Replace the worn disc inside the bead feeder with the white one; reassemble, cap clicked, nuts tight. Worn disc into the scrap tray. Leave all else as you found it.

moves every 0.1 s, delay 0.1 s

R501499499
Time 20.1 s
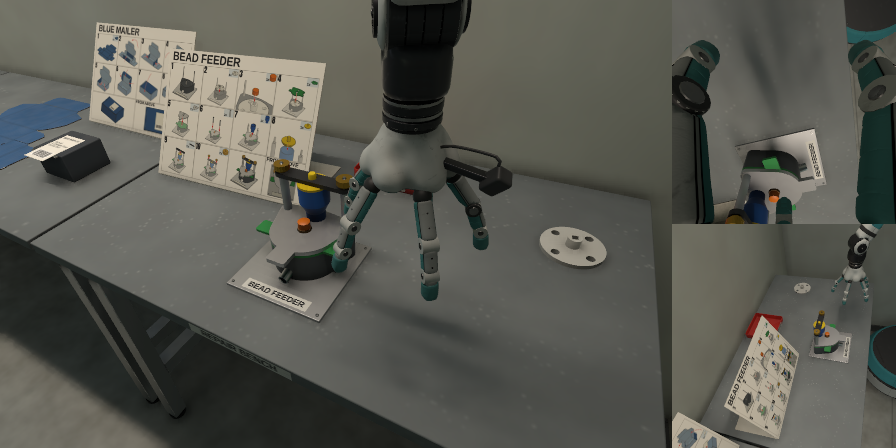C538 R516581348500600500401500515158t500410647i585472647m553573647r447573647l415472647e514440282

R501495499t500504500i496501500m498497500r502497500l504501500
R501489499t500507500i493502500m496494500r504494500l507502500
R500479499t500510500i491503500m494492500r506492500l509503500
R500469499t500510500i491503500m494492500r506492500l509503500
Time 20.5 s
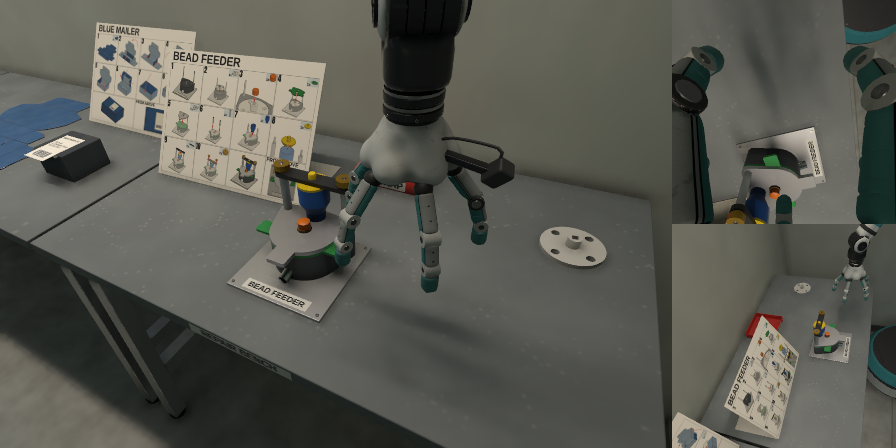C538 R516577348500600500401500515152t500416647i580474647m549568647r451568647l420474647e514439281

R501469499t500508500i490503500m494492500r506492500l510503500
R501477499t500506500i490503500m494492500r506492500l510503500
R501487499t500505500i490504500m494491500r506491500l510504500
Rt500506500i490504500m494491500r506491500l510504500
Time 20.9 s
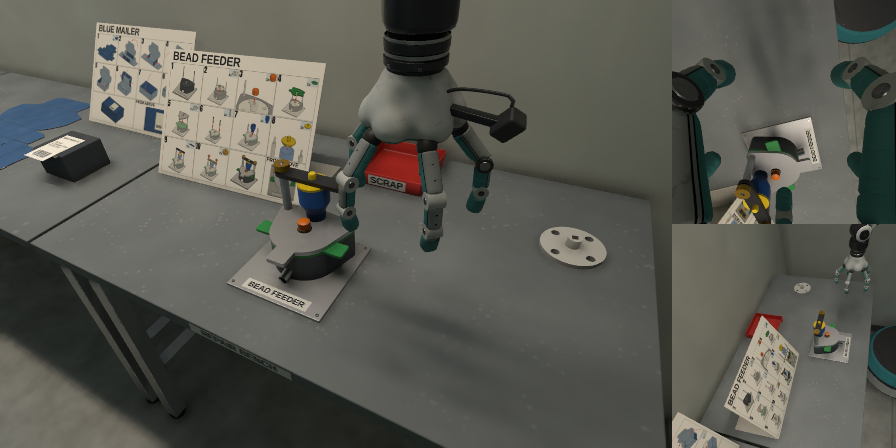C538 R516567348500600500401500515130t500426647i569477647m543559647r457559647l431477647e514434273

Rt500507500i490504500m494491500r506491500l510504500
Rt500508500i490503500m493491500r507491500l510503500
Rt500508500i489503500m493491500r507491500l511503500
Rt500508500i489503500m493491500r507491500l511503500
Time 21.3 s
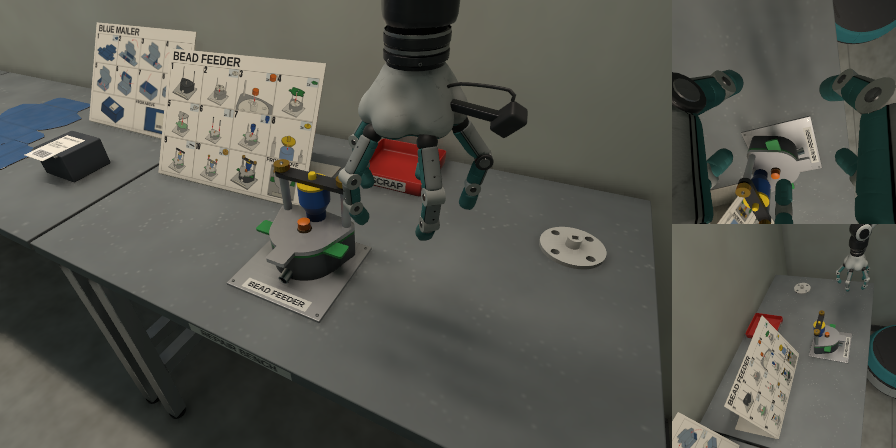C538 R516566348500600500401500515107t500434647i557482647m535548647r465548647l443482647e514434273

Rt500508500i489504500m493491500r507491500l511504500
R502498498t500508500i489504500m493491500r507491500l511504500
Rt500509500i489504500m493491500r507491500l511504500
R501499498t500510500i489503500m493490500r507490500l511503500
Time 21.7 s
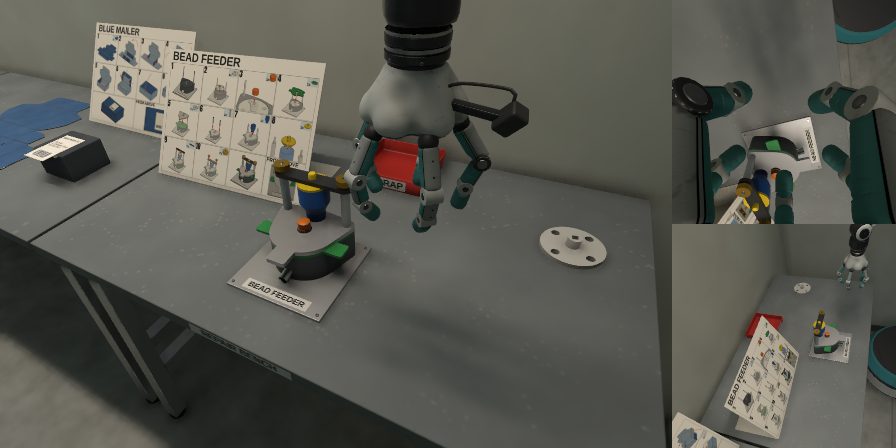C538 R516565348500600500401500515079t500446647i542487647m526536647r474536647l458487647e514434273

Rt500511500i489503500m493490500r507490500l511503500
Rt500511499
Rt500511499i494502499m496495499r504495499l506502499
Rt500511499i495502499m497496499r503496499l505502499
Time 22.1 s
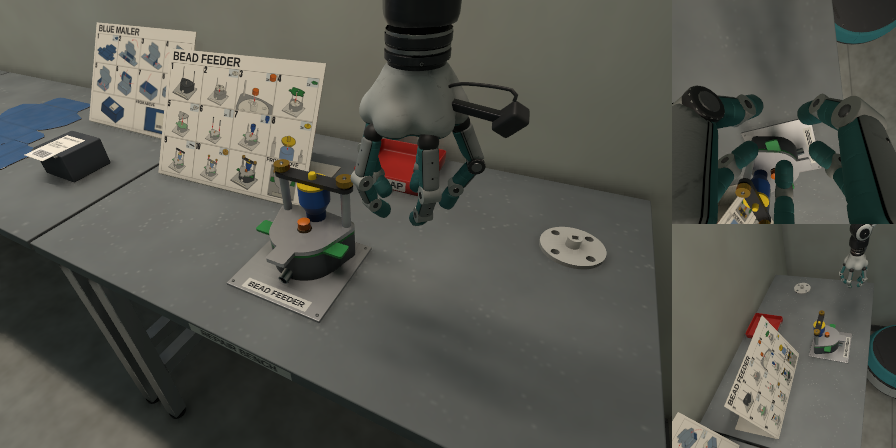C538 R516566347500600500401500515053t500459647i531490647m518526647r482526647l469490647e514434272

Rt500511501 B502503500
Rt500507498i487504495m492489495r508489495l513504495 B508510500
Rt500499500i500500501m500499500r500499500l500500501 B515518500
Rt500501500i502499501r498502501l498499501 B521526500
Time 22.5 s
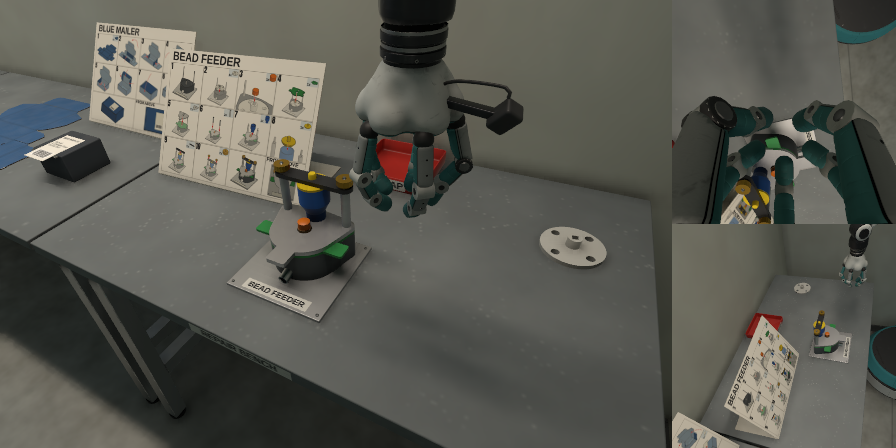C538 R515565349500600500401500515037t500471646i525492645m515521645r485521645l475492645e512434274

Rt500511496i490503495m494492495r506492495l510503495 B526534501
Rt500499500i502499500m502502501r498502501l498499500 B530540501
Rt500499502l496499502 B534544500
B537548500
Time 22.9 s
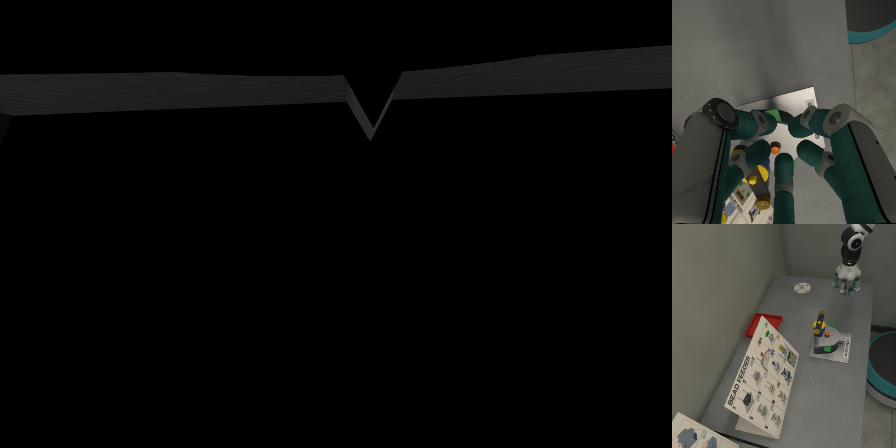C538 R502565362500600500401500515027t500476644i519494643m512516643r488516643l481494643e500434287

Rt500500501 B540551501
Ri501500501 B541552501
B540551500
B539550500
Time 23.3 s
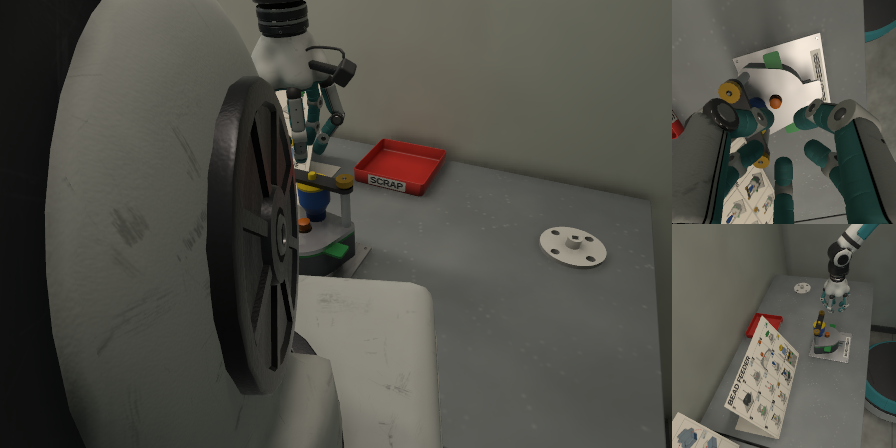C538 R480566386500600500401500515039t500472647i526491646m517522646r483522646l474491647e480434308

Rm500501500 B537547501
B533543501
B529538500
B524531500
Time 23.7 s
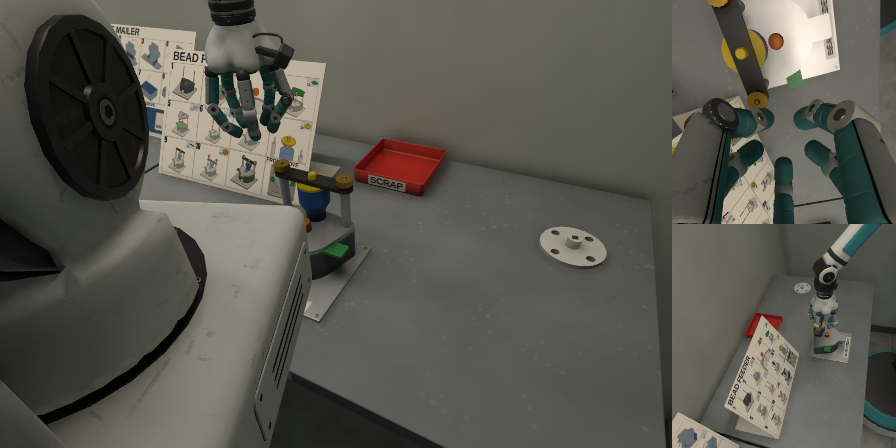C538 R464566402500600500401500515040t500472647i526491647m517522646r483522646l474491647e462434327

B519524500
B513516500
B507508500
hold
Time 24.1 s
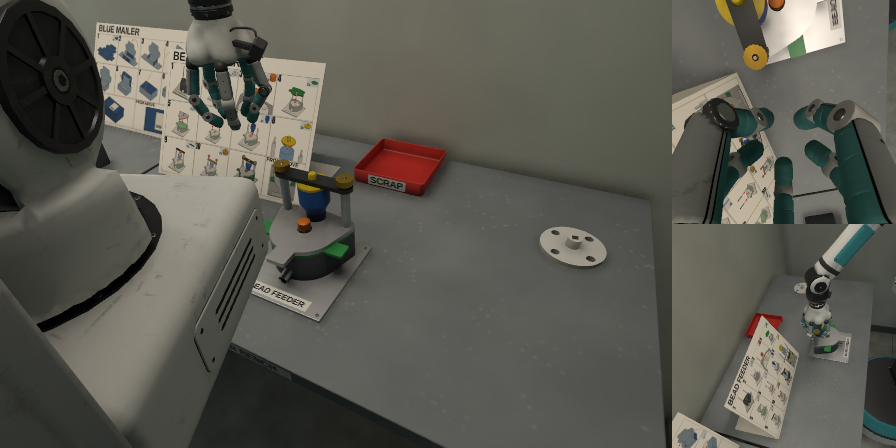C538 R454566413500600500401500515040t500472647i526491647m517523646r483522646l474491647e452434337

hold
hold
hold
hold
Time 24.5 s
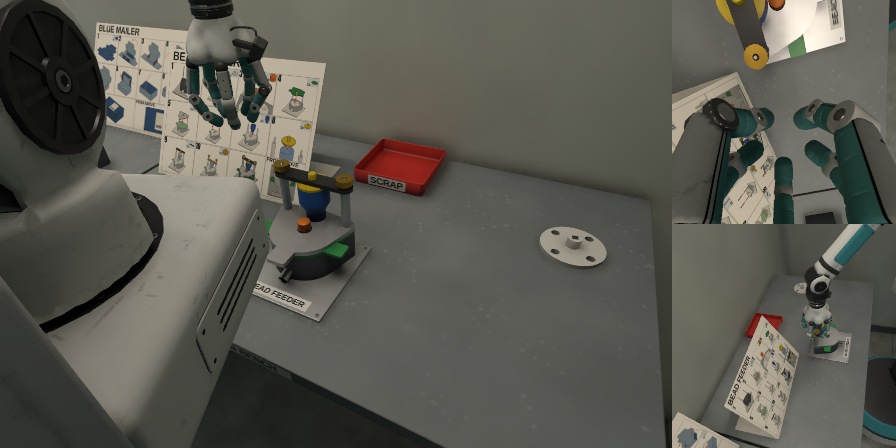C538 R454565413500600500401500515040t500472647i526491647m517523646r483522646l474491647e452434338

hold
hold
R501496499500512500500
R502493499500525500500
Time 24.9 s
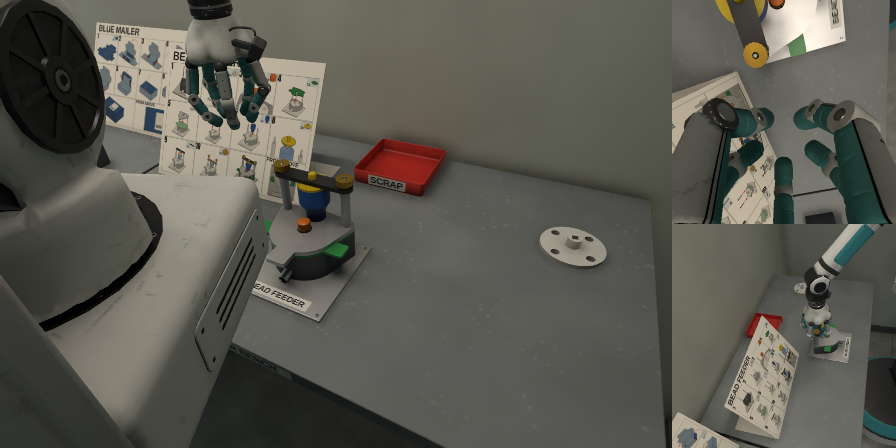C538 R454565413500600500402500517040t500472647i526491647m517523646r483522646l474491647e452434338

R503491498500537500500
R504490496500544500500
R505492496500539500500
R506495497501532500500
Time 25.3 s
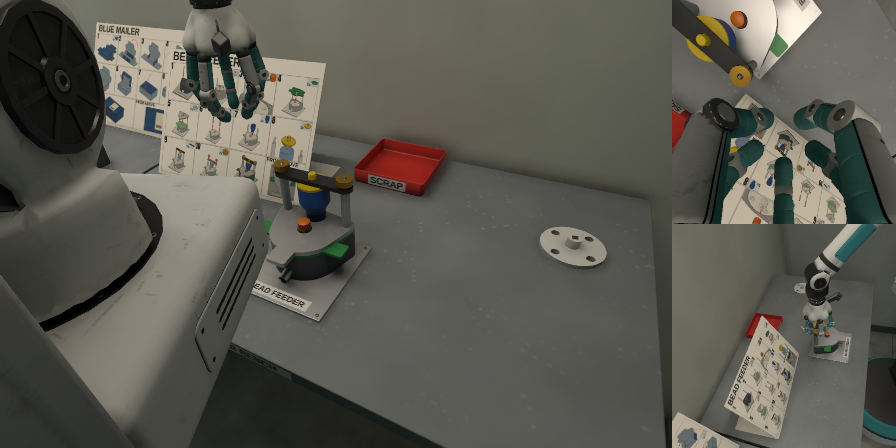C538 R455562412500600500427500568040t500472647i526491647m517523646r483522646l474491647e452433336

R509497496501539500500
R511499494500549500500
R512501494500553501500
R511503494500554500500
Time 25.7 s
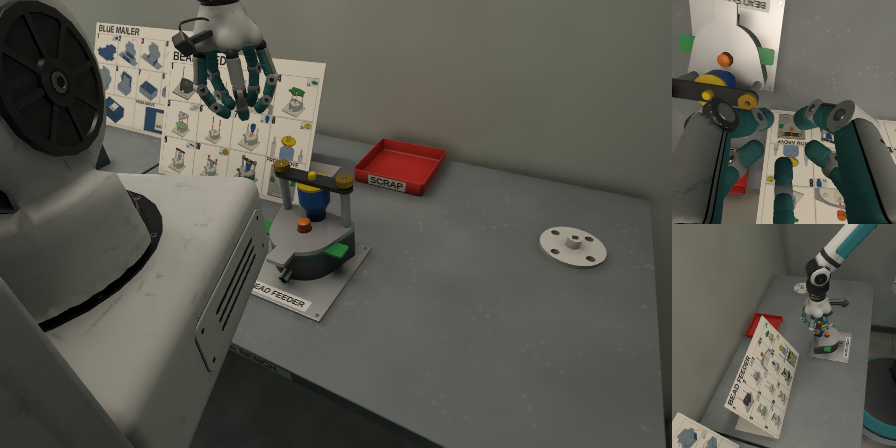C538 R458561411500600500473500596040t500472647i526491647m517523646r483522646l474491647e453432334

R511505494500554500500
R510506494500553500500
R510507494500553500500
R509507495500553500500
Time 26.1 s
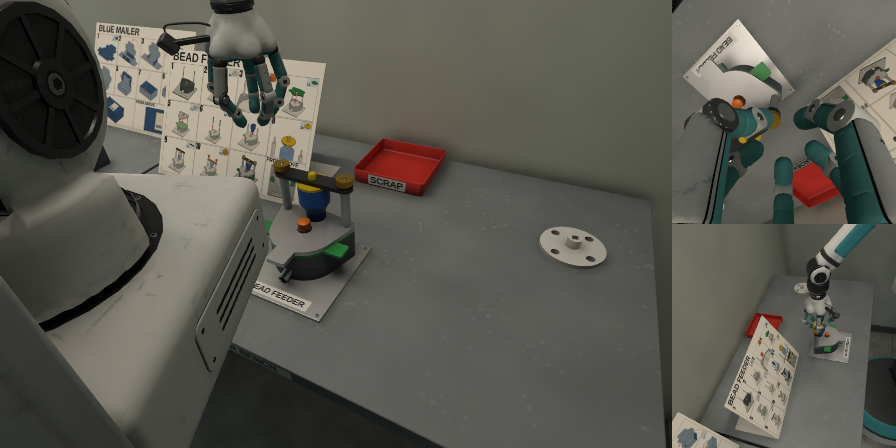C538 R463564409500600500561500579040t500472647i526491647m516523646r483522646l474491647e454432334

R508508495500553500500
R508509495500553500500
R507509495501554500500
R506510496501554500500
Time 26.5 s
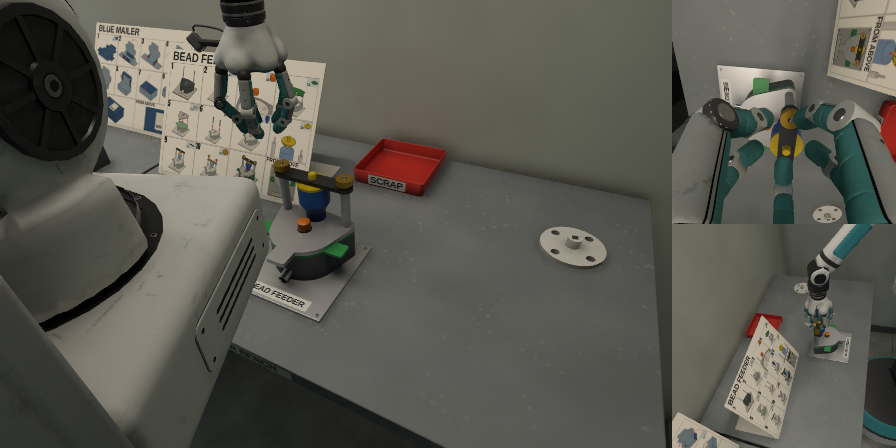C538 R466568407500600500600500510040t500472647i526491647m516523646r483522646l474491647e456433336

R505509497500550500500
R505508498500543500500
R504508498500540500500
R502508497500540500500
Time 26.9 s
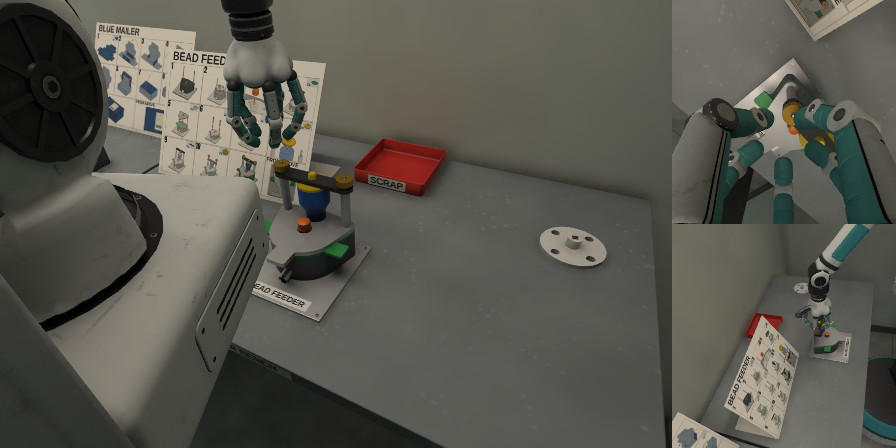C538 R468572407500600500581500441040t500472647i526491647m516523646r483522646l474491647e457434338

R502507498500538500500
R502506498500533500500
R501505499500522500500
R501502499500509500500
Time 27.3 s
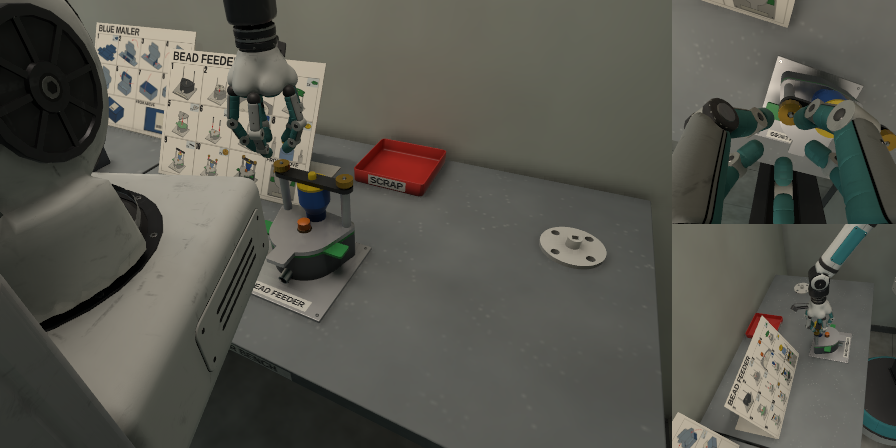C538 R469575406500600500543500410040t500472647i526491647m516523646r483522646l474491647e458436341

hold
hold
hold
R504504501501500500500
R507509503
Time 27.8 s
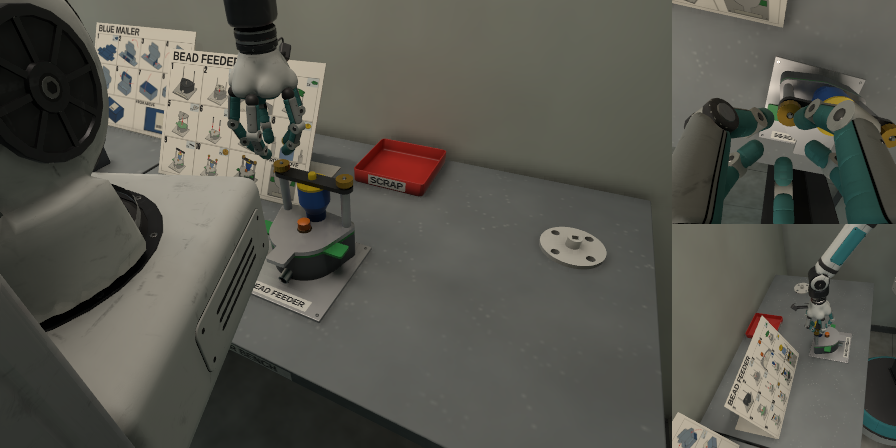C538 R469576406500600500535500406040t500472647i526491647m517523646r483522646l474491647e458436341

R506515502
R503519500
R501516499
R500511498
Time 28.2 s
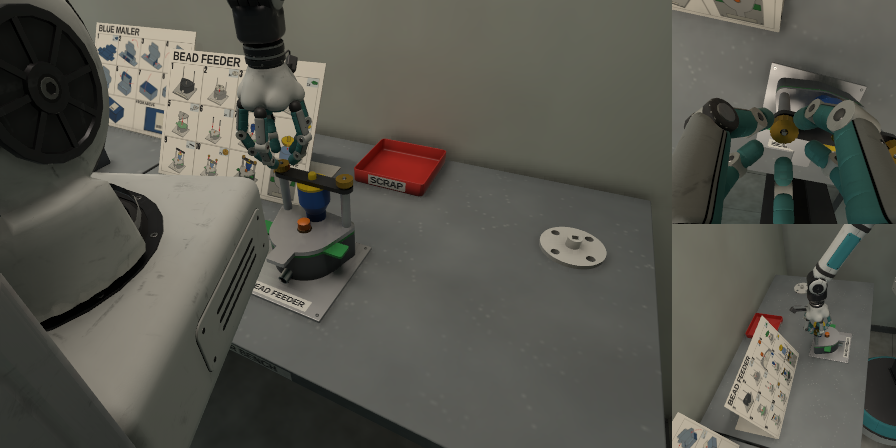C538 R471583408500600500535500406040t500472647i526491647m517523646r483522646l474491647e460439346

R500505499
hold
R501499499
Rt500502500i498501500m499499500r501499500l502501500
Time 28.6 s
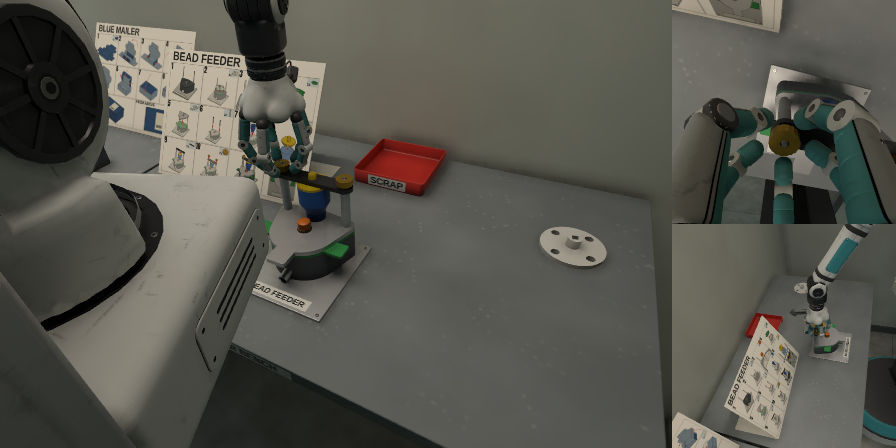C538 R471586408500600500535500406040t500472647i526491647m516523646r483522646l474491647e460441348

Rt500505500i495502500m497496500r503497500l505502500
Rt500505500l506502500
Rt500505500i495501500m497496500r503496500l506502500
Rt500505500i495501500m497496500r503496500l506502500
Rt500505500i495502500m497496500r503496500l506502500
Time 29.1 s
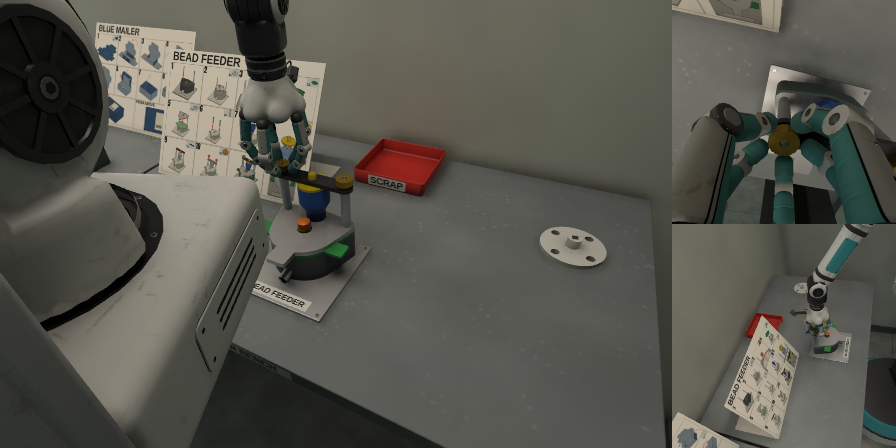C538 R471586408500600500535500406030t500477647i522493647m514519647r486519646l479493647e460441348

Ri495502500m497496500r503496500l501500499
Rt500500499i499500500m500499500r502498500
Rt500505497i494502496m497495497r503496497l508502496
Rt500508496i490503494m494492495r505492495l513504494
Rl512504495
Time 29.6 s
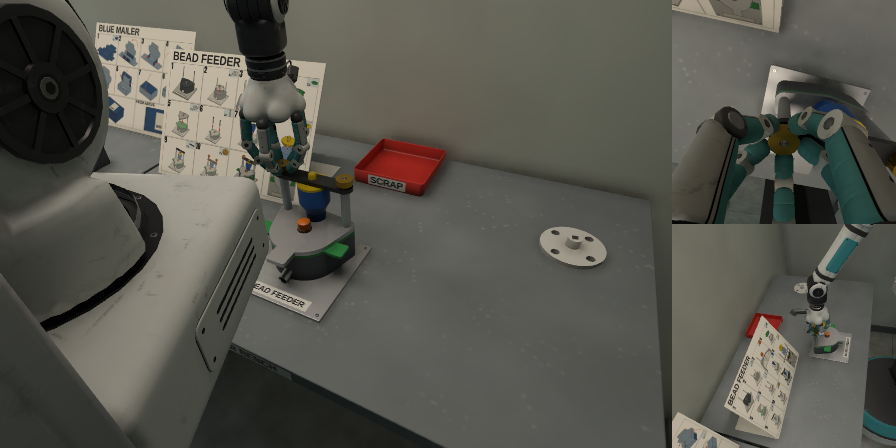C538 R471586408500600500535500406024t500480647i519494647m512516647r488516647l481494647e460441348

Rm495493496r505494496
Rr505493496l511503495
Rm495492495
hold
R501499499500498499500t500509496i488504494m494490494r506491494l514503493
R501499499500483499500t500512494i483506491m491486491r509487491l518505490
R500499499500467500500t500514493i482506489m490485490r510486490l520505489
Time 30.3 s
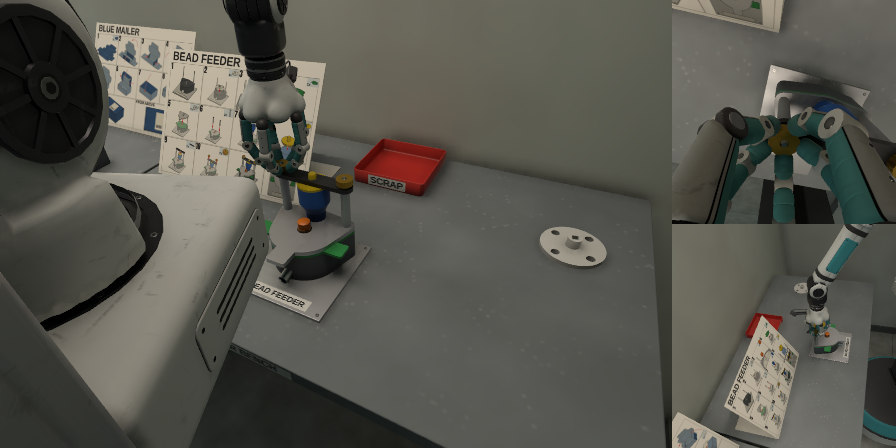C538 R471586408500600500537500407023t500481647i518494647m511516646r489515646l482495647e460441348

R501499499500456500500i481506489m490484490r511486490
R501499499500451500500t500515492i479506488m489482488r512484489l522506487
R501499499500450500500
R501499499500450500500
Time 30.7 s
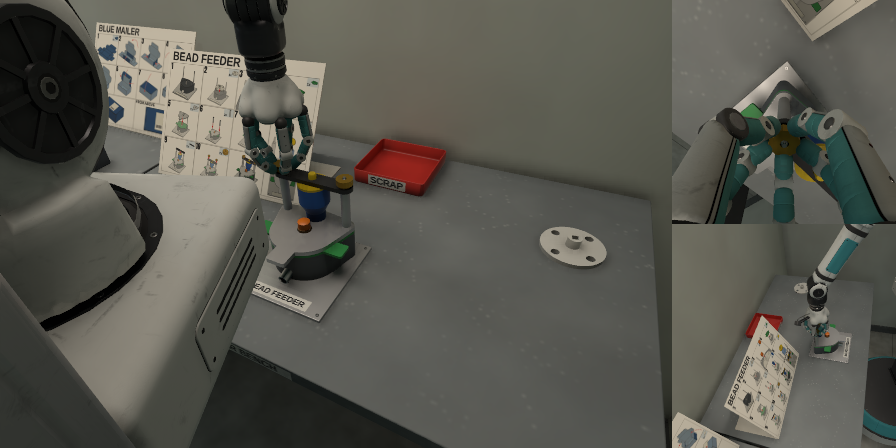C538 R471586408500600500584500446022t500481647i518494646m511516646r489515646l482495647e460441348

R501499499500449500500i479507487r512484488
R501499499500449500500
R500499499500449500500
R500499499500449500500
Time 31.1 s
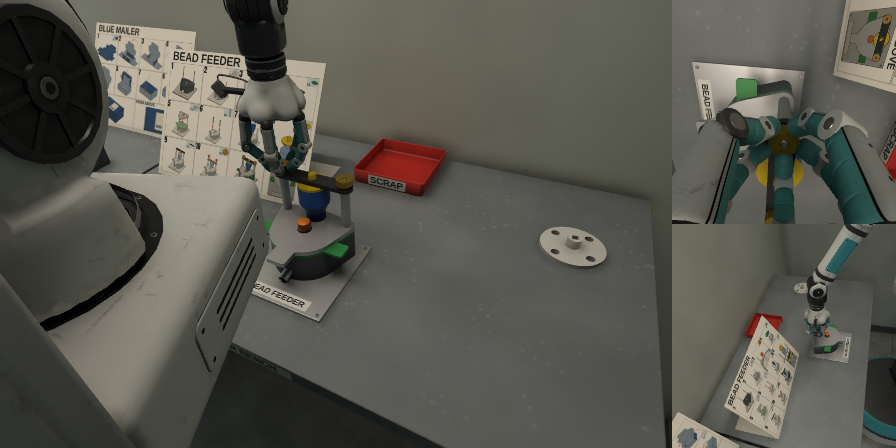C538 R471586408500600500596500529022t500481647i518494646m511516646r489515646l482495647e460441348

R501498499500450500500
R501499499500450500500
R500499499501449500500
R500498499501449500500
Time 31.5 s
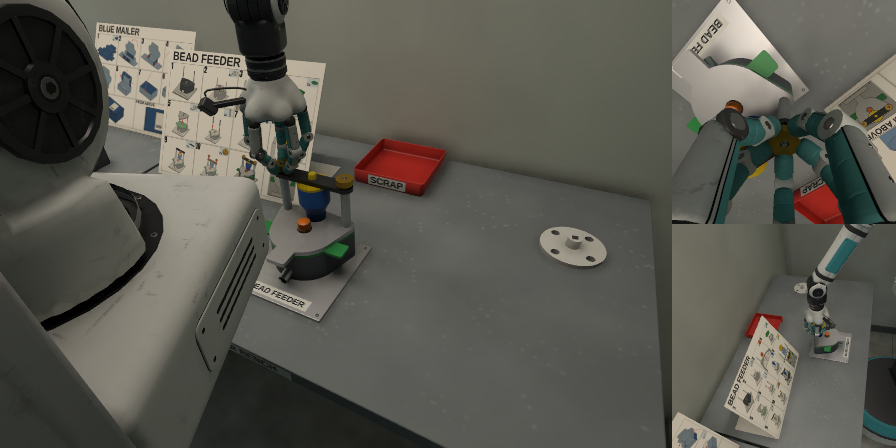C538 R471586408500600500556500583022t500481647i518494646m511516646r489515646l482495647e460441348

R500499499500450499500
R500499499500449499500
R500498499500449500500
R500498499500450500500
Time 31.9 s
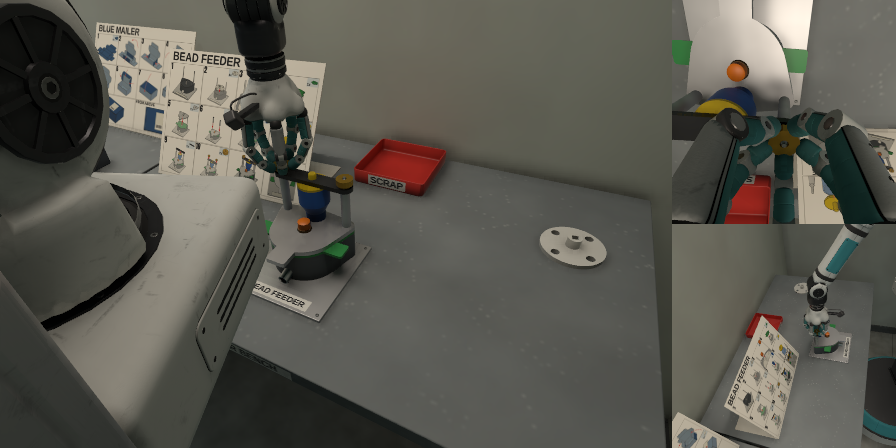C538 R471586408500600500481500598022t500481647i518494646m511516646r489515646l482495647e460441348

R500499499500450500500
R500499499500449500500t500515491i479506487m490481488l523505487
R500498499500449500500
R500498499500449500500
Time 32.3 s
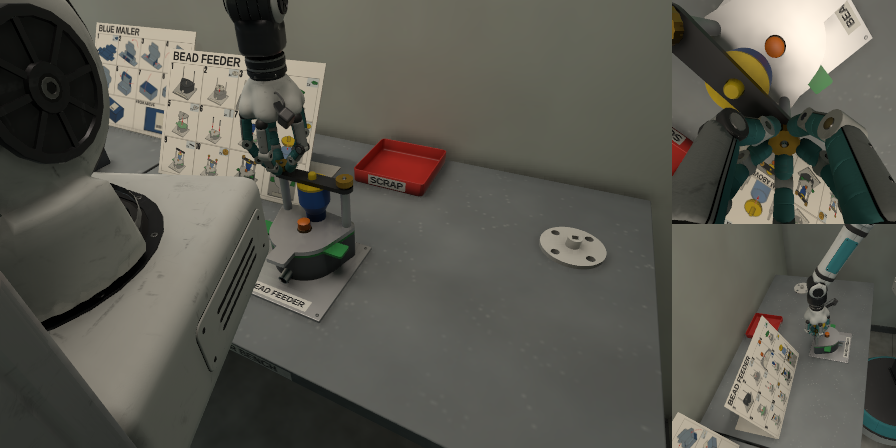C538 R471586408500600500413500549021t500481646i518494646m511516646r489515646l482495647e460441348

R500499498500449500500
R500498498500450500500
R500498498500452500500t500512494i484506491m492486492r509488492l517504491
R501499499500463500500t500504498i494502497m497495497r503496497l506501497
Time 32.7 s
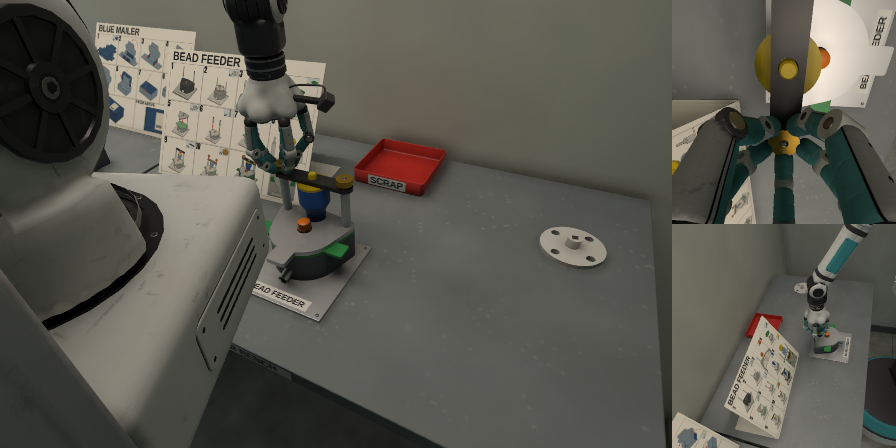C538 R471586408500600500403500474021t500481646i518493646m511515646r489515646l482495647e460441348

R501499499500479500500t500499500i501500500m500501500r500501500l500500499
R501499498500499500500l499500500
R500499499501517500500m501500500r500500499
R500499499501534500500t500499500i500499500r500500499
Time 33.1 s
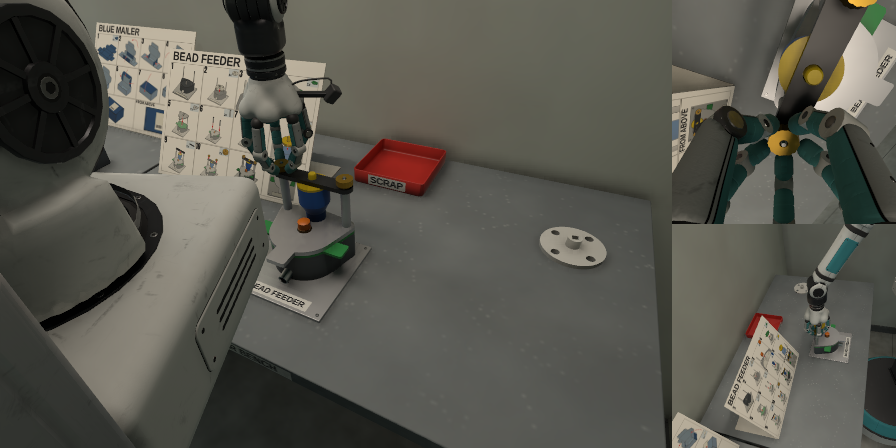C538 R471586408500600500410501455025t500479647i520493647m512517647r488517646l480494647e460441348

R501499499500547501500t500497499i502499499m502502499r498502499l498499499
R501499499500551501500t500495499i505499499m503504499r497504500l494497499
R501499499500552500500m502504500r497504501l495497499
R500499499500552500500t500498500i503500500m501502501r498502501l497498500
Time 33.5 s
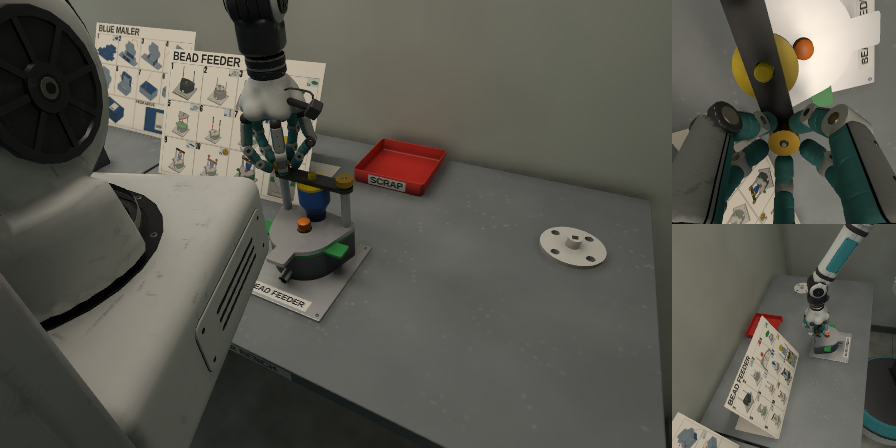C538 R471586408500600501401500514030t500476646i521492646m513518646r487518645l478494647e460441348

R500499499500551501500
R501499499500551501500l501500500
R501500499500552500500
R500500499500552500500
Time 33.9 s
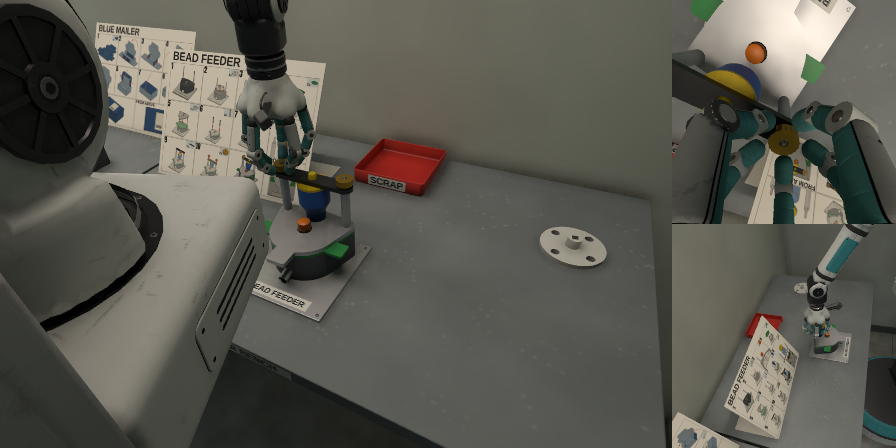C538 R471586408500600500449500586035t500474646i524492646m515521647r485520646l475492646e460441348

R500499499500552500500
R501499499500552500500
R501499499501552500500
R501499499501551501500
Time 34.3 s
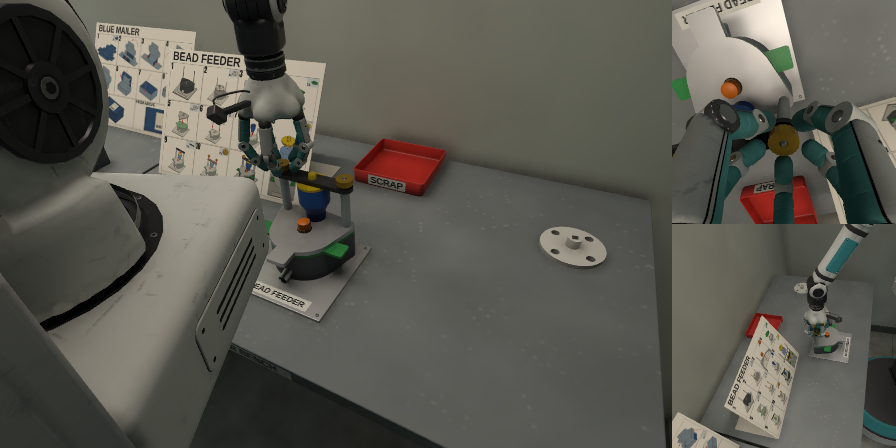C538 R471586408501600500526500597035t500474646i524492646m515521647r485520646l476492646e460441348

R500499498500551501500
R501499499500552500500
R501499499500552500500
R500499499500552501500
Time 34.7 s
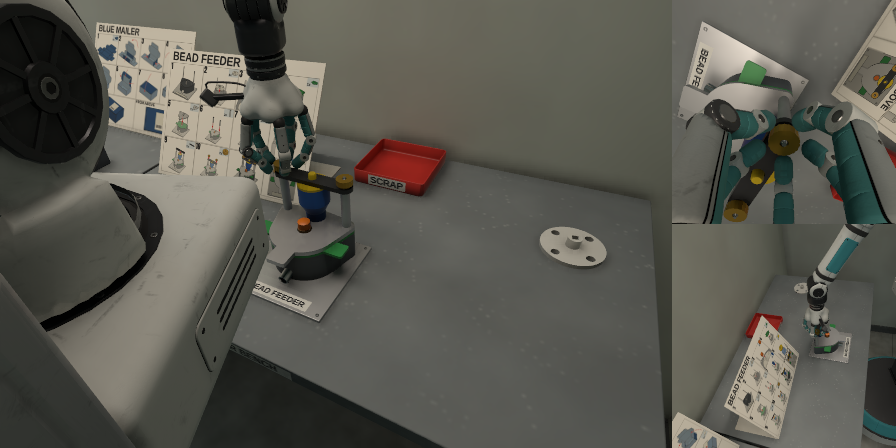C538 R471586408500600500587499549035t500474646i524492646m515521647r485520646l476492646e460441348

R500499499501552500500
R501499499500551500500
R501499499500551501500
R501500499500552500500
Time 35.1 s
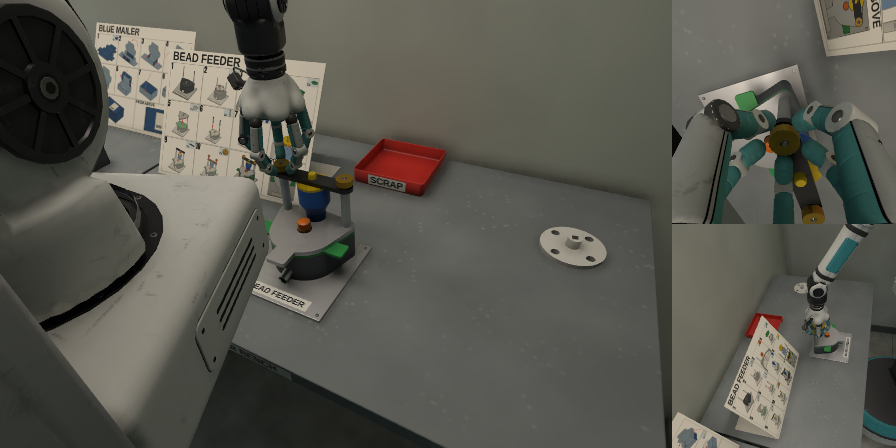C538 R471586408500600500596500473035t500474646i524492646m515521647r485520646l476492646e460441348

R500500498500551500500m499498500r501499500l501501500
R500499499501544500500t500504500i496501500m497496500r503497500l504502500
R501499499501535500500m497496500
R501499499500520500500t500504500i496501500m497495499r503497500l505501500
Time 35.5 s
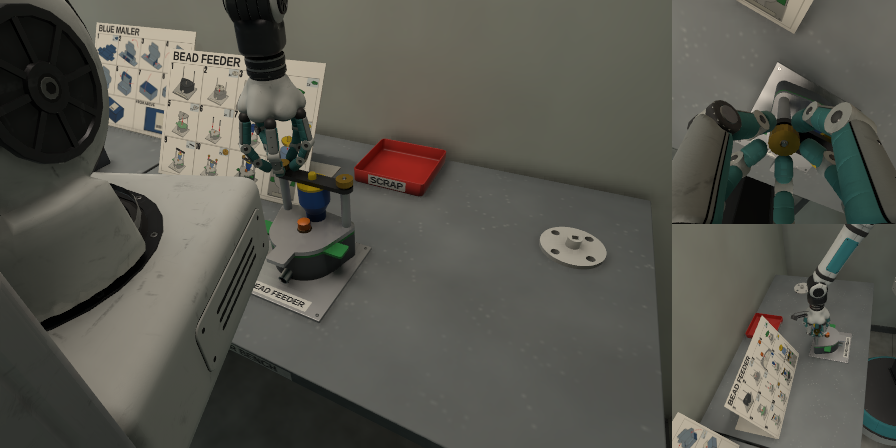C538 R471586408500600501555501416030t500476646i523492646m513518647r486519646l478493647e460441348

Rt500504500i496502500m497495499r503496500l505501500
R500499499t500504500i496502500m500499500l501500500
R500499499500500500500t500499500i496502500r501498500
Rt500504497i493502496m495493495r504494496l509503495
R500500499500497500500t500509495i487504492m490486491r508488492l516505492
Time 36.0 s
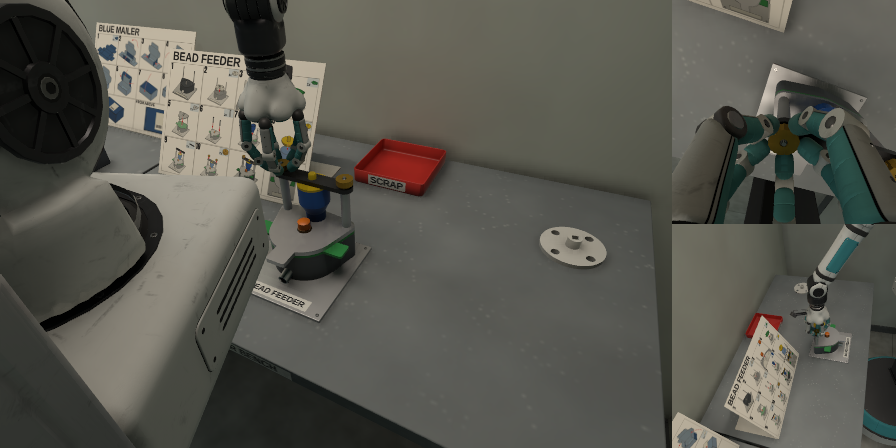C538 R471586408500600500544500410025t500479647i519494647m512517647r488517647l480494647e460441348

R500499499500482500500i489504493m491488493r507489493l514504493
R500499499500466500500t500507497m493490494r506491494l511503494
R500499499500457500500i490503495r506492495
R500498499500452500500t500507497i489503494m493488493r507491494l512504494
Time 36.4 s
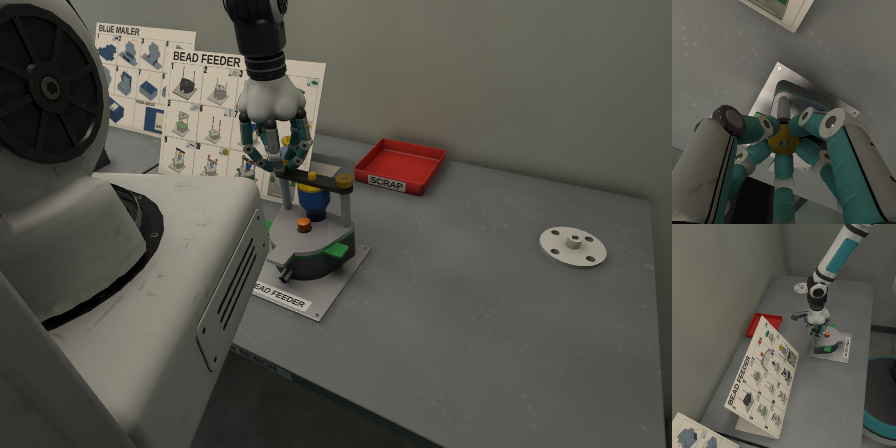C538 R471586408500600500567500426022t500480646i519494646m511516646r489515646l482494646e460441348

R500499499500450500500t500508496i488503493l513504493
R500499499500449500500
R500498499500449500500
R500498499500449500500
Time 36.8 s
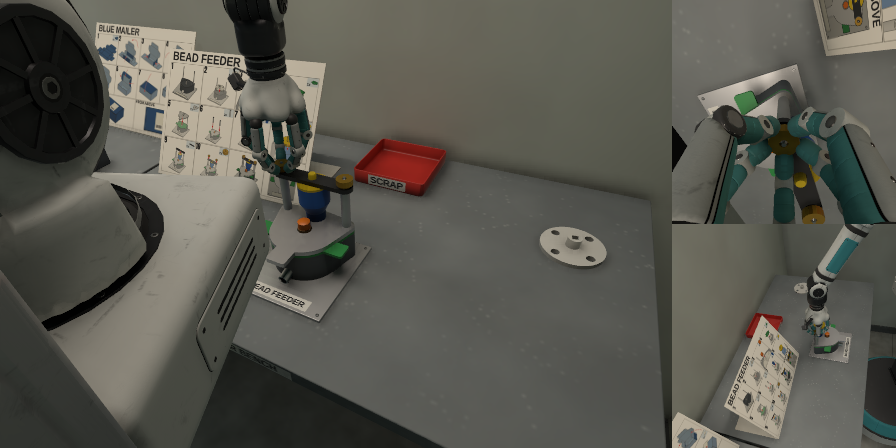C538 R471586408500600500600500492022t500481646i518494646m511516646r489515646l481494646e460441348

R500499499500449500500t500507497i489503494l512504494
R500499499500450500500
R500498499500450500500
R500498498500449500500
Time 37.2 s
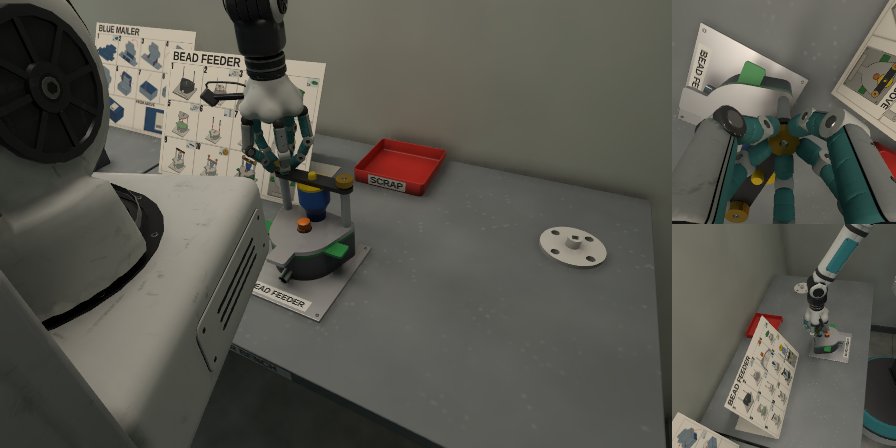C538 R471586408500600500577499564022t500481646i518494646m511516646r489515646l481495646e460441348

R500499498500449500500
R500499498500449500500
R500498498500449500500
R500499499500450500500
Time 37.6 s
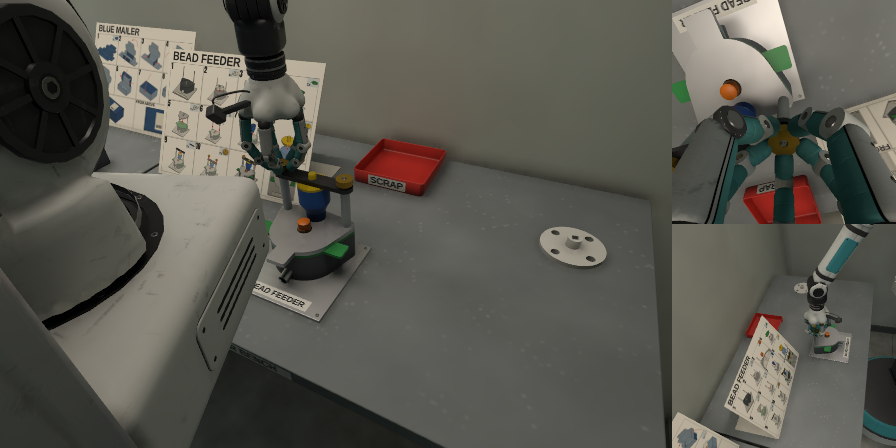C538 R471586408500600501519499598022t500481646i518494646m511516646r489515646l481495646e460440348

R501499499500450500500
R501498498500449499500
R501498498500449499500
R501499499500450500500
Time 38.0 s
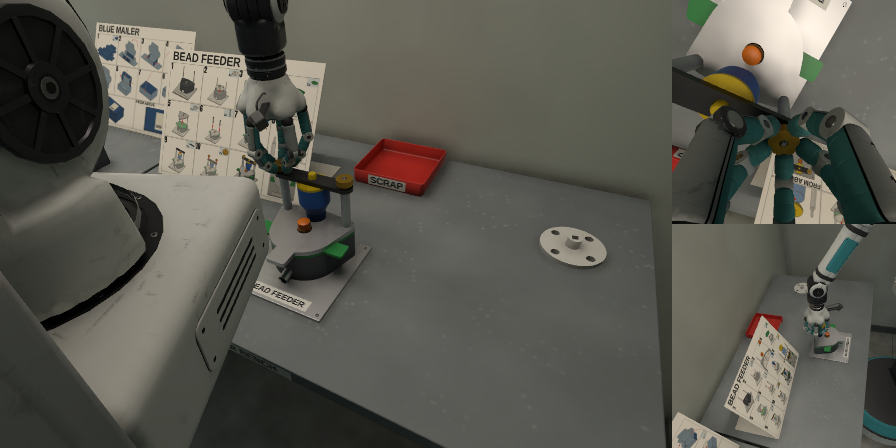C538 R471586408500600501445499584022t500480646i518494646m511516646r489515646l481495646e460440348

R501499499500450500500
R501498499500449500500
R501498499500449500500
R501499499500449500500
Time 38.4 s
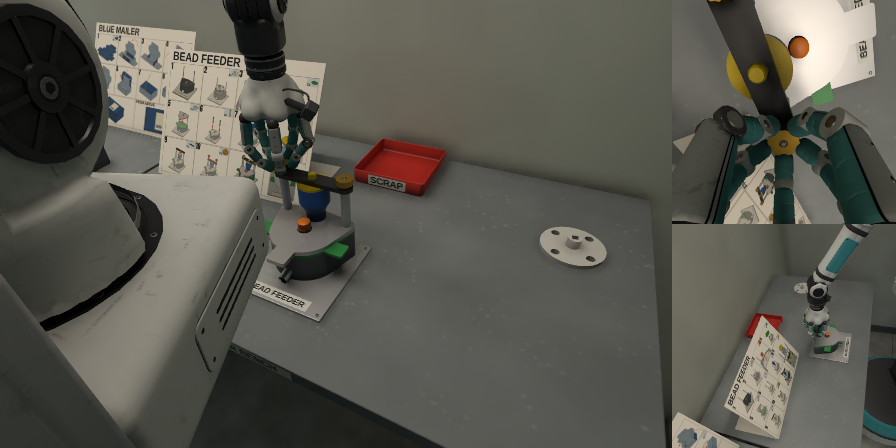C538 R471586408500600500401500511022t500480646i518494646m511515646r489515646l481494646e460441348

R501498499500452500500t500505497i492503496m495491495r506494496l509502496
R501498499500464500500t500502499i497501499m498497499r502498499l503501499
R501499499501479500500t500499500i501500500m500501500r499500500l499500500
R501499499501498500500
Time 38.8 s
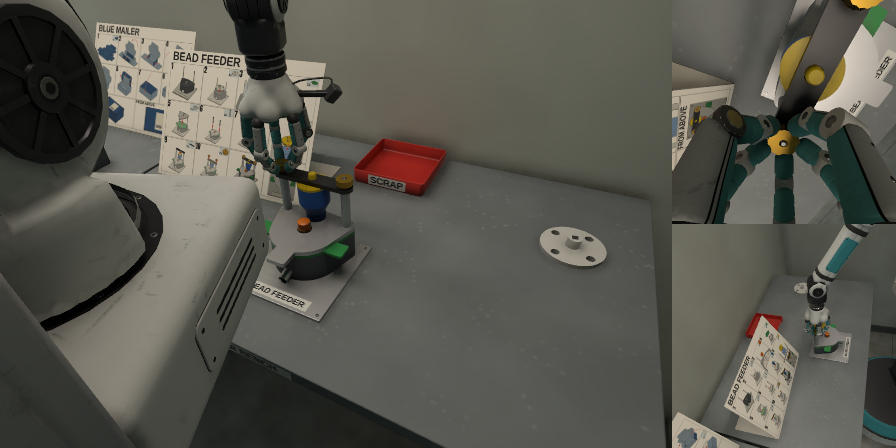C538 R471585408500600500416500446023t500480646i519494646m511516647r489516646l481494647e460441348

R500499499500517500500t500499500m501500500r500501500
R500499499500534500500t500499500i501499500m501500500l499500500
R501499499500546500500t500497499i503499499m502502499r498502499l497499499
R501499499500551500500t500497499m502503499r498502499
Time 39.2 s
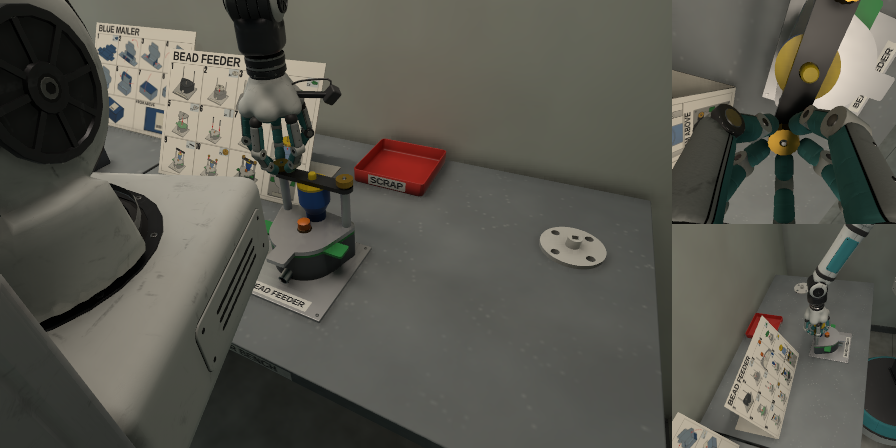C538 R471585408500600501406500465026t500478646i520493646m512517647r488517647l479494647e460440348

R500499499500552500500t500498500i502500500l498499500
R500500499500552501500i501500501l498499501
R501500499500552501500i501500501m501501501r499501501
R501499499500552500500t500499501r499501501l499499500
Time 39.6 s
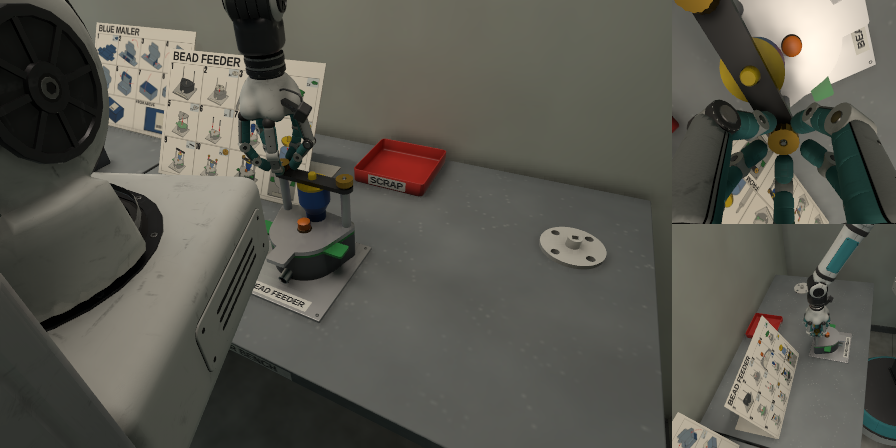C538 R471585408500600501409500542032t500476646i523493646m514520646r486519646l476493646e460440348

R500499498500552500500
R500499498500552500500i501500500
R501499499500551500500r500501500
R501499500501551501500
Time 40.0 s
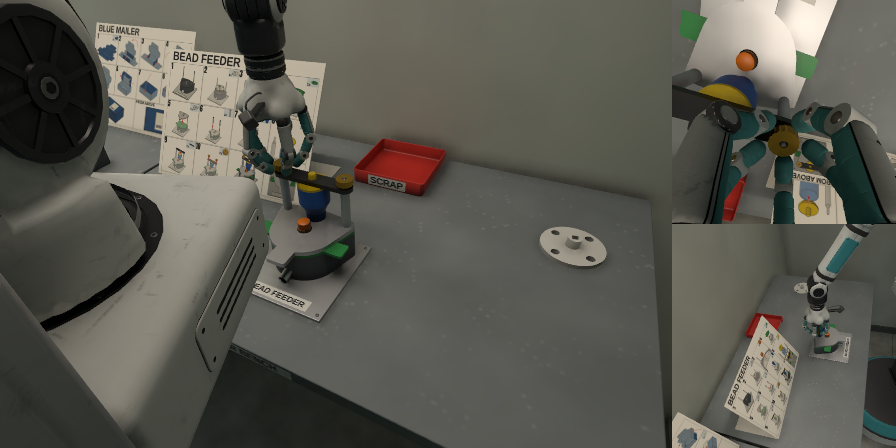C538 R471585407500600500467500594034t500475647i523493646m515520647r485520647l476492647e460440348

R501499499501552501500
R501499498500552500500
R500499499500552500500
R500500499500552501500
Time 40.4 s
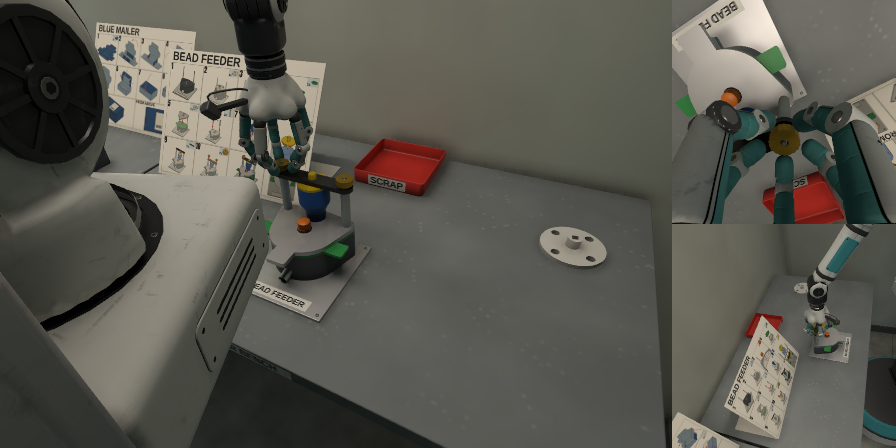C538 R471585407500600500544499590035t500474647i524493646m515520647r485521647l476492647e460440348

R501499499500551501500
R501499499500551500500
R500499499500552500500
R500499499501552500500
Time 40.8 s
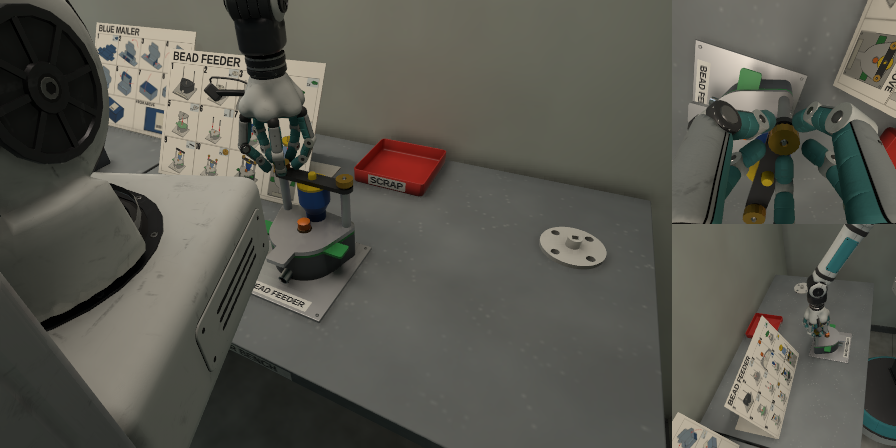C538 R471585408500600500595500532035t500474647i524493646m515520647r485521647l476492647e460440348

R501499499501552500500
R501499499500552500500
R501500499500550501500t500502500i499500501m499498500r501498500l502500500
R500500499500544501500t500505500i496501501m497495500r503496500l505501500
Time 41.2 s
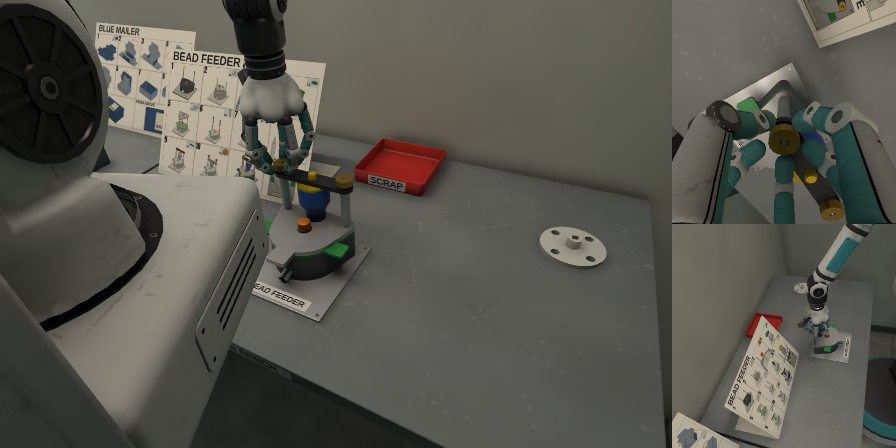C538 R471585408500600500589500454035t500474647i524493646m515520647r485521647l476492647e460440348

R500499498500535500500t500505500i495501500m497495500
R500499499500520500500t500505500i494502500m496495500r503496500l505502500
R501499499t500505500i494502499m499499499r503496500l505502500
Rt500500499i499500500r503495500l505502500
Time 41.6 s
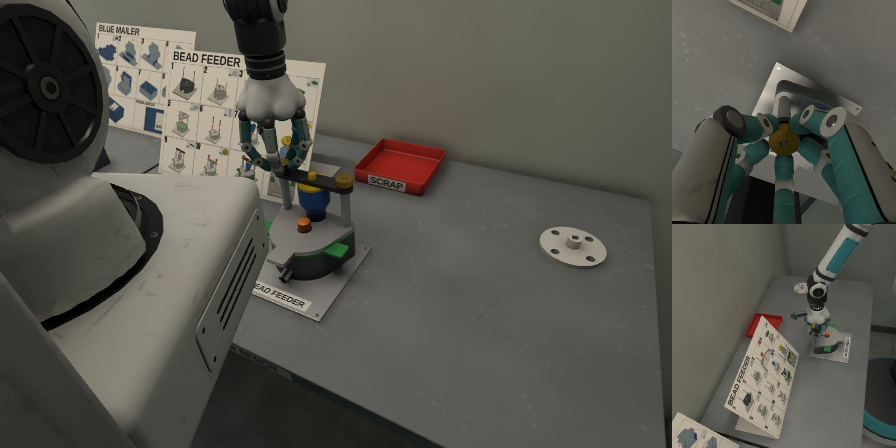C538 R471585408500600500554500416025t500479647i520493647m513517648r488517647l480493647e460440348

Rt500503498i495502498m496494497r502496498l504501498
R501499499500497500500t500507496i491503495m493490495r505493495l508503495
R501500499500483499500t500509496i488505493m492489494r506491493l510504493
R500499499501466499500t500507497i490504495m494492495r505493495l508503495
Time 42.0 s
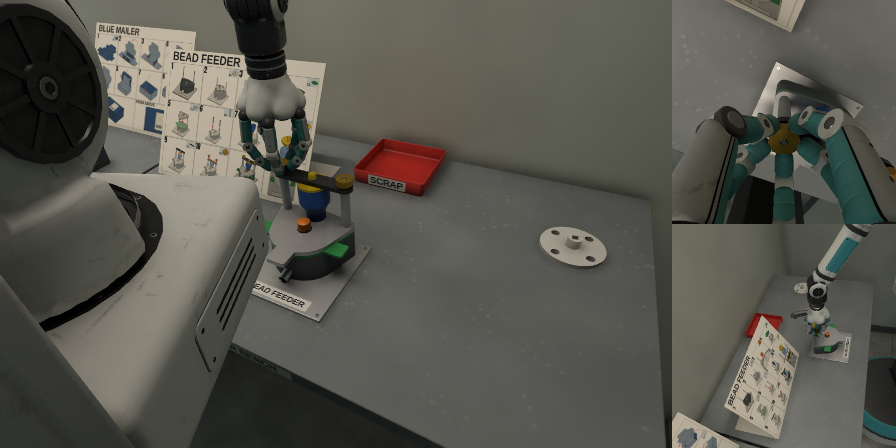C538 R471585407500600500555500417023t500480647i519493647m512516647r489515647l481493647e460440348

R500499499500456500500i491503496
R501499499500452500500t500508497i490503495m494489495r507492495l510504495
R501499499500450500500t500509496i488503494m494488494r508491494l511504494
R500499499500449500500i488504493l512505493
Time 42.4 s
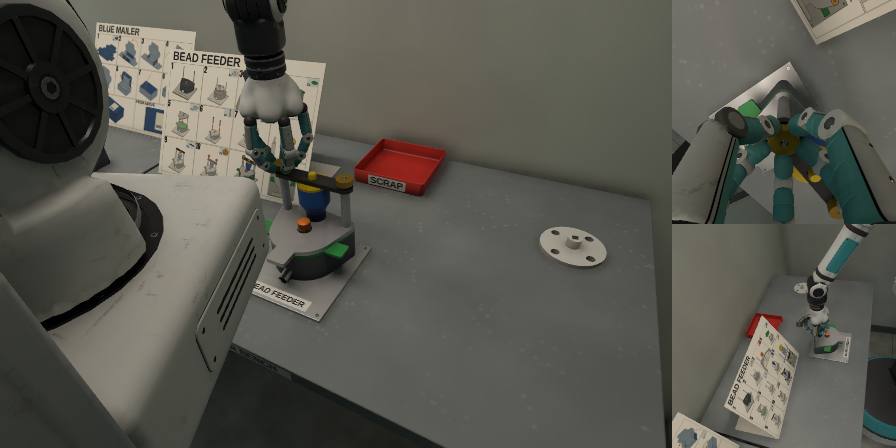C538 R471585408500600501593500464022t500481647i519494647m511516647r488515646l481493646e460440348

R500499499500449500500t500509495
R501499499500449500500m493488493
R501499499500450500500l512504494
R500498499500450500500
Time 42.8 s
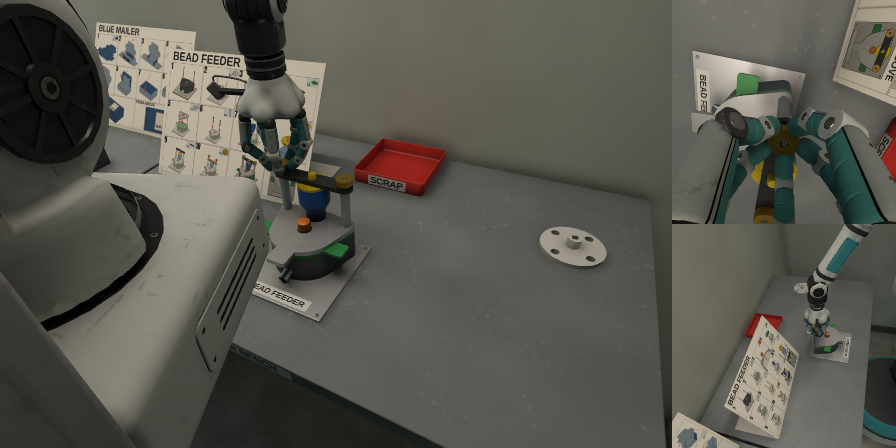C538 R471585408500600501592499540022t500481646i518494647m511516647r489516646l482494646e460440348

R500498499500449500500
R501499499500449500500
R501499499500449499500
R500498499500449499500m494487494
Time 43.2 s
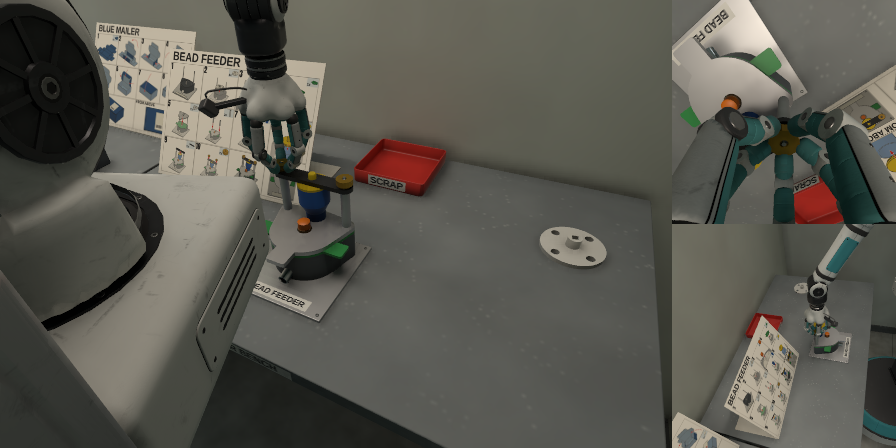C538 R471585408500600501537499593022t500481646i518494646m511516647r489516646l482494646e460440348

R500498499500450500500
R501499499500450500500
R500499499500449499500
R500498499500449499500
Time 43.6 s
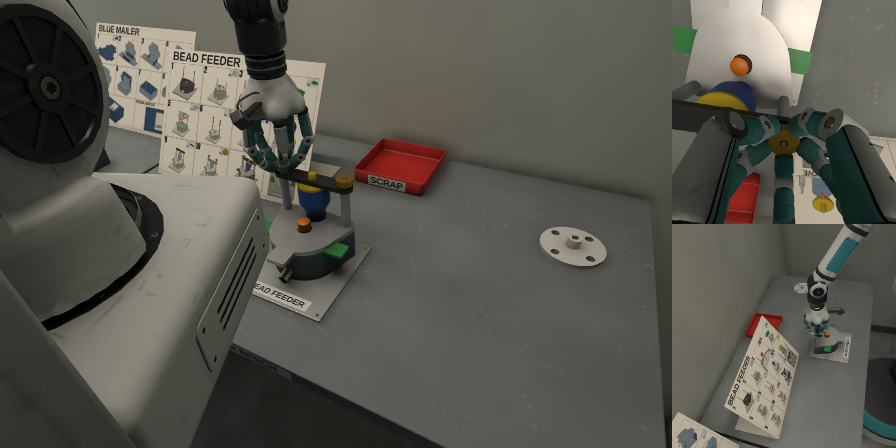C538 R471585408500600501462499592022t500481646i518494646m511516648r489516646l482494646e460440348

R500499499500449500500
R501499499500450500500
R501498499500450499500
R500499499500449499500
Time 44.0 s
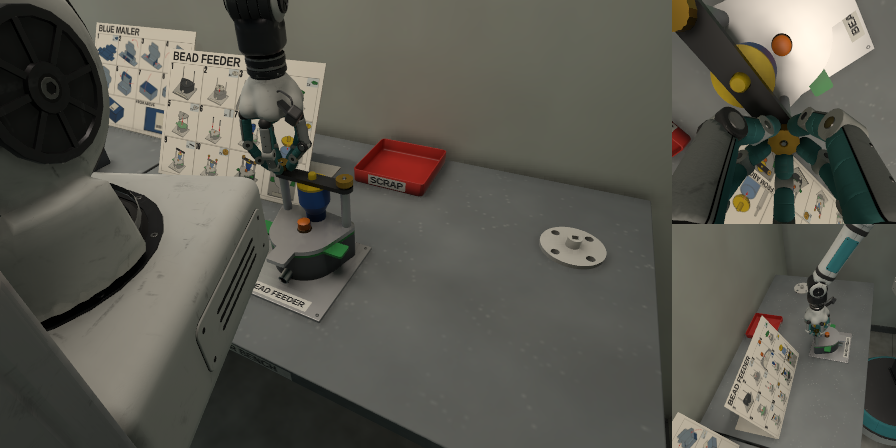C538 R471585408500600501408499539022t500481646i518494646m511515648r489515646l481494646e460440348

R500499499500449500500
R501498499500449500500
R501499499500452500500t500507497i491503496m496490495r506493495l509504495
R500499499500464500500t500502499i497501498m498496498r502497498l503501498
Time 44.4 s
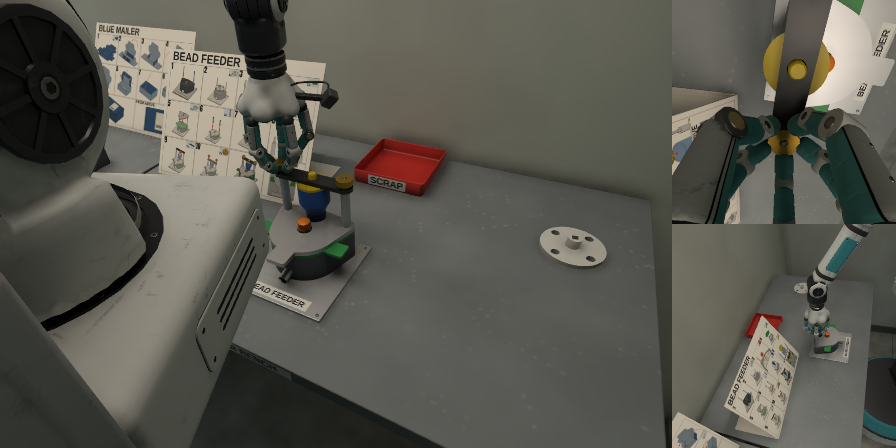C538 R471585408500600500404500472022t500481646i518494646m511515648r489515646l482494646e460440348

R501498499501479500500t500499500i501500500m500501500r499500500l499500500
R501499499501499500500r500501500
R501499499500517500500t500499500m501500500r500501500l499500500
R500499499500534500500i501500500m501500500
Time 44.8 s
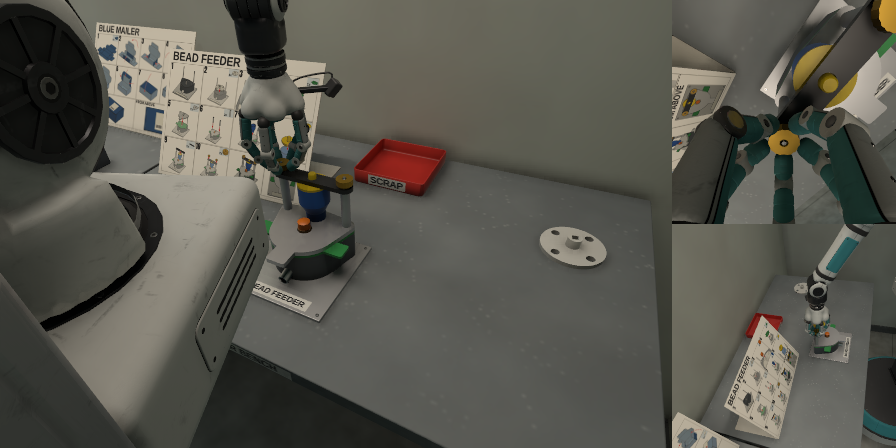C538 R471585408500600501424500435025t500479647i520493647m512517648r488517647l480493647e460440348

R500499499500546500500t500497500i503499500m502502500r498502500l497499500
R501499498500550500500t500496500i505499500m503505499r497503500l496499500
R501500498500550500500i503499500r497503500
R500500499500550500500m501503499
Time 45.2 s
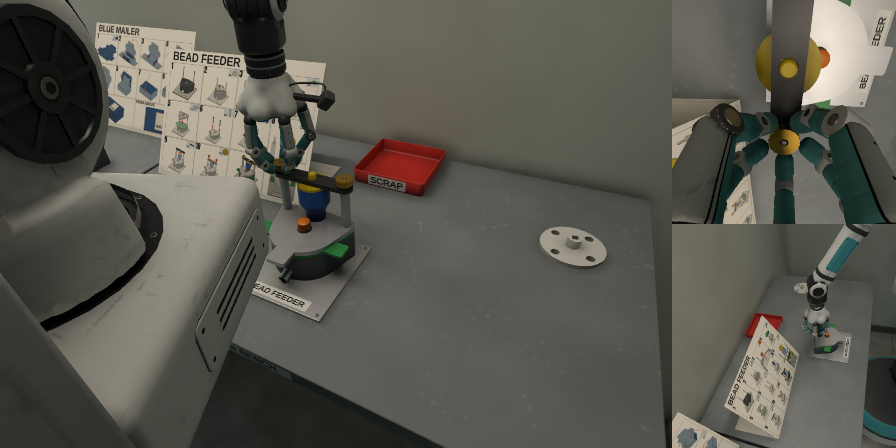C538 R471585408500600500400500492030t500476647i522492647m514519648r487519647l478493647e460440348

R500499499500551500500m500501500
R501499499500551501500
R501499499501550501500m500499500
R501499499500550500500
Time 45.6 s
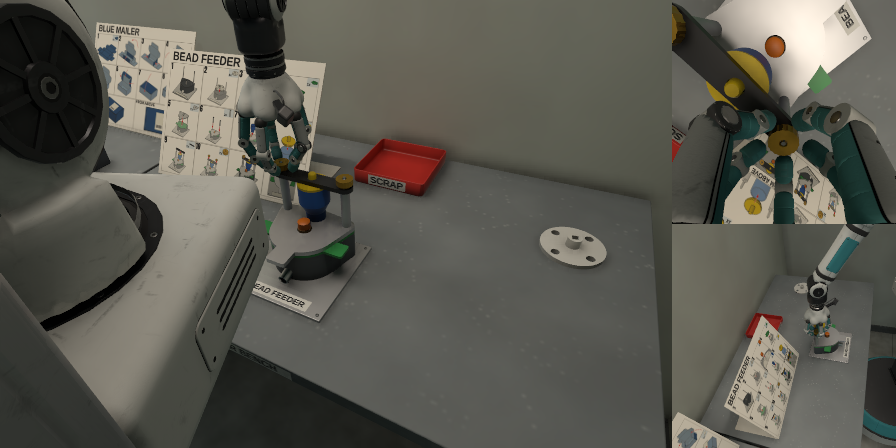C538 R471585407500600500418500557035t500475647i524492647m515521647r485520647l476492647e460440348

R500499499500551500500
R500499499500551500500
R500499499500550501500
R501499499501550501500
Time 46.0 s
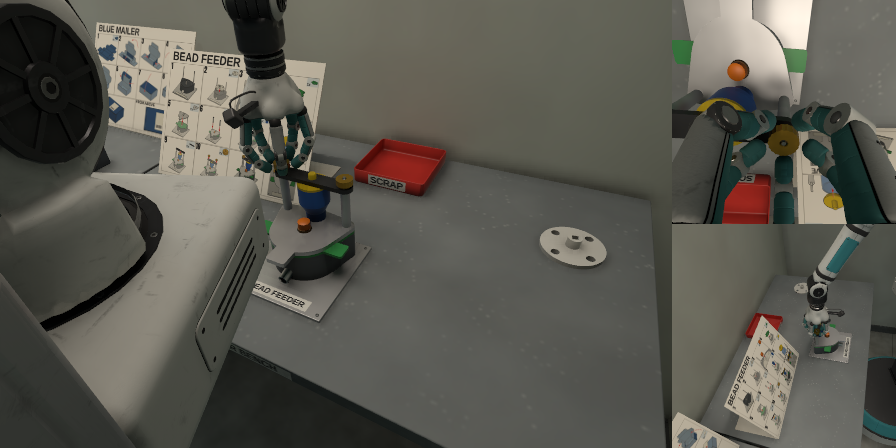C538 R471585407501600500491500600035t500475647i524492647m515521647r485521647l476492647e460440348

R501500499500551500500
R501499499500551500500
R500499499500550500500
R500499499500550500500
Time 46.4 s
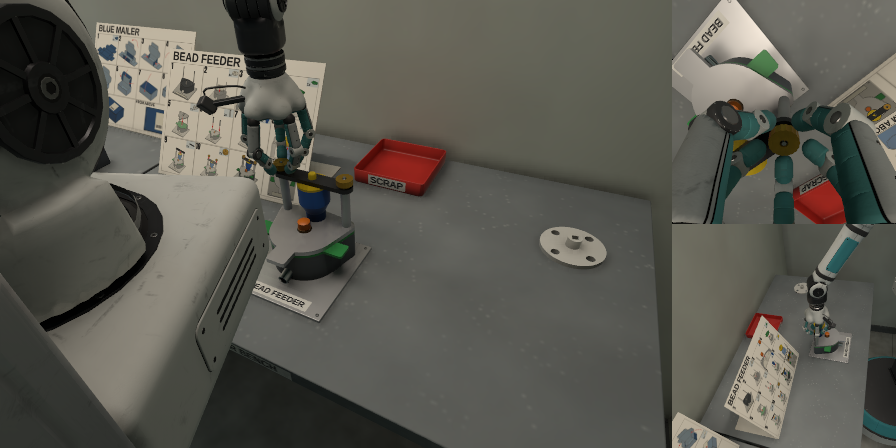C538 R471585408500600500563500577035t500475647i524492647m515521647r485521647l476492647e460440348

R501499499501551501500
R501499499501551501500
R501499498500551500500
R500500499500550500500
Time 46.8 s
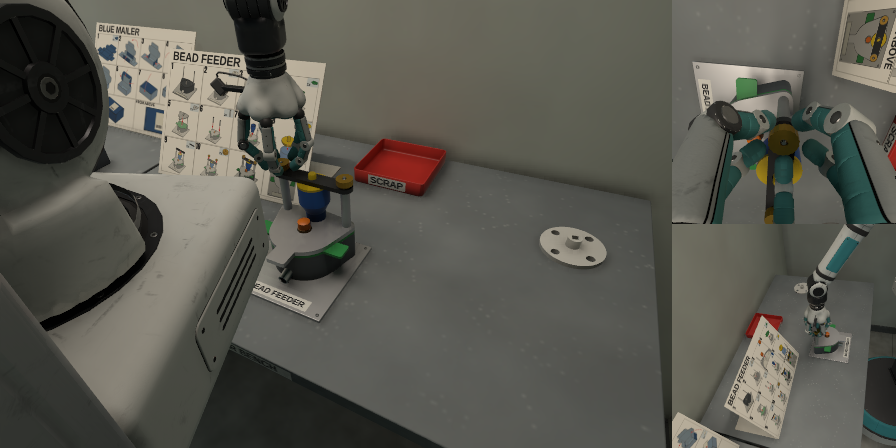C538 R471585408500600501598500520035t500475647i524492647m515521647r485521647l476492647e460440348

R500500499500550500500
R501499499500549500500t500502500i498501500m498498500r501498500l502500500
R501499499500544500500t500506500i495502500m496495500r503496500l505501500
R501499499501536500500i495502500r503496500
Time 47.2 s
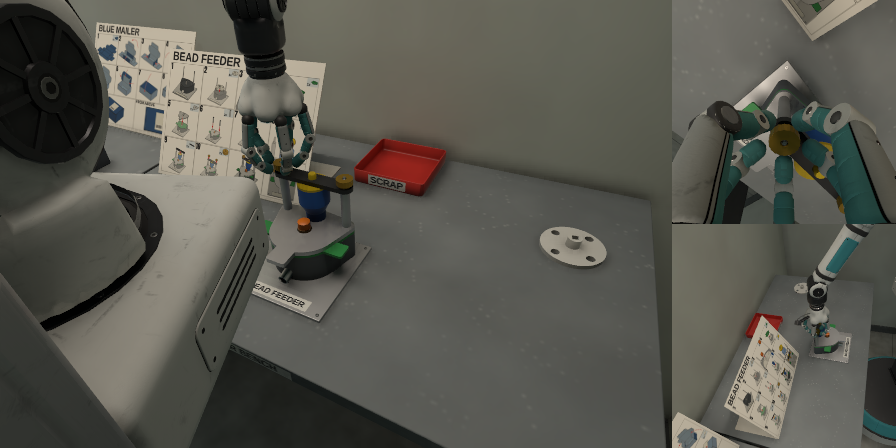C538 R471585408500600500584500446035t500475647i524492647m515520647r485521647l476492647e460440348

R500499499501520500500t500506500i494502500m496495500r504496500l505502500
R500499499500506500500t500501500i494502500m496495500r504496500l505502500
Ri499500499m499499499r500499499l506502499
Rt500505497i494502496m496494496r503495497l505501497
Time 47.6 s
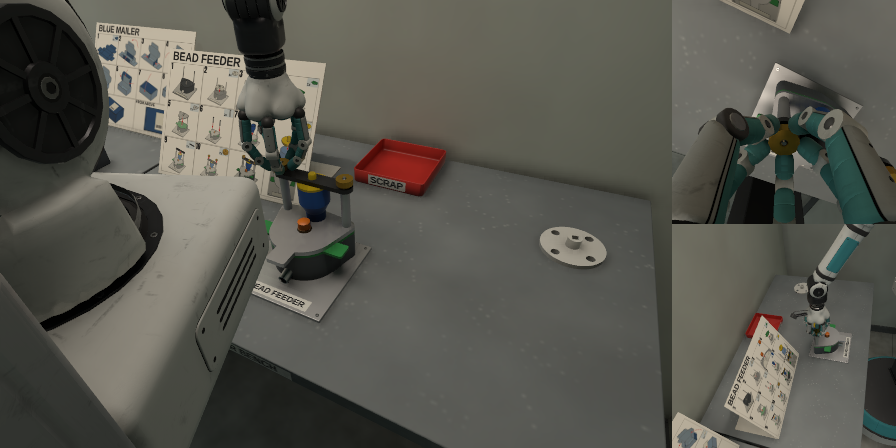C538 R471585408501600501554500416025t500480648i519494648m512516648r488517648l481494647e460440348

R501500498500498500500t500509496i489504494m493491494r505491495l509503495
R501499499500486500500m493491494
R500499499500471500500
R500499498500460500500i490503495r506493495l508504495
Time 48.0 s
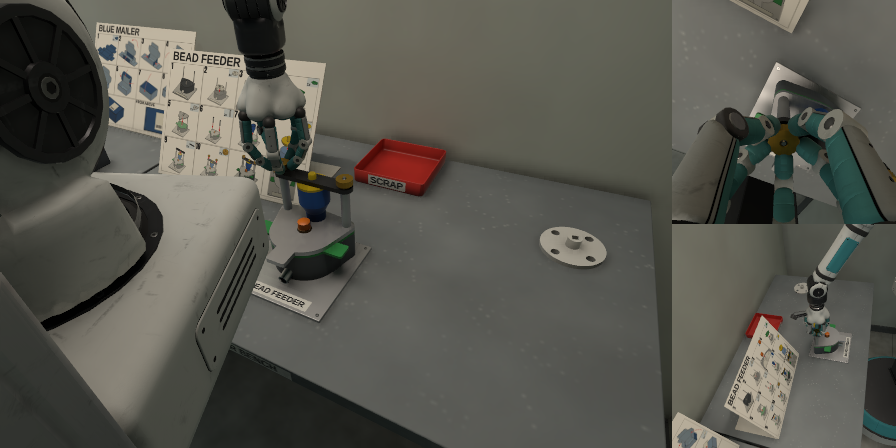C538 R471585408501600500557500418023t500481647i519494647m511516647r488516647l482493647e460440348

R501498498500453500500t500508496i489503494m494489494r507492494l510504494
R501498498500449500500t500509496i488503494r508491494l511505494
R501498498500448500500t500510495i486503493m493488493r508490494l512506493
R501498499500449500500
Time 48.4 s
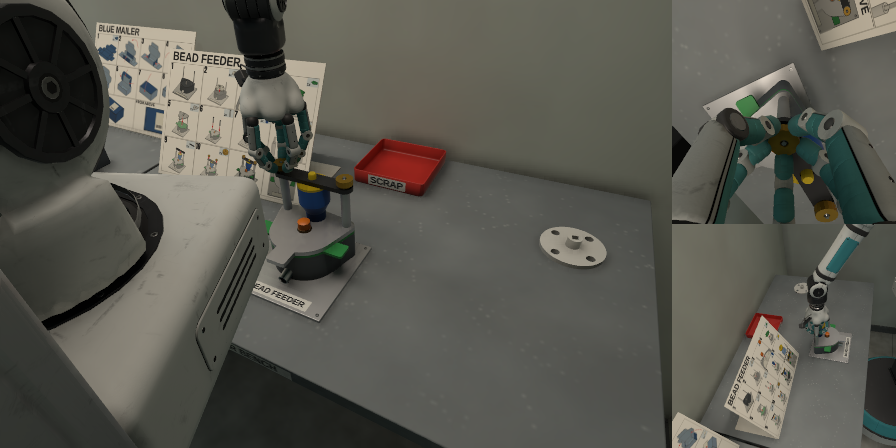C538 R471585408500600501595500469022t500481647i519494647m511516647r488516646l482493647e460440348

R501498499500449500500
R501498499500449500500
R501498499500449500500
R501498499500449500500
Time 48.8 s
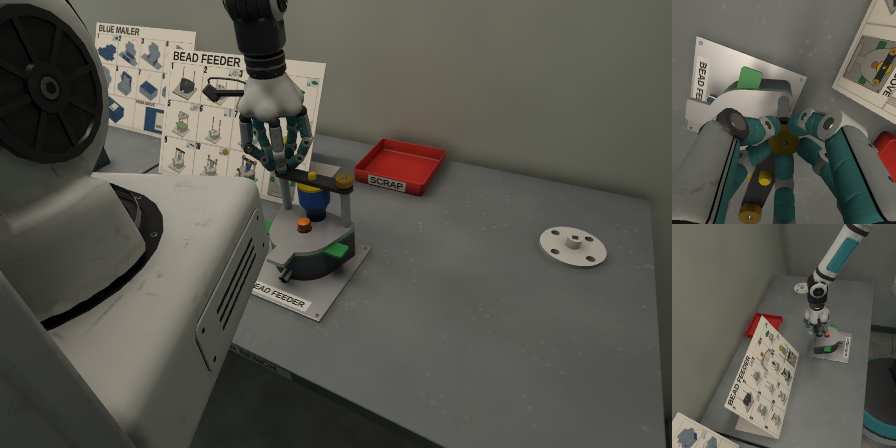C538 R471585408500600501584500554022t500481647i518494647m511516647r489516647l482494646e460440348

R501498499500449499500
R501498499500449499500
R501497499500449500500
R501497499500449500500
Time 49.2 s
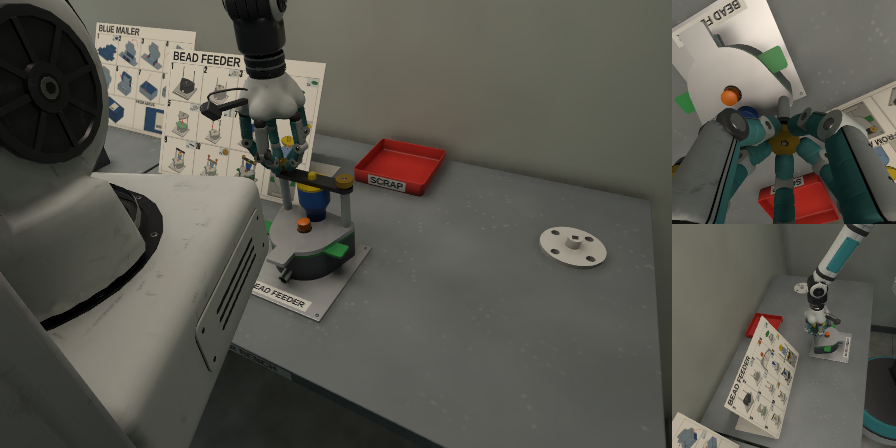C538 R471585408500600501531499595022t500481647i518494647m511516647r489516647l482494646e460440348

R501497499500448499500
R500497499500448499500
R500497499500449500500
R501497499500449500500
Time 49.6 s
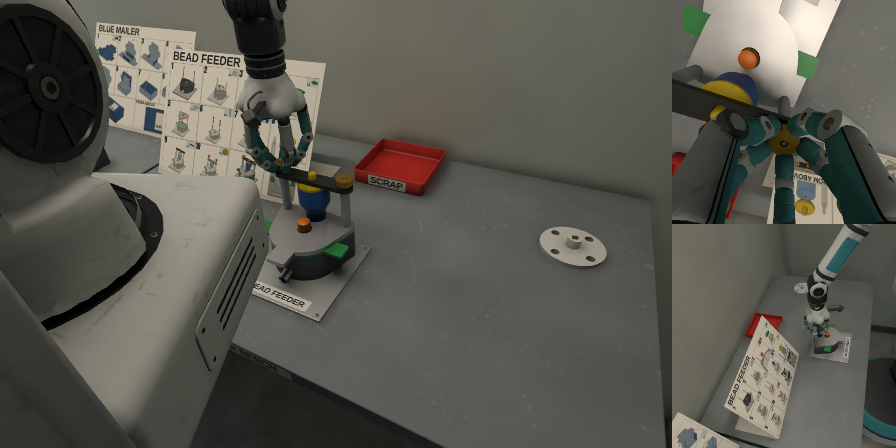C538 R471585407500600500454500589022t500481647i518494647m511516647r489516647l482494646e460440348

R501497499500449500500
R500497499500449500500
R500497499500449500500
R500497499500449499500i487505493m493487493r508489493
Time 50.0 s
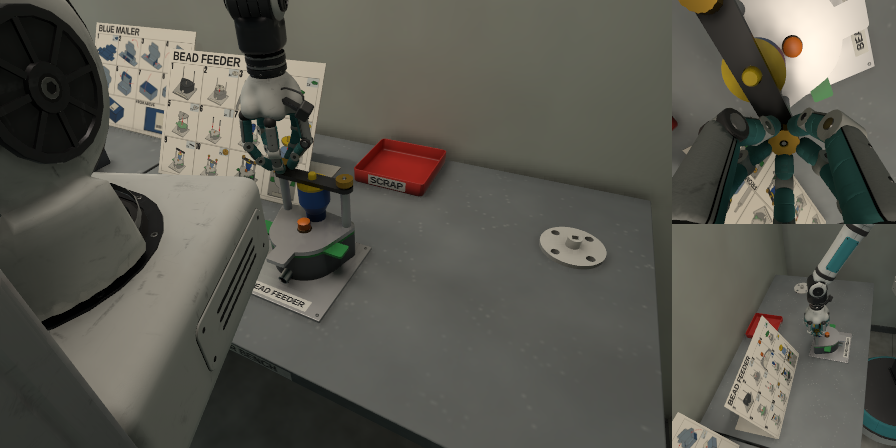C538 R471585408500600500402500521022t500481647i518494647m511516647r489516647l482494646e460440348

R500497499501449499500
R500497499501448500500
R500497499500449500500
R501499499500457500500
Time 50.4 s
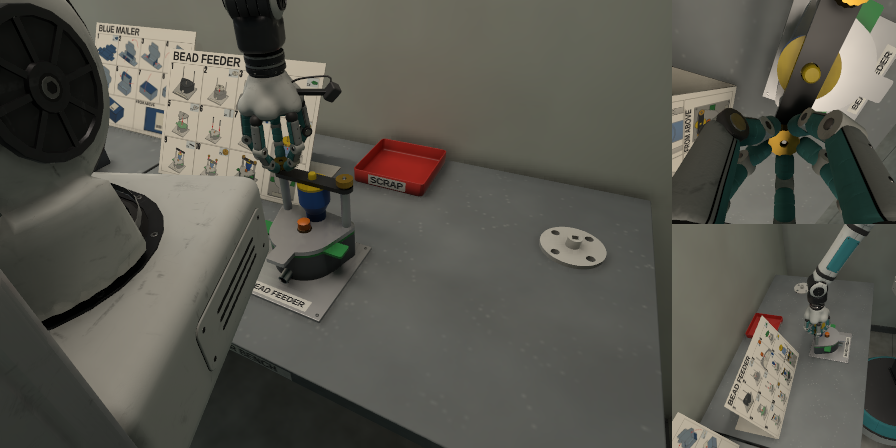C538 R471584408500600501416501446022t500481647i518494647m512515647r489516647l482494646e460440347

R501499499500467500500
R500499498500481500500
R500499498500493500500
Rt500507497i490503495m494491495r505492496l508503496
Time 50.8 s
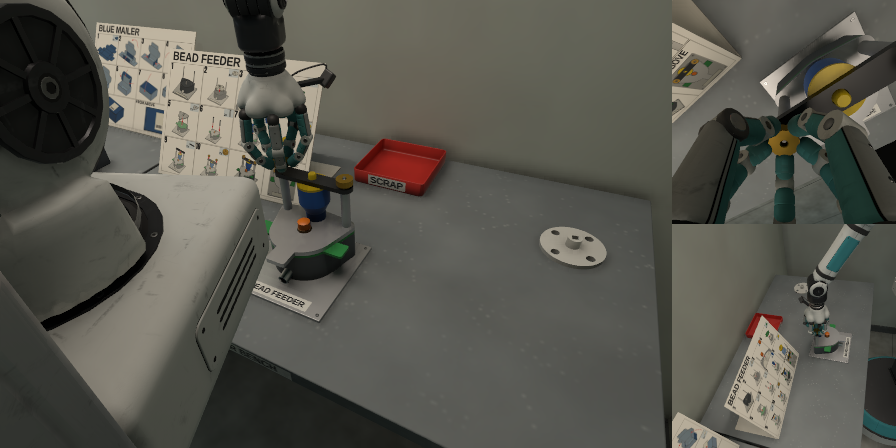C538 R471584408500600501453501412022t500481647i518494647m512515647r489516647l482494646e460440347

hold
hold
R501495499
R500489499
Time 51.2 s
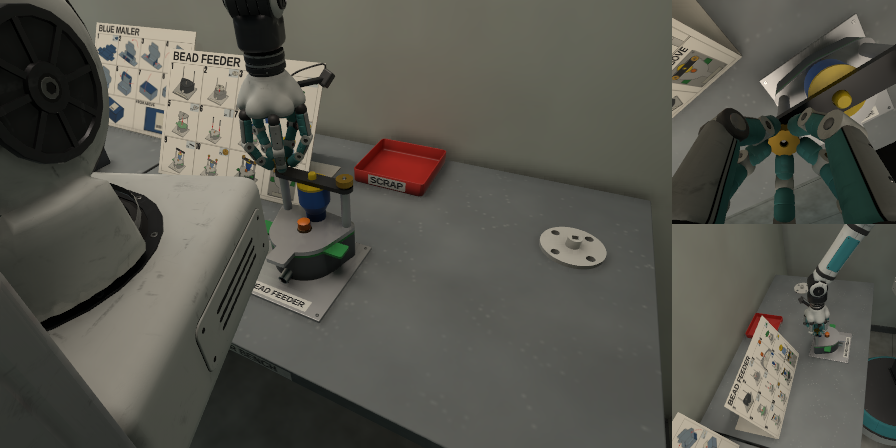C538 R471584408500600501454501411023t500481647i518494647m512515647r489516647l482494646e460440347

R499486499500503500500
R497486499500506500500
R490490499500514500500
R480495499500523500500
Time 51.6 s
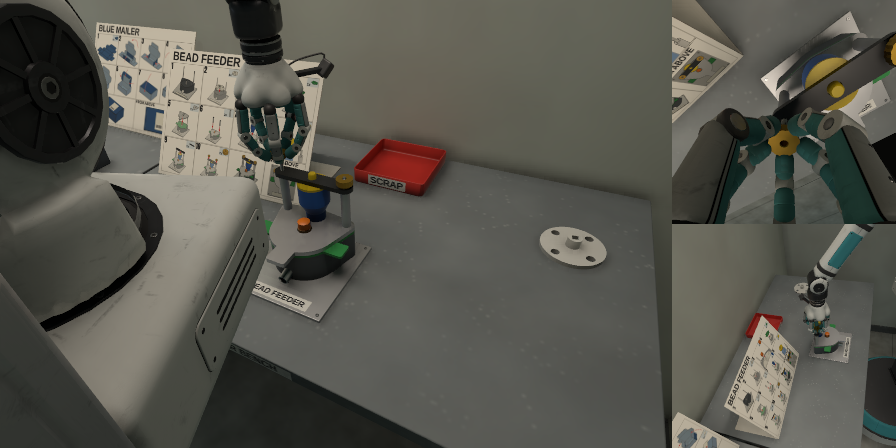C538 R470580407500600500451501413023t500481647i518494647m511516647r489516647l481494647e459438344

R471503499500531500500t500508496i489504494m493490494r506490494l509504495
R464510499500537501500t500509496i488504494m492489493r506489494l511504495
R462515499500540501500t500510495i487504493m492488492r507488493l512504494
R464517499500541500500
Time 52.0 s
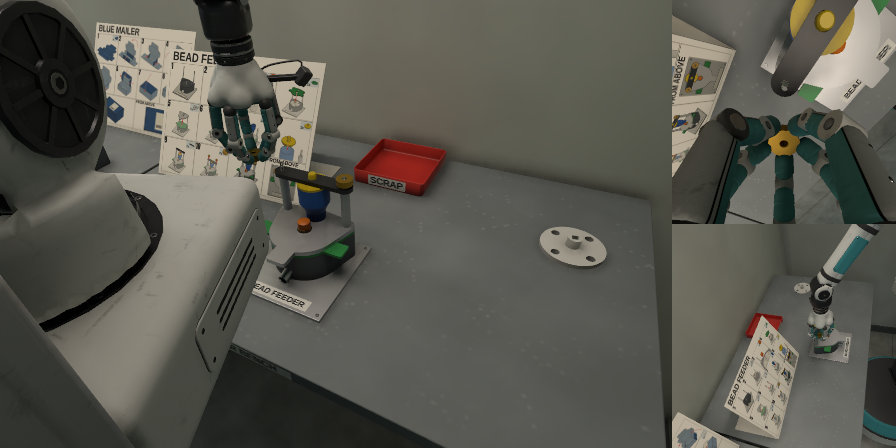C538 R458581407500600500417501444022t500481647i518494647m511516647r488516647l482494647e454438344

R465519499501541500500r508489493l512505493
R465521499501542501500m493488493
R466523498500543501500
R467525499500542501500
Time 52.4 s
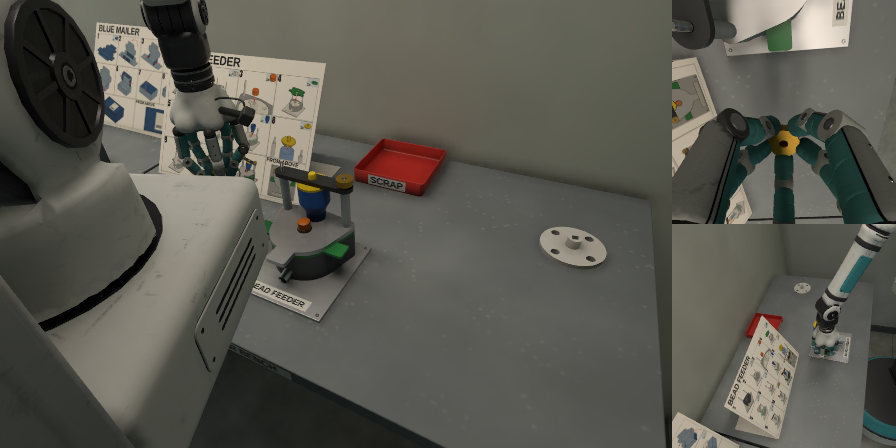C538 R441590407501600500400501504022t500481647i518494647m511515647r489516647l482494646e446442351

R468526499501542501500
R470528499501543501500
R473529499500542501500
R477528499500537501500
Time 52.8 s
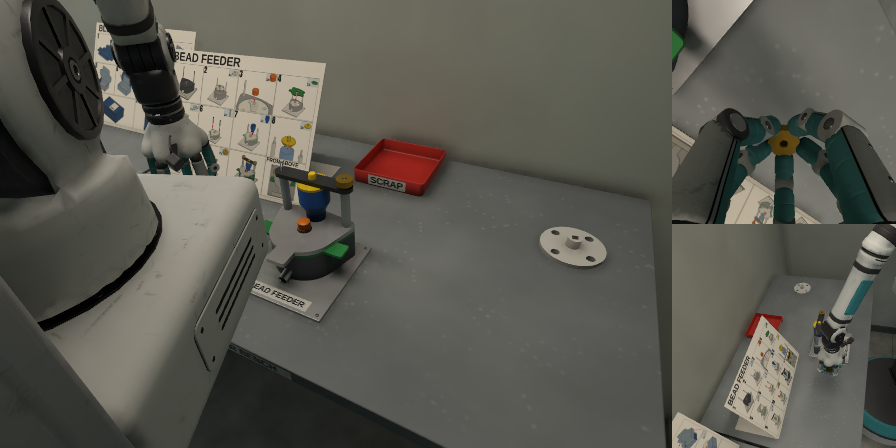C538 R427602407501600500423500564022t500481647i518494647m511515647r489516647l482494646e437450359

R484521499501528501500
R491515498501520501500
R494514499501518500500
R495516499500517500500
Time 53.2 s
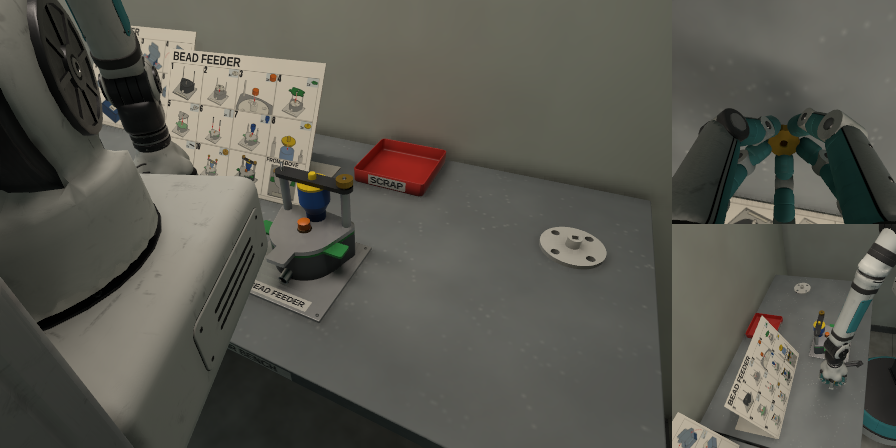C538 R419612407500600500456500590022t500481647i518494647m511515647r489516647l482494646e431457364

R497514500500515501500
R499509500500511501500t500508496i490503495m494491495r506492495l508505496
R500504498500506500500t500507496m495491495r505492496
Rl508504496
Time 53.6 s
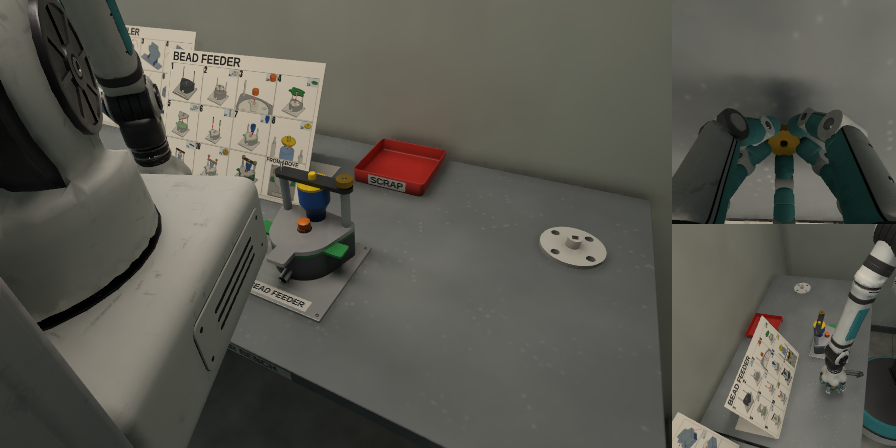C538 R417619407500600500480500598022t500481647i518494647m511515647r489516647l482494646e429462368

hold
Rt500507497
R501500499
R501502499
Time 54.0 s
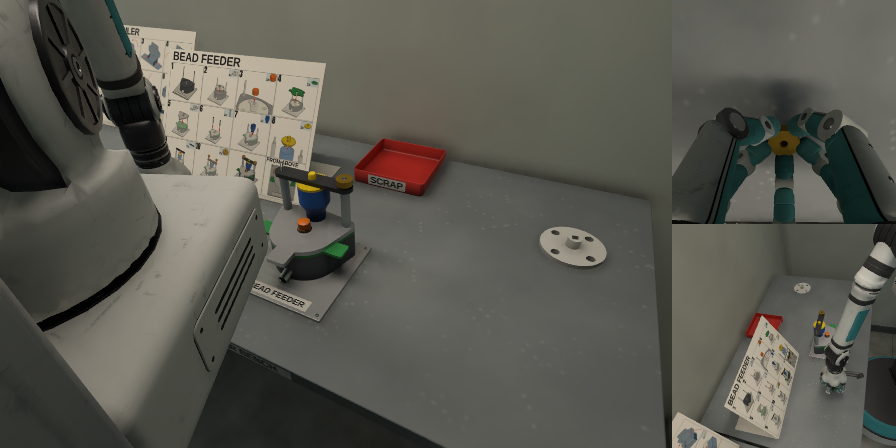C538 R417619407500600500482500598023t500481647i518494647m511516647r488516647l481494647e429463368

R501505500
R501508500
R501510499
R500507499
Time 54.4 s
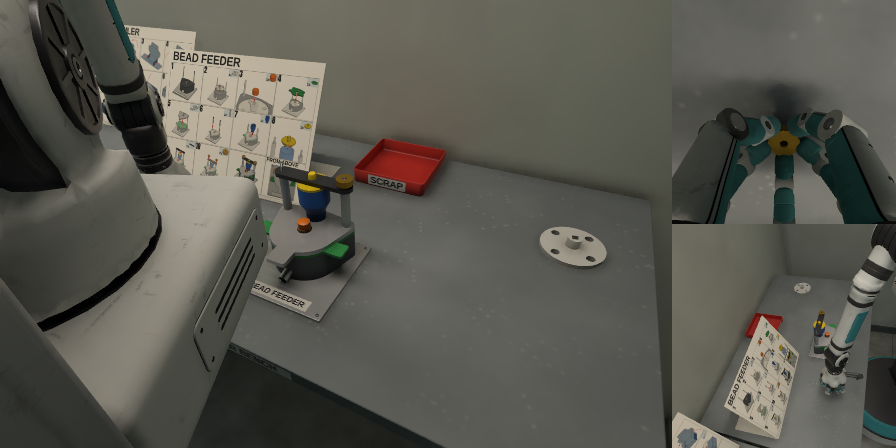C538 R417622407500600500482500598023t500481647i518494647m511516647r488516647l481494647e429465369

R500504499t500505498i494502497m496494497r504494497l506502497
R501501499t500501499i499500499m499499499r501499499l501501499
Rt500499500i501500500m500501500r500501500l499500500
Rr499501500
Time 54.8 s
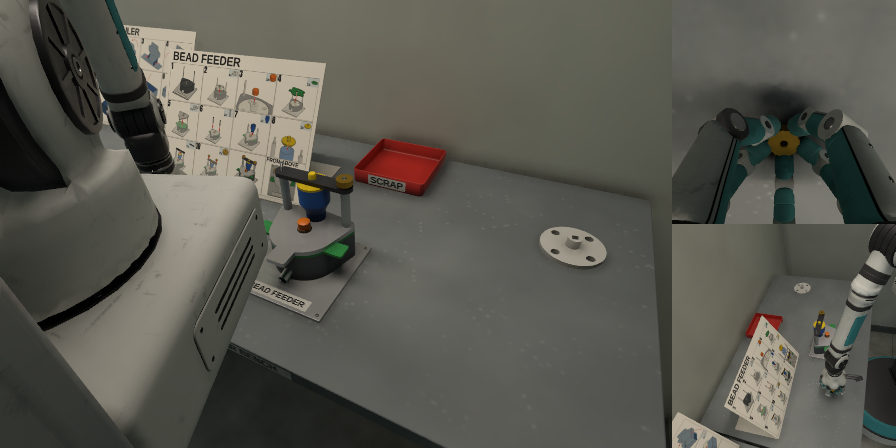C538 R417624407500600500482500598024t500480647i519494647m512516647r488517647l481494647e428467371

Rt500499500m501500500l499500500
Rt500499500i501500500m501501500r499501500l499500500
Rt500496500i503499500m502503500r498503500l496499500
Rt500493499i508497499m504506499r496505499l494498499
Ri506498499
Rt500496500l496499500
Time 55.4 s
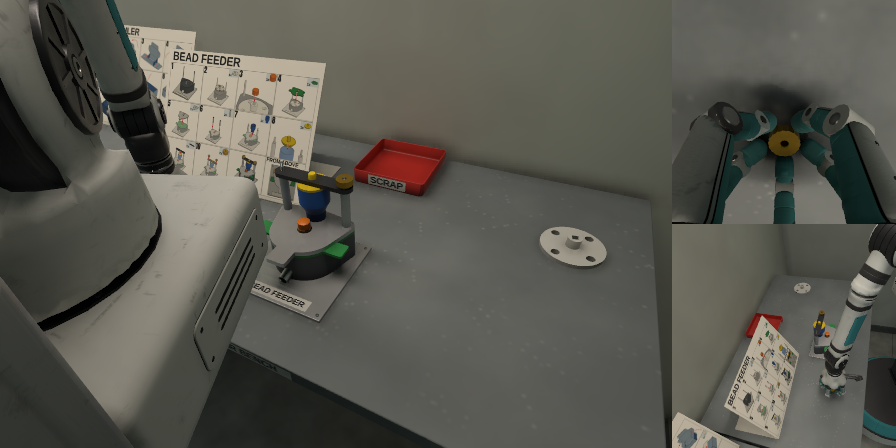C538 R417624407500600500482500598033t500476647i523493647m514520647r486520647l477493647e428467371

Rm501501500
hold
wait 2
R501495499
R501489499500503500500
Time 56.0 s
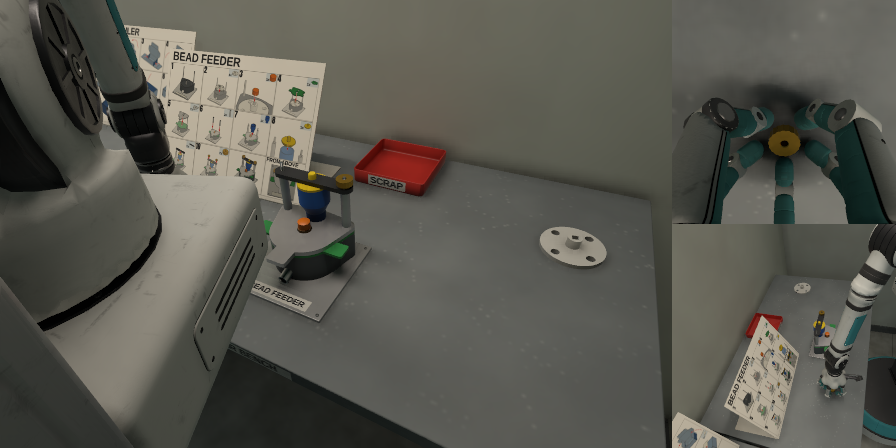C538 R417624407500600500482500598040t500472647i527492646m516523647r484523646l473492646e428467371

R503481498500511500500
R507474498501521500500
R515465497501533500500
R524459494500543501500
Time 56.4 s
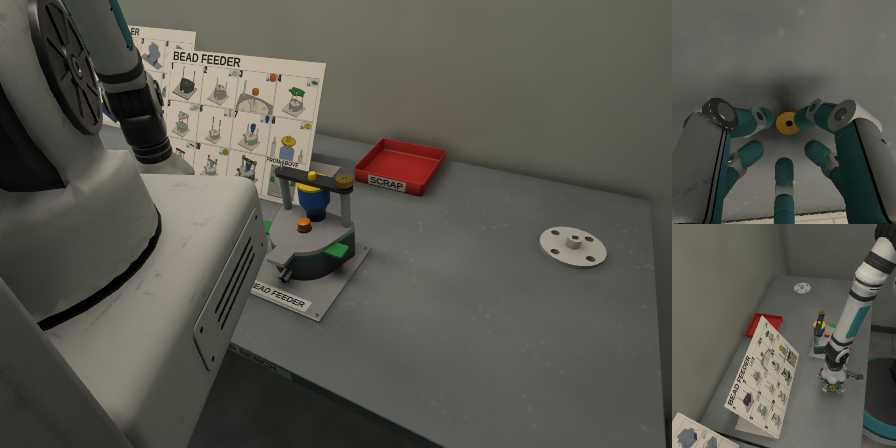C538 R419615406501600501506499600040t500472647i527492646m517523647r484523646l473492646e430461367

R532458493500547501500
R538460492499549500500
R541463491499550500500
R544466491500550500500
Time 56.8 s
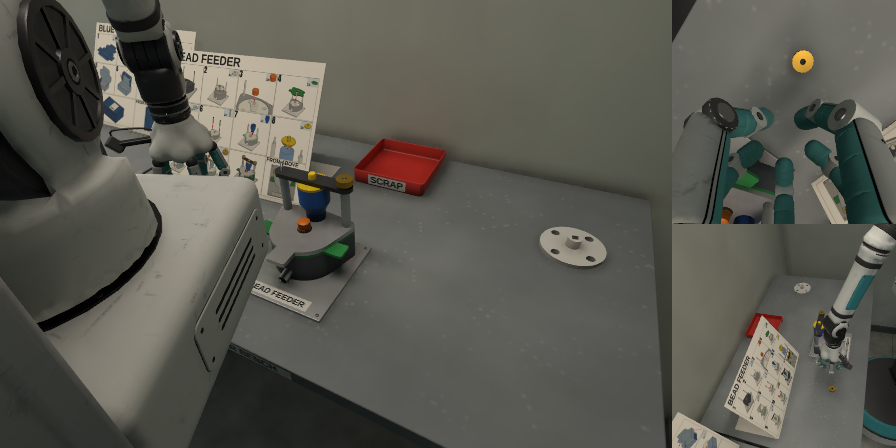C538 R432599404500600501564500577040t500472647i527492646m517523647r484523646l473492646e441447356

R546469490500549500500
R548472490500549500500
R549474490500550500500
R550476490499550500500
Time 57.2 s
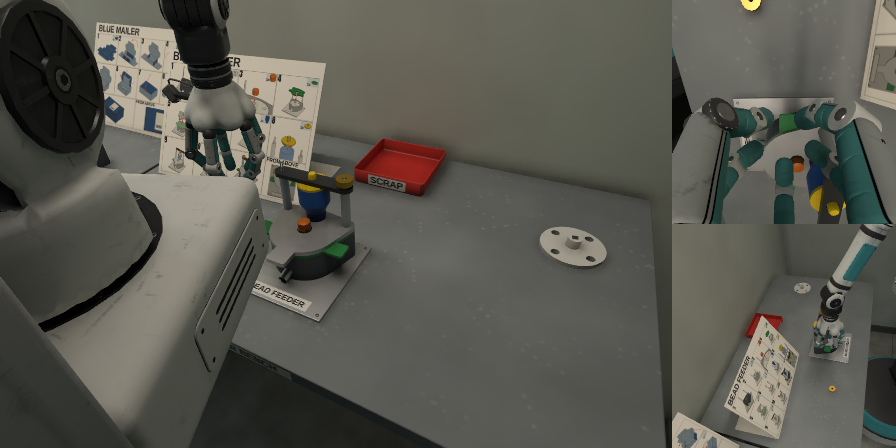C538 R455584400499600501600501501040t500472647i527492646m517523647r484523646l473492646e451437344

R552479490499549499500
R553482490500549499500
R553486489500549499500
R551491489499547500500
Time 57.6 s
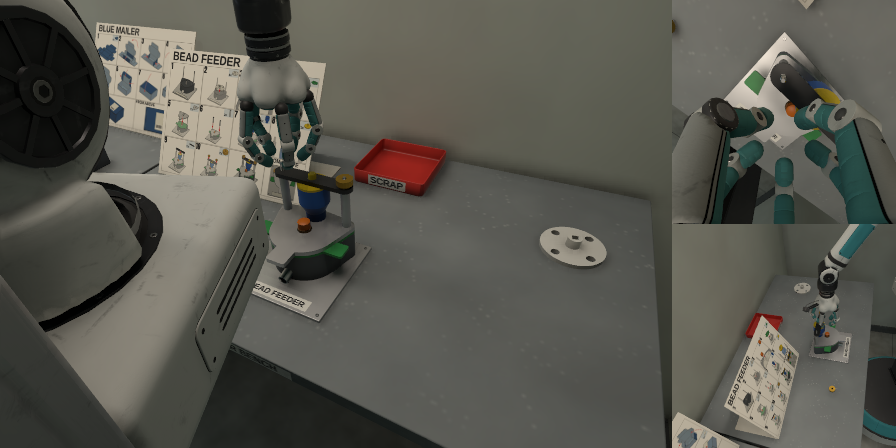C538 R477575396500600501573501431040t500472647i527492646m517523647r484523646l473492646e460433335

R543497492500539500500
R533503494500530499500
R522506496499522499500
R514508497499516499500
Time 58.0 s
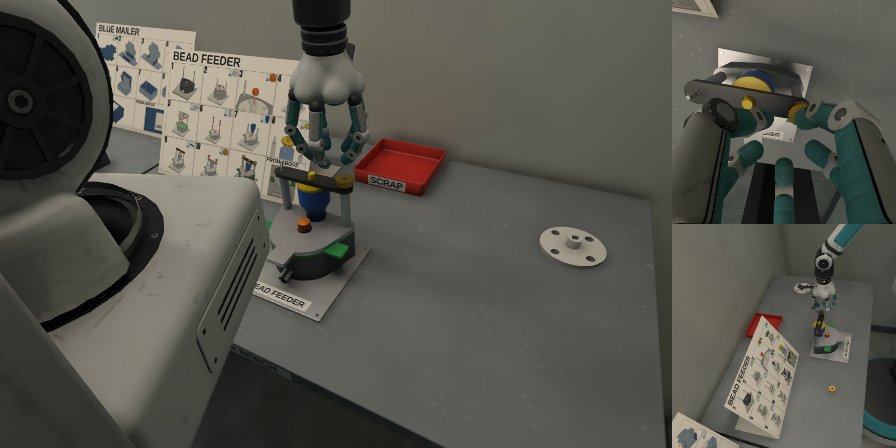C538 R495575393499600501525501403040t500472647i527492646m517523647r484523646l473492646e467433333

R509510497500513499500
R506511498501511500500
R503507499501506500500
R501502499500502499500
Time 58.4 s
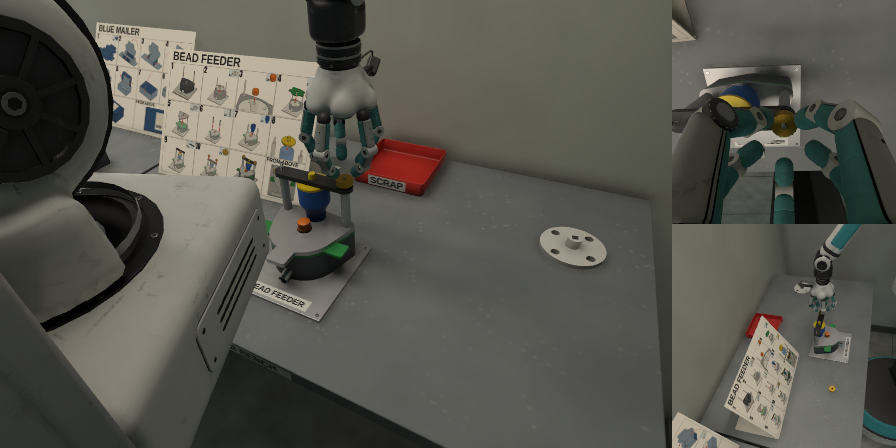C538 R498579392500600501508501400040t500472647i527492646m517523647r484523646l473492646e470435336

hold
R500499499500500500500
R500499499
hold
R500502499
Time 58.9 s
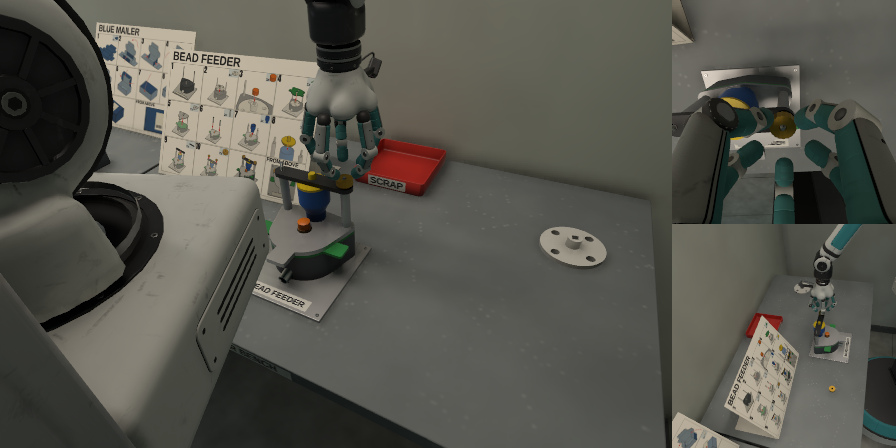C538 R498579392500600500506500400040t500472647i527492646m517523647r484523646l473492646e470436337

R500506499
R500511499
R500513500
R500510499
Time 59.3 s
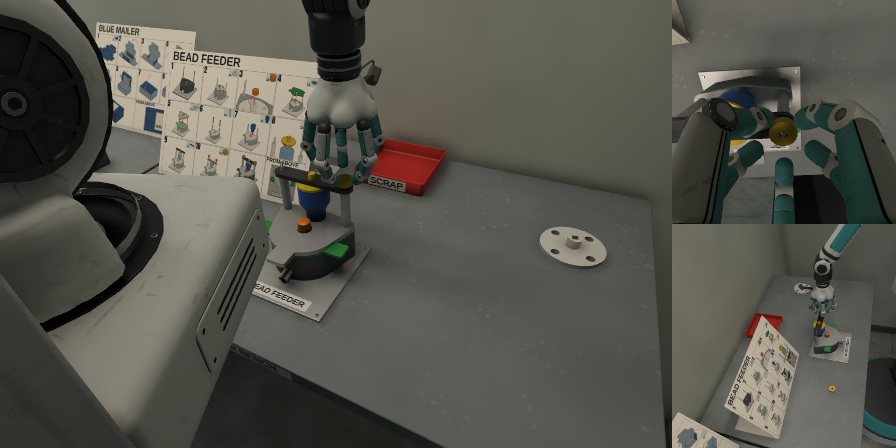C538 R498583392500600500506500400040t500472647i527492646m517523647r484523646l473492646e471437339

R500506499
hold
hold
R500500499t500502500i499500500m499499500r500499500l501500500
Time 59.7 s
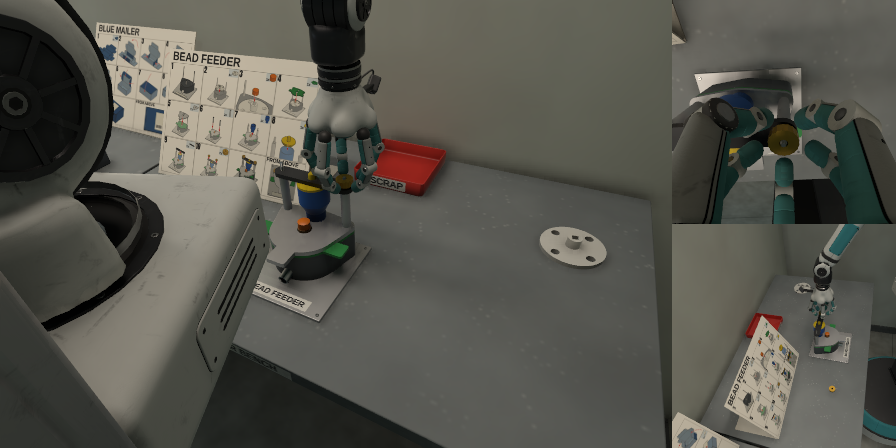C538 R498586392500600500506500400040t500472647i527492646m517523647r484523646l473492646e472439341

R500500499t500506500i496501500m497496500r502497500l505501500
hold
Rt500506500i496501500m497496500r502497500l505501500
Rt500506500i496501500m497496500r502497500l505502500
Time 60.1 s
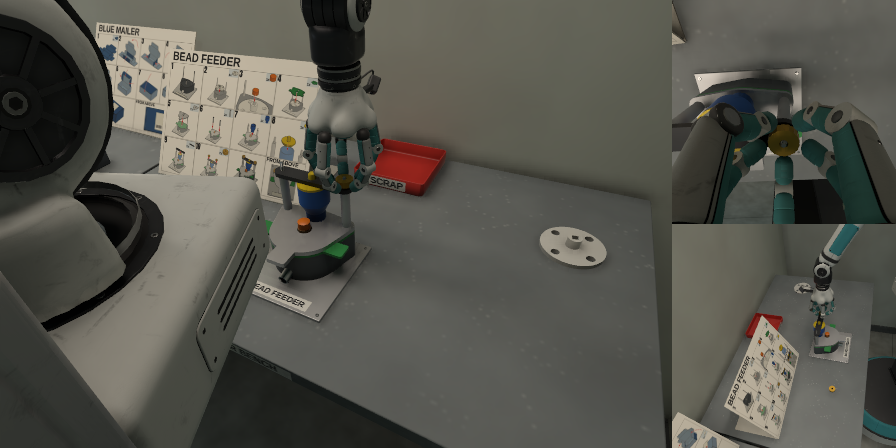C538 R498586392500600500506500400032t500477647i524492646m514519647r485521646l477492647e472439341

Rt500506500i496501500m497496500r502497500l505502500
Rt500500499i496501500m497496500r503497500l505502500
Ri496502500m499499500r503496500l501500500
Ri495502500
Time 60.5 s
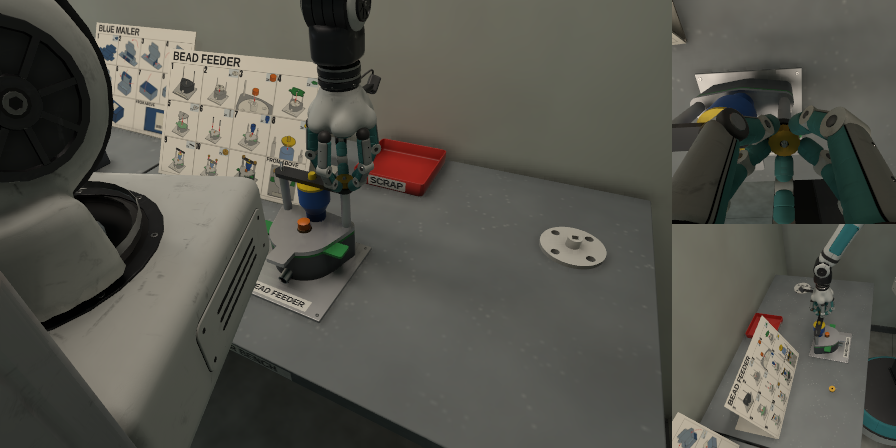C538 R498586393500600501506501400026t500479647i520493647m512517648r487518647l481494647e472439341

Rt500503499i498501499m497497498r501499499l504501498
Rt500506498i494502496m495493496r503496497l509503496
Rt500509496i490503493m492489493r506492494l513505493
Rt500509496i488504494m491488493r507490494l514505493
Rt500509496
Ri489503494r507492495
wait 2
R500499499500483500500t500513493i483505490m488485489r510487491l519507489
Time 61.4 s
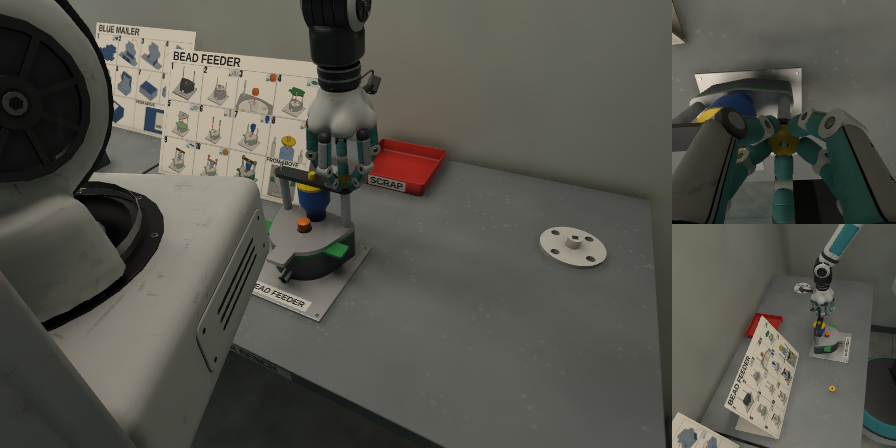C538 R498586392500600501506501400023t500481646i518494646m511515647r488516646l482494647e472439341

R500499499500464500500t500515492i481506488m486482487r512485489l521507487
R500499499500455500500i480505488l521508487
R500499499500452500500
R500499499500450500500
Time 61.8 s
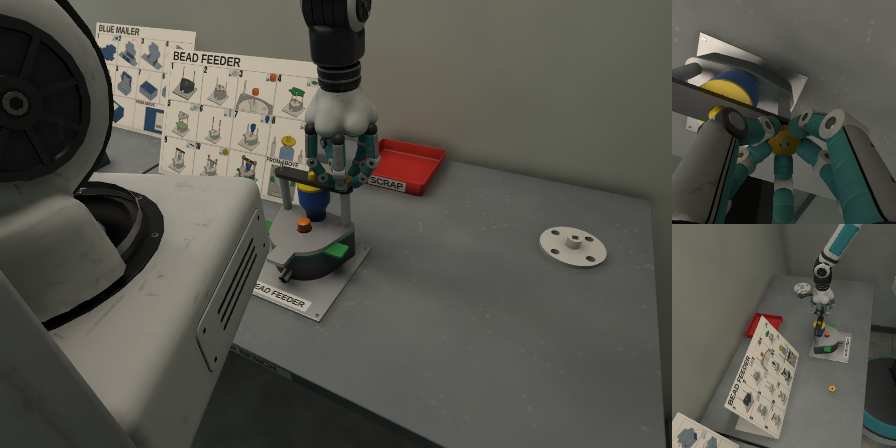C538 R498586393500600500549500413022t500481646i518495646m511515647r488515646l483494647e472439341

R501499499500449500500
R501499499500449500500
R500499499500449500500
R500499499500449500500
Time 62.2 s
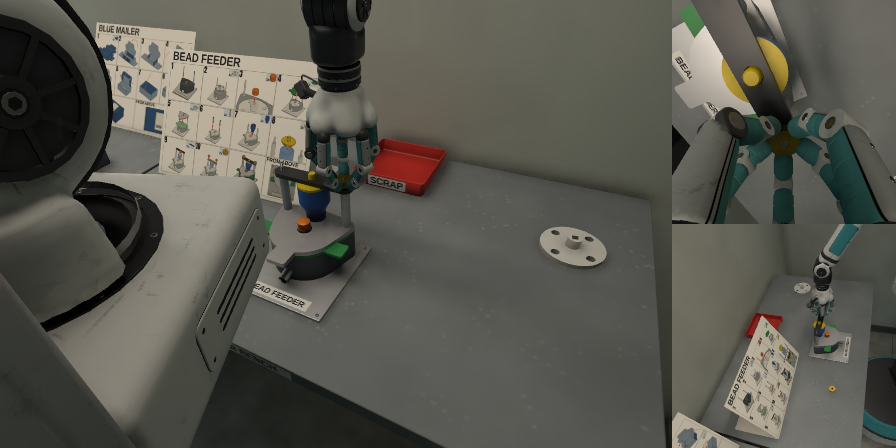C538 R498586392500600500598500481022t500481646i518495646m511515647r488515646l483494647e472439341

R501499499500450500500
R501499499501450500500
R500499499501449500500i480503488r513486489l521509487
R500499499500449500500
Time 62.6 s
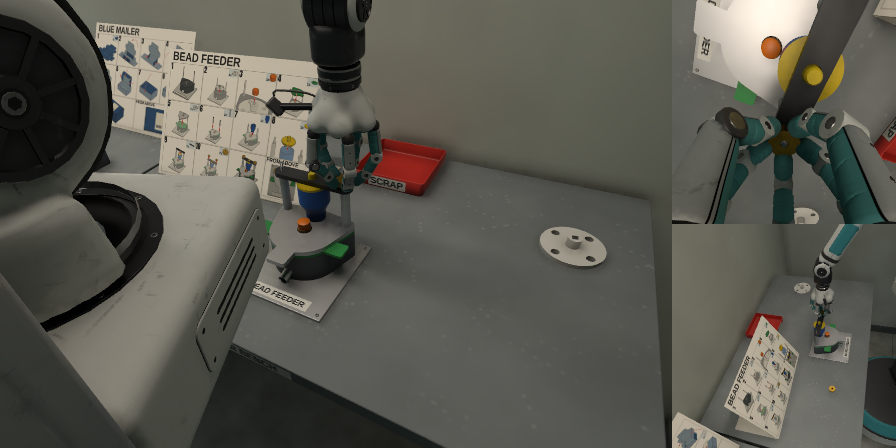C538 R498586392500600501583500555022t500481646i518495646m511515647r488515645l483494647e472439341

R500499499500449499500
R500499499500449499500
R500498499500450500500
R500499499500450500500
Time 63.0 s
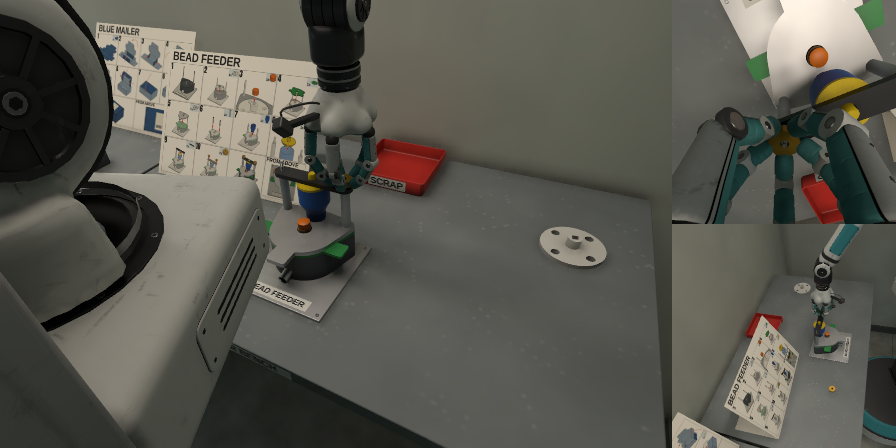C538 R498586392500600500530499596022t500481646i518494646m512515647r489516645l482495647e472439341

R500499499500449500500
R500498499500449500500
R500499499500450500500
R500499499500450500500
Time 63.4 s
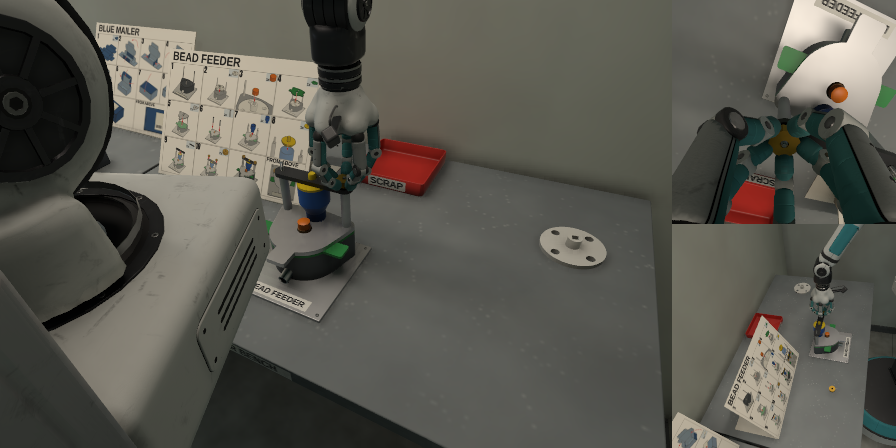C538 R498586392500600500446500584022t500481646i518494646m512515647r489516645l482495647e472439341

R500498499500449500500
R500498499500449500500l521507487
R500499499501449500500
R500499499501452500500t500511495i485504492m489486491r510489493l516505491
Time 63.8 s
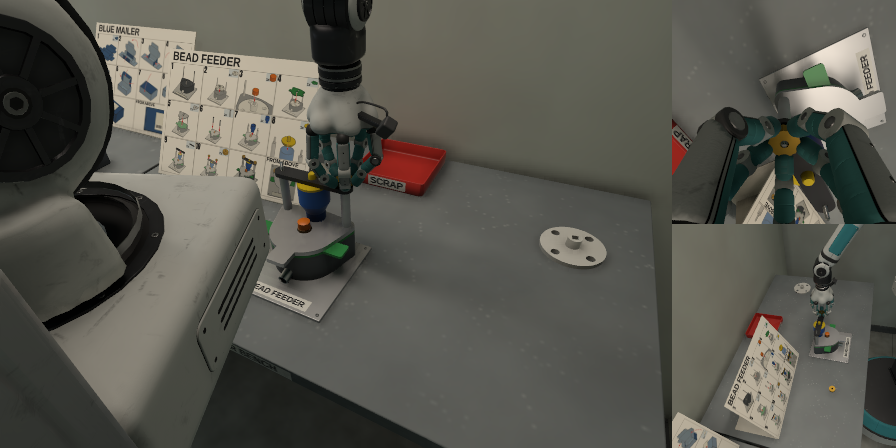C538 R498586392500600500402500522022t500481646i518494646m512515647r489516645l482495647e472439341

R500498499500464499500t500504498i495501497m496495497r503496497l506502497
R500499499500479499500t500499500i500499500m501500500r500501500l500501500
R500499499500498500500i500499500l499500500
R500499499500517501500t500499500i500499500m500500499r500501500
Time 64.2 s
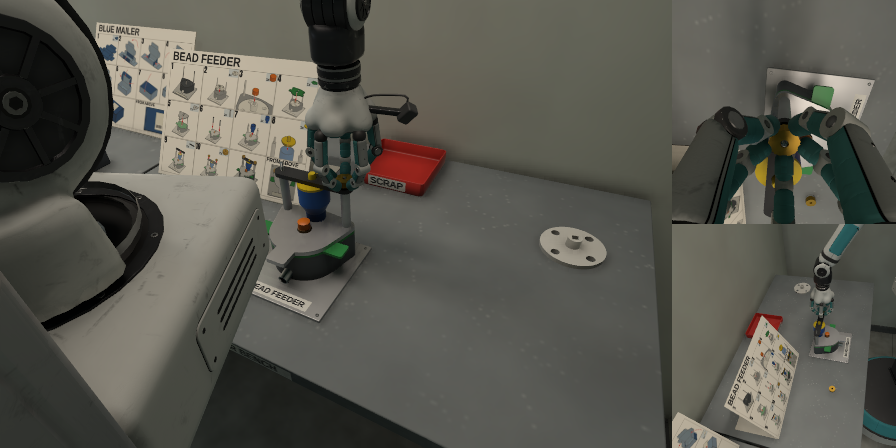C538 R498586393500600500403500477025t500480647i519494646m513516647r488517646l481494647e472439341

R500499499500534500500i500500499m500501499l499500499
R500499499500546500500t500498499i503500499m501503499r498502499l498499499
R500499499500551500500t500496499i504499499m502504499r497503499l496499499
R500500499500552500500t500497500i504499500m502503500r498502500l497499500
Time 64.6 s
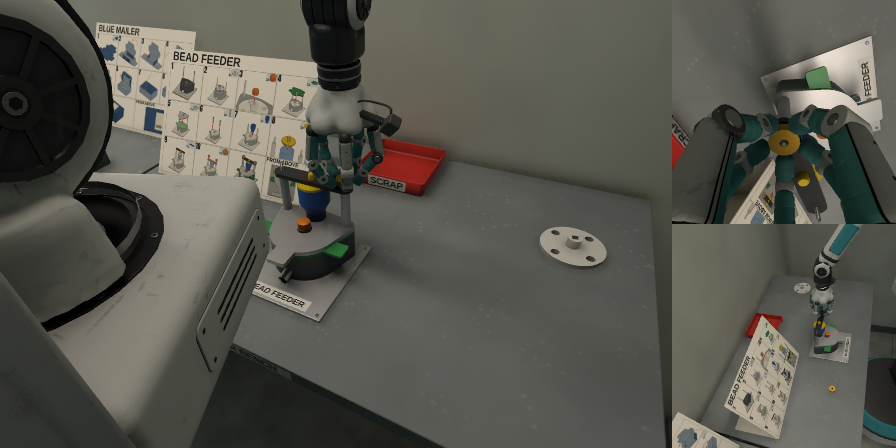C538 R498586392500600500405500533028t500478646i521493646m514518646r487518645l479494646e472439341

R500500499500552500500i502500501l497499501
R500499499500552500500t500499500i501500501r500500501
R500499499501552500500t500499500r500500501l499499500
R500499499501552500500
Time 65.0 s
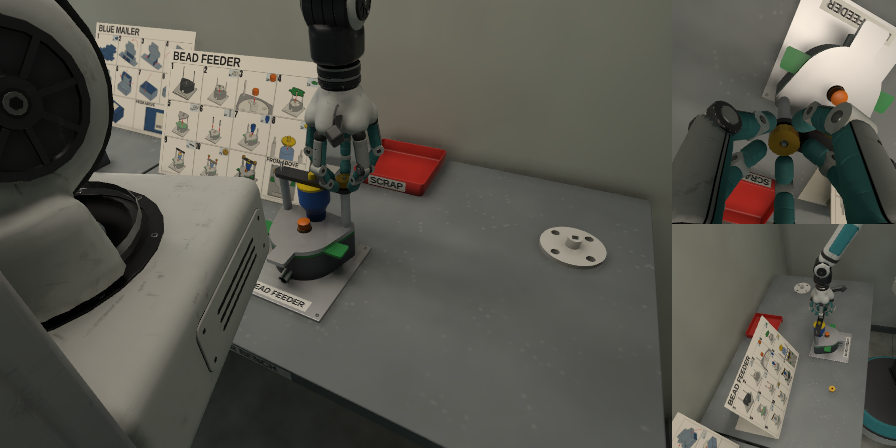C538 R498586393500600500458500591034t500475646i524492646m515520646r486520646l476493647e472439341

R501499499500552501500r499500500
R501499499500551501500
R500500499500551500500
R500499499500552500500
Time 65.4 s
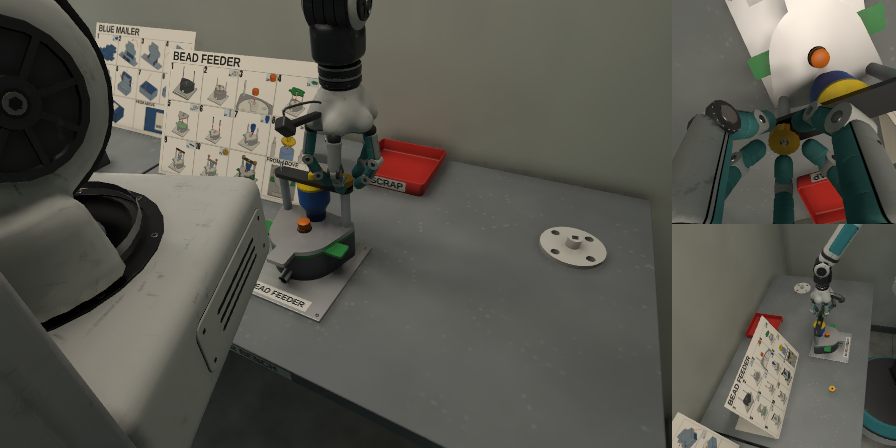C538 R498586393500600500525500597034t500475646i524492646m515520646r485520646l476492647e472439341

R500499499500552500500
R500499499500552500500
R500500499501552500500
R500499499501551500500
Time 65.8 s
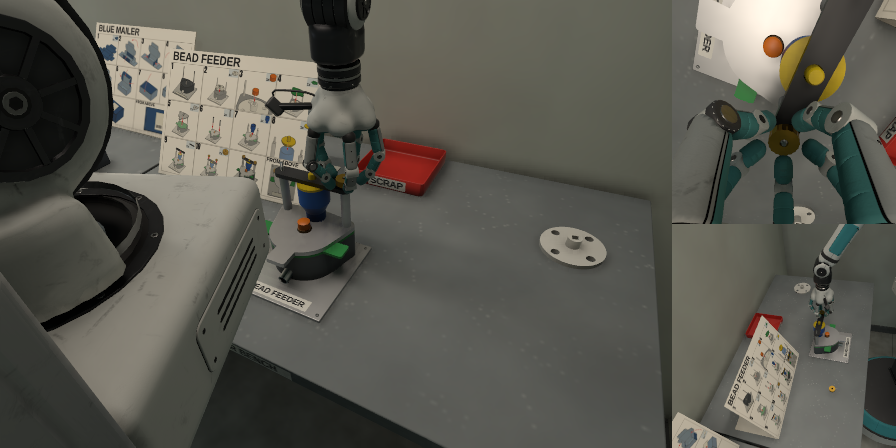C538 R498586393500600500592500540034t500475646i524492646m515520646r485520646l476492647e472439341

R500499499500551501500
R500499499500552501500
R500500499500552500500
R500499499500552500500
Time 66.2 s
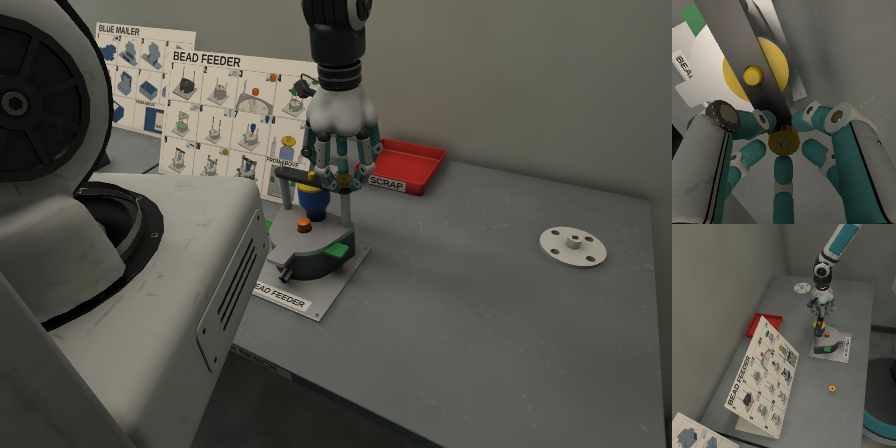C538 R498586392500600500593500463034t500475646i524492646m515520646r485520646l476492647e472439341

R500499499500552500500
R501499499500550500500t500501500i499500500m499499500r501500500l502500500
R500499499500544500500t500504500i496501500m497497500r503497500l505501500
R500499499500535500500t500504500
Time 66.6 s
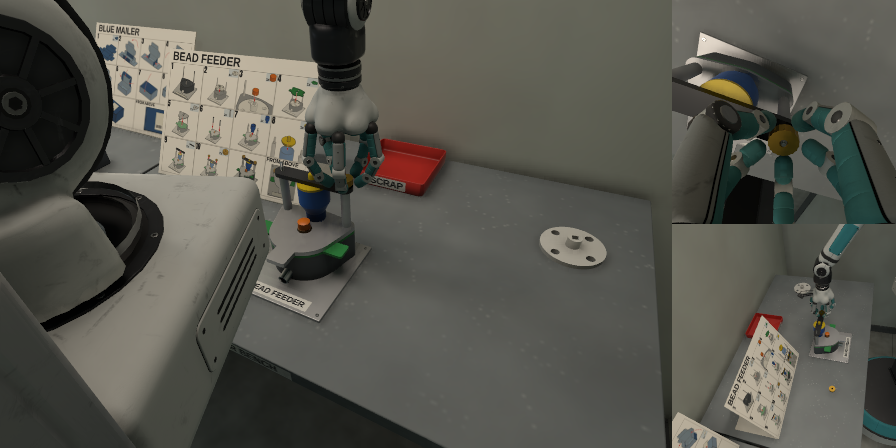C538 R498586392500600500541500409033t500475646i523492646m515520646r485520646l477492647e472439341

R500500499500520500500t500504500i496502500m497496500r502497500l505502500
Rt500504500i496502500m497496500r503496500l505502500
Rt500502500i496502500m497496500l503501500
Rt500501500i499500500m499499499r500499500l502501499
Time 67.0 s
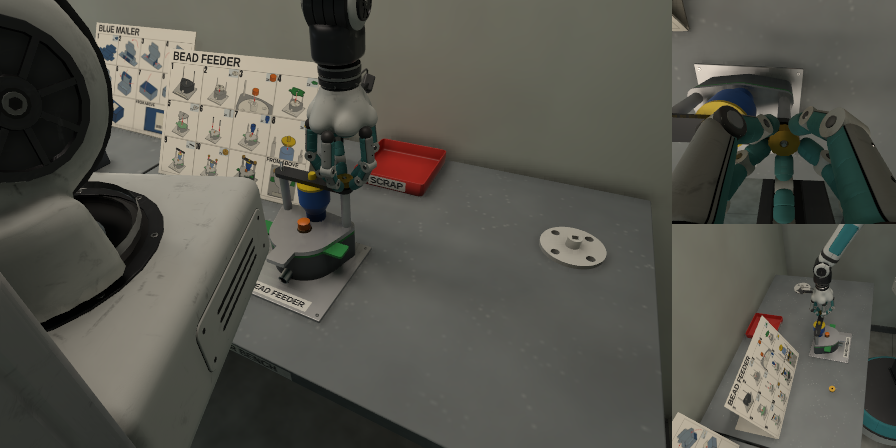C538 R498586393500600500516500401025t500479647i520494647m512517647r488517647l481494647e472439341

R500499499501497500500t500506497i492502496m494492495r505493496l510503495
R500500499501483500500t500511494i485505491m490487490r509488491l516505490
R500500499500466500500t500511494i484505491m490486490r510487491l517505490
R500499499500456500500t500510495i486504492m491487492r509489493l515506492
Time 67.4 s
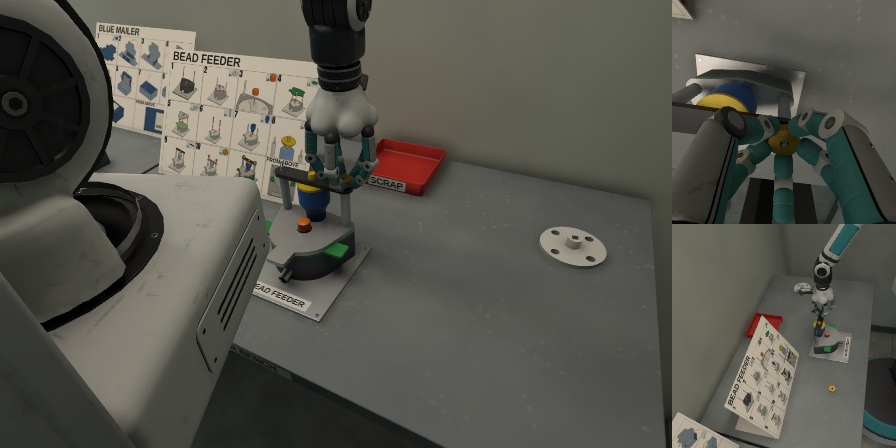C538 R498586392500600501534501406022t500481646i518495646m511516646r488515646l482494646e472439341

R501498499500452500500t500509496i487503493m492488493r509491494l513506493
R501498499500450500500t500508496i487502493m492489493
R500499499500449500500
R500499499501449500500i488502494m493489494r508492494l513505493
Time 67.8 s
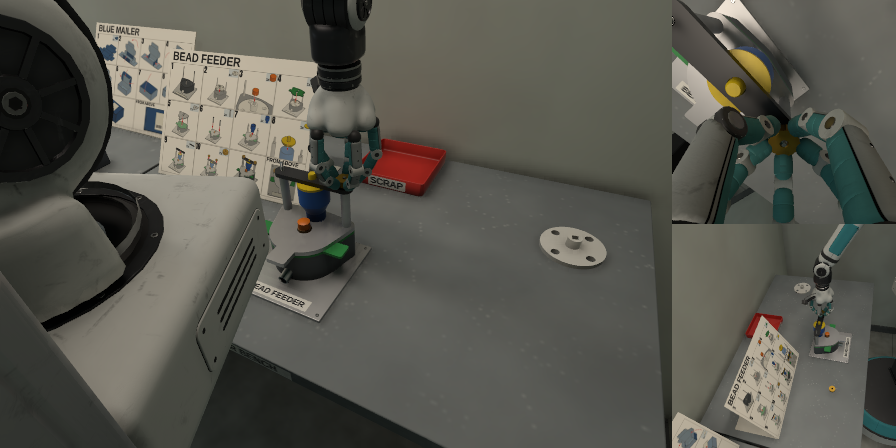C538 R498586392500600500589500454023t500481646i518494646m511516646r488515646l482494647e472439341

R500499499501449500500l512505493
R500499499500449499500t500508496
R500499499500450499500
R500499499500450500500
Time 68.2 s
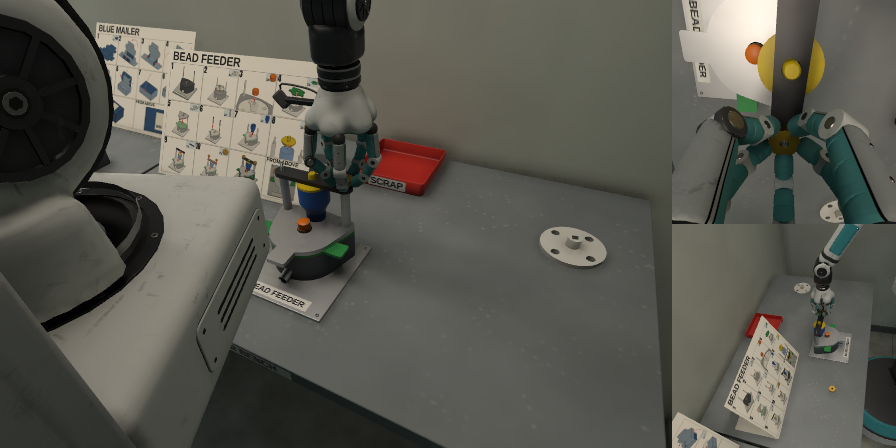C538 R498586392500600500595500530023t500481646i518494646m512516647r488516646l482494646e472439341

R501499499500449500500
R501499499500449500500
R500499499500449500500
R500499499500450500500
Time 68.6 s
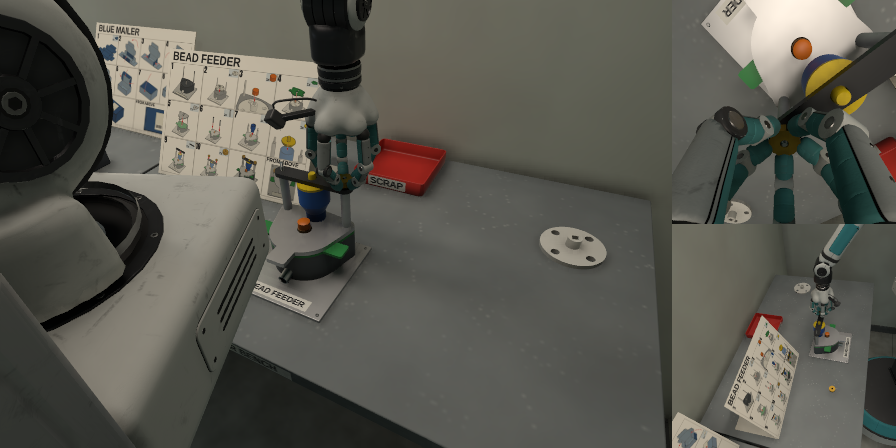C538 R498586392500600500547500588023t500481646i518494646m512515647r489516646l482494646e472439341

R500498499500450500500
R500499499500449500500
R500499499500449499500m491490493l512503494
R500498499500449499500
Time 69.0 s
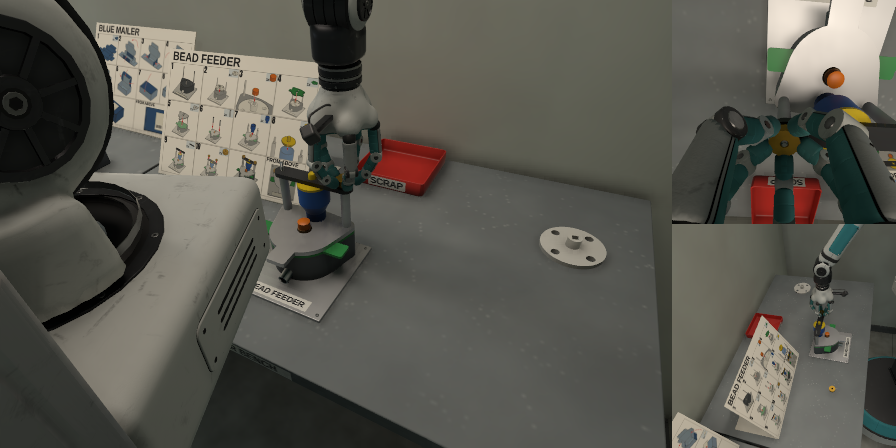C538 R498586392500600500472500596023t500481646i518494646m512515647r489516646l482494646e472439341

R500499499500449500500
R500499499500450500500
R500498499500450500500
R500499499500449500500
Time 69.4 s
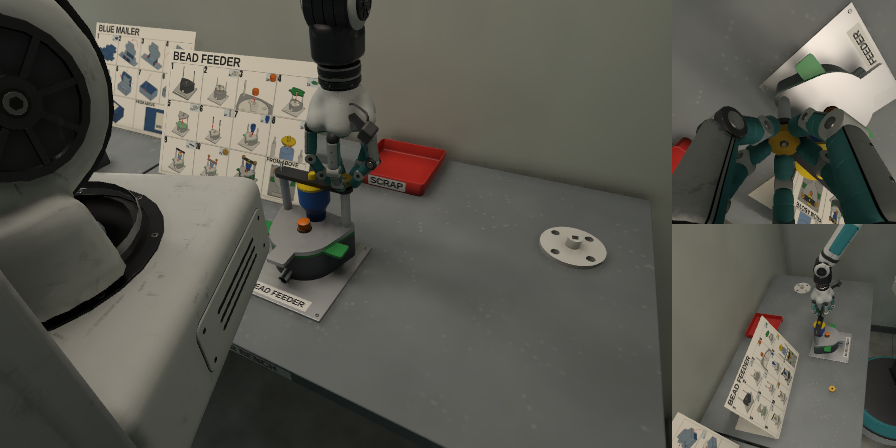C538 R498586392500600500413500549023t500481646i518494646m511516646r488515646l482494647e472439341

R500499499501449500500m493490494l512505494
R500498499501452500500t500506497i491502495m495492495r506494496l509504495
R500499499500464500500t500502499i497501499m498497499r502498499l503501499
R500499499500479500500t500499500i501500500m500501500r500501500l500499500
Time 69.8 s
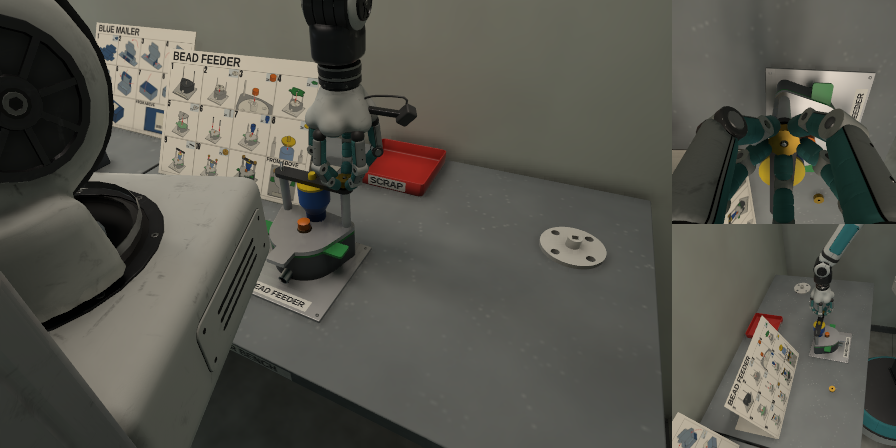C538 R498585392500600501403500477023t500481646i518494646m512516647r488516646l482494647e472439341

R500499499500498500500l499500500
R500499499500517500500t500499500i500499500m500501500r500501500l499500500
R500499499500534500500i501499500m501501500r500501500
R500499499500546500500t500497499i503499499m502502499r498502499l497499499
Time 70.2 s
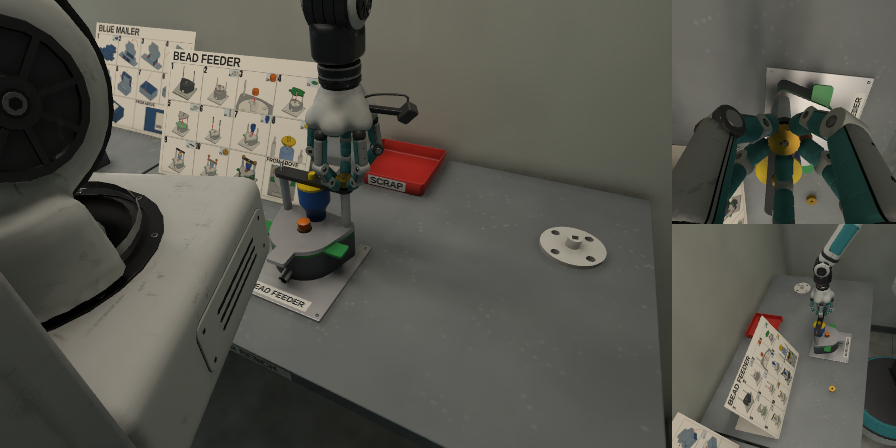C538 R498585392500600500401500485027t500479647i520493647m512518647r487517646l480493647e472439341

R500499499500551500500i504499499m502503499r498503499l496498499
R500499499500552500500t500497500r498502500
R500500499500552500500i502499501
R500500499500552500500r499501501
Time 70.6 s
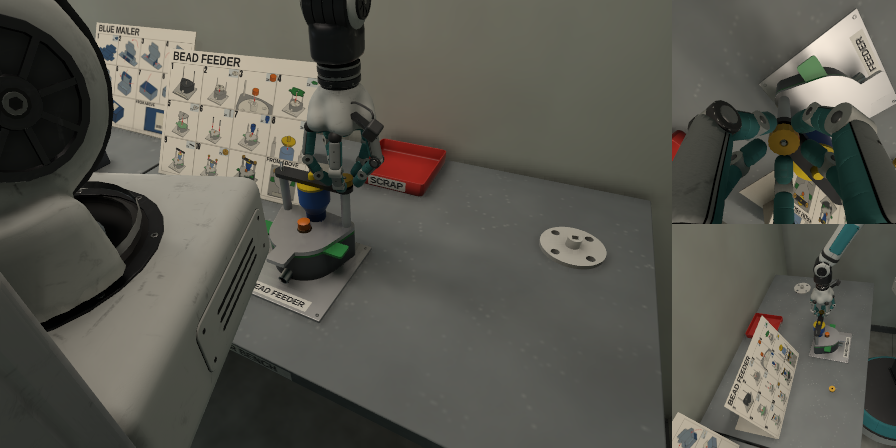C538 R498585392500600500419500559033t500476646i524492646m514520646r486519646l477492646e472438341

R500499499500552501500l499501500
R500499499500552501500
R501499499500552500500
R501499499500551500500
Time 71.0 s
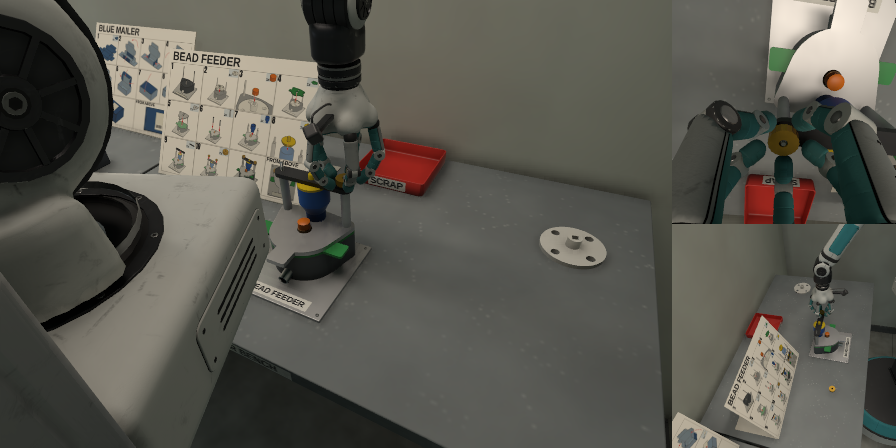C538 R498585392500600500476500597034t500475646i524492647m514521646r485520647l476492646e472439341

R500499499500551500500
R500499499500552500500
R500500499500552500500
R500500499501552500500
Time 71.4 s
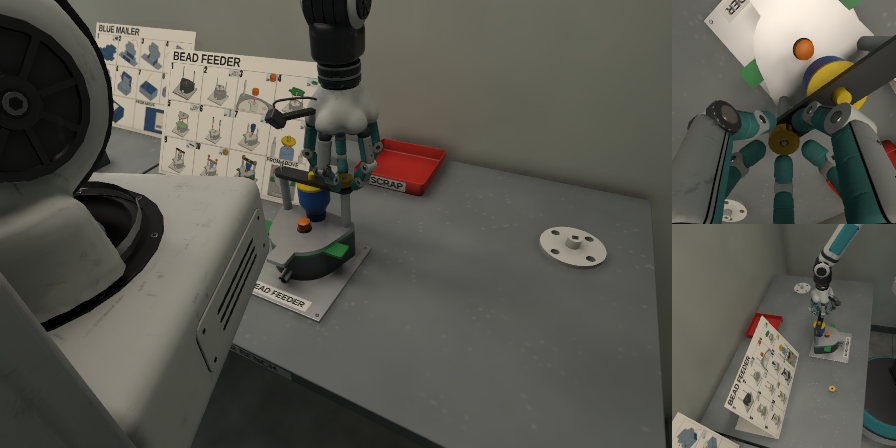C538 R498585392500600500561500580034t500475646i524492647m514521646r485520647l476492646e472439341

R500499499501552500500
R500499499500552500500
R500499499500551501500
R500499499500551501500
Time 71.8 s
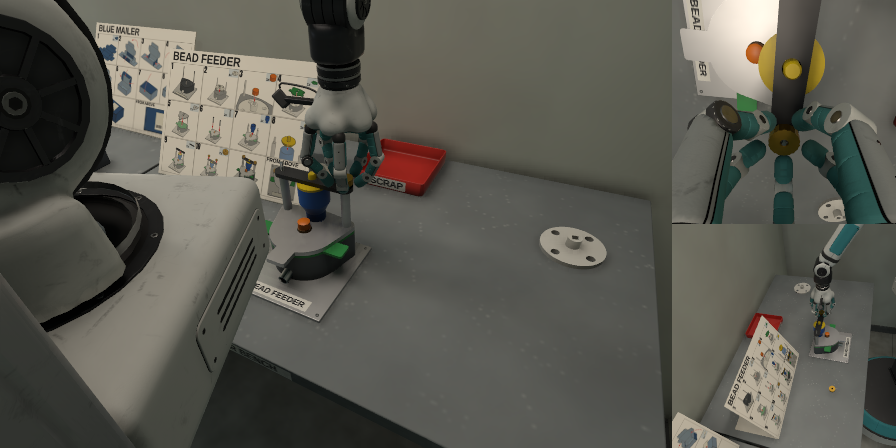C538 R498585392500600500599500512034t500475646i524492647m514521646r485520647l476492646e472439341

R501499499500552500500
R501499499500552500500
R500500499500552500500
R500500499500550500500t500501500i498501499m500499500r501499500l501500500
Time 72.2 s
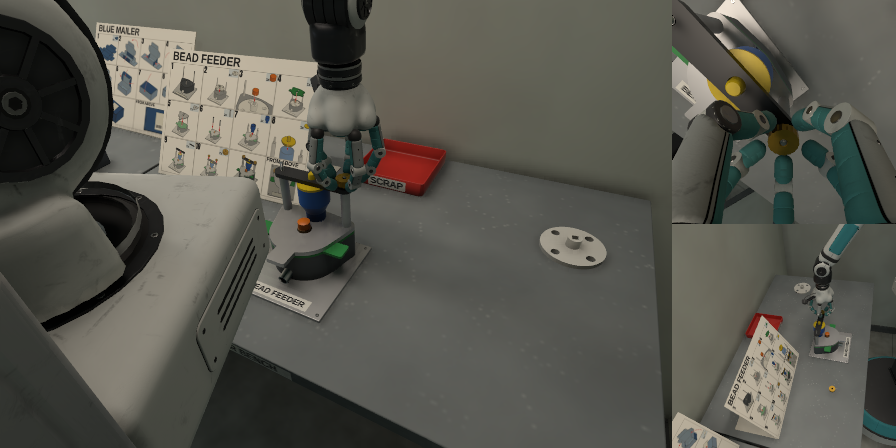C538 R498585392500600500578500438034t500475646i524492647m514521646r485520647l476492646e472439341

R500499499500544500500t500504500i495502499m498497500r503496500l504501500
R500499499500535500500i495502500
R500499499500520500500t500504500m498497500r503496500l504501500
Rt500504500i496501500m498497500r503496500l505501500
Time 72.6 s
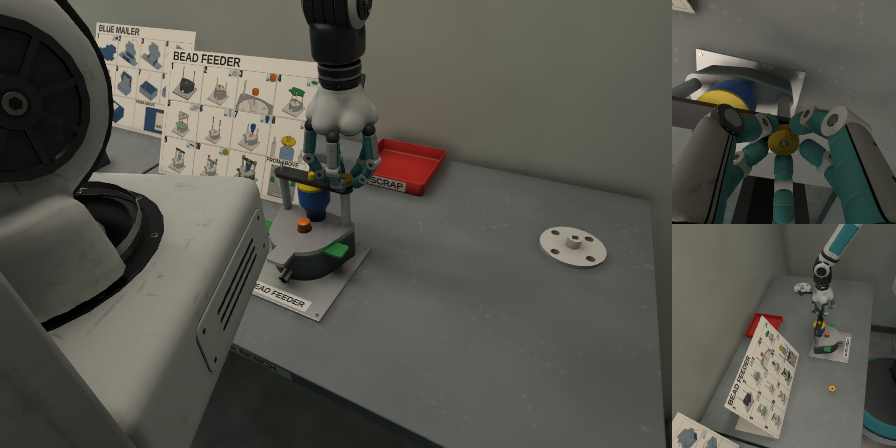C538 R498585392500600500529500404027t500479646i520493647m513518646r487517647l479493646e472439341

Rt500499500i495502500m498497500r501500500
Ri499500500m497496500l502501500
R500500499500497500500t500504498i495501497m498497498r504495497l504501498
R500500499500483500500t500508497i491503494m495493495r507491495l509503495
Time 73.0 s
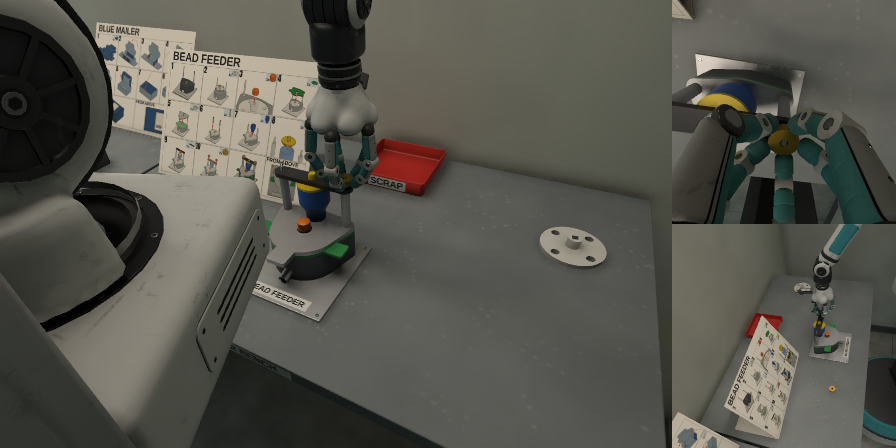C538 R498585392500600500527500404026t500478647i519494648m512517647r488517647l481494647e472439341

R500500499501467500500r507491495
R500499499501456500500
R500499499500451500500t500507497i489502495m495492495r508490494l509504495
R500499499500450500500t500508496i488503494m494491494r509490493l510504494
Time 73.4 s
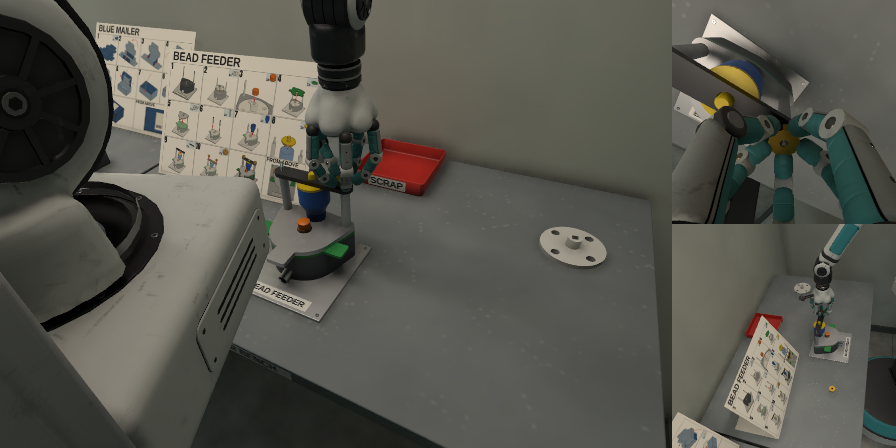C538 R498585392500600501573501431023t500480646i519495646m511516646r488516647l482494646e472439341

R500499499500449500500i487503494r509489493l511504494
R501499499500449499500
R500499499500449500500
R500499499500450500500m494491495r509490493
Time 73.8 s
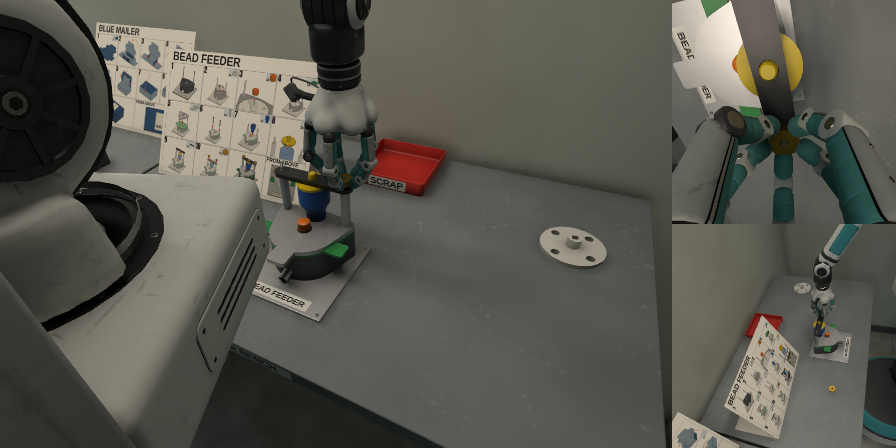C538 R498585392500600500600500502023t500481646i518494646m511516646r488515647l482494646e472439341

R501499499501450500500
R500499499501449500500
R500499499500449500500
R500499499500449500500
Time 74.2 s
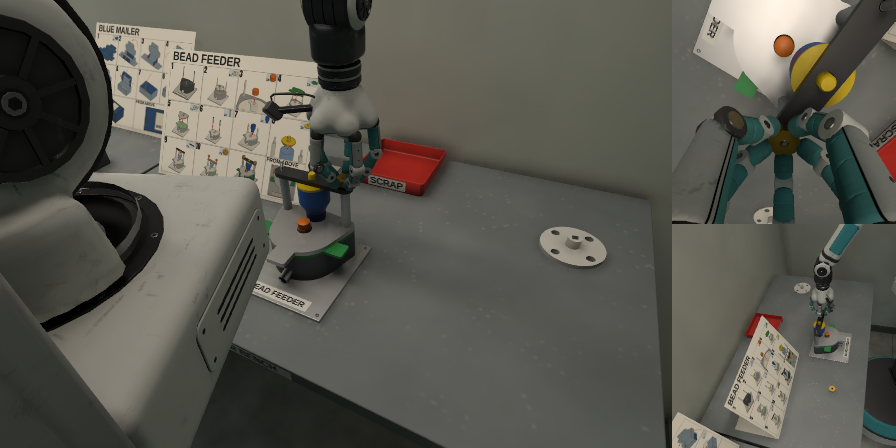C538 R498585392500600501577500564023t500481646i518494647m511516646r488515647l482494646e472438341

R500499499500449499500
R500499499500450499500
R500499499500450500500t500508496r510490493l510505495
R500499499500449500500
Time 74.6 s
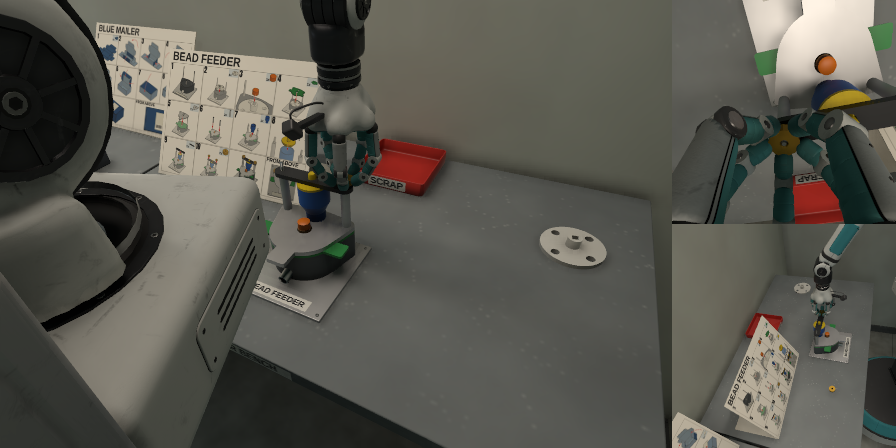C538 R498585392500600500509500600023t500481646i518494647m511516646r488515647l482494646e472438341

R500499499500449500500
R500499499500449500500
R500499499500450500500
R500499499500450500500
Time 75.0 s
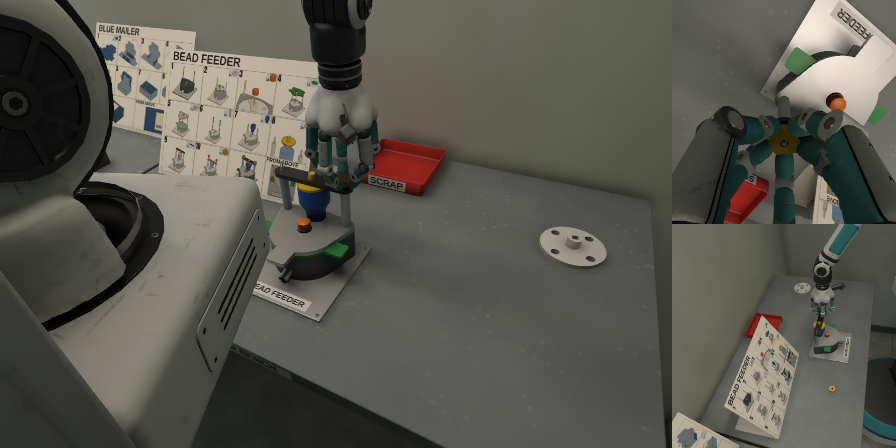C538 R498585392500600500429500571023t500481646i518494647m512516646r489516647l482495646e472439341

R500499499501449500500
R500499499501449500500
R500499499500449499500
R500499499500452499500t500507497i490503495m495494496r507492495l508502496
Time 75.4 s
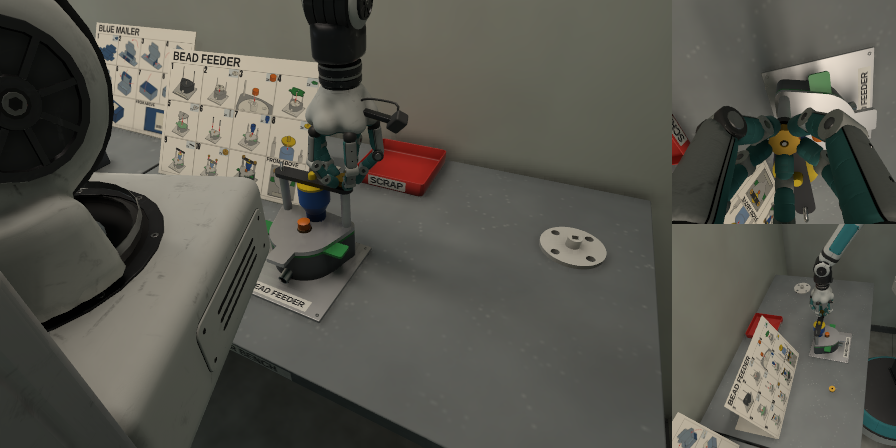C538 R498585392500600500400500501023t500481646i518494647m512516646r489516647l482495646e472439341

R500499499500464500500t500502499i497501499m498498499r503497499l503501499
R500499499500479500500t500499500i501500500m500501500r500501500l499500500
R500499499500499500500
R500499499500517500500t500499500m501500500r500501500l499500500
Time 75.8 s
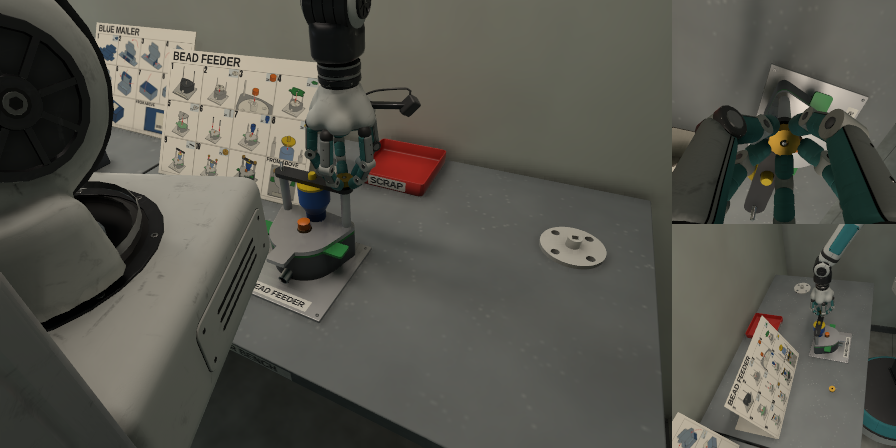C538 R498585393500600500410500457026t500479646i520494647m512517646r488517647l481494647e472438341

R500499499500534500500i501499500m501500500r500501500
R500499499501546500500t500497499i503499499m502502499r498502499l497499499
R500499499501550500500i504499499m502503499r498502499l496499499
R500499499500550501500t500498500m501502500r498502500
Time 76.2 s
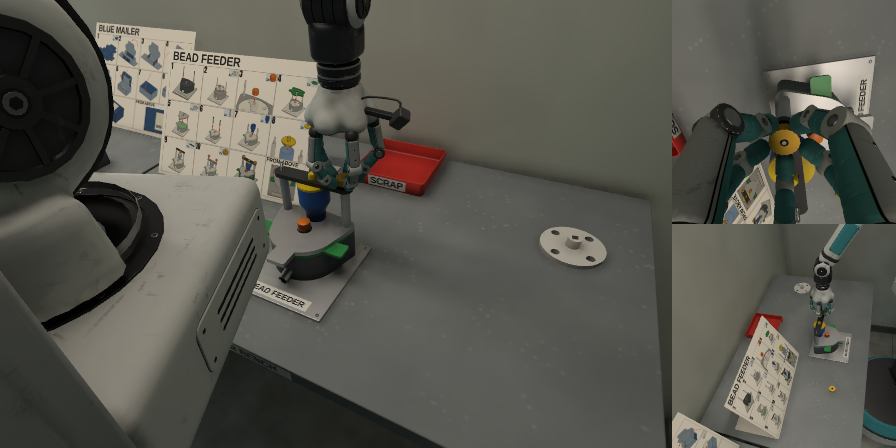C538 R498585392500600501401500512029t500477646i521493646m514518646r488518647l479494646e472438341

R500500499500550501500t500498501l498499501
R501500499500551500500m500501501r498501500
R500499499500551500500r499501500
R500499499500550500500l500499500
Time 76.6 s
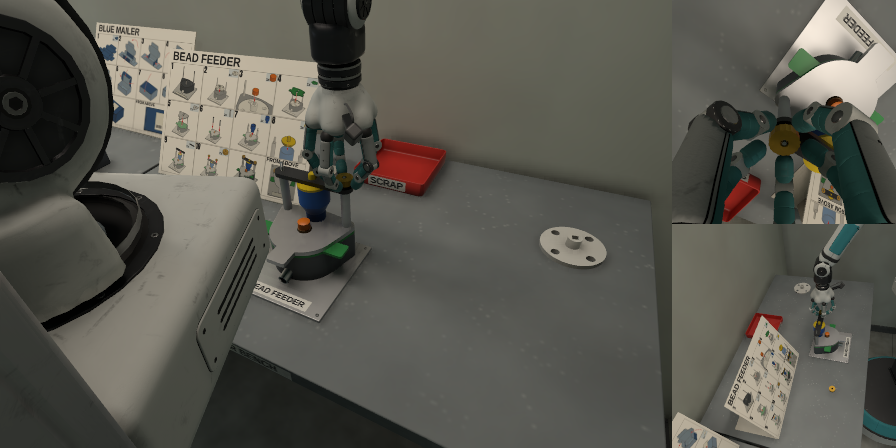C538 R498585392500600500430500572033t500475646i524492646m515520646r486520647l476493647e472438341

R500499499500550500500
R500499499500551501500
R500499499500551501500
R501500499500550500500
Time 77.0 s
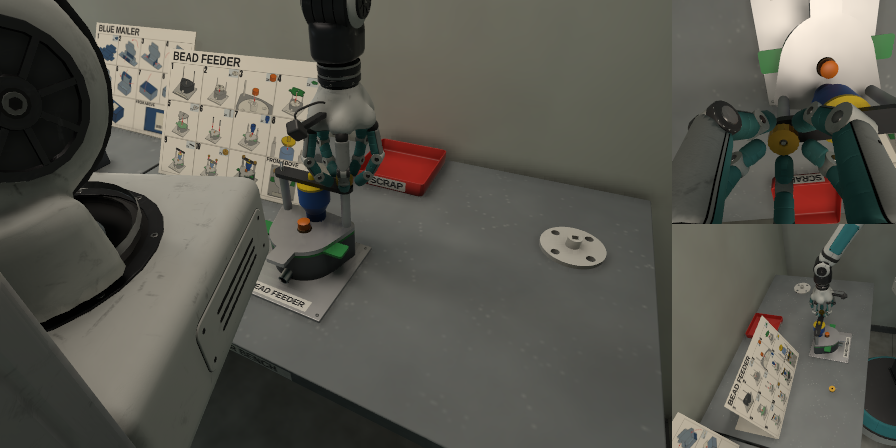C538 R498585392500600500511500599034t500475647i524492646m515520647r485521647l476492647e472438341

R500500499500550500500
R500499499500551500500
R500499499500551500500
R500499499501550500500
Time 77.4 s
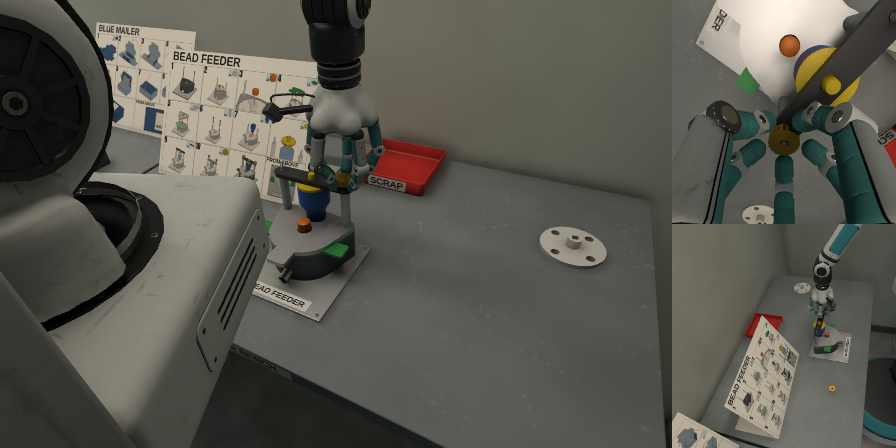C538 R498585392500600500577500563034t500475647i524492646m515520647r485521647l476492647e472438341

R500499499501550500500
R500499499500551501500
R500499499500551501500
R501500499500550500500
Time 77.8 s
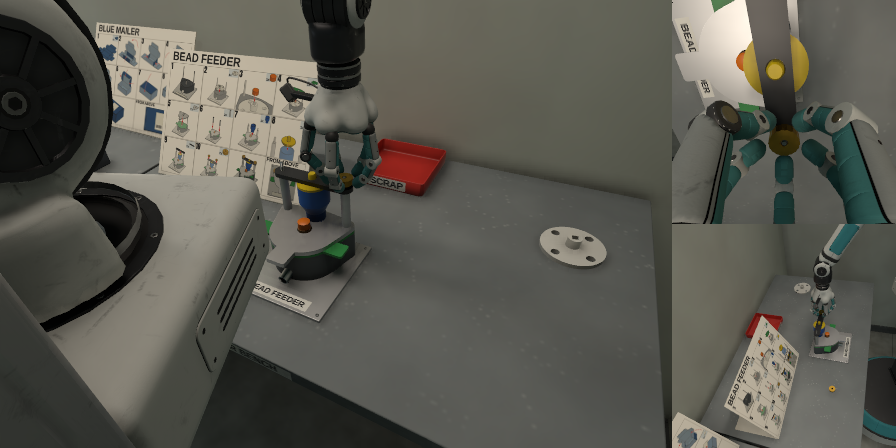C538 R498585393500600500600500491034t500475647i524492646m515520647r485521647l476492647e472438341

R501500499500550500500
R500499499500551500500
R500499499500550500500t500502500i499500500m499499500r501498500l502501500
R500499499500544500500t500505500i496501500m497496500r503496500l505502500
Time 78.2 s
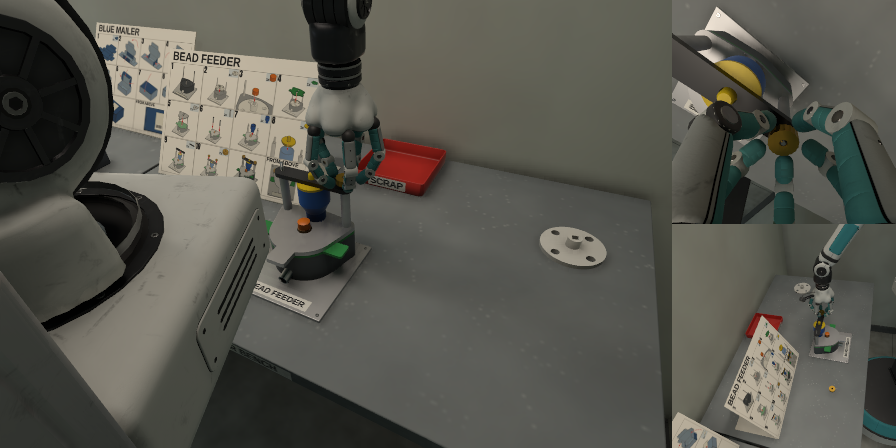C538 R498585393500600500565500424034t500475647i524492646m515520647r485520647l476492647e472438341

R500499499500535500500r503496500
R500499499500520500500t500505500i496501500m497496500r503496500l505502500
Rt500505500i496501500m497496500r503495500l505502500
Rt500500499i496501501m499500500r500499500l501500500
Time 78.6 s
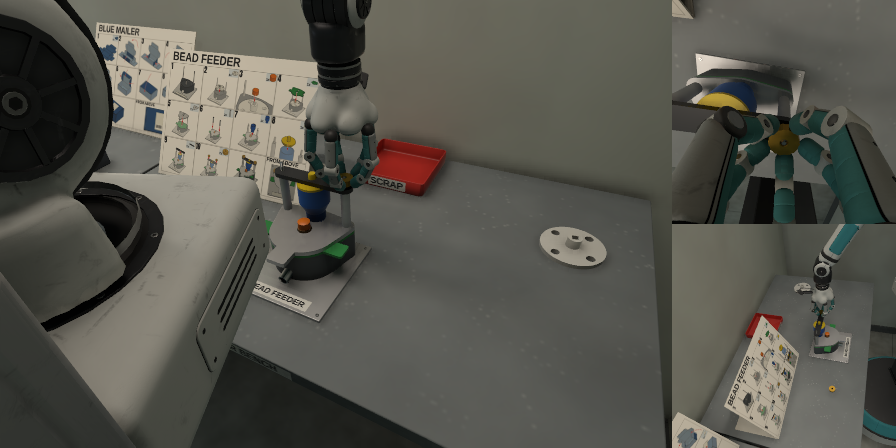C538 R498585392500600500527500404025t500480647i520493646m512517647r488517647l480494647e472438341

Rt500499499i498501500m500500499
R500500499500498500500t500505498i496501498m496494497r504494497l507502497
R500500499500486500500t500509497i492503495m493490495r507490494l512503494
R500499499501471500500m493491495
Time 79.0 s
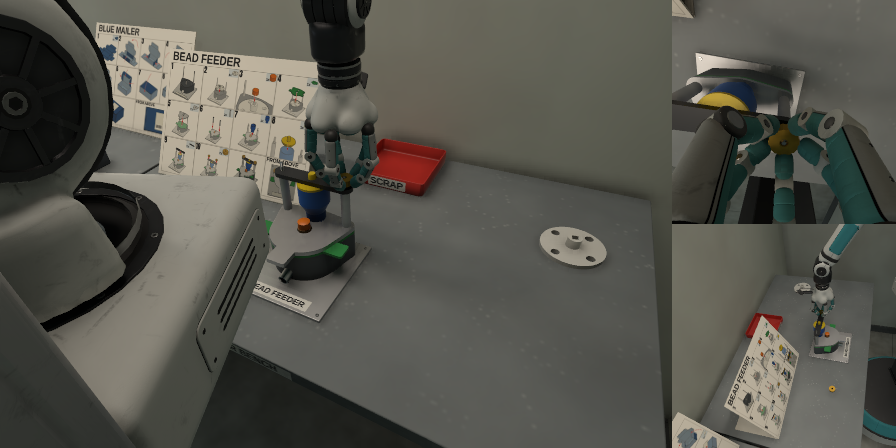C538 R498585393500600500528500404025t500480647i519494647m512517647r488517647l480494647e472438341

R500499499501460500500
R500499499500453500500t500508496i491502495m493490494r507490494l511504494
R500499499500449500500t500509496i490502495m492489494r508490494l512504494
R500499499500448500500t500510495i489503494m492488493r509489493l514505493
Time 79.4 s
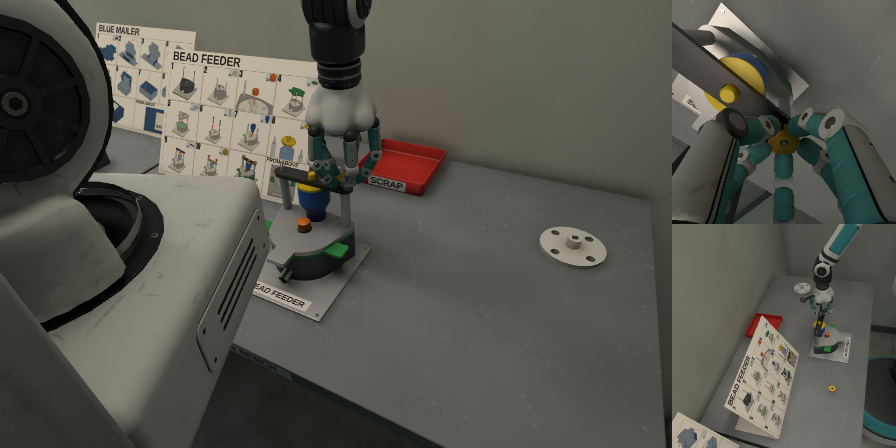C538 R498585393500600500582500442023t500481647i518494646m512516647r488516647l481494647e472438341

R500499499500449500500
R500499499500449500500
R501498499501449500500
R500498499501449500500
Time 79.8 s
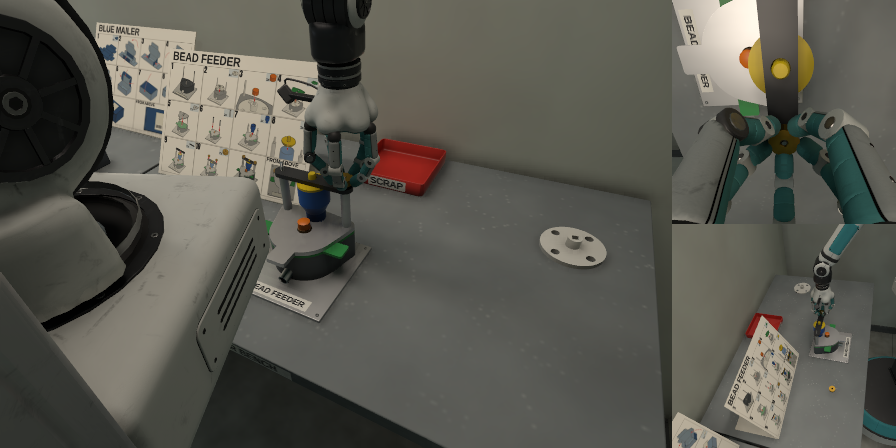C538 R498585392500600500600500507022t500481647i518494646m512516647r489516647l482495647e472438341

R500498499500449499500
R500498499500449499500
R500498499500449500500
R501498499500449500500
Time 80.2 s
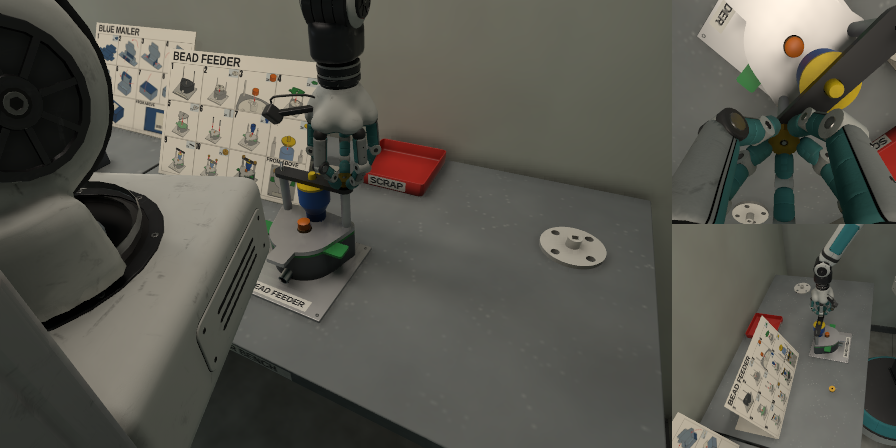C538 R498585392500600500558500582022t500481647i518494646m512516647r489516647l482495647e472438340

R500498499500448500500
R500498499500448500500
R500498499500449500500
R500498499500449500500
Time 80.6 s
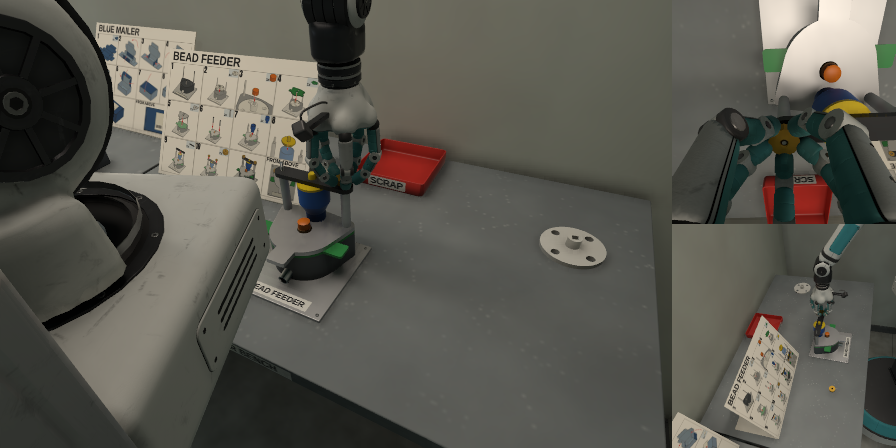C538 R498585392500600500482500598022t500481647i518494646m512516647r489516647l482495647e472438340

R500498499500449500500t500511495i490503495m491489493l514503493
R500498499500449500500
R500497499501449500500
R500497499501449500500
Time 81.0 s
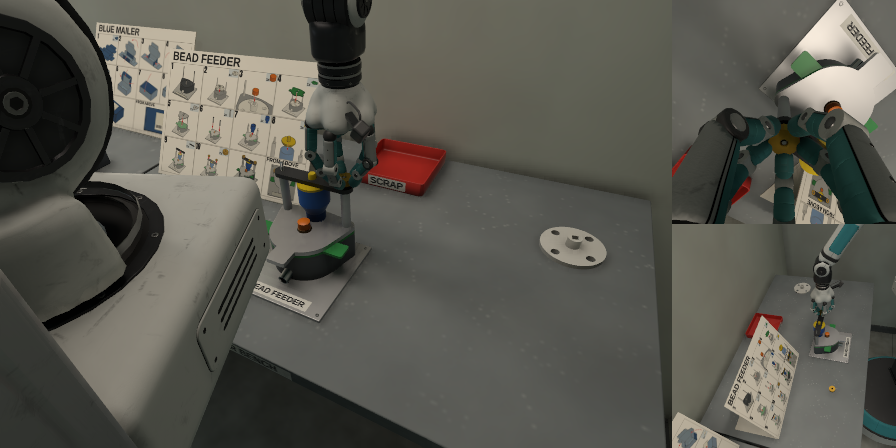C538 R498585392500600500424500565022t500481647i518494646m512516647r489516647l482494647e472438340

R500498499500449499500
R500497499500448499500
R500497499500448500500
R500498499500450500500
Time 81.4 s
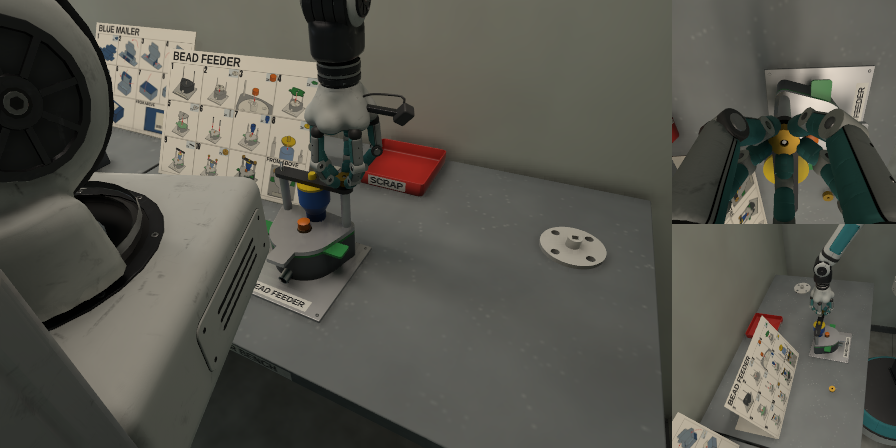C538 R498584392500600500402500482022t500481647i518494646m512516647r489516647l482494647e472438340

R500499499500457500500
R500499499500467500500
R500499499500481500500
R500499499500493500500
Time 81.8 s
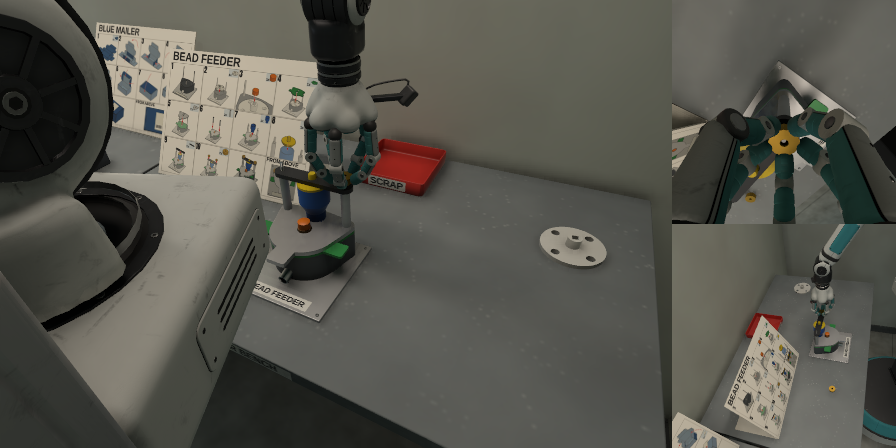C538 R498584392500600500426500433022t500481647i518494646m512516647r489516647l482494647e472438340

Rt500509495i495502497m493491494r507493495l510503495
hold
hold
R500495499r506492495l510502495
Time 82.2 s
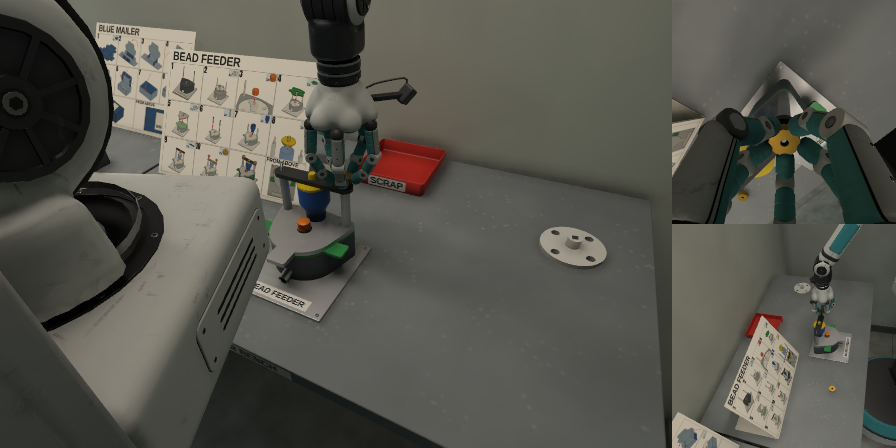C538 R498584392500600500430500428023t500481647i519494646m512516647r489516647l482495647e472438340

R500489499
R500485499501503500500
R498484499500506500500
R495485499500509500500
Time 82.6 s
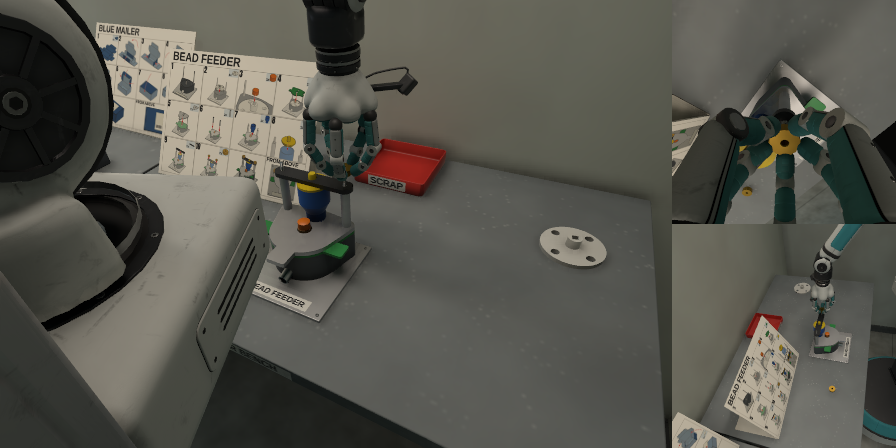C538 R498580392500600501428501431023t500481647i519494646m512516647r490516647l482495647e470436337

R493486500500512500500
R487488500500515500500
R480491500500518501500
R469497501500526501500i493503497m491490494r506490495l511502495
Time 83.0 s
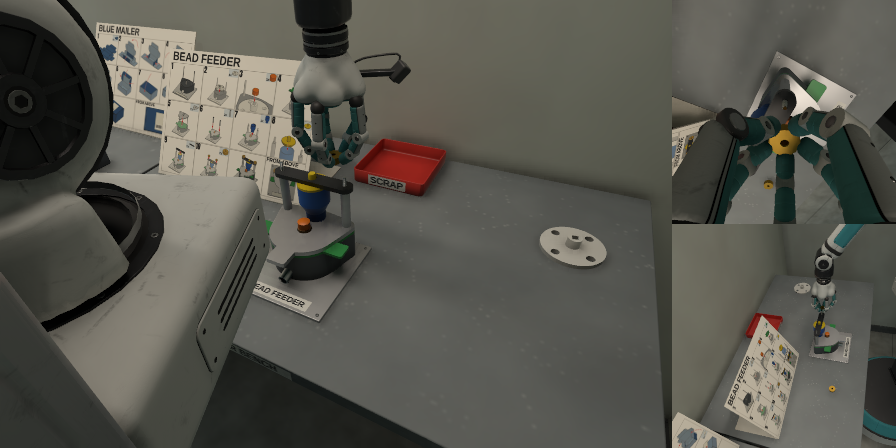C538 R493574393500600501415501447023t500481647i519494646m512516647r490516647l482495647e467433333

R460503502500534500500t500510495i492503496m490489493r507489494l512502494
R455509503500538500500t501511494i491504496m490488492r507488493l513502493
R455514503500539501500r508489493
R457518502500539501500l513503493
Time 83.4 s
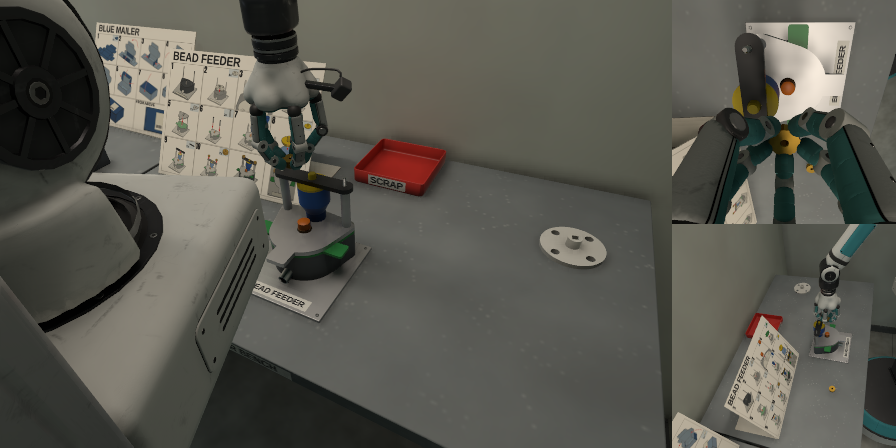C538 R478576394501600500401501488022t500481647i519494646m512516647r489516647l482495647e461433334

R459521503500539501500
R460524503501539501500
R461526502501539501500
R463528502500540501500
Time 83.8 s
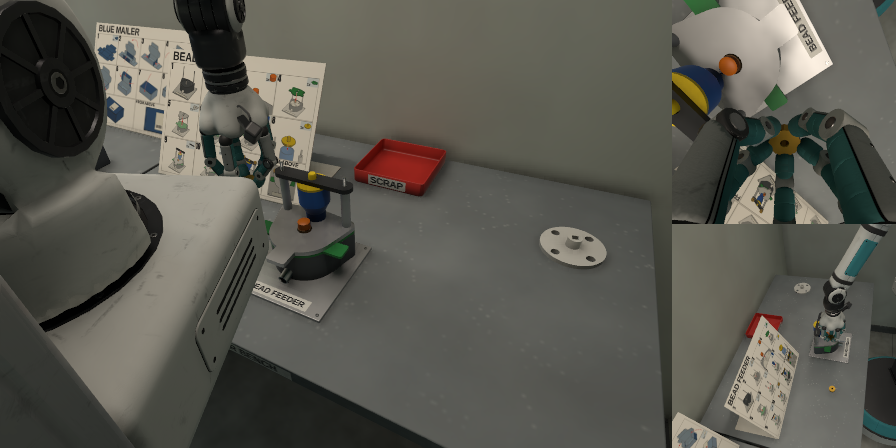C538 R456587395500600500415500553022t500482646i519494646m512516647r489516647l482495647e454436342

R465532502500540501500
R468534502500539501500
R475532501501535501500
R482528500501529500500
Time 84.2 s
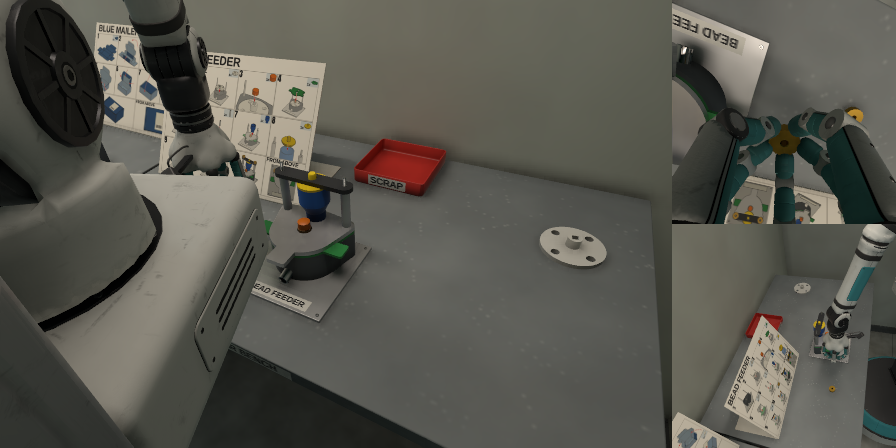C538 R441602397500600500459500591022t500482646i519494646m512516647r489516647l482495647e446444354

R489521500500521501500
R494515500500515501500
R495517499501516500500
R495521500501518500500
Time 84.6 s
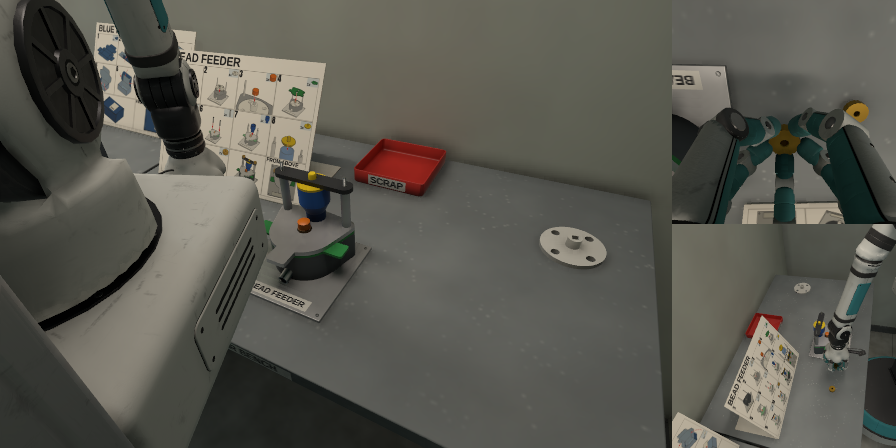C538 R436610397500600500486500599022t500482646i519494646m512516647r489516647l482495647e442452362

R497519500500516501500
R499512499500511501500
R500505499500506500500
hold
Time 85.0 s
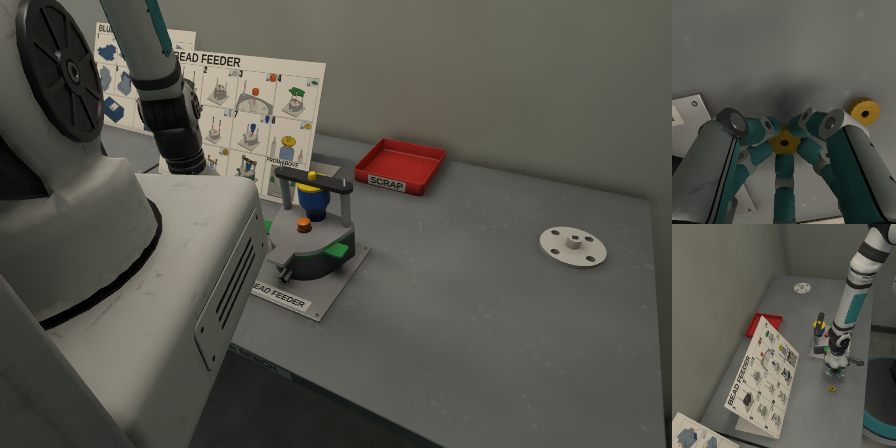C538 R435619397500600500511500599022t500482646i519494646m512516647r489516647l482495647e440458367

hold
hold
R501502499
R501505499
R500509499501500500500
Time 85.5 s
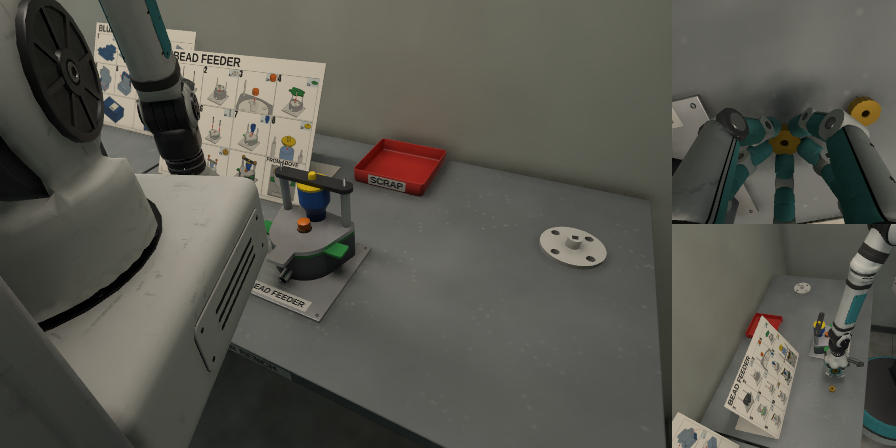C538 R435619397500600500511500599022t500482646i519494646m512516647r489516647l482495647e440459368

R500510499
R501508499
R501505499t501508496i494502497m493490494r506492495l509502496
Rt500503499i498501499m497497498r502497499l503501499
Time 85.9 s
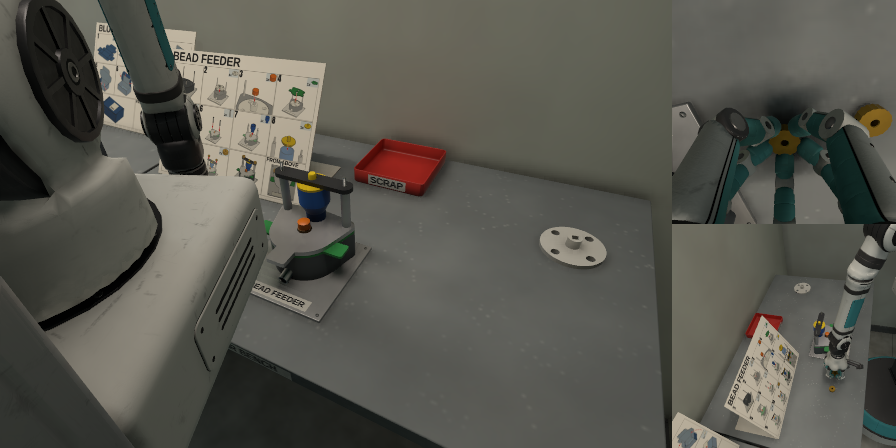C538 R435624397500600500512500599022t500482646i519494646m512516647r489516647l482495647e439462370

Rt500499500i501500500m500501500r500501500l499500500
hold
Ri501500500m500501500r500500499
Rt500499500m500501500r499500500l500499500
Rt500497500i503499500m502502500r498502500l497499500
Rt500493499i506498499m504505499r495506499l493497499
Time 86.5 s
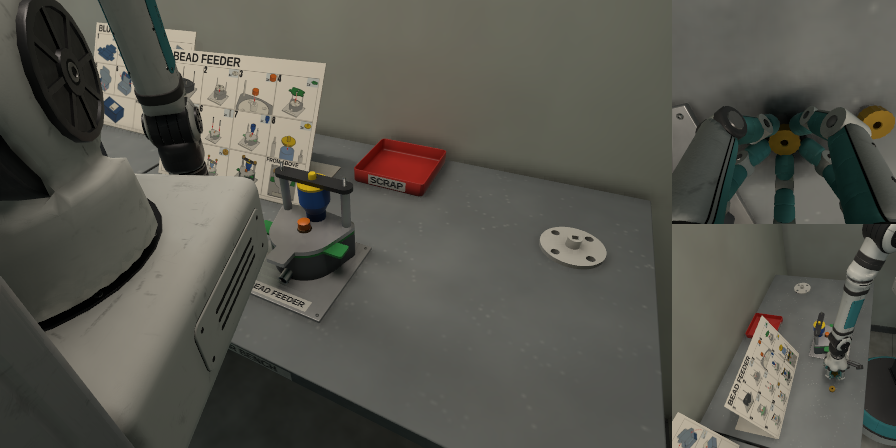C538 R434624397500600501511499599027t500479647i520494647m513518647r488518647l480494647e439463370

Rt500493500i506498500l493497499
Rr497504500l495498500
Rr499501500l498499500
hold
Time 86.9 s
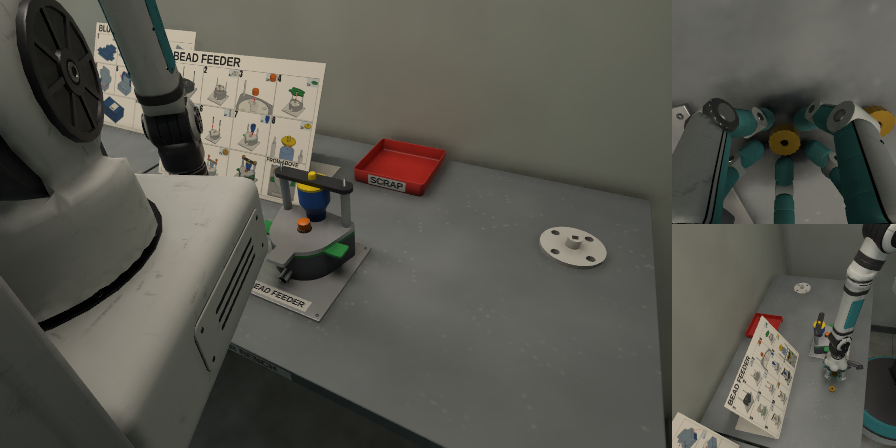C538 R434624397500600501511499599040t500472647i526492647m517523646r484523647l473492647e439463370

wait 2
R501495499
R501489499
R500486499500502500500
R500486499500505500500
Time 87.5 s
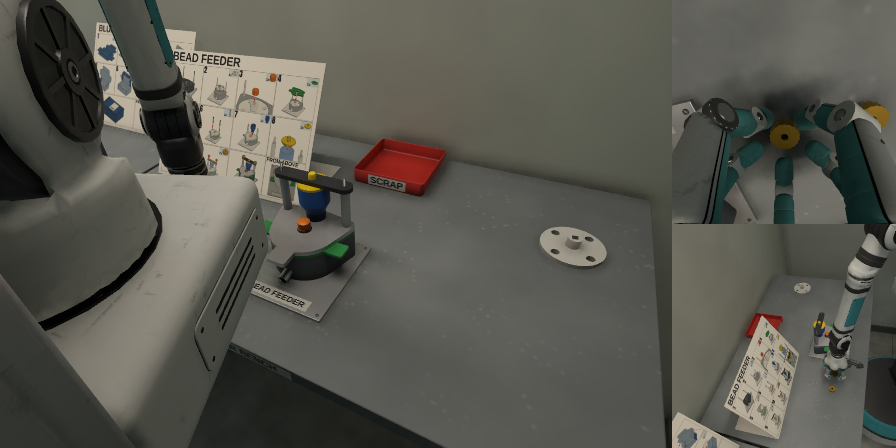C538 R435622397500600501511499599040t500472647i526492647m517523646r484523647l473492647e439461369

R501485499500516500500
R501484499500525501500
R501485500500524501500
R501489499500518500500
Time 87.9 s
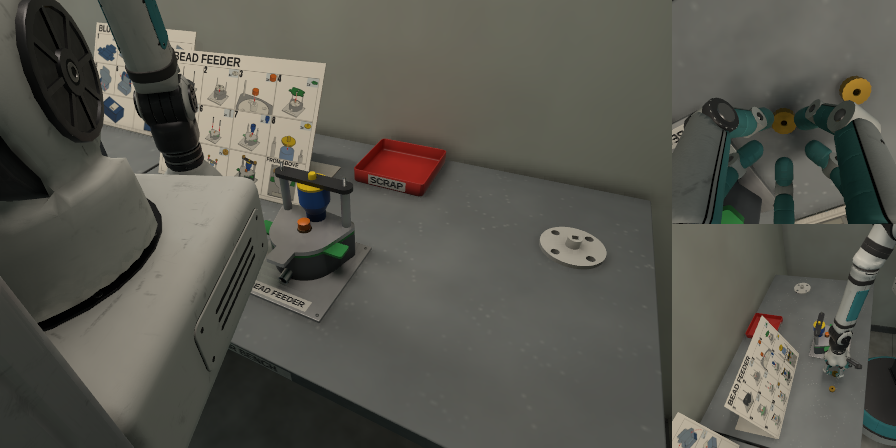C538 R434615397500600501538499593040t500472647i526492647m517523646r484523647l473491647e440456365

R501495499500509500500
R500498499
hold
R501499499500500500500
hold
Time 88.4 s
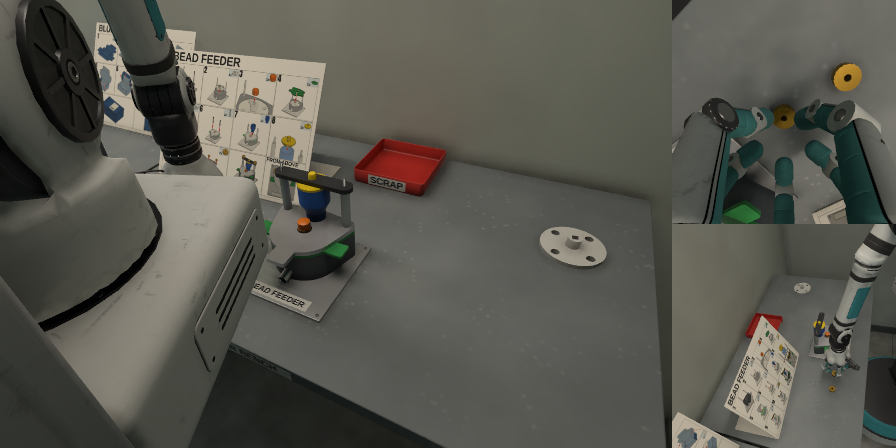C538 R434613397500600500549500587040t500472647i526492647m517523646r484523647l473491647e440454363

Ri501499500
Rt500491503i513495504m505507503r495507503l488496504
Rt500471506i539487505m517523506r483523506l461487505
Rt500455503i560480497m528539503r471539503l440480497
Rt500451496i565479484m530541497r470541497l435479484
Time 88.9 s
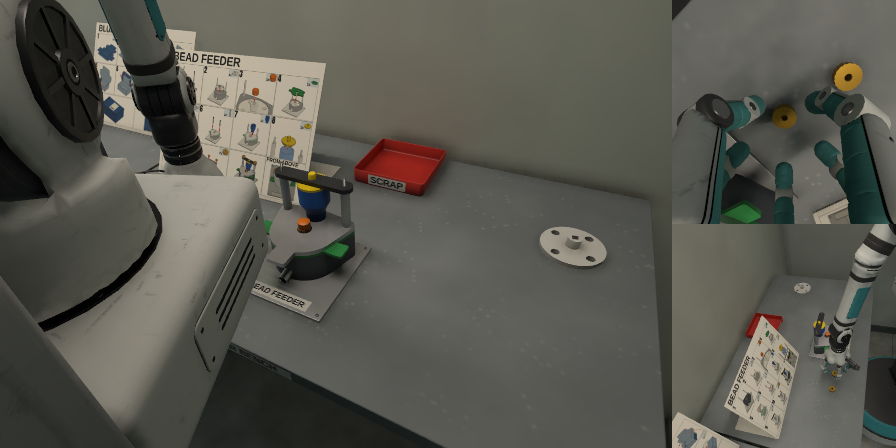C538 R435613397500600500549500587077t500452652i551483652m527537652r473537652l449484652e440454363

Rt500467494i543486483r479529494l457486483
Ri522493487m510514495
Ri512496491l488496491
Ri510497492l491497493
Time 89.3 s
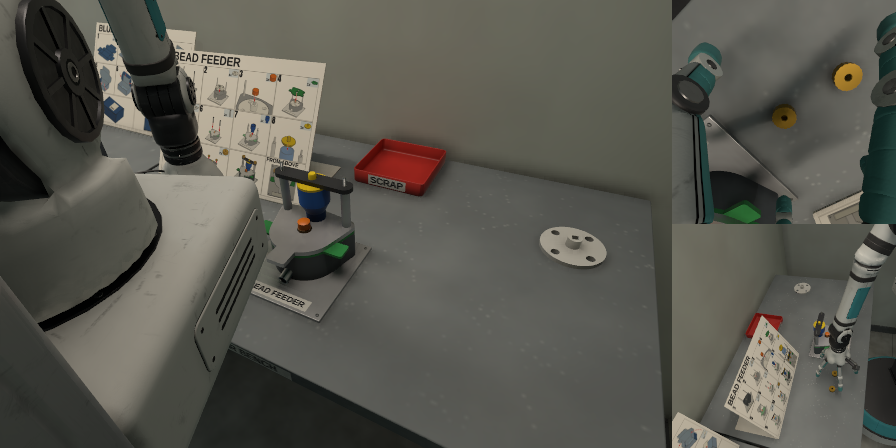C538 R435613397500600500549500587158t500411647i605466636m552571647r448572647l396466636e440454363

hold
R500498499t500504500m499499500r501499500l496499497
R500493499t500508500m497496500r503496500l498499498
R501486499t500510500m495494500r505493500
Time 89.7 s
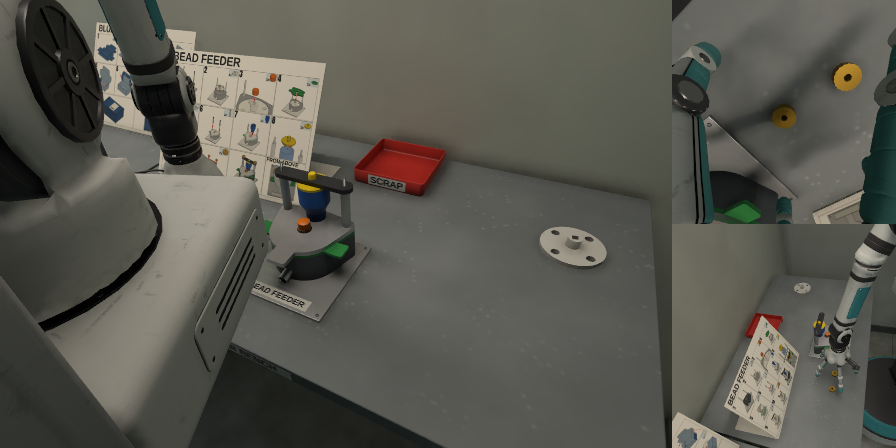C538 R434612397500600500549500587158t500413647i613463629m552571647r448572647l387464629e440454363

R501475499t500510500m495492500r506492500
R501466499t500508499m494492499r506492499
R503462498t500506499m494492499r506492499
R506463499t500505500m494492500r506492500
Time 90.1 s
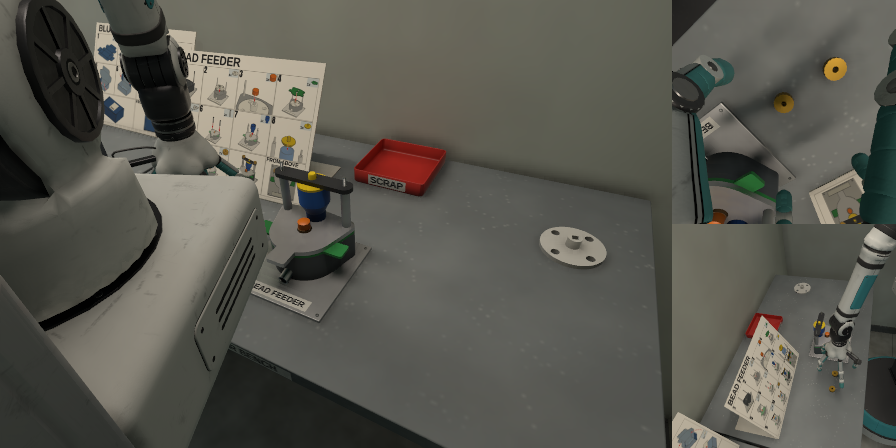C538 R434603397500600501549499587137t500425647i613463629m546563647r455563647l390464632e441447356

R510468499t500505500m494492500r506492500
R512474500t500506500m494491500r506491500
R512480500t500507500m493491500r507491500
R513484500t500508500m493491500r507491500
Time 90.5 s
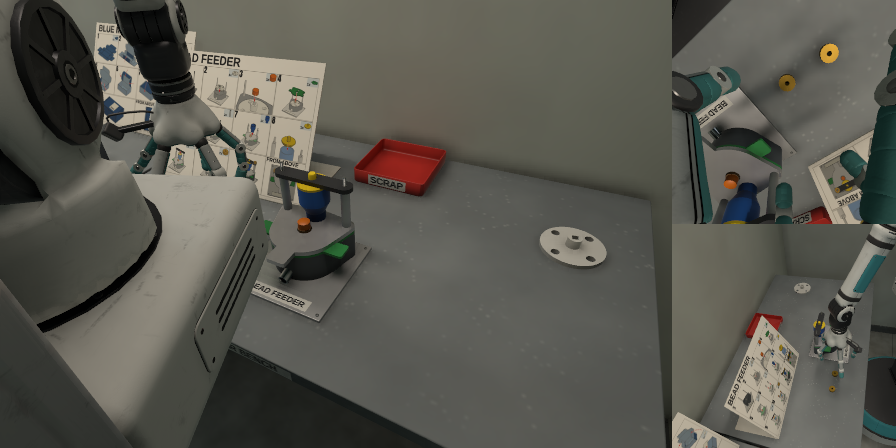C538 R439587397500600501549499587113t500433646i613463629m537551646r463551647l391464632e445438345

R520482500t500508500m493490500r507491500
R528480500t500508500m493490500r507490500
R533481500t500507500m494491500r506491500
R536484500t500508500m497496500r503496500
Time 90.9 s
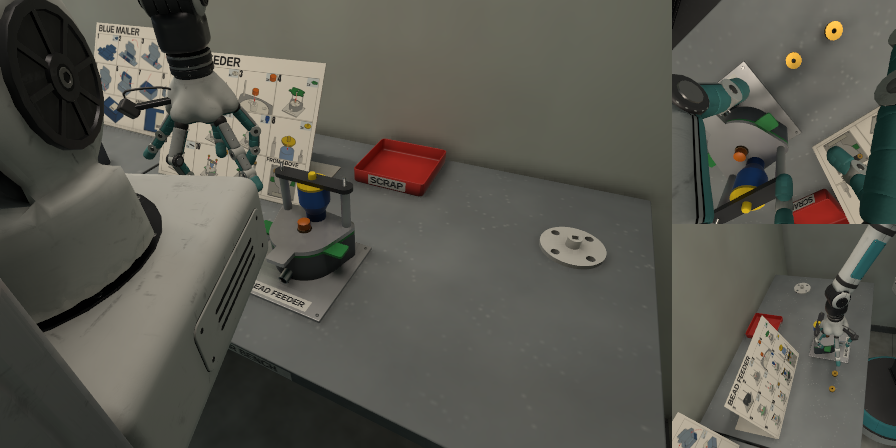C538 R449580398500600501549500587088t500443646i613463629m529540647r471540647l391464632e449434339

R537488501t500509500m498497500r502497500
R538492501t500510500
R539496501t500502499i499500500m497496499r503496499l497499497
R539499501t500500501i500500499m500499500r500499500
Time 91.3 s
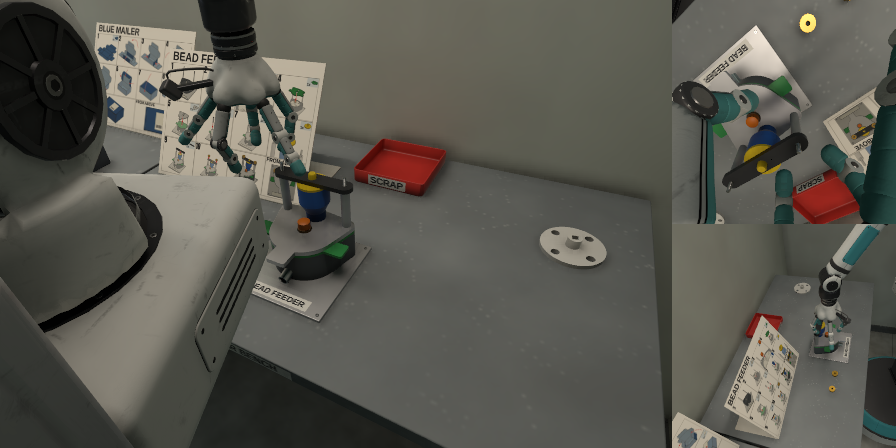C538 R465575399499600501549500587074t500454646i613463629m526536647r474536647l391464632e455433335

R538504501t500502500i501500499
R535507501i501500500m499499500r501499500
R525508500t500501500m500501500r500501500
R516509500t500501500i499500501
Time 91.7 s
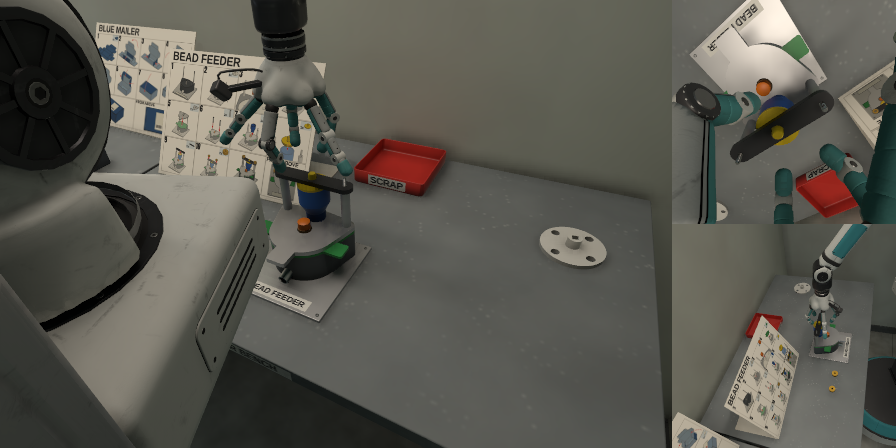C538 R481577400499600500549500587071t500455646i614463628m525534646r475535647l391464632e462435338

R510510499
R506509499
R503505499
hold
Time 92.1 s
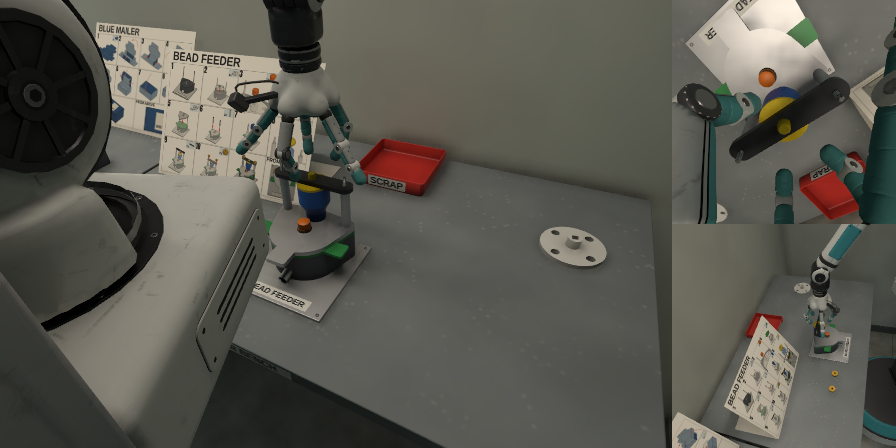C538 R484582400500600500549500587072t500455647i611464630m526535646r474536647l391464632e465437341

hold
hold
hold
R500504499
R500510499
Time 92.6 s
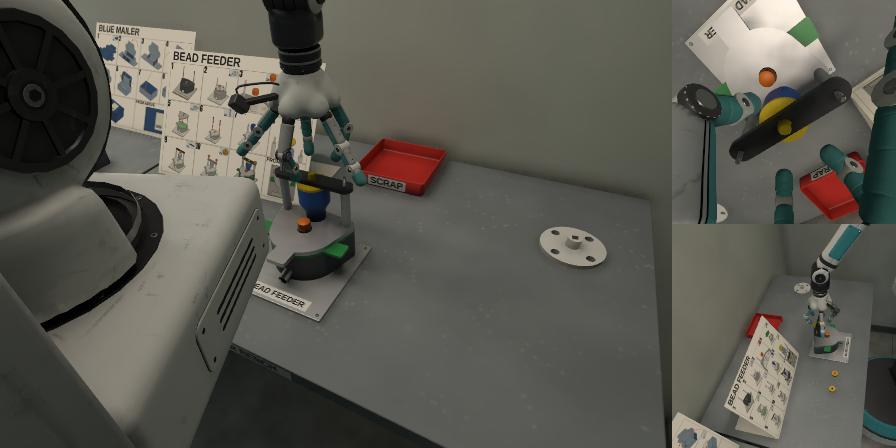C538 R485582400500600500549500587072t500455647i611464631m526535646r474536647l391464632e465437342

R501515500
R501518499
R500519499
R500518499
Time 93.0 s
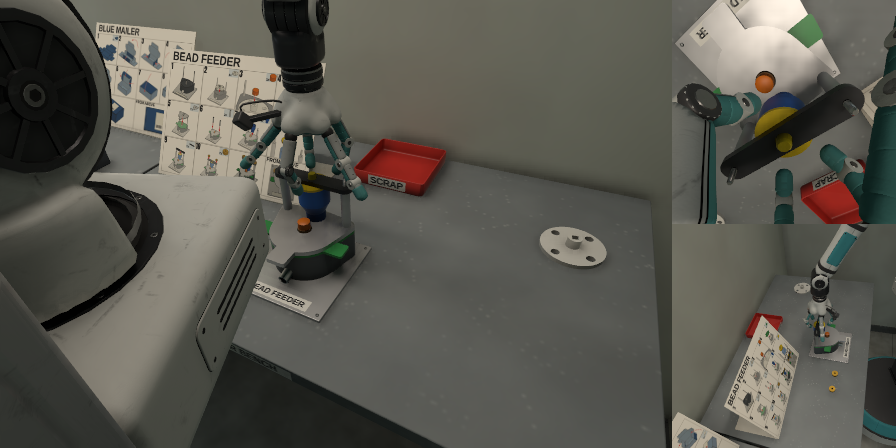C538 R485589400500600500549500587072t500455647i611464631m526535646r474536647l391464632e467441346

R500513499
R501508499
hold
R500500499
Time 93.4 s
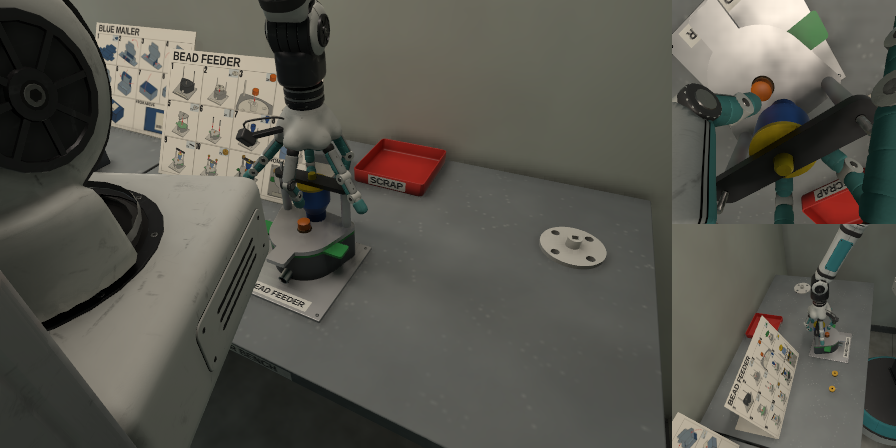C538 R485595400500600500549500587072t500455647i611464631m526535646r474536647l391464632e468444351

Rt500502500m499499500r501499500
Rt500505500m497496500r503496500
hold
Rt500505500m497496500r503496500
Rt500505500m497496500r503496500
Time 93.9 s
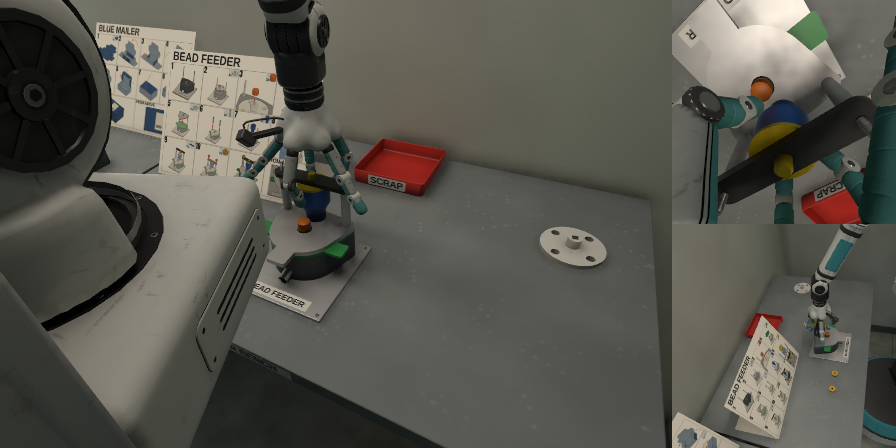C538 R484595400500600500549500587065t500460646i611464631m523533646r476533647l391464632e468444351

Rt500505500m497496500r503496500
Rt500505500m497496500r503496500
Rt500505500m497496500r503496500
Rt500499500m499499500r501498500
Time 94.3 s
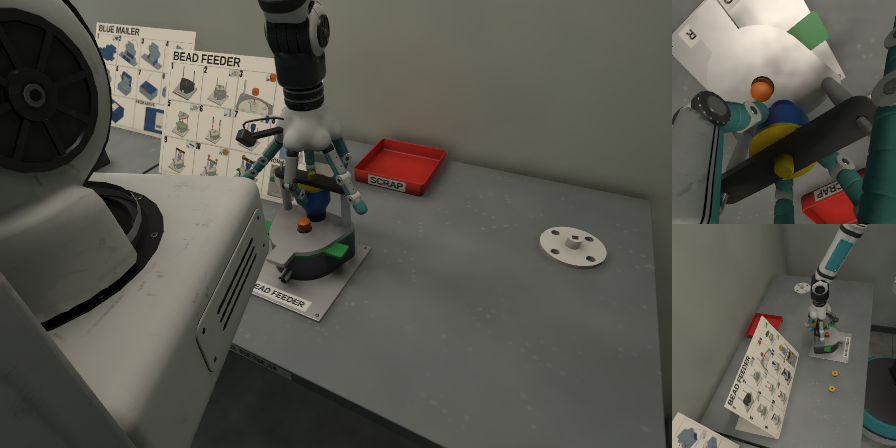C538 R484595400500600500549500587055t500465647i611464631m521529646r479529647l391464632e468444351

Rt500504499m498497499r502497499
Rt500509496i498501502m496494497r504494497l500501500
Rt500512495i495502505m495492496r506492496l504501503
Ri492502506l506502505
Ri493502506m495493497l505501503
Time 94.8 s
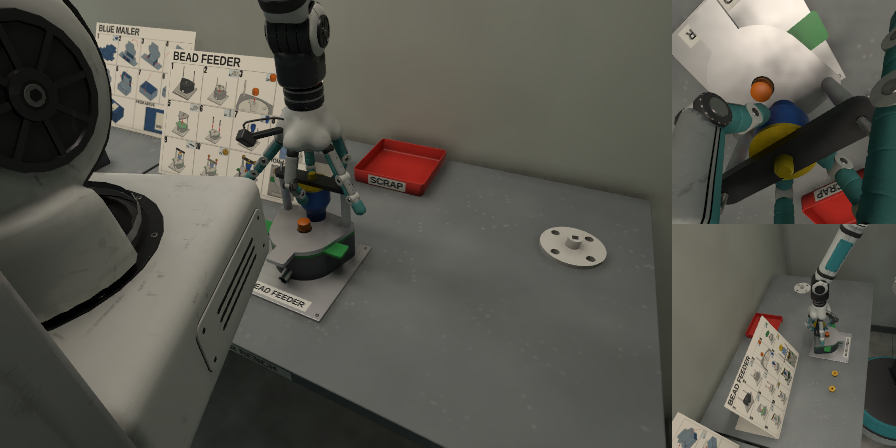C538 R484595400500600500549500587051t500467646i608465634m520527646r481527646l395466636e468444351

Ri494502505l502501502
Ri494502504l501500501
Ri496501503
hold
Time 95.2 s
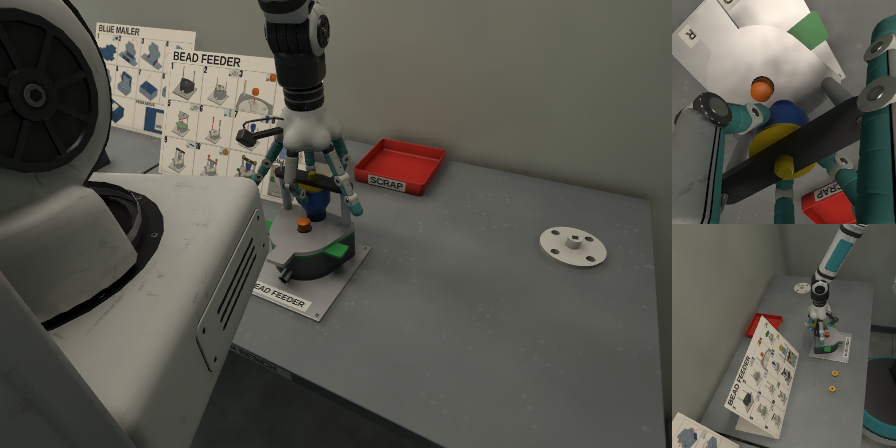C538 R484595400500600500549500587051t500467646i599468641m520527646r481527646l400467640e468444351

R501495499
R501490499
R500484498
R500481498
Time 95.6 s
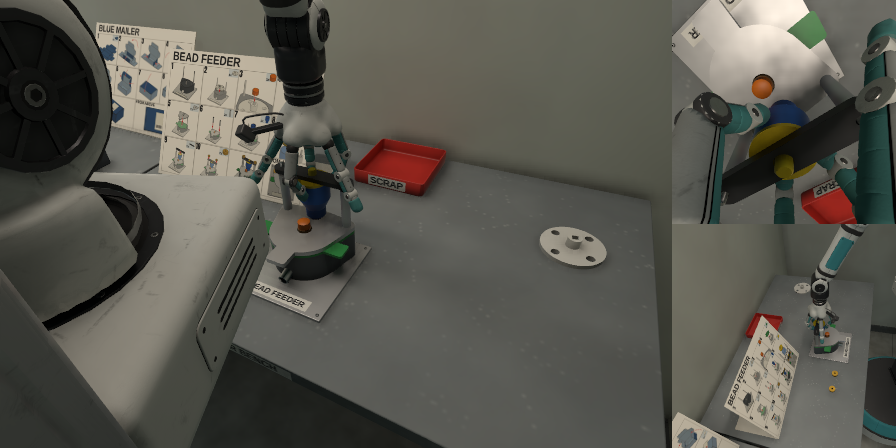C538 R485592400500600500549500587051t500467646i599467641m520527646r481527646l401467640e468443350

R500479500
R501477499
R501472498
R502467497
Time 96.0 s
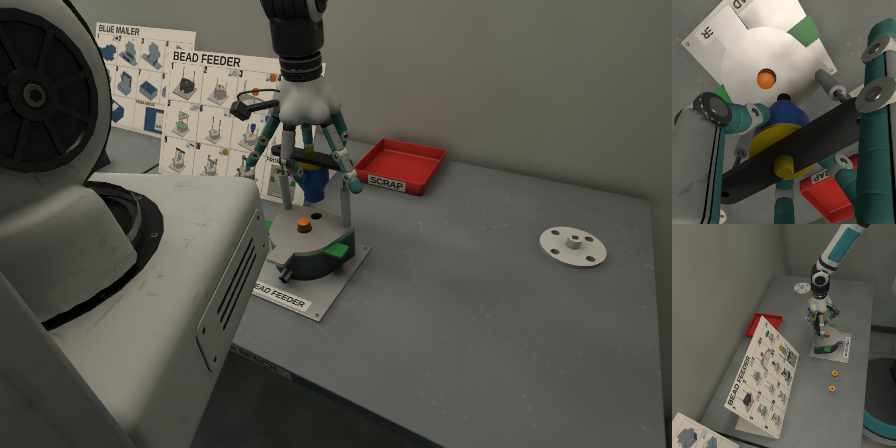C538 R485583400500600501549499587051t500467646i599467641m520527646r481527646l401467640e466439343

R504468494
R505474492
R505482493
R506488493
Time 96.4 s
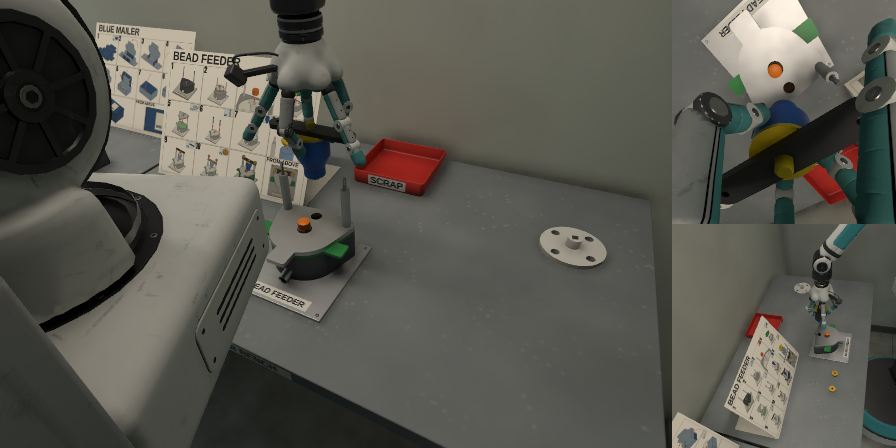C538 R486571398500600501549499587051t500467646i599467641m520527646r481527646l401467640e463433333

R509488489
R514487482
R521489472
R527494465
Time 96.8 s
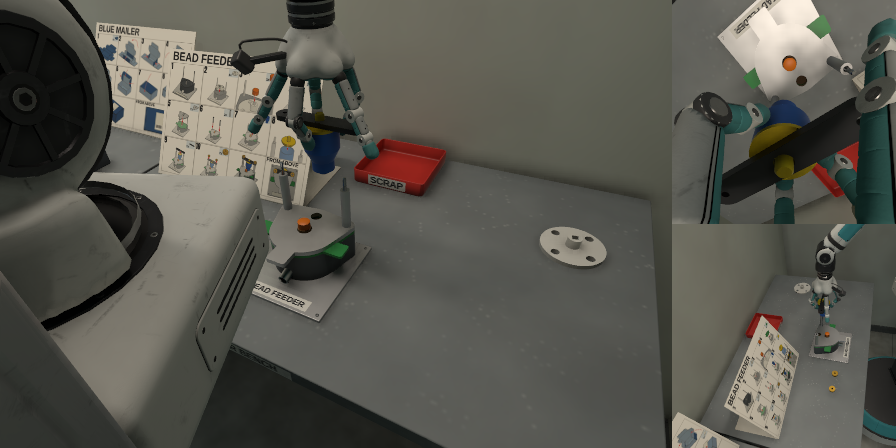C538 R490566393500600501549500587051t500467646i599467641m520527646r481527646l401467640e463430327

R530501461
R532508459
R532513458
R532516459
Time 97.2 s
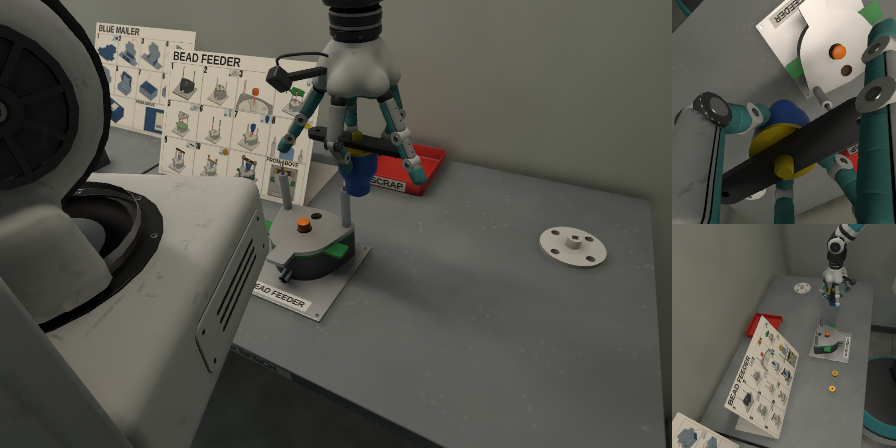C538 R505567375499600501549499587051t500467646i599467641m520527646r481527646l401467640e465428320

R531519460
R531521461
R530523461
R530524461
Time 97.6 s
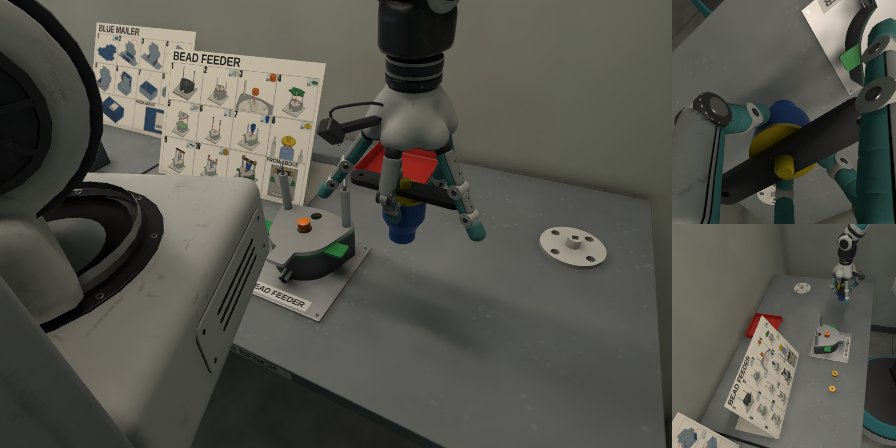C538 R519576357499600501549499587051t500467646i599467641m520527646r481527646l401467640e473430319

R529525462
R528527464
R527528465
R526528466
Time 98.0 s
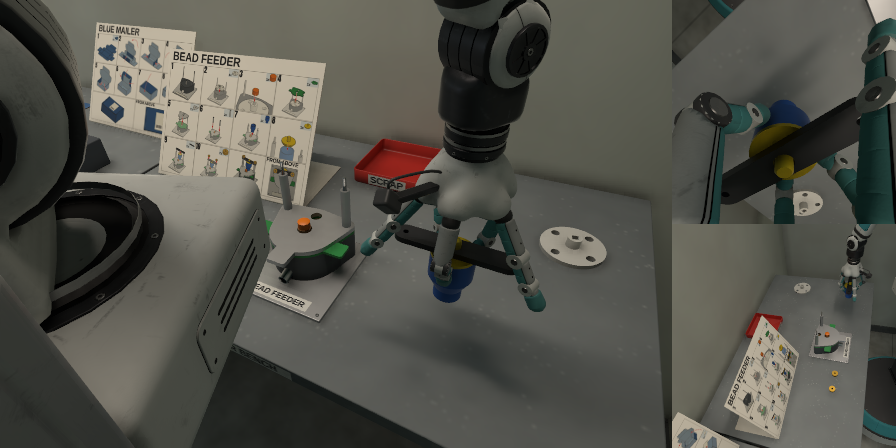C538 R532588341499600501549500587051t500467646i599467641m520527646r481527646l401467640e487435318

R523526471
R518523477
R512517484
R508512489
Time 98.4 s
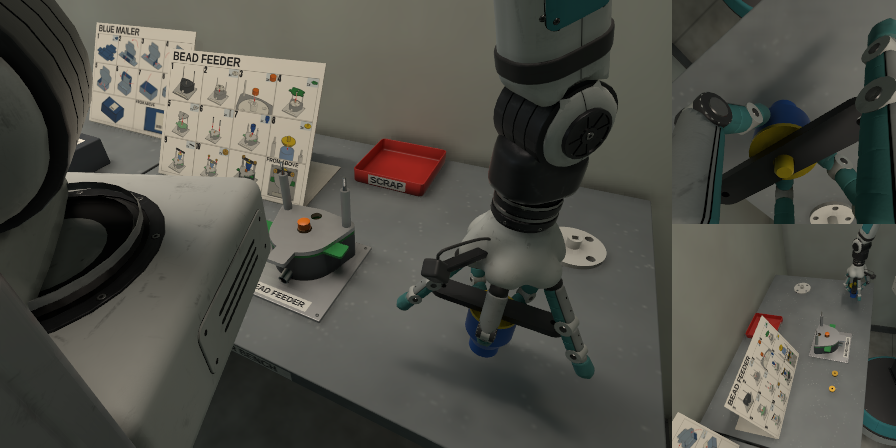C538 R541598330499600501549500587051t500467646i599467641m520527646r481527646l401467640e501443316

R506512492
R505512493
R504510494
R502508495
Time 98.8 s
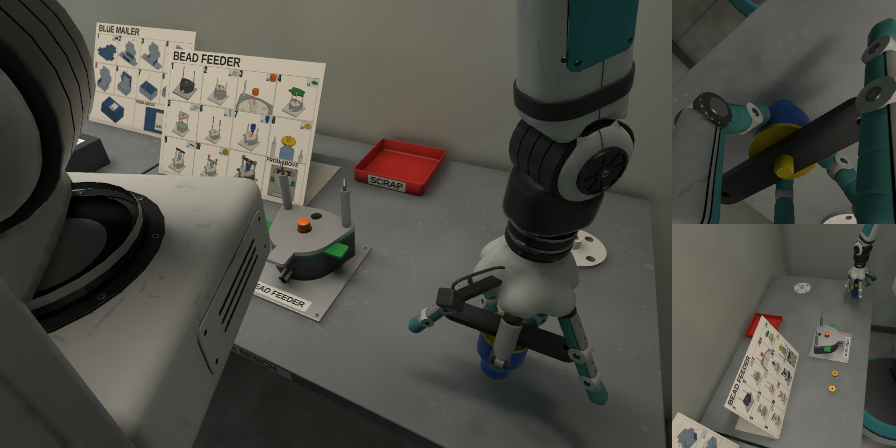C538 R544605326500600501549500587051t500467646i599467641m520527646r481527646l401467640e507447315

R501504497
hold
R499499500
hold
hold
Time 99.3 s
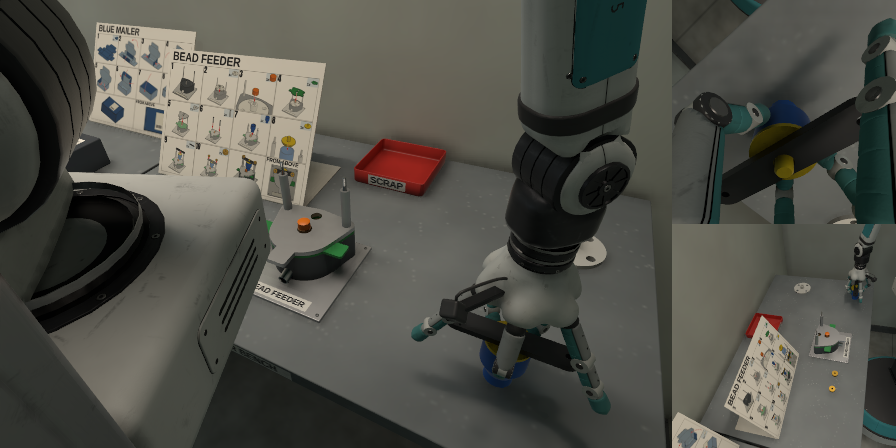C538 R545607325500600501549500587051t500467646i599467641m520527646r481527646l401467640e509449315

hold
R499499500
R498499501
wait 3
R500501500
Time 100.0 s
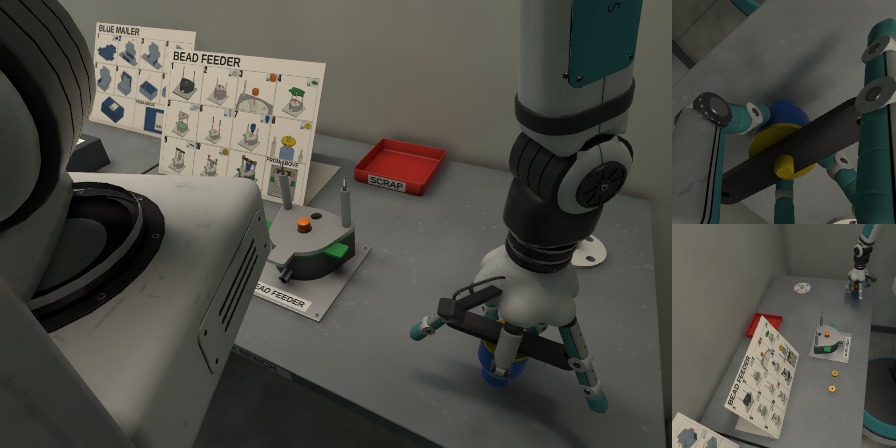C538 R544607325500600500549500587051t500467646i599467641m520527646r481527646l401467640e509449315

R499504500
R499508500
R500509499
R500507499501500499500
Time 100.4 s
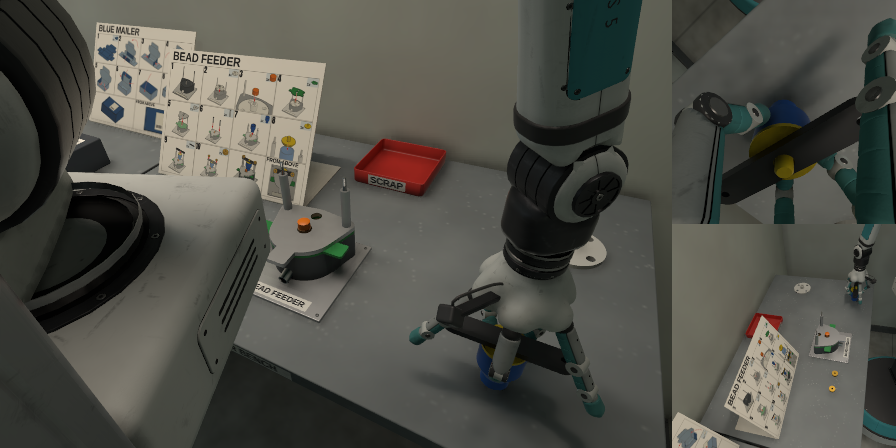C538 R544609326500600500549500587051t500467646i599467641m520527646r481527646l401467640e511451316

R499504500t500507498m495495498r504493498
R499502500t500502499m498498499r501498499l499500500
R499500500t500499500m501500500r500501500
Rm501501500r500501500
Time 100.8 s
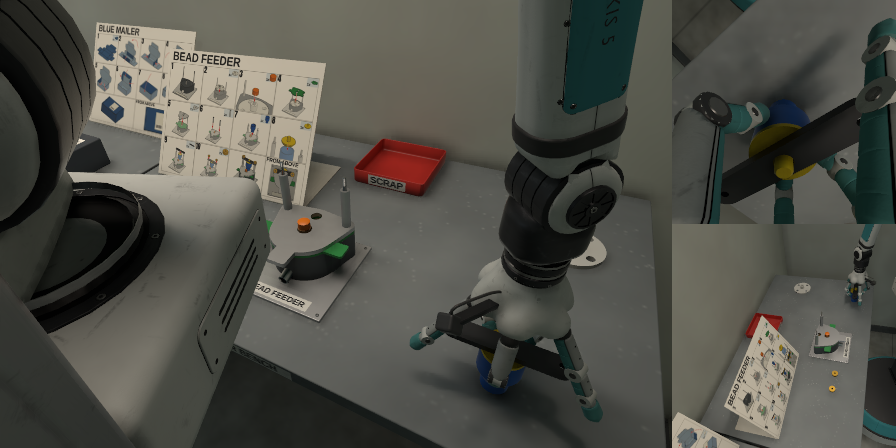C538 R545611326501600501549499587052t500466646i599467641m520527646r480528646l401468641e513452316

Rr500501500
Rt500499500m501501500r499501500l501500501
Rt500497500m502502500r498502500
Rt500493500i504499497m504505500r496505500l496499497
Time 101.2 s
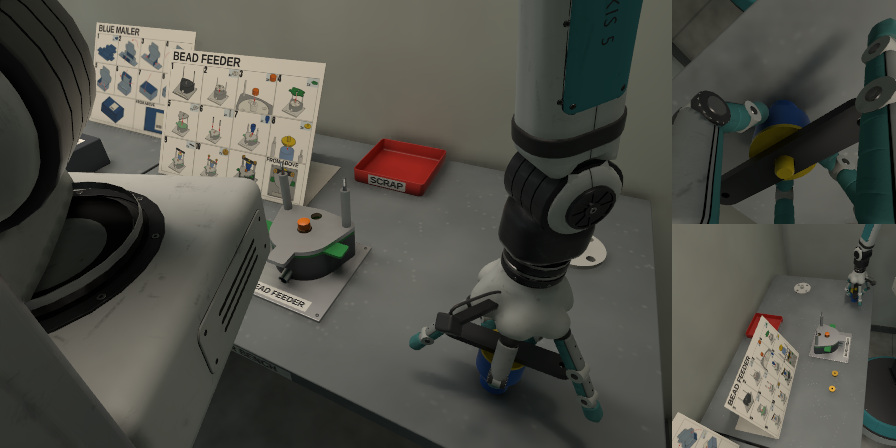C538 R544611326501600501549499587055t500465646i599467641m521529646r480529647l400467640e513452316

Rt500492500i506498496m504506500r495506500l493498494
Ri511497491l491497493
Ri509497493m502503500
Ri507498494l494498495
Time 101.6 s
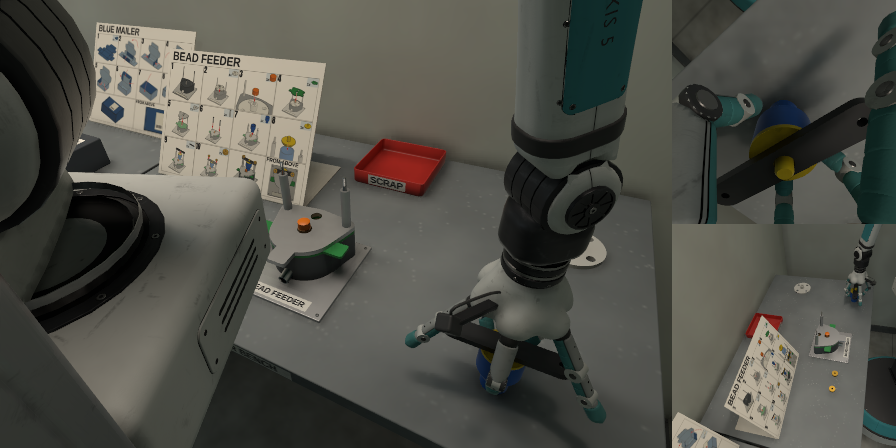C538 R544611326501600501549499587070t500456646i606465635m525534646r475535647l396466637e513452316

Ri505499496l496499496
Ri503499497l495499495
hold
hold
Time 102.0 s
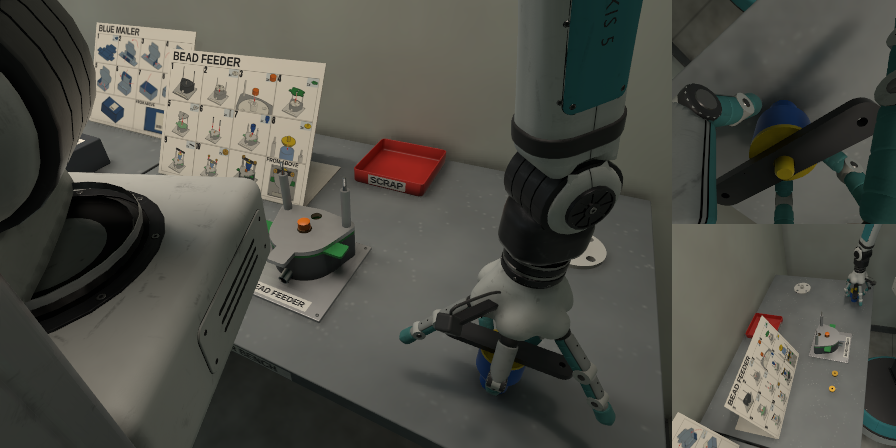C538 R544611326501600501549499587072t500456646i612464630m526535646r474535647l390464631e513452316

R499493500
R499486500
R499478500499497500500
R498472500499493501500
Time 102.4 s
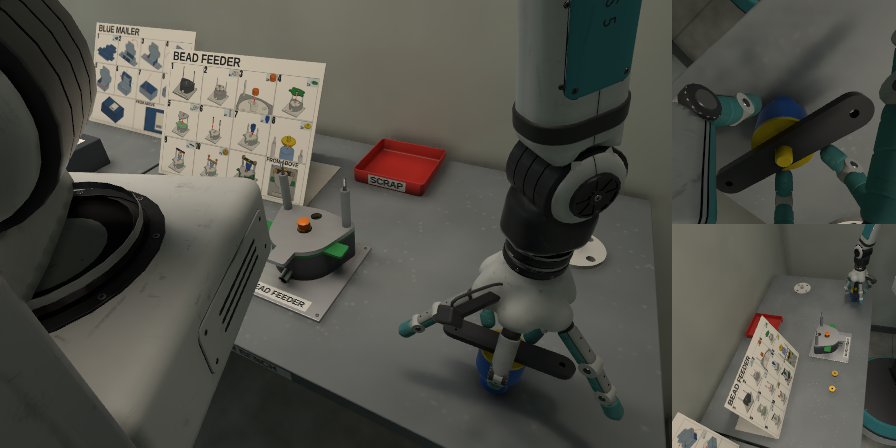C538 R544607326501600501548499588072t500456646i613463629m526535646r474535647l388464629e511450315

R496474503499488501500
R494480507500484500500
R492486510500484500500
R489490512500484500500
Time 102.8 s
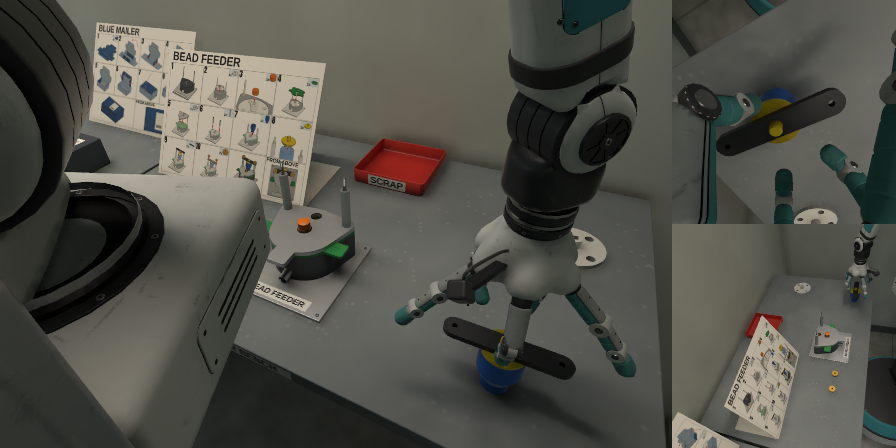C538 R543597328500600500530500595072t500456646i613463629m526535646r474535647l388464629e502443314

R484493517500479500500
R480496522500475500500
R483498519500479500500
R489500512500486500500
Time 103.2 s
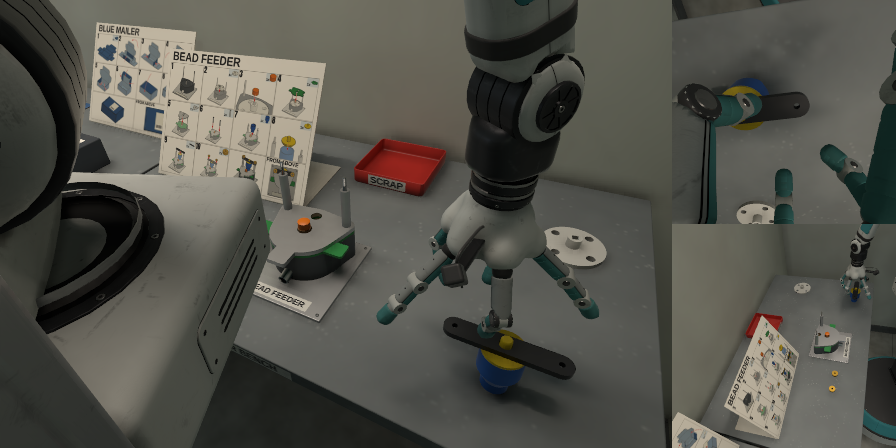C538 R535595336500600500498500600072t500456646i613463629m526535646r474535647l388464629e497440318

R494501505501493500500
hold
hold
hold
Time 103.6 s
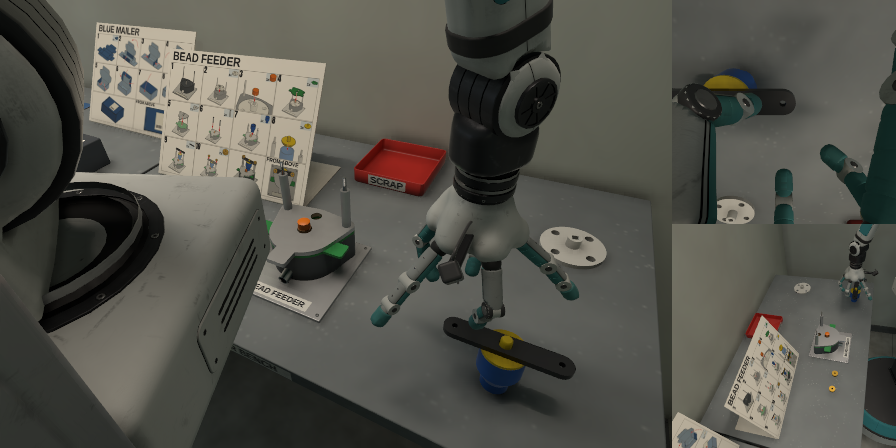C538 R533595338500600500488500599072t500456646i613463629m526535646r474535647l388464629e495440320

hold
Rt500493502i496501503m504505502r496505502l503501503
Rt500478505i488504510m513517504r487517504l512504510
Rt500464502i479507514m521529502r479529502l521506515
Rt500466499i478507514m522530498r478530498l523507514
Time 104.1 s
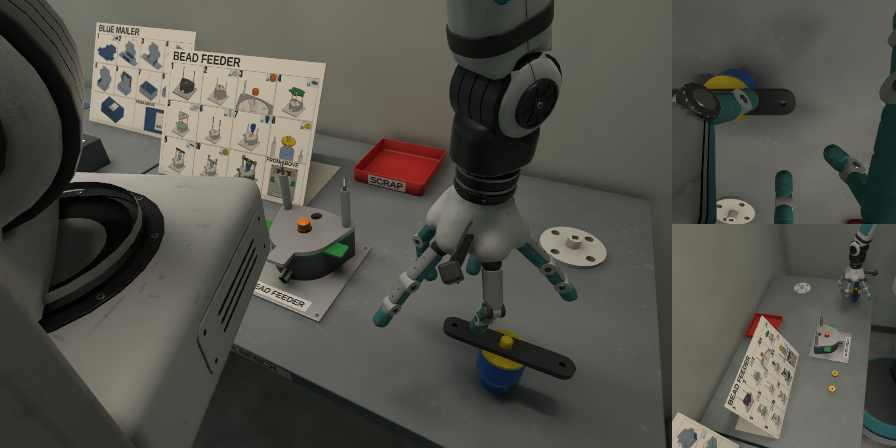C538 R533595338500600501489500599088t500447649i608465633m530542649r469542649l391465633e495440319

Rt500476496i484505509m515521496r485521496
hold
hold
Rt500499499
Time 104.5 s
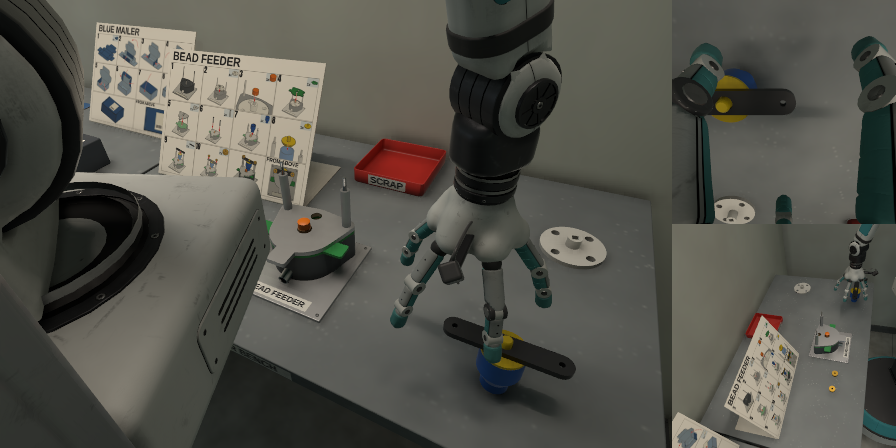C538 R533595338500600501489499599158t500411648i587471646m552571647r448571647l413472646e495440319

R499498500t500502500i497501500m499499500r501499500l502501501
R497494502t500506500i494502500m497496500r503496500l506502501
R495490505t500509500i492503500m495494500r505494500l509503500
R494489507t500510499i491503499m494492499r506493499l510503499
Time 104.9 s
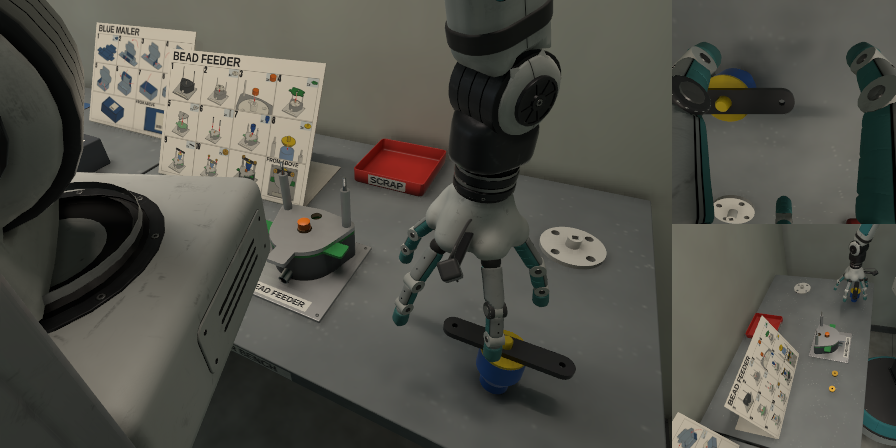C538 R533594338500600501489499599158t500413647i583473647m551570647r449570647l416473647e494439319

R492490509t500509499i491503499m494492499r506492499l509503499
R488490513t500507500i491503500m494492500r506492500l509503500
R483489518t500505500i491503500m494492500r506492500l509503500
R481488521t500505500i490503500m494491500r506491500l510503500
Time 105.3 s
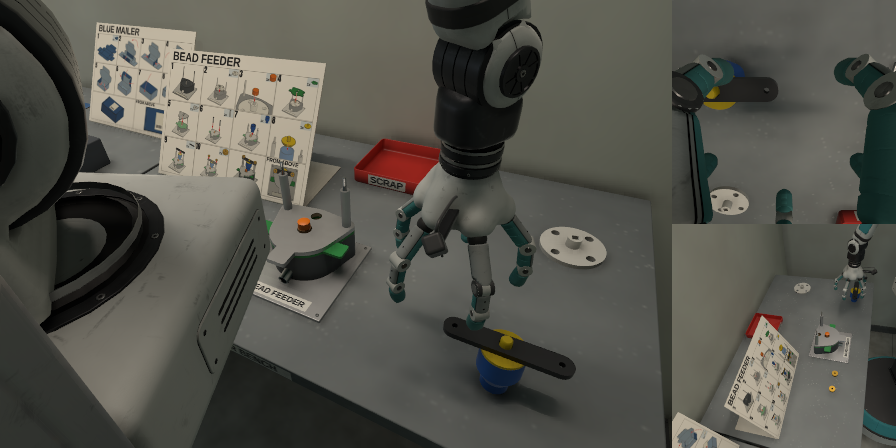C538 R529590343500600500489500599133t500425647i571477647m544560646r456560647l429477647e489436320

R480488522t500506500i489504500m494491500r506491500l511504500
R480489523500500501500t500507500i489504500m494491500r506491500l511504500
R479491523t500508500i489504500m493491500r507491500l511504500
R479492523t500508500i489503500m493491500r507491500l511503500
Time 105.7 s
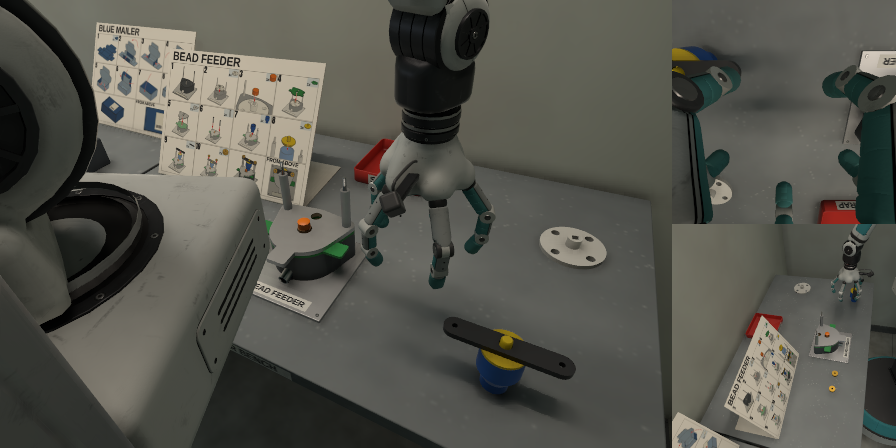C538 R520585352500600500489500599111t500433647i558481647m536550647r464550647l442481647e481433322

R479492523t500509500i489503500m493491500r507491500l511503500
R480492523t500509500i489503500m493490500r507490500l511503500
R480493523t500509500i489504500m493490500r507490500l511504500
R479493523t500509500i489504500m493490500r507490500l511504500
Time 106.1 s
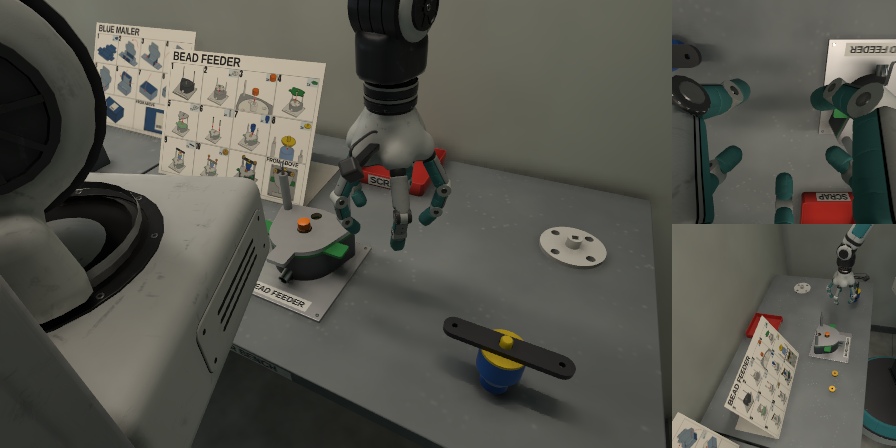C538 R511581363500600500489500599085t500444647i545485647m528539647r472539647l455485647e475432324

R479493523t500510500i489504500m493491500r507491500l511504500
R480494523t500510500i489504500m493491500r507491500l511504500
R480495523t500511500i488504500m493491500r507491500l511504500
R479495523t500511500i494502500m497495500r503495500l506502500
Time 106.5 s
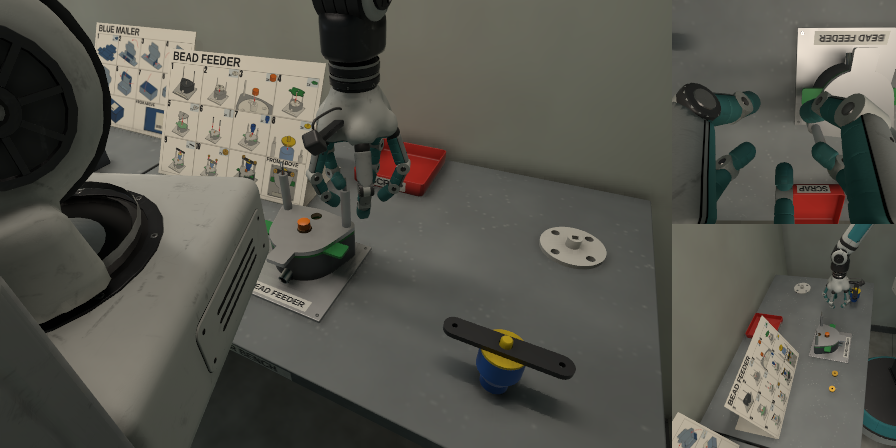C538 R501579373500600500489500599058t500456647i532490647m520527647r480528647l468490647e470431326

R479495523t500511500i495502500m497495500r503495500l506502500
R479495523t500511500i496501500
R479496523t500501499i497501499m498498499r502497499l503501499
R480497523t500504498i492502497m495493497r505493497l508502497
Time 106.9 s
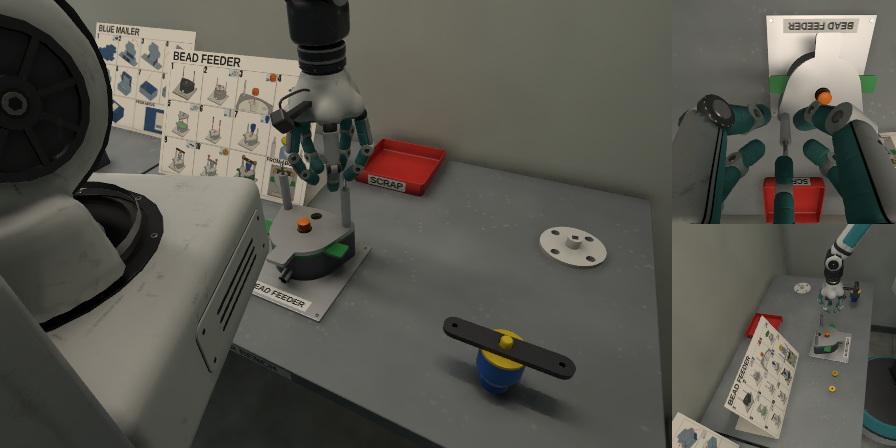C538 R492577384500600500489500599038t500470647i525492647m515521647r485521647l475492647e466432330

R480497523t500502500i499500500m499499500r501499500l501500500
R479497523t500503501
R479499523t500503501
R480501523t500502499i498501499m499498499r501498499l503501499
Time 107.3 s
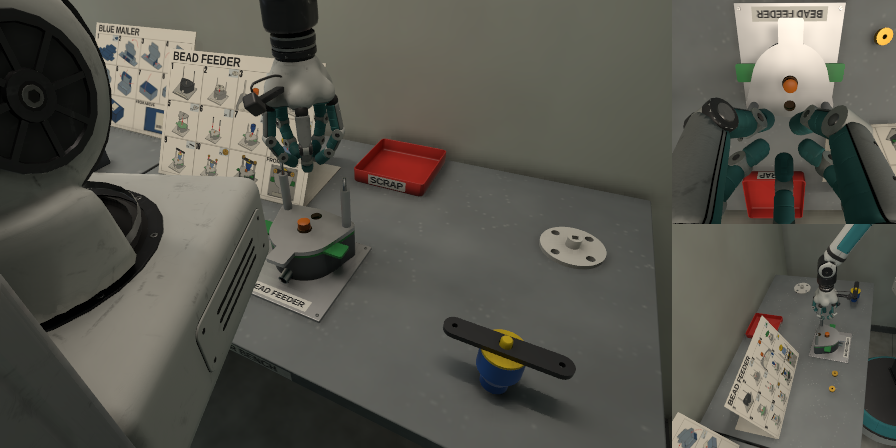C538 R482576395500600500489500599032t500473646i521493646m513518646r487518646l479493646e463433334

R480501523t500502500i501500500m501501500r499501500l499500500
R482504519
R486508515
R492513509
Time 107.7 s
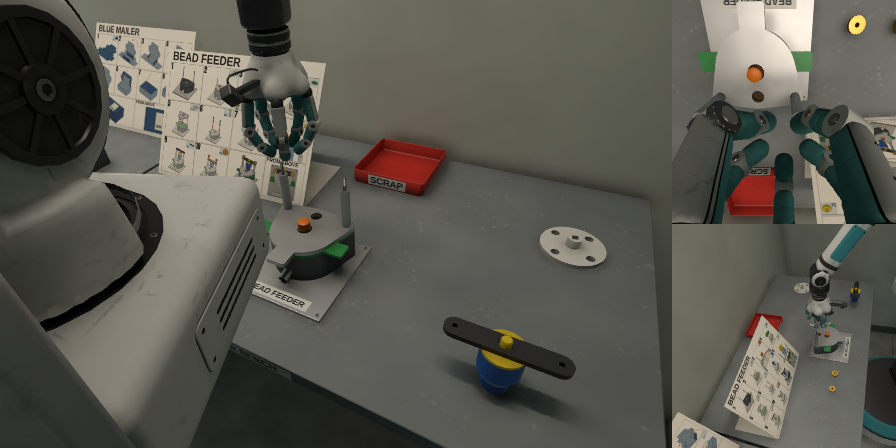C538 R473577405500600500489500599031t500475647i522493646m514519646r486519647l478493646e460436341

R497516504
R499516500
R500513499
R501507499
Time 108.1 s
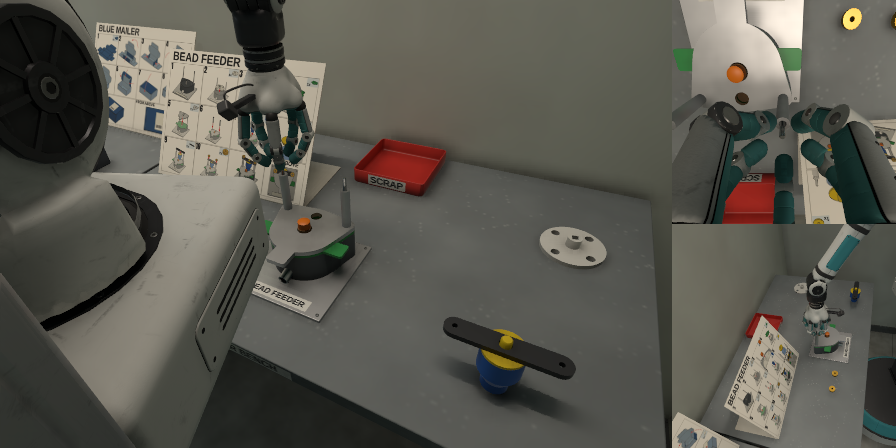C538 R471584408500600500489500599032t500476647i523493646m514519646r486520647l477493647e460440347

hold
hold
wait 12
R501499498
hold
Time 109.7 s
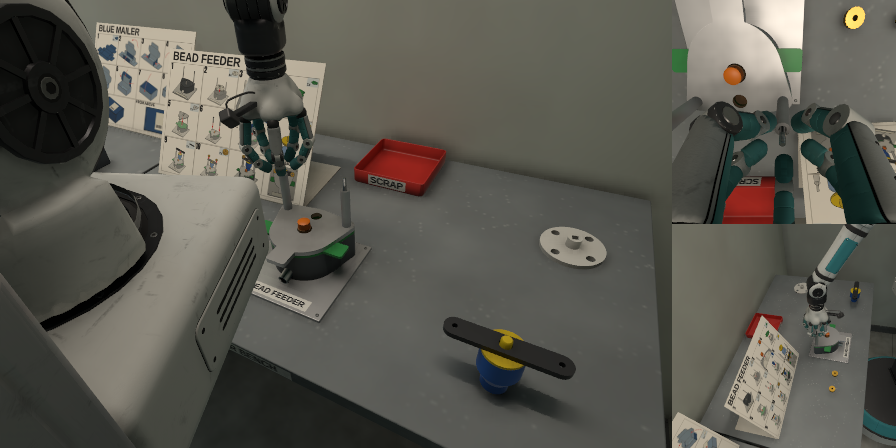C538 R471586408500600500489500599032t500476647i523493646m514519646r486520647l477493647e460441348

hold
hold
R501504499
R501508499
R501512499
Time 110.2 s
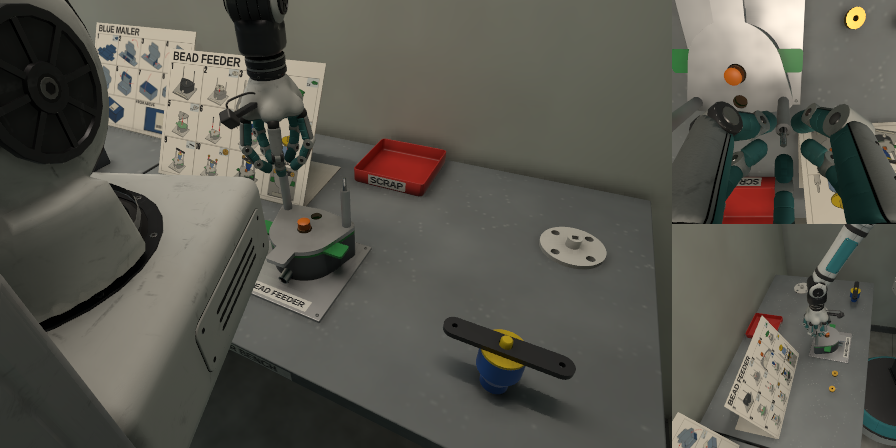C538 R471586408500600500489500599032t500476647i523493646m514519646r486520647l477493647e460441349

R501515499
R501512499
R501507499
R501503499
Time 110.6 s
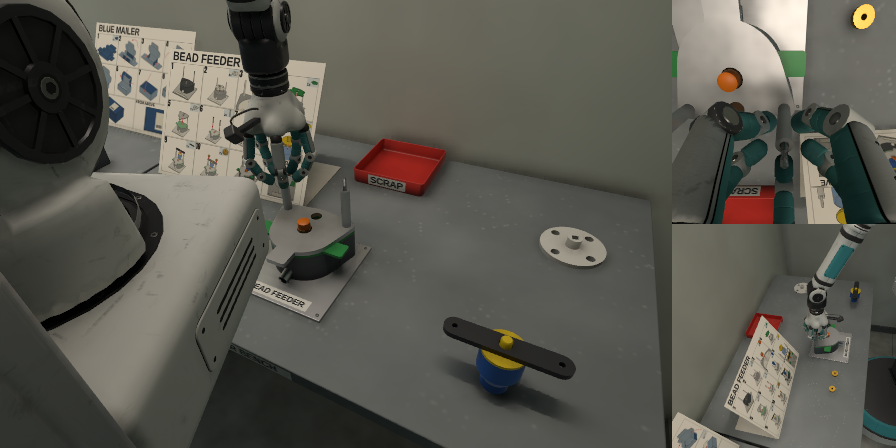C538 R471592408500600500489500599032t500476647i523493646m514519646r486520647l477493647e461444353

hold
hold
Rt500502500i499500500m499499500r501498500l502500500
Rt500505500i495501500m497496500r503496500l505501500
Rt500505500r503496500
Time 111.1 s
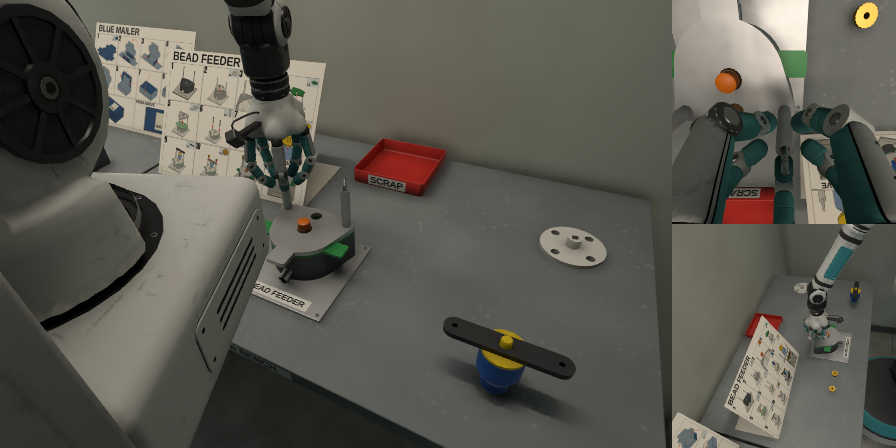C538 R471593408500600500489500599031t500477647i522493647m514519647r486519647l478493647e461445353

Rt500505500i495502500m497496500r503496500l505502500
Rt500505500i495502500m497496500r503495500l505502500
Rt500505500i495502500m497496500r504495500l505502500
Rt500505500i495502500m497496500r504495500l505502500
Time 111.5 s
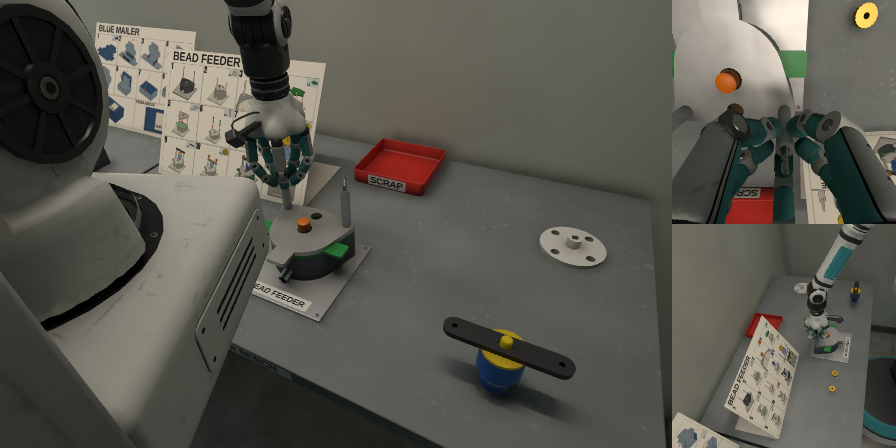C538 R471593408500600500489500599018t500484647i516495647m510514647r490514647l484495647e461445353

Rt500505500i495502500m497496500r504495500l506502500
Rt500501500i499500500m497495500r501499499l506502500
Rt500503498i496501498m498497498r503496497l503501498
Rt500506496i491503494m495493494r506492494l507502494
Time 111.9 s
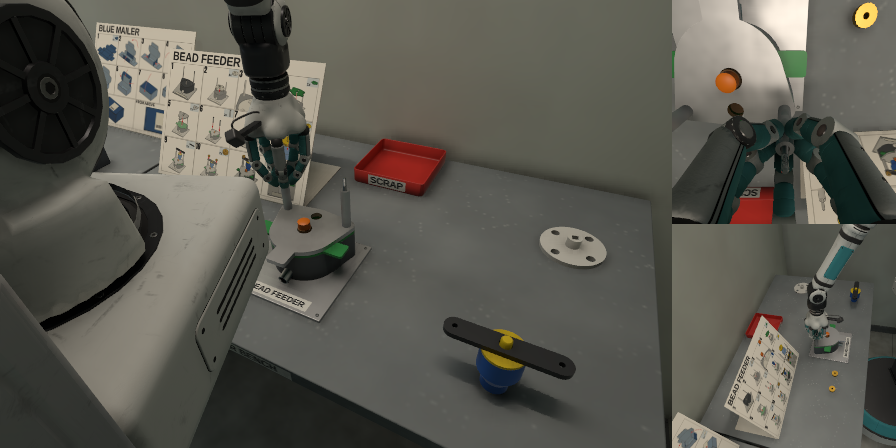C538 R471593408500600500489500599013t500486648i514495648m509512648r491512648l487496648e461445353

Rt500507496i490504494r507491494l508502494
Rm495493495
Ri492503496r506492495
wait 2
R500492499
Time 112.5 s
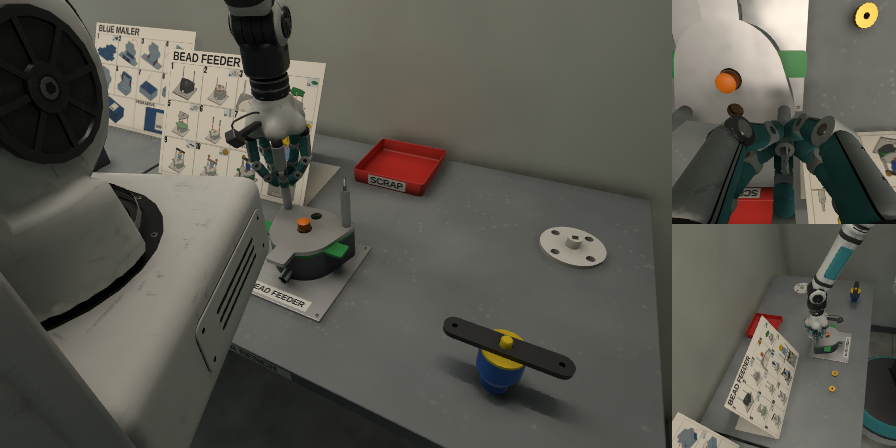C538 R471593408500600500489500599011t500487647i513495647m508511646r492511647l488496647e461445353

R500484499
R501474499
R501465499
R501460499
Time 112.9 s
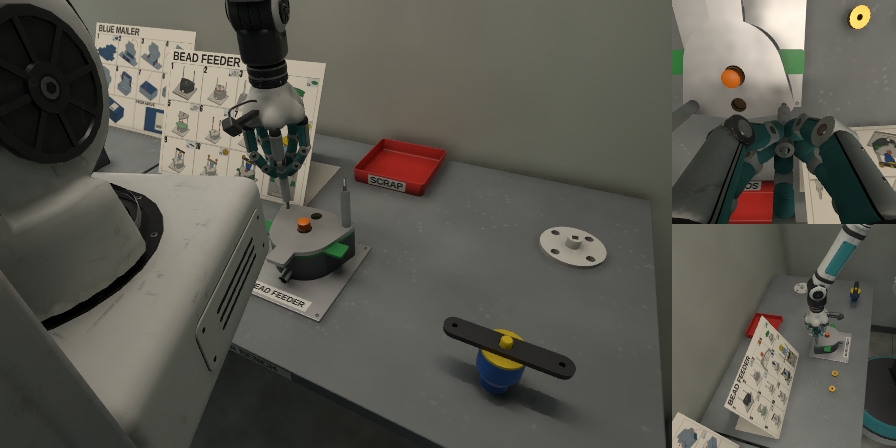C538 R471589408500600500489500599011t500487647i513495647m508511646r492511647l488496647e460441349

R500461499
R500467499
R500473500i492504495
R495480503
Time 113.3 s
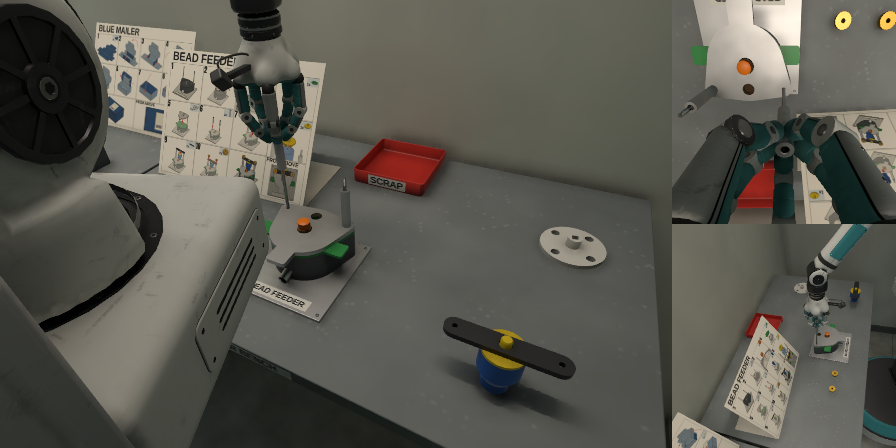C538 R471571408500600501489499599011t500487647i513495647m508511646r492511647l488496647e458434338

R488487506
R478498513
R468507520
R461516524
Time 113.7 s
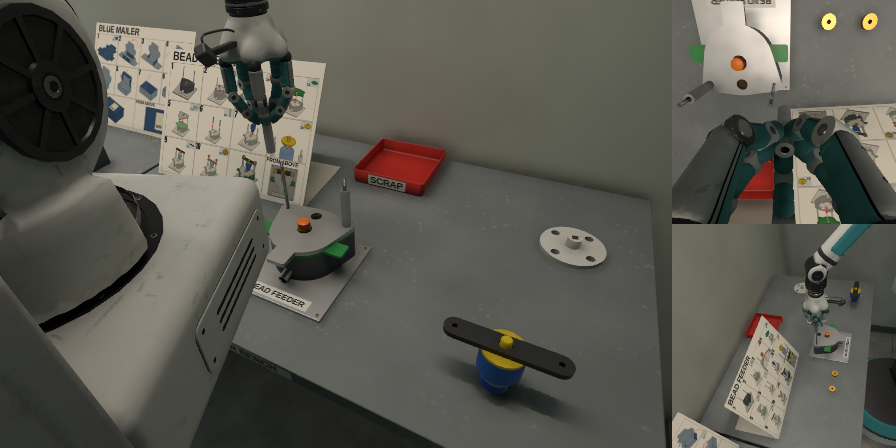C538 R465565411500600500489500599011t500487647i513496647m508511646r492511647l488496647e456433337

R459521525
R460525524
R461527523
R462529523
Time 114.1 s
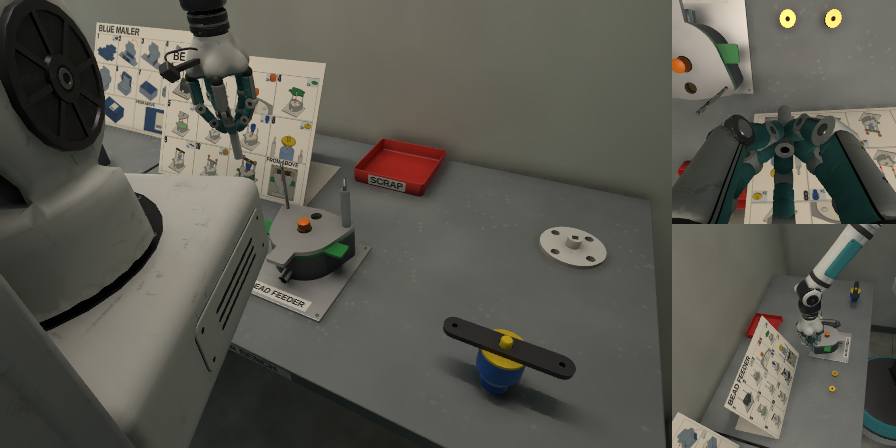C538 R447574422500600500489500599011t500487647i513496647m508511646r492511647l488496647e449441349

R464531523
R466534521
R470535518
R478530513
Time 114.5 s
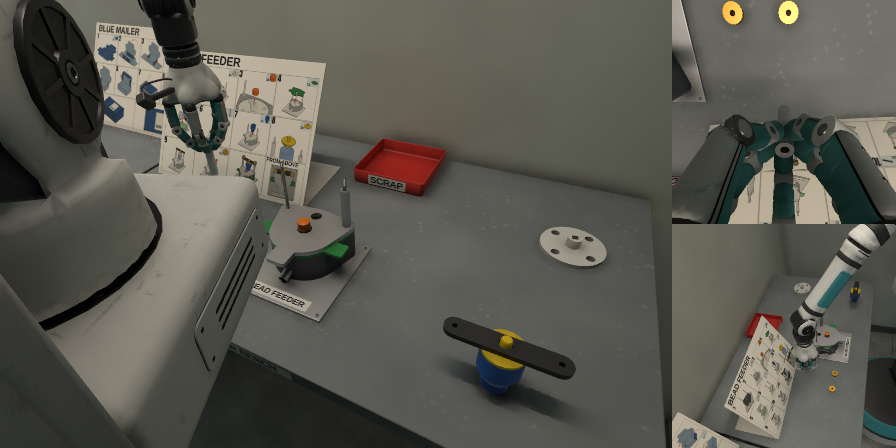C538 R432587431500600500489501599011t500487647i513496647m508511646r492511647l488496647e441453362

R486524509
R492519505
R494516503
R496514502
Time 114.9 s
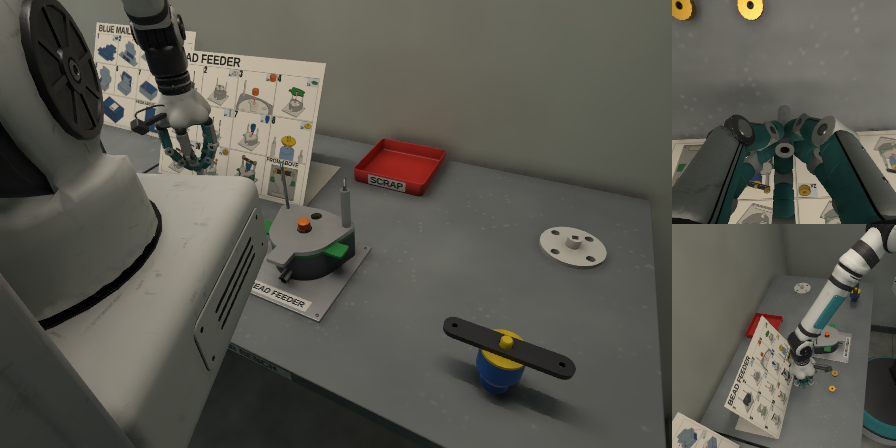C538 R423600437500600500489500599011t500487647i513496647m508511646r492511647l488496647e436463370

R498513501
R500507500
hold
hold
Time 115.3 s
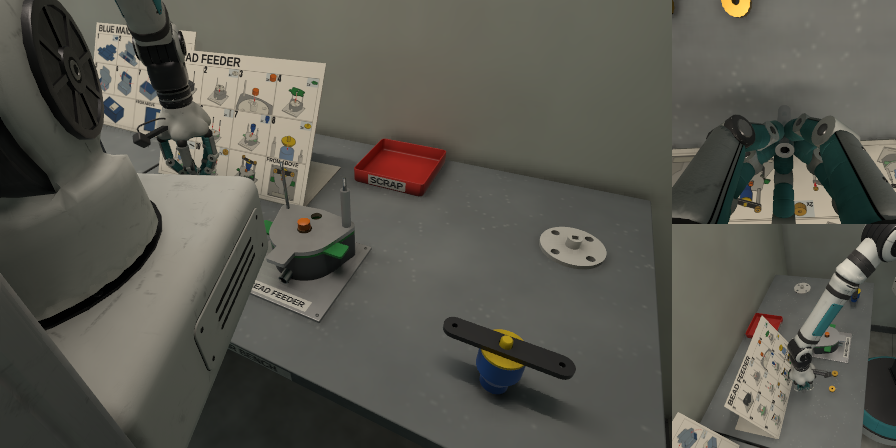C538 R421606438500600500489500599011t500487647i513496647m508511646r492511647l488496647e435467372

hold
R500502499
R500505499
R501508499501500499500
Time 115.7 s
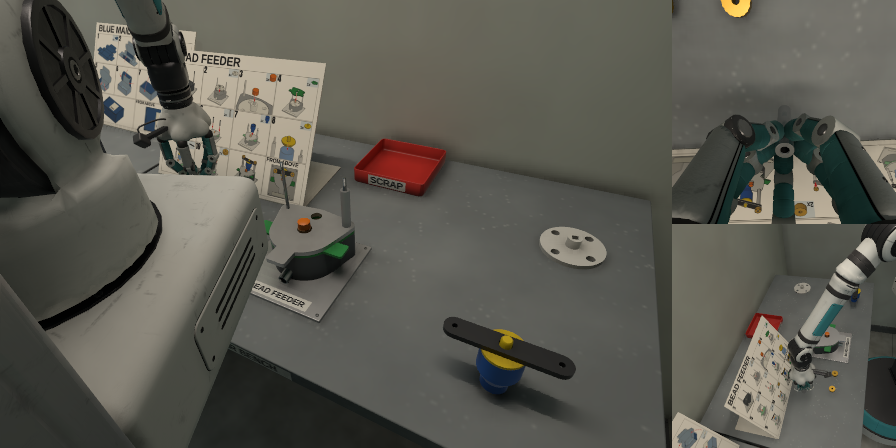C538 R421607438500600500489500599011t500487647i513496647m508511646r492511647l488496647e435467372

R501509499
R501508499
R501505499t500504498i494504497m496495497r505494496l506501497
Rt500501499i498501499m499498499r502498499l502500499
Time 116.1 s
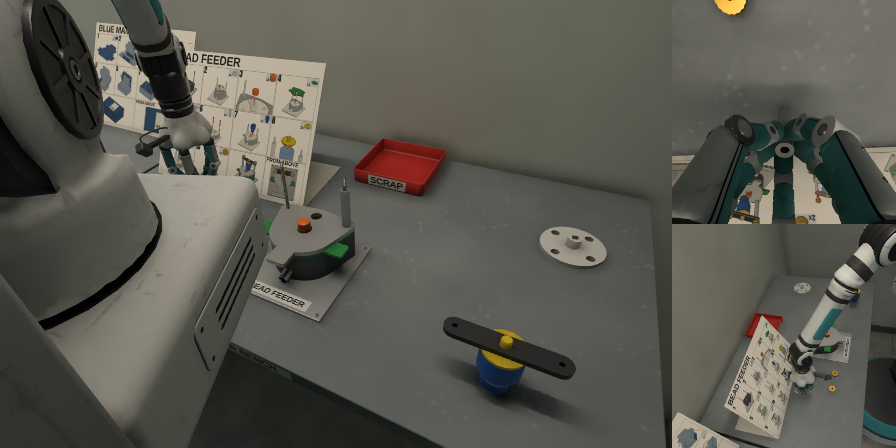C538 R421611438501600501489499599011t500487647i513496647m508511646r492511647l488496647e435470374

Rt500499500i501500500m501500500r500501500l499500500
Rm500501500
Rt500499500i501500500m500501500r499501500l499500500
Rm501501500
Rt500497500i503499500m502502500r498502500l497499500
Rt500494500i506498500m504505500r496505500l494498500
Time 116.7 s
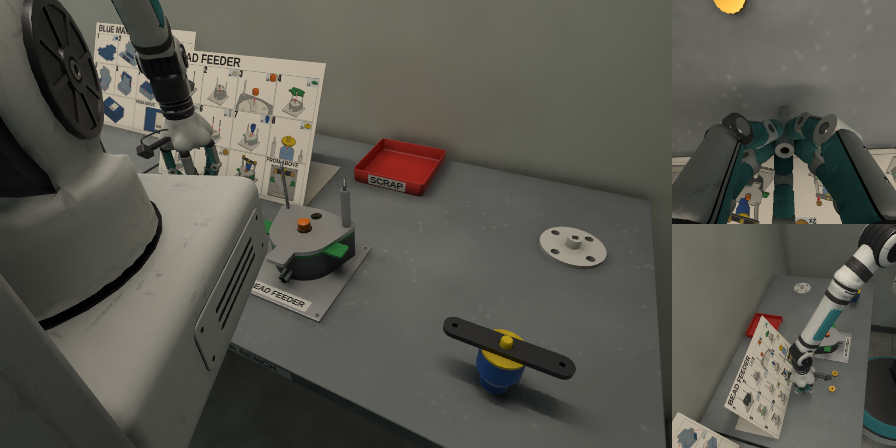C538 R421612438501600501489499599015t500485647i515495647m509513647r490513648l486496647e435470374

Rt500492500i508498500m505507500r495507499l492497500
Rm503505500r497505499
hold
hold
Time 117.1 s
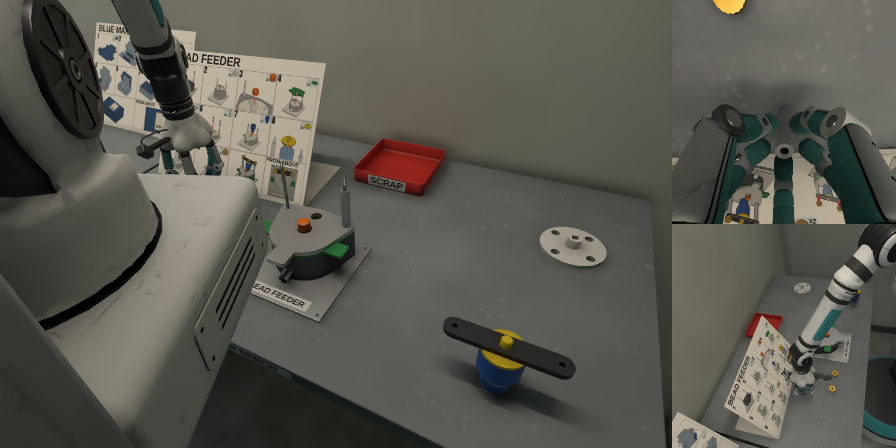C538 R421612438501600501489499599029t500477647i521493647m513519647r486518647l479493647e435470374

hold
hold
R501493499
R501486499
R501478499
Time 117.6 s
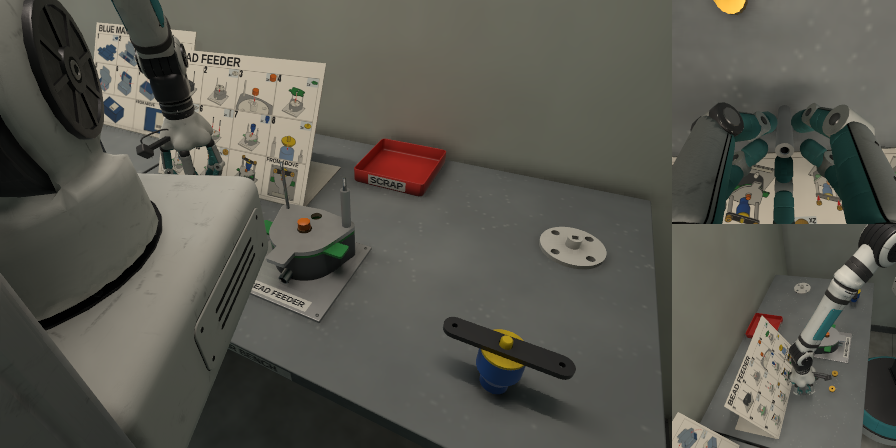C538 R421611438501600501489499599031t500476647i523493647m514519647r486519647l478493647e435469374

R502474498499500501500
R504476497
R508480495
R516478489
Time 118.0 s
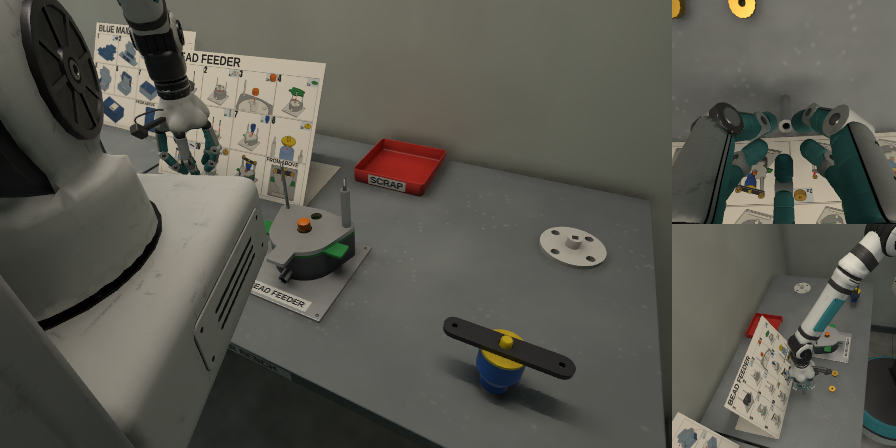C538 R422601438500600500489500599031t500476647i523493647m514519647r486519647l478493647e436463370

R526473483
R536472478
R542474474
R545478472
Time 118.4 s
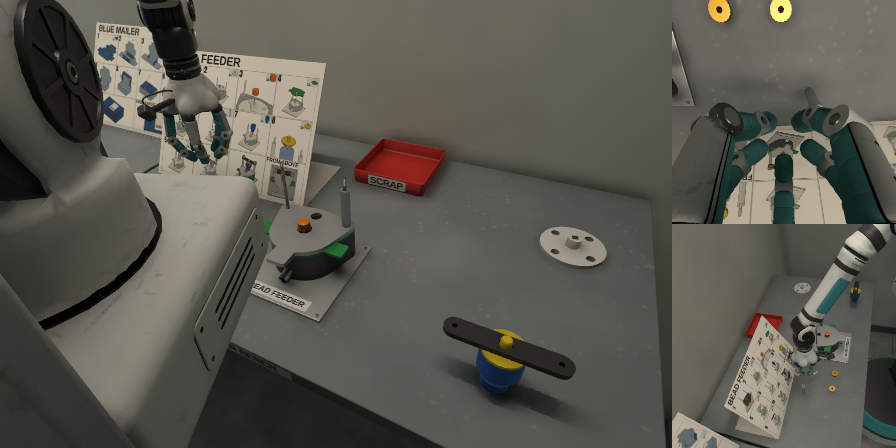C538 R433590431500600501489499599031t500476647i523493647m514519647r486519647l478493647e442452362

R546481471
R547483471
R548485471
R548487470
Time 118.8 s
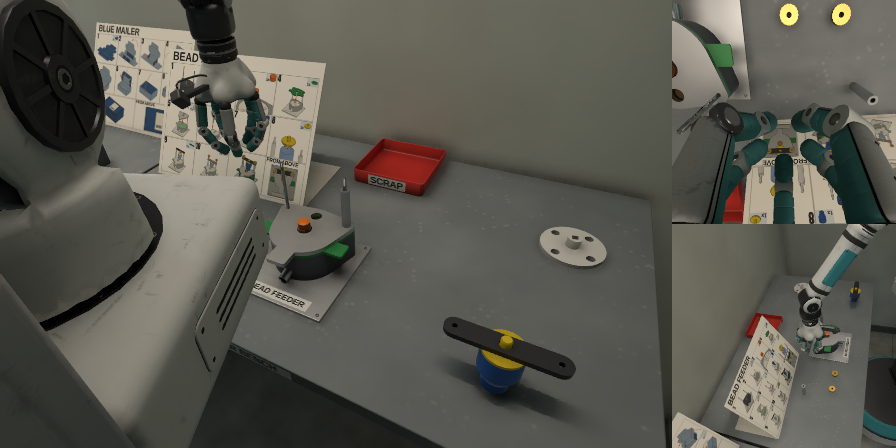C538 R453582419499600501489499599031t500476647i523493647m514519647r486519647l478493647e452442351

R548489470
R548491470
R549493470
R548496470
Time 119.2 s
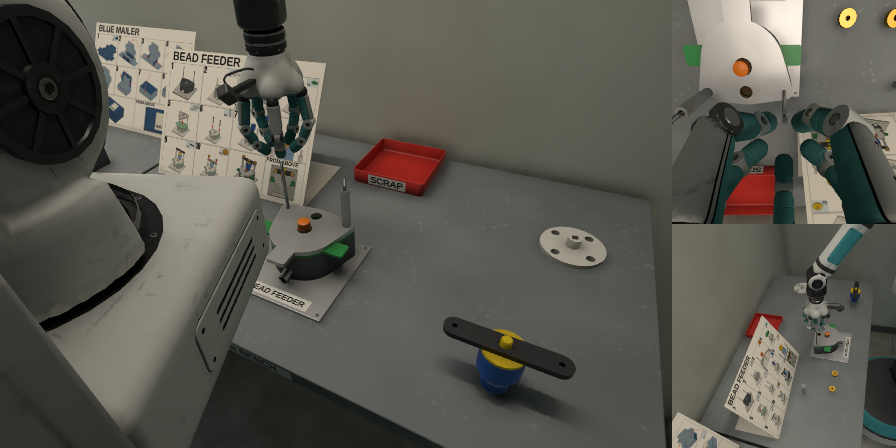C538 R474577406499600501489499599031t500476647i523493647m514519647r486519647l478493647e460436341

R546499471
R538504477
R527508483
R515513490
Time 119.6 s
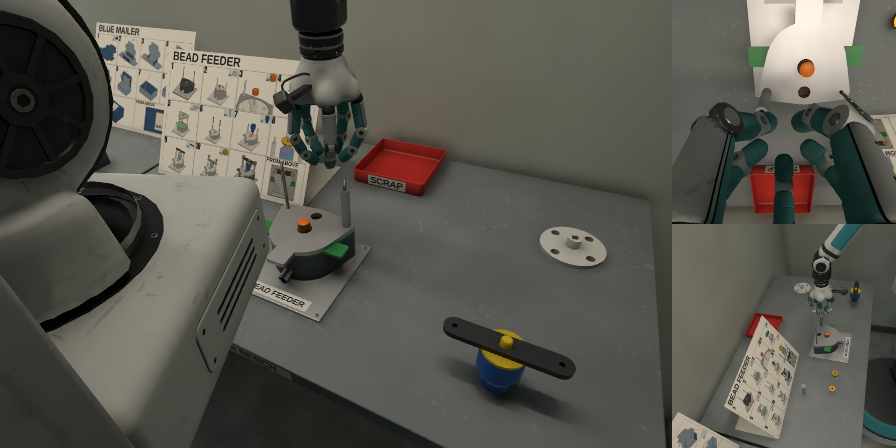C538 R494577395499600501489499599031t500476647i523493647m514519647r486519647l478493647e468435336

R507516496
R502517498
R501515499
R500508499
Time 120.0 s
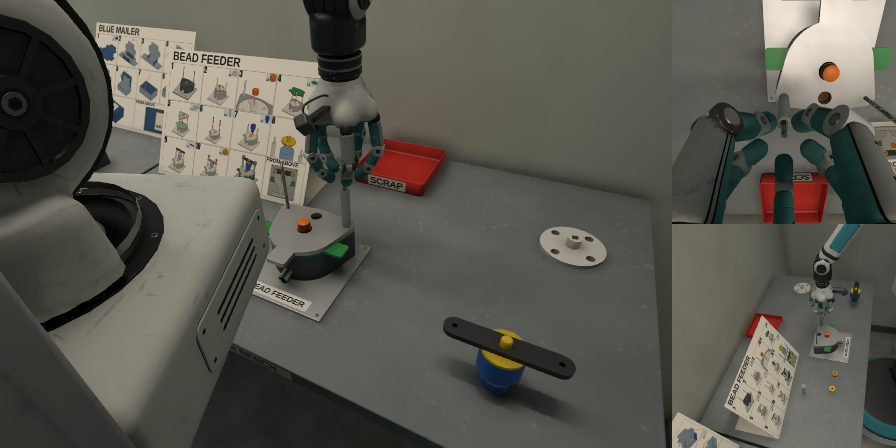C538 R498583392500600500489500599031t500476647i523493647m514519647r486519647l478493647e472438340

hold
hold
hold
R500504499
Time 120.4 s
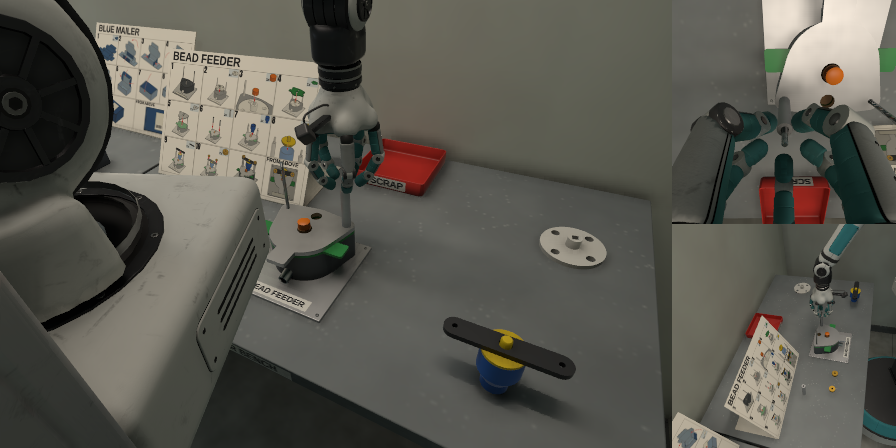C538 R498586392500600500489500599031t500476647i523493647m514519647r486519647l478493647e472439341

R500508499
R500512500
R500514500
R500512499
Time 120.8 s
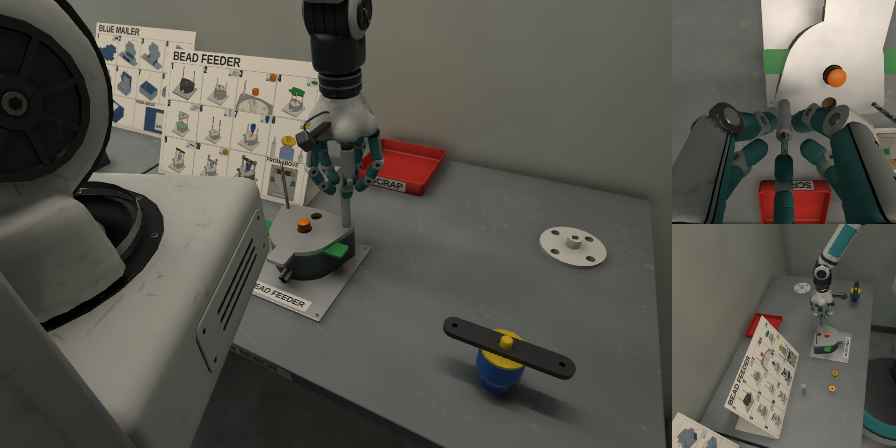C538 R498589393500600500489500599031t500476647i523493647m514519647r486519647l478493647e474441344

R500508498
hold
R500500499
Rt500502500i497501500m499498500r501499500l502501500
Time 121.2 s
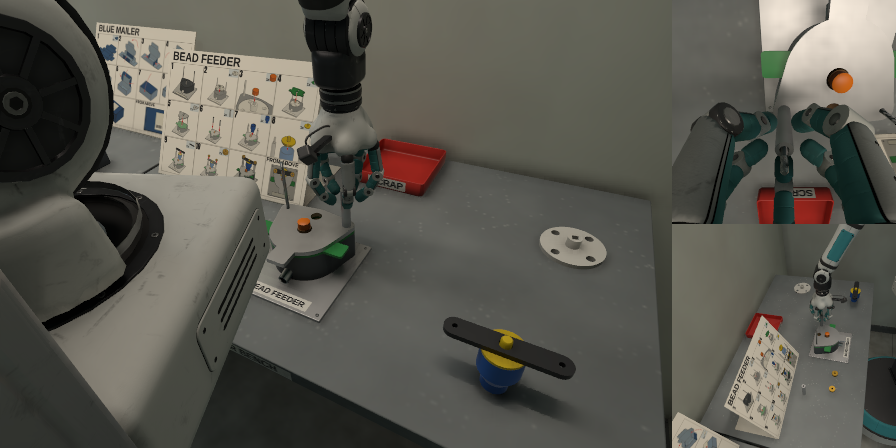C538 R498593392500600500489500599031t500476647i523493647m514519647r486519647l478493647e475443346

Rt500505500i494502500m497495500r503496500l505502500
Rt500505500l505502500
Rt500505500i494502500m497495500r503496500l506502500
Rt500505500i494502500m497495500r503496500l506502500
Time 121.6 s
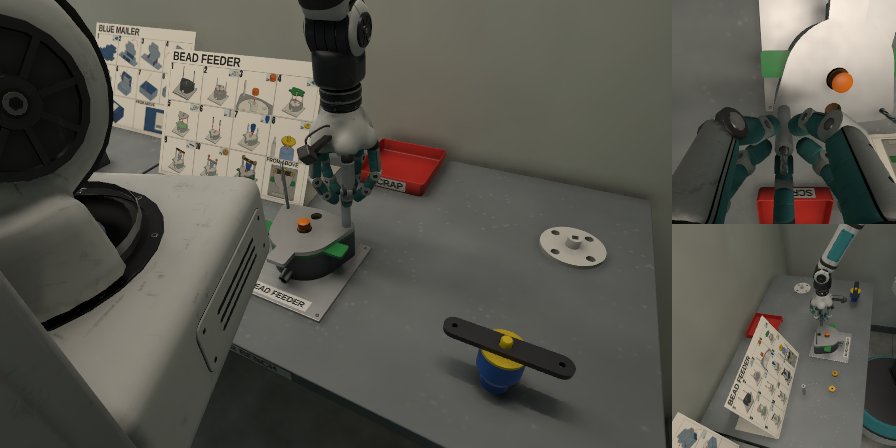C538 R498593393500600500489500599022t500481647i518495647m511515647r488516647l482494647e475443346

Rt500505500i494502500m496495500r503496500l506502500
Rt500506500i493502499m496495499r503496500l506502499
Rt500506500i497501499m496495499r503495500
Rt500502499i495501498m498497498r502498499l504501498
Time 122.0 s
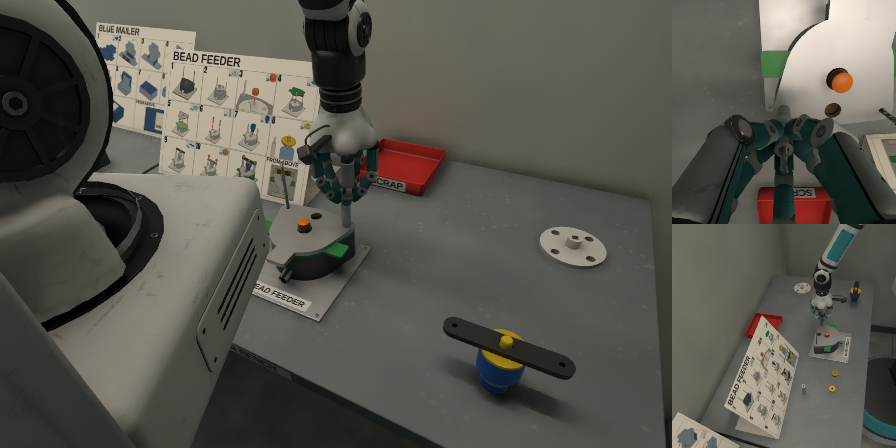C538 R498593392500600500489500599013t500486647i513496648m508512648r491513647l486496648e475443346

Rt500505496i491503495m495493495r505494495l509502495
Rt500506495i489503494m494492494r506493494l511503494
Rr505493495
Rl509502495
Rt500506497
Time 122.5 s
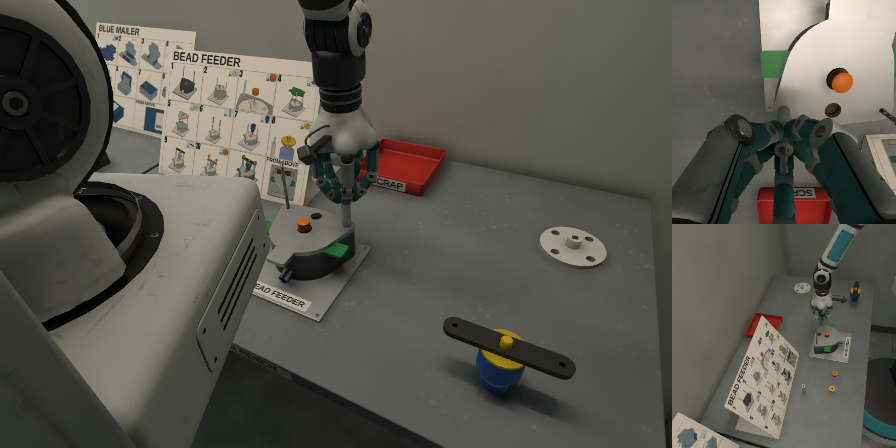C538 R498593393500600500489500599011t500487647i512496648m508511647r492512647l487496647e475443346

hold
R501498499
R501493499
R500486499
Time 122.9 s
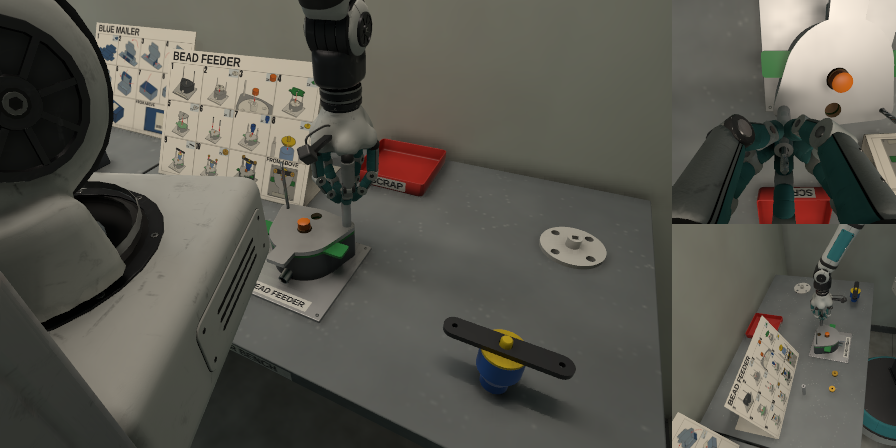C538 R498593392500600500489500599011t500487647i512496648m508511647r492511647l487496647e475443346

R500475499
R500467499i491505494m495493495
R500462499
R501462499
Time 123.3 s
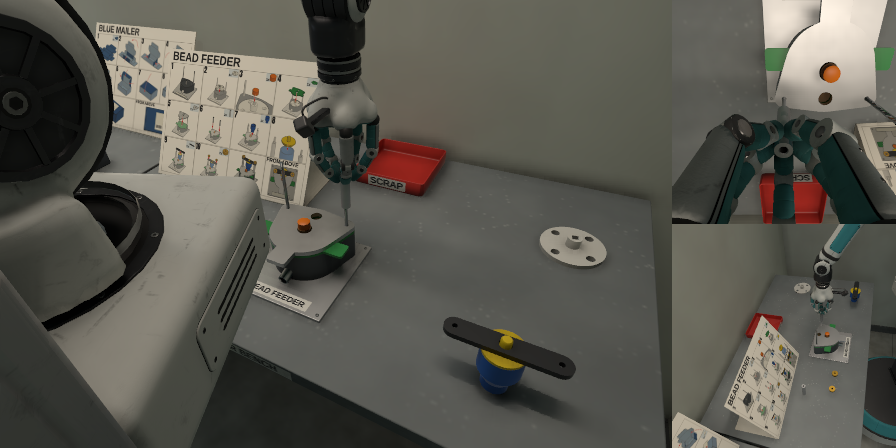C538 R498581392500600500489500599011t500487647i512496647m508511647r491511647l487496647e471438339

R501466499
R501471499
R503479497
R508487494
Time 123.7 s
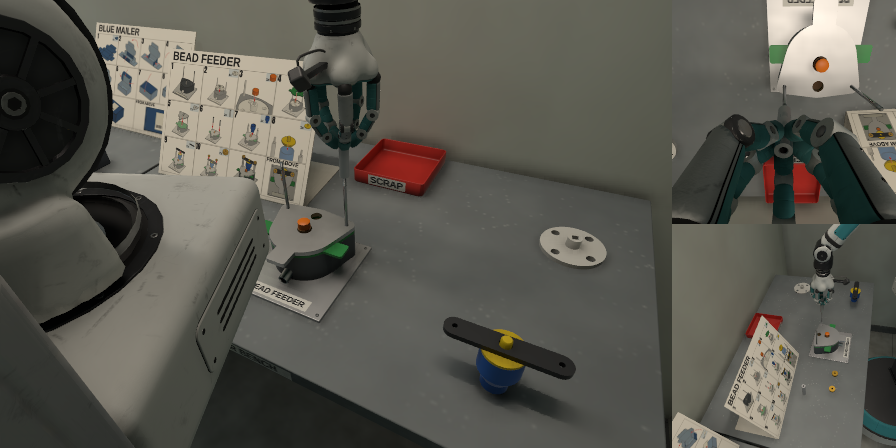C538 R498568392500600500489500599011t500487647i512496647m508511647r491511647l487496647e467432329

R519495487
R529502480
R536509474
R539515472
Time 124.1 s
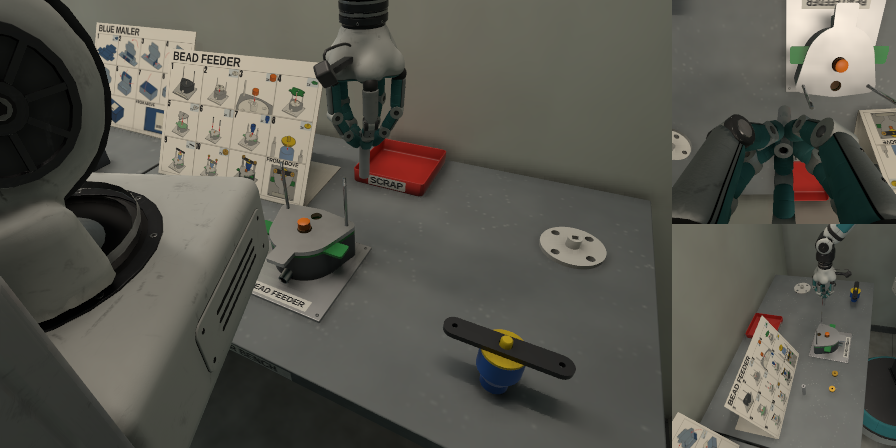C538 R508566386500600500489500599011t500487647i512496647m508511647r491511647l487496647e468431326

R540519472i491503495m496492496l510503495
R540522472
R539524472
R538526473
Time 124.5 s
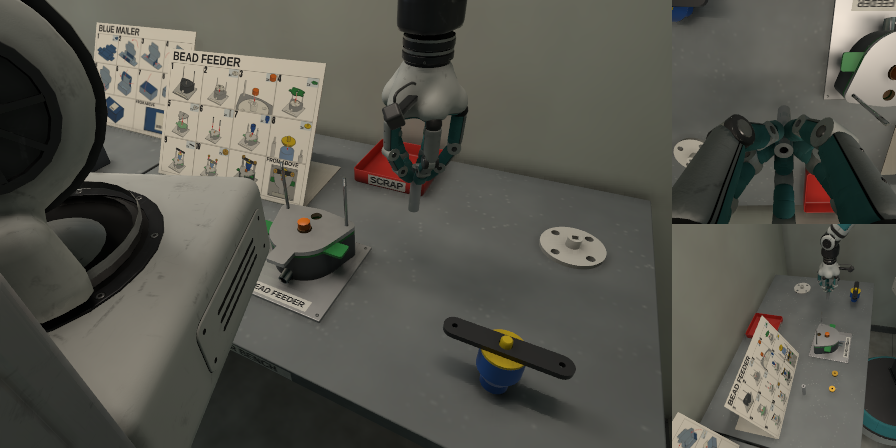C538 R526575374499600500489500599011t500487647i512496647m508511647r491512647l487496647e478434327

R537528474
R535530475
R533532477
R529532479
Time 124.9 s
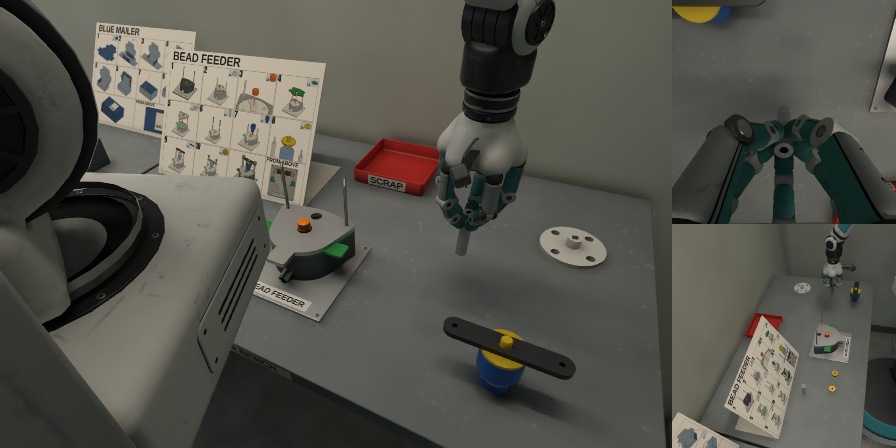C538 R542588363499600500489500599011t500487647i512496647m508511647r492512647l487496647e493441329

R521527484
R513521490
R508517494
R506516495
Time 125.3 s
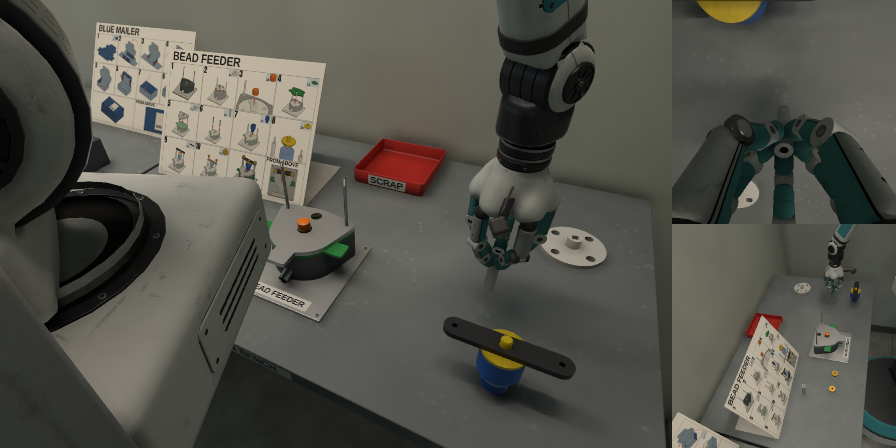C538 R551600357499600500489500599011t500487647i512496647m508511647r492512647l487496647e504450330

R504515496
R502512497i492505495
R500506498
hold
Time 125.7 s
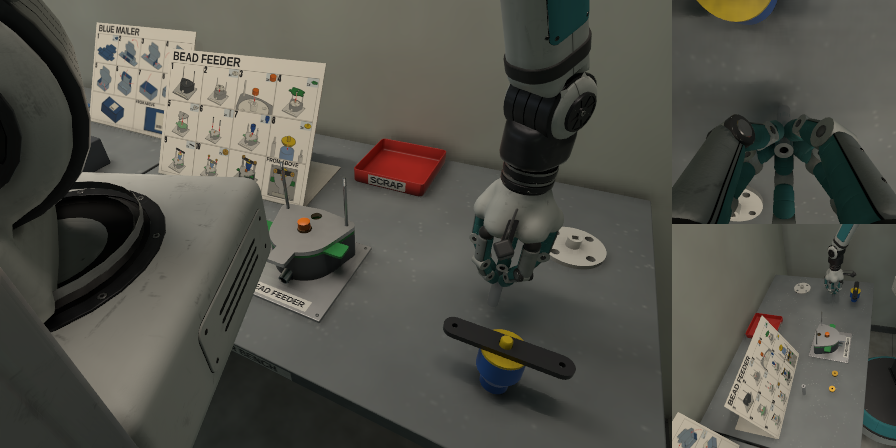C538 R553606356500600500489500599011t500487647i512496647m508511647r492512647l487496647e509455331

R499499500
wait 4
R498499500
hold
hold
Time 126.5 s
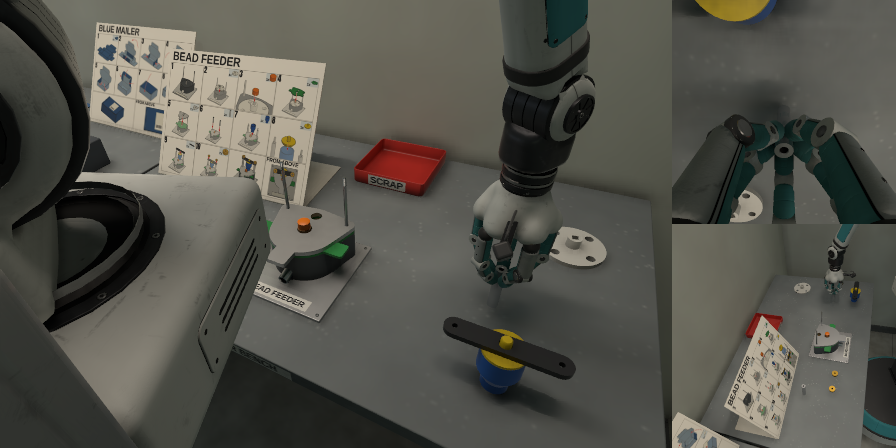C538 R553606356500600500489500599011t500487647i513496647m508511647r492512647l487496647e509455331

hold
R500502499
R500505499
R499508499501500499500
R499509499t500505497i491503495r505493495l510502494
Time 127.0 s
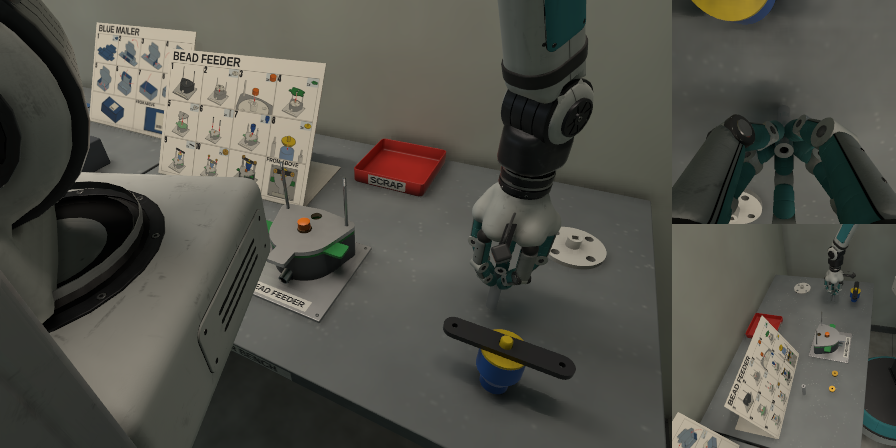C538 R553607356500600500489500599011t500487647i513496647m508511647r492512647l487496647e510456332

R499508499
R499505500t500504498i494503497m496494497r503494497l508501496
Rt500502499i498501499m499498499r501498499l502501499
R499500499t500499500i500501500m500501500r500501500l499500500
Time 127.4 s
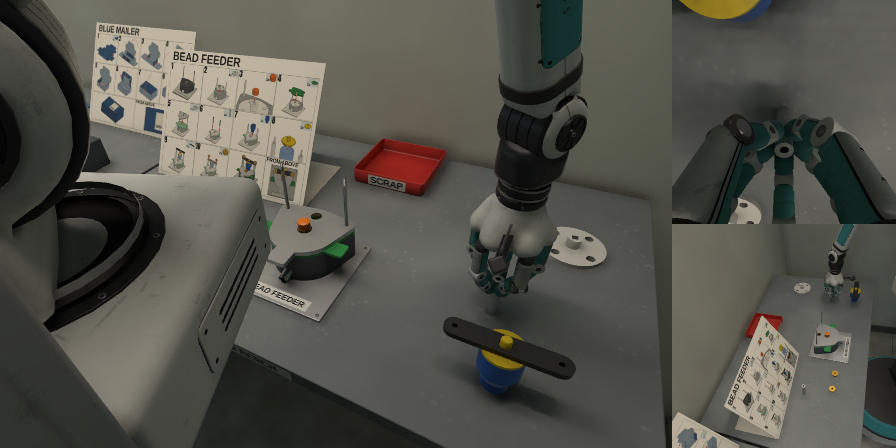C538 R553612356501600501489499599011t500487646i513496647m508511647r492511646l487496647e511458332

Ri501500500r500501500
Rt500499500m501501500r500501500l499500500
Rt500499500i501500500r499501500
Rt500497500i503499500m502502500r498502500l497499500
Rt500494500i507498499m504505499r496505500l493497499
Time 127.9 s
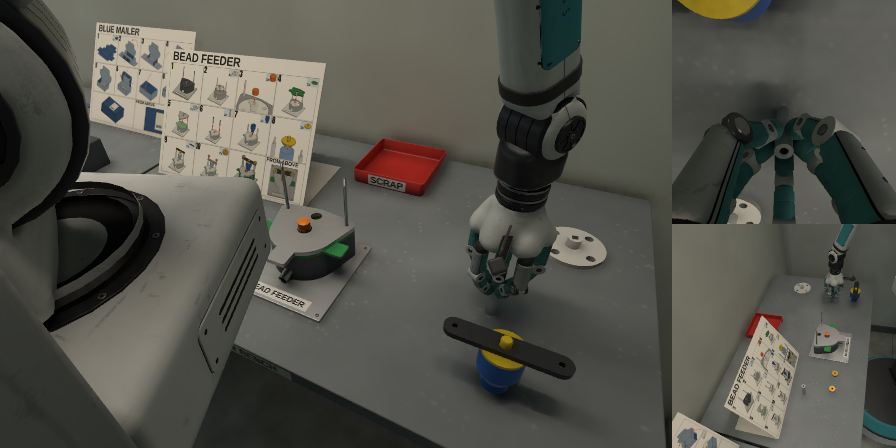C538 R552612356501600501489499599015t500485647i514496648m509512648r491513647l485496647e511458332

Rt500492500i509497499m505507499r495507500l492497499
Rr497505500
Ri504499500
hold
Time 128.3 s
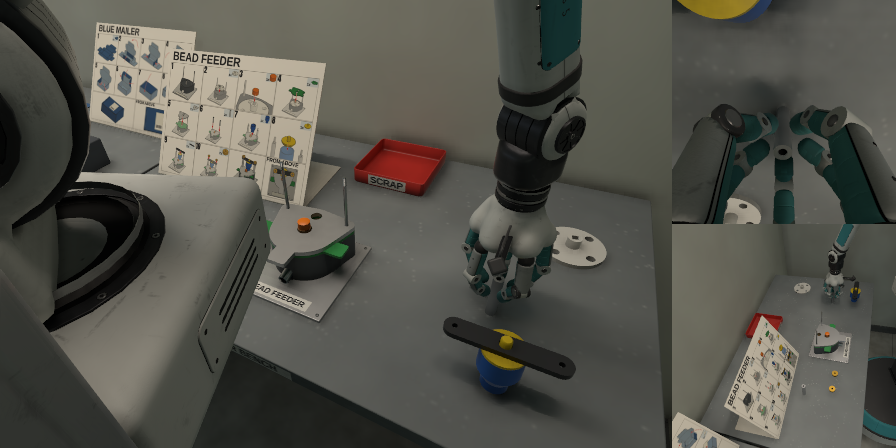C538 R552612356501600501489499599028t500478647i521494647m513517646r487518647l479494646e511459333

hold
hold
R500493500
R500487500t500498500i501499500m501501500r499501500l499499500
R499480499t500495500i505498500m503504500r497504500l495498500
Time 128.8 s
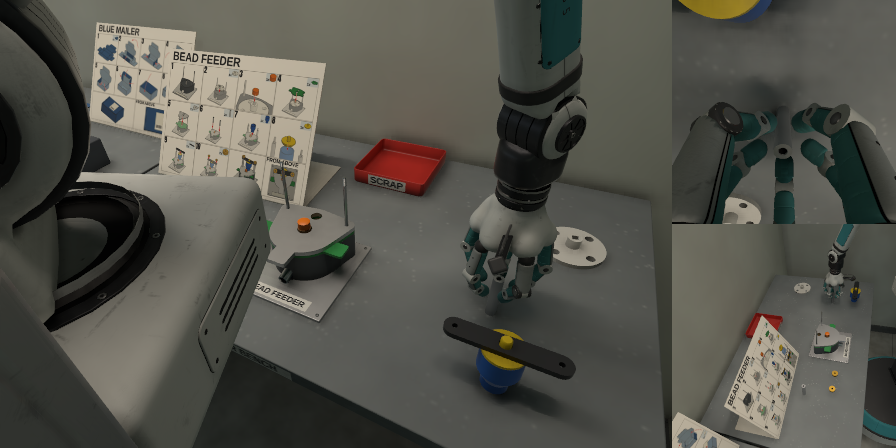C538 R553611356501600501489499599032t500476647i523493647m514519646r486520647l477493646e511458332

R497477499499500501500t500492500i508497500m505507500r495506500l492497500
R496480500t500490500i510497500m506509500r494508500l490497500
R494484502t500489500i511496500m506509500r493509500l489497500
R487482506t500489500i511496500m507509500r493510500l489496500
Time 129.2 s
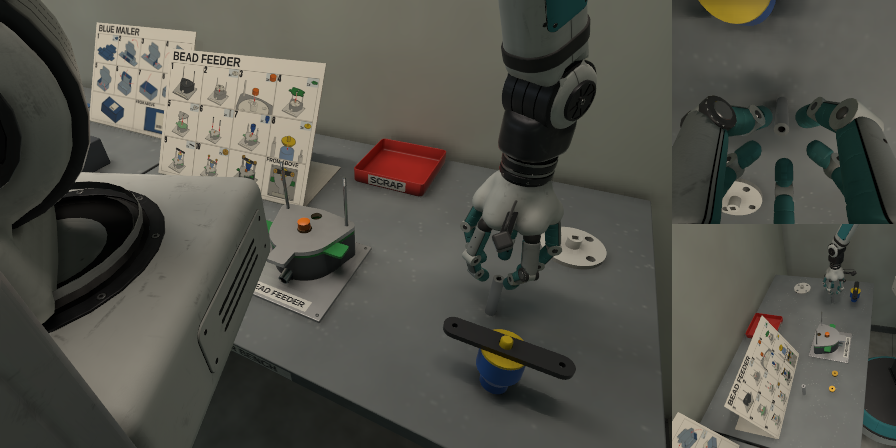C538 R552603356500600500488500599044t500470647i529491647m518524646r483524647l471491646e506452330

R479477510t500489500i511496500m507510500r493510500l489496500
R470473514t500489500i511496500m507510500r493510500l489496500
R463471517t500489500i511496500m507510500r493509500l489497500
R459472519t500489500i511497500m507509500r493509500l489497500
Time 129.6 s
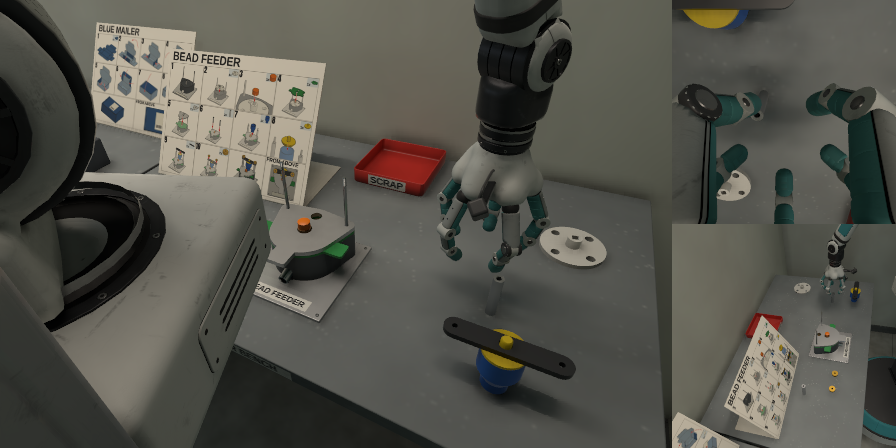C538 R545594360500600500489500599072t500456647i542486647m526535647r474535647l458486646e497445330

R457474520t500489500i511497500m507509500r493509500l489496500
R456476520t500489500i511497500m507509500r493510500l489496500
R456479521t500489500i511496500m507510500r493510500l489496500
R455482522t500489500i511496500m507510500r493510500l489496500
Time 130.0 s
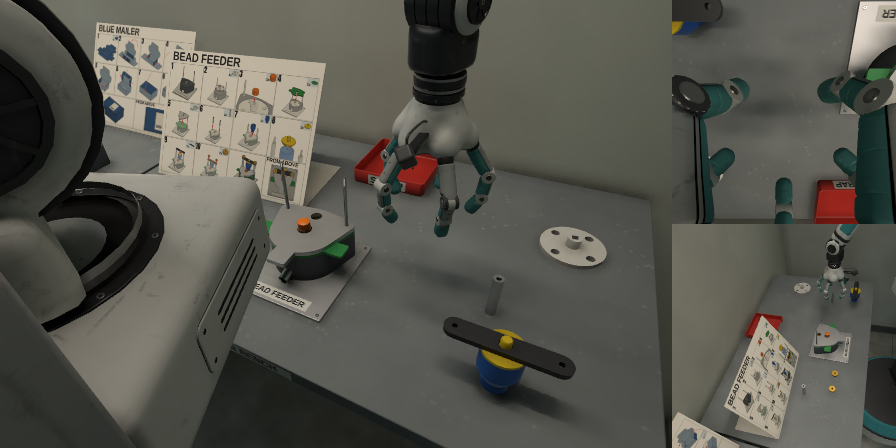C538 R524581369501600500489500599103t500440647i556482647m535548647r465548647l444482647e481436328

R454484522t500489500i511496500m507510500r493509500l489497500
R454488522t500489500i511496500m506509500r493509500l489497500
R454493522t500489500i511497500m506509500r493509500l489497500
R457499521t500490500i511497500m506509500r494509500l489496500
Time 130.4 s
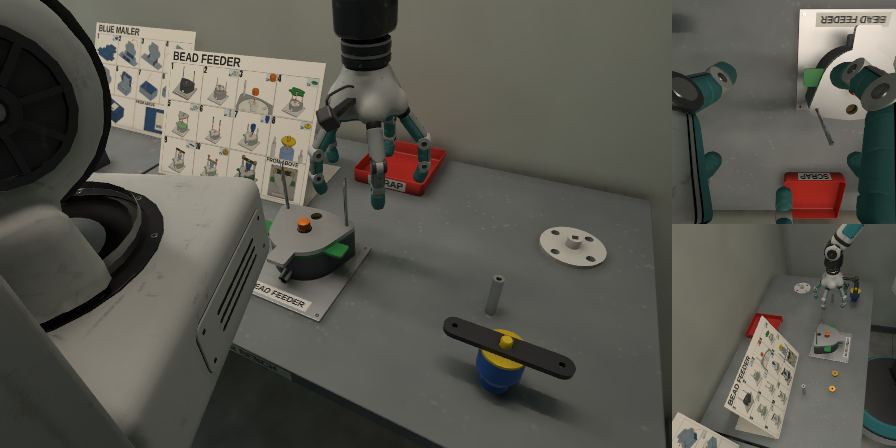C538 R504574379501600500489500599132t500425647i570477647m544560647r456560647l430477647e469431327

R462505518t500490499i510497499m506509499r494509499l490496499
R472508513m504505500l494498500
R482509508t500497500l497499500
R486512507
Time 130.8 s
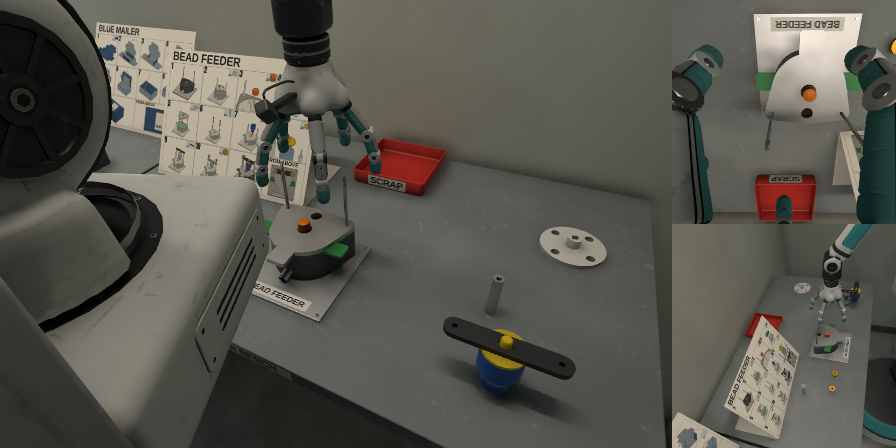C538 R487576387501600500489501599158t500413646i582473647m551571646r449571647l417473646e464432330

R486518507
R487531506
R489542504
R494544502
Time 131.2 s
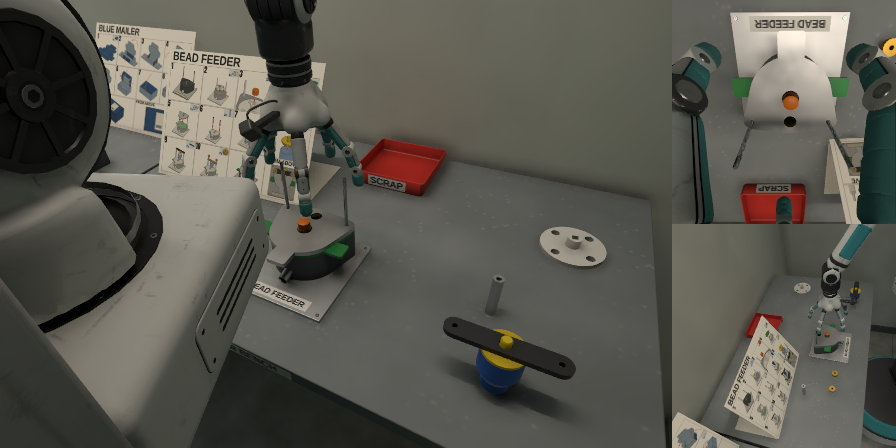C538 R481585390500600500489500599158t500412647i583473646m552571647r448571646l416473647e464436339

R498540501
R500529499
R501517498
R501507498
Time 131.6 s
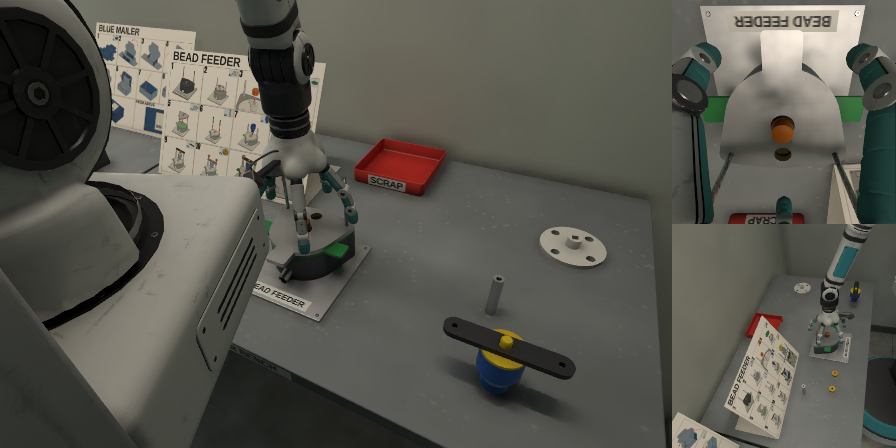C538 R479602391500600499489500599158t500412647i583473646m552571647r448571646l416473647e468446353

R500501499
hold
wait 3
R501499499
R502499499
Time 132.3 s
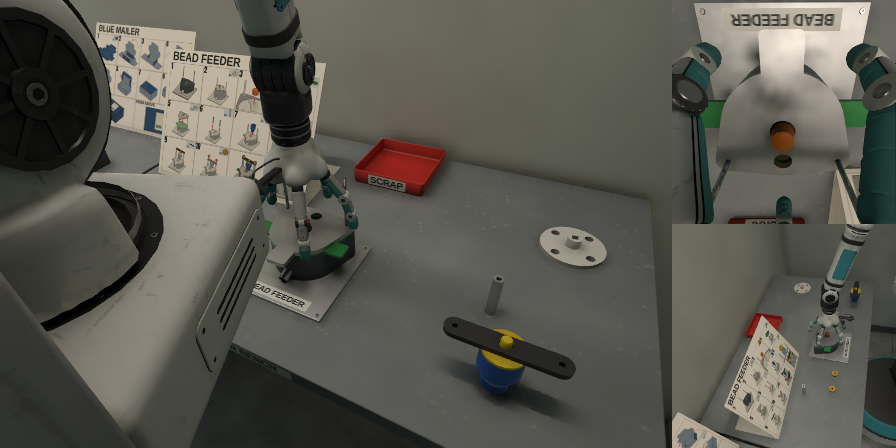C538 R479604391500600500489500599158t500412647i583473646m552571647r448571646l416473647e468447355

hold
hold
hold
R500504498
R500509498
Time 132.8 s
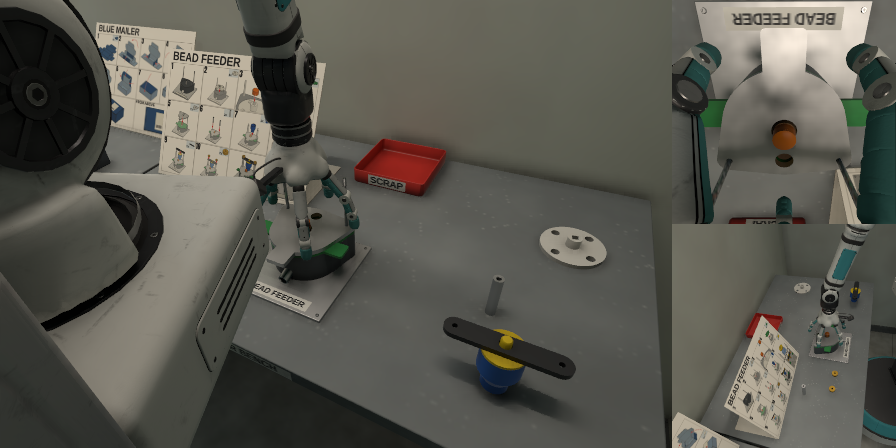C538 R479604391500600500489500599158t500412647i583473646m552571647r448571646l416473647e468447355

R500513499
R500514500
R500512499
R501508499
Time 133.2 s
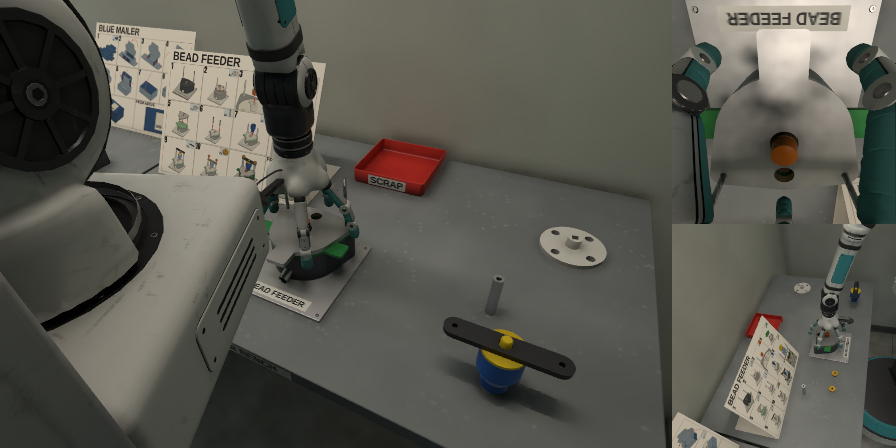C538 R479610391500600500489500599158t500412647i583473646m552571647r448571646l416473647e470451359

hold
hold
Rt500502500i498501500m499499500r501498500l502501500
Rt500505500i494502500m497496500r503495500l505502500
Rt500508500i491503500m495494500r505493500l508503500
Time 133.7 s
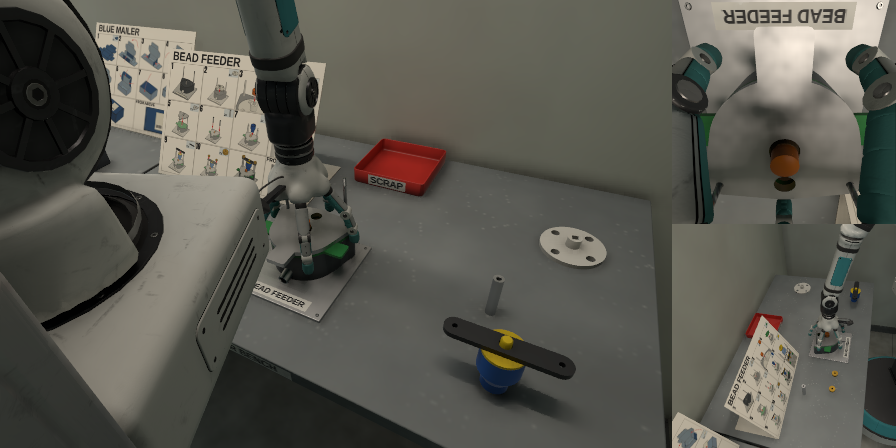C538 R479612391500600500489500599157t500413647i582474646m551570647r449570647l418473647e470453360

Rt500510500i490503500m494493500r506492500l509503500
Rt500509500i490503500m501502500r506492500l502501500
Rt500507500i490503500r506492500l498500500
R500499499t500505499i490503500r506491500
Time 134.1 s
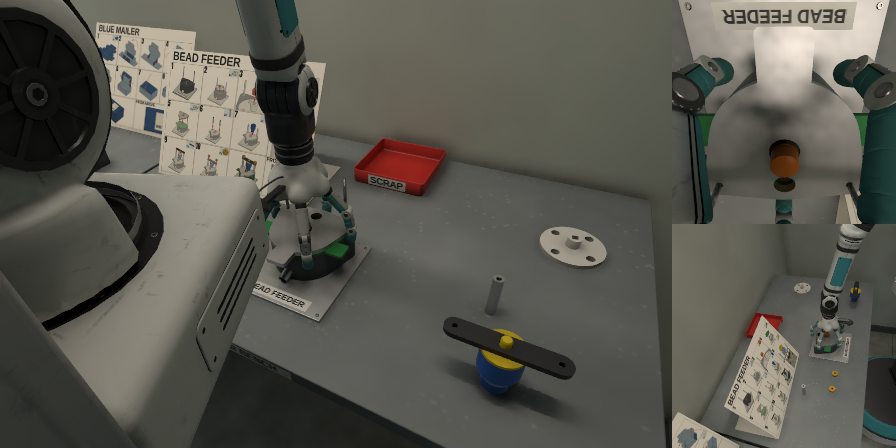C538 R479612391500600500489500599139t500425647i569478647m550568646r456560647l422474646e470453360

Rt500505499i490503500r507491500
Rt500506500i495502500r500501500
Rt500506500i501500500
Rt500505500i501500500
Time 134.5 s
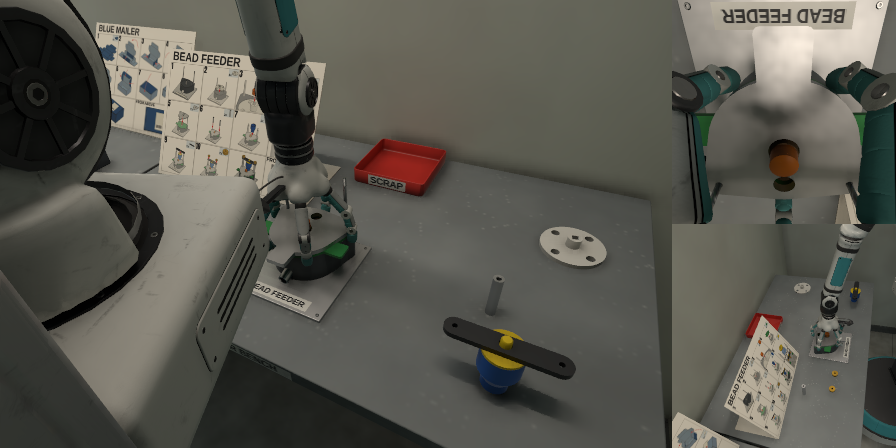C538 R479612391500600500489500599134t500432646i564479646m550570647r458557646l420474646e470453360

Rt500496500i498501500m499499500r502498500l503501500
Rt500498501i489503501m494492503r507490501l511503503
Rt500505501i482506499m489485504r511484500l518506503
Rt500511501i478507499m487482504r514481500l522507504
Rl521508503
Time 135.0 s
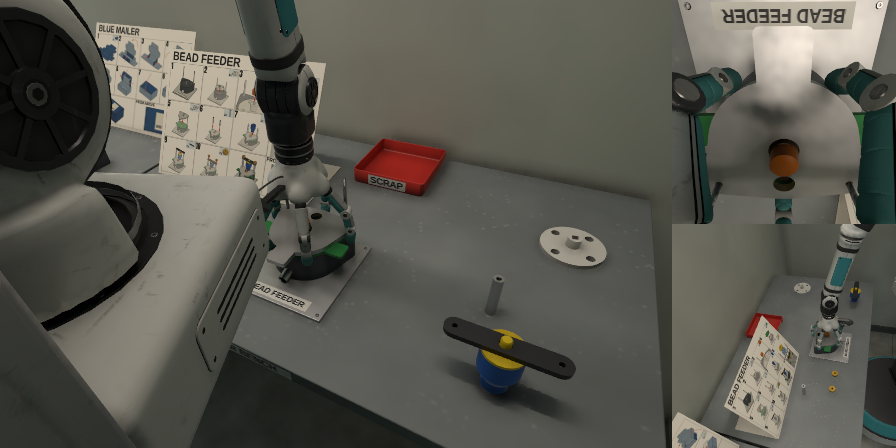C538 R479612391500600500489500599130t500432647i563479647m549566648r459556647l424474647e470453360

Rm488486503
Rm487487503l520509503
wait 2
R500496499i478507499l519510503
R500492499
R501486499m486488503
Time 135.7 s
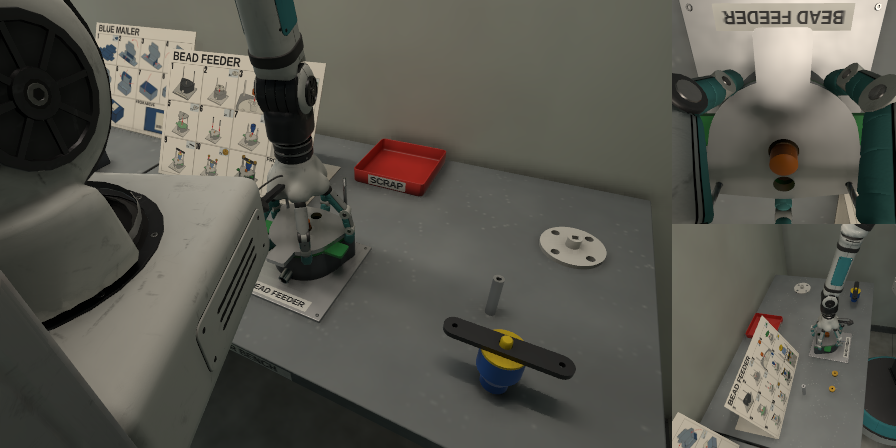C538 R479612391500600500489500599127t500434648i562480647m548564648r459556647l425474647e470452360

R501481499i479507498
R500475499
R500471499
R501470499l519511502
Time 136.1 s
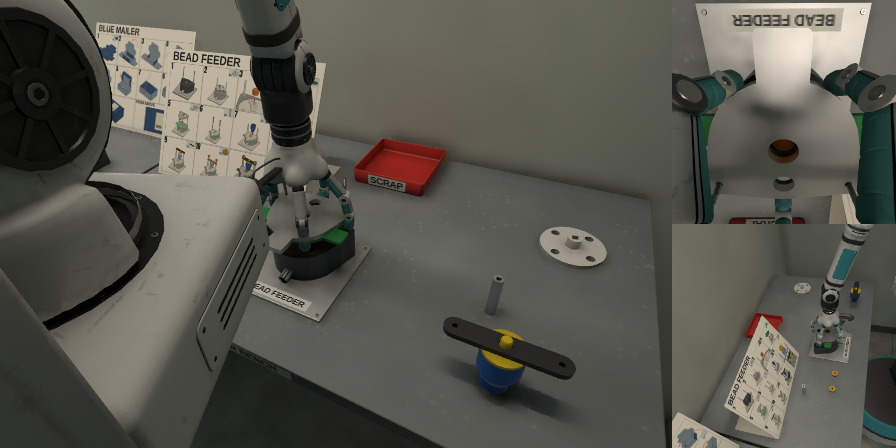C538 R479604391500600500489500599127t500434648i562480647m548564649r459556647l425474648e468447354

R501470500m486489502
R501470499
R500470499
R500472499
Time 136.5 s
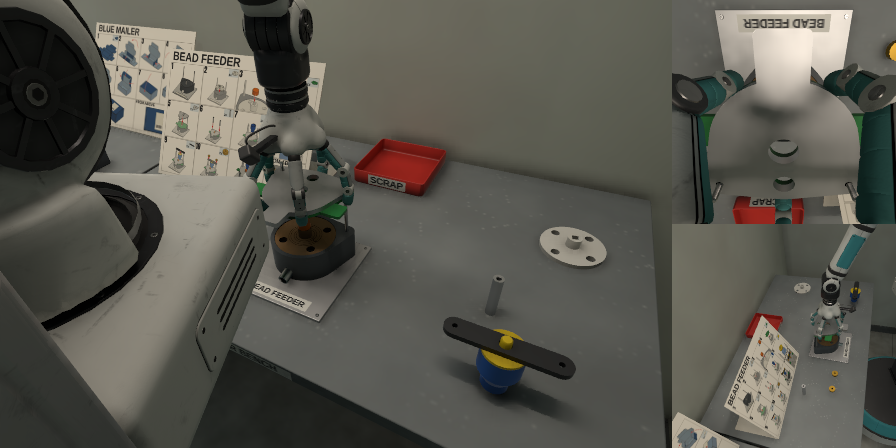C538 R479590391500600500489500599127t500435648i561480647m548564648r458556647l425474647e465439344

R500474500m485489503
R498477500l518512503
R494480501
R489484501t500507500
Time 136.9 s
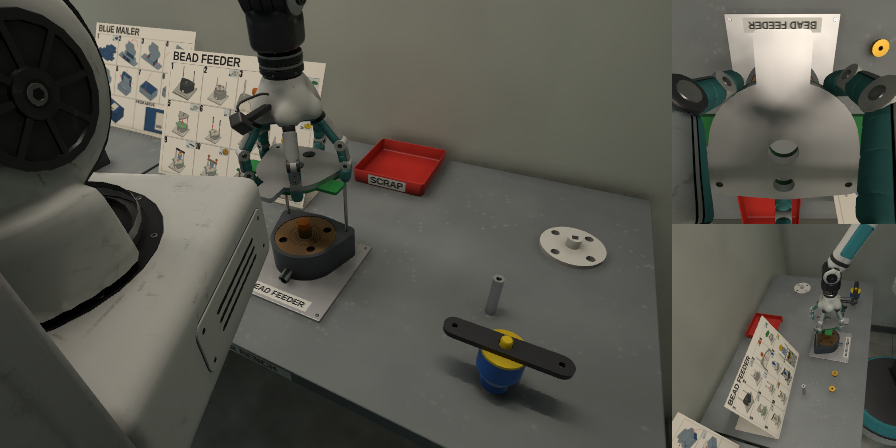C538 R478579391500600500489500599127t500435648i561480647m547564648r458556647l425474648e462434336

R483488503i480506498r515482499l519512502
R471495506
R460502508l519513502
R454510509m485489503
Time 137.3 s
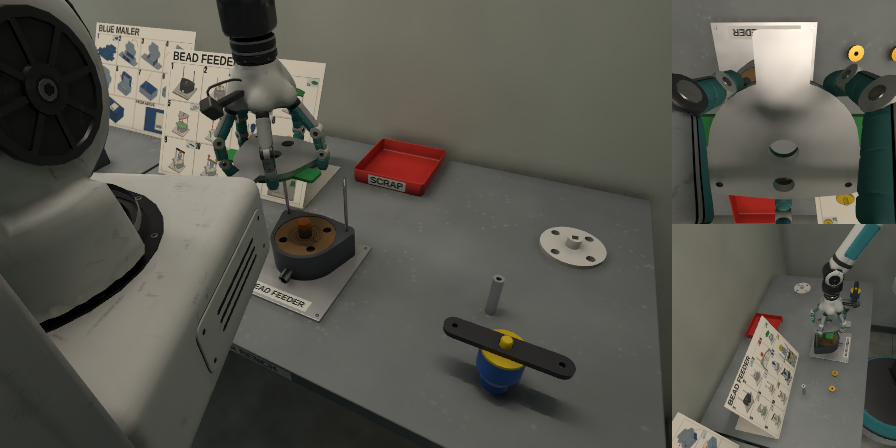C538 R468576393500600500489500599127t500435648i561480647m547564648r458556647l425474648e458432333

R452517510t500506500
R453524509
R456528509m484489503
R460532508i480505499
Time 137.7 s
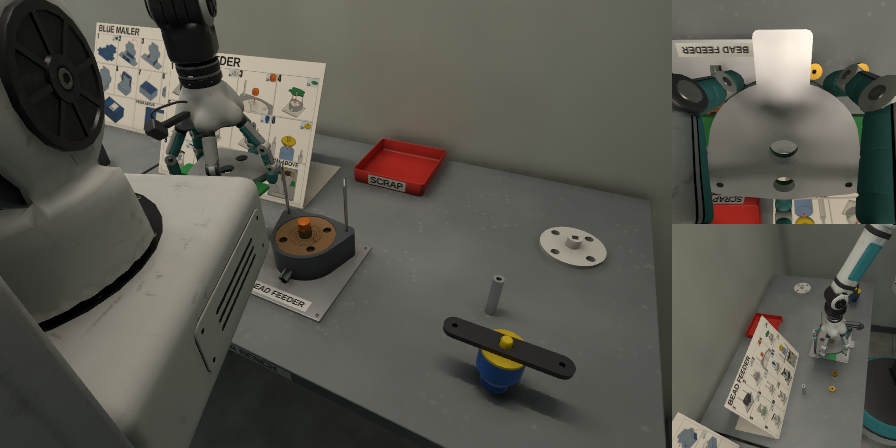C538 R447586397501600499489501599128t500435648i561480647m548565648r458557647l425474648e450436341

R463535507
R468537506
R475536505
R485527503
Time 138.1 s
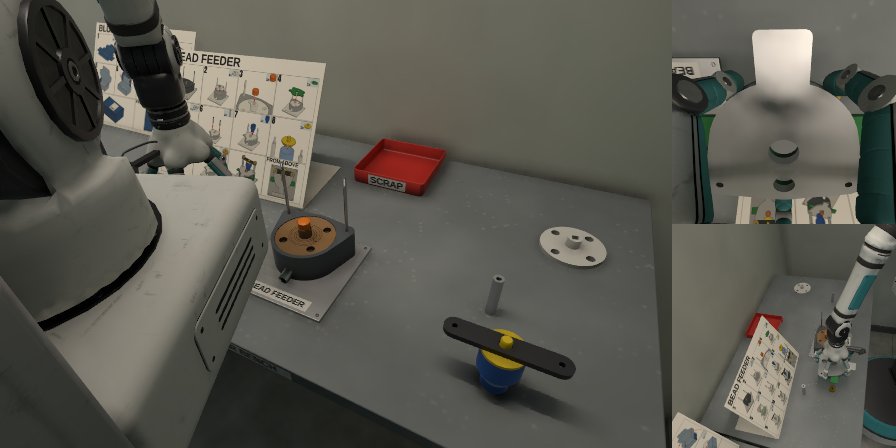C538 R431602401500600499489501599128t500435648i561480647m548565648r458557647l425474648e440446355

R492519501l518513502
R495518500
R495521500i481505499
R496519500m483489503
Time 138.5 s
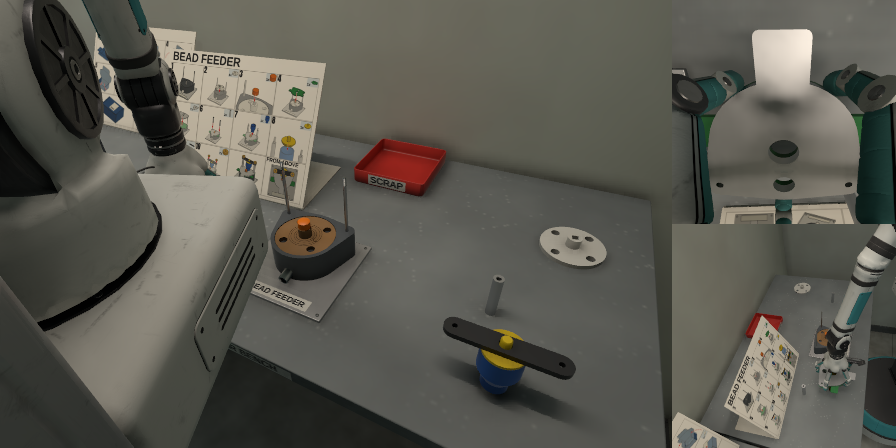C538 R427611402500600500489500599128t500435648i561480647m548565648r458557647l425475648e436454363

R498514500l518514502
R500506499
Rt500505500
hold
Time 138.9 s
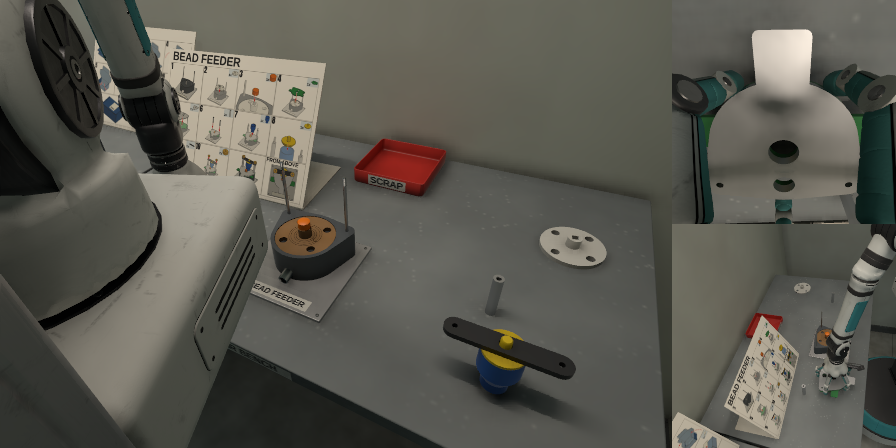C538 R426618402500600500489500599128t500435648i561480647m548565648r458557647l425475647e434460367

hold
R501501499
R501504499
R501506499i482505499
R500508499
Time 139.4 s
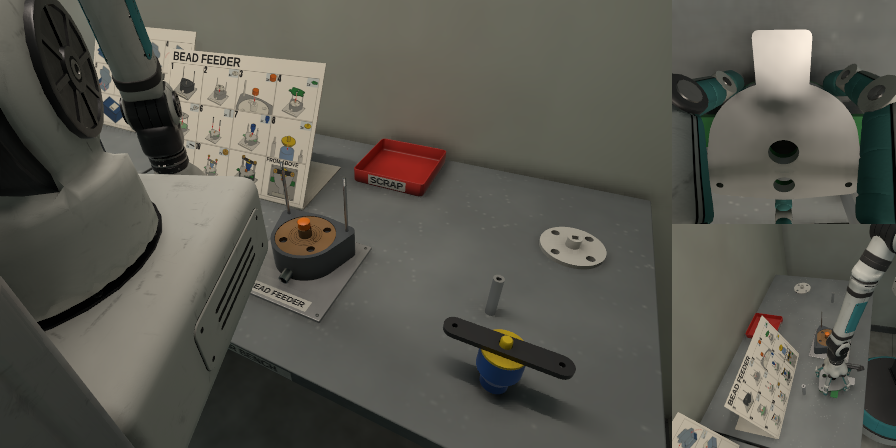C538 R426620402500600500489500599128t500435648i561480647m547565648r458557647l425475647e434461368

R500507499l517513502
R501504500t500504500i486504499m489491502r512486500l514508502
R501501499t500501500i495501500m496497501r504495501l504503501
Rt500499500i501500500m500501500r500501500l499500500
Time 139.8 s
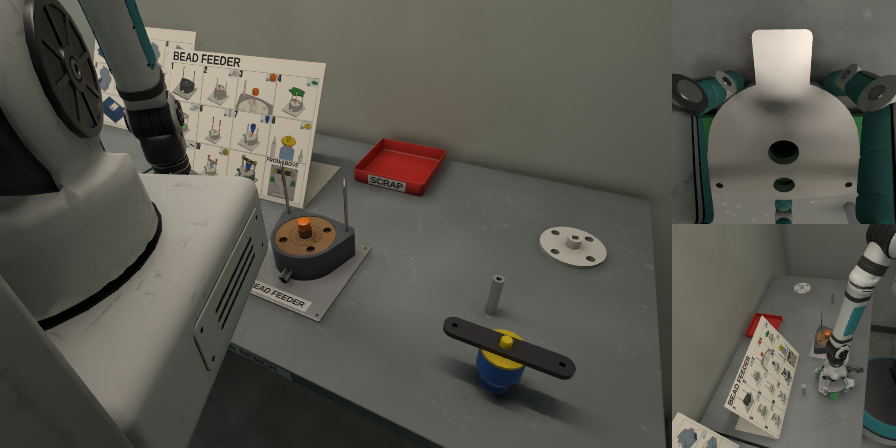C538 R426623402500600500489500599128t500434648i561480647m548565648r458557647l424474647e434464370

Rm500501500
Rt500499500r500501500
Rt500499500i501499500m500501500l499500500
Rt500497500i503499500m501502501r499502500l497500501
Rt500492500i507497500m502504500r496505500l494499500
Rt500490500i509497500m502504500r496506500l496499500
Rt500492499i510497500m502503499r497504500
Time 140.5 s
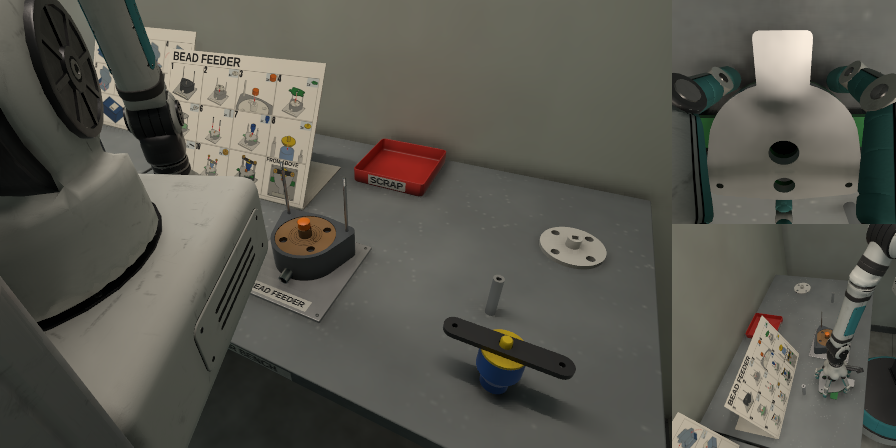C538 R426623402500600500489500599138t500430648i566478647m551569648r456561647l419473647e434464370

Rt500495499m501502499r499501500l501501500
Rm500500499l502501500
hold
Rm499499500l502501500
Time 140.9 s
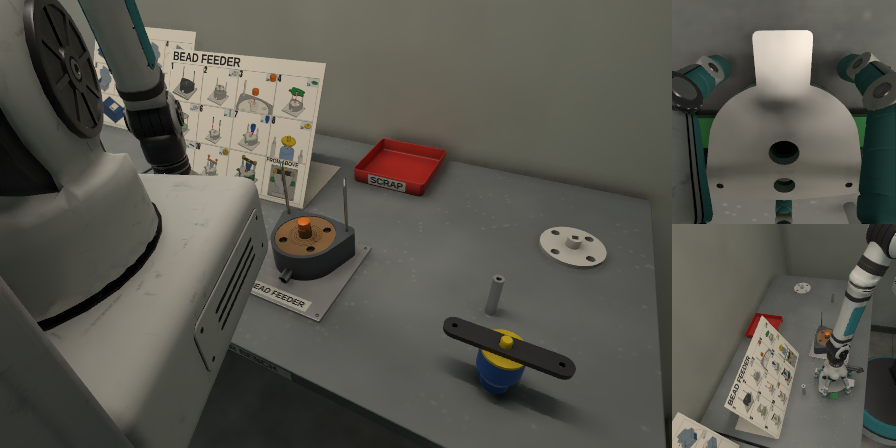C538 R426623402500600500489500599148t500421647i575475647m552571647r453564647l419474647e434464370

Rm499499500l502501500
R501498499m498498500l503501500
R501493499
R501486499i499500500m500500499r501499500l499500499
R501478499t500503500i496501500m499498500r503496500l502501500
R502473499t500507500i493502500m497496500r505494500l505502500
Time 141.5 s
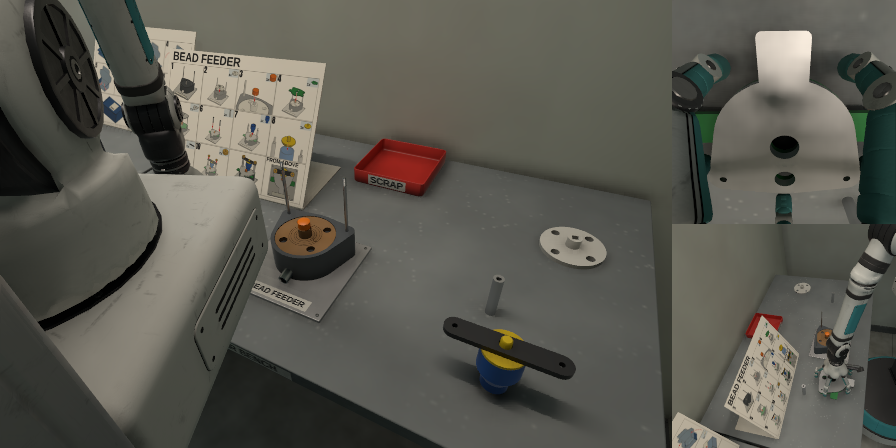C538 R426621402500600500489500599146t500421647i575475647m550569647r453564647l422475647e434461368

R503476499t500509500i491503500m495493500r506492500l509503500
R505480499t500508500i490504500m494492500r506491500l510503500
R510476497t500506500i490504500m494492500r507491500l510503500
R515471495t500504500i490503500m494492500r507491500l510503500
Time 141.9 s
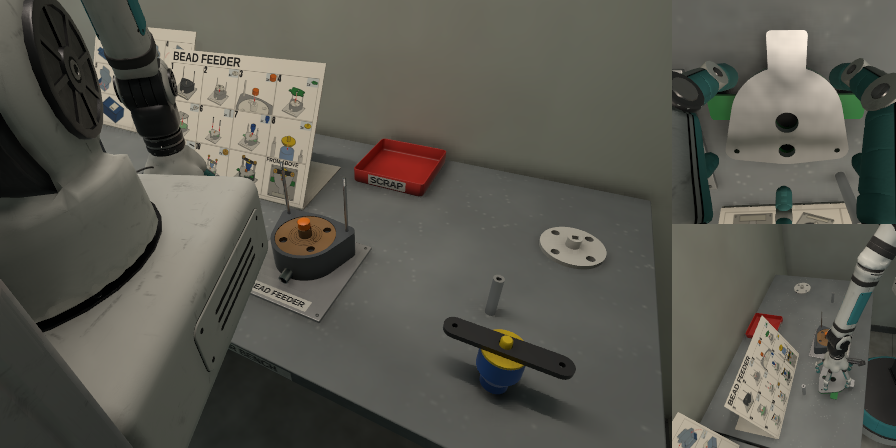C538 R427610402500600500489500599127t500430647i566479647m545562647r460555647l430478647e436454362

R519469495t500504500i489503500m494491500r507491500l510503500
R522471495t500506500i489503500m494492500r507491500l510503500
R525472494t500507500i489504500m494491500r507491500l510503500
R526474494t500508500i489504500m494491500r507491500l511503500
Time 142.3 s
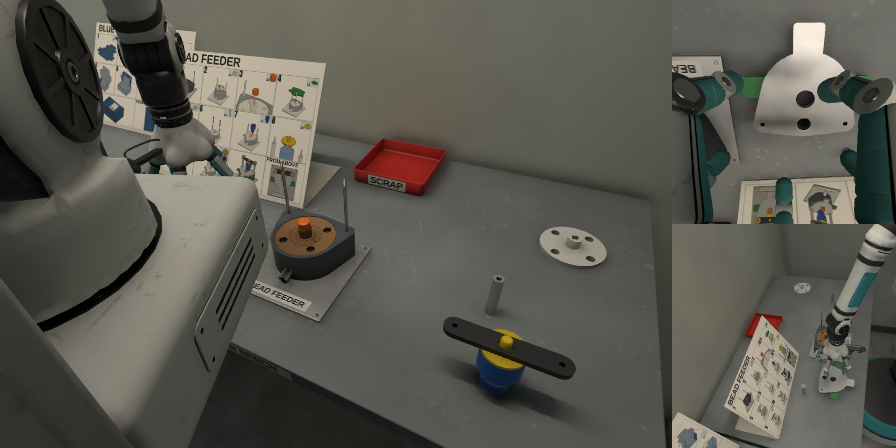C538 R433599400500600500489500599109t500435647i555482647m538553647r467546647l441481647e442444353

R527475494t500508500i489504500m493491500r507490500l511504500
R528476493t500508500i489503500m493491500r507490500l511504500
R530478492t500509500i489503500m493491500r507490500l511504500
R531480493t500510500i489503500m493491500r507491500l511504500
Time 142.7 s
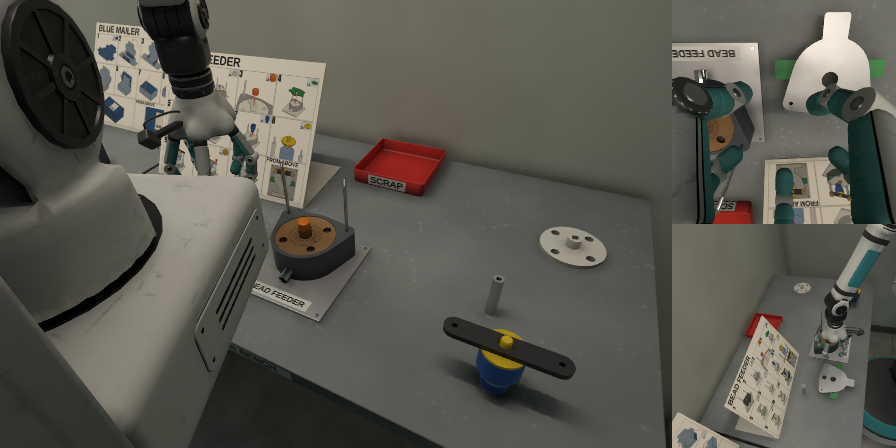C538 R447586398499600500489500599081t500446647i540487647m530541647r476533647l455485647e449437344

R532482493t500511500i489504500m493491500r503495500l511504500
R533483493t500511500i494502500m493490500r503495500l511503500
R534487492t500511499i495502499m493490499r503496499l506502499
R534491491500500499500t500511499m496495499l506502499
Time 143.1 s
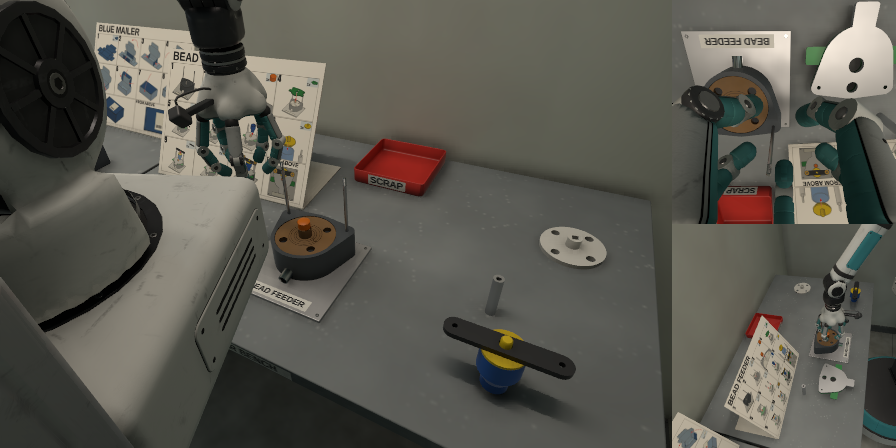C538 R459579395499600500489500599059t500458647i529490647m523532647r482526647l466489647e455433336

R531497492t500510500m496495500r501498500
R526502494t500502499i495502498m497496498r503496498l506502498
R520508496t500499500i499500500m500499500r500499500l501500500
R515513496t500502500i501500500m500499500r500501500
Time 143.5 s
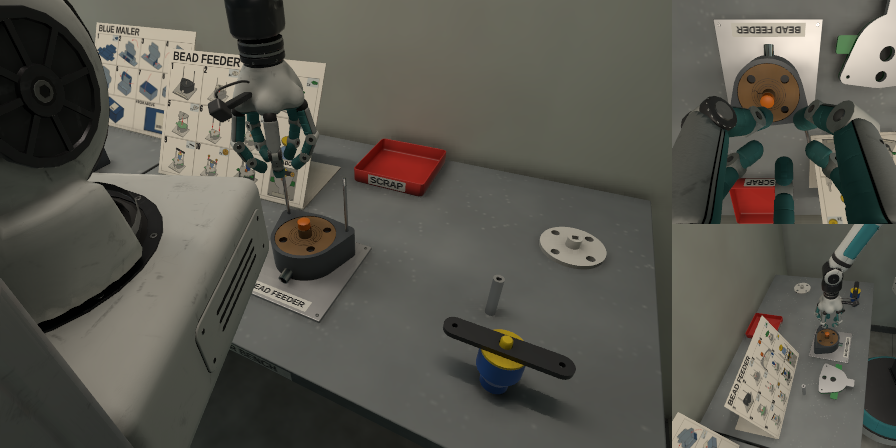C538 R474577392500600500488500599040t500471646i525492646m516523646r484521646l474492646e460432333

R511522497t500504499i497501499m498497499r502498499l503501499
R508531498t500508497i490503495m493490495r506491495l510503495
R505535498t500500501i501499501m500500501r499501501l500500501
R502534499t500500501i500500501m499500500r500500501l500500501
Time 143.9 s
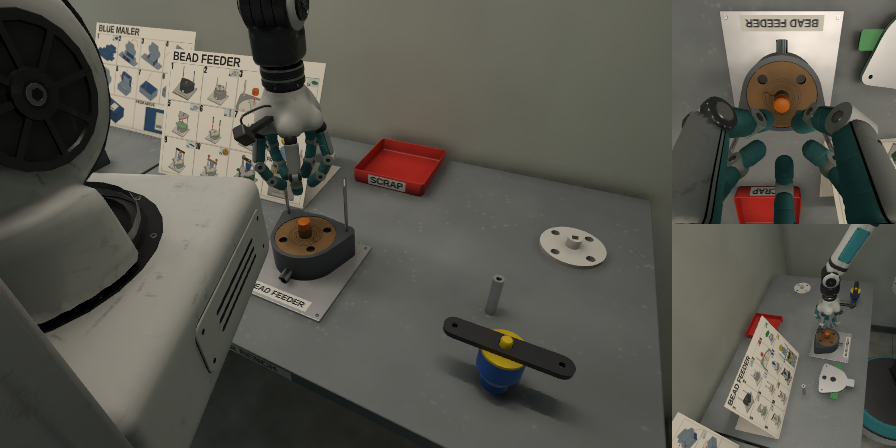C538 R479587391500600500488500599032t500474645i521493644m514519645r487518644l478493644e464437341

R500526499t500504499i495502498m497495498r503496498l506502498
R500516498t500500501i504499501m502503501r498503501l497499501
R500507498
hold
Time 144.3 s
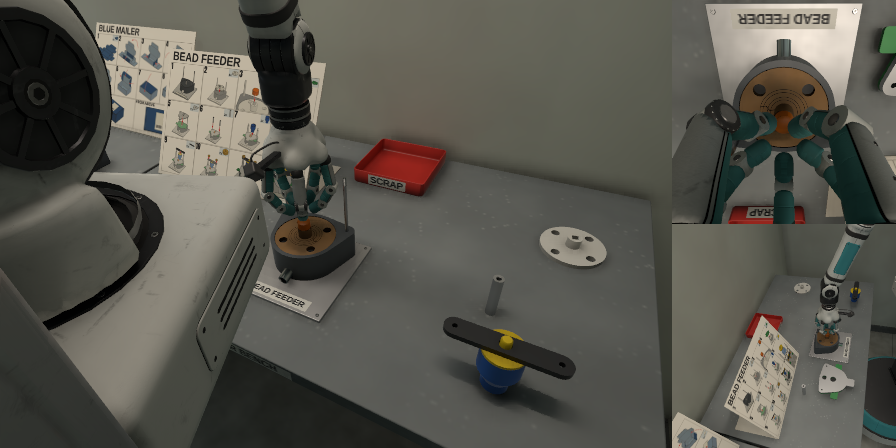C538 R480599391500600500488500599027t500476645i519494644m512516644r488516644l481494644e467443350

hold
R501499500
hold
hold
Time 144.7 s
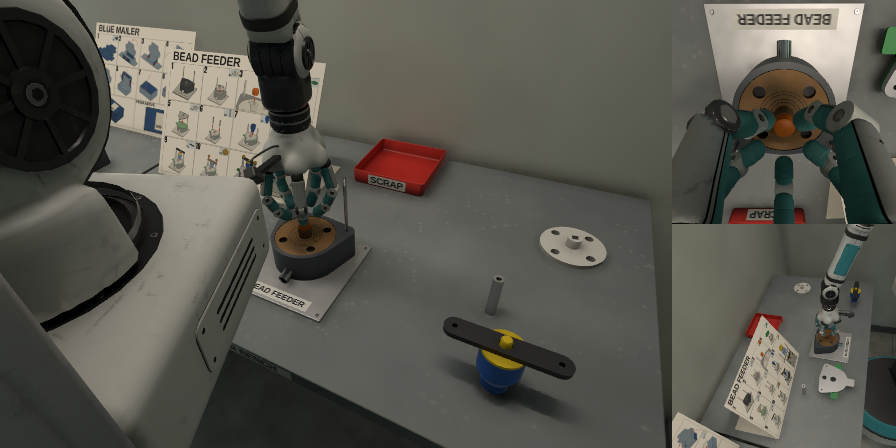C538 R480599391500600500488500599037t500474647i525492646m516521646r485521646l475492646e467444351

hold
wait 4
R500507499
R500513499
R500514499
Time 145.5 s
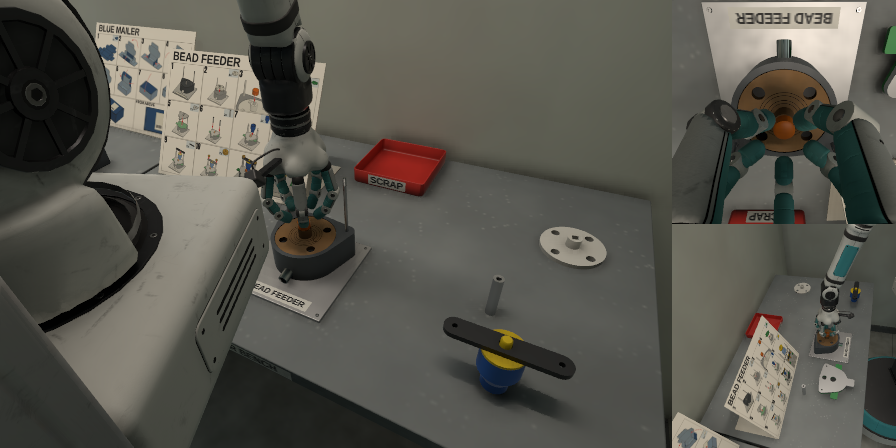C538 R480602391500600500488500599037t500474647i525492646m516522646r484521646l475492646e467445352

R500512498
hold
R501501499
hold
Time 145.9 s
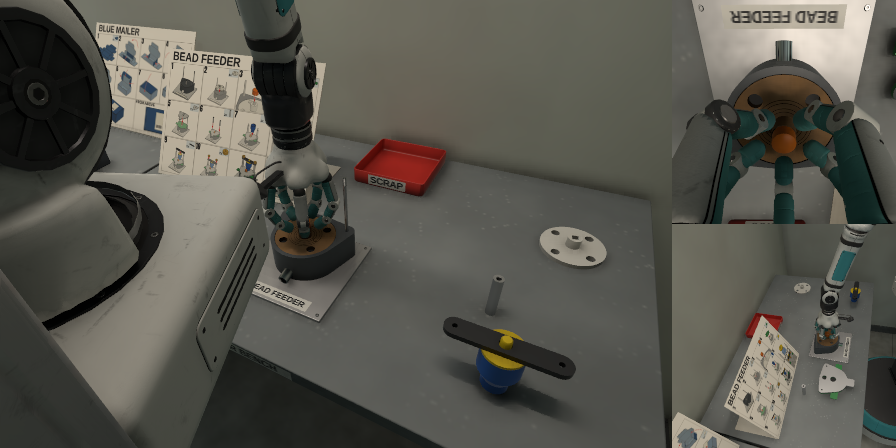C538 R480606391500600500488500599037t500474647i525492646m516522646r484521646l475492646e469448356

Rt500504499i498501500m499498500r501498500l503501500
Rt500506499i496501500m498497500r502497500l504501500
Rt500505500m498497500l504501500
Rt500504500i496501500m497497500r503497500l504501500
Rt500504500i496501500m497496500r502497500l504501500
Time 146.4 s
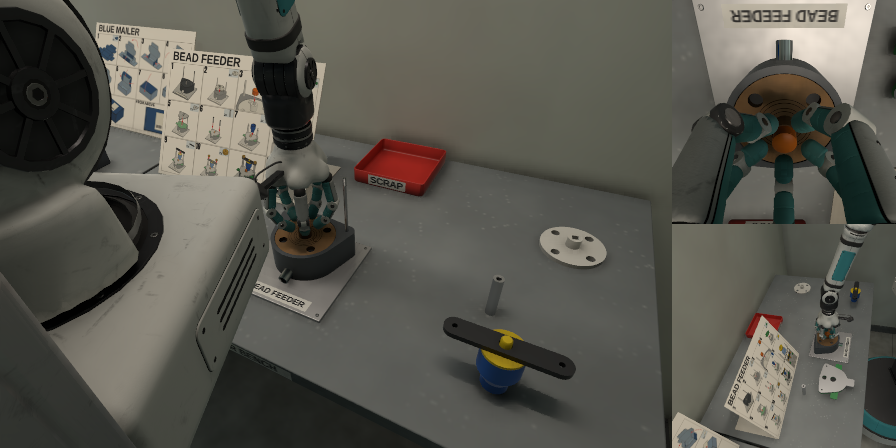C538 R480606391500600500488500599030t500479646i522493646m514519646r486519646l478493646e469448356

Rt500504500i496501500r502497500l504502500
Rt500504500i496502500m497496500r502496500l505502500
Rt500499500i496502500m497496500r503497500l505502500
Rt500499500i496502500m497496500r503496500l505501500
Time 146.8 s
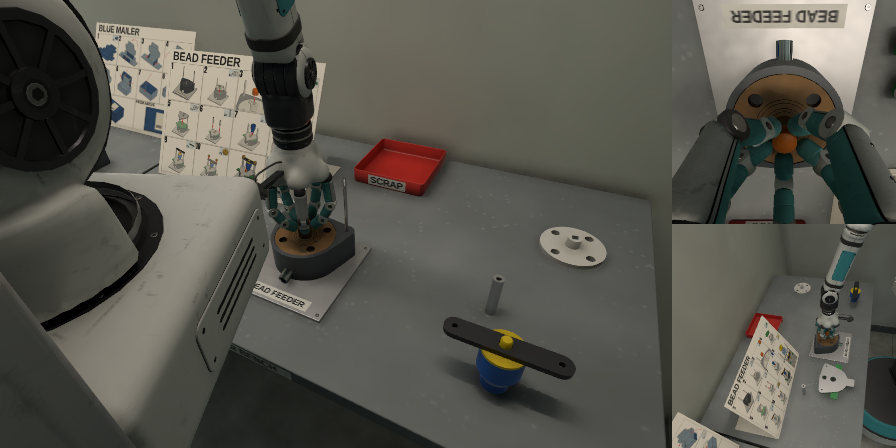C538 R480606391500600500488500599021t500483647i518494646m511516647r488516646l483495647e469448356

Ri499500500m500500499r503496500l500500499
Rt500504498i495502497m497495496r503496497l506502496
Rt500510495i487504492m492488492r507490492l514505491
Rt500515492i480507487m487483488r512484487l521507487
Ri480507487m487483487l521507487
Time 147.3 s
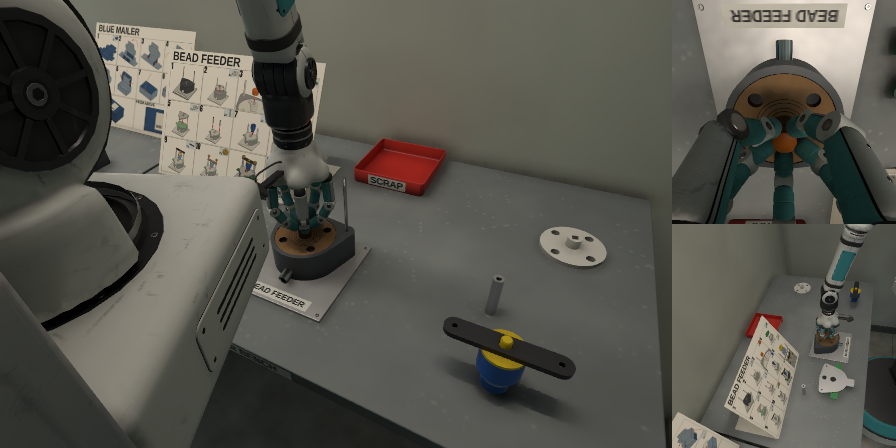C538 R480606391500600500488500599018t500483646i517494647m510514646r490513647l484495646e469448356

hold
R500498499
Ri481506488
Rr513485488
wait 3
R500497499
hold
hold
R500495499
R500492499
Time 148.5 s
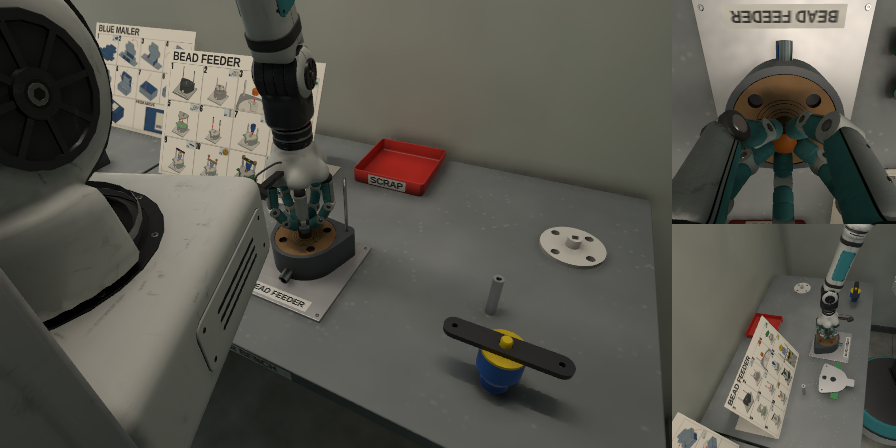C538 R480606391500600500489500599016t500484646i515495646m510513646r490512646l485495646e469448356

R500489499m486484488r513486489l520508487
R500488499
R499483500
R497477501
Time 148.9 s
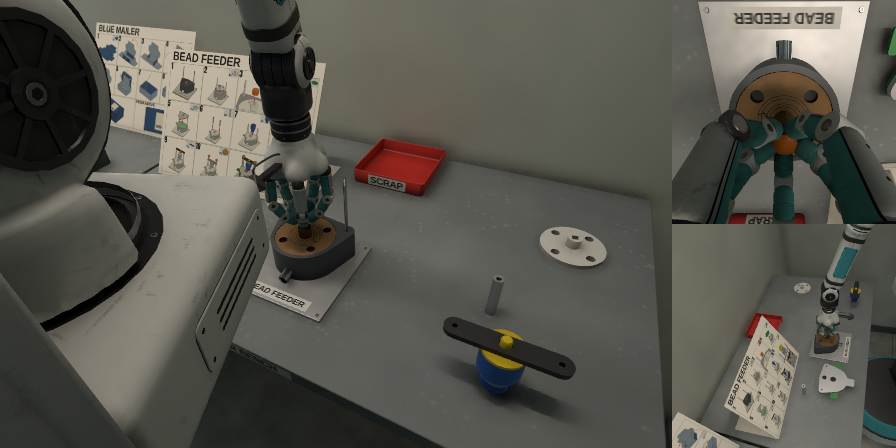C538 R479602391500600500488500599016t500485645i515494646m510513646r491513645l486496646e468445353

R492469503i482508488m485484486l520506487
R488465505
R486472505
R486482505
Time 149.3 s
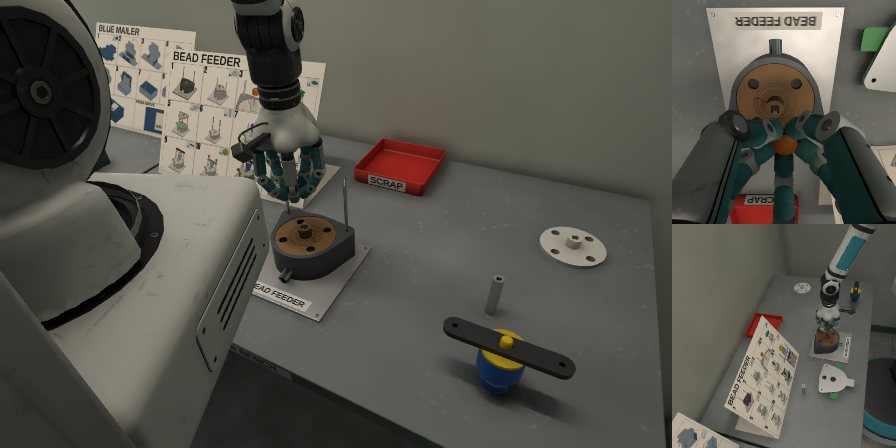C538 R476589393500600500489500599016t500485645i515495646m510513646r491513646l486496646e463438344

R486487506
R483488508
R472489512
R461491517
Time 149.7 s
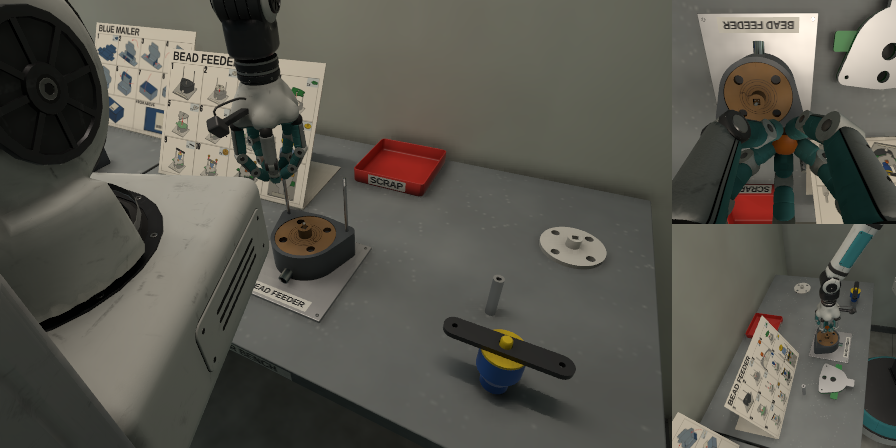C538 R469583396500600500488500599016t500485645i515495646m509513646r490513646l486496646e458435340

R455496520
R453501521
R454506521
R454511521
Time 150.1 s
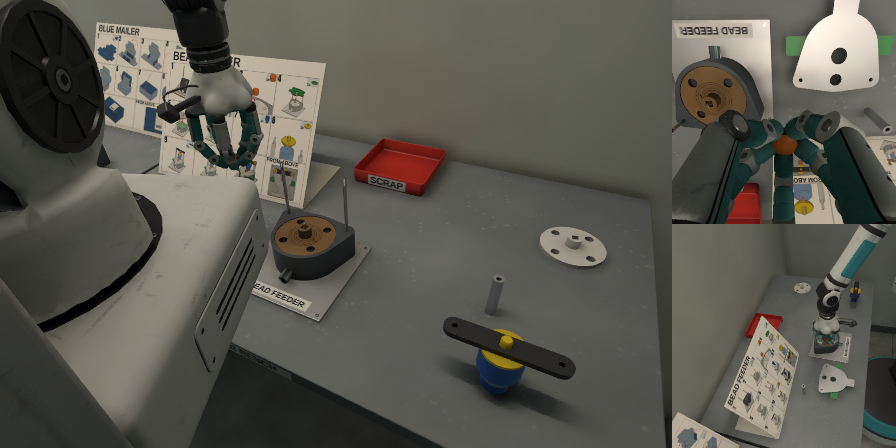C538 R450581405501600500489500599016t500485645i515495646m509513646r490513646l486496646e450437343

R455515520i483508489r513487490
R456518519
R457521519
R458524519
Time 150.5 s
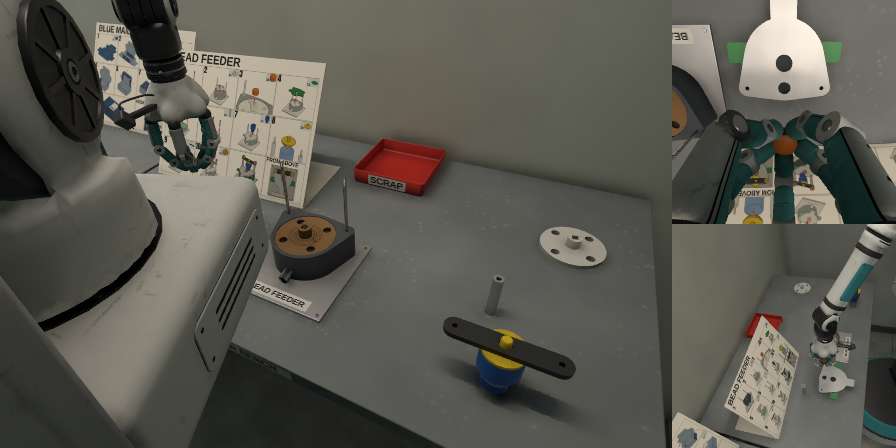C538 R429587414501600500489500599016t500485645i515495646m509514646r491513646l486496646e440444353

R461528518
R464530517
R469530514
R475529511
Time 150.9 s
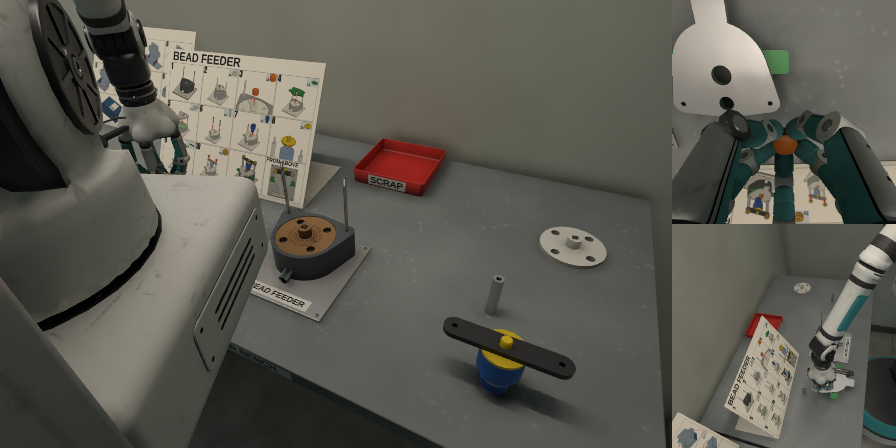C538 R411600422501600500488501599016t500485645i515495646m509514646r491513646l486496646e430456363

R484522507
R491516503
R493517502
R494522502
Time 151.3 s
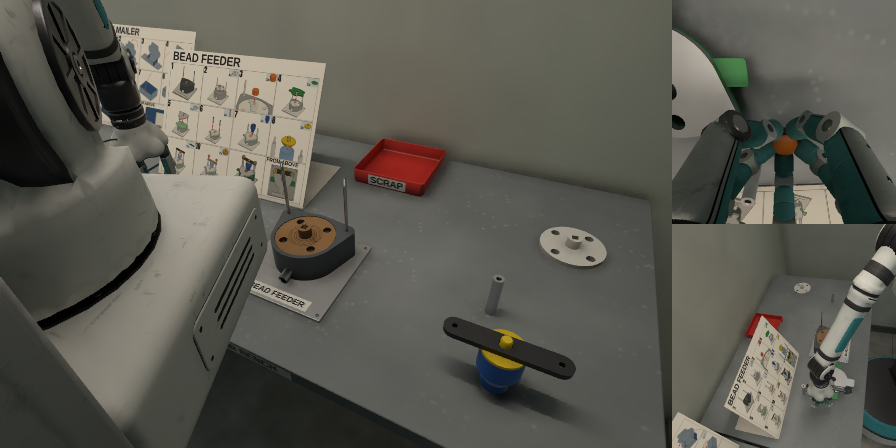C538 R402610426501600500489500599016t500485645i515495646m509514646r491513646l486496646e424466369

R495520503
R497514501
R499506499
Ri483509489m485483486r513487489
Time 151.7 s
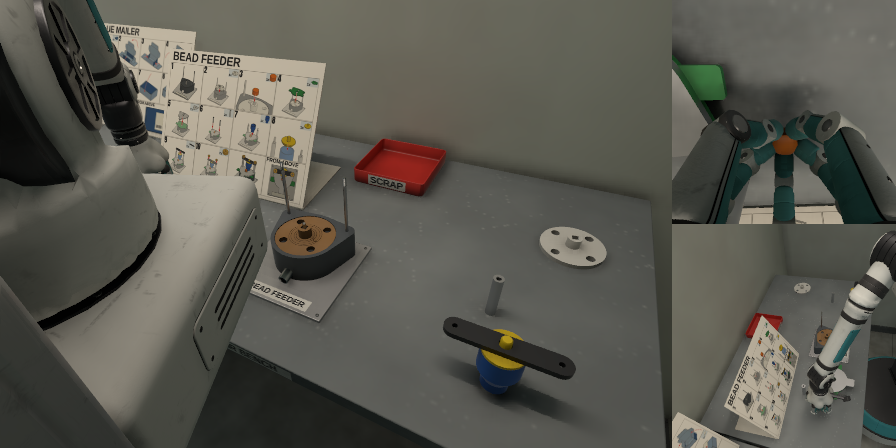C538 R400619427500600500488500599016t500485645i515495646m509514646r491513646l486496646e422473372

R501499499
hold
hold
hold
hold
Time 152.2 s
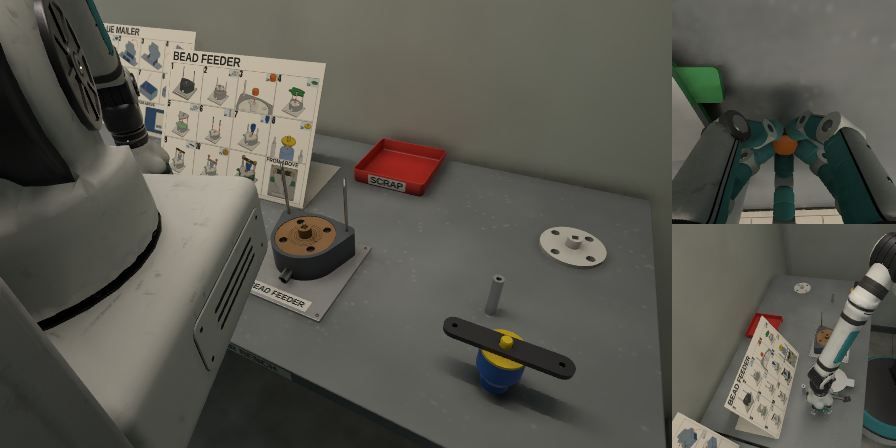C538 R400620427500600500488500599016t500485645i515496646m509514646r490513646l486496646e421474372

R501499499
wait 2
R501502499
R501505499
R501508499
R501509500i484508490m485483485r513487490l520507486
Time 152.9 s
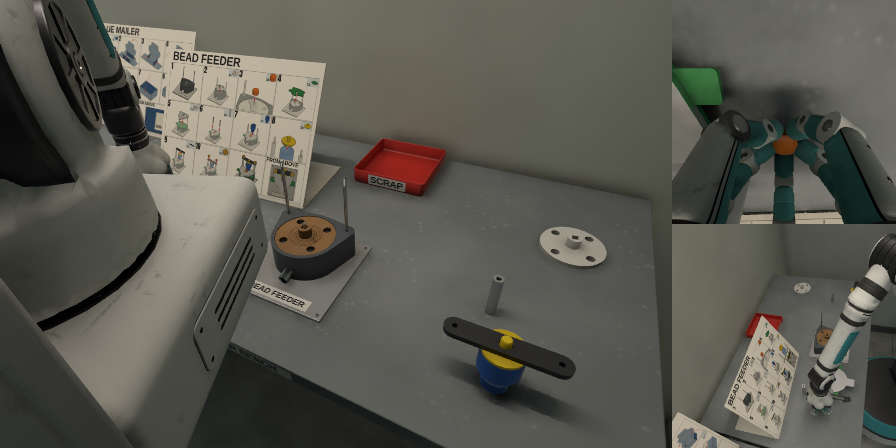C538 R400621427500600500488500599016t500485645i515496646m509514646r490513646l486496646e421475373

R501507499
R501504499t500509495i487507493m488487490r510490493l516506491
R500501499t500503498i496502498m496495497r504496498l506502497
Rt500499500i500500499m500499500r500500499l500499500
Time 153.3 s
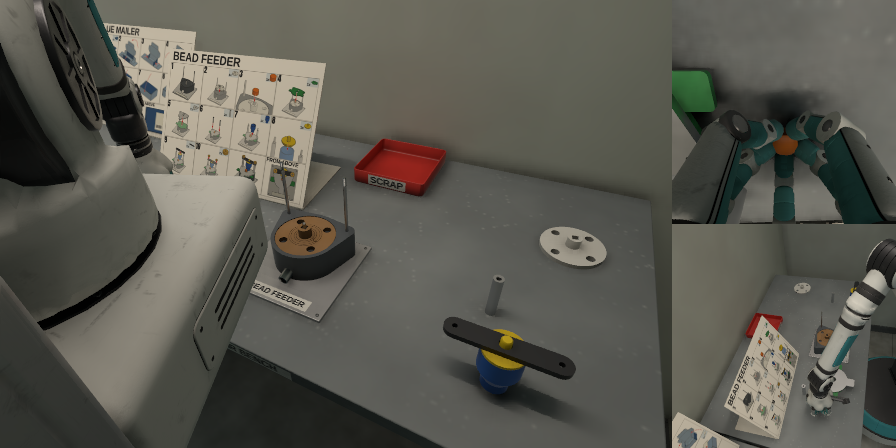C538 R400625427500600500488500599016t500485645i516496646m509514646r490513646l486496646e421477374

Ri501500500m500500499r500500499l500499500
Rt500499499m500500499r500500499l500500499
Rt500499500i501500500m500501499r500501500l500500499
Rt500497500i503499500m501502500r499502500l497500499
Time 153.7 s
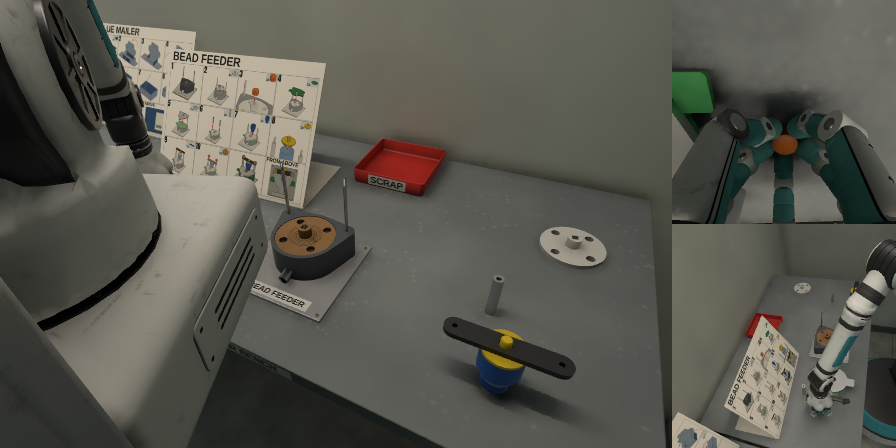C538 R400625427500600500488500599020t500483646i517495646m511515646r489515646l484495647e421477374

Rt500493501i507498500m503506500r496506500l492497500
R501499499t500492501i508497500m504506500r495507500l490497500
Rl493497501
Rr498502501
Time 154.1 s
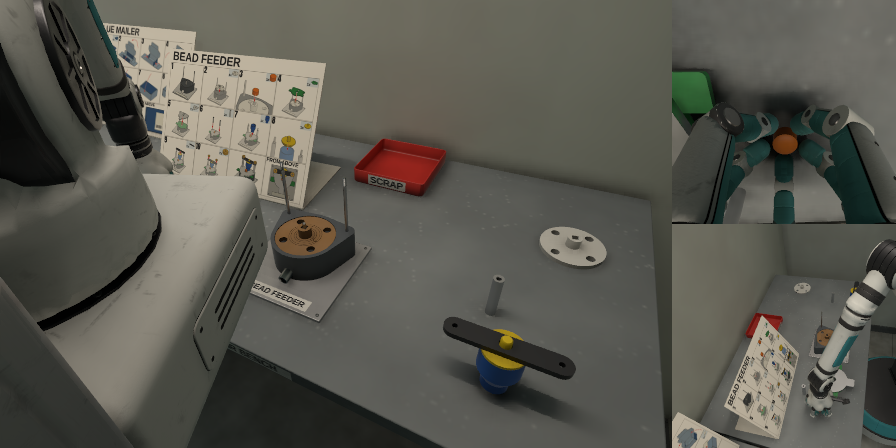C538 R400625427500600500488500599031t500476646i523493646m513520646r486519646l478493646e421478374

Rt500498500
Rt500499500
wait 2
R501494499
R502488498t500499500m501501500r499501499l499500500
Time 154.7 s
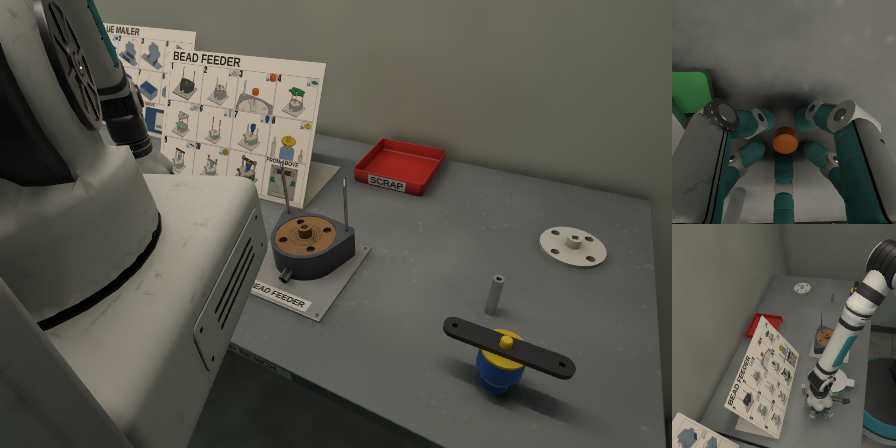C538 R400625427500600500488500599037t500473646i526492646m515522646r484522647l474492647e421477374

R504478497r500501500
R508470495
R517462492r500501500
R525458489
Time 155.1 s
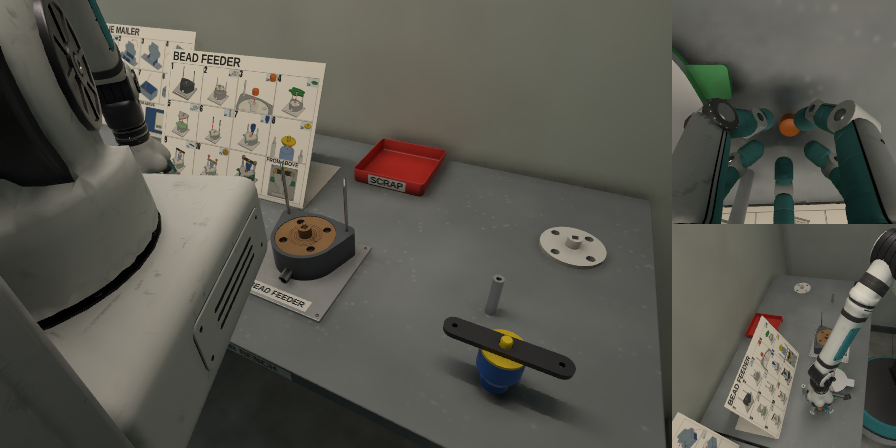C538 R401616426500600500488500599039t500472646i526492646m516523646r484522647l474492647e423470371

R531458485
R535462483
R538466482
R540469481
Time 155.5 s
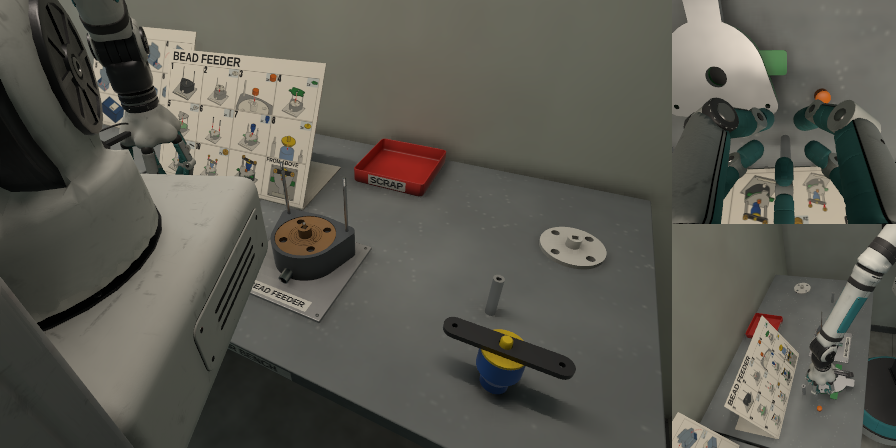C538 R412601421500600501488499599040t500472646i526492646m516523646r484523646l474492647e432454362

R542472480
R543474479
R545477479
R546480478
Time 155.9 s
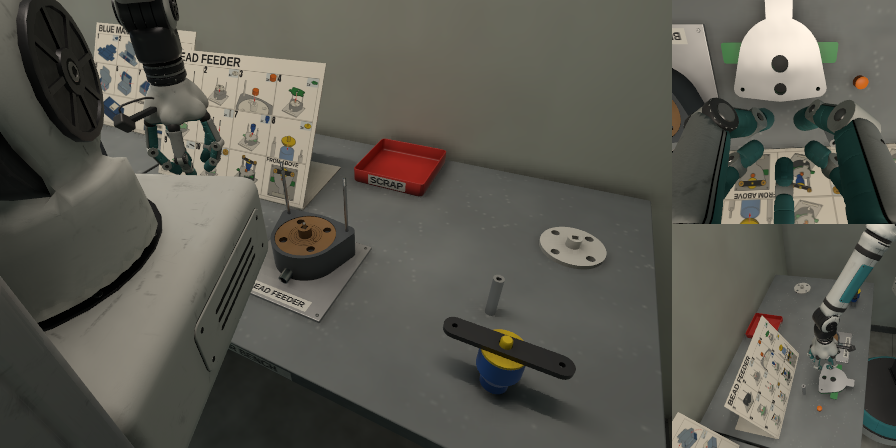C538 R433586412500600501489499599040t500472646i526492646m516523646r484523646l474492647e443442351

R547484478
R548488478
R548494477
R547499478
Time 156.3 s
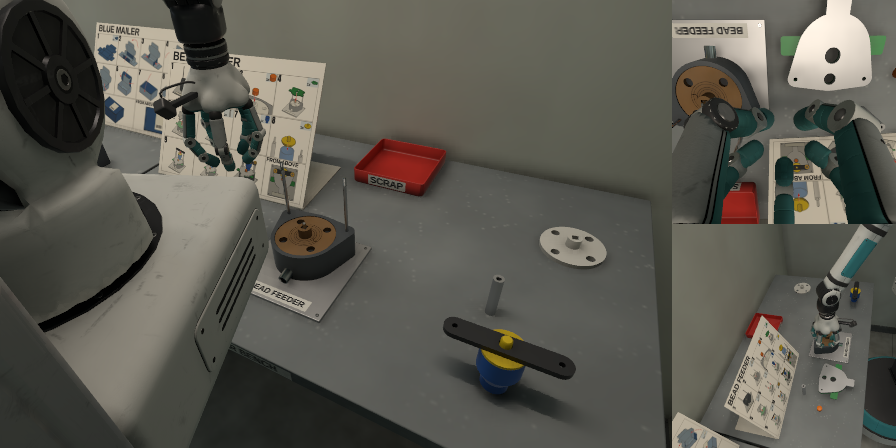C538 R454579403500600501488499599040t500472646i526492646m516523646r484523646l474492647e452435341

R540504482
R530508485
R520509490
R515510493
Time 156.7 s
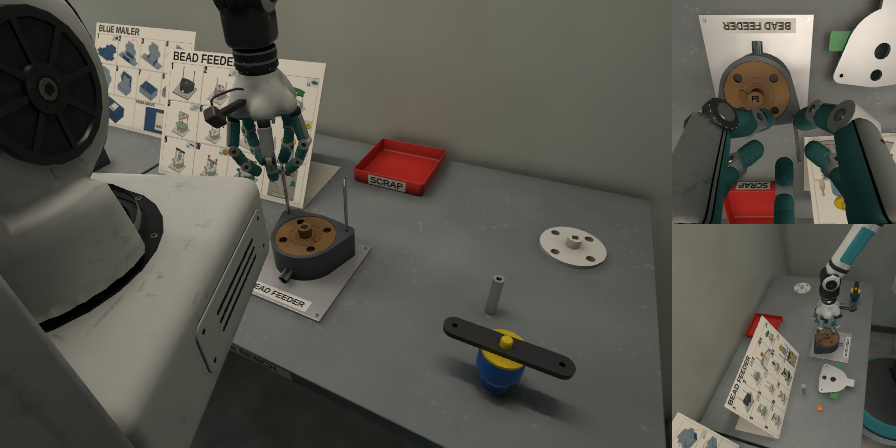C538 R471581395499600500488500599040t500472646i526492646m516523646r484523646l474492647e459434338

R515519492
R516529491
R513536493
R508538497
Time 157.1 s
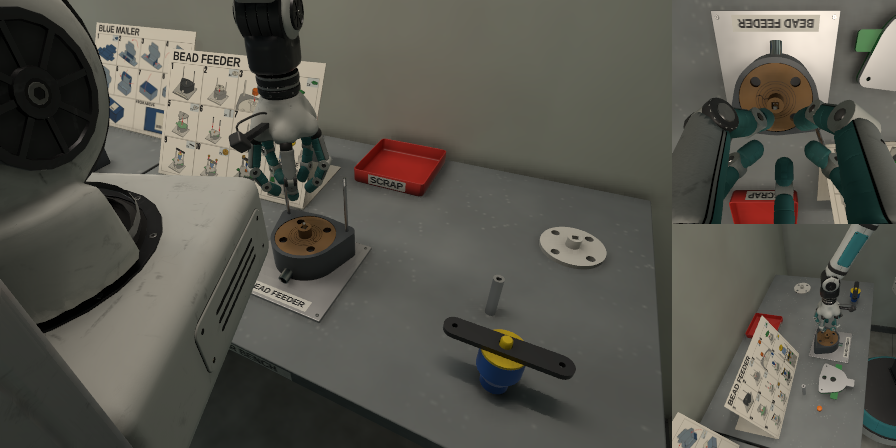C538 R478589392500600500488500599040t500472646i526492646m516523646r484523646l474492647e464438344

R503529498
R501517499
R500507499
hold
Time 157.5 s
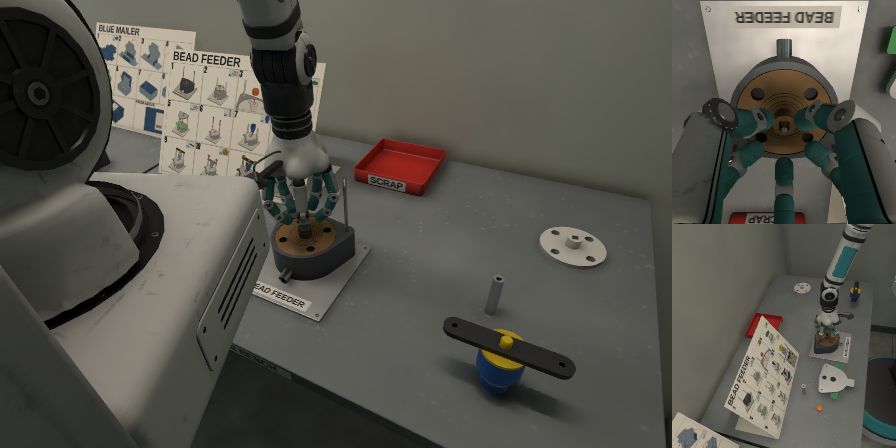C538 R480602392500600500488500599040t500472646i526492646m516523646r484523646l474492647e468446353

hold
R500506499
R500513498
R500515499
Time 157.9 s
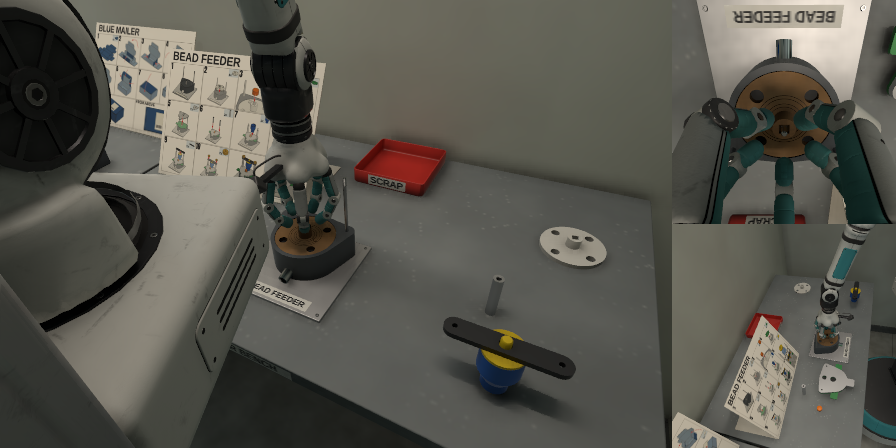C538 R480603391500600500488500599040t500472646i526492646m516523646r484523646l474492647e468447355

R501512499
R501506499
R500501499
hold
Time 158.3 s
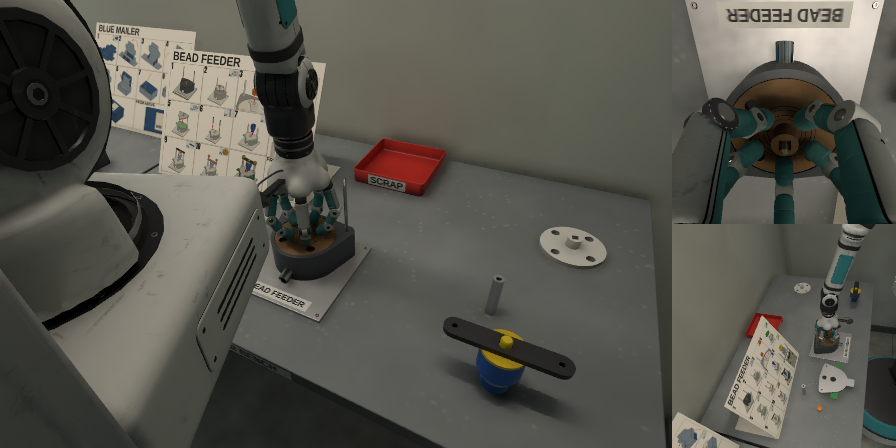C538 R480610391500600500488500599040t500472646i526492646m516523646r484523646l474492647e470451358

Rt500503500i498501500m499498500r501498500l504501500
Rt500505500i496501500m498496500r502496500l505502500
Rr502496500l505502500
Rt500505500i496501500m498496500r503496500l505502500
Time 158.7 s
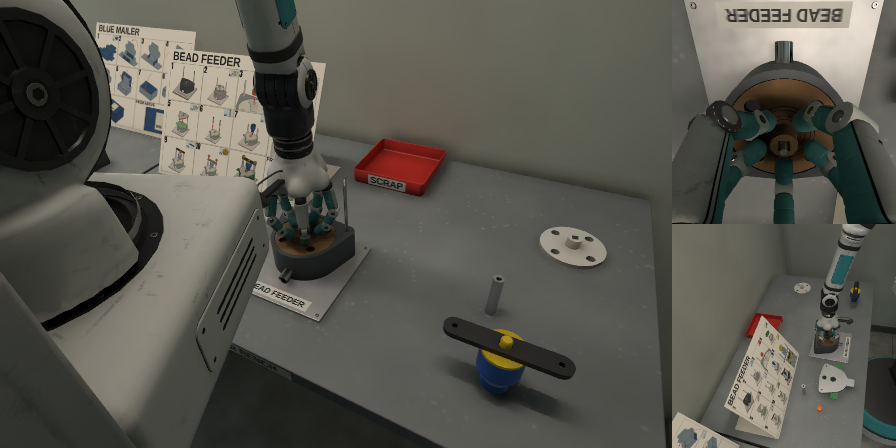C538 R480610391500600500488500599034t500476646i524492646m515521646r485521646l477493647e469451358

Rt500505500i496501500m497496500r503496500l505501500
Rt500505500i496501500r503496500l505501499
Rt500505500i496501500m497496500r503496500l506502499
Rt500505500i496501500m497496500r503496500l505502500
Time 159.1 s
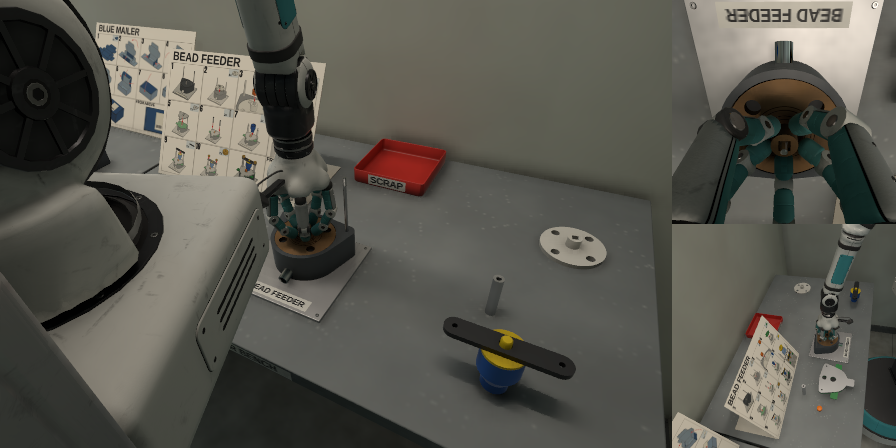C538 R480610391500600500488500599023t500481647i519494646m512517646r488516647l482494647e469451358

Rt500499500i496501500m497496500r501500500l500500499
Rt500503498i497501499m498497498r502497498l504501498
Rt500508495i491503495m494492494r506491494l511503494
Rt500511494i488504492m492489492r508488492l515505492
Ri489504493r508489493
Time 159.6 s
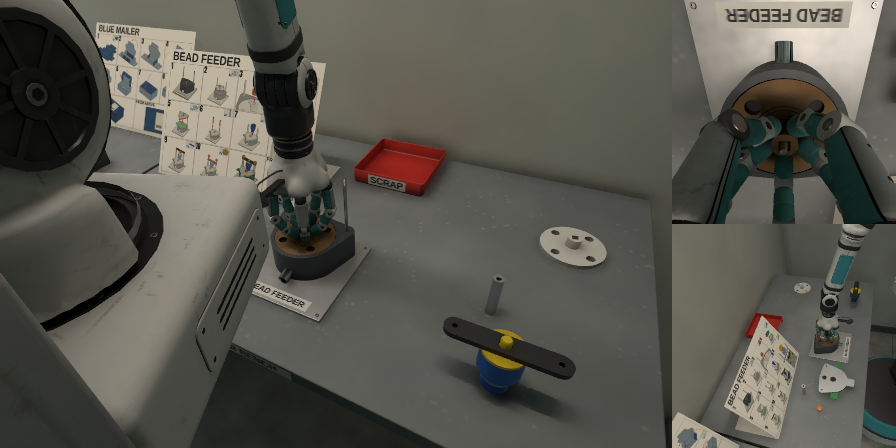C538 R480610391500600500488500599020t500482647i517494647m511515647r489515647l483495647e469451358

Rm493490494
Rt500510496
hold
hold
R500495499
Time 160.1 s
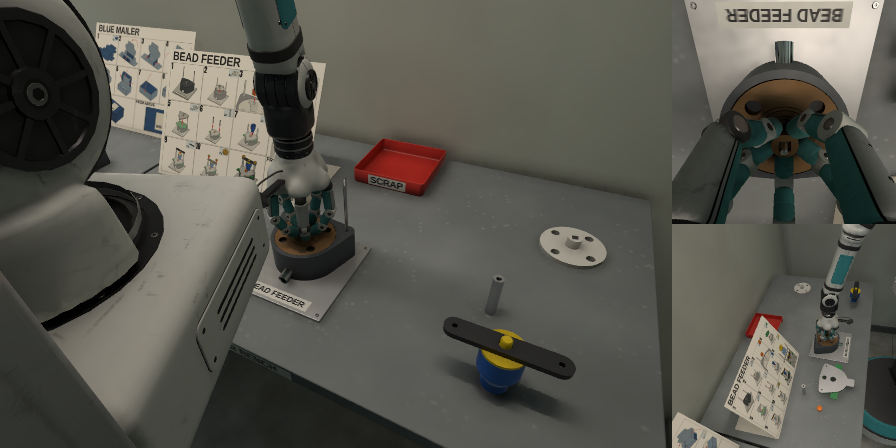C538 R480610391500600500488500599019t500483647i517495646m511515646r490514646l484495646e469451358

R500491499
R500486499
R501480499
R501473499t500511494i487503493m491488492r508487492l515504491
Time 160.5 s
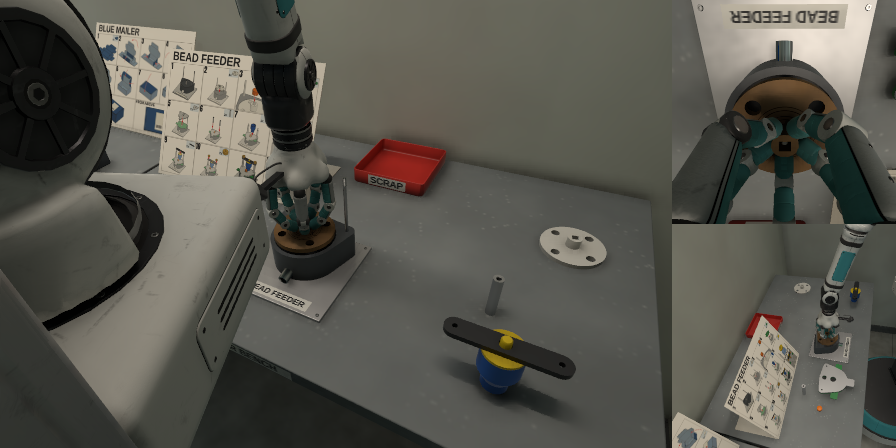C538 R480605391500600500488500599019t500483647i517495646m511515646r490515646l484495646e469448356

R500466499t500512493i486504492m490487491r509486491l517505490
R500459499t500513493i484504491m489485490r510485490l518505489
R500454499
R501459500t500513493
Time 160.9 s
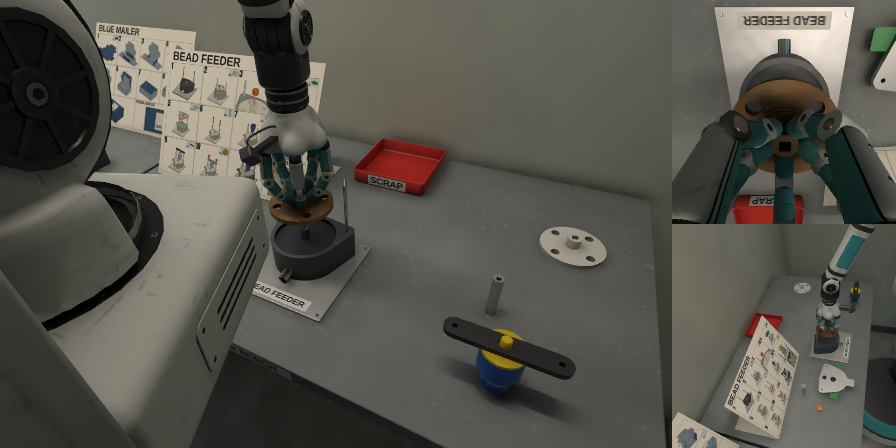C538 R480589391500600500488500599018t500484647i517495646m511514646r490514646l484495646e465439345

R502468501
R503478503
R506484507
R514489517
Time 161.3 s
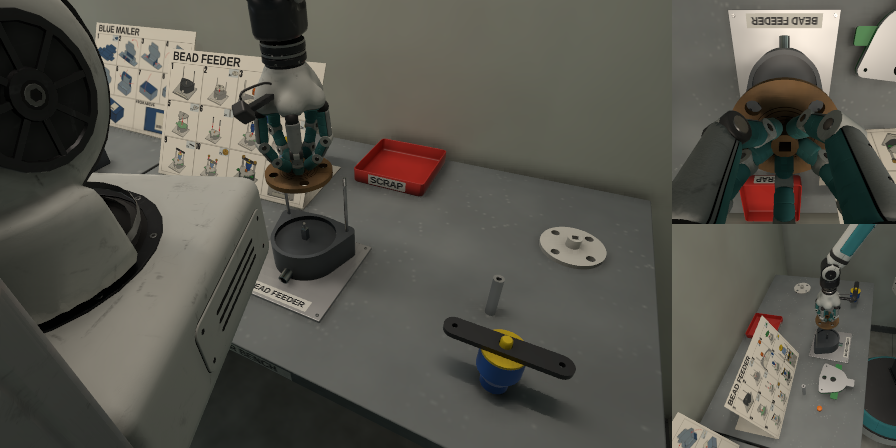C538 R480576392500600500488500599018t500484647i516495646m511514646r490514646l484495646e462433334

R522493528
R527500536
R530506540
R531511540
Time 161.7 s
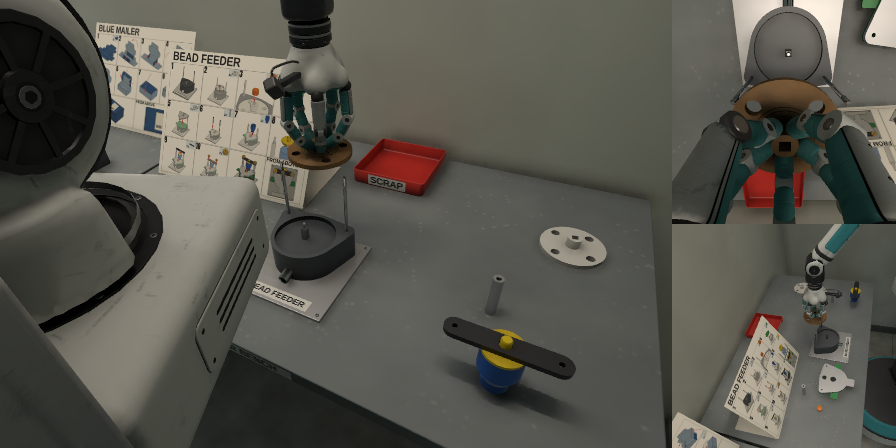C538 R490575406500600500488500599018t500484647i516495646m511514646r490514646l484495646e466436340

R531513540
R530515539
R529517539r509484490
R529519539
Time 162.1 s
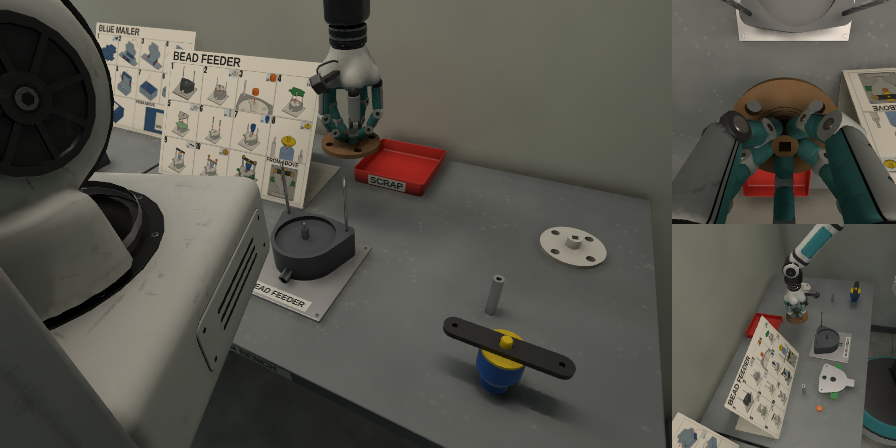C538 R502581422500600499488500599018t500484647i516495646m511514646r490514646l484495646e474448354

R529520538
R529521537
R528523537
R527524536
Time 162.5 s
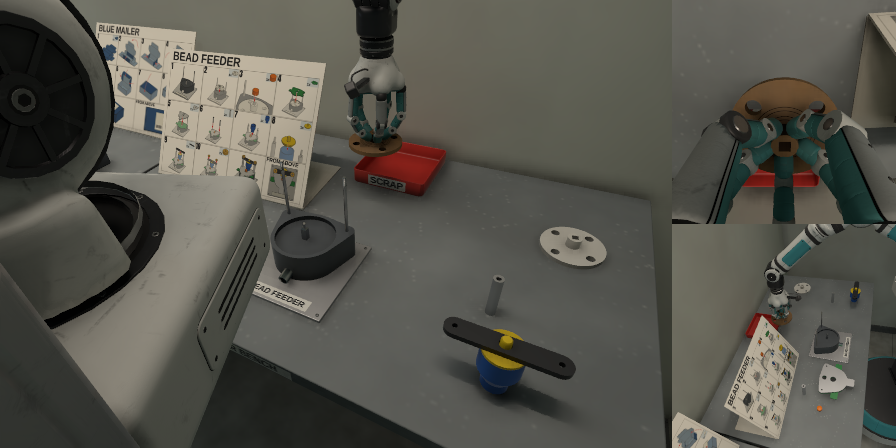C538 R516591442500600499488501599018t500484647i516495646m510514646r489514646l484495646e481465366

R526525535
R521522529
R515519521
R511514514
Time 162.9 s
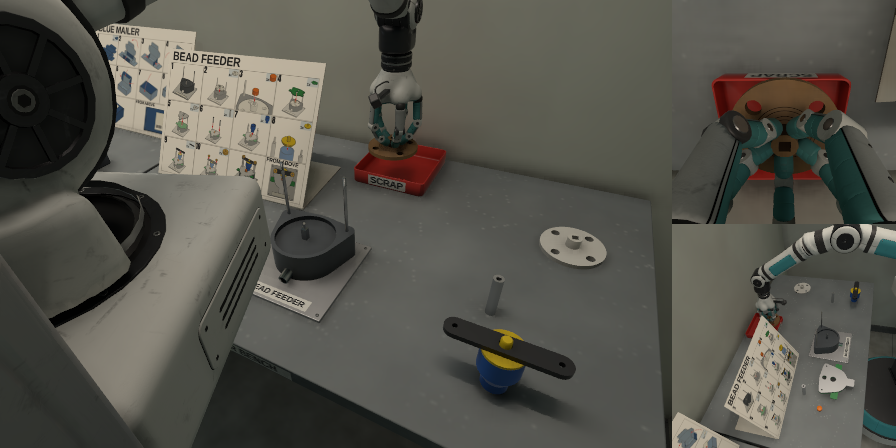C538 R525601455500600499488501599018t500484647i516495646m510514646r489514646l484495646e487488375

R507511509
R505510506
R504510504
R502506502
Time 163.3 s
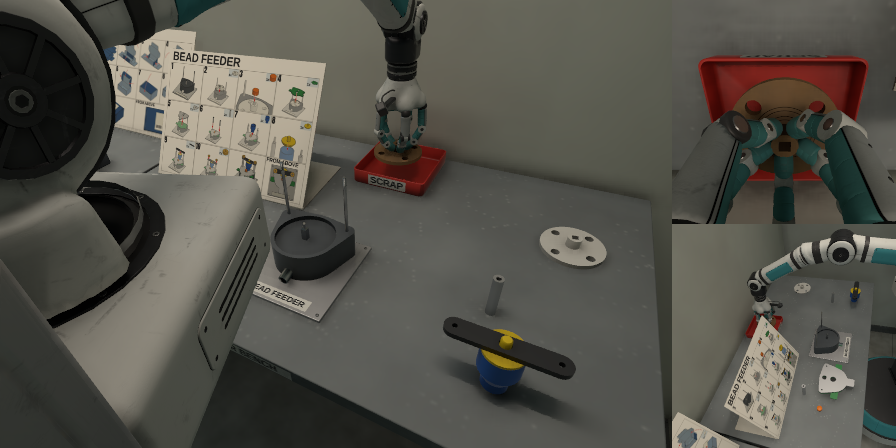C538 R529608461500600500488500599018t500484647i516495646m510514646r489514646l484495646e489501377

hold
hold
hold
hold
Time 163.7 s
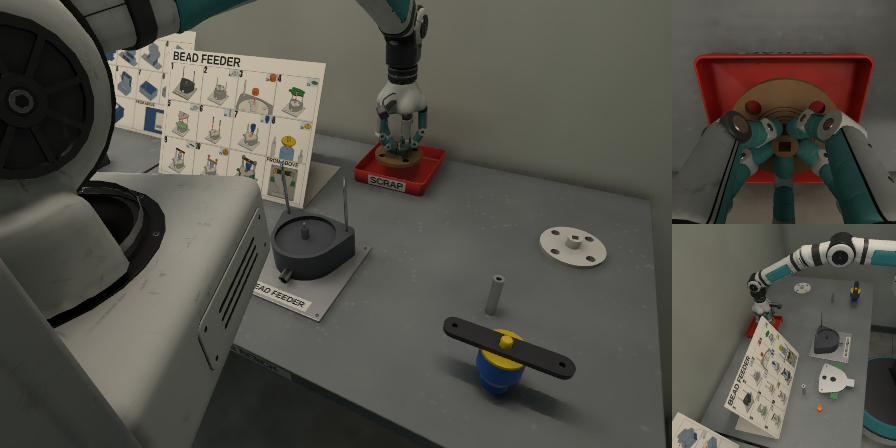C538 R530609461500600500488500599018t500484647i516495646m510514646r489514646l484495646e489504378

hold
hold
R499498499
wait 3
R501506498
R502514498
R502522498
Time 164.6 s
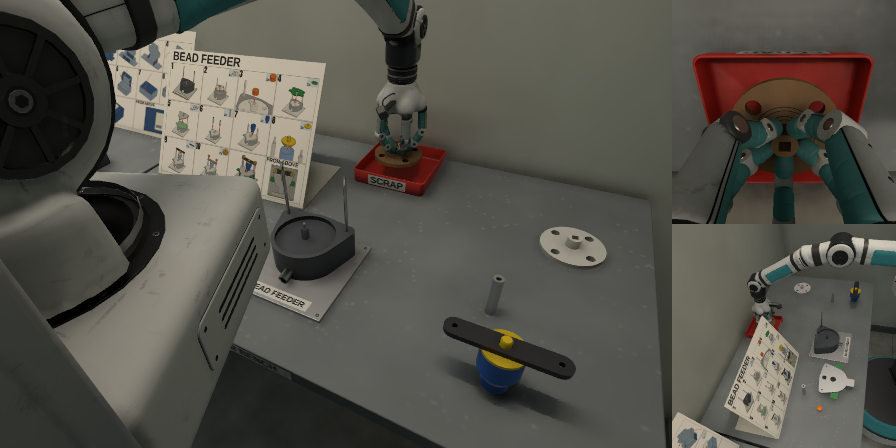C538 R530610461500600500488500599018t500484647i516495646m510514646r489514646l484495646e489504378

R500525498
R499520498
R499511499t500510494i488502493m492489492r506488493l514504492
Rt500504498i496501498m497496498r502496498l505502498
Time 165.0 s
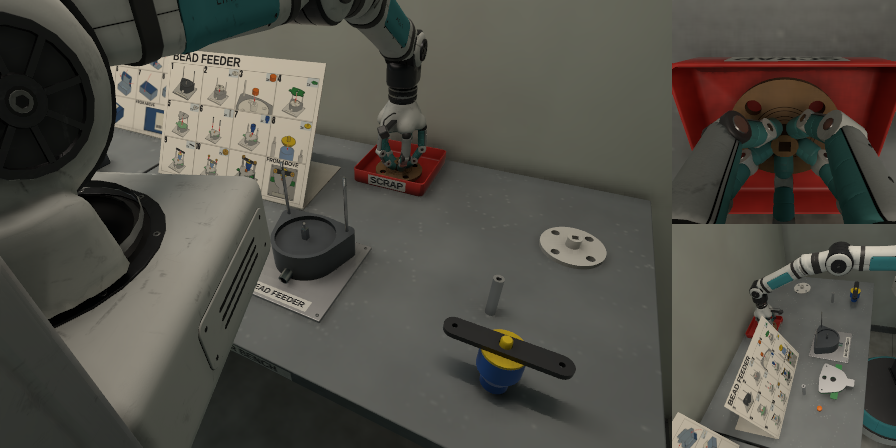C538 R530620461500600500488500599018t500484647i516495646m510514646r489514646l484495646e490513378

R500500499t500499500i501500500m500501500r500501500l499500500
hold
Rt500499500m500501500r499500500
Ri501500500m500501500r499501500l499500500
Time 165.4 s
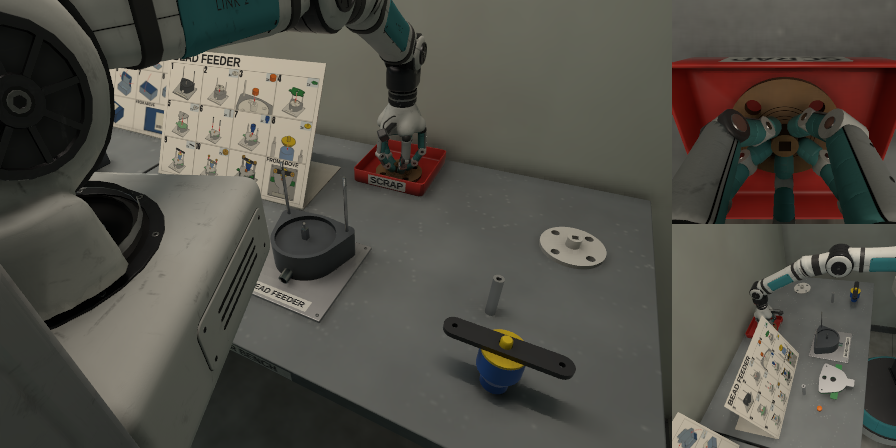C538 R530621461500600500488500599021t500482647i518494646m511516647r489515646l483495647e490515378

Rt500497500i503499500m502502500r498502500l497499500
Rt500492500i507497500m504505500r496506500l493497500
Rt500490499i509497500m505507500r495507500l492497500
Rt500494499i506498500m504505500r497505500
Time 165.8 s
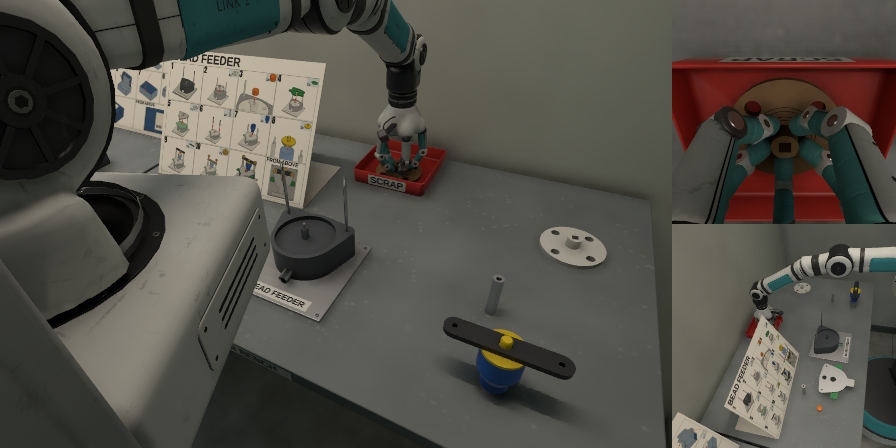C538 R530622461500600500488500599028t500478647i521493646m513518647r487518646l480494647e490515378

Rt500498500i502499501m502502500
hold
hold
hold
R499494499
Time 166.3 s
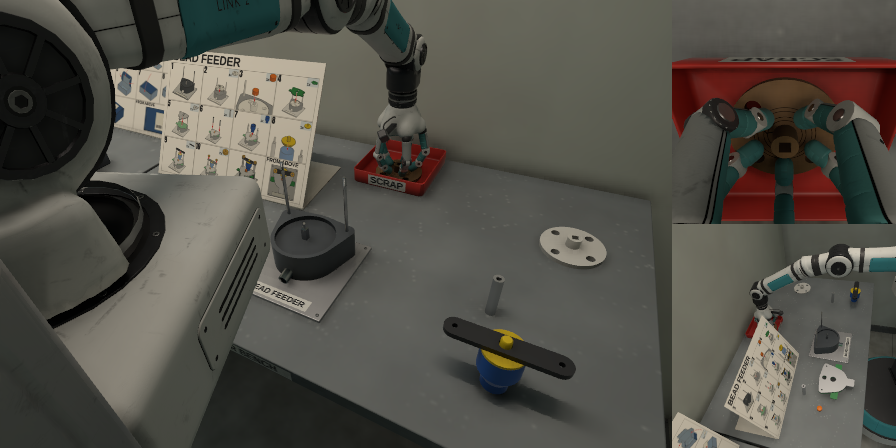C538 R530622461500600500488500599039t500472647i526491647m516522647r484522646l474491647e490515378

R500488498
R504482494
R509479489500499500500
R518477480
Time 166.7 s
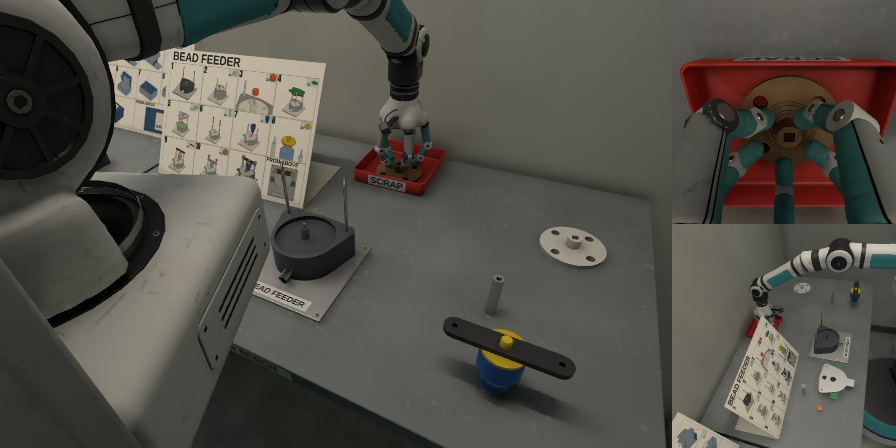C538 R532616460500600500488500599039t500472647i526491647m516522647r484522646l474491647e490510378

R527478470500499501500
R534482463500498501500
R536487461
R537491460499498500500
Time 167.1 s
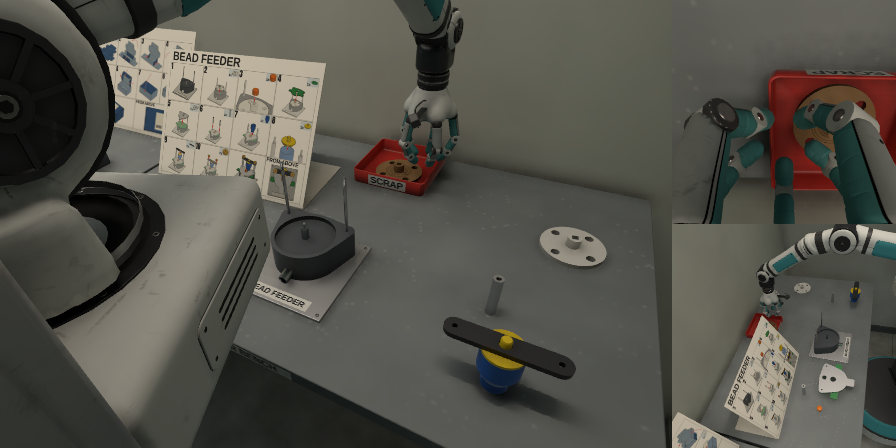C538 R544608447499600501486499599039t500472647i526491647m517522647r484523646l474491647e496495372

R537494460
R537496460500499499500
R537497460500498499500
R537499459
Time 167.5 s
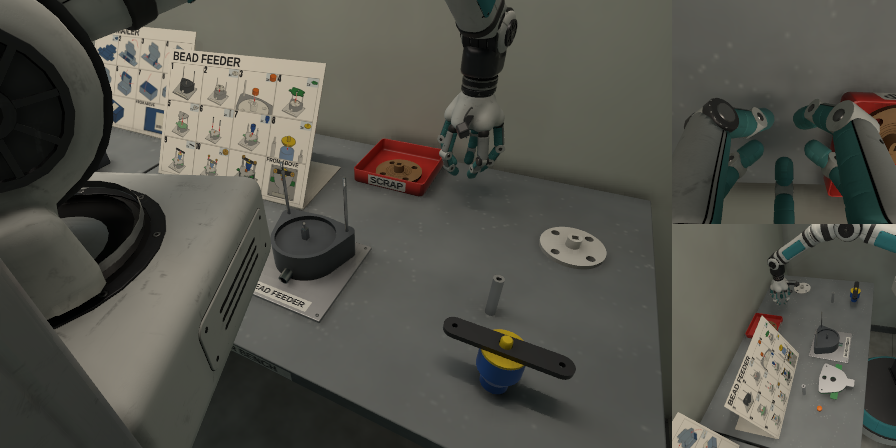C538 R561606429500600501484499599039t500472647i526491647m517522647r484523646l474491647e505489364

R537501459500499500500
R537502460500498500500
R537504461
R537506461499498500500
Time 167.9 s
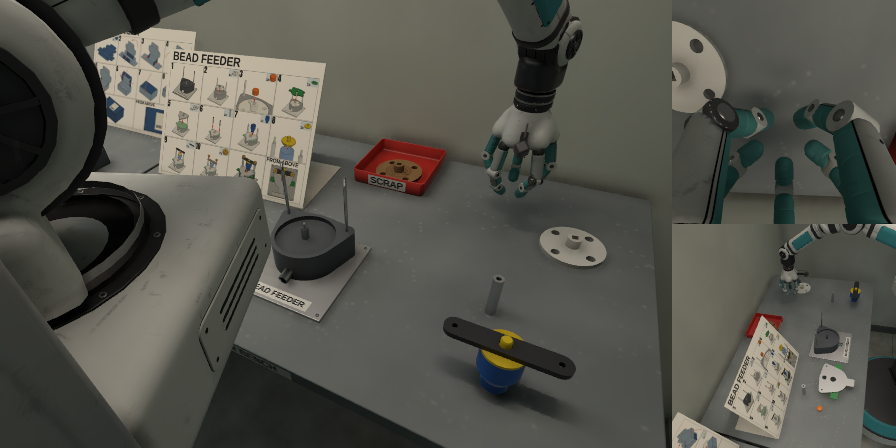C538 R579607412500600501481499598039t500472647i526491647m516522647r484523646l474491647e514488356

R535507461
R530508466500499499500
R524509473500499499500
R517508481
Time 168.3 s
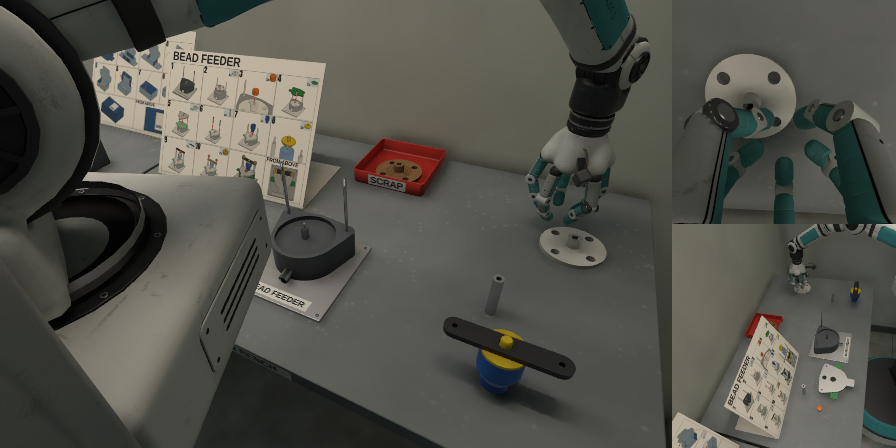C538 R594611396499600500479500598039t500472647i526491647m517522647r484523646l474491647e522494348

R510507488
R507507491
R505508493500499500500
R502505496
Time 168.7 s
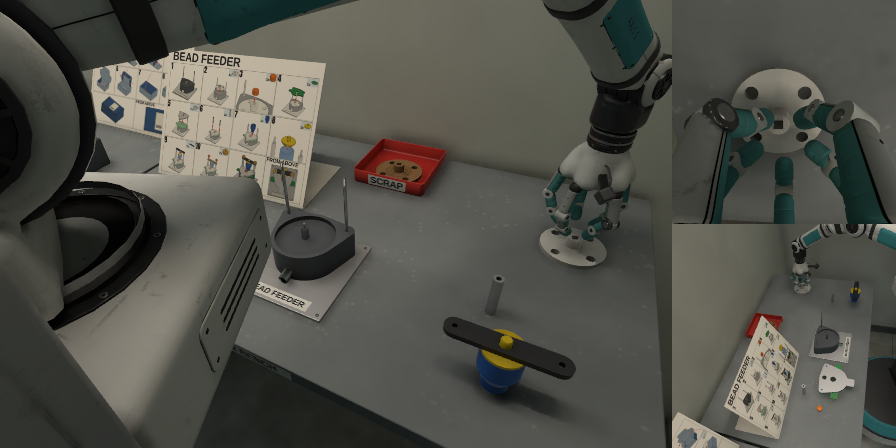C538 R599615391500600500478500598039t500472647i526491647m517522647r484523646l474491647e525499345

hold
hold
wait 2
R500506498
R501512498500501499500
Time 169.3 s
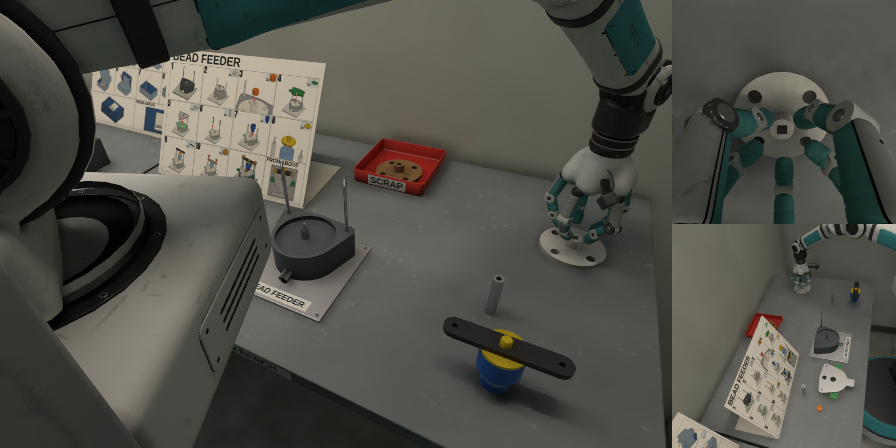C538 R599616391499600500477500597039t500472647i526491647m517522647r484523646l474491647e525501345

R500514498
R499510499
R499505499
hold
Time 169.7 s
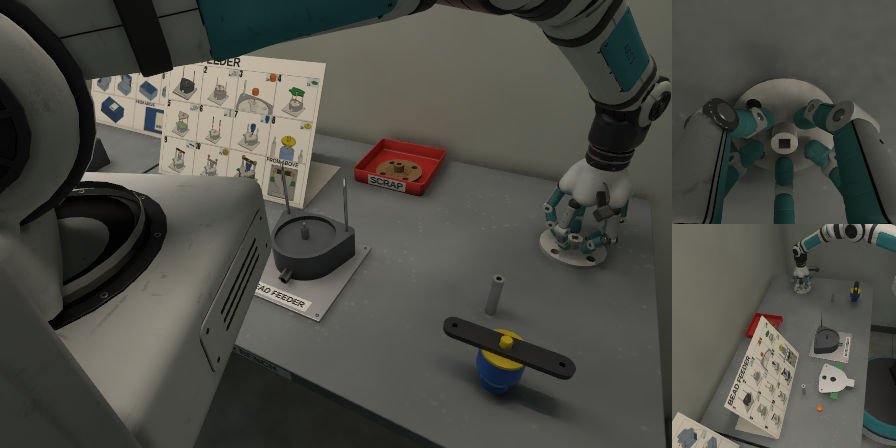C538 R600621390500600500478500598039t500472647i526491647m517522647r484523646l474491647e526505345

hold
Rt500502500i498501500m499499500r501499500l502501500
Rt500505500i495502500m497496500r503496500l505502500
Rt500505500i495502500
Rt500505500i494502500m497496500r503496500l505502500
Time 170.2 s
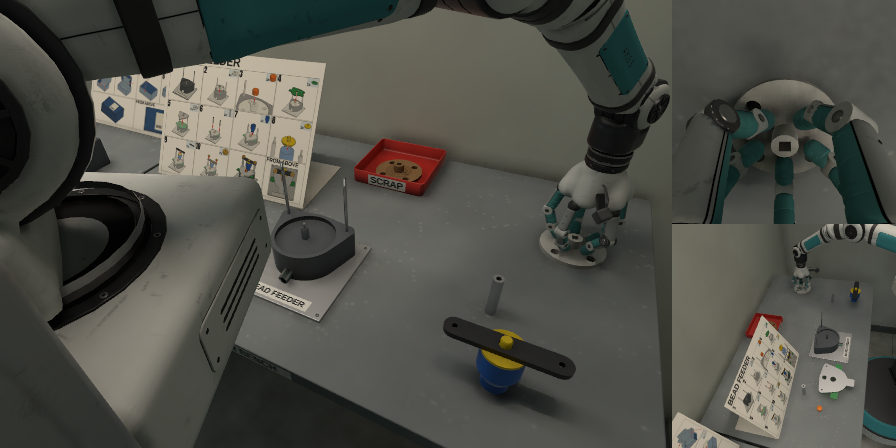C538 R600622390500600500478500598036t500474647i524492647m516521647r485521646l475492647e526505345

Rt500505500i494502500m497496500r503496500l505502500
Rt500505500i494502500m497496500r503496500l505502500
Rt500505500i494502500m497496500r503496500l506502500
Rt500505500i498501499m497496500r503496500l506501500
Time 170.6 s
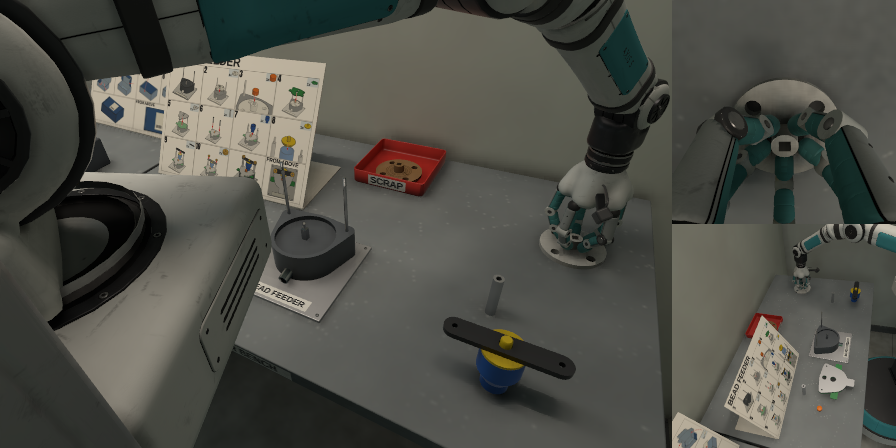C538 R600622390500600500478500598024t500481647i518494647m512516647r488517647l481494647e526505345

Rt500502499i495502497m497497498r502497498l504501498
Rt500507496i487504493m493491494r506491494l511503493
Rt500509494i484505491m492488492r508488492l514504491
Ri485505492m492489493r508489493l513504492
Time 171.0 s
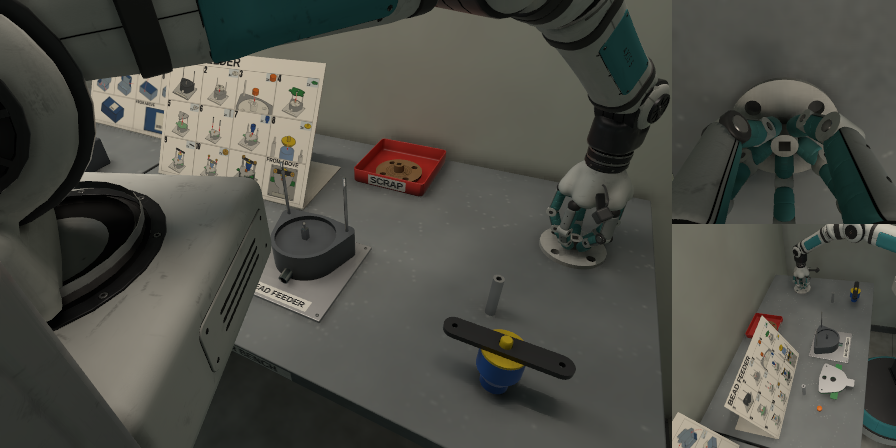C538 R600622390500600500478500598020t500483647i517495647m511515647r489515647l483495647e526505345

Ri486504492
hold
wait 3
R499498500
hold
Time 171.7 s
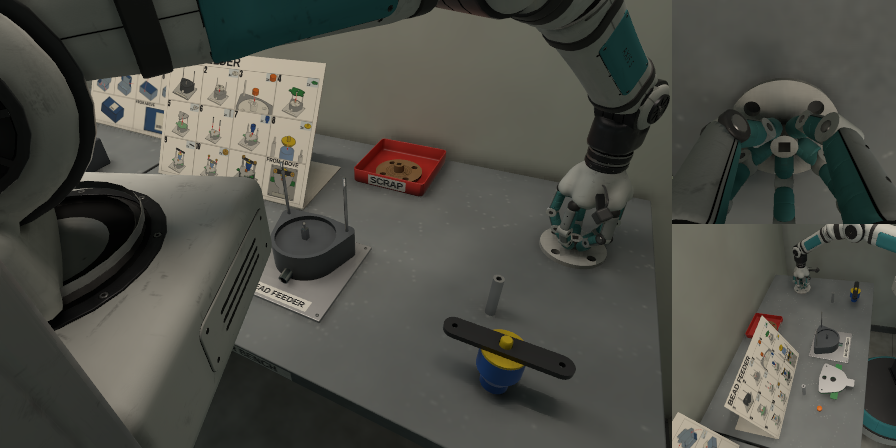C538 R600622390500600500478500598019t500483646i516495647m511514647r489515646l483495647e526505345

hold
hold
R499492499
R499486499
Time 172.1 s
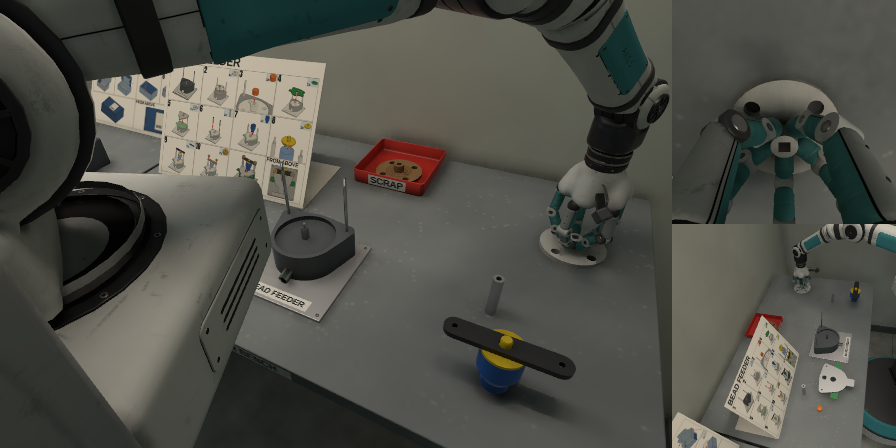C538 R600622391500600500478500598019t500483646i516495647m511514647r489515646l483495647e526506345

R497482499
R493480500i486505492m492489492r508489492l514505492
R483474500500501500500t500510495i484505491m491487491r509487491l515505491
R472468500t500511494i482506489m490486490r510486490l517506490
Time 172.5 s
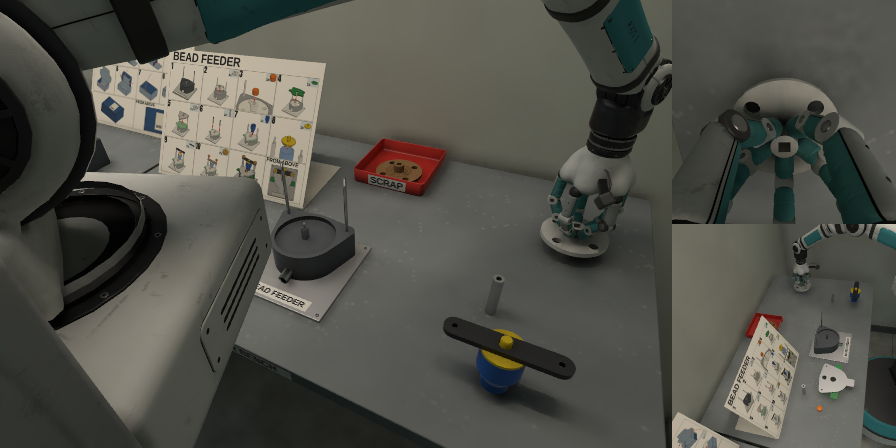C538 R598614391500600500479500598019t500483646i516495647m511514646r490515646l483495647e525498345

R462466500500501500500t500512493r510485490l518506489
R456468500
R453471500500501501500
R451473500500501501500
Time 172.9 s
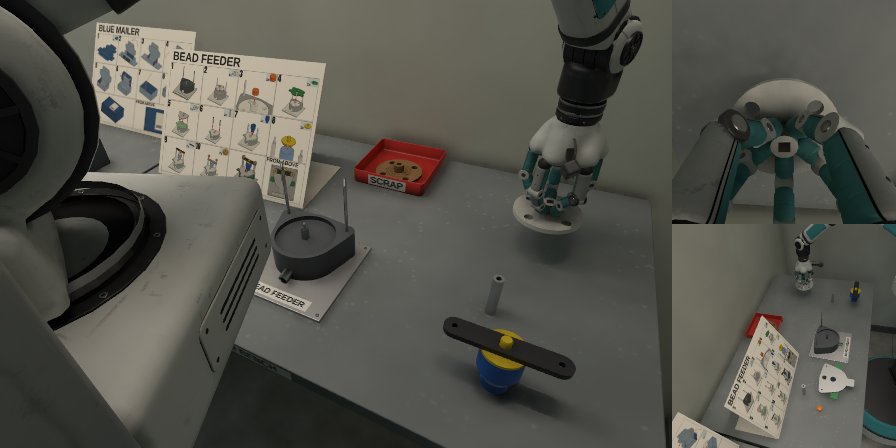C538 R581600391501600500480500598018t500484646i516495647m511514646r490515646l484495646e517476344

R450475500500501501500
R450476500500501501500
R450477500500501501500
R449478500500501501500
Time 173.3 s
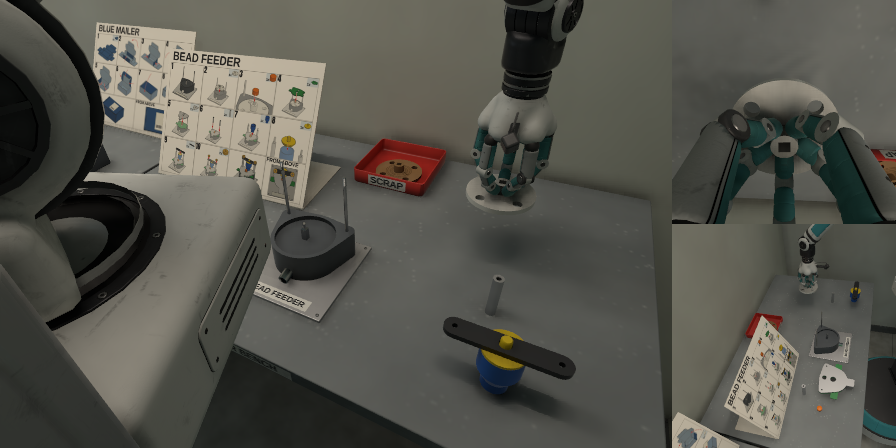C538 R562591391500600501482500598018t500484646i516495647m511514646r490515646l484495646e504458343

R449480501500502500500
R448481501
R448482500499501501500
R448483500
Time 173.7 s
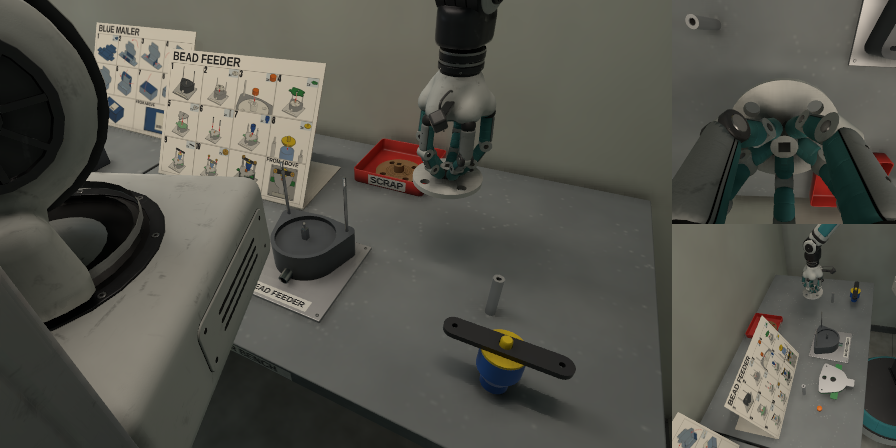C538 R539582391501600501484499599018t500484646i516495647m511514646r490515646l484495646e490446340

R448484501500501501500
R448485500
R447487500500501501500
R447489501
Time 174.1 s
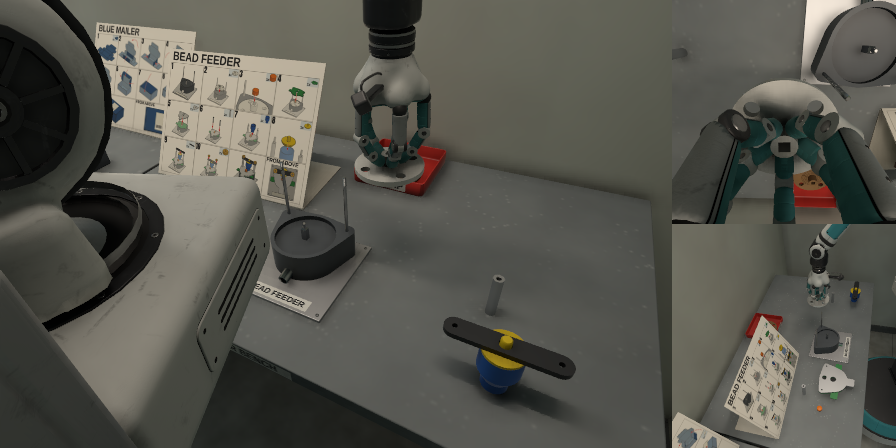C538 R513575391501600500485500599018t500484646i516495647m511514646r490515646l484495646e476437335

R447491501500501501500
R448495500500502501500
R453501500
R462506501
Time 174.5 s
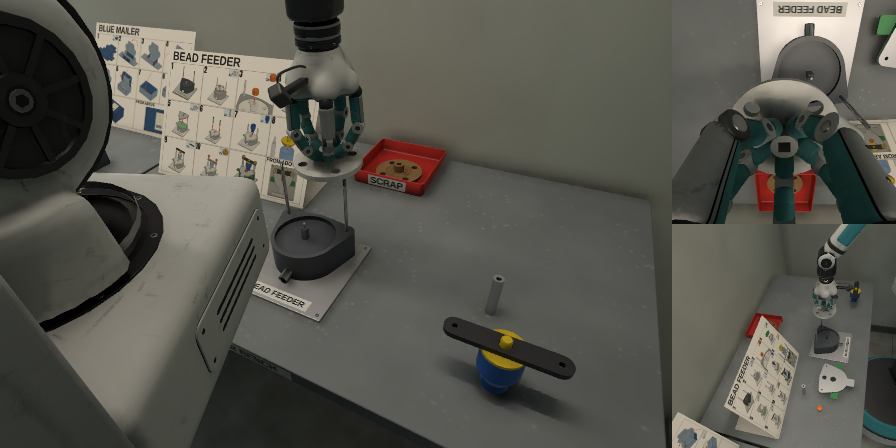C538 R489572391501600500488500599018t500484646i516495647m511514646r490515646l484495646e465432331

R476509501
R488512500
R495521499
R498530499
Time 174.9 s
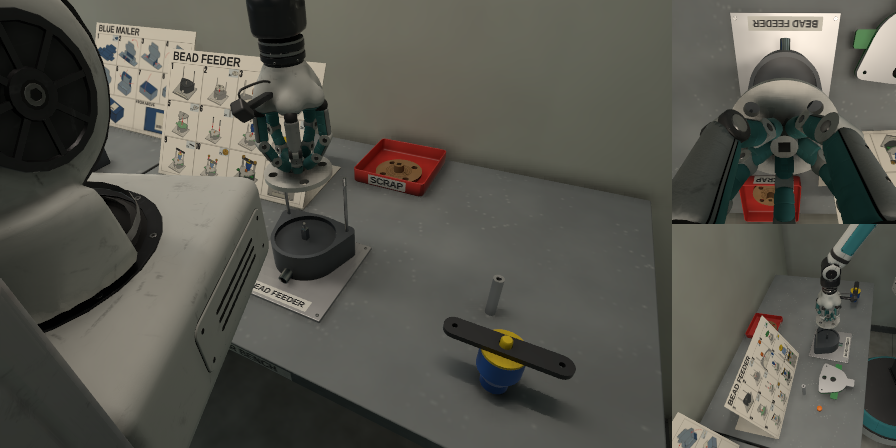C538 R480578391500600500488500599018t500484646i516495647m511514646r490515646l484495646e462432333

R500537499500501500500
R501538500
R501529499
R500517498
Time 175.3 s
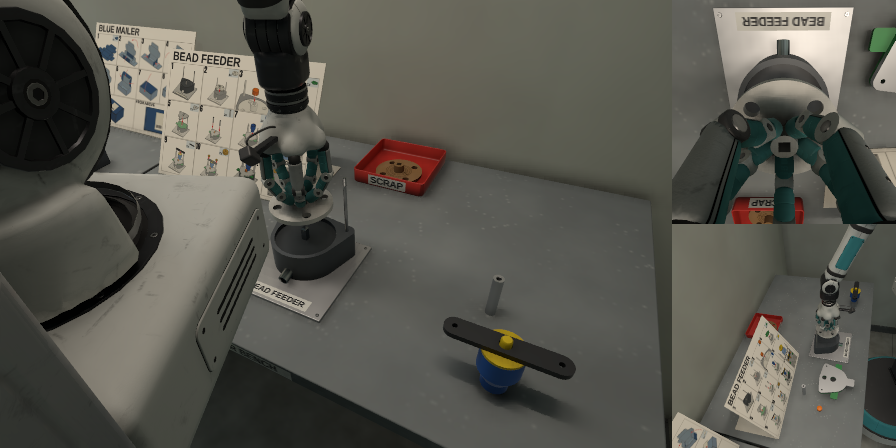C538 R479594391500600499489501599018t500484646i516495647m511514646r490515646l484495646e465440346

R500507498
hold
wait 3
R501499499
R502500499
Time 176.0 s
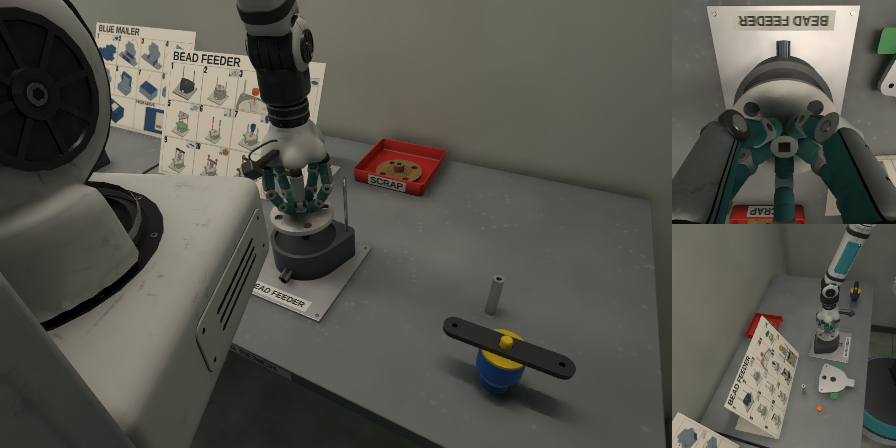C538 R479597391500600500489500599018t500484646i516495647m511514646r490515646l484495646e466443349

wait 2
Rt500511494m489486490l518505489
hold
R500501499
R500505499500501500500
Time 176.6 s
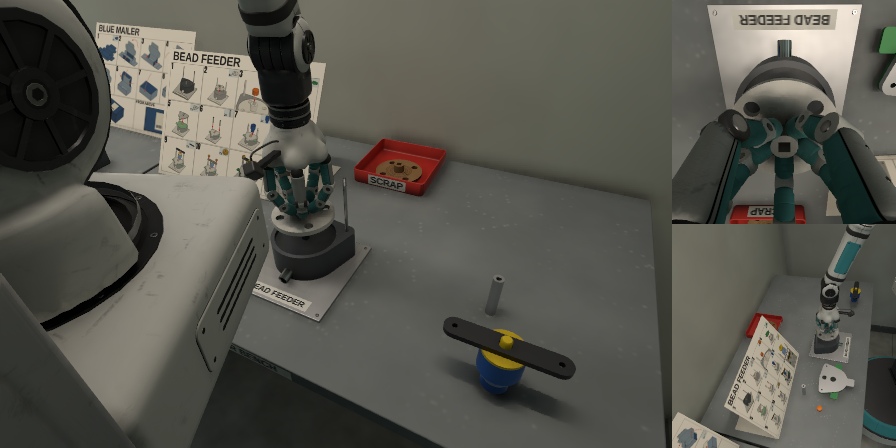C538 R480598391500600500489500599018t500484646i516495647m510514646r490515646l484495646e467443350

R500509499
R500511499501501500500
R500511499501501500500
R500511498
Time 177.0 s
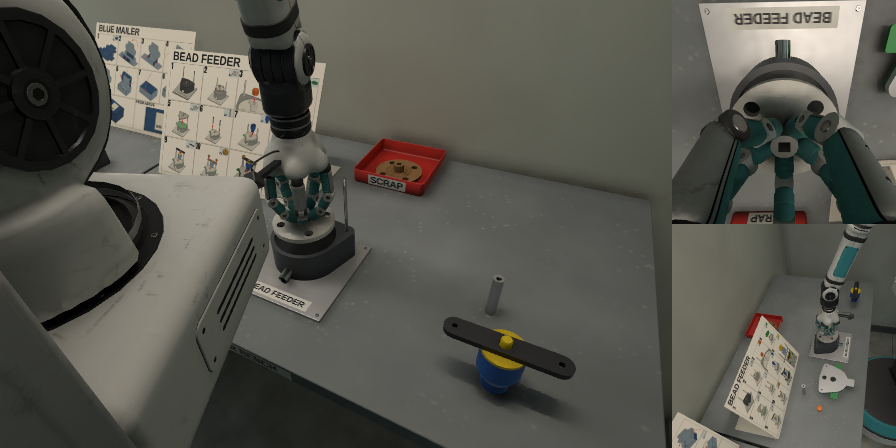C538 R479602391500600500490500600018t500484646i516495647m510514646r490515646l484495646e468445352

R500511500
R500513499
R501512499
R501508499
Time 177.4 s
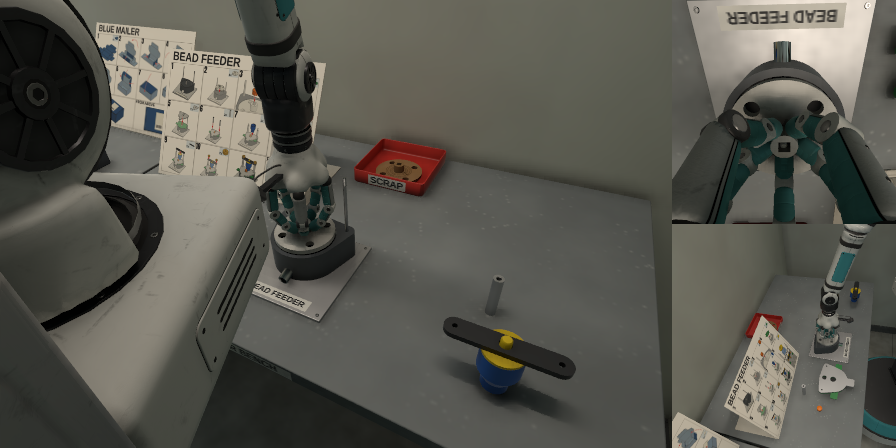C538 R479608391500600500490500600018t500484646i516495647m510514646r490515646l484495646e469449357

R500504499
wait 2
Rt500509496i486505493m492489493r507489493l514504493
Rt500503499i495502498m497496498r503496498l505502498
Rt500499500i501500500m500501500r500501500l499500500
hold
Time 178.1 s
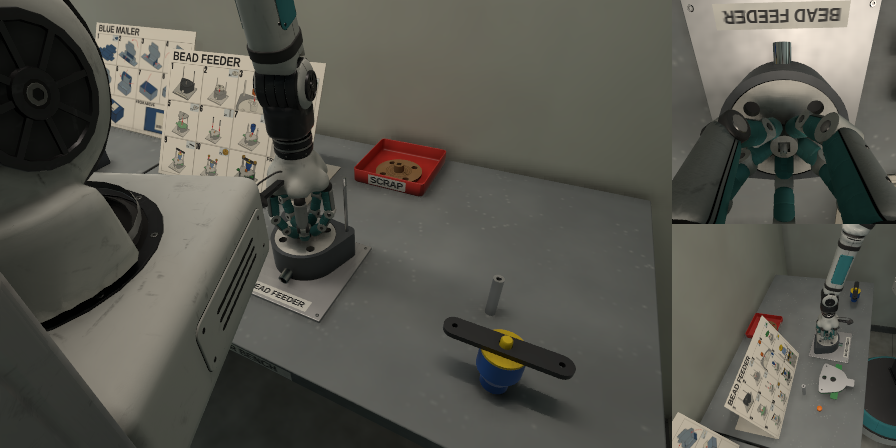C538 R479610391500600500490500600020t500483647i516494647m511515647r489515646l483495647e469451359

Rt500499499m500500499r500500499
Ri501500499m500500499r500500499l500500499
Rt500497500i503499500m502502500r498502500l498499500
Rt500493500i508497499m504506500r495506500l493497499
Rt500492500i509497499m505507500r494507500l491497499
Rt500494500i507498500r497505500l494498500
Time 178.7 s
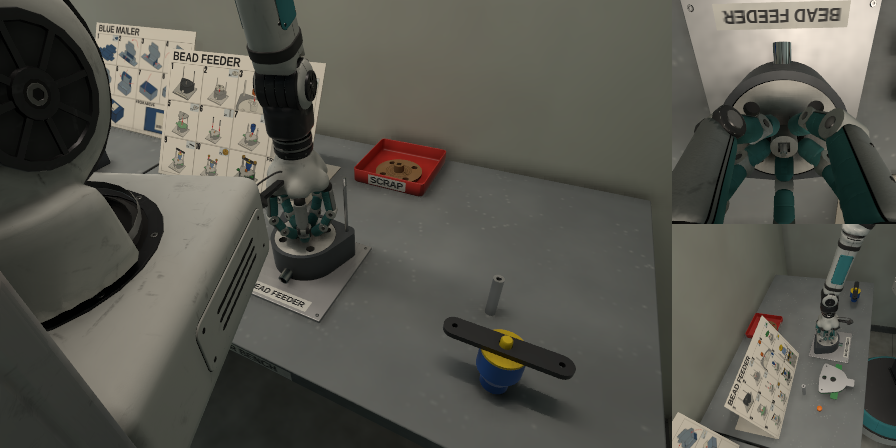C538 R479610391500600500490500600028t500478646i520493647m513518646r487518646l480493646e469451359

Ri503499501r499502501
hold
hold
hold
R500493499
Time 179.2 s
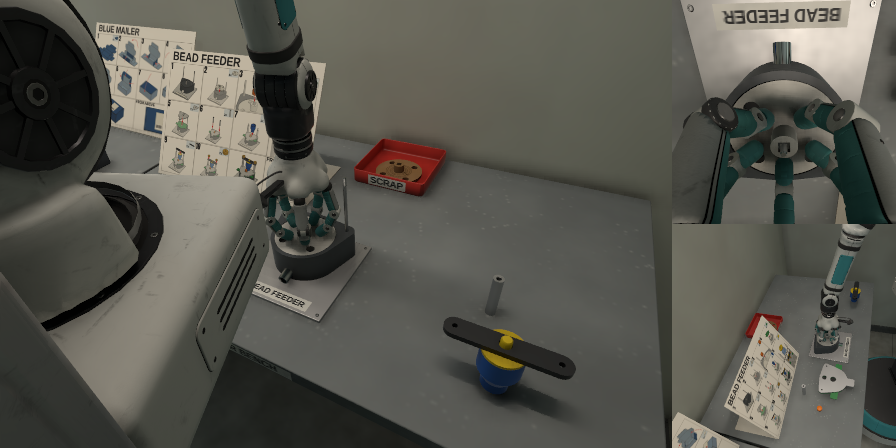C538 R479610391500600500490500600040t500472646i527491647m517523646r484523647l473491646e469451359

R500484499t500501500m499499500r500499499l501500500
R500470499i496502498m498498499r502496498l503501499
R500457499t500505498i490503496m495493497r506492496l508503497
R495451501t500499500i499501500m500500501r501500500l501500500
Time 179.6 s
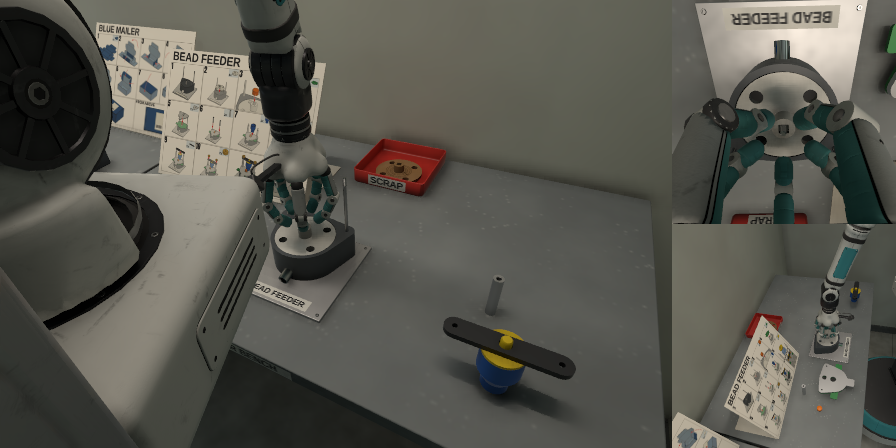C538 R479600391500600501490500600036t500473646i524492646m516522646r485520646l475492646e468446353

R490453504t500499501i503499502r498503502l498499502
R486464506i505498502r497504502l496499502
R484478507
R484488508
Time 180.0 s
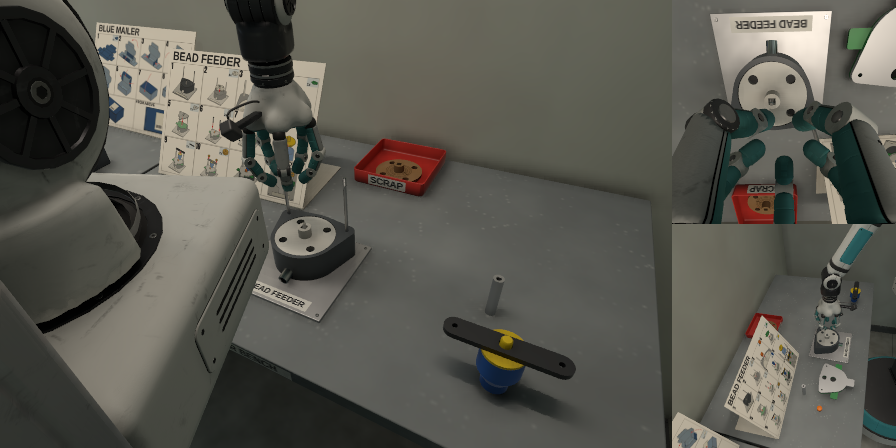C538 R474582393500600501490499600037t500473647i525492647m516522647r485521646l475492647e461435339

R483492509
R473496512
R462499517
R455505520500499501500
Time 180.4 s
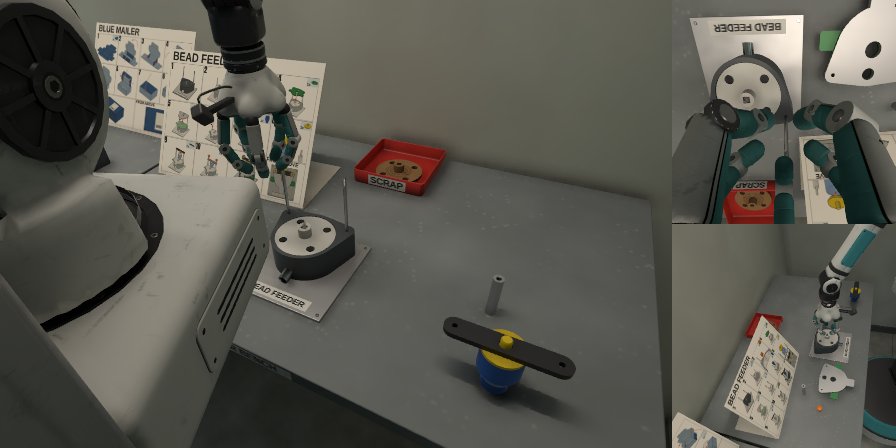C538 R463580398501600500490500600038t500473647i526491647m516522647r484522646l474492647e457434338

R453511522
R453516522
R453519522
R454522521
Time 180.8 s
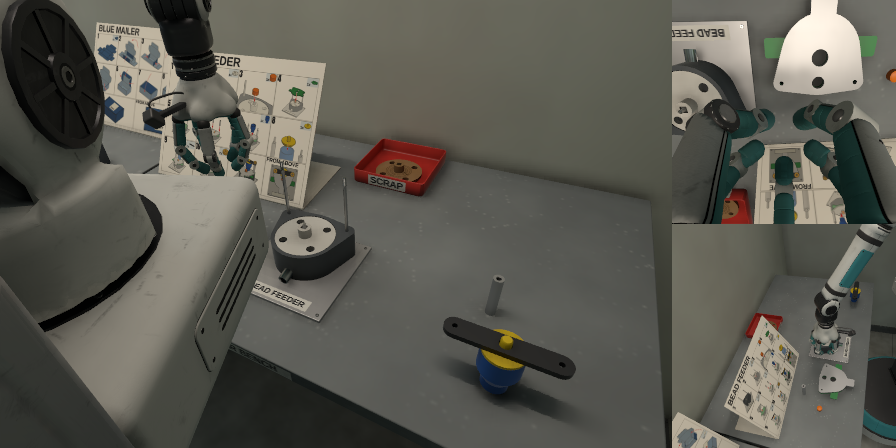C538 R442585408500600500490500599038t500473647i526491647m516522647r484522646l474492647e448439347

R455525520
R456527520
R457528520
R459530519501499500500
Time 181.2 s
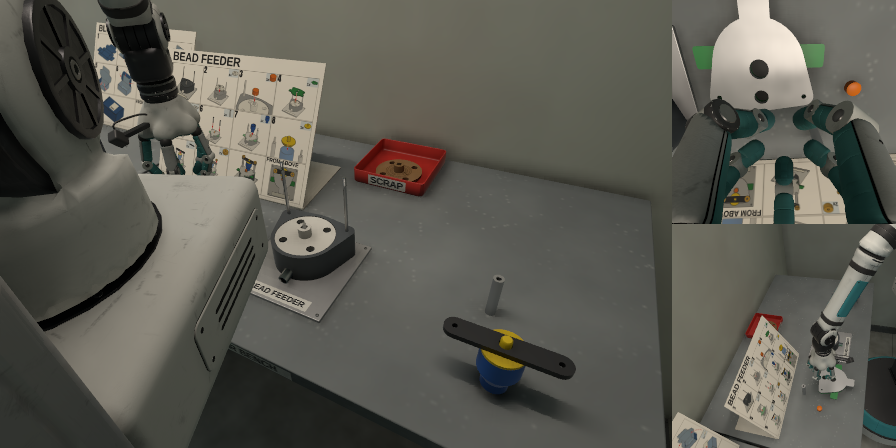C538 R424595417500600500490500599038t500473647i526491647m516522647r484522646l474492647e437450359

R461531518
R468528515
R476523512
R484518508
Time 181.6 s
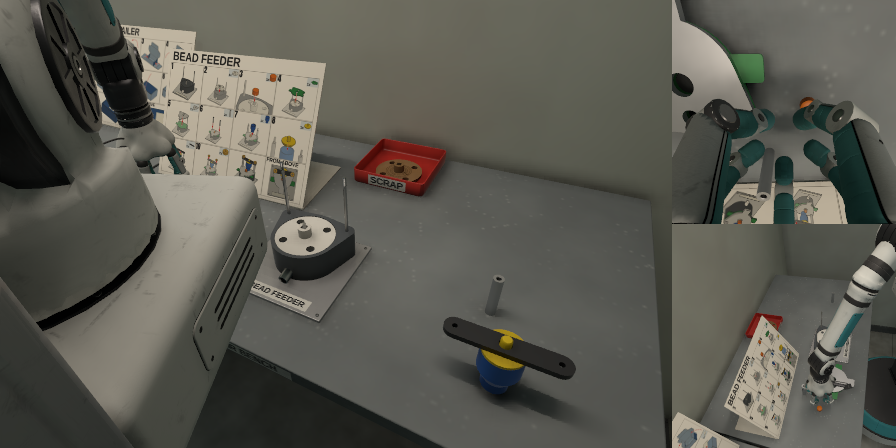C538 R405610425501600500489500599038t500473647i526491647m516522647r484522646l474492647e426464368

R489514505
R493512503
R495511502500500501500
R497506501
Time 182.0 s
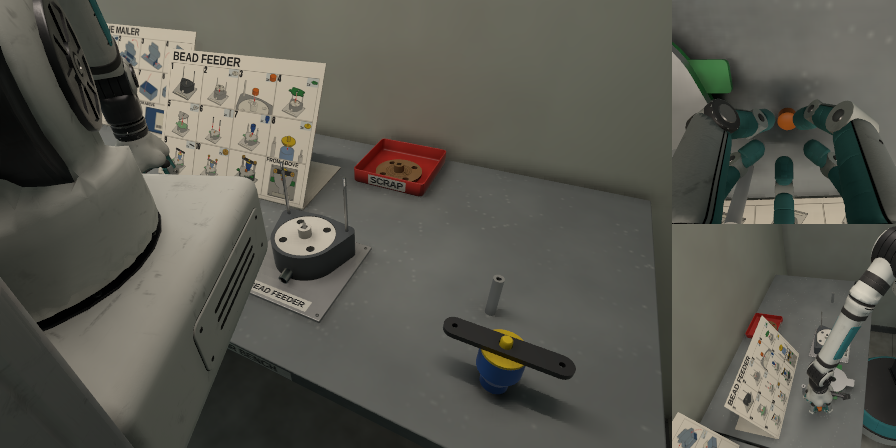C538 R401616427501600500489500599038t500473647i526491647m516522647r484522646l474492647e422471371

hold
R501499499
hold
hold
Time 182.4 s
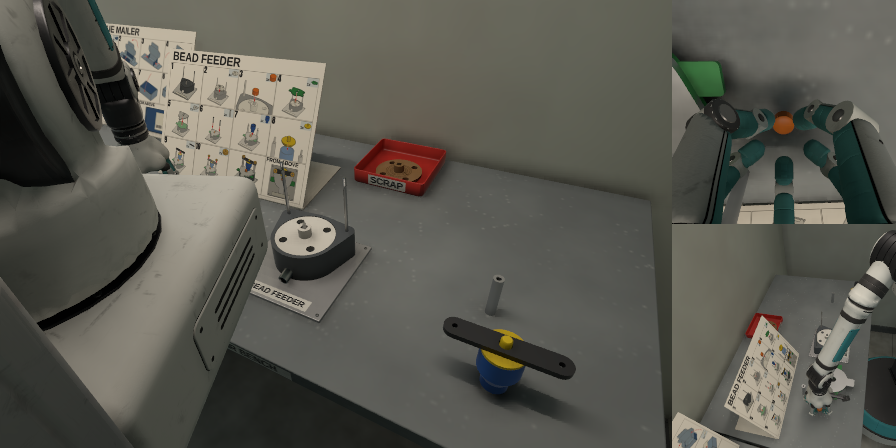C538 R400618428500600500489500599038t500473647i526491647m516522647r484522646l474492647e422473372

hold
R500502498
R500506498
R500510498
R500512498
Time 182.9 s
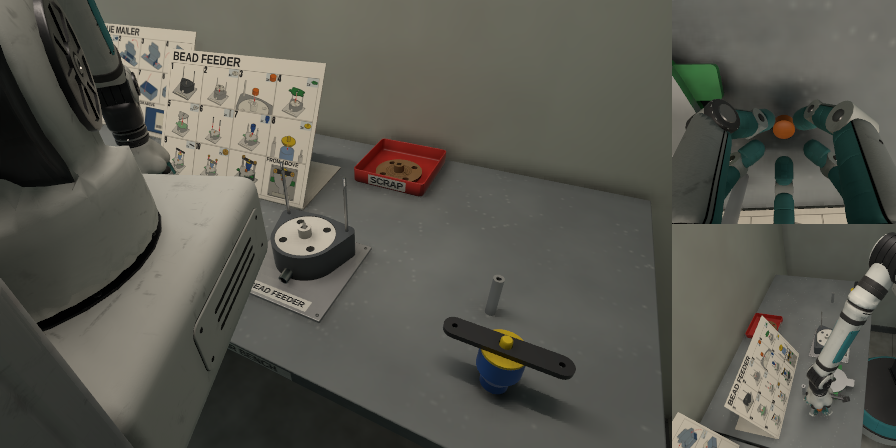C538 R400620428500600500489500599038t500473647i526491647m516522647r484522646l474492647e422474372

R500510499
R501507499
hold
hold
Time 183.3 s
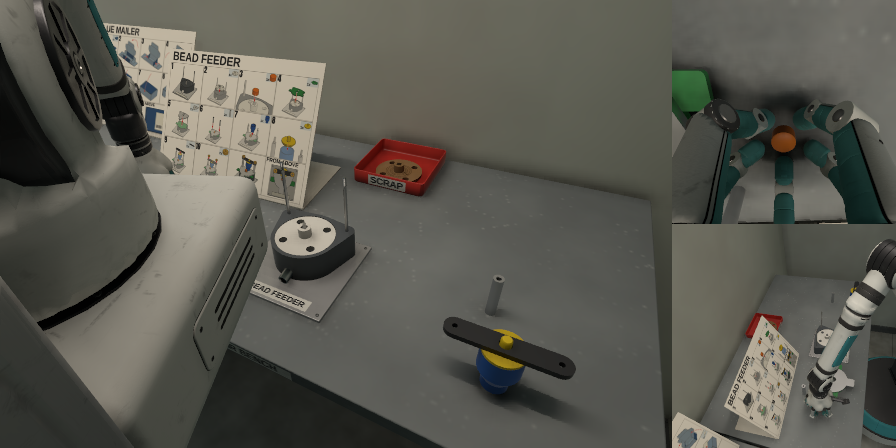C538 R400625427500600500489500599038t500473647i526491647m516522647r484522646l474492647e421477374

Rt500502500i498501500m499498500r501499500l502501500
Rt500505500i495502500m497495500r503496500l505502500
Rt500505500
Rt500505500i495502500m496495500r503496500l506501500
Rt500505500i495502500m496495500r503496500l506501500
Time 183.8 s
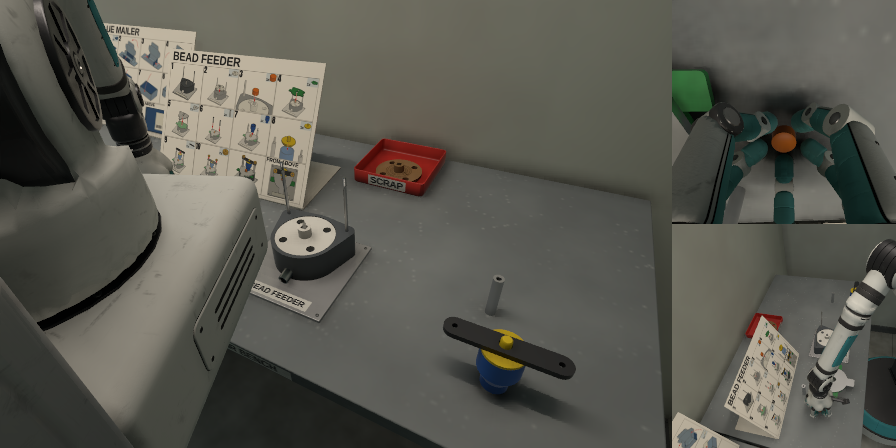C538 R400625427500600500489500599030t500477647i522493647m514519647r486519647l478493647e421477374

Rt500505500i495502500m496495500r503496500l506502500
Rt500505500i494502500m496495500r503496500l506502500
Ri494502500m499498499r503496500l506502499
Rt500502499i498501499m498497498r501499499l503501498
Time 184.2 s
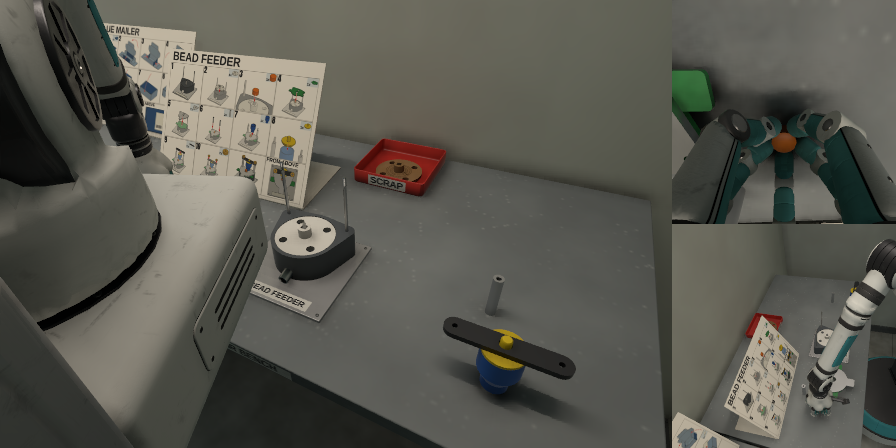C538 R400625427500600500489500599020t500482647i517494647m511514648r489515647l483494648e421477374

Rt500505497i494502496m495493495r504495496l508503495
Rt500506496i491503494m493490494r505493495l510503494
Rm493491495
hold
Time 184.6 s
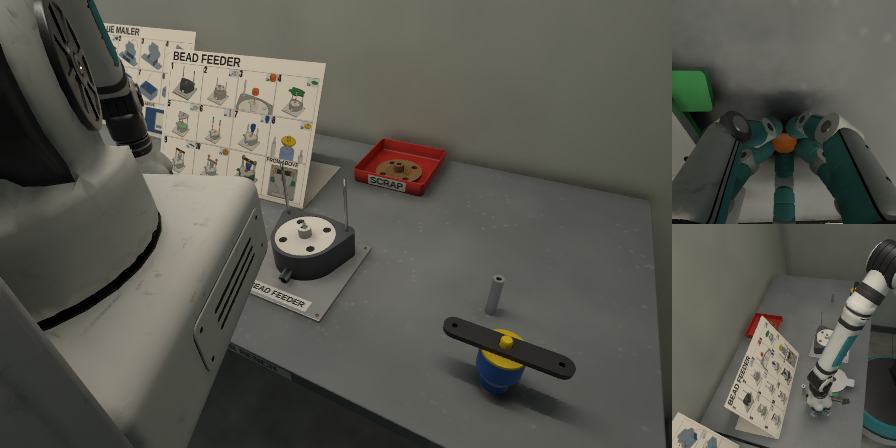C538 R400625427500600500489500599018t500484647i516495647m510514647r490514646l484495647e421477374

Ri492502496
Rm494492495
R501498499
R501493499
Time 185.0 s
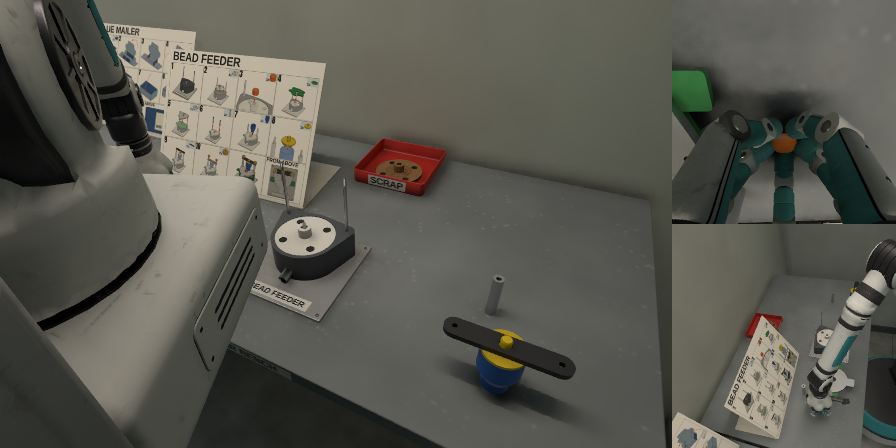C538 R400625427500600500489500599017t500484646i516495647m510514647r490514646l484495647e421477374

R501487499
R502481498
R506478496
R515470493
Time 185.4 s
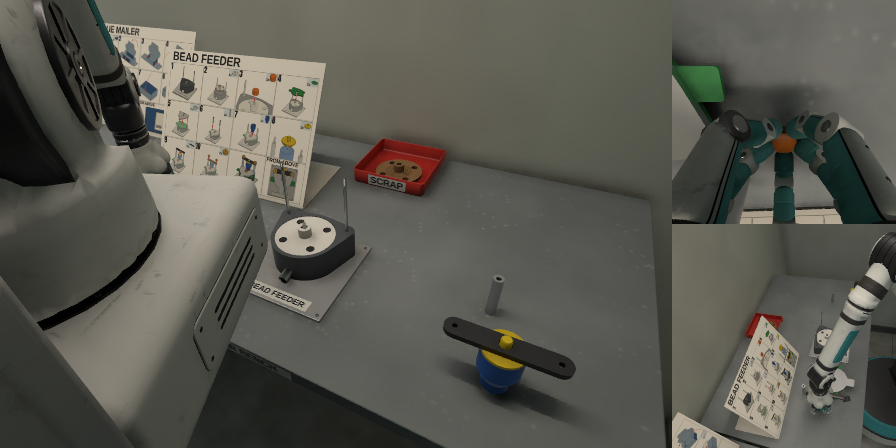C538 R400618427500600500489500599017t500484646i516495647m510513647r490514646l484495647e422474372

R525464488
R534462484
R539464481
R541467480t500505498l509504495
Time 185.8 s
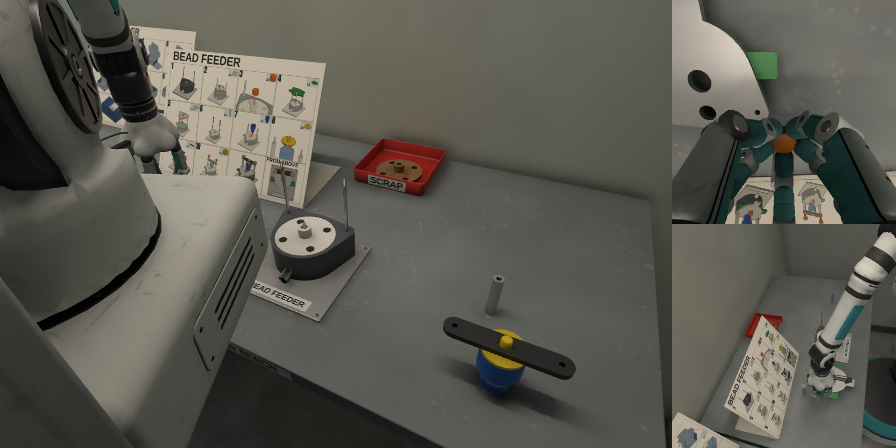C538 R412603422500600500489499599017t500484646i516495647m510513647r490514646l484495647e429460366

R543470479
R545473478
R546475478
R547478478
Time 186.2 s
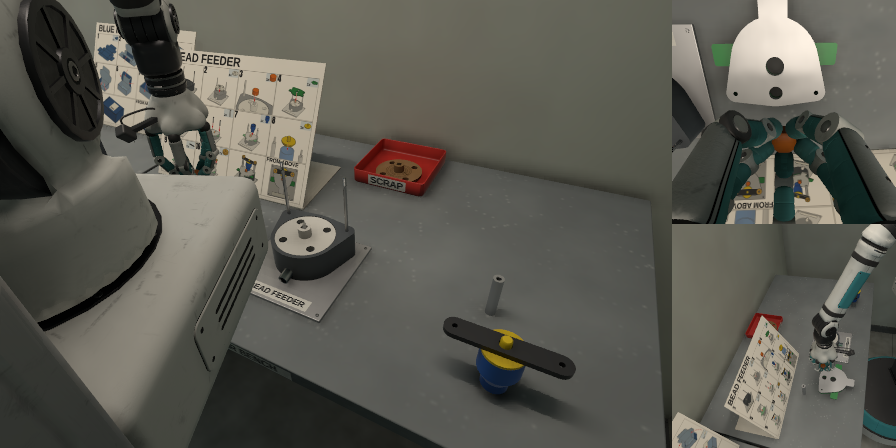C538 R432591413499600500489499599017t500484647i516495647m510513647r490514646l484495647e440446355

R548481477
R549485477
R550489476
R549495477
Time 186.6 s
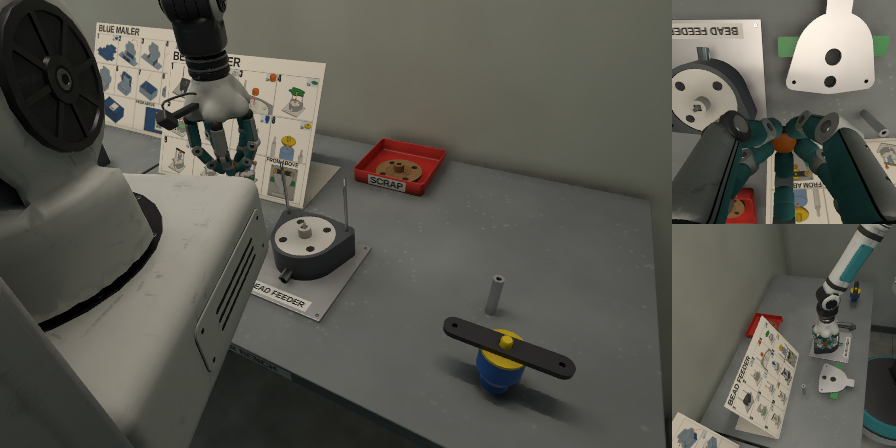C538 R453583403499600500489499599017t500484647i516495647m510513647r490514646l484495647e451438345

R546501478
R536505483
R526508488
R519511491
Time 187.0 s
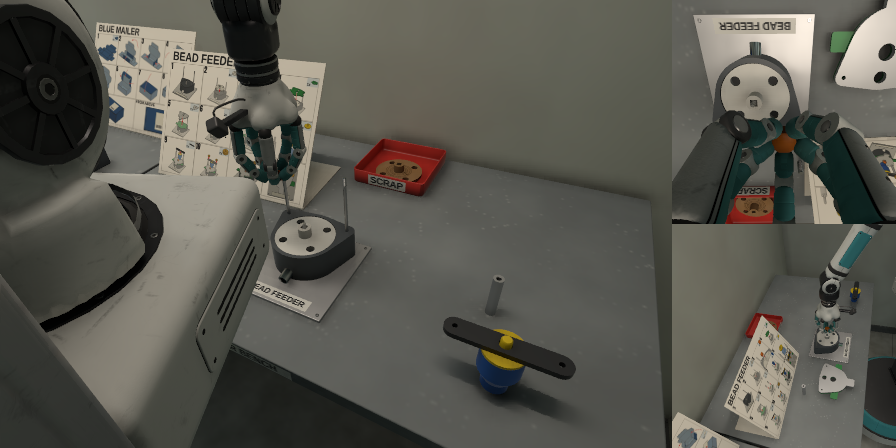C538 R471584395499600500489500599017t500484647i516495647m510513647r490514646l484495647e459436341

R516515492
R515524492
R514531493
R509527495
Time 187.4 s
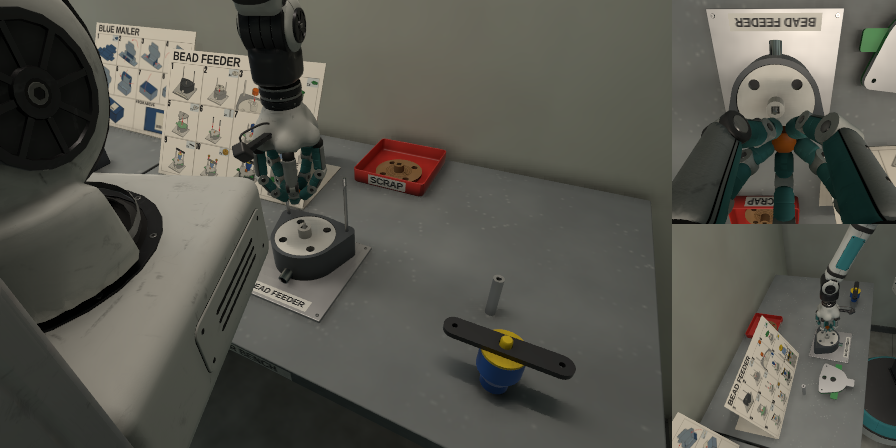C538 R478593392500600500489500599017t500484647i516495647m510513647r490514646l484495647e464439345

R504517497
R502507498
R501502499
hold
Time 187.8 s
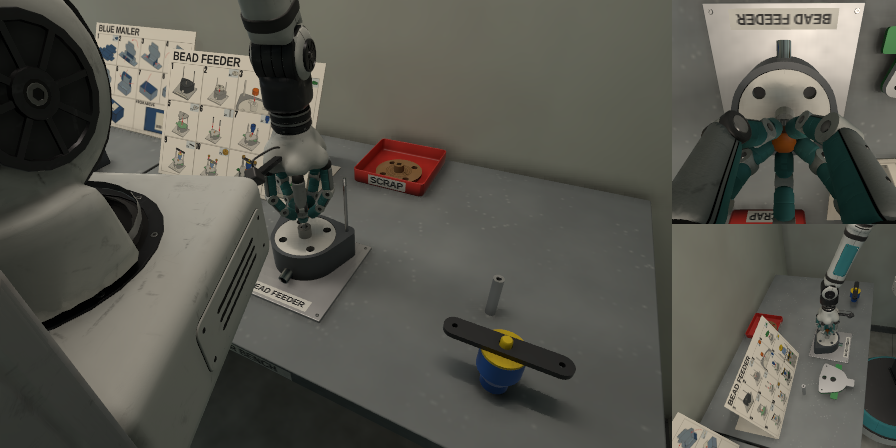C538 R480600391500600500489500599017t500484647i516495647m510513647r490514646l484495647e467444351

hold
R500502499
R500506499
R500507499
R500507498
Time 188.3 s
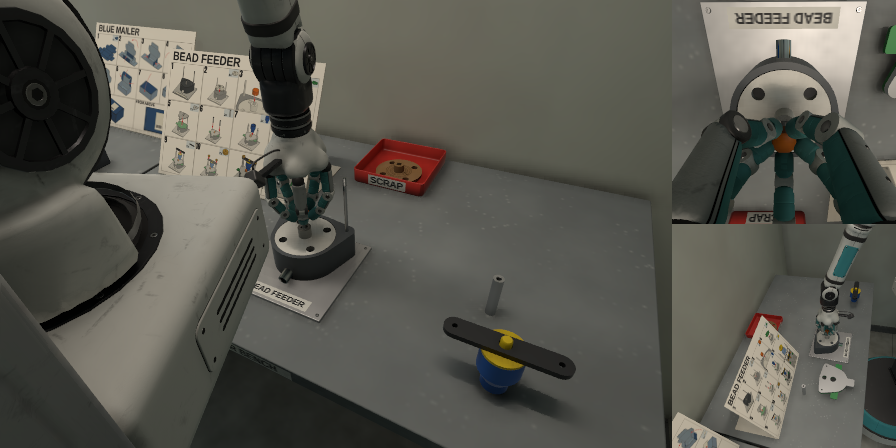C538 R480602391500600500489500599017t500484647i516495647m510513647r490514646l484495647e468445353

R500505498
R500504499
Ri493503496m493492495
hold
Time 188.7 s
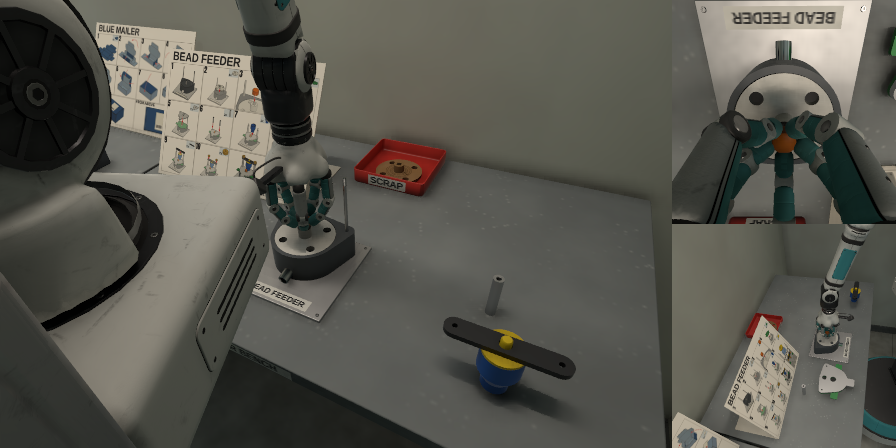C538 R479604391500600500489500599017t500484647i516495647m510513647r490514646l484495647e468447355

hold
R501501499t500510495i487505492m489487491r508488492l515505491
R501504499t500515491i479507486m485480484r513482486l523508485
R500505499t500517490i476508484m483478482r515480484l526509483
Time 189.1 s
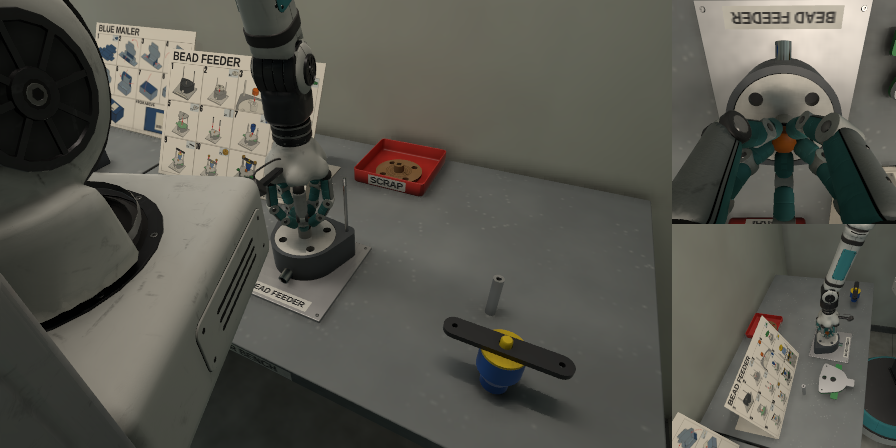C538 R480605391500600500489500599017t500484646i515495646m509514647r490514646l484495647e468448355

R500505499l525509482
R500506499l525509483
R500506499
R500506499
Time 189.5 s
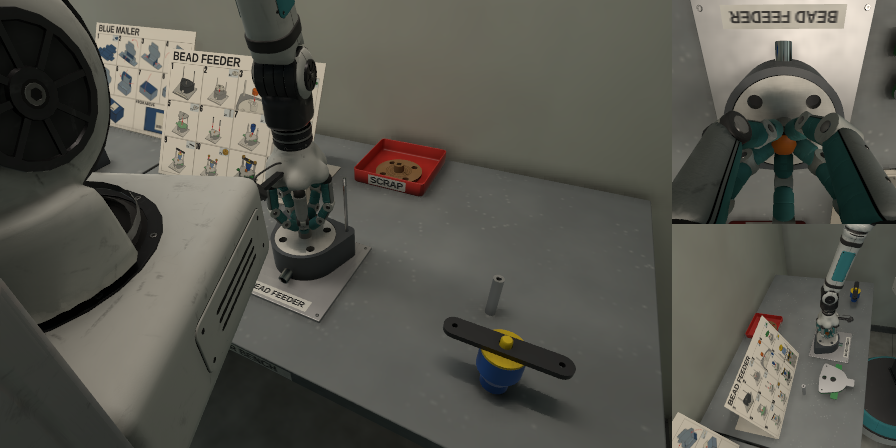C538 R480606391500600500489500599015t500485646i514495646m509513647r490513645l485495646e469449356

R500505499
R500503499
R500500499
R500497499
R500495499
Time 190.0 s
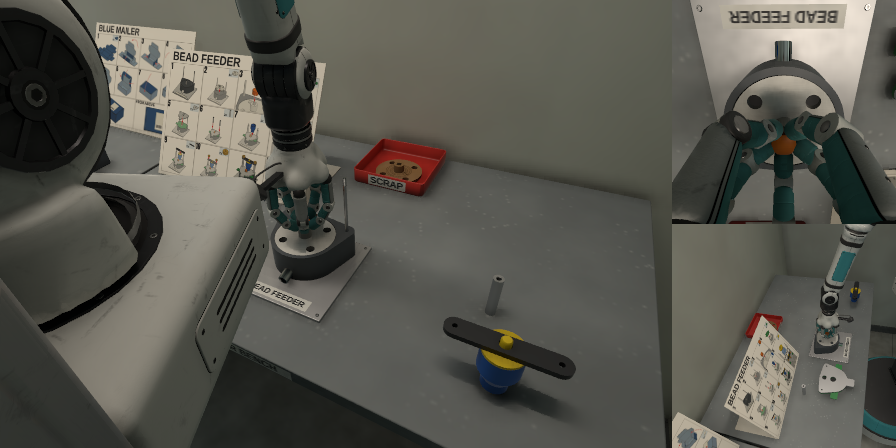C538 R479606391500600500489500599015t500485646i514495646m509513647r490513645l485495647e469449356

hold
hold
Rt500513492i482505488m488483487r511485489l520507487
Rt500505498i493502497m496494497r504494497l507503497
Rt500499500i501500500m500501500r501500500l500501500
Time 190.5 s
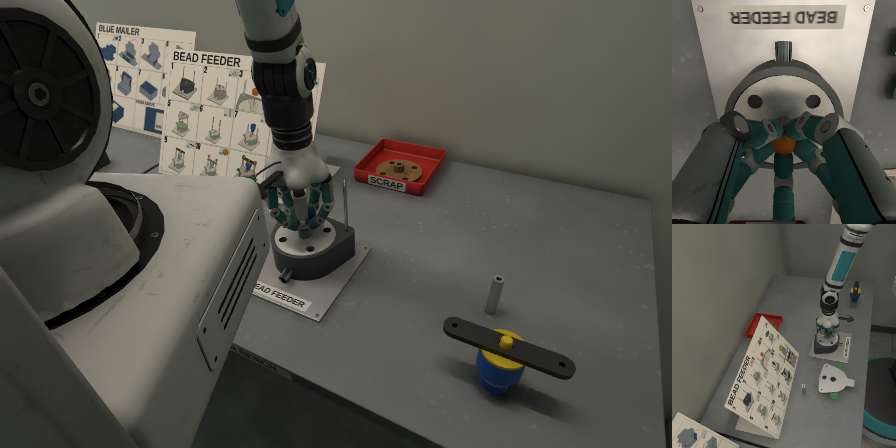C538 R479606391500600500489500599016t500484646i515495646m509513647r490513646l485494647e469448356

Rr500501500l500500499
Rt500500499i500500499m500500499l500500499
Rt500500499i500500499m500500499r500500499l500500499
Rt500498499i502499499m501502499r499502499l498500499
Rt500493500i507498500m505506499r496506499l493498499
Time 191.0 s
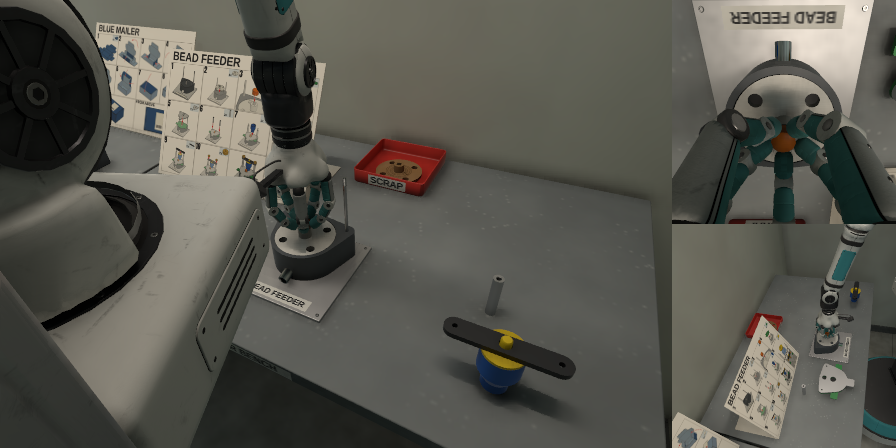C538 R479605391500600500489500599020t500482646i517495646m510515647r489515646l482494648e468448355

Rt500490500i509497500m506508499r494508500l490497499
Rt500493501i507498501m505506500r496506501l493498500
Rr498502501l497499500
hold
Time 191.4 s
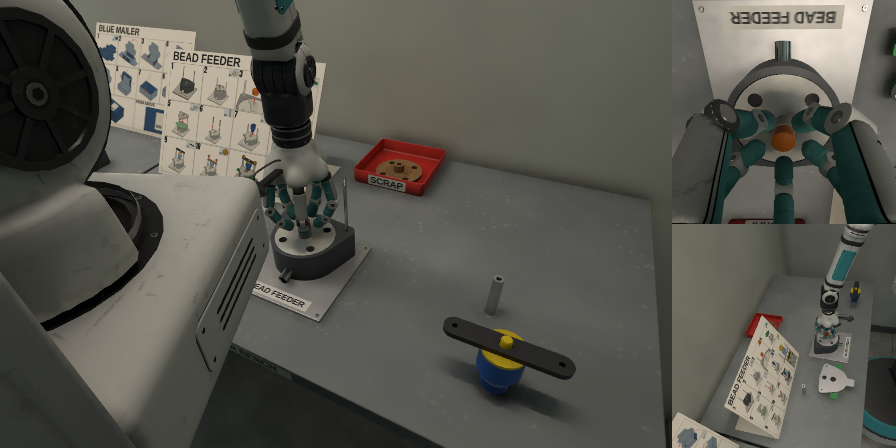C538 R479605391500600500489500599037t500473646i524492646m515521646r484522646l475491646e468448355

hold
hold
R501492499
R501483499t500499500i502499500m501501500r499502500l498500500
R500471499t500495500i506498500m503504500r497504500l495499500
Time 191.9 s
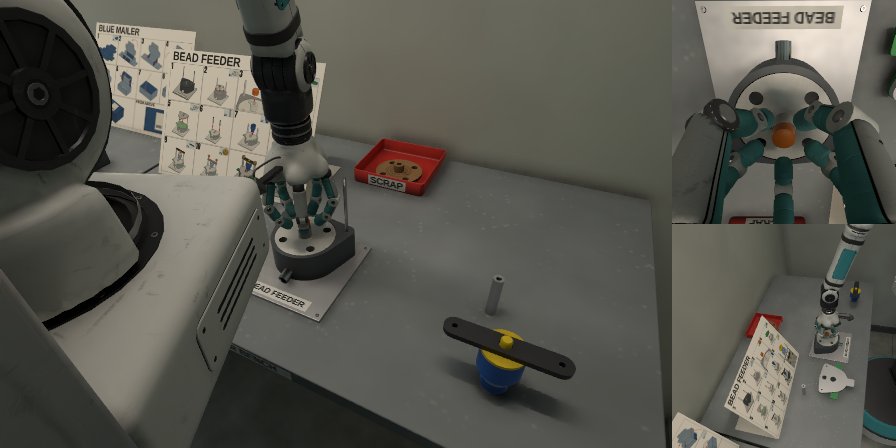C538 R480603391500600500489500599039t500473647i525492647m516522646r484522646l474491646e468447354

R500461499t500492500i508497500m505507500r495507500l492498500
R500455499t500490500i510496500m506509500r494509500l490497500
R499456499t500489500i511496500m507509500r494509500l489496500
R496466501t500489500i511496500m507509500r493509500l489496500
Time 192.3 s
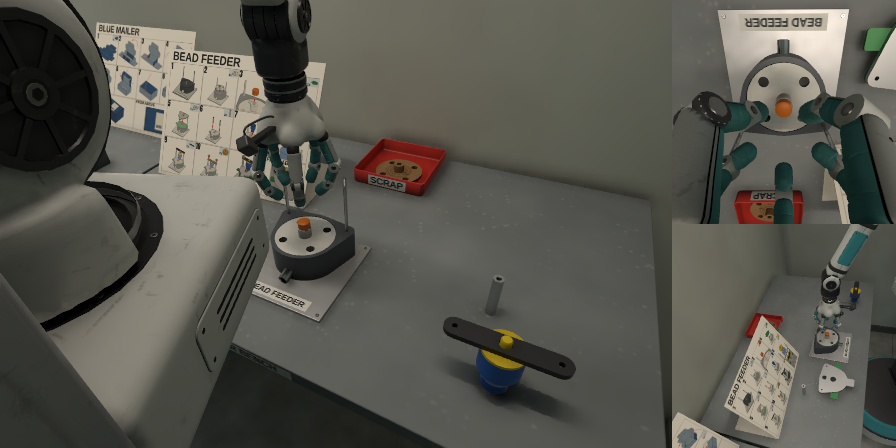C538 R479586391500600500489500599057t500463647i534489647m522530646r478530646l465489646e464437342

R493478501t500489500i511497500m507509500r493509500l489496500
R486486502t500489500i511497500m507509500r493510500l489496500
R477491504t500489500i511497500m507510500r493510500l489496500
R466498507t500489500i511496500m507510500r493510500l489496500
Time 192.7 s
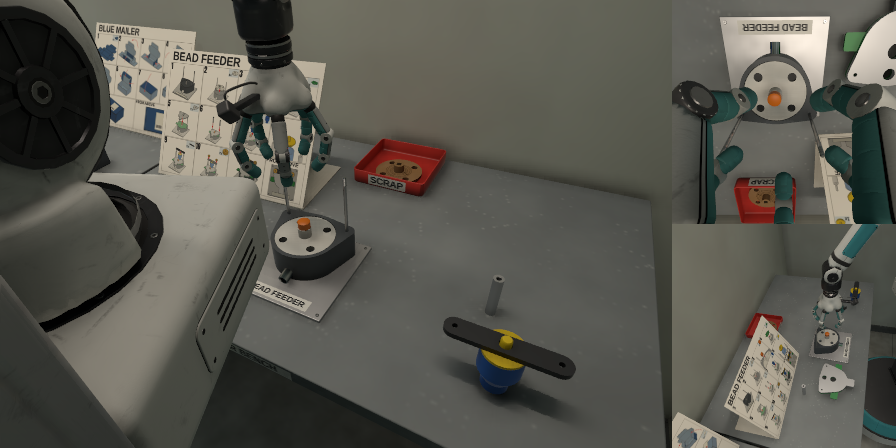C538 R474576392500600500489500599085t500449647i548485647m530540646r470541646l452484646e460432333

R458505508t500489500i511496500m507510500r493510500l489497500
R456511508t500489500i511496500m507509500r493509500l489497500
R457516508t500489500i512496500m506509500r494509500l489497500
R458520508t500489500i511496500m506509500r494509500l489496500
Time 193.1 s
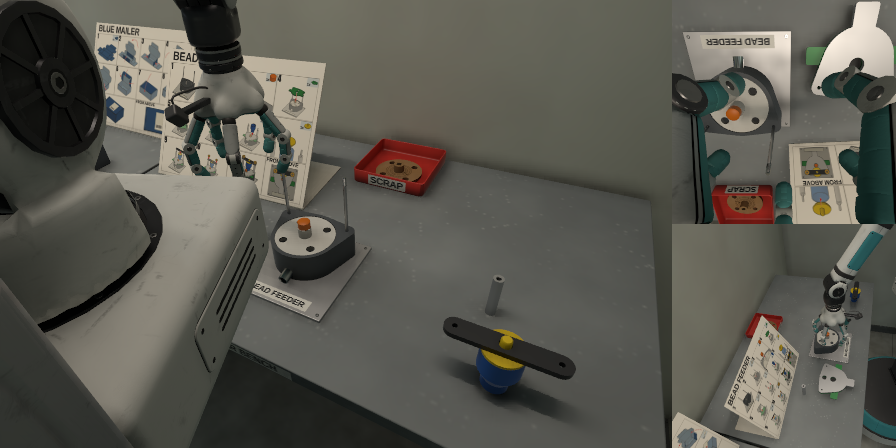C538 R458579395501600500489500599111t500436647i559481647m537551647r463551647l441481647e454433336

R460523508t500489500i511497500m507509500r493509500l489496500
R462527507t500489500i511497500m507510500r493509500l489496500
R464530507501499501500t500490500i511497500m507509500r493509500l489497500
R467533506t500490500i510497500m506509500r494509500l490497500
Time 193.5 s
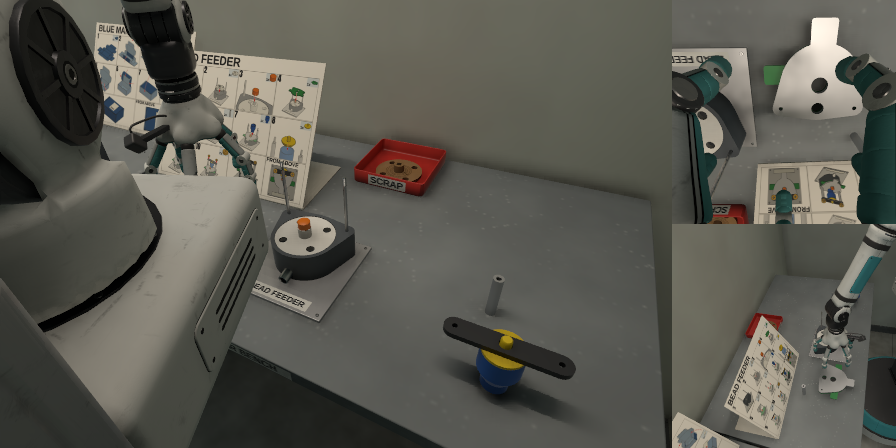C538 R438591399501600500489500599143t500420647i575476647m547564647r453564647l425475647e445439347

R472534505l493498500
R481530504
R490524502
R495521500
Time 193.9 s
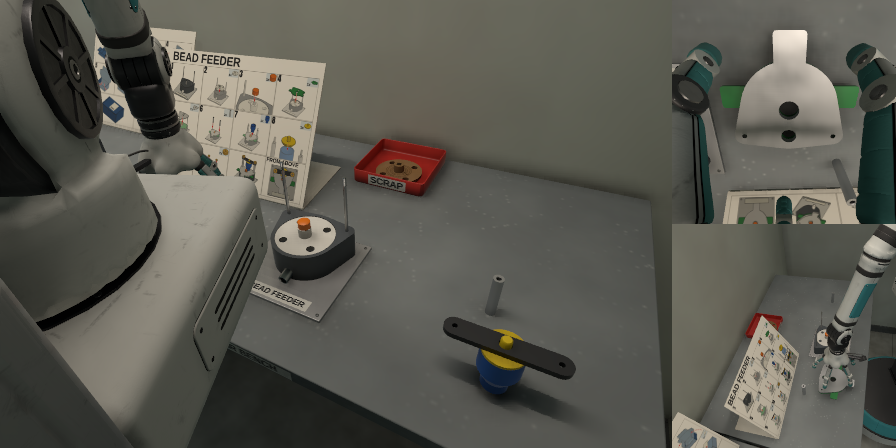C538 R427605402501600500488500599158t500412647i583473647m552571647r448571647l416473647e437449358

R498521499
R500519499
R501515499
R501507499
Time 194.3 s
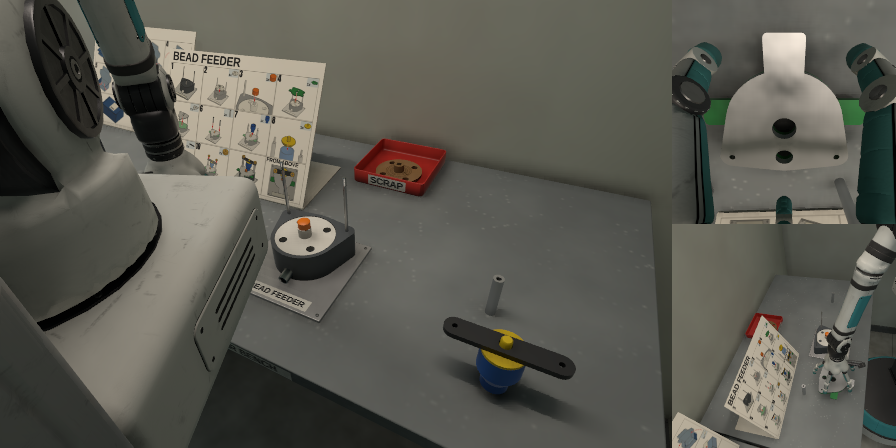C538 R426614402500600500488500599158t500412647i583473647m552571647r448571647l416473647e435456364

R501501499
hold
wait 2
R500503499
R500508499
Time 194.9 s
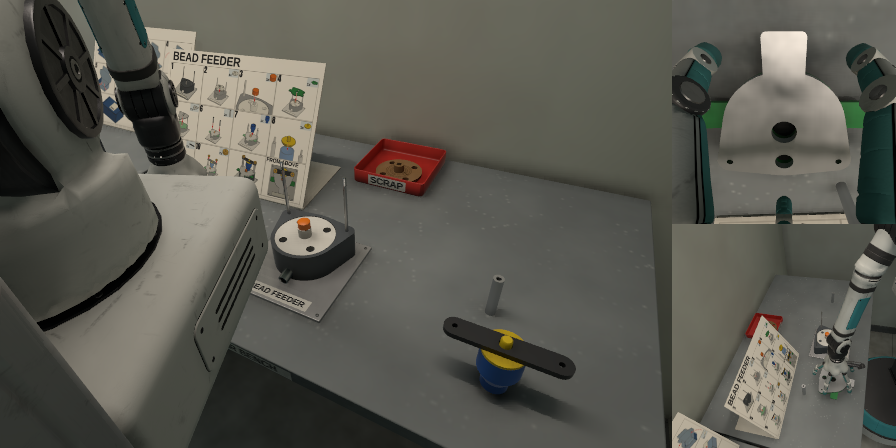C538 R426615402500600500488500599158t500412647i583473647m552571647r448571647l416473647e435458366

R500513499
R501515498
R501512498
R501507499
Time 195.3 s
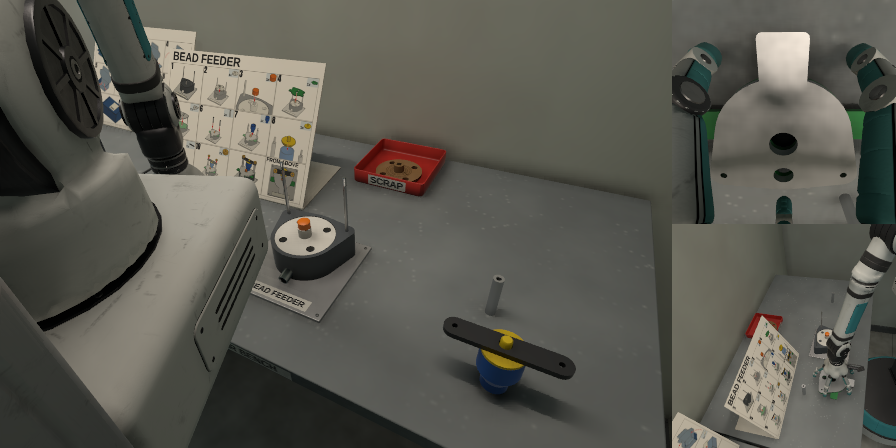C538 R425621402500600500488500599158t500412647i583473647m552571647r448571647l416473647e434462369

hold
R501500499
Ri499500500m499499500r501499500l501500500
Rt500504500i496501500m497496500r503496500l505501500
Rt500508500i493502500m496494500r504494500l508502500
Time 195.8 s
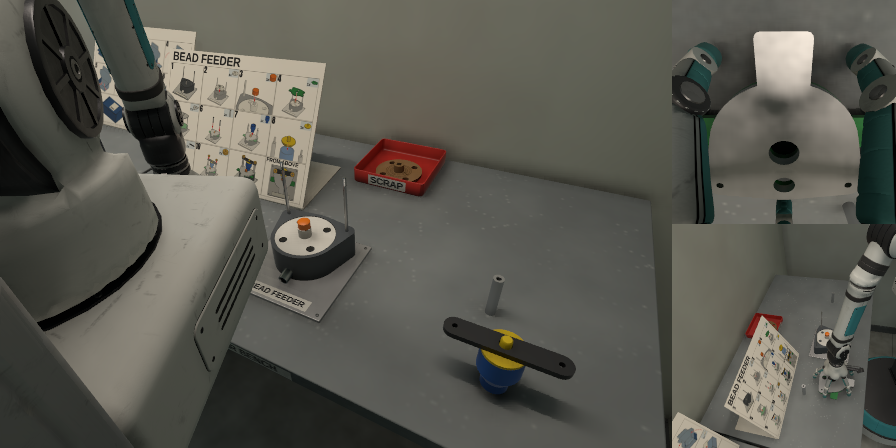C538 R426623402500600500488500599158t500412647i583473647m551570647r449570647l417473647e433464370

Rt500510499i491503499m495492499r505492499l509503499
Rt500509499i490503499m494492499r506492499l509503499
Rt500507499i490503499m501502500r506492499l498500500
Rt500506500i491503500r506492500
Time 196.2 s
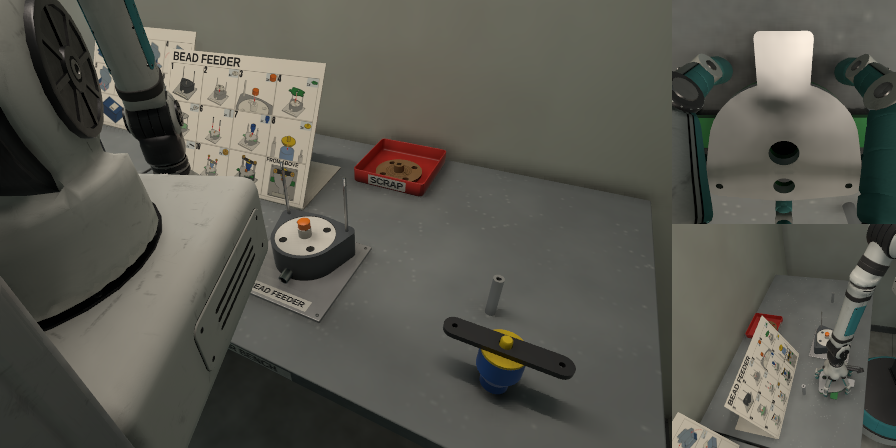C538 R426623402500600500488500599138t500424647i571477647m548565645r456560646l424474646e433464370

Rt500506500i490503500r501499500
Rt500506500i495502500
Rt500506500i499500500
Rt500506500
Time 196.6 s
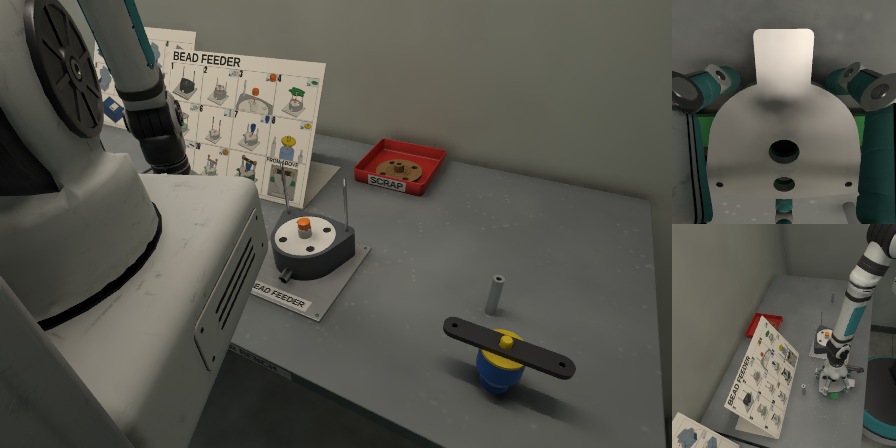C538 R426623402500600500488500599133t500432647i563480646m549568646r458558646l421474646e434464370

Rt500505500
Rt500496501i493502501m496494502r505493501l507502502
Rt500505501i480507499m487482504r513482501l521507504
Rt500516500i468511496m479472503r520472498l533511503
Rt500520499i465512494m477470501r522470496l536513501
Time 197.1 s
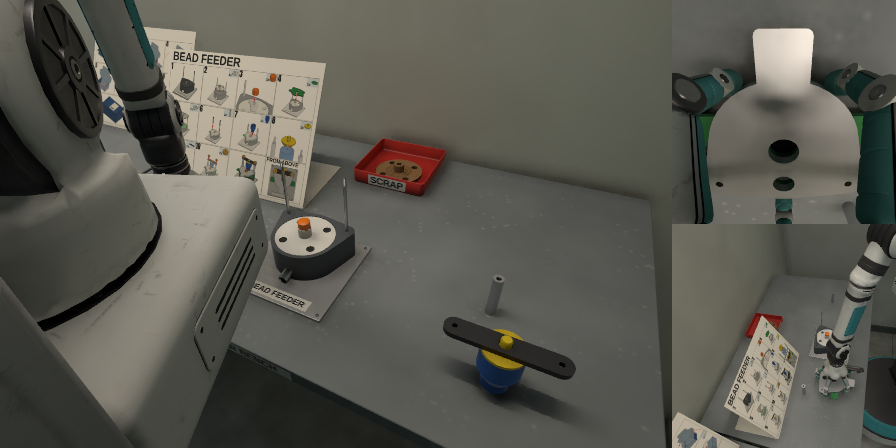C538 R425623402500600500488500599127t500434647i561480647m548563648r459556647l424474648e433464370

Rm477473501r522470496
Rm476477501l532517501
Ri466510494m476478501l530518501
Rl530519501
Rm475479501
R501498499
R501493499m474479501l530520501
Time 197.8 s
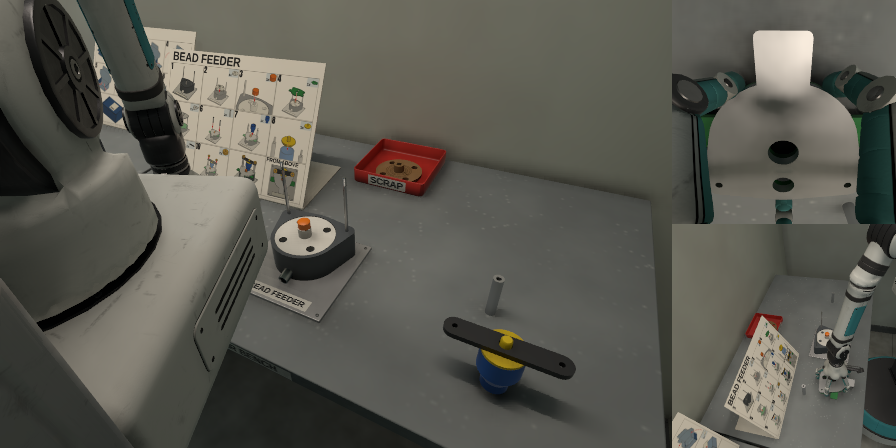C538 R425623402500600500488500599125t500436648i560480647m548559648r458557647l428472648e433464370

R501486499
R502477499i467509493l530521500
R504469499
R511460497
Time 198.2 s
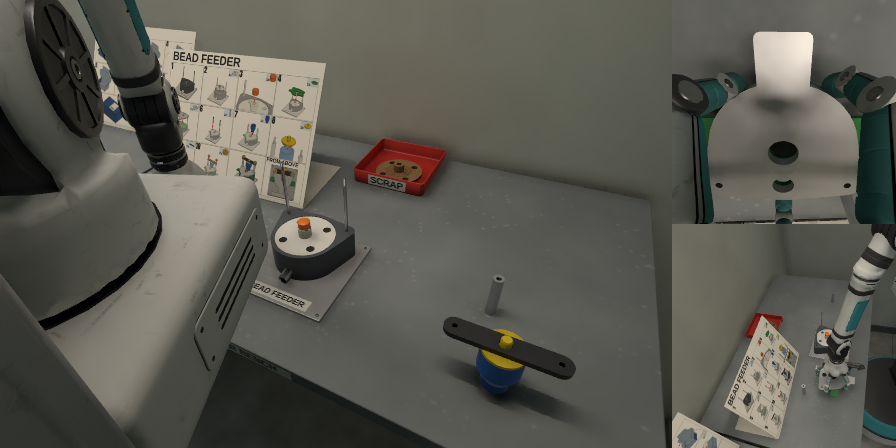C538 R426616402500600500488500599125t500436648i559481647m547560648r458558647l427472648e434459367

R518453496t500516498i468508494m473479500l530522500
R525452493
R531454492
R536458491
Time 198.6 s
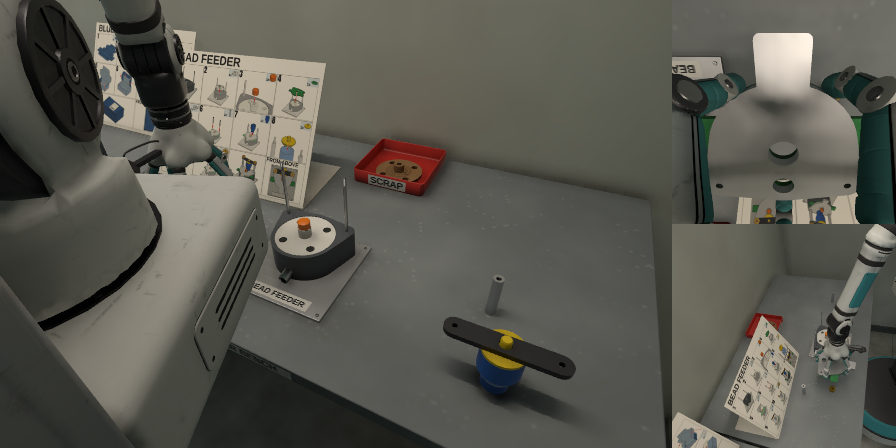C538 R433599400500600501488499599125t500437647i559481647m547560648r458558647l427473648e441445354

R540462490t500515499i468507494m472480500l531523500
R543466490
R546469490
R548474488l530523500
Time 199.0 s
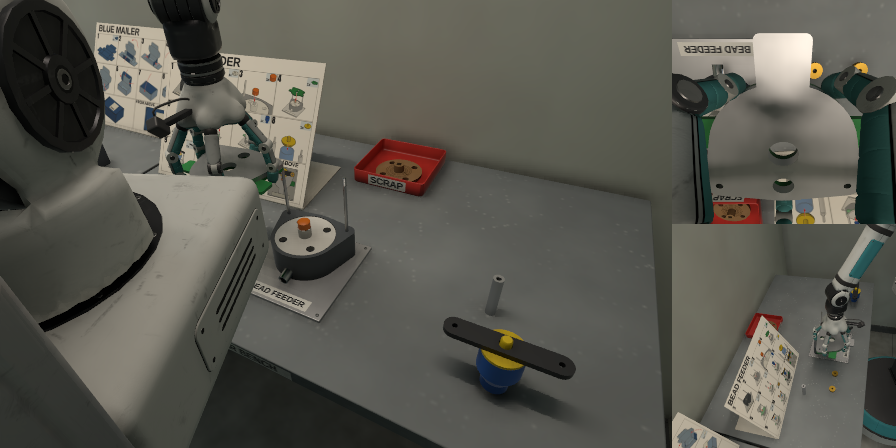C538 R453581396499600501488499599125t500437647i559481647m547560648r458558646l427473648e451435339

R549480488
R544489489t500514499i469506495m471480500
R537498492
R525505494
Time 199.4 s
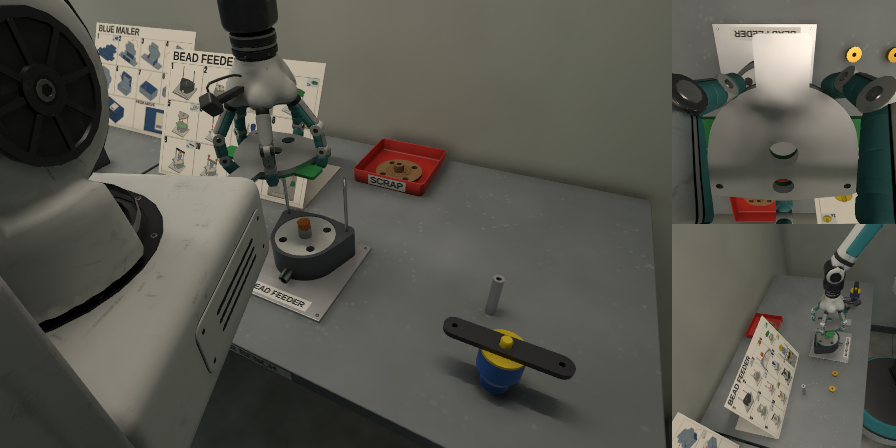C538 R471574392499600501488499599125t500437647i559481647m547561648r458558646l427473648e458431330

R515509497i470506495m471481500l530524500
R508511498
R505511498
R502506498
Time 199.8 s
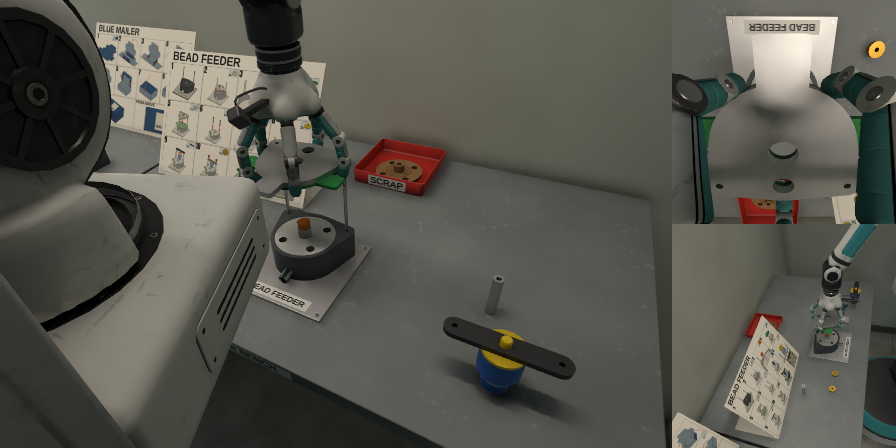C538 R479579390500600500488500599125t500437647i559480647m547561648r458558646l426474648e461433334

Rt500513499i471506495m470481500l529525500
hold
R501498499
hold
R501499499500501501500m469482500l529525500
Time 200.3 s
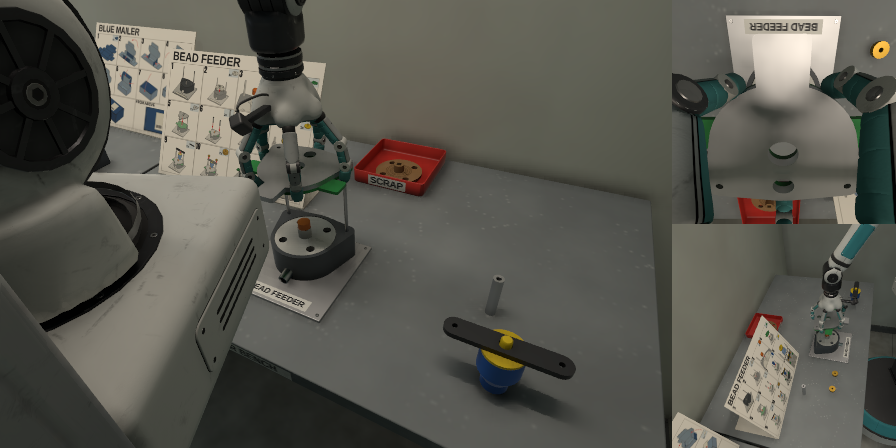C538 R479580390500600500488500599125t500437647i559480647m547561648r458558646l426474648e462433335

R500501499499501503500
R501502499499500504500i472505496r522467497l529526500
R501503500499500504500
R501505499500500503500
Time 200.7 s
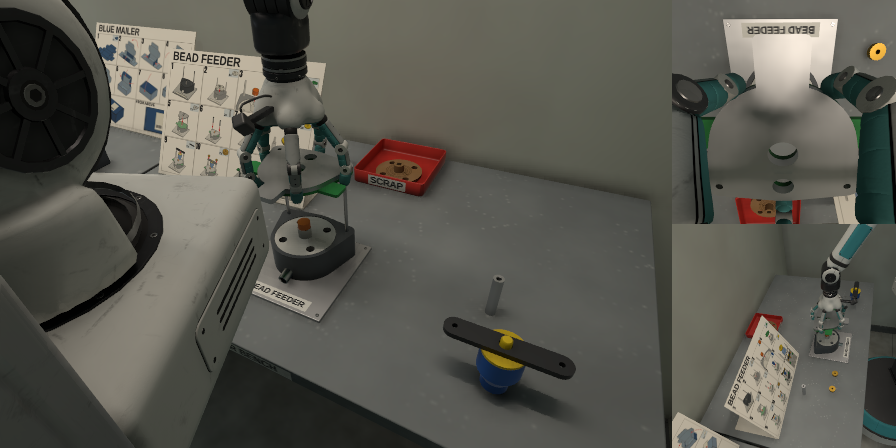C538 R479581390496600499489501599125t500437647i558481647m546561648r457558646l426474648e463434337

R501507499t500512500i473505496m469482500r523467496l530526500
R501508499500500500500
R501508499i474505496
R501508499m468482500
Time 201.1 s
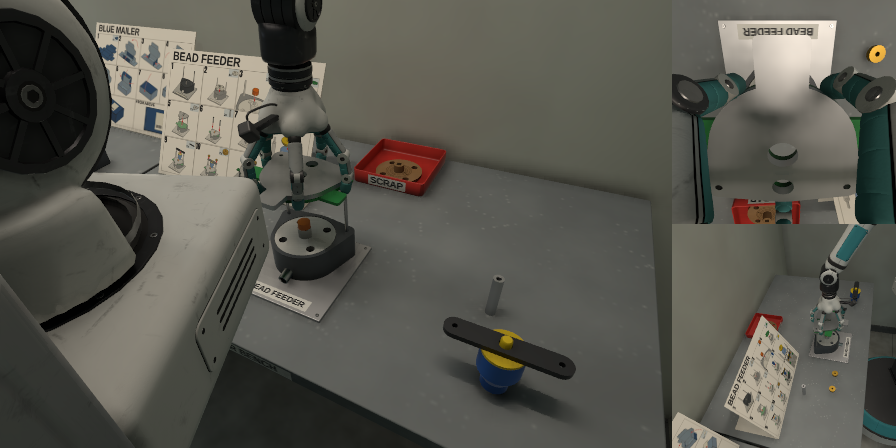C538 R479584390494600499489501599125t500437647i558481647m546561648r457559647l426474648e465436340

R501508499
R501508499
R502506500m469482500
R502502500
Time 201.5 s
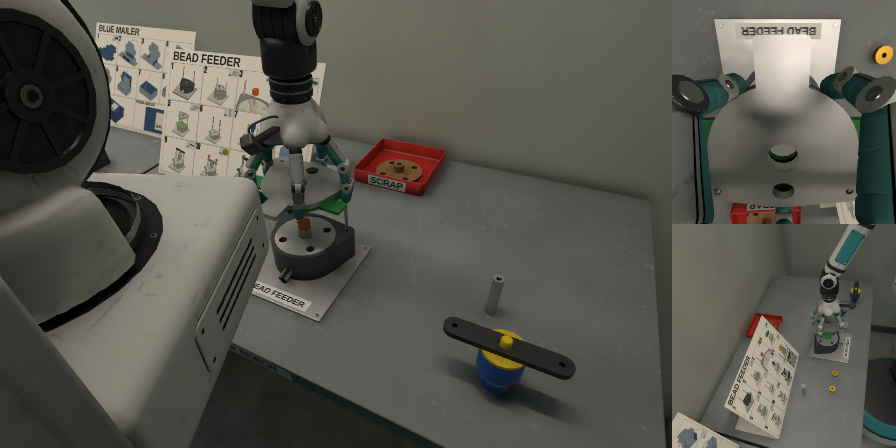C538 R479589390494600498488501599125t500437648i558480647m546561648r457559647l426474648e466438343

hold
Ri475506496
hold
hold
R501494499
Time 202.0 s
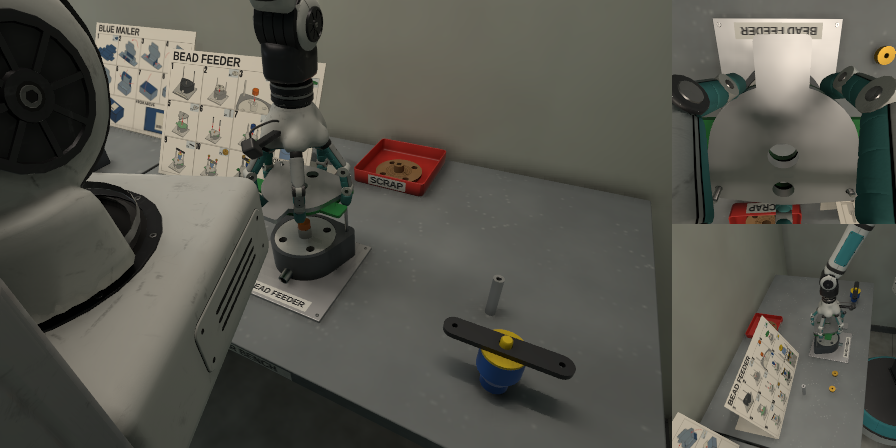C538 R479590390494600498488501599125t500437648i558480647m546561648r457559647l426474648e467439344

R501490499t500511499r522466496
R501487499i475507496
R501485499
R501484499501500498500
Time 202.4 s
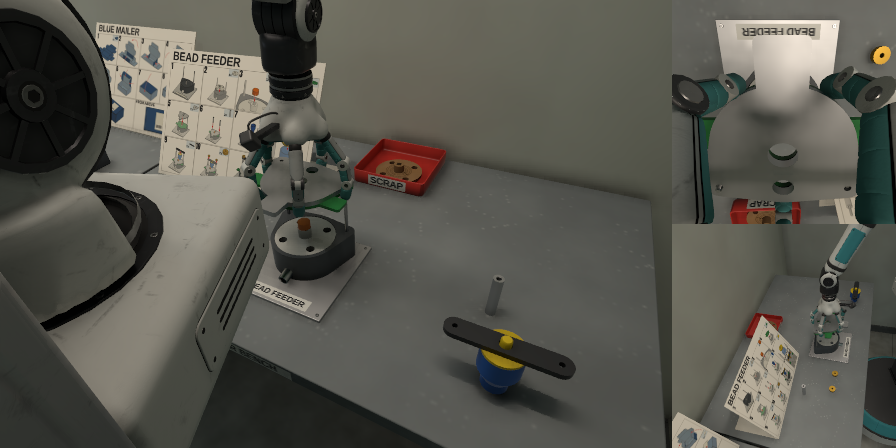C538 R479587390494600498488501599125t500437648i558480647m546561648r457559647l426474648e466437341

R500485499501500496500r523466496
R500486500501500496500
R500489499501500497500m469481500
R500494499i476507497
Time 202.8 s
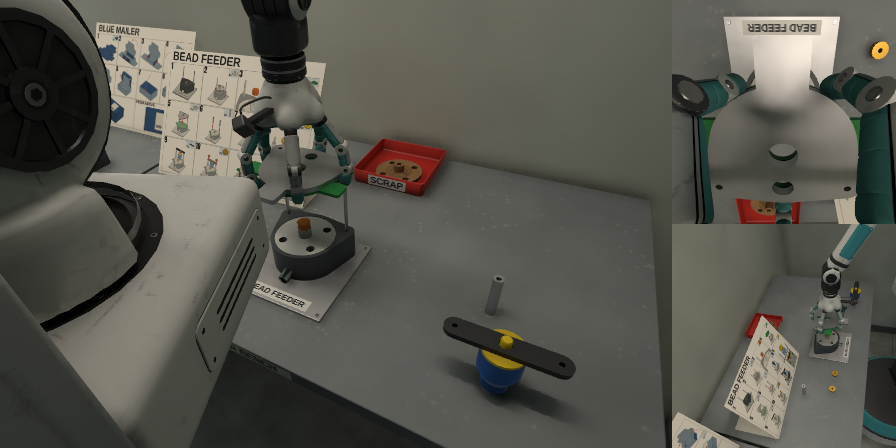C538 R479581390498600500488500599126t500437648i558481647m546562648r457559646l425474648e463434336

R500497499500500499500
Rm470481500
hold
hold
R501499498500500501500
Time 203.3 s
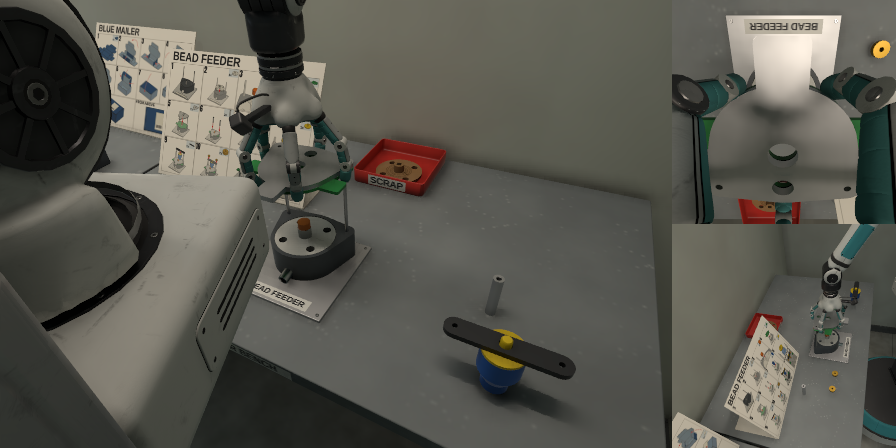C538 R479580390500600500488500599126t500437648i558481647m546562648r457559646l425474648e462434335

R501501499499500503500
R501502499498500504500
R500503499498500504500
R500505498
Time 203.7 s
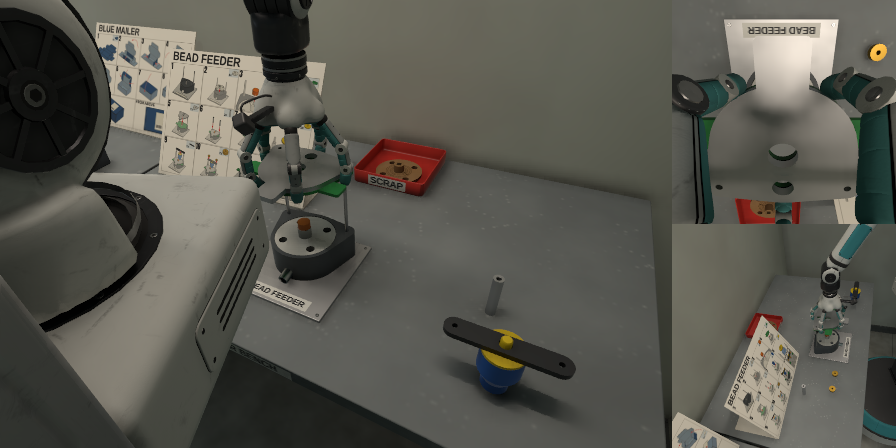C538 R479581390496600498488501599126t500437648i558481647m546562648r457559646l425474648e463434337

R501507498
R501508499
R501508499i477507497
R501508499
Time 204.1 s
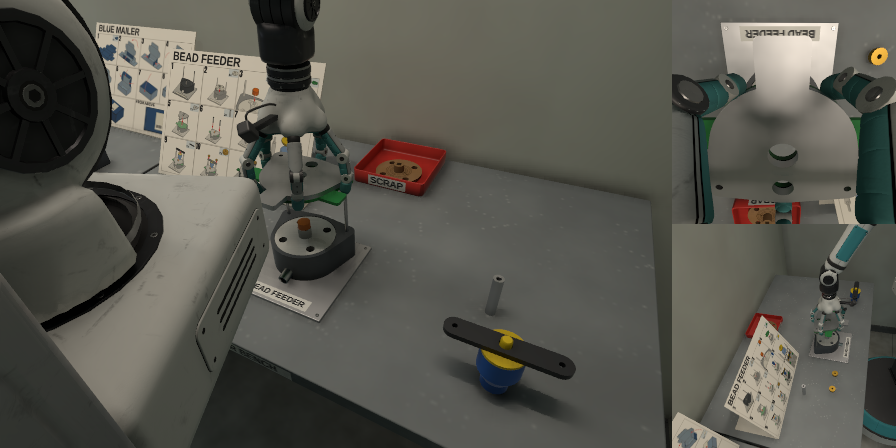C538 R479585390494600497488502599126t500437648i558481647m546562648r457559646l425474648e465436340

R501507499t499511499
R501507499t499511499
R501505499t499511499
R501502499t499511499m471481500
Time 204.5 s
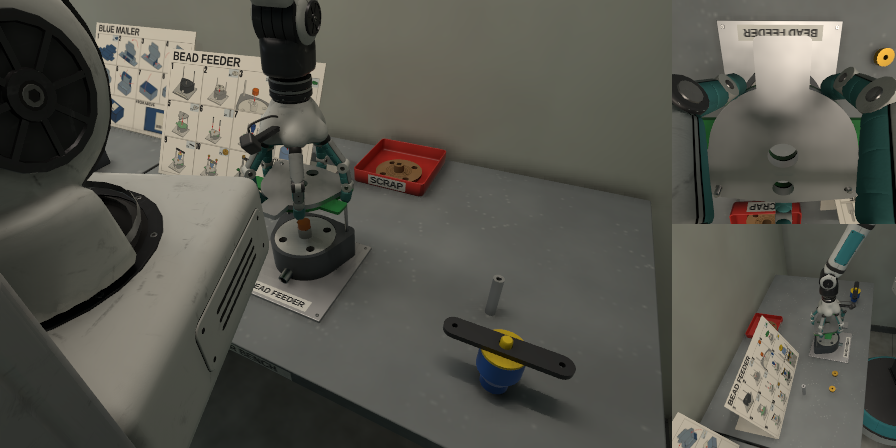C538 R479589390494600497488502599126t500438647i558481647m546562648r457559646l426474648e466438343

Rt499511499
Rt499511499
Rt499511499
R501499499t499511499r524466496l530525500
R501501499500500499500t499511499
R500504499501500498500t499510499
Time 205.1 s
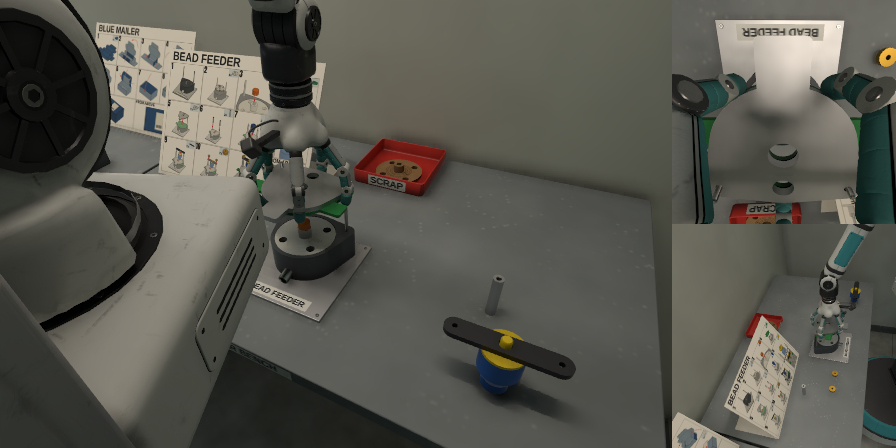C538 R479590390495600497488502599126t500438647i558481647m546562648r457559646l426474648e466439344

R500508499501500496500t499510499
R499512499501500495500t499511499
R499517499t499511500i478507497
R500520498t499511500
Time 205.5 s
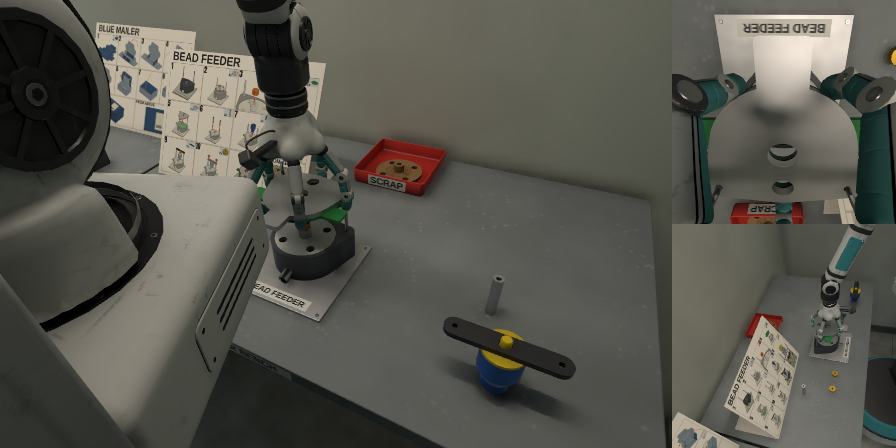C538 R479594390500600498488502599126t500437647i558481647m546562648r457559646l426474648e465441347

R501520498t499510499
R501518499t499511499
R500516499t499510499
R500514499t499510499
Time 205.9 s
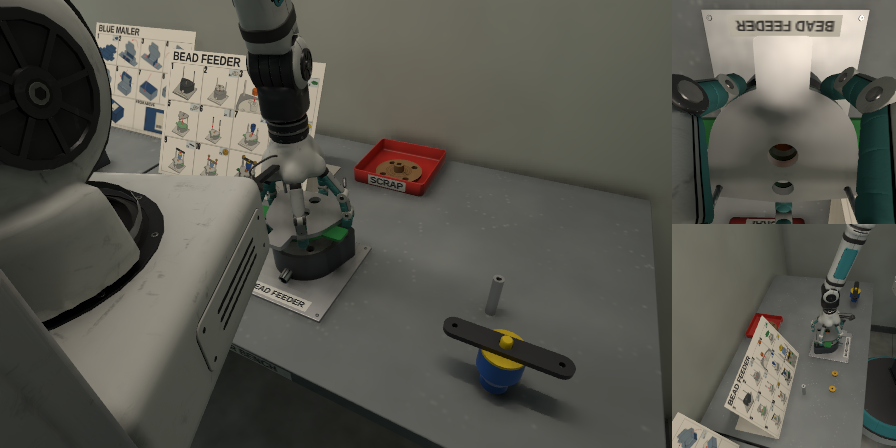C538 R479604390500600498488502599126t500438647i558481647m546562648r457559646l426474648e468447354

R500512499t499510499
R500510499t499510499
R501508499t499510500
R501505499t499510500
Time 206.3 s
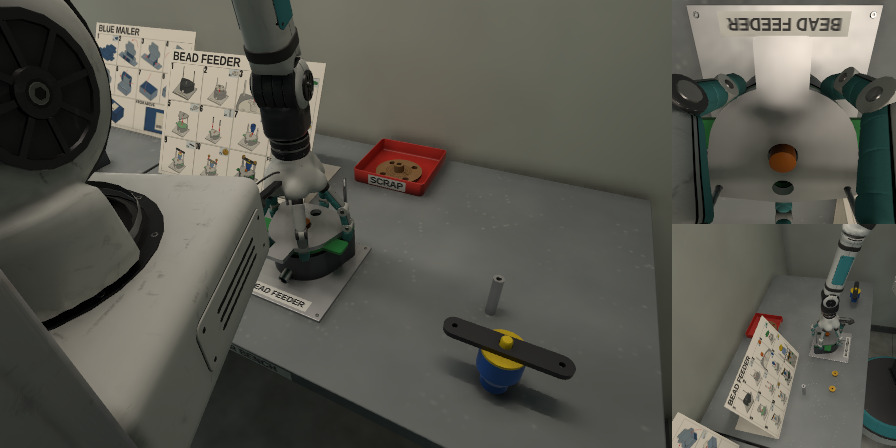C538 R479610390501600498488502599126t500437647i558481647m546562648r457559646l426474648e469451359

Rt499510500i478508497
R501501499t499511499m472481500
Rt499510499
Rt499510499
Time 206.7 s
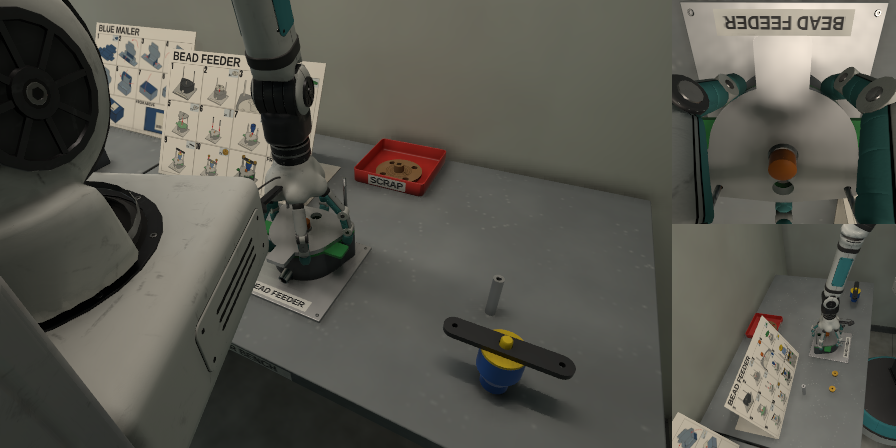C538 R479612390500600499488501599126t500437647i558481647m546561648r457559646l426474648e469452360

R500502499t499508500i484506499m483482502r518474499l525515502
Rt500503500i494502500m493495501r506491501l507506501
Rt500499500i501500500m500501500r500501500l499500500
hold
Rm500501500r500500501
R501500499t500499500i501500500r500500501l500501500
Rt500497500i503499500m501503501r499501500l498500501
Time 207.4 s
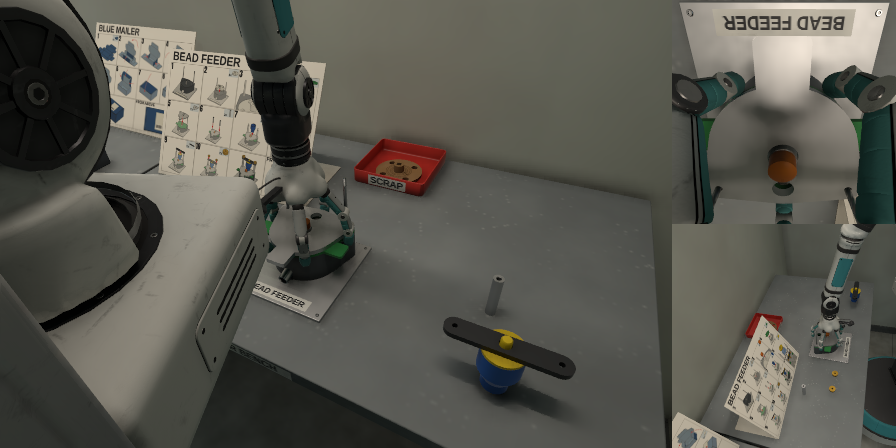C538 R479612390501600499488501599130t500436647i560481647m548563648r456561646l423473647e469453360

Rt500490500i508497500m503507500r497503500l494499500
Rt500489500i510497500m503507500l493499500
Rt500491499i510496500m501504499r499501500l496500499
Rt500495499i508497500m500500499l500501499
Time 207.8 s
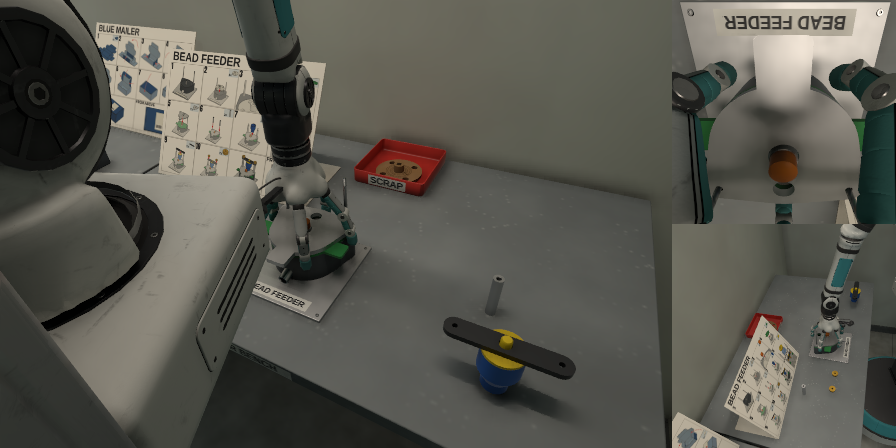C538 R479612390501600499488502599145t500426647i569478647m551570648r453564647l417472647e469453360

Rm499499499
Rm499499500l502501500
Rt500499500m499499500
Rm499498500l502501500
R500498499m498498500l503501500
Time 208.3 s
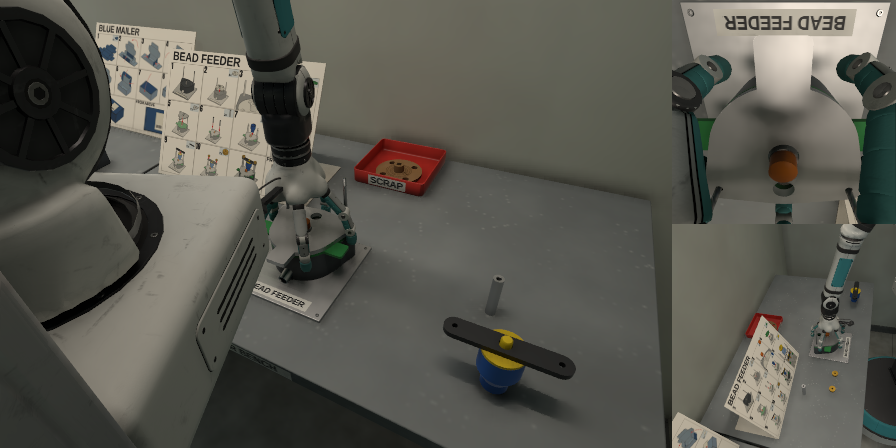C538 R479612390501600499488502599145t500422647i575476647m550569647r453564647l419473647e469453360

R500493499m498498500l503501500
R500486499i499500500m500500499r501499500l501500500
R500476499t500503500i496501500m499498500r503496500l503501500
R500467499501500500500t500507500i493502500m497495500r505494500l506502500
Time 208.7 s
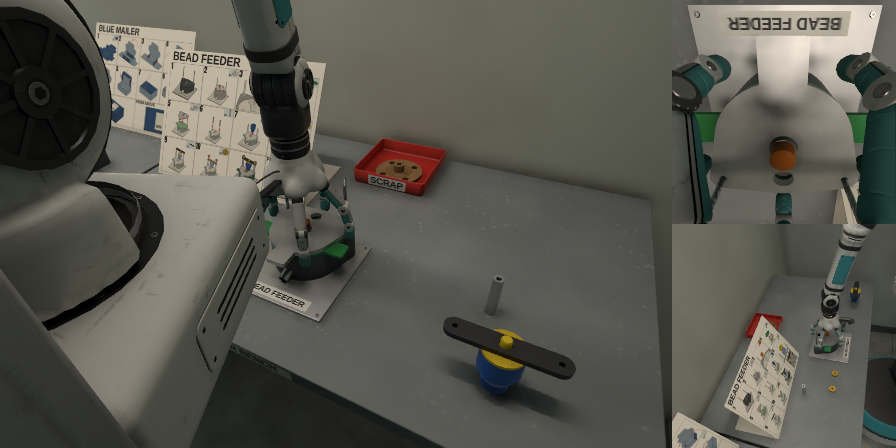C538 R479608390501600499488501599143t500422647i574476647m548567647r454563647l422474647e469451358

R501464499t500510500i491503500m495493500r506492500l509503500
R501464499t500508500i490504500m494491500r507491500l510503500
R501465499500500501500t500506500i490504500m493491500r507491500l510504500
R501465499t500504500i490504500m493491500r507491500l510504500
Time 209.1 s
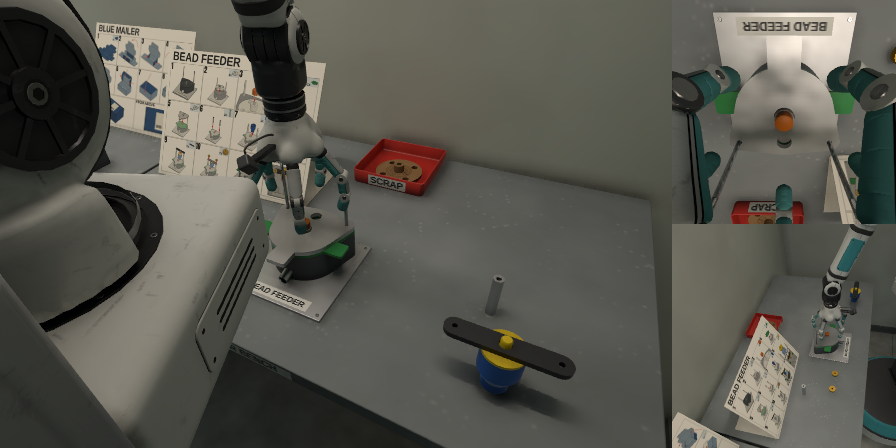C538 R479594390501600500488500599124t500431647i565479647m543559647r460555647l431477647e465440347

R501470499t500505500i489503500m493491500r507491500l510504500
R503476498t500506500i489503500m494491500r507491500l511503500
R508481496t500507500i489503500m494491500r507490500l511503500
R514484493t500508500i489504500m493491500r507490500l511503500
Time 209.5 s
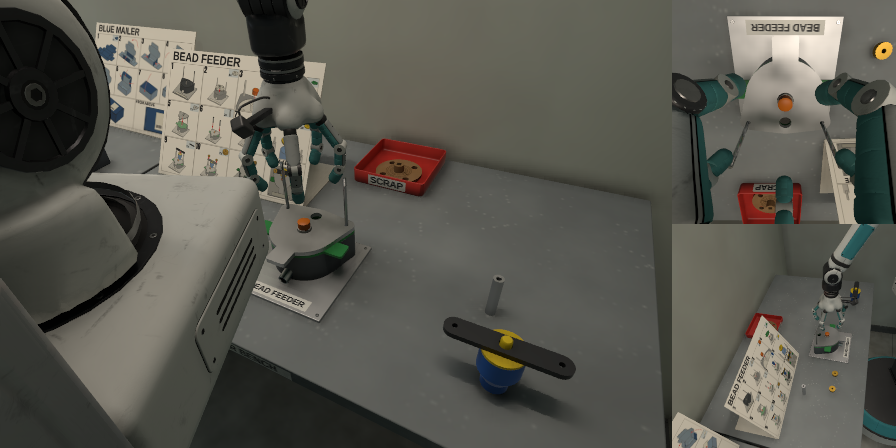C538 R480580390500600500488500599099t500438647i551483647m534547647r470542647l445482647e462434336

R522488489t500508500i489504500m493491500r507490500l511504500
R529492485t500509500i489504500m493490500r507491500l511504500
R532498484t500510500i489504500m493490500r507491500l511504500
R532501484t500511500i489503500m493490500r507491500l511504500
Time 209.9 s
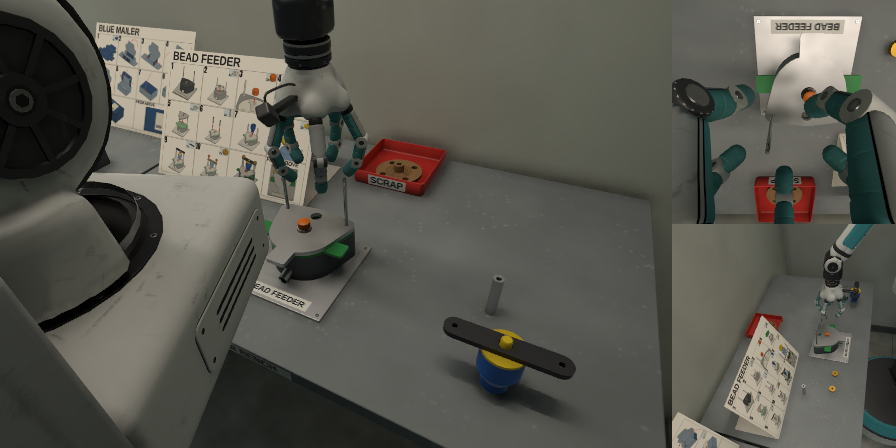C538 R490576385500600500488500599073t500449647i538488647m526536647r478531647l458486647e464432330

R532504485t500511500i489503500m493491500r507490500l511504500
R532505485t500511500i494502500m493491500r503495500l511503500
R531507484t500511500i494502500m493491500r503495500l511503500
R531508484t500511500i495502500m496495500l506502500
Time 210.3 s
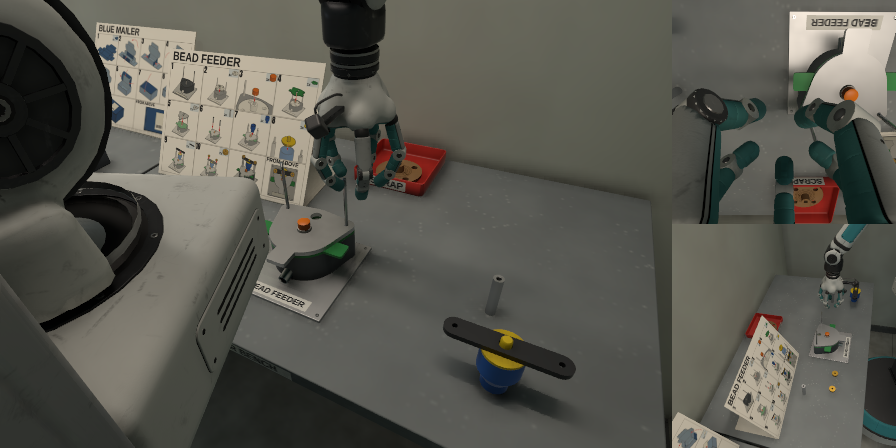C538 R504578378499600500488500599047t500463647i527491647m518525647r484522647l471491647e471432329

R531509485t500511499i496501499m497496499l505502499
R531509485t500503498i493502497m496494497r503495497l507502497
R530510485t500508496i486505493m491487493r509488493l515505493
R530511485t500502501i501500500m500500501r500501500l500500501
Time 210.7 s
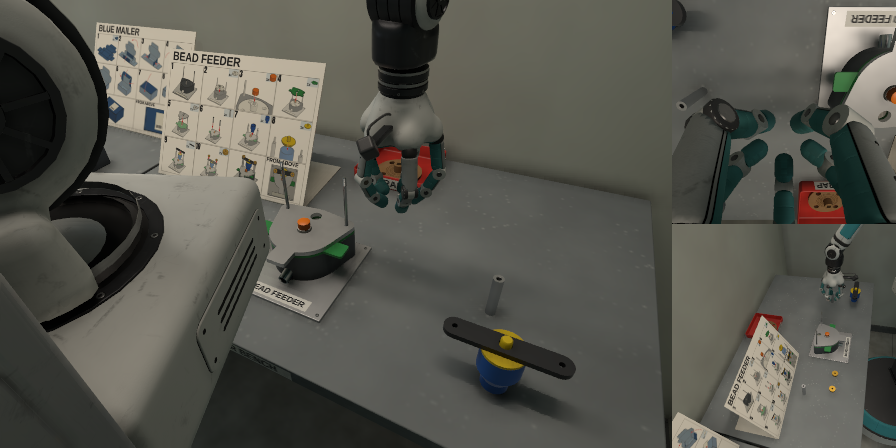C538 R518582372499600500488500599030t500474645i520493645m513518645r487517645l479493645e479435330

R530512485t500503500i497501499m498497499r502497499l503501499
R529512485t500509496i489503494m493490494r507491494l511504494
R529513485t500499501i505498502m503504502r497504502l495498502
R529514486
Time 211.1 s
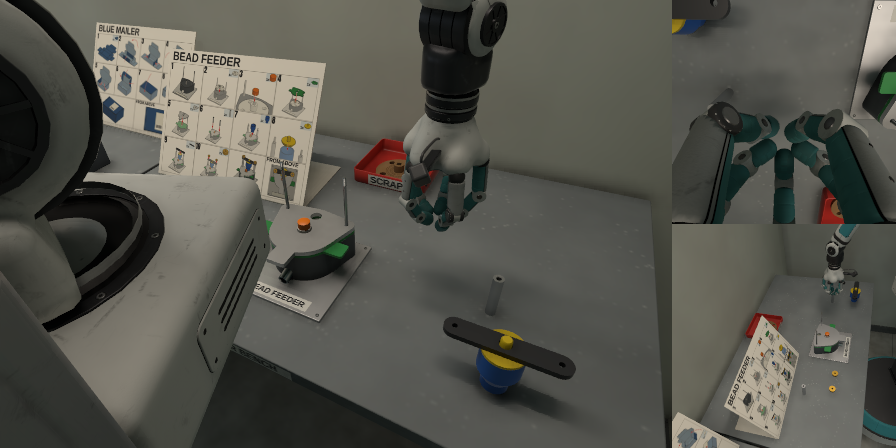C538 R532588366499600500488500599012t500482643i511496641m507510642r493510641l488496642e488439330

R528515486
R527515486
R525516487
R523516488
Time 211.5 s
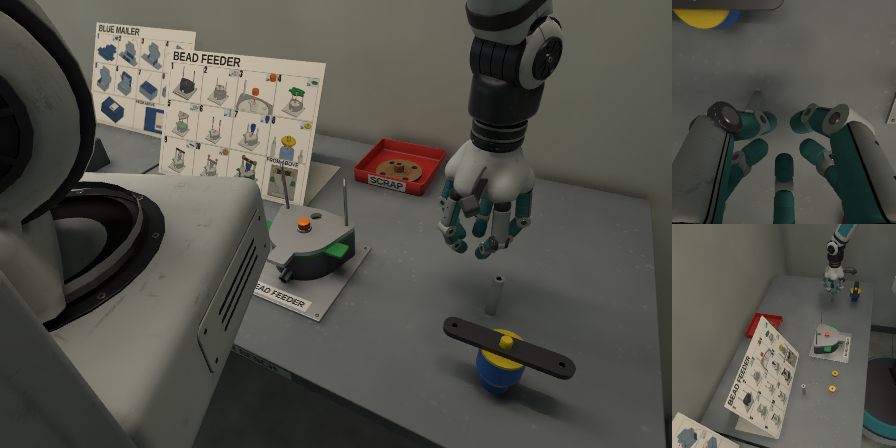C538 R544595360499600500488500599031t500476646i522492646m514519647r487519646l478493647e498445330

R517514491
R511511494
R507510496
R505510496
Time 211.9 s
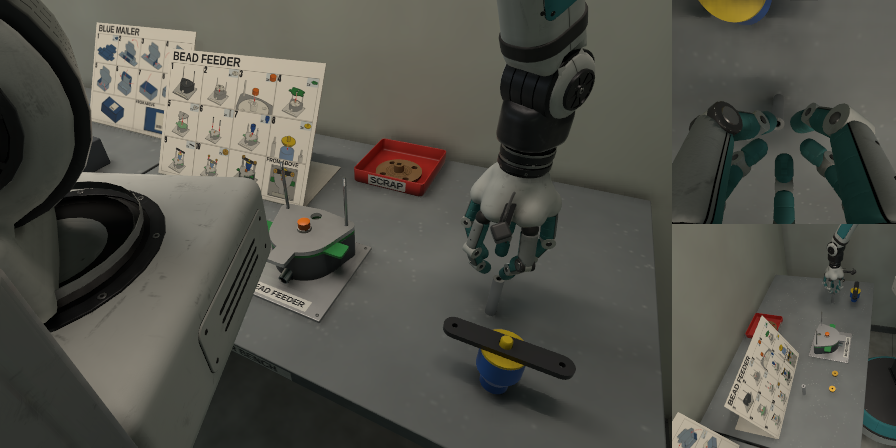C538 R551601357499600500488500599031t500476646i522492646m514519647r487519646l478492647e505451330

R503506497
hold
hold
R499499500
hold
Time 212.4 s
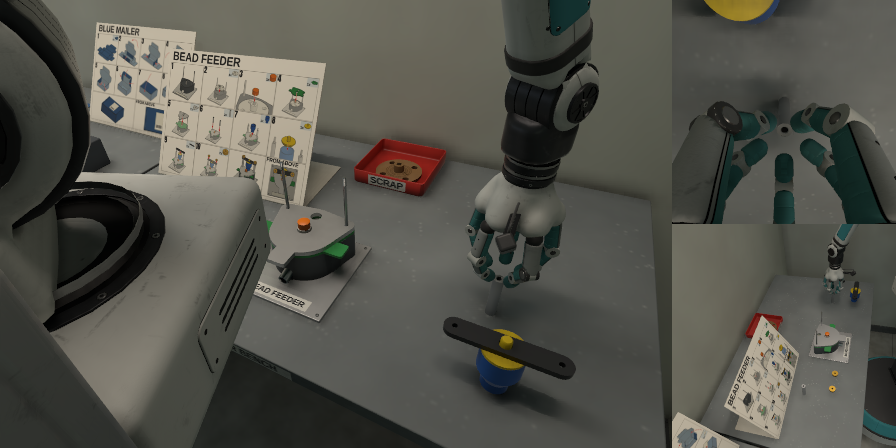C538 R553604356500600500488500599031t500476646i522492646m514519647r487519646l478492647e508454331

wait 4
R498499499
hold
hold
hold
R500503499
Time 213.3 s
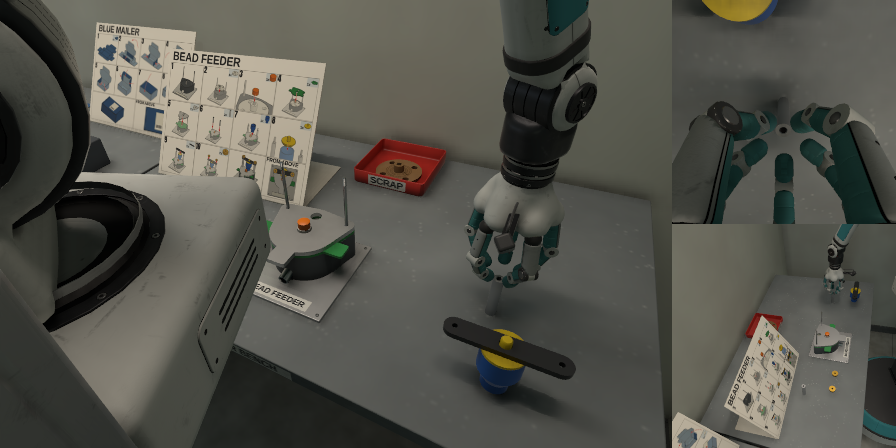C538 R553604356500600500488500599031t500476646i522492646m514519647r487519646l478492647e508453331

R500507499
R500512499
R499515499
R500512500
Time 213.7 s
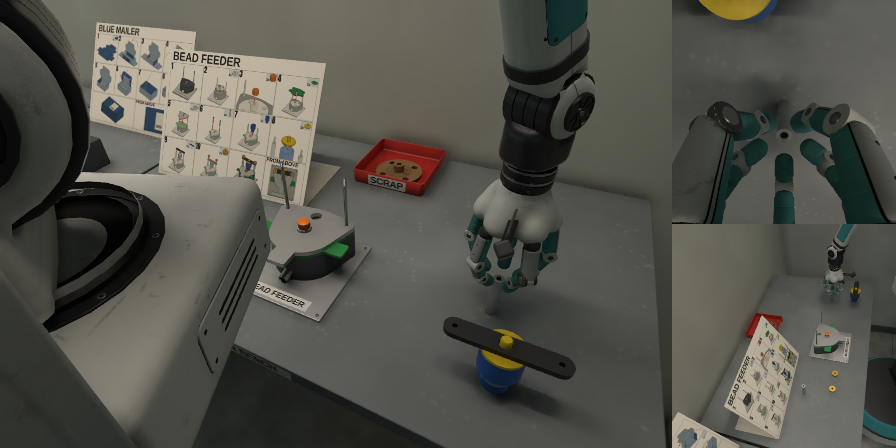C538 R553607356500600500488500599031t500476646i522492646m514519647r487519646l478492647e509456332

R500507500
hold
hold
Rt500502500i499501500m499498500r501499500l502501500
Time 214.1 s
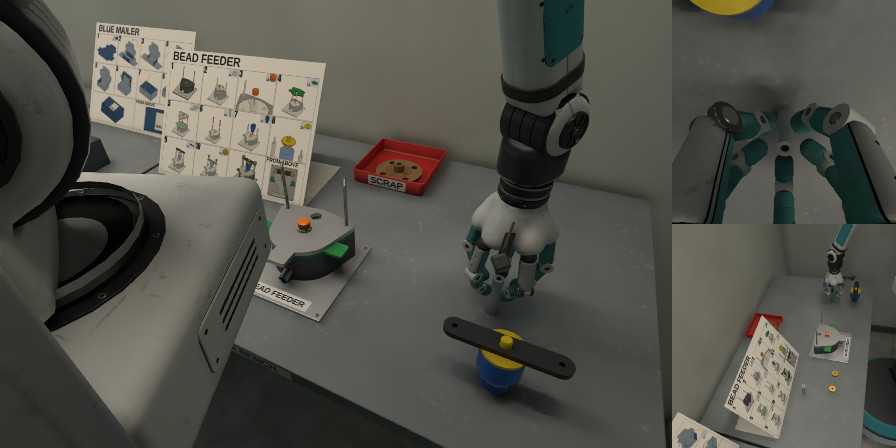C538 R553611356500600500488500599031t500476646i522492646m514519647r487519646l478492647e511459333

Rt500505500i496502500m497496500r502496500l505502500
Rm497496500l505502500
Rt500505500i496501500m497495500r503496500l505502500
Rt500505500i496501500m497495500r503496500l506502500
Rt500505500i496501500m496495499r503496500l506502499
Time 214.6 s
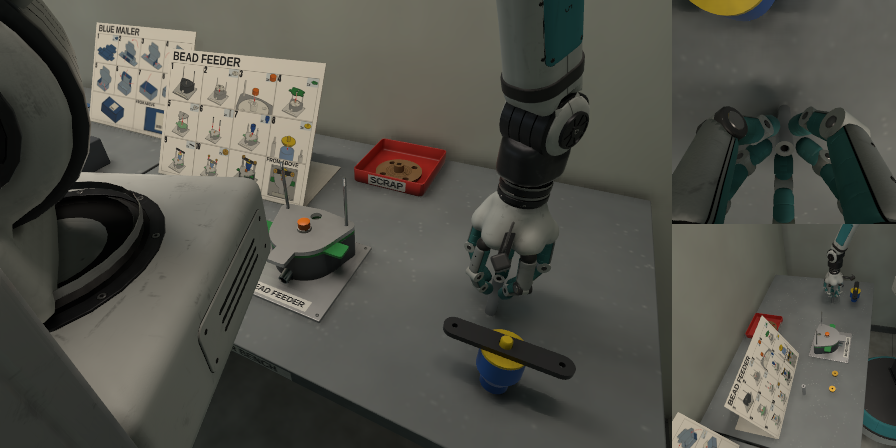C538 R553611356500600500488500599022t500481647i519494646m511515647r489515646l482494647e511458333

Rt500505500i496501500m496495499r503496500l506502499
Rt500505500i495502500m496496500r503496500l506502500
Rt500500499i495502500m499500500r502498500l501500500
R499500499t500502499i499500500m498497499r502498499l503501499
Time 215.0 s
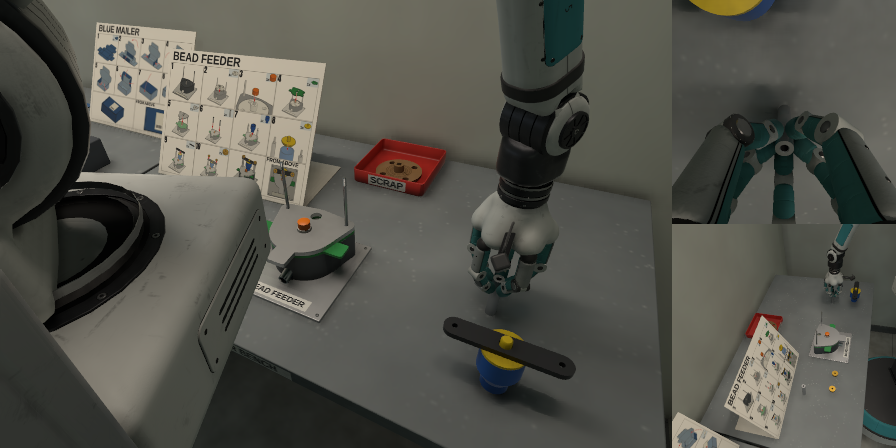C538 R553611356500600500488500599013t500486647i515495647m509511648r491512647l487496648e511458333

Rt500506497i495502496m495493495r504494496l507502495
Rt500508497i493503495m494491494r506492495l510503494
Rt500507497i492503495
Ri493503496r505493495
hold
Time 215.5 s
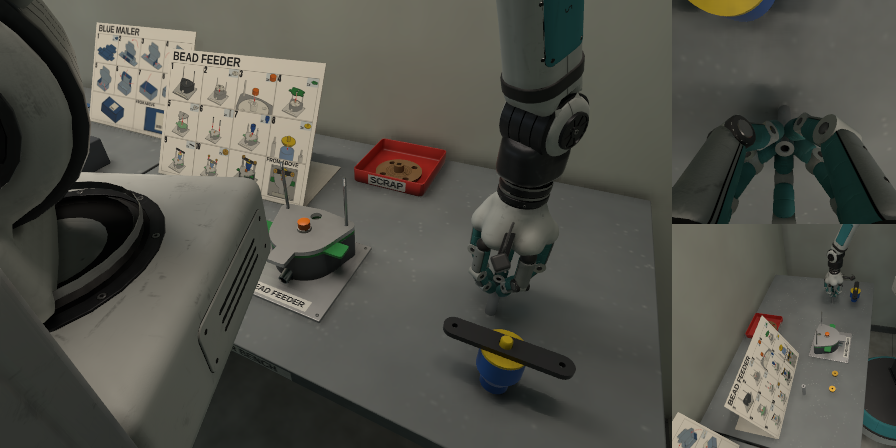C538 R553611356500600500488500599011t500487647i513495646m508511647r492511647l488496647e511459333

hold
R499493499
R499486500
R497480501
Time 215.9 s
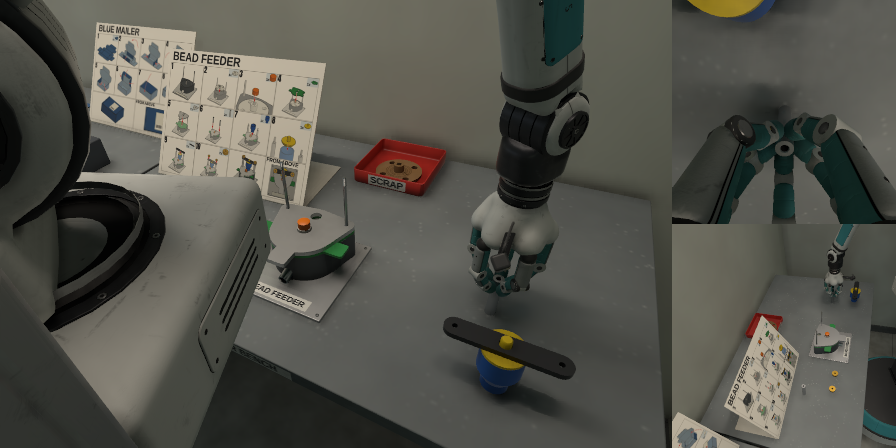C538 R553610356500600500488500599011t500487647i513495646m508511647r492511647l488496647e511458332

R494475503
R487467508
R478461513
R471460519
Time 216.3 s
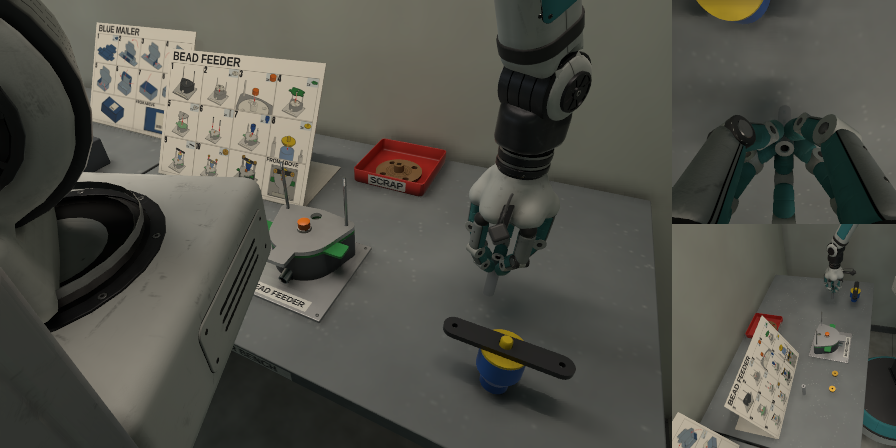C538 R550599358500600500488500599011t500487647i513495646m508511647r492511647l488496647e504450330

R466461522
R463464523
R462467524
R462469526
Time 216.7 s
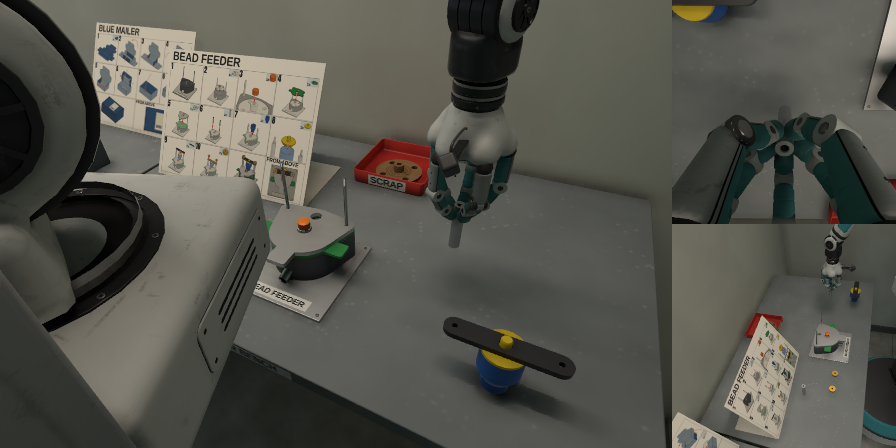C538 R536582367501600500488500599011t500487647i513495646m508511647r492511647l488496647e488439329

R460471527
R459474527
R458476527
R460480527501500501500
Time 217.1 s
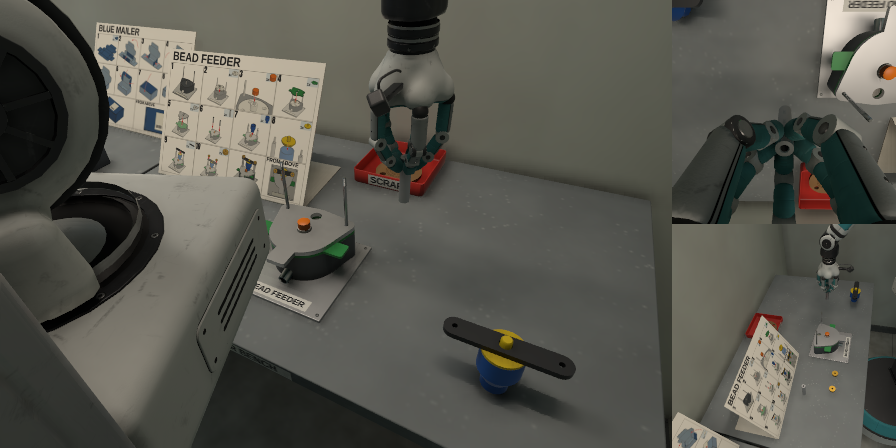C538 R518570379501600499488501599011t500487647i513495646m508511647r492511647l488496647e474432326

R463485525
R472491519
R482497513
R489503508
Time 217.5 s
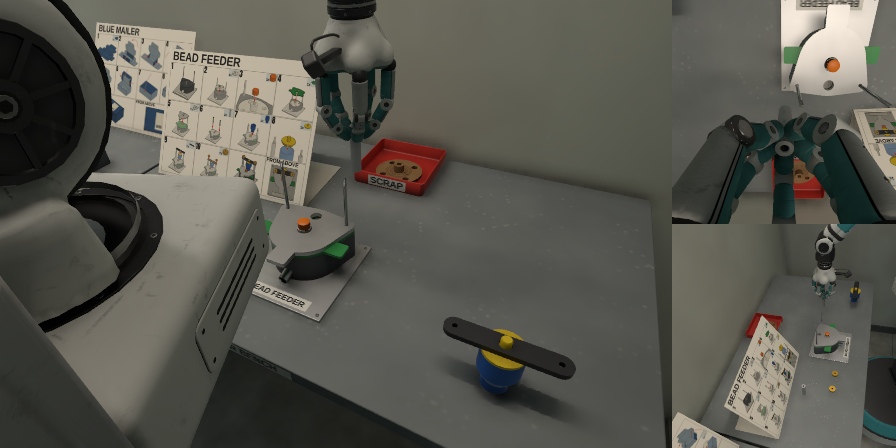C538 R502563390501600500488500599011t500487647i513495646m508511647r492511647l488496647e466430325

R492506505
R496504502
hold
hold
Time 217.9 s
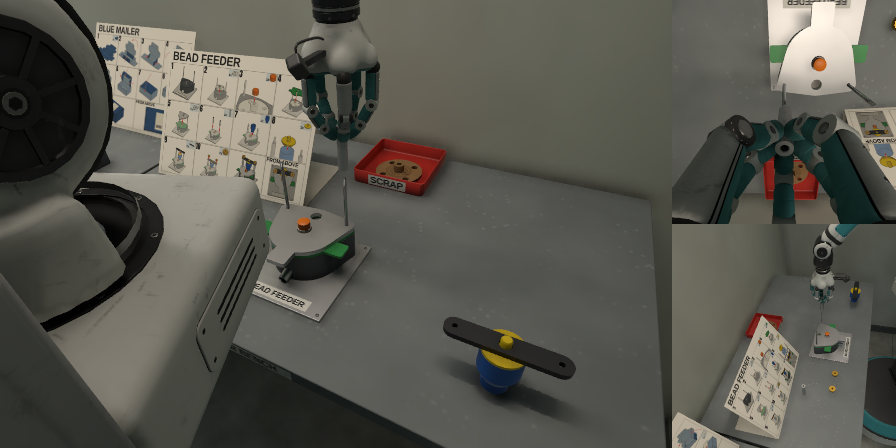C538 R498565392500600500488500599011t500487647i513495646m508511647r492511647l488496647e465431327

hold
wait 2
R501500498
hold
hold
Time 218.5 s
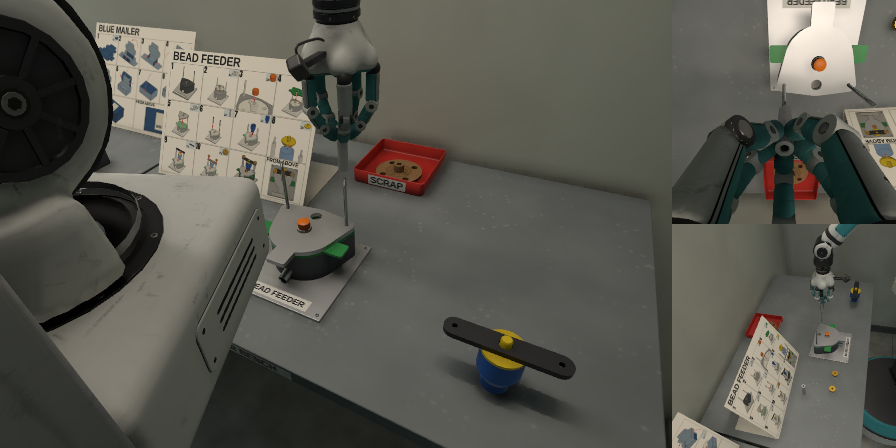C538 R498565392500600500488500599011t500487647i513495646m508511647r492511647l488496647e465431327

R501499499
hold
R500500499
R500503499499500500500
R500506500
R501508500499500500500t500507496i494504496r504493496l509502495
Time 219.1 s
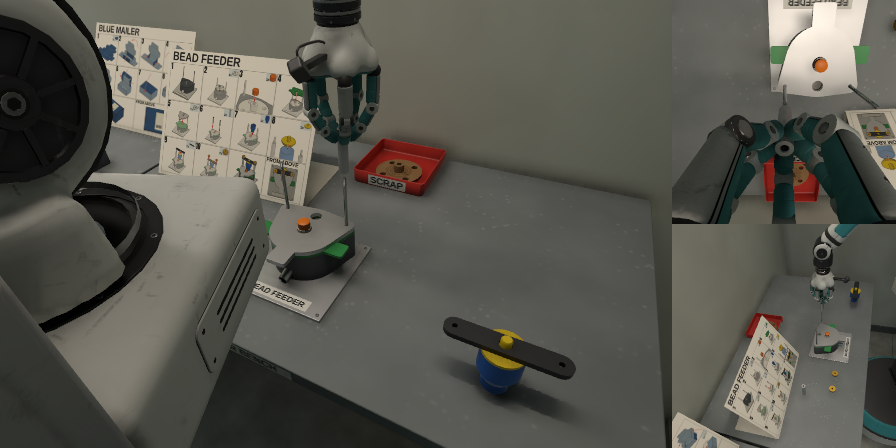C538 R498566392500600499488501599011t500487647i513495646m508511647r492511647l488496647e466431328

R501508499
R500508499
R500508499
R500511499
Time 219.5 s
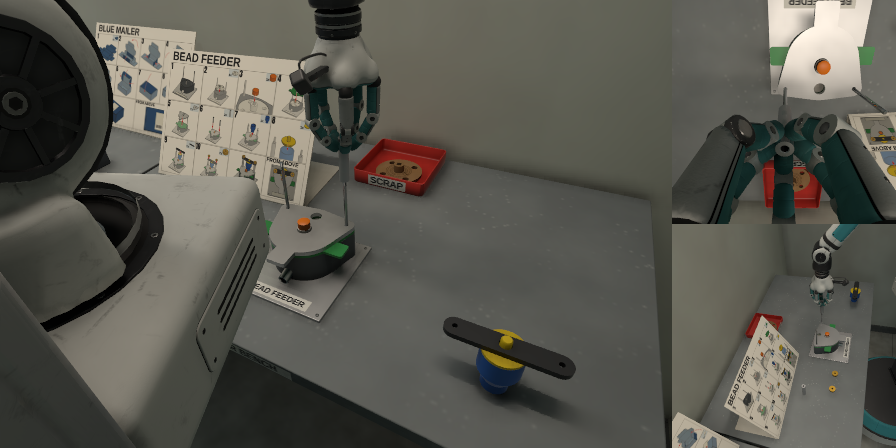C538 R498570392500600498488502599011t500487647i514496646m508511647r492511647l488496647e467433331

R500515499
R500521499
R500525499
R500528499
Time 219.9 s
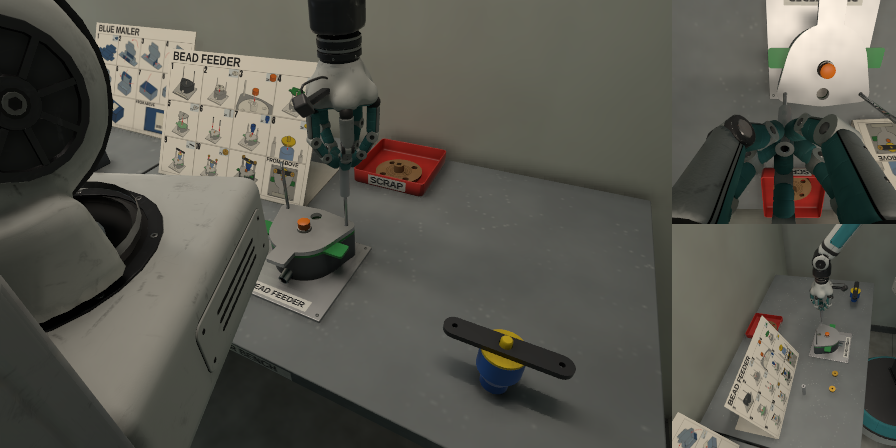C538 R498579393500600498488502599011t500487647i514496646m508511647r492511647l488496647e470435336

R500529499500500499500
R500524499
R500518499
R501511499
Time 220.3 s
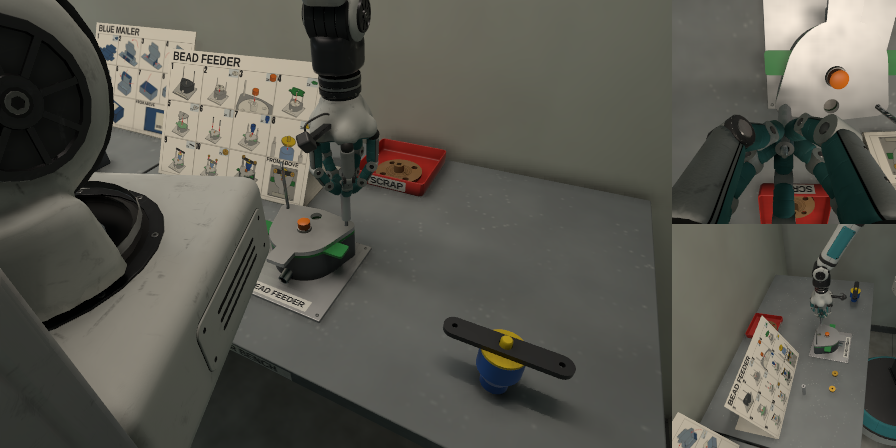C538 R498590393501600498488502599011t500487647i514496646m508511647r492511647l488496647e474441344

R501507499
hold
R500500499
hold
hold
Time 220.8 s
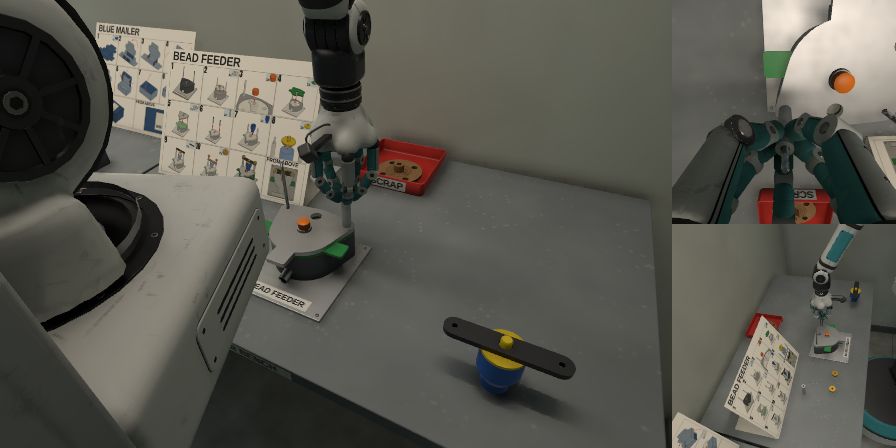C538 R498593392501600498488502599012t500486647i514495646m508511647r492511647l488496647e475443347

Rt500503498i497501498m497495497r503497498l504501498
Rt500501500i499500500m500499500r500499500l501500500
Rt500499500i501500500m500501500r500501500l499500500
Rm500501500r499501500
Rt500499499i501500499m500501499l499500499
Rt500499500i501500500m501501500r499501500
Rt500495500i505499500m503504500r497504500l495498500
Rt500492500i508497500m505507499r496506499l491497500
Rt500493500i508497500r496506500
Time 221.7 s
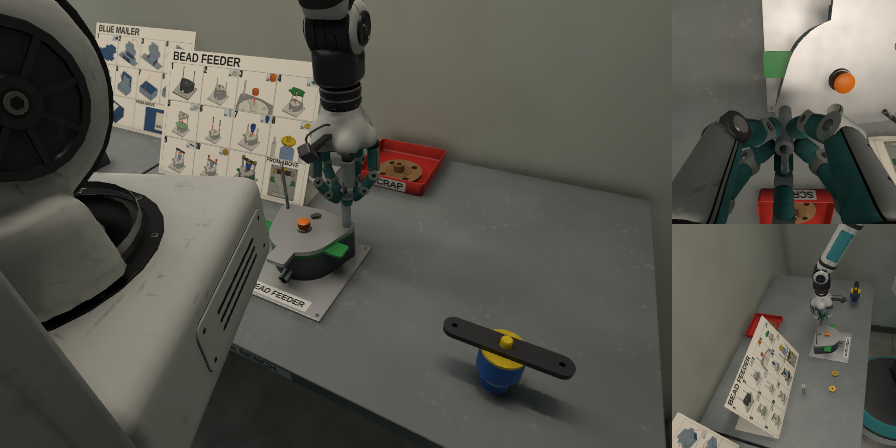C538 R498593392501600498488502599017t500483647i516495646m510514647r490513647l485496647e475443347

Ri504498501
hold
hold
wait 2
R500494499
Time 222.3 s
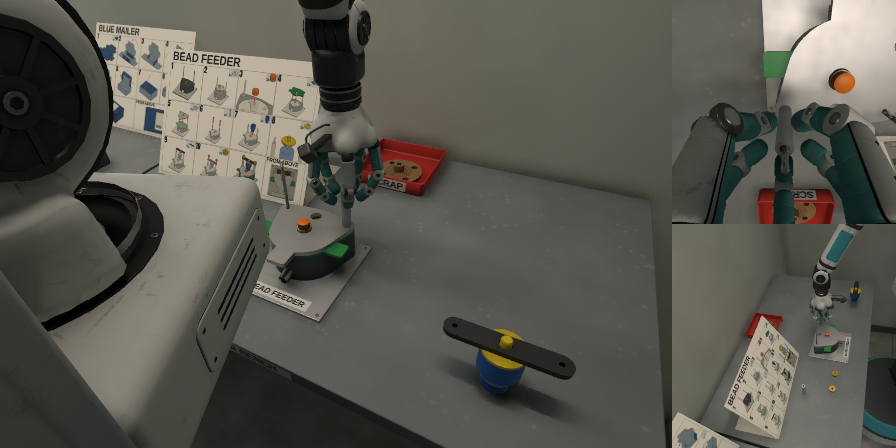C538 R498593392501600498488502599031t500476647i523492647m514520646r486519647l477493647e475443347

R500488499
R500481499501500501500
R499476499502500501500
R496472501
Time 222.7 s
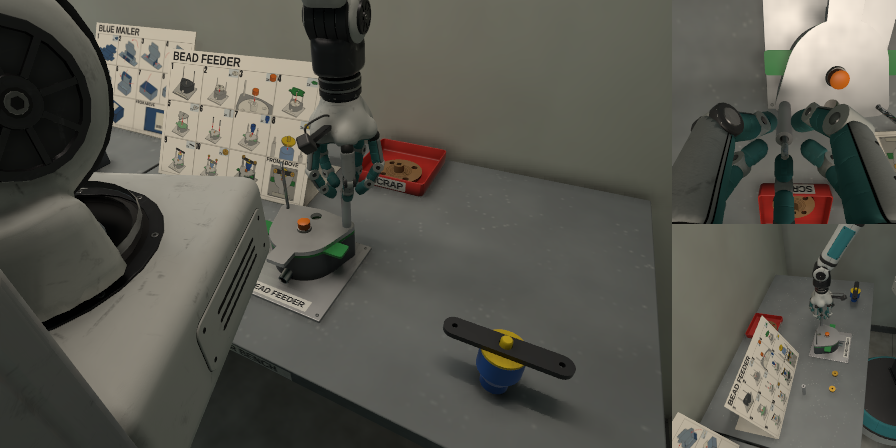C538 R498589393500600499488501599031t500476647i523492647m514520646r486519647l477493647e473440343

R493472503
R492478505
R490486506
R482489511
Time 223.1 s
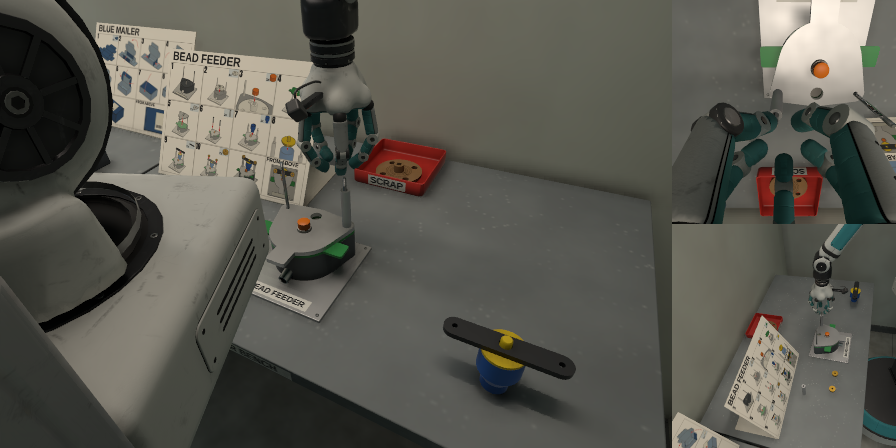C538 R496577394500600500488500599031t500476647i523492647m514520646r486519647l477493647e469435336

R472489517
R463494521
R457500525
R456505527
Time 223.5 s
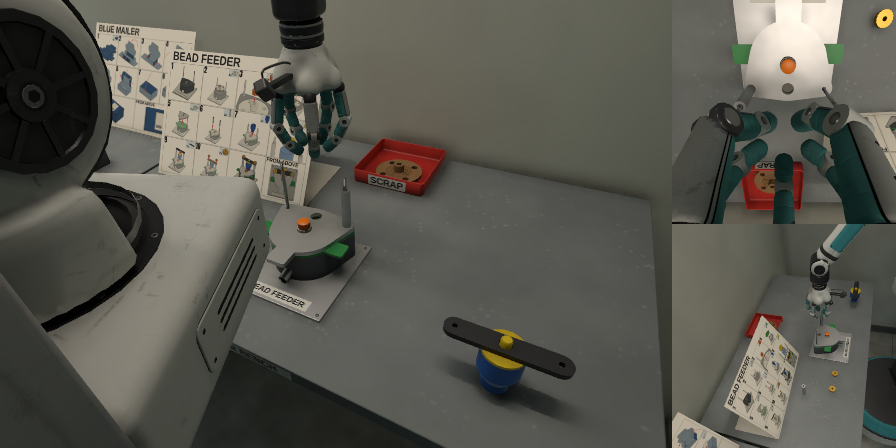C538 R484574401500600500488500599031t500476647i523492647m514520646r486519647l477493647e463435337

R456509526
R456512526
R457513526
R458516525
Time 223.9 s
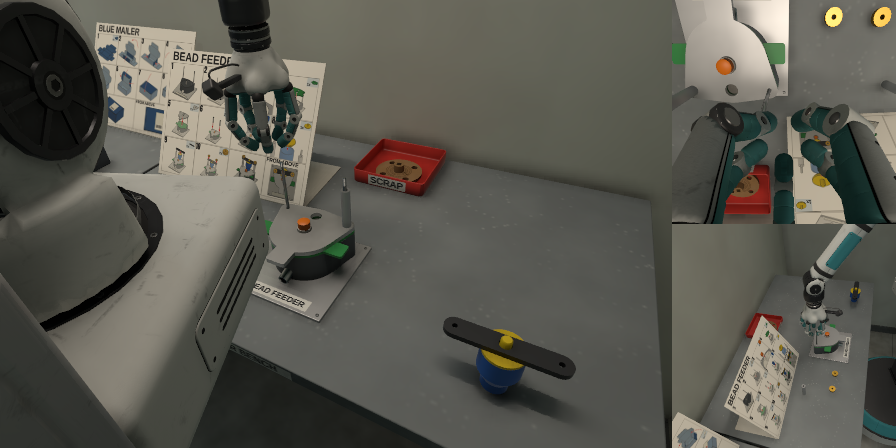C538 R464578413500600499488501599031t500476647i523492647m514520646r486519647l477493647e456439346

R458518525
R459519525
R460520524
R461522524
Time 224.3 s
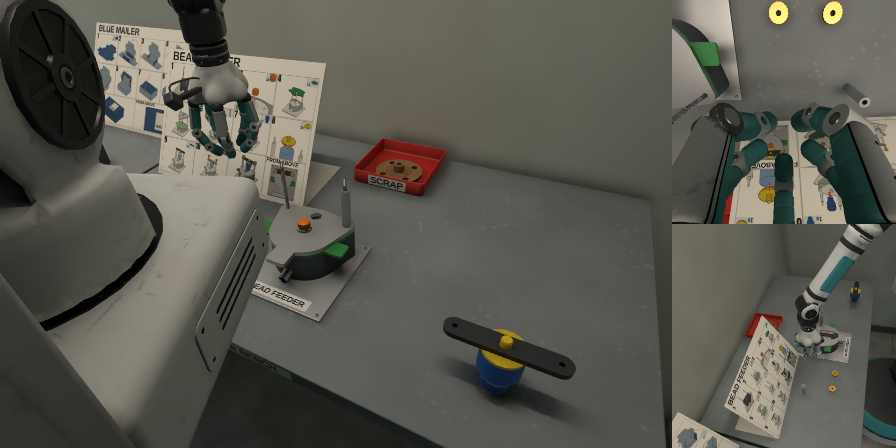C538 R444586425500600499488501599031t500476647i523492647m514520646r486519647l477493647e448447357

R463523522
R470521518
R477518513
R485514509
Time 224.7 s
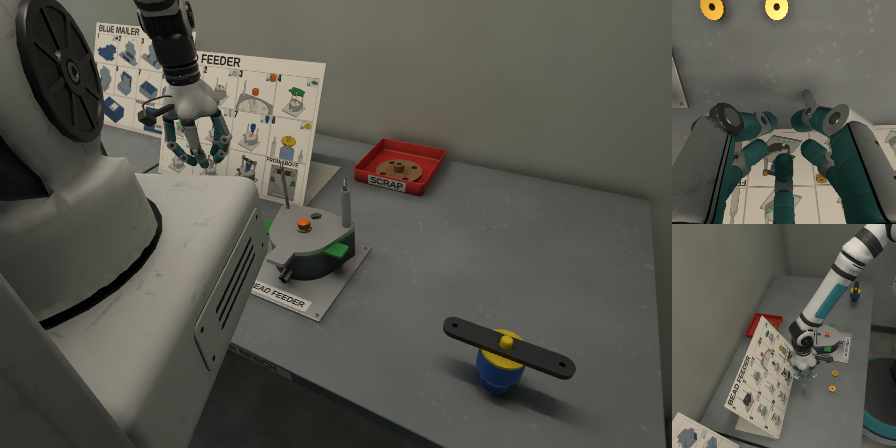C538 R428596435500600499488501599031t500476647i523492647m514520646r486519647l477493647e439458367

R491511506
R493510503
R495510502
R498506501
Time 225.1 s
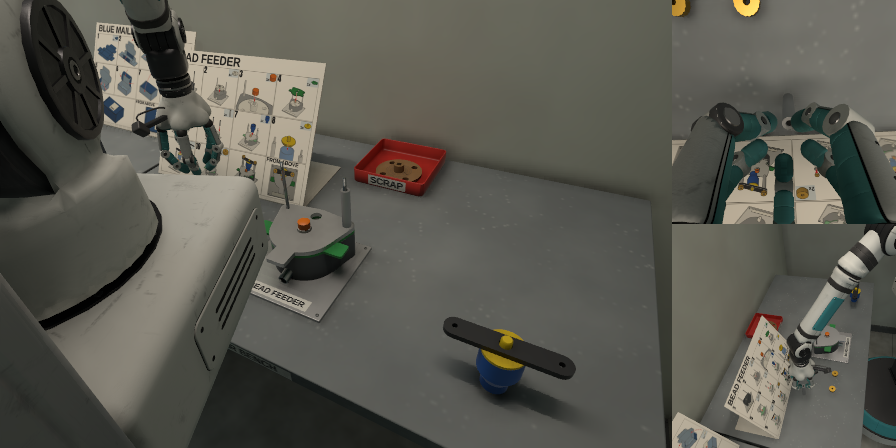C538 R422602438500600500488500599031t500476647i523492647m514520646r486519647l477493647e436464370

R500501500
hold
hold
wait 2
R501503499
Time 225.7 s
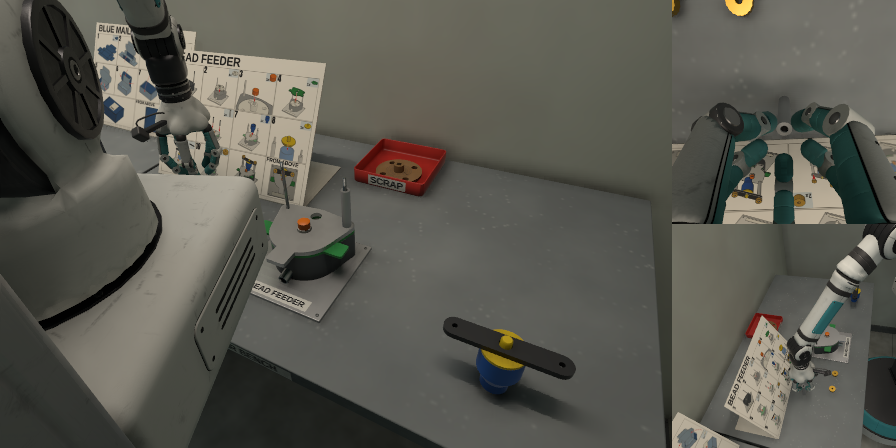C538 R421604438500600500488500599031t500476647i523492647m514520646r486519647l477493647e436465371

R500507499
R500512499
R501514499
R501512498
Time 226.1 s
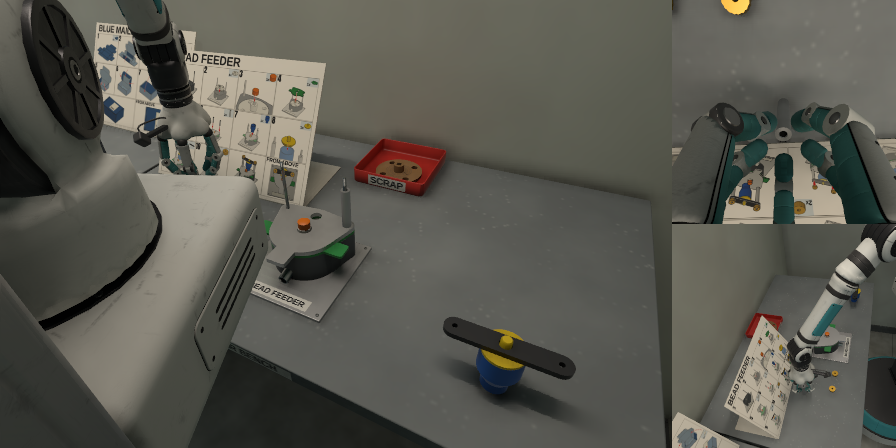C538 R421607438500600500488500599031t500476647i523492647m514520646r486519647l477493647e435467373

R501507498
R500502499
hold
R501499499
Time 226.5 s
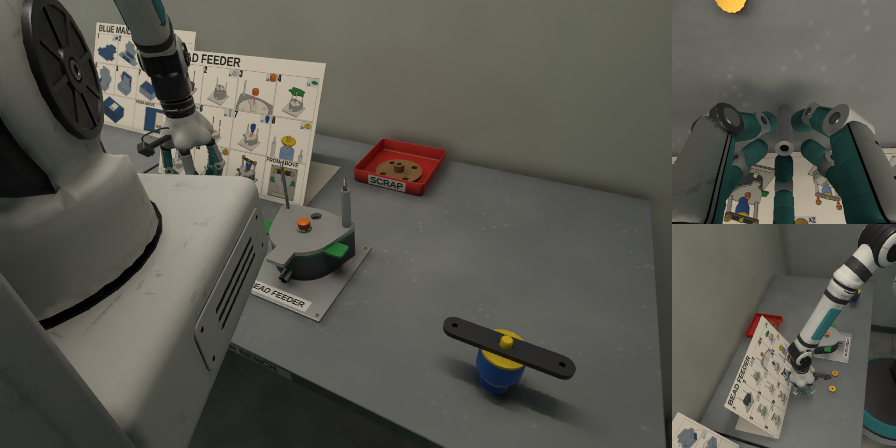C538 R421611438500600500488500599031t500476647i523492647m514520646r486519647l477493647e435470374

Rt500503500i498501500m499499500r502498500l502500500
Rt500506500i494502500m498496500r504495500l505501500
hold
Rt500506499i494502499m497496500r504495499l505502499
Rt500506500i494502499m497496500r504495499l505502500
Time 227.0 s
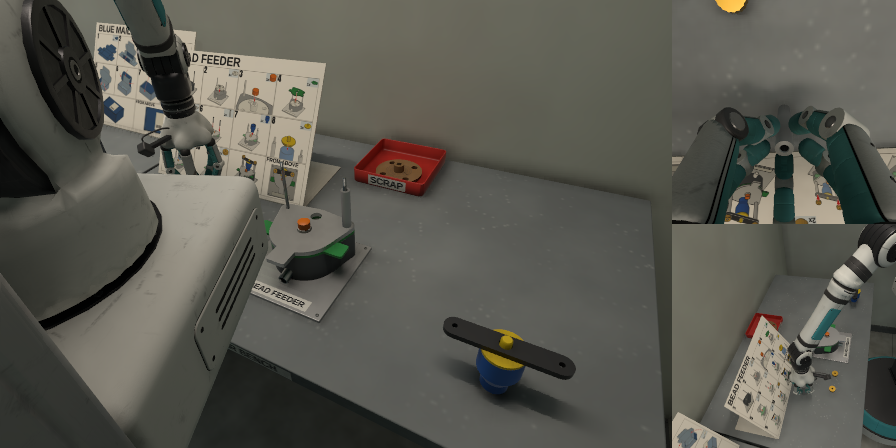C538 R421611438500600500488500599023t500481647i519494647m513517647r489515647l481494647e435470374

Rt500505500i495502500m497496500r503495500l505502500
Rt500505500i495502500m497496500r503496500l505501500
Rt500500499i499500500m497496500r500500499l505502500
Ri500500499m497496500l505502500
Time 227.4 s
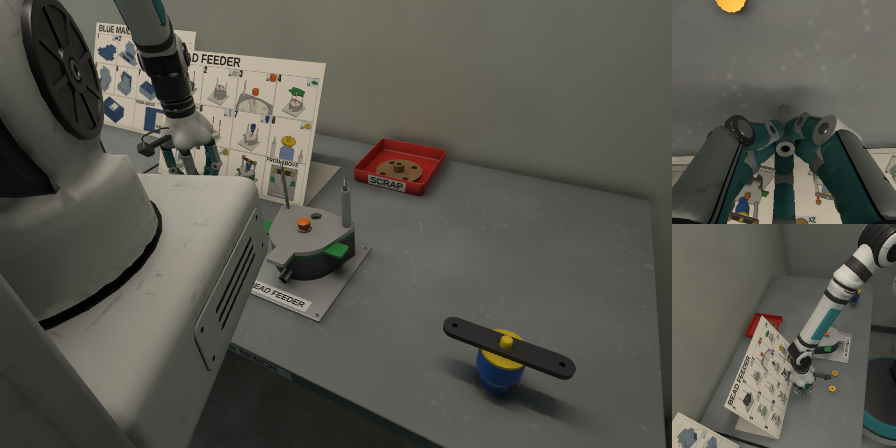C538 R421611438500600500488500599014t500486647i514495647m510513647r491512648l485495647e435470374

Rt500503499i496501498m498498499r503496498l502501499
Rt500508498i491503496m496495496r506492497l506502496
Rt500508496i490504495m495493494r506491495l508502494
Rt500507496
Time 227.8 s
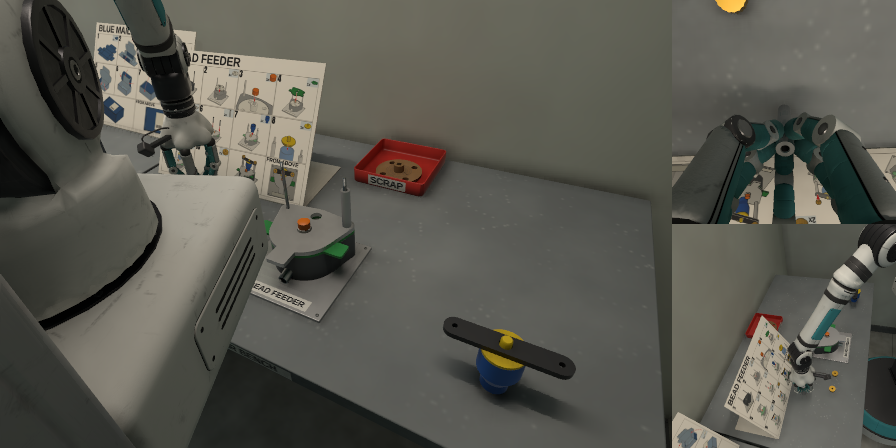C538 R421611438500600500488500599012t500487647i513495647m509512647r492512647l488496647e435470374

hold
hold
R501493499r506492496
R501487499
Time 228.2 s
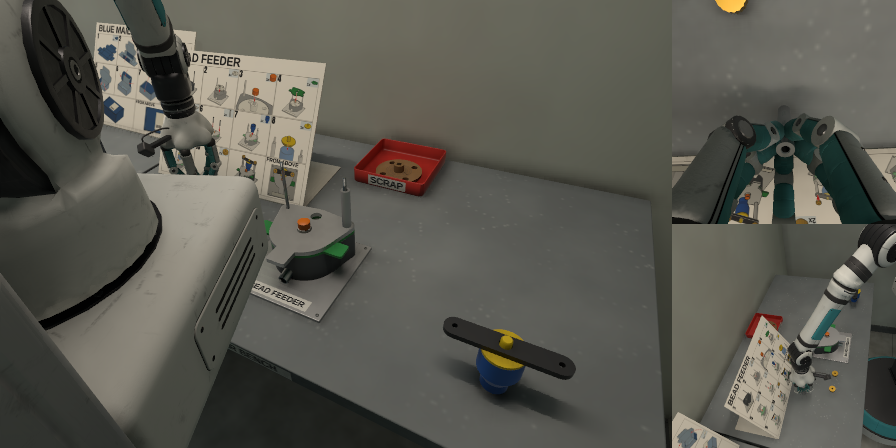C538 R421611438500600500488500599011t500487647i513495647m508512646r492511647l488496646e435470374

R502481498
R504477496
R511469493
R519462488
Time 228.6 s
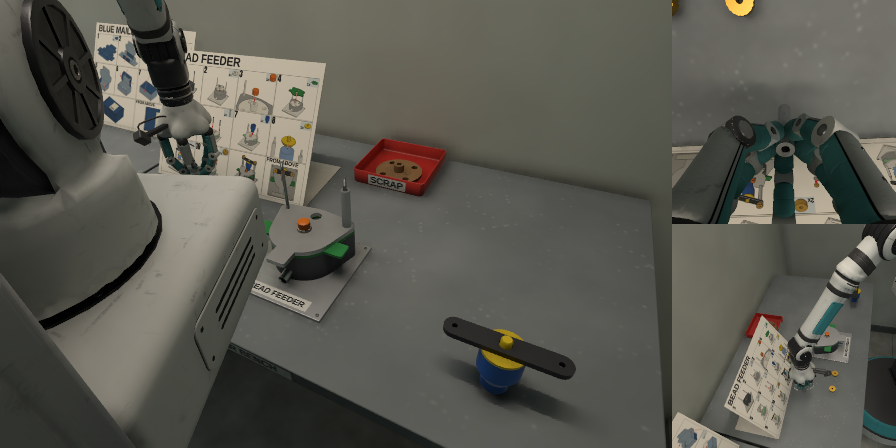C538 R422604438500600500488500599011t500487647i513495647m509512646r492511648l488496646e436465371

R525459484
R530461480
R533464478
R535466478r507492495l508500496
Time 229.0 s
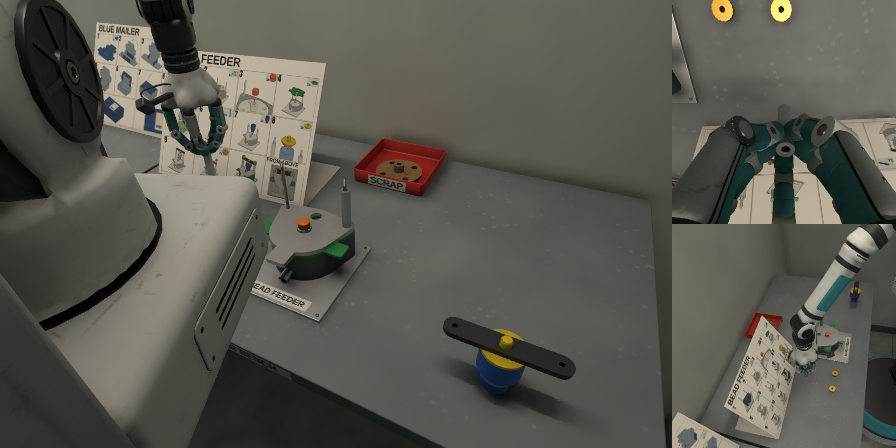C538 R432587431500600501488499599011t500487647i513495647m509512646r492511648l488496646e442451361

R537468477
R538470475
R539472475
R540475475
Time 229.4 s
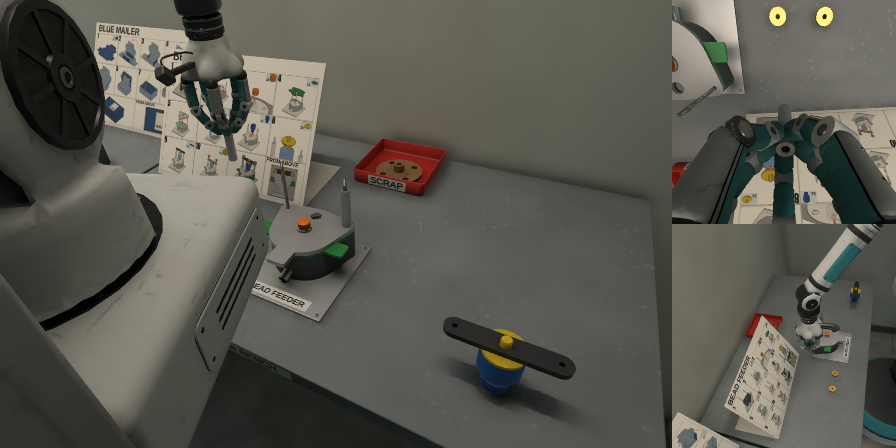C538 R448573422499600500488499599011t500487647i513495647m509512646r492511648l488496646e450440347

R539479475
R535484477
R527491483
R518498489
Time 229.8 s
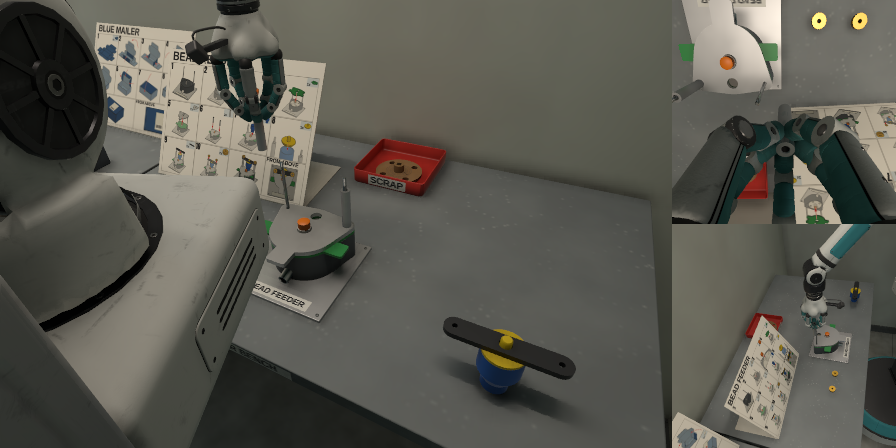C538 R463564412499600501488499599011t500487647i513495647m508512646r492511648l488496646e456433336

R511503492
R508505495
R504504497
hold
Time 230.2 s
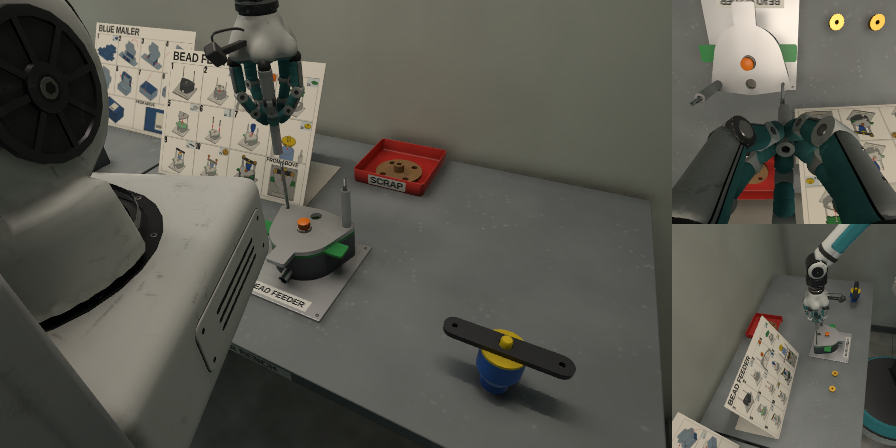C538 R471565408500600500488500599011t500487647i513495647m508512646r492511648l488496646e458433334

hold
hold
R501502499501500499500
R501505498502500499500
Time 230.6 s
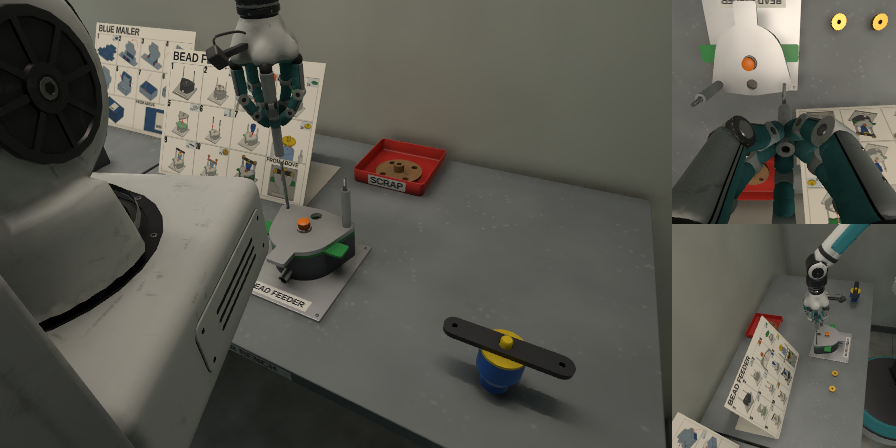C538 R471565408500600500488500599011t500487647i513495647m508512646r492511648l488496646e458433335

R500507498
R501507498501500500500
R501507499t500506497i492504496m496492496r507492494
R501507499501500500500
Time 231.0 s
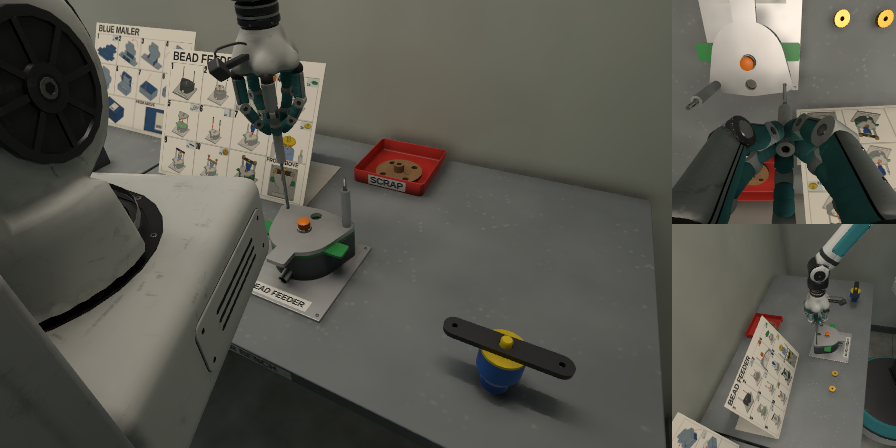C538 R471569408501600502488498599011t500487647i513495647m509512646r492511648l488496646e458433336

R500508499
R500511499
R501514499
R501517499
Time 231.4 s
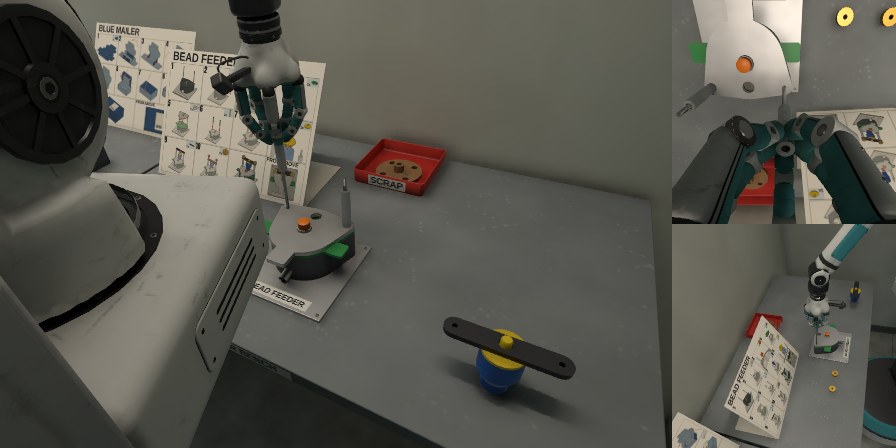C538 R471573408501600503488498599011t500487647i513495647m509511647r492511647l488496646e458435338

R501521499
R501525499
R501526499
R500525499
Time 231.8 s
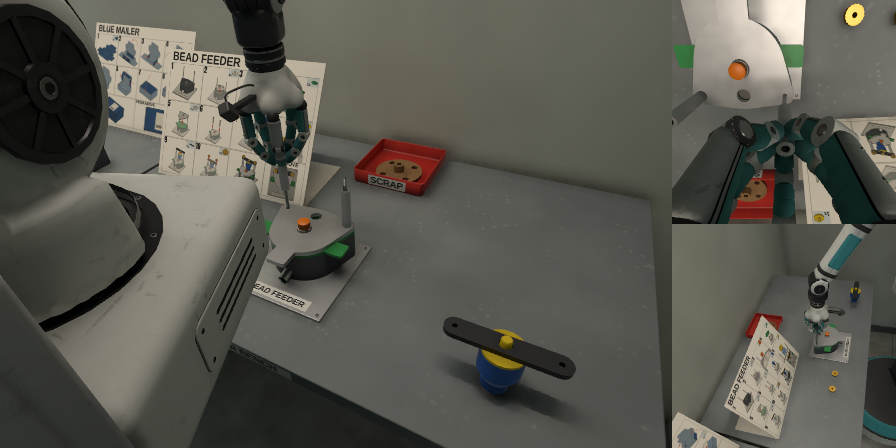C538 R471584408501600502488498599011t500487647i513495647m509511647r492511647l488496646e460439345

R500520499
R501513499
R501508499
R501506499
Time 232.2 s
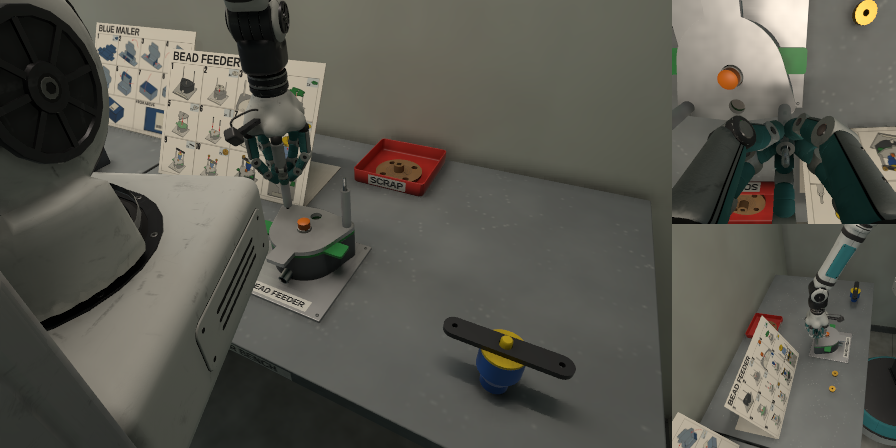C538 R471592408501600502488498599011t500487647i513495647m509511647r492511647l488496646e461443352

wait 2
Rt500505498i493504497m496495497r505495497l505501498
Rt500502499i498501499m499498499r502498499l502500499
Rt500499500i501500500m501500500r499500500l499500500
hold
Rt500499500m500501500r500501500
Ri501500500m500501500r500501500l499499500
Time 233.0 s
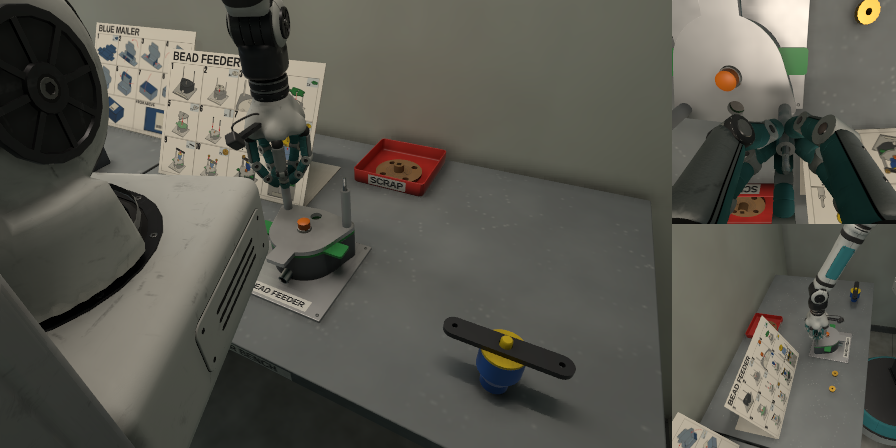C538 R471593408501600503488498599014t500485647i515494648m510512647r491512648l487495647e461444353

Rt500497499i503499499m502503499r498503499l497499499
Rt500493499i506498499m504505499r496505499l494498500
Rt500491499i508498499m505507499r495507499l491497500
Rt500494500m503505500l493498501
Ri503499500
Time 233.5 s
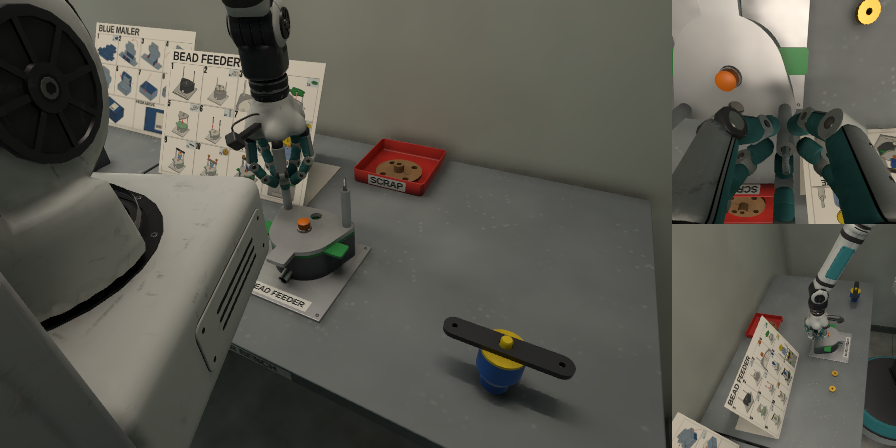C538 R471593408501600503488498599025t500479646i520493647m513517646r488516646l482494646e461444353

Ri501500500
Rl499500500
Rl499500500
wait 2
R500494499
R500489499
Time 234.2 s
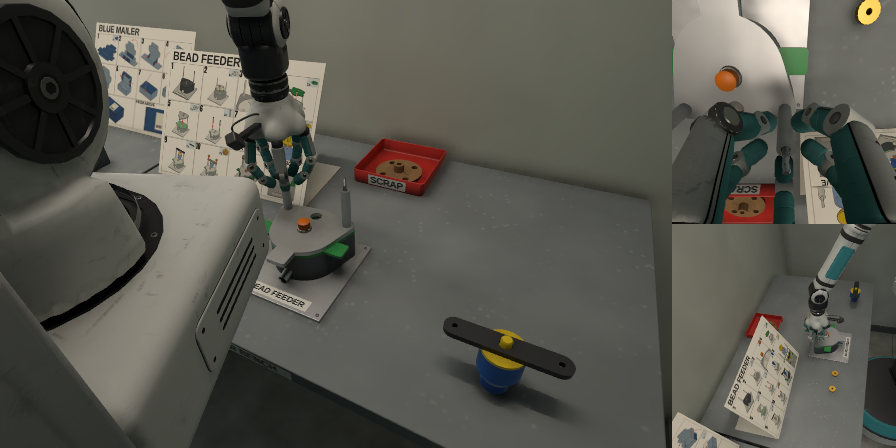C538 R471593408501600503488498599032t500476647i523492647m514519646r486519646l477492647e461444353

R501483498499501500500
R501477499498502501500
R502471498498509501500
R504470496499515501500
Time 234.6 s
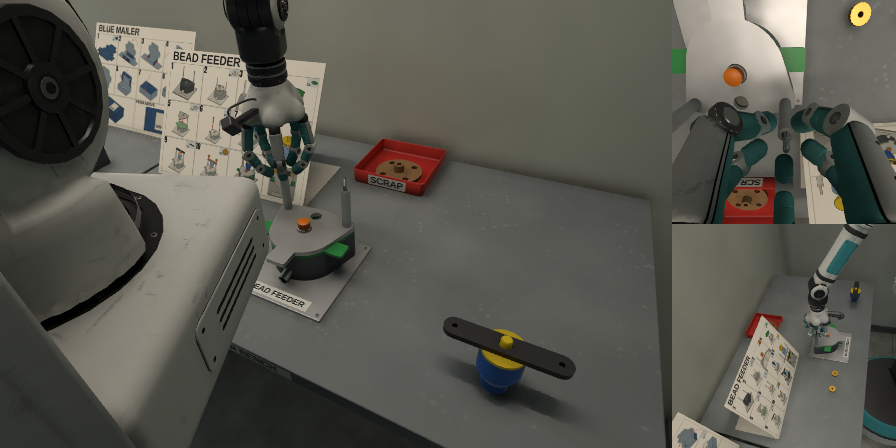C538 R471586407500600501490499599032t500476647i523492647m514519646r486519646l477492647e460441348

R505478493500514500500
R507488491500512500500
R511499488500513500500
R515508483500517500500
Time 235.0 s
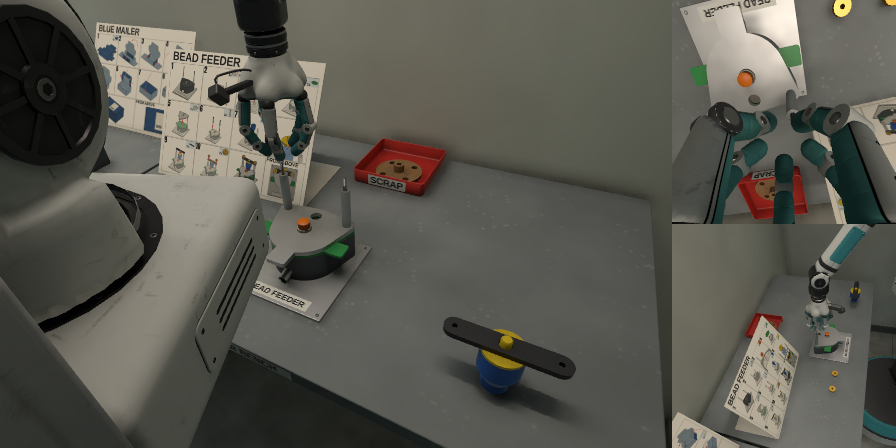C538 R473577405500600501510499599032t500476647i523492647m514519646r486519646l477492647e460436341

R517517480500521500500
R517522480500523500500
R513519485500519500500
R508512490500512500500
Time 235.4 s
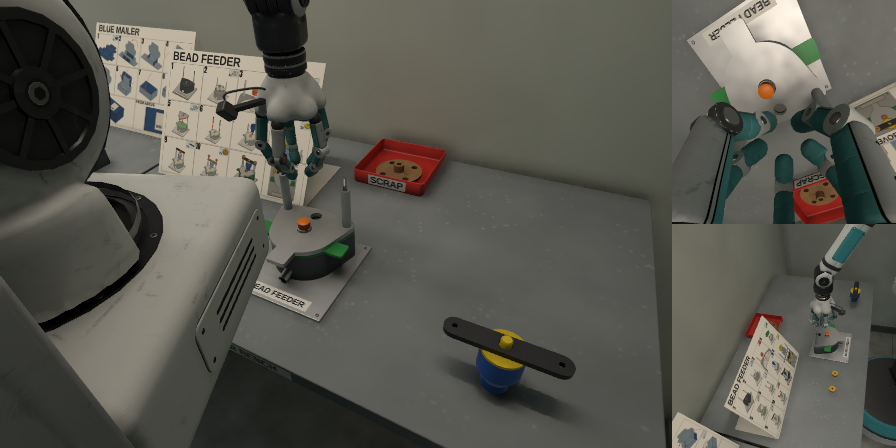C538 R480584398500600500540500592032t500476647i523493647m514519646r486519646l477492647e464437342

R504505495500505500500
hold
hold
Ri501500500l499500500
Rt500490503i513496504m505508503r494508503l486496504
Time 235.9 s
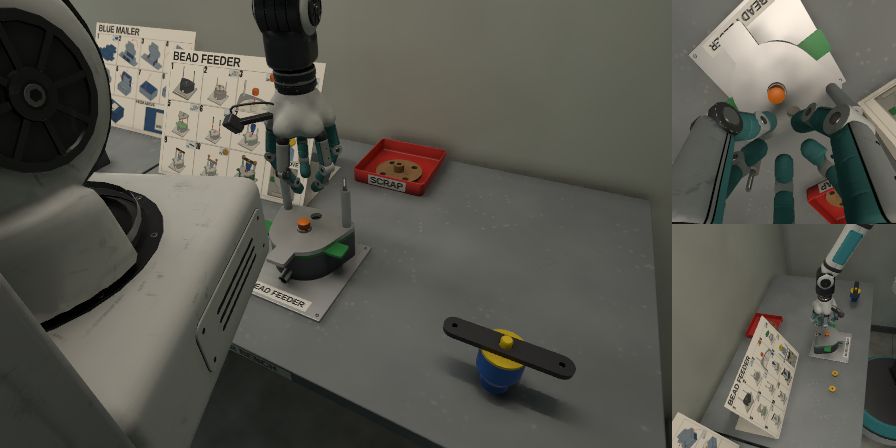C538 R482587395500600500550500587032t500476647i523493647m514519646r486519646l477492647e466438343

Rt500469507i540487506m518525507r482525507l456486505
Rt500453504i572477493m530542504r470542504l434479496
Rt500449497i571477482m532544497r468544497l433478484
Rt500464493i546485481m522531493r478530493
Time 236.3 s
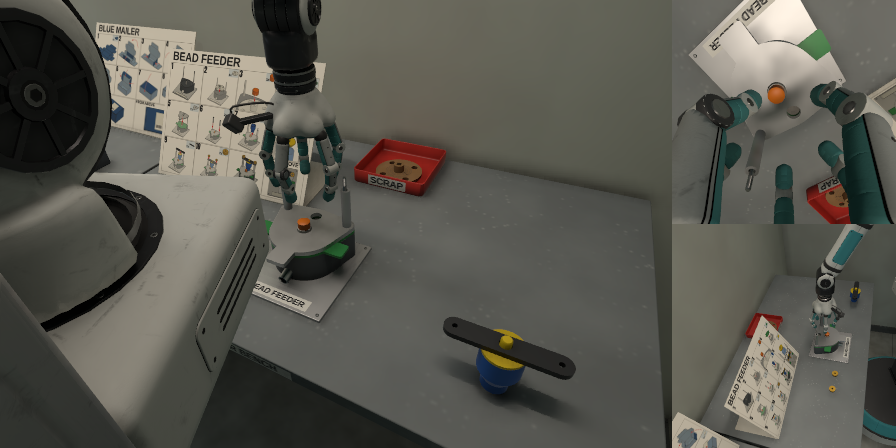C538 R482587395500600500549500587090t500446653i561480653m531542653r469543653l438480653e465438343

Ri520493487
Ri508497493l488496491
Ri507498494l491497492
hold
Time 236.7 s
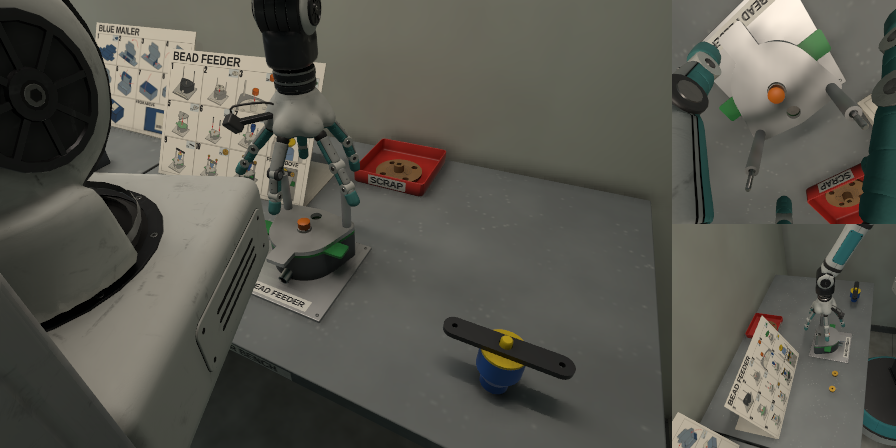C538 R482587395500600500549500587158t500411647i608465634m552572647r448572647l394465635e465438343

Rt500505500i503499497m499498500r501499500
R502493497t500511500m497495500r503496500l497499497
R504488495t500512500m495493500r505493500
R506486492t500510500m494492500r506492500
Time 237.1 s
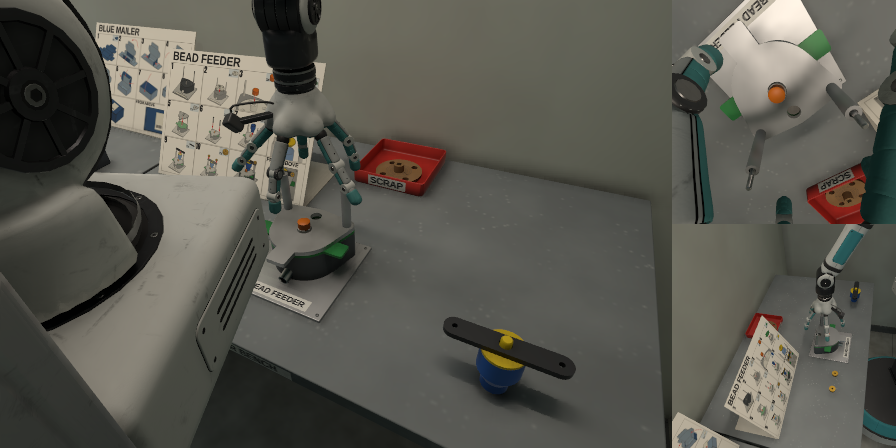C538 R482587395500600500549500587158t500414647i612464630m552571647r448571647l391465633e465438342

R508487490t500507500m494492500r506492500
R513487485t500505500m494492500r506492500
R518488479t500504500m494492500r506491500
R525490471t500504500m494491500r506491500
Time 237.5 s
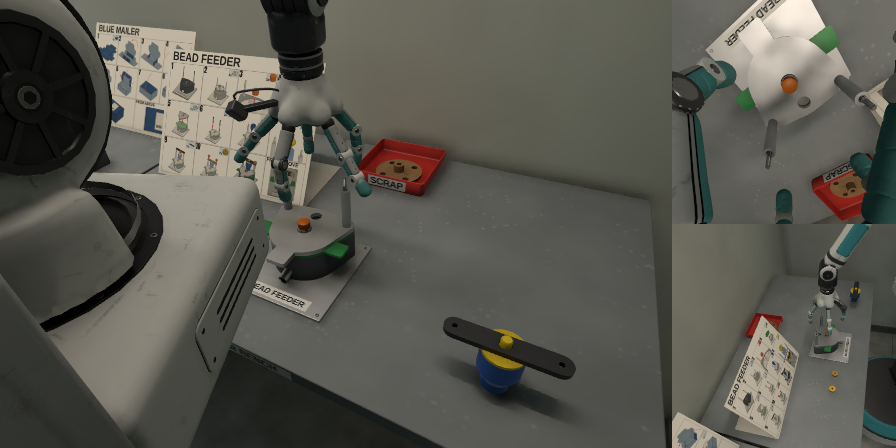C538 R486580391500600500549500587131t500427647i613463629m544560647r456560647l390464632e465434336

R530491466t500506500m493491500r506491500
R532494463t500507500m493491500r507491500
R532498462t500507500m493491500r507491500
R532501462t500507500m493491500r507491500
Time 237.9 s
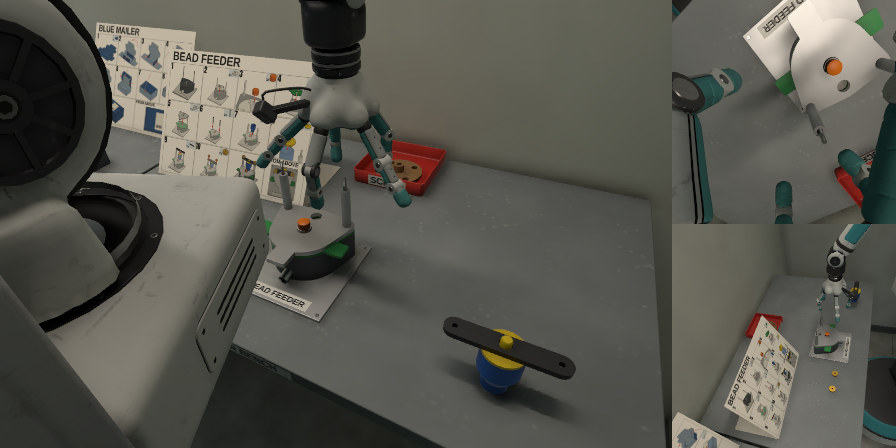C538 R499577377500600501549500587109t500434647i613463629m536549647r464549647l390464632e468431326

R532502462t500508500m493490500r507491500
R533504463t500508500m494492500r503495500
R533506463t500508500m497496500r503496500
R532507463t500509500m498497500r503496500
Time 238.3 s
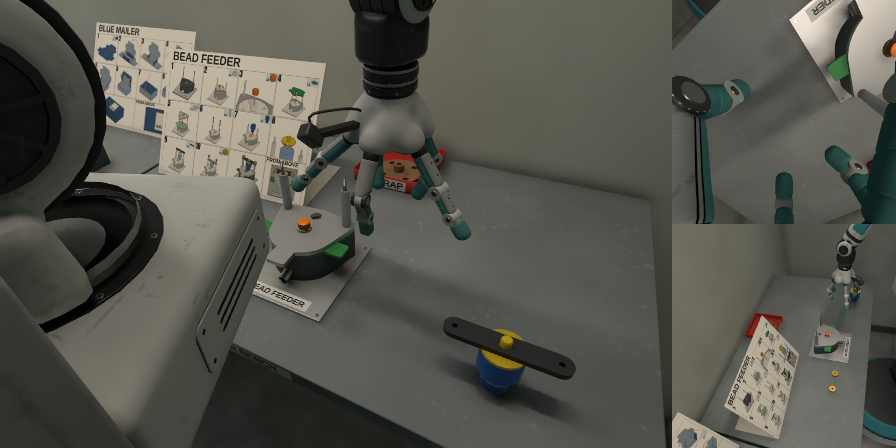C538 R512577363499600501549500587088t500443647i613463629m529540647r471540647l390464632e473431321

R532509463t500505500
R532511463t500505500
R531513464t500502499m499498499r501498499
R530516465t500505499i497501503m497496499r503496499l499500499
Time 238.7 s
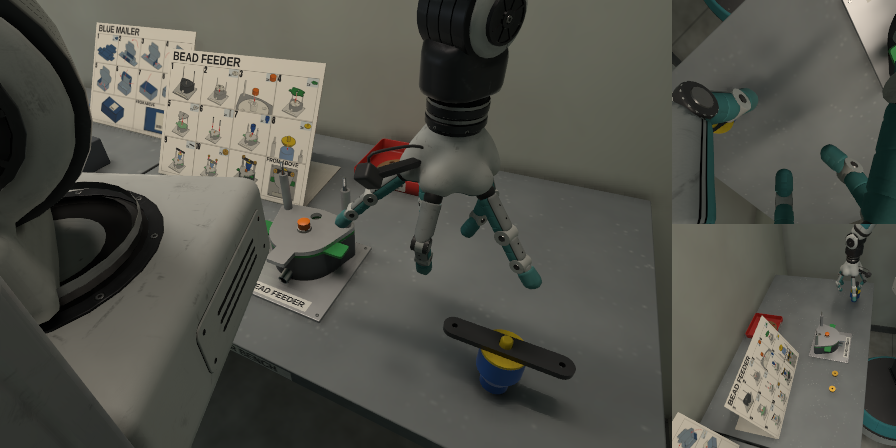C538 R528582345499600501549500587075t500452647i613463629m526536647r474536647l390464632e482433317

R529519467t500503500i501500500m501500500r499500500l497499497
R524518473t500502500i500500501m499499500r501499500l497499498
R517517480i501500499m501502500r499502500l496499496
R511516487
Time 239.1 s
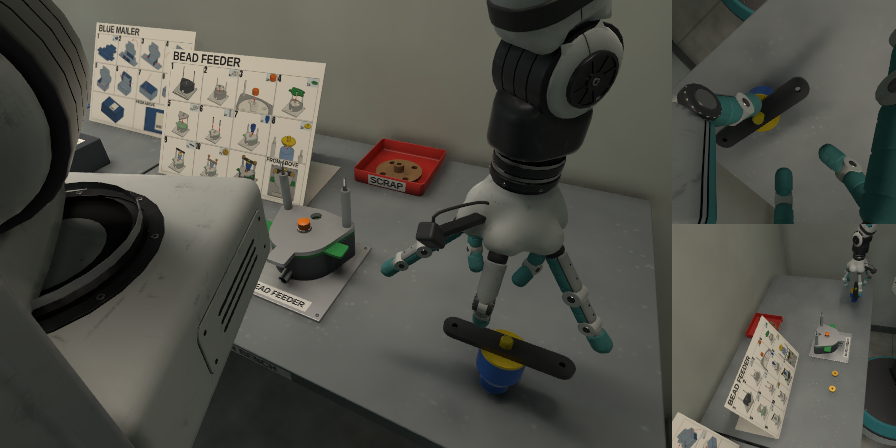C538 R540589331499600501549500587070t500456646i613463629m525534646r475534646l390464632e494438314

R508514491l498499498
R505513493
R503513495
R502508498
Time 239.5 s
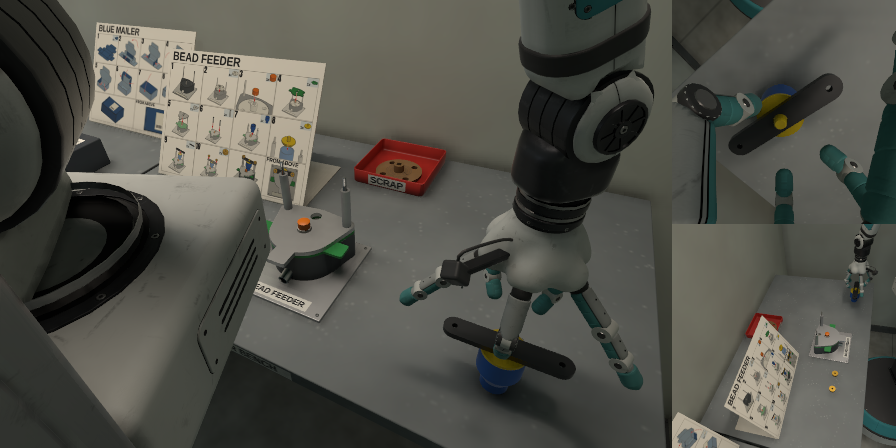C538 R544596326500600500549500587071t500456646i613464629m525535646r475535646l387463628e501442313

hold
hold
hold
hold
hold
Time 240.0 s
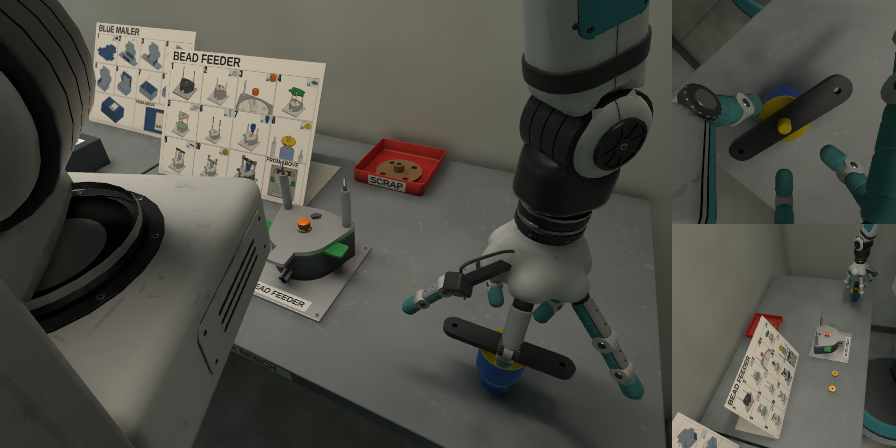C538 R545598326500600500549500587071t500456646i613464629m525535646r474535646l387463629e503444313

R498499500
hold
hold
R499500500
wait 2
R500504500
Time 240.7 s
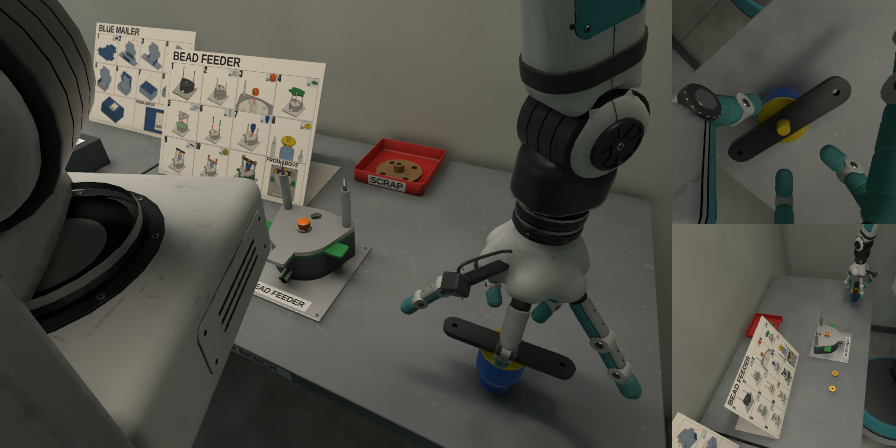C538 R545598326500600500549500587071t500456646i613464629m525535646r474535646l387463629e503444314

R499509500
R499514499
R500518499
R500520500
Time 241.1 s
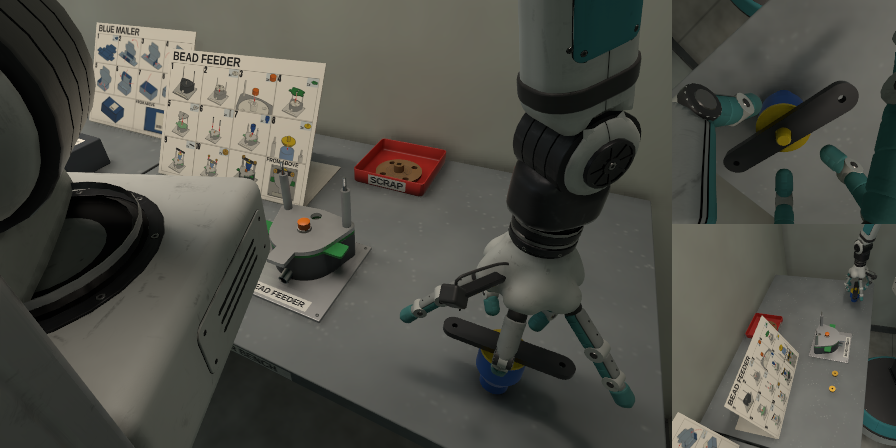C538 R545602326500600500549500587071t500456646i613464629m525535646r474535646l387463629e506446314

R499518500
R499513500
R499509500
hold
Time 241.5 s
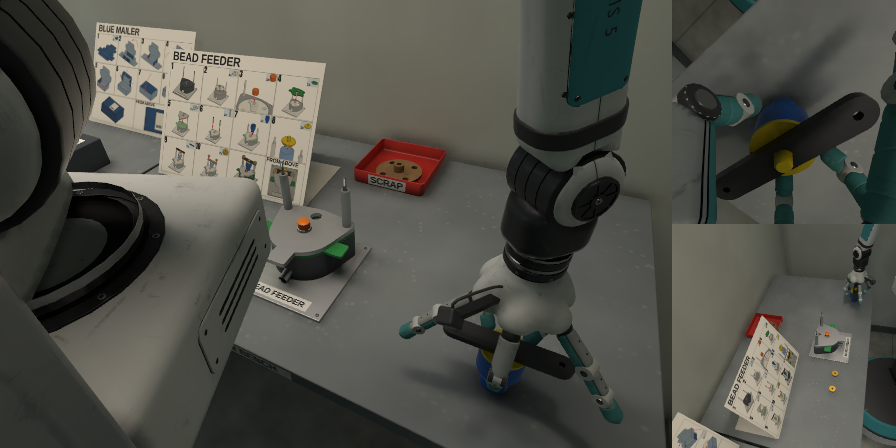C538 R545610326500600500549500587071t500456646i613464629m525535646r474535646l387463629e512452316

hold
Rt500501500m500499500r501499500
Rt500504500m498496500r502496500
hold
Rt500504500m498497500r502496500
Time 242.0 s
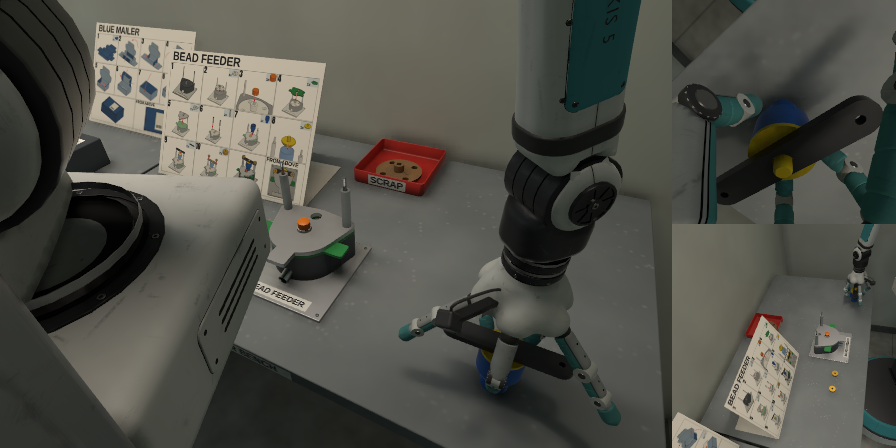C538 R545611326500600500549500587069t500458646i613464629m525534646r475534646l387463629e513453316

Rt500504500m497497500r503497500
Rt500504500m497497500r503497500
Rt500504500m498497500r503497500
Rt500504500m498497500r502496500
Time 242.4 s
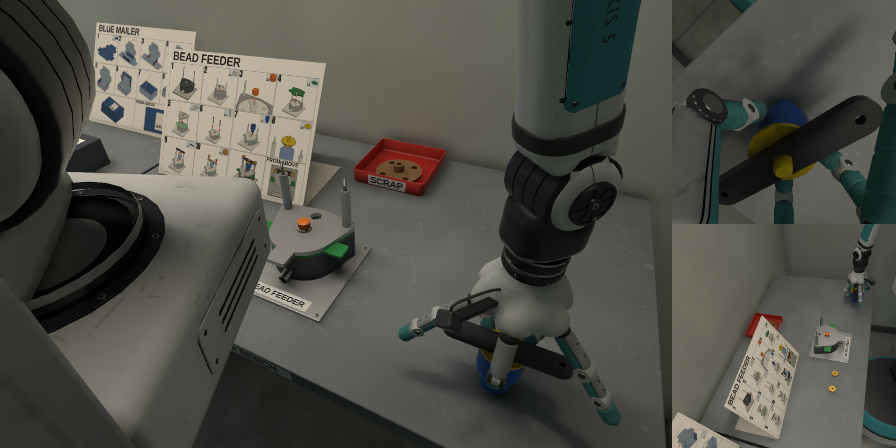C538 R545611326500600500549500587060t500462646i613464629m522531646r478530646l387463629e513452316

Rt500504500m498497500r502496500
Rt500499500m498497500r499500500
Rm498497500r500501500
Rt500504499i499500501m499499500r502498499l501501501
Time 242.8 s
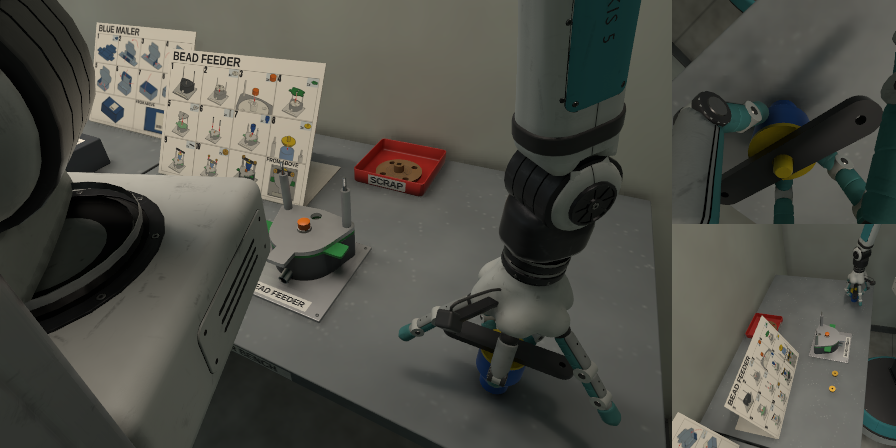C538 R545611326500600500549500587053t500465647i613464629m520528646r480528647l387463629e513452316

Rt500509498i495501504m497496498r505494498l504502504
Rt500512496i494502505m495493497r506491497l506502505
Ri494502505m494492496r506491496l506502505
Rt500511496i494502505l506502505
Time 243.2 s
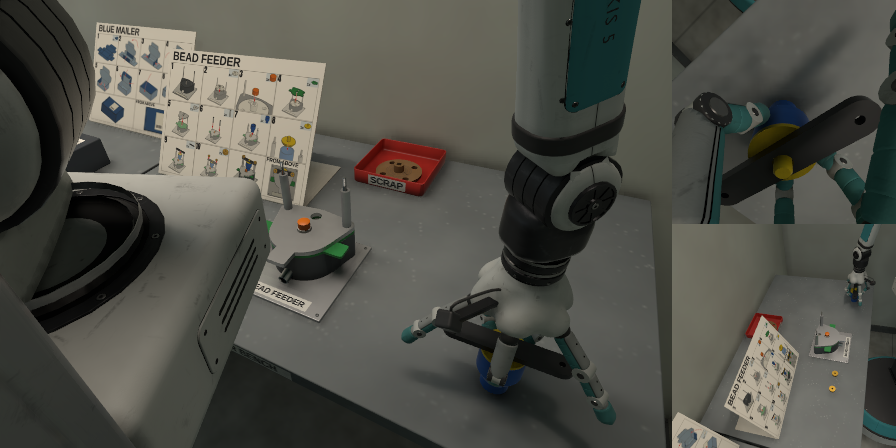C538 R545611326500600500549500587051t500466646i608465633m519527646r481527646l391465633e513452316

Ri494502505l506502505
Ri494502504l506502505
Ri494502504l506502504
Ri494502504l506502504
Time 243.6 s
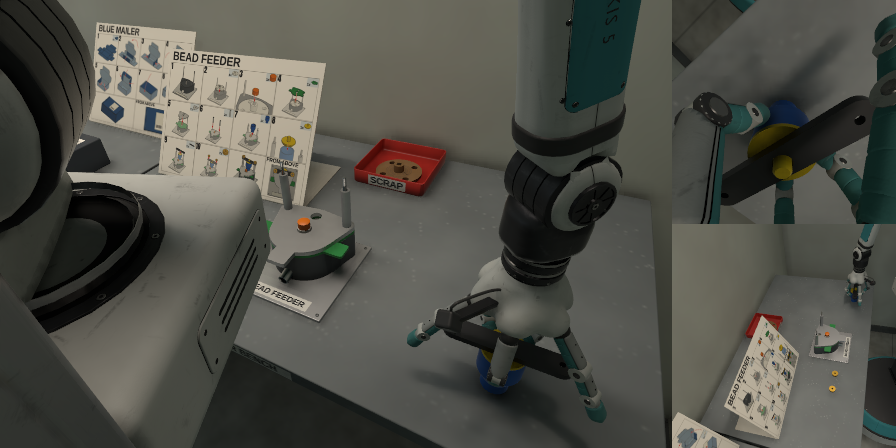C538 R545611326500600500549500587050t500466646i601467639m519526646r481527646l398467638e513453316

R500495500i493502504l505502503
R499490500i493502504r506492497l506502503
R498488500
R497486502i495502502m495493497l505501502
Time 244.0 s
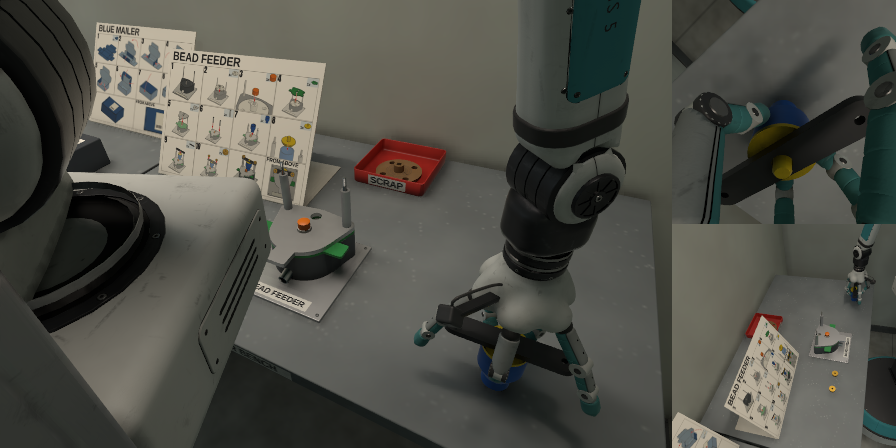C538 R544609326500600500549500587050t500466646i593470643m519526646r481527646l405470643e511451316

R495482506l505501502
R491477512
R484473519
R479469526
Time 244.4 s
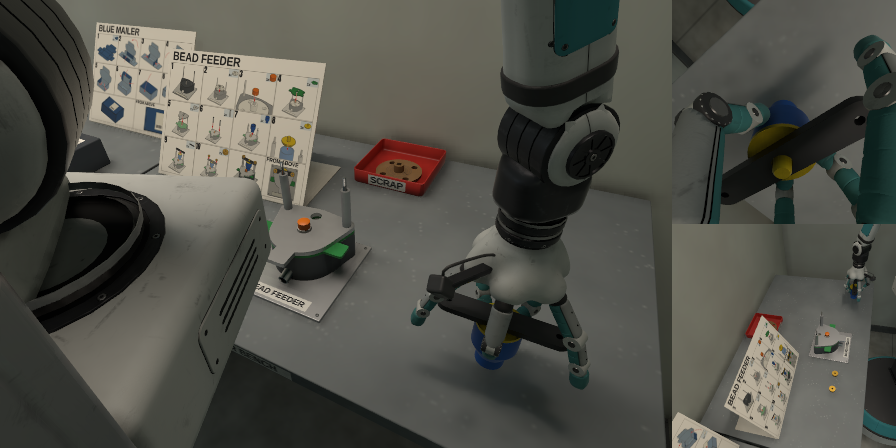C538 R541601330500600500549500587050t500466646i589471645m519526646r481527646l410471645e505445316

R475468530
R473468533
R472470535
R471471536
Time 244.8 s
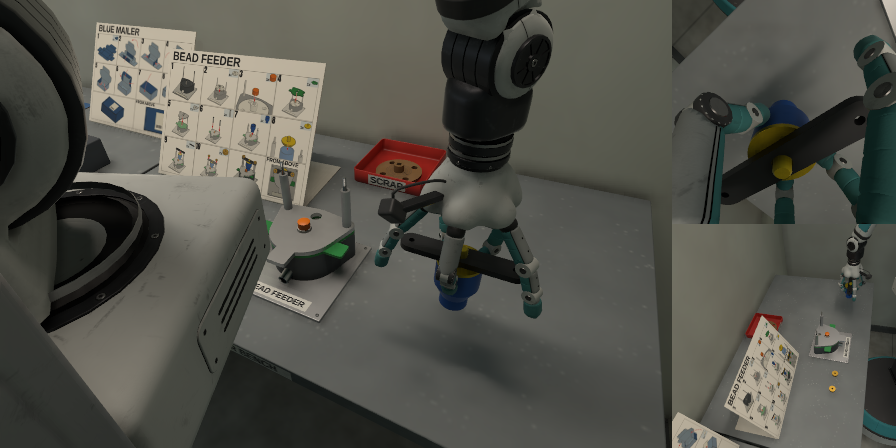C538 R530587344501600500550500587050t500467646i589471645m519526646r481527646l411471645e489436319

R471472536
R471473537
R470475538
R470477538
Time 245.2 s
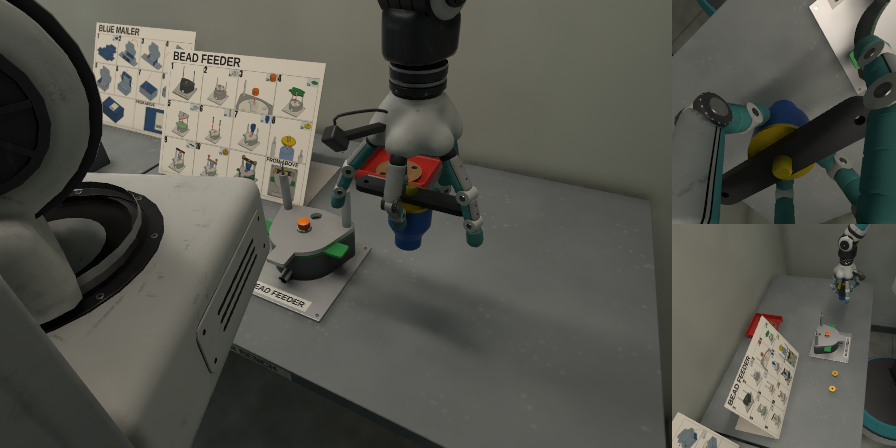C538 R517575360501600500550500587050t500467646i589471645m519526646r481527646l411471645e474430319

R470479539
R469481540
R469484541
R469488541
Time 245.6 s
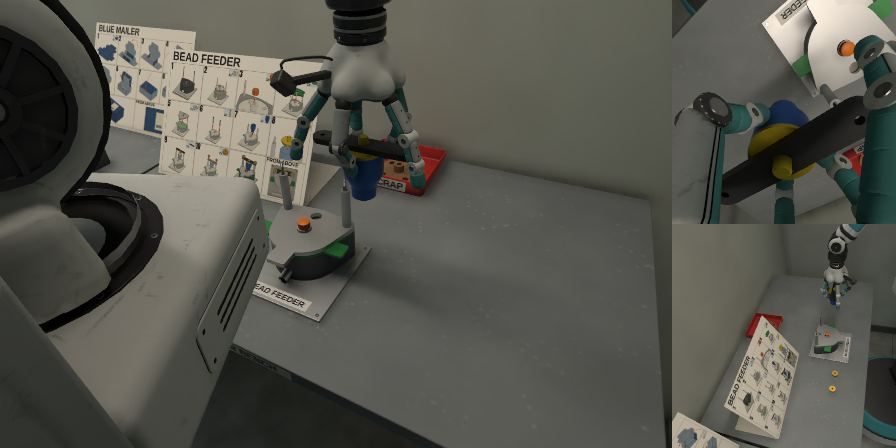C538 R503566377501600500550500587050t500467646i589471645m519526646r481527646l411471645e465429320

R470495539
R472502536
R479508528
R486511519
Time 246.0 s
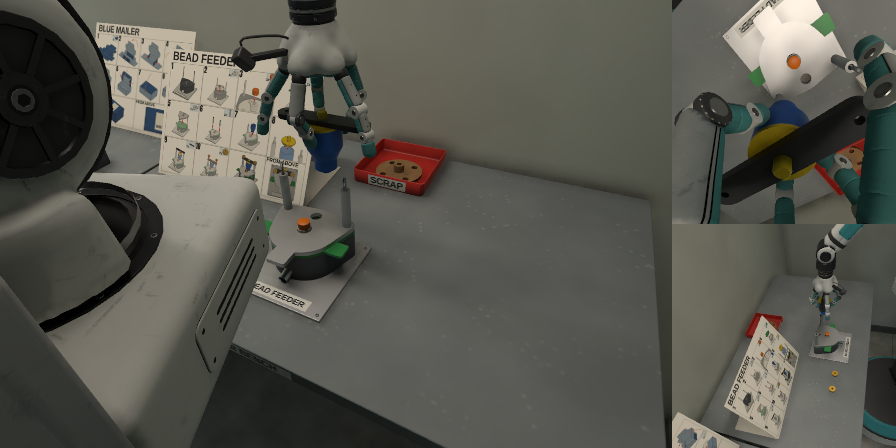C538 R490565394501600500549500587050t500467646i589471645m519526646r481527646l411471645e463430326

R491511511
R495510507
R496515505
R495522505
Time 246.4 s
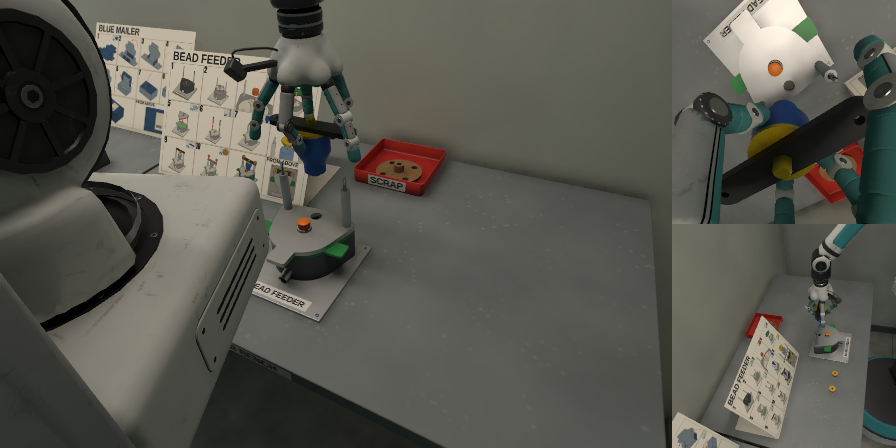C538 R486570398500600500549500587050t500467646i589471645m519526646r481527646l411471645e463433333

R497527504
R499527502m494494497r507492496
R500520500
R500512499
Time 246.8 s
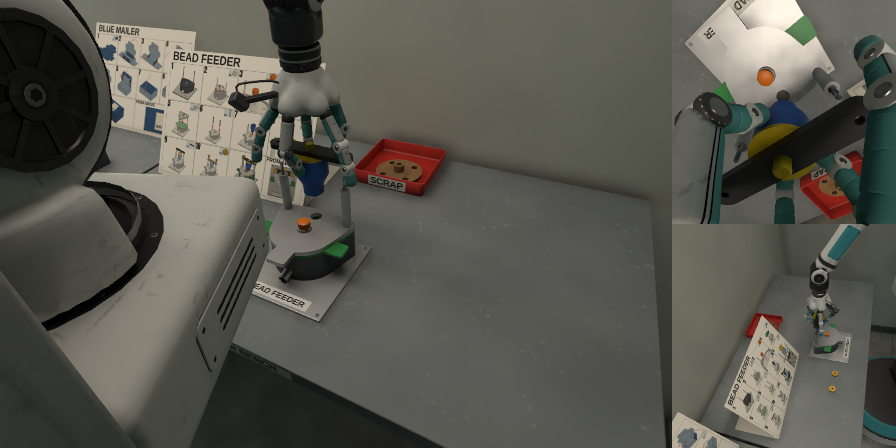C538 R484583401500600500549500587050t500467646i589471645m519526646r481528646l411471645e465438342

R500505498
hold
hold
hold
hold
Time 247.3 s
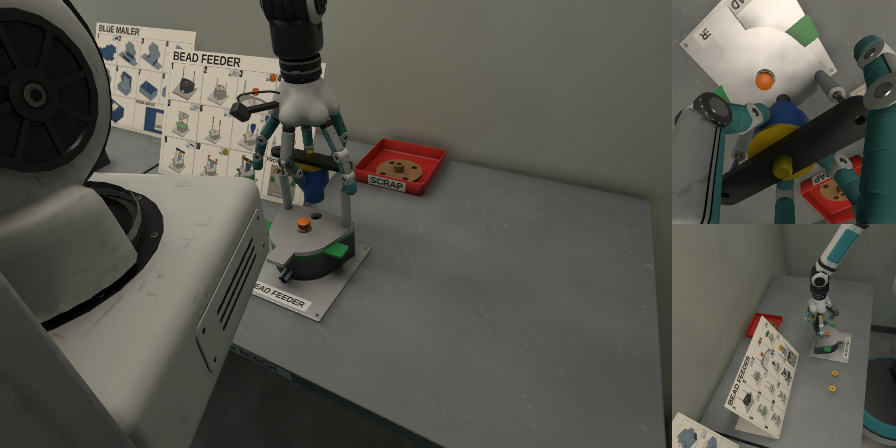C538 R484585400500600500549500587050t500467646i589471645m519526646r481528646l411471645e466439344

hold
R501498499
hold
R501499499
R501499499
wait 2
R500502499
R500506499
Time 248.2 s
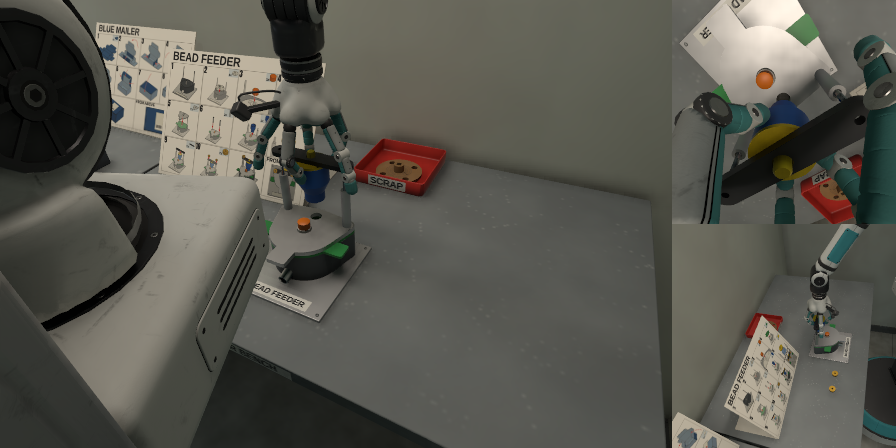C538 R485585400500600500549500587050t500467646i589471645m519526646r481528646l411471645e466439344

R500508499499501500500
R500508498
R500507498
R500506499
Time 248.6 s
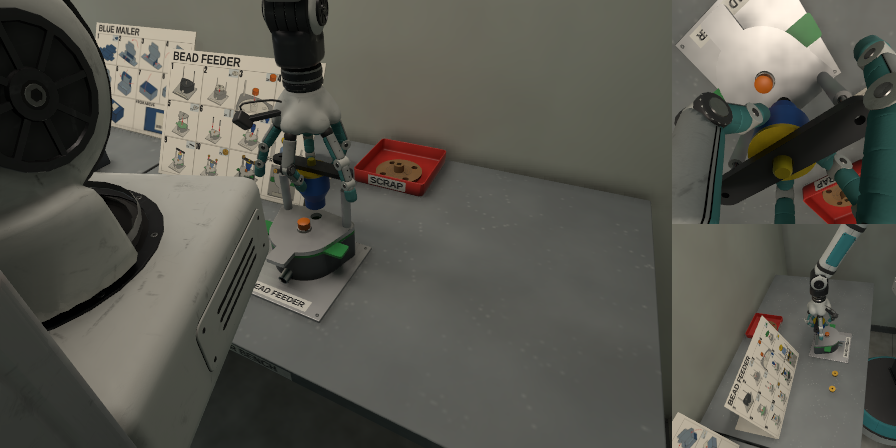C538 R485589400500600499550501586050t500467646i589471645m519526646r481528646l411471645e467441347

R500506499
R500507499
R501507499
R500507499
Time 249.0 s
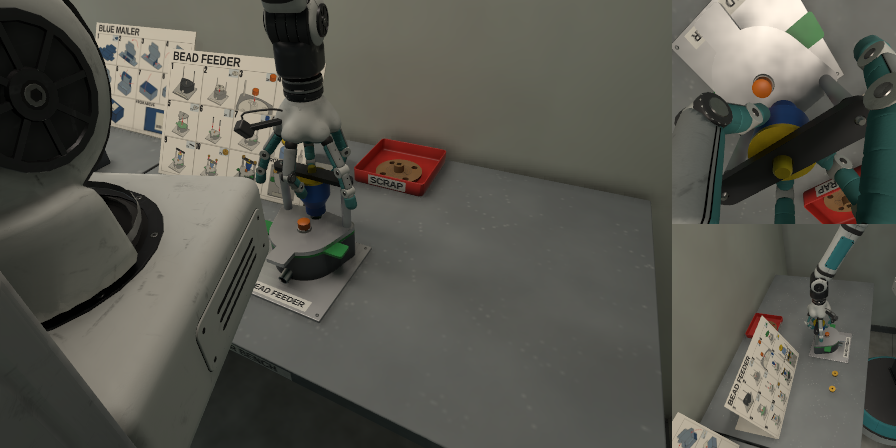C538 R484592400500600499550501586050t500467646i589471645m519526646r481528646l411471645e468443349

R500506499
R500504499501500499500
hold
R500500498
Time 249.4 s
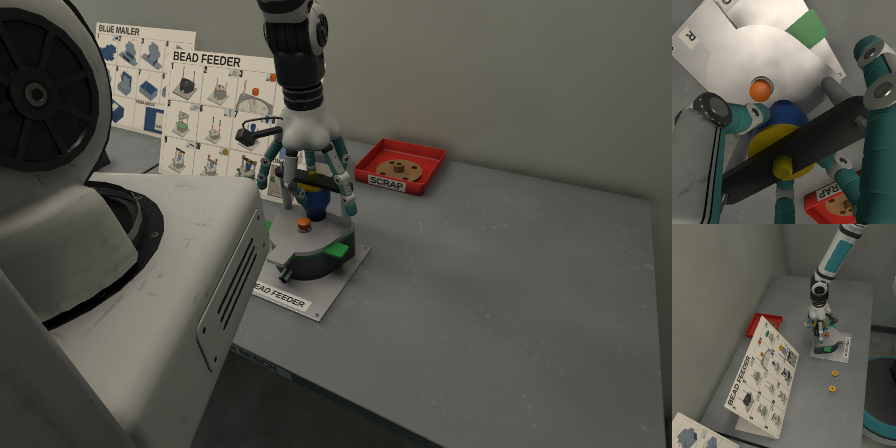C538 R484595400501600500550500586050t500467646i589471645m519526646r481528646l411471645e468444351

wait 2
Rt501508497m495496498r505493497
Rt500503499m498498499r502498499
Rt500499500m501500500r500501500
hold
Rt500499500m500501500r499500500
Rt500499500m500501500r499500500
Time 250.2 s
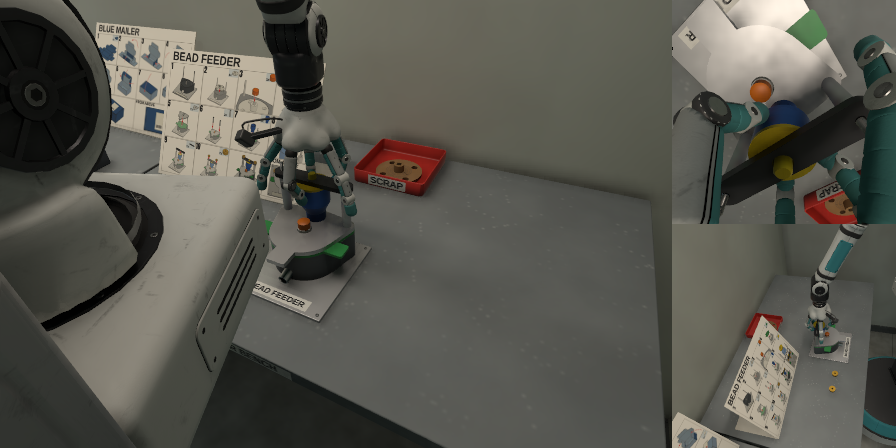C538 R484595400501600500550500586053t500465646i589471645m520527646r481529647l411471645e468444351

Rt500497500i502499499m501503500r498502500l498500499
Rt500493500i509497496m504506500r495506500l491497495
Rt500492500i513496493m505507500r495506500l487496493
Ri513496492l483495489
Ri512496491r498502500l486496490
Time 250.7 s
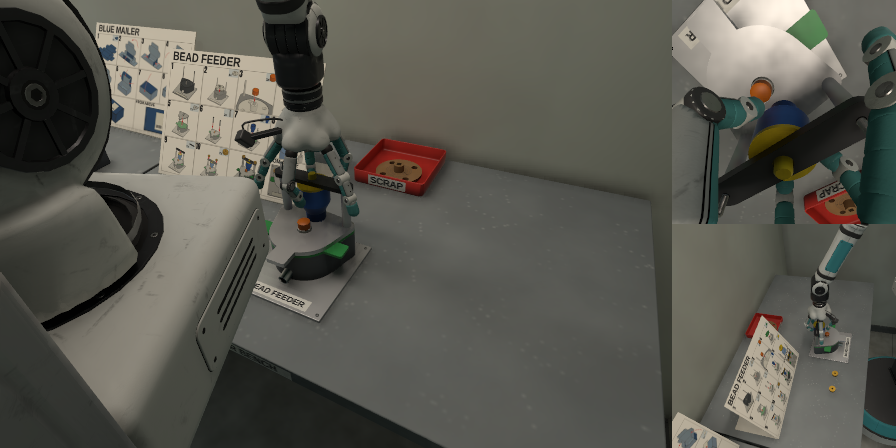C538 R484595400501600500550500586066t500458647i597469641m524533646r476534647l403469641e468444351

Ri511496492l491497493
Ri508497493l494498495
hold
Rl498499498
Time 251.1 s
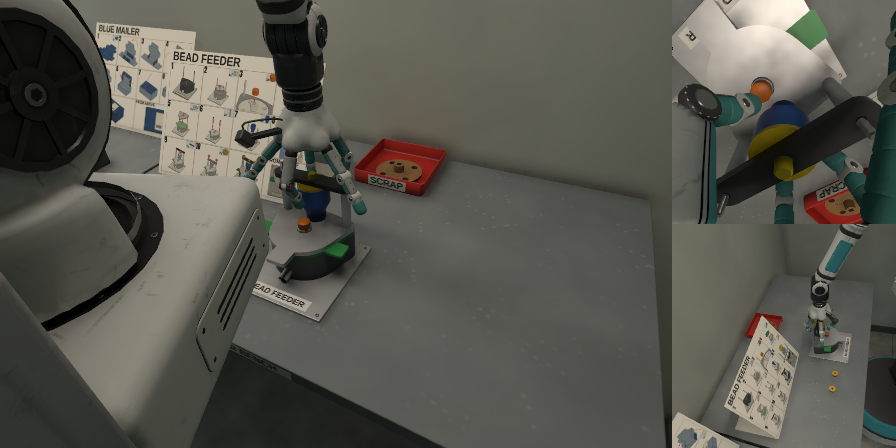C538 R484595400501600500550500586072t500456647i610464631m526535646r475536647l389464631e468444351

hold
Ri501500499
hold
R500494499
R500488499
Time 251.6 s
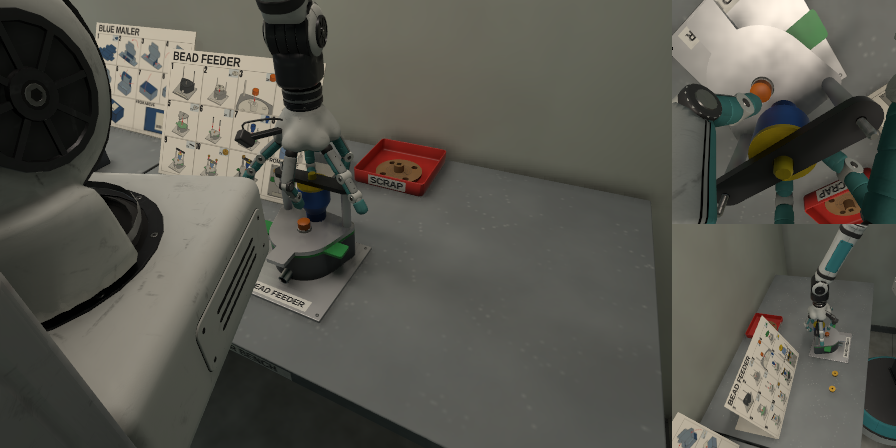C538 R484595400501600500550500586072t500456647i612464629m526536646r475536647l387463629e468444351

R501481499500498501500
R501475499500493501500
R500473499500478501500
R499474499500462500500
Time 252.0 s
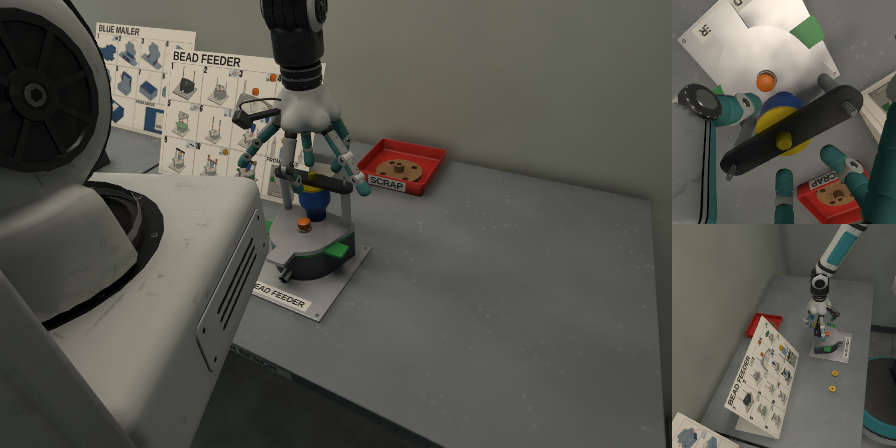C538 R484586400500600500542500591072t500456647i613464629m526536646r475536647l387463629e467440346

R497475500500454500500
R494478499500455500500
R493486499500465500500
R492494499500475500500
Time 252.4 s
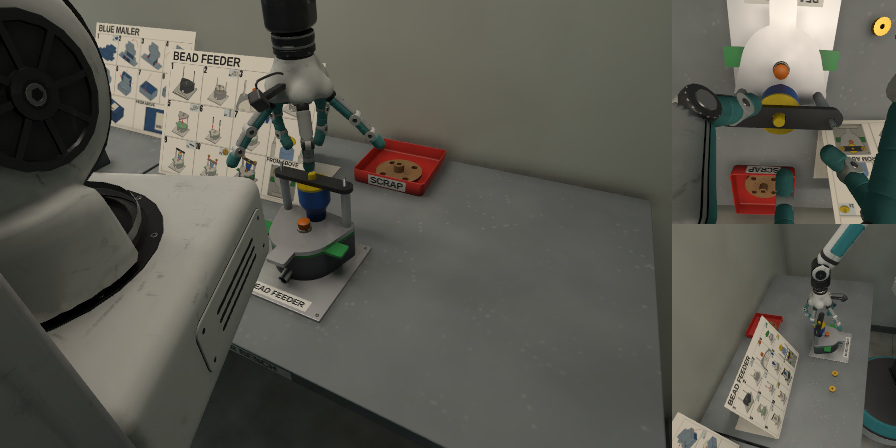C538 R483577400500600500484500599072t500456647i613464629m526536646r475536647l387463629e463435338

R491502498500475500500
R490507498500472500500
R491508499500475500500
R494506499500482500500
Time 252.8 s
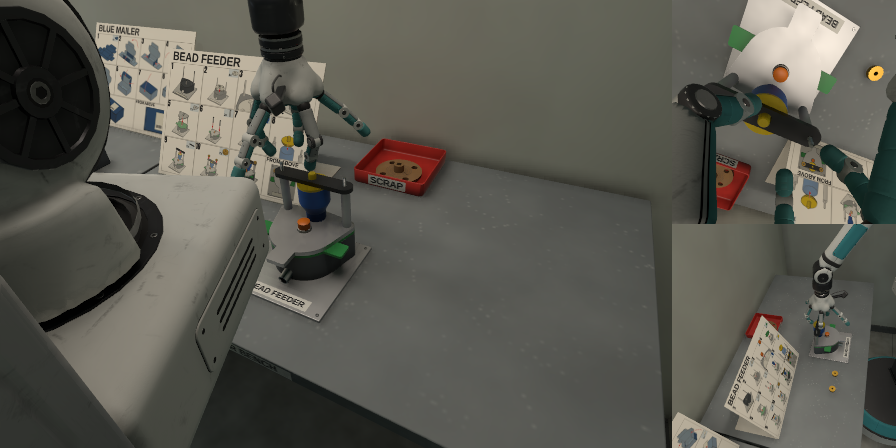C538 R478578400500600500441500581072t500456647i613464629m526536646r475536647l387463629e462435338

R498503498500490501500
hold
hold
hold
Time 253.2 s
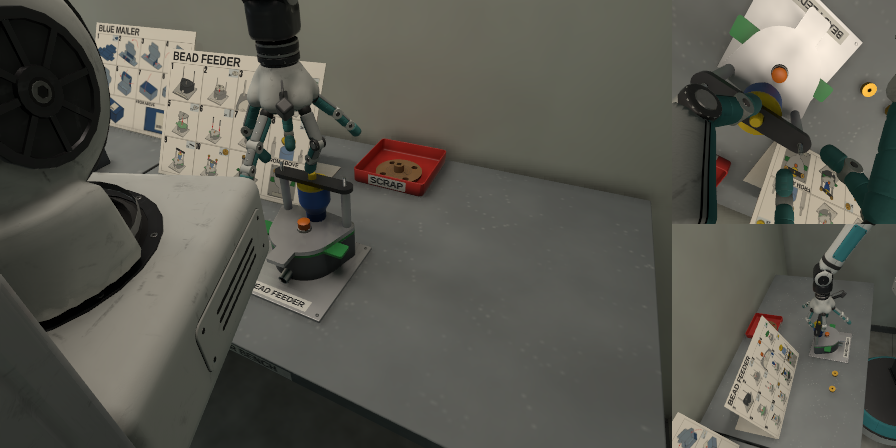C538 R477579400500600500431500572072t500456647i613464629m526536646r475536647l387463629e462436340

Rt500498501i499500502m502502501r498502501l501500501
Rt500487503i493502506m508511503r492511503l507502506
Rt500474504i483505513m518524504r482524503l517506513
R500499499t500463500i477508515m523531500r477531500l523508515
Rt500468497i480507512m519526497r481526497l520507512
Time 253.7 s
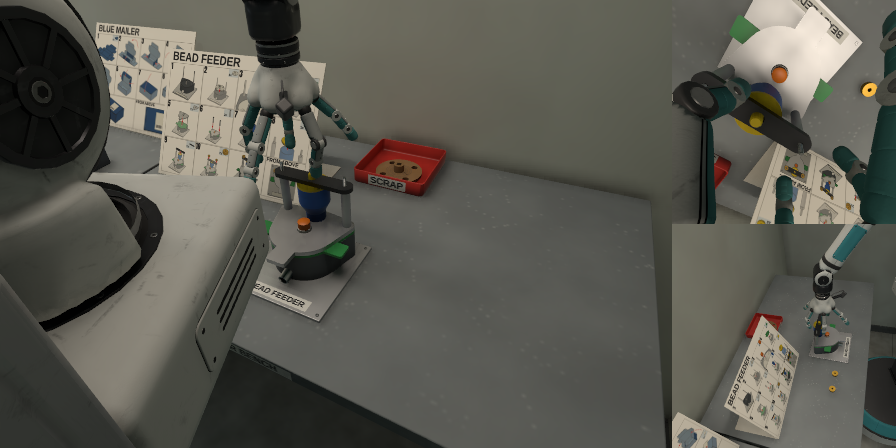C538 R477579400500600500431500573100t500442650i606466635m534547650r466547650l394466635e462436340

Rt500481496r489515496l512504506
hold
hold
Ri499500500
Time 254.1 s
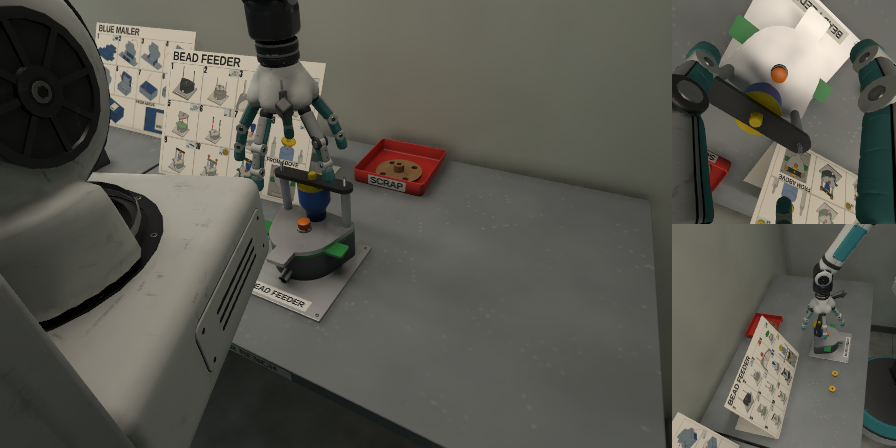C538 R477579400500600500431500573158t500411647i586472647m553572647r447572647l414472646e462436339

R500497499t500508500i496501500m498498499r502497500l504501500
R498492499t500512500i493502500m496495500r504494500l507502500
R494489499t500511500i491503500m495493500r505492500l509503500
R491489499t500508500i491503500m494492500r506492500l509503500
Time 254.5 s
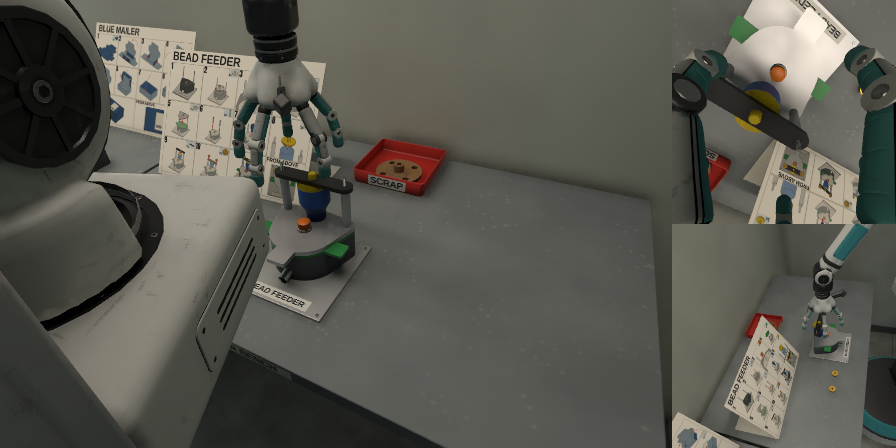C538 R476577400500600500431500573150t500420647i580474647m550568647r451568647l420474647e461435338

R485491498t500505500i490503500m494492500r506492500l510503500
R477492498t500504500i490503500m494492500r506492500l510503500
R470495498t500504500i490503500m494492500r506492500l510503500
R468500497t500505500i490503500m494492500r506491500l511503500
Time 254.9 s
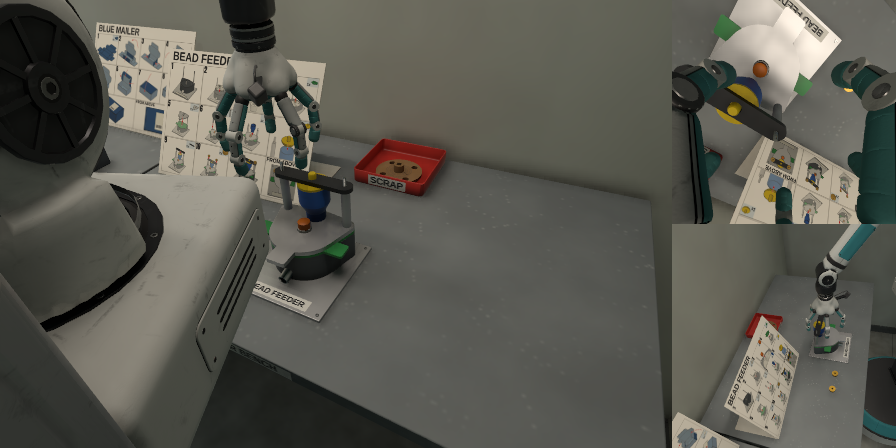C538 R468573399500600500431500573128t500427647i568478647m542558647r458558647l432478647e458433335

R469505497t500506500i490503500m494492500r506491500l511503500
R470509498t500507500i490503500m494492500r507491500l511504500
R471513498t500508500i489504500m494491500r507491500l511504500
R473516498t500508500i489504500m494491500r507491500l511504500
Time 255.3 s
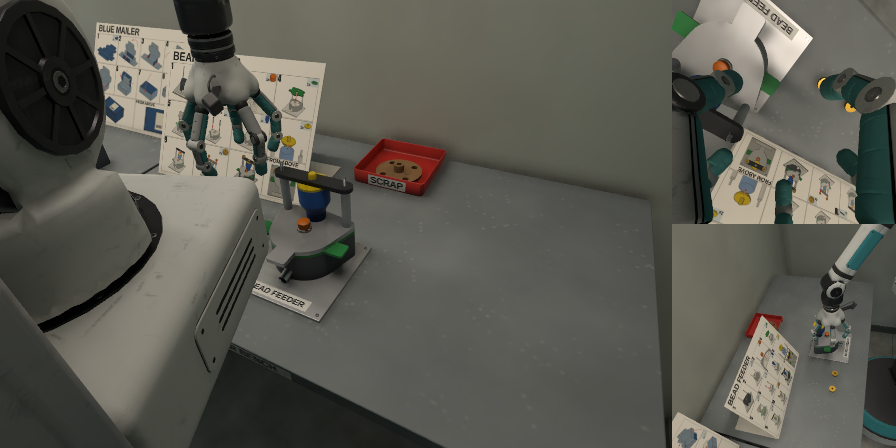C538 R453576399500600500431500573106t500435647i556482647m535548647r466547647l445482647e452433336

R475519498t500508500i489504500m493491500r507491500l511503500
R478521498t500508500i489503500m493491500r507491500l511503500
R481524498t500509500i489503500m493491500r507491500l511504500
R483526498t500510500i489503500m493490500r507491500l511504500
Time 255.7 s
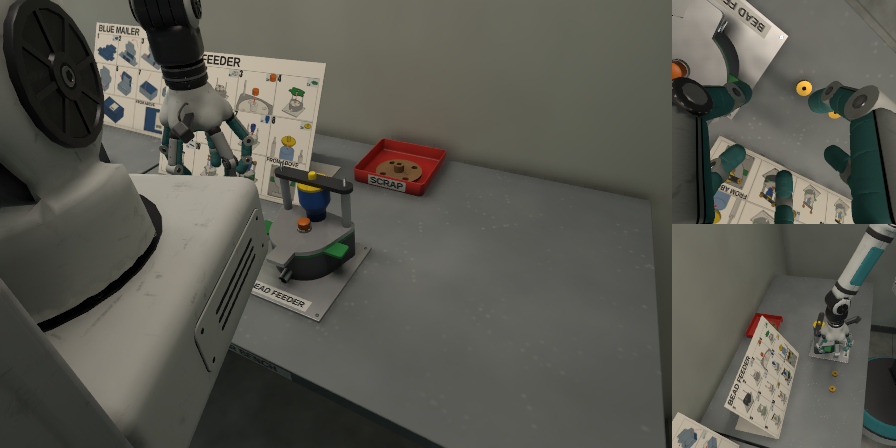C538 R442586398500600500431500573081t500445647i543486647m527538647r474536647l458486647e448436342

R486528498t500511500i489504500m493490500r507490500l511504500
R490529498t500511499i489504499m493490499r507490499
R493530498t500511499i494502499m496494499r504495499l506502499
R494531499t500511500i495501500m497495500r502496500l504501500
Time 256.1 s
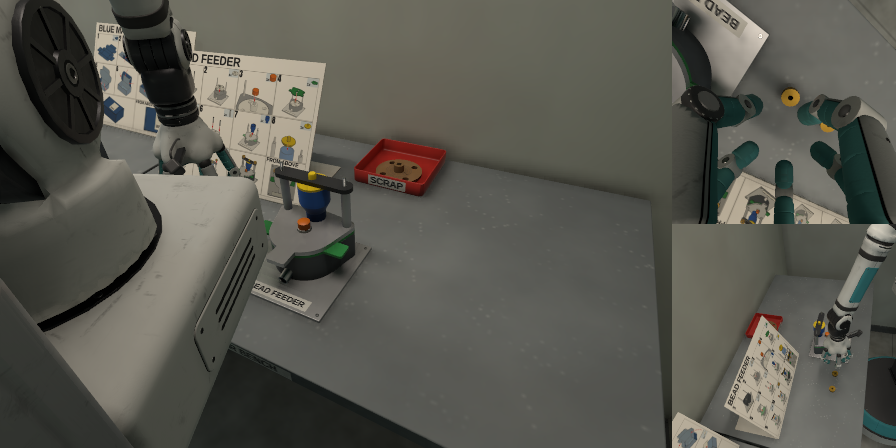C538 R437599398500600500431500573053t500459647i530490647m519526647r482525647l470490647e443443352

R496531499t500511500i498501500m498497500l503501500
R498531499t500501500i495502499m497496499r503496499l505502499
R500527499t500504498i491503496m494492496r506492496l510503496
R501520498t500503500i501500500m500501500r500501500l499500500
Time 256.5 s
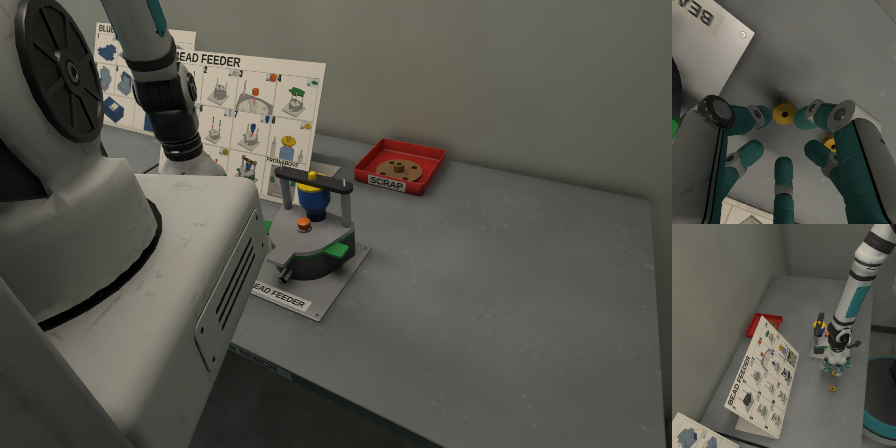C538 R435613398500600500431500573041t500468646i525492646m516522646r484521646l475492646e441453363

R501511499t500504499i498501499m499498499r501498499l502501499
R501504499t500506498i494502497m496495497r504495497l506502497
Rt500500501i503499501m502502501r498503501l497499501
hold
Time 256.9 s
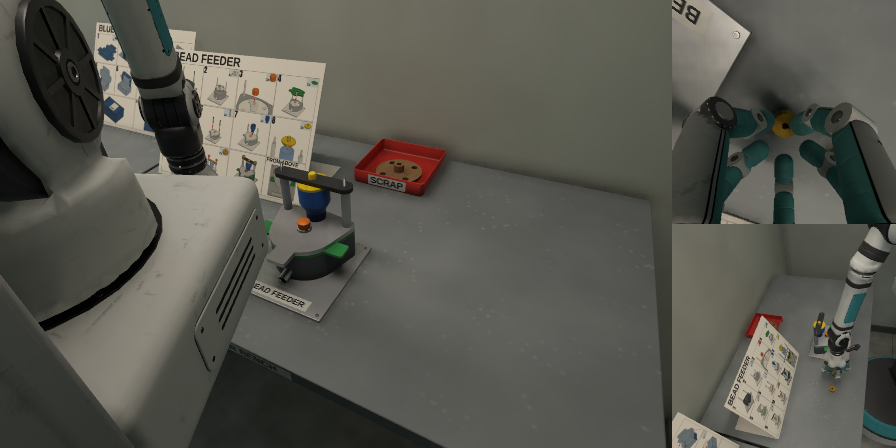C538 R435618398500600500431500573029t500474645i520494644m512517644r488517644l480494644e440458367

hold
hold
hold
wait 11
R500502499
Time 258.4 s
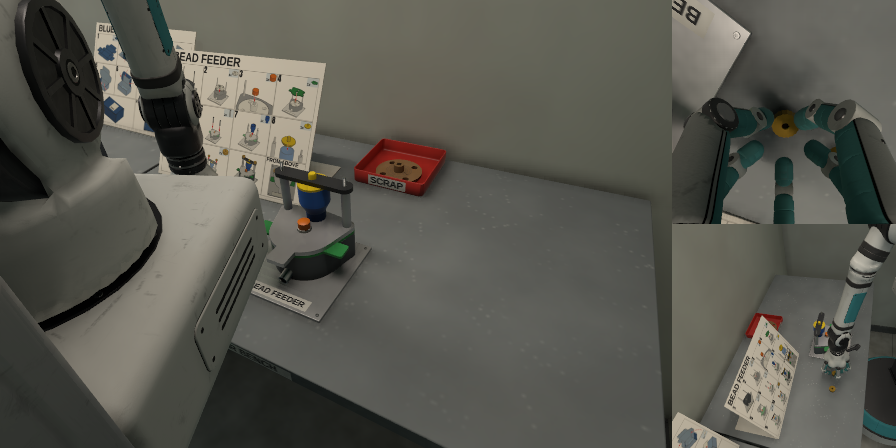C538 R435618398500600500431500573040t500472647i526492646m516522646r484523646l474492646e440458367

R500506498
R500511498
R500513498
R500510499
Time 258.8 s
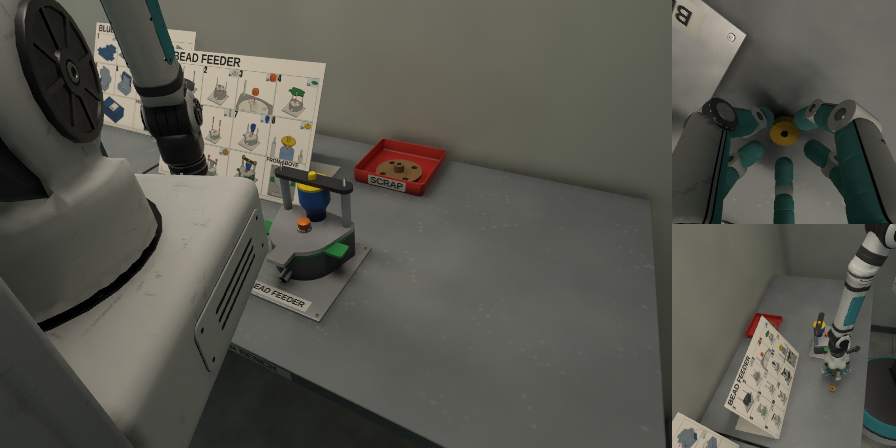C538 R435622397500600500431500573040t500472647i526492646m516522646r484523646l474492646e440460369

R501506499
R501502499
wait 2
Rt500504499i498501500m498498500r502498500l503501500
Rt500506499i496501500m497497500r503497500l504501500
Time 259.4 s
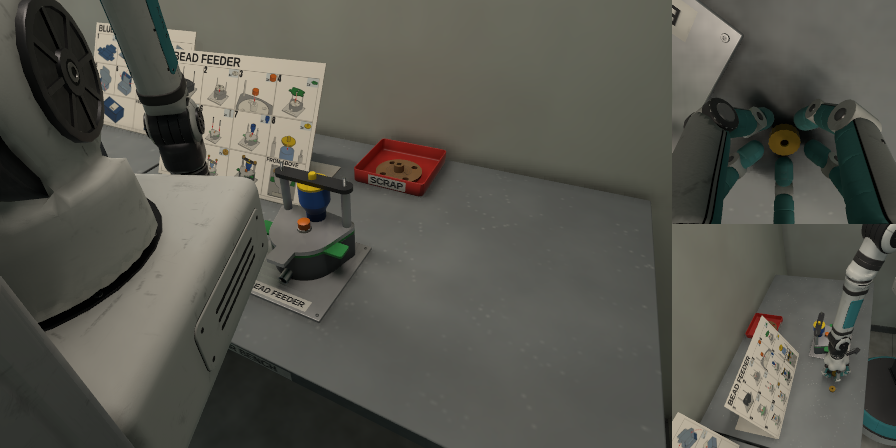C538 R435624397500600500431500573040t500472647i526492646m516522646r484523646l474492646e439463371

Rt500505500m497497500r503496500l504501500
Rt500504500i496501500m497496500r502496500l504501500
Rt500504500i496501500m497496500r502496500l504501500
Rt500504500i496501500m497496500r503496500l504501500
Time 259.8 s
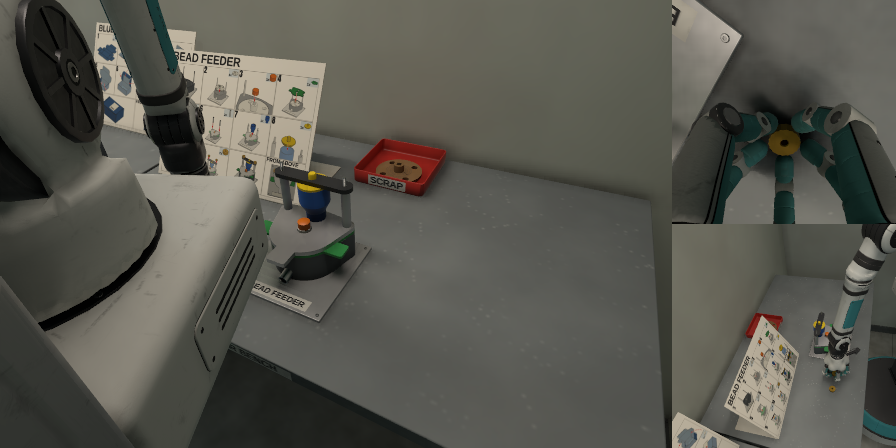C538 R435624397500600500431500573031t500477646i523493646m514519646r486520646l477493646e439463371

Rt500504500i496501500m497496500r503496500l504501500
Rt500499500i496501500m500500499r502498500l505502500
Rt500502499i497501499m498497498r502497498l503501499
Rt500506497i493502496m495493496r505494496l507502496
Rt500509495i489504493m492489493r507490493l511504493
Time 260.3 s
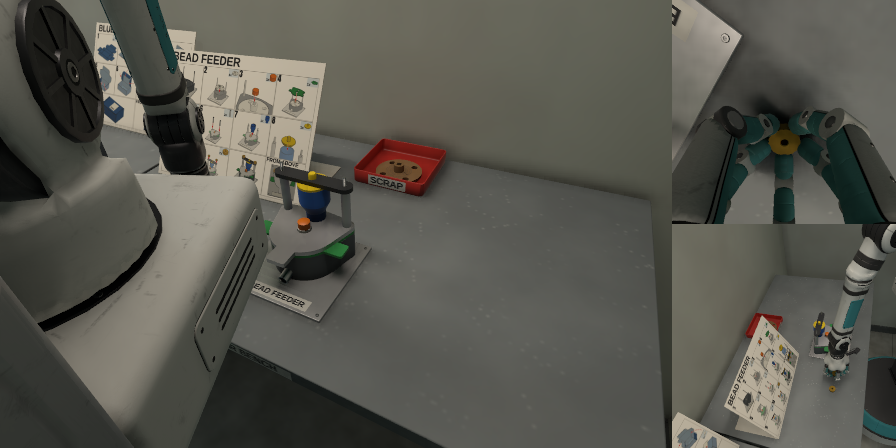C538 R435624397500600500431500573024t500480647i520493647m512517647r488516647l481494647e439463371

Rt500508496i490503494m493490494r506491494l509503494
Ri491503495m494491495
Rt500507497r506492495
hold
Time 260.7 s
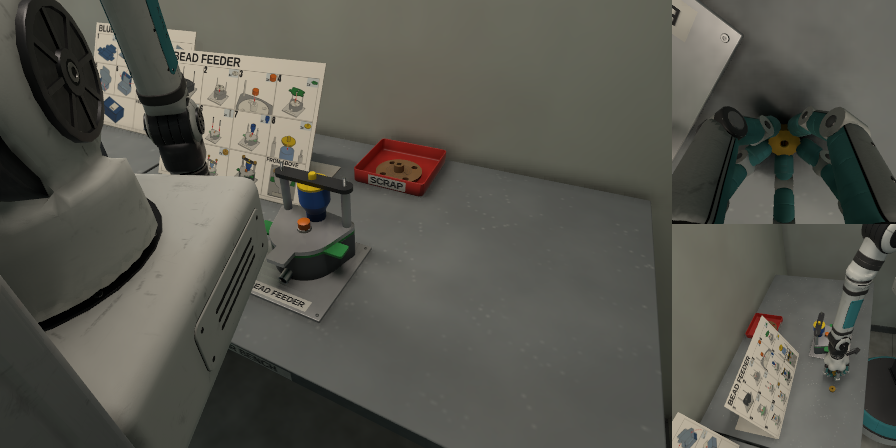C538 R435624397500600500431500573022t500481646i519494646m511516646r489516646l482494646e439463371

hold
R500494499
R501488499
R502483499500497500500
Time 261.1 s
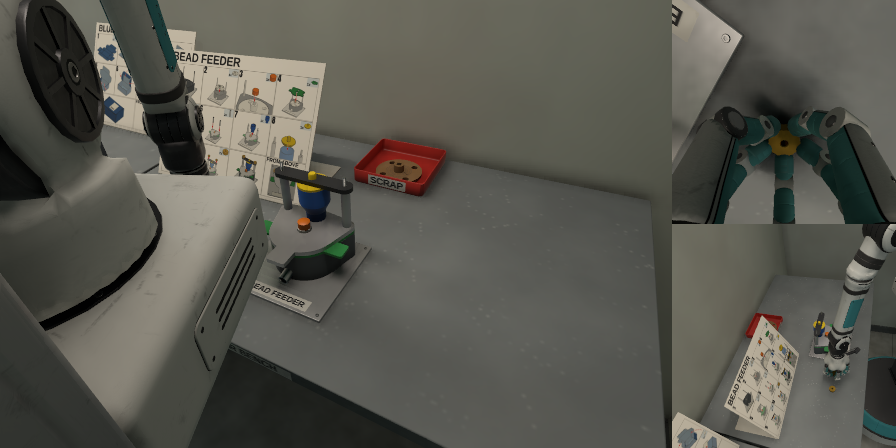C538 R434623397500600500431500573022t500481646i519494646m511516646r489516646l482494646e439463370

R503480499500493500500
R507472498500487500500
R513464498500481500500
R522459497500476500500
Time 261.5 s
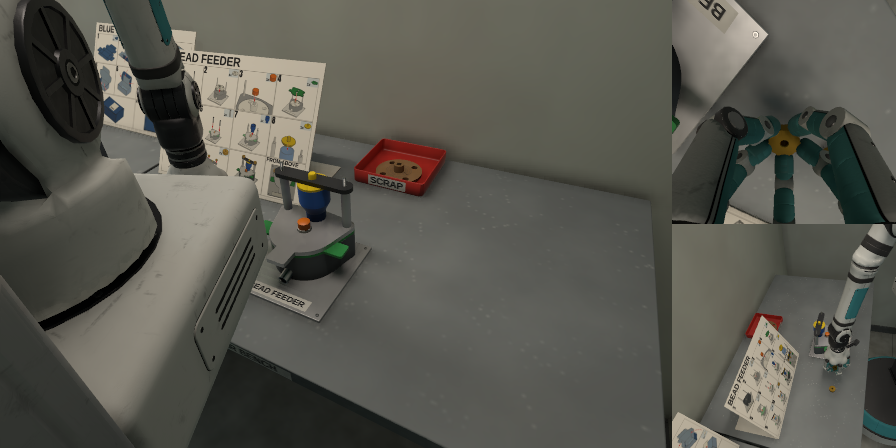C538 R437612397500600500421500561022t500481646i519494646m511516646r489516646l482494646e441455365

R529459497500474500500t500508496i489504494m493489494r506490494l510505495
R535462496500473499500
R539465496500473499500
R542468496500473500500m494489494
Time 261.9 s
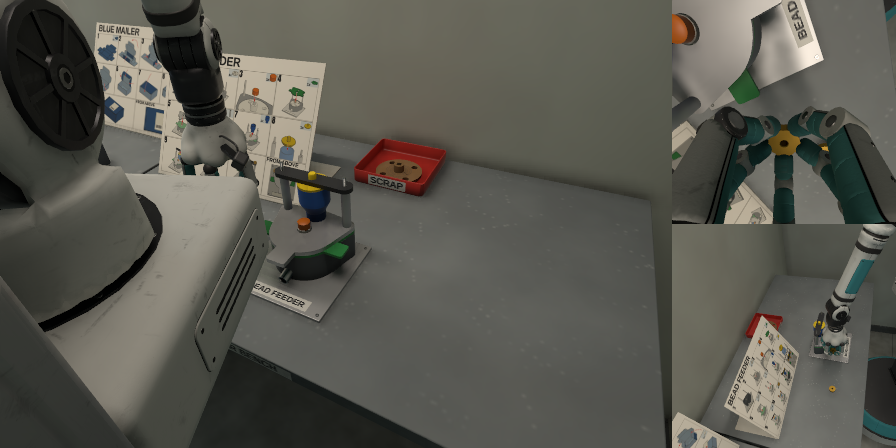C538 R450595396500600501403500525022t500481646i519494646m511516646r489515646l482494646e449442352

R544471495500473500500
R545474495500472499500
R547477495500472499500
R549480495499473499500
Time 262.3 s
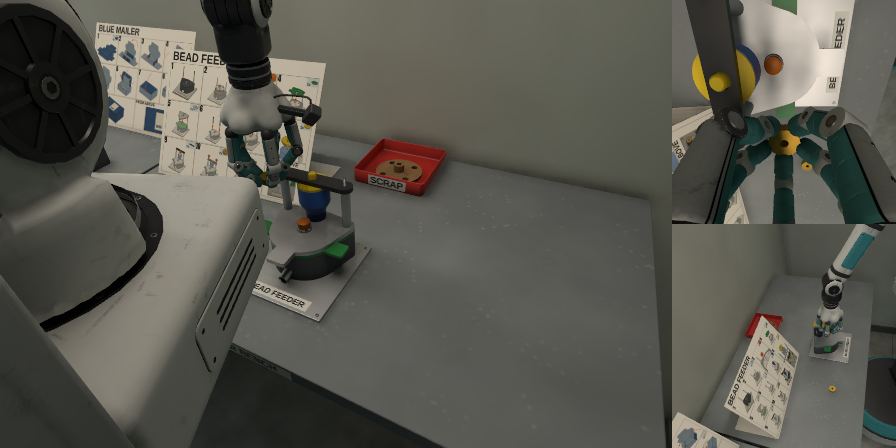C538 R469583394499600501401500484022t500481646i519494646m511516646r489515646l482494646e458435340

R549483496500474499500
R545489496500476499500
R539494496500479499500
R528498496500485499500
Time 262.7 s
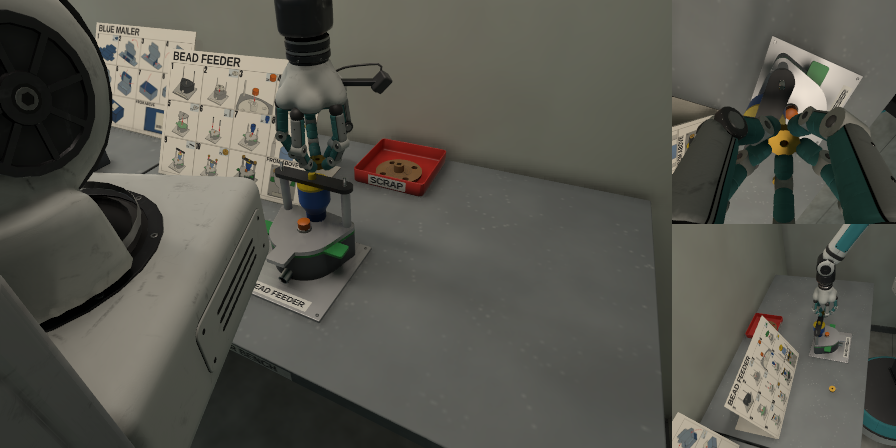C538 R488577393499600501412500452022t500481646i519494646m511516646r489515646l482494646e465434335

R518502498500490499500
R511505498500492500500
R507507498500494500500
R504504499500497499500
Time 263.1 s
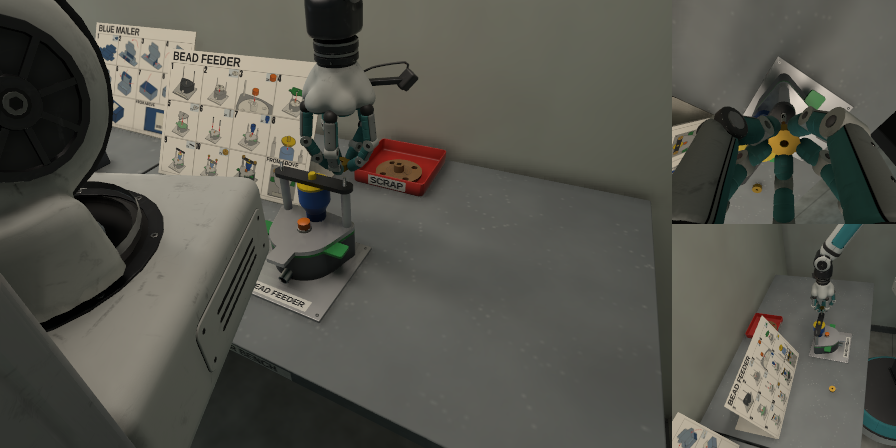C538 R497578392499600500424500435022t500481646i519494646m511516646r489515646l482494646e469435336

hold
hold
Ri490505495l510504495
R500500499
R500503499
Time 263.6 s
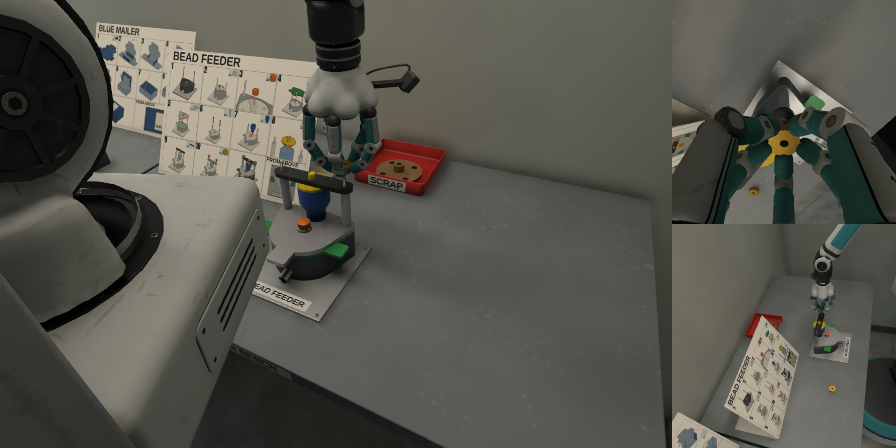C538 R498579392500600500425500434022t500481646i519494646m511516646r489515646l482494646e470436337

R500506500
R500507500
R500507499
R500507498
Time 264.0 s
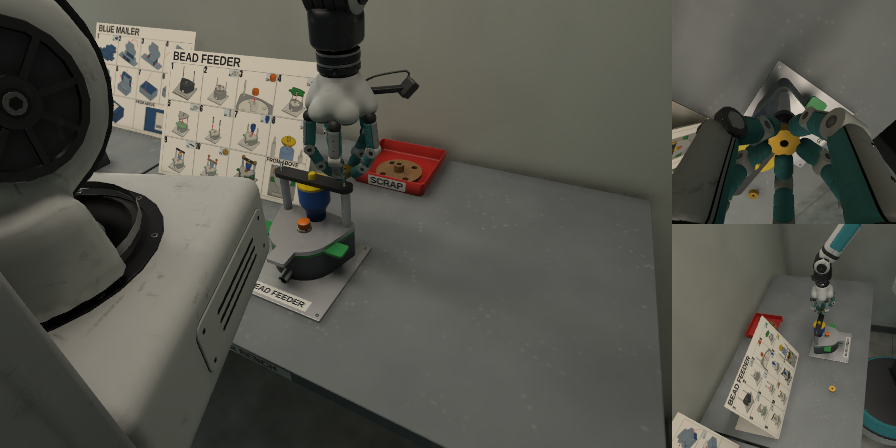C538 R498582393500600500425500434022t500481646i519494646m511516646r489515646l482494646e471437338

R500506498
R501505499
R501504499
R500502499
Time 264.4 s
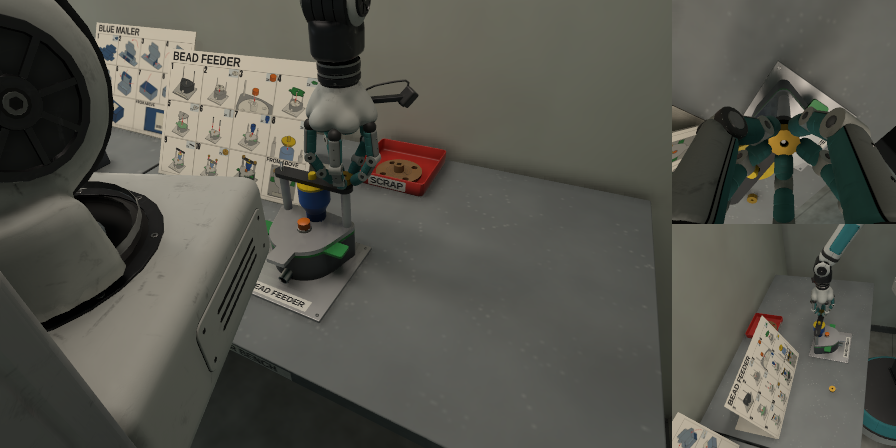C538 R498585392500600500425500434022t500481646i519494646m511516646r489515646l482494646e472438340

hold
hold
R500500499500517500500
R500500499500535500500
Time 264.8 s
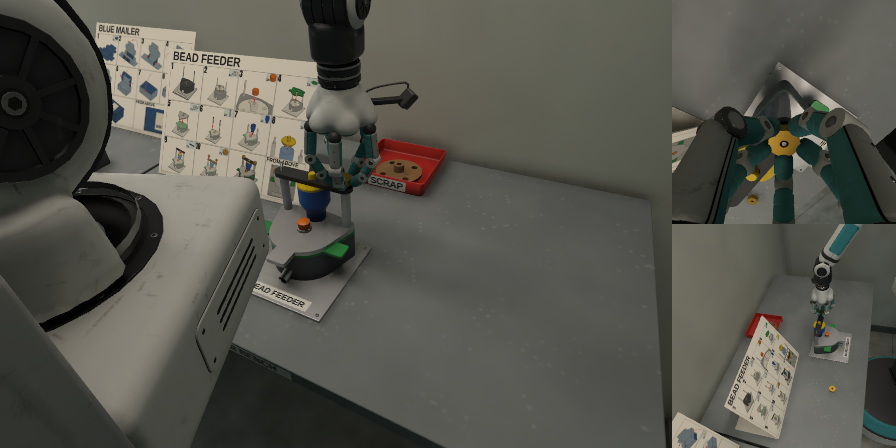C538 R498585393500600500425500434022t500481646i519494646m511516646r488515646l482494646e472439341

R500500499500544501500
R500500499500549501500
R500500499500551500500
R500500499500550500500
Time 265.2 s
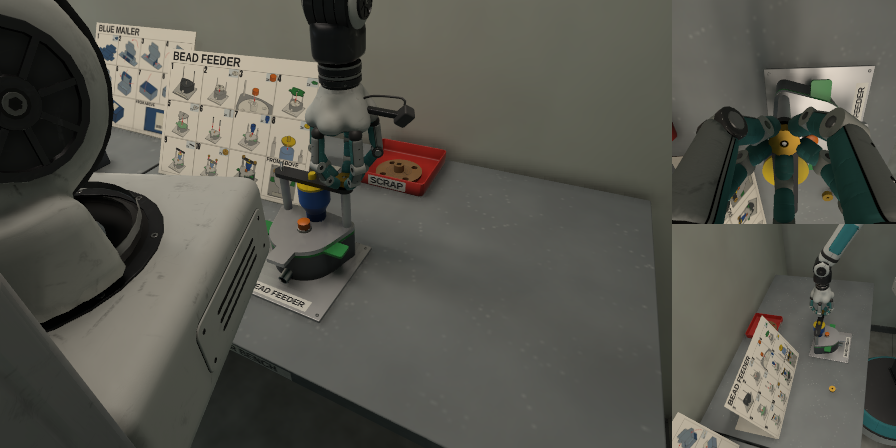C538 R498585393500600500400500501022t500481646i519494646m511516646r489516646l482494646e472439341

R500500499500550500500
R500500499500551500500
R500500499500551500500
R500500499500550500500
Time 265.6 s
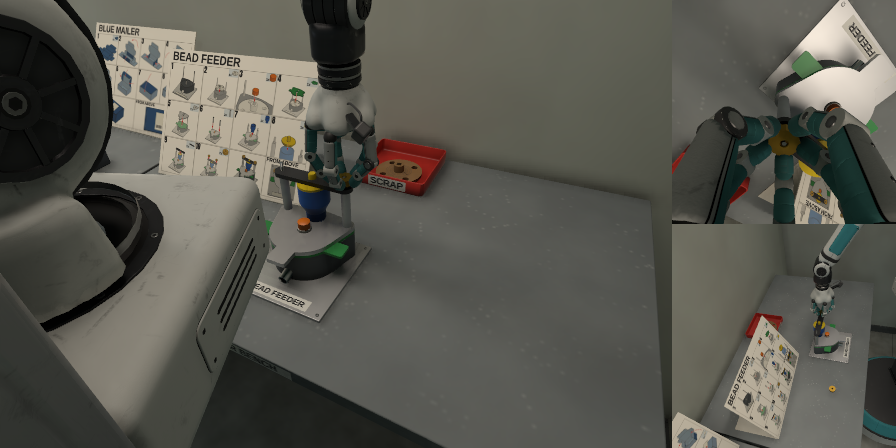C538 R498585393500600500430500571022t500481646i519494646m511515646r489516646l482494646e472439341

R500500499500550500500t500509496i489504494m493490494r506491495
R500500499500551500500
R500500499500551500500
R500500499500550500500
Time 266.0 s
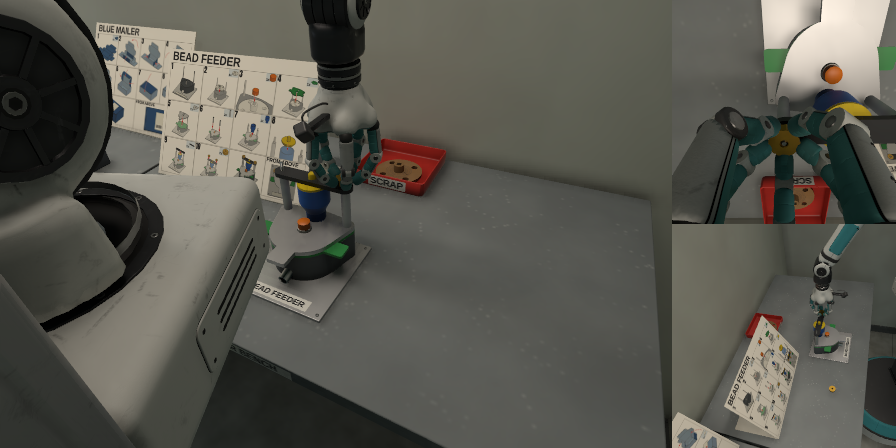C538 R498585392500600500499500600022t500481646i519494646m511516646r489516646l482494646e472439341

R500500499501550500500
R500500499501551500500
R500500499500551500500
R500500499500550501500
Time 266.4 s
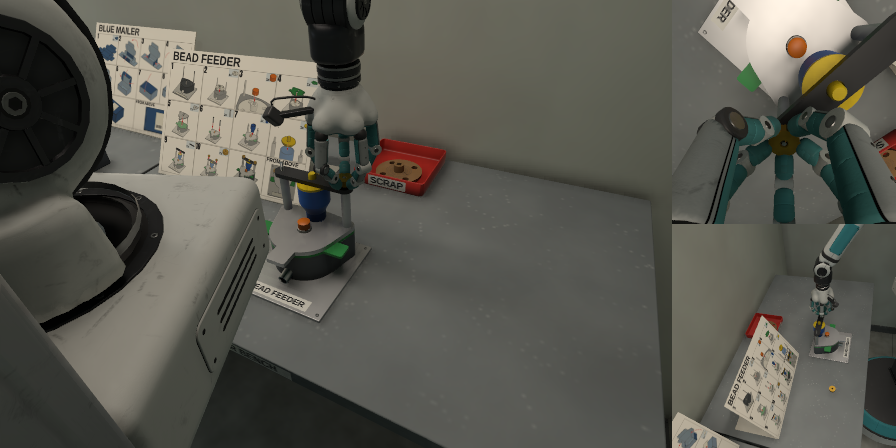C538 R498585392500600500570500572022t500481646i519494646m511516646r489516646l482494646e472438341

R500500499500550501500
R501500499500551500500
R500500499500551500500
R500500499500550500500
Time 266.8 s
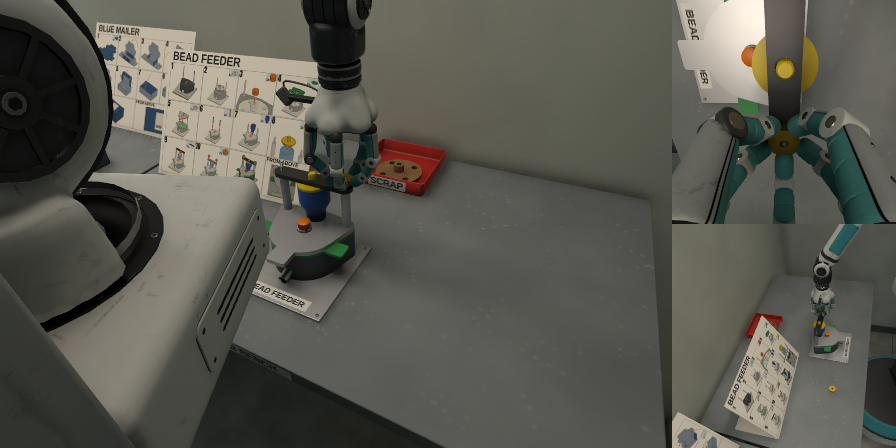C538 R498585392500600500600500503022t500481646i519494646m511516646r489516646l482494646e472439341

R501500499500550500500
R500500499500551500500
R500500499500551500500
R501500499500550500500
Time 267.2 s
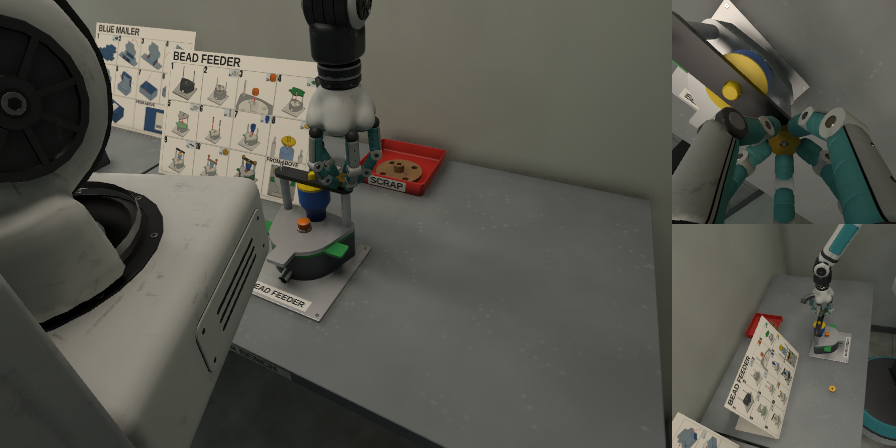C538 R498585392500600500579500439022t500481646i519494646m511516646r489516646l482494646e472439341

R500500499500550500500t500508496i491504495m493491495r505491495l510503495
R500500499500541500500t500503498i496502498m497496498r502496498l505501498
R500500499500526500500t500499500i500499500m500499500r500501500l499500500
R500500499500507500500m501500500
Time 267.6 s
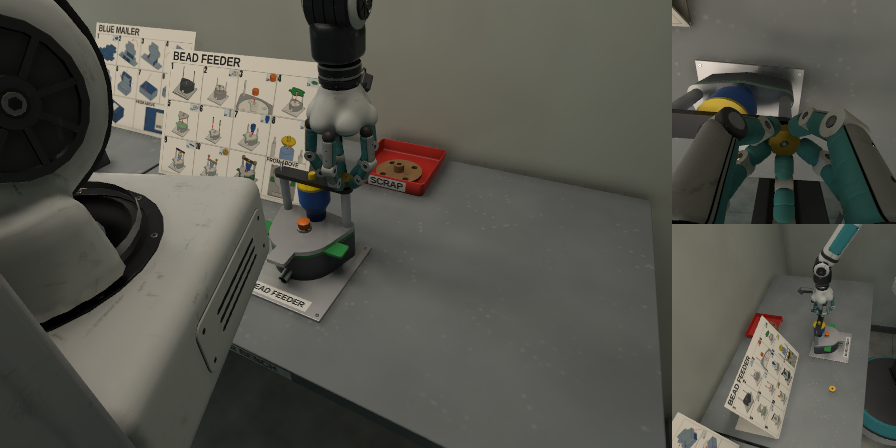C538 R498585393499600500516500401023t500481646i519494646m511516647r488516646l481494646e472439341

R500500499500488499500i501500500m500501500r500501500
R500500499500470500500t500499500m500501500r499500500l499500500
R500499499500457500500t500498500i502500500m501501500r499501500l498500500
R501499499501451500500t500496500i503499500m503503499r498503500l496499500
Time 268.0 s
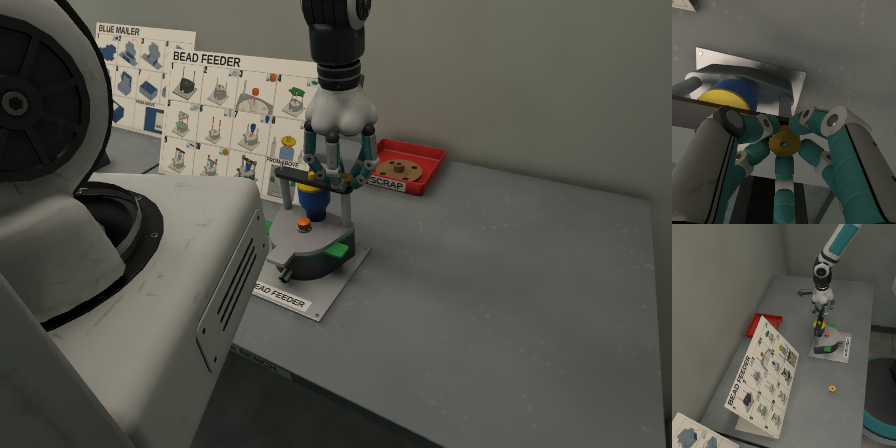C538 R498586393500600500541500409027t500479647i520493646m512518647r488517647l480494646e472439341

R500499498501450500500l497499500
R500499498500450500500m502502500
R500499499500449500500t500499500r499501500l499499500
R501500500500449500500t500499500i501500500
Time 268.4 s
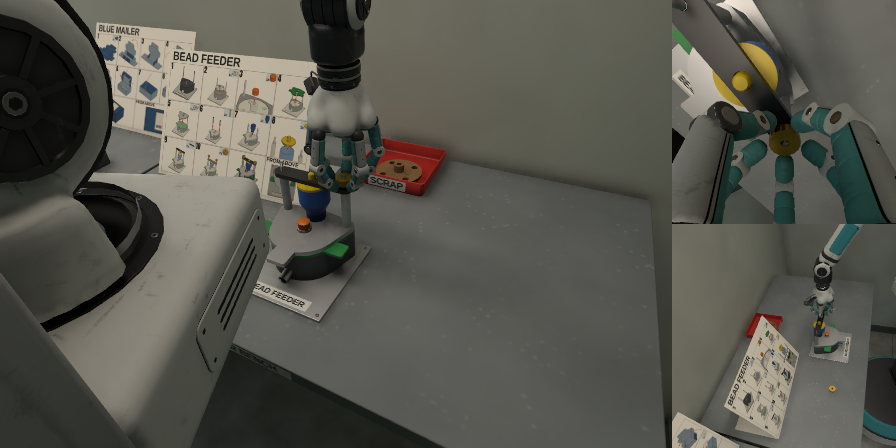C538 R498585392500600500593500464033t500476647i523492646m515521646r486520647l477493646e472439341

R501500499500450500500
R500499499500450500500
R500499499500449500500
R500499499500449500500
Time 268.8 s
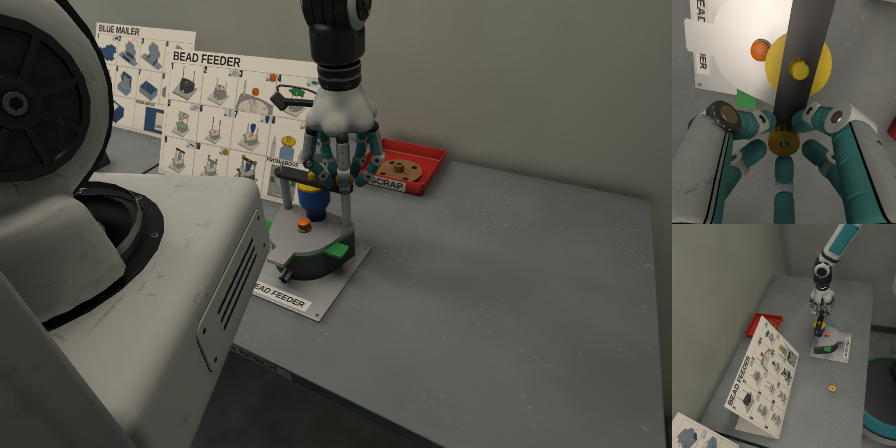C538 R498586392500600500592500540034t500475647i524492646m515521647r485520647l476492646e472439341

R500499499500450500500
R500499499500450500500
R500500499500450500500
R500500499500450500500
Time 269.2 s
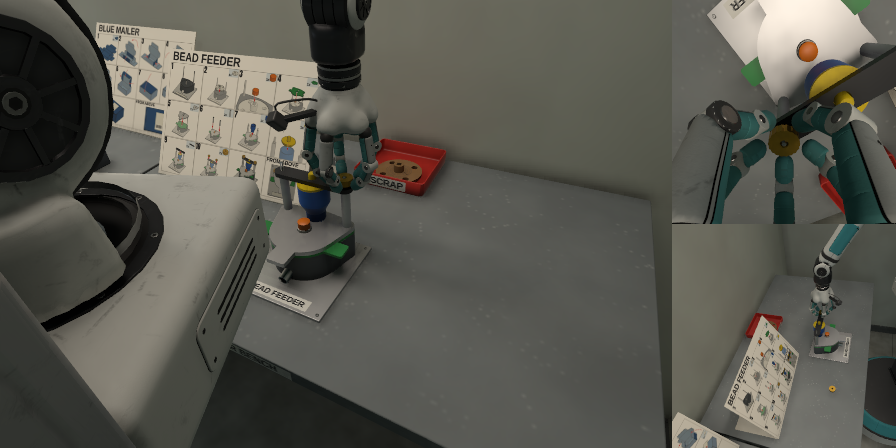C538 R498585392500600500538500593034t500475647i524492646m515521647r485520647l476492646e472439341

R500499499500449500500
R500499499500449500500
R500499499500450500500
R501499499500450500500
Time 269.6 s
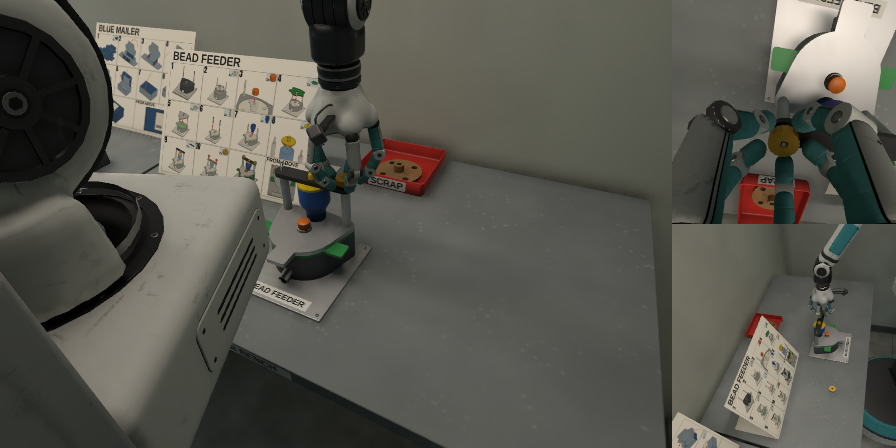C538 R498586392500600500471500596034t500475647i524492646m515521647r485520647l476492646e472439341

R501499499500449500500
R500500499500449500500
R500500499501450500500
R500499499501450500500
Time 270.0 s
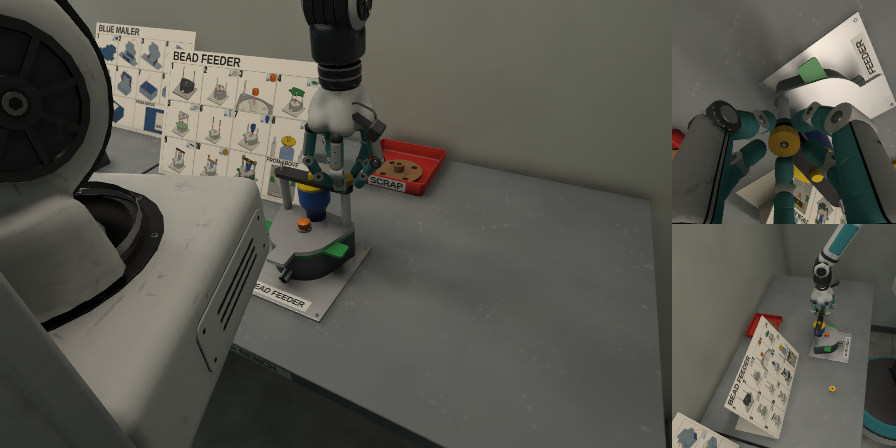C538 R498586392500600500412500548034t500475647i524492646m515521647r485520647l476492646e472439341

R500499499500450500500
R500499499500450500500
R500499499500452500500t500503500i498501500m498497500r502497500l502501500
R500499499500459500500t500505500i496501500m497496500r503496500l504501500
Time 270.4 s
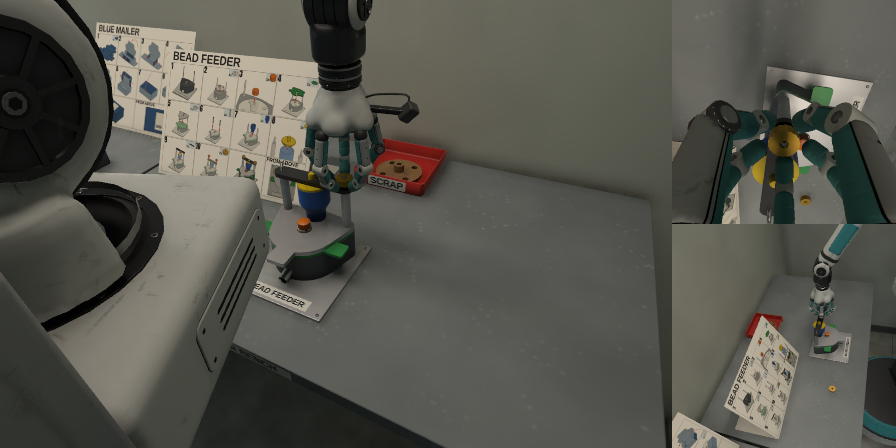C538 R498586392500600500404500473034t500475647i524492646m515521647r485520647l476492646e472439341

R500499499501470500500t500505500m497496500r503496500
R500500499501486500500t500505500i496501500m497495500r503496500l504501500
Rt500505500i496501500m497495500r503495500l504502500
R500499499500500500500t500500499i498501500m500499499r500499499l505502500
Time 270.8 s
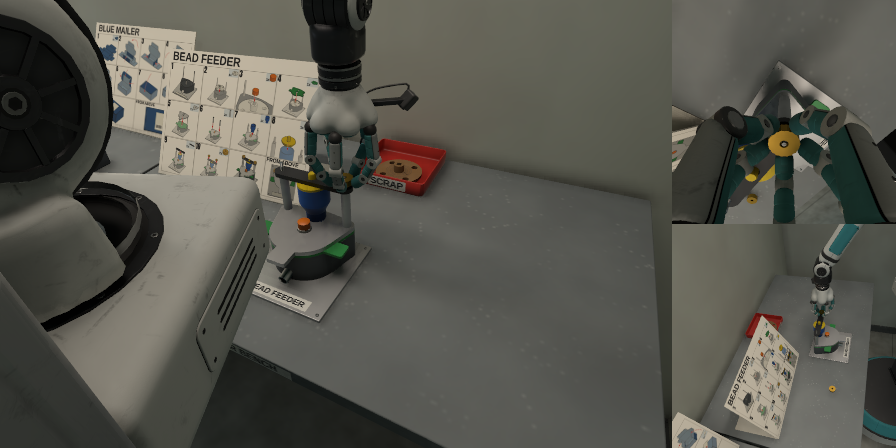C538 R498586392500600500425500434024t500480647i520493647m512517647r488517647l480493647e472439341

Rt500504498i496501498m497495497r503496497l504501498
R500500499500508500500t500507496i492503495m494491494r506492494l508503495
R501500499500524500500t500510495i488504493m492488493r508489493l511504493
R500499499500538500500
R500499499500546500500m492489493l511503494
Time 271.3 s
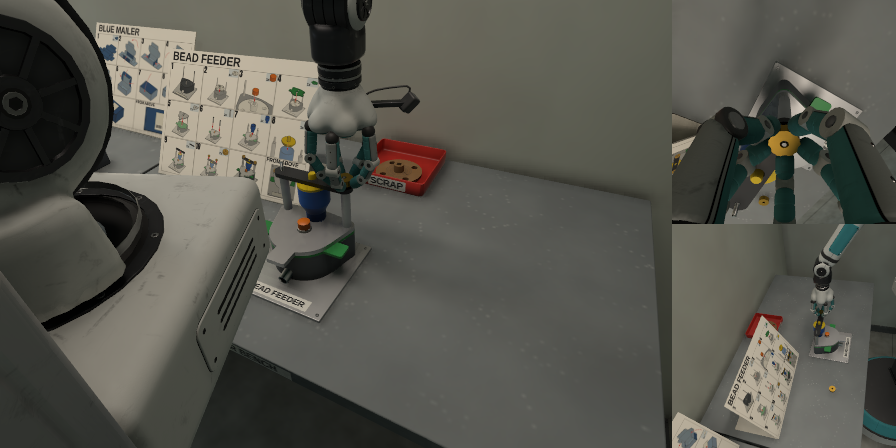C538 R498586393500600500419500442023t500481647i519493646m512516647r489516646l481494646e472439341

R500499499500550500500r506489494
R500499499500551500500
R500499499500551500500
R500499499500550500500
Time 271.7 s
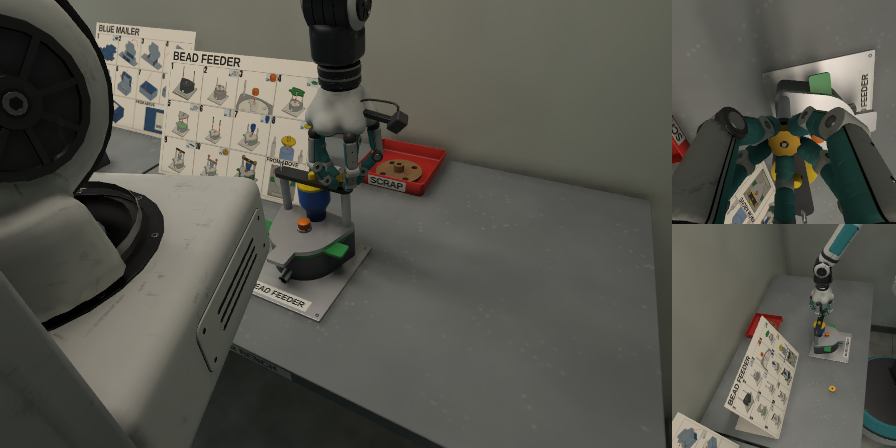C538 R498586393500600500400500509022t500481646i519493646m512515647r489516646l482494646e472439341

R500499499500550500500
R500499499500551500500
R500499499500551501500i490506494
R500499499500550501500
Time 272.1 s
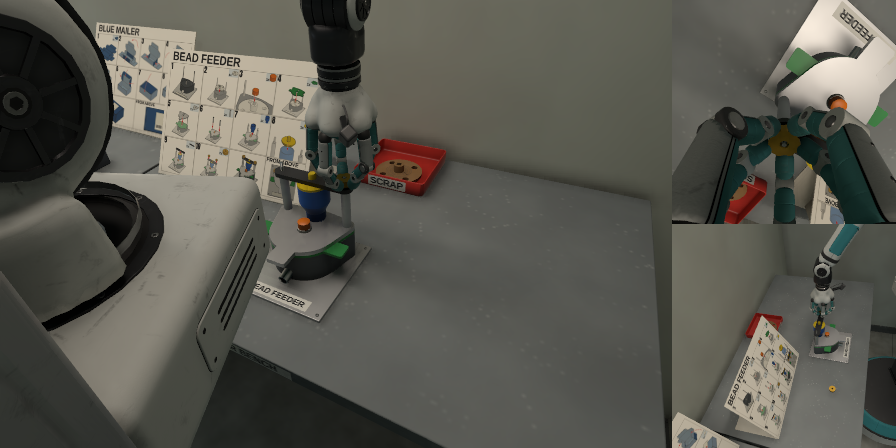C538 R498586392500600500443500582022t500481646i519493646m511515647r489516646l482494646e472439341

R500499499500550500500
R500499499500551500500
R500499499500551500500
R500499499500550500500
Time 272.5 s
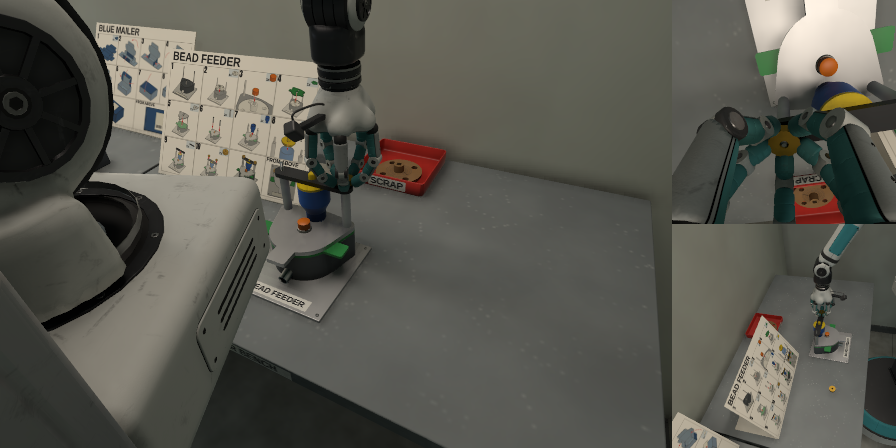C538 R498586392500600500517500599022t500481646i519494646m511516647r489516646l482494646e472439341

R500499499500550500500
R500499499500551500500
R500499499500551500500
R500499499501550500500
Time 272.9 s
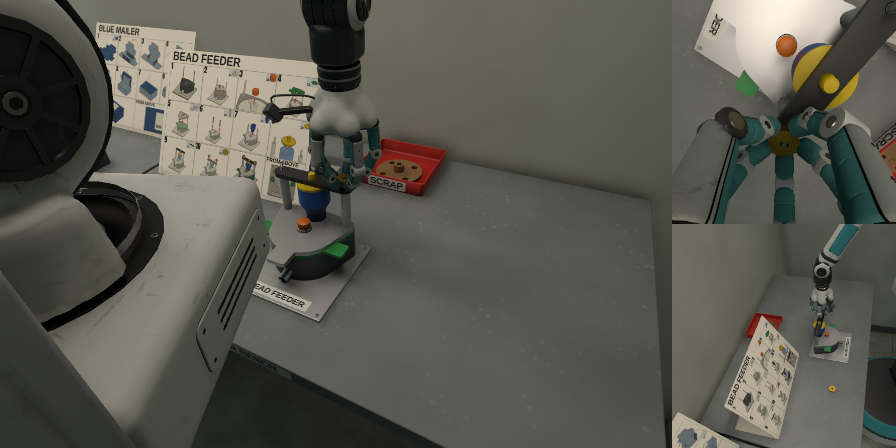C538 R498586392500600500575500566022t500481646i519494646m511516647r489516646l482494646e472439341

R500499499501550500500
R500499499500551500500
R500499499500551501500
R500499499500551500500
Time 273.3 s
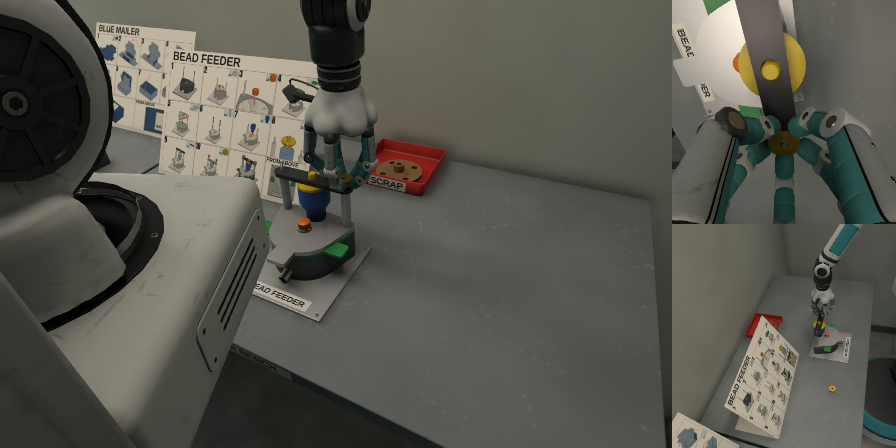C538 R498586392500600500599500485022t500481646i519494646m511516647r489516646l482494646e472439341

R500499499500550500500
R500499499500550500500
R501499499500551500500
R500499499500547500500t500506497i493503496m494493495r504492496l508503496
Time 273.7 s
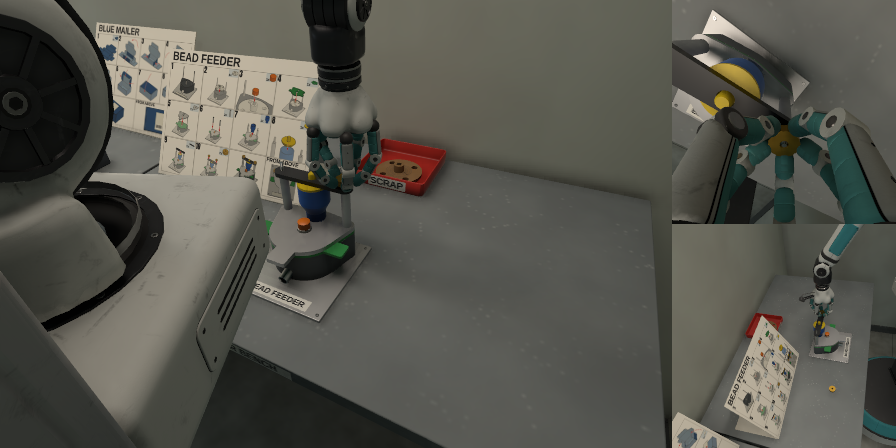C538 R498586392500600500560500420022t500481646i519494646m511516647r489516646l482494646e472439341

R500499499501535500500t500502499i498501499m498498499r501498499l502501499
R500499499500519500500t500499500i501500500m501500500r500501500l499500500
R500499499500499500500
R500499499500481500500t500499500i501500500m500501500r499500500
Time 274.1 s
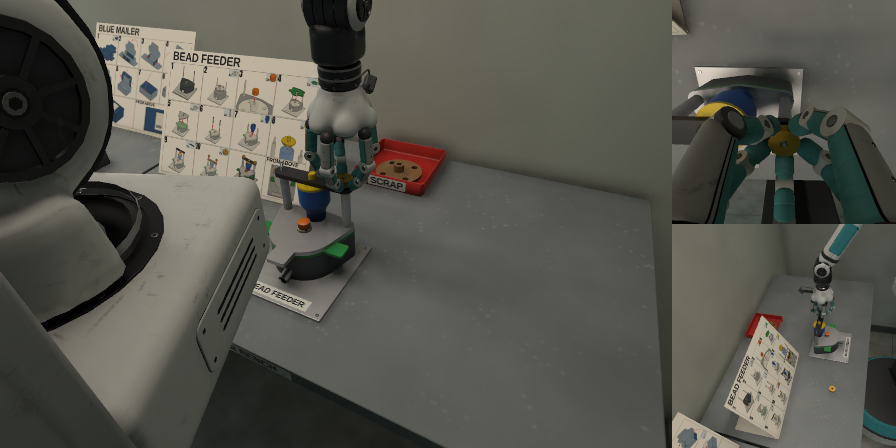C538 R498586392500600500512500401024t500480647i520493646m512516647r489517647l481494646e472439341

R501499499500465500500m500501500r499500500l499499500
R501500499500454500500t500497500i503499500m502502500r498503500l497499500
R500500499501450500500t500496499m502503499r498504499l496499499
R500499499501449500500i502499500m502503500l497499500
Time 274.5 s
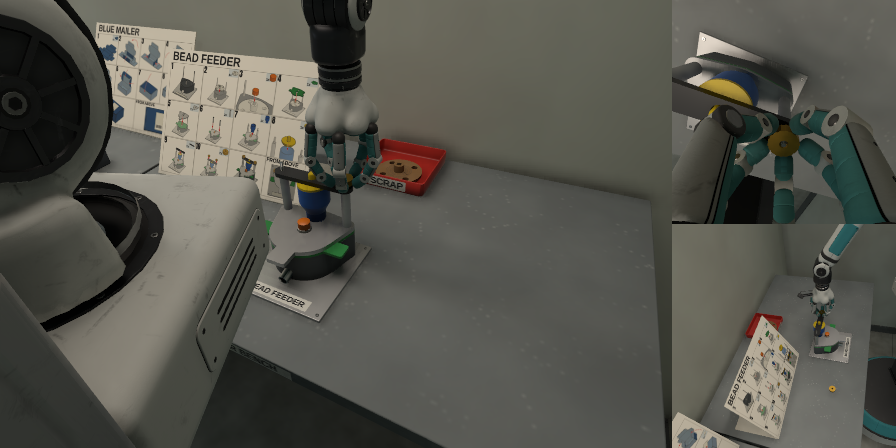C538 R498586392500600500556500417028t500478647i521493646m513518647r487518647l479493646e472439341

R500499499500449500500t500498500r499502500
R500499499500450500500m501501500
R500499499500450500500i501500501r499500501
R500499499500450500500i501500500
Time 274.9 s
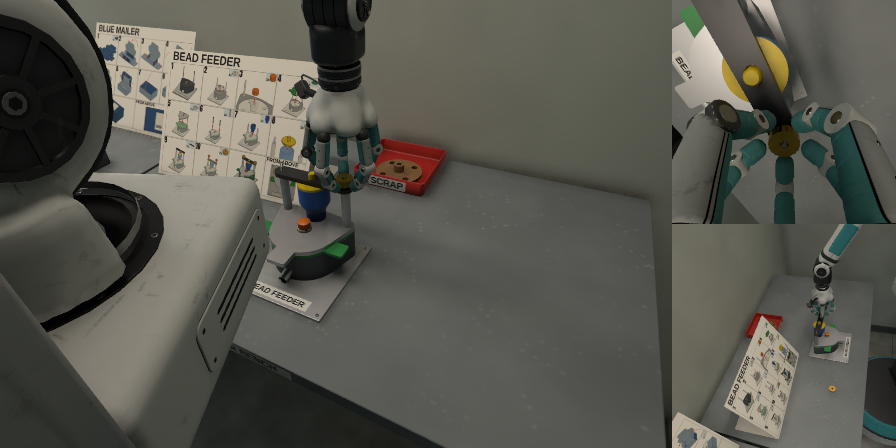C538 R498586392500600500598500481035t500475646i523493646m514521647r486521646l476492646e472439341

R500500499500450500500
R500500499500449500500
R501499499500449500500
R501499499500450500500
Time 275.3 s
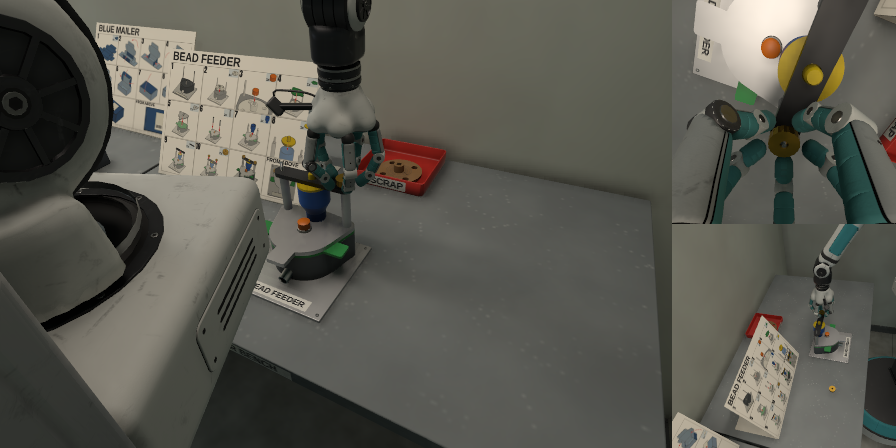C538 R498586392500600500584500555035t500474646i524493646m515521647r485521647l476492646e472439341

R500499499500450500500
R500499499500450500500
R500499499500449500500
R500499499500449500500
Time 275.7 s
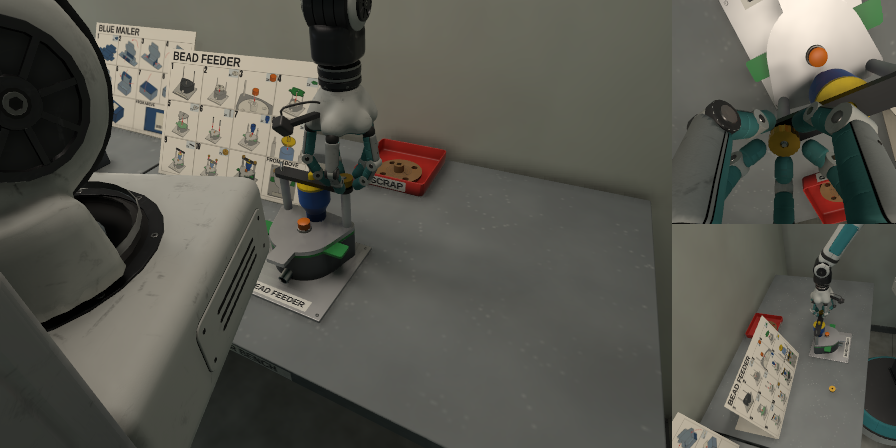C538 R498586392500600500521500598035t500474646i524493646m515521647r485521647l476492646e472439341

R500499499500450500500
R500500499500450500500
R500500499501450500500
R500499499501450500500
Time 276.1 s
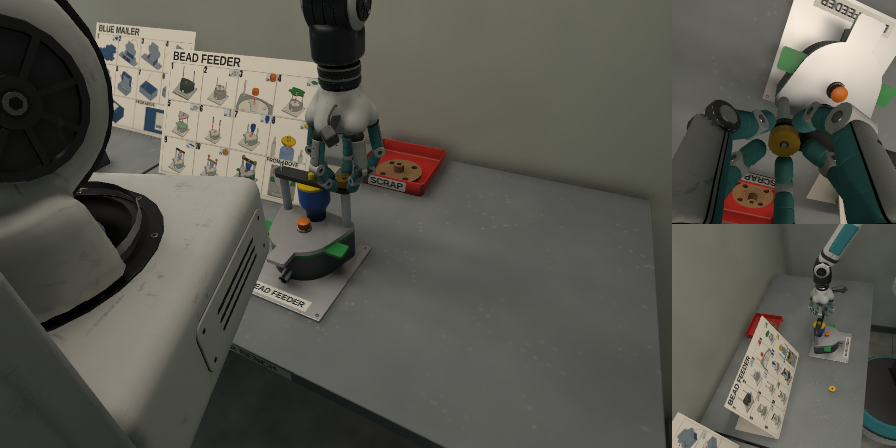C538 R498586392500600500447500585035t500474646i524493646m515521647r485521647l476492646e472439341

R500499499500449500500
R500499499500449500500
R500499499500450500500
R501499499500450500500
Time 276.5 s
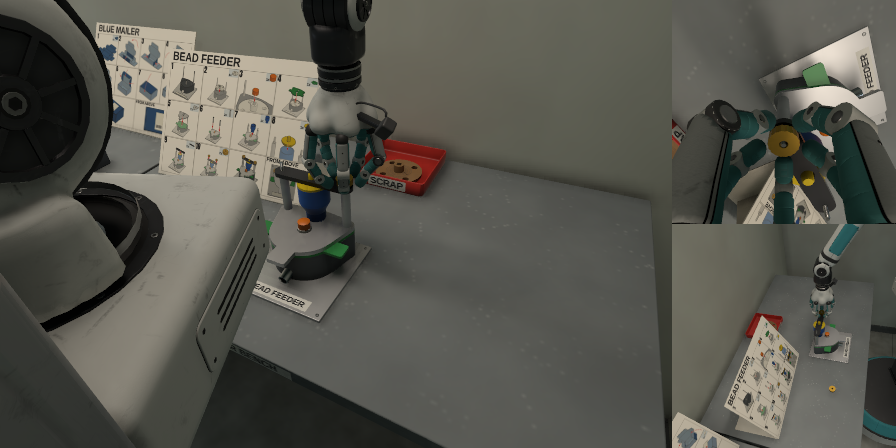C538 R498586392500600500403500523035t500474646i524493646m515521647r485521647l476492646e472439341

R501499499500450500500t500501500m500499500r501499499
R500500499500455500500t500504500i496501500m498496500r503496499l504502500
R500500499501462500500t500505500m497496500r503496500
R500499499501476500500t500505500i496501500m497496500l504502500
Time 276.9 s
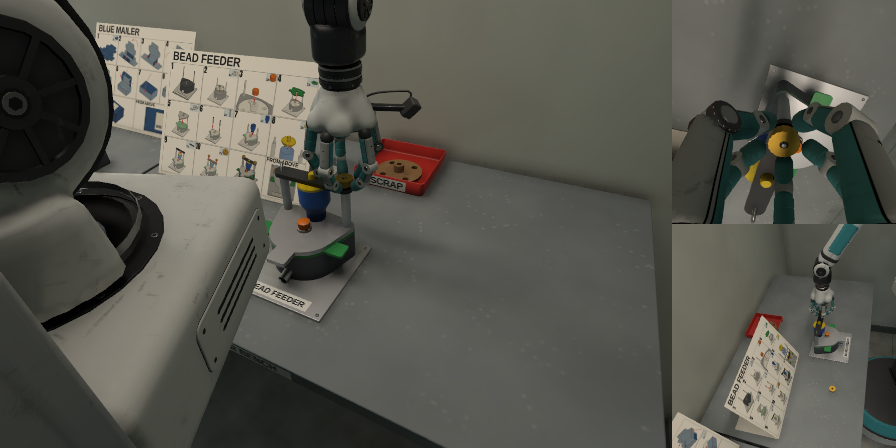C538 R498586392500600500413499451032t500476646i523493646m515520647r486520646l477492646e473439341

Rt500505500i496501500m497496500r503496500l505501500
Rt500505500i496501500m497496500r503496500l505501500
Rt500500499i498501500m500500499r501499499l500500499
R500500499500501500500t500504498i496501498m496495497r503495497l505502497
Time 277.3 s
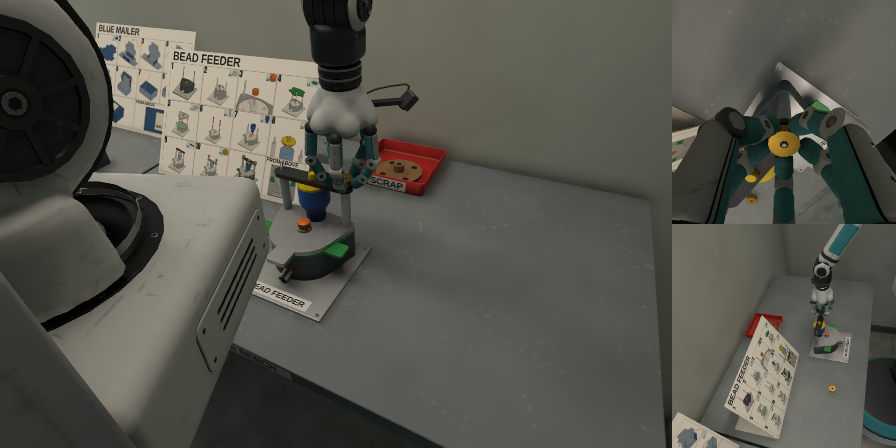C538 R498586393500600500425500434024t500480647i520494647m512517648r488516647l481494647e472439341

R500500499500514500500t500507496i491503495m493491494r506492494l510504494
R500499499500531500500t500510495i488504493m492488493r508489493l513505493
R500499499500542500500l512504494
R500499499500548500500
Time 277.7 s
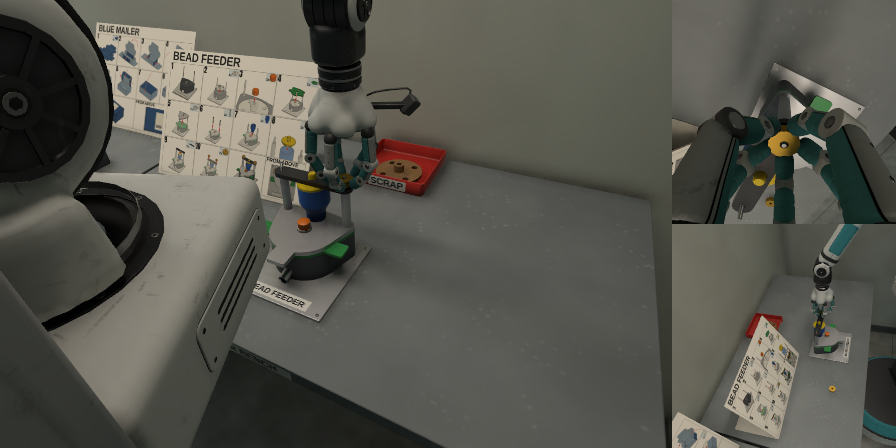C538 R498586392500600500412500453023t500481646i518493646m512516647r489516646l481494646e472439341

R500499499500550500500i490505494r506489494l512503494
R500499499500550500500
R500499499500550500500
R500499499500551500500
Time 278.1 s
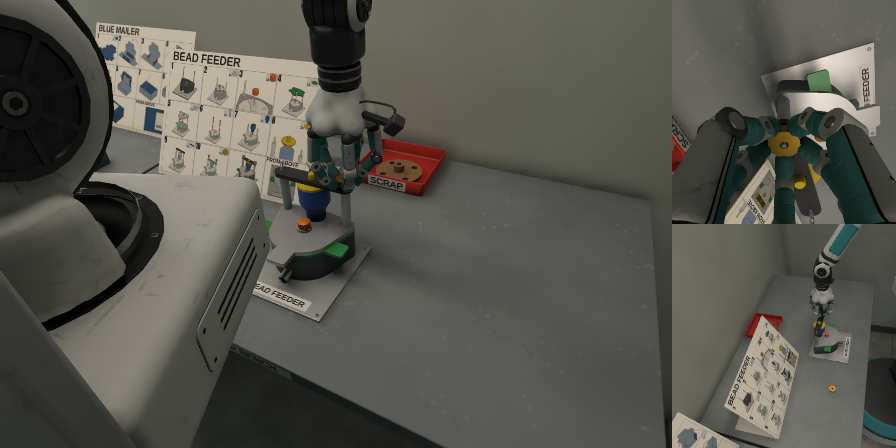C538 R498586392500600500403500526022t500481646i518494646m512516647r489516646l482494646e472439341

R500499499500551500500
R500499499500551500500
R500499499500550500500
R500499499500550501500
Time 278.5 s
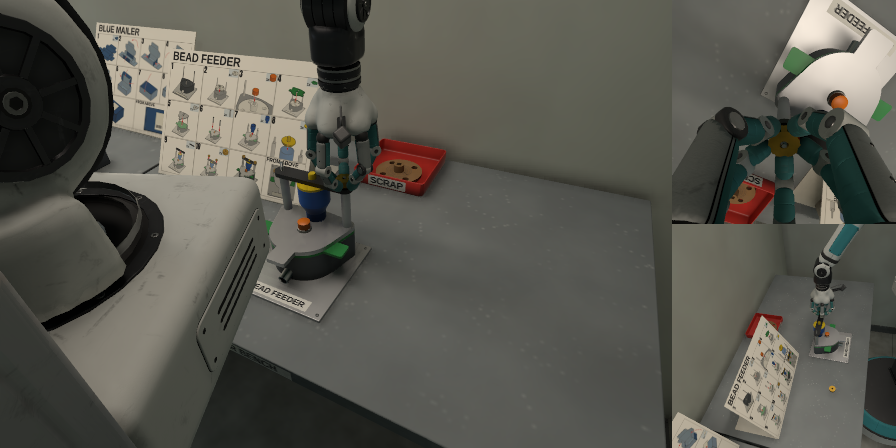C538 R498586392500600500449500586022t500481646i518494646m512516647r489516646l482494646e472439341

R500499499500551501500
R500499499500551500500
R500499499500550500500
R500499499500550500500
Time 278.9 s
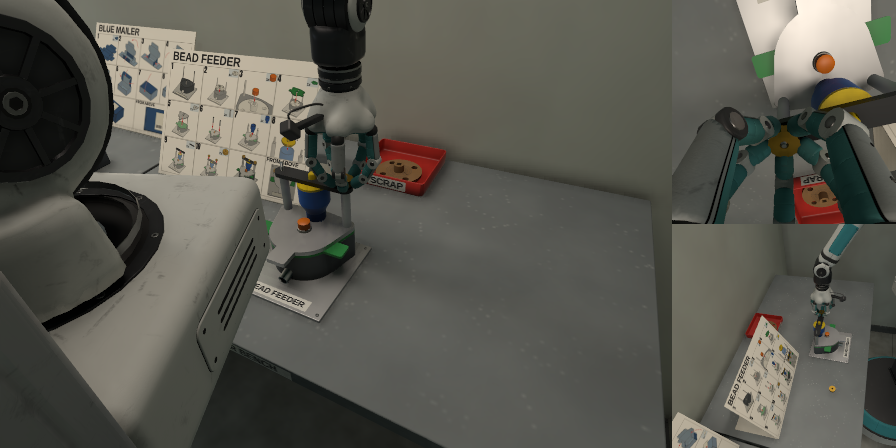C538 R498586392500600500524500597022t500481646i518494646m512516647r489516646l482494646e472439341

R500499499500551500500
R500499499500551500500
R500499499500550500500
R500499499500550500500
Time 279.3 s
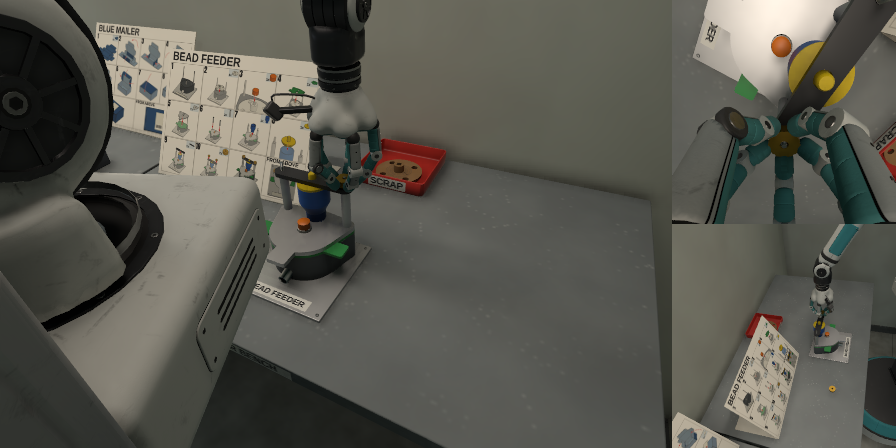C538 R498586392500600500585500552022t500481646i518494646m512516647r489516646l482494646e472439341

R500499499501551500500
R500499499501551500500i490506494m492490493r505489494
R501499499500551500500
R501499499500550500500
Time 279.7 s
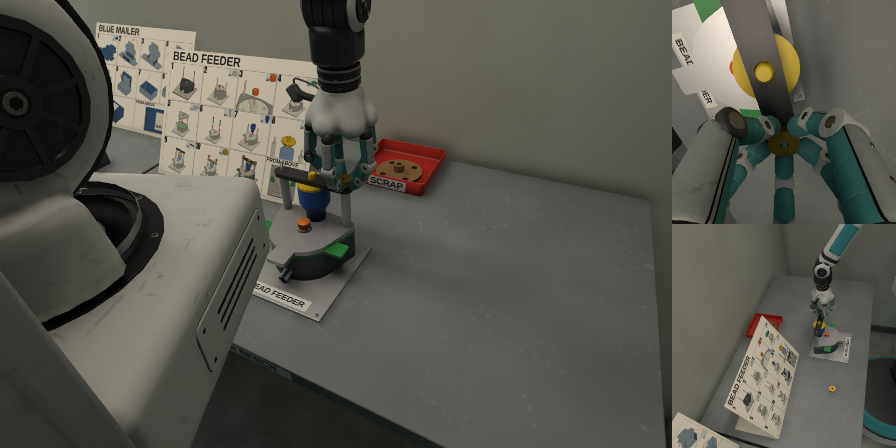C538 R498586392500600500599500487022t500481646i518494646m512516647r489516646l482494646e472439341

R500499499500550500500
R500499499500551500500
R500499499500551500500
R500499499500543500500t500504498i495503497m496494497r503495497l506502497
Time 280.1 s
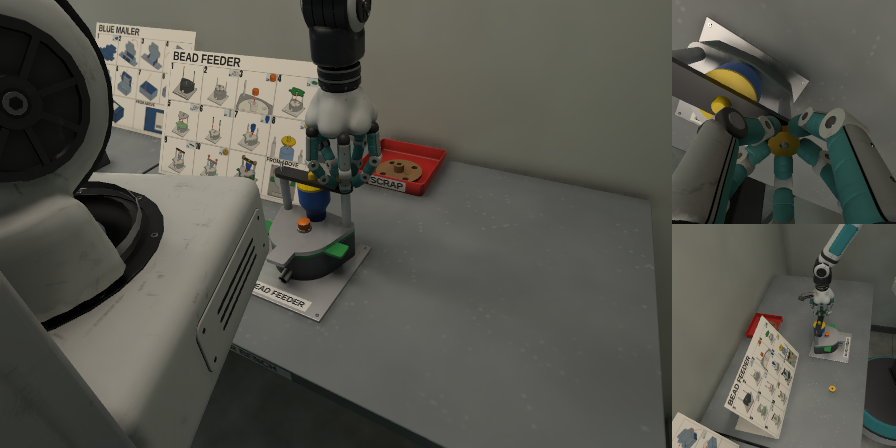C538 R498586393500600500554500416022t500481646i518494646m511516646r488515646l482493646e472439342

R500499499500529500500t500499500i499500500m500499500r500499500l501500500
R500499499500511500500i501500500m500501500r500501500l499500500
R500499499501492500500m500501500r499500500
R500499499501474500500t500500499i501500499m500501499r499500499l499500499
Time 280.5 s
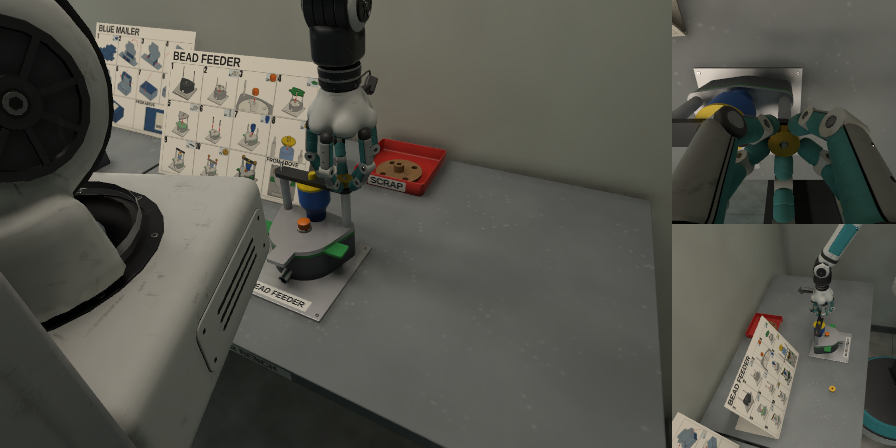C538 R498586392500600500512500401025t500480647i520493646m512517647r488516647l480493647e472439342

R500499499500459500500t500499500r499501500
R501500499500451500500t500496500i504499500m503503500r498504500l496499500
R501500499500450500500t500496500i503499500m503503500r498504500l497499500
R500499499500450500500m502502500r499502500
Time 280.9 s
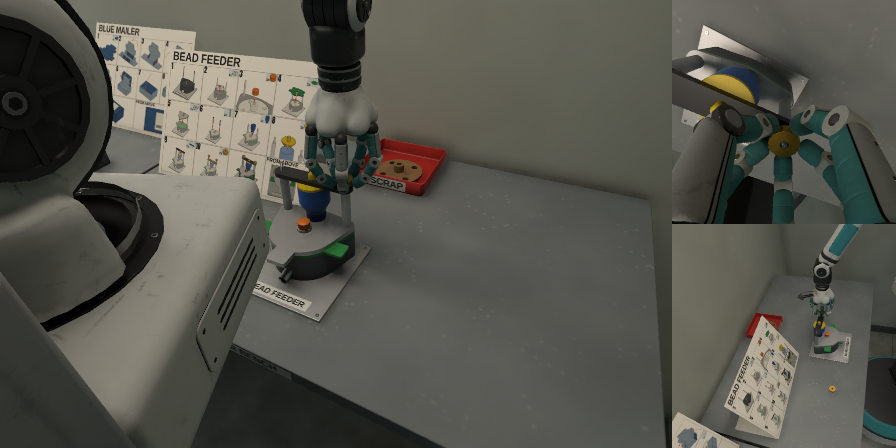C538 R498586393500600500563500422028t500478646i521494646m512519646r486518647l479493646e473439341

R500499499500449500500l499500500
R500499499500449500500
R500499499500450500500i501499501m501500500r500501500l499500501
R500499499501450500500
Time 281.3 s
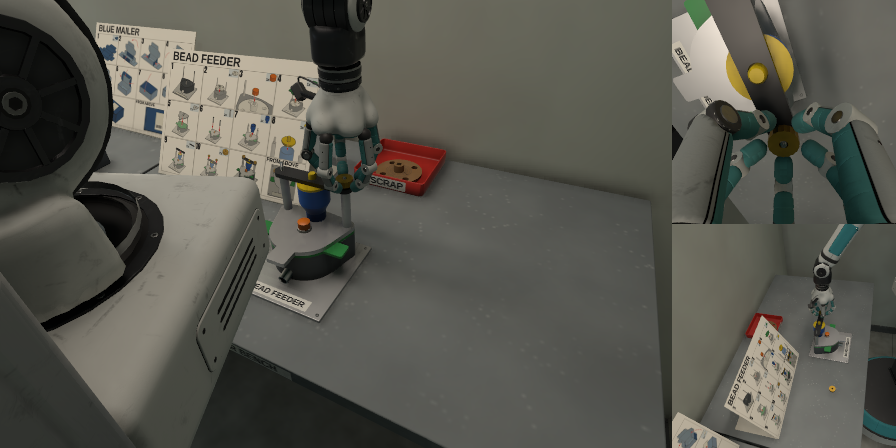C538 R498586392500600500598500479034t500475646i523493646m514520646r485520647l477492646e473439342

R500499499501450500500
R500499499500450500500
R500500499500449500500
R500500499500449500500
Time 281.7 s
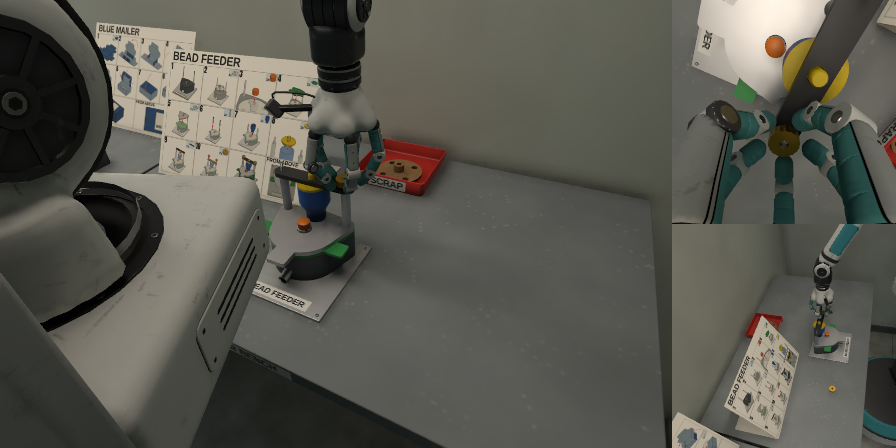C538 R498586392500600500579500561035t500475646i524492647m515520646r485521647l476492647e472439341

R501499499500450500500
R501499499500450500500
R500499499500449500500
R500499499500449500500
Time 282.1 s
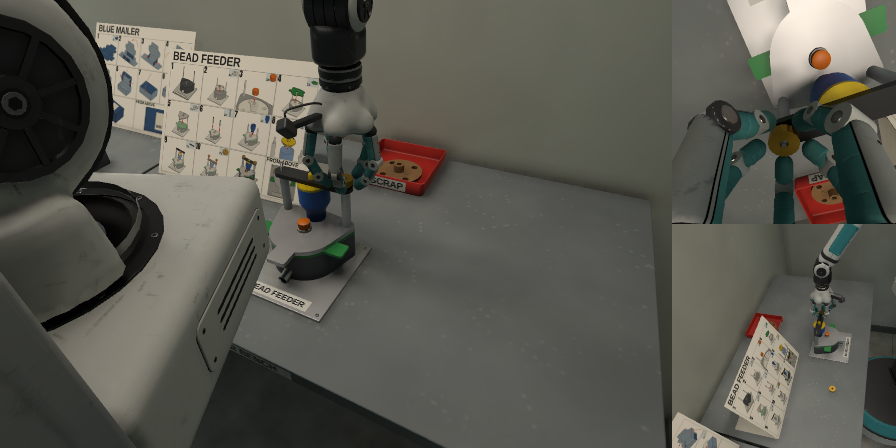C538 R498586393500600500514500599035t500475646i524492647m515520646r485521647l476492647e473439341

R500499499500450500500
R500500499500450500500
R500500499501449500500
R500499499501449500500
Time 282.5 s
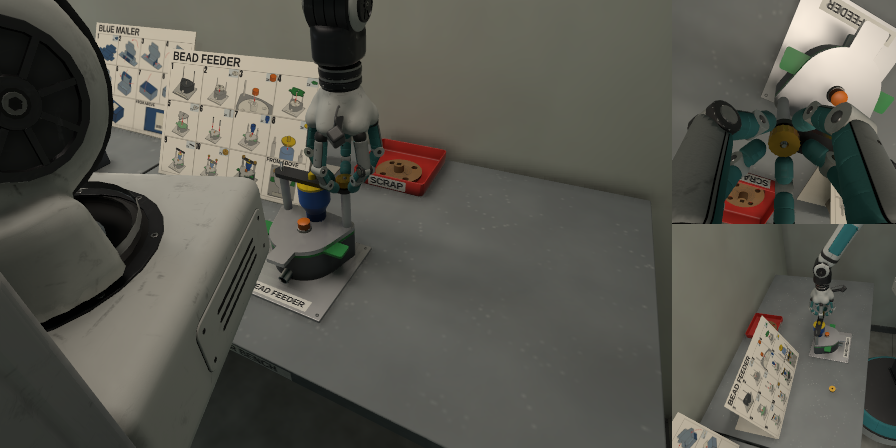C538 R498586392500600500440500580035t500475646i524492647m515520646r485521647l476492647e473439342

R500499499500450499500
R500499499500450499500
R500499499500450500500
R500499499500450500500
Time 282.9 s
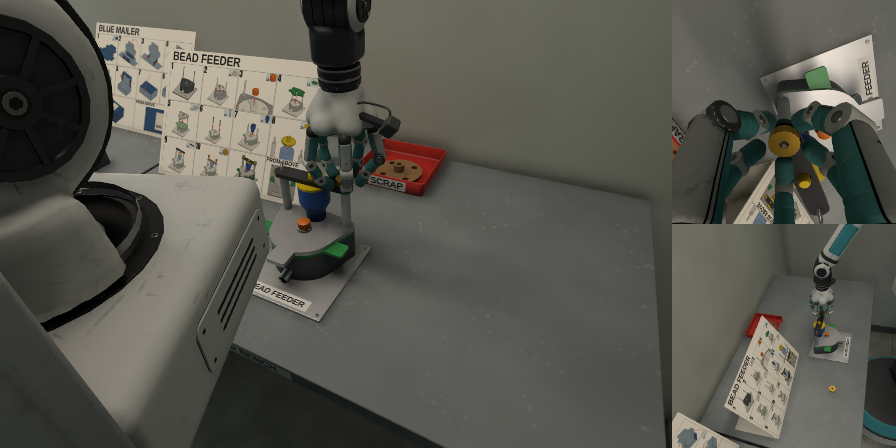C538 R498586393500600500403500525035t500475646i524492647m515520646r485521647l476492647e472439341

R500499499500452500500t500502500i497501500m499498500r501498500l503501500
R500499499500457500500t500504500i495502500m497496500r503496500l506502500
R500499499501467500500t500504500i495502500
R500500499501483500500t500504500i495502500m497496500r503496500l506502499
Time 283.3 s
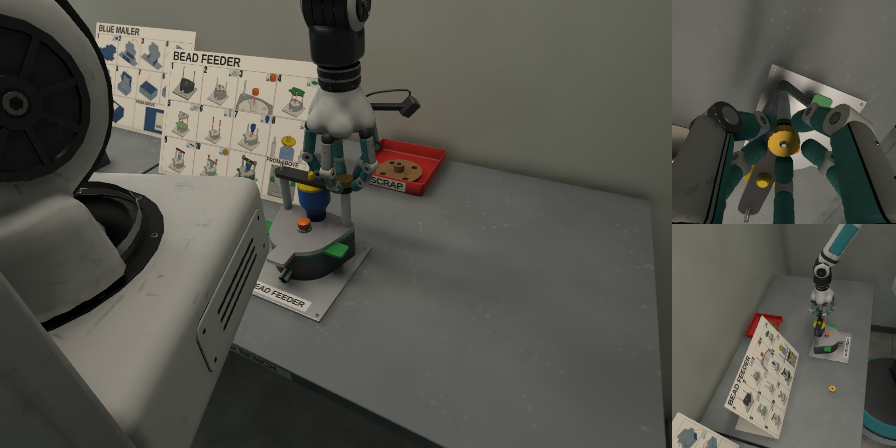C538 R498586392500600500416500446031t500477646i522493647m514519647r486519647l478493647e472439341

R501500499500495500500t500504500i494502500m497496500r503496500l506502499
Rt500499500i499500499m500500499r503496500l501501499
Rt500502499i495501498m498496498r502497498l505502498
R500500499500505500500t500506497i490503494m494491495r506492494l511503494
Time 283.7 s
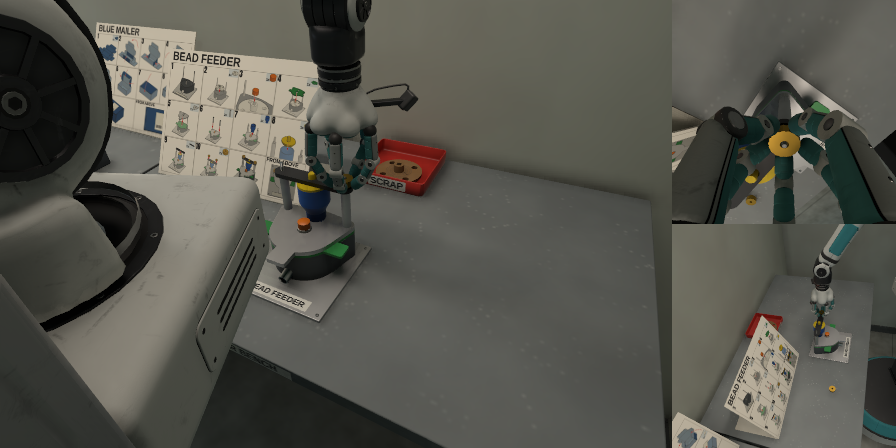C538 R498586393500600500425500433025t500480647i519494648m512517647r488516648l481494648e472439341

R500499499500518500500t500511494i483505490m490486491r510487490l518506490
R500499499500532500500t500514492i478507486m487482487r512483487l522507486
R500499499500543500500i479508487r511483488
R500499498500548500500l522505487
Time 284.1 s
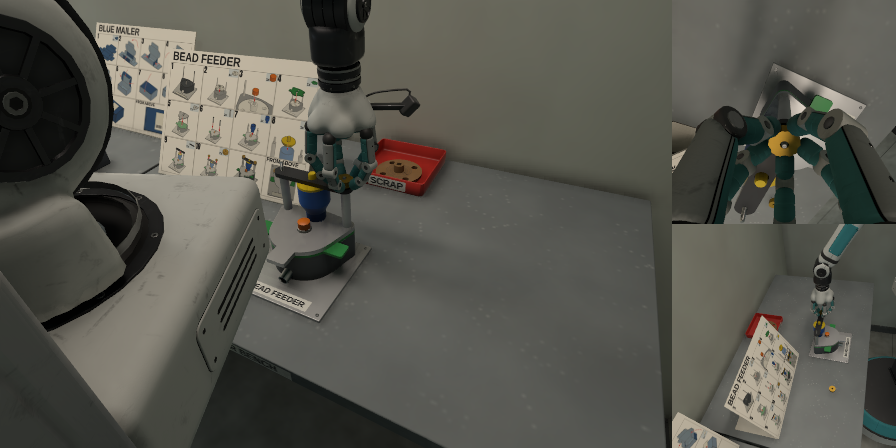C538 R498586393500600500414500449022t500481646i518493647m512516646r490516646l482495647e472439342

R500498498500550500500i479509487m487484488
R500498499500551500500
R500499499500551500500
R500498499500550500500
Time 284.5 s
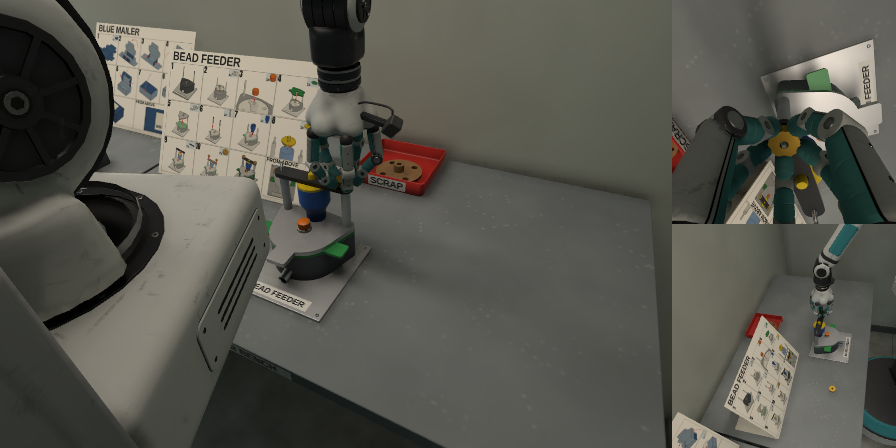C538 R498586393500600500404500529021t500481646i518494646m511516646r489515646l482495647e472439342

R500498499500550500500
R500499499500551500500
R500498499501551500500
R500498499501551500500
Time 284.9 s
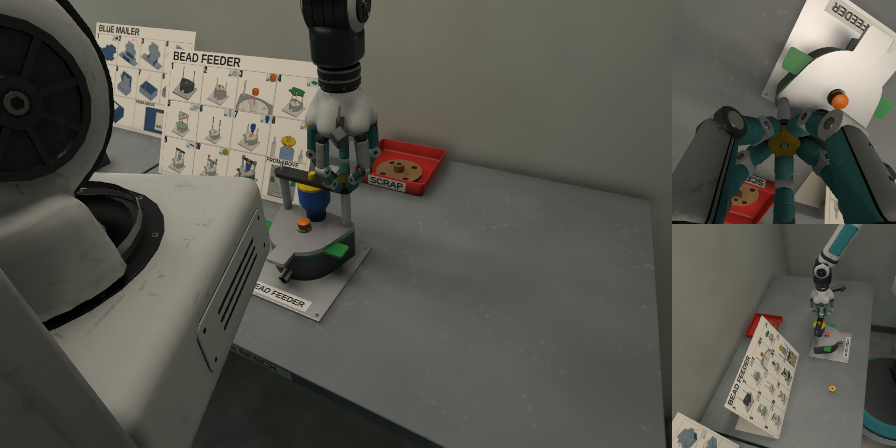C538 R498586392500600500444500583021t500481646i518494646m511516646r489515646l482495647e472439342

R500498499500551501500
R500498499500550501500
R500498499500550500500i480509487m489483488r511484489
R500498499500551500500
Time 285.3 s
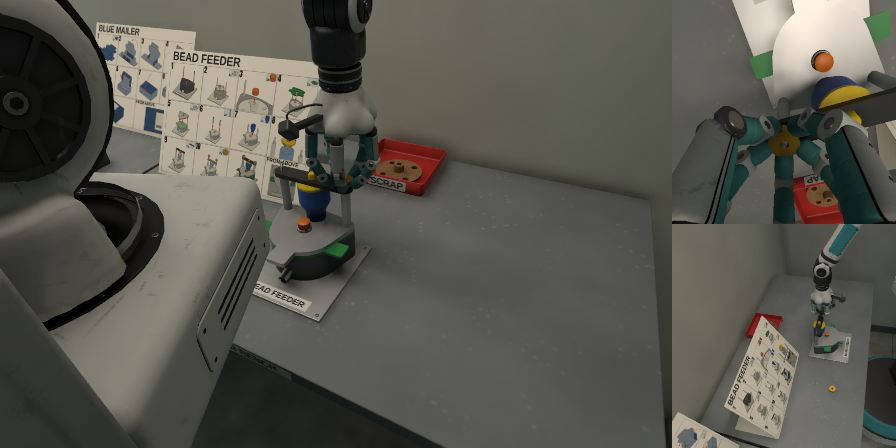C538 R498586392500600500528500596021t500481646i518494646m511516646r489515646l482495647e473439342

R500498499500551500500
R500498499500551500500
R500498499500550500500r510484489l523504486
R500498499501550500500
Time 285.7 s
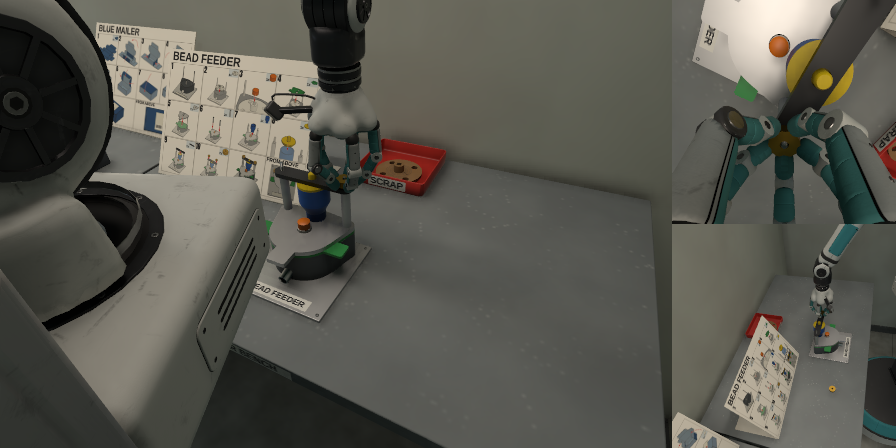C538 R498586392500600500587500549022t500481646i518494646m511516646r489515646l482495647e473439342

R500498499501551500500
R500498499500551500500
R500498499500551500500
R500498499500551500500i480511487m487484488r508483490
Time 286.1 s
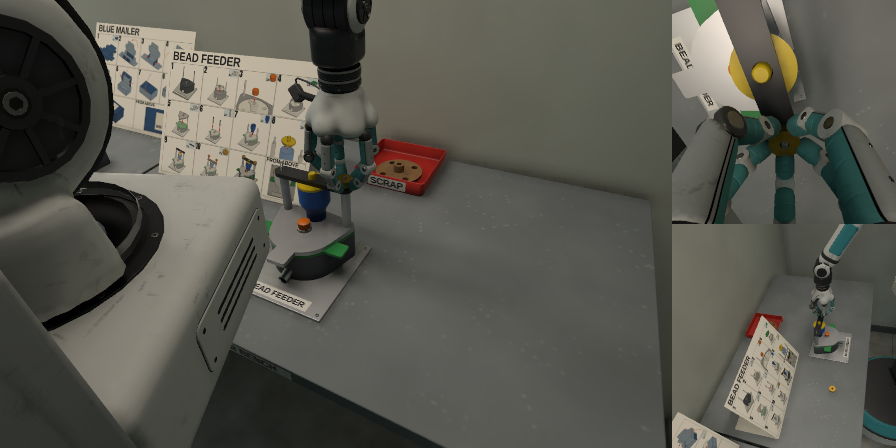C538 R498586392500600500597500474021t500481646i518493646m512515646r490516646l482494647e473439342

R501498499500551500500
R501498499500551500500
R501498499500550500500i481514487m485485488r506482490
R501498499500543500500
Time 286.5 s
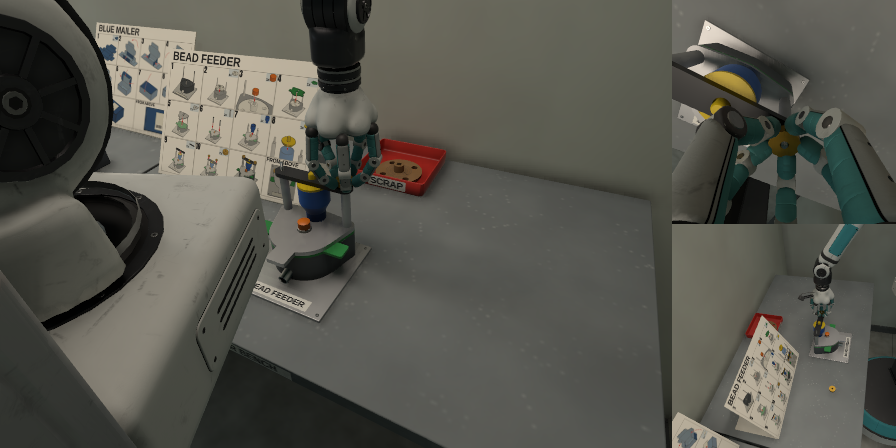C538 R498586392500600500551500414022t500481645i517491646m513514646r492517646l482495646e473439342

R501498499500533500500i482516487m483487488r503479490l523502487
R500498499500519500500m482490489l525498487
R499498499500507500500m480492489r501477489l526495486
Rl526493486
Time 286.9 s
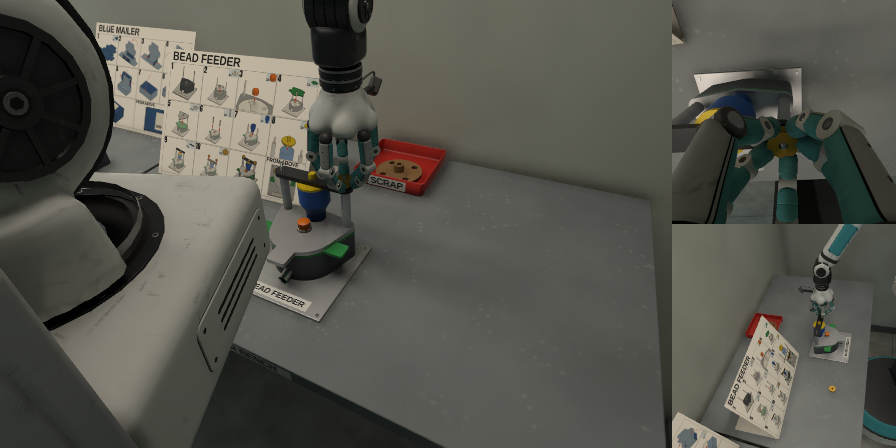C538 R498586393500600500504500400021t500482645i517494646m515511645r491517646l481499647e473439342

Ri483514487m478493489r505479489l526493486
hold
Rt500510494i485509490m483493491r507485491l522498488
Rt500504498i494504497m494497497r503494497l509499496
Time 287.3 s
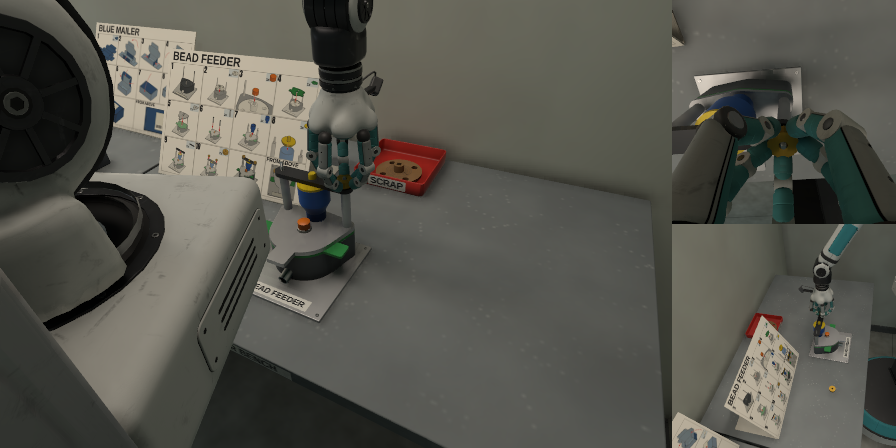C538 R498586393500600500503500400021t500482645i517494646m514512646r488515647l481496647e473439342

Rt500499500i500499500m501499500r501500500l500501500
Ri501500500m501500500r500501500l500501500
Rt500499500l499500500
Ri500500499m499501499r499500499
Rt500498499i502500499m500502499r498501499l498499499
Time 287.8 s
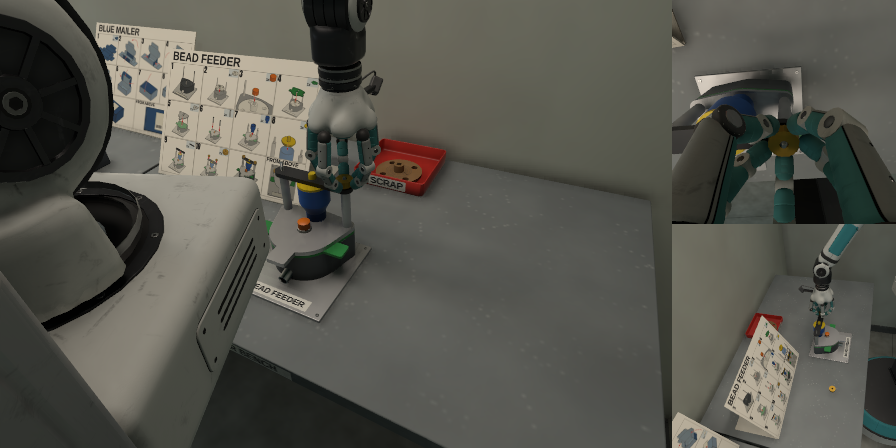C538 R498586393500600500503500400026t500479646i519493647m516513646r488517647l479497647e473439341

Rt500494500i507498499m502507499r495505499l493496499
Rt500493501i509498500m502510500l494495500
Ri506499500m501508501r497504500l496496500
Ri503500501m500504501r499502501
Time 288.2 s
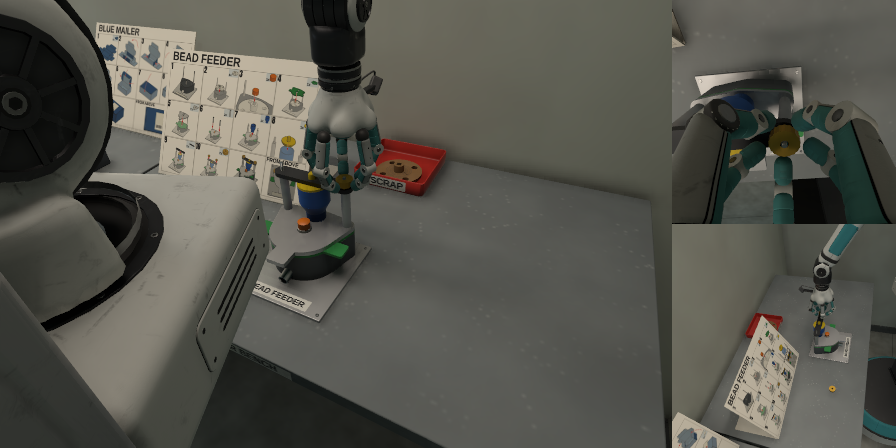C538 R498586393500600500503500400037t500473646i526491646m518520645r484521646l474493647e472439341

Rm499501501l500499500
Rl500499500
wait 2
R500494498
R499489499500499500500
R496484500500492500500
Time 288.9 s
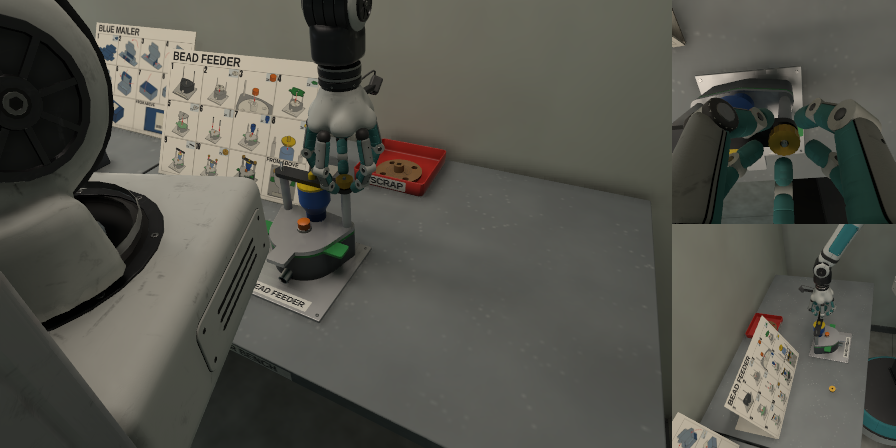C538 R498586392500600500503500400040t500472647i527491647m517522647r483523647l473492647e472439341

R489481501500483500500
R474483504500472500500
R460487508501464500500
R450495509500459500500
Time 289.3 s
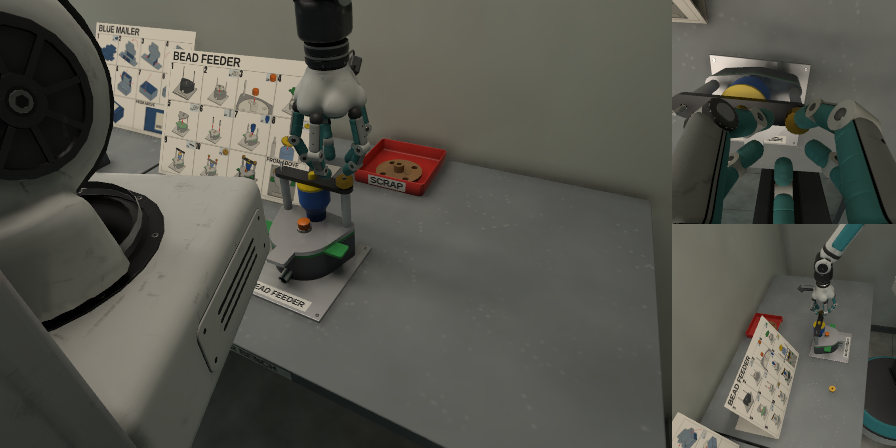C538 R492578394500600500528500404040t500472647i527491647m517522647r483523647l473492647e467435336

R446503509500456500500
R446509510500455501500
R447513509500455501500
R448516509500455501500
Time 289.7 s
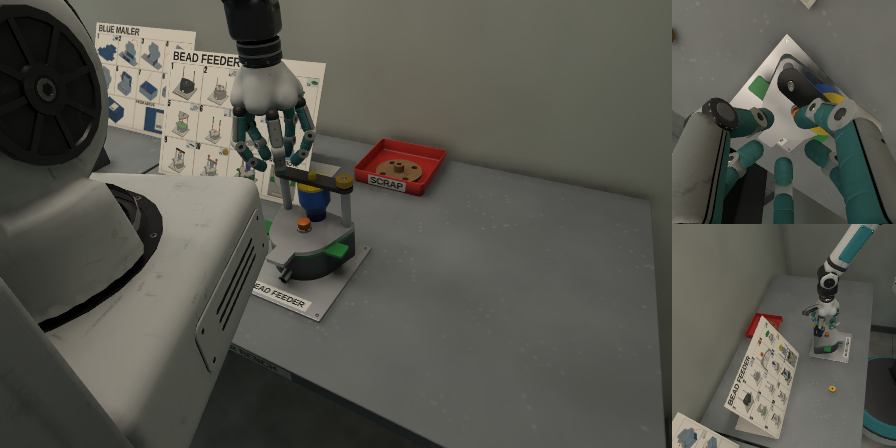C538 R469579398501600500581499442040t500472647i527491647m517522647r483523647l473492647e458434338

R449519509500454501500
R450523509501454501500
R452525509501455501500
R454528509500455501500
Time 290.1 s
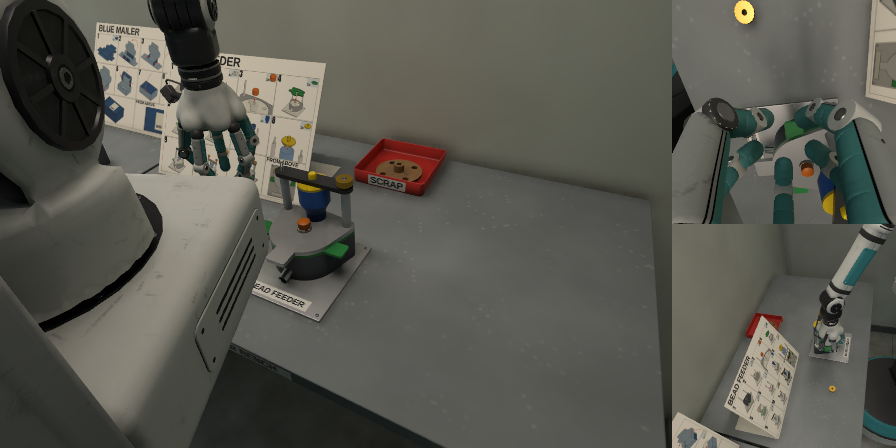C538 R448586402501600500600499500040t500472647i527491647m517522647r483523647l473492647e448439347

R456531508500456501500
R462533507500459501500
R470531505501464501500
R481524503501474501500
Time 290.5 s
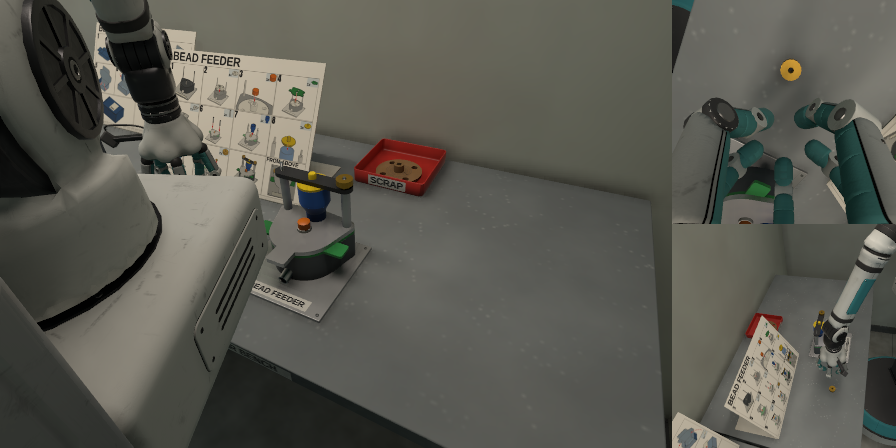C538 R426601406501600499573500569040t500472647i527491647m517522647r483523647l473492647e437449358

R490517502500482501500
R493518501500483501500
R493522501501481501500
R494520500501483500500
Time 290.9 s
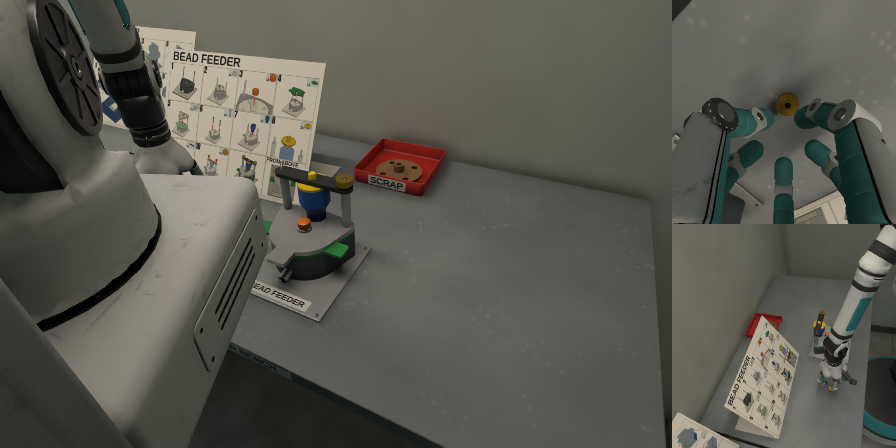C538 R419611407500600500545500589040t500472647i527491647m517522647r483523647l473492647e432457364

R497514500500488500500
R499507500500493500500
hold
hold
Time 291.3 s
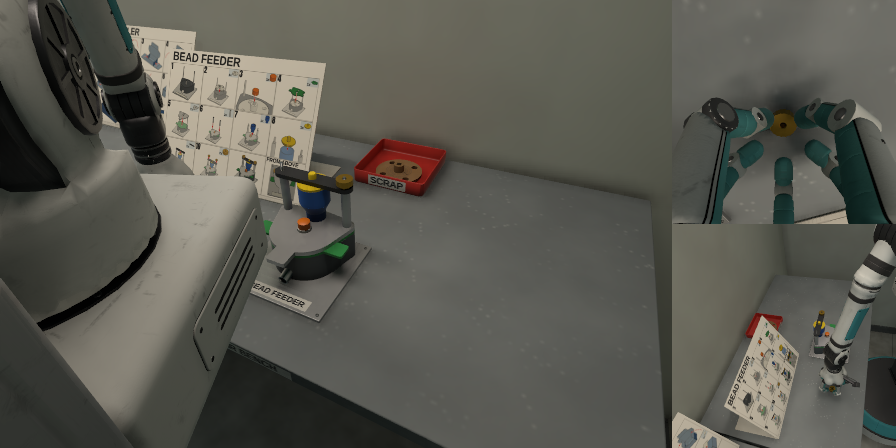C538 R417618407500600500527500596040t500472647i527491647m517522647r483523647l473492647e429462368

hold
R500506498
R500512497
R500514498
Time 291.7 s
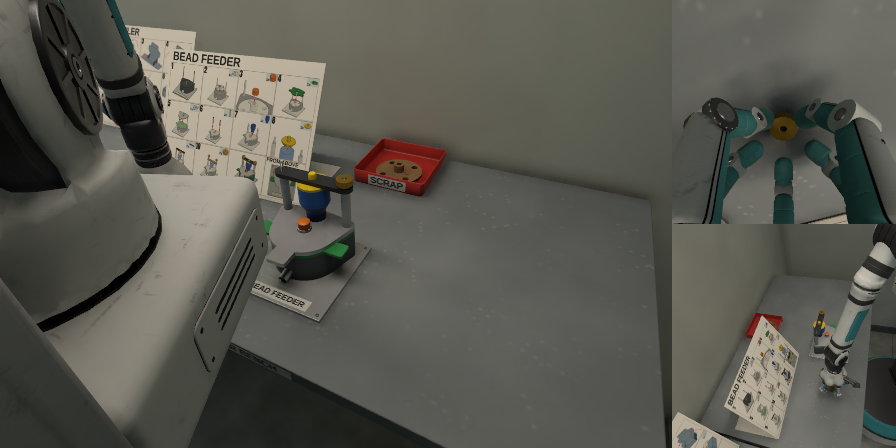C538 R417620407500600500526500596040t500472647i527491647m517522647r483523647l473492647e429463368

R500511499
R501506499
hold
hold
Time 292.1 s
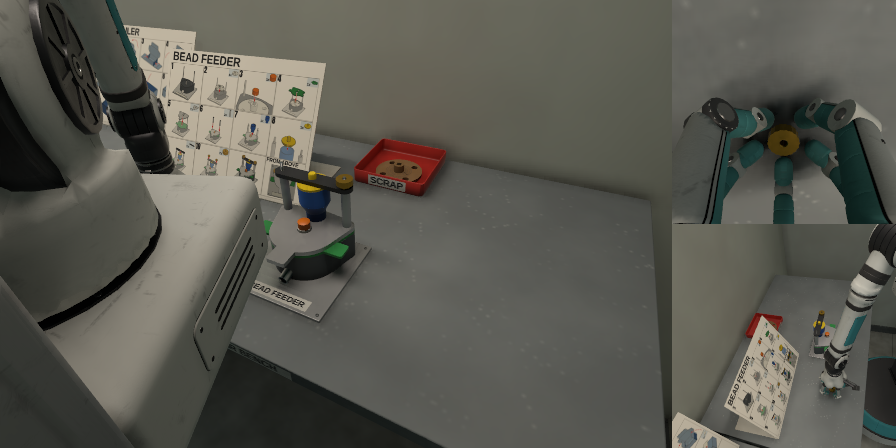C538 R417624407500600500526500596040t500472647i527491647m517522647r483523647l473492647e428467371

Rt500502500i498501500m499499500r502498500l502500500
Rt500505500i495502500m497496500r504496500l505501500
Rr504496500
Rt500505500i495502500m497496500r503495500l505502500
Rt500505500i495502500m497496500r503495500l505502500
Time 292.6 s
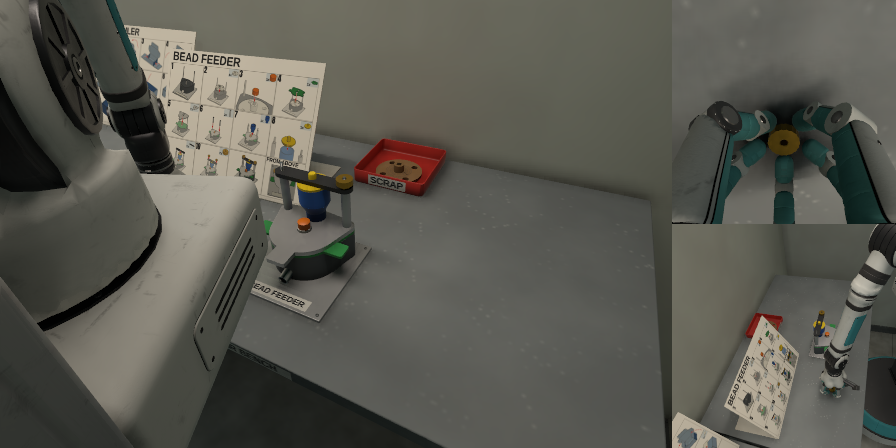C538 R417624407500600500527500596034t500475647i524492647m515520647r485520647l476492647e428467371

Rt500505500i495502500m497496500r503495500l505502500
Rt500505500i494501500m497496500r504495500l505502500
Rt500502499i497500499m498498499r502497498l502501499
Rt500505497i493502496m496495496r505494495l507502496
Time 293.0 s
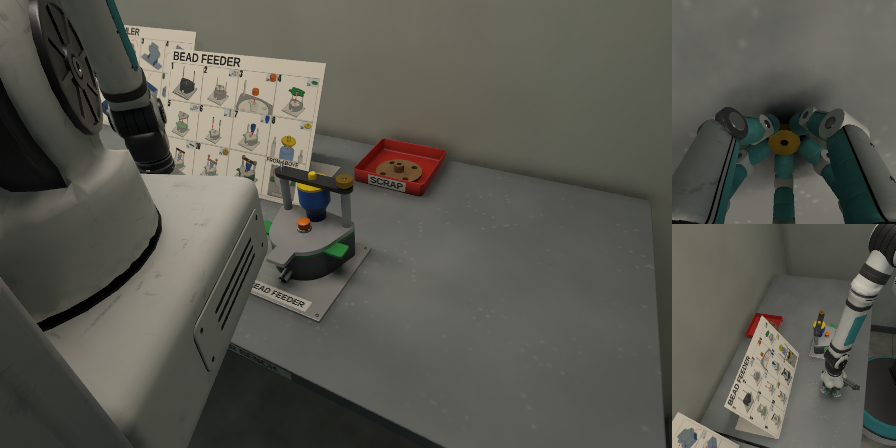C538 R417624407500600500527500596024t500480647i520494648m512516647r488516648l481494648e428467371

Rt500508495i489504493m493491493r507490492l511504493
Rt500509495i487504492m492490493r508488492l513504493
Rm493490494r508489493
Ri488504494l511504494
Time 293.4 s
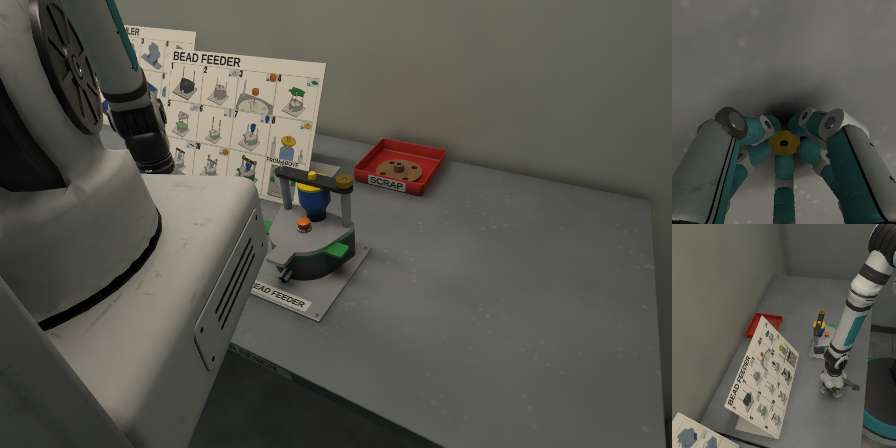C538 R417624407500600500527500596022t500481646i519494646m511516646r489516646l482494646e428467371

Rr507489494
hold
R500498499
R500493499
R501487499500499501500
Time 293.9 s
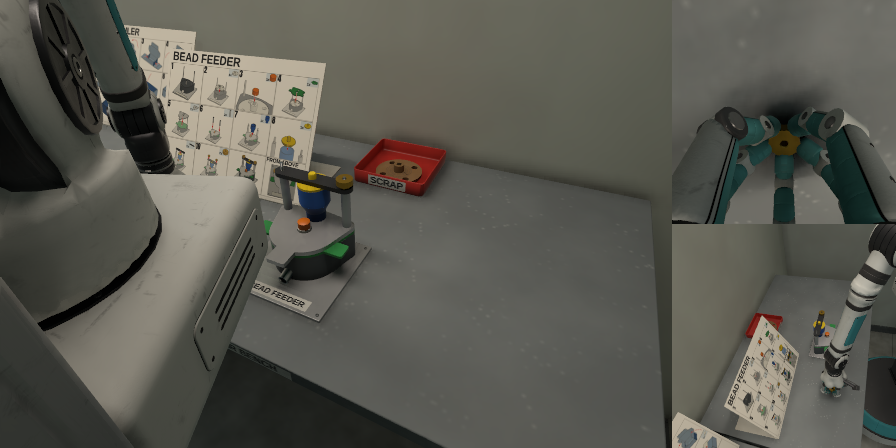C538 R417624407500600500527500596022t500481646i519494646m511516646r489516647l482494646e428467370

R502483499500494501500
R504481499500486500500
R509473499500472500500
R516466499500460500500
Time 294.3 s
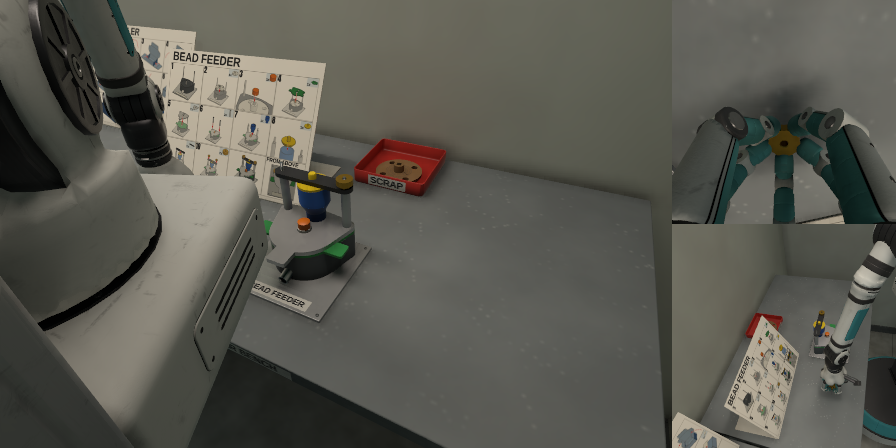C538 R418618407500600500516500599022t500481646i519494646m511516646r489516647l482494646e430462367

R522465499500456500500
R525468499500456500500
R527470499500456500500i488505494
R529472499500456499500
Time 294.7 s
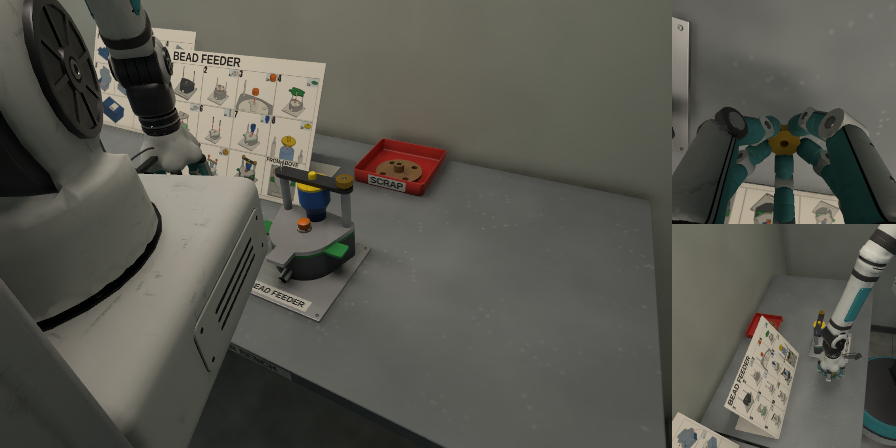C538 R426603407499600500454500589022t500481646i519494646m511516646r489516647l482494646e437451360

R530473499500456499500
R531474499500456500500
R531476499500457500500
R532478499500457499500
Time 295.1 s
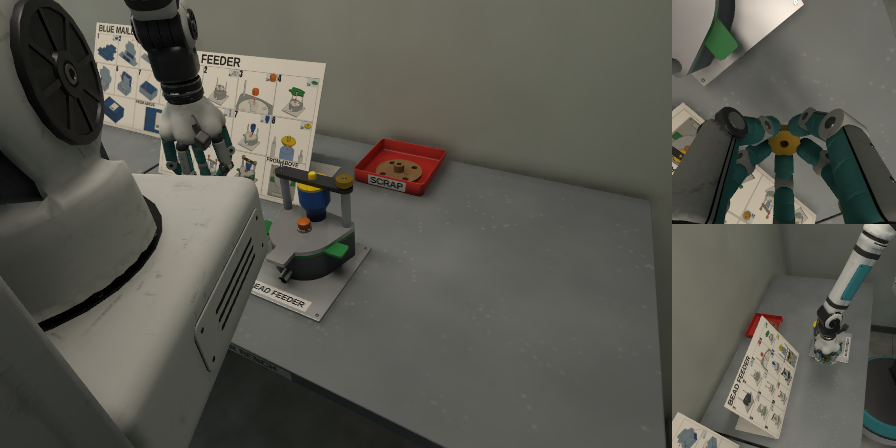C538 R439591407499600500409499540022t500481646i519494647m511516646r489515647l482494646e445443352

R533479499500457499500
R533480499500458500500
R534481499500458500500m495490495l511505494
R535484499500458499500
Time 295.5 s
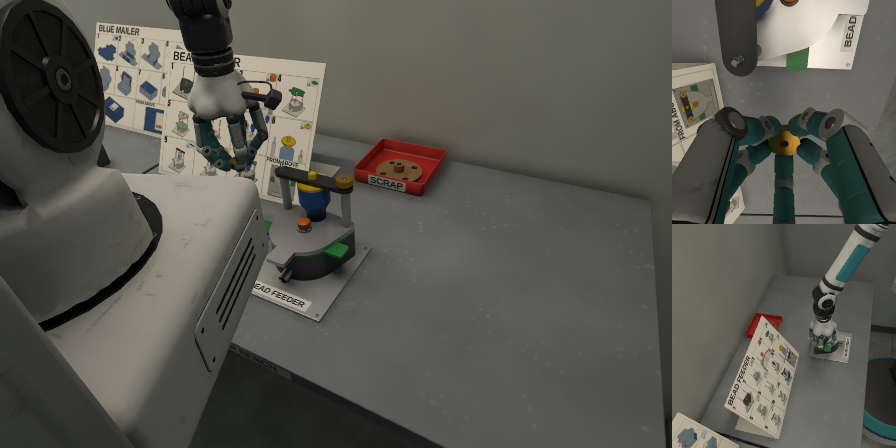C538 R454582407499600500403499477022t500481646i519494647m511516646r489515647l482494646e452438346

R533487499500460499500
R526493499500469500500
R519498499500478500500
R512503500501484500500
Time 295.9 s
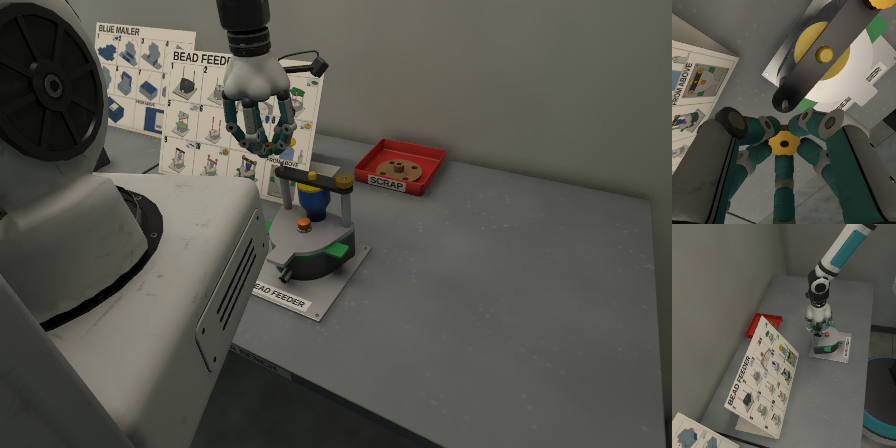C538 R467577407499600500431499428022t500481646i519494647m512516646r489516647l482494646e458437342

R508506499501488499500
R504504499500493499500
hold
Ri488505493m494490494r506488493
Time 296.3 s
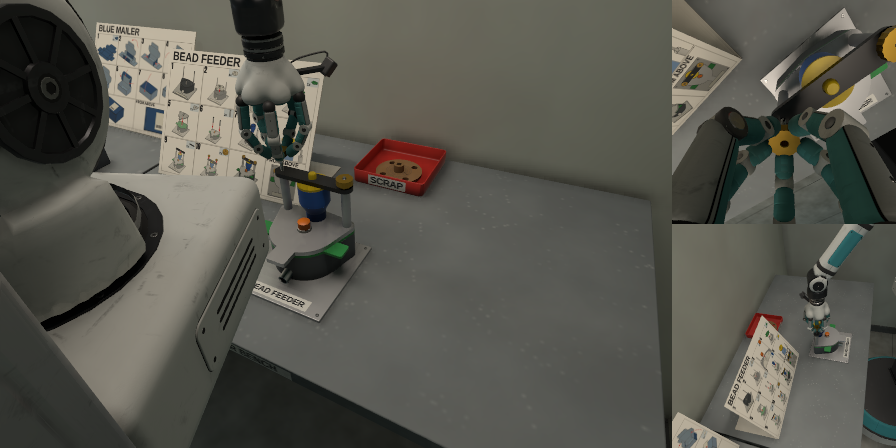C538 R471579408500600500446500416022t500481646i519494647m512516646r489516647l482494646e459438344

hold
hold
R501503499
R501507499
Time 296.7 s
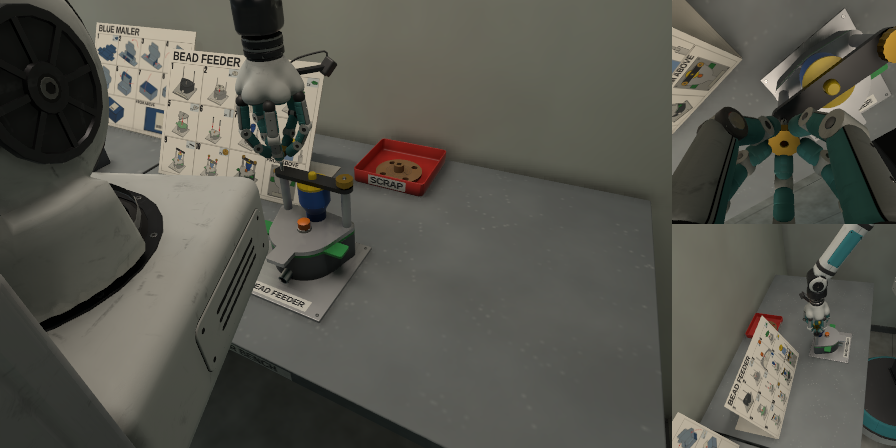C538 R471579408500600500446500416022t500481646i519494646m512516646r489515647l482494646e459438344

R500508499
R500507499
R501506499
R501505499
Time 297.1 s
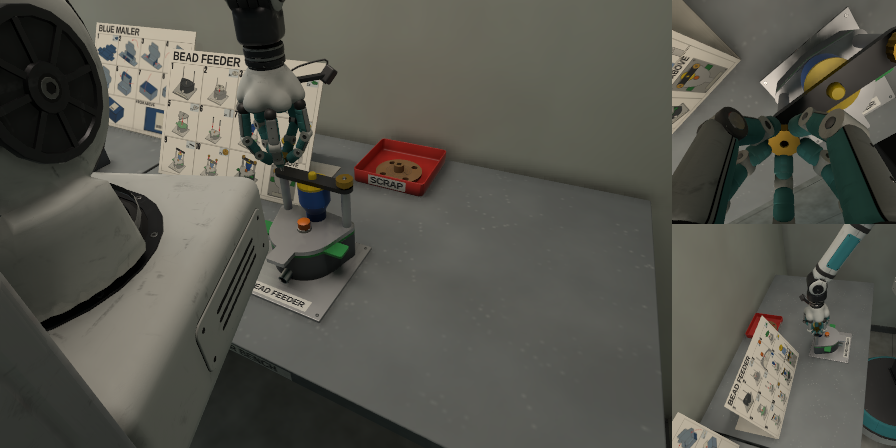C538 R471582408500600500446500416022t500481646i519494646m512516646r489515647l482494646e460439346

R500505499
R500505499
hold
hold
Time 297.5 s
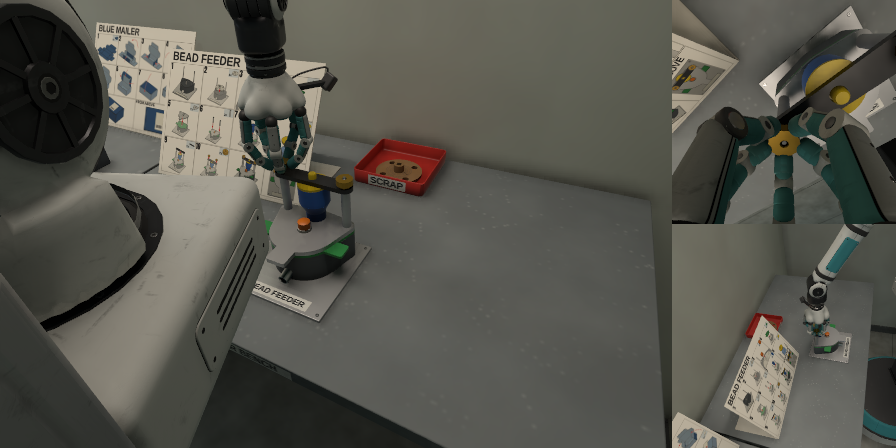C538 R471585408500600500446500416022t500481646i519494646m512516646r489515647l482494646e460440348

hold
R501500499500517500500
R501500499500535500500
R501499499500544500500l512503494
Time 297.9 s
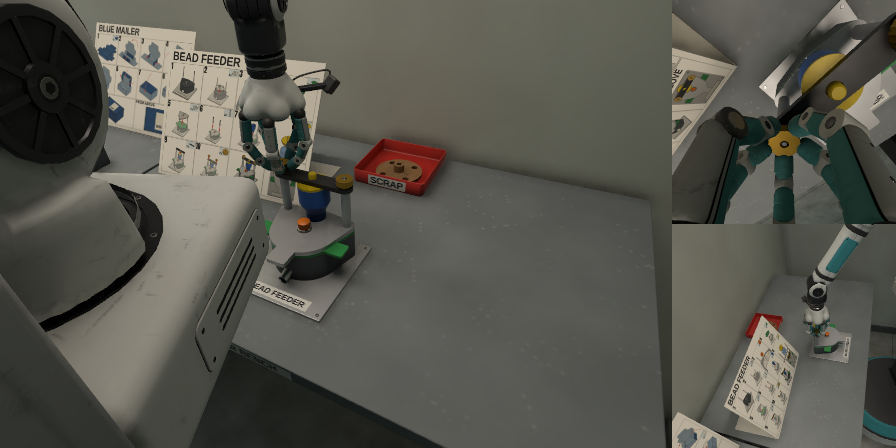C538 R471585408500600500432500427022t500481646i519494646m512516646r489515647l482494646e460441348

R501499499500549500500
R501500499500551500500
R501500499500550500500
R500499499500550500500
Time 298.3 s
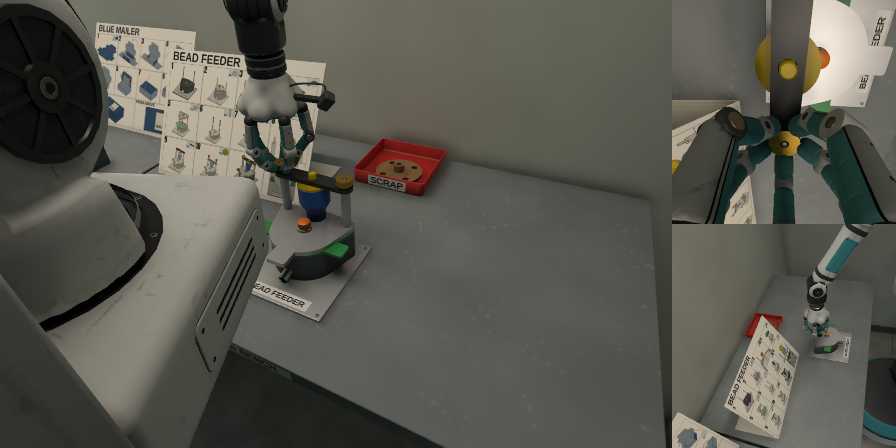C538 R471585408500600500400500492022t500481646i519494646m512516646r489515647l482494646e460441348

R500499499500551500500
R501500499500551501500
R501499499500550501500
R501499499500550500500
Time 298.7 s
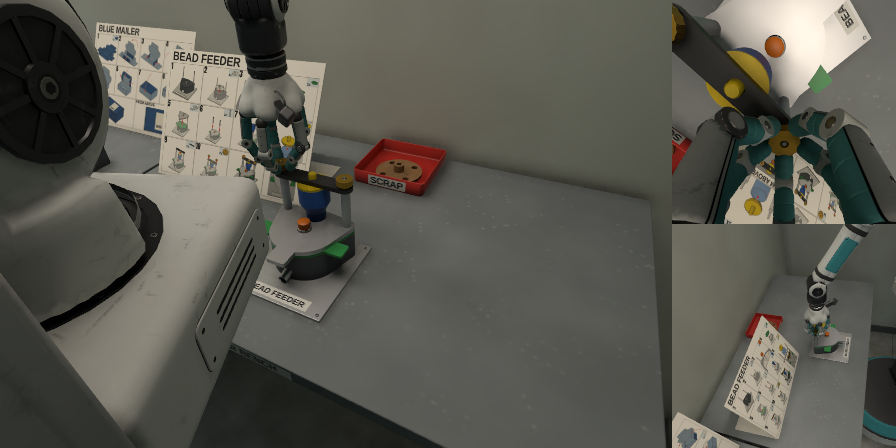C538 R471585408499600500424500564022t500481646i519494646m512515646r489515646l482494646e460441348

R500499499500551500500
R500499499500551500500
R501499499500550500500r507489494l511505494
R500499499500550500500
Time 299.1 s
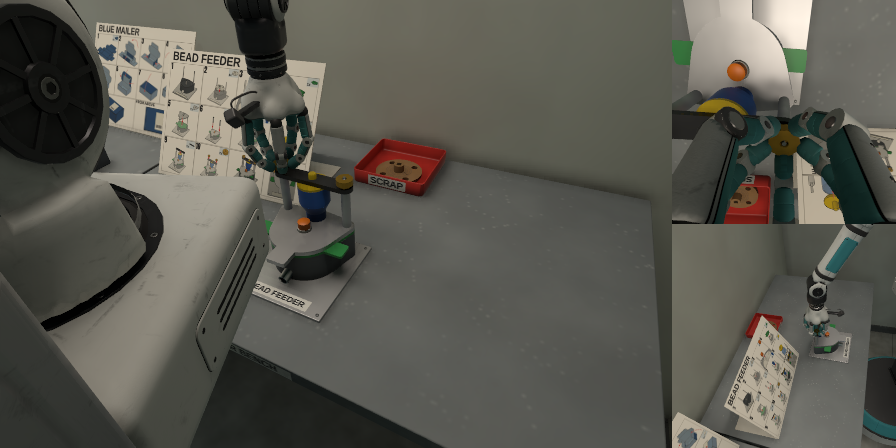C538 R471585408500600500481500598022t500481646i519494646m512515646r489515646l482494646e460441348

R500499499500551500500
R501499499500551500500
R501499499500550500500
R501499499501550500500
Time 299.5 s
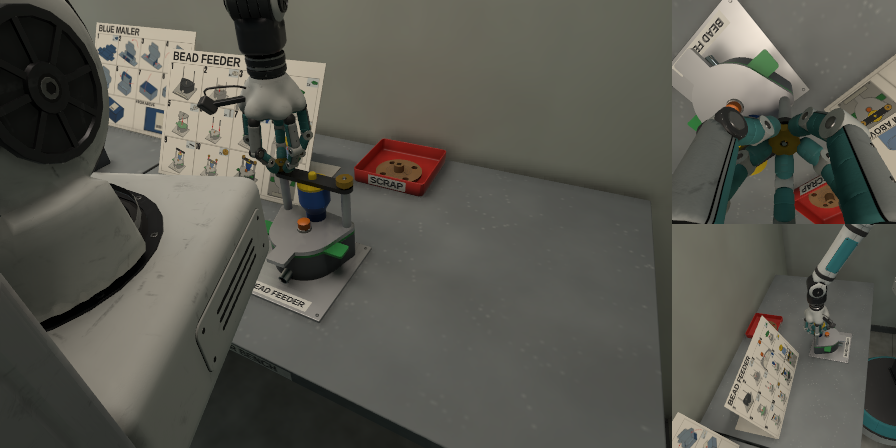C538 R471585408500600500555500583022t500481646i519494646m512515646r489516647l482494646e460441348

R501499499501551500500
R501499499500551501500
R501499499500550501500i488506494m493491495r506488494l512504494
R501499499500550500500
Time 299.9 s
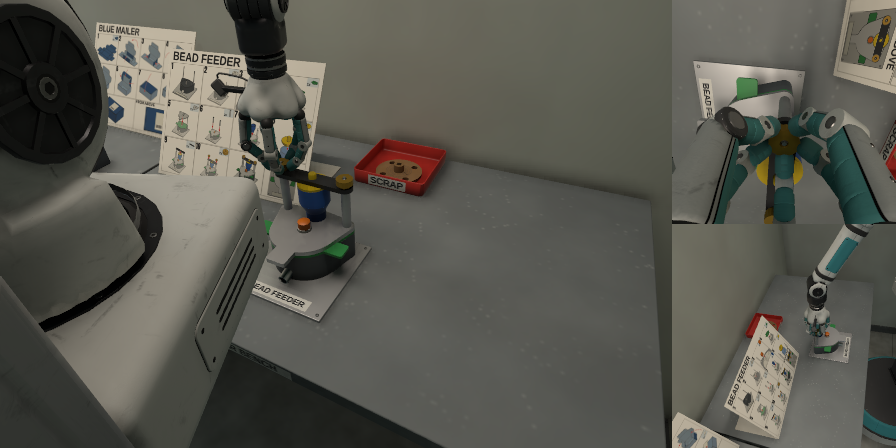C538 R471585408499600500599501511022t500481646i519494646m512515646r489516647l482494646e460441348

R501499499500550500500
R501499499500551500500
R501499499500551500500
R501499499500550500500t500508496i489505494m494492495r506489494l511504494
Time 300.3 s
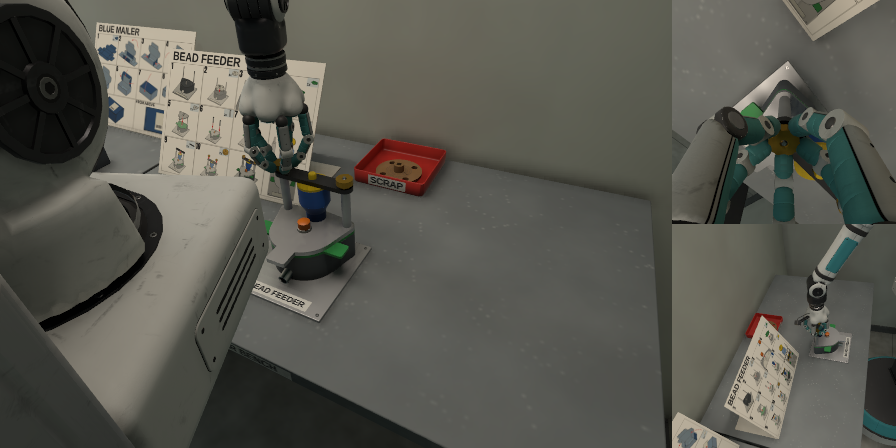C538 R471585408500600500579500438022t500481646i519495647m512515646r489515647l482494646e460441348

R501499499500540500500t500503499i495502498m497496498r503495498l505502498
R501499499500526500500t500499500i501500500m501500500r501500500l500500501
R501499499500507500500r500501500l499500500
R501500499501488500500i501500500m500501500
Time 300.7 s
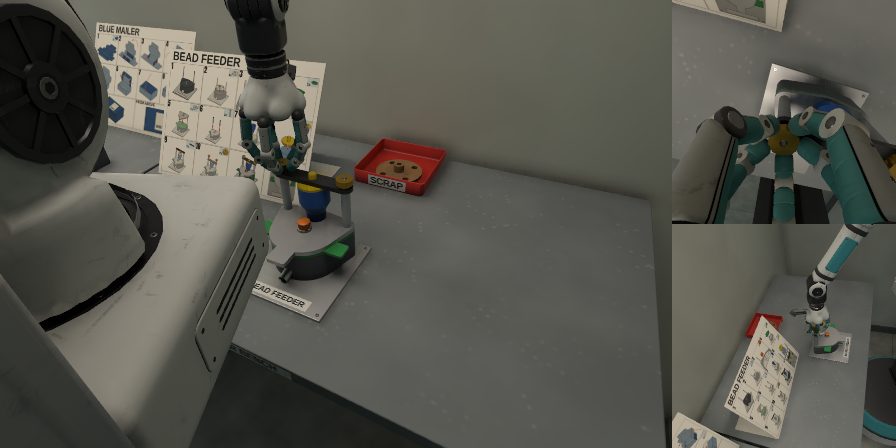C538 R471585408500600500539500408025t500479647i520494647m512516647r488516648l480493647e460441348

R501500499501471500500t500499499m500501499r499500499l499500499
R500499499500458500500t500498499i502499499m501501499r499501499l499500499
R500499499500451500500t500495500i504499500m503503500r497503500l496499500
R501499499500449500500t500496500r498504499l497499500
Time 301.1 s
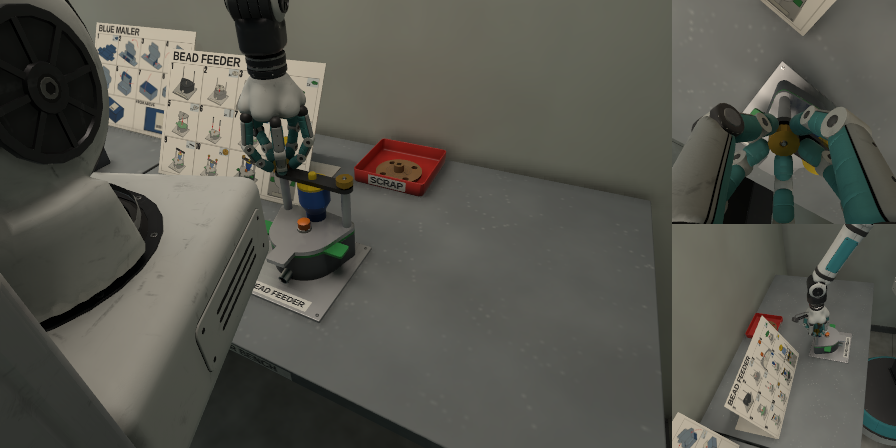C538 R471585408500600500572500430027t500478646i521494647m512517646r487517647l479493647e460441348

R501500499500449500500t500498500i503499500r498503500
R501500499500450500500i501499500
R500499499501450500500t500500501l499500500
R500499499501450500500
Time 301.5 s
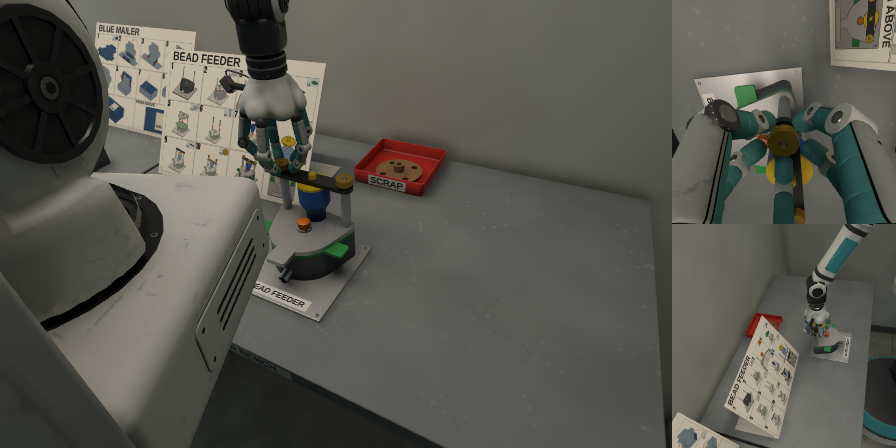C538 R471586408500600500599500510035t500475646i524493647m515520647r485521647l477492647e460441348

R500499498500449500500
R501499499500449500500
R501499499500450500500
R501499499500450500500
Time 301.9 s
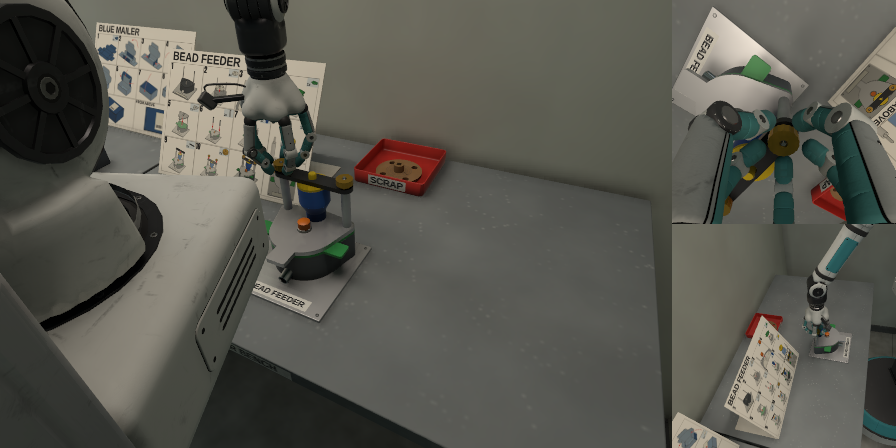C538 R471585408500600500563500577035t500475647i524492647m515520647r485521647l476492647e460441348

R500499499500450500500
R500499499500450500500
R501499499500449500500
R501500499500449500500
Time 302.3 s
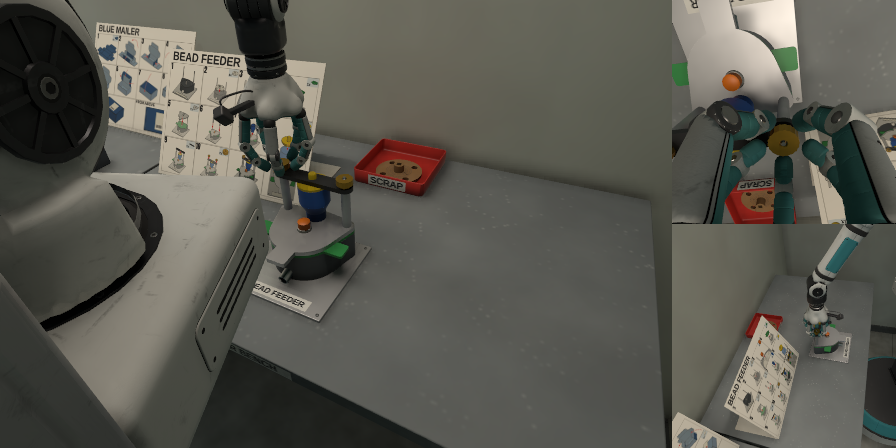C538 R471585408500600500491500600035t500475647i524492647m515520647r485521647l476492647e460441348

R501500499501450500500
R500499499501450500500
R500499499500449500500
R501499499500449500500
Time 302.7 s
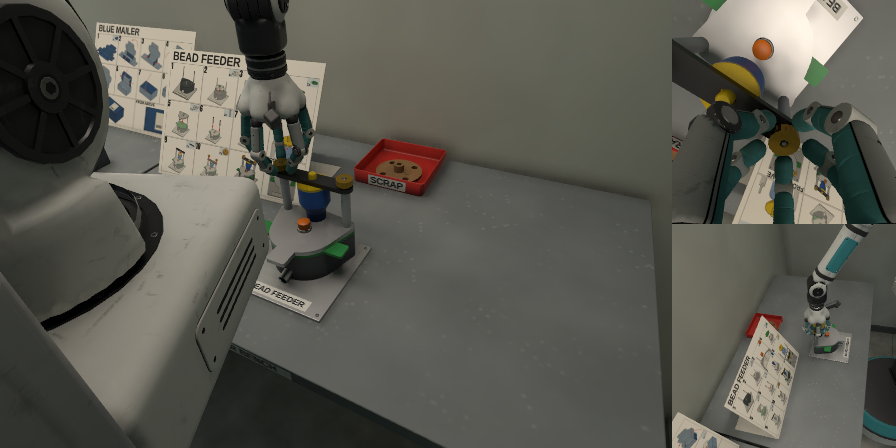C538 R471585408500600501431499572035t500475647i524492647m515520647r485521647l476492647e460441348

R501499499500450500500
R501499499500450500500
R500499499501450500500
R500499499501450500500
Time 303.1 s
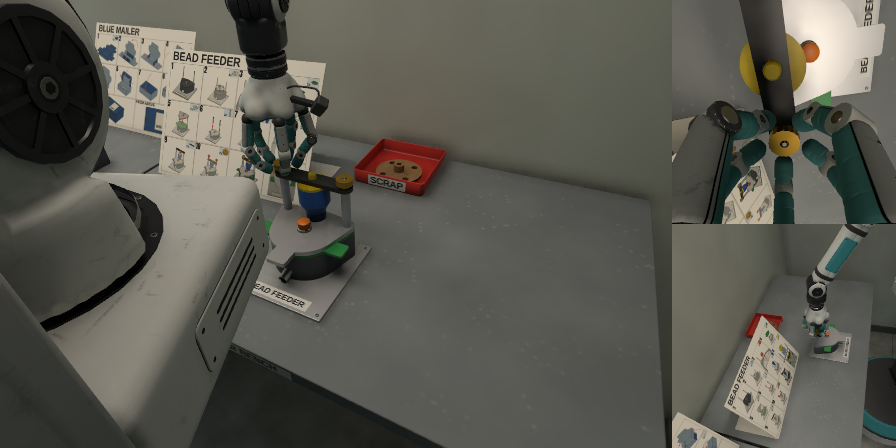C538 R471585408499600500400499493035t500475647i524492647m515520647r485521647l476492647e460441348

R501499499500449499500
R501499499500452500500t500504500i497501500m498498500r502497500l503501500
R500499499500459500500t500506500i495501500m497496500r503496500l505501500
R501499499501471500500t500506500m497496500r504495500
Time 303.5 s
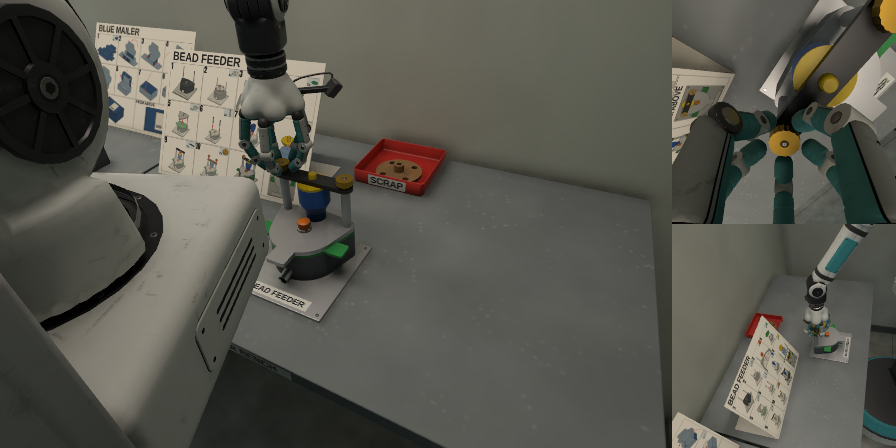C538 R471585408500600500431500428032t500477647i523493647m514519647r485520647l477493647e460441348

R500499499501486500500t500506500i495502500m497496500r504495500l505502500
Rt500506500i495502500m499499500r504495500l505502500
R501500498t500501499i499500499r501500499l503501499
Rt500505497i494502497m496494497r504495496l505502497
R500500498500508500500t500508495i490503494m493490494r507490493l509503494
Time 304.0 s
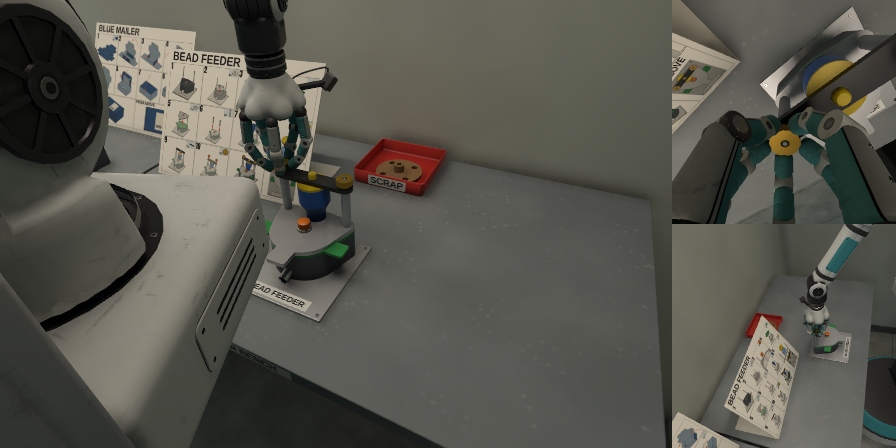C538 R471585408500600501446501416025t500481648i519494648m513518648r488517648l481494648e460440348

R500500498500524500500t500509495i489504494m493489494r508489493l511504494
R501499499500538501500r507490494
R501499499500546501500t500510495i489505494m492490494r508489494l511504494
R500499499500550500500r508488493
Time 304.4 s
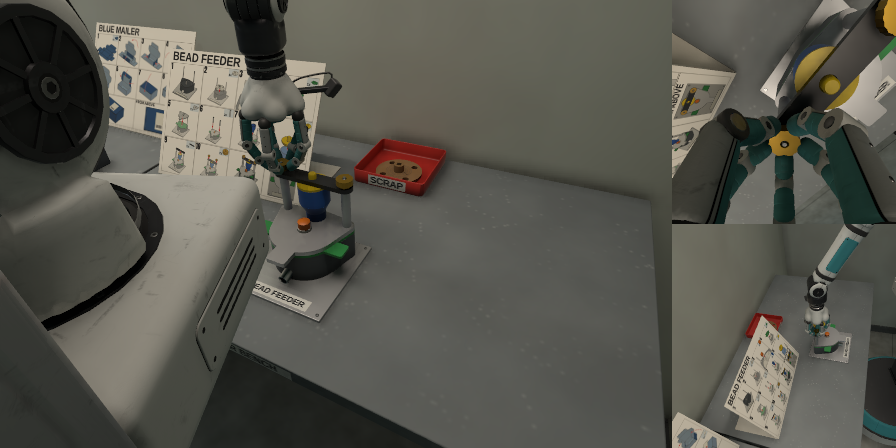C538 R471585408500600501422500438023t500482647i518493646m512516647r489516647l482494646e460440348

R500499499499550500500
R500499499500550500500i489506494r507488493
R500499499500551500500
R500499499500551500500
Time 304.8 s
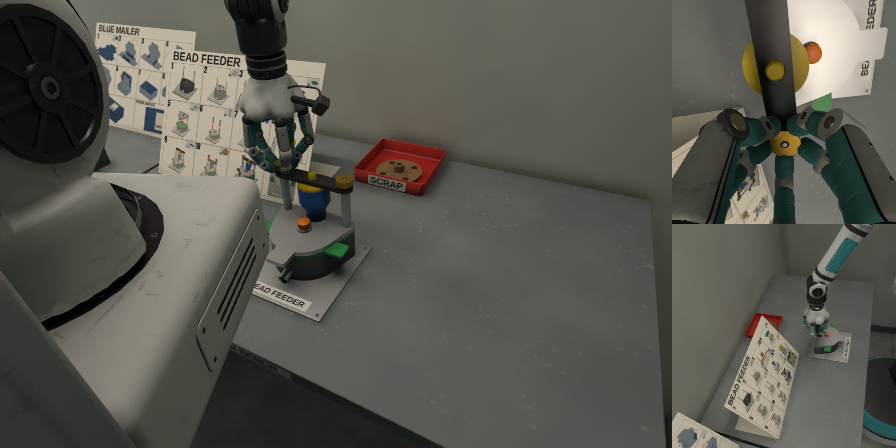C538 R471586408500600500400500509022t500482647i518493646m512516647r489516647l482494646e460441348

R500499499500551500500
R500499499500550500500
R500499499500550501500
R500499499500551501500
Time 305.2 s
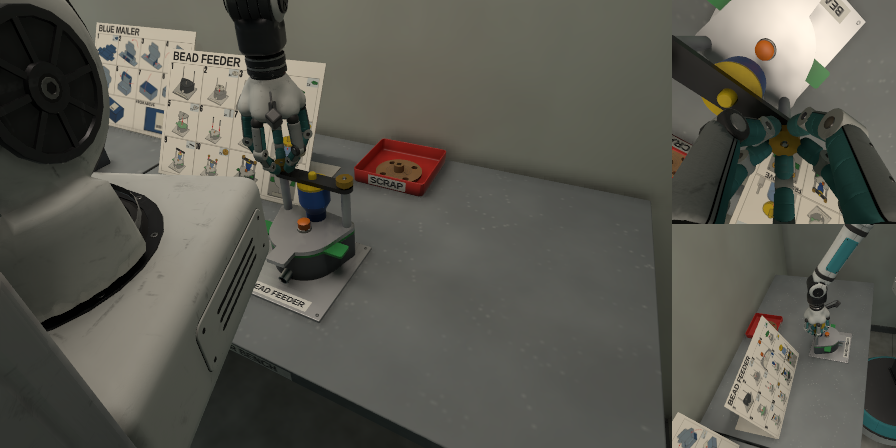C538 R471586408500600500436500577022t500482647i518494646m512516647r489516647l482494646e460441348

R500499499500551500500
R500499500500550500500
R500499500500550500500
R501499500500551500500
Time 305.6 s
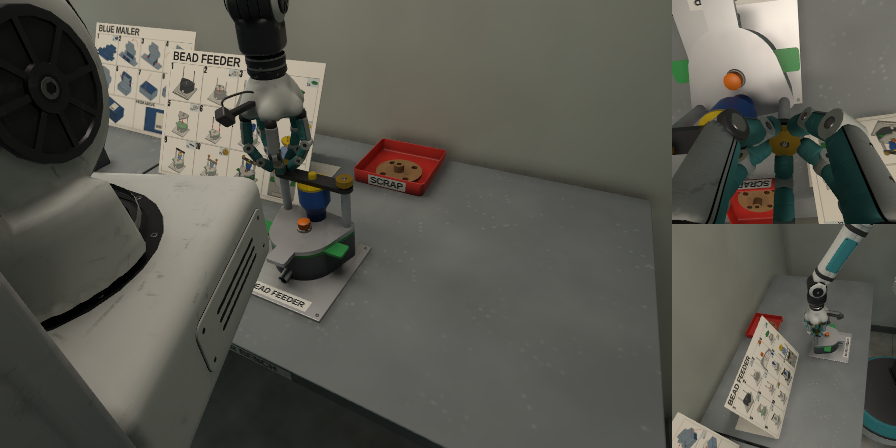C538 R471586407500600500508500600022t500482647i518494646m512516647r488516647l482494646e460441348

R501499500501551500500
R501499500501550500500
R501499500500550500500
R501499500500551500500
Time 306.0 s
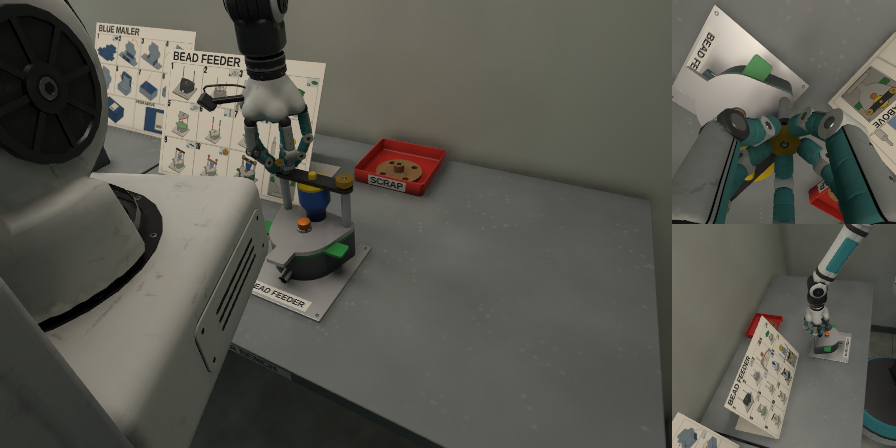C538 R471586407500600500569500573022t500482647i518494646m512516647r488516647l482494646e460441348

R501499500500551500500
R501499499500550500500
R501499499501550500500
R501499499501551500500
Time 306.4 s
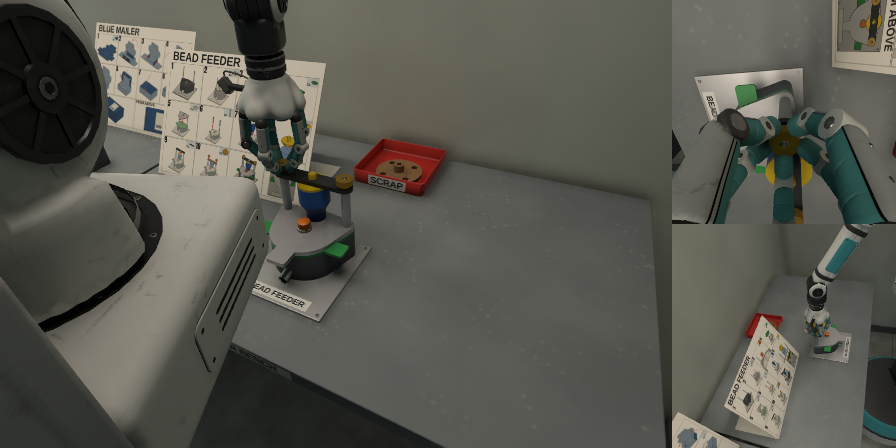C538 R471586408500600500600500494022t500482647i518494646m512516647r488516647l482494646e460441348

R501499499500551500500
R501499499500551500500
R501499499500547500500t500507497i492505496m495492496r505491496l508503496
R501499499500535500500t500502499i498501499m498498499r501497499l502501499
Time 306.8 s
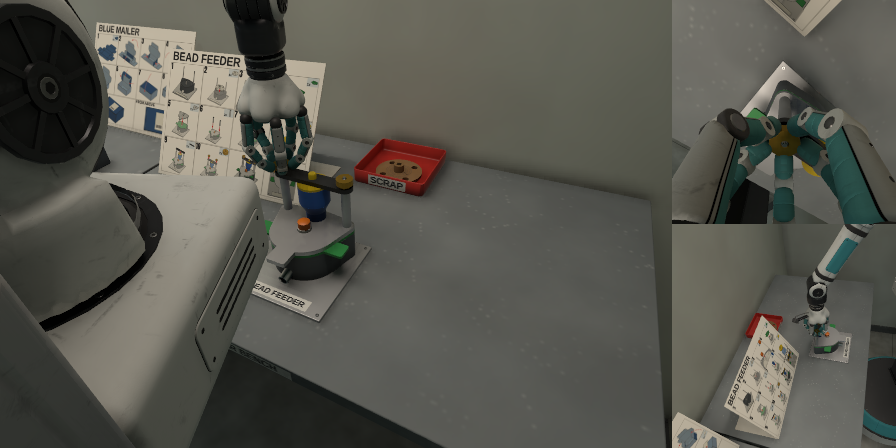C538 R471586408500600500574500432022t500482647i518494646m512516647r488516647l482494646e460441348

R501499499500519500500t500499500i501500500m500501500r500500499l499500500
R501500498500499500500r500500499
R501500499500481500500t500499500i501500500m500501500r500501500
R501499499500465500500m501501500r500501500l499500500
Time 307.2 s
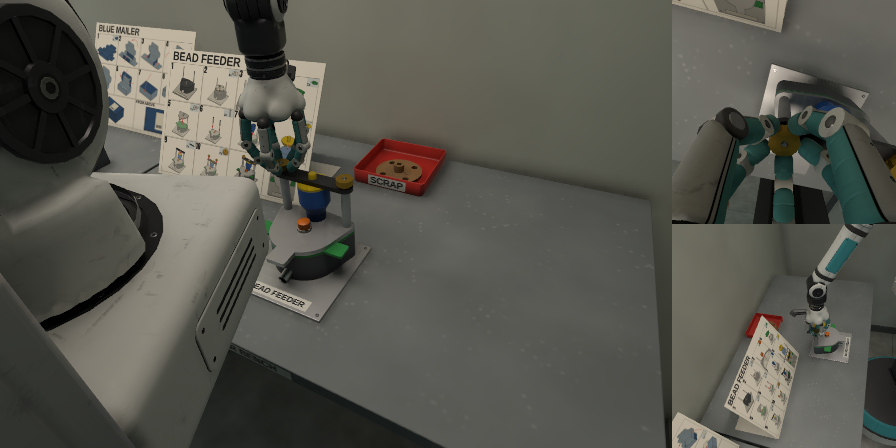C538 R471586408500600500542500409025t500480647i519493647m512517647r487517647l480493647e460441348

R501499499500454500500t500497500i503499500m503502500r498503500l497499500
R501499498501450500500t500494499i504499500m503503500r497504500l495498500
R500499499500449501500t500495499r498503500l496499500
R500499499500449500500t500498500l498500500
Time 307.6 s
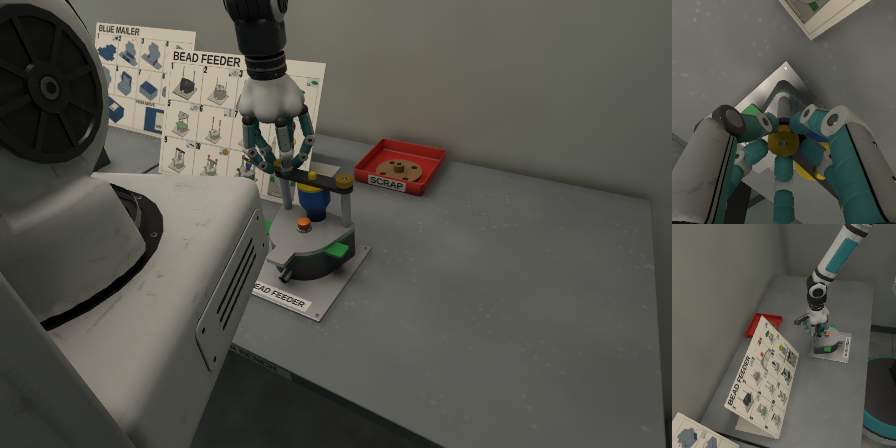C538 R471586408500600500588500452032t500477647i522493647m514519647r486519647l478492647e460441348

R501500499500450500500
R501499499500450500500
R501499499500450500500
R500499499500449500500
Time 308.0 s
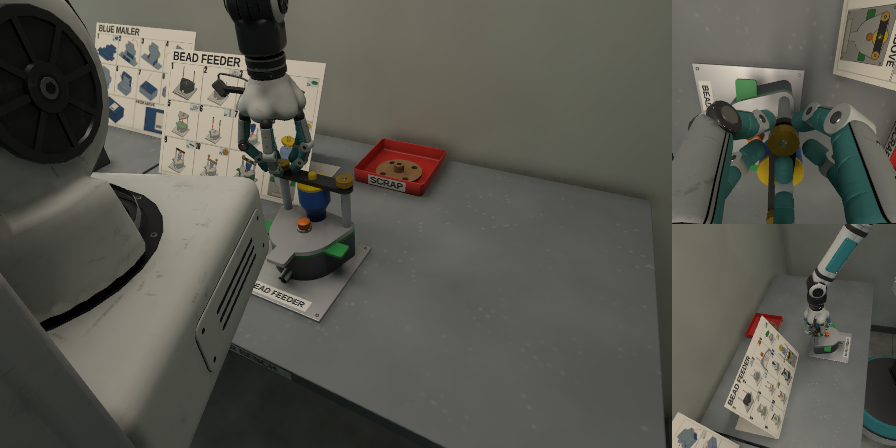C538 R471586408500600500596500528035t500474647i524492647m515521647r485521647l476492647e460441348

R500500499500449500500
R501499499500450500500
R501499499500450500500
R501499499500450500500
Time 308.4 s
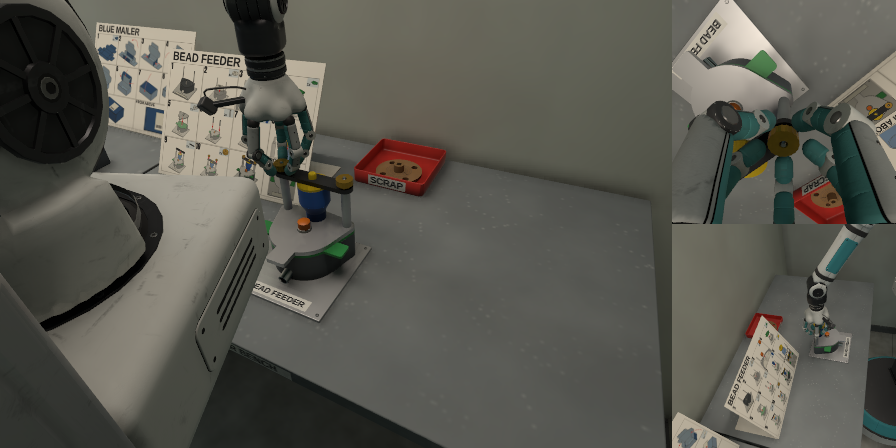C538 R471586408500600500549500587035t500475647i524492647m515521647r485521647l476492647e460441348

R500499499500450500500
R500499499500449500500
R501499499500449500500
R501500499500450500500
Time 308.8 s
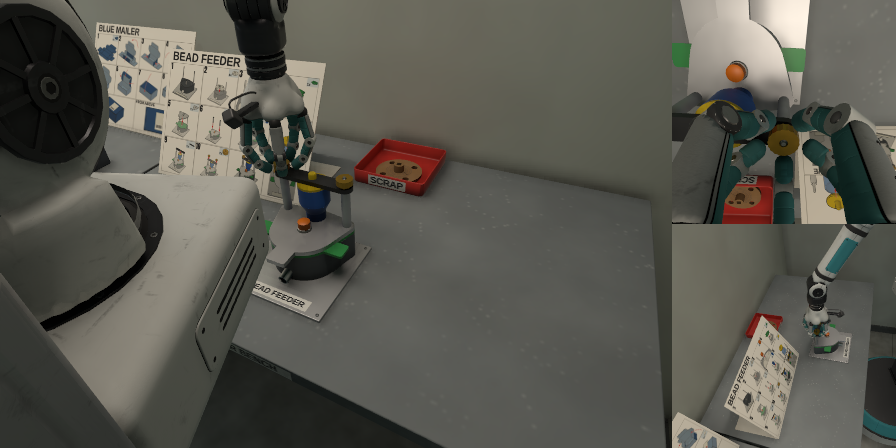C538 R471586408500600500474500597035t500475647i524492647m515521647r485521647l476492647e460441348

R500500499500450500500
R500499499500449500500
R501499499500449500500
R501499499500450500500
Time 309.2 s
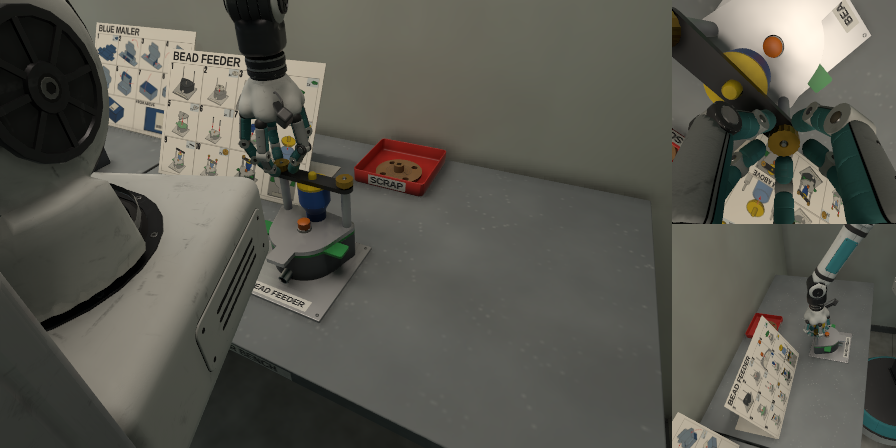C538 R471586408500600500419500559035t500475647i524492647m515521647r485521647l476492647e460441348

R501499498500450500500
R500499499501450500500
R500499499501450500500
R501499499500450500500t500502500i499501500m499498500r501498500l501500500
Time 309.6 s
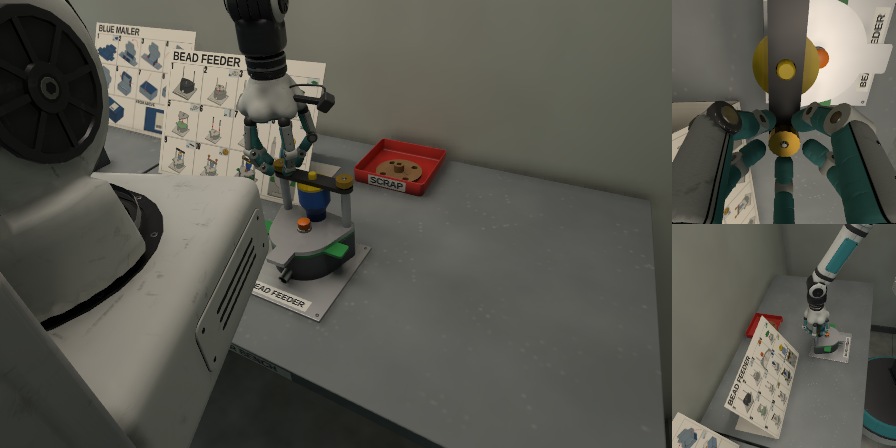C538 R471586408500600500403500476035t500475647i524492647m515521647r485521647l476492647e460441348

R501499499500455500500t500506500i495502500m497495500r503495500l505501500
R501499499500462500500m496495500r504495500
R500499498500476500500t500506500i494502500m496495500r504495500l505502500
Rt500506499i494502499m496494499r504495499l505502499
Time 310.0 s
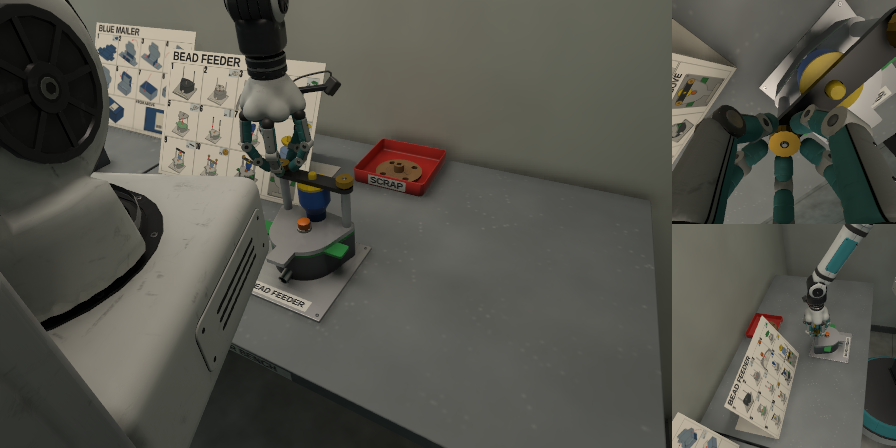C538 R471586408500600500440500420027t500479647i521494647m513518647r487517647l479493647e460441348

Rt500502499i498500499m498497499r502498499l501501499
R501500499t500505497i494502496m496494496r505494496l506502497
Rt500508495i490503494m493490493r507491493l510503494
Rt500511494i487504493m492488492r509488492l513504493
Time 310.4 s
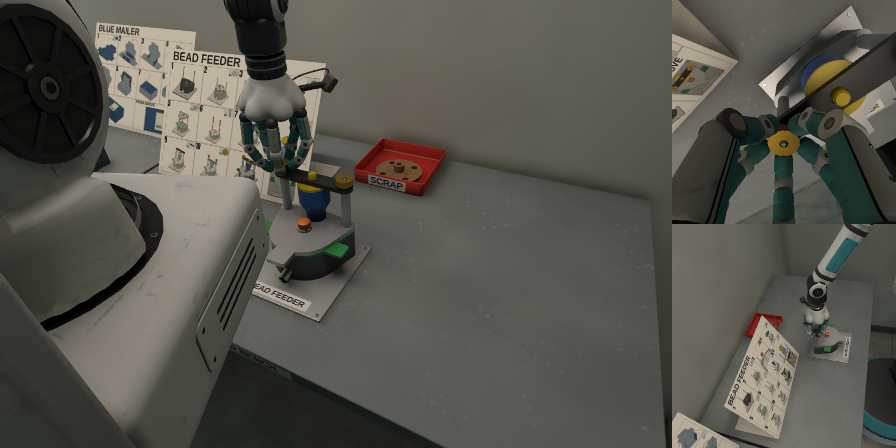C538 R471586408500600500446500416024t500480647i519494647m511516648r488516648l480493647e460441348

R500499499500506500500t500510495
R500499499500522500500t500507497i492503496m495491495r506492495l508503496
R501499499500537500500
R501499499500546500500i491504496l509502496
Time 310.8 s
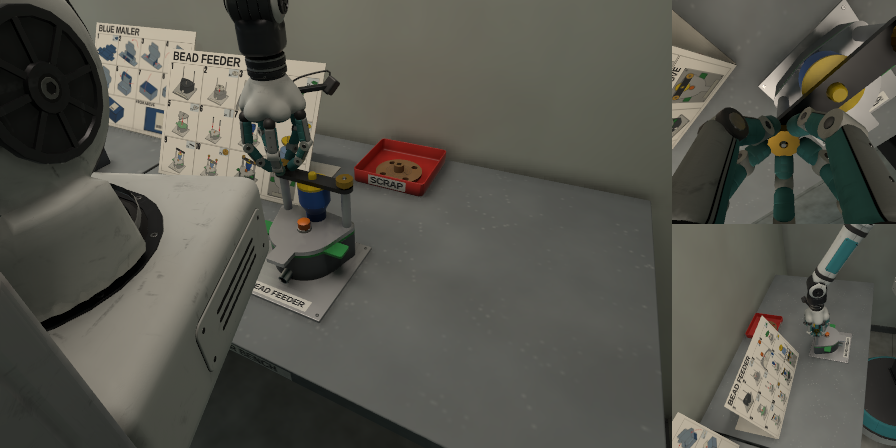C538 R471586408500600500434500425022t500481647i518494646m511515647r489516647l481494646e460441348

R501499499500549500500t500509496i490505495m493490494r506490494l510502495
R501499499500550500500t500510495i489505494m492489493r507489494l511502495
R501499499500551500500i488505493r507488493l512503494
R500499499500551500500
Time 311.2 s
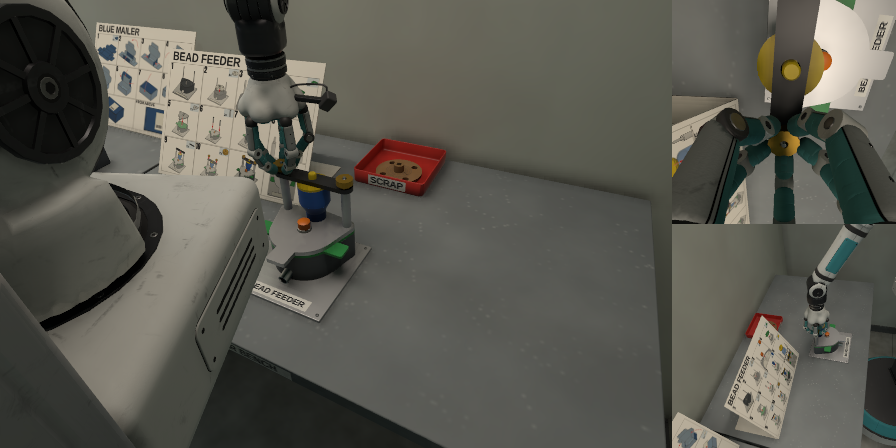C538 R471586408500600500401500488022t500481647i518494647m511516647r489516647l481494646e460441348

R500499499501550500500i488505494
R501499499501550500500
R501499499500551500500
R501499499500551501500
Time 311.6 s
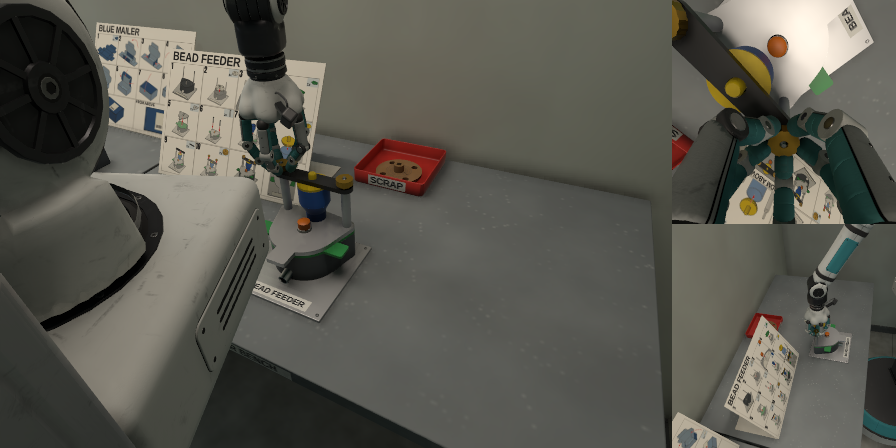C538 R471586408500600501421500561022t500481647i518494646m511516647r489516647l481494646e460441348

R501499499500550501500
R501499499500550500500
R501499499500550500500
R501499499500551500500
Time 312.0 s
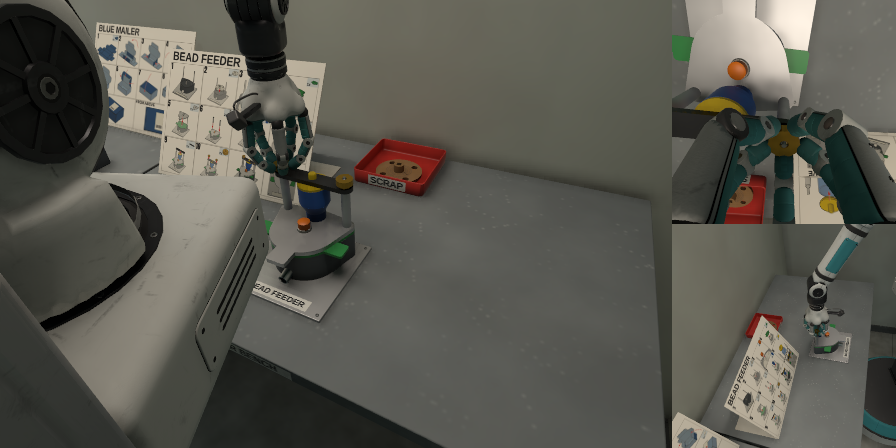C538 R471586408500600500477500597022t500481647i518494647m511516647r489516647l481494646e460441348

R501499499500551500500
R501499499500550500500
R501499499500550500500
R501499499500551500500
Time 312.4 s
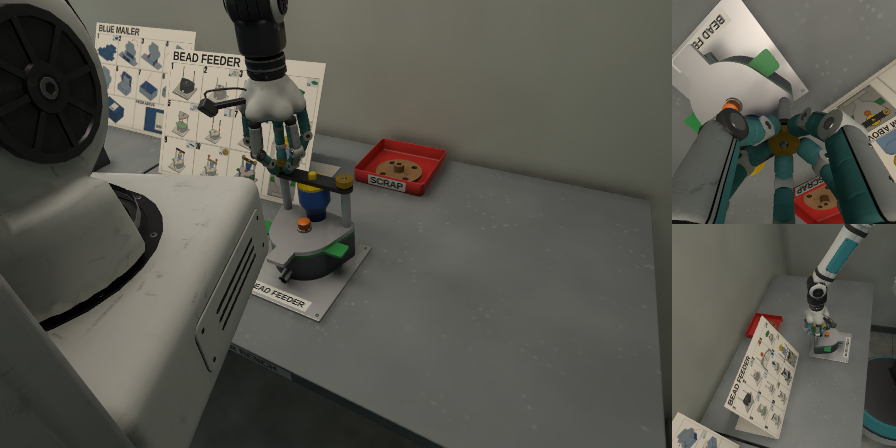C538 R471586408500600500560500580022t500481647i518494647m511516647r489516647l481494646e460441348

R501499499500551500500i488506493l512502494
R501499499501550500500
R501499499501550500500
R501499499500551501500
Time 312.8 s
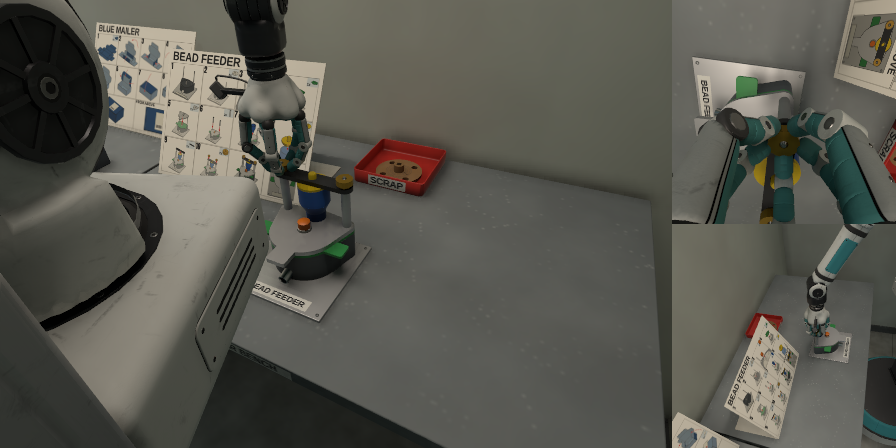C538 R471586408500600500599500515022t500481647i518494646m511516647r488515647l481493646e460441348

R501499499500551501500
R501499499500550500500
R501499499500550500500
R501499499500548500500t500507496i491504495m495491495r505491495l509503496
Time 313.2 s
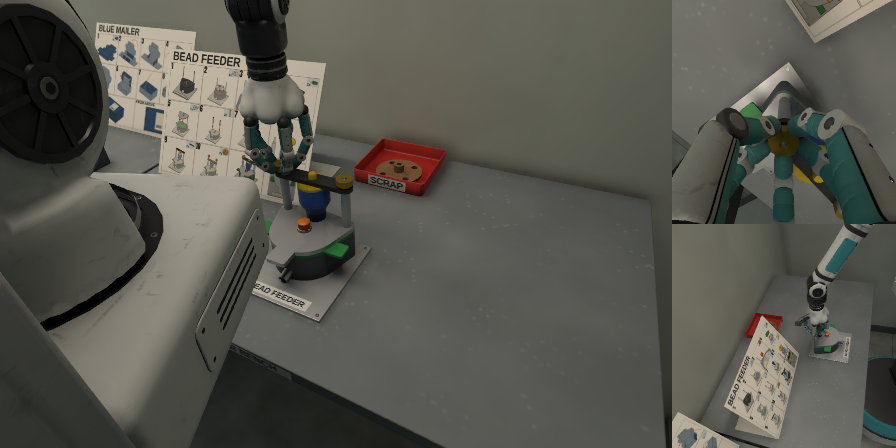C538 R471586408500600500581500442022t500481647i518494646m511516647r488515647l481493646e460441348

R500499499500537500500t500502499i497501499m498497499r502497499l503501499
R500499499500521500500t500499500i501500500m500501500r500501500l500499500
R501499499500501500500l500499500
R501499499500483500500t500499500m500500499r499500500l499499500
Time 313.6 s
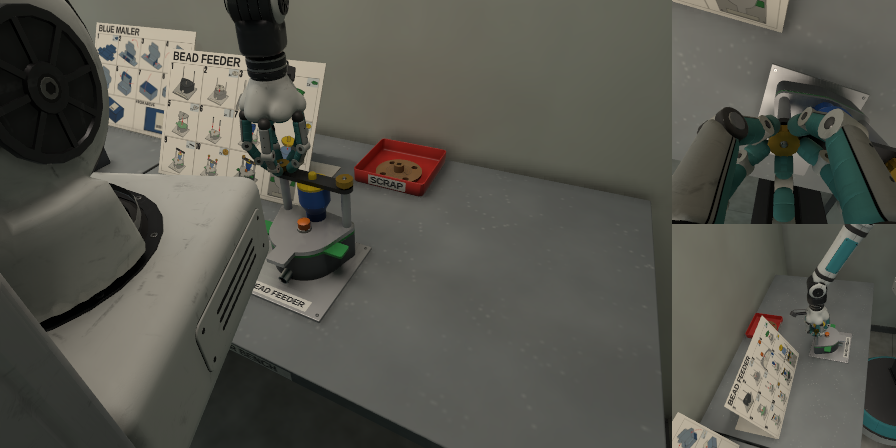C538 R471586408500600500539500408024t500480647i519494647m512517648r488516647l480493647e460441348

R500500499500466500500i501500499m501500499r499500499l499500499
R500500499500454500500t500497499i503499499m502502499r498502499l497500499
R501499499500450500500t500495499i506498500m504505500r498505499l495499500
R501499499500450500500t500496500m503503500r498504500l497499500
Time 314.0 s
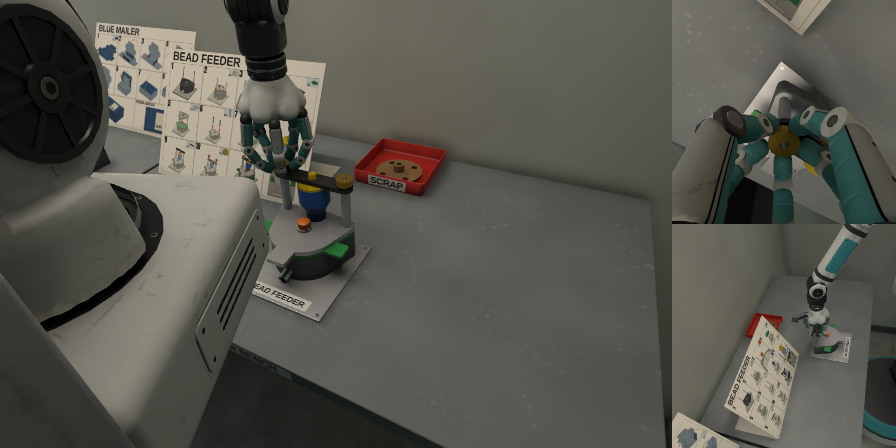C538 R471586408500600500576500435027t500478647i521494646m512518647r486517647l479492646e460441349

R500499499501450500500i502499500r499502500
R500499499501450500500
R501499498500450500500i499500500
R501499499500449500500l500501500
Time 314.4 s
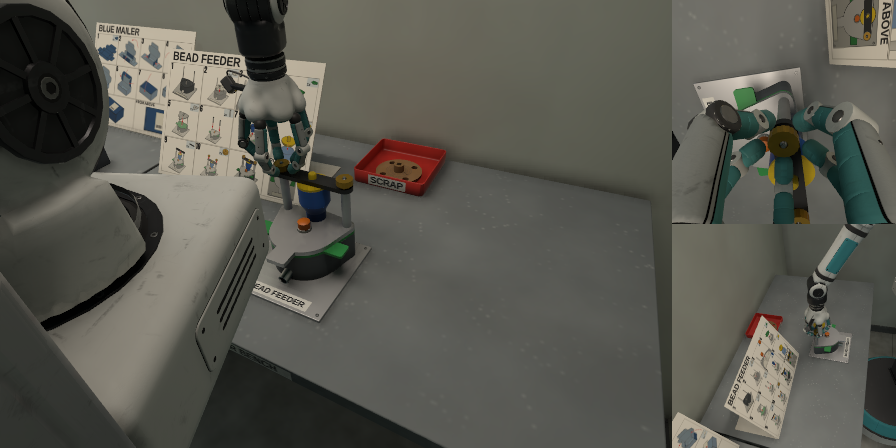C538 R471586408500600501600500506035t500474647i524492646m515521647r485521646l476492646e460441348

R501499499500449500500
R501499499500450500500
R500499499500450500500
R500500499500450500500
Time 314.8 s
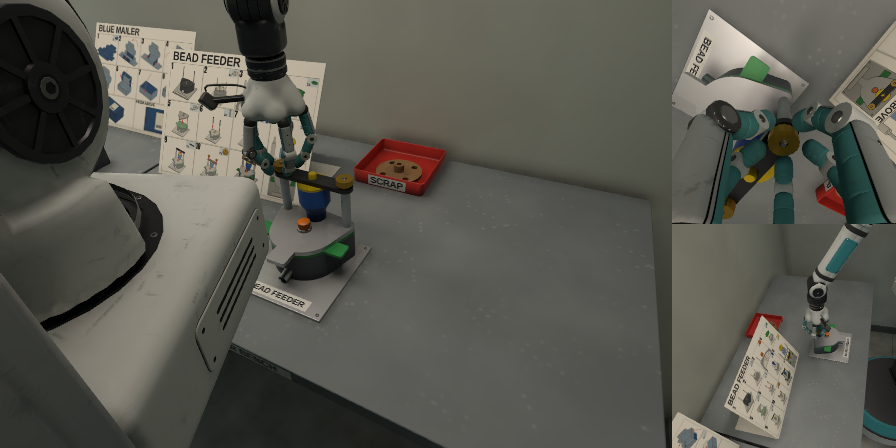C538 R471586408500600500567500575035t500474647i524492646m515521647r485521646l476492646e460441348

R501500499500449500500
R501499499500449500500
R500499499500450500500
R500499499500450500500
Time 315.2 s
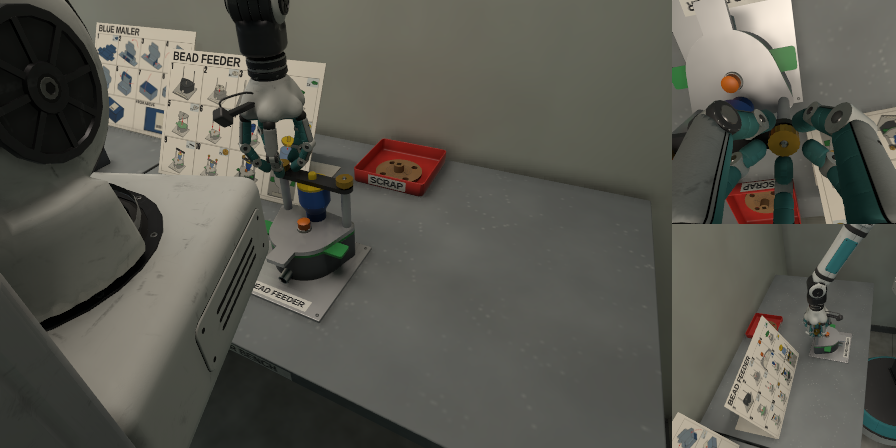C538 R471586408500600500505500600035t500474647i524492646m515521647r485521646l476492646e460441349

R501499499500449500500
R501499499501449500500
R501499499501450500500
R500499498500450500500
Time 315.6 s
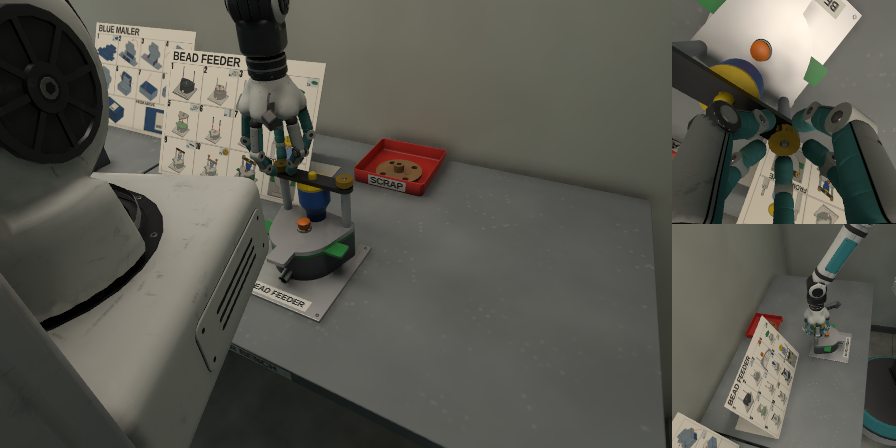C538 R471586408500600500433500574035t500474647i524492646m515521647r485521646l476492646e460441349

R500499499500450499500
R501499499500450499500
R501499499500449500500
R500500499500449500500
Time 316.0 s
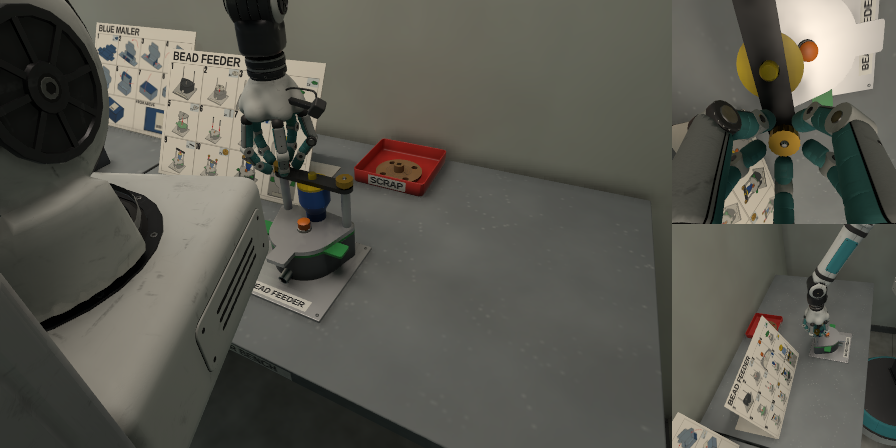C538 R471586408500600500400500507035t500474647i524492646m515521647r485521646l476492646e460441348

R500500499500450500500t500501500
R501499499500455500500t500505500i497501500m498497500r502497500l503501501
R501499499501461500500t500506500i496501500m497496500r503497500l504501501
R501499499501475501500t500506500i496501500m497496500r503496500l504501500
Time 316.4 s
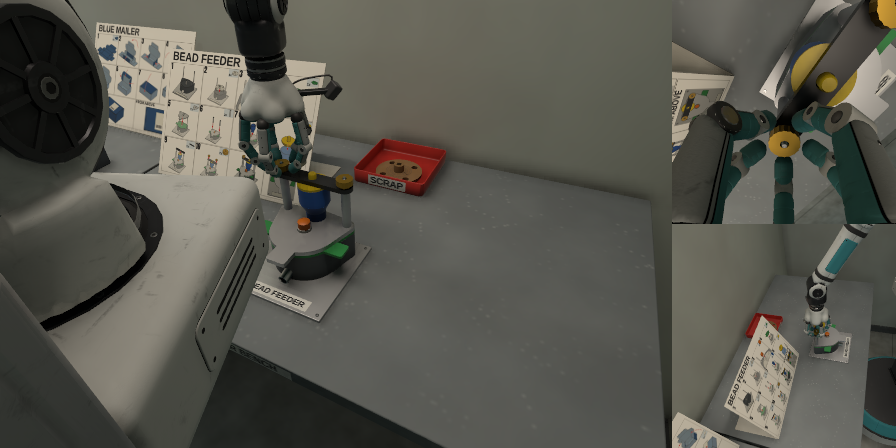C538 R471586408500600500429500430033t500476647i523493646m515520647r485520646l476493646e460441349

R500499498500491500500t500506500i496501500m497496500r503496500l506502500
R500499499500498500500t500501500i496501500m498498500r503496500l506502500
Rt500500499i495501500m500500499r500500499l501500500
Rt500505497i496501498m497495497r502497498l504501497
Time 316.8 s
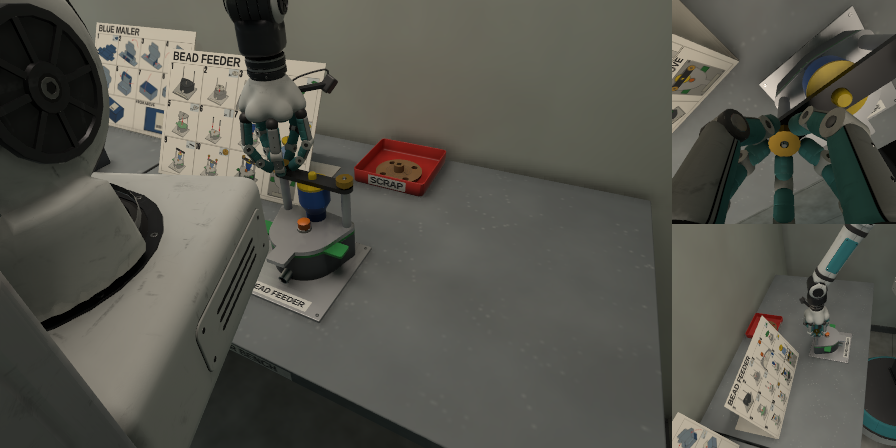C538 R471586408500600500447500415025t500480648i520494647m512517648r488517647l481494648e460441348

R501500499500501500500t500510496i492503495m494491495r505493495l509503494
R501500499500511500500t500513494i487505491m491487492r509488492l515505491
R500499498500525500500i486504492m490486492r509487492l515505492
R500499498500538500500t500512494m490486491l516504492
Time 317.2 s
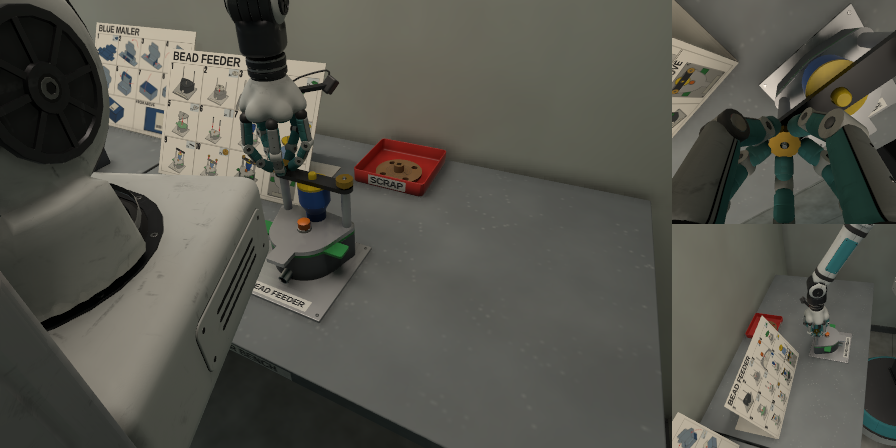C538 R471586408500600500441500419023t500482647i518494646m512517647r489516646l482495646e460441349

R500499499500546500500t500513493i486505492r509487492l516504491
R500499499500550500500t500515492i484507490m488484489r510485490l519504489
R500498499500551501500t500516491i482508489m487483488r511483489l521505488
R500498499500550501500
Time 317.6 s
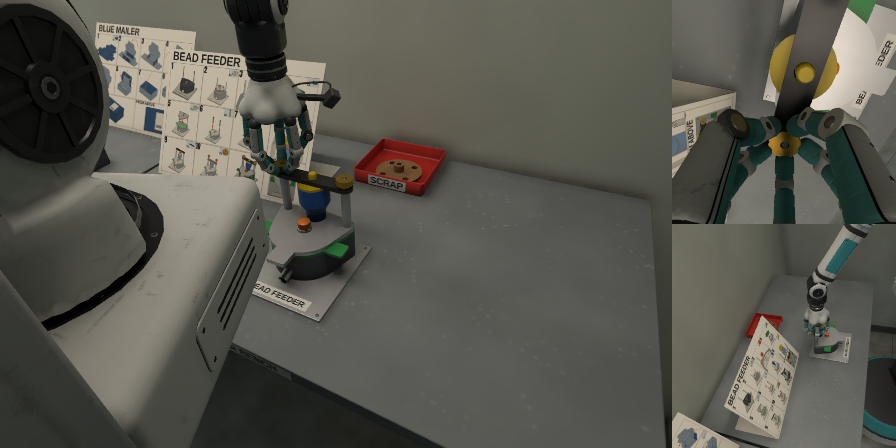C538 R471586408500600500404500473022t500482647i518494646m512516646r489516646l482495646e460441349

R500499499500550500500
R500498499500551500500m487482488
R500498499500551500500
R500499499500551500500
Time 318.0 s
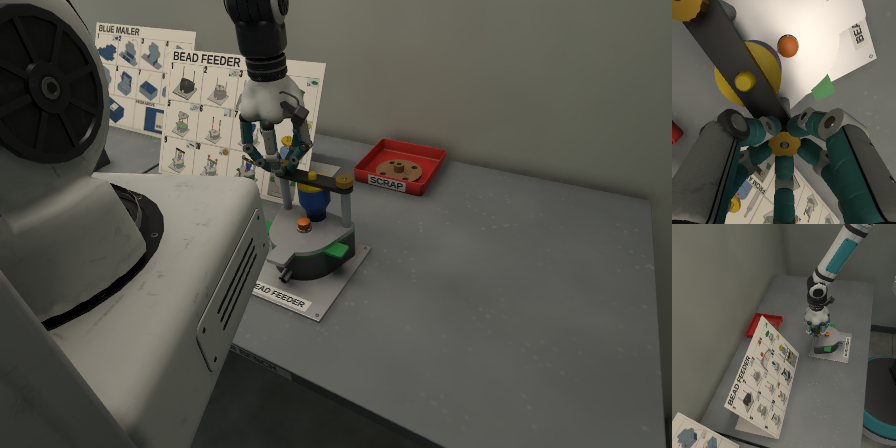C538 R471586408500600500408500539022t500482647i518494646m511516646r489516646l482495646e460441348

R500498499500551501500
R500498499500550501500
R500498500500550500500
R500498500500551500500l521504487
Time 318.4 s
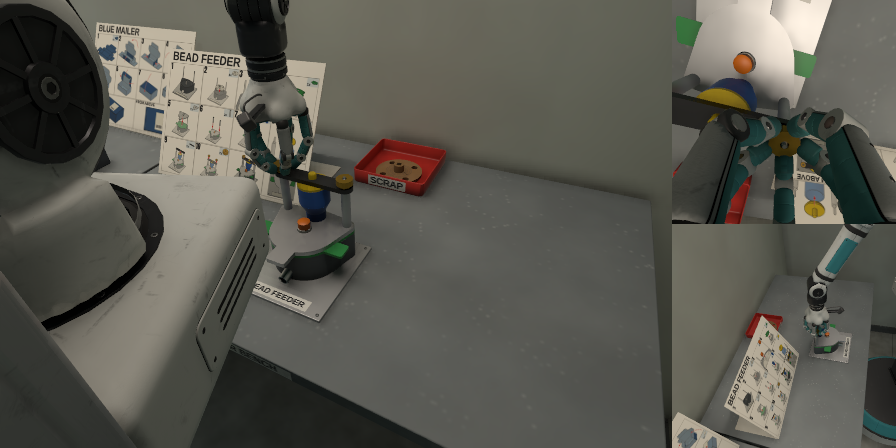C538 R471586407500600500471500596022t500482647i518494646m511516647r489515646l482495646e460441349

R501498500500551500500
R501498500500551500500
R501498500501550500500
R501498500501550500500
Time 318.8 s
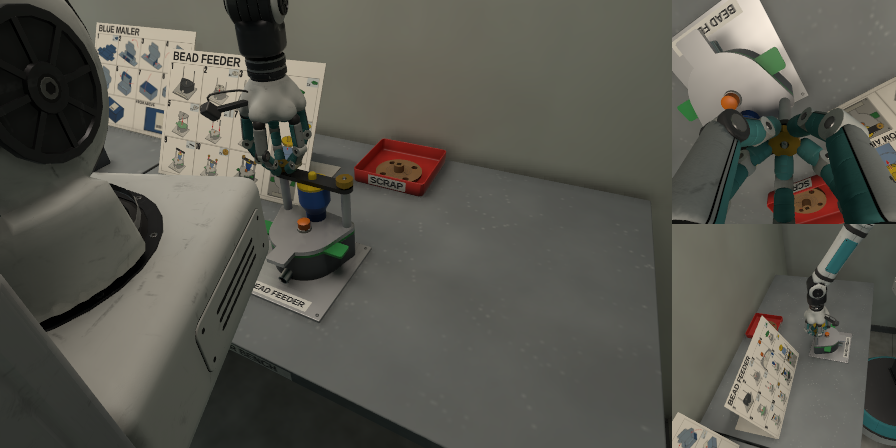C538 R471586407500600500547500588022t500482647i518494646m511516646r489515646l482494646e460441349

R501498500500551500500
R501498500500551500500
R501498499501551500500
R501498499501551500500i482509488r510483489l521504488
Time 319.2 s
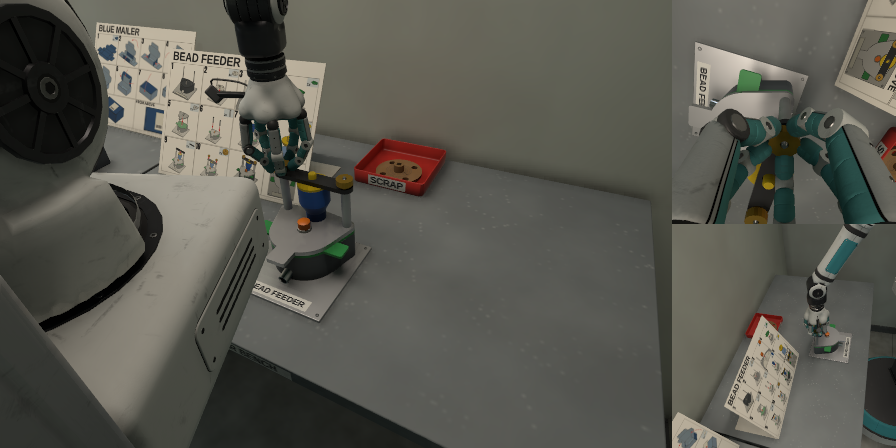C538 R471586408500600499595500530022t500482647i518493646m511516646r489516646l482494646e460441349

R501498500500551500500
R501498500500551500500
R501498499500550500500i482511488r508481489
R501498499501551500500
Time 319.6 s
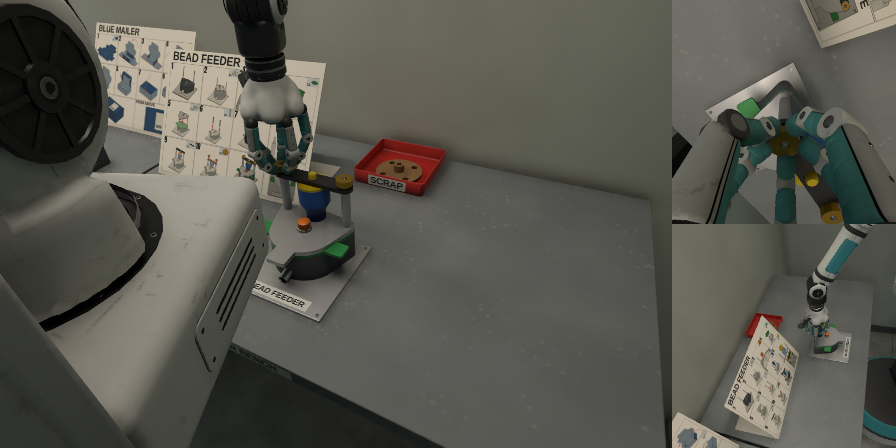C538 R471586408500600500589500455022t500482647i517492646m513515646r491517646l483494646e460441349

R502498499501547500500i483513488m483485487r506479489l520503488
R502498499500538500500i484514488r505478488l520502488
R502498499500527500500i484516488m482486487r504478488l521500488
R501498498500513500500i485517488m481487487r503477488
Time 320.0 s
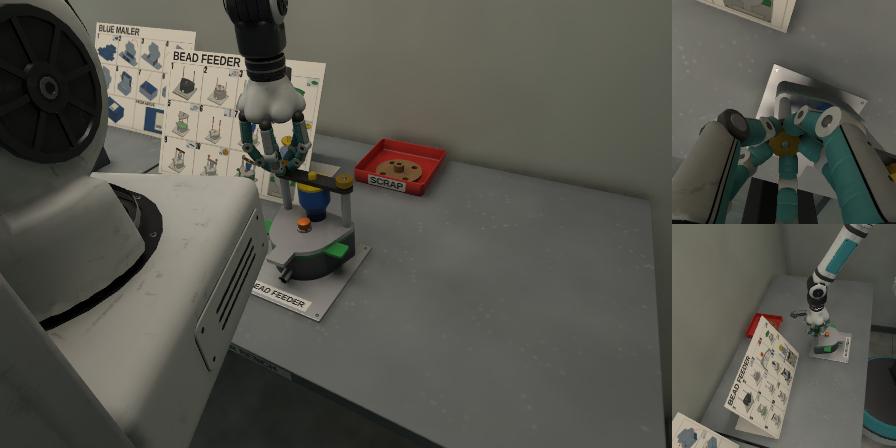C538 R471586408500600500541500409022t500482647i516491645m514513646r492518646l482496646e460441349

Ri485515489m481489488r502476488l523498488
R500498498500501500500i485510490m481490489r501475488l524498487
hold
Rt500509496i491505495m491493495r502486494l514500494
Rt500501500i499501500m499499500r501499500l501500500
Rt500500499i501500500m501500500r501501500l499500500
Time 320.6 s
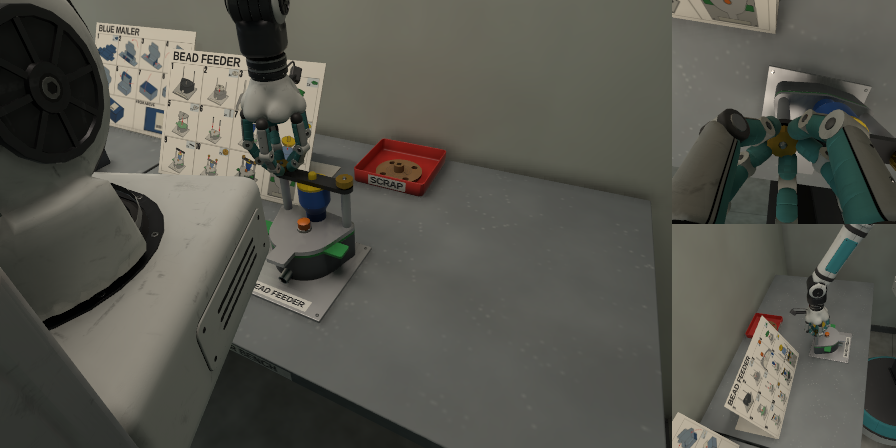C538 R471586408500600500531500405022t500482647i517496645m513512646r492518646l481496647e460441349

Rt500500499m500501499r500500499
Rt500500499i500501499r499500499l500499499
Rt500500499i500501499m500501499r498500499l499499499
Rt500496500i504500500m502504500r496503500l496498500
Rt500491499i509497500m503509500r493505500l493496500
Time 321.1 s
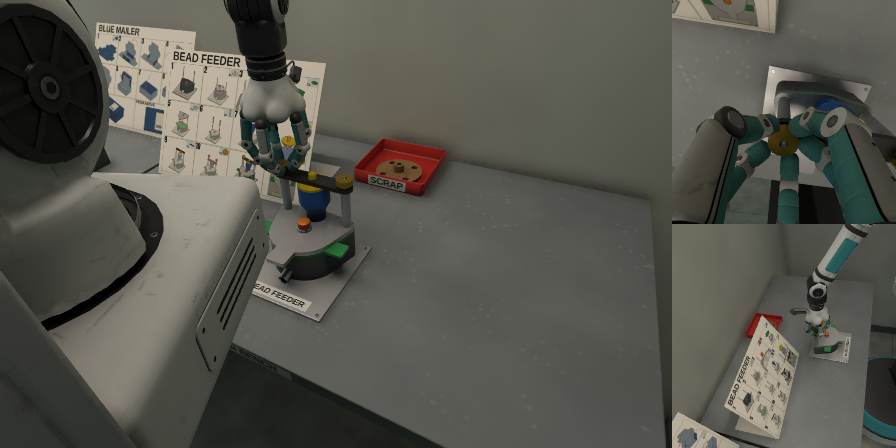C538 R471586408500600500530500405026t500479647i520494646m516514646r492520646l479496647e460441348

Ri509497500m502508500r493504500l495497500
Rt500496500i505497501m500505501r495501501l498497500
Ri500499501m499502501
Rt500501500
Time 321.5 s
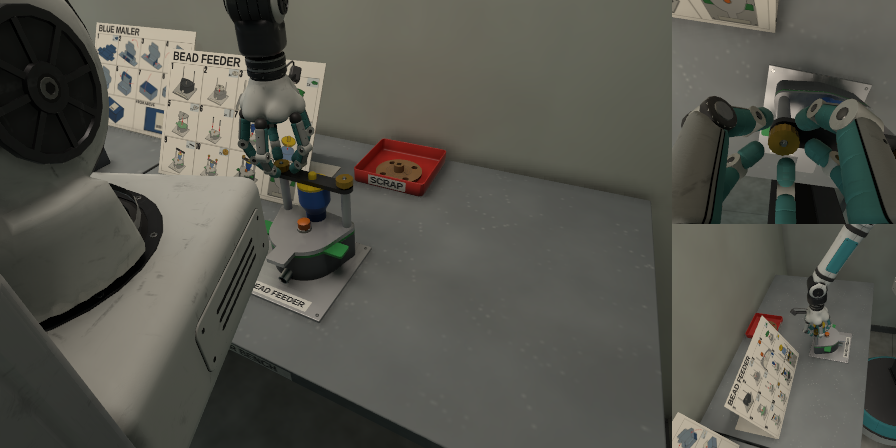C538 R471586408500600500530500405041t500471646i528492646m517521646r485524646l473492646e460441348

Rt500501500i499500500r500499500
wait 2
R501494499
R500487499t500498500i502499500m501502500r499501500l498499500
R500479499500498500500t500495500i505498500m503505500r497504500l495498500
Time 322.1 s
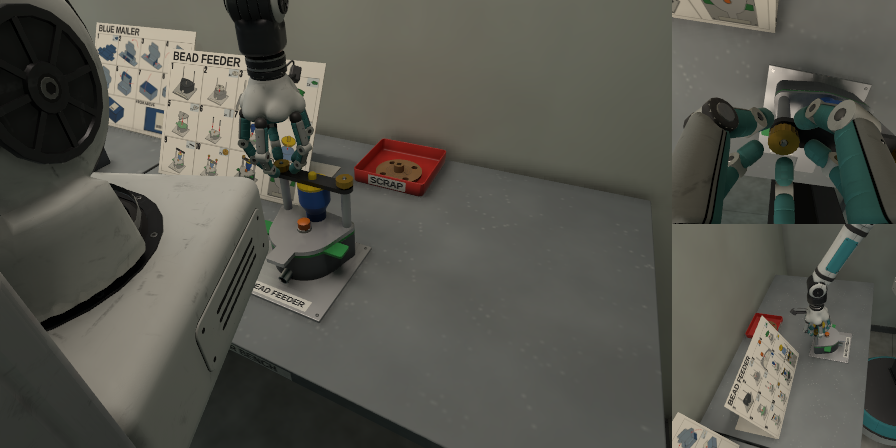C538 R471585408500600500530500405040t500472647i527492646m517522647r484523647l474491647e460440348

R500476498500495500500t500492500i508497500m505507500r495507500l492497500
R501480498500490500500t500490500i510497500m506509500r493508500l490497500
R500485496500482500500t500489500i511497500m507509500r493509500l489497500
R499485492500470500500t500489500i511496500m507510500r493509500l489497500
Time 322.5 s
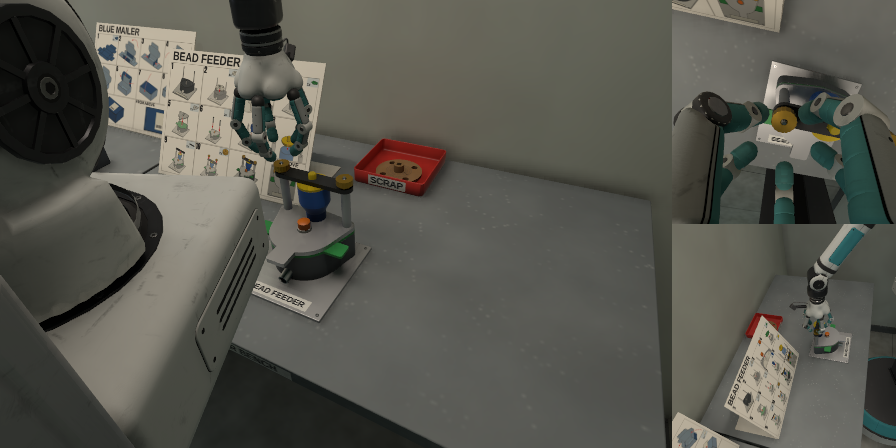C538 R471576407500600500538500408056t500464647i534489646m521529647r479529647l466489647e459436342

R497482486500459500500t500492500i508497500r495507500l491497500
R496482481500452500500
R495484478500449500500
R495487476500448500500i501500500
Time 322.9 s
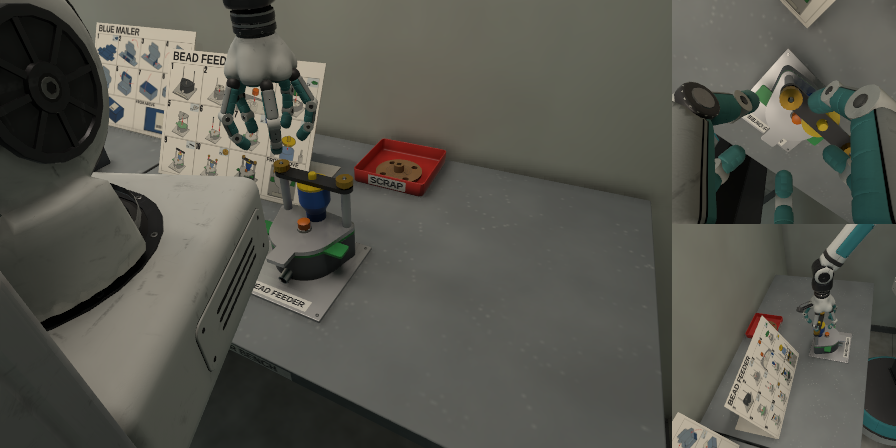C538 R470569402500600501583500444078t500453647i545485647m528538647r472538647l455485647e457432333

R495489474499447500500
R494490474499447500500
R494491474500448500500
R494492474500450500500
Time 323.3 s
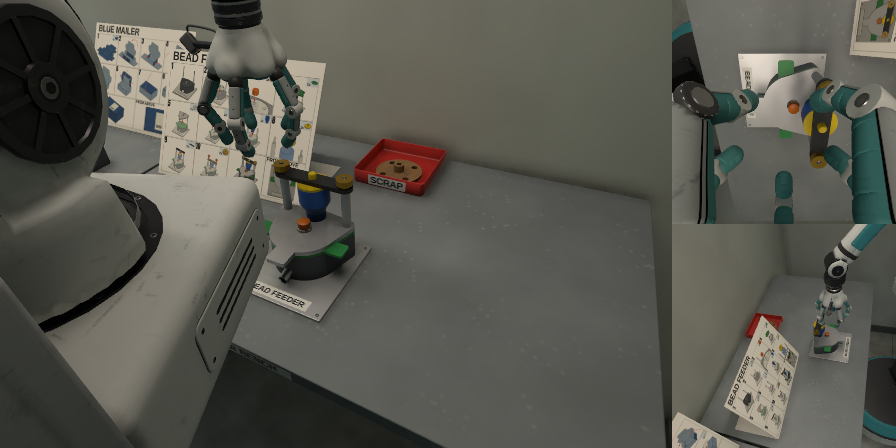C538 R467564391500600500598500522079t500452647i545485647m528539647r472538647l454485647e455428321

R495493475499453500500
R497495481499464500500
R498497488500477500500
R499499494500489500500
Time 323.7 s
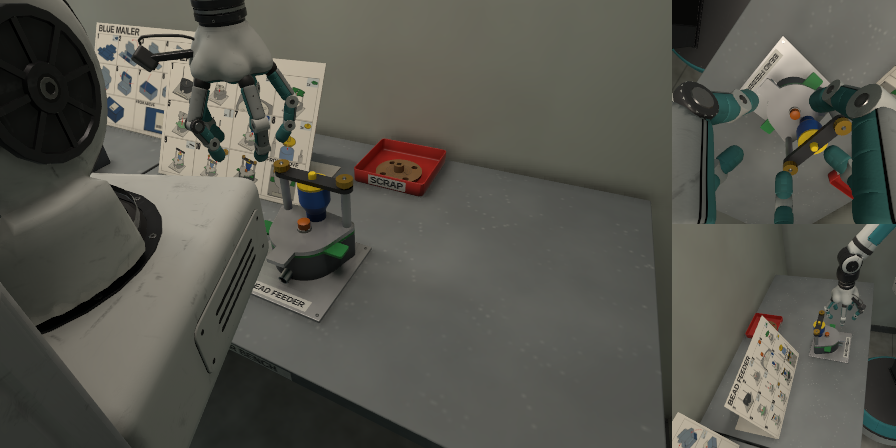C538 R465561381500600501562499578079t500452647i545485647m528539647r472538647l454485647e453426311

hold
hold
R501499500500500501500
hold
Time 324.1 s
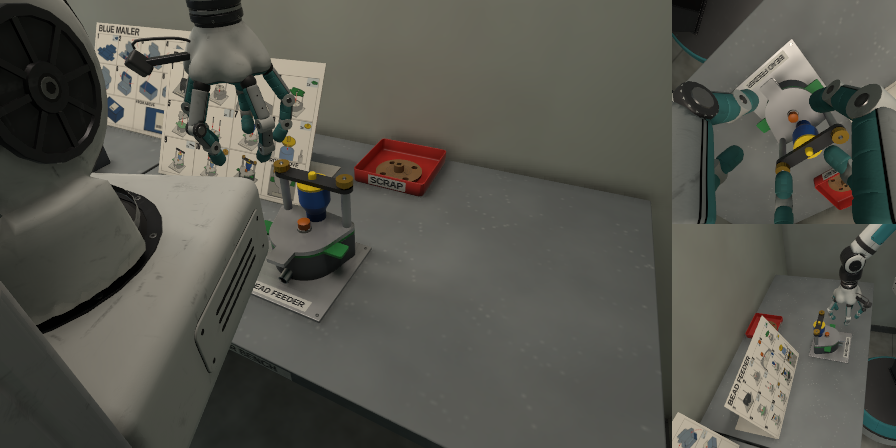C538 R464561380500600501554499584079t500452647i545485647m528539647r472538647l454485647e453425309

R501500499500500500500
R501500499
hold
hold
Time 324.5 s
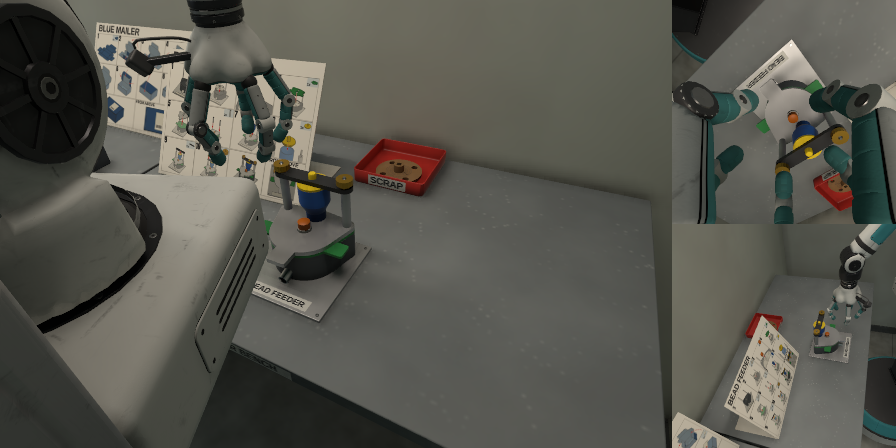C538 R464561380500600501554500584079t500452647i545485647m528539647r472538647l454485647e453425310

hold
hold
hold
hold
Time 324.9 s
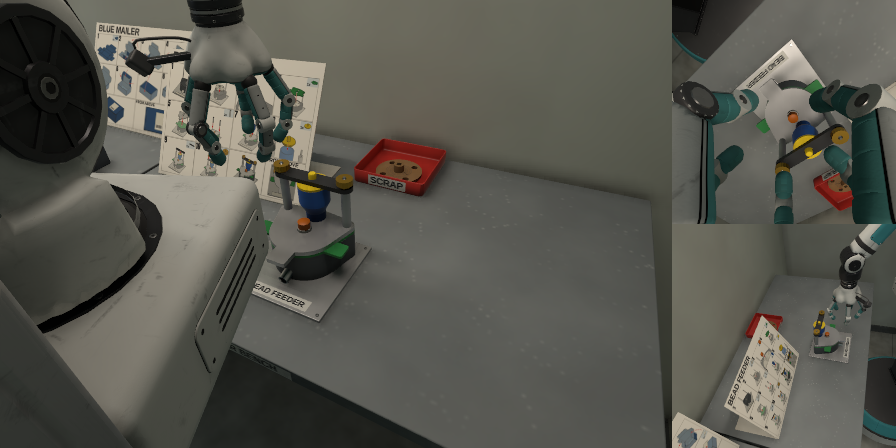C538 R464561380500600500554500584079t500452647i545485647m528539647r472538647l454485647e453425310

hold
hold
hold
hold
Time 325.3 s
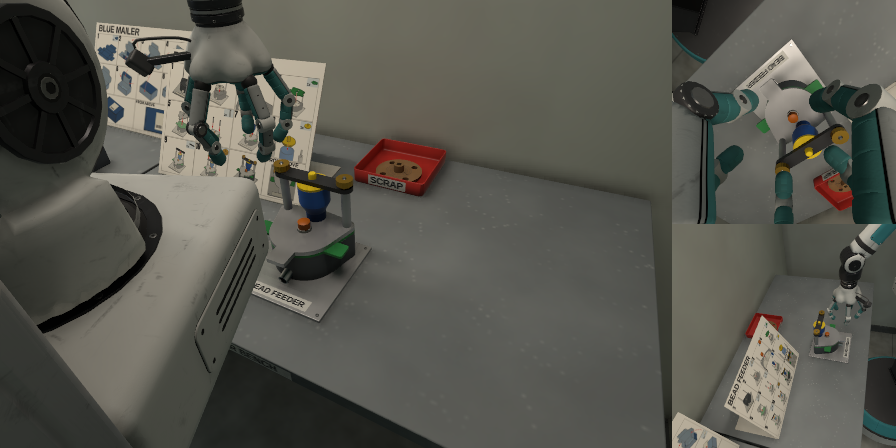C538 R464561380500600501554500584079t500452647i545485647m528539647r472538647l454485647e453425310

done
